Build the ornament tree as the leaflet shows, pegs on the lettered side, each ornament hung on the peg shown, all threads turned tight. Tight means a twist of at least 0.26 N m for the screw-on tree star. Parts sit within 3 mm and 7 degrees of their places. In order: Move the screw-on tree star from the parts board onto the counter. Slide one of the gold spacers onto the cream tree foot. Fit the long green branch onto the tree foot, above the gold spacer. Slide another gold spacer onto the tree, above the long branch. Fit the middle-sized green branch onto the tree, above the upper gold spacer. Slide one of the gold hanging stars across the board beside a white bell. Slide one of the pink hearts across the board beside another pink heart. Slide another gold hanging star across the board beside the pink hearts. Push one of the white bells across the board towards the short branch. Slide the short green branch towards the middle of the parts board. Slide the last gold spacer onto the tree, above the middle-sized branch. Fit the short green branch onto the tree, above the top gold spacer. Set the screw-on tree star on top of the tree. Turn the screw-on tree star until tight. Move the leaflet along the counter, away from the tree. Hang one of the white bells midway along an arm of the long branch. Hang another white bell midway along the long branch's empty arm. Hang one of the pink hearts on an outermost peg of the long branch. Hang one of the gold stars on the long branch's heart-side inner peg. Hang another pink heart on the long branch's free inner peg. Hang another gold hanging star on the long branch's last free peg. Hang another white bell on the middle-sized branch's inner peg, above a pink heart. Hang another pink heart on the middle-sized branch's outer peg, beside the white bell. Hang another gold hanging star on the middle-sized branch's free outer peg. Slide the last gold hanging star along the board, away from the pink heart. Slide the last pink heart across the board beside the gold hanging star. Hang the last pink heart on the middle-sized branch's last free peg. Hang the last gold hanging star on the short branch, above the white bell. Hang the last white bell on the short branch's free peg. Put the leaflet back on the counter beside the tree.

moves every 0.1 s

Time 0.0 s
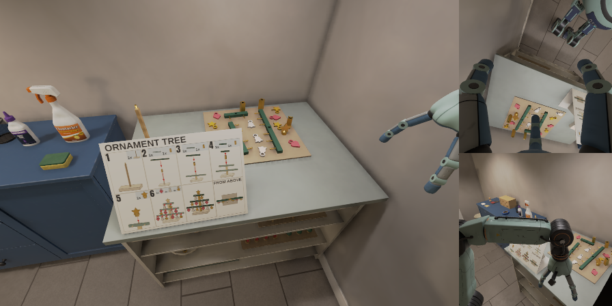C544 R602575325500600500400500495142t500418647i571541647m429541647e555510251

hold
R500498500
R500492500e500493500
R500485500e500484499
R500479501e500479499
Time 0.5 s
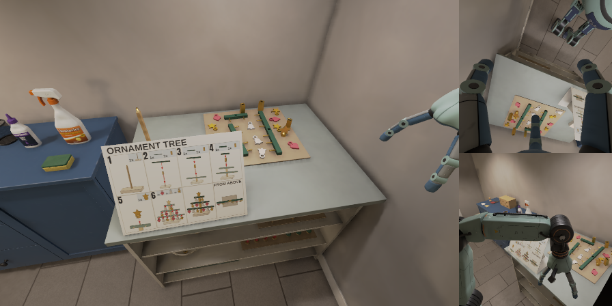C544 R602575325500600500400500495142t500418647i571541647m429541647e555511251

R500474501e501478500
R500473500e501478500
R500476500e500478499
R500479501e500478499
R500479501e500477499
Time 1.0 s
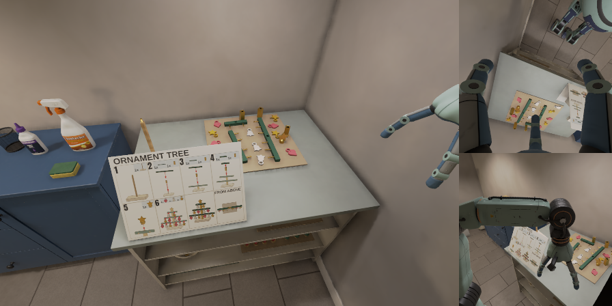C544 R602573326500600500400500495142t500418647i571541647m429541647e556510252

R500478501501500500500e500476499
R500480500e500476499
R500481500e501476500
R500483500e502476500
R500488500499500500500e502476500
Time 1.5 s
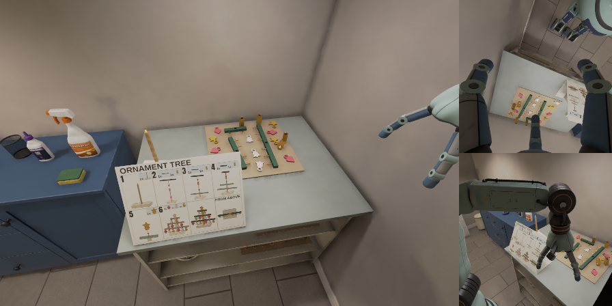C544 R602574327500600501400500495142t500418647i571541647m429541647e556509252

R500497499e502486501
hold
hold
hold
hold
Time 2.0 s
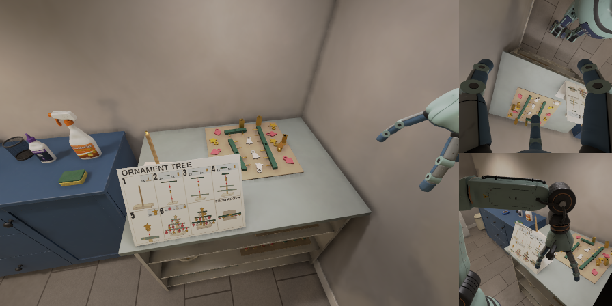C544 R602576327500600500400500495142t500418647i571541647m429541647e556509253

hold
B506499503
B518498510
B532496519
B544495527
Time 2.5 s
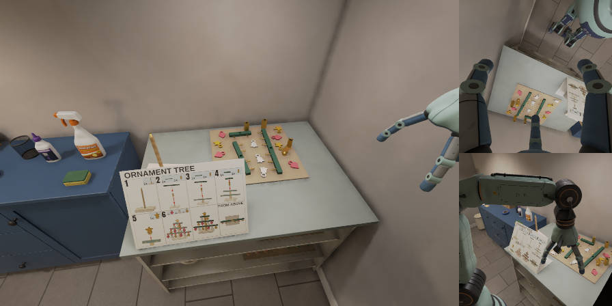C544 R602576327500600500400500495142t500418647i571541647m429541647e556509251

B553494531
B558493534
B559493535
B556494533
B549495529
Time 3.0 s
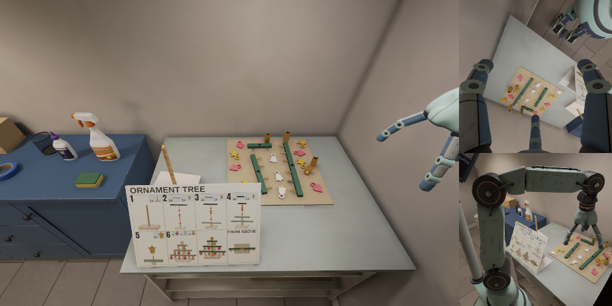C544 R602577326500600500400500495142t500418647i571541647m429541647e556509249

B539495524
B526497516
B511499507
hold
hold
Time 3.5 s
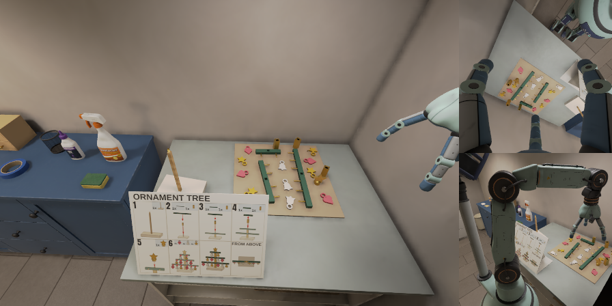C544 R602576326500600500400500495142t500418647i571541647m429541647e557509253

hold
hold
hold
hold
hold
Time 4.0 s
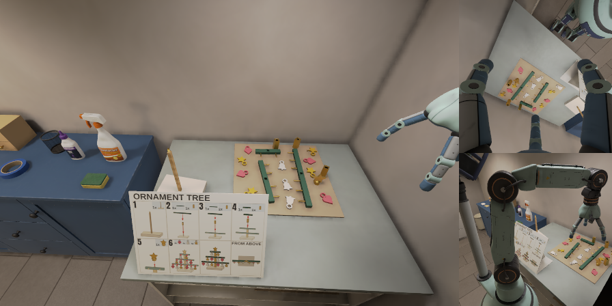C544 R602576326500600500400500495142t500418647i571541647m429541647e556509252

hold
hold
R501504505500503500500t500509500i492495500m508495500
R503509511501507500500t500512500i490494500m510494500
R505518521501512500500t500511500i491495500m509495500
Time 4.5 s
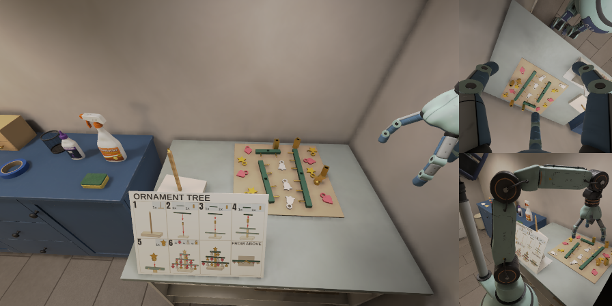C544 R603579330500600501400500502128t500428647i562536647m438536647e557509254

R505528530502518500500t500508499i491495499m509495499
R503539538502523501500t500506500i491495500m509495500
R501547541503527502500t500505500i491495500m509495500
R499551543504530502500t500506500i490494500m510494500
R499551543504530502500t500507500i490494500m510494500
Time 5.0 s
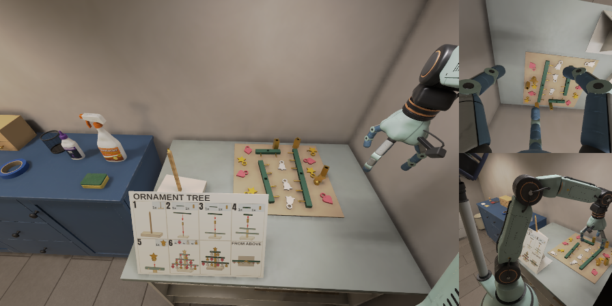C544 R604602351498600504412497547100t500438647i549528647m451528647e565515271

R499551543504530502500t500508500i490494500m510494500
R500552544504530501500t500508500i490494500m510494500
R499552543504529501500t500508500i490494500m510494500
R498552541505528501500t500508500i489494500m511494500
R498552541505528501500t500508500i489494500m511494500
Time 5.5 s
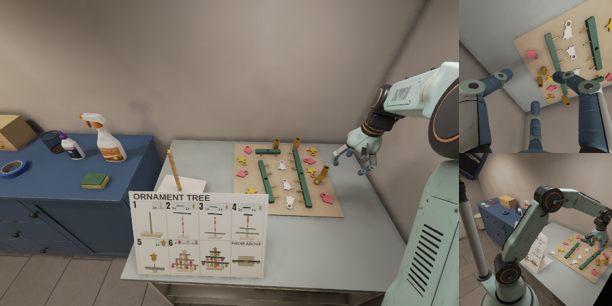C544 R603631374500599510449491586068t500451647i534519647m467519647e572528292

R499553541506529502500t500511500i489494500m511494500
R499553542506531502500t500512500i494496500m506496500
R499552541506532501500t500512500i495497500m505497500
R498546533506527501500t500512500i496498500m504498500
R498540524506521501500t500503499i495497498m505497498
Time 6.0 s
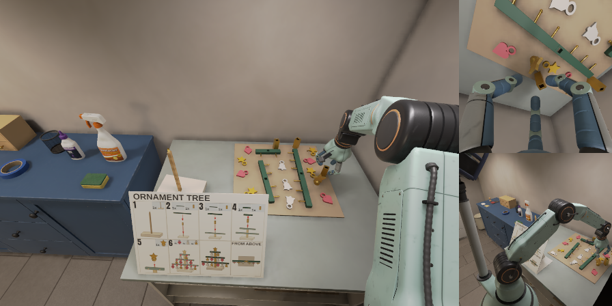C544 R602658394505598518500482598041t500469647i524514647m476514647e575549311

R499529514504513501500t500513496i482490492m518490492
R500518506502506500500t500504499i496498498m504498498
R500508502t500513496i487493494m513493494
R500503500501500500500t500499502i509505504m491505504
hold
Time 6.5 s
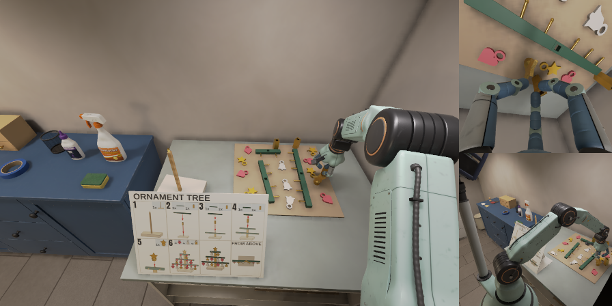C544 R602665396506598520509480598017t500479644i512507642m488507642e576555315

hold
hold
hold
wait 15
R496502501499499500500
R491505503498498501500
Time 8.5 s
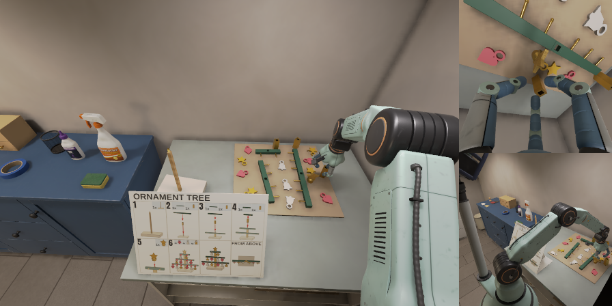C544 R601665397506598520508480598035t500474646i522513646m478513646e575555315

R485509506496497501500
R481513508495497501500
R486517506496498501500
R494519502
R499518500
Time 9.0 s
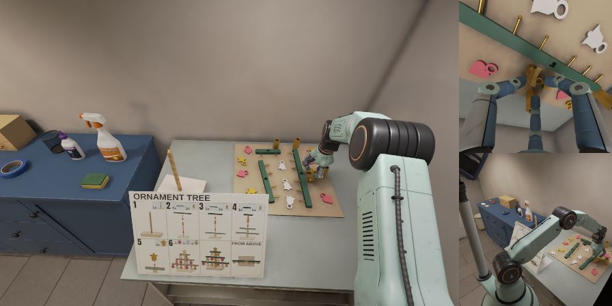C544 R595672399504599513505486599035t500474646i522513646m478513646e573563320

R500515500
R500512500
R500510500
hold
hold
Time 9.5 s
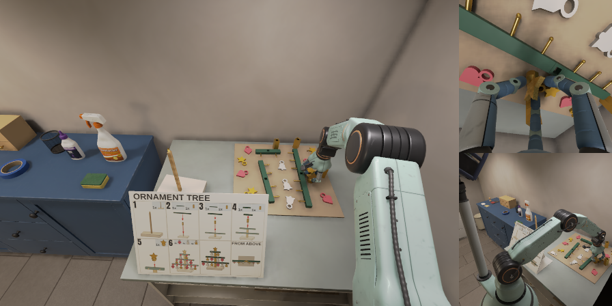C544 R595679399504599513505486599035t500474646i522513646m478513646e574567321

Rt500506500i495497500m505497500
R500500500t500504500i498499500m502499500
Rt500505498i493496497m507496497
Rt500505500i496498500m504498500
hold
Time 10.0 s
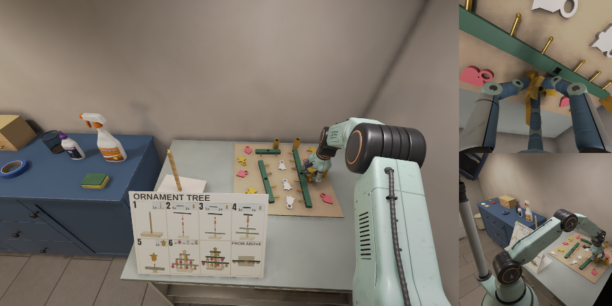C544 R595679399504599514505486599023t500481646i517510645m483510645e574567321

hold
Rt500504500i497498500m503498500
Rt500503500i496498500m504498500
Rt500504498i494497497m506497497
Rt500509496i489493494m511493494
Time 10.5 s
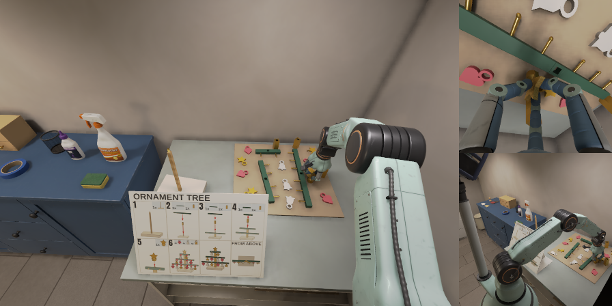C544 R595679399504599514505486599014t500485646i513508646m487508646e574567321

Rt500512494i486491491m514491491
hold
Rt500512494
R500496500i492493495m508493495
R500491500
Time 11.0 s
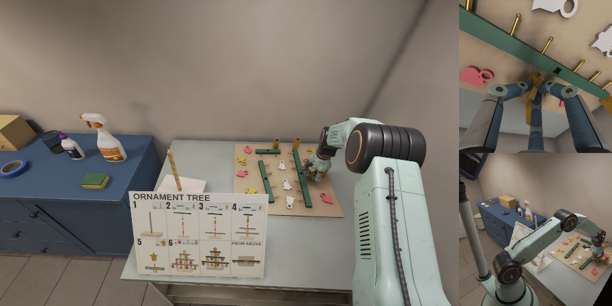C544 R595678399504599514505486599005t500487645i506506643m494506643e574566321

R500484500
R500481500
R500483500
R500489499
R500494500t500511495
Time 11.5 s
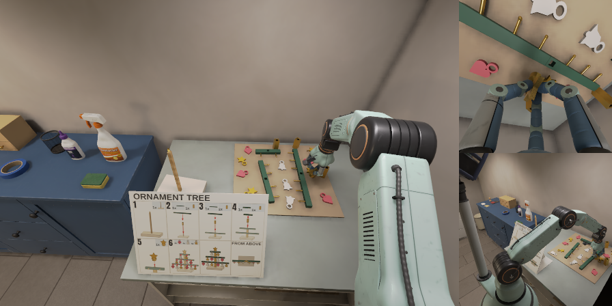C544 R595670399504599514505486599005t500487646i506506643m494506643e573561319

hold
Rt500510495i493494495m507494495
Ri494494496m506494496
Rt500509495i495495496m505495496
Rt500509496i495495497m505495497
R500499499t500508496i496495497m504495497
R500498495499500500500
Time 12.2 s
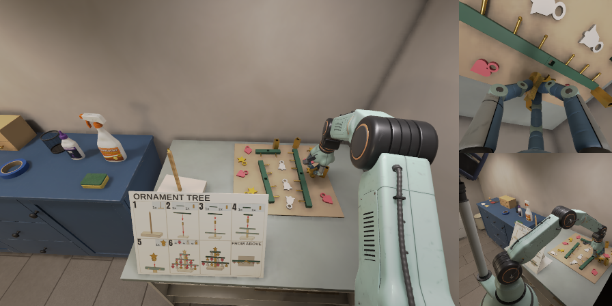C544 R595669399504599514505486599005t500487646i507506643m493506643e573561319

R500496488498500500500
R500497475496500499500
R500499462494501499500
R498499449492501499500
R495498441492500500500
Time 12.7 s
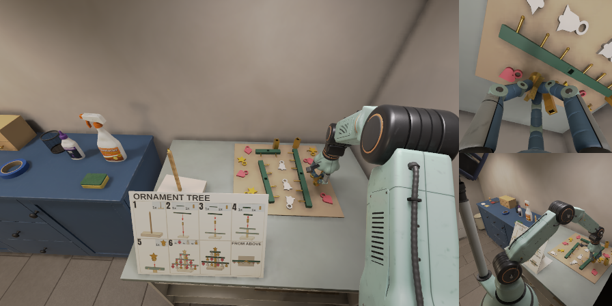C544 R595668386505600507506493600005t500487646i507506643m493506643e572551313

R492498437492500500500
R490500437492501501500
R486503436493501501500
R484506438494500501500
R484511447495499501500
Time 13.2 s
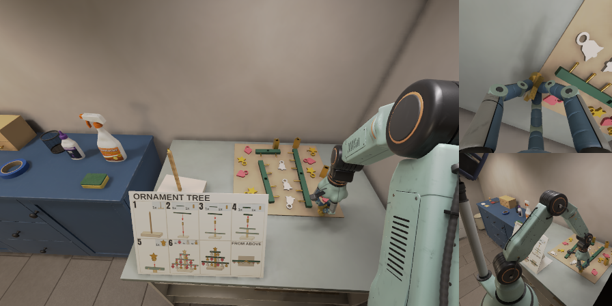C544 R588669348504600494506506600005t500487646i507506643m493506643e570536302

R485515458496499501500
R490518475497500501500
R496518489
R499516496
R500512499
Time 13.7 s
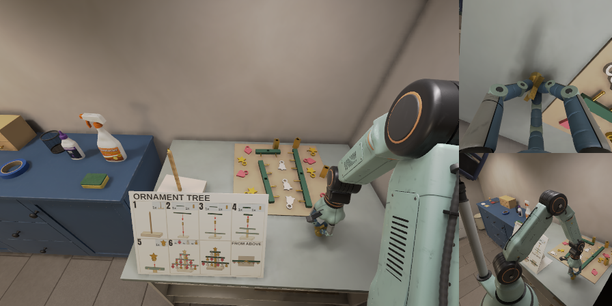C544 R584677335503599490505510599005t500487646i507506643m493506643e569537303

R500510501
R500508500
R500505500
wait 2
Rt500506497i498496498m502496498
Rt500500499i504500501m496500501
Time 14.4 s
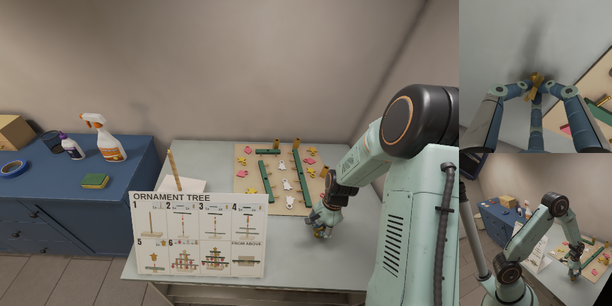C544 R584681335503599490505510599005t500487646i507506643m493506643e570540305

Rt500493500i511504503m489504503
Rt500491501i513505504m487505504
Rt500491501i512505503m488505503
Rt500496501i506503501m494503501
Rt500499500i502501500m498501500
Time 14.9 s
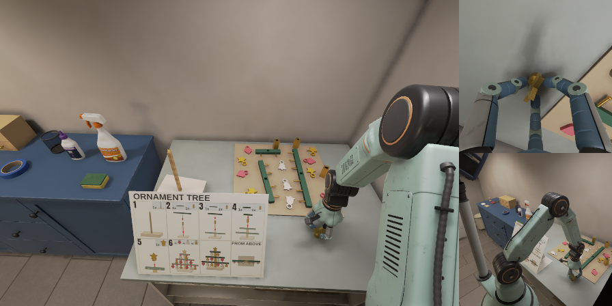C544 R584681335503599490505510599031t500477647i520512647m480512647e570540305

hold
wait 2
R500494501
R500488501
R499482501
R499477503501500500500t500494500i505503500m495503500
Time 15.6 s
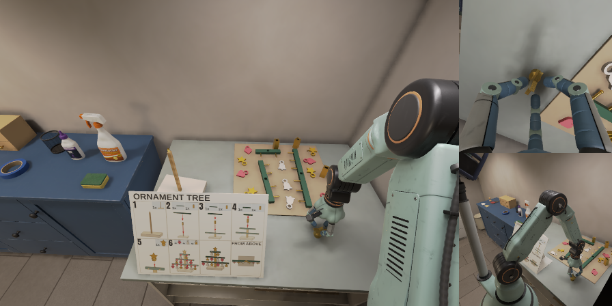C544 R584675336503600491505509599031t500477647i520512647m480512647e569537303

R501473508503501500500
R504472514506503500500
R510473528513506499500
R516478542520509498500
R519490551524511497500
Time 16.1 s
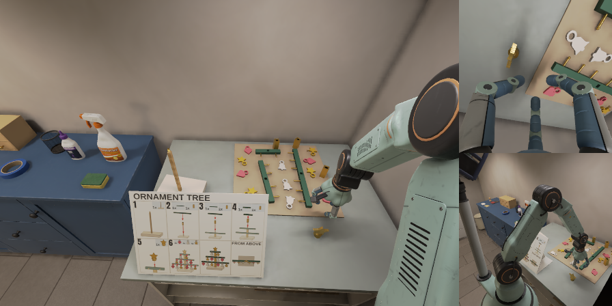C544 R589662352505599514516486598042t500471647i525515647m475515647e568529295

R520502554525512496500
R521509557526512495500
R520510556525512493500
R519509556524514492500
R517507555524514491500
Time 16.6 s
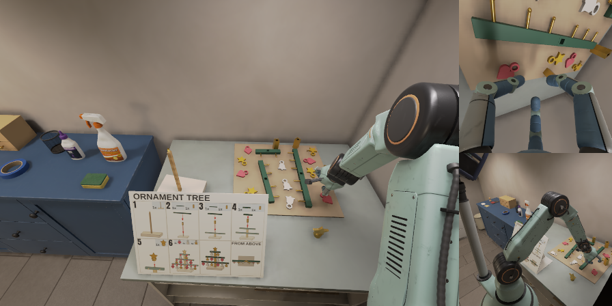C544 R600666383524582551533443575043t500471647i525515647m475515647e571539304

R515509546520512491500
R513511536515510493500
R510511524509506495500
R507509513
R503505505502500499500
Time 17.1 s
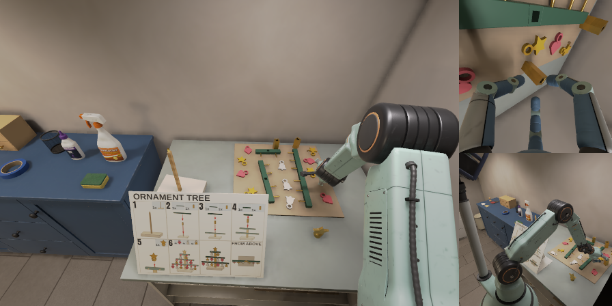C544 R606670397537569562535428559043t500471647i525515647m475515647e570552314

hold
hold
hold
hold
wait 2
R501504503
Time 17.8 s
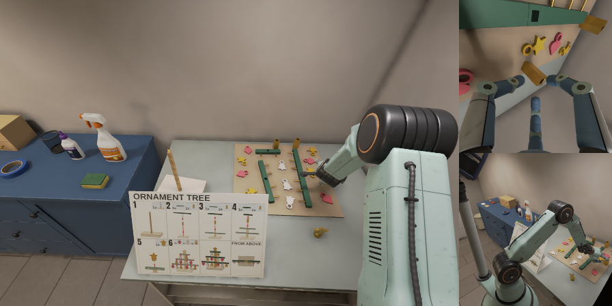C544 R606671398537568563535427559043t500471647i525515647m475515647e571552315

R503507506
R506510509
R507512511
R506513510
R505510509
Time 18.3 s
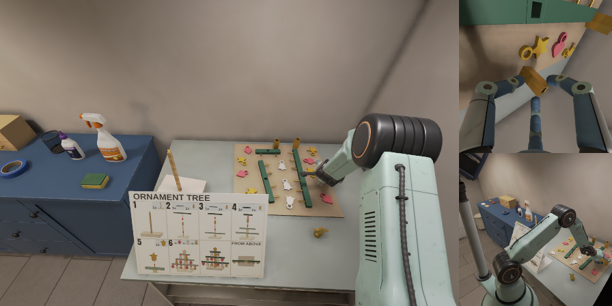C544 R609677403538569562535427559043t500471647i525515647m475515647e572559318

R504507507
R503505504
R502503503
hold
R500500500
Rt500505500i495497500m505497500
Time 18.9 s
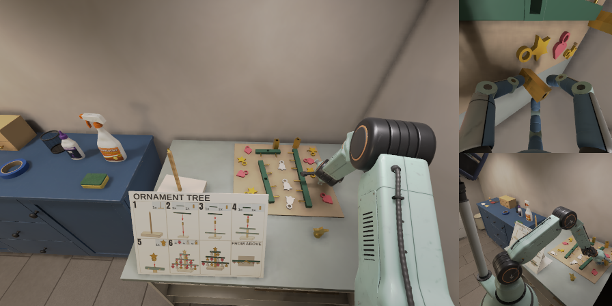C544 R610679404537568563535427559043t500471647i525515647m475515647e573562319

hold
Rt500505500
Rt500505500i495497500m505497500
Rt500502499i497498499m503498499
Rt500505498i493496497m507496497
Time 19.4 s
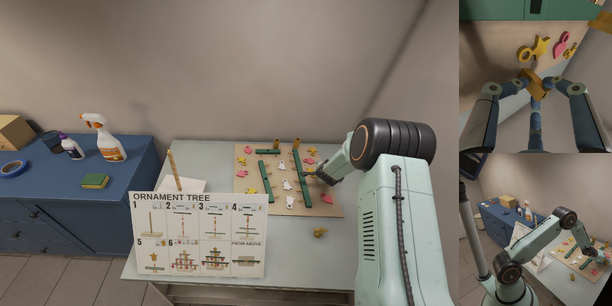C544 R610679404537568563535427559028t500478646i519511647m481511647e573562319

Rt500507497i490494495m510494495
hold
R500500500
R500497500t500503499m509497496
R500493500i491497496
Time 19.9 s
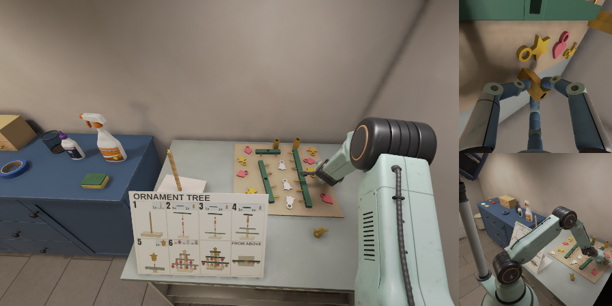C544 R610678404537568563535427559022t500483644i518508645m482508645e573562319

R500487500m510498497
R500484500t500501500i490499497
R500487500
R500491500m510498496
R500495500i490499496
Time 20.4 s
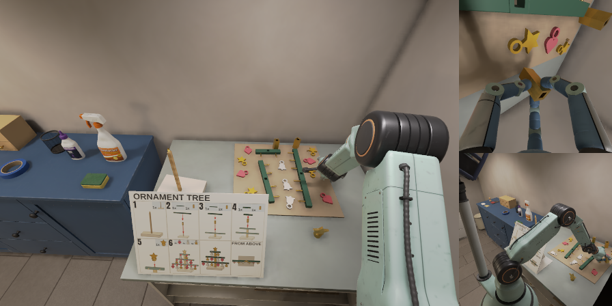C544 R610671404537568563535427559021t500484644i518508646m482508646e573557317

hold
Ri489499496m511499496
hold
R499499500
R496495500m510499496
R491490501499497499500i490500496
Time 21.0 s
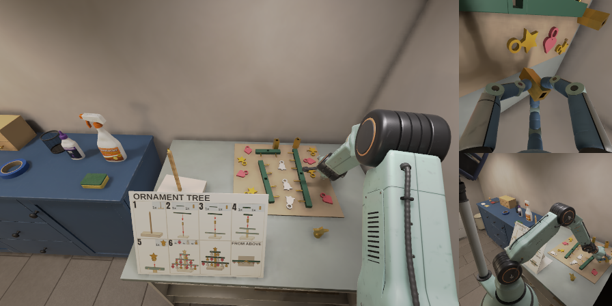C544 R610670404537568563535427559021t500484644i518508646m482508646e572556316

R480484500497493499500t500499500i489500496
R467480499496489499500i489499496m511499496
R454476499495485499500
R445476497494482499500t500502499i492496496m509497496
R441475496493480499500
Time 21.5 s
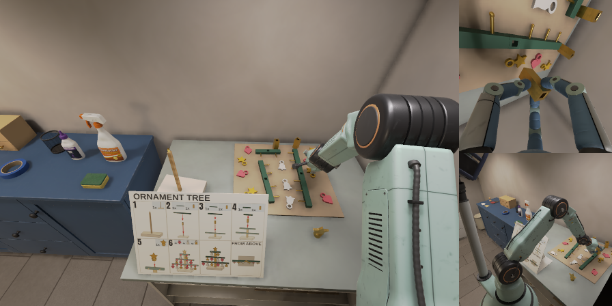C544 R590659404525572564519431570022t500483644i517508646m482508646e564545311

R440474494493480499500
R440475493494480499500i491499497
R441475494495480500500
R441474495495480500500
R441474495496481501500
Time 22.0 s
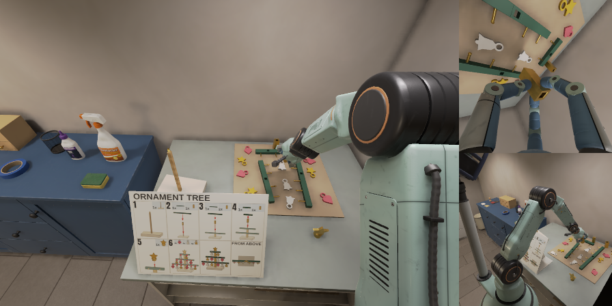C544 R557646400502579562489439578021t500484644i518508646m482508646e554533301

R440473496496482501500
R439472496497481502500
R441473495497481502500
R440473494498481502500
R441475492498481501500
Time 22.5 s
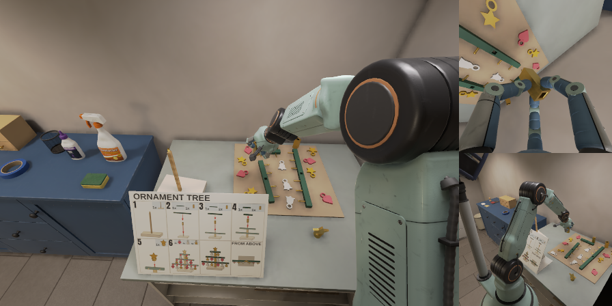C544 R524632396481582554464443573021t500484644i518508646m482508646e546527294

R441474490498480501500
R441474489498480501500
R441475490498480500500m509498497
R441475491498480500500
R440474491498479501500i490499496
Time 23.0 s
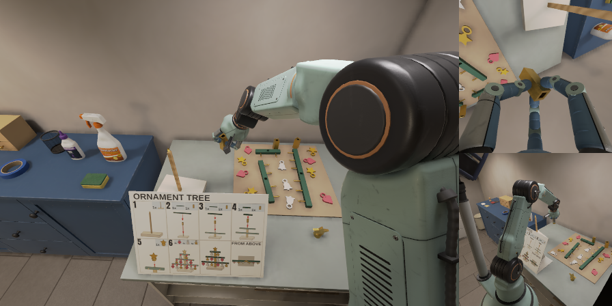C544 R491618390463584541439445557021t500484644i518508646m482508646e538526290

R442475491499479501500
R441475491499479502500m510499496
R442475490499479503500t500501500
R443476489499478504500
R449482489500480505500
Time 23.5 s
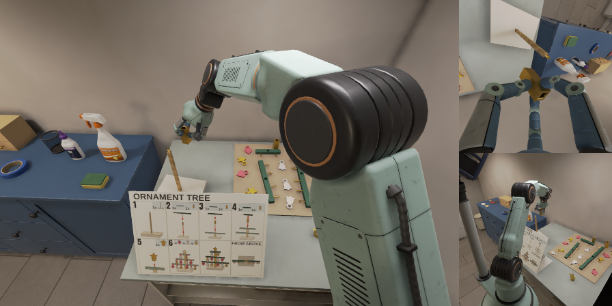C544 R459604384449583522423444531021t500484644i517508646m482508646e529531294

R458489489500483504500
R472498492500488503500
R486505496500494503500
R495505499i490499496
hold
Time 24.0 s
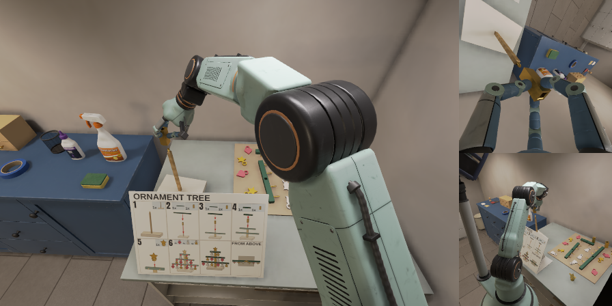C544 R446603380441580512421440516021t500484644i517508646m482508646e524536297

hold
hold
hold
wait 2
R500506500501500499500
R501511500
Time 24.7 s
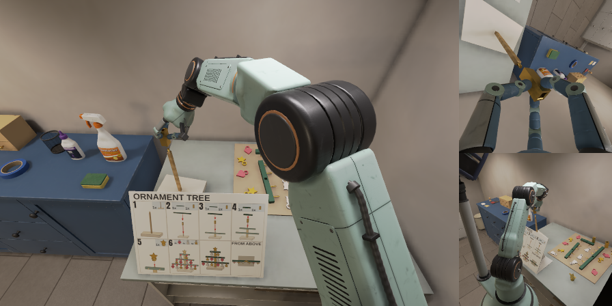C544 R446605380442580512421441516021t500484644i517508646m482508646e523536297

R501514501
R501514501
R501513500501500499500m511499496
R500510500
R500509500
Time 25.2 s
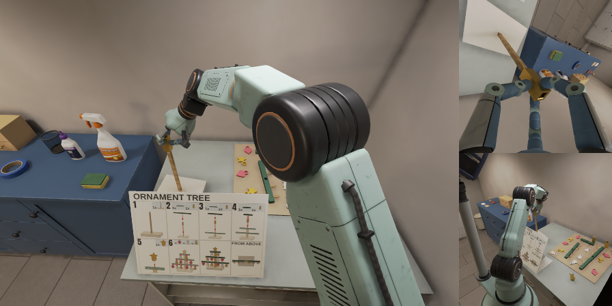C544 R446611380443581513421441515021t500484644i518508646m482508646e523537298

R500510500
R500511500i489499496
R500514500
R500521500
R500529500t500499500i490500496
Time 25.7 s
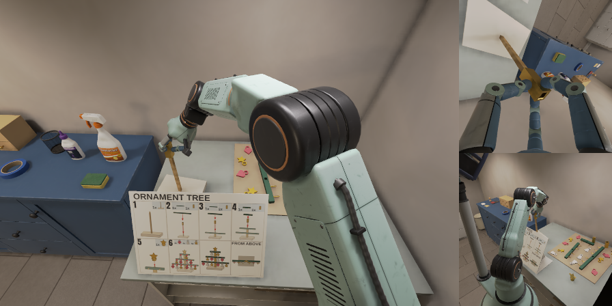C544 R446619380443581513421441515021t500484644i517508646m482509646e522539300

R500533501m510499496
R500534501
R500534500t500502499i492497496m509497496
R499534500
R499534501
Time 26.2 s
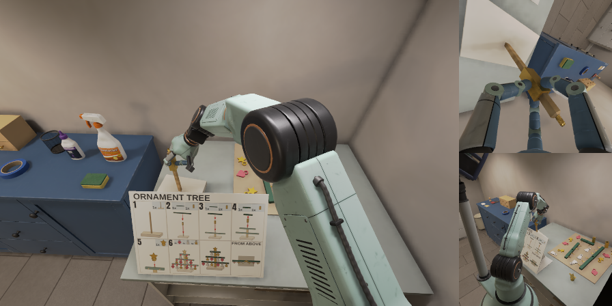C544 R446639381443581513421441515021t500484644i518508645m482508646e520545305

R500534501t500501500i491498497
R500534501
R500535501
R500535501
R499534501
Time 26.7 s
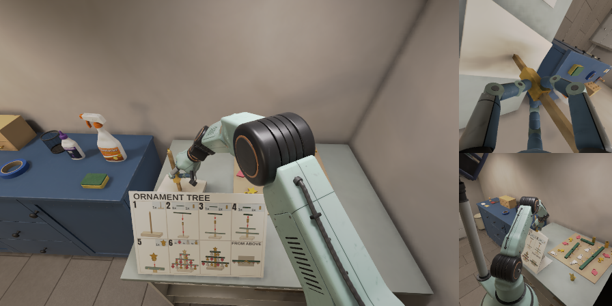C544 R446656381443581513421441515021t500484644i518508645m483507645e517554310

R499533501
R499533501i491499497m507499498
R499528501i490499496m508499497
R499520501
R499515501i490499497
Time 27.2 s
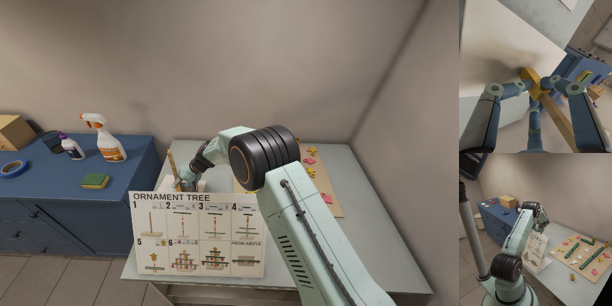C544 R446671381443581513421441515021t500484644i518507645m483507645e515564314

R499510501
R499505501
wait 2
R499502501
Ri492499497m505499498
Ri497500499m502500499
Rt500499500i501500500m499500500
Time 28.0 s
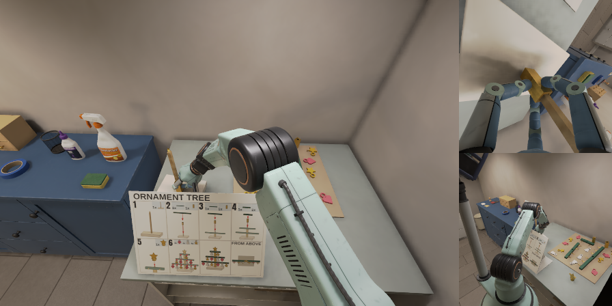C544 R446673381443581513421441515021t500484644i519508646m483508645e515565315

Rt500496500i502501500m497502500
Rt500494500i504502500m496503500
Rt500491502i504505500m494504501
Rt500492502i504505500m495504501
Ri501503501m497503501
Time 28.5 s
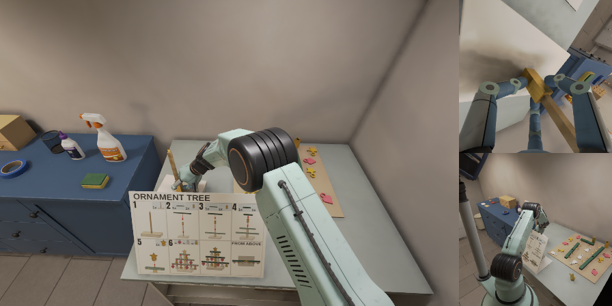C544 R446674381443581513421441515036t500475645i524512646m477512646e514566315

hold
Rt500499501
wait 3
R504495499
R508489498
R512483497
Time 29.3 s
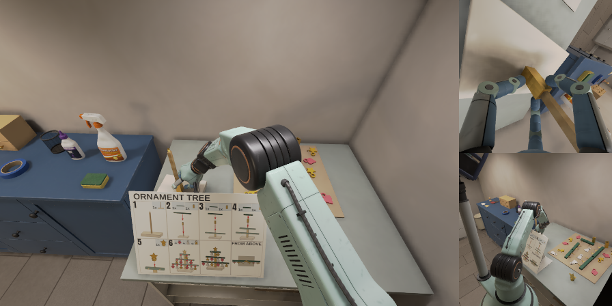C544 R448671380443581513421441515039t500472647i524513647m476513646e516563314

R516481497499500500500t500496500i504502500m496503500
R526483500498502499500
R538487505497505497500
R550494510495508495500
R561500514493511494500t500499500
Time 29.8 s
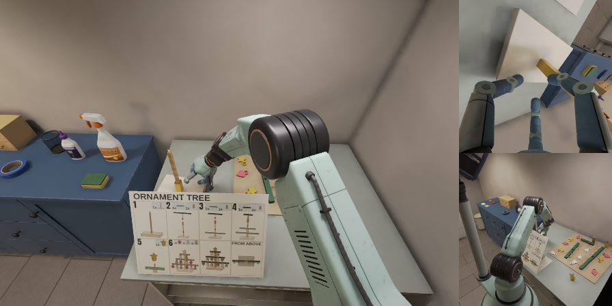C544 R465664382447583514420445524048t500469647i528515647m473516646e525554313

R565504516492512493500
R565505517492512493500
R565504517492511492500
R565503516492510492500
R566502517493510492500
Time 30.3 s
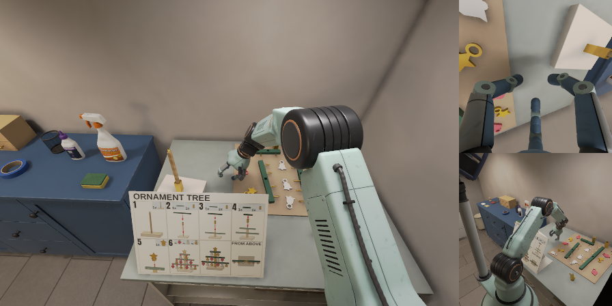C544 R501666391460591511421460547048t500468647i528515647m472516646e539554317

R565503516494511492500
R564503514494511492500
R566504514494511492500
R566504513495512493500
R566505512496512493500
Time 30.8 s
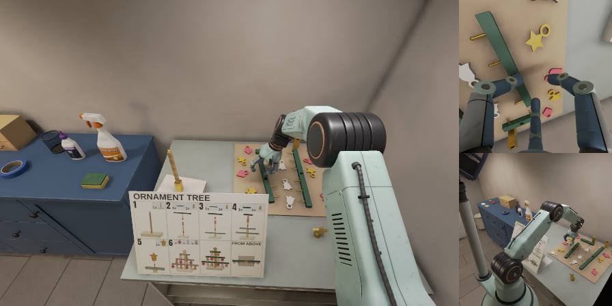C544 R537668399475596507430477567048t500468647i528516647m472516646e553560321

R564504512496512492500
R566504513496513491500
R566503513496513491500
R563502511496513490500
R556505509496512490500
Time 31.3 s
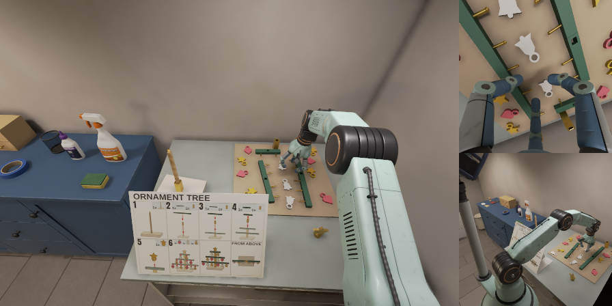C544 R573669405491600503445492583048t500468647i528516647m472516646e566571324

R546509506497511491500
R528512503498507494500
R513511502499503497500
R504507501
hold
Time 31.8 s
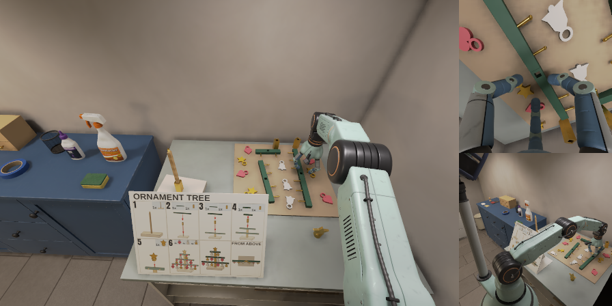C544 R587674407500600500454500589048t500468647i528516647m472516646e571582326

hold
hold
hold
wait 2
R499505500
R499511500
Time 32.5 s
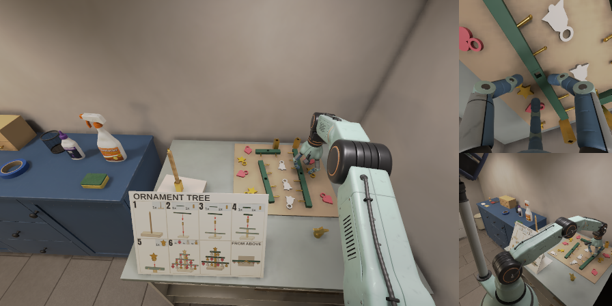C544 R587675407500600500454500589048t500468647i528516647m472516646e571582327

R499516500500501500500
R499519499
R499518499
R500516500
R500512501
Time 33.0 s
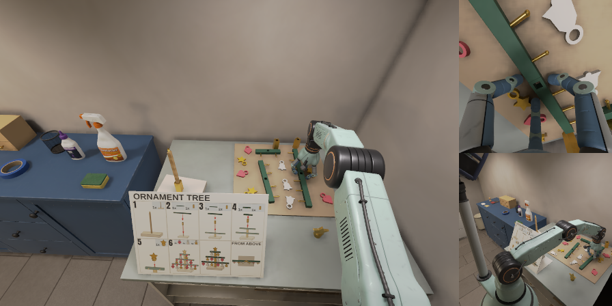C544 R587684407500600500455500589048t500468647i528516647m472516646e571588328

R500508500t500506500i495498500m504498500
R500505499
Rt500506500i495497500m504498501
Rt500506500i495497500m504497501
Rt500500499i495497500m504497500
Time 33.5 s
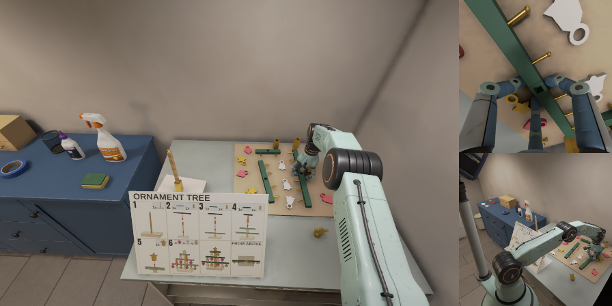C544 R587686407500600500455500589038t500474647i523513647m476514647e571589328

Rt500499500i495497500m505497500
Ri499500499m506497499
Rm506497499
Rm506497499
Rm506498500
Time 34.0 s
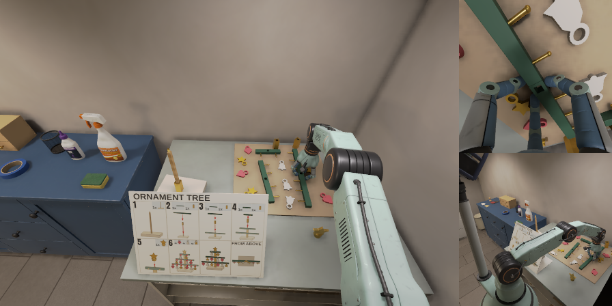C544 R587686407500600500455500589033t500474647i523513647m481509647e571589328

Rm506498500
Rt500504498i495497498m505498497
Rt500509496i488493495m511495493
Rt500513495i482490492m516492490
Rt500511496i482490492
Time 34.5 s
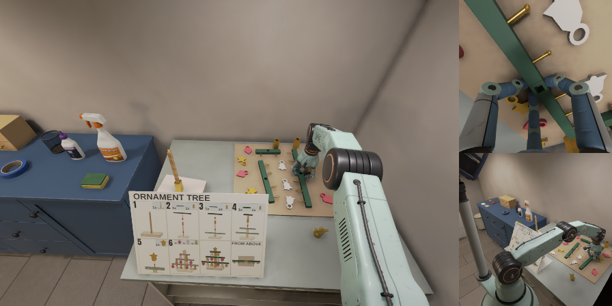C544 R587687407500600500455500589024t500480644i522512646m487504644e571589328

hold
Rm510499496
R500500500501500500500t500505498m510502496
R500500500503500500500i482489491
R500500500506500500500t500504498
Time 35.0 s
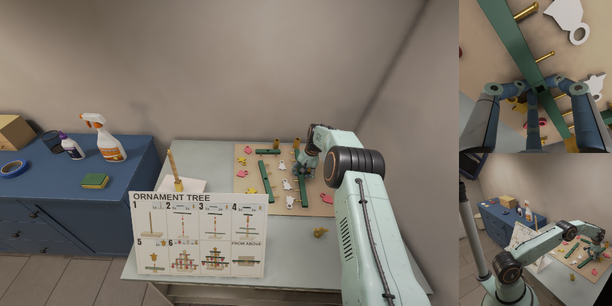C544 R587687407500600504455497589019t500484643i522513646m489500642e571587328

R500500499508500500500m511502496
R500501498512500499500m511503496
R500502498517500499500i483489492
R499502497520500500500
R499503497521500500500m511504496
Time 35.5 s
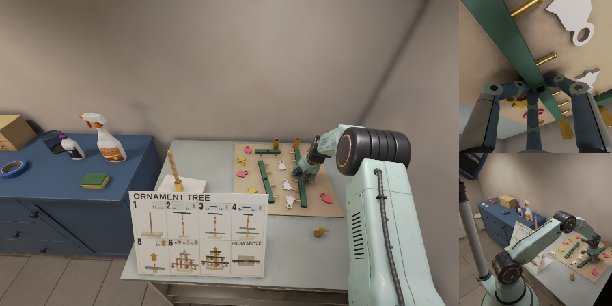C544 R586686407500595532454472584018t500485642i522513647m490499642e571570324

R499503498518500500500
R500503499513500499500
R500503500509500499500t500500501
R500503501507500500500
R500503501506500500500
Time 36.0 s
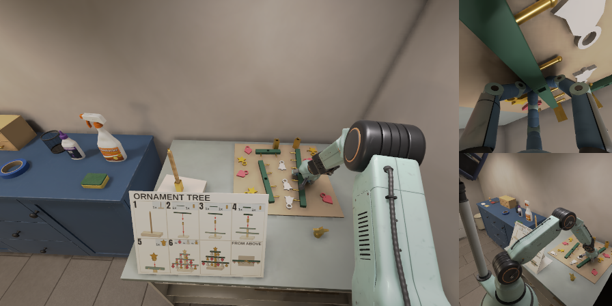C544 R587687406502586550454456577017t500487641i523514647m491500642e572565321

R500503502505500500500i481488491m511504496
R499503502504500500500
R500503503504499500500t500497502i481487490m511505496
R500503503504499500500
R500503503504500500500
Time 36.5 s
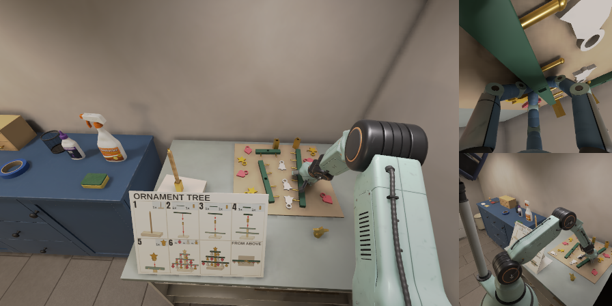C544 R587687405502583556454451574017t500488641i523515647m491500642e572564321

R500503504504500500500t500496503m512506495
R500502504
R500499504502500501500
R500495504
R500488504
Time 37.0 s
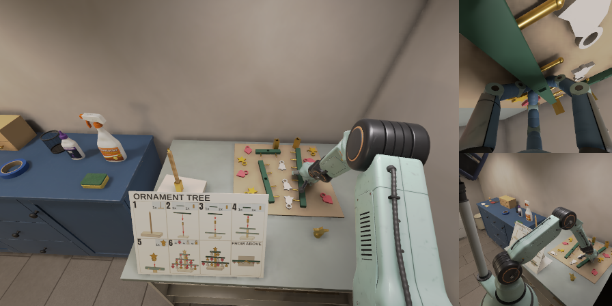C544 R587686405502582558455449573018t500486642i523514647m491500642e572563320

R500483503i480487489m512507496
R500485501
R500490501t500504498i481490492m508500497
R500495501
hold
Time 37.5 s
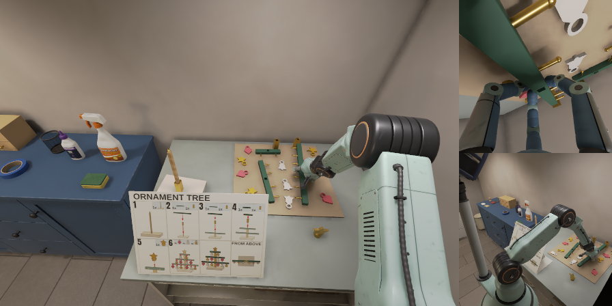C544 R587680406502581558455449573019t500484644i523513647m490499642e572559318

Rm509502497
Rt500504498
R499499500m509503497
R496494500500499500500i483489492
R491488500501497500500i483488491m509504496
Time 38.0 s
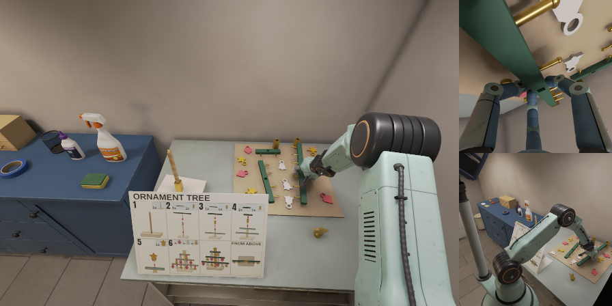C544 R586678406501581559454448572019t500484643i522513647m491498642e571558318

R479482499502493502500
R466476498502489503500
R453472496502486504500
R445471494501483506500m510504497
R440469493501481506500
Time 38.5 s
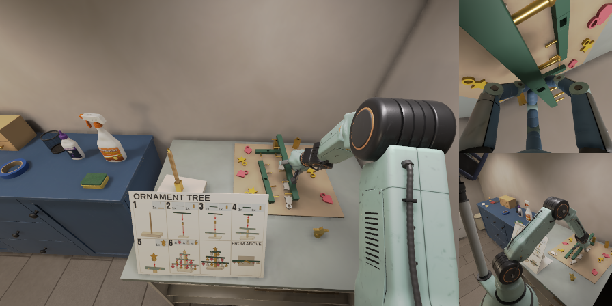C544 R562664404481578559442442557019t500484643i523512647m491498641e565548313

R440469492501480506500m510505497
R441470492501480506500
R441469493500480506500i483488491
R441468494499479505500
R440467495499479504500
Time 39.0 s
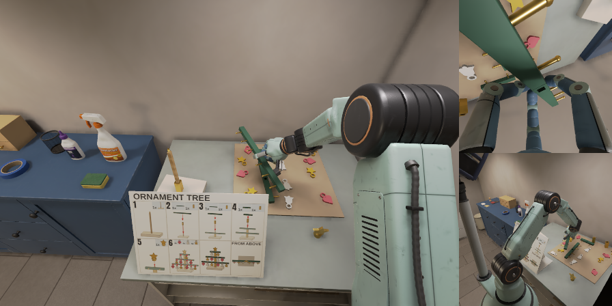C544 R529647400454575547431436533019t500484643i523512647m491499641e556540308

R440468495499479504500
R440468496499478503500m510505497
R439469495499478501500
R438470495498478500500
R439471495498479498500
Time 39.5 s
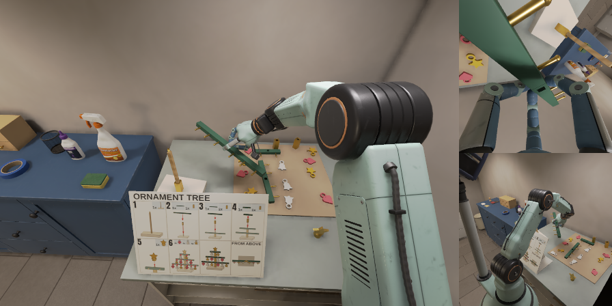C544 R496630397438575523424435506019t500484643i523512647m491499641e546539307

R438471495499479497500m510506497
R438470494501480496500
R439471493502482495500i482488491
R438470491503483494500
R439472489504485493500
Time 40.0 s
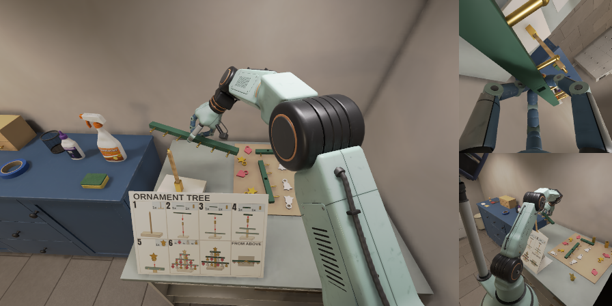C544 R466616393441580505421443479019t500484643i524512647m491499641e530545309

R445478488505487494500
R455486488505490495500
R471497490504494497500
R485504492502497499500
R495504496
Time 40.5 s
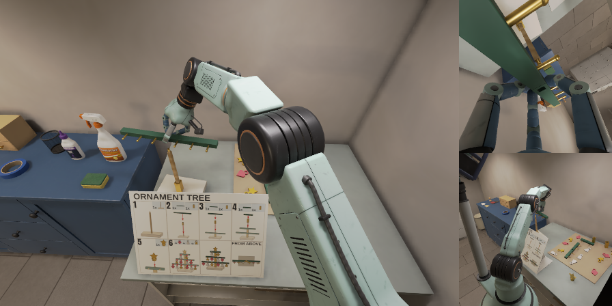C544 R445611387447585502421452463019t500484643i524512647m491499641e519551308

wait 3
Rm510506497
hold
hold
R499504498
R499508495499500500500
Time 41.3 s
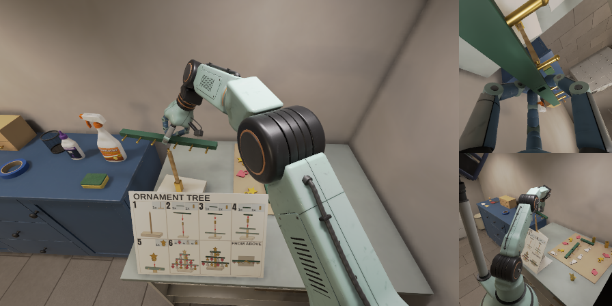C544 R445613386447585502421452463019t500484643i524512647m491499641e519550308

R499512492
R499514491499500500500
R499513494
R500511498
R500510500m511507497
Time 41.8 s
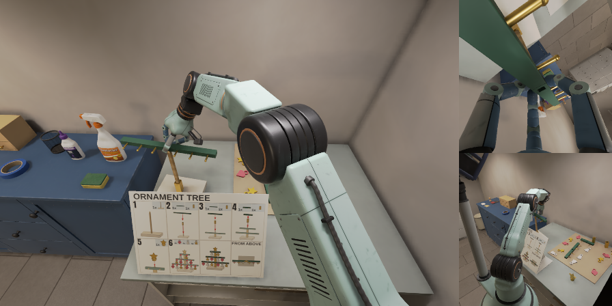C544 R445619383447585501421451463019t500484643i524512647m491499641e519549307

R500510500
R500510500
R500511500i480491491m508501497
R500518500
R500525500
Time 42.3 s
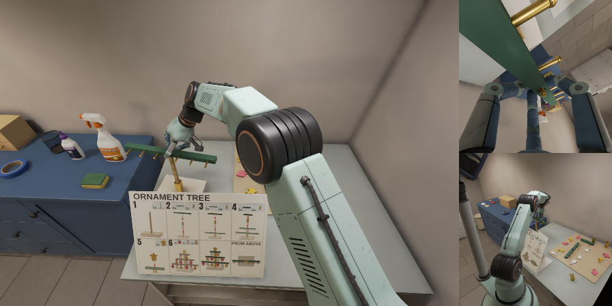C544 R445627383447585501421451463018t500484643i523513647m491498642e518551308

R500531500i482489491m508503497
R500533500
R499535500
R499533500
R500535500
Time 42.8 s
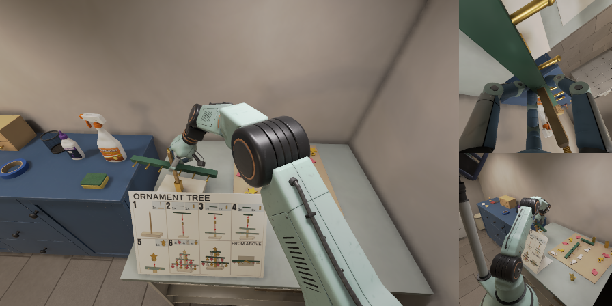C544 R445644383447585501421451463018t500484643i523512647m491498641e516557311

R500534501m508504497
R499534500
R499534500
R499528500
R499522500i482489492
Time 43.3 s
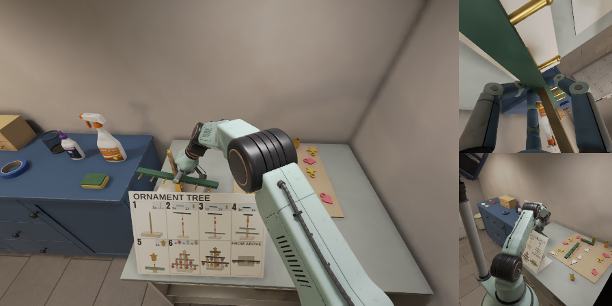C544 R445663383447585501421451463018t500484643i523512647m491498641e514566315

R499515500
R499510500m508505498
R499505500
hold
R499502500
hold
Rt500503499i486491494m506503498
Rt500501500i495497499m502501500
Rt500499500i501500500m499501500
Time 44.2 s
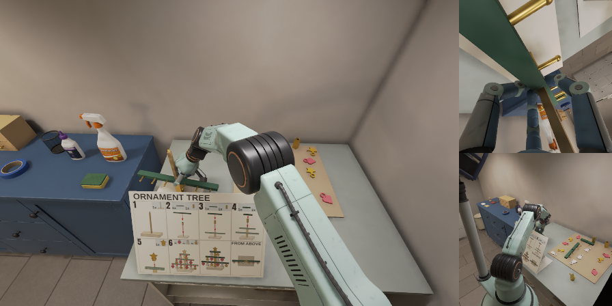C544 R444666383447585501421451463019t500484643i524512647m491498641e514569316

Rt500497500i503501500m497502500
Rt500495500i504502499m495503500
Rt500487502i506504499m484513504
Rt500487503i504504500m485514505
Rt500492502i499501500m489512504
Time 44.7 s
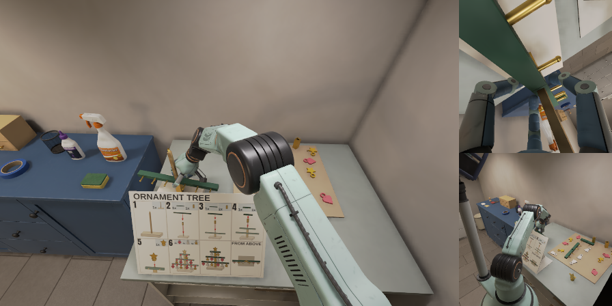C544 R444666383447585501421451463044t500471646i530516647m477510645e514569316

Rt500497501m495506502
Ri497499500m498503501
hold
hold
R504495500m499501500
R507489500
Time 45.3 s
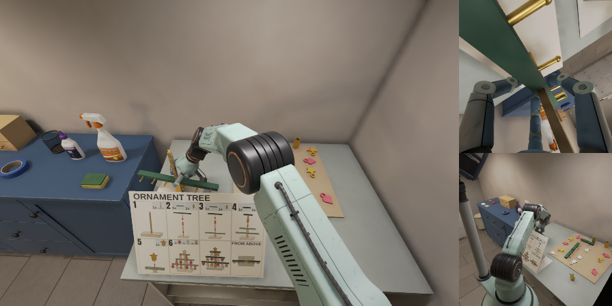C544 R445666383447585501421451463045t500469646i527515647m474515646e514568316

R511483500
R515480500500501500500t500498500i501501500m498501500
R523479507499506500500
R533483514499513500500
R545489523499522501500
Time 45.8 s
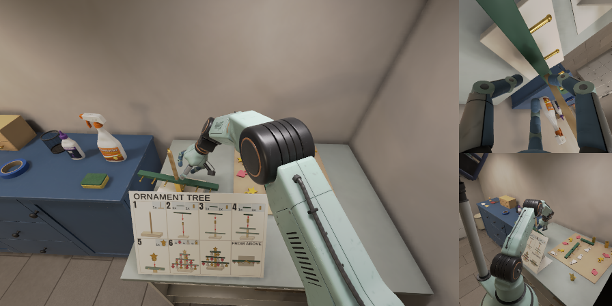C544 R456656386447585506418451472049t500468646i528516647m472516646e521558314

R553495529499529502500
R557500531500532502500
R558503531500532502500
R558505531501532503500
R557507531502532503500
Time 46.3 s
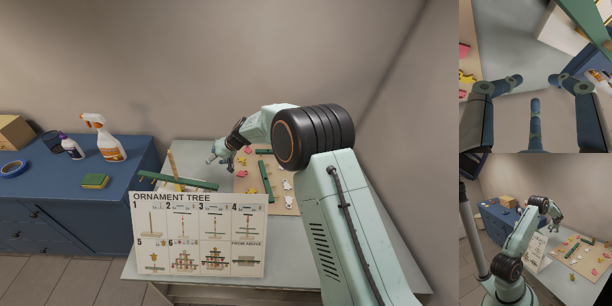C544 R486655404455582534418446521049t500468646i528516647m472516646e534552314

R558509531503532502500
R557509530504530502500
R558510529505530502500
R559511529505530502500
R559511528505530503500
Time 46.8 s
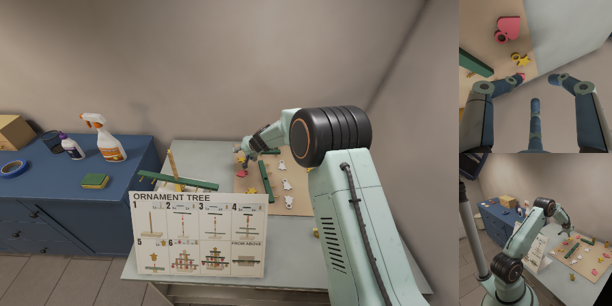C544 R519660421478577560444440558049t500468646i528516647m472516646e542555318

R558510526506530503500
R559510525507530504500
R559509526508530504500
R558509525510530505500
R558509524511531506500
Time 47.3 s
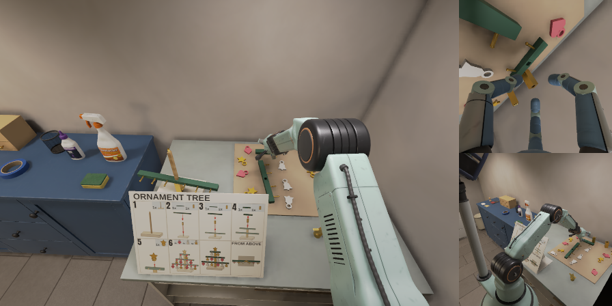C544 R549665434507570571482430570049t500467646i528516647m472516646e549565323

R560509523512532506500
R558510521513530505500
R549512519512525505500
R537512517510518503500
R522509513506510501500
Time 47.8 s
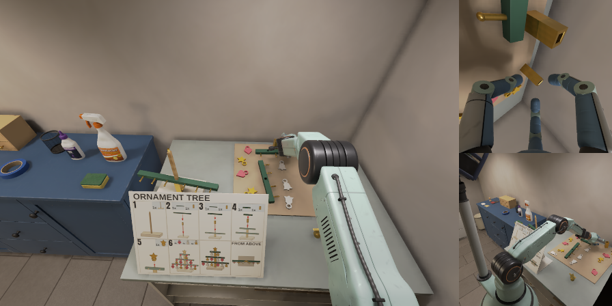C544 R582671445540556572525417550049t500467646i528516647m472516646e555585329

R510506508503504501500
R503502504
hold
hold
hold
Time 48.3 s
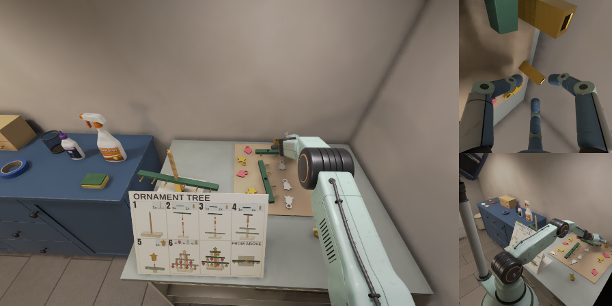C544 R585673447542555572528416547049t500467646i528516647m472516646e556589330

R499500501
hold
hold
hold
R501502502
R503504504
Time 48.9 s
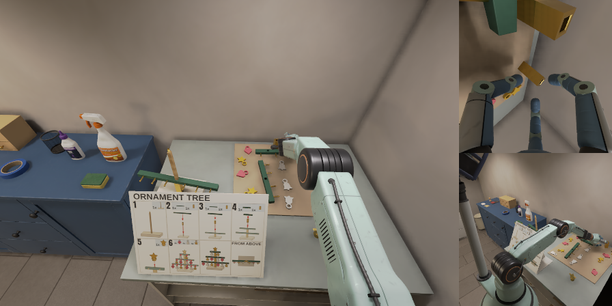C544 R585673448542554572528416547049t500467646i528516647m472516646e556590330

R505507507
R507509509500500499500
R507509510
R506508511
R506507510
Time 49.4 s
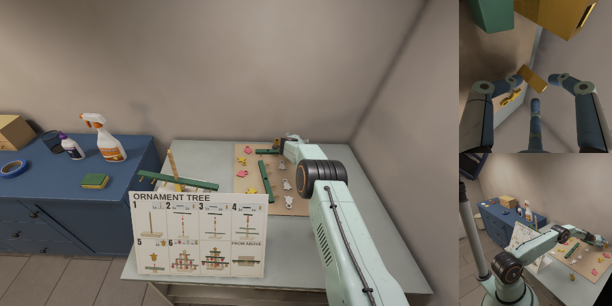C544 R588677453543554572527416547049t500467646i528516647m472516646e558602330

R505506508
R503504505
R502502503
hold
hold
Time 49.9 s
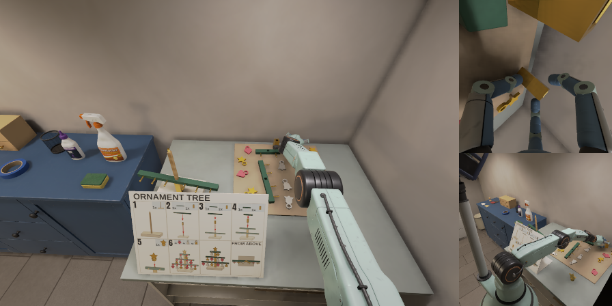C544 R590679455543554572527416547049t500467646i528516647m472516646e558610330

hold
Rt500505500i495497500m505498500
Rt500511500i490494500m510495500
Rt500511500i490494500m510495500
Rt500501500i497498499m503498499
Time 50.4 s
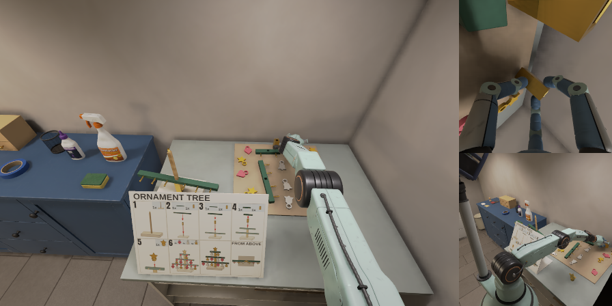C544 R590679455543554572527416547030t500478646i520511647m480512646e558610330

Rt500505498i492495496m507496497
Rt500507498i490494496m509494496
Rt500507498
Rm508496497
R500501500i492497496m509498497
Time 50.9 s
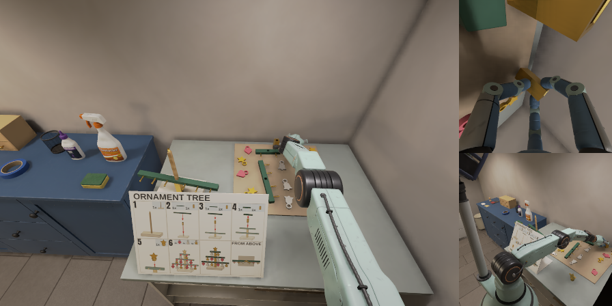C544 R589679455543554572527416547023t500482644i517508646m481509645e558610330

hold
Rt500501500
R500498500i491498497
R500494500
R500488501m509498497
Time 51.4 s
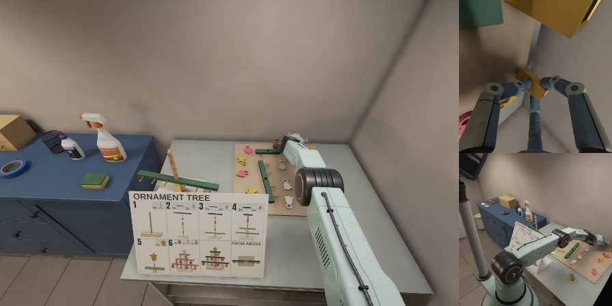C544 R589677455543554572527416547022t500483644i517508645m482509645e558608330

R500484500
R500484500m510499496
R500490499i491499496
R500495500
Ri490499496
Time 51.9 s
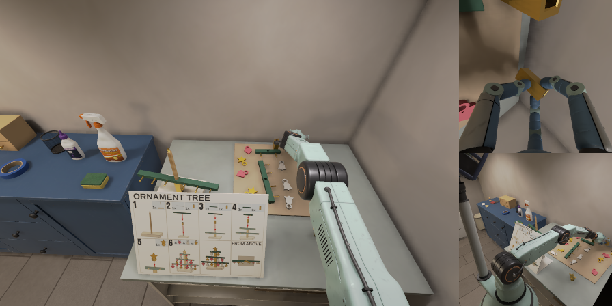C544 R589672455543554572527416547022t500483644i517508645m482509645e558602330

Rm510499496
Rt500499500
R500499500
R498495500t500501499i493498497m508497497
R494490499499498500500
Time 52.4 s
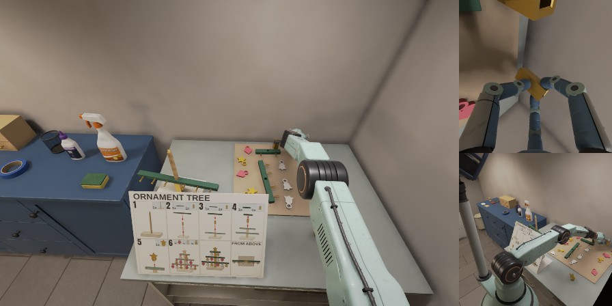C544 R589670455542554572527416547022t500483644i517508645m482509645e558601330

R485482498497494500500
R475476496496490499500i492498497
R464470491496485499500
R456469485495481500500
R450468479495480501500i492499497
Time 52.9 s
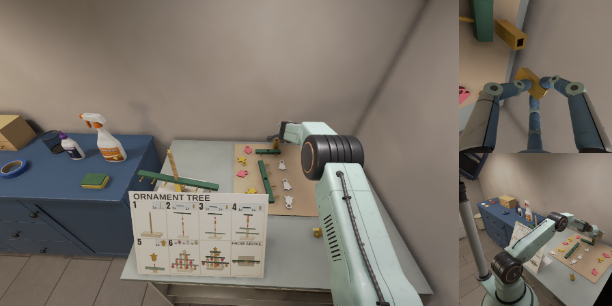C544 R570655451524559577512420558021t500483644i517507645m482508645e555578327

R450471475495480501500m508499497
R449473473495479501500
R449475472496479502500
R448476471497478502500
R447477471498478502500
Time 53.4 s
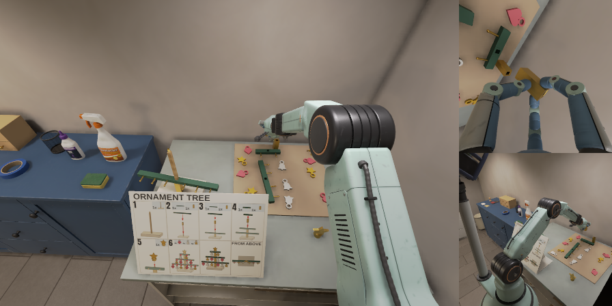C544 R541641437492564576490423563021t500483644i517507645m482508645e550553317

R447477471498478503500
R448479472498478503500
R447478472498478502500
R448478471498478502500
R448478470498478502500
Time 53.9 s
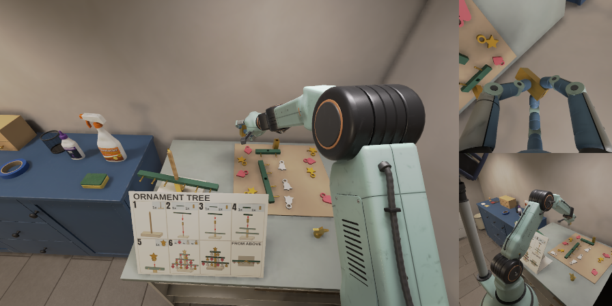C544 R512628421461565565468424557021t500483644i517507645m482508645e546540308

R450478470498479502500i491500497
R450477470499479501500
R450477470499479501500
R448477470499479501500
R448477471500478502500m509499497
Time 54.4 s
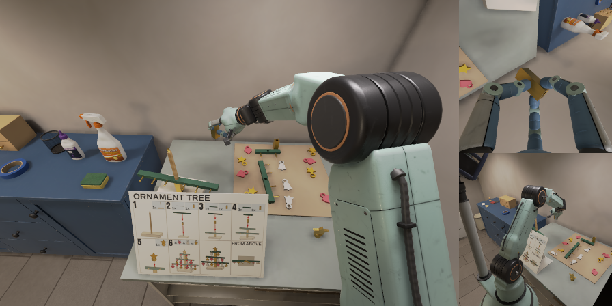C544 R484616404439565545450424542021t500483644i517508645m482508645e540534301

R449477472500479502500
R447476472500479502500
R447477470501478502500i493498497m508498497
R450480471501479503500
R456484473501481503500
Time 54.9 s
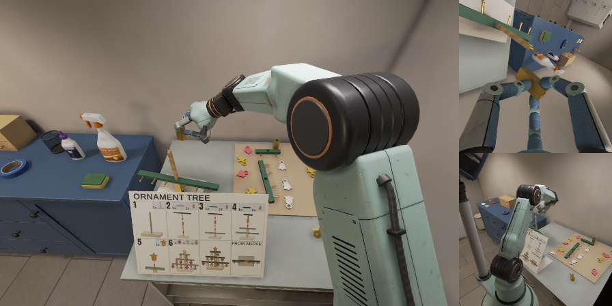C544 R457604387424562519441422520021t500483644i517507645m482508645e533533299

R464491478501485503500i492499497
R476500485501490503500
R488506493501494502500
R496505498
hold
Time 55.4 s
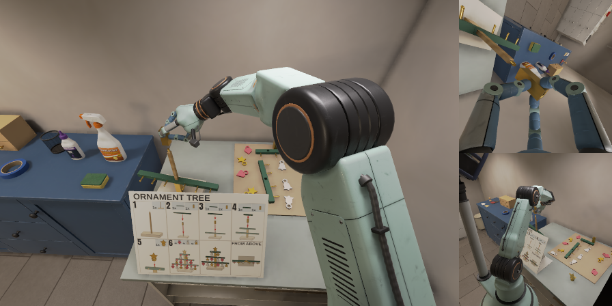C544 R447604381420560509441420511021t500483644i517507645m482508645e529536300

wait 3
R500500500
hold
hold
R500505499500501499500
R500511498
R499513498501501499500i492500497
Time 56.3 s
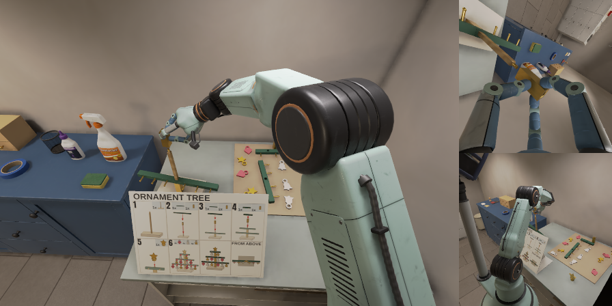C544 R447606381421560510441420511021t500483644i517507645m482508645e529536300

R499513498501501499500
R500511499
R500510500
R500510500
R500510500
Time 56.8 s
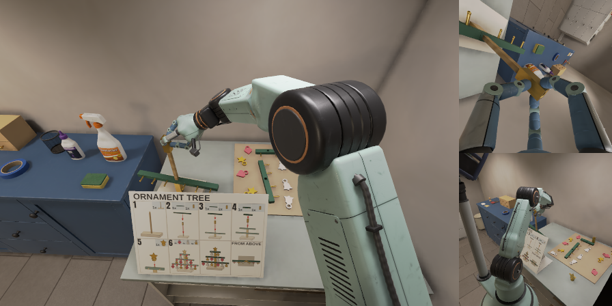C544 R447613380422561511440421511021t500483644i517507645m482508645e528537301

R500512500
R500517500
R500525501
R500531501
R499533500
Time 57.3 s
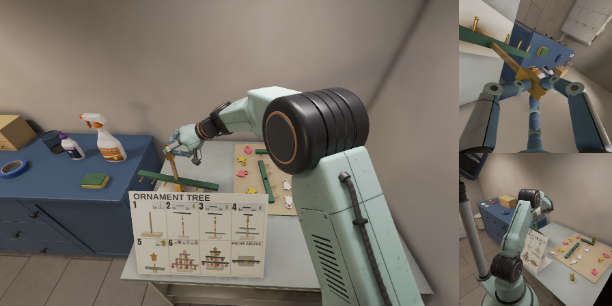C544 R447624380422561511440421511021t500483644i517507645m482508645e527541304

R500533500i492498497
R500533500
R499534500
R499535500
R499534500
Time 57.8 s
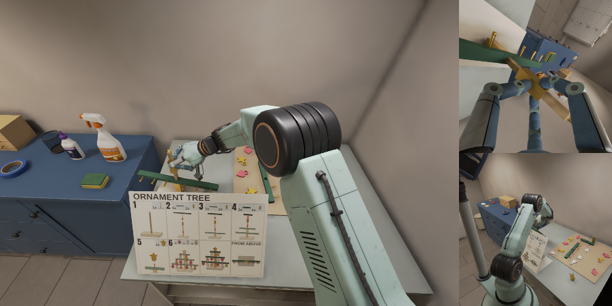C544 R447642380422561511440421511021t500483644i517507645m482508645e524550310

R499528500
R500521501i492499497
R499514501
R499510500
R499505500
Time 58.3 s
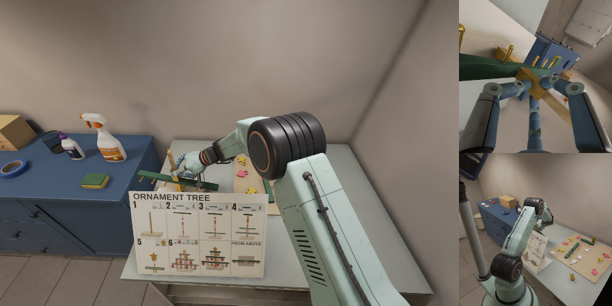C544 R447653380422561511440421511021t500483643i517507645m482508645e523556314

hold
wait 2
Ri496499499m504499499
Ri499500500m501500500
Rt500498500i502501500m498501500
Rt500495500i503502500m496502500
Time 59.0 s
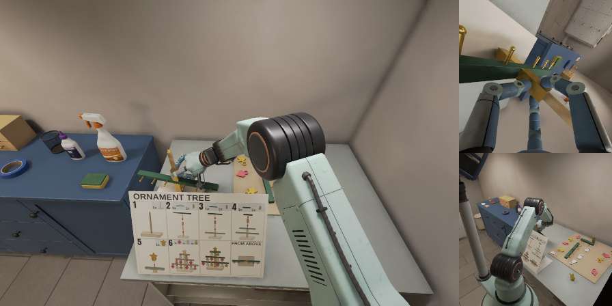C544 R447654380422561511440421511024t500483643i519508645m480509646e523556314

Rt500489501i508506500m492505500
Rt500486503i509507501m492506501
Rt500491503i506505501m495505501
Rt500495502i503503501
hold
hold
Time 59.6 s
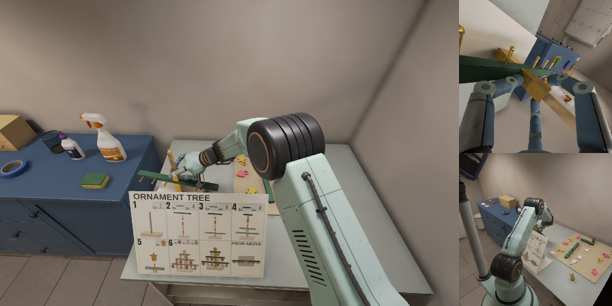C544 R447654380422561511440421511047t500469647i527515646m473515646e523557314

R505496499
R511492499
R516488498
R521487497
R529488499500499496500
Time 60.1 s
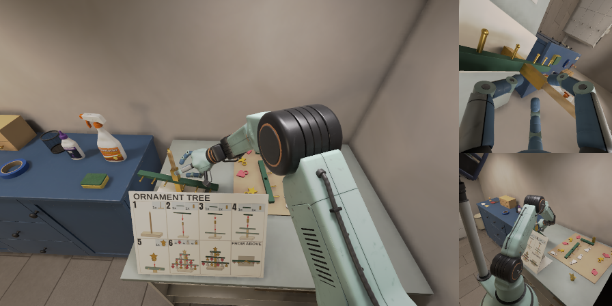C544 R455648379422562511439421511047t500468647i527515647m473515647e527551312

R538495503500498492500
R547505508500496487500
R555514512500495483500
R560517515500495481500
R561518515500494480500m500501500
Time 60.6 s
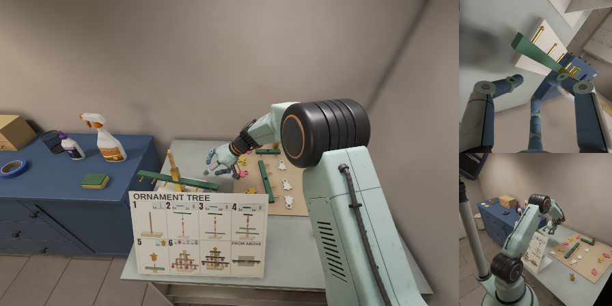C544 R484653385441580506420440505047t500468647i527515647m473515647e536549313

R561518515500494480500
R561518514499495480500
R561519514500496480500
R560519514501496480500
R559519514500495479500
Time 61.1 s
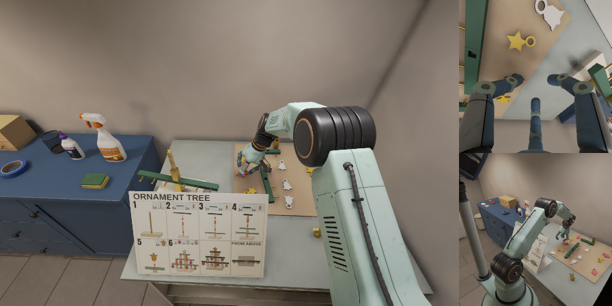C544 R518664392472596502404472496047t500468647i527515647m473516647e544555318

R559518514499495478500
R550519512499496480500
R539519510500496483500
R523517506500498489500
R510514503500499495500
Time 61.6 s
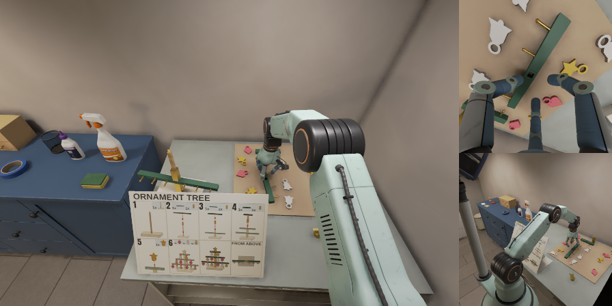C544 R540673397499600499400499490047t500468647i527515647m473516647e546564323

R503509501
hold
hold
R499500500500500499500
hold
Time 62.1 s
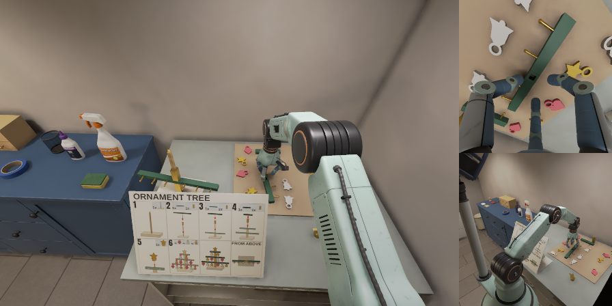C544 R540675397500600500401500490047t500468647i527515647m473516647e546566323

hold
hold
R500505500
R500510501
R499515502500500501500
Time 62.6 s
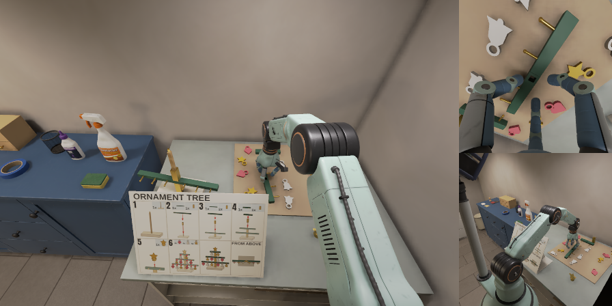C544 R540678398500600500401500490047t500468647i527515647m473516647e546567324

R499519502
R500518501
R500515501
R500512500
R500508500
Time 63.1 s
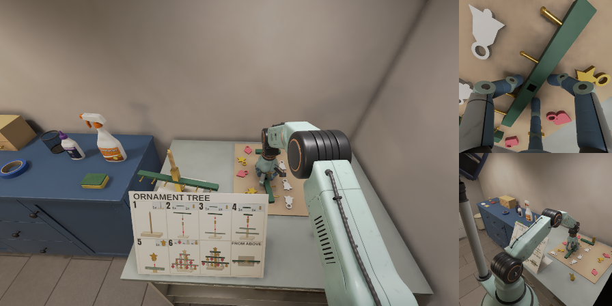C544 R540686398500600500401500490047t500468647i527515647m473516647e546574326

R500504500
hold
hold
Rt500505500i496498500m504497500
hold
Rt500505500i496498500m504497500
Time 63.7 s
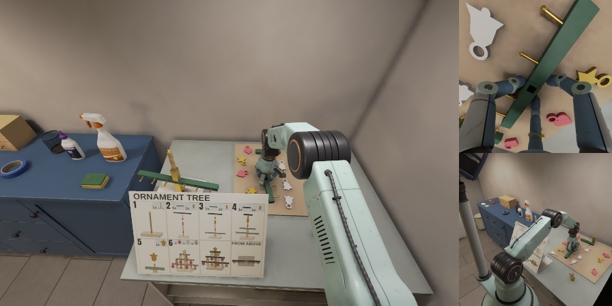C544 R540686398500600500401500490040t500473647i524514647m476514647e546574326

Rt500505500i496498500m504498500
Rt500505500i496498500m504498500
Rt500501500i496498500m504498500
Rt500499500i496497500m500499500
Ri495497500m499500500
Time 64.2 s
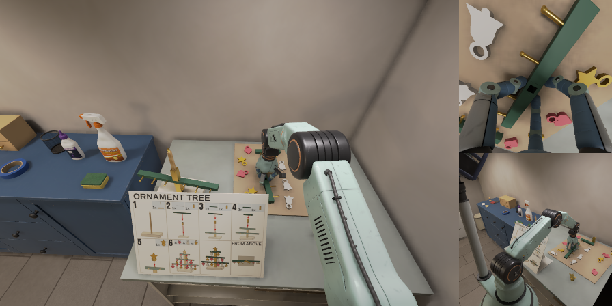C544 R540686398500600500401500490033t500474647i520512647m480513647e546574326

Ri495497500
Ri495496500
Rt500502499i498498499m501499499
Rt500508497i494495496m508495497
Rt500513495i488492493m514492494
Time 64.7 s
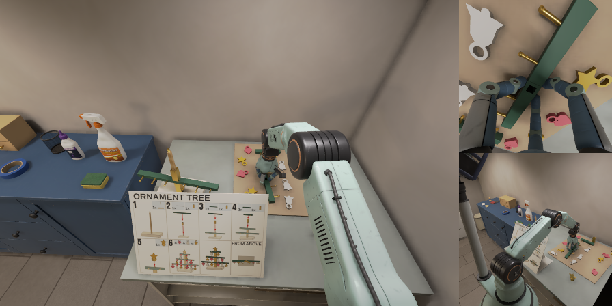C544 R540686398500600500401500490028t500475647i515511646m482511646e546574326

Rt500515494i485490491m515491492
Ri489490493m510492494
Rt500516494i494490496m504492498
Rt500514494i493491495m505493497
hold
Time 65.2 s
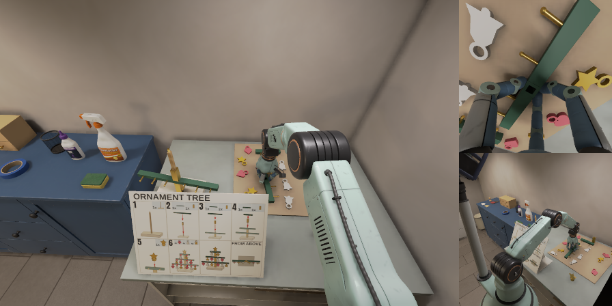C544 R540686398500600500401500490018t500475646i507510643m491510643e546574326

hold
R500500497
R500500492i495490495
R500500484
R500500477
R500500472
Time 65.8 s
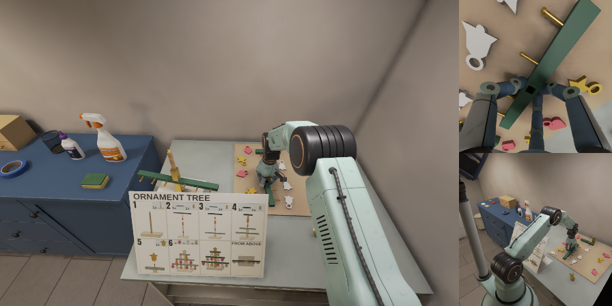C544 R540686392500600500401500490018t500475646i506510643m491510643e546568324

R501500468i496490496m505492496
R501500467
R500500471
R500500478
R500500486
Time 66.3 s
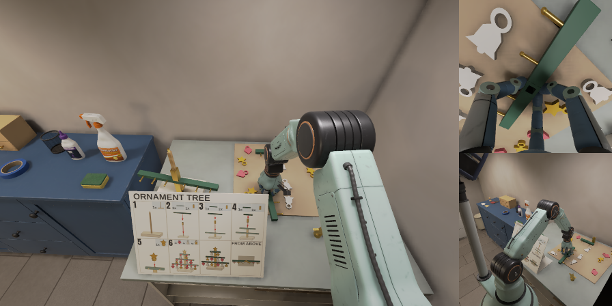C544 R540686376500600500401500490017t500475646i506510643m491510642e546557319

R500500494498500500500
R500500499495500499500
R500501502491500499500i497489496
R500502502487500499500
R500502502484500499500
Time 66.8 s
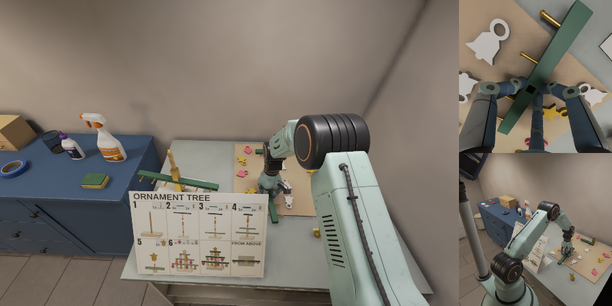C544 R540686375501599488401500490017t500475646i506510643m492510642e546561322

R500503502482500498500m503491497
R499504503482500498500i495491495m503493497
R499504503483500499500
R500504502484500499500
R500505501486500499500
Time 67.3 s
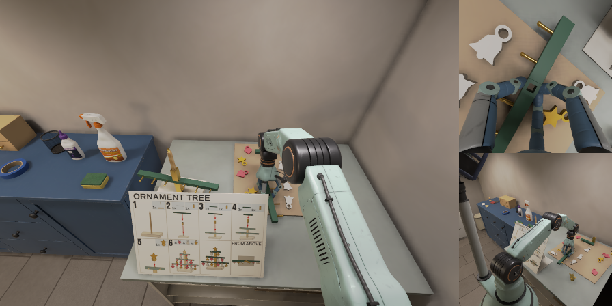C544 R540686375505591458401501490017t500475646i506510643m493510641e544583328

R500505500489500500500
R500504500492500500500
R500504499495500501500
R500503499497500501500
R501501499
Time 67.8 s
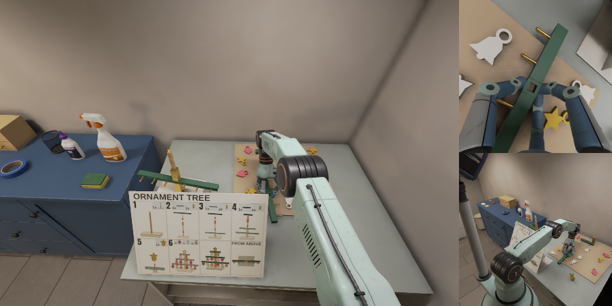C544 R540687375506584446401500489017t500475646i506510642m493510641e544597330

R501497499
R500489499
R500483500
R500486500
R500490500
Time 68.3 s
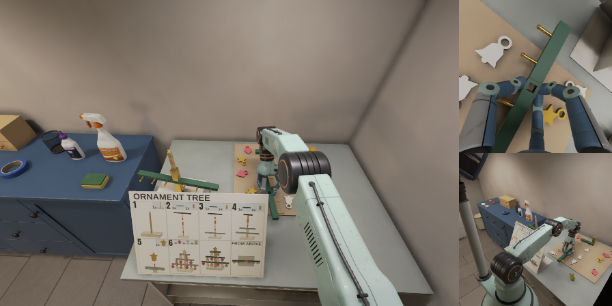C544 R540681375505584446401500490017t500475646i506510642m493510641e545592330

hold
hold
hold
hold
R499494501500501500500
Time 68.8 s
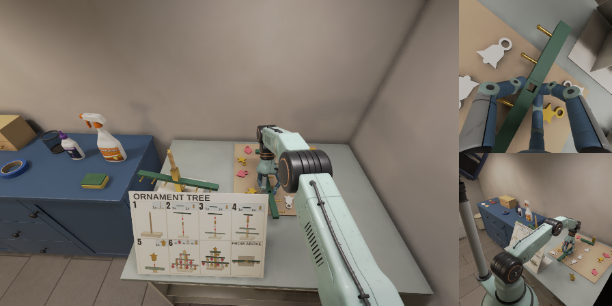C544 R540680375505584446401500490017t500475646i506510642m493510641e545591330

R496487502500503500500
R488477504501507499500
R479469506502511499500
R469461508503517499500
R462457509503522499500
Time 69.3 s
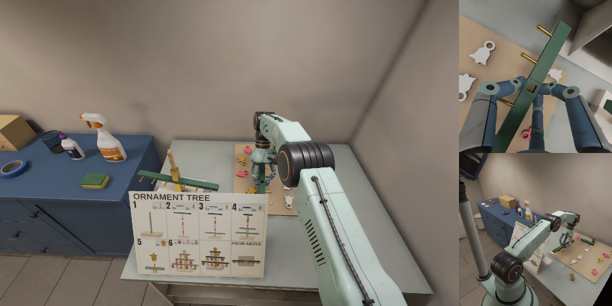C544 R529664378495586449401501511017t500475646i506510642m493510641e543584328

R459459508503525499500
R457461507502528499500
R458464505500529500500
R459467503499529501500
R460467502498529501500
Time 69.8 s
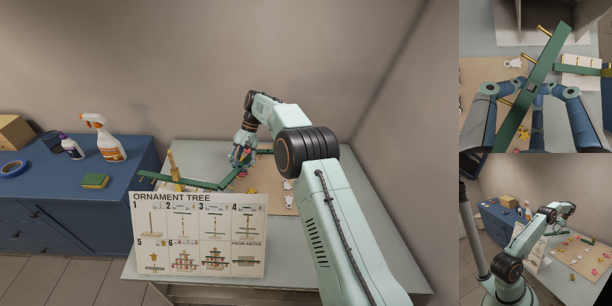C544 R505644382472587459420503560017t500475646i506510642m493510641e538570324

R460466502498528501500
R458461500497526501500
R456456499496524502500
R455455497497522502500
R455456498498521500500
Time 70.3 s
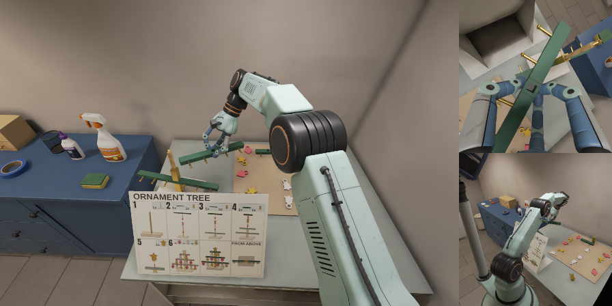C544 R481622381455585471455506589017t500475646i506510642m493510641e533557317

R453460500499522498500
R452468503500524496500
R452476506502526496500
R455485508503527497500
R463494508503524498500
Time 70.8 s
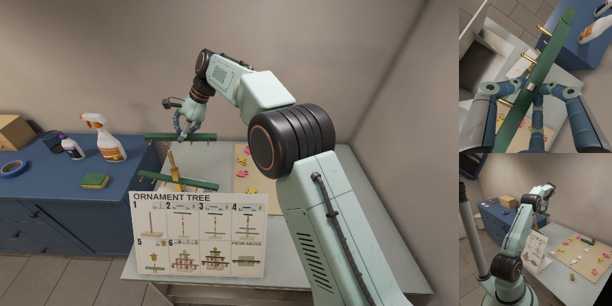C544 R456608385453588495500506600017t500475646i506510642m493510641e523550310

R471501506503519500500
R482506503502512501500i496491497
R491509500502506500500
R497507499501503500500
hold
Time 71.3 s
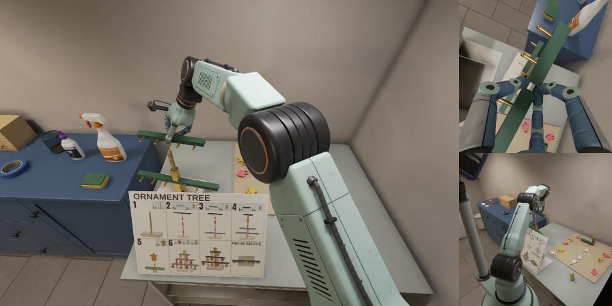C544 R448611386453588505516503599017t500475646i506510643m492510642e519547306

hold
hold
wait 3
R498505498
R494510495
R492514493499499500500
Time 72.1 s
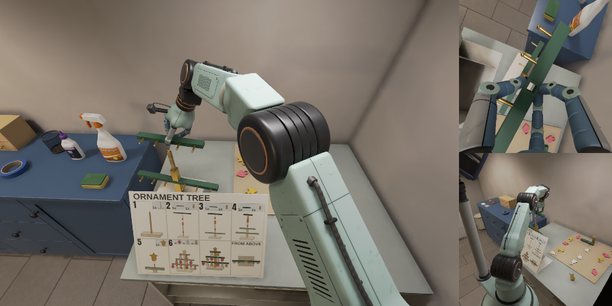C544 R447613385453588505516503599017t500475646i506510643m492510642e518547306

R492514494
R495514496
R498511499
R500509500
R501510500
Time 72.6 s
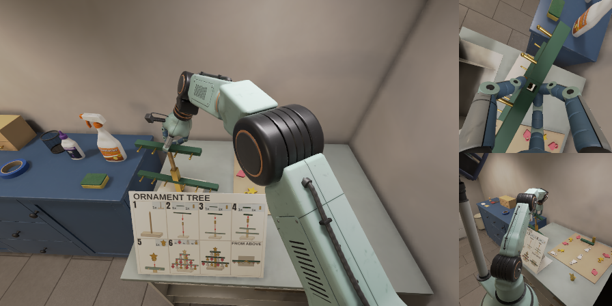C544 R445620383453588504515504599017t500475646i506510643m492510642e517549306

R501511500
R500513501
R500520501
R500529501
R500533501
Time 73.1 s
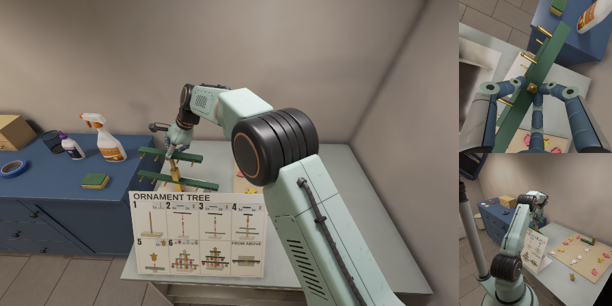C544 R445630383453588503515504599016t500475646i505509643m492509642e516551308

R500533501500499500500
R501532501
R500526501
R500518501
R500511501
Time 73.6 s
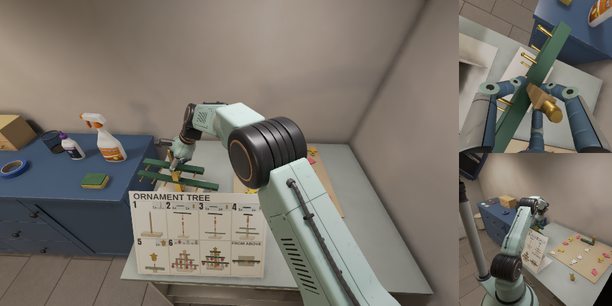C544 R445644383453588503514505599016t500474646i505509643m492509642e515557311

Ri498491496m504494497
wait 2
R500501501t500512496i497495498m503496498
Rt500504499i499498500m501499500
Rt500499500i501501500m499501500
Rt500497500i503501500m497501500
Rt500496499i504502500m495502500
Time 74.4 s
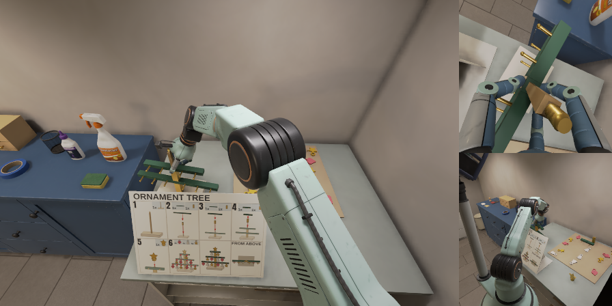C544 R445646383453588503514504599020t500471647i507510643m491510642e515558311

R500500500t500493500i517507503m488505503
Rt500494500i517506503m486505504
Rt500499500i514504503m488504504
Rt500503500m492502502
Ri504500501
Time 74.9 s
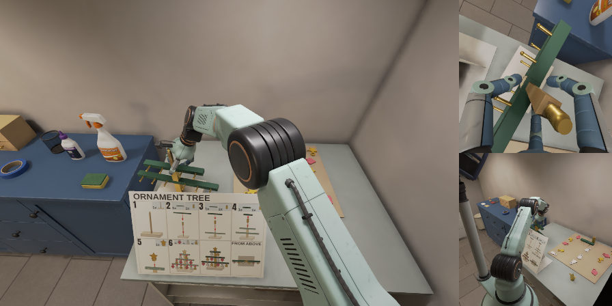C544 R445646383453588503514504599044t500466647i524516646m477515646e515558311

hold
hold
R503495500
R506489499
R509482499
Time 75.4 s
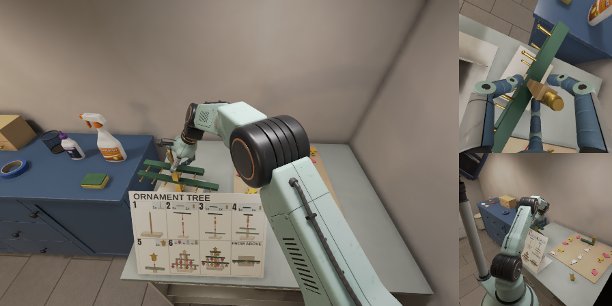C544 R447643383453588503514504599046t500469647i527515646m474515646e516556310

R513479499t500494500i506503500m494503500
R523480502500503502500t500482500i516509500m484509500
R534483505499507505500
R548489508499511506500m489506500
R558496510499514506500
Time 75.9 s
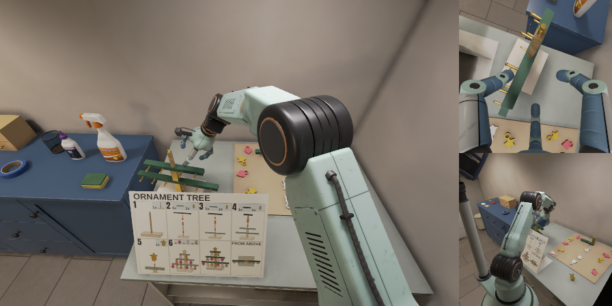C544 R465634386448585509527506596080t500451647i541524646m459524646e526545307

R563501509500515505500
R565504508500514503500
R565506507500511500500
R565509508500508497500
R563511509499503493500
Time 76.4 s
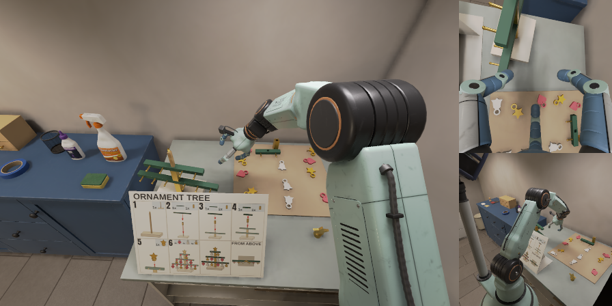C544 R500638391449584520546507589082t500451647i542524646m458524646e542538305

R561512511498499490500
R562514512498496488500
R561516513499495486500
R561517513501496486500
R561518513502498487500
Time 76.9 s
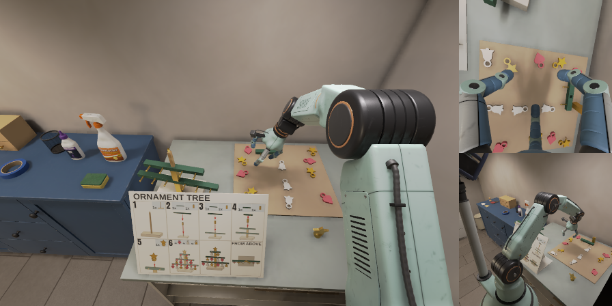C544 R534646397467593517540498591082t500451647i542524646m458524646e553543310

R561519512504500487500
R561519512505501488500
R559519512506501489500
R560520513507500488500
R560521514506499487500
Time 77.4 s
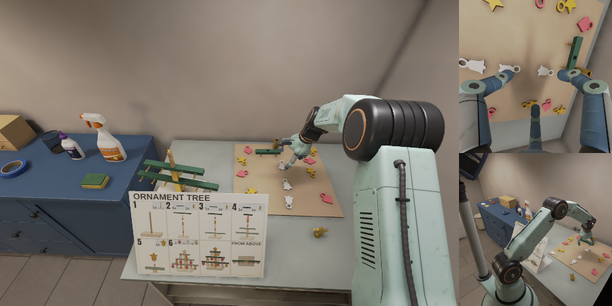C544 R568657404487596526538481590082t500451647i542524646m458524646e563549314

R560520516505498487500
R559521517505497487500
R556521516504497487500
R547521515503497489500
R537521513502497491500
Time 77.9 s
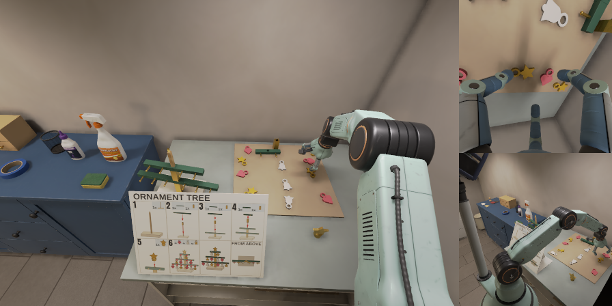C544 R598668413505595532527468591082t500451647i542524646m458524646e573562320

R523518510502498493500
R510513507
R503507503
hold
hold
hold
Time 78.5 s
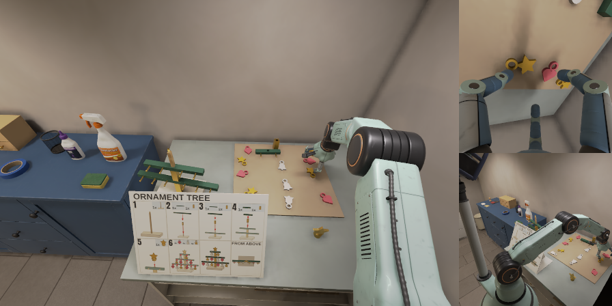C544 R602673415509594533525466591082t500451647i542524646m458524646e576569322

hold
R500506503
R501512505
R502517505500501500500
R502517504
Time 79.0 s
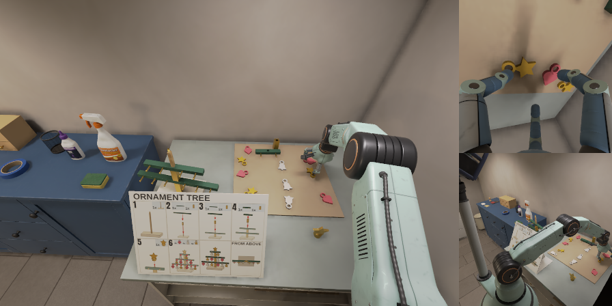C544 R603678417509594533526466590082t500451647i542524646m458524646e576574323

R501515502
R500510501
R498505498
R495501494
R491501486
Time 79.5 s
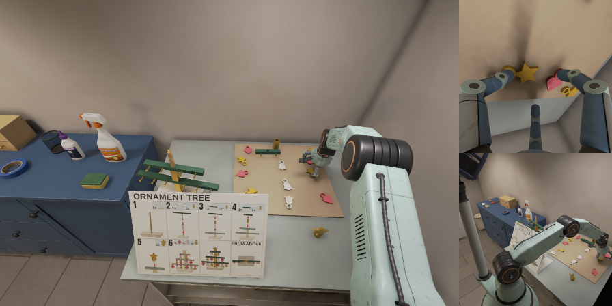C544 R602682415510594533526465590081t500452647i542524646m458524646e576576324

R487501479
R484501474
R482501471
R483501470
R485501469t500497500
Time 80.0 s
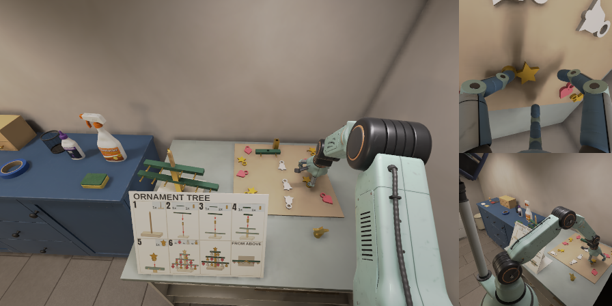C544 R593682400510594534526465590081t500453646i542524646m458524646e572562320

R487501467
R489501466t500496500
R492501466
R493501466t500496501
R494501466t500496501
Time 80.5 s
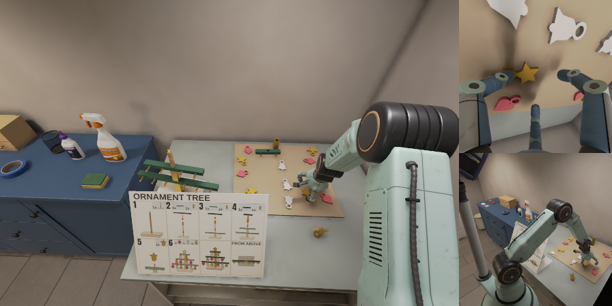C544 R588682383510594534526465590081t500452646i542524646m458524646e570551314

R495501468t500496501
R497502476
R499502486t500496500
R500502495
Rt500495500
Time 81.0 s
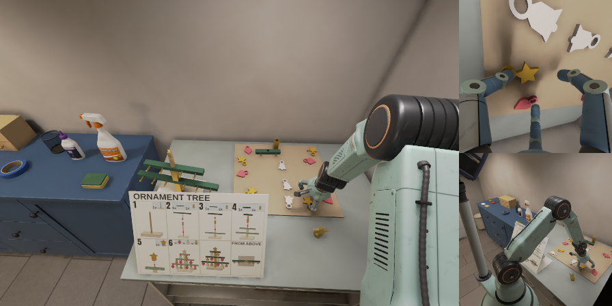C544 R587682373510594533526466590081t500452647i542524646m458524646e569546311

hold
hold
R500500500t500495500
R499497499
R499489497
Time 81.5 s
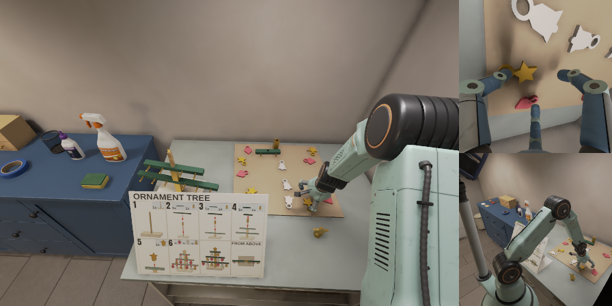C544 R587681372509594533526466590084t500448647i542524646m458524646e569546310

R499480497
R501477510501498499500t500503500
R504479527503496499500t500504500
R508487545505494499500
R511492557506493499500
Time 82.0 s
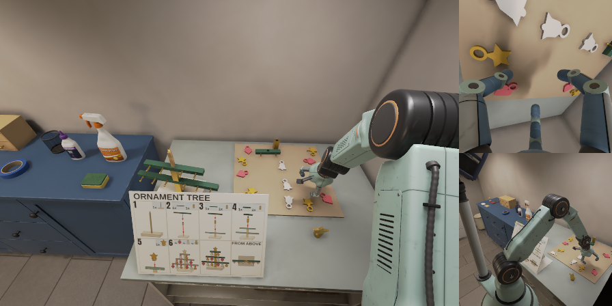C544 R589671386508592539519460590082t500450647i542524646m458524646e569543308

R512494562507492499500
R512493562508492499500
R512494563509492499500
R511495561509492499500
R511495558510492499500
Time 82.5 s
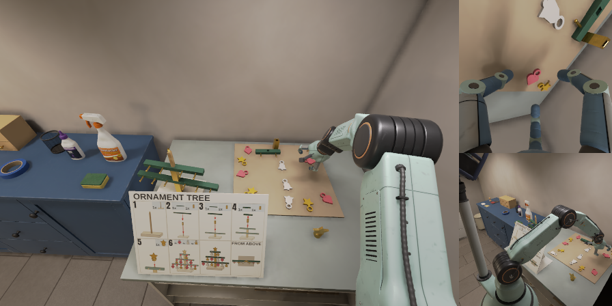C544 R595668419503586551505448586082t500451647i542524646m458524646e573560318

R510494553510493499500
R508498543509494500500
R505504533507495500500
R503509521505497500500
R501510510
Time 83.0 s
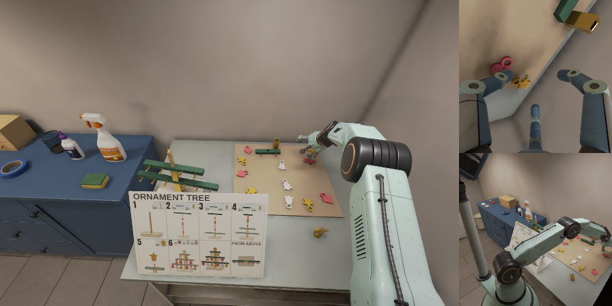C544 R598669437498580561498439579082t500451647i542524646m458524646e577578324

R501507504
hold
hold
hold
hold
R500503502
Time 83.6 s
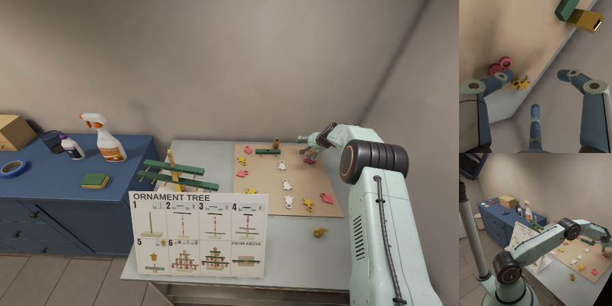C544 R598670438498579561498439579082t500451647i542524646m458524646e577580325

R500507504500499500500
R501512506
R501515507501500500500
R501514505
R500510503
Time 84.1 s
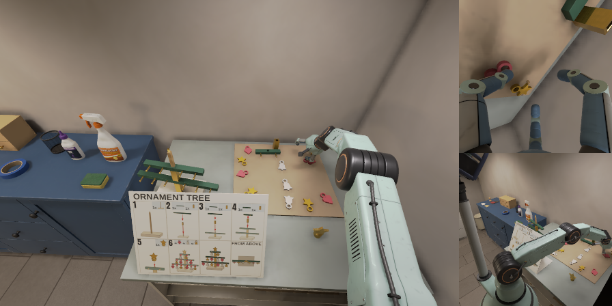C544 R598676440498579562498438579082t500451647i542524646m458524646e578588326

R500508501
R500507500
R499505497499500499500
R497502493498500499500
R493501485497500500500
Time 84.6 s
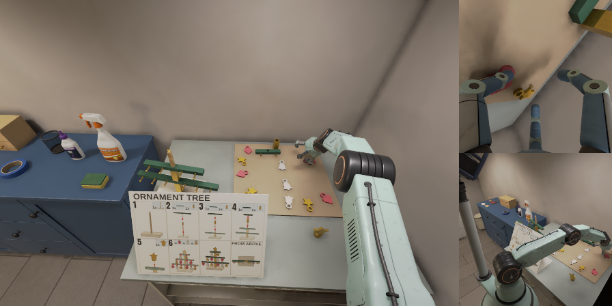C544 R598679439499579561497439579082t500452646i542524646m458524646e577589326

R490502477495500500500
R488502472493500500500
R487503468492500500500
R487503468492500500500
R487503468491500500500
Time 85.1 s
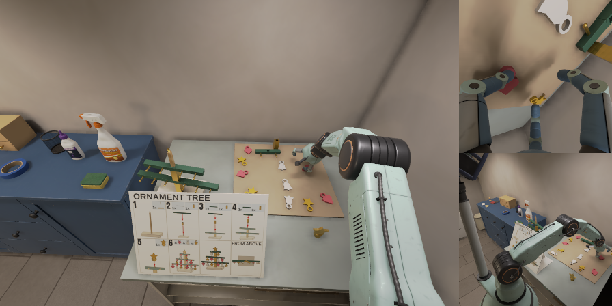C544 R591680424499586551497449586081t500452646i542524646m458524646e574574324

R487503468491500500500t500498500
R487503469492500500500
R487503469492500500500
R488503470492500500500
R491503477494500500500
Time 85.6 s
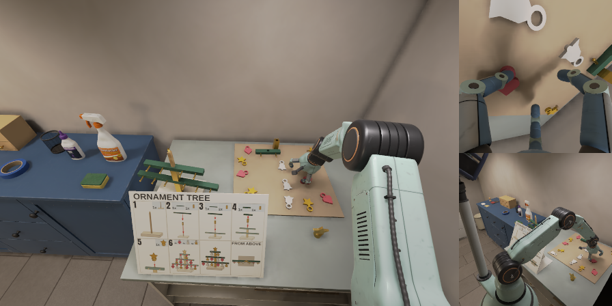C544 R585682406499592538497462592082t500451646i542524646m458524646e571563321

R494502484495500500500
R497501492t500498501
hold
hold
hold
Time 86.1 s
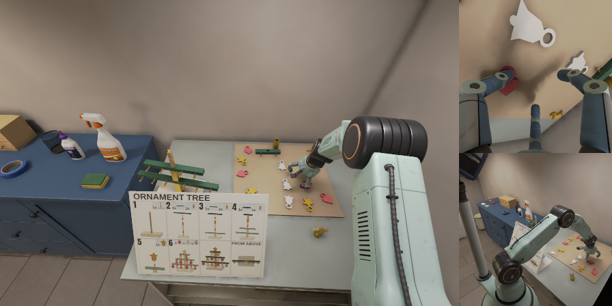C544 R583682402499594534497466594082t500451647i542524646m458524646e570561320

R500496498
R500490496
R501481496501500500500
R504477498502501500500
R512480514505504499500t500501499
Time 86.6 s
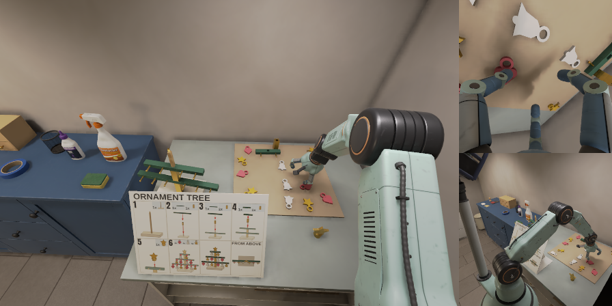C544 R584674401500593537498463593083t500450647i542524646m458524646e569555317

R520486532508507498500
R526490544511508498500
R529490550514509497500
R530491551515509497500
R530492551515509498500
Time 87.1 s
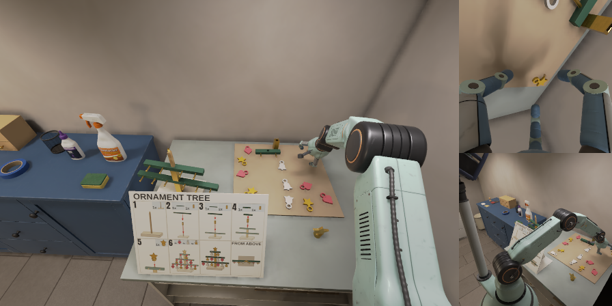C544 R599668427511583555510444582082t500451646i542524646m458524646e573565321

R532491551516509498500
R530492548517508498500
R522498537515506499500
R515505526511504499500
R508508515506503499500
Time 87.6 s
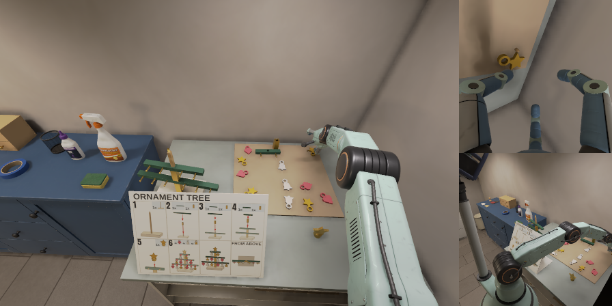C544 R612667447519568571518426565082t500451646i542524646m458524646e577586326

R503509507
R501505503
hold
R500501500
hold
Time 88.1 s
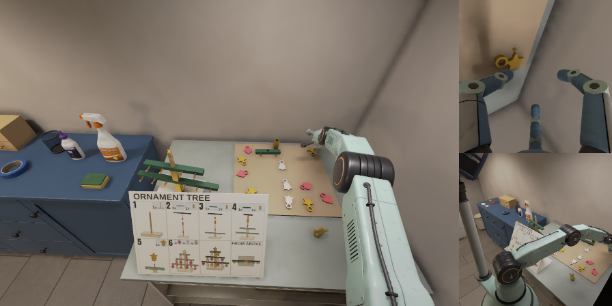C544 R612668448520567572518426564082t500451646i542524646m458524646e578591326

hold
hold
R501503501
R501507503
R502512504
R502514505
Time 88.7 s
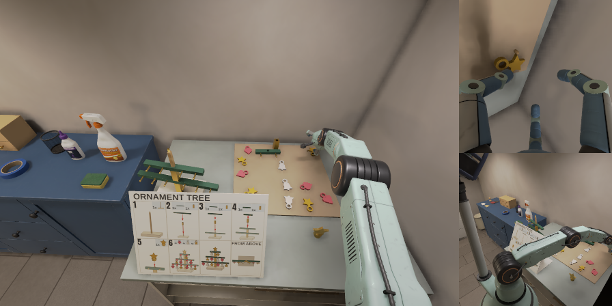C544 R612671449520567571518426565082t500451646i542524646m458524646e578596327

R502514504
R501511503
R501509501
R500508500
R500504499500500500500
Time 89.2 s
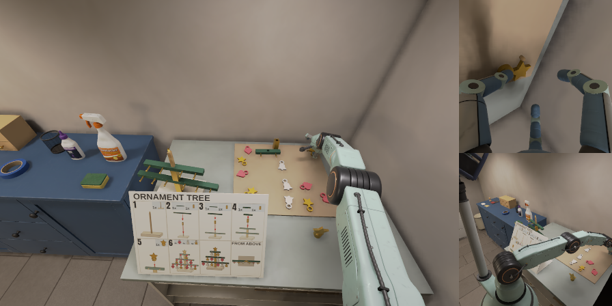C544 R613677450520567572518426564082t500451646i542524646m458524646e578605327

R499502495499500501500
R498502489497500501500
R498502482494500501500
R496502474492500502500t500498501
R495502468490500503500t500497501
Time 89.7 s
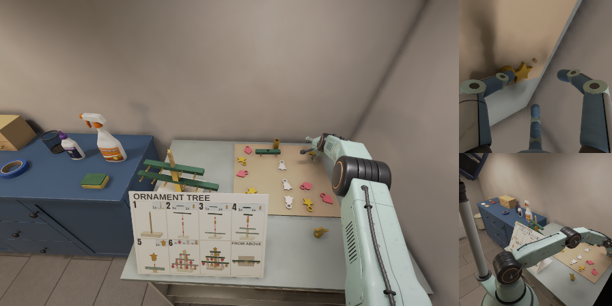C544 R612678442519572566519431570081t500453646i542524646m458524646e578593326

R495503466489500503500
R495503466489500503500t500497500
R495504466489500503500t500497500
R495504466489500503500t500496500
R495504467489500503500
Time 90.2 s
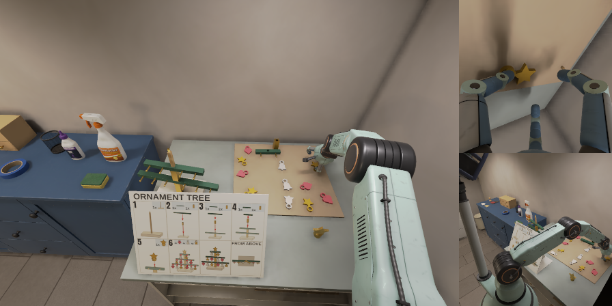C544 R609680425515584553522445581081t500452647i542524646m458524646e578576323

R495504467490500503500
R495504467490500503500
R495504468490500503500t500496500
R496503475492500503500
R497502483494500502500
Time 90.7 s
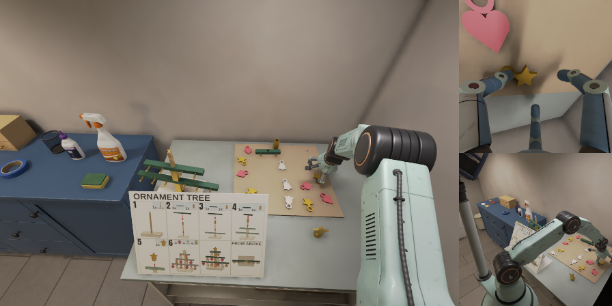C544 R606682406510593536525463589082t500450647i542524646m458524646e579567320

R499502492
R500501498
hold
hold
R500495498t500499500
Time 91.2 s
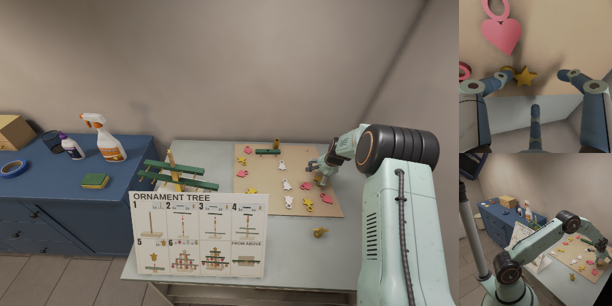C544 R606682403509594533525466590083t500450646i542524646m458524646e579567320

R499488496
R496480495
R491477498501499500500
R478481512503497499500t500501500
R465487527505495499500t500502500
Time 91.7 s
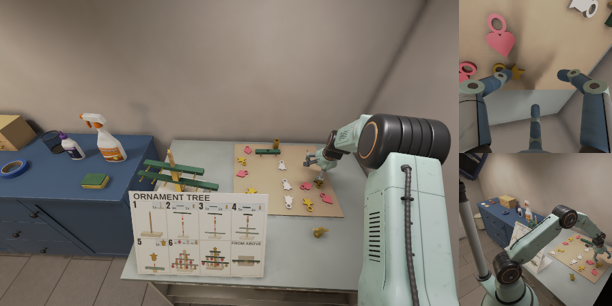C544 R599672406509593537522462590083t500449646i542524646m458524646e575559317

R456491536507493499500
R452491539508493499500
R451492539509493499500
R453493538509493499500
R459497533508493499500
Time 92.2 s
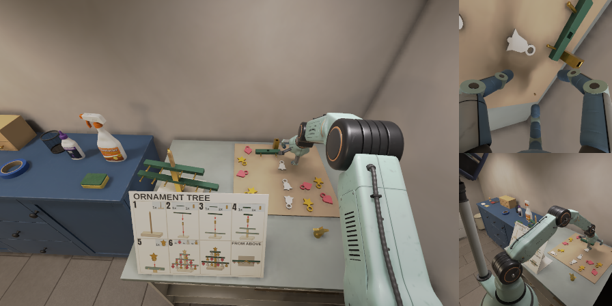C544 R573668427505586551510449585082t500451646i542524646m458524646e563564322

R467501527507494499500
R481506518505497499500
R493509510
R499507503
hold
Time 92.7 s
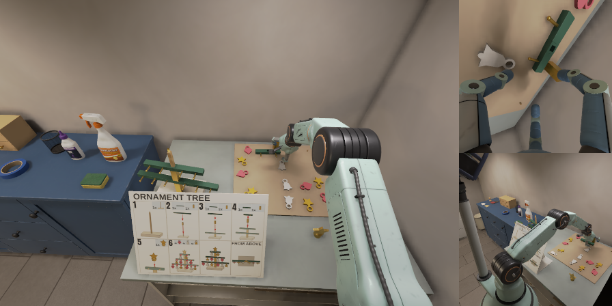C544 R566671433504583555506444583082t500451646i542524646m458524646e559571325

R500501500
R500501500
hold
hold
R500503502
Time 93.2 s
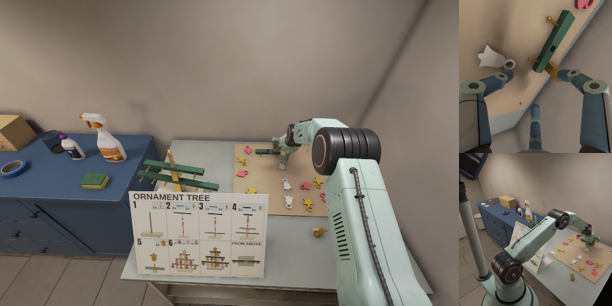C544 R566671434504583556506444583082t500451646i542524646m458524646e559571325

R501507504
R501512507
R501514508501500500500
R501513506
R500510503
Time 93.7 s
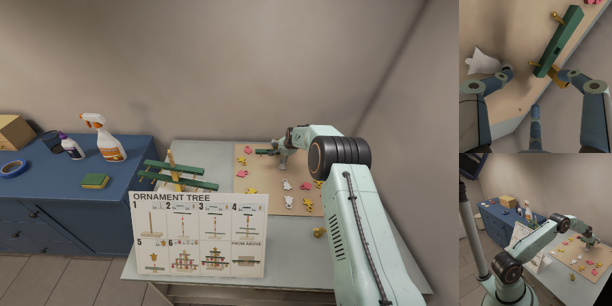C544 R567677437504583556506444583082t500451646i542524646m458524646e559579327

R500508501
R499507500
R495504498499500500500
R489502495
R482501491498500500500
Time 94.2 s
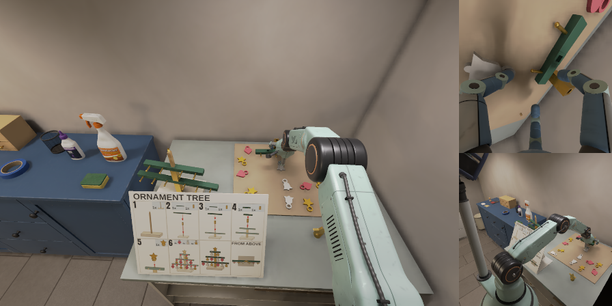C544 R563680435504583555506445583081t500452646i542524646m458524646e558580328

R475501487496500501500
R472501485495500501500
R473501483496500500500
R476502479496500500500t500499500
R480502475496500500500
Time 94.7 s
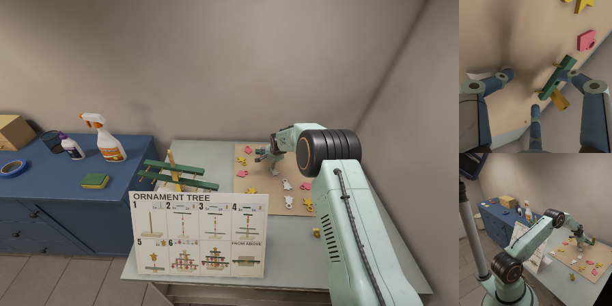C544 R550680425504587549506451587081t500452646i542524646m458524646e551573326

R486502472495500500500
R492502470495500501500
R496502468495500501500
R498502467495500500500t500498500
R499502468496500500500
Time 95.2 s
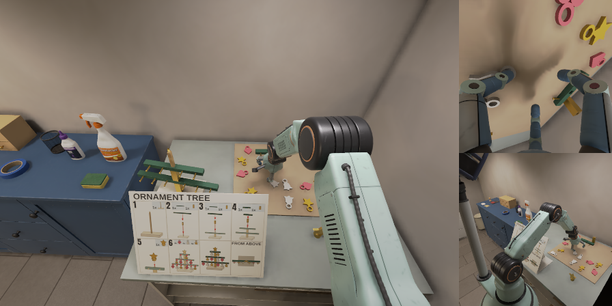C544 R546681408503591542506458591081t500452646i542524646m458524646e548562322

R499502468496500501500t500498501
R499502468495500501500
R499502470495500500500t500497501
R498502476496500500500
R499502484
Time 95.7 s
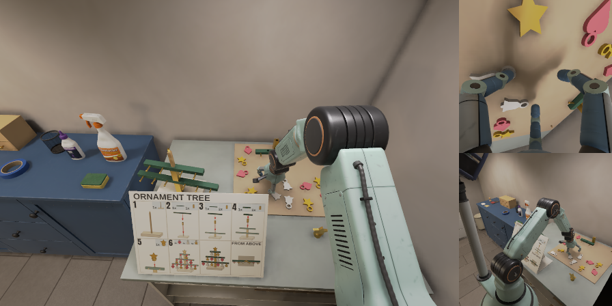C544 R546682393502594535507465593082t500451647i542524646m458524646e548554318

hold
R500501498499500500500t500497500
R500501500
hold
hold
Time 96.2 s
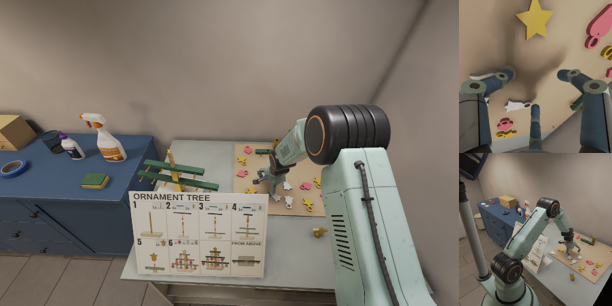C544 R546682391502594534507466594082t500451647i542524646m458524646e548553317

R500495498
R500488496t500498499
R500479498501499500500
R500475504502497500500
R501479523505494500500
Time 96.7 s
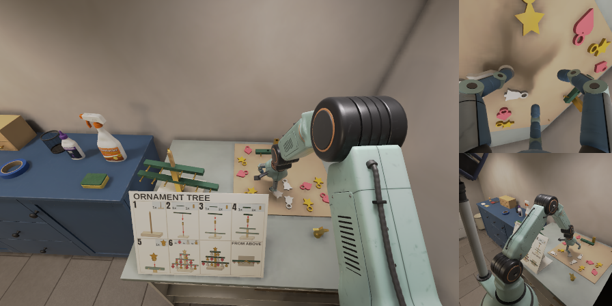C544 R546673393501593537504463593083t500449646i542524646m458524646e549548314

R502486543508490501500t500501500
R504489555509488502500
R505488561511488502500t500502500
R505488562513488502500
R504488564515487502500
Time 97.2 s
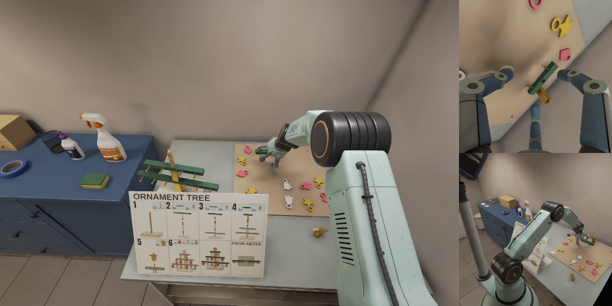C544 R548666424489584552486446583082t500451646i542524646m458524646e553558320

R505489561516487503500t500501501
R505490557517487503500
R505495546516488503500
R503500534513491503500
R501505521508495502500
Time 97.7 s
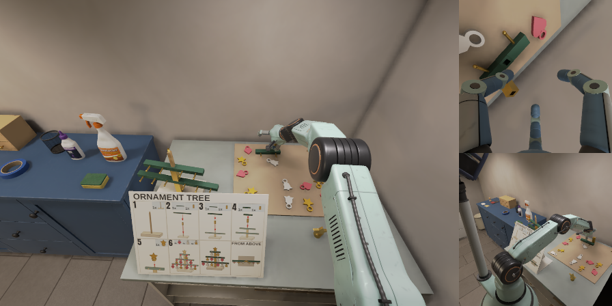C544 R549664448473569567474427564082t500451647i542524646m458524646e560580328

R499509511504498502500
hold
R500502502501500500500
hold
hold
hold
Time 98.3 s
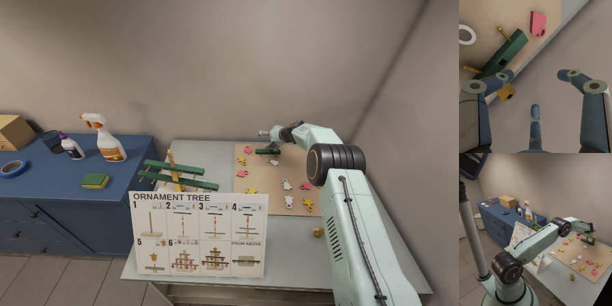C544 R549666450471567569474426562082t500451647i542524646m458524646e560585329

R500504501
R499508504
R499512507
R499514508
R499514506
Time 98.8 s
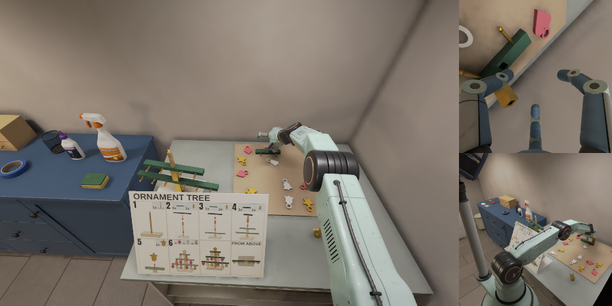C544 R548671453471567568474426562082t500451647i542524646m458524646e560593330

R499511504
R499509501
R499508500
R499505498499500500500
R498504494498500499500t500497500
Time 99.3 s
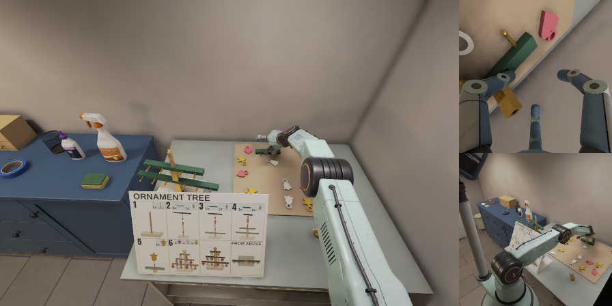C544 R548675453472567568474426562079t500455647i542524646m458524646e560598330

R496503487495500498500t500495500
R494502480493500497500t500495500
R492503474490500497500t500494500
R491504470488500496500t500494500
R491504468488501495500t500495500
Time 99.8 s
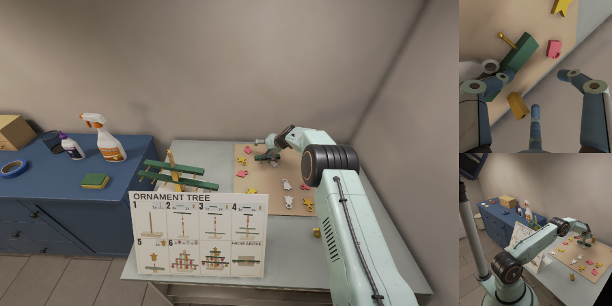C544 R545676441476578558470437572081t500452646i542524646m458524646e557585329

R491504469488501495500t500495500
R491505469488500495500
R492505469488500496500
R491505469488500496500
R492504471489500495500
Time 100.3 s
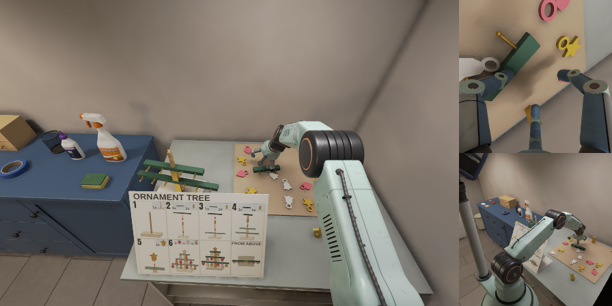C544 R541678426482589542466454582082t500451646i542524646m458524646e552573326

R494504478492500496500t500496501
R496503486494500498500
R498502493
hold
hold
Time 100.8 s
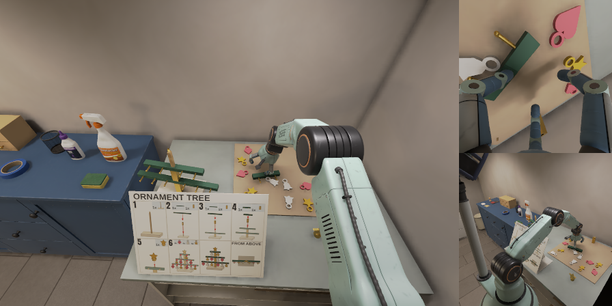C544 R539679416487594532464466587082t500450647i542524646m458524646e550570325

hold
R501495499
R502488497t500498500i495497500m505497500
R505479497501501501500i490494500m511494500
R510475501503502501500t500500499i490494500
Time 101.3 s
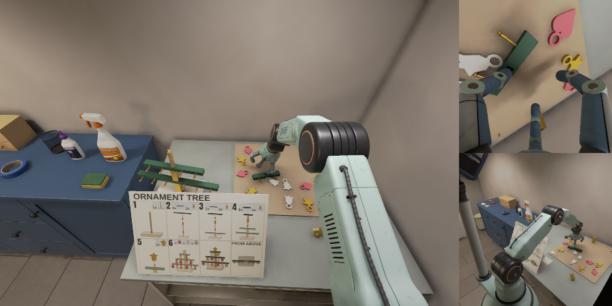C544 R540674415487594532465465587077t500448647i538522646m462522646e551565323

R521480518508506502500t500499500i490494500m510494500
R532488537512510504500t500501500i496498500m504498500
R539494547515512504500t500512499i490495497m510495497
R539495549516512504500t500505500i496498500m504498500
R533498543515510503500t500512500i497498501m503498501
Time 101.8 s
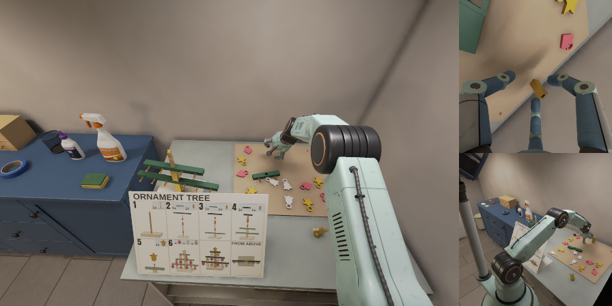C544 R556668434489584554483445582054t500456646i526515645m475515645e558571325

R524502534512508502500t500512501i499499502
R513505523508505502500t500512500
R505507512504502501500t500505499i493496498m507496498
R501504505t500516494i478488489m522487489
Rt500504499i496498498m505497498
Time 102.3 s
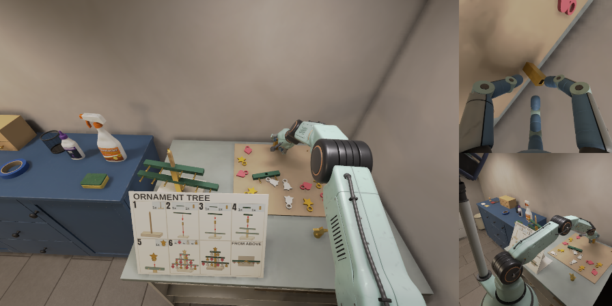C544 R563670445491577564490436576031t500471645i518510644m482510644e561581328

R499500500t500511497i492495496m509495496
Rt500495503i513507505m487508505
Ri511506504
Rm489506504
hold
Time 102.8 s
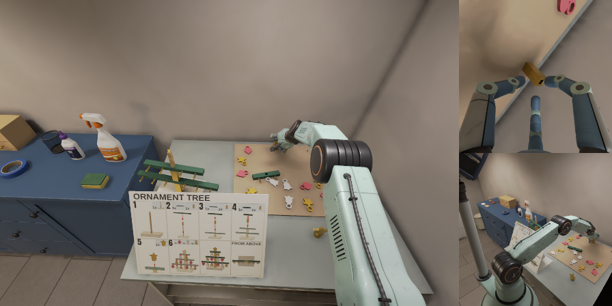C544 R563670445491576564490435576039t500472646i523513646m477514646e561581328

hold
R500502502
R500505505
R500509507
R501511509500501499500
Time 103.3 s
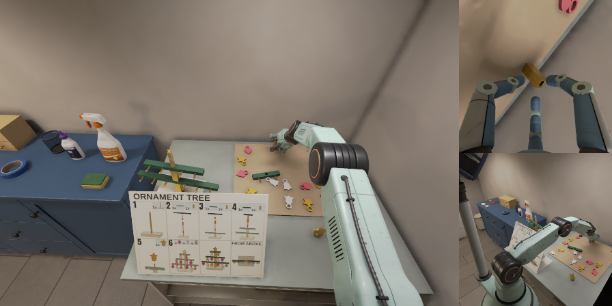C544 R563672447491576564490436576042t500471646i525514646m475514646e561586329

R500512510
R499512510
R499510509
R499508508
R499506505
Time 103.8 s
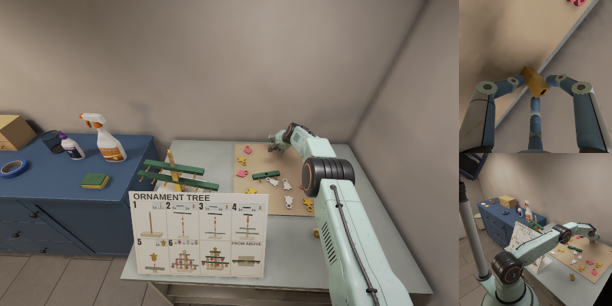C544 R563677452492577564490436576042t500471646i525514646m475514646e561600330

R500503503
hold
hold
R500501500
Rt500505500i496498500m504498500
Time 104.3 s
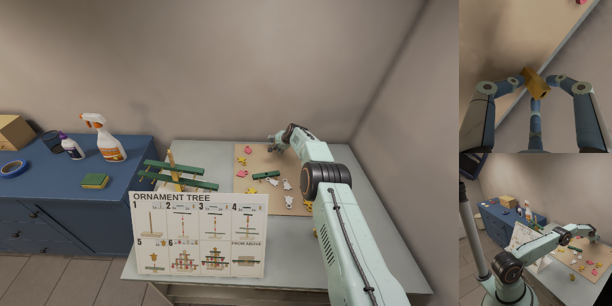C544 R563678453492577564490436576042t500471646i525514646m475514646e561603330

hold
Rt500505500
Rt500505500i496498500m504498500
Rt500504500i496498500m504498500
Rt500501500i499499500m501499500
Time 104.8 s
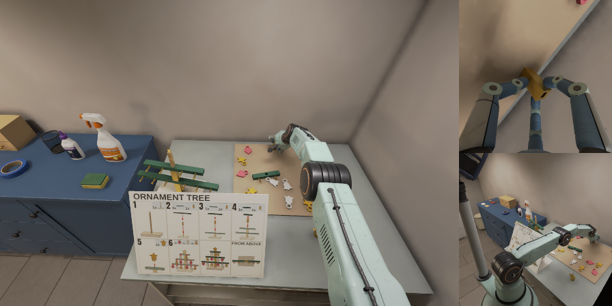C544 R563678453492576564490436576028t500479646i519511646m481511646e561603330

Rt500503499i496498499m504498499
Rt500506497i492495496m508495496
Rt500507497i491495496m509495496
Rt500505498i491495496m509495496
hold
hold
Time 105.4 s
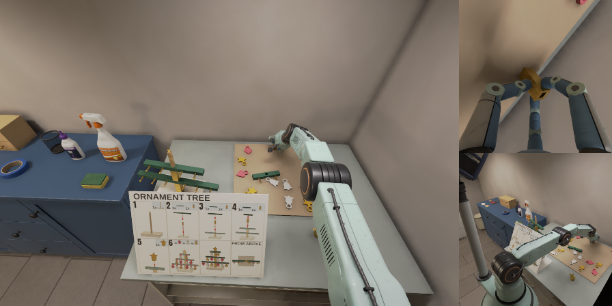C544 R563678453492576564490436576021t500484644i518509645m482508645e561603330

R500500500m509497497
R500497500i491497497
R500493500
R500487500
R500483500m509498496
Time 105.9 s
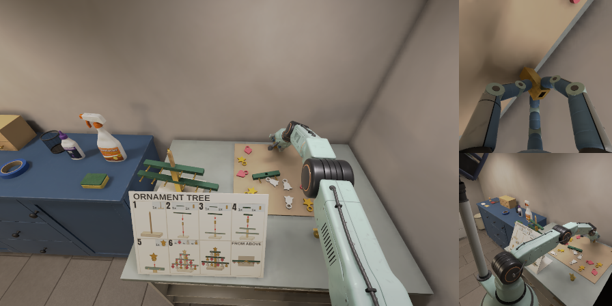C544 R563674453492576564490435576020t500485644i518508646m482508646e561599330

R500486500
R500490500i490498496
hold
R500498500
hold
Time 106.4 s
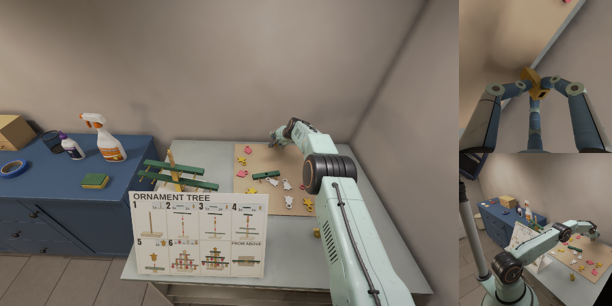C544 R563671453492576564490436576020t500485644i518508646m482508646e561595330

hold
R497495499499499500500
R492489498499497500500
R481481493498494499500t500501500i490499496m510499496
R470476487496491498500
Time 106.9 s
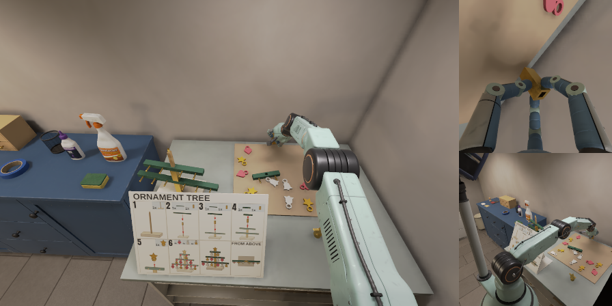C544 R557665450489578562485437577020t500485644i518509646m483508646e559590329

R459471482495487498500
R453469477495485498500m509499496
R450468474495484498500m509499497
R449468472495484499500i491499497
R449469471496484500500
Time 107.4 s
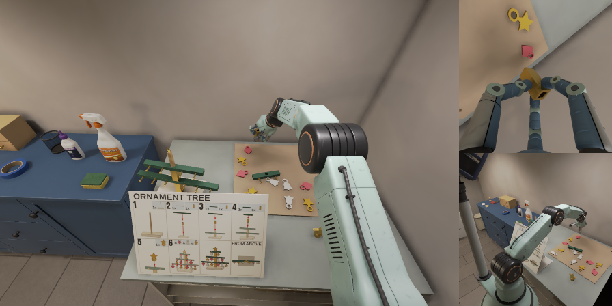C544 R530648437476583550462444574021t500485644i518509646m482509646e550568324

R449468471497484500500t500499500
R450468472497485500500i492499497m508499497
R450468471497485500500m508500497
R450467470498485500500t500502500i493497497m507497497
R451467469499485501500t500503499i492496496m508497496
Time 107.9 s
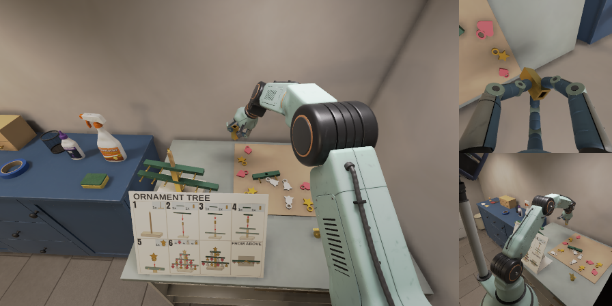C544 R503630421464585539442447562021t500485645i518509646m482508646e541551315

R452468468499485501500
R453469468499485500500t500501499i492498497m508498497
R452469467499485500500
R452470467499485500500
R451471466500484500500t500502500i491499497
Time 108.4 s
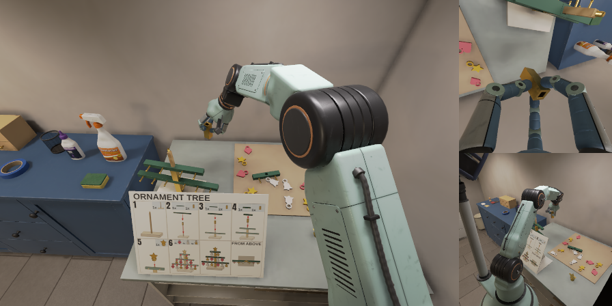C544 R477613402455585528427447544020t500485644i518508646m482508645e533540305

R451473467500484501500m509498497
R450474466500484502500
R451477467500484502500t500501499m508498497
R456483469501485502500t500500499i493499498m507499498
R463492474500487502500t500499500i495500498m505500498
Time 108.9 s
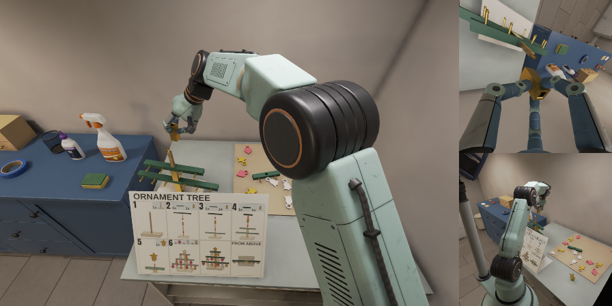C544 R451602384447583515419445521021t500485644i518509646m482508646e525536299

R476501483500492502500i494500498m506500498
R489507492500496501500t500501500i492499497m508499497
R496505497t500502499i492497496m508497496
hold
Ri492497497
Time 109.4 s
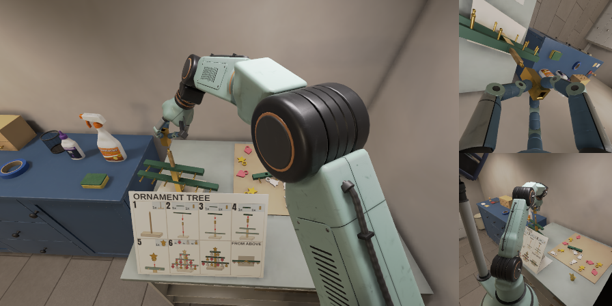C544 R446604381445583511419444516020t500485644i518508645m482508645e523537298

Rm508498497
hold
hold
hold
R500506500500499499500i491498496
R499511500499499497500
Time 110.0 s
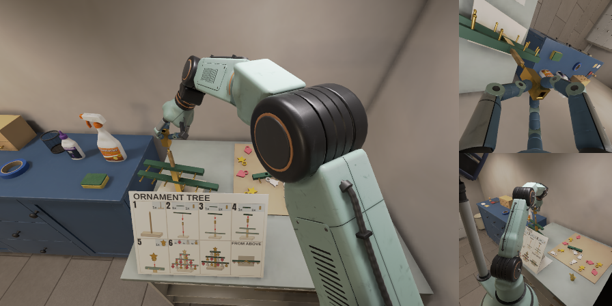C544 R446605381446583511418445516020t500485644i518508646m482508645e522537298

R499513500
R499512500500499499500m509499497
R500511500i492498497
R500510500
R500510500m509498497
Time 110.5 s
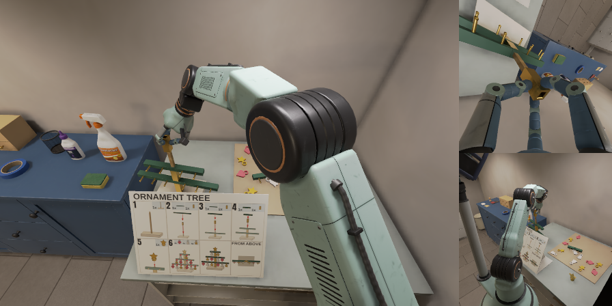C544 R446612381447584510417446515020t500485644i518508646m482508645e521539300

R500511500
R500514500
R500520500i491499497
R500527500
R499531501
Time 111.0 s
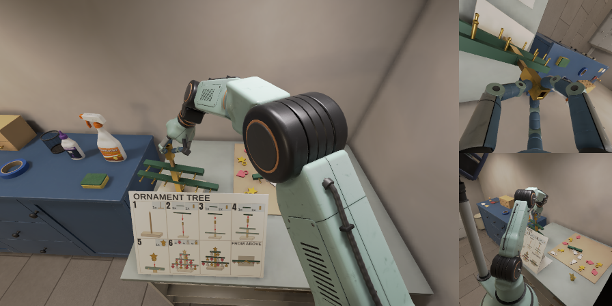C544 R446622381447584510417446515020t500485644i518508646m482508646e520541302

R499529500
R499524500
R499517500
R499511500
R499506500m509499497
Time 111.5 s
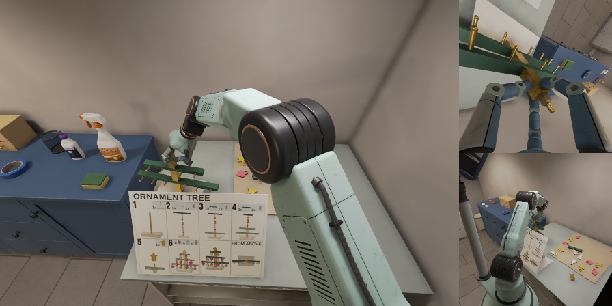C544 R446632381447584510417446515020t500485644i518508646m482508646e519545304

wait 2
Rt500501500i495499498m505499498
Rt500499500i499500500m500499500
Rt500498500i502501500m498501500
Rt500495500i504502500m497502500
Rt500491501i506504500m495505500
R500500500t500490502i505504500m495505500
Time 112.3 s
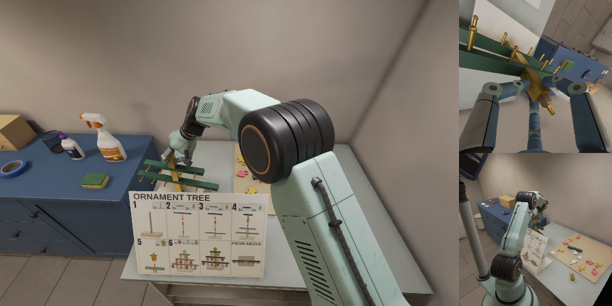C544 R446633381447584510417446515029t500480644i521510646m479510646e519545304

Ri503503501m497504501
hold
Rt500498501
Ri500501500
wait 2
R503495500
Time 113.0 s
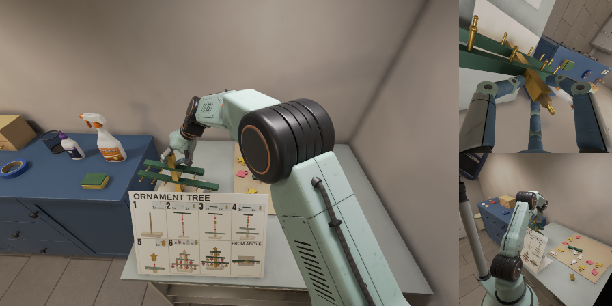C544 R446632380447584510417446515040t500472646i524514647m476514647e519545304

R507488499
R511483497
R515481497500500499500t500495500i504503500m496503500
R526486500500497497500
R538496504501492494500
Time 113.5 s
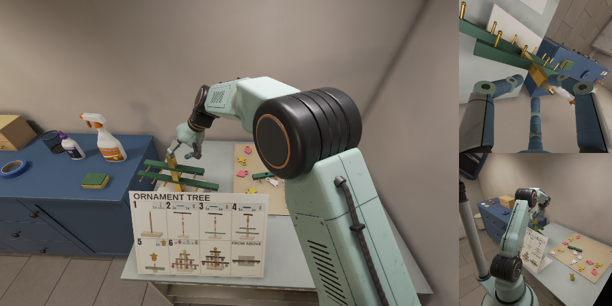C544 R454625380449585510416448514047t500469646i527516647m473515647e524540302

R548512508502488492500m498501500
R554523512502485490500i501500500
R557530515502483489500
R557531518502484489500
R555531520503485489500
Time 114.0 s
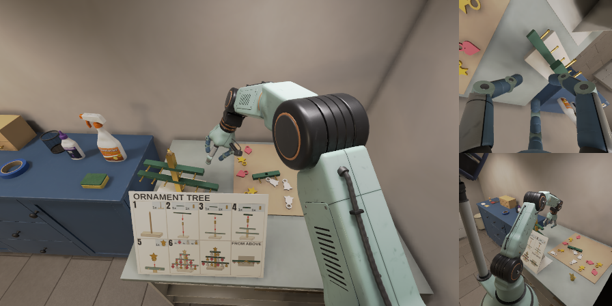C544 R486638388464593500408465485050t500467646i529517647m471516647e532545309

R555531522503485489500
R554531521503486490500
R555533520503486490500
R555533519503485490500
R555531519503485489500
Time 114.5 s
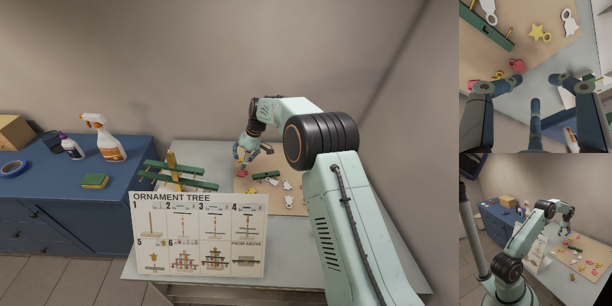C544 R517656398482598497411483457050t500467646i529517647m471516647e540559319

R555531519503484489500
R553530519503484489500
R546530517503485490500
R535528513503488493500
R520523508502493495500
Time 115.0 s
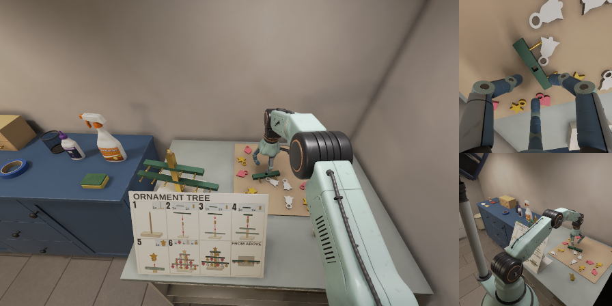C544 R541672407498600499424498435050t500467646i529517647m471516647e547575326

R509516503
R502508501501499499500
hold
hold
hold
R501500500
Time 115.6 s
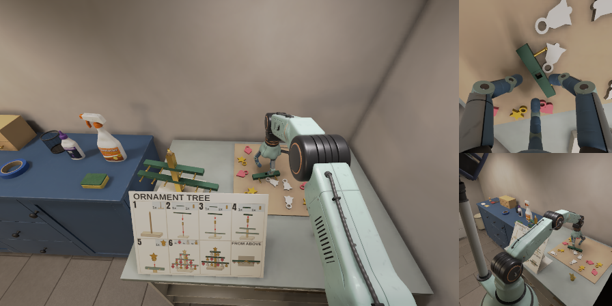C544 R543675407500600500425500434050t500467646i529517647m471516647e548577327

R506500500500501500500 B500502502
R511500500500502500500 B500504506
R515500500500502500500 B501505509
R520500499500502500500 B501507511
R526500499500503500500 B501509513
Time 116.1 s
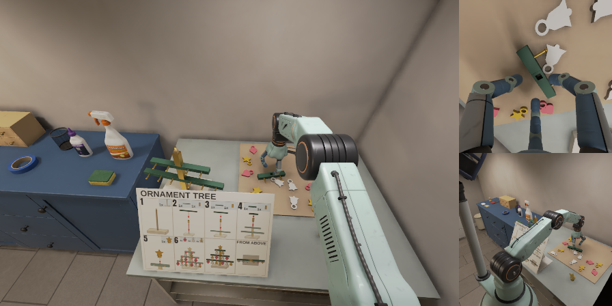C544 R550675407499600500423499436050t500467646i529517647m471516647e551577327

R528500499500503500500 B502510515
R532500498500503500500 B502511517
R536501497500504499500 B502513519
R539500496500505499500 B502514521
R540500495500505500500 B502514522
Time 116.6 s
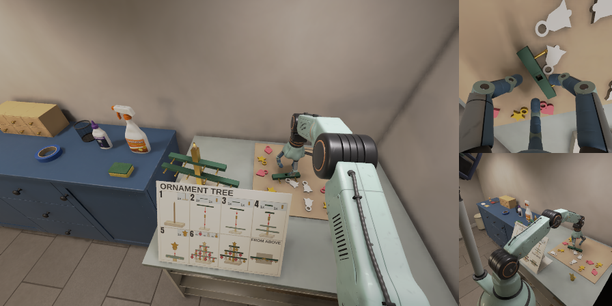C544 R568675406500600500419500442050t500467646i529517647m471516647e561576327

R542500495500504500500 B502515523
R543500494500504500500 B502515523
R541500493500505500500 B502515523
R541500492500505500500 B502515523
R538500492500504499500 B502514521
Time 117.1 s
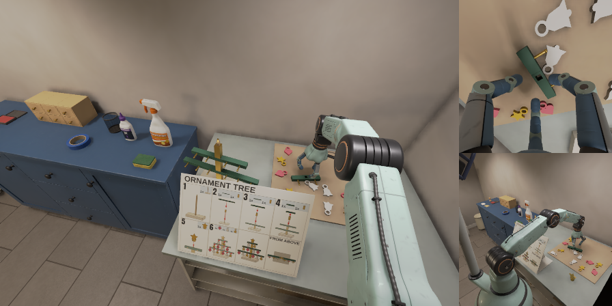C544 R593675402499600500414500450050t500467646i529517647m471516647e574577325

R538500492500504499500 B502513521
R536500492500504500500 B502513520
R532500492500504500500 B502512518
R528500493500503500500 B501510515
R524500493500503500500 B501509513
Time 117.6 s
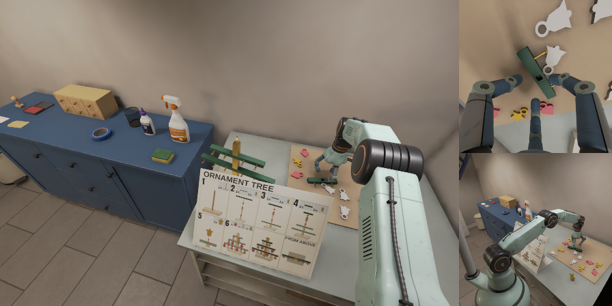C544 R610675398499600500410499456050t500467646i529517647m471516647e583578322

R520500494 B501507511
R515499496500502500500 B501506509
R510500498 B501504506
R506501498 B501502503
hold
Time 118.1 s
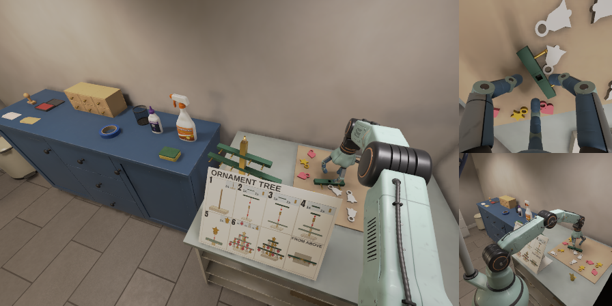C544 R616675396499600500409499458050t500467646i529517647m471516647e586579321

hold
hold
hold
R499504500
R498509500500499500500
R497515500500499499500
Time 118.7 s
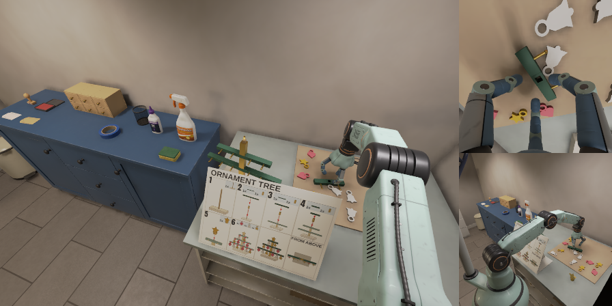C544 R616677396499600500410499457050t500467646i529517647m471516647e586580322

R497517500500499499500
R498517500
R500514500
R500511500
R500508500
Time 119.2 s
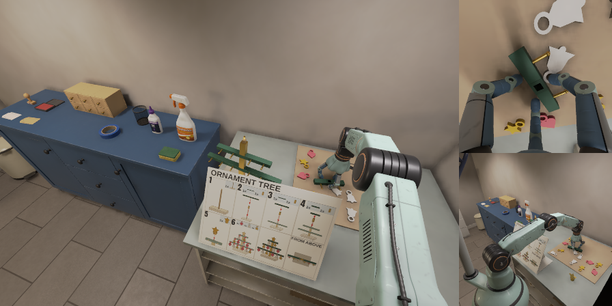C544 R615685396500600500410500457050t500467646i529516647m471516647e586585323

hold
hold
Rt500505500i496498500m505497500
hold
Rt500505500i496498500m505497500
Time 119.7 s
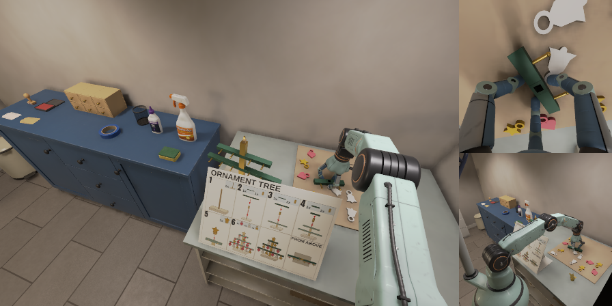C544 R615686396500600500410500457042t500471646i526515647m475514647e586586323

Rt500505500i496497500m505497500
Rt500505500i496497500
Rt500501500i499499500m502499500
Rt500504498i492496497m507497497
R500501500t500509496i486492494m513493494
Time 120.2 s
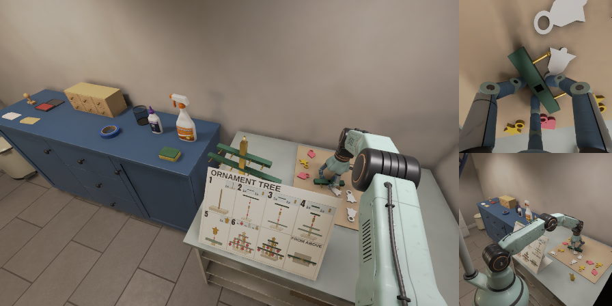C544 R615686396500600500410500457033t500476646i523513646m480511646e586586323

Rm512494494
Rt500505498i489494495m508497496
R500501500t500507498i486492495m509498497
R500498500i485491494m510498497
R500494500t500508497i484490493m510498496
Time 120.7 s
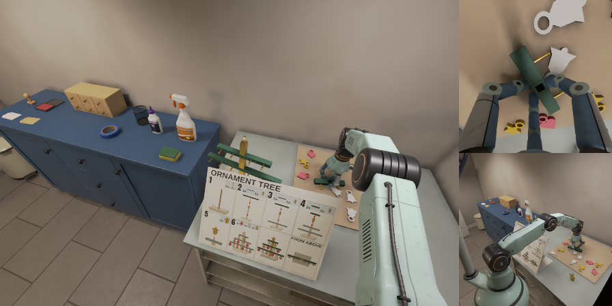C544 R615685396500600500410500457025t500481644i523513647m485505643e586585323

R500488500i483490492m510499496
R500484500t500503499i487492494m507501498
R500485500t500498501i492495497m501505501
R500490500t500497502i493496498m500506502
R500496500i494496498m499506502
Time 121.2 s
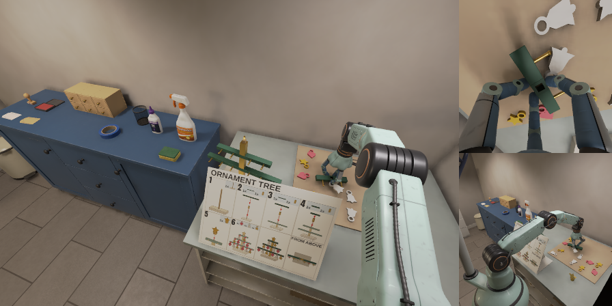C544 R615678396500600500410500457027t500480645i523513647m484507645e585581322

Rm500505501
Rt500499500i495497498m500503500
Rt500499500i496498498
R500499500t500498500m499502500
R498494501i497499499
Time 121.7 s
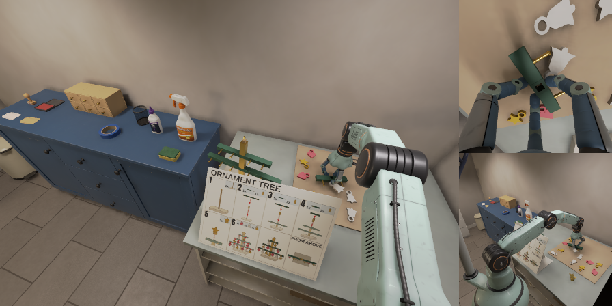C544 R615678396500600500410500457030t500477646i523513647m482509645e585581322

R495487502500501500500t500501500i496497499m501501500
R486478505499502501500t500503499i494496498m504499499
R477470509499503501500t500505499i492495497m506498498
R467463512499504501500t500504499
R459458512498505502500t500502499i493496497m503500499
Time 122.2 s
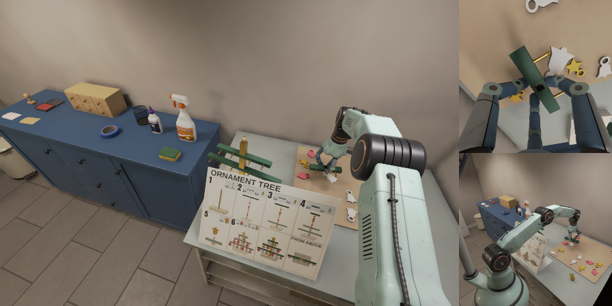C544 R603663401499600499408498462028t500479646i523513647m483507645e580574322

R454457510497506502500t500500499i494497498m501502500
R452457509497506502500i495497498
R451458508497505502500t500499500
R451458508498505501500t500501500i493496497m503501499
R454458508499505501500t500504499i490494496m506500498
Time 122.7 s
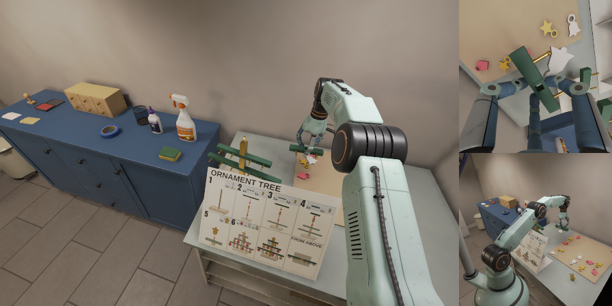C544 R577639406496600495404495472028t500479645i522513647m483508645e567567323

R455454509501505501500t500503499i491495496
R458453509503505501500t500503499
R459450510504505501500t500501500i492496497m503501500
R460452508505505502500
R458454505505505502500m503502499
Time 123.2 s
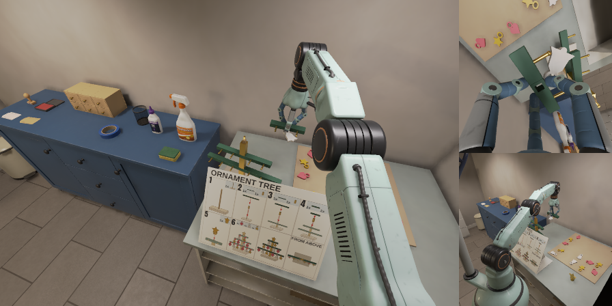C544 R554613410494600503402495481028t500479646i522513647m483508645e556565323

R453457501505505501500t501500500i495496498m502503500
R449470498503506500500i495497498
R446494493500506499500t500499500i496497498m501503500
R447518490496504498500m500501500
R454521486495503497500m500501500
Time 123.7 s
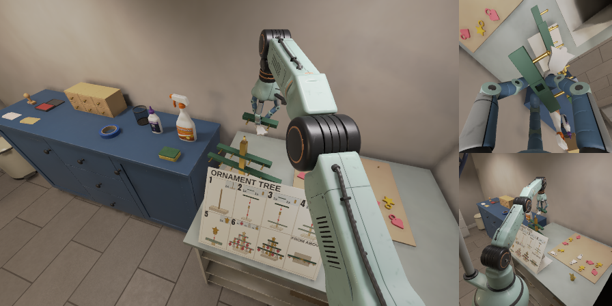C544 R526607407497600503401498490030t500478646i523513647m482509645e542561321

R463517485496503498500t500501500i494497498m502500500
R474505488498502499500t500502499i493496498m503500499
R484498492499501500500t500504499i492495497m505499498
R493497497499501500500t500502500i493496498m503500499
Rt500501500i494497498m502501500
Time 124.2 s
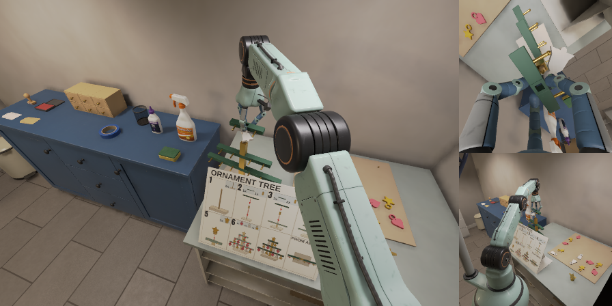C544 R516609403500600500400500494028t500479646i523513647m483508645e535558318

Ri495497498
hold
Rt500499500i496497498m501502500
hold
Ri497498499m500502500
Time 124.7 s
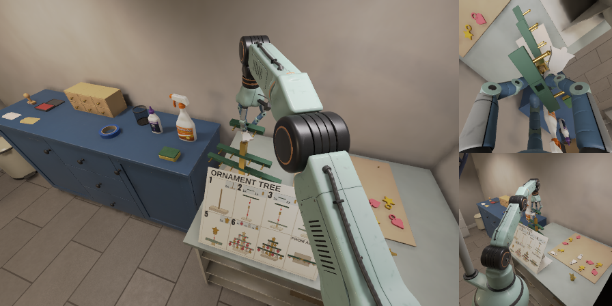C544 R516609403499600500400499494030t500478646i523513647m482508646e535558318

hold
Rt500501500i495498499m501501500
Ri494497498m503500499
Rt500502499
R502499499i495497498
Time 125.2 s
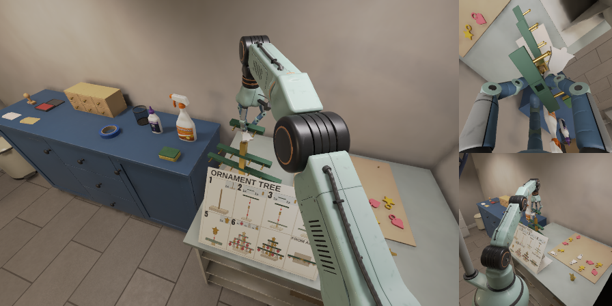C544 R516609403499600500400499493029t500478646i523513647m482509645e535558318

R508498498t500501500i496497498m501501500
R522494499501499501500
R535491500502499502500i495497498m502501500
R546494502501499503500m501501500
R549502504500498502500t500500499i496498499
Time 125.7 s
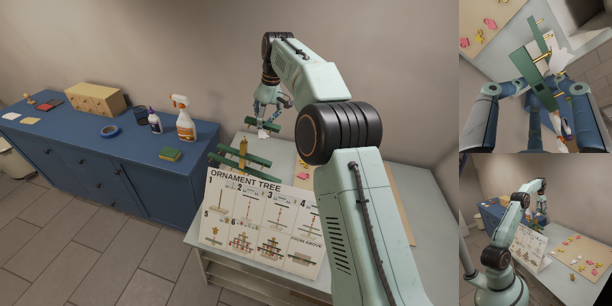C544 R530607403497600502400497492030t500478646i523513647m482509646e543551316

R548514505499498501500t500499500i497498499
R545523503498498500500m500502500
R542531500497498500500t500501500i496498498m502501499
R538535498497498500500t500502499i495497498m503500499
R536537497497499499500i494497498
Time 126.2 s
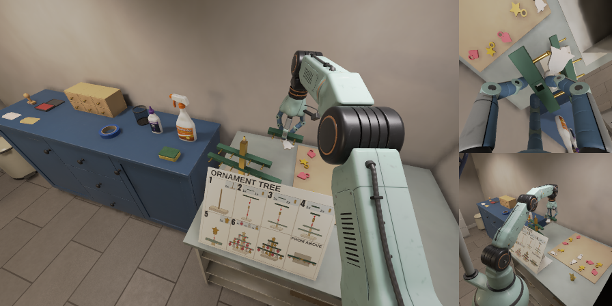C544 R556622403495600497401495488030t500478646i523513647m482509645e555555318

R535539496497499499500
R535538495497498500500t500502500
R536538495497498500500t500503499i492496497m505499498
R537536495i494496498m504499499
R538535496499498499500t500501500m503500500
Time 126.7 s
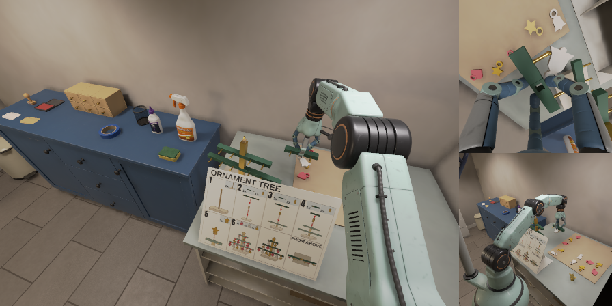C544 R576643401496600492401494486029t500479645i523513647m483508645e564562321

R540533495i495496498m502501500
R540533496500498499500
R540532495501498500500i495497498
R540533495501498500500m501501500
R540534494501498499500t500500499i496498499m500502500
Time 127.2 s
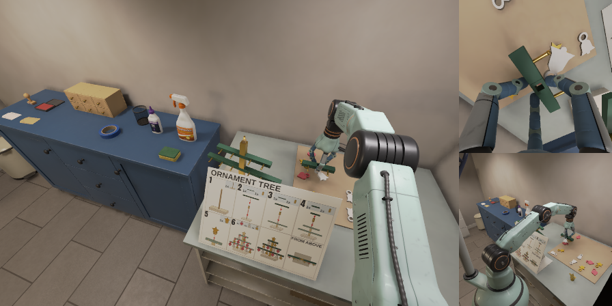C544 R598661398496600492402495482029t500478646i523513647m482508646e576572323

R538535493501498499500t500499500
R534535493i497498499m500502500
R529535493501499499500m501501500
R519530495501499499500t500501500i496498499
R509524497501499500500
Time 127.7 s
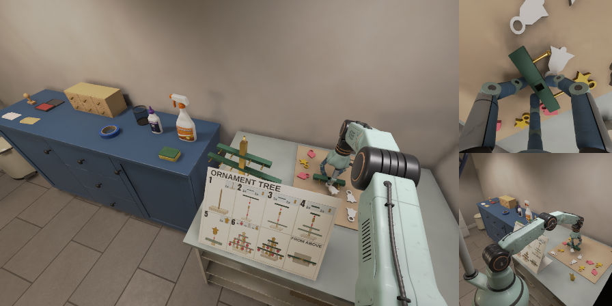C544 R612679395497600493402495479030t500477646i523513647m482509646e585585323

R503517499
R501512500
R500510501i497498499m501501500
R499509500t500499500
R500505500m500502500
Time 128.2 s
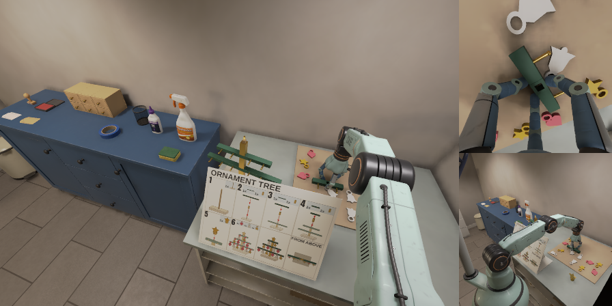C544 R613685394497600493402495479031t500477646i523513647m481509646e586589324

R500501500i498498499
hold
Rt500502499i497498498m502500499
Rt500503499i495497498m504499499
hold
Rt500503500i493496498m504499499
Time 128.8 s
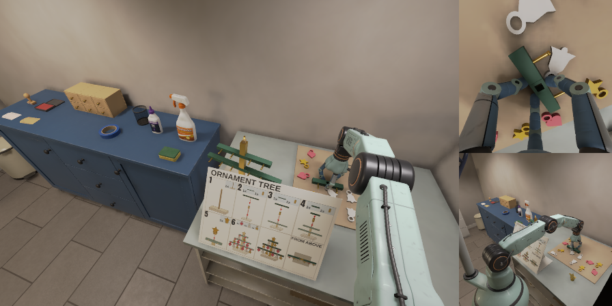C544 R613685394497600493402495479030t500478646i523513647m482509646e586590324

Rt500500499i496498498m501501499
Rt500495500i500500499m495504500
Rt500491501i504502500m492506501
Rt500492501m492506501
Ri504502501
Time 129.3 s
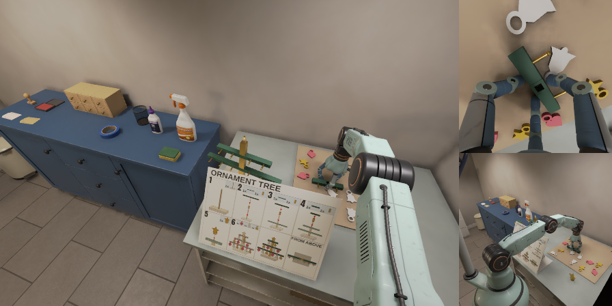C544 R613686394497600493402495479044t500470647i526515647m475514646e586590324

Ri502501500
hold
R500500500501500499500
R499501500504500498500
R498501500507500497500t500494500i505503500m495503500
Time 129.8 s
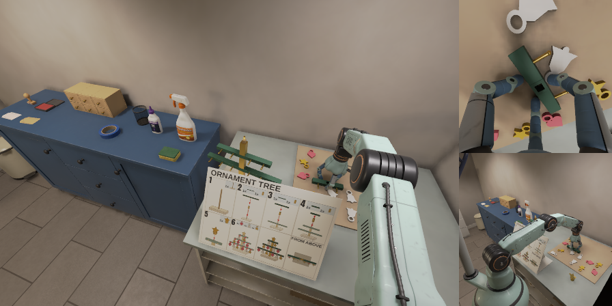C544 R613686395499600497402498479047t500469647i527515647m473516646e585587323

Rt500482500i516509500m484509500
Rt500480500i518511500m482511500
R500500500i514508500m486508500
R500500500501499500500i508505500
hold
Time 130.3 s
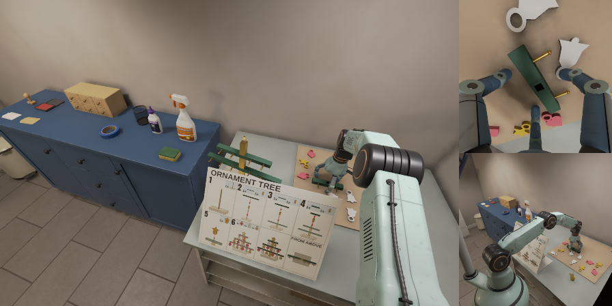C544 R612686395500600501402500478089t500448647i545526647m455526647e585582323

R500500500500500500500t500499500
hold
hold
hold
R500497500
R500494500t500506500i495497500m505497500
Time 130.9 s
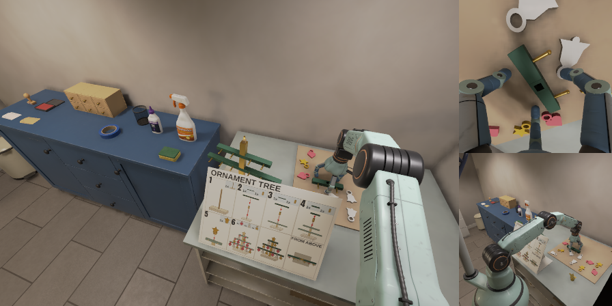C544 R612685395500600500402500478090t500447647i547527647m454526647e585582322

R500491500t500512500i490494500m510494500
R500489500t500512500i490494500m510494500
R500488500t500512500i490494500m510494500
R500489499t500503500i493496500
R500489499t500509498i488493497m511494497
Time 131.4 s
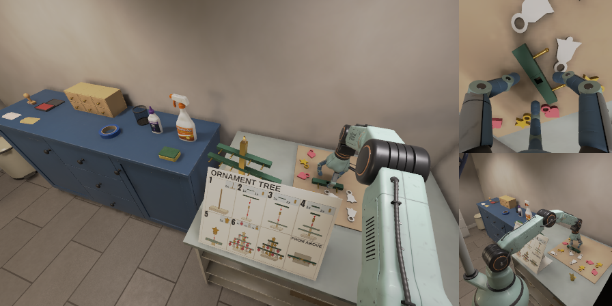C544 R612680395500600501402500478061t500462647i534520647m467519647e584577322

R500488500t500505500i496498500m504498500
R500490500t500509498i489494497m510494497
R500492500t500519493i477487490m523487490
R501495500t500499501i501501501m499501501
hold
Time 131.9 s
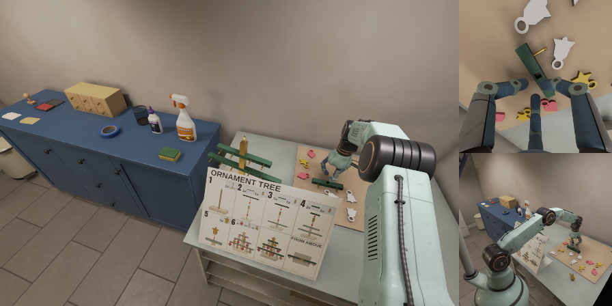C544 R613675395500600501402500478022t500478643i515509641m485509641e584574321

Rt500489504
hold
Ri502501500
hold
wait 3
R500504500t500502499i497498499m503498499
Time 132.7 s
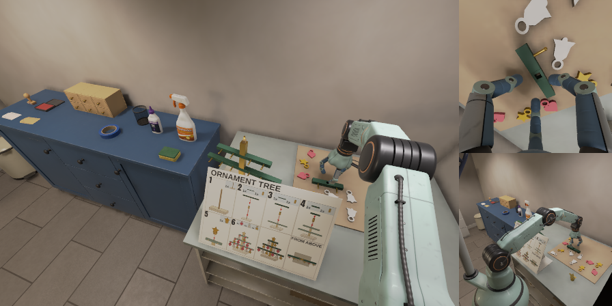C544 R613675395500600500402500478050t500467647i528517646m472516646e584574321

R500509500t500507498i492495497m508495497
R500514500t500503499i497498499m503498499
R500517500t500506499i493496498m507496498
R500517500t500497501i504502502m496502502
R500514500
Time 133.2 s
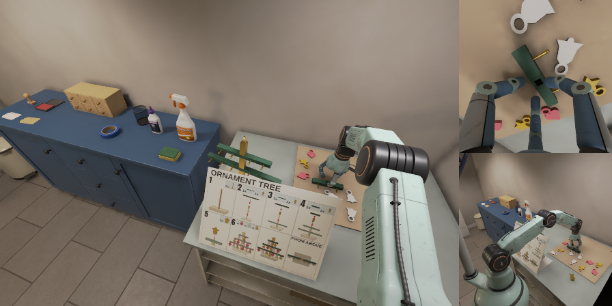C544 R613682394500600500402500478036t500473645i522513645m478513645e584579322

R500511500
R500507500
R500504500
hold
hold
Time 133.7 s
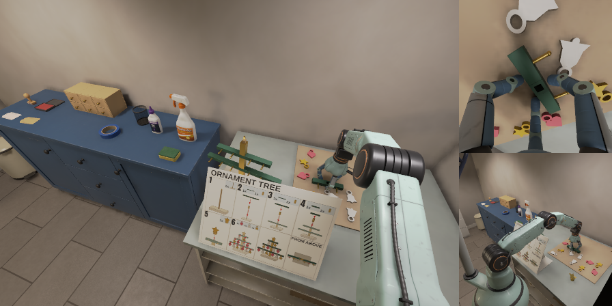C544 R613686394500600501402500478046t500469646i527515647m473515647e585582322

Rt500504500i496498500m504498500
hold
Ri496498500m504498500
Rt500504500i496498500m504498500
Rt500500501i499499500m501499500
Rt500504499i494497498m506497498
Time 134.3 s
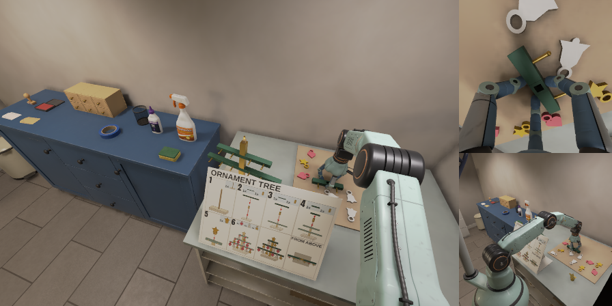C544 R613686394500600501402500478035t500474646i522513647m478513647e585582322

Rt500507497i489494495m510494495
Rt500510496i486492494m514493494
Ri487492494
Rt500507498i484490493
R500499500i483490492m508501498
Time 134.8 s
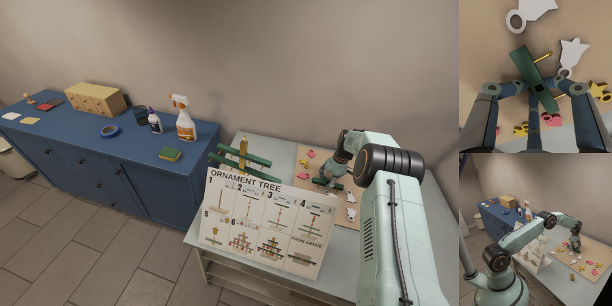C544 R613686394500600501402500478024t500481644i521513646m485504643e585582322

R500496500i486491494m507504499
R500493500t500503499i488491495m505505500
R500488500t500501500i490492496m504507501
R500484500t500499500i492493496m502508501
R500485500t500497501i493494497m500507501
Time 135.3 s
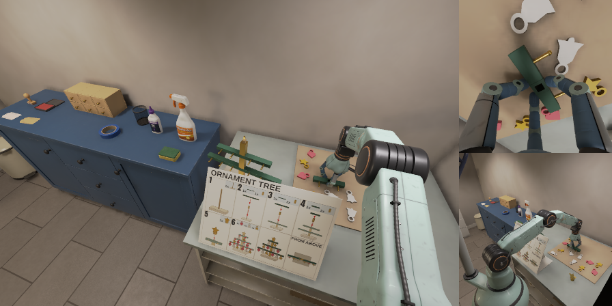C544 R613681395500600501402500478025t500481645i522513647m485507644e584578322

R500491500499500500500t500497501i494496497m498506501
R500495500i494498498m499501500
Rt500501499i492497497m502499499
Rt500504498i490495496m506497497
Rt500505498i488494495m508497497
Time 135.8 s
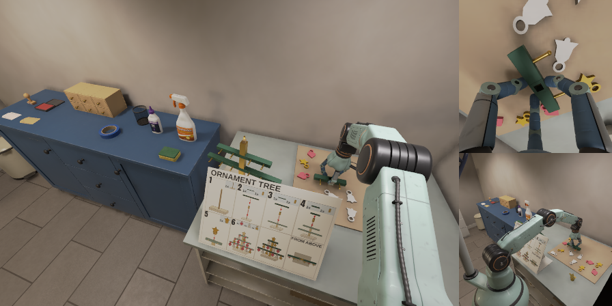C544 R613678394500600500402500478029t500478645i522512646m482509645e584577321

R499499500t500507497i485492493m511496495
R497494501t500508497i484491492m511497495
R493487501500501500500t500506498i486491493m508500497
R483479502499501500500t500503499i488491494m505504499
R471471504498502501500t500501500i489491495m504507501
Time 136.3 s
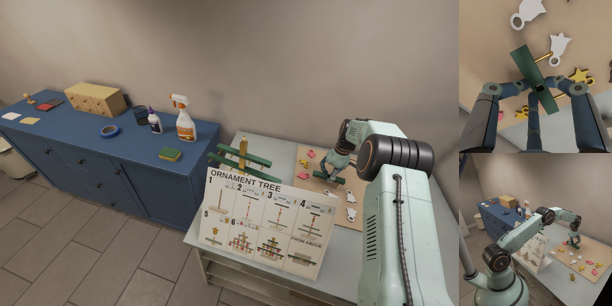C544 R609673395500600500402500479023t500482644i521513646m485504643e582573321

R460464505497503501500t500499500i491492496m502508501
R451459506497503500500t500498501i492493497m501508502
R449459506498502500500t500498501i493494497m500507501
R448458507498502501500t500498501
R448458507498503501500i492498497m501500499
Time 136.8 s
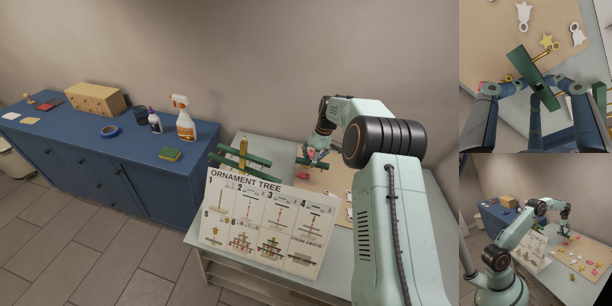C544 R584651398499600496401499484029t500479645i523511647m483509645e568560320

R449458507
R449457506499502501500t500502499i491497497m503499499
R449456504499503501500t500503498i490495496m506499498
R448456503500503502500t500504498i489494495m508499497
R448458501500502502500t500504498i488493495m509498497
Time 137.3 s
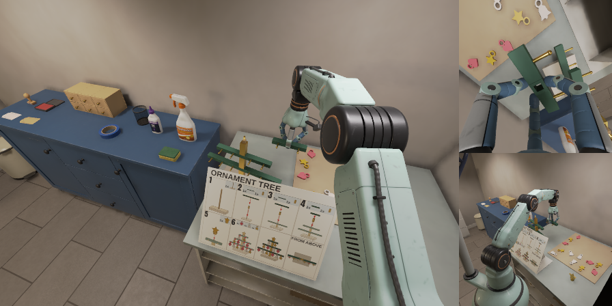C544 R555628401498600495401498489028t500479645i522512646m483508645e555554317

R447459503500502501500t500506498i486492494m510498496
R446462505501503500500i485492493m510498496
R443467507503504499500
R444473507504504499500t500503499i487492494m506503498
R453487504504504499500t500501500i490492495m504505500
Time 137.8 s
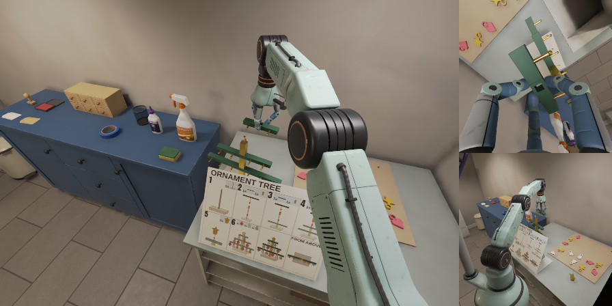C544 R525608404499600499400499495023t500481644i522512646m486504643e540558319

R464500501504503500500t500500501i491493496m502507501
R480505499502502500500t500499500i492493496m501507501
R493505498t500499500i493494497m501507501
Rt500498500i494495498m500506501
Rt500499500i492498498m501501500
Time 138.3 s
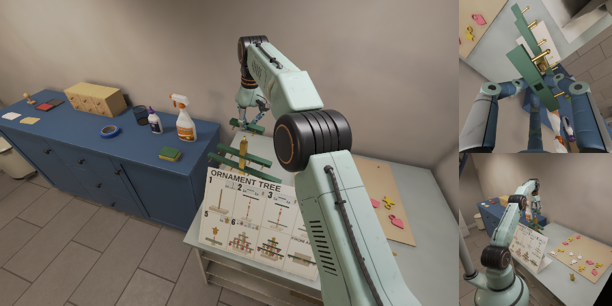C544 R515609403500600502400500498029t500479645i524511647m483509645e535557317

R500500500t500503499i488496496m505498498
Rt500506498i486494494m508496496
Ri486493494m509497496
Ri488493494m508499497
Rt500503499i489493495m505502499
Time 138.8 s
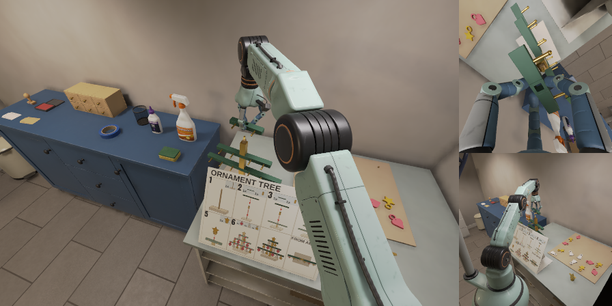C544 R515609403500600502400500498025t500480645i522512647m484506644e535557317

Rt500501499i491494496m503503500
Rt500501500i492494497m503504501
Rt500501500i493494497m502505500
R500500499t500501500m503504500
R499504498499499500500t500500499i493495497m502504500
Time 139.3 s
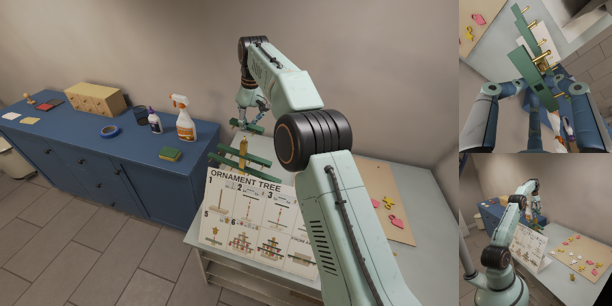C544 R515609403500600502400500498027t500479645i522512647m484507645e535556317

R498508497498498500500t500499500i494496497m501505500
R497513495497496501500i494498498m500502500
R496516494496496501500t500501500i491496497m503500499
R497514495t500505498i487494495m508497497
R499511498499499500500t500506498i486493494m509497496
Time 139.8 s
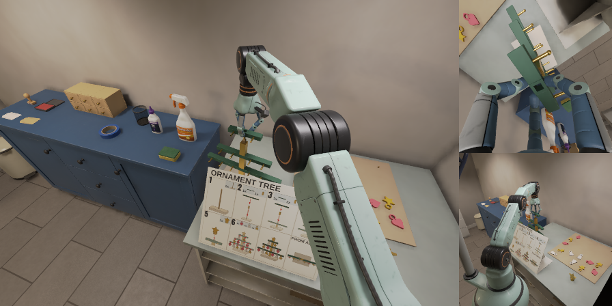C544 R514616401499600497400499493028t500479645i522512647m483508645e535557317

R500509499t500507498i486493494m509498496
R500510500t500505499i488493495m507500498
R499508500t500502500i490493496m504503500
R500508500t500499500i492493497m502506501
R500509500500498500500t500498500i494494497m501507501
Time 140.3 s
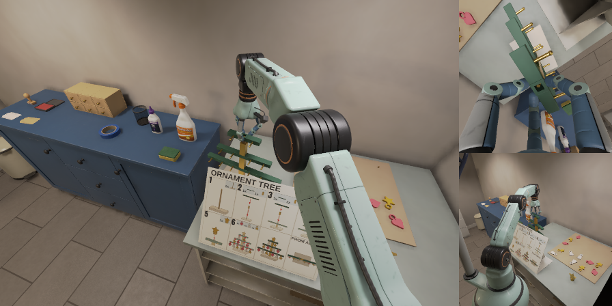C544 R514621400499600497400499493025t500481645i522513647m485505644e535557317

R500509500500497500500t500498501i495495498m499507502
R499508500500497500500t500498501i495496498m499505501
R499508500500497500500i495498498m499502500
R500505500500498500500t500499500m500501500
Rt500499500i496499499m500501500
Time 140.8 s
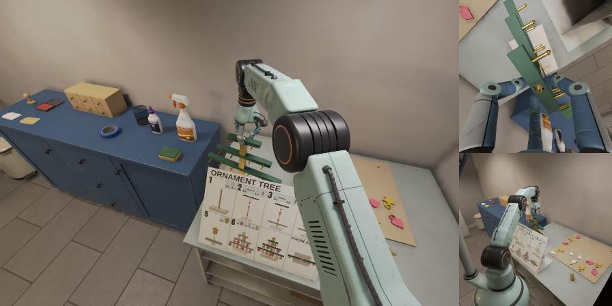C544 R513625400499600497401499488030t500477646i522512647m481509645e535557318

Rt500501499i494498498m503500499
Rt500504498i492496497m506499498
Rt500503499i493496498m505499499
Rt500501500i498499500m501500500
Rt500498500i501501500m498501500
Rt500495501i503502500m496503501
Rt500494500i505502499m494504500
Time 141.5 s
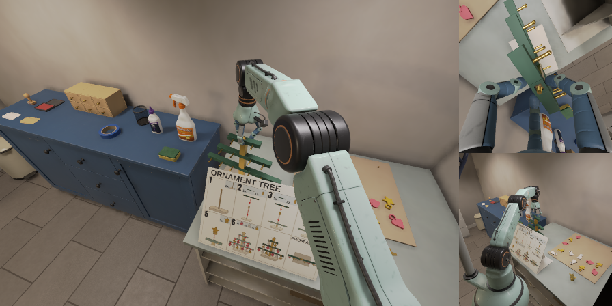C544 R513625400499600497401499488033t500476646i524513647m480509646e535557318

Rt500493501i505503500m493505501
Ri502502500
Rm497503501
hold
hold
R500494500
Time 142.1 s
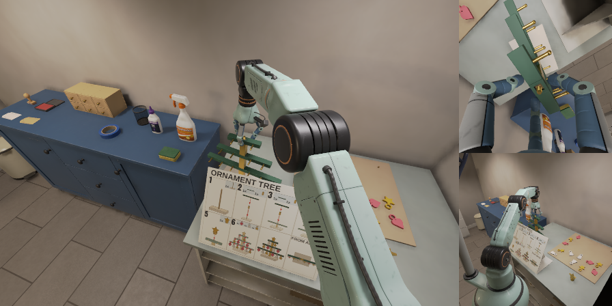C544 R513625400499600497401499488046t500469647i527516647m474515647e535557318

R500487500
R500480501
R503477500500501500500t500505500i495497500m505498500
R515479498498506500500
R530484496496512500500t500505500i495497500m505497500
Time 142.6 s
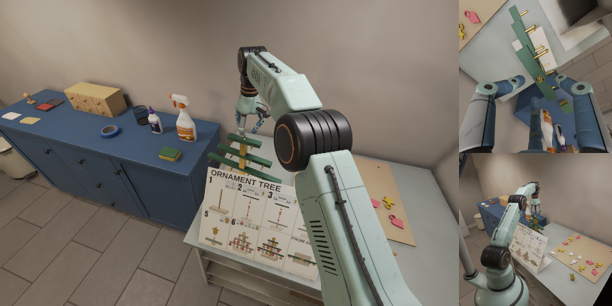C544 R516615400499600496400499491039t500473647i524514647m477514647e536557318

R546494492495518500500t500501500i498499500m502499500
R557504487495523500500t500508497i490494496m510494496
R561512481494525500500t500502500i498499500m502499500
R559517477494525500500t500506498i492495497m508495497
R557521474495525500500t500497501i502501501m498501501
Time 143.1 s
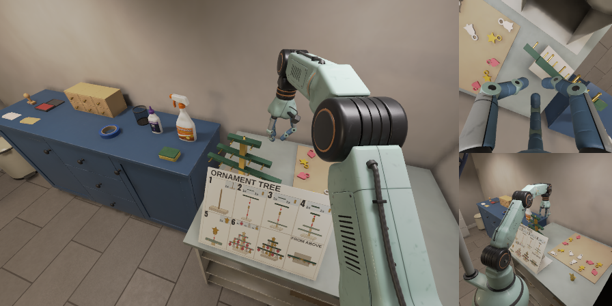C544 R545618392495599487405499532025t500478645i517510645m483510645e551547313

R555522472496524499500t500498501i503501501m497502501
R553523470497523498500
R551525468498522498500t500500501
R549525466498521498500
R549525464498521498500
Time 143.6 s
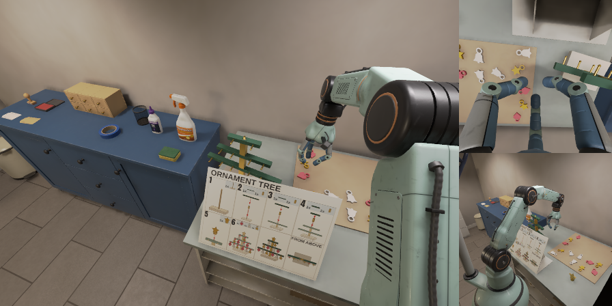C544 R574631375491598485428504570030t500477647i520511646m481511646e564537304

R547524463499521497500
R546524461499521497500
R545524460500520496500
R545524459500520496500
R544523458501521496500
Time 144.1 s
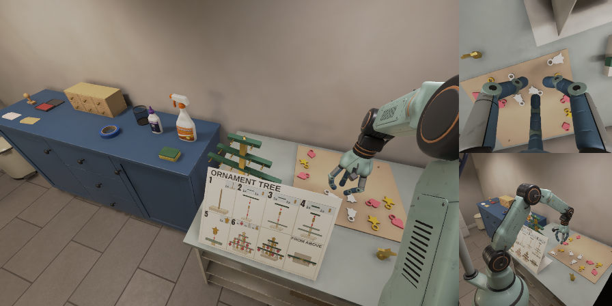C544 R600645354490599489461507592030t500477647i520511646m480511646e575532296

R544523458501523496500
R543522458502523495500
R543523456502524495500
R542523454503525495500
R538524456503524495500
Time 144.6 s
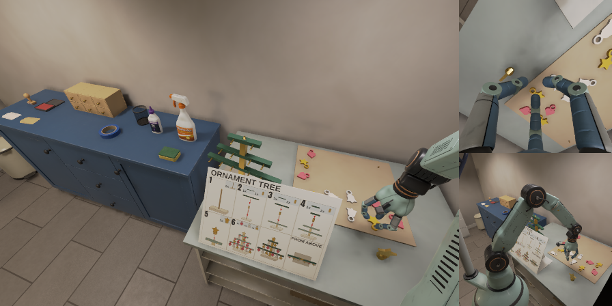C544 R623657330494600497506504600030t500477647i520511646m480511646e587531287

R532524462502521495500
R525523470501517496500
R515519482501510497500
R506514491500504498500
R502508497
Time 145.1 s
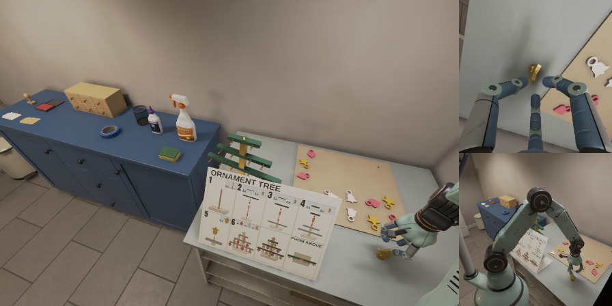C544 R635668316500600500532500595030t500477647i520511646m480511646e596534285

hold
R500500500500500500500
hold
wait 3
R499504500
R499509500
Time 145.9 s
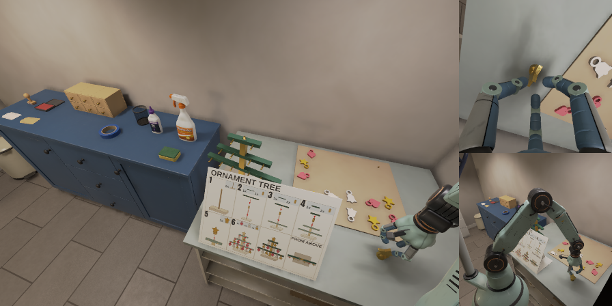C544 R635670316500600500532500595030t500477647i520511646m480511646e597534285

R499515501
R500517501
R500516500
R500514500
R499511500
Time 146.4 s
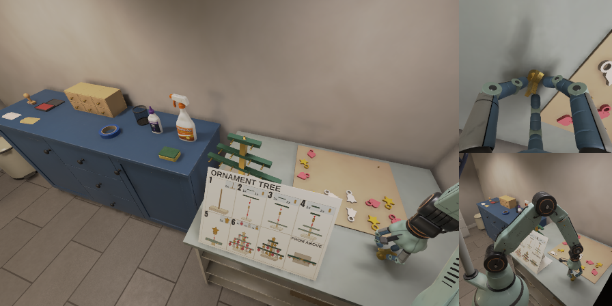C544 R635679316500600500532500595030t500477647i520511646m480511646e600540289

R500508501
hold
hold
Rt500505500i496498500m504498500
R500500499500501500500
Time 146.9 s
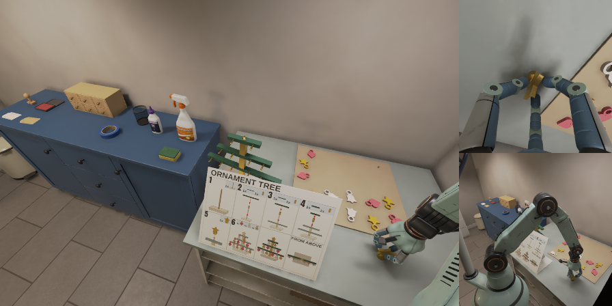C544 R635680316500600500532500595026t500480647i518510646m482511646e601541290

Rt500505500i496498500m504498500
R500500500t500505500i496498500m504497500
Ri496498500m504497500
Rt500502499i498499499m502499499
Rt500506497i493496496m507496496
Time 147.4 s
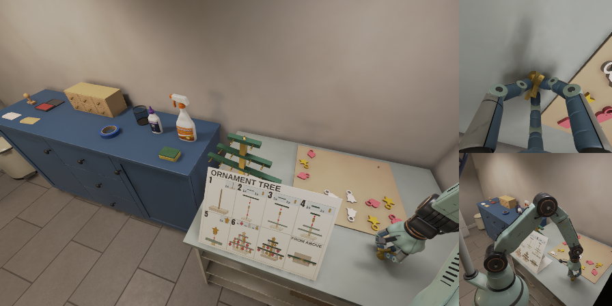C544 R635680316500600500533500595015t500485646i513508646m487508646e601541289

Rt500511495i488493493m512493493
Rt500513494i486492492m514491492
Ri490492494m510492494
Rt500512494i494492496m506492496
R500497500t500511495i495492497m505492497
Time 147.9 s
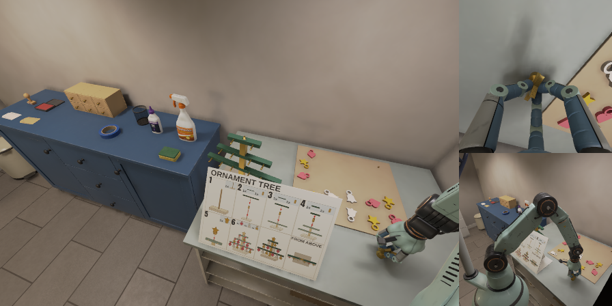C544 R635680316500600500533500595005t500487646i507506643m494506643e601541289

R500493500t500510495i496493497m504493497
R500488500i498493497m502493497
R500484500t500508496i500494499m500494499
R500486500t500507497i502496500m498496500
R500490500t500506497i503496500m497496500
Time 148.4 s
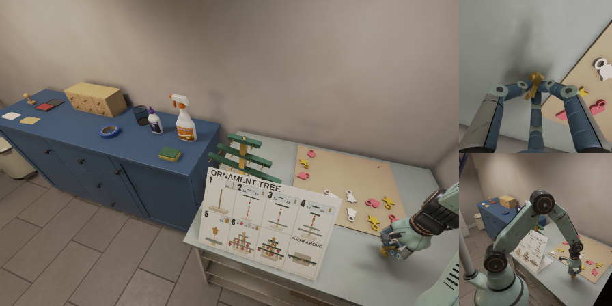C544 R635673316500600500532500595006t500486646i508506644m493506644e598537287

R500495500i504497500m496497500
Rt500505498i504498501m495497501
Rt500506497m496497501
Rt500507497i496497498m504497498
R499499501
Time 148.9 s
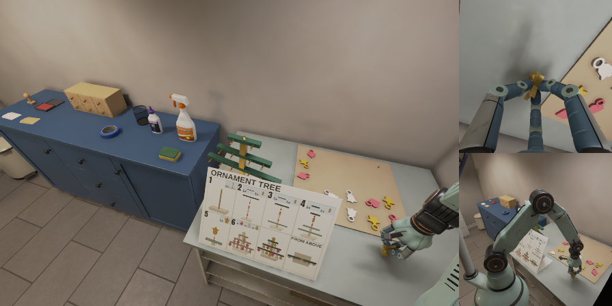C544 R635673316500600500533500595008t500486646i509506644m491506645e598536287

R498495504500498500500
R495490508500496501500t500506497i498497498m503497498
R488485520499491502500t500505498i499497499m501497499
R480481532498486503500i500498499
R471479542497481503500t500504498m500498499
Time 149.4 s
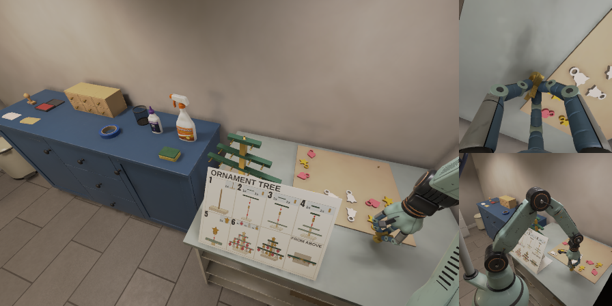C544 R628665327497600498516503599007t500486647i508507644m492507644e593534288

R466477547497478503500
R462476550497477504500i500498500
R460476549497479504500t500505498i498497499m502497499
R460476548497480503500t500507497i496496498m504496498
R460476547498480503500m504495497
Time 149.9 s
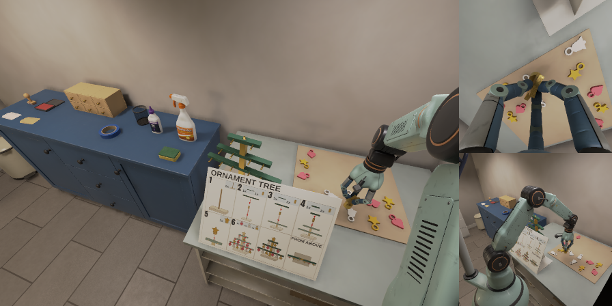C544 R606652353494599490475509597007t500487646i508507644m492507644e580535297

R460475547499481503500t500508497i496496498
R459474547500481502500t500507497i497496498m503496498
R459472545501482501500t500506497i498497499m502497499
R459471544501481501500t500505498i500497500m500498500
R460470543502481500500t500504498i501498500m499498500
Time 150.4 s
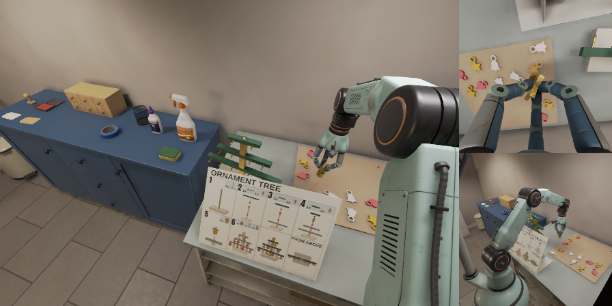C544 R586638376496599488446508583007t500487647i508507644m492507644e569540306

R458469542503481499500t500503498i502499500m498499500
R457468539504481498500t500502499i502499501m498499501
R454468537504481498500i503499501m497499501
R450470532504481498500t500504498i500498499m500497499
R446473528504481498500
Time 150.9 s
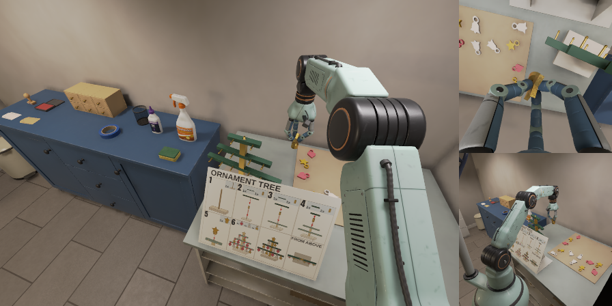C544 R559620398504600494417507556009t500486647i509507645m491507645e556548314

R441477522503481498500i499498499m501498499
R438481516502481499500t500505498i497497499m503497499
R436484509501481499500t500508497i495495497m506496497
R438485502500482499500i494495497
R446485496500485499500t500507497i497496498m503496498
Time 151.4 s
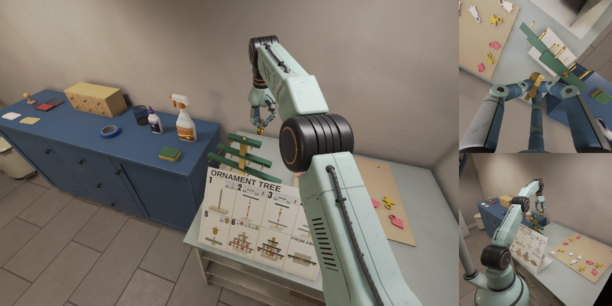C544 R525609404508600499403508524006t500487647i508507644m493507644e539560320

R456486493500488500500t500505497i499497499m500497499
R469488493500492500500t500504498i501498500m498498500
R483493495500496500500t500503499i502499501m498498501
R493496497500498500500t500503499m498498501
R498498499t500503499m498499501
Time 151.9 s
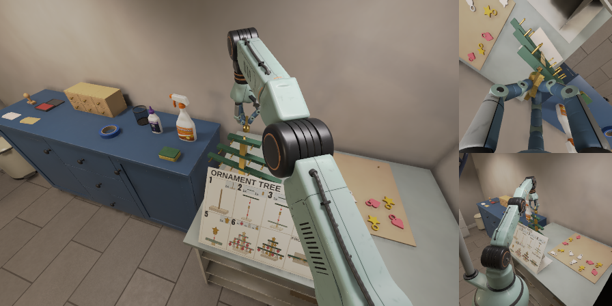C544 R513605401509600500401509514008t500486647i509507645m491507645e531563320

Rt500502499i502499500
Rm498499500
Ri502499500
Rt500502499m498499500
Ri502500501m498500501
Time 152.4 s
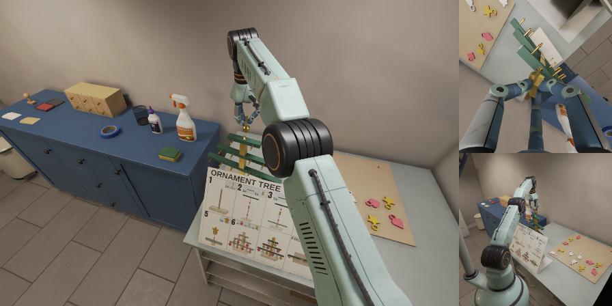C544 R513605401509600500401509514010t500486647i510508645m490507645e531563320

Ri500499500m500499500
Rt500503499m501498500
Ri499498499m502498499
Rt500502499m500499499
R500501500t500501499i501500500m499500500
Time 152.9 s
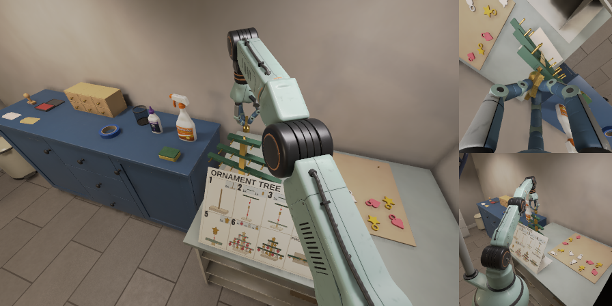C544 R513605401509600500401509514010t500486647i510507645m490508645e531563320

R499502499500500501500
R498505497t500503499i500499500m500498500
R498507495500499502500t500505498i497496498m503496498
R498508495t500507497i495495497m505496497
R499508497500499502500t500506498i496496498m504497498
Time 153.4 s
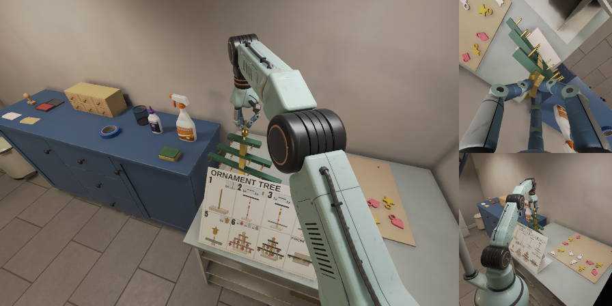C544 R512609399506600500401506513008t500487647i509507645m491507645e532556316

R499508499t500505498i498498499m502498499
R500508499t500504498i499498499m500497499
R500508500t500503498i501498500m499498500
R499506500t500502499m498498500
R499504500i502499500m499499500
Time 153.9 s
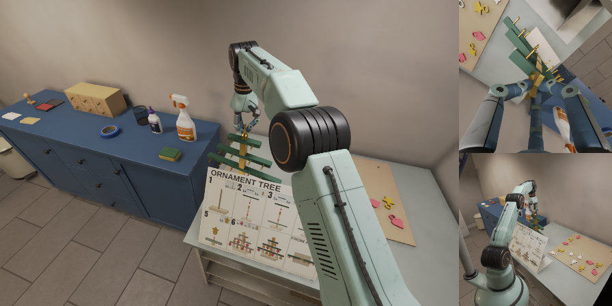C544 R512612399505600500401505512009t500486647i509507645m491507645e532554315

Rt500504499i500499500m500499500
Rt500505498i499499499
Ri498498499m502498499
R500501500500502500500t500504498i499498500m501498500
R500501501499512500500i500499500
R500500501499524500500m500498500
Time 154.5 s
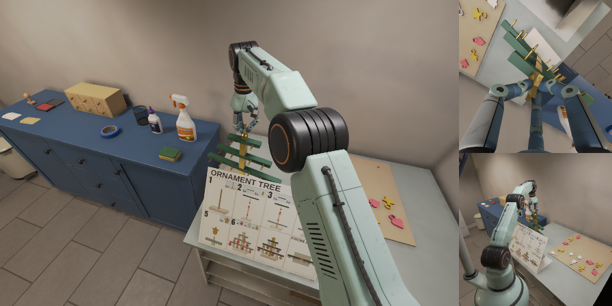C544 R512612399505600498403506524009t500486647i509507645m492508645e532555316

R500501502500537501500t500503499i501499500m499498500
R501501502500549501500m498498500
R501501501501554502500t500502499i502500501m497498501
R502501501501555502500
R502500501501554501500m497498501
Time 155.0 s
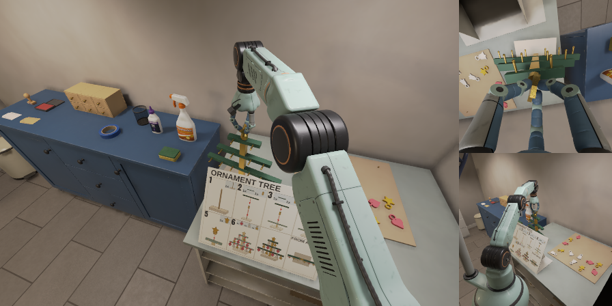C544 R513613400500600497462503592011t500485647i511506646m491509646e534557317

R502501501502554501500i501501500
R502500500502555500500
R502500499501555500500
R501500499500554500500t500504498i499499499m499497499
R501500499500554500500t500505498i497498499m501496498
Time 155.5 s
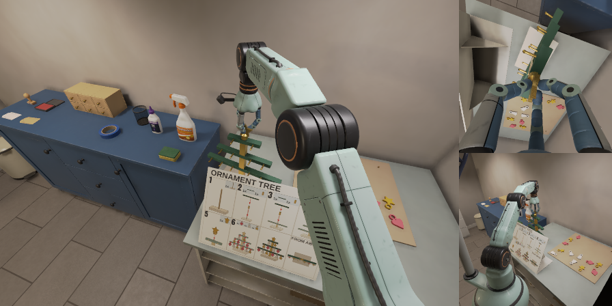C544 R514613399499600499559501581011t500486647i511506645m491509646e535553315

R501500499500555500500t500506498i496498499m502495498
R501500499500555500500t500507497i494497498m504494497
R501500498499555500500t500507497
R500500498499555500500t500506498i499498499m502494499
R500500499499555500500t500504498i501499500m499495499
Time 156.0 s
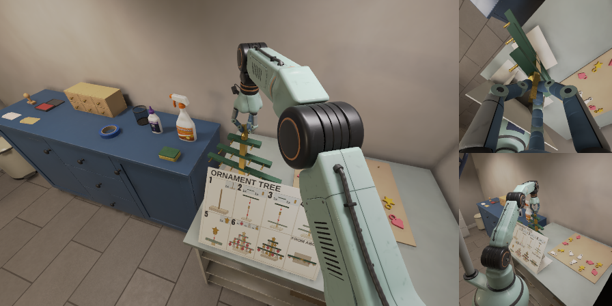C544 R514613398499600499600501490008t500486647i508505645m492510645e535551314

R499500498500555500500t500503499i503500501m498495500
R499500498500555499500m498496500
R499500499499553500500t500502499i503500501m497496500
R499500499499543500500i502501500m497497500
R499500499499529500500i501501500
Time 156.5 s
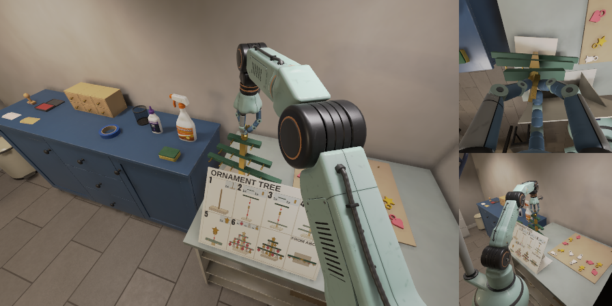C544 R514613398499600499554500416011t500486647i511506645m491510646e535550313

R499500500500503500500
R500499500500482500500m499497500
R500499500500483500500t500500499i502501500m497498500
Rt500496500i505502501m494500501
Rt500494500i506503501m492502501
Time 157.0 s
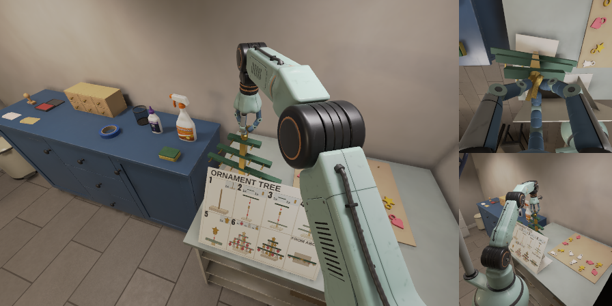C544 R514613398499600499565500424016t500484646i514508646m487509646e535550314

Rt500494500i505503501m493502501
hold
hold
hold
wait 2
R500494500t500493500i506504500m494503500
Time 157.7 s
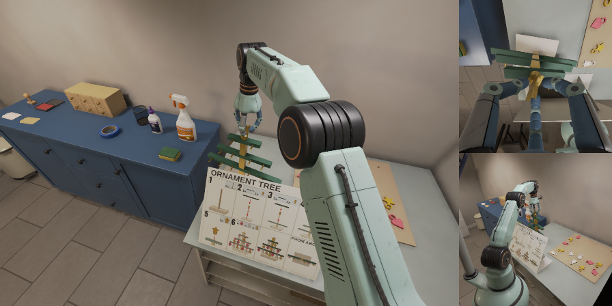C544 R514612398499600499565500424027t500479646i518511647m481511647e535550314

R500489500500498500500
R501488500500489500500
R501489500500477500500i503501500
R501494501501463500500
R501498502501452500500
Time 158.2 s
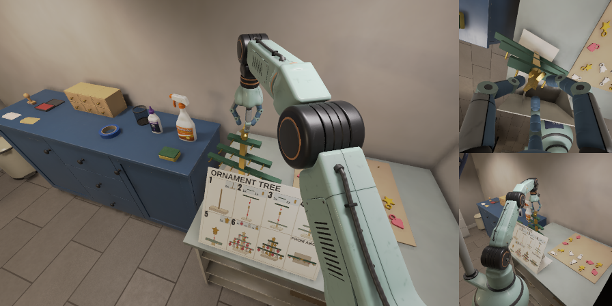C544 R514607398499600500591501459040t500472646i524514647m476514647e535551314

R500500502500449500500
R500500502500448500500
R500500501501448500500
R500501500501448500500
R500500500500447500500
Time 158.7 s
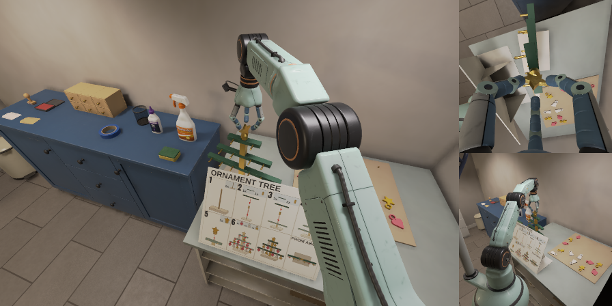C544 R514607399499600500585501553040t500472646i524514647m476514647e535552315

R500500501500447500500
R500500501500448500500
R500500501501448501500
R500500501501447501500
R500500501501447500500
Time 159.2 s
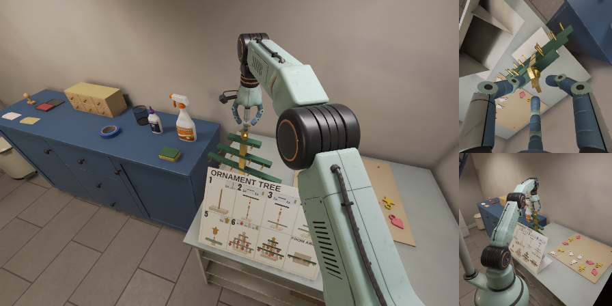C544 R514607399499600500502500600040t500472646i524514647m476514647e535553315

R499500502500448500500
R498500502500447500500
R498501503501447500500
R498500503501447500500
R497500503501447500500
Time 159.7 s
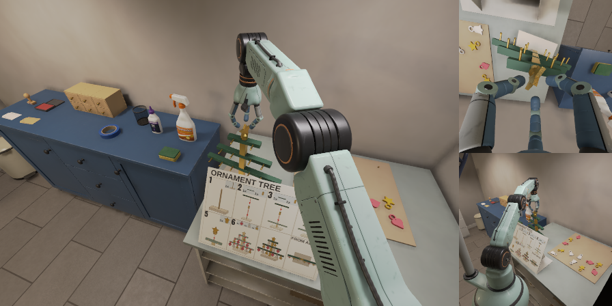C544 R513607401499600499417499556040t500472646i524514647m476514647e534556317

R496500502501448500500
R495500501501447500500
R494500500500447500500
R494500498500447500500
R495500497501449500500
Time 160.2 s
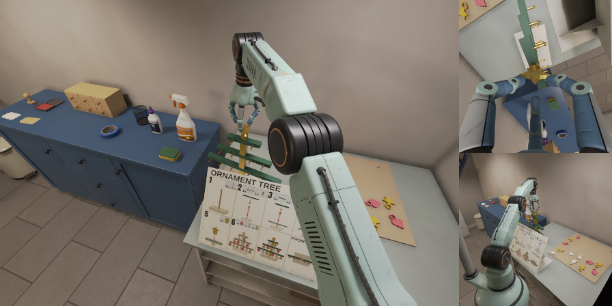C544 R510607401499600499408498461040t500472646i524514647m476514647e533559318

R497500496501458500500
R499500496501470500500
R500500498500483500500
R500499500
hold
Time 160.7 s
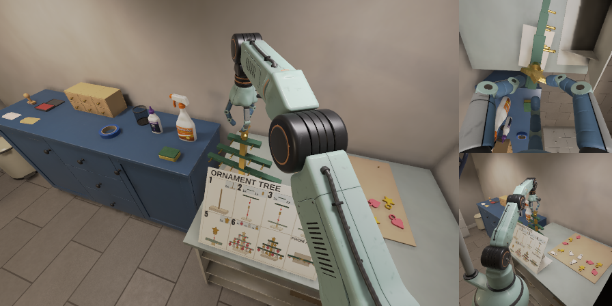C544 R510607400499600499429498429040t500472646i524514647m476514647e533556317

hold
hold
R500504499501495500500
R500508499501491499500
R500510499
R500511500500500500500
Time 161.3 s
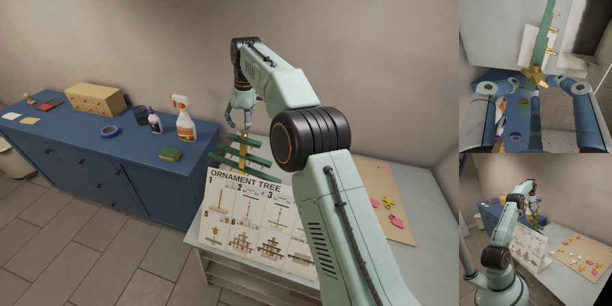C544 R510610399500600500435500424040t500472646i524514647m476514647e533554316

R501507501500510500500
R501502503500522500500
R502500504500536500500
R503500505500547500500i499500500
R505500505500551500500
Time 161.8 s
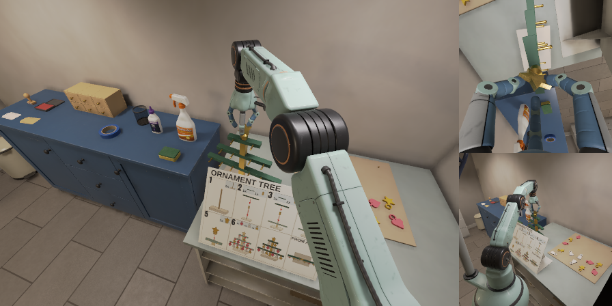C544 R510612401500600500406500465041t500472646i525514647m476514647e533556317

R506500504500552501500
R506501502500551501500
R506500501499551500500i498500500
R506500501499552500500i497500499
R506501500500553500500t500499501
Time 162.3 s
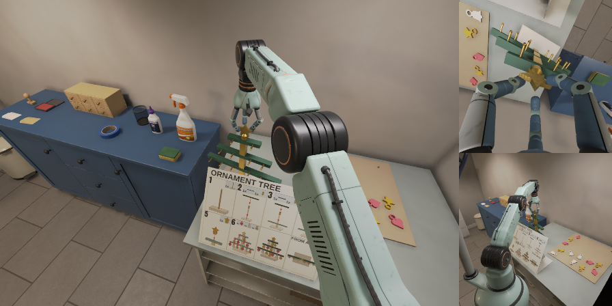C544 R514612402499600500419500558041t500472646i525514647m476514647e534558318

R506500498500553500500
R506500496500552501500
R505500496500551501500
R504500495499551500500
R503500494499553500500
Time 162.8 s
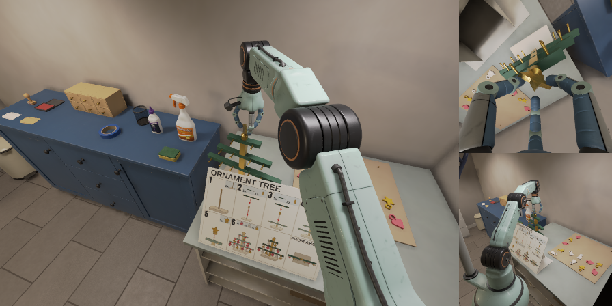C544 R516612400499600500504500600041t500472647i525514647m476514647e536552315

R502500494500552500500
R500500494500551500500
R499500494500552501500i497500500
R498500494500553501500t500501500
R497500494499553500500t500501499
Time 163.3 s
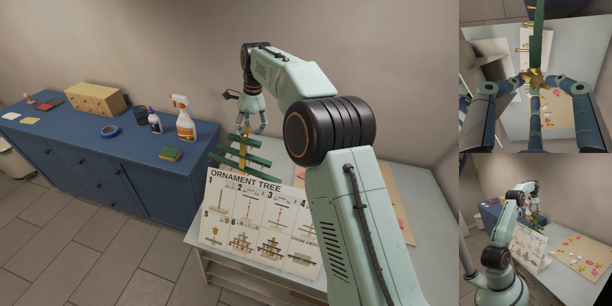C544 R516612397499600501585501553040t500471647i524514647m476514647e537547312

R496500495499553500500
R495500496500551500500
R494500497500552500500
R494500498500552501500
R493500500499553501500i498501499
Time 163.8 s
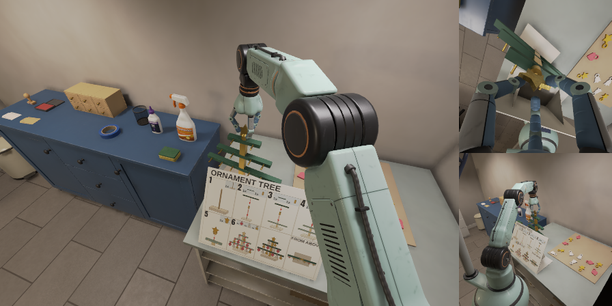C544 R514612395499600500591501458040t500472646i524514647m476514647e536545310

R494500501499549500500
R495501502500541500500
R497500501500529500500i499500499
R498500500500516500500
hold
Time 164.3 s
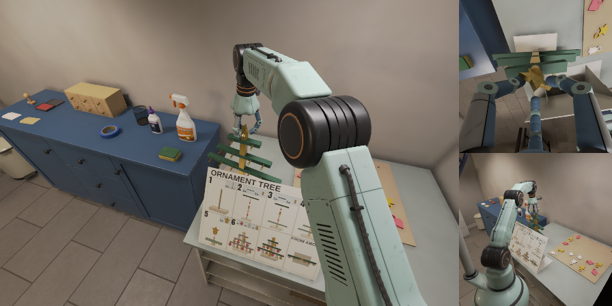C544 R511612396499600500547501412040t500473646i524514646m476514647e534547311

R500500500500501500500
Rt500499501
R500499500500498500500
R501495499500489500500i498499500
R503490499500478500500
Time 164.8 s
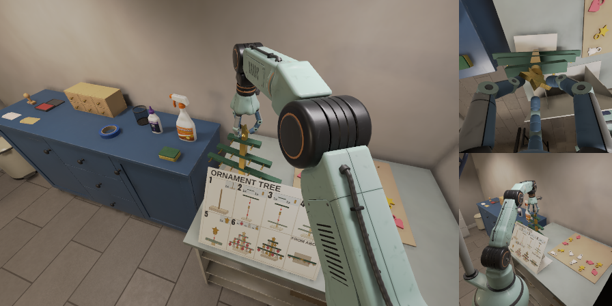C544 R511611395499600500552501415040t500472647i524514646m476514647e534547311

R505488499500465500500i499499501
R506489499500454500500i501500501
R506494500500450500500
R506498501501448500500
R505500503501448500500
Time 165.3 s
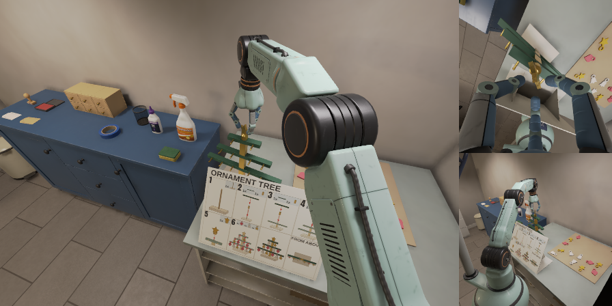C544 R514607395499600500598501481040t500472647i524514647m476514647e536545310

R503500504500449499500
R502501504500449499500
R501500505500449500500
R500500504500450500500
R498501504501449500500
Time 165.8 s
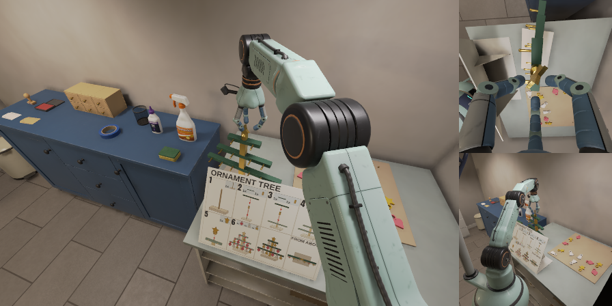C544 R515607397499600500578501563040t500472647i524514647m476514647e536549313

R498500503501448500500
R498500501500450500500
R498500501500449500500
R499500500500449500500
R500500500501448499500
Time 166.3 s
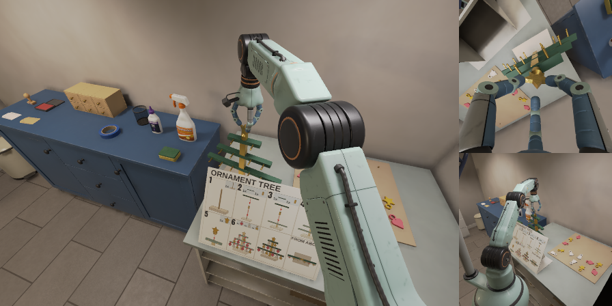C544 R514607398499600500482500598040t500472647i524514647m476514647e535551314

R500500500501450500500
R501500499500450500500
R502500500500449499500
R502500501500448499500
R502500501500449500500
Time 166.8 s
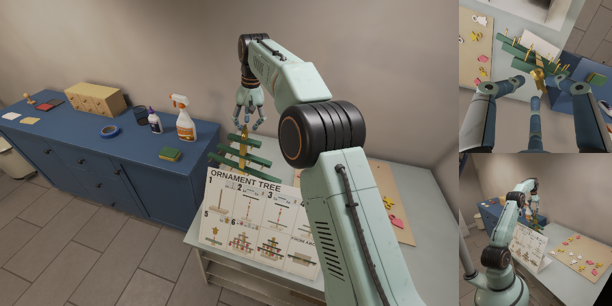C544 R515607399500600500409500541040t500472647i524514647m476514647e536551314

R503500502501449500500
R503500503501449500500
R502500504500450500500
R500500506500449500500
R498501506501449499500
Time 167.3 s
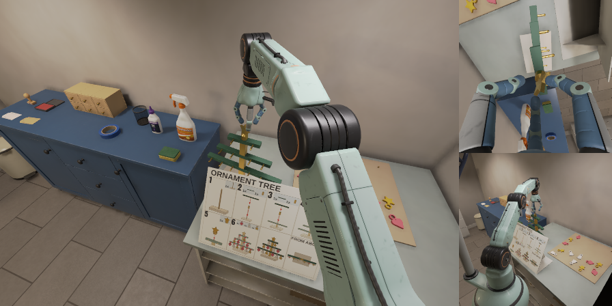C544 R516607400499600500415499448040t500472647i524514647m476514647e536554316

R497500505501451500500
R497500503500460500500
R497500502500471500500
R498500501500484500500
hold
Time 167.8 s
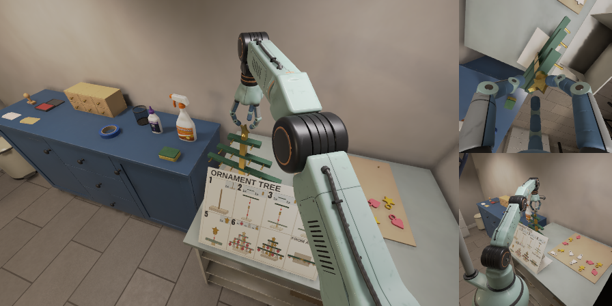C544 R515607402499600500461499408040t500472647i524514647m476514647e535559319

hold
R500500500501500500500
hold
hold
hold
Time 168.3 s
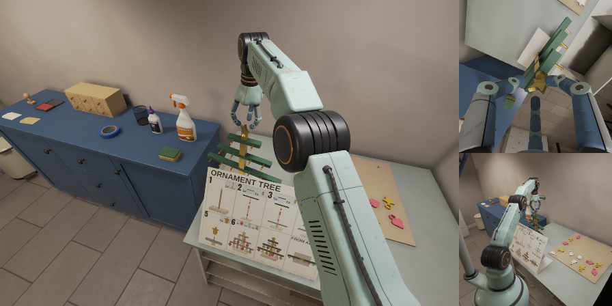C544 R515607402499600500463500407040t500472647i524514647m476514647e535557318

R500504500499504500500
R501509499499507500500
R501512499499505500500
R501510499500504500500
R501507500500511500500
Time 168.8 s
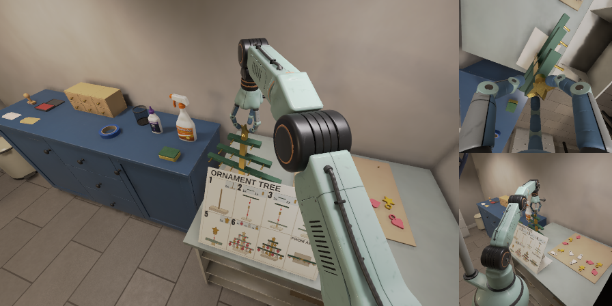C544 R515612402499600499456499410040t500472647i524514647m476514647e535557317

R502502499500522500500
R503500497500535500500
R504500496500545499500
R504500495499550499500
R503500494499552500500m501498499
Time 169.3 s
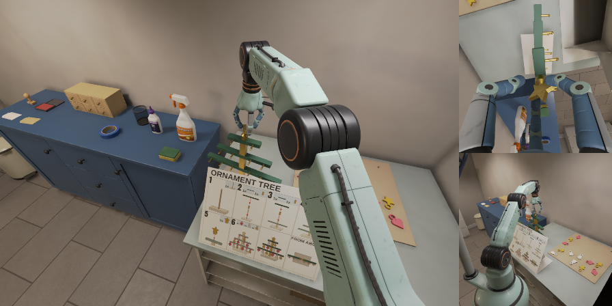C544 R517612400500600499409499459041t500472647i524513647m475515647e536553316

R501500494500551500500i500502499
R500500493500552500500
R499500494500551500500m501498500
R498500494499551500500
R497500495499552500500m502497500
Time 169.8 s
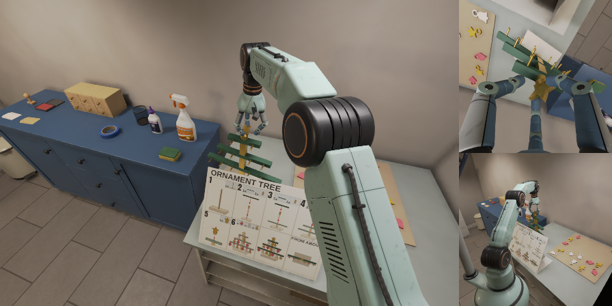C544 R516612397499600499414500552041t500472647i524514646m475515647e537547312

R496500495499550500500i500501501
R495500496500550500500
R494500497500551500500i500501501m501497499
R494500498499551500500
R494500500499551500500
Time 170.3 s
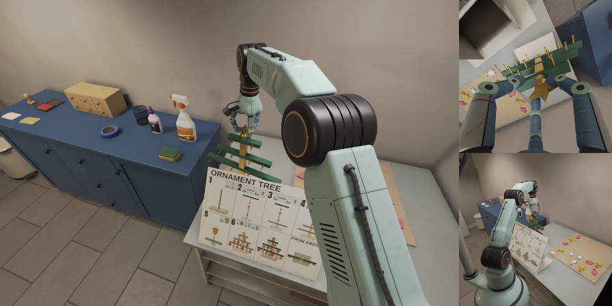C544 R514612395499600499483500599041t500472647i524514647m476514647e535546311

R493500501500551500500i499500500
R494500502500551500500
R495500503500552500500
R495500504499552500500
R496500505499551500500
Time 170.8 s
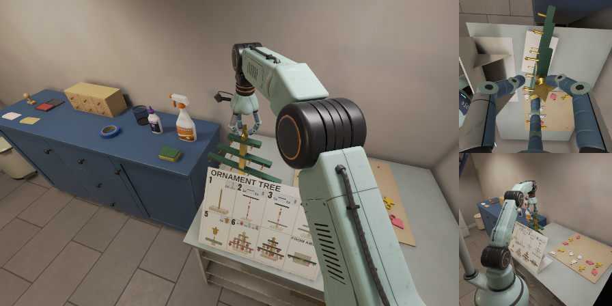C544 R510612396499600499578501563040t500472647i524514647m476514647e534549313

R497500506500551499500i500500499
R498501506500551499500
R499500506500552500500
R501500507500551500500i501501500
R502500506500550500500
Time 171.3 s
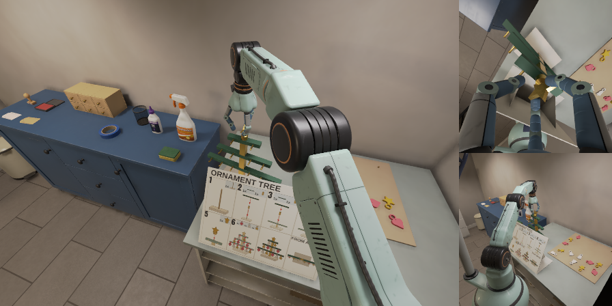C544 R510612399499600499598500481040t500472647i524513646m476514647e533555316

R503501506500551500500
R504500505500550500500i500501501
R504500504500541500500
R503501502499529500500
R502500501500516500500
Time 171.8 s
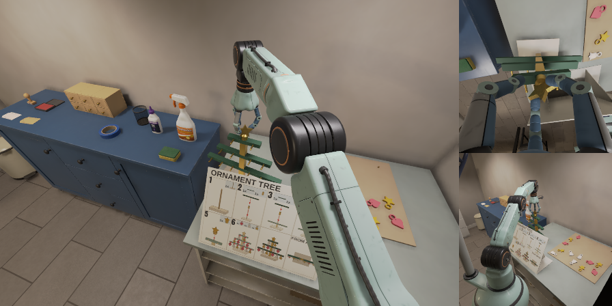C544 R512612402499600499546500411041t500472647i525513647m475514647e533559318

hold
hold
Rm502499499
R499500500499498500500
R498496499500489500500
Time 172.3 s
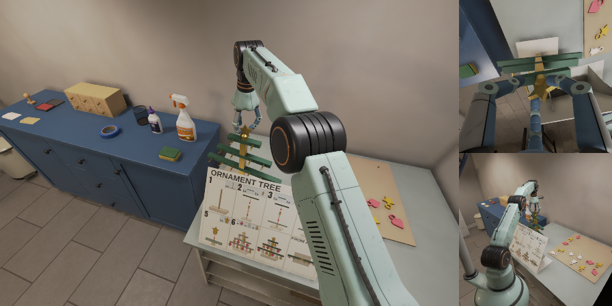C544 R512612402499600499544500410041t500472647i525514647m476514646e533559318

R498491499500478500500
R497487497500465500500m501500500
R496490496500454500500m500501501
R497493495501449500500m499501501
R498498494500448500500
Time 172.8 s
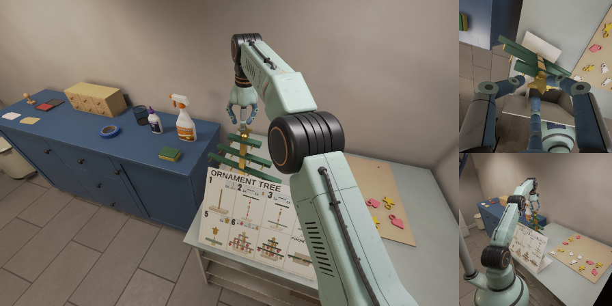C544 R510607400499600499591500458040t500472647i524514647m476514647e533557317

R500500494500448500500
R502500495500449500500
R503500495500449500500
R504500497500448501500
R504500498500449501500
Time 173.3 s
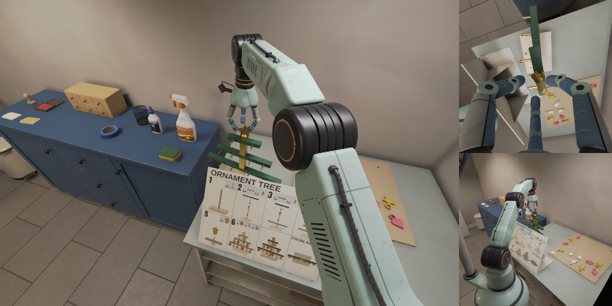C544 R511607398500600499586501552040t500472647i524514647m476514647e534551314

R504500500500449500500
R503500500501449500500
R503500501500448500500
R502499501500449500500
R501501501500448500500
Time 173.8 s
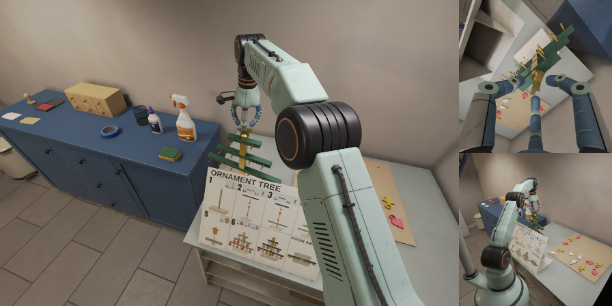C544 R513607398500600499505501600040t500472647i524514647m476514647e534551314

R500500500500449500500
R499500500500449500500
R499500499500448501500
R499500499500450501500
R499500498501449500500
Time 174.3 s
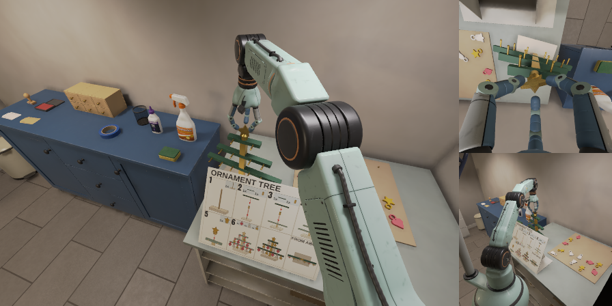C544 R512607397499600499421500562040t500472647i524514647m476514647e534551314

R499500497501448500500
R501499496500449500500
R502500496500449500500
R503500496500449500500
R504500497500449500500
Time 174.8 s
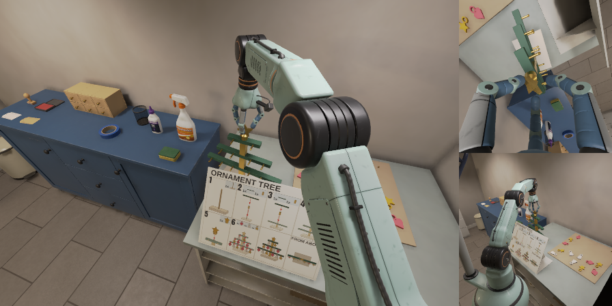C544 R513607395499600499405499470040t500472647i524514647m476514647e535547312

R505500499501449500500
R505500500501450500500
R504500500500459500500
R503500501500471500500
R502500501500485500500
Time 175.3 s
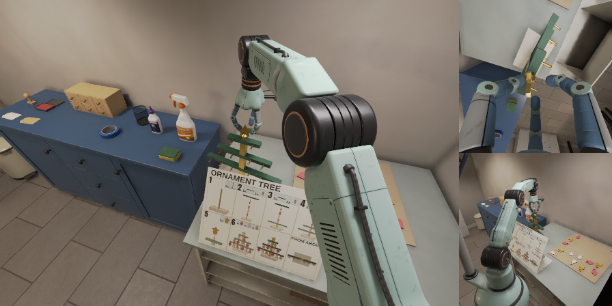C544 R515607395500600499456499410040t500472647i524514647m476514647e536546311

R501500501500495500500
hold
R500500500
hold
hold
R499504499500504500500
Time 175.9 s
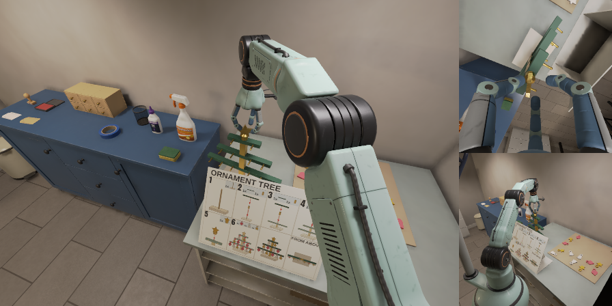C544 R515608396500600499459499409040t500472647i524514647m476514647e536547311

R499509499501507500500
R499511500501505500500
R500511500500504500500
R499508499500512500500
R497502499500523500500
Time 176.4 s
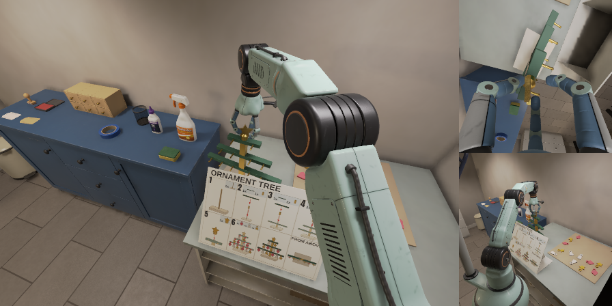C544 R515613395500600500447500415040t500472647i524514647m476514647e536546310

R495499499500537500500
R494500499499548501500t500501499
R494500500499552501500t500502499
R493500501499555500500
R493500502500554500500t500502499
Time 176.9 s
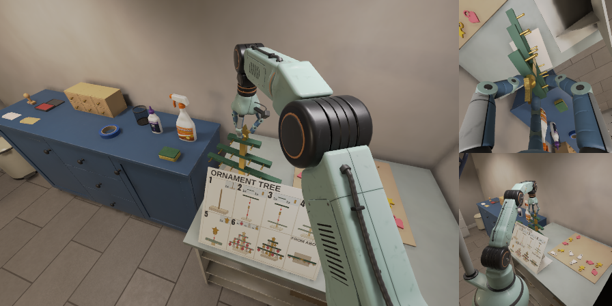C544 R511612395499600500400499496041t500471647i524514647m476514647e535547311

R494500504500554500500m499499500
R496500505499554500500
R497501506499554500500t500503499m499500500
R498500506500553500500
R499500506500554500500
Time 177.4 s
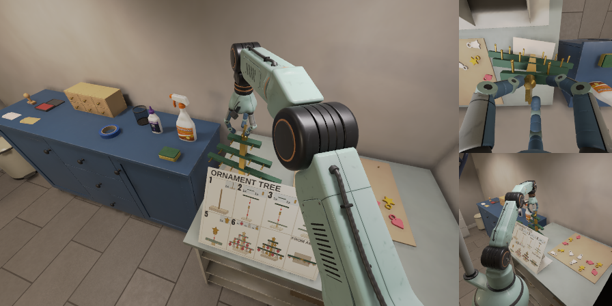C544 R510612398499600500435500576040t500472646i524514647m476514647e533551314

R500500507499555500500
R502501507499554500500
R503501507500553500500
R505500506500555500500t500502500
R506500505500555500500m499499500
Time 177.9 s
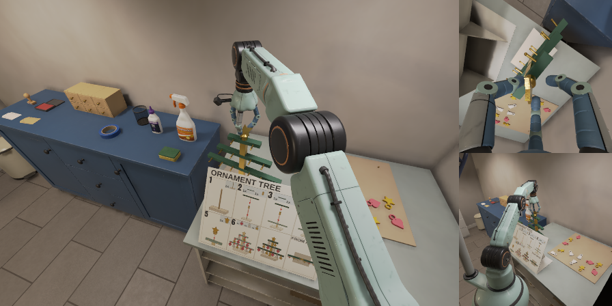C544 R511612401500600499541501591040t500472647i524514647m476514646e533557318

R506501503500554500500
R506501502500554500500m498499500
R506500501500552500500
R506500500500544500500
R504500499500531500500
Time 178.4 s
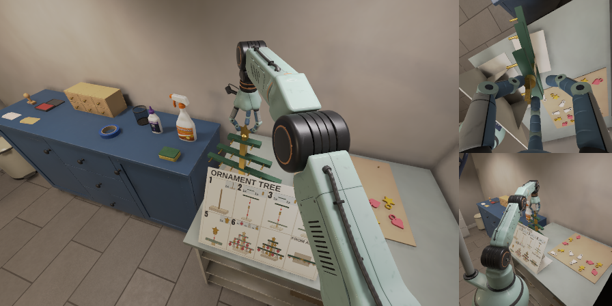C544 R514613402499600500597501524040t500472647i524514647m475514646e535557318

R502500499500517500500
hold
hold
R499495500500489500500
R498490501500478500500
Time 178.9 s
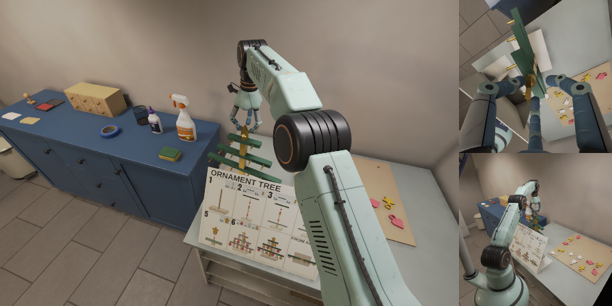C544 R514611402499600500597501526040t500473646i524514647m475513646e535557318

R496489501500466500500t500500499m500500501
R494490500500456500500t500499500m501501500
R494493499500451500500
R495498497500451500500t500499501
R496501496500451500500
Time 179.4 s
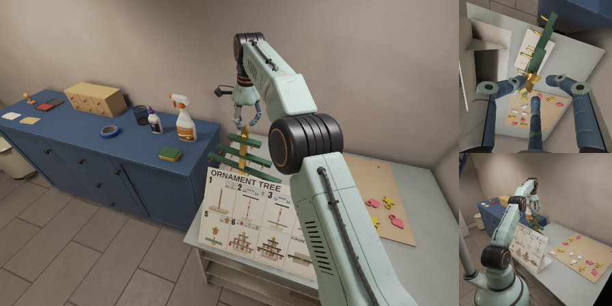C544 R512608401499600499545501589040t500472647i524514647m476514646e533560319

R497500495501452500500
R499500494501451500500
R500500494500451500500
R500500496500451500500
R500500496500451500500
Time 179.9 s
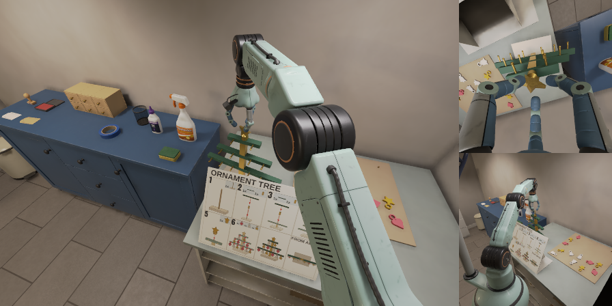C544 R511608399499600500456500590040t500472647i524514647m476514646e533553315

R500500496500452500500
R500500495500451500500
R500499495501450500500
R501499494501451500500
R502500495500451500500
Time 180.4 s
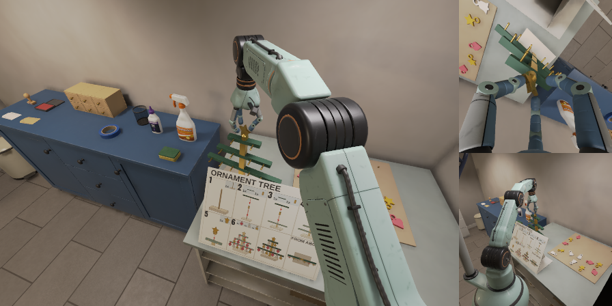C544 R511607396499600500402499519040t500472647i524514647m476514646e534548312

R503500496500452500500
R504501497500461500500
R503500498500473500500
R502499500500485500500
hold
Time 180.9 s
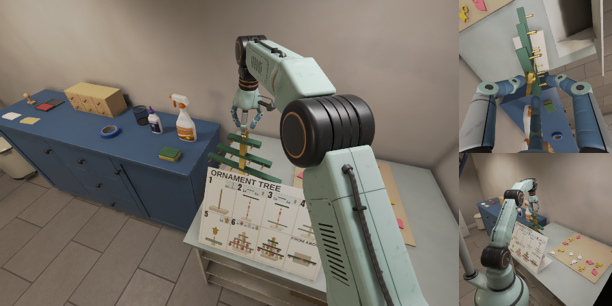C544 R513607395499600499406499466040t500472647i524514647m476514646e535546311

hold
hold
hold
R499505500501504500500
R498510500501508500500
R498511500500506499500
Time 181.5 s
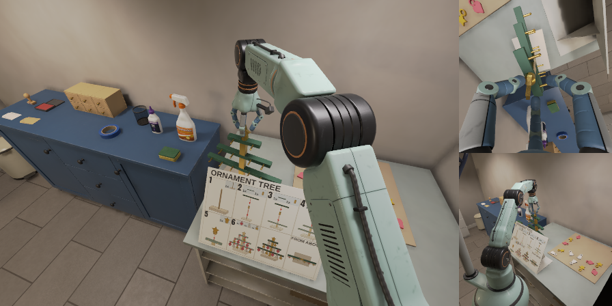C544 R512610395499600500404499473040t500472647i524514647m476514646e535546310

R499511500500504499500
R499508501500512500500
R498502501500523501500
R496500502500537500500
R495500503500548500500
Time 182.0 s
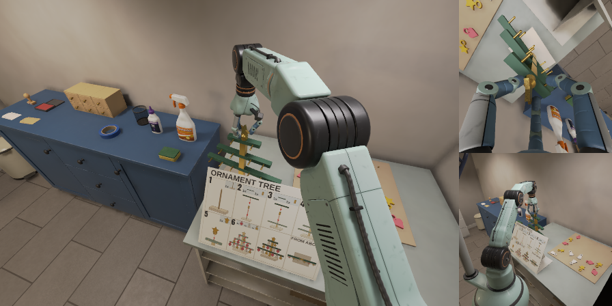C544 R511613396500600500402500517041t500471647i524514647m476515646e534547311

R495500505499552500500t500501499
R496500506499553501500m499499500
R498501506500554501500
R499500506500554500500
R500500507500555500500
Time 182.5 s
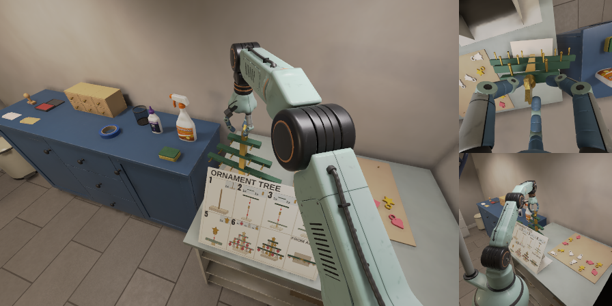C544 R510613399500600500462500593041t500471647i524514647m477515646e533552314

R502500507500555500500
R503500506500554501500t500503499m498498501
R504501505500554501500
R505500504499554500500t500504499m497497501
R506500503499554500500t500505499
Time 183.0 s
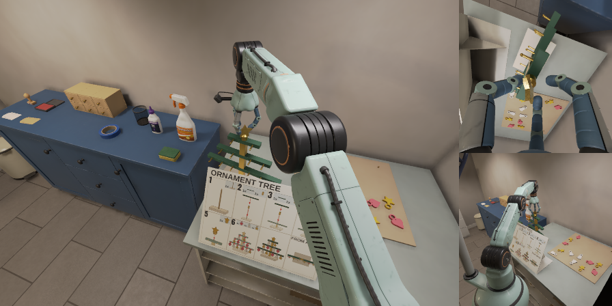C544 R511613402500600500550500587041t500470647i524514647m479517646e533557318

R506501502500554500500
R506501501500552500500m494496501
R505501501500545500500t500508498m492496501
R503501501500533500500m490495502
R502501502501519500500t500510498m487494502
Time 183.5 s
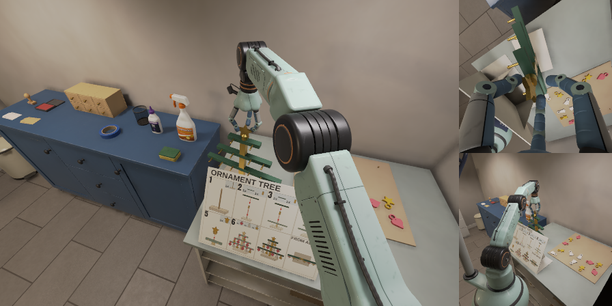C544 R514613402500600499598501519041t500468648i524514647m485520645e535557318

Rt500511497m484492502
Rm483491502
R500501502500502500500t500512496m481491502
Rt500513496m480490502
Rt500513496m479489503
Rt500514496m477489503
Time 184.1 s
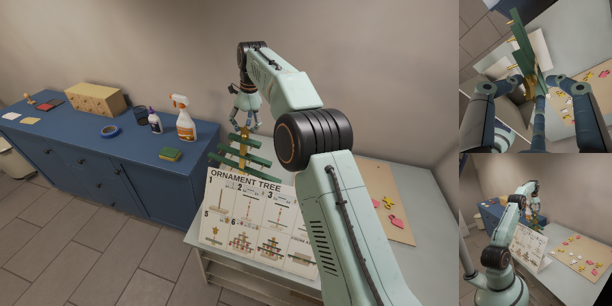C544 R514613402499600500598501518041t500469647i524514647m484520645e535556317

R500501503501494500500m477488503
R498501503501482500500t500515495m476488502
R497501502500476500500t500515495m477488502
R497501501500474500500t500514495m478487501
R498495500500477500500m481488500
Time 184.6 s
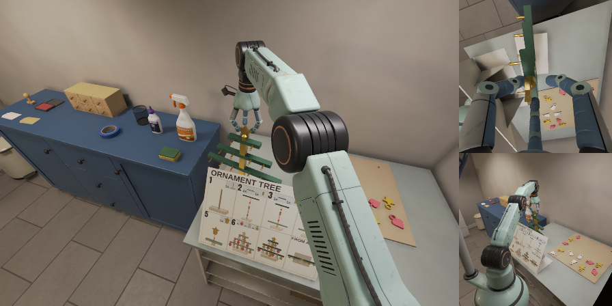C544 R513613402499600500589501545042t500473647i524514647m473514647e534558318

R499487498500482500500m486490499
R500479498501490500500t500509496m488489498
R500474498t500506498m494490498
R499482500t500493503m511505500
R499494500499500500500t500489504m517510501
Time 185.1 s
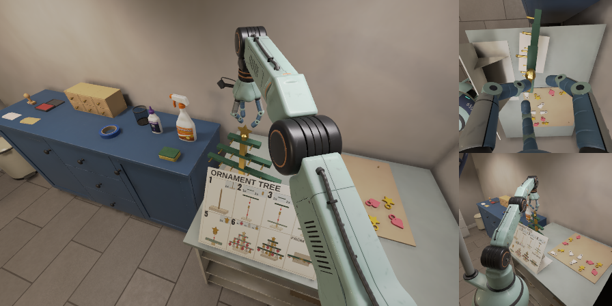C544 R513604402499600501577500564042t500483643i524514647m458502646e533562320

R500500500m515509500
Rm509505500
hold
Rm502501500
Rt500497501i502501500m499502500
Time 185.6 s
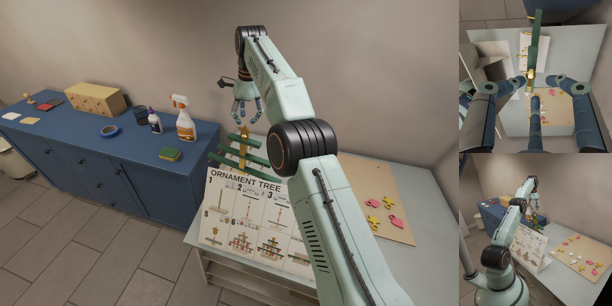C544 R513603402499600500577500564040t500473646i524514647m476514647e533564321

R501500499500499500500t500492501i506504500m494504500
R503499498500498500500t500492500
R508494497500497501500
R513487496501496502500
R520479492503495502500
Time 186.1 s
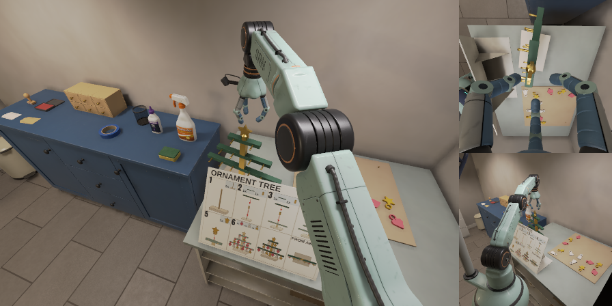C544 R517600400498600501573501568055t500464647i530518647m470518647e536556317

R526472487504495503500
R525478478502493503500
R522491469498491502500
R514509461492488502500
R506526456487486502500
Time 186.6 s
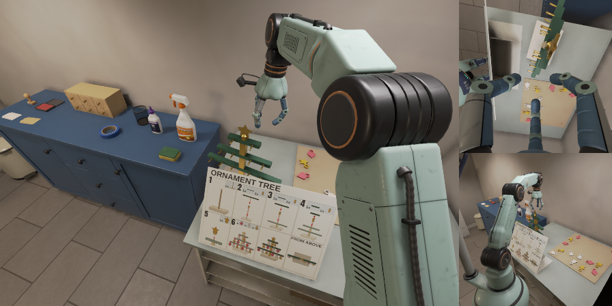C544 R528596385493600496560508579055t500464647i530518647m470518647e544534302

R504531455487486503500
R506528454490487503500
R509525453492486503500
R510524452493485503500
R507526457493487503500
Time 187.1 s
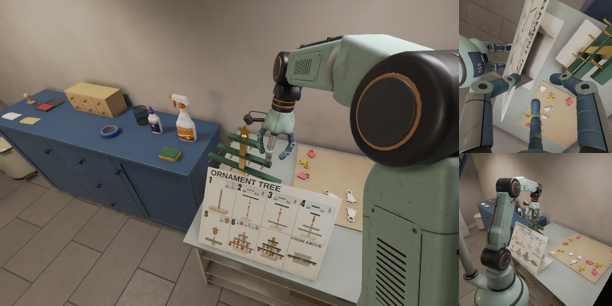C544 R532611358491597478536524590055t500464647i530518647m470518647e547525291

R504526466493490502500
R501522478495493501500
R500516488497497501500
R500509495
hold
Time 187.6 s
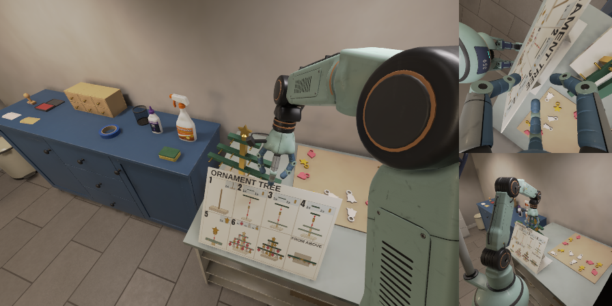C544 R532620349491595471529531591055t500464647i530518647m470518647e547523289

hold
hold
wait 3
R499504500500499500500
R499509500
R499513500
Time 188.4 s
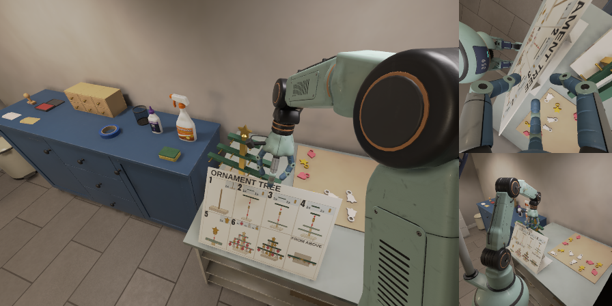C544 R532622349491595471528531591055t500464647i530518647m470518647e547524289

R499515499
R499515497
R499514496
R499511496
R499509497
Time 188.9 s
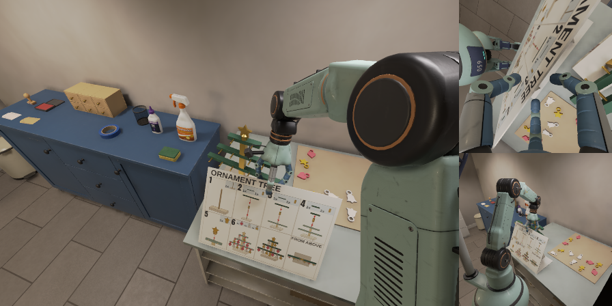C544 R532629348491595471528531591055t500464647i530518647m470518647e547525291

hold
hold
R500500500t500505500i495497500m505497500
hold
Rt500505500i495497500m505497500
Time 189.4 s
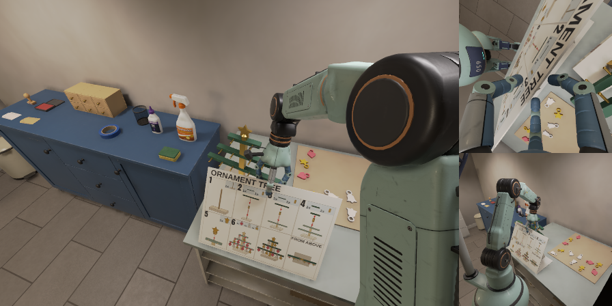C544 R531630348491595471528531591046t500469647i526516647m474515647e546525291

Rt500505500i495497500m505497500
Rt500505500i495497500m505497500
Rt500505500i495497500m505497500
Rt500505500i495497500m505497500
Rt500505500i495497500m505497500
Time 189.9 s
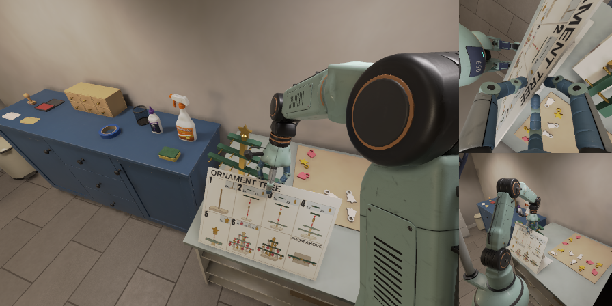C544 R531630348491595471528531591030t500476647i519512647m481511647e546525291

Rt500505500i495497500m505497500
Rt500505500i495497499m506497499
Rt500505500i495497499m506497499
Rt500505500i495497500m505497500
Rt500499500i496497500m504497500
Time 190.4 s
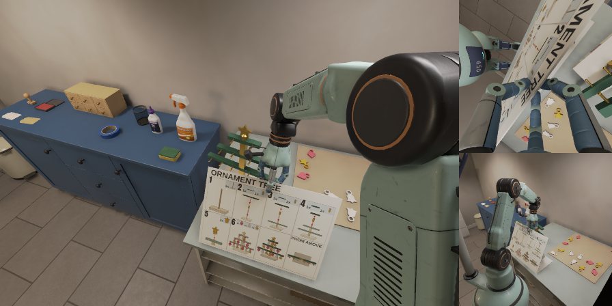C544 R531630347491595471528531591015t500482647i512508647m488507647e546525292

Rt500499499i496497500m504497500
Ri496497500m505497500
Ri496497500m505497500
Ri496497500m505497500
Ri495497500
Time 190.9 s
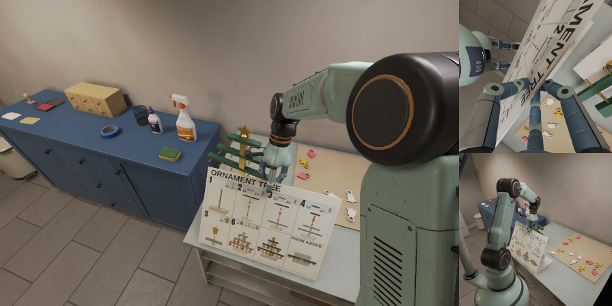C544 R531630348491595471528531591008t500481646i508504647m494503647e546525291

Rt500503499i496498497m504498497
Rt500508498i491496494m510495494
Rt500512496i485493490m515492490
Rt500512495i483492490m517492489
Rt500510495i483493490m517492489
Rt500510495
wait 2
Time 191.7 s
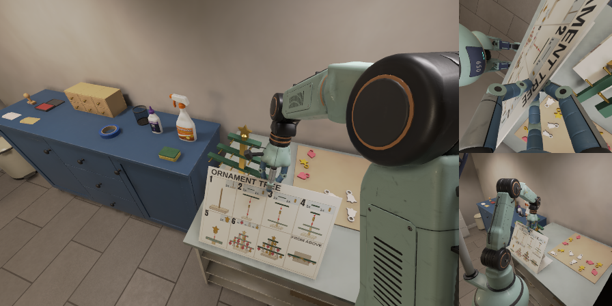C544 R531630347491595471528531591001t500486645i506501646m495500646e546525291

R498497495
R496493488
R494489479
R492487474
R491487471
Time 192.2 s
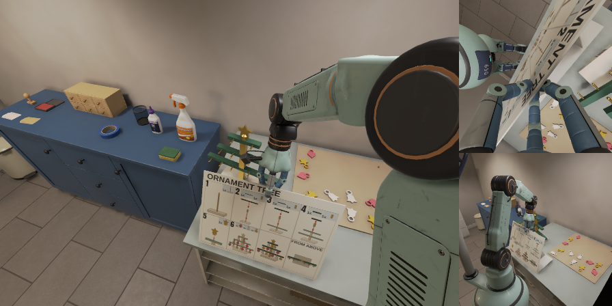C544 R528626338491595471528530591000t500486645i506501646m495500646e546520284

R491487470
R491488471
R493487473
R501483482
R510479490
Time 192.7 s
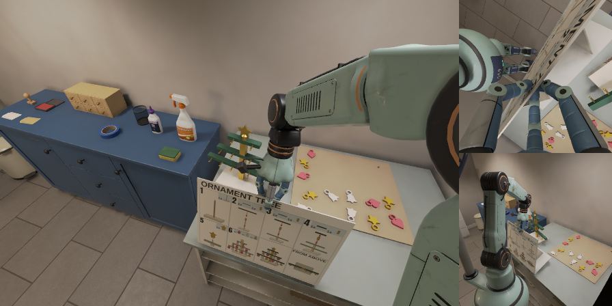C544 R526618325491595471528530591001t500486645i506501646m495500646e547514270

R520482493
R527486492
R530487491
R530488490
R530492490
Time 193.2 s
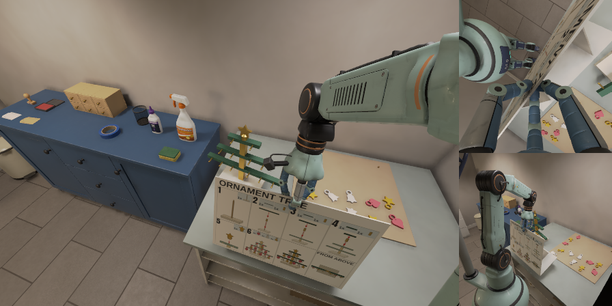C544 R541611320491595471528530591001t500486645i506501646m495500646e551511261

R531496490
R531498490
R531499489
R531500489
R532499490
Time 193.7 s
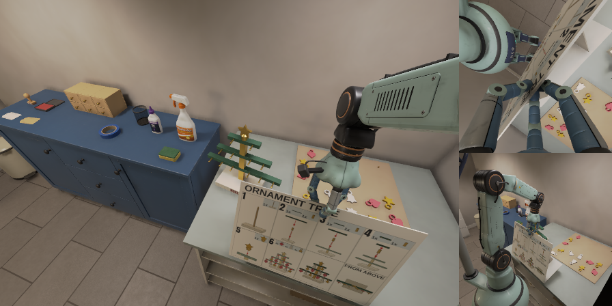C544 R558610315490595471528531591000t500486645i506501646m495500646e553509256

R532499490
R532499489
R531500489
R531500490
R531499490
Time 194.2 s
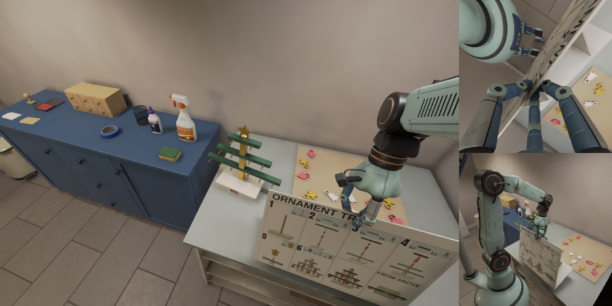C544 R576610309490595471528531591000t500486645i506501646m495500646e555509255

R531499490
R531499490
R532499489
R531499489
R531499490
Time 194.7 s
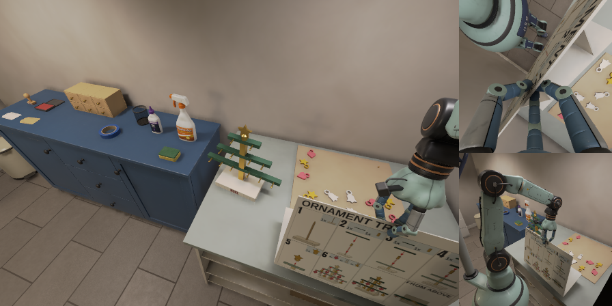C544 R593610303490595471528531591000t500486645i506501646m495500646e558509255

R532499490
R531499490
R531500490
R531499490
R532499489
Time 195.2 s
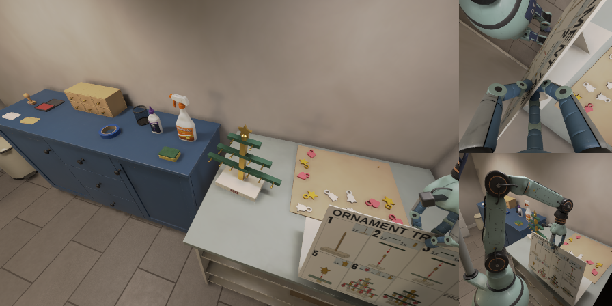C544 R611610298490595471528531591000t500486645i506501646m495500646e563510258

R532499489
R531499490
R531500490
R531501489
R531504489
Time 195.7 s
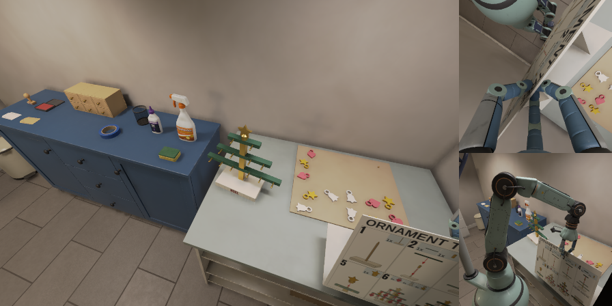C544 R628611292490595471528531591000t500486645i506501646m495500646e571513261

R530507491
R530510491
R529511490
R527510491
R518511494
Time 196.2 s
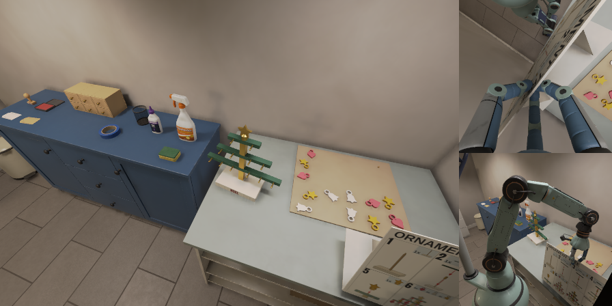C544 R644616287490595471528531591000t500486645i506501646m495500646e582517264

R508513497
R502511499
R500508500500500499500t500508496i487494492m513494492
R500505501t500503499i496498498m505498498
Rt500499500i501501500m499501500
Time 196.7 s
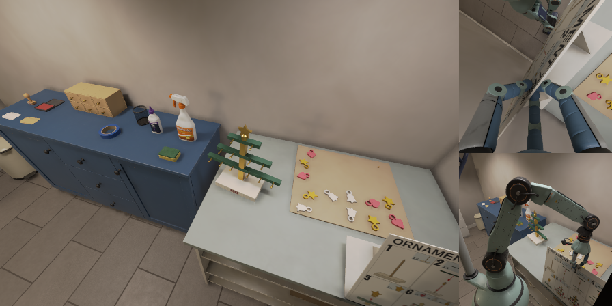C544 R645622286491595471528530591002t500485646i506501646m494501647e585518265

Rt500497500i502501500m498501500
hold
hold
Rt500501500i505503500m495503500
R501501505t500505500i506503500
R503502511i506504500m496503500
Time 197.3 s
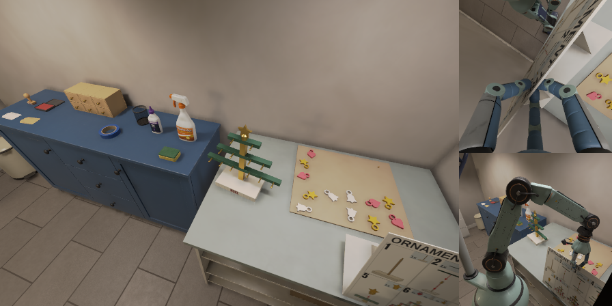C544 R645621287491595471528530591010t500484646i511504646m490504647e585518266

R505504515i503502500m498501500
R506505518
R506506519i500499500
R506507520i499499500m500499499
R506508519m501499499
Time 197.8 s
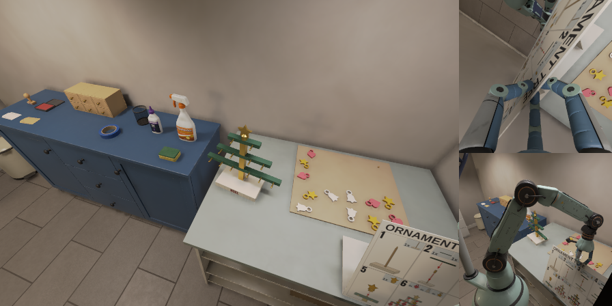C544 R648624297491595471528531591011t500488646i514506646m488505647e590523272

R506508518i499499500
R505508518i499499500
R505508517i499498500m501499500
R503505510
R501502504
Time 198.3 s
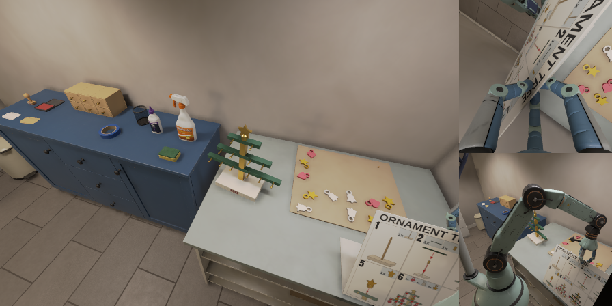C544 R651628305491595471528531591010t500487646i512505646m489505646e594528277

Ri500500499
hold
R501501501t500502499i500501500
R502503505
R503505508
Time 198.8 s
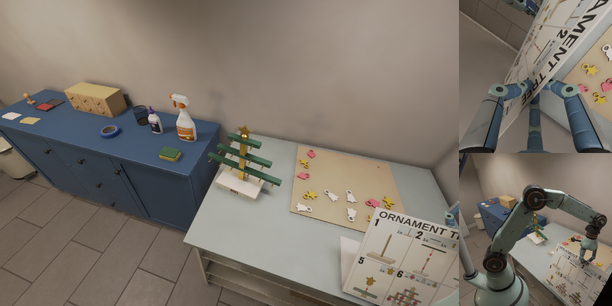C544 R651629307491595471528530591010t500487646i512506646m489504646e595528278

R502505507t500502499
hold
Rt500502499
hold
hold
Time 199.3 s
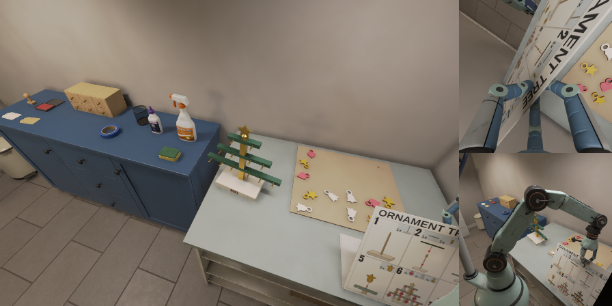C544 R651630308491595471528530591009t500488645i512506646m489505646e596530279

Rt500495500i505503500m493504500
Rt500490501i508505500m489507500
Rt500489501m490507500
Rt500494501m495504500
Rm499501500
hold
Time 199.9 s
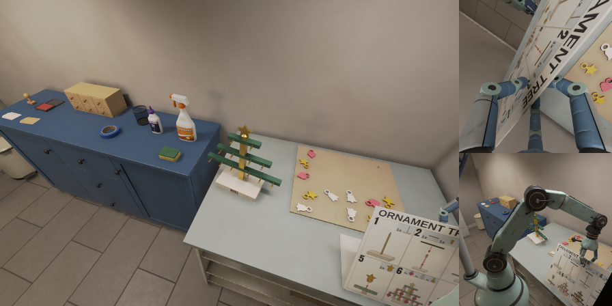C544 R651630308491595471528530591030t500477646i520511646m479511646e596530279

Ri500501500
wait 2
R500496501
R501491502
R501485504
R501482506
R502480506
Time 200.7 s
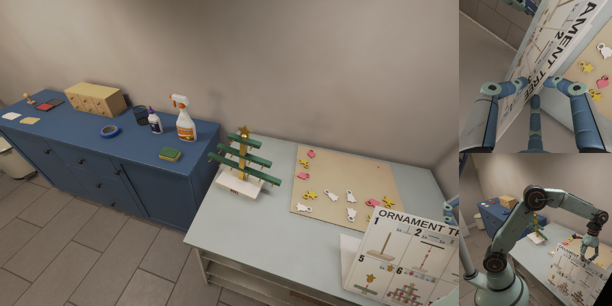C544 R652624310491595471528530591030t500477646i520512646m479511646e595529278

R502480506
R502484505
R501489503
R500495501
hold
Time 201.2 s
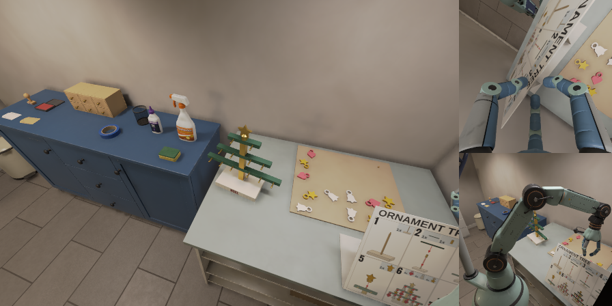C544 R653617312491595471528530591030t500477646i520512646m479511646e594528278

hold
Rt500499500
Rt500491503i507504503m493504503
Rt500472506i524514506m477514506
Rt500459504i540523503m460523503
Rt500454497i542524497m458525497
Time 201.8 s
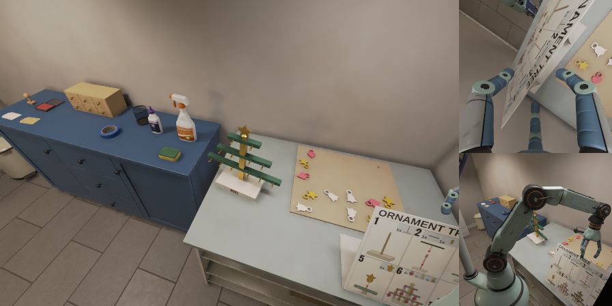C544 R653617312491595471528530591098t500443652i549528652m451528652e594528278

Ri530517494m471517494
Rt500481495m485509495
hold
hold
Rt500500499
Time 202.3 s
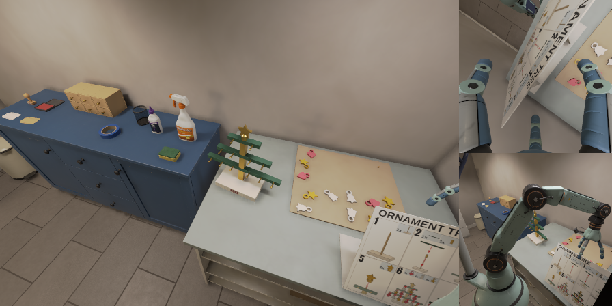C544 R653617312491595471528530591142t500417646i571541647m429541646e594528278

R500501501t500507500i495497500m505497500
R500503505500501499500t500514500i489494500m511494500
R500505511500504499500t500513500i490494500m510494500
R498503523500508498500t500510500i491495500m510495500
R495501535501511497500t500506500i490495500m510494500
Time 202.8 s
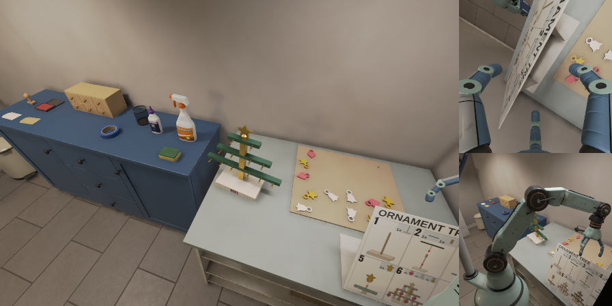C544 R652618320491596472536530588118t500433647i558534647m442533647e595531281

R490502545501514496500t500504500i490495500m510494500
R486507550502517496500t500504500i491494500m510494500
R486522549504517496500t500506500i491494500m510494500
R489536544505515496500t500508500i490494500m510494500
R490544540506514496500t500509500i490494499m510494498
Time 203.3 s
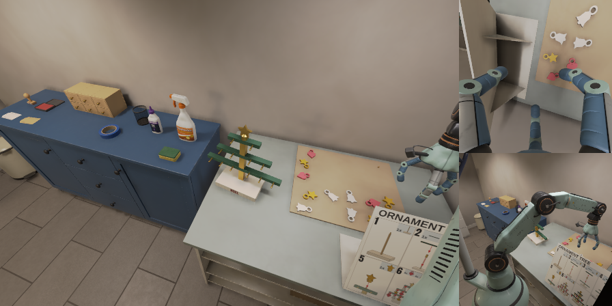C544 R645630345491597479563522575088t500443647i543525647m458524647e596541293

R490547537506513496500t500509500i490494495m510494494
R489549537506513496500t500509500i490494491m510494490
R489549537506513496500t500508500i488494487m511494488
R488548537505514496500t500511494i490495490m510495491
R488547537505515496500t500512491i491495495m509495496
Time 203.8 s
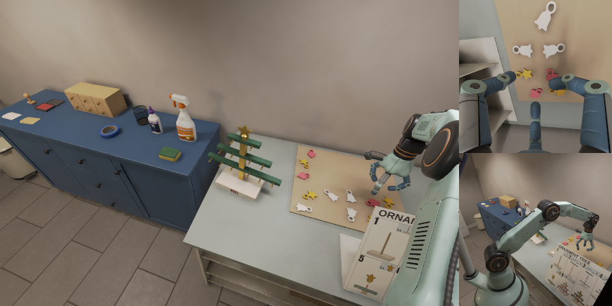C544 R639656365494599489581511557052t500458644i526515633m474515633e597556305

R487547537506515496500t500512489i497498499m502499499
R488547535507515495500t500512491i496497500m504498500
R490542528506512496500t500509495
R493535519505509497500t500507498
R497525510504505498500t500502500i499500499
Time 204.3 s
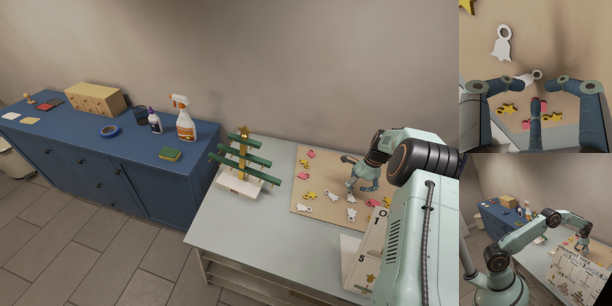C544 R633678380499600498592501538034t500474633i521512633m479512633e595572315

R499517504t500498501i492496496m507495496
R500508501t500502500i499500500m500499500
Rt500503499m499501500
Ri503502502
hold
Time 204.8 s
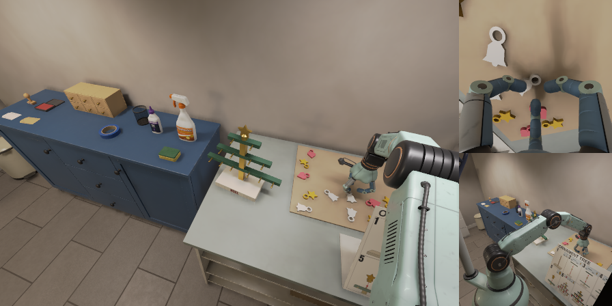C544 R633681381500600500593500538031t500476633i520512633m480512632e595574316

R500500500
R500500500500501500500
hold
hold
R500504500
R500509501
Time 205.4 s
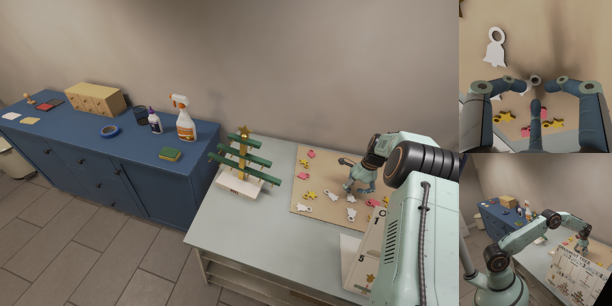C544 R633681381500600500593500537032t500476632i520512633m480512632e595575316

R499513502
R499515501
R500514501
R500513500
R500511500
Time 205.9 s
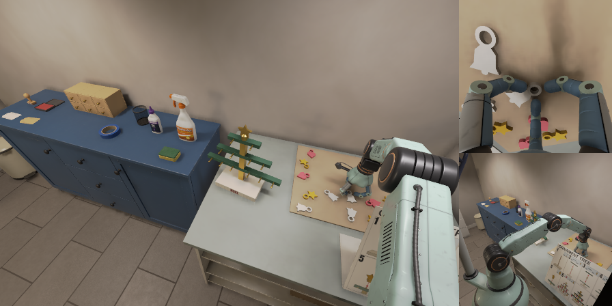C544 R633689381500600500593500537032t500476632i520512633m480512632e596580317

R500507500
R500504500
hold
Rt500505500i496497500m504497500
hold
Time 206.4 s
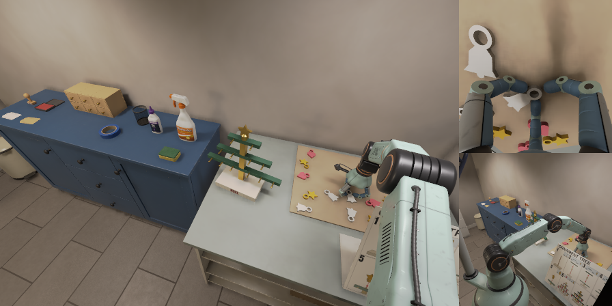C544 R633690382500600500593500537027t500479632i518511632m481511632e596582317

Rt500505500
Rt500503500i496498500m504498500
Rt500498500i496498500m504498500
Rt500500499i498499499m502499499
Rt500504497i494497496m506497496
Rt500508495i491495493m509495493
Ri491494493m509494493
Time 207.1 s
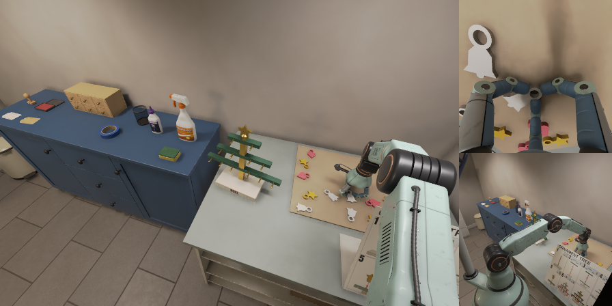C544 R633691382500600500593500537020t500481631i514509631m485509631e596582317

Rt500507496m509494494
hold
R500497500
R500493500
R500487500
R500484500
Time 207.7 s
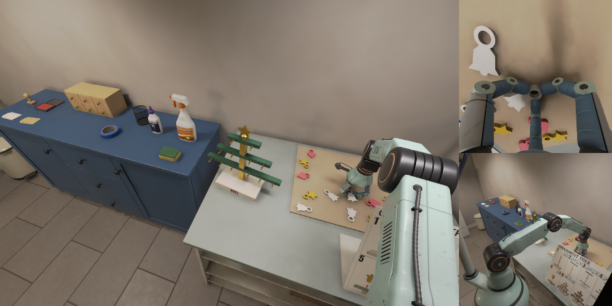C544 R633688381500600500593500537019t500481631i514508631m485509631e596580317

R500486500
R500491499
R500495500i492494495m508493494
hold
R500500500
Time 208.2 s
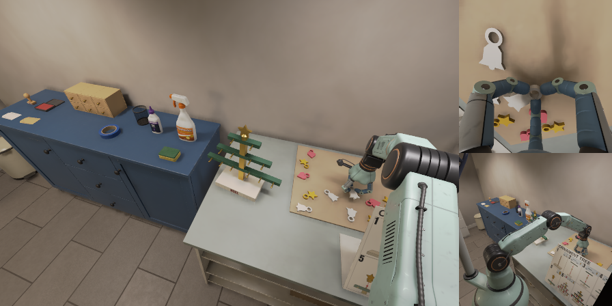C544 R633683382500600500593500537019t500481631i514508631m485509631e595576316

hold
hold
R498496500501500500500
R495492500502501499500
R488489500504501499500
R481489499506501498500
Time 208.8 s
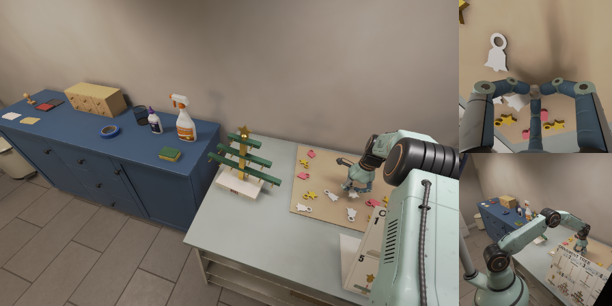C544 R630680382501600503593498536019t500481631i514508631m485509631e593571315

R474489497508502498500
R469489494510503497500m508492494
R465489490511503497500
R464490488511503497500
R463491486512504496500
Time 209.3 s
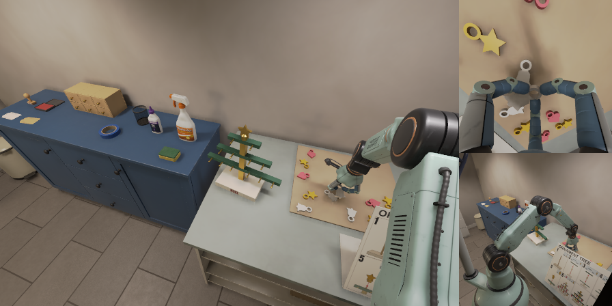C544 R616675379506598520594488531019t500481631i514508631m485508631e583551309

R461491484513503495500
R457490482515503494500i493493495
R454490482516504494500
R448489482517504493500
R442489482519504492500
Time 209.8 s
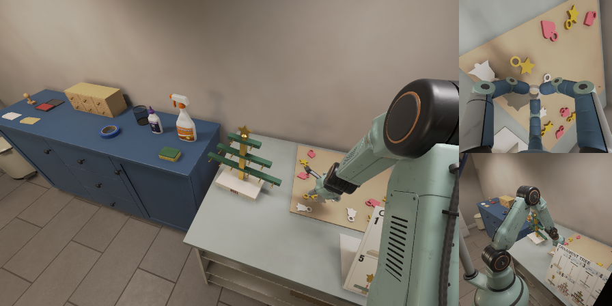C544 R590668370520586548594469517019t500481632i514507631m485508631e567536303

R438489482519504492500
R438490483518504493500
R438490484519504494500
R438491487521504493500
R439494496524504491500
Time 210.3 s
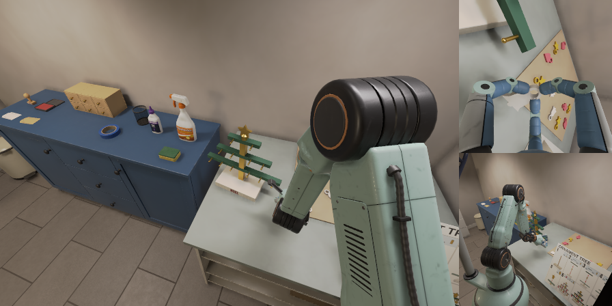C544 R557661361535560572589454495019t500481632i514507631m485508631e539537304

R438498506527504490500
R443506518528503491500
R451515526528502492500
R466519526523502494500i493495496m508492494
R480519524517501496500
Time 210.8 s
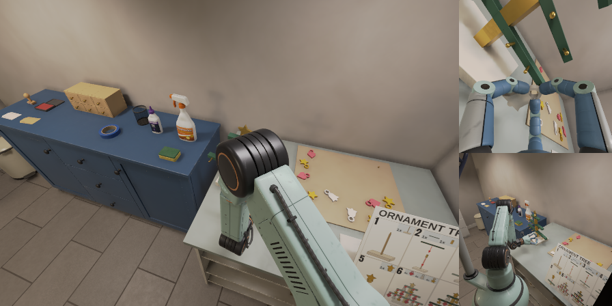C544 R531663369546514588580450466019t500481632i514507631m485508631e508567312

R493513520510500498500
R500508515505500499500
R502503509502500500500
hold
hold
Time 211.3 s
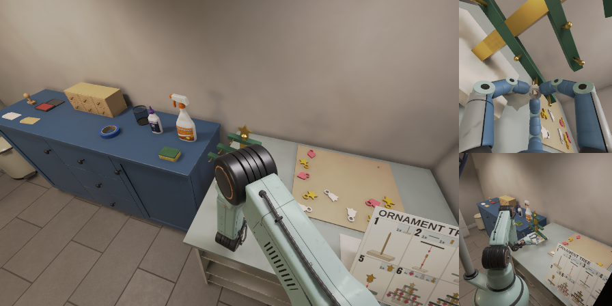C544 R529667376547504588579452461019t500481632i514507631m485508631e508577316

hold
Rt500509495i494495496
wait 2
R501498503499500498500
R502497506498500497500
R504498509
R506499511500500499500
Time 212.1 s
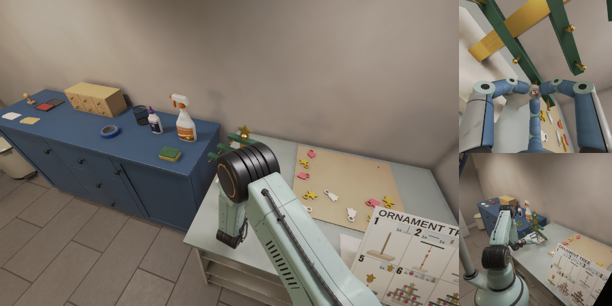C544 R530666378547505588577449462019t500481632i514507631m485508631e509576316

R506500511
R505501510
R504502507
R503502505
hold
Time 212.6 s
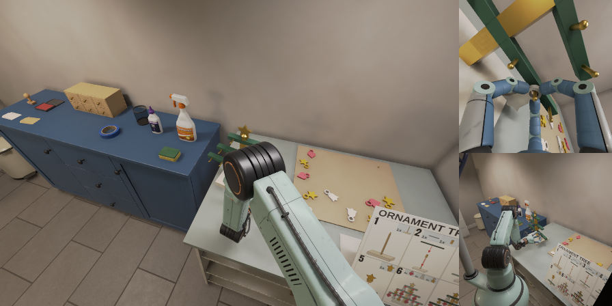C544 R532667383547504588577449462019t500481632i514507631m485508631e512577318

hold
R500500500
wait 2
R500501500499500500500
R501502500499501500500t500507496i496496497m506494495
R501502500499501500500t500502499i499499499m502498499
Rt500499500i501500500m499500500
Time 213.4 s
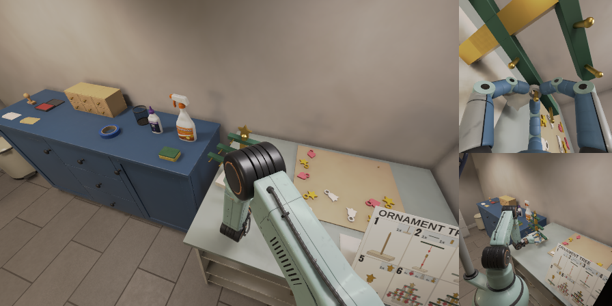C544 R533667383547505588577449462020t500481632i515507631m485508631e512577318

Rt500496500i502501500m497502500
Rt500495500i504502500m495503500
R500500500t500492500i508506500m493505500
Rt500496501i507505501
Rm497503501
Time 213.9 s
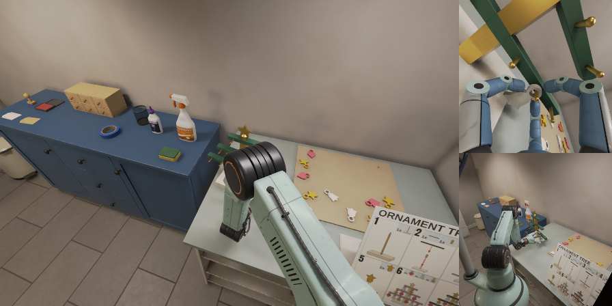C544 R533667383548506588577448462036t500473632i522512632m478512632e512577318

hold
hold
hold
hold
R497500494
R493499487
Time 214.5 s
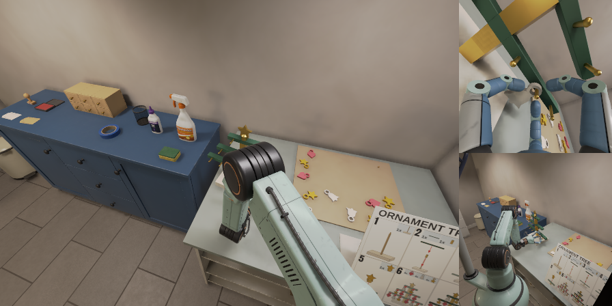C544 R532667381547506588577448462038t500473633i524513632m477514633e512577318

R490498480499500500500
R490497475496499500500t500502500i499500500
R499496471487496498500t500505498i496498498m504498498
R509493470477493497500t500503500i497499500m502498500
R521491474471492499500t500504498i496498498m505497498
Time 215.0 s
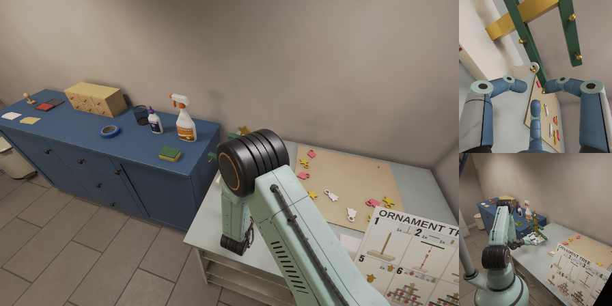C544 R532665367541526587577439481032t500477632i521512632m479512632e510565312

R531490478467490500500t500507497i492495495m509495495
R539488485465488502500t500500499i498499500m502499500
R543487493466486504500t500497502i502501503m497502503
R548490502468485504500
R553495509470485503500i503502502m497502502
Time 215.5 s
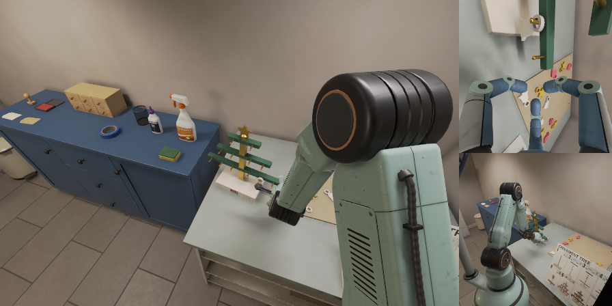C544 R553662363520574564577447536030t500477632i520511633m480512633e541533300

R557503516472485503500
R560511521474486503500m499500500
R557516522476487503500
R552516523479487503500
R549515521482488502500
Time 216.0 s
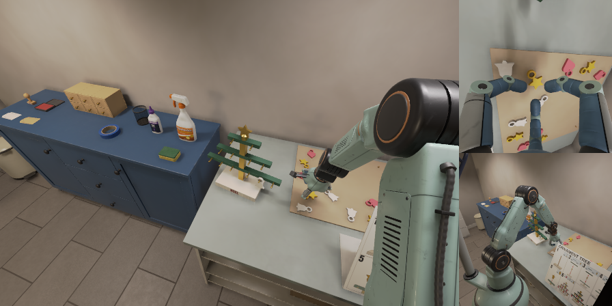C544 R583669373503596529564476573032t500476633i521512633m479512633e566537304

R545514519484488502500
R544512517485488501500
R542511516486488499500
R536513512488490499500
R528514509491492499500
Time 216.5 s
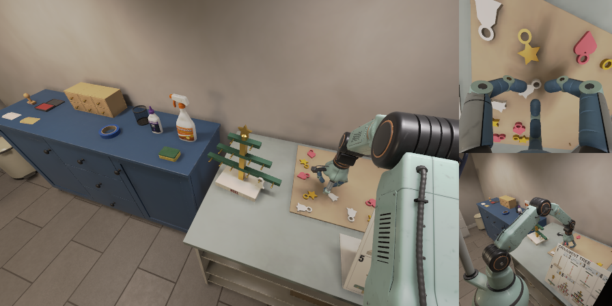C544 R605676381499600504547497588032t500476633i521512633m479512633e579557314

R518514505495495499500
R509513502497498499500
R503508501
hold
hold
hold
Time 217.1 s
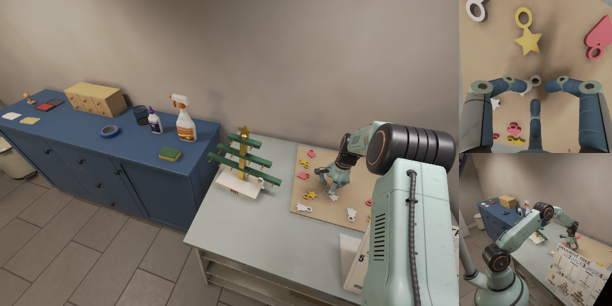C544 R608681382500600499544500590032t500476633i521512633m479512633e582565318

hold
R500504500
R500508500501499500500
R500513501
R500515501
R500515501
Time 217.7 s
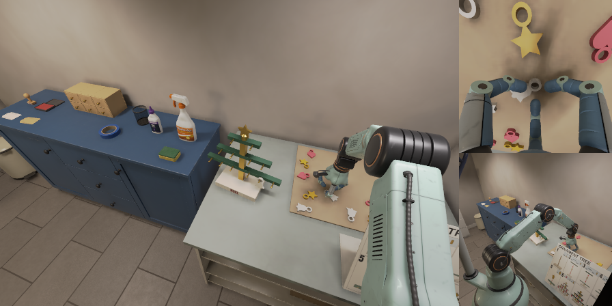C544 R608686382500600500544500590032t500476633i521512633m479512633e583568319

R500513500
R500510500
R500507500
R500504500
hold
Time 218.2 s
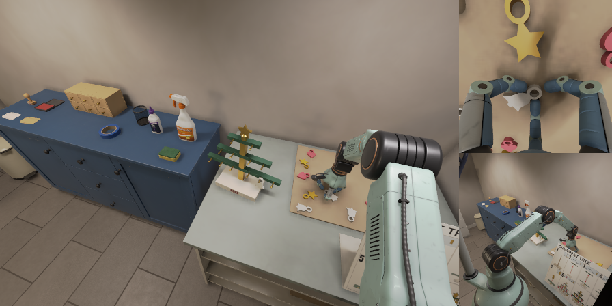C544 R608690382500600500544500590032t500476633i520512633m479512633e583571320

Rt500505500i496497500m505498500
hold
Ri496497500m504498500
Rt500503500i496498500m504497500
Rt500503500i496498500m504497500
Rt500500499i498499498m502499498
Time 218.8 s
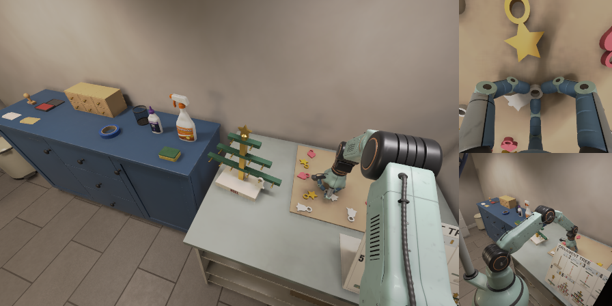C544 R608690382500600501544500590021t500482633i516509633m484509633e583571320

Rt500503497i494497495m506497495
Rt500506495i490494492m510494492
Rt500507496i489494493m511494493
Ri490495494m510494494
R500499500
R500495500
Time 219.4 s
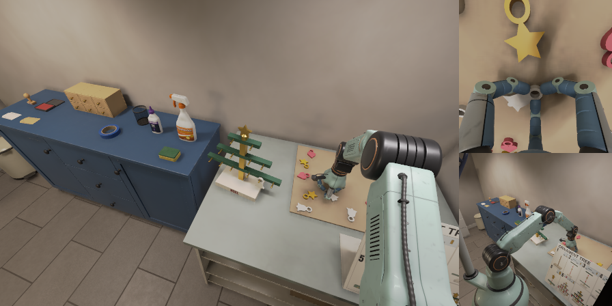C544 R608690382500600500544500590019t500482631i515508631m485509631e583571320

R499490500
R499485500
R500485500
R501488500
R500493500
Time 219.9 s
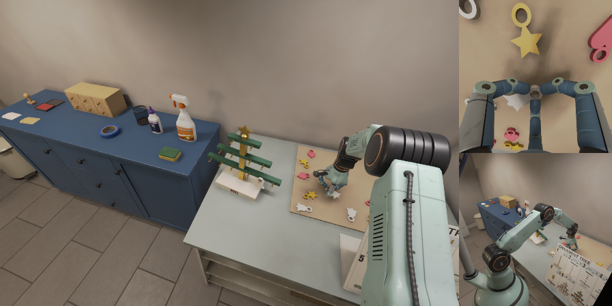C544 R608684382500600501544500590019t500482632i515508631m484509632e583567318

hold
hold
hold
R496495499501500500500
R490490498502500500500
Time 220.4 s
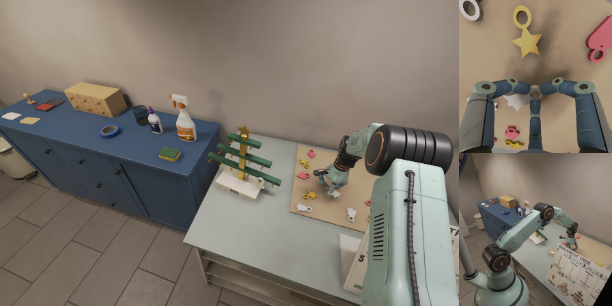C544 R607682382500600501544499590019t500482632i515508631m484509632e582565318

R479485495504501500500
R467482493506502500500
R457480488508502500500
R449479482509502501500i491494495
R445478476510503501500
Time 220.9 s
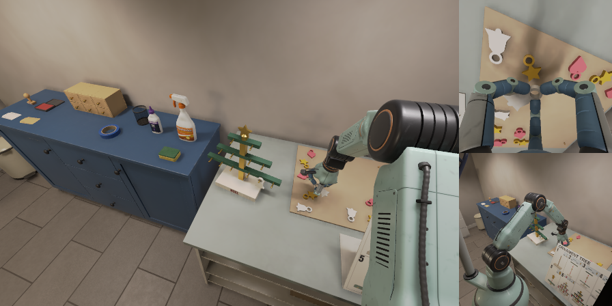C544 R592674378500599512546489588019t500482632i515508631m484508632e571547311

R444479472511504501500
R444481469512505501500
R444482468512506501500
R441484471514506501500
R438485476516507502500
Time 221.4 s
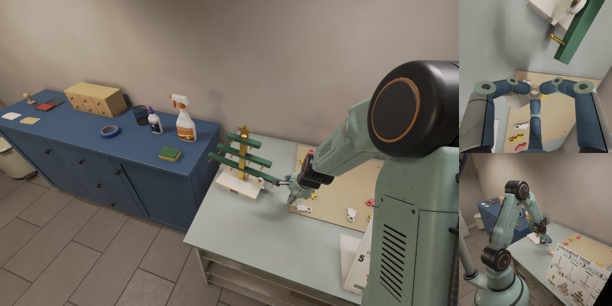C544 R557662362502593537555468577019t500482632i515508632m485508632e554528295

R437487489518509502500
R433488504521511502500
R435492516522512502500
R435495525524513502500
R438497531526515501500
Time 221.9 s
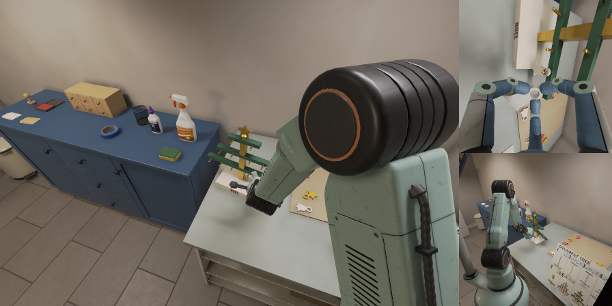C544 R524656365511572568569445547019t500482632i515507632m485508632e532529293

R440499535529517501500
R445504535529516501500
R451509534527514500500
R457513532525513501500
R463516529522511502500
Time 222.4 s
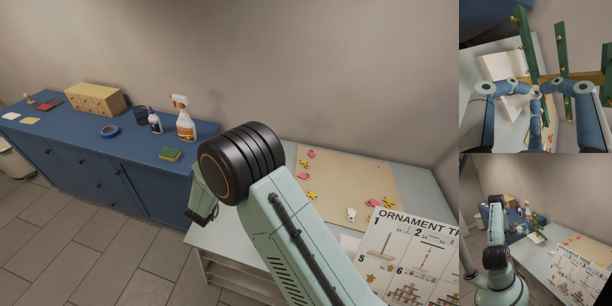C544 R496657383534533588576435495019t500482632i515507632m485508632e502557303

R470519526520509502500
R476520523518508502500
R485518520515507502500
R493515518512505502500
R500510516508502501500
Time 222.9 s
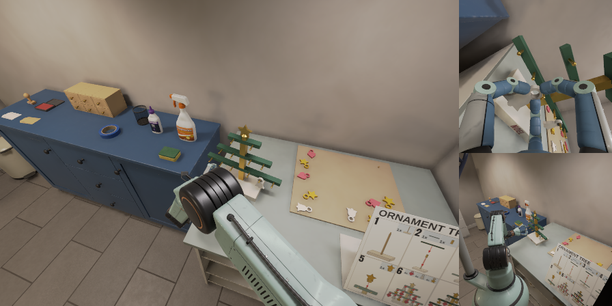C544 R485666394547508588575444464019t500482632i515507632m485508632e491587307

R504506513504501500500
R503502508
hold
hold
hold
hold
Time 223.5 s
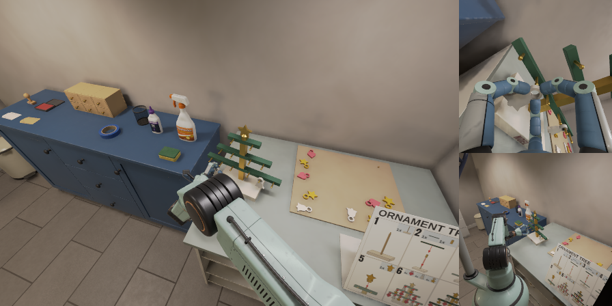C544 R486667398548505588575446462019t500482632i515507632m485508632e492592308

R503499504501499501500
R505499508502499501500
R507499511
R507500512
R507500512
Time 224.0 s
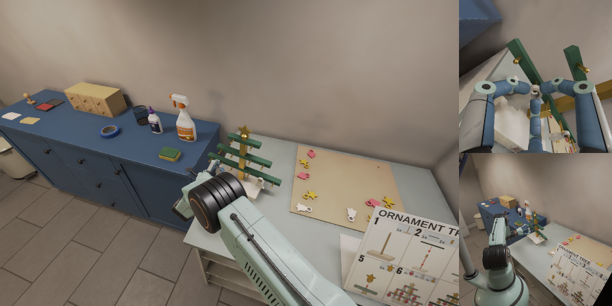C544 R489667402548503588575447461019t500482632i515507632m485508632e494593310

R505501510
R504501508
R503502506
hold
hold
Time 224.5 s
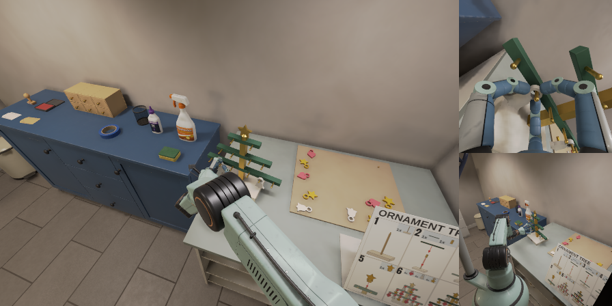C544 R490667406547503588576447461019t500482632i515507632m485508632e496595312

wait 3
R500501499
R501501499500501500500t500505497i493497496m508495495
Rt500502499i497499499m503498499
R500501500t500499500i501500500m499501500
Rt500497500i503501500m497502500
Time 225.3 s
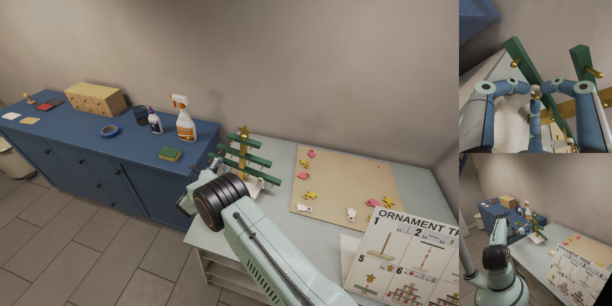C544 R491668405548503588575447461021t500481632i516508632m484509632e496595312

Rt500495500i504502500m496503500
R500500500t500492500i508505500m493504500
Ri506505500
Rt500497500m497502500
hold
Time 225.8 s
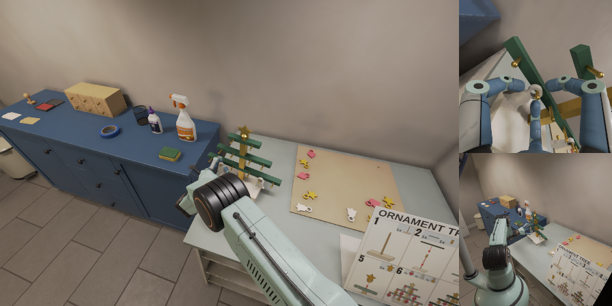C544 R491668405548503588575447461038t500473632i523513632m477513632e496595312

Rt500500501
hold
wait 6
R500500501502500502500
R500500501504500503500
R500500501505499503500
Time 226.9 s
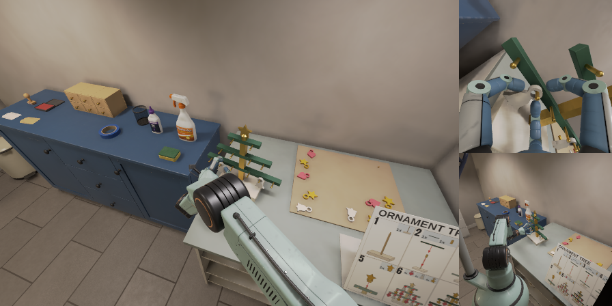C544 R491668406548502588576450459038t500473633i524514632m477513632e496596312

R500500501505499504500
hold
hold
R500500500501500500500
Rt500505500i496498501m504498501
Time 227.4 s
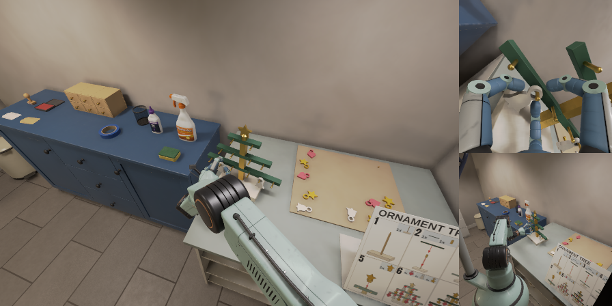C544 R491668406547500588578455458038t500473633i524514632m477513632e496598312

hold
Rt500505500i496498500m504498500
Rt500503500i495497500m505497500
Rt500503500i495497500m505497500
Rt500503500
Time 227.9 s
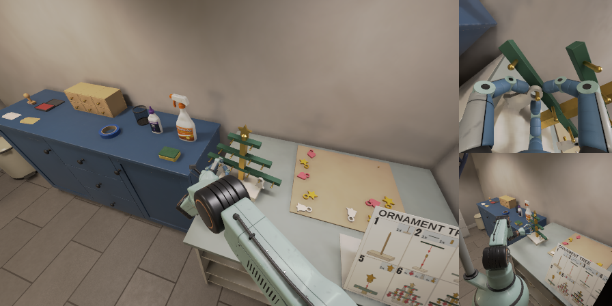C544 R491668406547499588578455458024t500479633i517510633m483510633e496598312

Rt500504500i495497500m505497500
Rt500499499i499499499m501499499
Rt500501498i497498497m504498497
Rt500503497i495497496m505497496
hold
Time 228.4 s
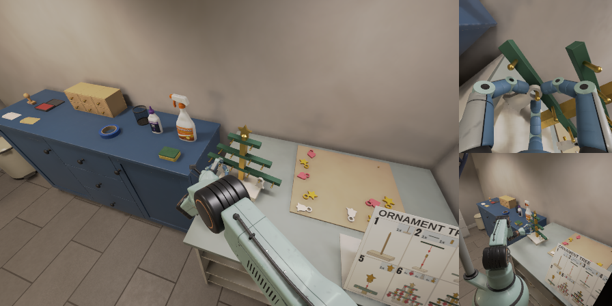C544 R491668406547499588578455458020t500480632i515509632m486509632e496598312

Ri496498498
hold
hold
R500499500m503497498
R500498499499500500500
hold
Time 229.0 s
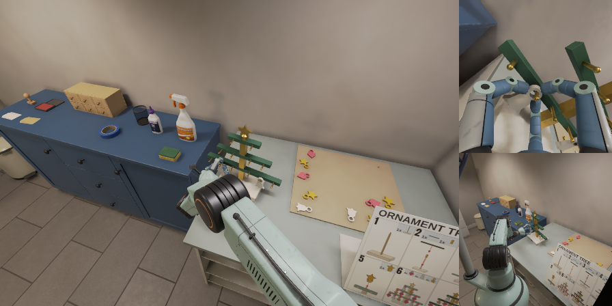C544 R491667406547500588578454458020t500480632i515509632m486508632e496597312

R500499499498500501500
hold
hold
R500502500
R500503500t500502499i498498498m503498498
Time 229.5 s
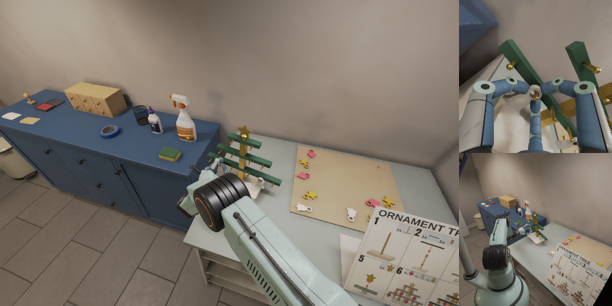C544 R491667405547502588579454459020t500480632i515509632m486508632e496596312

Rt500501500i499499500m501499500
Rt500499500i501501500m499501500
Rt500497500i503502500m497502500
R500500500t500495500i504503500m495502500
Rt500493500i507504500m493504500
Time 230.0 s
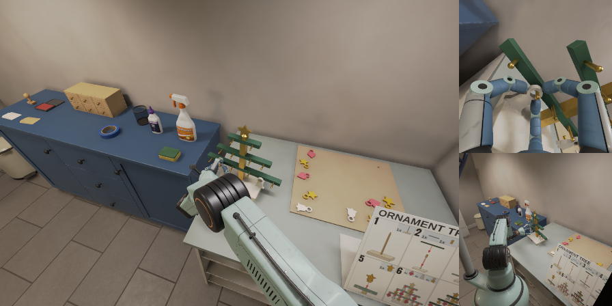C544 R491668405547502588579454459028t500476632i518511632m482510633e496596312

Rt500497500i505503500
hold
hold
hold
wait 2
R497500495
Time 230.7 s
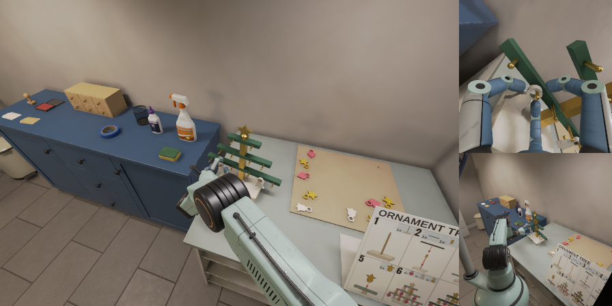C544 R491668405547502588579454459036t500474632i522513632m477513633e496596312

R494500489
R491499482499500499500
R489497478497499496500t500499500
R491492478491496490500
R496487480484493484500
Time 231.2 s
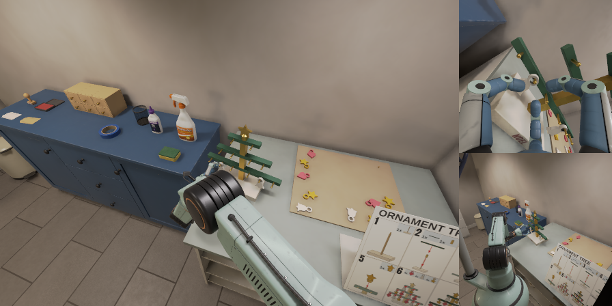C544 R486666395543505590575443467037t500473632i522513632m477513633e492590308

R502481481478489478500
R508477482475486475500
R514473481474484474500
R519471481473482475500
R522468480473479478500
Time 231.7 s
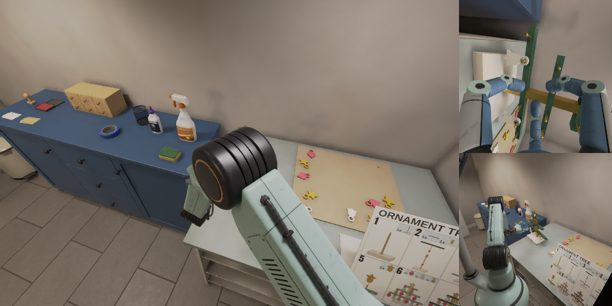C544 R492653385524533591541411521037t500473632i522513632m477513633e502557302

R525465478474477480500
R528463477476475483500
R530462476477473485500
R533463474478471486500
R536467474479469486500
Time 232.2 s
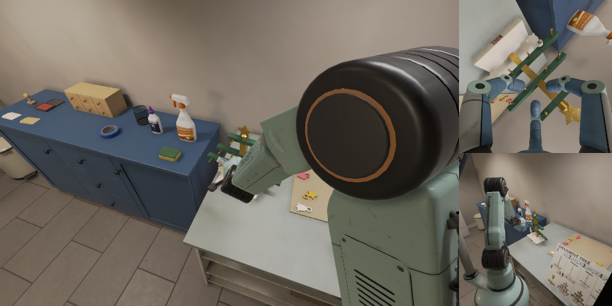C544 R506634371496565576492424565037t500473632i522513632m477513633e531523284

R541476481480468486500
R548485489480468486500
R554498503481470487500
R559510516483472488500
R560518525485476490500
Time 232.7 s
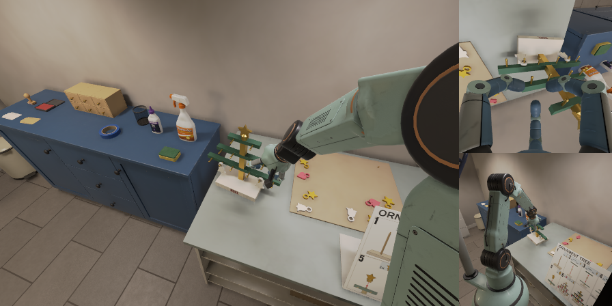C544 R534633370480589542438456565037t500473632i522513632m477513633e549517277

R558521529488479492500
R554524530490481493500
R552526531492481493500
R551527533493481493500
R548528533494481493500
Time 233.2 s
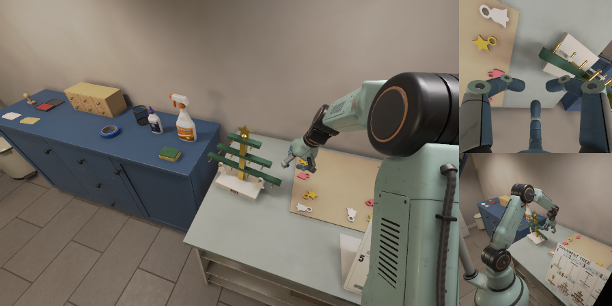C544 R562647386481597518413475543037t500473632i522513632m477513633e561534302

R544530531496481493500
R541531529497482493500
R540531526497482492500
R537532524497483492500
R534534521497483492500
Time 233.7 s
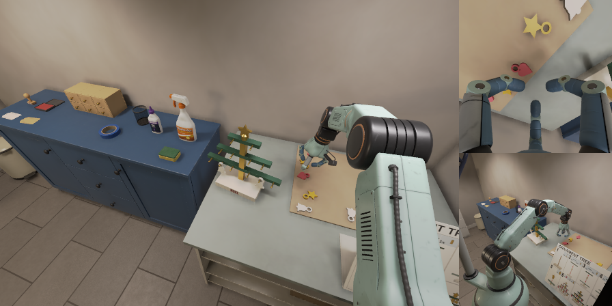C544 R585664400490599504401489511037t500473632i522513632m477513633e571561319

R530534518497484492500
R524532514498487493500
R518529511499490494500
R511523507500493495500
R505516503
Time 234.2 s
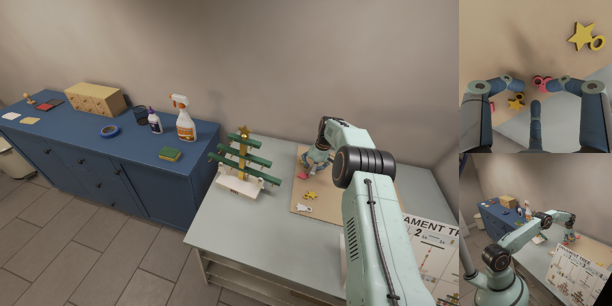C544 R595679406500600499400500491037t500473632i522513632m477513633e575586326

R501508501501499499500
hold
hold
hold
hold
R500506502
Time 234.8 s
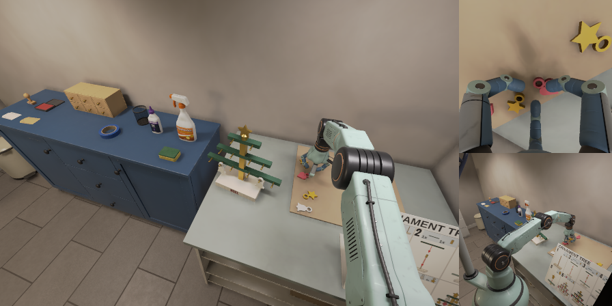C544 R596681406500600500400500491037t500473632i522513632m477513633e575587327

R500513503
R500519502
R500518501
R500516500
R499512500
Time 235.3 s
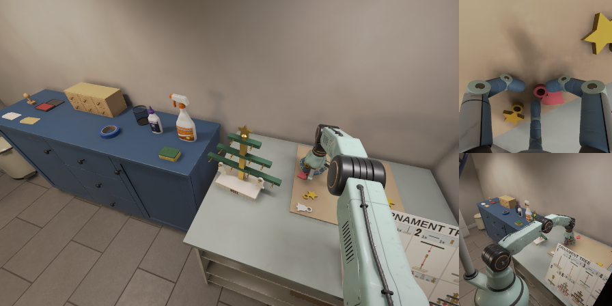C544 R596689406500600500400500491037t500473632i522513632m477513633e576595327

R498506501
R497503500
hold
R498501500i501500501
R499501500m499501501
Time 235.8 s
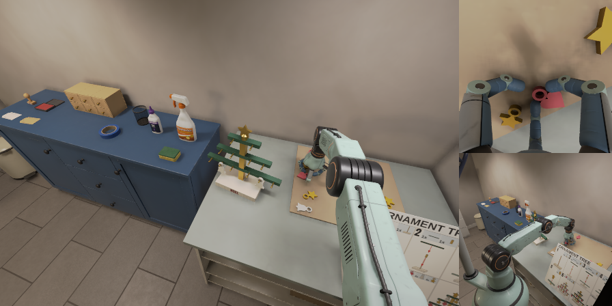C544 R595691407500600500400500491036t500473632i522513632m478513632e575596328

Rt500505501i496498501m504498501
Rt500505500
Rt500505500m504498500
Rt500503500i496498500m505497500
Rt500503500i496498500
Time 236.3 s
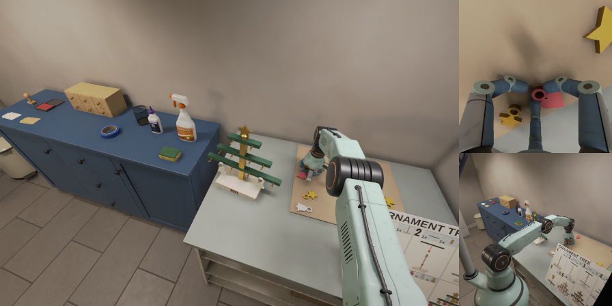C544 R595690407500600500400500491027t500479633i519511632m482510633e575596328

Rt500503500i500500501m500501500
Rt500504500i500501500m499501500
Rt500504500
Rt500504500
Rt500504500
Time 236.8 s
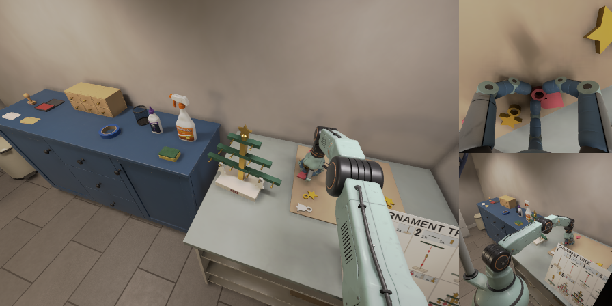C544 R595690407500600500400500491023t500485632i518511632m482511633e575596328

Rt500504500
Rt500504500
Rt500499500
Rt500501498i495497497m505497497
Rt500504496i491494494m509494494
Rt500507495i488493493m512493493
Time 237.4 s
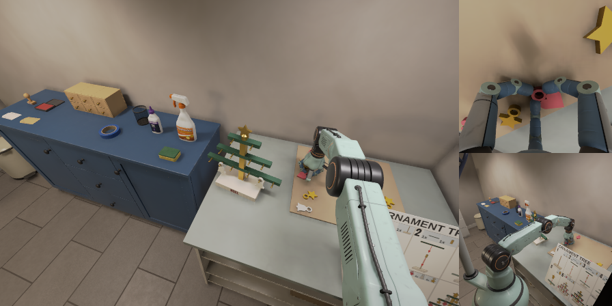C544 R595691407500600500400500491020t500487632i518510632m482510632e575596328

hold
Rm511495494
R500499500
R500497500
R500492500
R500485500
R500483500
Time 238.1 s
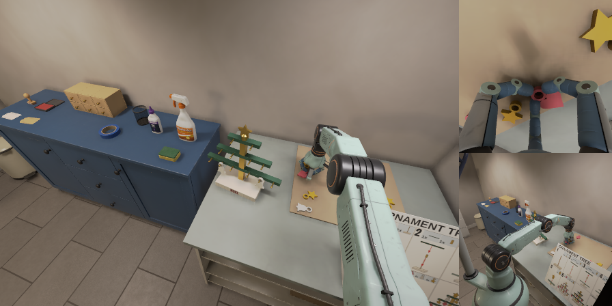C544 R594687407500600500400500491018t500488631i517509632m483509632e575593327

R500487500
R500492500
hold
hold
hold
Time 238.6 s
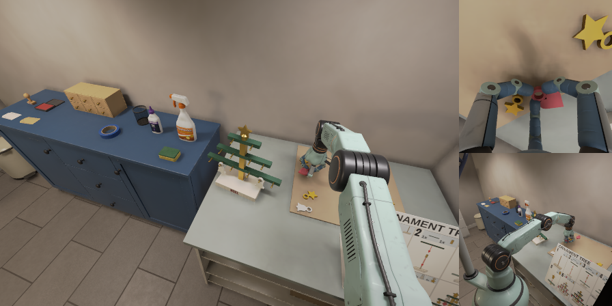C544 R594683407500600500400500491018t500488631i517509632m483509632e575590327

R499496499500498499500
R498490497500496498500
R496483494500493497500
R494479489499490496500
R489474484499486494500
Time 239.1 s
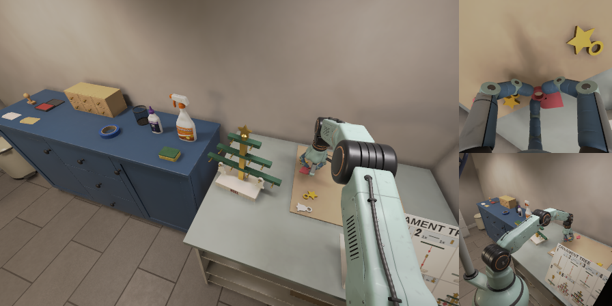C544 R593678405503600500402503482018t500488631i517509632m483509632e572579326

R484472478499482493500
R480471473498480493500
R476471469498480493500
R472473465498480494500
R467473461497479494500
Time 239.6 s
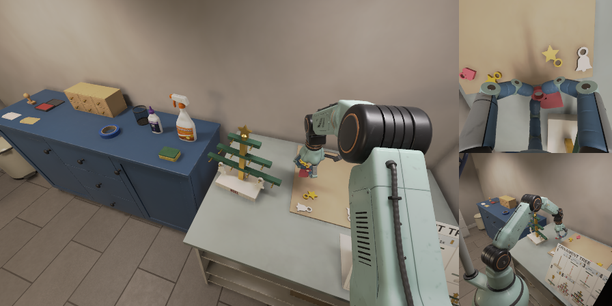C544 R582661389517599503417515446018t500488631i517509632m483509632e562550315

R462475459497479494500
R457476457497480495500
R452479459497483495500
R448481464497486495500
R444484473497491495500
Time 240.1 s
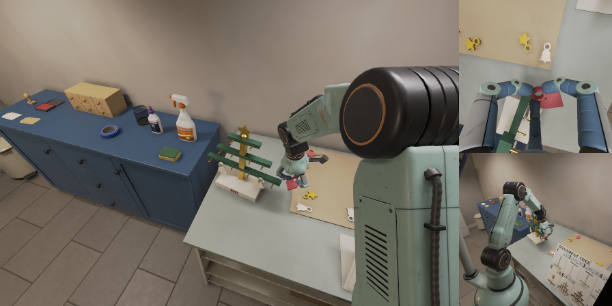C544 R558649367525597507442521421018t500488631i517509632m483509632e548530298

R439485480499496494500
R435487488501501493500
R434488494502504493500
R434490499505506492500
R435493503509508490500
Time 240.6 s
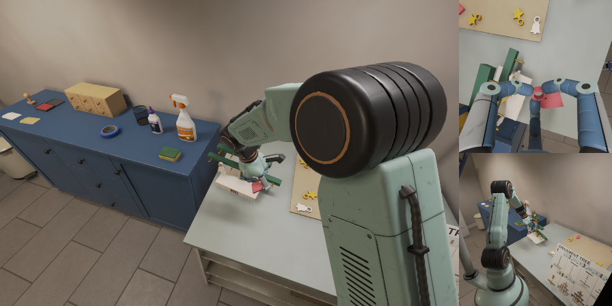C544 R524641361538592510445532423018t500488631i517509632m483509632e530529293

R435496507515507487500
R437501512520504484500
R450509519522497483500
R463516527523490483500
R473522534523483483500
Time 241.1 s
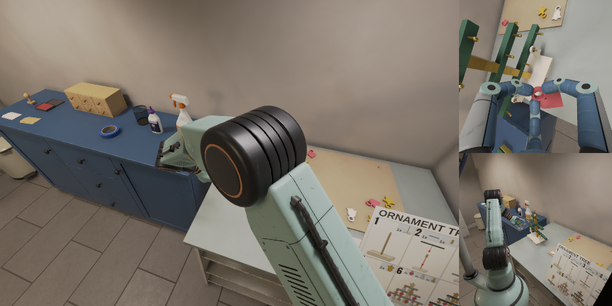C544 R495643370561568540459570442018t500488631i517509632m483509632e505546296

R476528538521479483500
R473533541521478484500
R469537543522479486500
R468536540524483490500
R470532534525488494500t500506497i489495493m512496493
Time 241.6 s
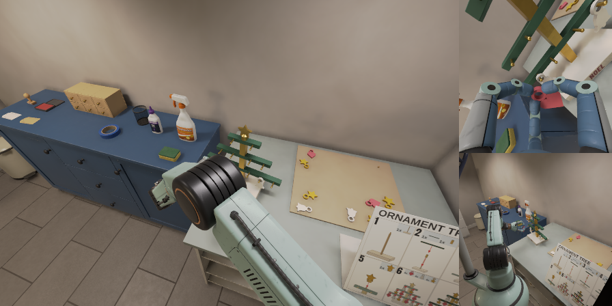C544 R479658392554528580497595469018t500488631i517509632m483509632e490577303

R479524526522493497500
R490517520518496499500
R499509516512497500500
R505504512506498500500
R505502508
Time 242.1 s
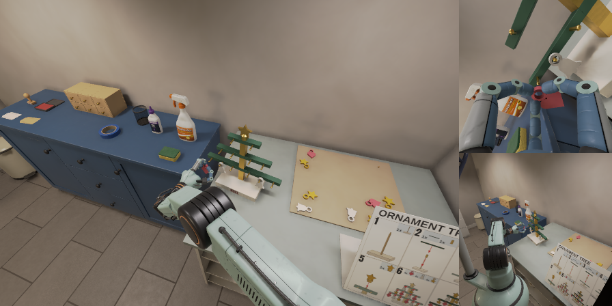C544 R473665402548504588500600496018t500488631i517509632m483510632e488601306

hold
hold
R501500500
hold
hold
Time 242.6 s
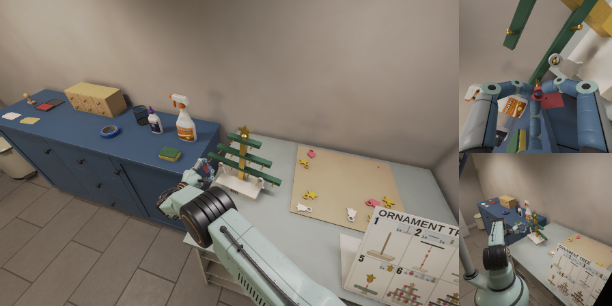C544 R474666403548503588500600496018t500488631i517509632m483510632e489601306

hold
R502500504500500501500
R504500508500499502500
R506500511
R507500512
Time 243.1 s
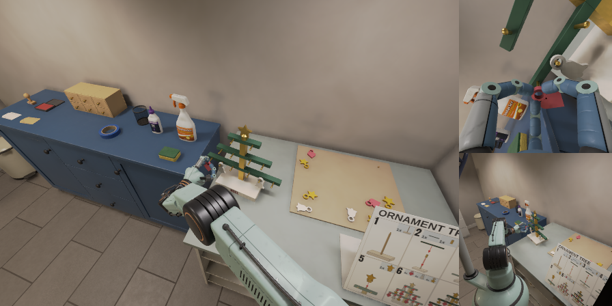C544 R476665407547504588498600496018t500488631i517509632m483510632e490602307

R506501511
R506501510
R504501508
R503502505t500505497i488495492
R501502502
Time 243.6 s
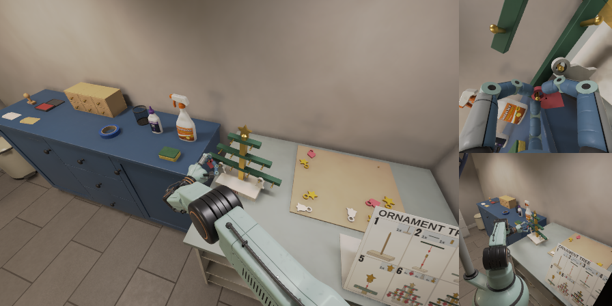C544 R478666411547504588498600496018t500488631i517509632m483510632e492604309

hold
R500500500
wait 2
R500501501500500501500
Rt500504498i490497495m509496495
Rt500501499i497499498m503499498
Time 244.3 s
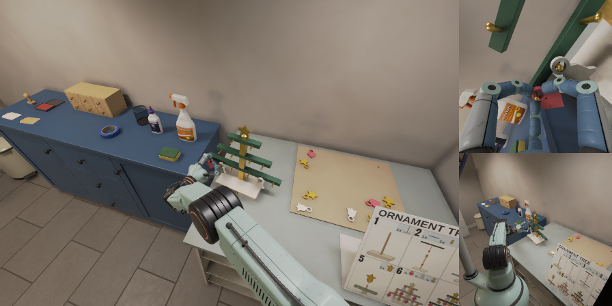C544 R478667411547505588498600496019t500488632i517510632m483510632e492605309

Rt500499500i501500500m499500500
Rt500497500i503501500m497502500
Rt500495500i504502500m496503500
Rt500484502i509506500m491506500
Rt500487501i506504500m494504500
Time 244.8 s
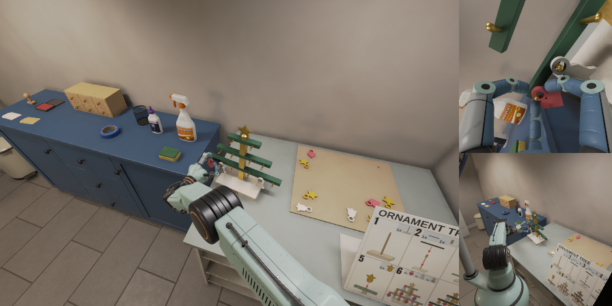C544 R478667411547505588498600496036t500477633i524513632m476514632e492605309

Rt500492500i502502500m498501500
hold
Ri498499501m502499501
hold
R500499500
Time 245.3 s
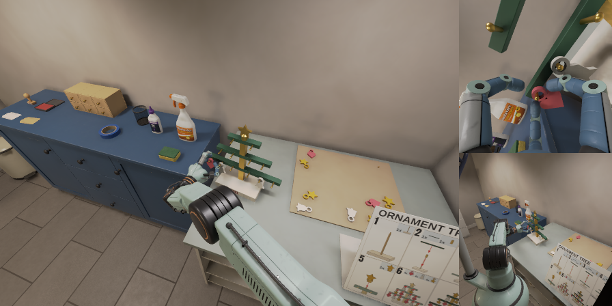C544 R478667411547505588498600496039t500472632i524514633m476514633e492605309

hold
R500499500
R500499500
hold
hold
hold
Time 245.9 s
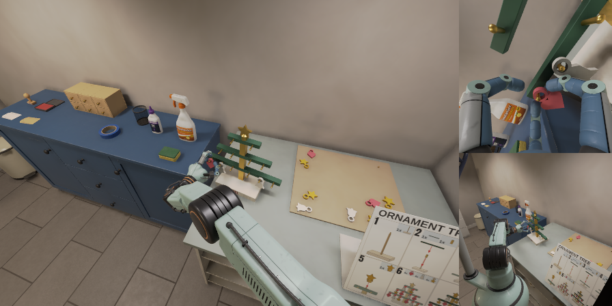C544 R478666411547505588498600496039t500472632i523514633m476514633e492604309

R497499494
R494499488
R492499482499501501500
R493501476497502502500t500504500i497498500m503498500
R503503471490505506500t500504499i494497497m506496497
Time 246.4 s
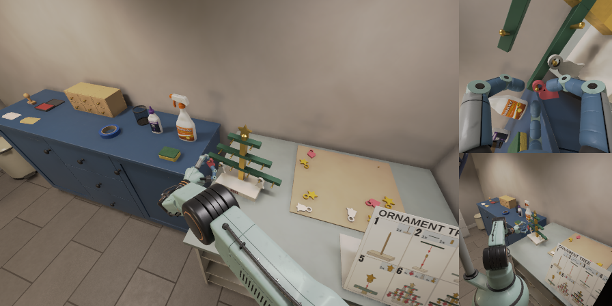C544 R475666404548507588496600494037t500473632i523513633m477513633e490599307

R514505467484508511500t500503501i498499500m502499500
R527505463480511515500t500504498i494496497m506496497
R536505459478512518500t500498500i501500501m499500501
R542503458480512520500t500499500m499501501
R546501460483512520500
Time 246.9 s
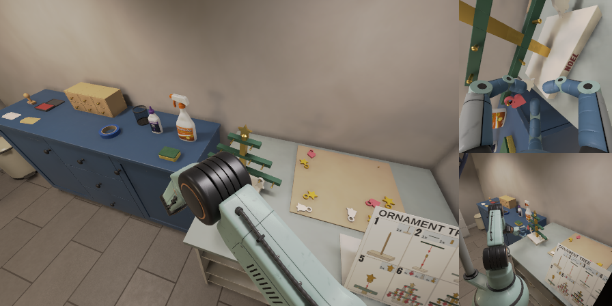C544 R491670383553548569466587465030t500476632i519511632m481511632e495569304

R551500464486510519500i502501501
R556500467488509519500
R559501470489507518500m499500500
R560503471490507516500
R559505469490508514500
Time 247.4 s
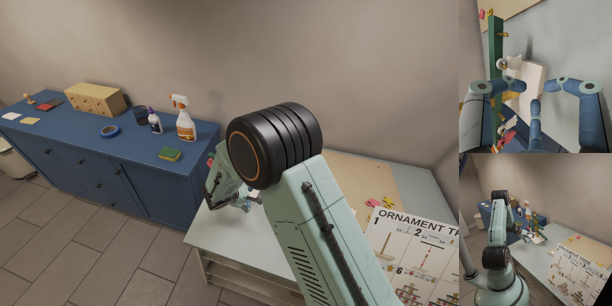C544 R520671365541577549435562456032t500476632i521512633m479512633e517544302

R558507467490509513500
R557509468490511512500
R558510470489514512500
R557510479490519511500
R556510490491525510500
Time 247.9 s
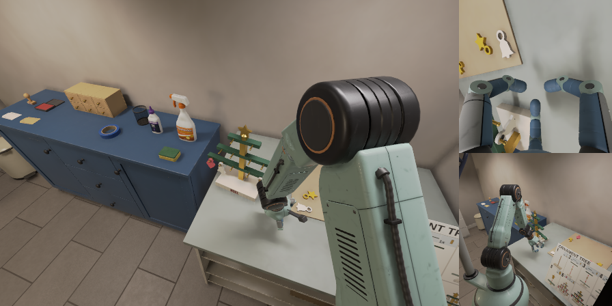C544 R548675349530591528416539463032t500476632i521512633m479512633e540536303

R550509503494528509500
R543507514497529509500
R537505523498530509500
R534503530499533510500
R530500538501537512500
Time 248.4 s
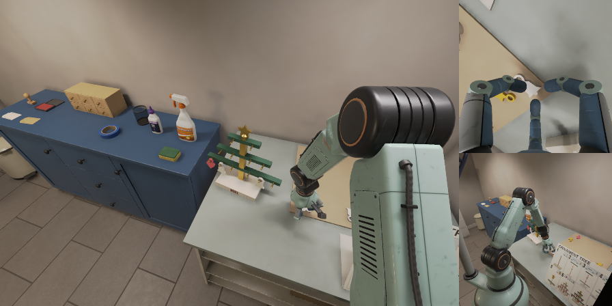C544 R574680356520598505404519518032t500476632i521512633m479512633e558542310

R526497542502538513500
R519497538502534513500
R512499532501529512500
R506504520501518507500
R503509510501508503500
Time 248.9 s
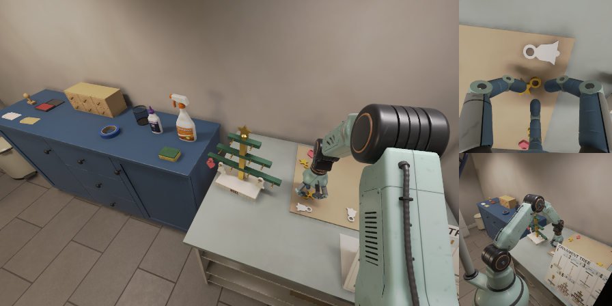C544 R583680374501600500427501568032t500476632i521512633m479512633e568553316

R501507503501503501500
hold
R500500500500500500500
hold
hold
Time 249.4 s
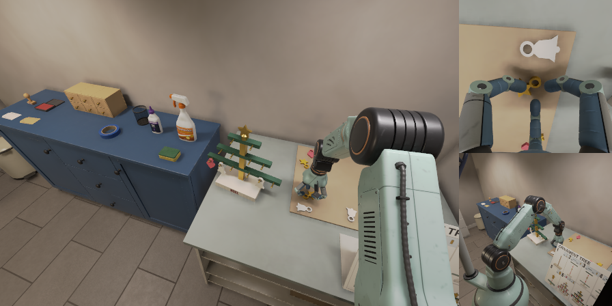C544 R583681375500600500429500570032t500476632i521512633m479512633e569555317

hold
R500506501
R500512502
R500516502
R500517501
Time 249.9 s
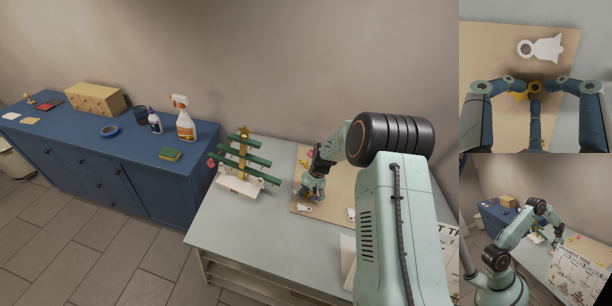C544 R583687376500600500429500570032t500476632i521512633m479512633e570558318

R500515501
R500511501
R500505500
hold
hold
Rt500505501i496498501m504498501
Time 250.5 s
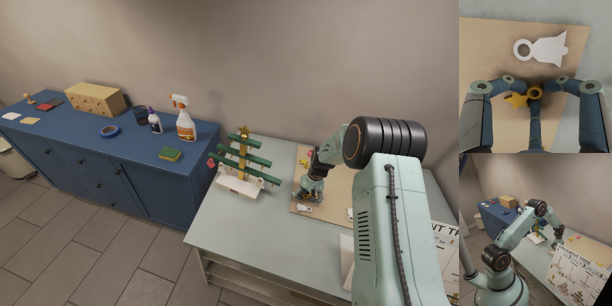C544 R583690376500600500429500570032t500476632i521511632m479512632e570562320

hold
Ri496498500m504498500
Rt500504500i495498500m505498500
Ri496498500m505498500
Rt500499500i499500500m501500500
Rt500501498i495497497m505497497
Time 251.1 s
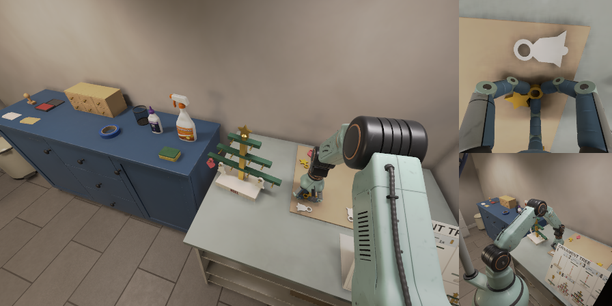C544 R583690376500600500429500570021t500481633i516509633m484509633e570562320

Rt500505496i491495494m509495494
Rt500508495i489494492m511494492
Rt500507496i490495493
hold
R500498500
R500494500
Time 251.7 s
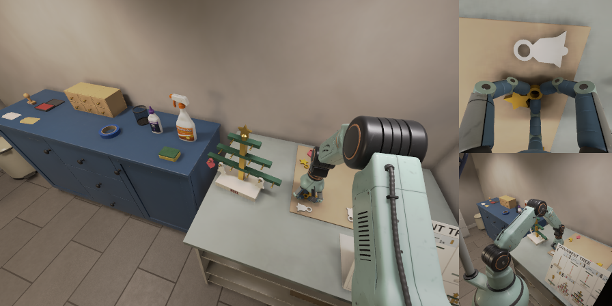C544 R583690376500600500429500570019t500482632i515508631m485509632e570562320

R500487500
R500483500
R500486500
R500490500
hold
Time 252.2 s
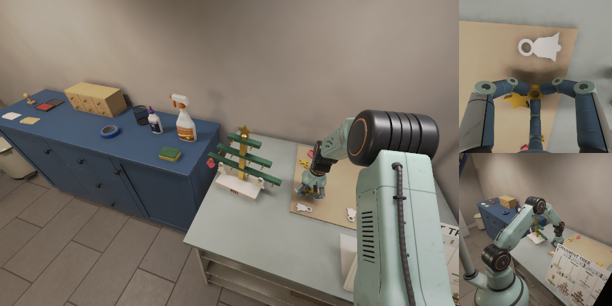C544 R583683376500600500429500570019t500482632i515508631m485509632e569557318

hold
hold
hold
R498496499502499500500
R494492499504499500500
R489490498508498500500
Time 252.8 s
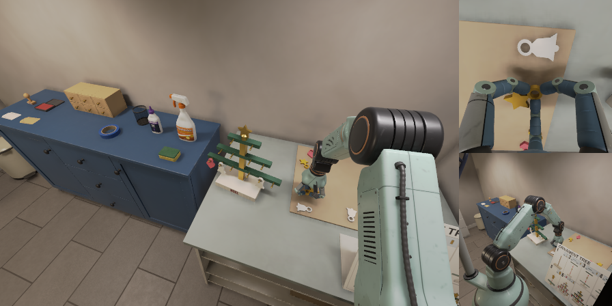C544 R582681376500600503428498570019t500482632i515508631m485509632e569554316

R483490495512497500500
R478487491517498498500
R476485486520499496500
R476482481520501494500i491495494m510493493
R475480477521503493500
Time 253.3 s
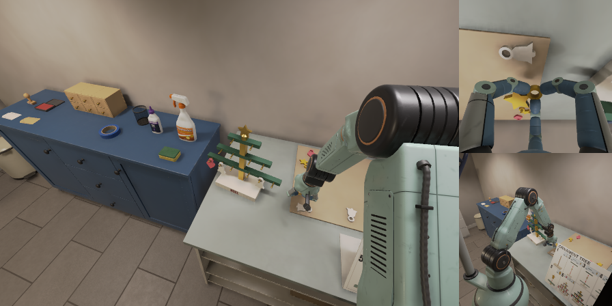C544 R571674371505594534426481564019t500482632i515508631m485508632e561539306

R469477474523507493500
R462474472524511494500
R452477480526515499500
R443482491528517505500
R440487502530515511500
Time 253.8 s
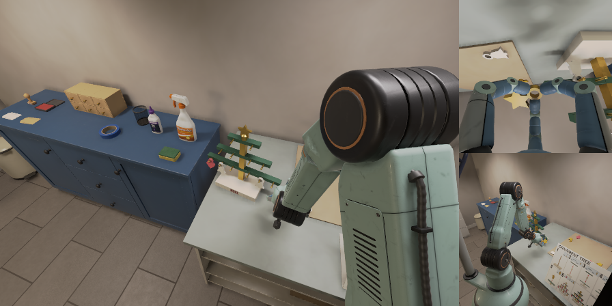C544 R551662361520572566437458565019t500482632i515508631m484508632e540532299

R442491510532512514500
R448493515533508516500
R454494516534505518500
R457496515534503521500
R459499514533502523500
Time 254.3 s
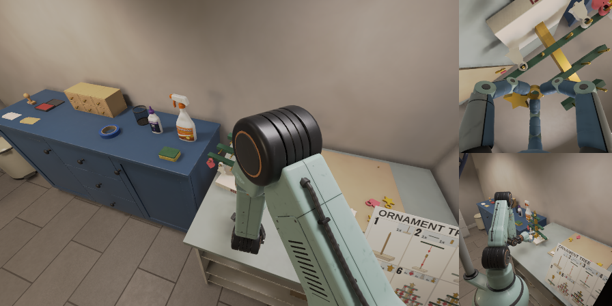C544 R522655367520524595470409530019t500482632i515508631m484508632e515552307

R463504514531503528500
R466509516528505533500
R471513520522508538500
R475516522518510541500
R478517524513511542500
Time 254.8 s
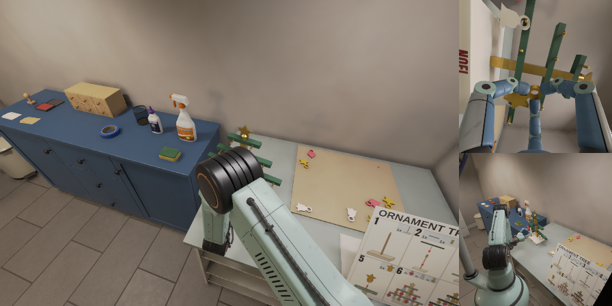C544 R505658377530494595532407484019t500482632i515508631m484508632e499575310

R480518525510511542500
R483516524507510537500
R486513522504507531500
R493508519502504520500
R499504515500502511500
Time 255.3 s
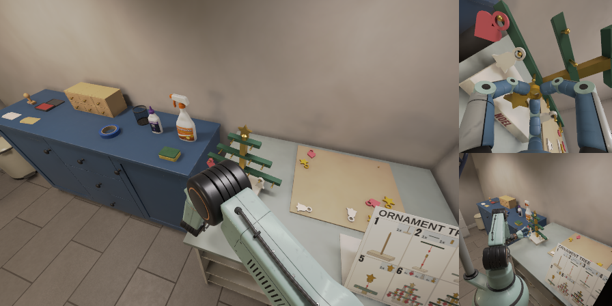C544 R498666389546506589575444464019t500482632i515508631m484508632e495582309

R501502508
R500500503500500501500
Ri492494495
hold
hold
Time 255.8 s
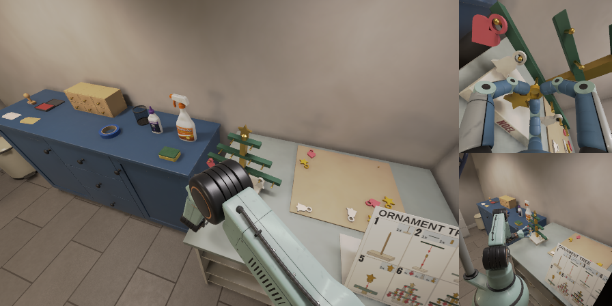C544 R498666391547507588577447464019t500482632i515508631m485508632e496583310

R502500504499500499500
R505499508499500497500
R506499510
R506500511500500499500
R506501511
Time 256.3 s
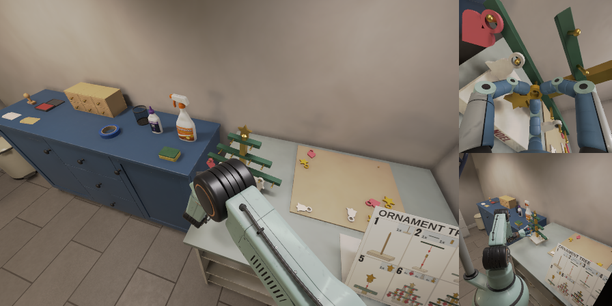C544 R500666395547507588575445464019t500482632i515507631m485508632e498584311

R506501510
R505502508
R503502505
R501501502
R500500501
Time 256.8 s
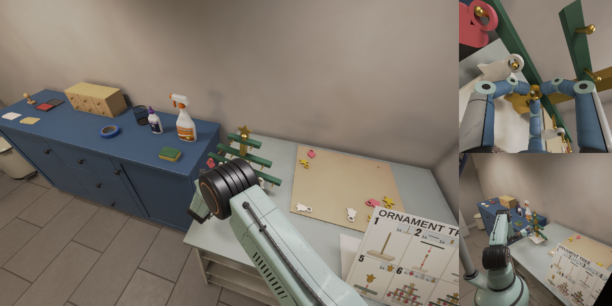C544 R502667399547507588575445464019t500482632i515507631m485508632e500585313

hold
hold
R500500500
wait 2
R500501500
R500502500501501501500t500505497i493497497m508495495
R500502500t500502499i498499499m503498498
Rt500499500i501500500m499500500
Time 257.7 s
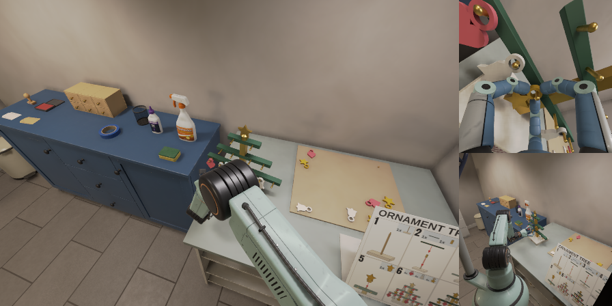C544 R502668399548507588575446463020t500481632i516508632m484508632e500586313

Rt500497500i503501500m497502500
Rt500495500i504502500m496502500
hold
Rt500498500i502502500m498502500
Ri502502500
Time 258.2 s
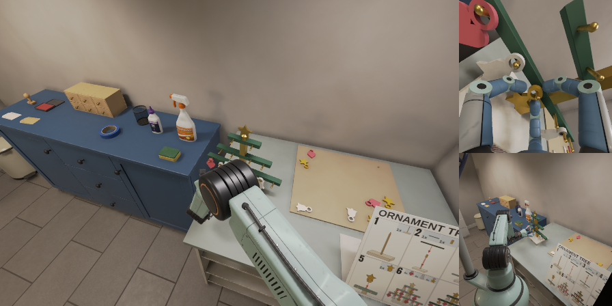C544 R502668399548507588575446463030t500476632i520510632m480511632e500586313

hold
Rt500500501i501502501m499501501
hold
hold
hold
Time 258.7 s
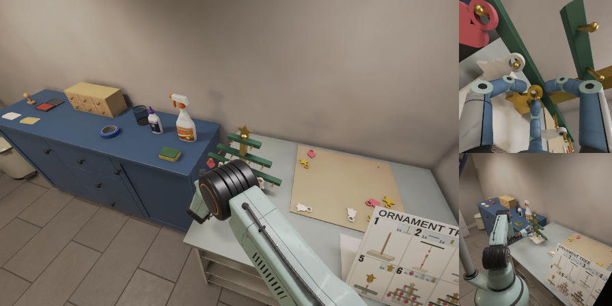C544 R502668399548507588575446463032t500476633i521512633m479512633e500586313

R497500494
R494499488
R492498482499500500500
R493499476497500501500t500497500i502501500m498502500
R503499471493501504500
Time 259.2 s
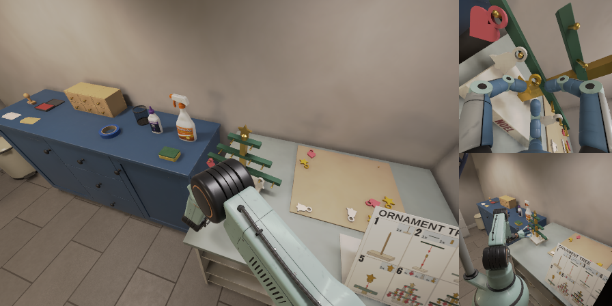C544 R499667389547510588576445466034t500475633i522512633m479512633e497583310

R516499467488502507500
R529498465484503509500
R540496463481503511500
R547494463480502513500
R552493464480500513500
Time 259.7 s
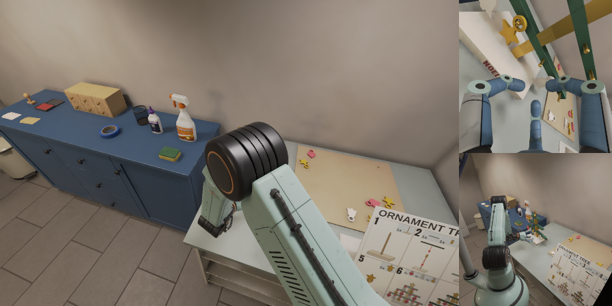C544 R519666370544545578586452480037t500473633i523513633m477514633e506556305

R556493468480497514500
R560493471480494515500
R561495474480493514500
R560498479480493511500
R562502485480494509500
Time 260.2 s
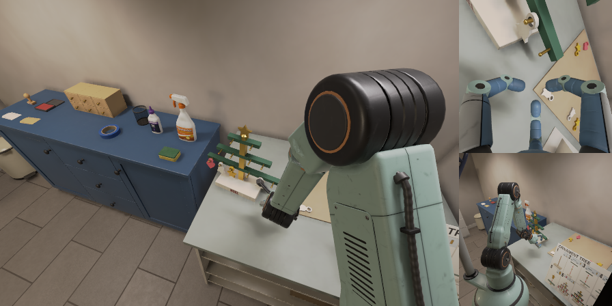C544 R550665356521578559596471505037t500473633i523513633m477514633e539532299

R564505492481496508500
R565506499483499506500
R566506504484501505500
R565506509485502505500
R566506511487503506500
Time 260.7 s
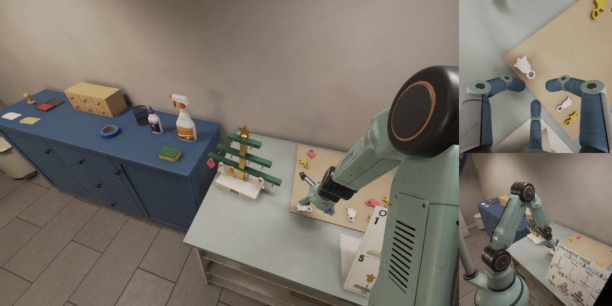C544 R584668357510594533598485512037t500473633i523513633m477514633e564531298

R565505512489504507500
R566505513490504507500
R563503514492503506500
R561503515493503505500
R558503514493502504500
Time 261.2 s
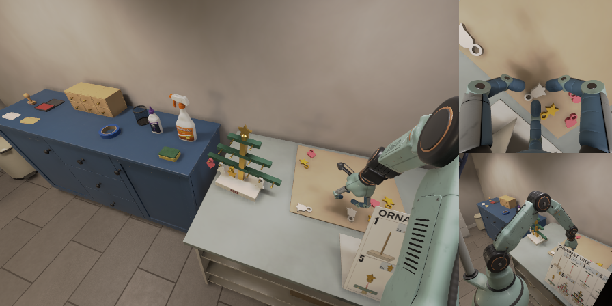C544 R619671364500599516600499507037t500473633i523513633m477514633e585543303

R554505512493502503500
R550507511493502501500
R547509509492502499500
R539512506493502498500
R530514504495502498500
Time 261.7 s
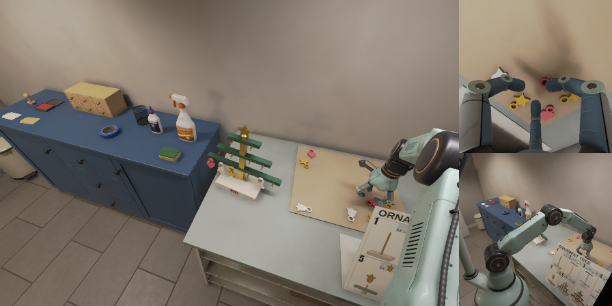C544 R642675368498600503600502504037t500473633i523513633m477514633e600563308

R519515503497502498500
R509513502
R503507501
R500502500500500499500
hold
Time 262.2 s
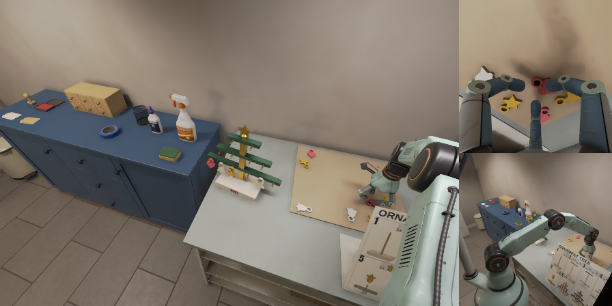C544 R647680369500600500600500503037t500473633i523513633m477514633e603571310

hold
hold
R499504499
R499508498
R498513498
R498515498
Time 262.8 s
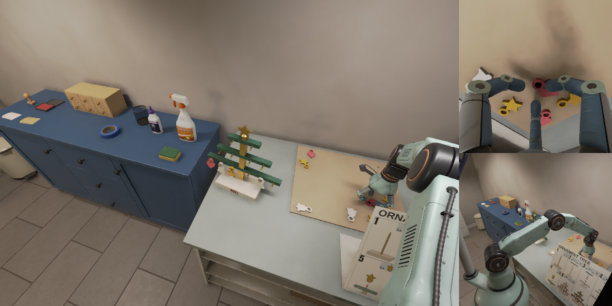C544 R647683368500600500600500503037t500473633i523513633m477514633e603572310

R498516499
R499514500
R500510500
R500507500
R502504500
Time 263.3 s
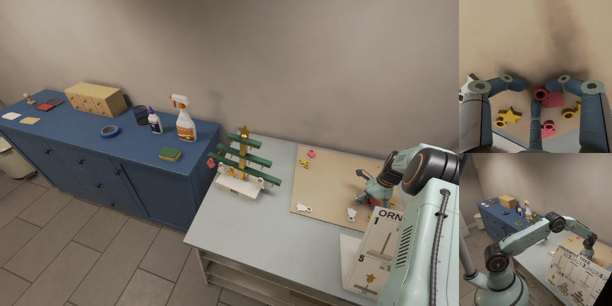C544 R646690368500600500600500503037t500473633i523513633m477514633e603576311

R504502500
hold
hold
Rt500506500i496498500m504497500
hold
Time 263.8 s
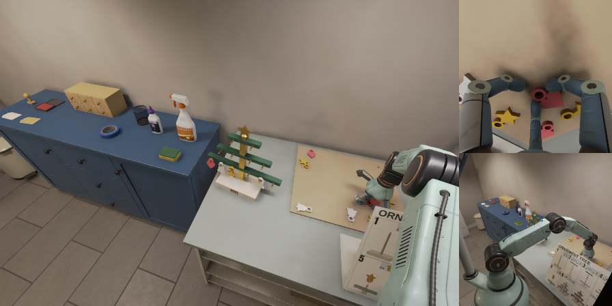C544 R647690368500600500600500503035t500475633i522513633m478513633e604577311

Rt500505500i496498500m504497500
Rt500503500i496498500m504498500
Rt500503500i496498500m504498500
Ri499500500m500501500
Rt500503500i500501500m500501500
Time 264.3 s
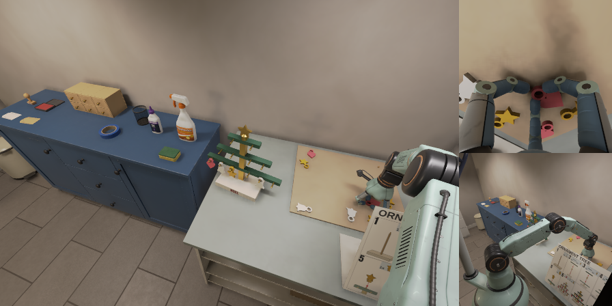C544 R647690368500600500600500503024t500482633i518510633m482510633e604577311

Rt500504500
Rt500504500
Rt500504500
Rt500504500
Rt500504500
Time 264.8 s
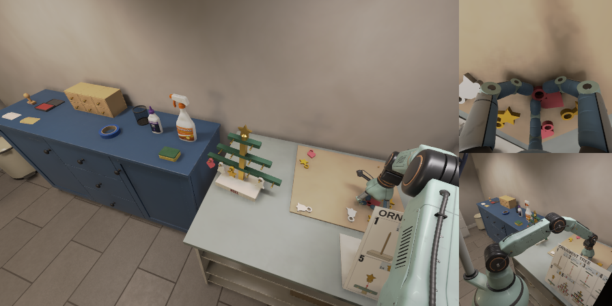C544 R647690368500600500600500503021t500487633i518511633m482510633e604577311

Rt500499500i499499500m501499500
Rt500501498i494496497m506497497
Rt500504496i490494494m510494494
Rt500507494i488493492m512493492
Rt500507495m511494493
Ri489495493
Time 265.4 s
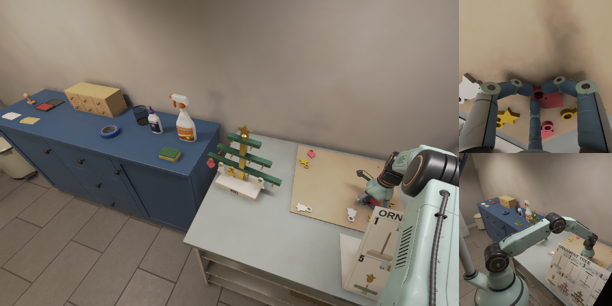C544 R647690368500600500600500503018t500488631i517509632m483509632e604577311

hold
R500498500
R500494500
R500488500
R500483500
R500485500
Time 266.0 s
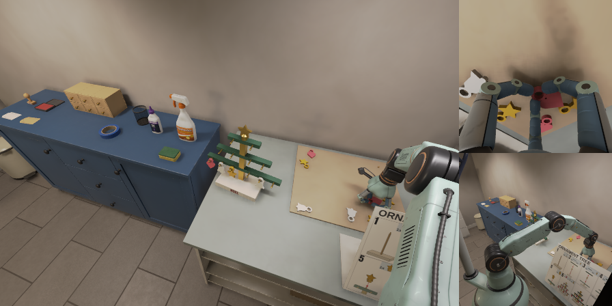C544 R647686368500600500600500503018t500488631i517509632m483509632e603574310

R500490500
R500496499
R500499499
R500500500
hold
R499499500500499500500
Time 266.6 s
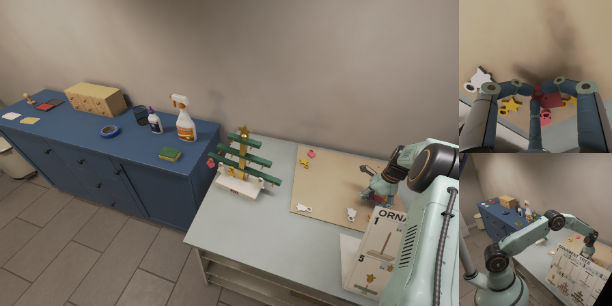C544 R647683368500600500600500503018t500488631i517509632m483509632e603572310

R497496499499497499500
R493492498497493498500
R485491497492485495500
R476491494488477491500
R470492492485470489500
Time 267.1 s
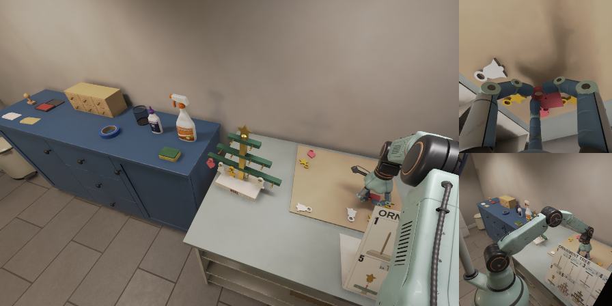C544 R641679366509599491597493525018t500488631i517509632m483509632e596566312

R465492490482465488500
R461493489480463487500
R460493488479464486500
R458494485478464486500
R458495483478466486500
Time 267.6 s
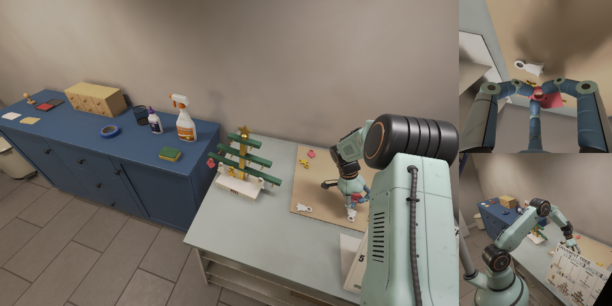C544 R622675359544586475557495582018t500488631i517510632m483509632e575558317

R455495480478467485500
R453496479478467484500
R452494479479467483500t500506497m512495493
R451492481481468482500
R447489486482469482500
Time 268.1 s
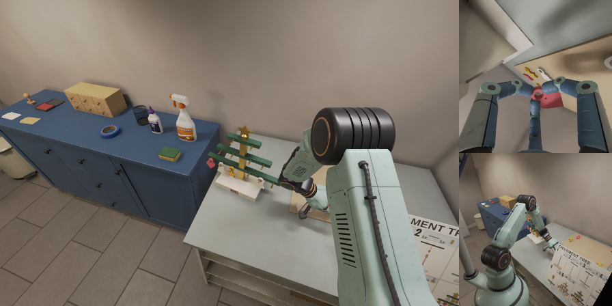C544 R597671348581558487500522598018t500488631i517509632m483509632e549555319

R443487490481469482500
R439485495481471483500
R436483500480472483500
R435483504479474482500
R436485507479476481500
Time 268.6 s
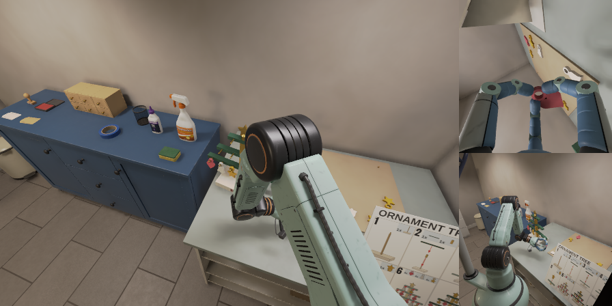C544 R565661347593530521464560571018t500488632i517509632m483509632e520558314

R436488514478475480500
R440492520478474479500
R447498527479473478500
R452504533481472478500
R457509537485471479500
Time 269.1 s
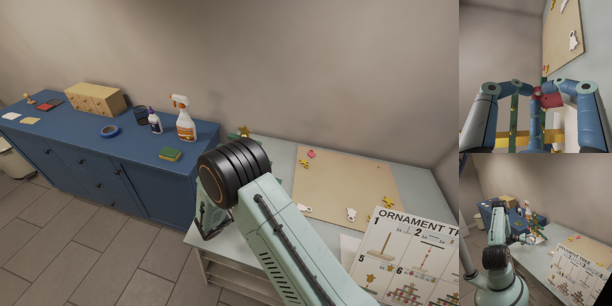C544 R533658360581510558472593523018t500488632i517509632m483509632e501567308

R461512538487470480500
R468514536489473482500
R475514533491477485500
R488510525495485491500
R497506518497492495500
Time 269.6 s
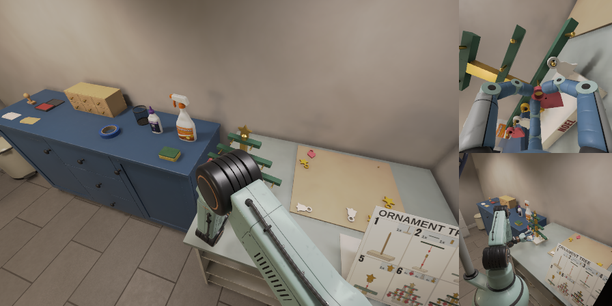C544 R515664378550503587497600498018t500488632i517509632m483509632e500577311

R502502510499497498500
hold
hold
hold
hold
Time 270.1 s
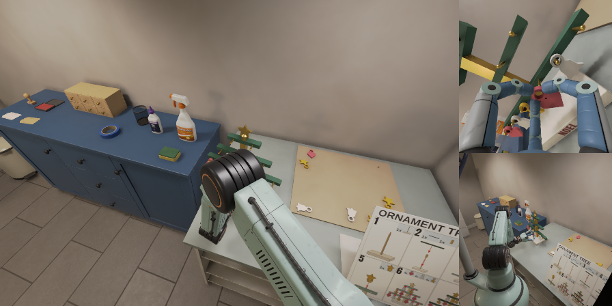C544 R516664381548503588499600497018t500488632i517509632m483509632e501577312

R503502505499499500500
R505503509
R506503511499499501500
R507502512
R507501512
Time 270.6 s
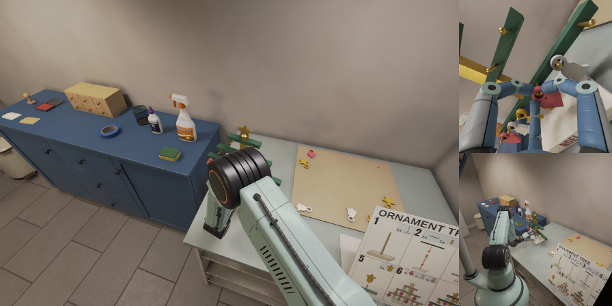C544 R518666386546505588498600496018t500488632i517509632m483509632e504578314

R506501511
R504502508
R503503505
hold
hold
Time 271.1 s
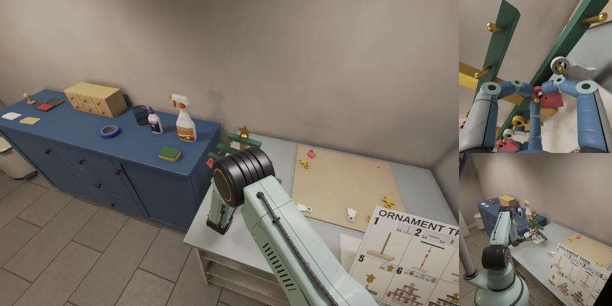C544 R520666389546505589498600495018t500488632i517509632m483509632e507579316

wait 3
R500500500499500500500
R499500499499501500500t500504498i491496495m509496495
Rt500501499i497499498m503499498
Rt500499500i501500500m499500500
Rt500497500i503502500m497502500
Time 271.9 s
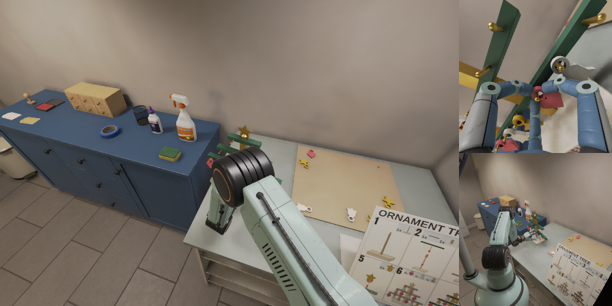C544 R520666389547506588498600495020t500487632i518510632m482510632e507579316

Rt500495500i504502500m496503500
Rt500485500i509506500m491506500
Rt500487501i506504500m494504500
Rt500492500i502502500m498501500
Rt500498500
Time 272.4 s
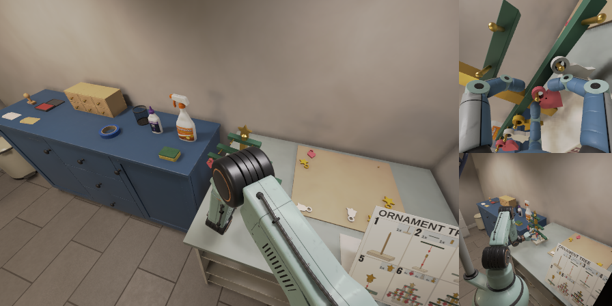C544 R520666389547506588498600495041t500473632i525515632m475514632e506579316

hold
hold
hold
R500499500
R500498500
R500498500
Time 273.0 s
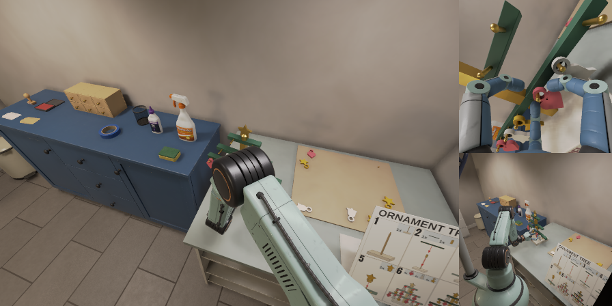C544 R520666389547506588498600495040t500472632i524514632m476514632e507578316

hold
hold
hold
R497500495
R494499489
R491499482498501500500
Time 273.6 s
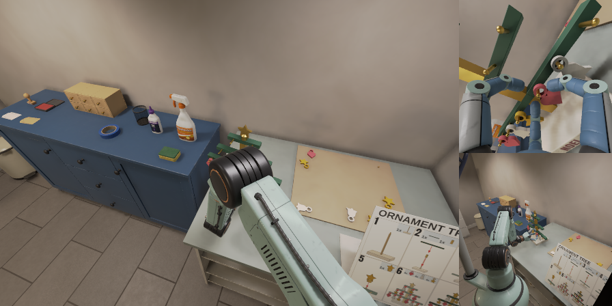C544 R518666386547506588498600494040t500472632i524514632m476514632e505578314

R491499476495502500500t500504500i496498500m503498500
R499499474487506502500t500505498i494496497m506497497
R509500474479510504500t500503500i497498500m503499500
R517500471474512506500t500505498i493496497m507496497
R522500469471513507500t500498501i501501502m499501502
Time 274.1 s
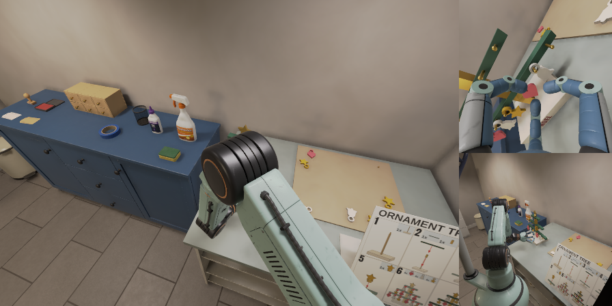C544 R522666370558536573490592463026t500478631i518510630m482510630e504562307

R525499469470514509500t500504498i494496497m506496497
R527498471470514511500t500498501i503502502m497502502
R535495476471514512500
R544492481472515513500t500497502
R552491489474516513500i502501501
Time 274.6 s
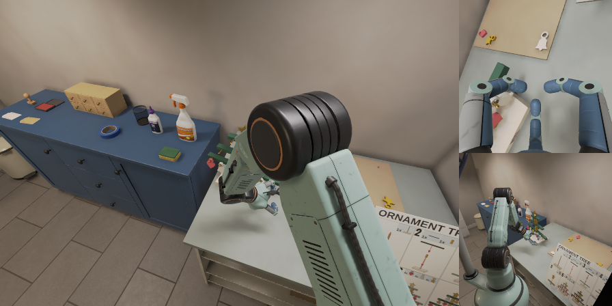C544 R541665356559576527460558429031t500476632i520512632m480512632e522541302

R558491496477516513500
R563492500481515514500
R565493503484514515500
R568496507488513515500
R567499510492512515500
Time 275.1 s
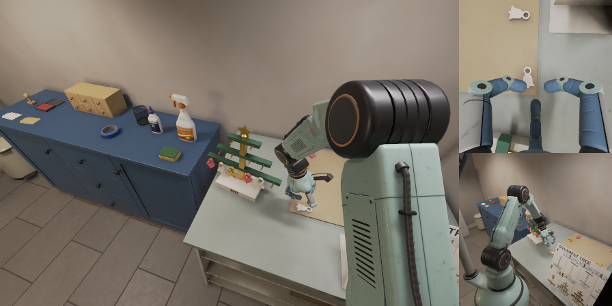C544 R576662357538592489430521432032t500476633i520512632m479512632e549538306

R567503512497512513500
R564508511501511511500
R565512507504511509500
R565514500506512507500
R564515489506513507500
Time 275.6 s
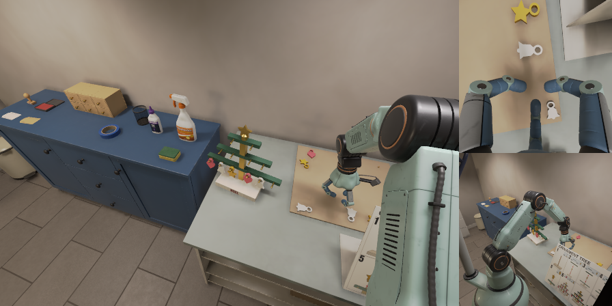C544 R611668359516598486414508450032t500476633i520512632m479512632e574546309

R561514480506512507500
R557513473507512507500
R554513467508512507500
R544514469507510506500
R533515474506508504500
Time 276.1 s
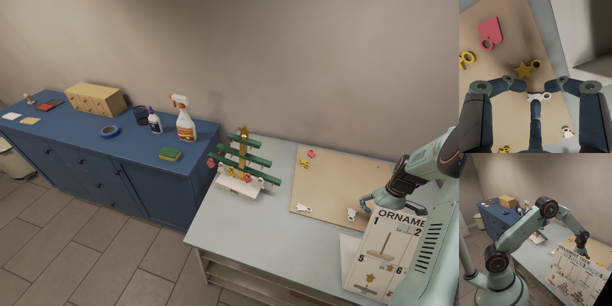C544 R638676345501600497405500470032t500476633i520512632m479512632e596550301

R520514483504506502500
R510512491
R503507497
R501502500
hold
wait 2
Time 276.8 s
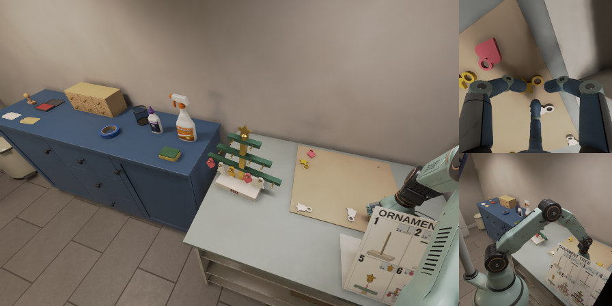C544 R642680341500600499404500474032t500476633i520512632m479512632e602552299

R498504500500501500500
R497509499
R497514498501501500500
R497516498501502500500
R498516499
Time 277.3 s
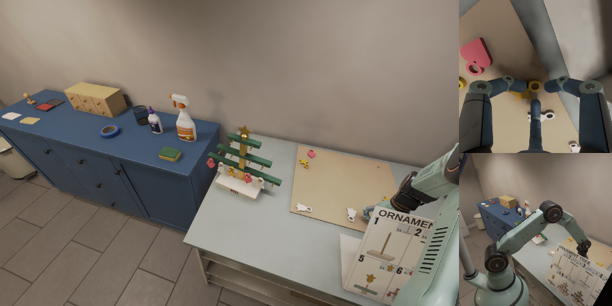C544 R641686340500600500403500476032t500476633i520512632m479512632e603555300

R500514500
R500511500
R500508500
R500504500
hold
Rt500506500i496498500m504498500
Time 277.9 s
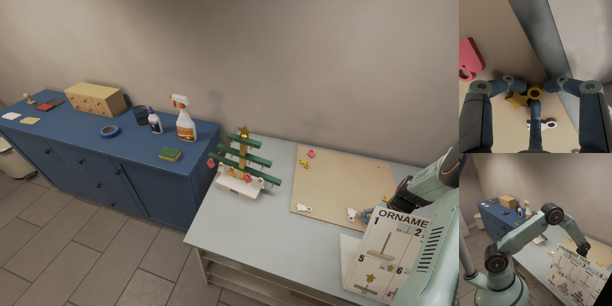C544 R641690341500600500403500476032t500476632i520512632m479512632e604558302

hold
Rm504498500
Rt500503501i497498501m504498501
Ri497498501m503498501
Rt500498500i500499500m500499500
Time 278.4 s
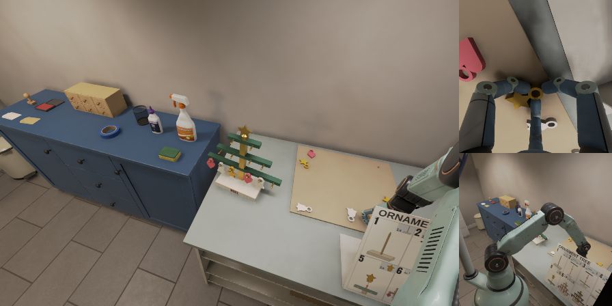C544 R641690341500600500403500476022t500482633i516510633m484510633e604558302

R500502500t500501498i496498497m504497497
Rt500505496i492495494m508495494
Rt500508495i489494493m511494493
Ri490495494
R500500500
R500497500
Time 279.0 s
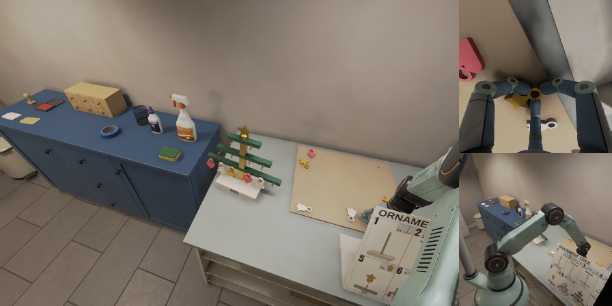C544 R641690341500600500403500476019t500482631i515508631m485509631e604558302

R500493500
R500488500
R500484500
R500486500
R500491500
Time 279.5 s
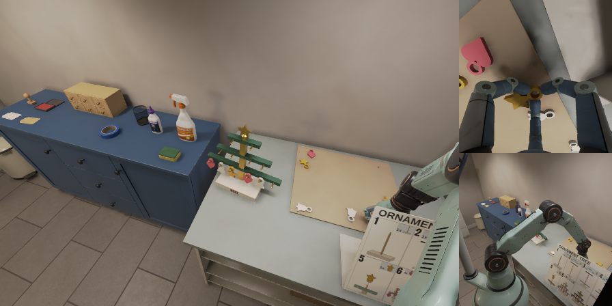C544 R641684341500600500403500476019t500482631i515508631m485509631e603554300

R500495500
hold
hold
hold
R498496503499498499500
R493491507498495497500
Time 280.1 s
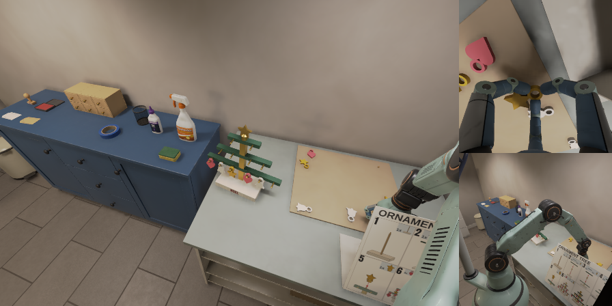C544 R641682341501600500403501475019t500482631i515508631m485509631e601553300

R483487516495488494500
R472485524492481490500
R460485528489475485500
R452486528487471481500
R450488520486471479500
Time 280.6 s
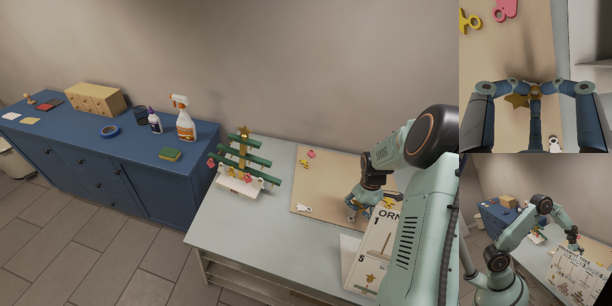C544 R624675353525596489421513440019t500482631i515508631m485509631e583549308

R451491510486472478500
R453493500486472476500
R456495493487473476500
R456495490488473476500
R456496489489473477500
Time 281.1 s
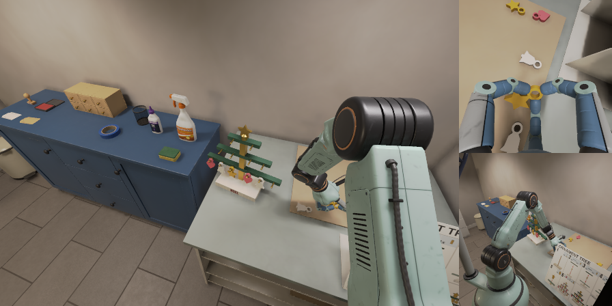C544 R600670352569572493471518406019t500482631i515508631m485509631e555548314

R452498490490471478500
R446500492490470479500
R442502492488470479500
R441503493487470479500
R446503497487470479500
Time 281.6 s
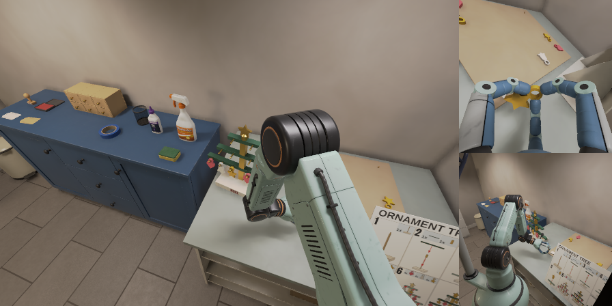C544 R571669349587542527531498405019t500482631i515508631m485509631e526557315

R454502502488471479500i492495495m510494493
R461499509490471479500
R466497516492470479500
R468497521494470481500
R470497524495470483500
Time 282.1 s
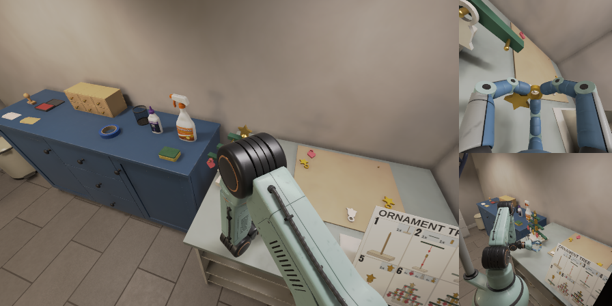C544 R549668356571518568569463438019t500482631i515508631m485509631e509569314

R476497525497473485500
R481499524498477488500
R491500520499486493500
R499499516500493497500
R503499509500497499500
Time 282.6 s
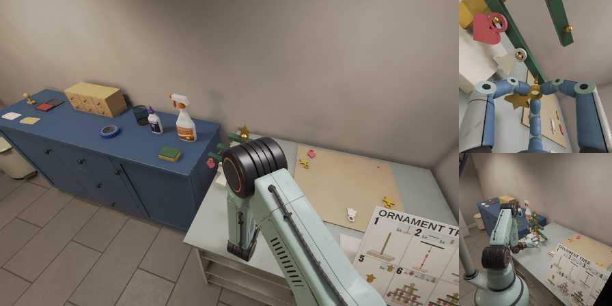C544 R539667368547510588577448464019t500482631i515508631m485509631e512573317

hold
R501500500
hold
hold
R503500504501500500500
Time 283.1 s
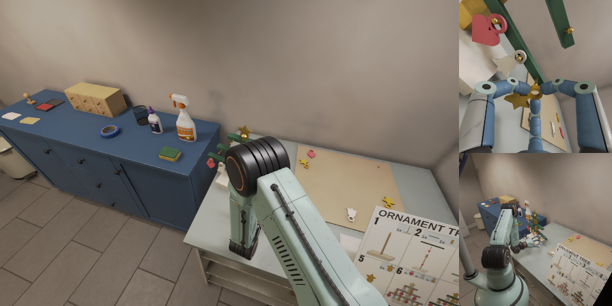C544 R540667369546510588578448465019t500482631i515508631m485509631e513573317

R505500509501500499500
R506501511
R506500512
R506500512500501500500
R506501510
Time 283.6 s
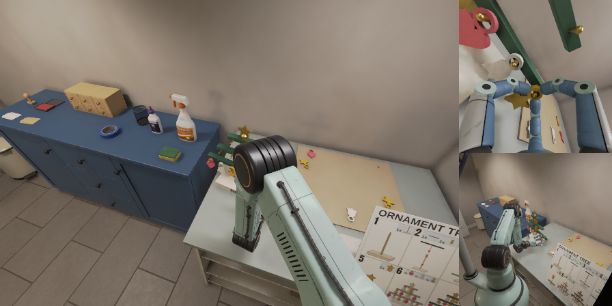C544 R543667375547509588577447464019t500482631i515508631m485509631e517574319

R505502508500500500500
R503502505
R501501503
R500500501
R500500500
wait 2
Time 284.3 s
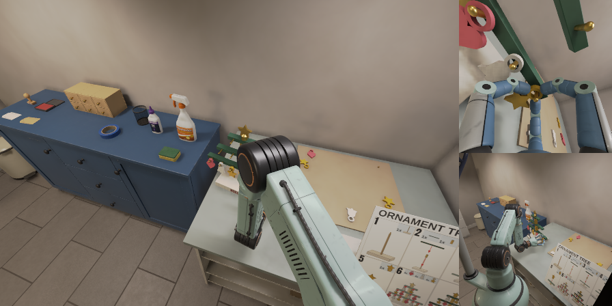C544 R544668377547509588577447464019t500482631i515508631m485509631e519575320

R499501500m509493493
R499502500500501500500t500505497i494496496m507494495
Rt500502499i498499499m503498498
Rt500499500i501500500m499501500
Rt500497500i503502500m497502500
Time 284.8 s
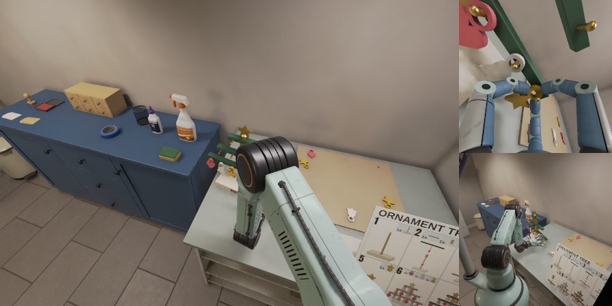C544 R544668377548509587577447463022t500481632i516509631m483509632e518575320

Rt500495500i504502500m496503500
Rt500494500i505503500m495503500
Rt500496501i504503501m497502501
Rm498501501
hold
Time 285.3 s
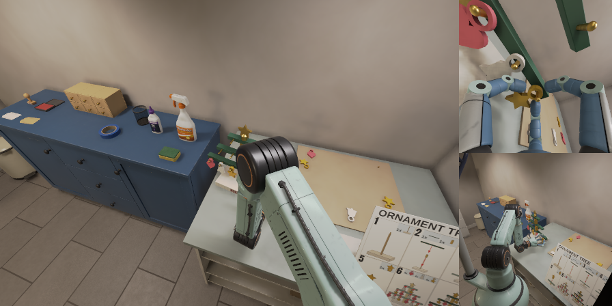C544 R544668377548509587577447463034t500475633i521512632m479512632e518575320

hold
hold
R497499494
R493498487
R490497480501501502500
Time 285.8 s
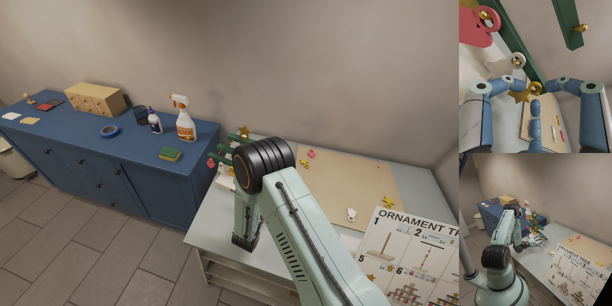C544 R542667373548509587577448463034t500475633i521512632m479512633e517575319

R490494475501504505500t500501500i499500500m501500500
R498488473503512513500
R507482473506520521500
R514482474508526526500
R517485478510530527500
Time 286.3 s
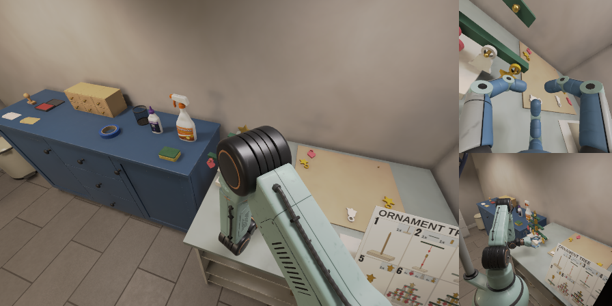C544 R545660358568520570573478435032t500476633i521512632m480512632e510562311

R519490484511532526500
R520494491511532525500
R522499498511533523500
R525503503511534522500
R527506507510534521500
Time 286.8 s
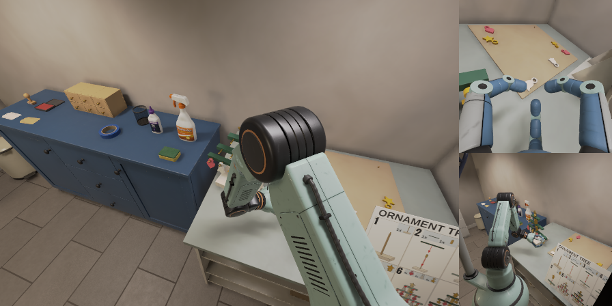C544 R558660355585544529522519404032t500476633i521512632m480512632e519551309

R527508508509533521500
R526509507509531523500
R525509505510529524500
R523508502512529524500
R520508500513530524500
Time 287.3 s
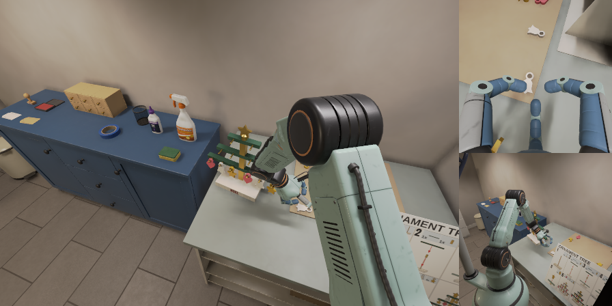C544 R570666356564576495455532416032t500476633i521512632m480512632e538546311

R517508499514531523500
R515508499514531522500
R514508500515534521500
R513509500514536520500
R513510502513537518500
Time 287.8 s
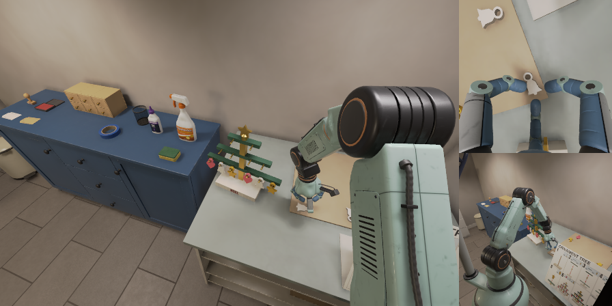C544 R577671356524597490407520471032t500476633i521512632m480512632e556541309

R514511504513537517500
R514514505511535515500
R513516505508529511500
R509517503505519507500
R504515501503510504500
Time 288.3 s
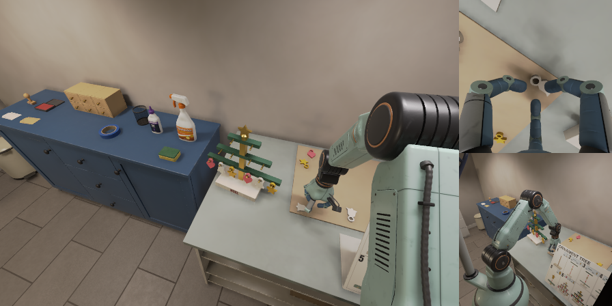C544 R583679359501600499403501524032t500476633i521512632m480512632e569545310

R501508500
hold
R500500500
hold
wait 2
R499504500
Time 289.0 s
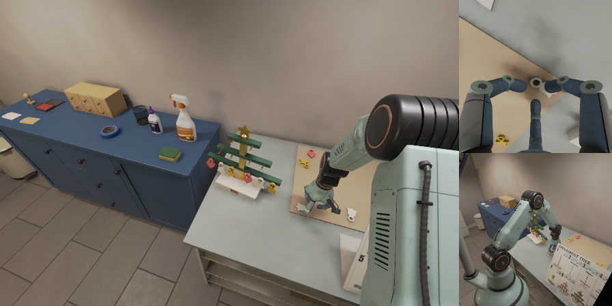C544 R583681359500600500403500526032t500476633i521512632m480512632e570546310

R499508501
R499512502500501500500
R499515502
R500515502
R500513501
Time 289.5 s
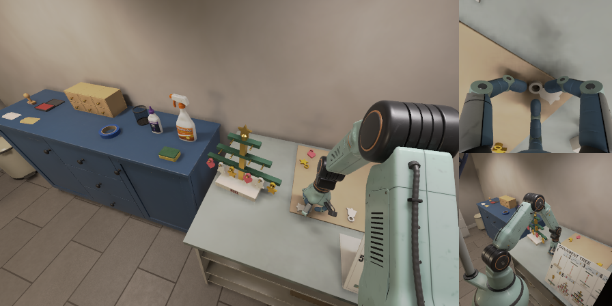C544 R582687360500600500404500527032t500476633i521512632m480512632e570551314

R500510500
R500507500
R500504500
hold
Rt500504500i497497500m504497500
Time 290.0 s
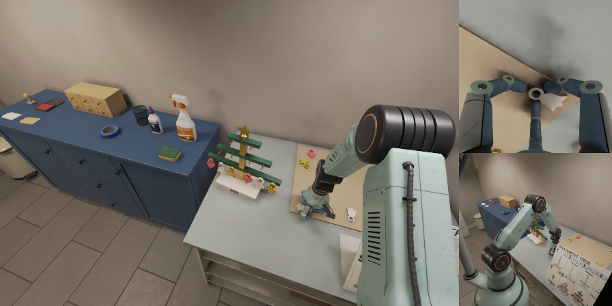C544 R582690360500600500404500527032t500476632i520512632m480512632e570553315

hold
Rt500504500i497498500
Rt500503501i496498501m504498501
Rt500503501m504498501
Rt500503500i500500501m502499500
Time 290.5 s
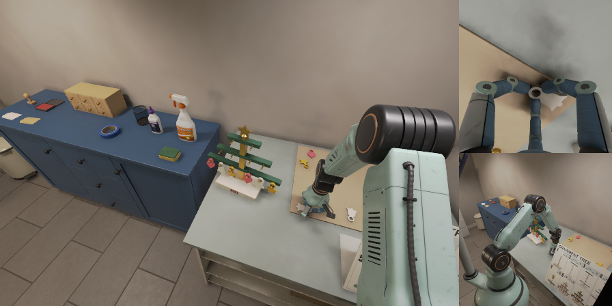C544 R582690360500600500404500527021t500482633i517509633m484509633e570553315

Rt500500499i497499498m503499498
Rt500503497i493496495m507496495
Rt500507495i489494492m511494492
Ri489494493
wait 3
R500497500
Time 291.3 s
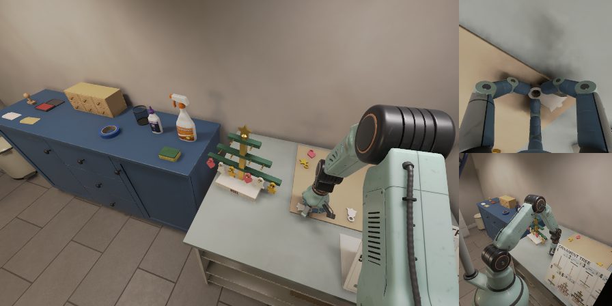C544 R582690360500600500404500527019t500482631i516509631m485508632e570553315

R500493500
R500488500
R500485499
R500486500
R500491500499500500500
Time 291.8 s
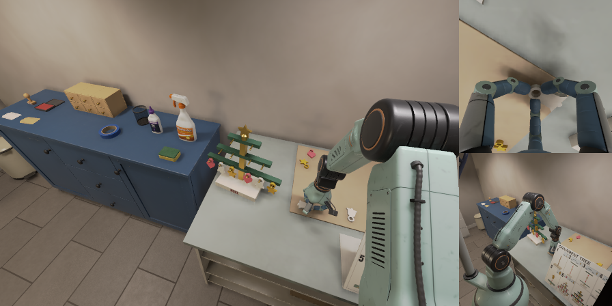C544 R582684360500600500404500527019t500482631i516509631m485508632e570549312

R500495500
hold
R500500500
hold
R500499500
R497495498500499498500
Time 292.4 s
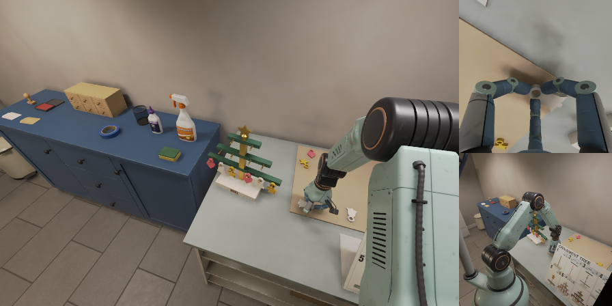C544 R582683360500600500404500527019t500482631i516509631m485508632e570548312

R493491495499497497500
R485488488497492493500
R476485482496488489500
R468483478497484484500
R463483477497480481500
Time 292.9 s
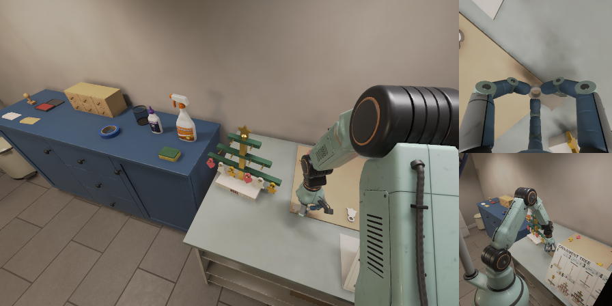C544 R573676352517599497402517509019t500482631i516509631m485508632e558540307

R461484482499478479500
R462484489502478477500
R463485500506479476500
R463486511510480475500
R461488520512481476500
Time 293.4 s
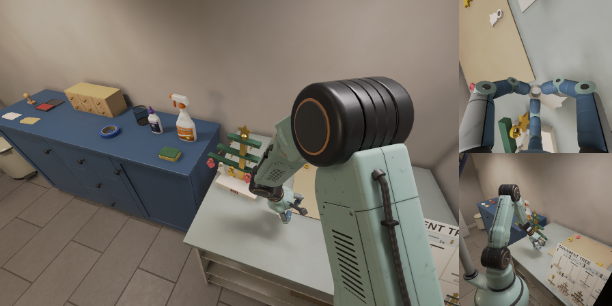C544 R553667350554582518422557476019t500482631i516509631m485508632e533537302

R458489525514481477500
R458489527515480478500
R458489527515480478500
R461488526515480478500
R466485526515479478500
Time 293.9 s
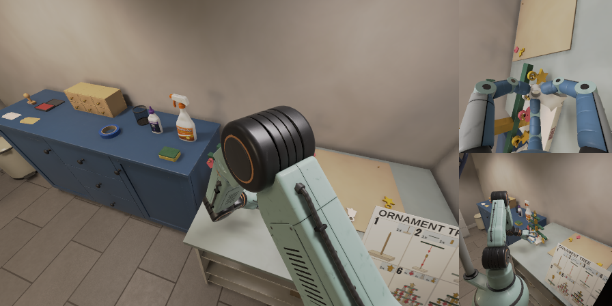C544 R531659364567546559463589473019t500482631i516509631m485508632e511549303

R469482526516479479500
R471482524516480481500
R476483523514482484500
R483486521512485488500
R493492518508491492500
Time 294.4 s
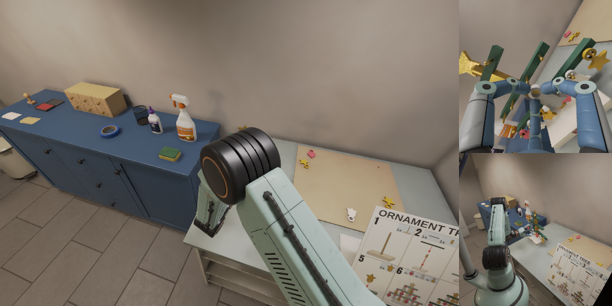C544 R516648378549507587499600492019t500482631i516509631m485508632e504560306

R501497514504496495500
R504499509
hold
hold
hold
Rm511496493
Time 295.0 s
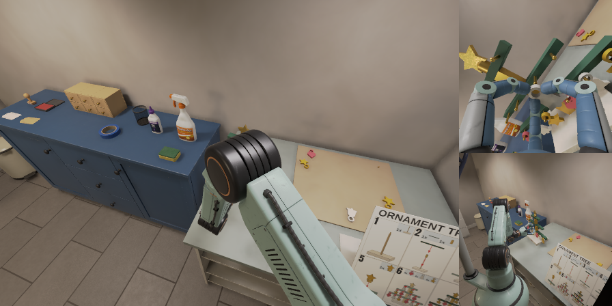C544 R516647382546502589503600496019t500482631i516509631m485508632e505562308

hold
hold
R503499503499499500500
R506498507498498500500
R507498510498498500500
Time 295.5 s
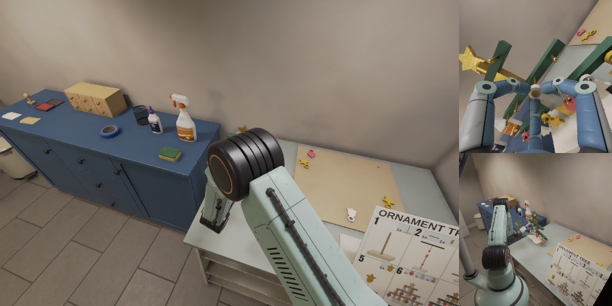C544 R517647384545503589503600495019t500482631i516509632m485508632e507561309

R507500511
R506501512
R506501511
R504501508
R502502505
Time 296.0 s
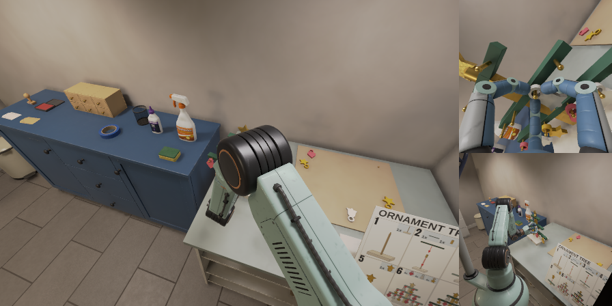C544 R520647389544504590503600494019t500482631i516509632m485508632e510562311

R501502502
hold
hold
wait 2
R500501501499501501500
R500502501t500504498i492495495m509497495
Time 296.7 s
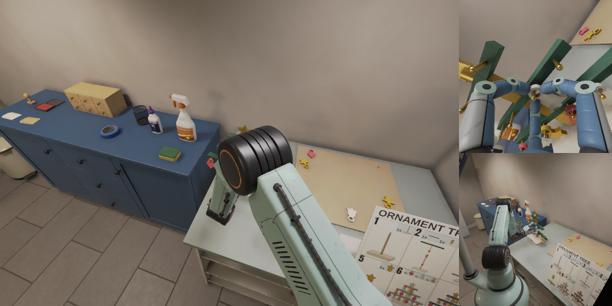C544 R520648390544505590503600493019t500482631i516509632m485508632e510562311

R500501500t500501499i497498498m503499498
Rt500499500i501501500m499501500
Rt500497500i503502500m497502500
Rt500495500i504503500m496503500
Rt500493501i506504500m493504500
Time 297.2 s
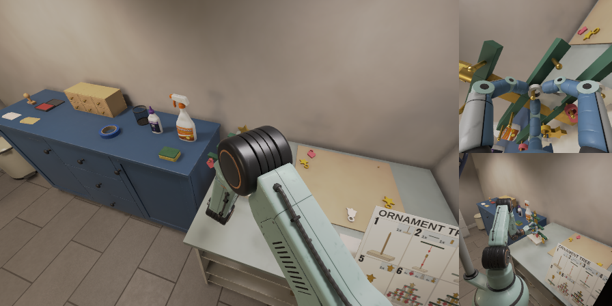C544 R520648390545505589502600493026t500479632i519510632m483510632e510562311

Ri504503501
Rm497502501
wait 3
Rt500501500
hold
hold
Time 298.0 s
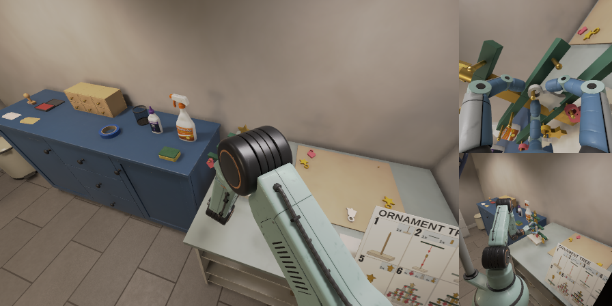C544 R520648390545505589502600493036t500474633i522513633m478513633e510562311

R497500494
R494499488500501501500
R492499481502502502500
R494500475504504505500t500499500m499500500
R504500471509509512500
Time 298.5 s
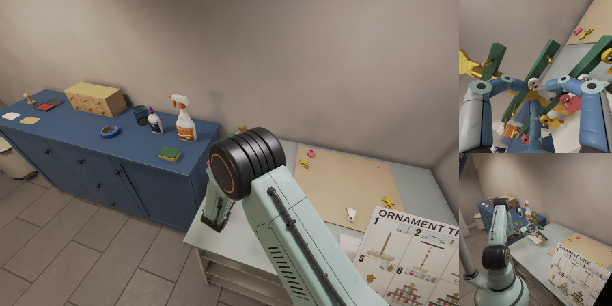C544 R518648383546505589500600495036t500474633i522513633m478513633e506561308

R516500470515516519500
R525502470520520523500
R530502469524523525500
R533502470526524525500
R534502472527524523500
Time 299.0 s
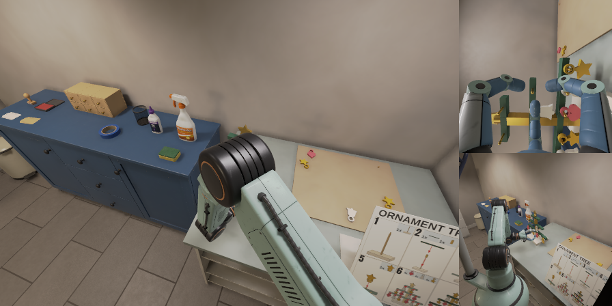C544 R532648365574501567464585539037t500473633i522513633m477513633e503564307

R537502475527524522500
R540504477528525521500
R543505481528525521500
R545506485527525520500
R547506489526526520500
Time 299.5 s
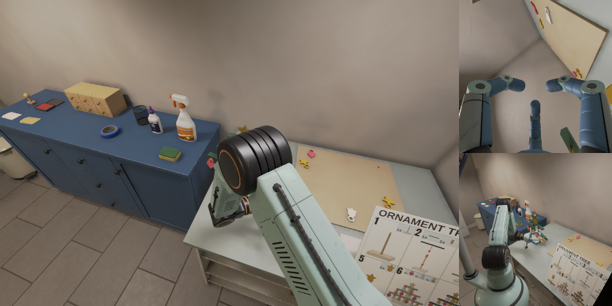C544 R554651352595510530469536588037t500473633i522513633m477513633e512562312

R548507492525526519500
R550507495526527519500
R551508498525527518500
R552508499525527517500
R551507500525527516500
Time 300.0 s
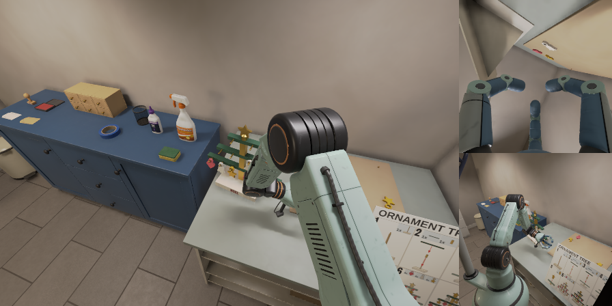C544 R581656349593537493514486598037t500473633i522513633m477513633e534554316

R551507501526529514500
R550507502525530512500
R551508503525532511500
R551508503524532510500
R548510502523533509500
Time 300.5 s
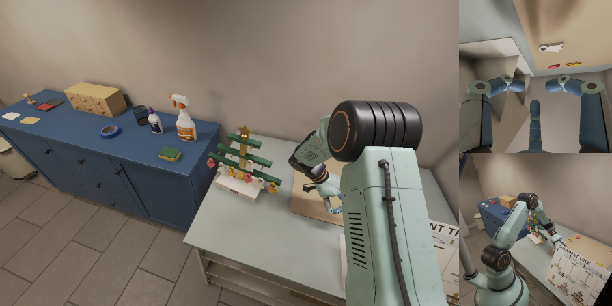C544 R608661349568566469569456557037t500473633i522513633m477513633e560551315

R546511501522534507500
R546511501522535507500
R544512501521535506500
R543513502521537506500
R541513502521537506500
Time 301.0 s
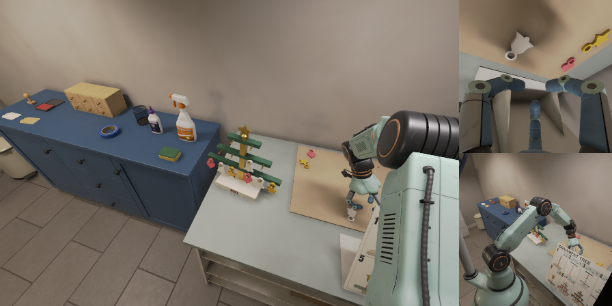C544 R632668350535587464588457481037t500473633i522513633m477513633e583556313

R541512502521536505500
R542512503520537505500
R542511503520537505500
R543511503519536505500
R539512502517532505500
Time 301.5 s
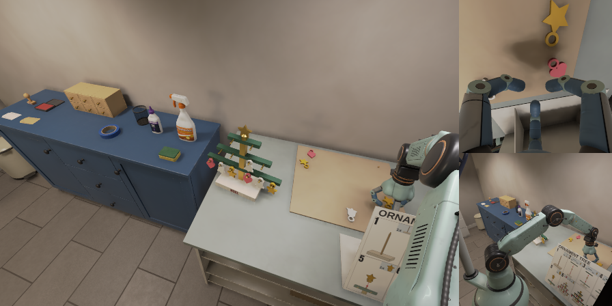C544 R654675353506599485553484417037t500473633i522513633m477513633e604565306

R532513502514526504500
R522513501510518503500
R511512500505509501500
R504507500502503500500
hold
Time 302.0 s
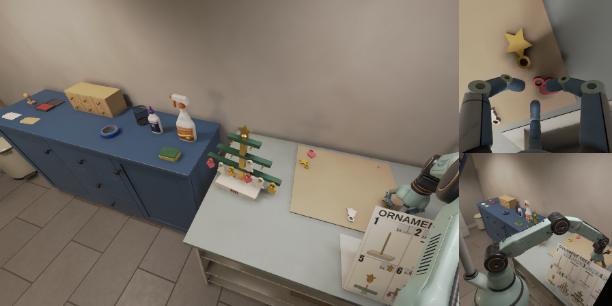C544 R664681354499600500527500404037t500473633i522513633m477513633e612571302

hold
hold
hold
R499506501
R498513501
R499517501
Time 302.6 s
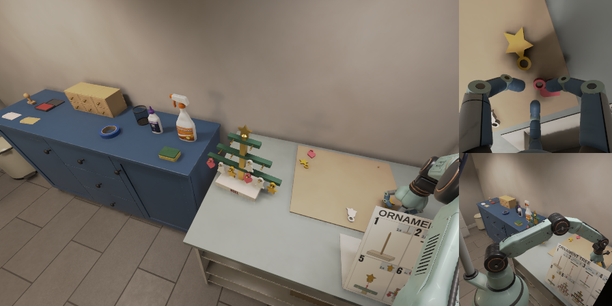C544 R664684354499600500527500404037t500473633i522513633m477513633e613573303

R500517501
R500514501
R500510500
R500506498
R501503497
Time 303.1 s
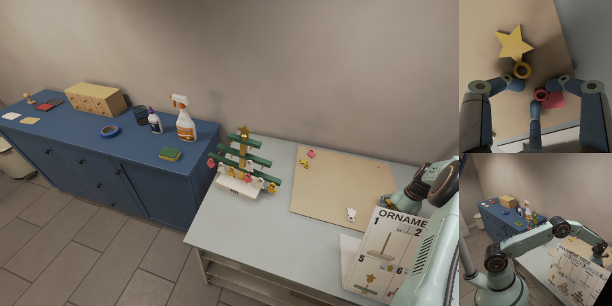C544 R664690354500600500527500404037t500473633i522513632m477513633e613577304

R501502497m500501500
hold
Ri501501500
Rt500505500i496498500m504498500
hold
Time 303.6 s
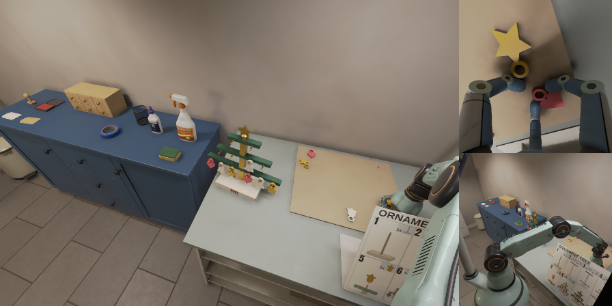C544 R664690353500600500527500404033t500476632i521512632m479512632e614577303

hold
Rt500503500i496498500m504498500
Ri496498501m504498501
Rt500503501i500500501m500500501
Rt500503500i501501500m499501500
Rt500504500
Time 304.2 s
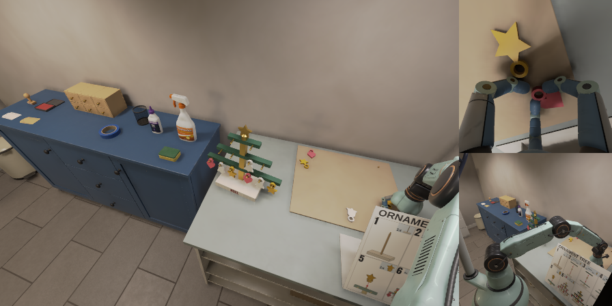C544 R664690353500600500527500404025t500482632i518510632m481510632e614577303

Rt500504500
Rt500504500
Rt500503500
Rt500503500
Rt500503501
Rt500503501
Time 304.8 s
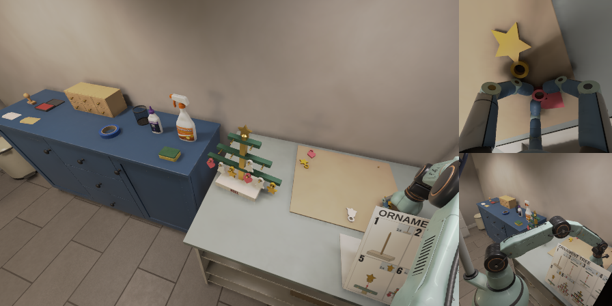C544 R664690353500600500527500404021t500488632i519511632m481511632e614577303

Rt500500498i496498498m504498498
Rt500503496i491495495m509495495
Rt500505495i488493493m512493493
hold
Ri490495494m510495494
R500498500
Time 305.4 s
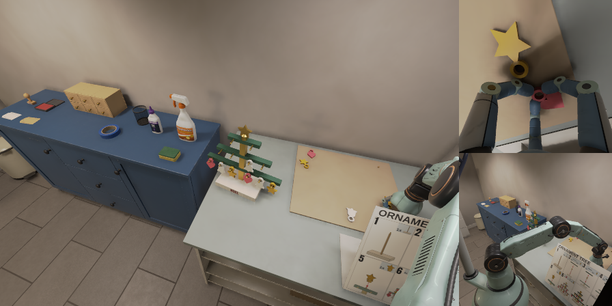C544 R664691353500600500527500404019t500488631i517509631m482509631e614577303

R500494500
R500488500
R500483500
R500484500
R500490500500499500500
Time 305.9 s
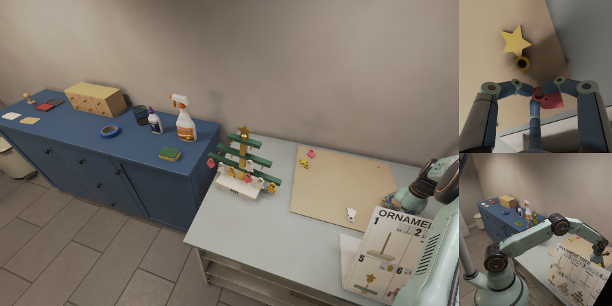C544 R664684353500600500527500404019t500488631i517509631m482509631e613573302

R500495500
R500499500500500500500
hold
hold
R496497500498497499500
R490493499496492499500
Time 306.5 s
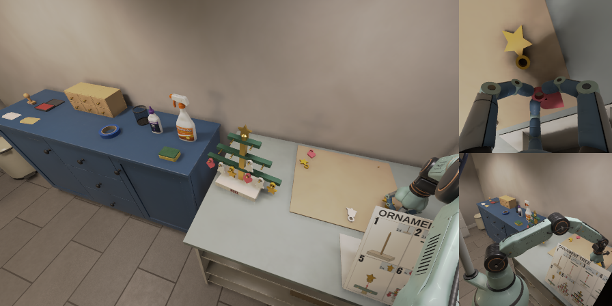C544 R664683353500600500528500404019t500488631i517509631m482509631e612571302

R480492499492484498500
R472493498488477497500
R465493496483469496500
R461492495480464496500
R460491494479462496500
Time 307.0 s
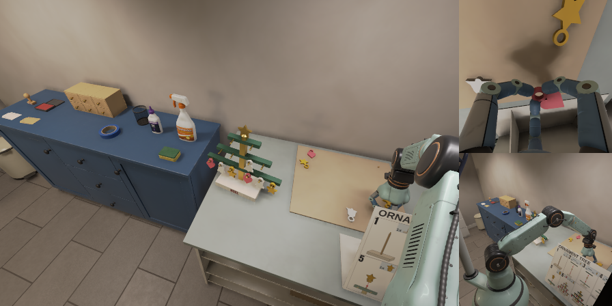C544 R648679351512597477569475432019t500488631i517509631m482509631e600565309

R462490494479463496500
R463489493478463496500
R463488493477463495500
R463487493477464495500
R462488492476464495500t500505498i489496494m511496494
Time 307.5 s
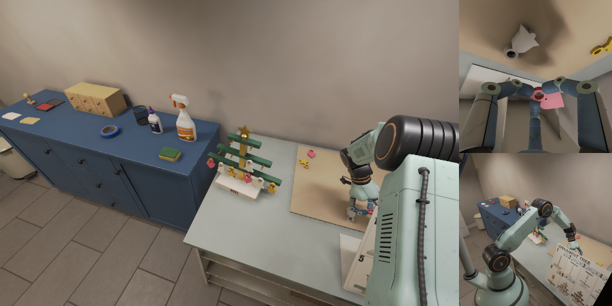C544 R629672346543581460589455506019t500488631i517509631m482509631e580558315

R461488492476464495500
R459489492475464496500
R457490493474465496500
R455491494474466495500
R453492496473468495500
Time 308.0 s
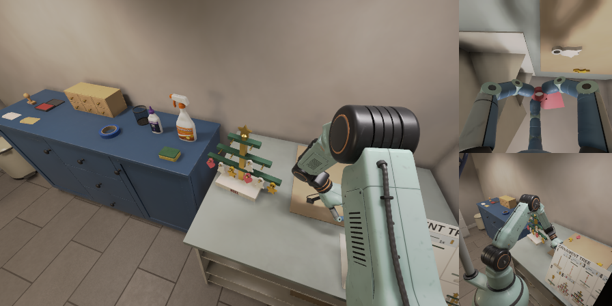C544 R607665342575558468556469577018t500489631i517510631m482510631e557554317

R450493498471469494500
R447495500469471493500
R444496502467472492500
R442495503466473491500
R442494503467475489500
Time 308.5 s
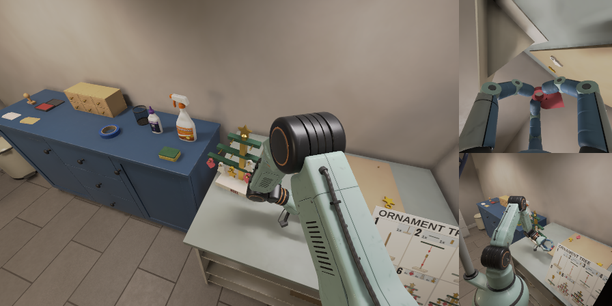C544 R578661343594533490503521598018t500489631i517510631m482510631e531559318

R444494504467476487500
R447493506467477485500
R453491510470477484500
R459489513472476484500
R465486518474474484500
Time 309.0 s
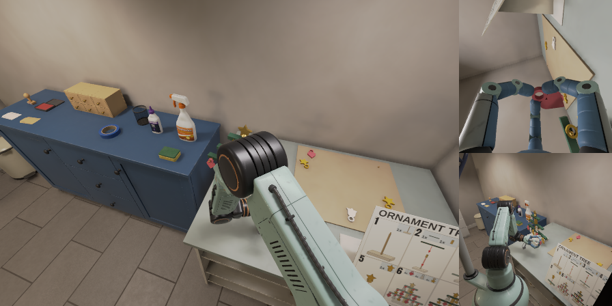C544 R551655349597509523478574563018t500489631i517510631m482510631e508567312

R470485523476473484500
R474486526479472484500
R476486528480470484500
R478488528482470485500
R479490526484471486500
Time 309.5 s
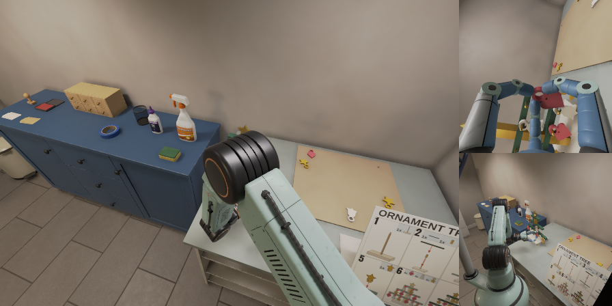C544 R535648364573501568484597517018t500489631i517510631m482510631e505562308

R481493523486474488500
R486496519488478491500
R494498516492485494500
R500498513496491497500
R502499508498496499500
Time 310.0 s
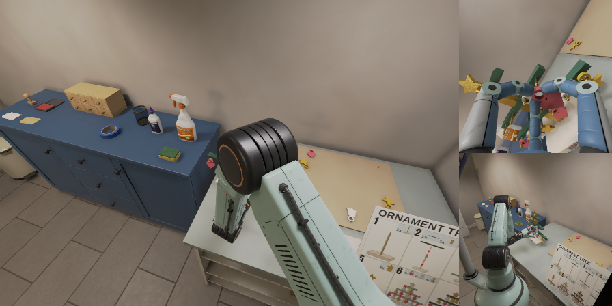C544 R528645374547506588498600495018t500489631i517510631m482510631e511556308

hold
hold
hold
hold
R502500504500499500500
R505499508
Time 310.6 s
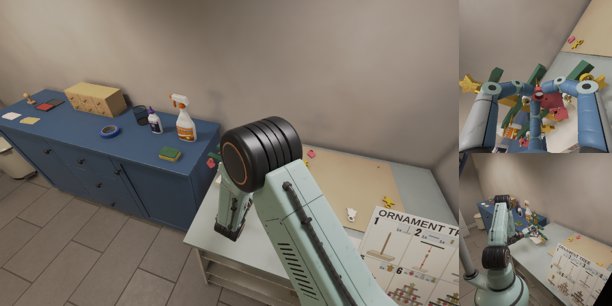C544 R529645376545507589498600494018t500489631i517510631m482510631e512555308

R506499511
R506500512
R506501511
R506501510
R504502508
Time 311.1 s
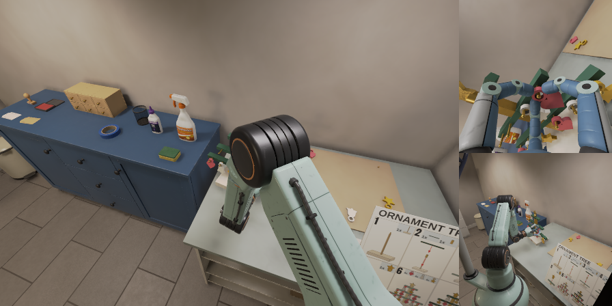C544 R532645382545507589498600494018t500489631i517510631m482510631e516556311

R502502505
R501501502t500504497i488496493m512496493
R501501501
hold
R500500500
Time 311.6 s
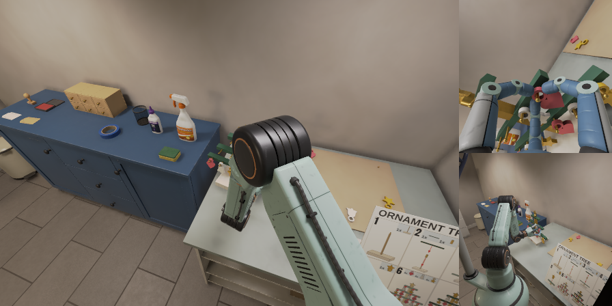C544 R532646383545507589498600494018t500489631i517510631m482510631e517557311

hold
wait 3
R500500499501500501500t500503498i491497495m509497495
Rt500501500i497499499m503499499
Rt500499500i501500500m499500500
Rt500497500i503502500m497502500
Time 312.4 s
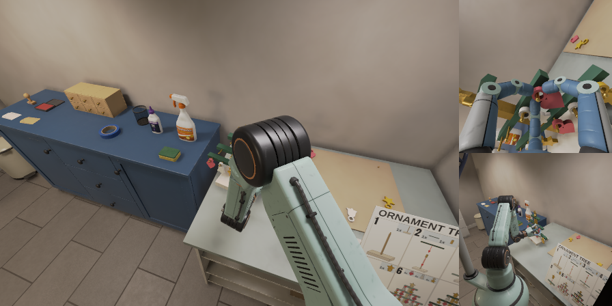C544 R532646383545506589497600495021t500488632i519510632m481510632e517557311

Rt500495500i504503500m496503500
Rt500485501i509505500m491506500
Ri506504501m494504501
Rt500491501i502501501m499501501
hold
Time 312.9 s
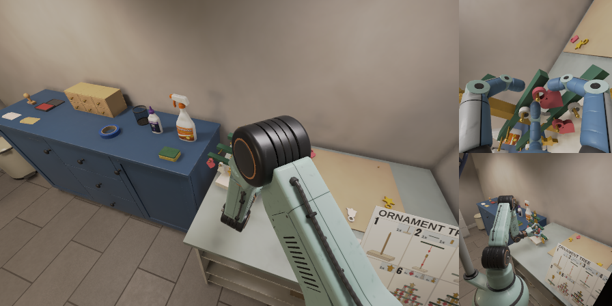C544 R532646383545506589497600495041t500473633i525514633m475515633e516557311

Ri498499500m502499500
hold
hold
hold
R500499500
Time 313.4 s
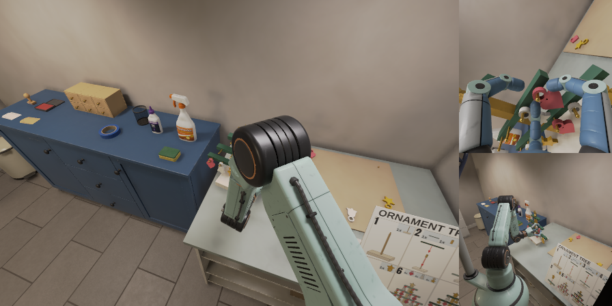C544 R532646383545506589497600495039t500472633i524514633m476514633e516557311

hold
hold
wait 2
R497499494
R494499487500501500500
R492499480499501500500
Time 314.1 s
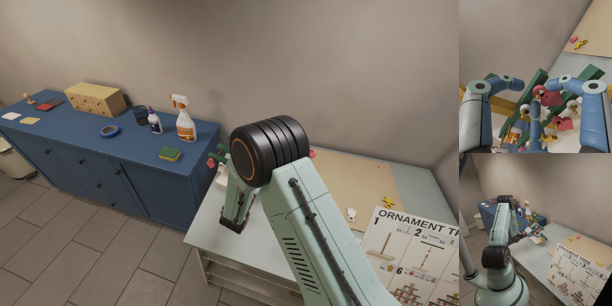C544 R531646380545506589497600495039t500472633i524514633m476514633e515556310

R495499475497503502500t500504500i497498500m503498500
R511500469491509506500t500505498i494496497m506496497
R530502466484515509500t500503500i497499500m503498500
R544505469481520512500t500505497i492496496m508496496
R552509474480523515500t500498500i501501501m499501501
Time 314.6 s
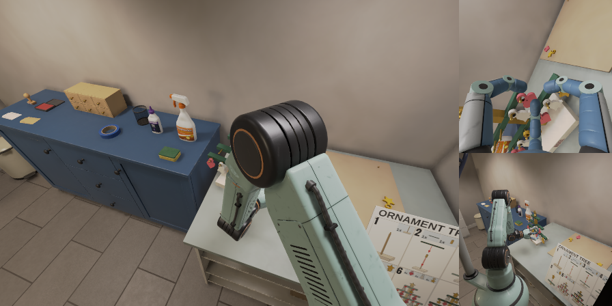C544 R542647364559529575482596477028t500477632i519511631m481511631e518543302

R558513484480525516500t500499501
R561514496481525515500
R564514507484522515500i502501501
R565512513487520514500i501500501m499500501
R565510514489517513500
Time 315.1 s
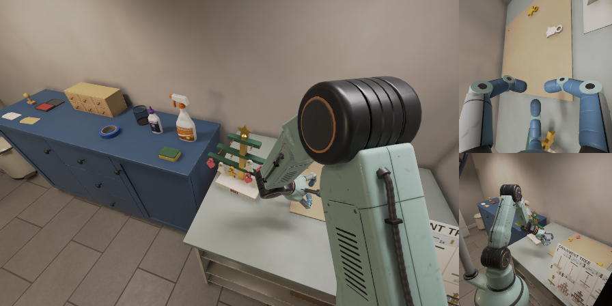C544 R575655361569565532445576465032t500476633i521512632m479512632e540536303

R565510513491515512500
R566511510492514513500
R566513507493513515500
R566514504494512516500
R566515503495512516500
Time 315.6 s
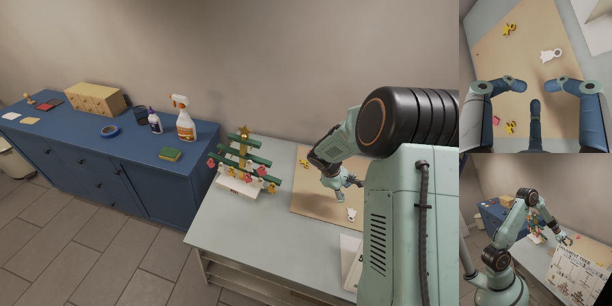C544 R611663366554584503419552474032t500476633i521512633m479512633e566543309

R565515503497512516500
R566515502498511516500
R564515500500510516500
R561514498501510516500
R558514496503508516500
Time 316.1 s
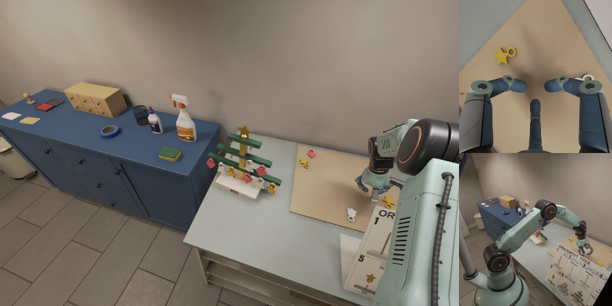C544 R646671366525596491403524492032t500476633i521512633m479512633e593560311

R553514496505506516500
R545514495506504514500
R533514495506502511500
R521514496505501507500
R510513498503501504500
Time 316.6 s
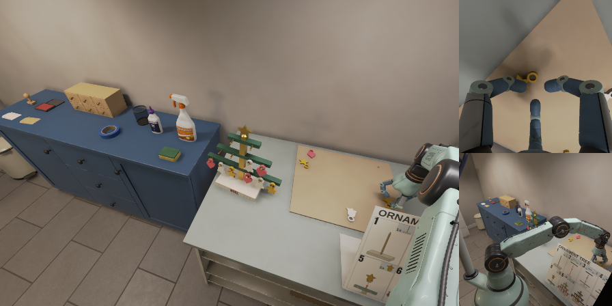C544 R666679364501600499400501500032t500476633i521512633m479512633e612580306

R504508500
hold
hold
hold
hold
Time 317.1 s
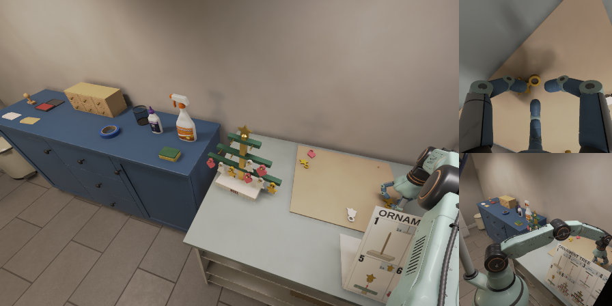C544 R667681364500600500400500500032t500476633i521512633m479512633e613583306

R500506500
R500513500
R500518500
R500517500
R500515500
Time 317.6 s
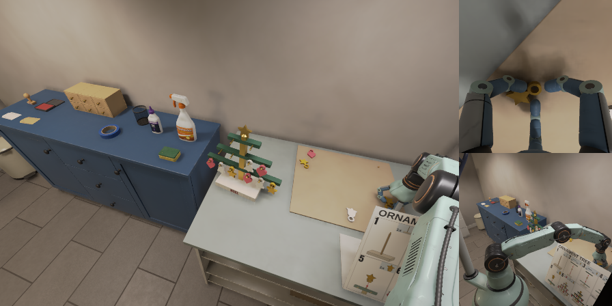C544 R667689364500600500400500500032t500476633i521512633m479512633e614588306

R500511500
R500506500
hold
R500502500500500499500t500505500i496498500m504498500
hold
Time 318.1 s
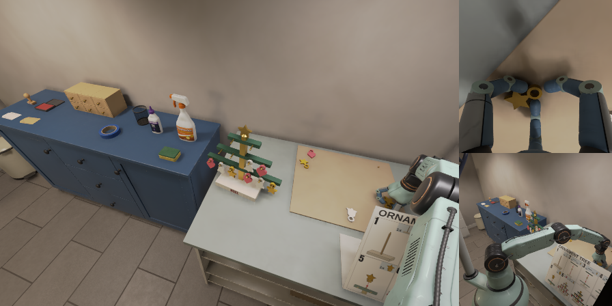C544 R667691364500600500400500500030t500477633i520512632m480512632e614589307

Ri496498500m504498500
Rt500503500i496498500m504498500
Rt500503500m504498500
Rt500498500i500500501m500500501
Rt500501498i496498497m504498497
Rt500505496i492495494m508495494
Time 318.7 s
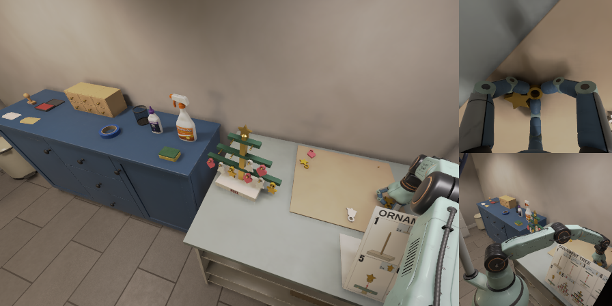C544 R667691364501600500400501500021t500481632i516509632m484509632e614589307

Rt500508495i489494493m511494493
Rm510494494
R500500500
R500497500
R500493500
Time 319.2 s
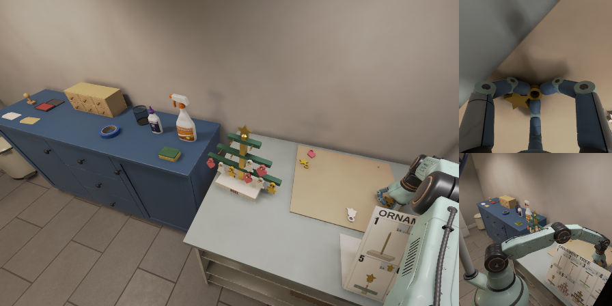C544 R667690364500600500400500500019t500482631i515508631m485509631e614589306

R500487500i491495495
R500484500
R501486500
R500490499
R500495500
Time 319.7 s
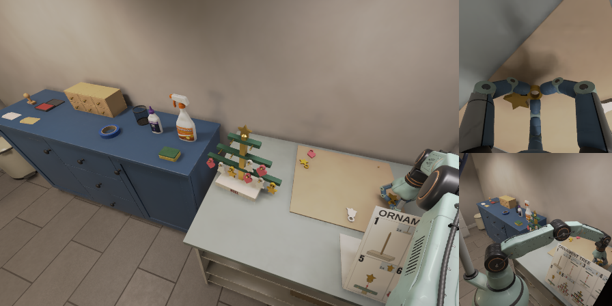C544 R667683364501600500400501500019t500482631i515508631m485508631e613584306

hold
hold
hold
R495496499499498500500
R488491499497495499500
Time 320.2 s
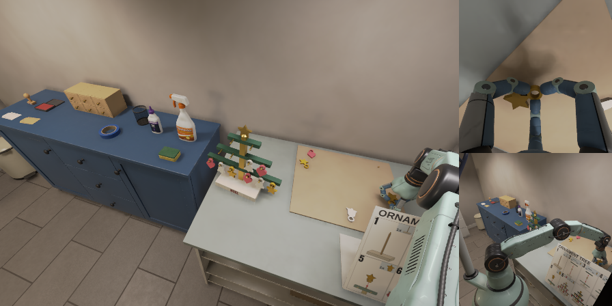C544 R666682364501600499400501498019t500482631i515508631m485508631e612583306

R474487499492489498500
R460486498487482496500
R447485496484476494500
R438484494483472494500
R433484492482471493500
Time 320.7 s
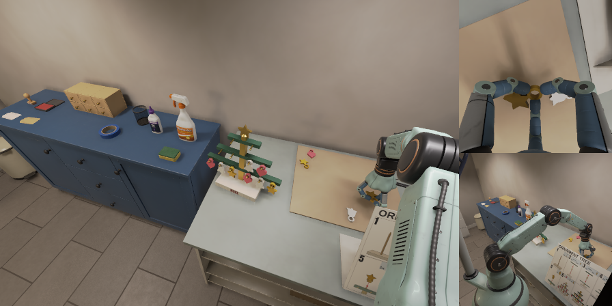C544 R640674361515596477409504458019t500482631i515508631m485508631e596567312

R432485491482471492500
R431485491484471491500
R432486491486472491500
R432488490487473491500
R431489489489473491500
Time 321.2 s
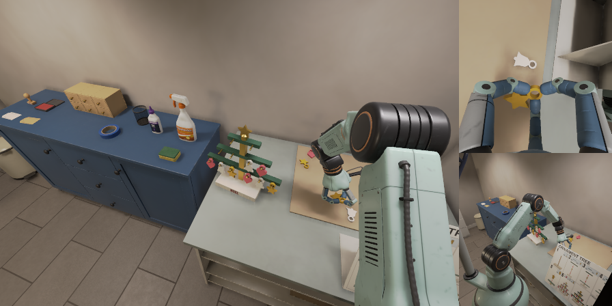C544 R604666355546583470444501417019t500482631i515508631m485508631e567551315

R432490489491473490500
R431490488492471489500
R432491489493471487500
R432491490493470486500
R436492495494469484500
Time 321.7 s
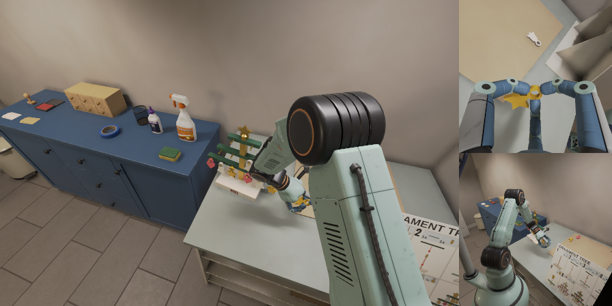C544 R571661350573568491491496400019t500482631i515508631m485508631e537545310

R438491502495468481500
R441491511496470479500
R442491519498471479500i492494494m509493493
R443492525499472479500
R443492529499473480500
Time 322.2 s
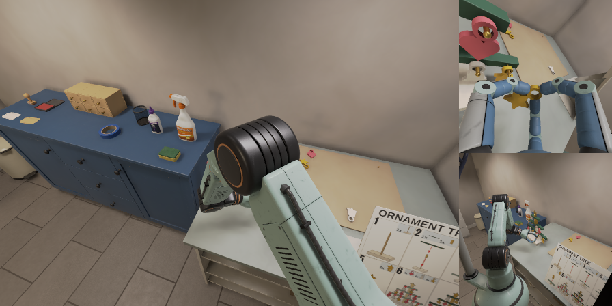C544 R536654360586533540547481414019t500482631i515508631m484508631e510554306

R444493532499475482500
R445494533499476484500
R445495535498477486500
R445494536497477486500
R447493537497477486500
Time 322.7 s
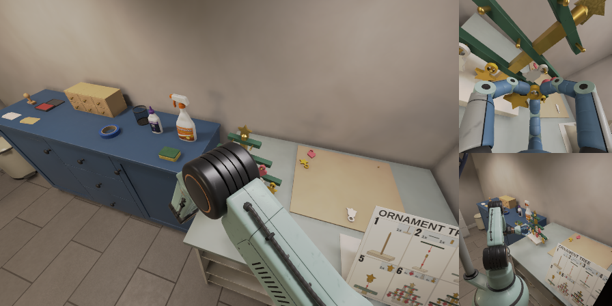C544 R504650379567513573571461442019t500482632i515508631m484508631e496566303

R451492537497478487500
R459492535497481488500
R468492533498484490500
R483494527499489493500
R496496519499494496500
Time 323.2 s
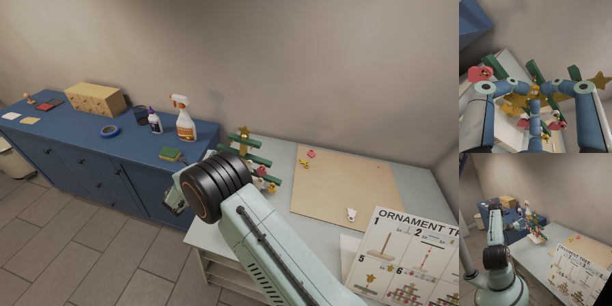C544 R486646395546506589576446464019t500482632i515508631m484508631e494572304

R502499511
hold
hold
hold
hold
hold
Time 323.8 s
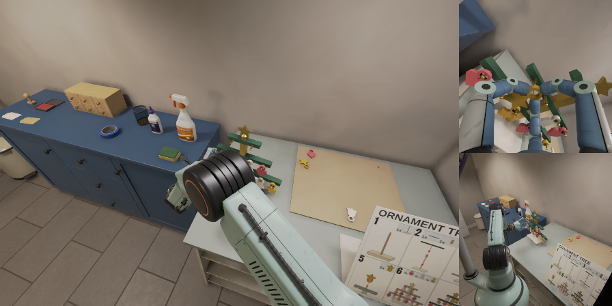C544 R486646397545506589576445465019t500482632i515508631m484508631e495572305

R502501504500499499500
R504501508500498498500
R506501511
R507501512
R507501511
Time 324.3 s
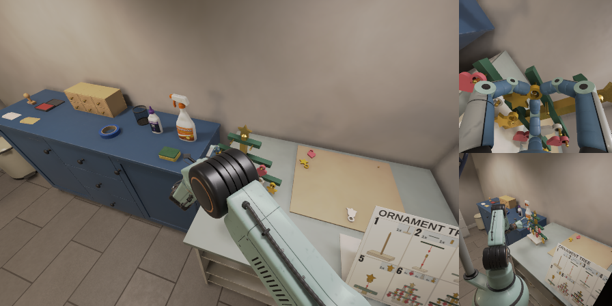C544 R489647402544505590576444467019t500482632i515508631m484508631e497573308

R506501510
R504501508
R502502506
R501501503
hold
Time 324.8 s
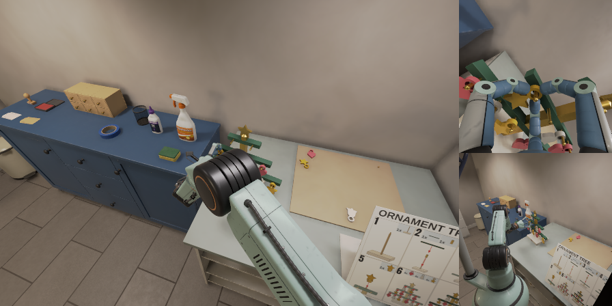C544 R490647405544505590576444467019t500482632i515508631m484508631e499575309

hold
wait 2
R500502500501501500500
R499503499t500505497i494496496m507495495
Rt500502499i498498499m503498499
Rt500499500i501500500m499500500
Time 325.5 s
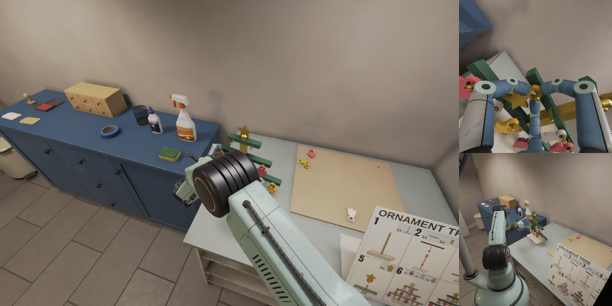C544 R490648405544505589576444465020t500481632i515508631m484508631e498576309

Rt500497500i503502500m497502500
Rt500496500i503502500m496502500
hold
Rt500498500i503502500m498501500
Ri502502501m499502501
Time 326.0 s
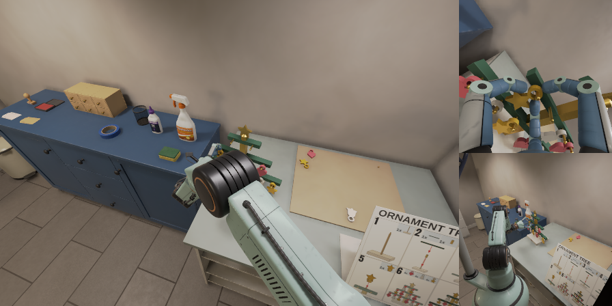C544 R490648405544505590576444465028t500477632i519510631m480510632e498576309

Rt500499501i502502501
hold
hold
hold
R498500495
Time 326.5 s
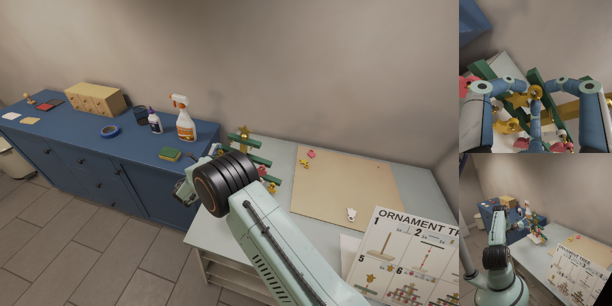C544 R490648405544505590576444465031t500476633i520511632m480512633e498576309

R494499488
R490499481500501501500
R489500476501503505500t500495500i505503500m495503500
R491502471502507515500t500490504i515509511m485509511
R494502468503512526500t500481512i518511513m482511512
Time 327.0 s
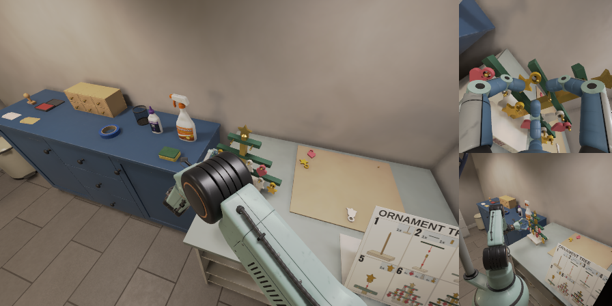C544 R486648394548508587579453461042t500471634i526515635m475515636e494572304

R503500471503516533500t500480513i515509511m484509511
R512495474502518537500i510506505m490506505
R524488477500517538500
R536480478498516537500t500498500
R546475477495514535500
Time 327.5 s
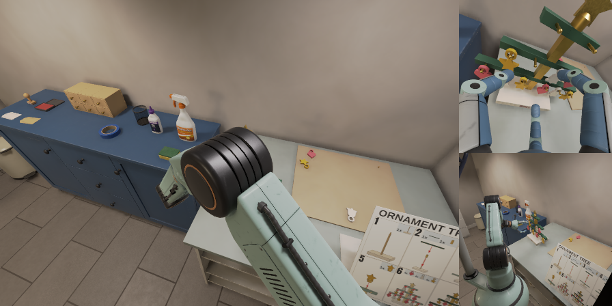C544 R495645380555542572577507436082t500452647i542525647m458525647e501550297

R553473474494512533500
R555476470494510529500
R557479466495510528500
R556484464496511527500
R555488467496513526500
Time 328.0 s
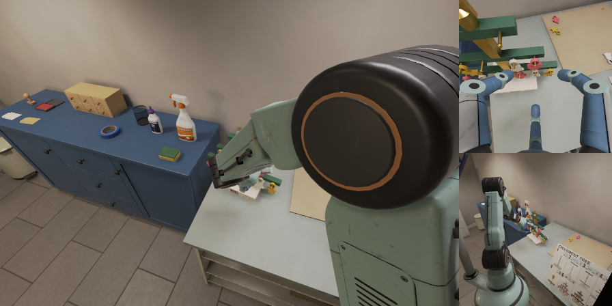C544 R524634363535574558550537422082t500451647i543525647m458525647e532520279

R557496484498519526500
R558504507500524524500
R554511529502526519500
R546514542502524512500
R542518547502523509500
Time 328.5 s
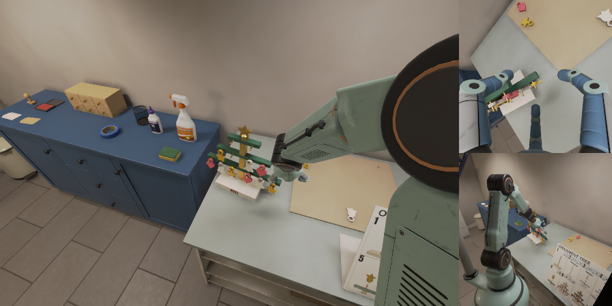C544 R552637369525585546497548413082t500451647i543525647m458525647e546519281

R541520548503522508500
R541522547503522507500
R541524546503523508500
R540526545504523510500
R540528546505524512500
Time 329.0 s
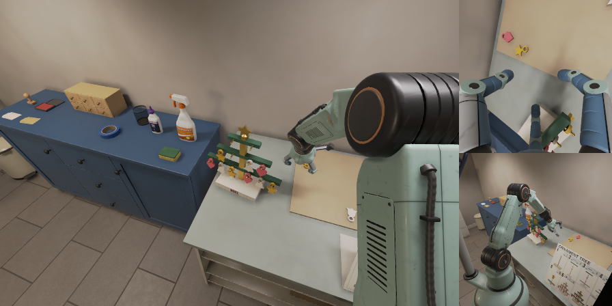C544 R575650394528588538453548426082t500451647i543525647m458525647e555536304

R538528545506524514500
R537528546508525516500
R533527545509524518500
R528525543509522518500
R522522536509517516500
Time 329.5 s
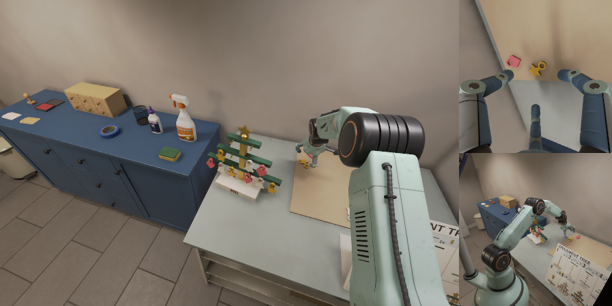C544 R593664418518590539413533463082t500451647i543525647m458525647e568562320

R515519529508512513500
R508516520506507509500
R503512511503503504500
R500507505502501501500
hold
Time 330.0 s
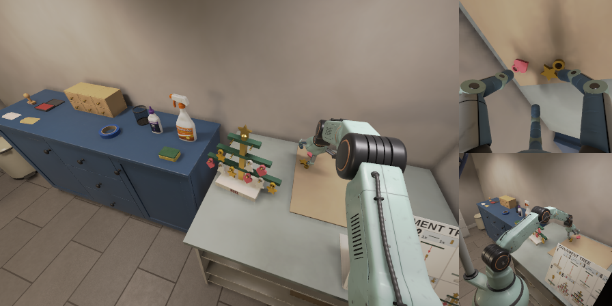C544 R598672427511589544405523477082t500451647i543525647m458525647e573575324

hold
R499500500500500500500
hold
hold
R500503502
R501506504
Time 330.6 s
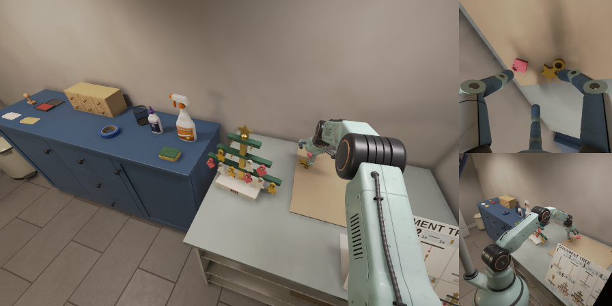C544 R598672428511589544405523477082t500451647i543525647m458525647e573576325

R501511507
R501514508
R500513506
R500511504500499501500
R500509502
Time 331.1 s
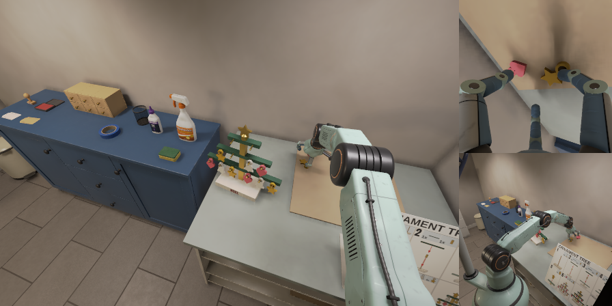C544 R598678431510589544405522476082t500451647i543525647m458525647e574585327

R501507500500500500500
R499504497
R497502492499500500500
R495502485498500500500
R493502477497500501500
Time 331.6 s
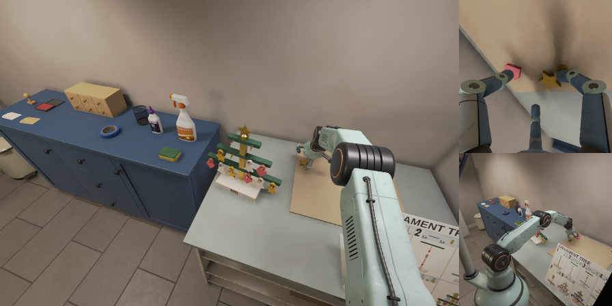C544 R597681428510590543405522476081t500451647i541524646m458525647e573582326

R491501471496500501500
R490501468495500501500
R490501468495500501500
R490501469495500501500
R492501475496500501500
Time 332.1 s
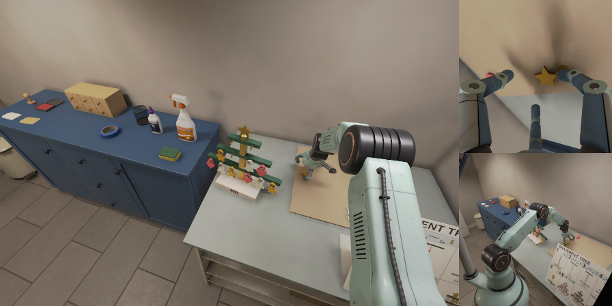C544 R592681411508593536405518475082t500451647i542525647m458525647e571567322

R496500484497500501500
R498496493
R500492498
R500490500
R500490500
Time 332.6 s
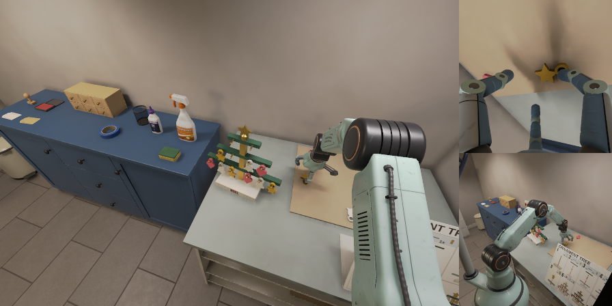C544 R591678406508594534405517474082t500451647i543525647m458525647e571563320

R500494500
hold
hold
R503498505501501499500
R505495510502502498500
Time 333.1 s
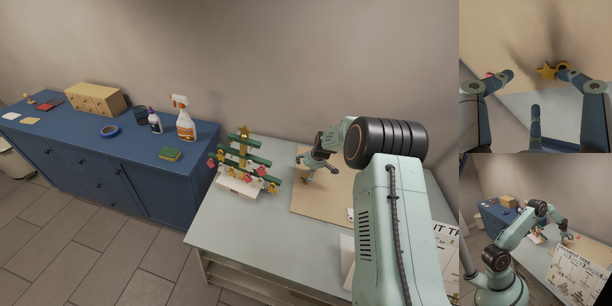C544 R591676407508594534405518475082t500451647i543525647m458525647e571562320

R508485516504502497500
R510474521506503496500
R514468529510505495500
R517469538514507493500
R520487547517506492500
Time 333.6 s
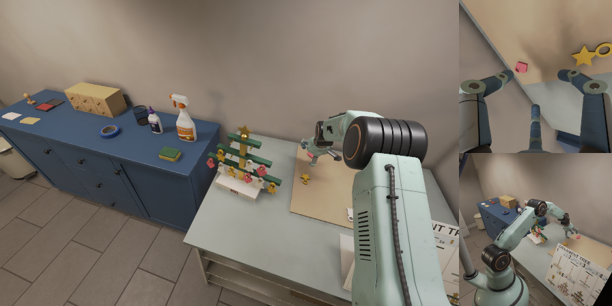C544 R598663422519586547405529486082t500451647i543525647m458525647e570562320

R522505552520505493500
R524507552522504494500
R523501547520503495500
R518503535515503496500
R513510525511502497500
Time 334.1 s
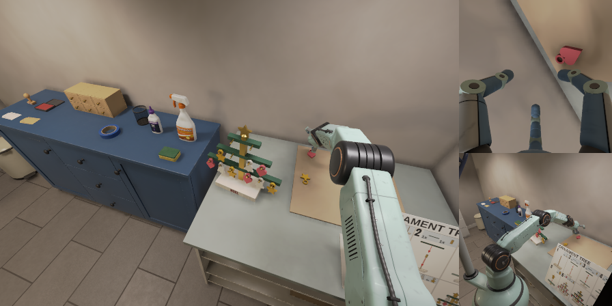C544 R608664445530566569408539503082t500451647i543525647m458525647e573584327

R507512516
R504510509
R502506504501500500500
hold
hold
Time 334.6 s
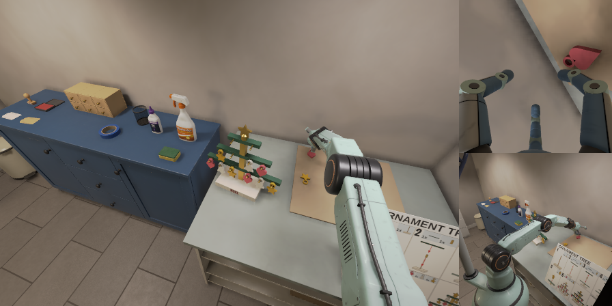C544 R611668451532561573409540507082t500451647i543525647m458525647e574594328

hold
hold
R500502501
R501505503
R501509505
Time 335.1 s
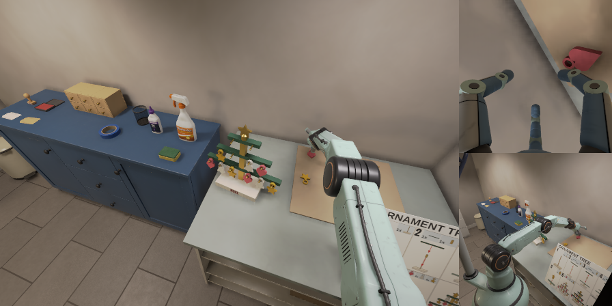C544 R612670452532561573409540507082t500451647i543525647m458525647e574596328

R502511507501500500500
R502511506
R502510505
R501509503
R500509502500499500500
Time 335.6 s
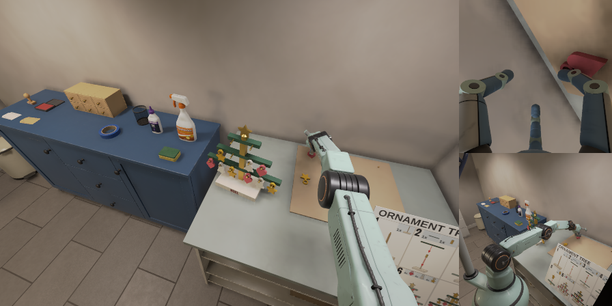C544 R612675454532560573409540507082t500451647i543525647m458525647e574610328

R500507501
R500506500
R500504499
R500504498i502501500
R501503495498500501500
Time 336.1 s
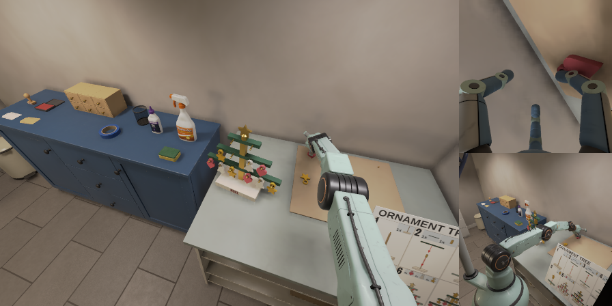C544 R612677454531561573408540506079t500451647i538523647m458525647e574611328

R501503490496500501500i505502500
R501503482494500502500
R501503474492500504500i507503500
R502503469490500504500i508504500
R502503466489500504500i509504501
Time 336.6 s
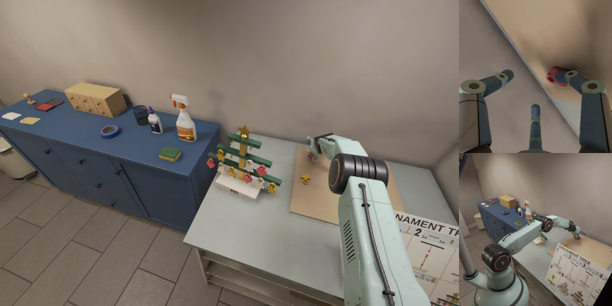C544 R613678441527572564406535501079t500451647i538523646m458525647e576593327

R501503466489500505500i510505501
R500503466489500505500i510505501
R500501468489500505500i500501500
R501503468489500505500i498499500
R502503468489500505500
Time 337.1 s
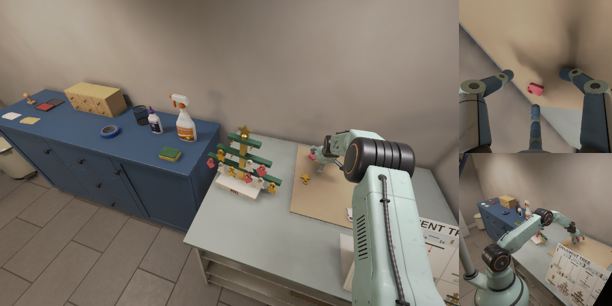C544 R613680422521585549404526495083t500451647i544526647m458525647e578578324

R501502468489500505500i498499500
R501502469489500505500
R501503470489500504500
R501503477492500503500
R500500485495500502500
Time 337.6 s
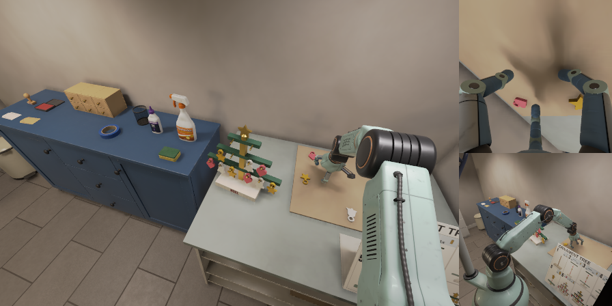C544 R614682407514593534402518491083t500451647i543525647m458525647e581570321

R500496492497500501500
R500492498
R500490500
R500490500
hold
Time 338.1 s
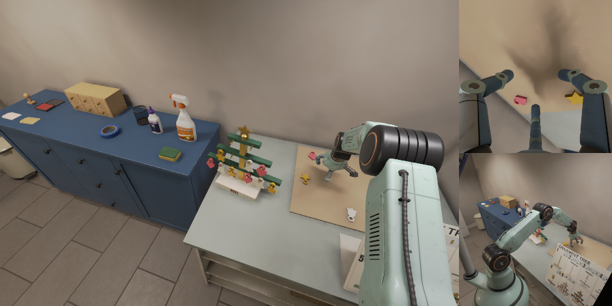C544 R613677406514594532402518491083t500451647i543525647m458525647e580567319

hold
hold
R501496505501500499500t500491500i507504500m492504500
R502491511502501498500
R501480518504501497500
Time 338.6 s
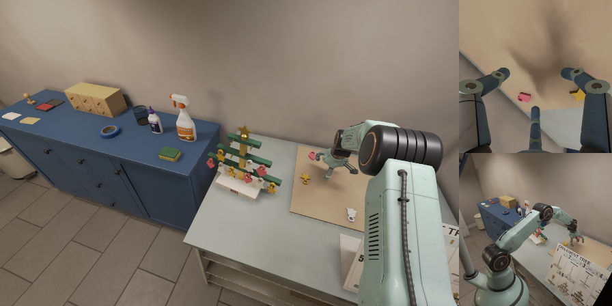C544 R614674409516593534402520492097t500444647i549528647m451528647e580567319

R499470524507501496500
R497471536512502493500t500499500
R497479549516502490500
R497491557520500490500
R497498561523499491500
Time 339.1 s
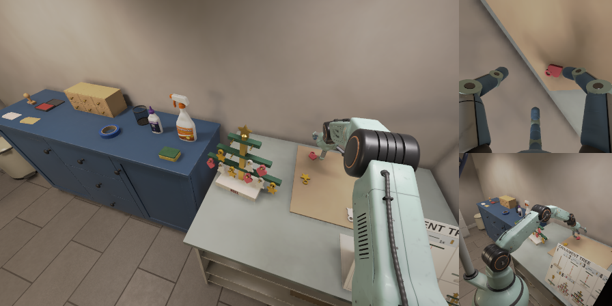C544 R613663434529577557406534501100t500442647i550529647m450529647e575571323

R498505552520498494500
R499508539515498496500
R501510523509499497500
R501510511505499499500
R501507505
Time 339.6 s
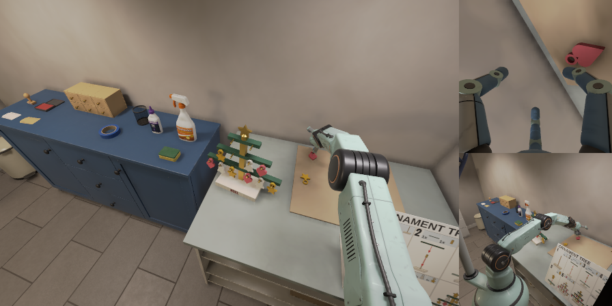C544 R612667449531564571408538506100t500442647i550529647m450529647e574589327

hold
hold
R501500500
hold
hold
hold
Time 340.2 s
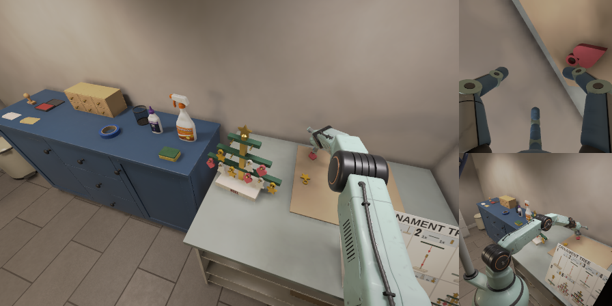C544 R613667449531563571408538506100t500442647i550529647m450529647e575591327

R500503502
R501507504
R502511506500500499500
R503512507
R502512506
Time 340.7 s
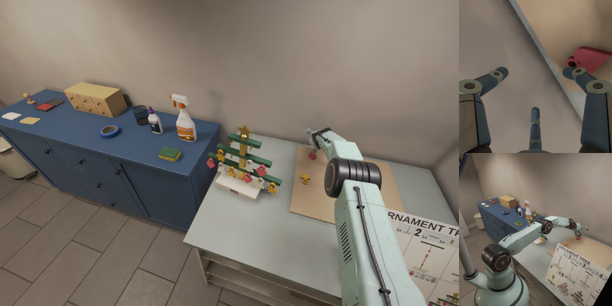C544 R613671451531563571408539506100t500442647i550529647m450529647e575599328

R501510504
R501509502
R500508500
R500505500
hold
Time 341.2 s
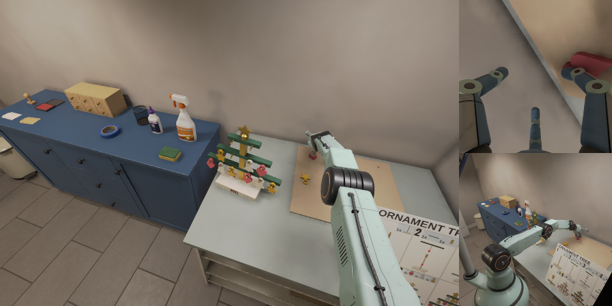C544 R614675452531563571408539506098t500442647i548528647m450529647e575606328

Ri503502500
Ri504502500
Ri505503499
Ri506503499
R501502500
R501502498498500500500i506504500
R500502496496500501500i507504500
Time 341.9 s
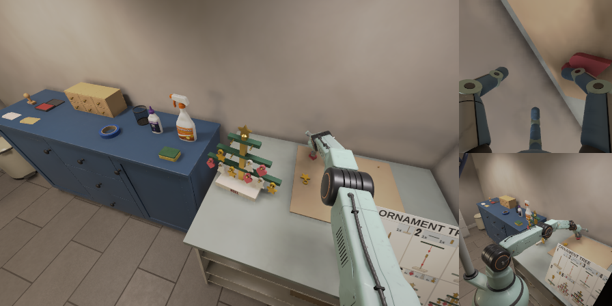C544 R614675452531564570408539505098t500442647i548528646m450529647e575606328

R501503492495500502500i507504500
R501503488493501503500i507503500
R502504486492501503500
R501504486493500503500i508503499
R501503488494499503500
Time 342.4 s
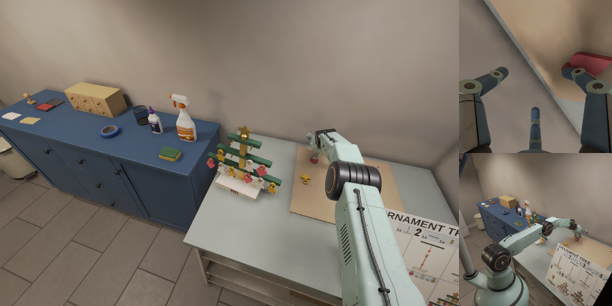C544 R614676445528573562406534502099t500442647i550529647m450529647e576600328

R501503490495500503500
R500503494496500502500
hold
hold
hold
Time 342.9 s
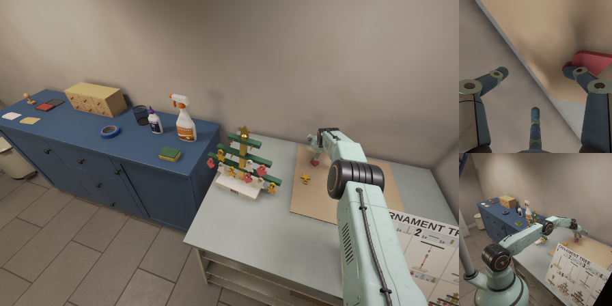C544 R614677443526577559405532500100t500442647i551529646m450529647e577599327

R501502495498500501500
R501503488495500502500
R501504479491500504500
R501505473488500505500
R501505470487500506500i504502500
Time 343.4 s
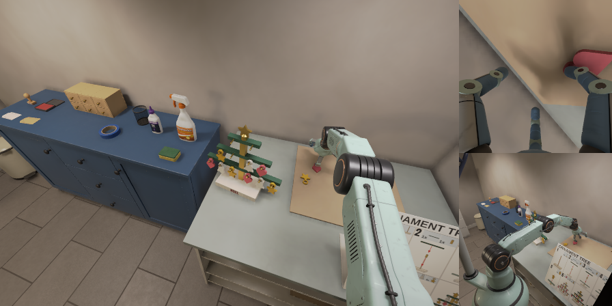C544 R615679433521586547404526496102t500442647i553530646m450529647e578593326

R501505470488500505500i503501500
R501504472490500504500i502501500
R500502475494500503500i501500500
R499501473497500501500
R499500471i499499500
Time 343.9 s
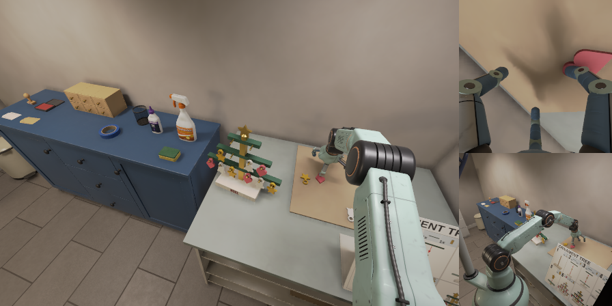C544 R614680417516592536402520493102t500442647i553530646m450529647e580580324

R499500472499500500500
R499500475i498499500
R499499482i498499500
R499499489i498499500
R500496495
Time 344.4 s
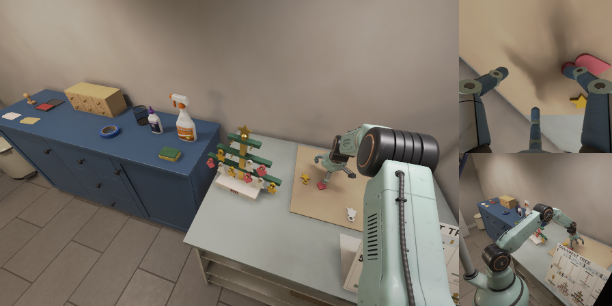C544 R614680407516592535402520493101t500442647i551529646m450529647e580569320

R500492498
R500490500
R500490500
hold
R500498500
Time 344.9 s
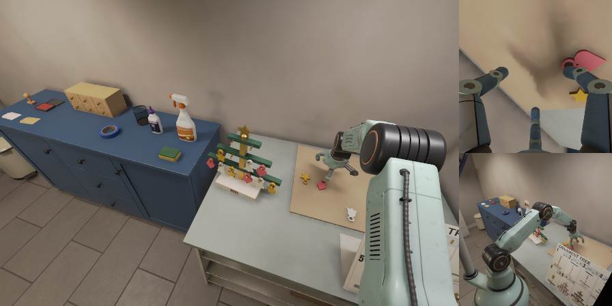C544 R614675407516592535402520493100t500442647i551529646m450529647e580565319

hold
hold
hold
R500499499498497500500t500511500i489494500m510494500
R500495498496494500500
R499482496493490499500t500509500i489494500m510494500
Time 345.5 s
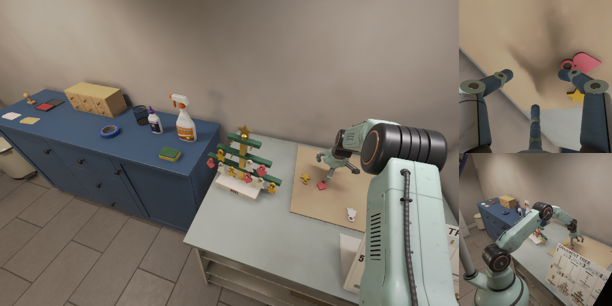C544 R614674406514594532403520486081t500452647i542524646m458524647e580565319

R498474493491486499500t500505500i489494493m510494493
R496484490488478500500t500510493i490494490m511494490
R495502490485471501500t500511490i489494488m511494488
R495514489483467502500t500512488i490495492m510495492
R496518489484467502500t500511492i496498496m503498495
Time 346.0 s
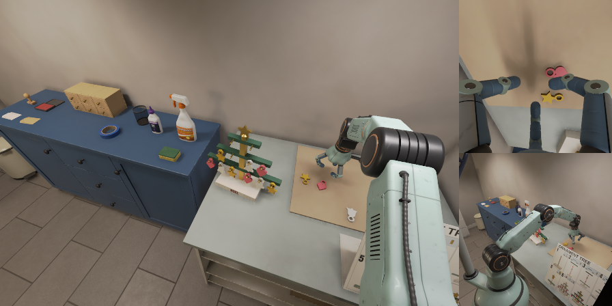C544 R611672400503599512422509438046t500467635i526515634m474515634e582568319

R496520491487473502500i498499498m502499498
R497521493491479501500i498498499m503498499
R498518496495488501500t500501502i496497499m504498499
R500513498498496500500t500501501i487492493m513492493
R500507499t500500499i499500500m501500500
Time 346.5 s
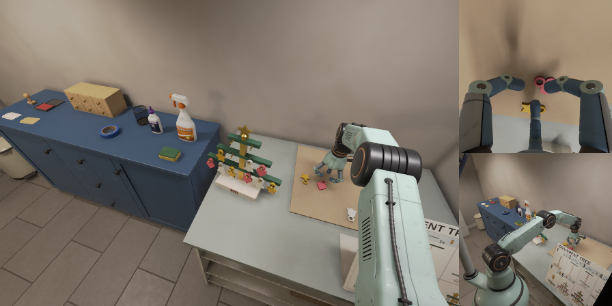C544 R610681397500600500441500419030t500473634i518510629m482510629e583581323

Rt500501498
R500500500
hold
hold
R500507500
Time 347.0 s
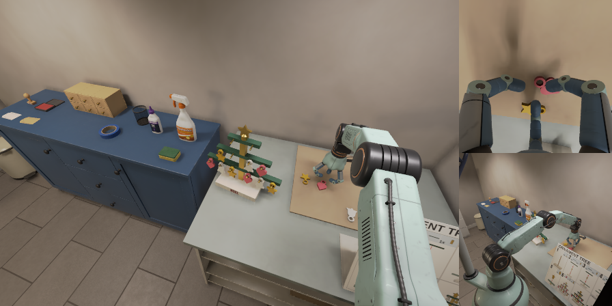C544 R610681397500600500441500419036t500474633i522513632m478513632e583581323

R500513500
R500517500
R500518501
R500515501
R500511500
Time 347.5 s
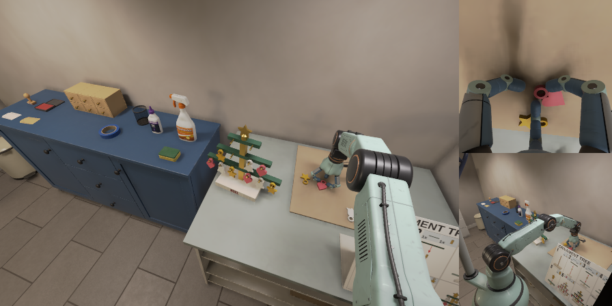C544 R610689397500600500441500419036t500474633i523513632m478513632e583587324

R499506498
R498504497
hold
R499501499m499500501
Ri501500501
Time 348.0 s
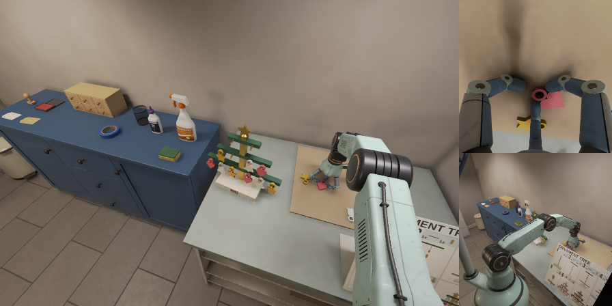C544 R610691397500600500441500419036t500474632i522513632m478513632e583587324

Rt500505501i497498501m504498501
hold
Rt500505500i496498500m504498500
Rt500503500i496498500m504497500
Rt500503500i496498500m504497500
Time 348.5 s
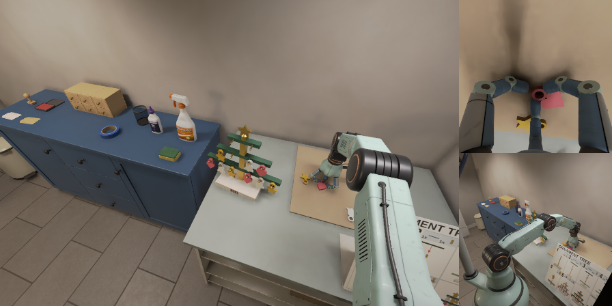C544 R610690397500600500441500419026t500480633i519511632m482510632e583587324

Rt500503500i500501500m500500501
Rt500503500i500501500m499501500
Rt500504500
Rt500504500
Rt500504500
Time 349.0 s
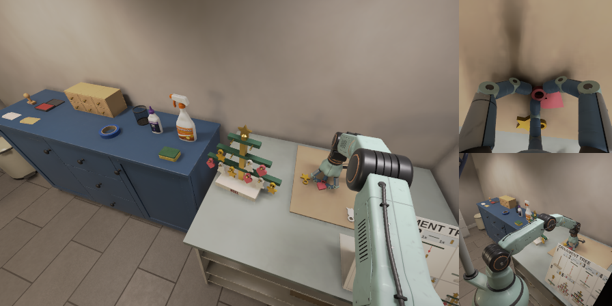C544 R610690397500600500441500419022t500485632i519511632m482510632e583587324

Rt500504500
Rt500504500
Rt500499500m501500500
Rt500501498i495497497m505497497
Rt500504496i491494494m510495494
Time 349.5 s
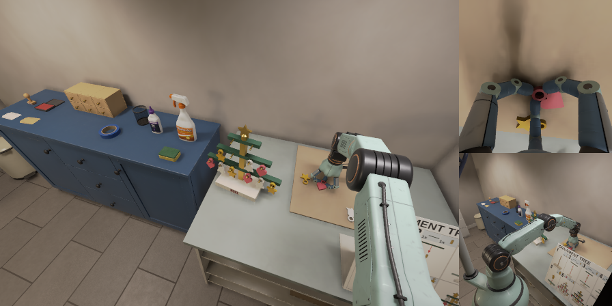C544 R610691396500600500441500419020t500488632i518510632m482509632e583587324

Rt500507495i488493493m512494493
Ri489495494
Rm510495494
hold
R500499500
R500494500
R500485500
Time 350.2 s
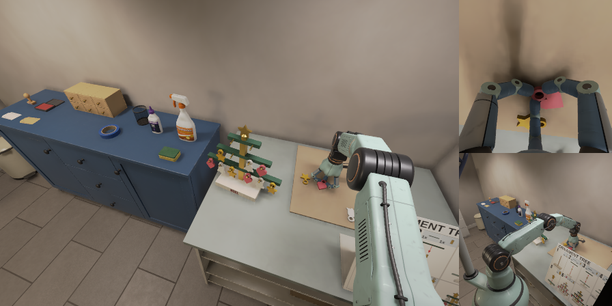C544 R610689396500600500441500419018t500488631i518510631m483509631e583586324

R500482500
R500486499
R500491500
hold
hold
hold
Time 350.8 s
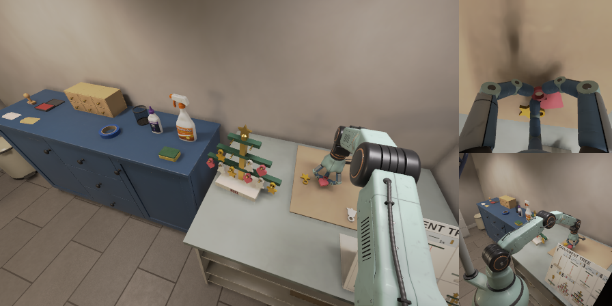C544 R610683396500600500441500419018t500488631i518510631m483509631e583581323

R497495498499500499500
R492489495497500496500
R482482488494499490500
R472478481491497483500
R465472474491495477500
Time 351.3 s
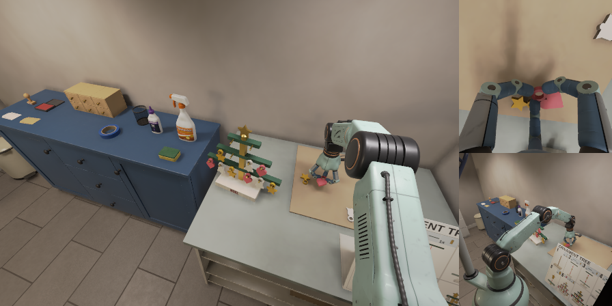C544 R603676391514599492443502418018t500488631i518510631m483509631e574571323

R463469470492493473500
R466469469496491472500
R468471469500489472500
R469476468503489474500
R467482467506489475500t500505497m512496494
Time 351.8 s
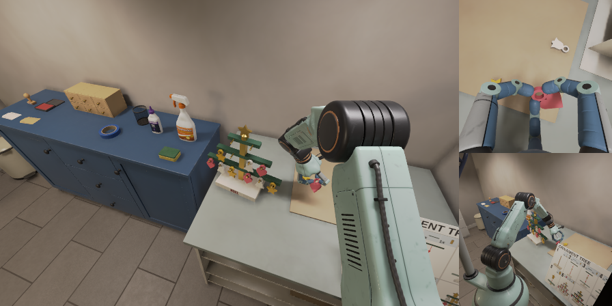C544 R587660375560580496463523410018t500488631i517510631m483509631e551549315

R457487465509490475500
R447490465512492476500
R441490472516495478500
R436488480520497478500
R435487489524497481500
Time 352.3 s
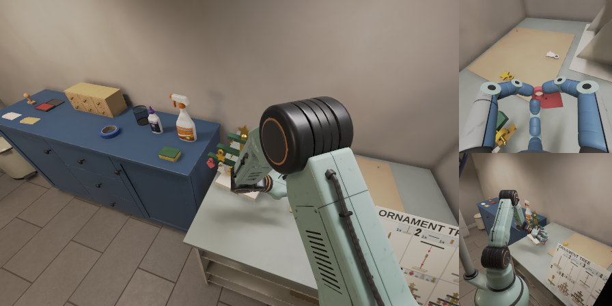C544 R559652359587544523493557418018t500488631i518510631m483509632e524547308

R435486496526495485500
R436487505528490490500
R436490514529486495500
R440494524528482502500
R444496533526478506500
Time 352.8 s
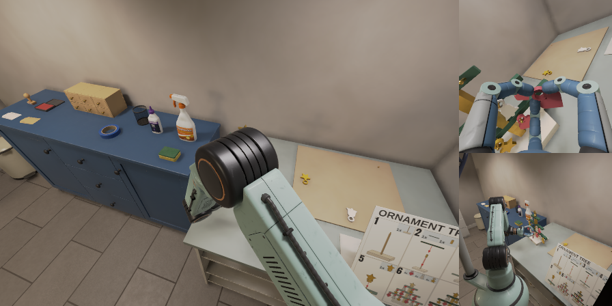C544 R525645365582513556514590459018t500488631i518510631m483509632e501559303

R448498539522476510500
R452500541518475512500
R461501539513477511500
R470501536509480510500
R484501528505487506500
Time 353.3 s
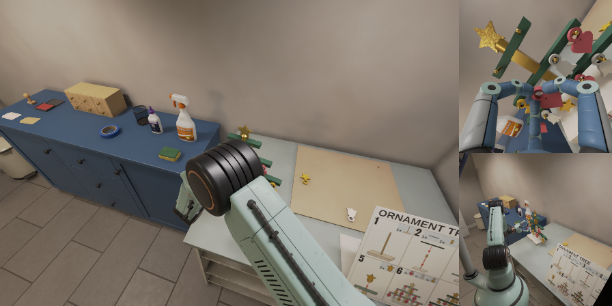C544 R500645386551504586504600493018t500488631i518510631m483509632e498565304

R496501518502493503500
R501500510
Rm512496492
hold
R500501500
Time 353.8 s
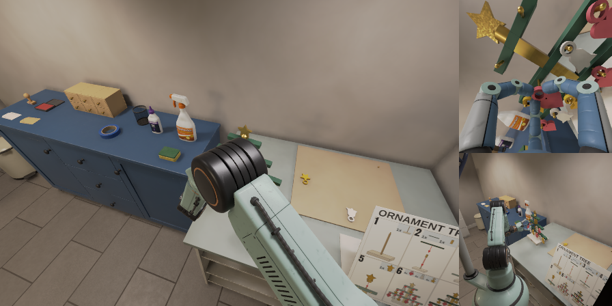C544 R498645391546504589501600495018t500488631i518510632m483509632e500565306

hold
hold
hold
R501501503499499500500
R503502507498498501500
R505502510
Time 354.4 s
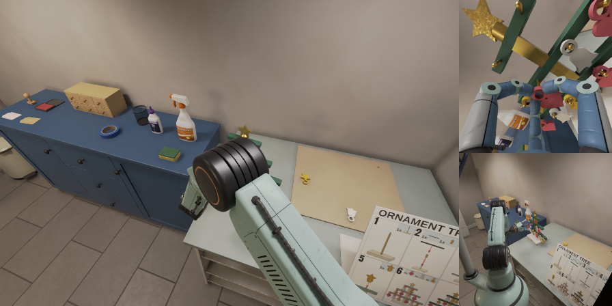C544 R499645393544506589501600493018t500488631i518510632m483509632e501565306

R507501511
R506501511
R505501510
R504502507
R503502505
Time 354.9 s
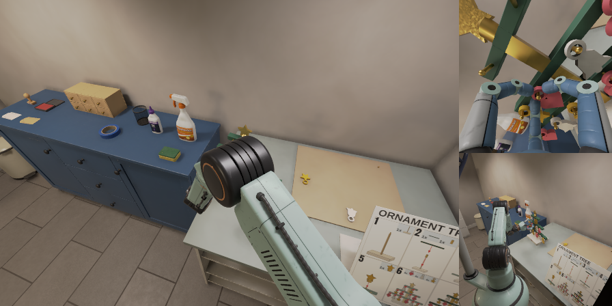C544 R502646398544506589501600493018t500488631i518510632m483509632e503567309

hold
Rt500504498i488495493
hold
hold
hold
R500501500
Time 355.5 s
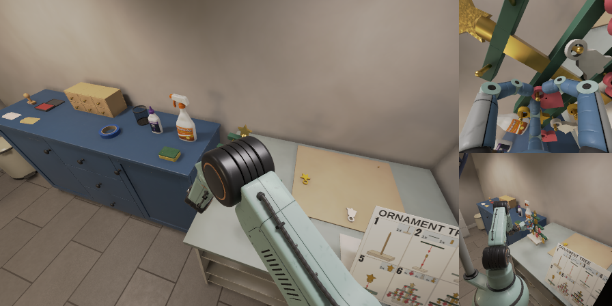C544 R502646399544506590501600493018t500488631i518510632m483509632e503567309

R500501500501501501500t500504498i491496495m509497494
Rt500501499i497499498m503499498
Rt500499500i501500500m499500500
Rt500497500i503502500m497502500
Rt500495500i504503500m496503500
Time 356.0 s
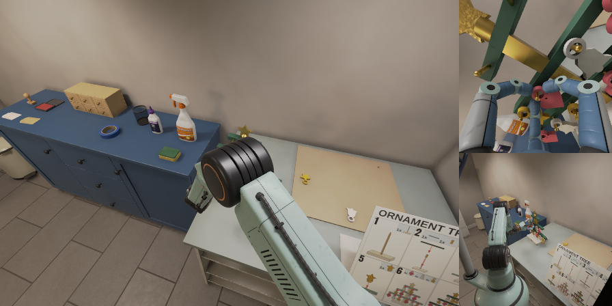C544 R502647399545506589500600494022t500486632i520510632m482510632e503567309

Rt500485501i509506500m491506500
Rt500487502i506504501m494504501
Rt500492501i501501501m498501501
Rt500498500
hold
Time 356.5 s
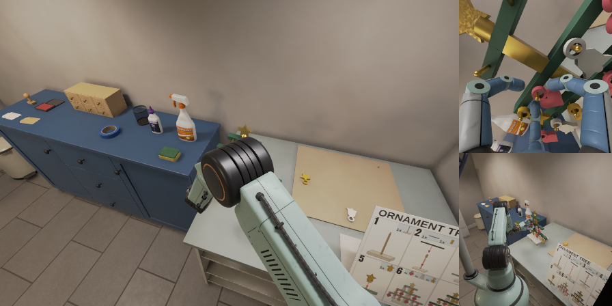C544 R502647399545506589500600494040t500473633i525514633m476514633e503567309

hold
hold
R500499500
R500498500
R500498500
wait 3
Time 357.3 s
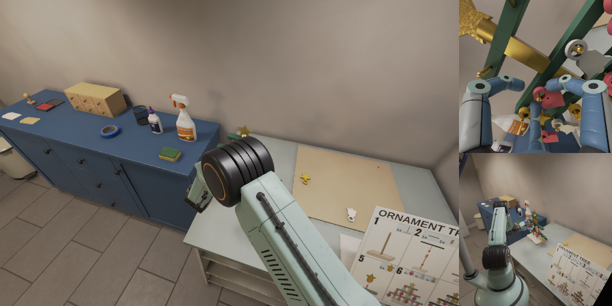C544 R502646399545506589500600494039t500473633i524514633m476513633e503567309

R497500494
R494499488
R492497481500501500500
R494495474499503499500t500501500i499500500m501500500
R507488467495510498500t500504498i494497497m506497497
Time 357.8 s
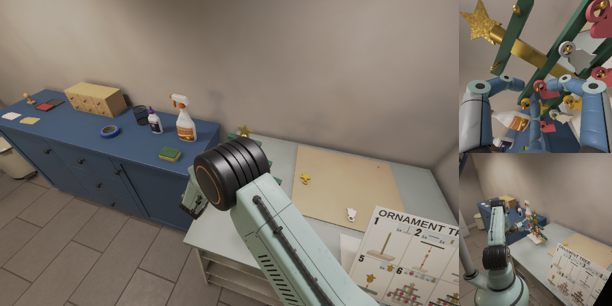C544 R499645391546506588500600493039t500473633i524514633m476513633e500564305

R522482463492517497500t500503500i497498500m503499500
R537478463488521497500t500506497i493495496m507496496
R547476465484523498500t500501501i500500501m499500501
R555476472483521500500t500503499i495497498m505497498
R560479480482519502500t500498501i503502502m497502502
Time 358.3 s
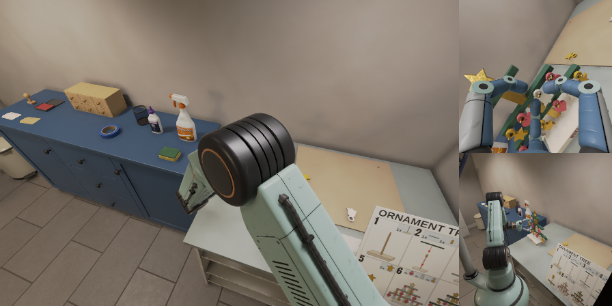C544 R520634372573521565498596470027t500478632i518510631m482511631e507546298

R564482488482516504500t500498501
R566486495483514506500
R568493502484512509500
R564503510485511513500
R556518519485512517500
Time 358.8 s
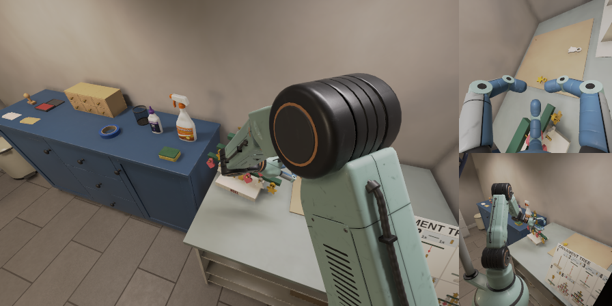C544 R556630370580549534475580445032t500476632i521512632m479512632e530533297

R546532526486513521500
R536544531489514524500
R528551532492514526500
R524553528495514527500
R525553524497516529500
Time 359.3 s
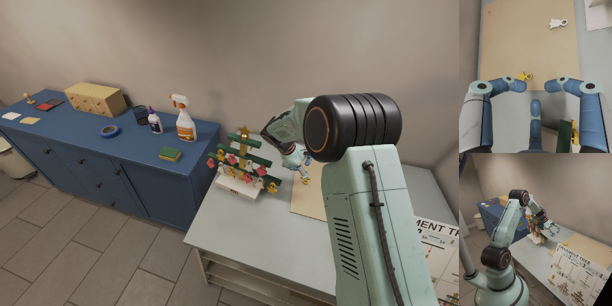C544 R574655384555583503431547445032t500476633i521512632m479512632e546548314

R527548521500516531500
R527542520502516531500
R524533517504514527500
R521529514506511523500
R514522509505507515500
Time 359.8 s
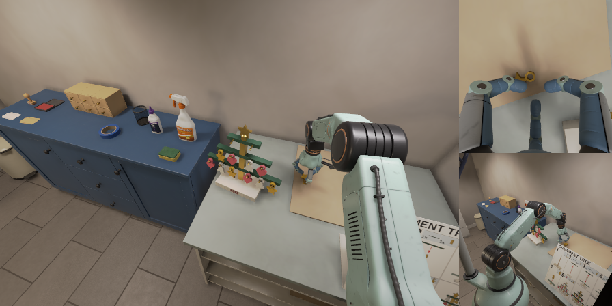C544 R586676394507600498405505469032t500476633i521512632m479512632e568568323

R506515504503503507500
R501509501
hold
hold
hold
hold
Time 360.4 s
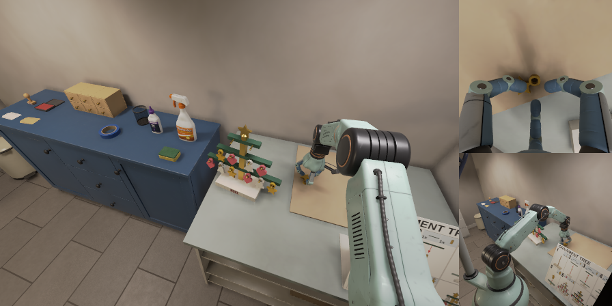C544 R588681396500600500404500471032t500476633i521512632m479512632e571571323

R500504500
R500509500500501501500
R500514501
R500516501
R500516500
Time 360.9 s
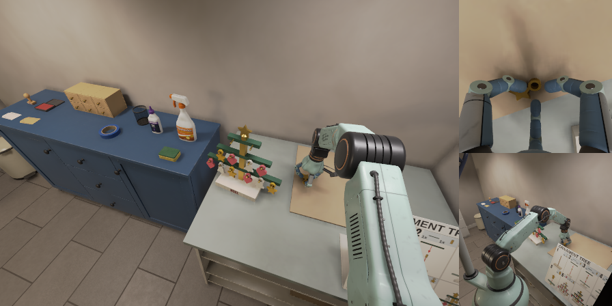C544 R588686396499600500404499472032t500476633i521512632m479512632e572575325

R500513500
R500511500
R500508500
hold
R500502500t500505501i496498501m504498501
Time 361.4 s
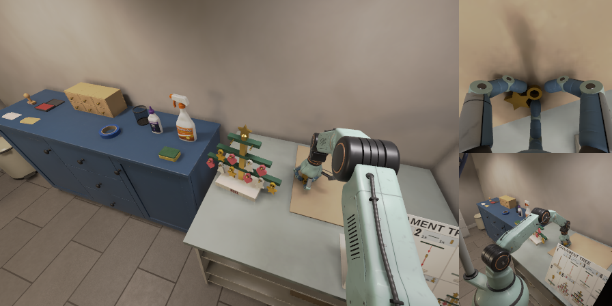C544 R588690396500600500404500472032t500476632i521512632m479512632e572578326

hold
Rt500505500m504497500
Rt500503500i496498500m504497500
Rt500503500i496498500m504497500
Rt500498500i500500501m500499500
Rt500501498i496498497m504498497
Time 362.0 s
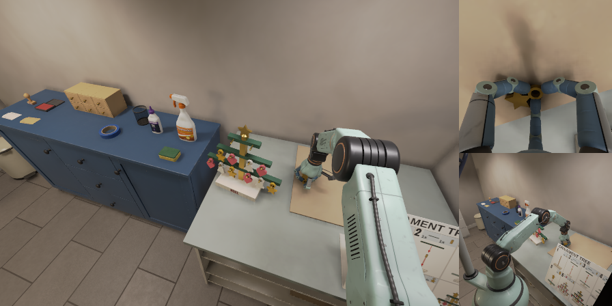C544 R588690396500600500404500472021t500482633i516509633m484509633e572578326

R500503500t500505496i492495494m508495494
Rt500508496i489494493m511494493
Ri491495495
Ri491495495
R500498500
R500494500
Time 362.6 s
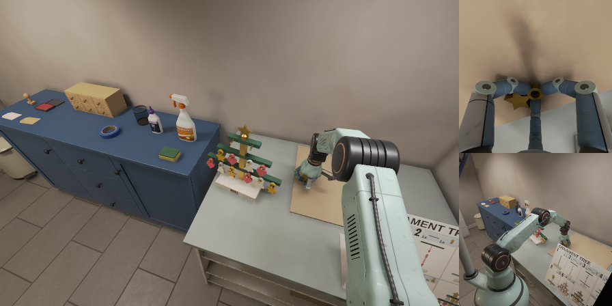C544 R588690396500600500404500472019t500482631i515509631m485509631e572578325

R500488500
R500483499
R500486499
R500491500
R500496500
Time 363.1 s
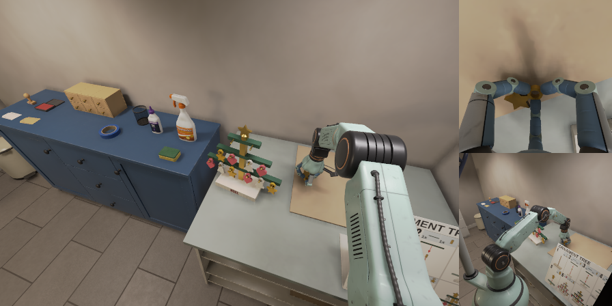C544 R588684396500600500404500472019t500482632i515509631m485509632e572573324

hold
hold
hold
R500496498500497498500
R499491496499494495500
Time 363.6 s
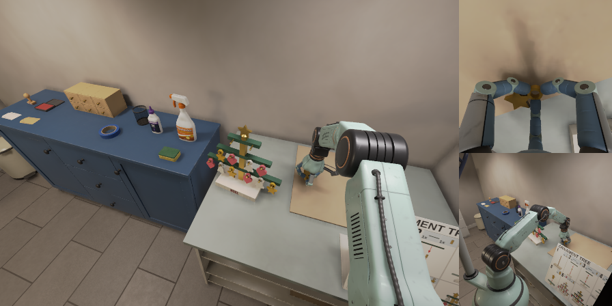C544 R588682395502600500405501469019t500482632i515508631m485509632e571572324

R498488491498488491500
R497487486497481487500
R495485482496474482500
R493484479495470479500
R489482478493467478500
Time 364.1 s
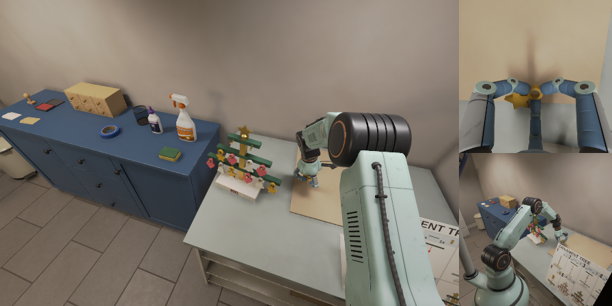C544 R586674386531595501431523431019t500482632i515508631m485509632e562559320

R485482477492467478500m509493494
R483481476492469476500
R481480475492472474500
R477476477494474472500
R472471479495475472500
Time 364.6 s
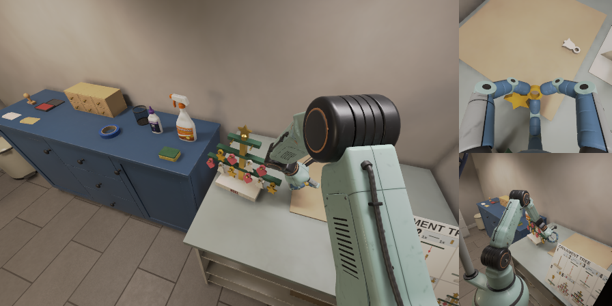C544 R577662374567572517492530405019t500482632i515509631m484508632e545547313

R465465479494475474500
R459462479491474476500
R455461479487472476500
R455464480484471476500
R456466485484471475500
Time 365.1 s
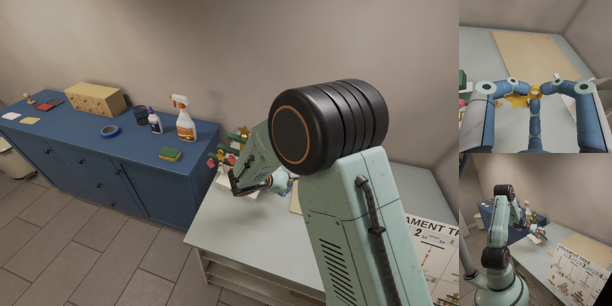C544 R554641364576546546551501414019t500482632i515509631m484508632e528536300

R458471494486472474500
R457476505490473474500
R454480514494473474500
R452485522498474475500
R450489526501475477500t500507495i493494495m511494493
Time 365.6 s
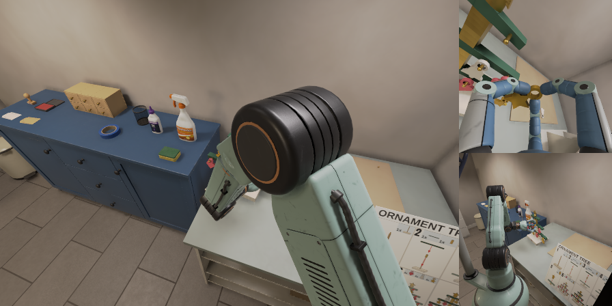C544 R529629371561520577577459450019t500482632i515509631m484508632e517536294

R457494526503479482500
R466497525504483487500
R481499521503489492500
R493500515502494496500
R500500508
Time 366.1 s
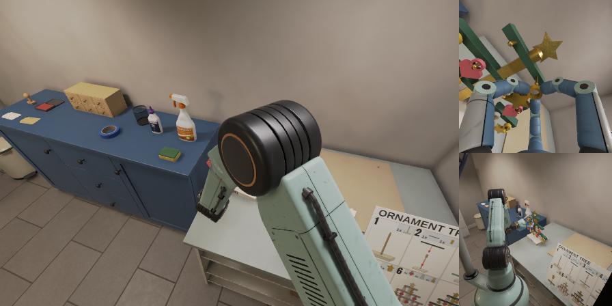C544 R515627381544506589578448465019t500482632i515508631m485508632e512543298

hold
R501500501500499500500
hold
R500500500
hold
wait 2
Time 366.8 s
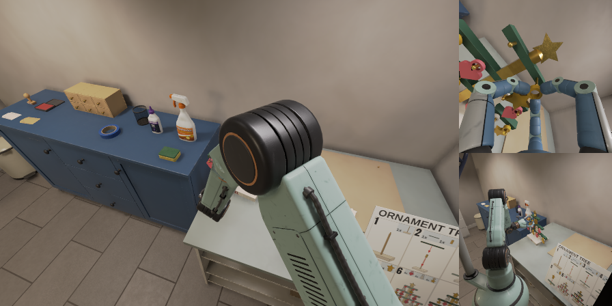C544 R516627382543506590578448466019t500482632i515508631m485508632e513543299

R503499504
R506499507501500501500
R507500510
R507501511
R506501511
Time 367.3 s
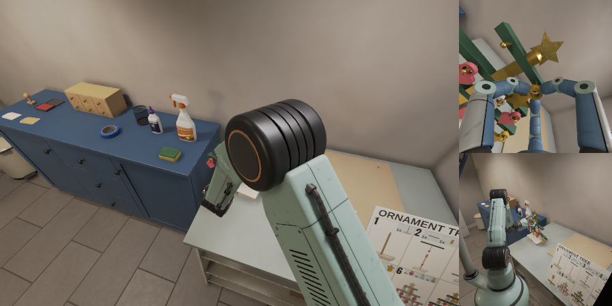C544 R518627385543506590579449465019t500482632i515508631m485508632e515544301

R505501510
R504501508
R503502505
hold
R500501501
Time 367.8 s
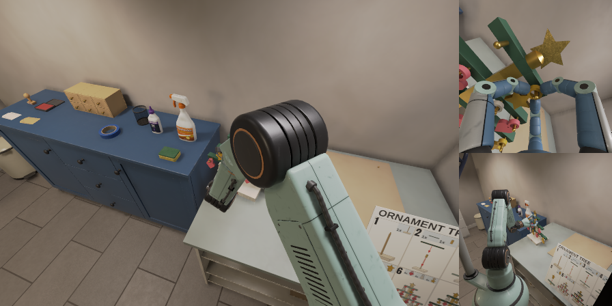C544 R520628389543506590579449466019t500482632i515508631m485508632e516545302

hold
hold
hold
R500501500501500500500
R500502501501501499500t500506497i494497497m507495495
Rt500502499i498499499m503498499
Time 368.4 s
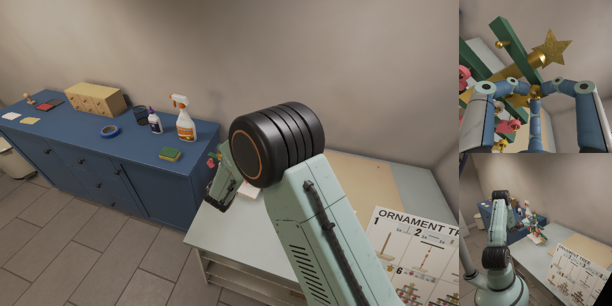C544 R520628390544505590578448465019t500482632i515508631m485508632e516546303

R499500500500500500500t500499500i501500500m499500500
Rt500497500i503501500m497502500
Rt500495500i504502500m496502500
Rt500494500i505504500m495504500
Ri504503501
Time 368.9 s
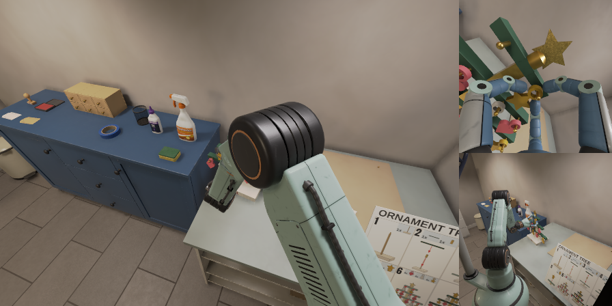C544 R520628390544505590578448465031t500476632i520511632m480511632e515546303

Rt500498501i502502501
hold
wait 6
R499500497
R497500494
R496499492501500500500
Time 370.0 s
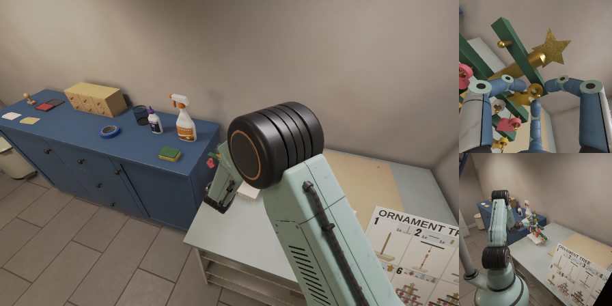C544 R519628388544505590578448465034t500475633i522512632m478513632e515546303

R496498493502500499500
R498498496503500499500
R499499498504501499500
hold
R500500500
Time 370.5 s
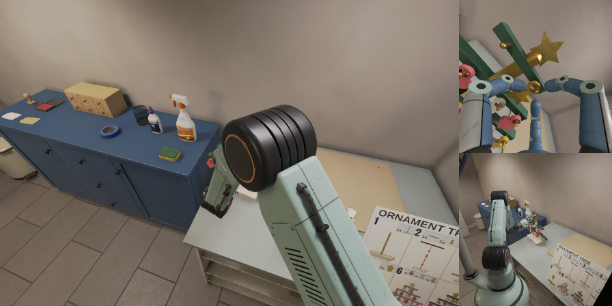C544 R518627386544500590577449462034t500475633i522512632m478513632e513547303

hold
Rt500507499i496498500m504498500
hold
Rt500505500i496498500m504498500
Rt500503500i496498500m504497500
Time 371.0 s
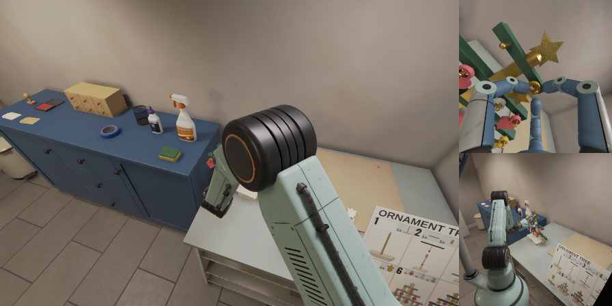C544 R518627386544500590577449462025t500481632i518510633m482511632e513547303

Rt500500499i497499499m502498499
Rt500506496i489494493m510494494
Rt500501499i496498498m503498498
Rt500506497i492495495m508495495
R500500501t500498503i505503504m496502504
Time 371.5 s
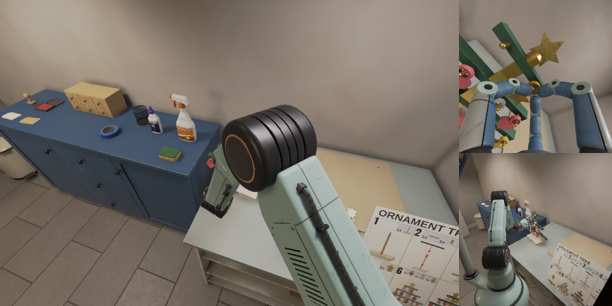C544 R518627386544500590577449462008t500486629i509505628m490506628e513547303

R501500503i505503504
R502500504m495503504
R502500504
hold
hold
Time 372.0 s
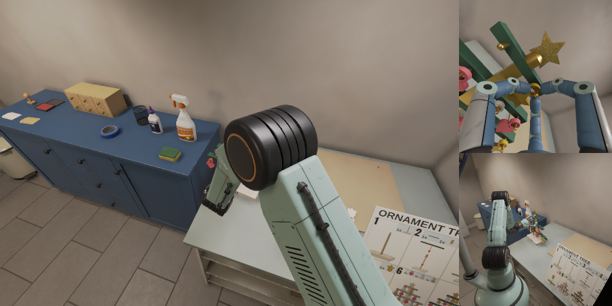C544 R519627388545500590577449462018t500483633i515509633m485508632e514547303

R500500499
R499500497
R498500496
R498500495
R498500496
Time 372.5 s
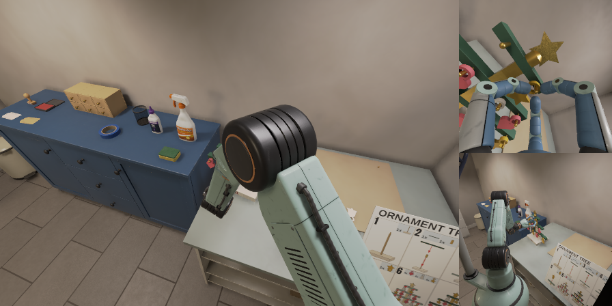C544 R518627386544500590577449462019t500483633i515509633m485508632e513547303

hold
hold
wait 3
R501500502
R501500503500499500500
hold
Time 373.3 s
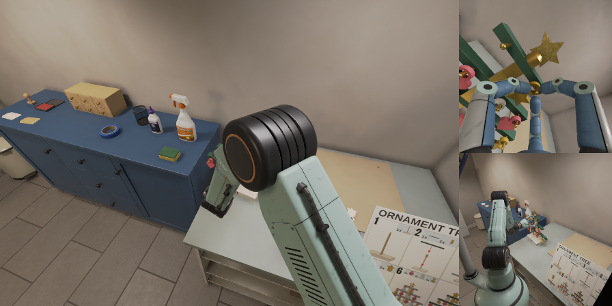C544 R518627387544500590577449462019t500483633i515509633m485508632e513547303

hold
R501500502
R502501504
R502501504
R501500503
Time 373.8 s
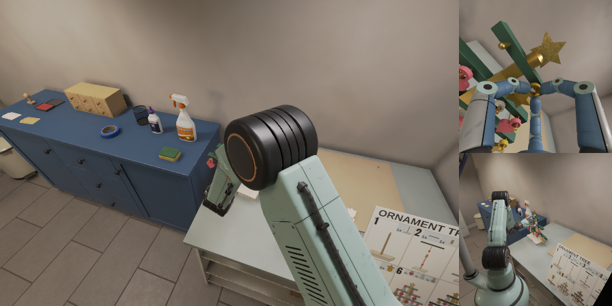C544 R519627388544500590577449462019t500483633i515509633m485508632e514547303

hold
hold
R499499498
R498500496
R498500495
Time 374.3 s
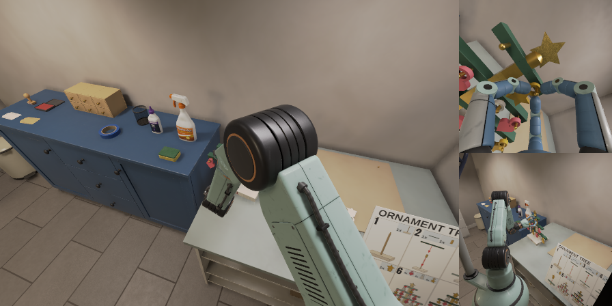C544 R519627387544500590578449462019t500483633i515509633m485508632e514547303

R498500496
R499500498
hold
hold
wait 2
R497500494
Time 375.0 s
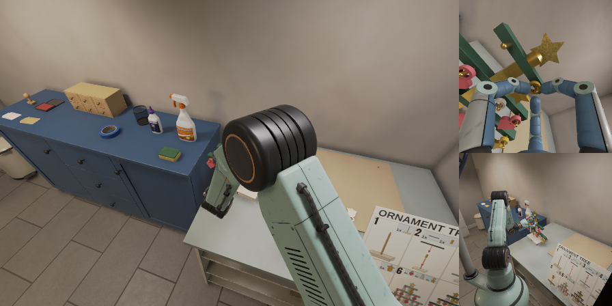C544 R518627386544500590577449462019t500483633i515509633m485508632e513547303

R495500488500501501500t500494500i505503500m495503500
R497501480501504504500t500493500i506503500m494504500
R503503474502509509500i505503500m495503500
R515507473504516516500
R527510474506522522500
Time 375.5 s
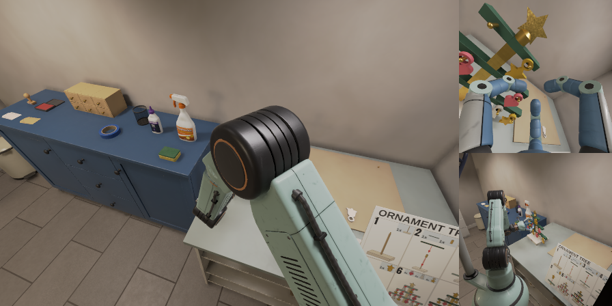C544 R522630374558506581577465447032t500476633i520512633m479512632e510545299

R534511476508526524500
R538513478508528525500
R541515482509529525500
R543515486509530524500
R544516490508530523500
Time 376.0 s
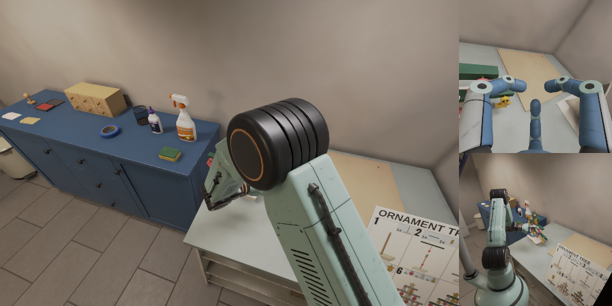C544 R544638363584528545546506411032t500476633i521512633m479512632e515543300

R546516494507530523500
R549517497507530523500
R550517499508529523500
R550518500509529523500
R548519500508528523500
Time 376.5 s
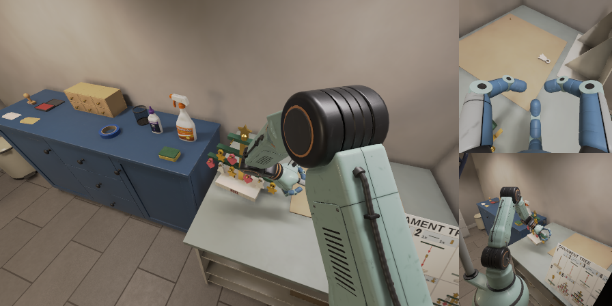C544 R571648360579561505484527405032t500476633i521512633m479512632e534540306

R546520499509528523500
R544520498510528523500
R544521496510528523500
R544522493510528523500
R544523490511529522500
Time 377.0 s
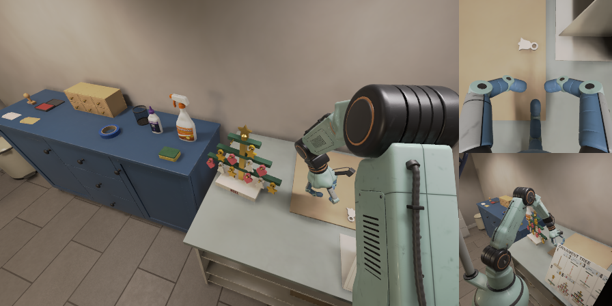C544 R594661357542590485427523435032t500476633i521512633m479512632e558540308

R544524488512529521500
R546525486513530521500
R548525485514530519500
R544525485513527515500
R536523487510521510500
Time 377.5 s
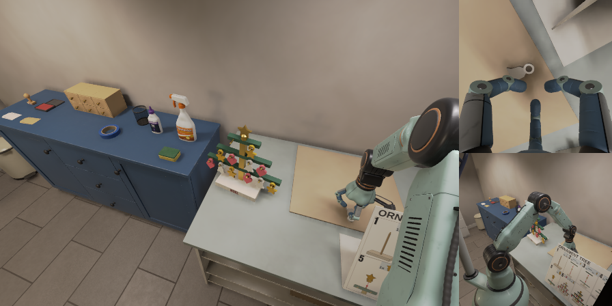C544 R617675350503600495401503486032t500476633i521512633m479512632e584545305

R522519492506513505500
R510515496503506502500
R502508499
hold
hold
hold
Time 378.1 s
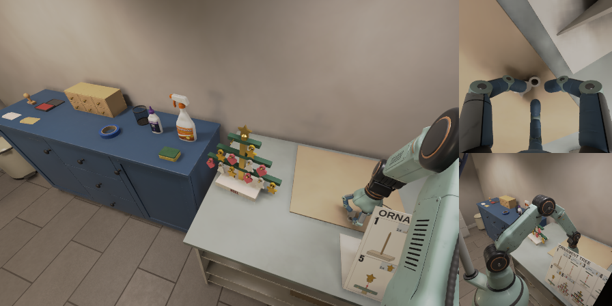C544 R621680349500600499400500494032t500476633i521512633m479512632e591549304

R500500500500501500500
hold
hold
R500504500
R499508501501500500500
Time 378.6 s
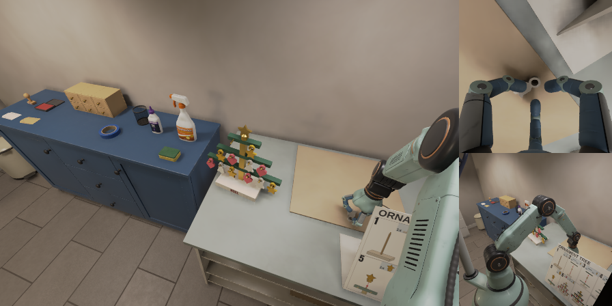C544 R621682349500600499400500495032t500476633i521512633m479512632e591549305

R499513501
R499515501
R500515501
R500513500
R500510500
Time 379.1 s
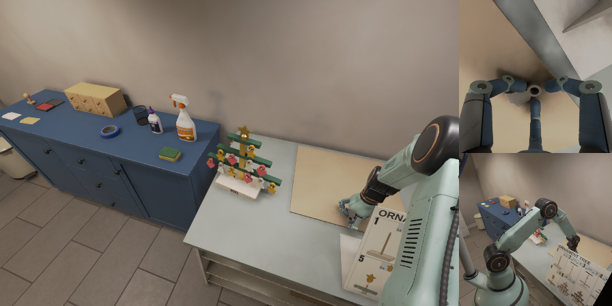C544 R621689349500600500400500495032t500476633i521512633m479512632e592554307

R500508500
hold
hold
Rt500506500i496498500m504498500
hold
Rt500505500i496498500m504498500
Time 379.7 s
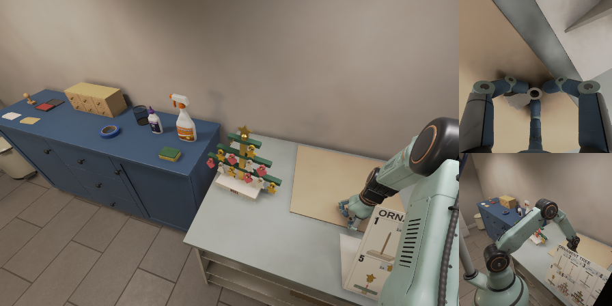C544 R621690349500600500400500495025t500480632i518511632m482511632e593556308

Rt500503500i496498500m504498500
Rt500503500i496498500m504498500
Rt500499499i499499499m502499499
R500502500t500502497i495497496m506497496
Rt500506495i491494493m510494493
Rt500507496i490494493m510494493
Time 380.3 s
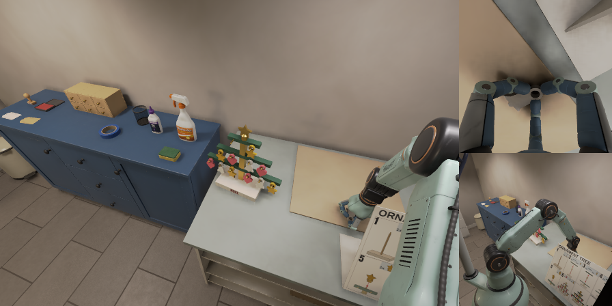C544 R621690349500600500400500495020t500482631i515508631m485509631e593556308

Ri490495494
R500500500
R500497500
R500493500i491495495
R500487500
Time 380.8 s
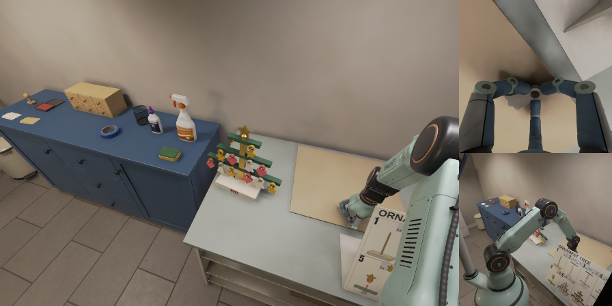C544 R621688349500600500400500495019t500482631i515508631m484509631e593555307

R500484500
R500486500
R500490500
hold
hold
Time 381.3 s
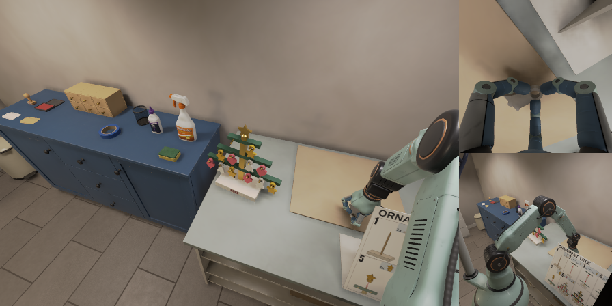C544 R621683349500600500400500495019t500482631i515508631m485509631e591551305

R500500500
hold
R499499500
R496495501499498499500
R491490503498494498500
R478483506495487496500
R464479509491479493500
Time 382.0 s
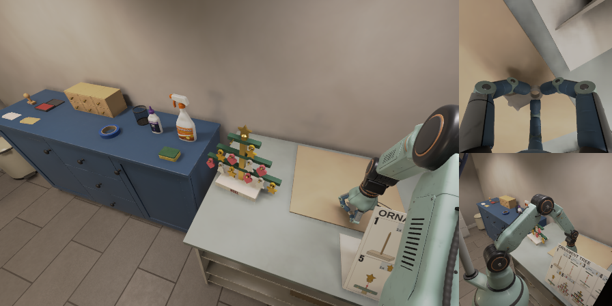C544 R616679350503600497401503485019t500482631i515508631m485509631e586548306

R453473512488471489500
R446471512486466485500
R445470509487465482500
R445470506488464481500
R446470503488464480500
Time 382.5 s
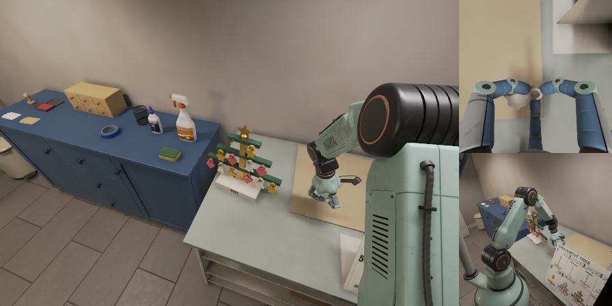C544 R589663355537592487432518429019t500482631i515508631m484508631e559539306

R447472501489466480500
R446474499490467480500
R445475499491466479500
R443477501491466479500
R443478504491468479500
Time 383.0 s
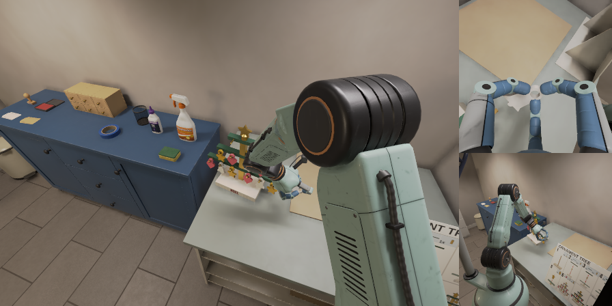C544 R560648356572569509497516401019t500482631i515508631m484508631e534535300

R441479509492468478500m509494494
R440481513493468477500
R443484518494469477500
R446484523494469476500
R449485528495470475500
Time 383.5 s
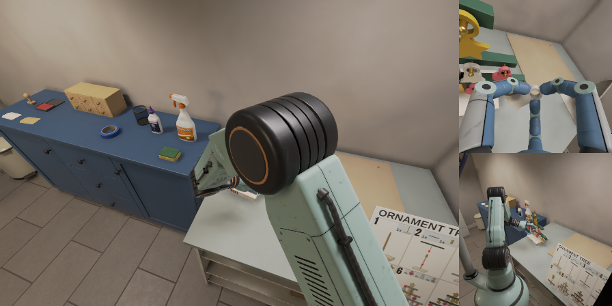C544 R529636365578539549556492418019t500482631i515508631m484508631e513540296

R452487531496470475500
R454488533497471475500
R455489534498471475500
R462492533499475477500
R471494530500480480500
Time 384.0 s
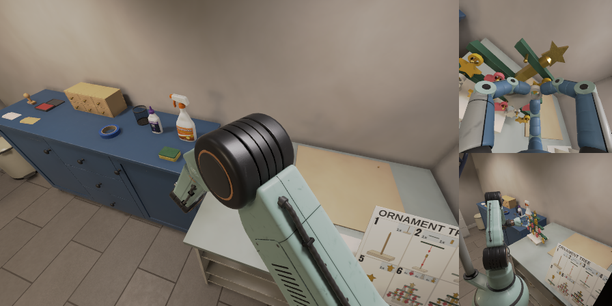C544 R503628383554511584579457455019t500482631i515508631m484508631e504548297

R485497524500486487500
R496500517500493493500
R502501510500497497500
hold
hold
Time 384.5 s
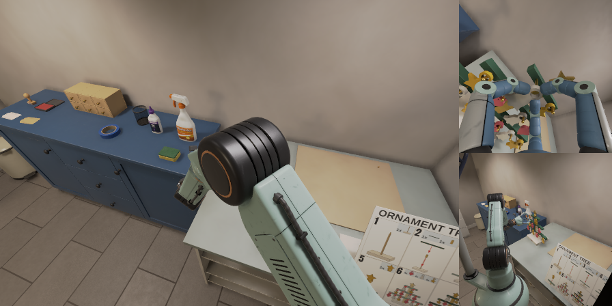C544 R498627391543504590578447466019t500482631i515508631m484508631e505551300

hold
hold
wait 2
R503500503
R506499507499500499500
R507499510
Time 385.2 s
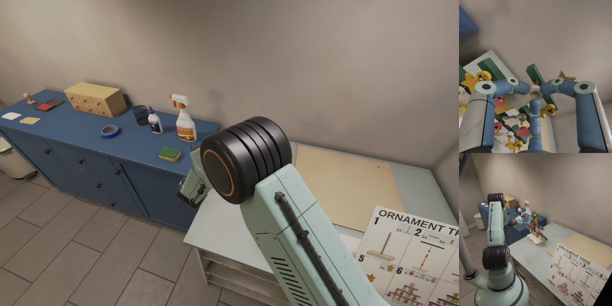C544 R499627393543505590577446466019t500482631i515508631m484508631e506551301

R506500511
R505501511
R505501511
R504501508
R503502505
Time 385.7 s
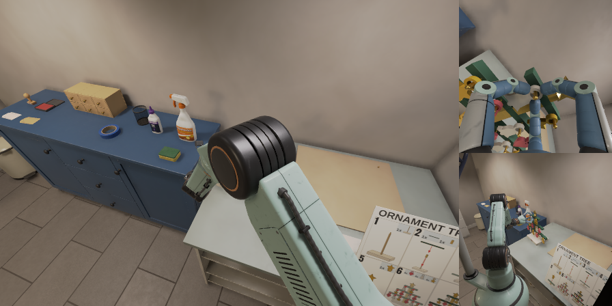C544 R502627398543505590577446466019t500482631i515508631m484508631e508552303

R501501503
hold
R500500500i492494495m509494494
hold
hold
R499501500
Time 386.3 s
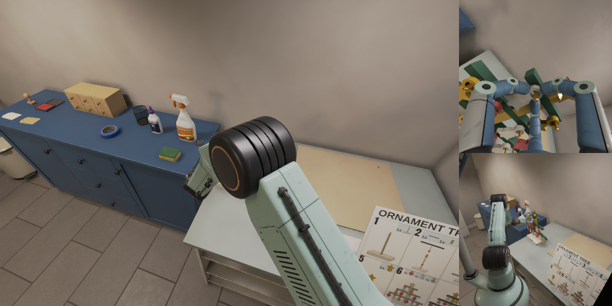C544 R503628399543505590577446466019t500482631i515508631m484508631e508553304

R499502500500500499500t500505497i494496496m507495496
Rt500502499i498499499m503498499
Rt500499500i501501500m499500500
Rt500497500i503502500m497502500
Rt500495500i504502500m496503500
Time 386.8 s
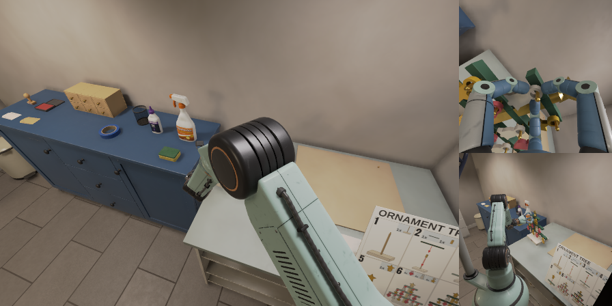C544 R502628399543505590577445466024t500480632i517509631m482509632e508553304

Rt500492500i507505500m493505500
Rt500494501i506504501m495504501
hold
hold
hold
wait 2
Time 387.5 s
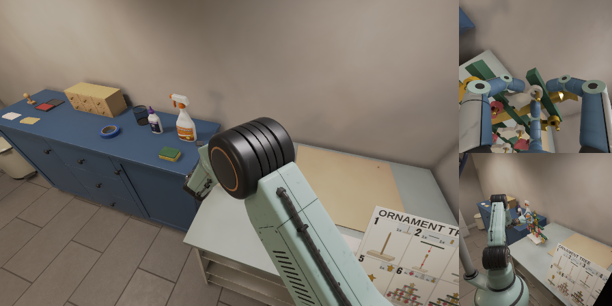C544 R502628399543505590577445466038t500473633i523513632m477513633e508553304

R497500494
R494499487t500501500
R491498479t500505498i495498498m505497497
R492499474t500503500i497499500m503499500
R505499467501501501500t500505498i494497497m506496497
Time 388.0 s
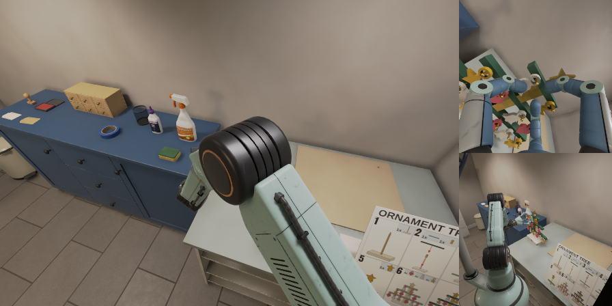C544 R500628389543504590577446466031t500476632i520512631m480512631e505551300

R522499465503501501500t500498501i501500501m499501501
R535500474504501501500t500503499i495497498m505497498
R539502486504501501500t500499501i502501502m498501502
R529503500t500499501
R516501508501501500500t500498501
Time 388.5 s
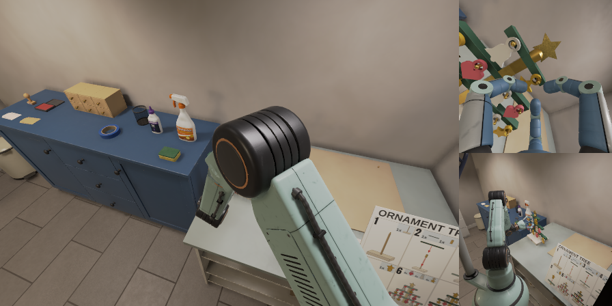C544 R515628381543501590578449463030t500477632i520512632m480511632e510546300

R506500507
hold
hold
hold
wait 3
R502501504
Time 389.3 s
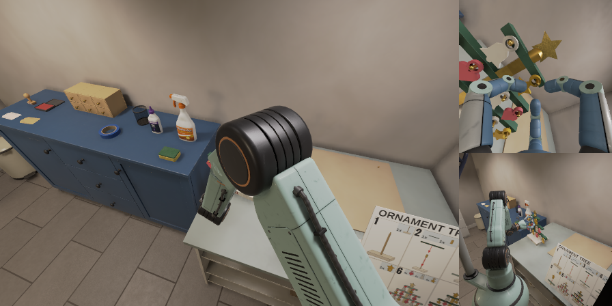C544 R516628382544500590577449463032t500476633i521512632m480512633e511547301

R505501509501499500500
R507501512
R508500514
R507500512500499500500
R505500510
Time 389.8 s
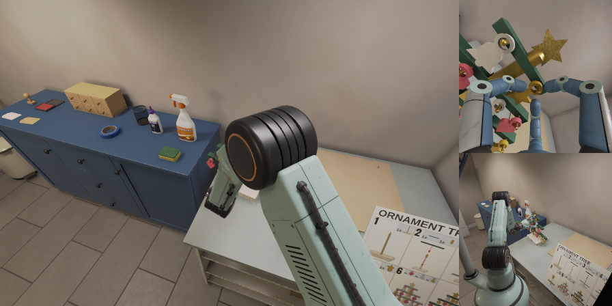C544 R520628388543500590578449463032t500476633i521512632m480512633e514548304

R503500508
R503500506
R502499504
hold
R500500500
Rt500506500i496498500m504498500
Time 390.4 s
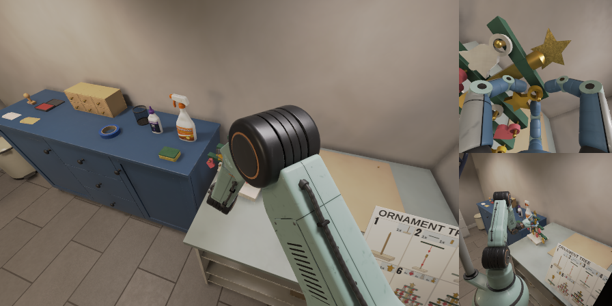C544 R521628391542500591578449463032t500476633i521512632m480512633e515548305

hold
Rt500505500i496497500m504498500
Rt500504500i496497500m504498500
Rt500501500i498499500m504497500
Rt500499499m501499499
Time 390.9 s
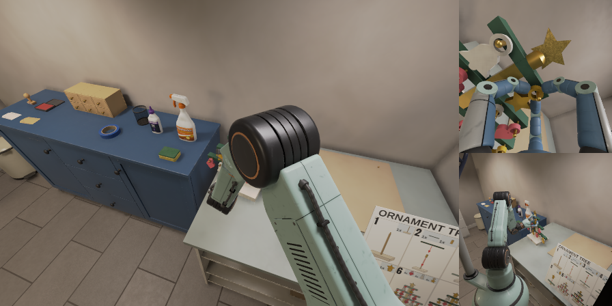C544 R521628391542500591578449463021t500482633i517510633m484509633e515548305

Rt500501498i496498497m503498497
Ri497498497
hold
Rm502499499
hold
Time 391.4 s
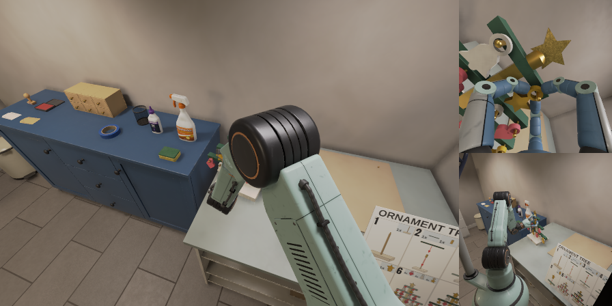C544 R521628391542500591578449463021t500481632i516509632m484509632e515548305

Ri497499499
hold
hold
R500499500
R499498499
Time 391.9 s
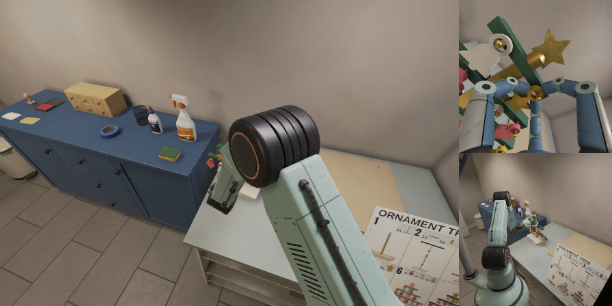C544 R521628391542500591578449463021t500482632i516509632m484509632e515548305

R498498499501501501500
R498499499501501502500
hold
hold
R500501500
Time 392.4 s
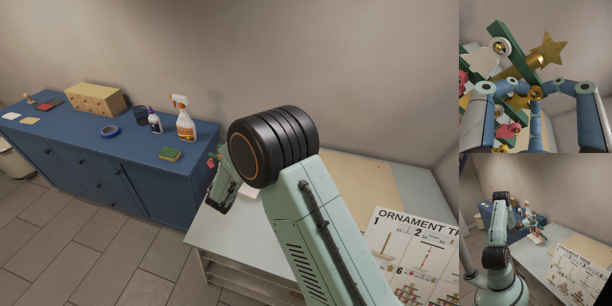C544 R520628390543500590578451462021t500482632i516509632m484509632e515548305

R500502500i498498499
R500502500t500501500i499499500m501500500
Rt500499500i501501500m499501500
Rt500496500i503502500m497502500
Rt500495500i503502500m496502500
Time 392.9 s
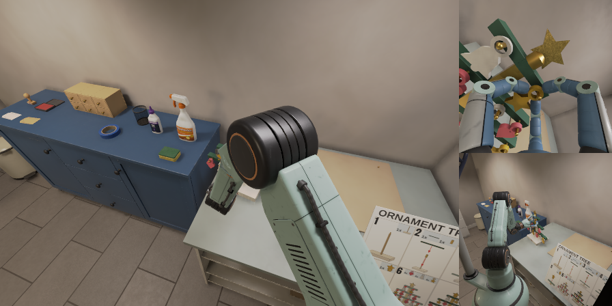C544 R520628390543500590578451462026t500479632i518510633m483510632e515549305

hold
hold
Ri501501500
Rm499501500
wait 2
R498500495
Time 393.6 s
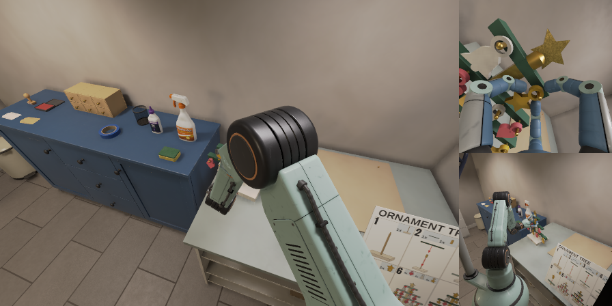C544 R520628390543500590578451462032t500476632i520512633m480512633e515549305

R495500490
R492500484
R489500479
R487500473
R486500472
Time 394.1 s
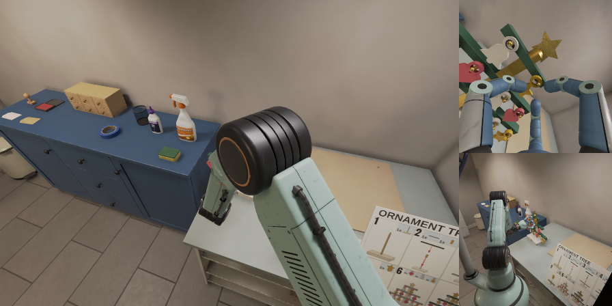C544 R515628380543500590579451463032t500476632i520512633m479512633e510547301

R489501478
R493501486
R497500494
hold
hold
hold
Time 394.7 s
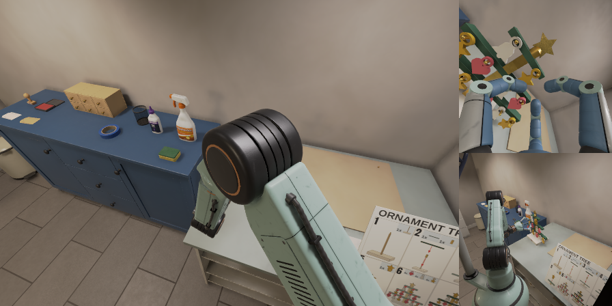C544 R512628373543500590578451462032t500476632i520512633m479512633e507546298

Rt500498502i502501502m498501502
Rt500486510i513507510m487507510
Rt500470515i531518516m469518516
Rt500451512i541524512m459524512
Rt500458504i536521503m464521503
Rt500473499i522513498m478513498
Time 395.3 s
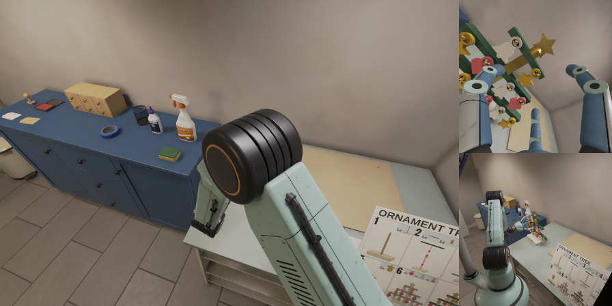C544 R512628373543500590578451462125t500429649i561535649m439535649e507546298

Rt500489498
Ri504502499m496502499
hold
R503500500501501502500t500513500i490494500m510494500
R509500501501504503500t500513500
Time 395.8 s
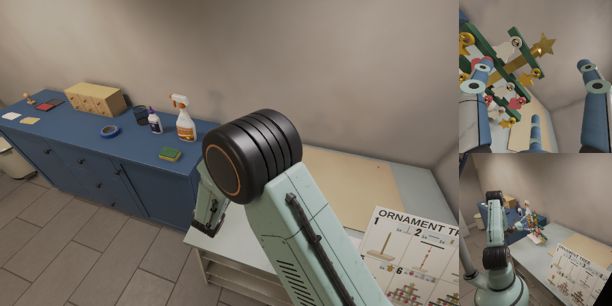C544 R513628373544500590579452462142t500421647i568539647m432540647e507546298

R519502497502507505500t500510499i491495499m509495499
R529505490505511509500t500506499i492495499m509495499
R534510476507514511500t500506500i491495500m510494500
R531516459509514511500t500505500i490494500m510494500
R526515446512513509500t500506500i490494500m511494500
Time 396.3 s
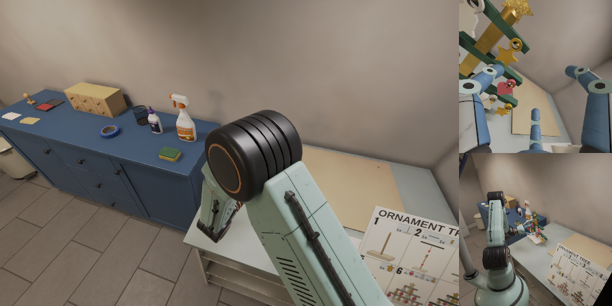C544 R527633363561500580576469442107t500436647i552530647m448530647e507548299

R522509439514511507500t500507500i490494500m510494500
R522500438518510504500t500508500i490494500m510494500
R525490441522512503500t500508500i490494500m510494500
R528484453525516503500t500508500i490494500m510494500
R531481468527521504500t500509500i490495500m509495500
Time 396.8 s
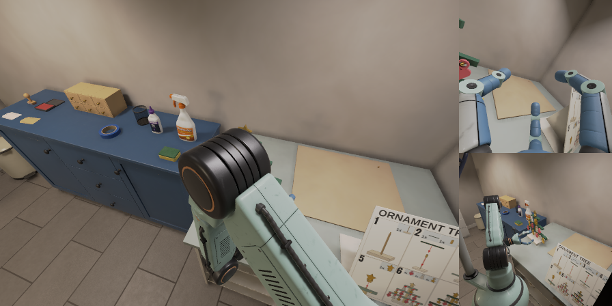C544 R542630332577481561563501422076t500448647i537521647m463521647e498555298

R532482483527525504500t500509500i495498500m504498500
R532485493525527505500t500512500i496498500m503498500
R532488498524528506500t500505500i499499500m501499500
R531489501523527506500t500503499i493496498m507496498
R532490504522527506500t500505500i499499500m501500500
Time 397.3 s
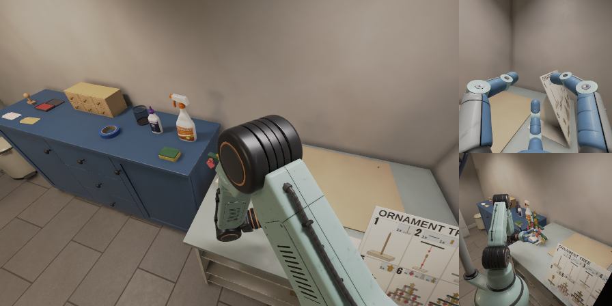C544 R558622326595473512523541412060t500459647i531518647m468518647e513553307

R533490506522526507500t500504499i497498499m503498499
R534489506522526507500t500504500i502501501m498501501
R534487506523526506500
R535486506524525505500
R537484506525524505500
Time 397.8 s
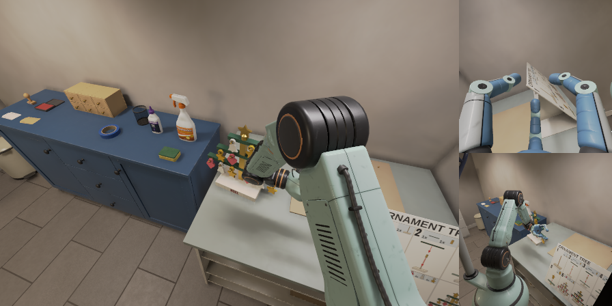C544 R578616328587495451473578443054t500464646i530517647m470517647e536546311

R538483504526524504500
R539482502527524502500
R540482500528524501500
R541483498528524500500
R542486495529525499500
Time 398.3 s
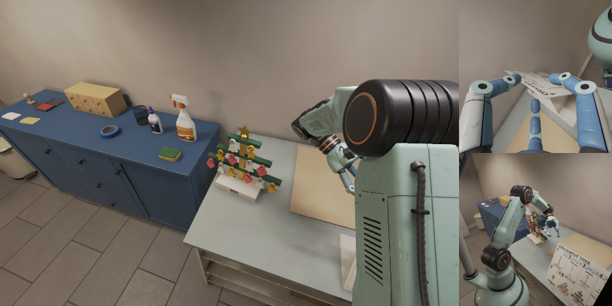C544 R599608328556532424457590506054t500465646i530517647m470517647e557537304

R543491493528525499500
R544496491526525499500
R546502490526527499500
R548507489525528500500
R551510487525528500500
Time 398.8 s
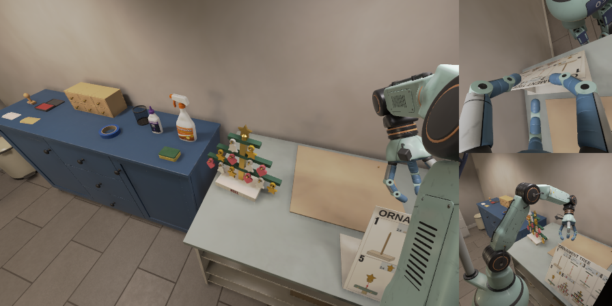C544 R623608323518570431477572566054t500465646i530517647m470517647e576531294

R552512486524528500500
R554513484525529499500
R552514483522527498500
R545515482518523497500
R533515485514517498500
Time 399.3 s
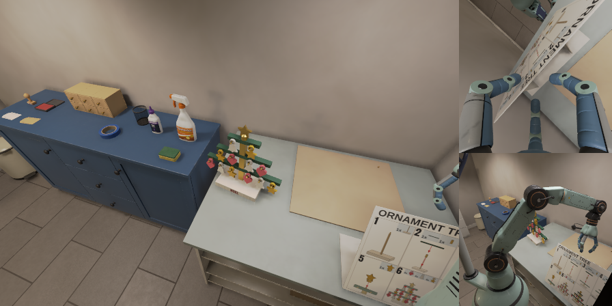C544 R647616317493591460517541590054t500465646i530517647m470517647e594531283

R518513490508509498500
R507509494503504499500
R501504498
R500501500
hold
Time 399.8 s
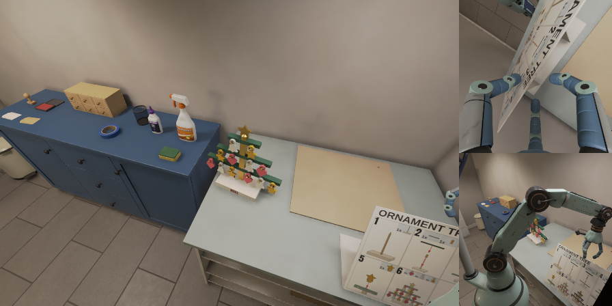C544 R654621313490595471529531590054t500465646i530517647m470517647e597531280

hold
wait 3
R499503498500500499500
R498506495
R498509493
R498513493501499499500
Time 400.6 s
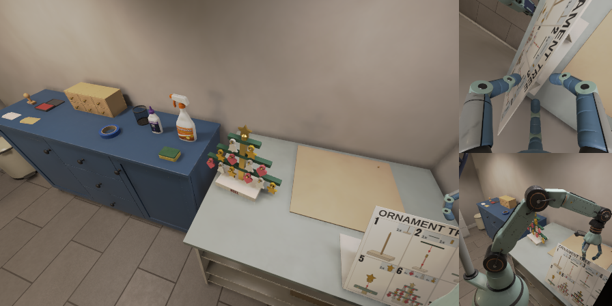C544 R654623311491595471530531590054t500465646i530517647m470517647e596530279

R498515494
R498514495500500500500
R499512496
R499509497
hold
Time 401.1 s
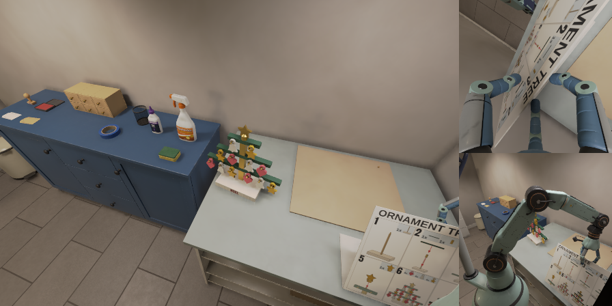C544 R653630309491595471529530591054t500465646i530517647m470517647e597530279

R500501500
Rt500504500i495497500m505498500
hold
R500500500t500504500i495497500m505497500
Rt500504500i495497500m504497500
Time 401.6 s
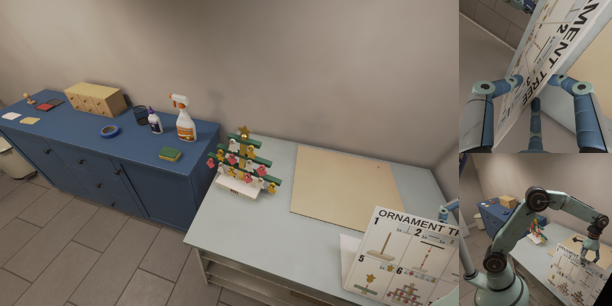C544 R653630309491595471529530591046t500468646i526515647m474516647e597530279

Rt500504500i495497500m504497500
Rt500504500i495497500m504497500
Rt500504500i495497500m505497500
Rt500504501i495497500m505497500
Rt500504501i495497500m505497500
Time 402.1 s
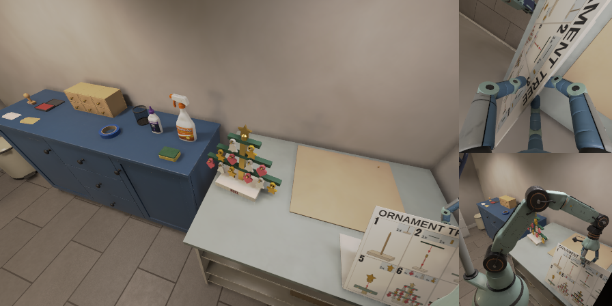C544 R653630309491595471529530591030t500475647i519511647m480511647e597530279

Rt500505500i495497500m505497500
Rt500506500i495497500m505497500
Rt500506500i495497500m505497500
Rt500506500i495497500m505497500
Rt500506500i495497500m505497500
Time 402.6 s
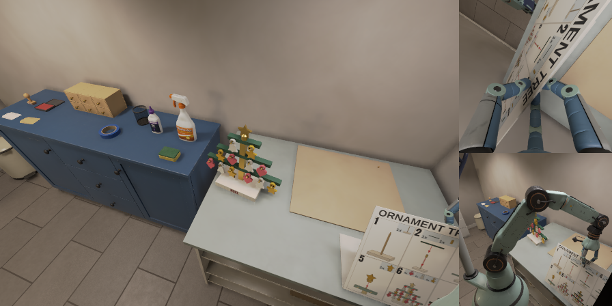C544 R653630309491595471529530591014t500483647i512507647m487507647e597530279

Rt500506500i494497500m505497500
Rt500501499i494497499m505497499
Rt500499499i495497499m506497499
Rt500504498i497498498m503498498
Rt500510496i491495494m509496494
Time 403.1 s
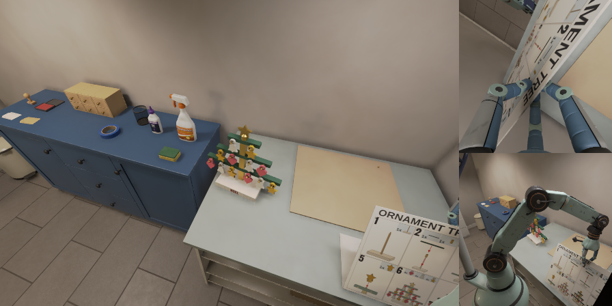C544 R653630309491595471529530591004t500485647i506503647m493504647e597530279

Rt500515494i485492490m514493491
Rt500515493i484491488m516492489
R500500500i484491489
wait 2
R498497495
R496493488
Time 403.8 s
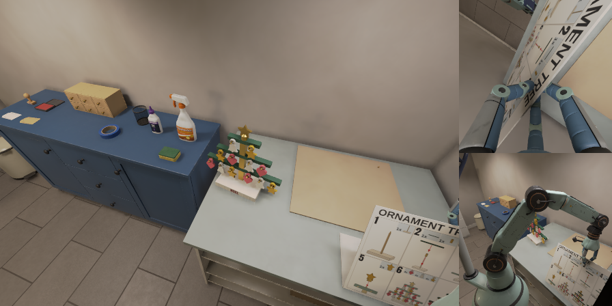C544 R653630308491595471529530591000t500489646i505504646m494504646e596530278

R493490480m515491490
R491487474
R491487471
R491488470
R491488471
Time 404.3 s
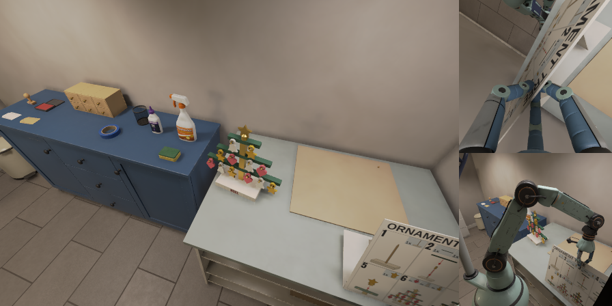C544 R648624294491596472529530591000t500489646i505503646m494503646e589522270

R490488474
R489483485
R486480499
R479481507
R473485509
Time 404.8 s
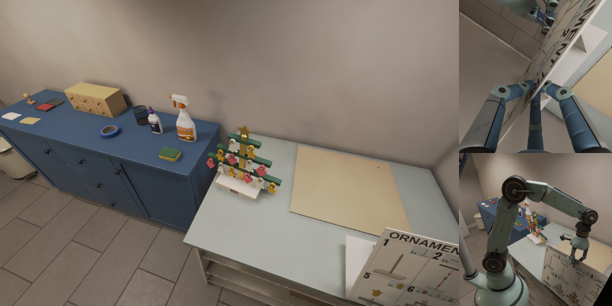C544 R641615288491595472529530591000t500489646i505503646m494503646e580516264

R471487509
R470489509
R469492510
R469496510
R468499509
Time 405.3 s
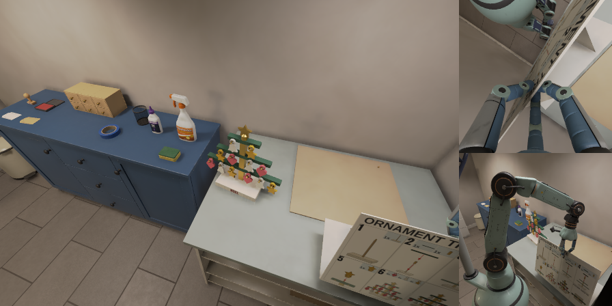C544 R624610293492595471529530591000t500489646i505503646m494503646e569512260

R468499510
R469499510
R469499510
R469500510
R469500510
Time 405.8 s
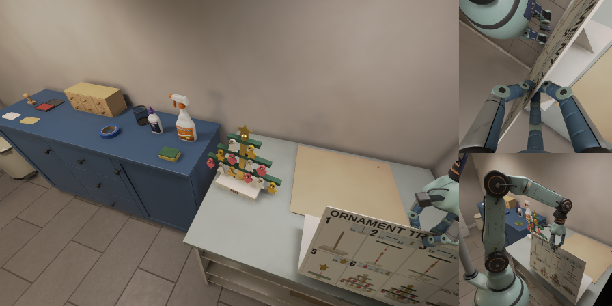C544 R607610299492595471529530591000t500489646i505503646m494503646e562510257

R468500510
R468499510500499501500
R468499509
R468499509
R468499510
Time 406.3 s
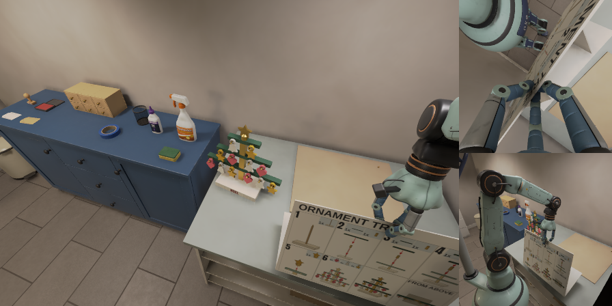C544 R589610304492595471528530591000t500489646i505503646m494503646e557509255

R468500510
R468500510
R468499510
R469499510
R469499510
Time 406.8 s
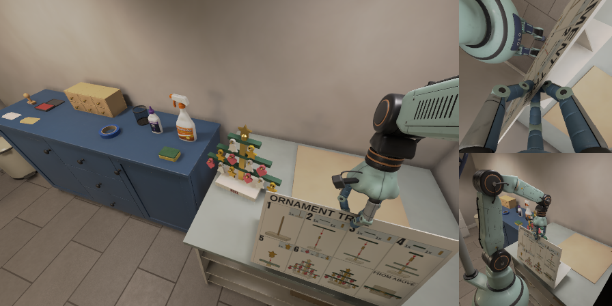C544 R572611309492595471528530591000t500489646i505503646m494503646e554509254

R468499510
R468499510
R469500510
R469500510
R468499510
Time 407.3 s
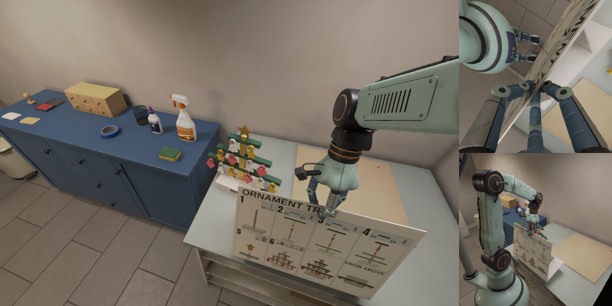C544 R554611315492595471528530591000t500489646i505503646m494503646e553509256

R468499510
R469501509
R470504510
R470508510
R471511509
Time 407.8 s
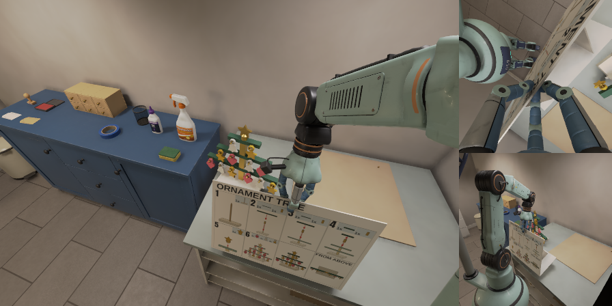C544 R539612319492595471528530591000t500489646i505503646m494503646e550511262

R471511509
R472510509
R481511506
R492513503
R498511501
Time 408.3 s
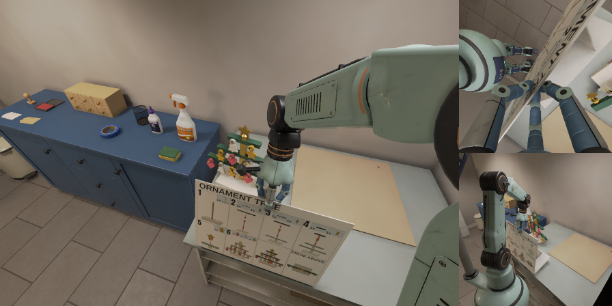C544 R525620323492595471529530591000t500489646i505503646m494503646e547513269

R500509500i485491489
Rt500509495i490494492m510495493
Rt500502498i500500497m501500498
Rt500497500i507503500m494504501
Rt500496500i507503501m494503501
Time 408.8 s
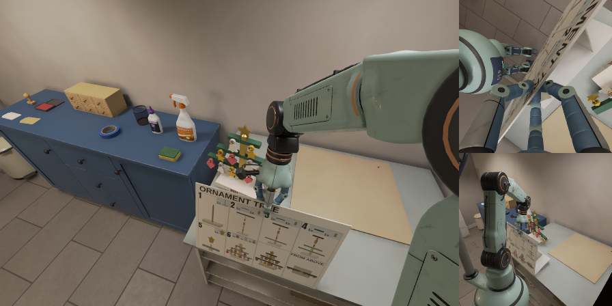C544 R525622323492595471528530591002t500488646i506504645m493504645e546514270

hold
Ri504502501
R502502505i503501501
R503503511i501500500
R505504516t500501500
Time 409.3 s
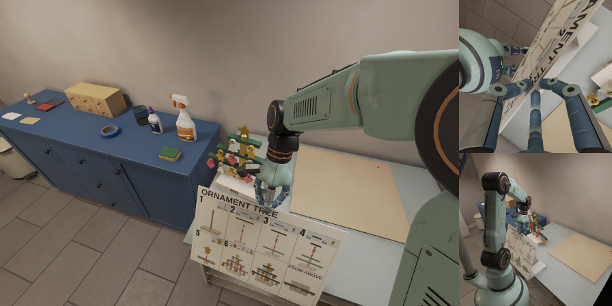C544 R526622325491595471528530591014t500485646i514508647m488507646e546515273

R506505518i499499500
R506506519
R506507519
R506507519
R506508520
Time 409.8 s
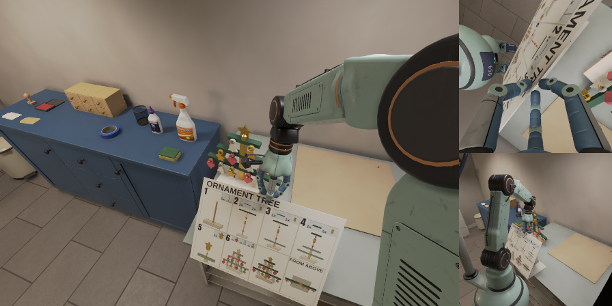C544 R529626336491595471528531591013t500485647i513507647m488507646e546519282

R506509520t500501500
R505509517
R503506510
hold
hold
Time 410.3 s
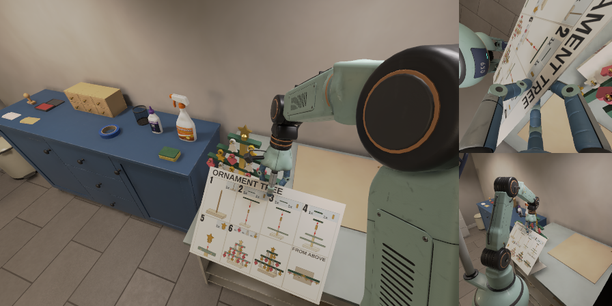C544 R531629343491595471528531591013t500485647i513507647m488507646e547523288

hold
R502503505t500502500
R503506509
R502505508t500502499
hold
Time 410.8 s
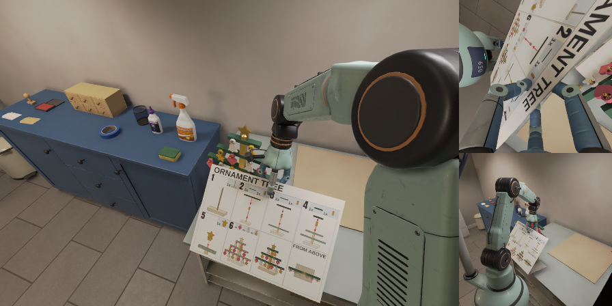C544 R532630345491595471529531591014t500484647i512508647m488507646e547524290

hold
Rt500503499
Rt500497499i506502499m494503500
Rt500493499i510504499m492505500
Rt500492499i510504499m493504500
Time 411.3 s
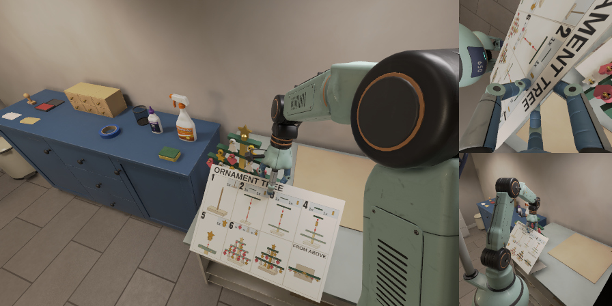C544 R532630345491595471529530591022t500481646i516509646m484509646e547524290

Rt500494499i504502500
Ri500501501
hold
Rt500501500
Rt500502500
hold
Rt500498500i495497500m505497500
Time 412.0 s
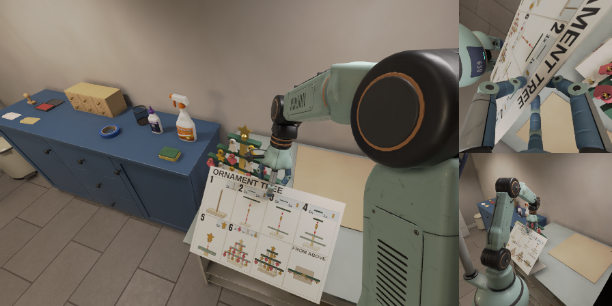C544 R532630345491595471528530591032t500474646i520512647m480511646e547524290

R500500498i489494500m510494500
R499500497t500500501i494496499m506497500
R499500497t500506499i498498497m502499498
R499500497t500508498i499499497m501500497
R499501497t500510498i496498498m503498498
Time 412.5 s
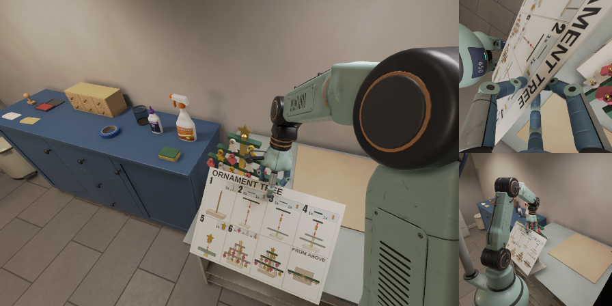C544 R531630344491595471528530591019t500477646i512507644m487507644e547523289

R499501497m503498499
R499500498t500504499i497499499
Rt500503499i498499499m502499499
Rm502499499
Ri499499500
hold
Rt500502500
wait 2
Rt500502500i499499500m501499500
hold
Rm501499500
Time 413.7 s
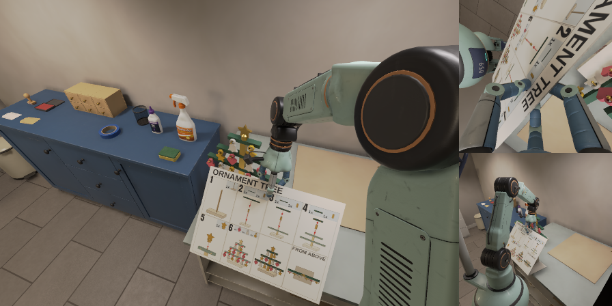C544 R531630343491595471528530591007t500484645i507504644m492504643e546523288

Rt500503499i498499500m501499500
hold
Rm502500500
R500501499
R499501496t500503499m502499500
R497500491
R495500487
R495500486i498498499
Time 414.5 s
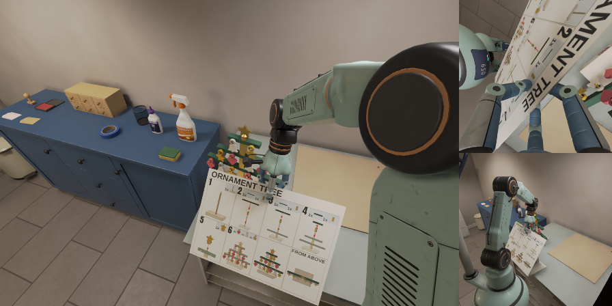C544 R530630339491595471529530591005t500485645i507504644m493504644e546521286

R495500485
R494501484t500503500
R494501485t500504499i496498498m503499498
R495501485t500504499i495497498m505498498
R496499487t500504498i494496497m506497497
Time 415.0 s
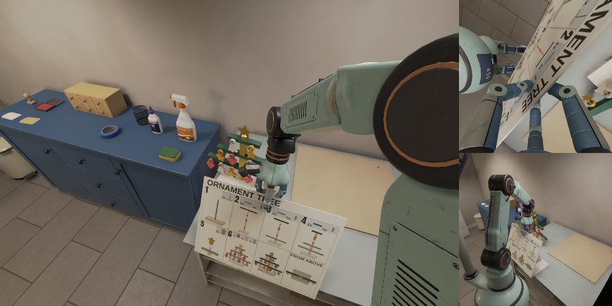C544 R527631331492595471528530591003t500487645i506504644m493504644e546518280

R496496488t500505498i493496496m507496496
R497491493t500506497i492495495m508496495
R499487497t500507497i491494494m509495495
R500485499t500507497i490494494m510495494
R500484499t500508496i489493493m511494493
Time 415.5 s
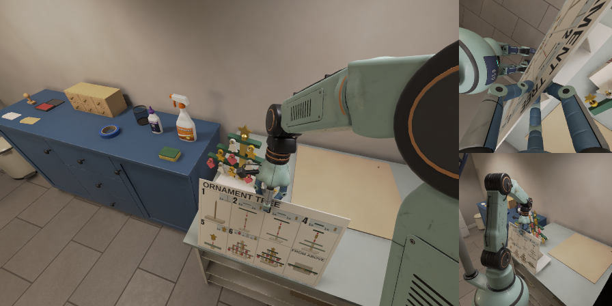C544 R526626328492595471528530591001t500488644i506503644m494503644e546516275

R500485498t500509496i488493492m512494493
R500485498
R500487498
R499489499m512493492
R499493500t500509495i487493492
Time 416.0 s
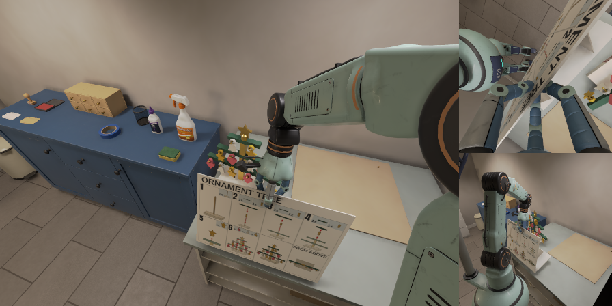C544 R526619327492595471528530591000t500489645i506503644m494503644e547514271

hold
hold
hold
hold
R500504499
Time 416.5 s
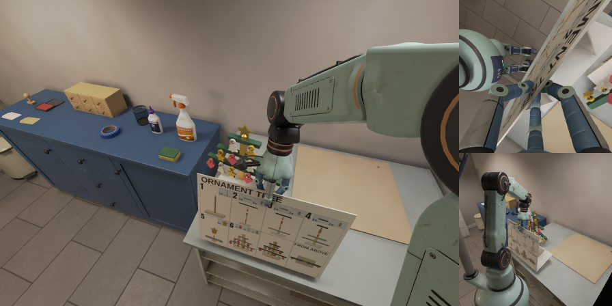C544 R526618327492595471528530591000t500489645i506503644m494503644e547514271

R500509499500499500500
R499512500
R499512501
R500509504499500500500
R502506507497500501500
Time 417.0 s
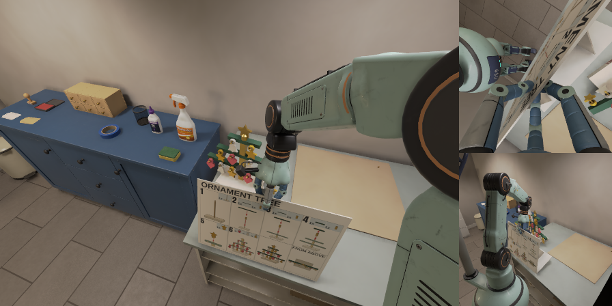C544 R525624327492595470528531591000t500489645i505503644m494503644e546516274

R504505511495500502500
R505505515494500502500
R505505517493500502500
R505505517493500502500
R505506516493500502500
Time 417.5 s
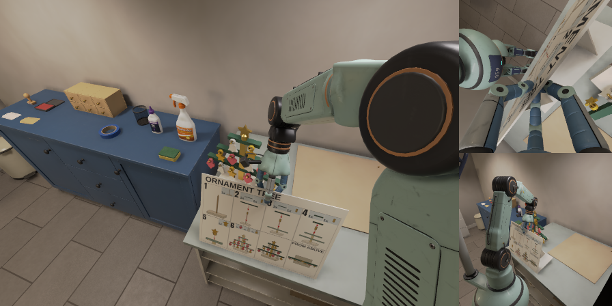C544 R528627335488591460526542587000t500489645i505503644m494503644e546522287

R505506516493500502500
R505507516493500502500
R505507515494500502500
R504507513495500502500
R503506510496500502500
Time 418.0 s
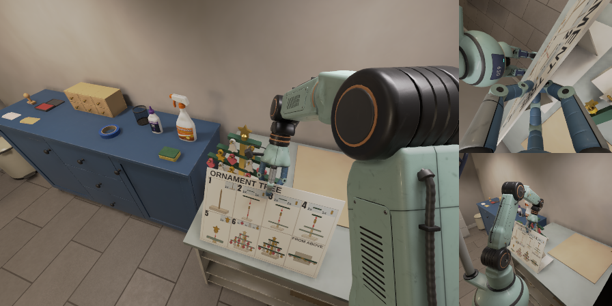C544 R530630343485585449525553581000t500489645i505503644m494503644e547532300

R502504507496500501500
R502503505
R501502503499500500500
hold
hold
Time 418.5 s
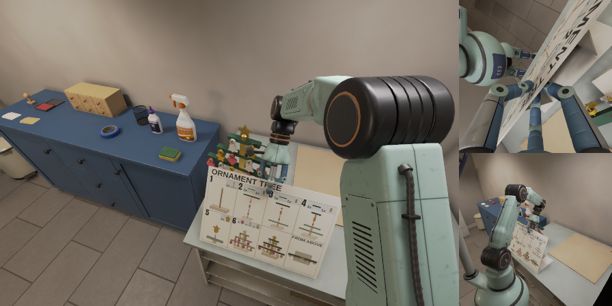C544 R531632345484583446524556579000t500489645i505503644m494503644e547536304

Rt500505498i493496496m506496496
Rt500501500i499500500m501500500
Rt500498500i502501500m498501500
Rt500496500i504502500m497502500
Rt500489500i511506500m489506500
Rt500487501i515508501m485508501
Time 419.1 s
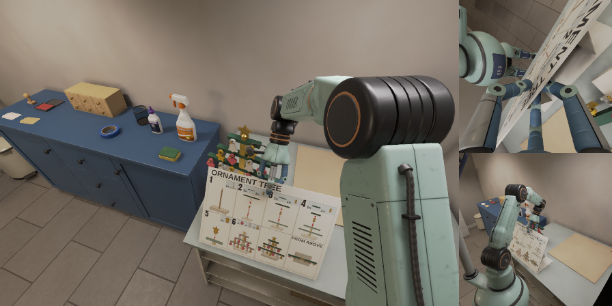C544 R531632345484583446524556579011t500483645i510506645m490506645e547536304

Rt500491501i514508501m486508502
R500501500i508504501m492504502
Ri503501501m497501501
hold
R501497502
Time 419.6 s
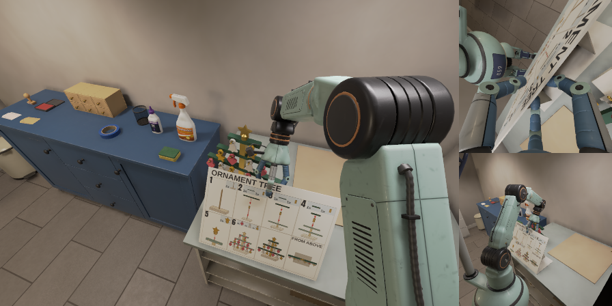C544 R531632345484583446524556579036t500474646i523513647m477513647e547536304

R502492504
R502487508
R503483511
R506480509501500500500t500488500i510506500m490506500
R511479502503500499500t500476500i521512500m479512500
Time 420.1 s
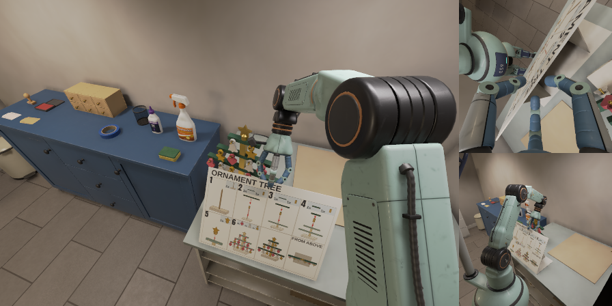C544 R533625349484583446524556579041t500472646i524514647m475514647e548535303

R516476494507500498500t500470500i526515500m474515500
R521472487510500497500
R524471483511500496500t500490500
R524472482511500496500
R519477486509500497500
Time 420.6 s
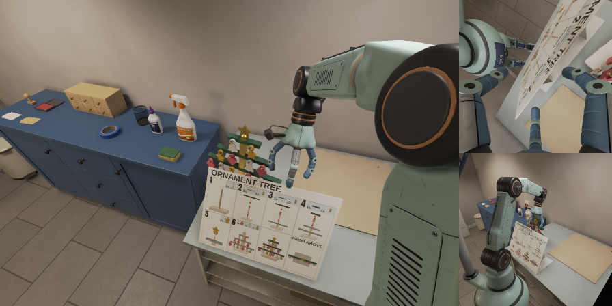C544 R544611343489592462527540588099t500442647i550529647m450528647e552521286

R513484491506500497500
R507491495503500498500
hold
hold
hold
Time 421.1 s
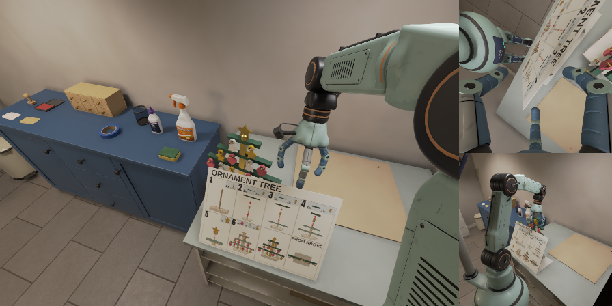C544 R548606341491594468528534590100t500442647i550529647m450528647e552517278

hold
hold
hold
hold
hold
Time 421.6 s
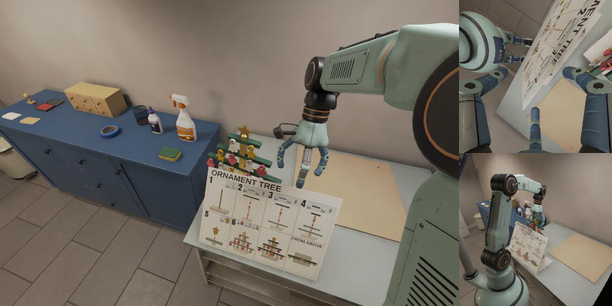C544 R548606341491594467528534590100t500442647i550529647m450528647e552517279

hold
hold
hold
hold
hold
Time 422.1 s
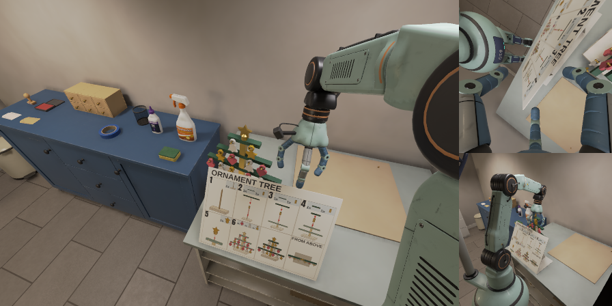C544 R548606341491594467528534590100t500442647i550529647m450528647e552517279

done
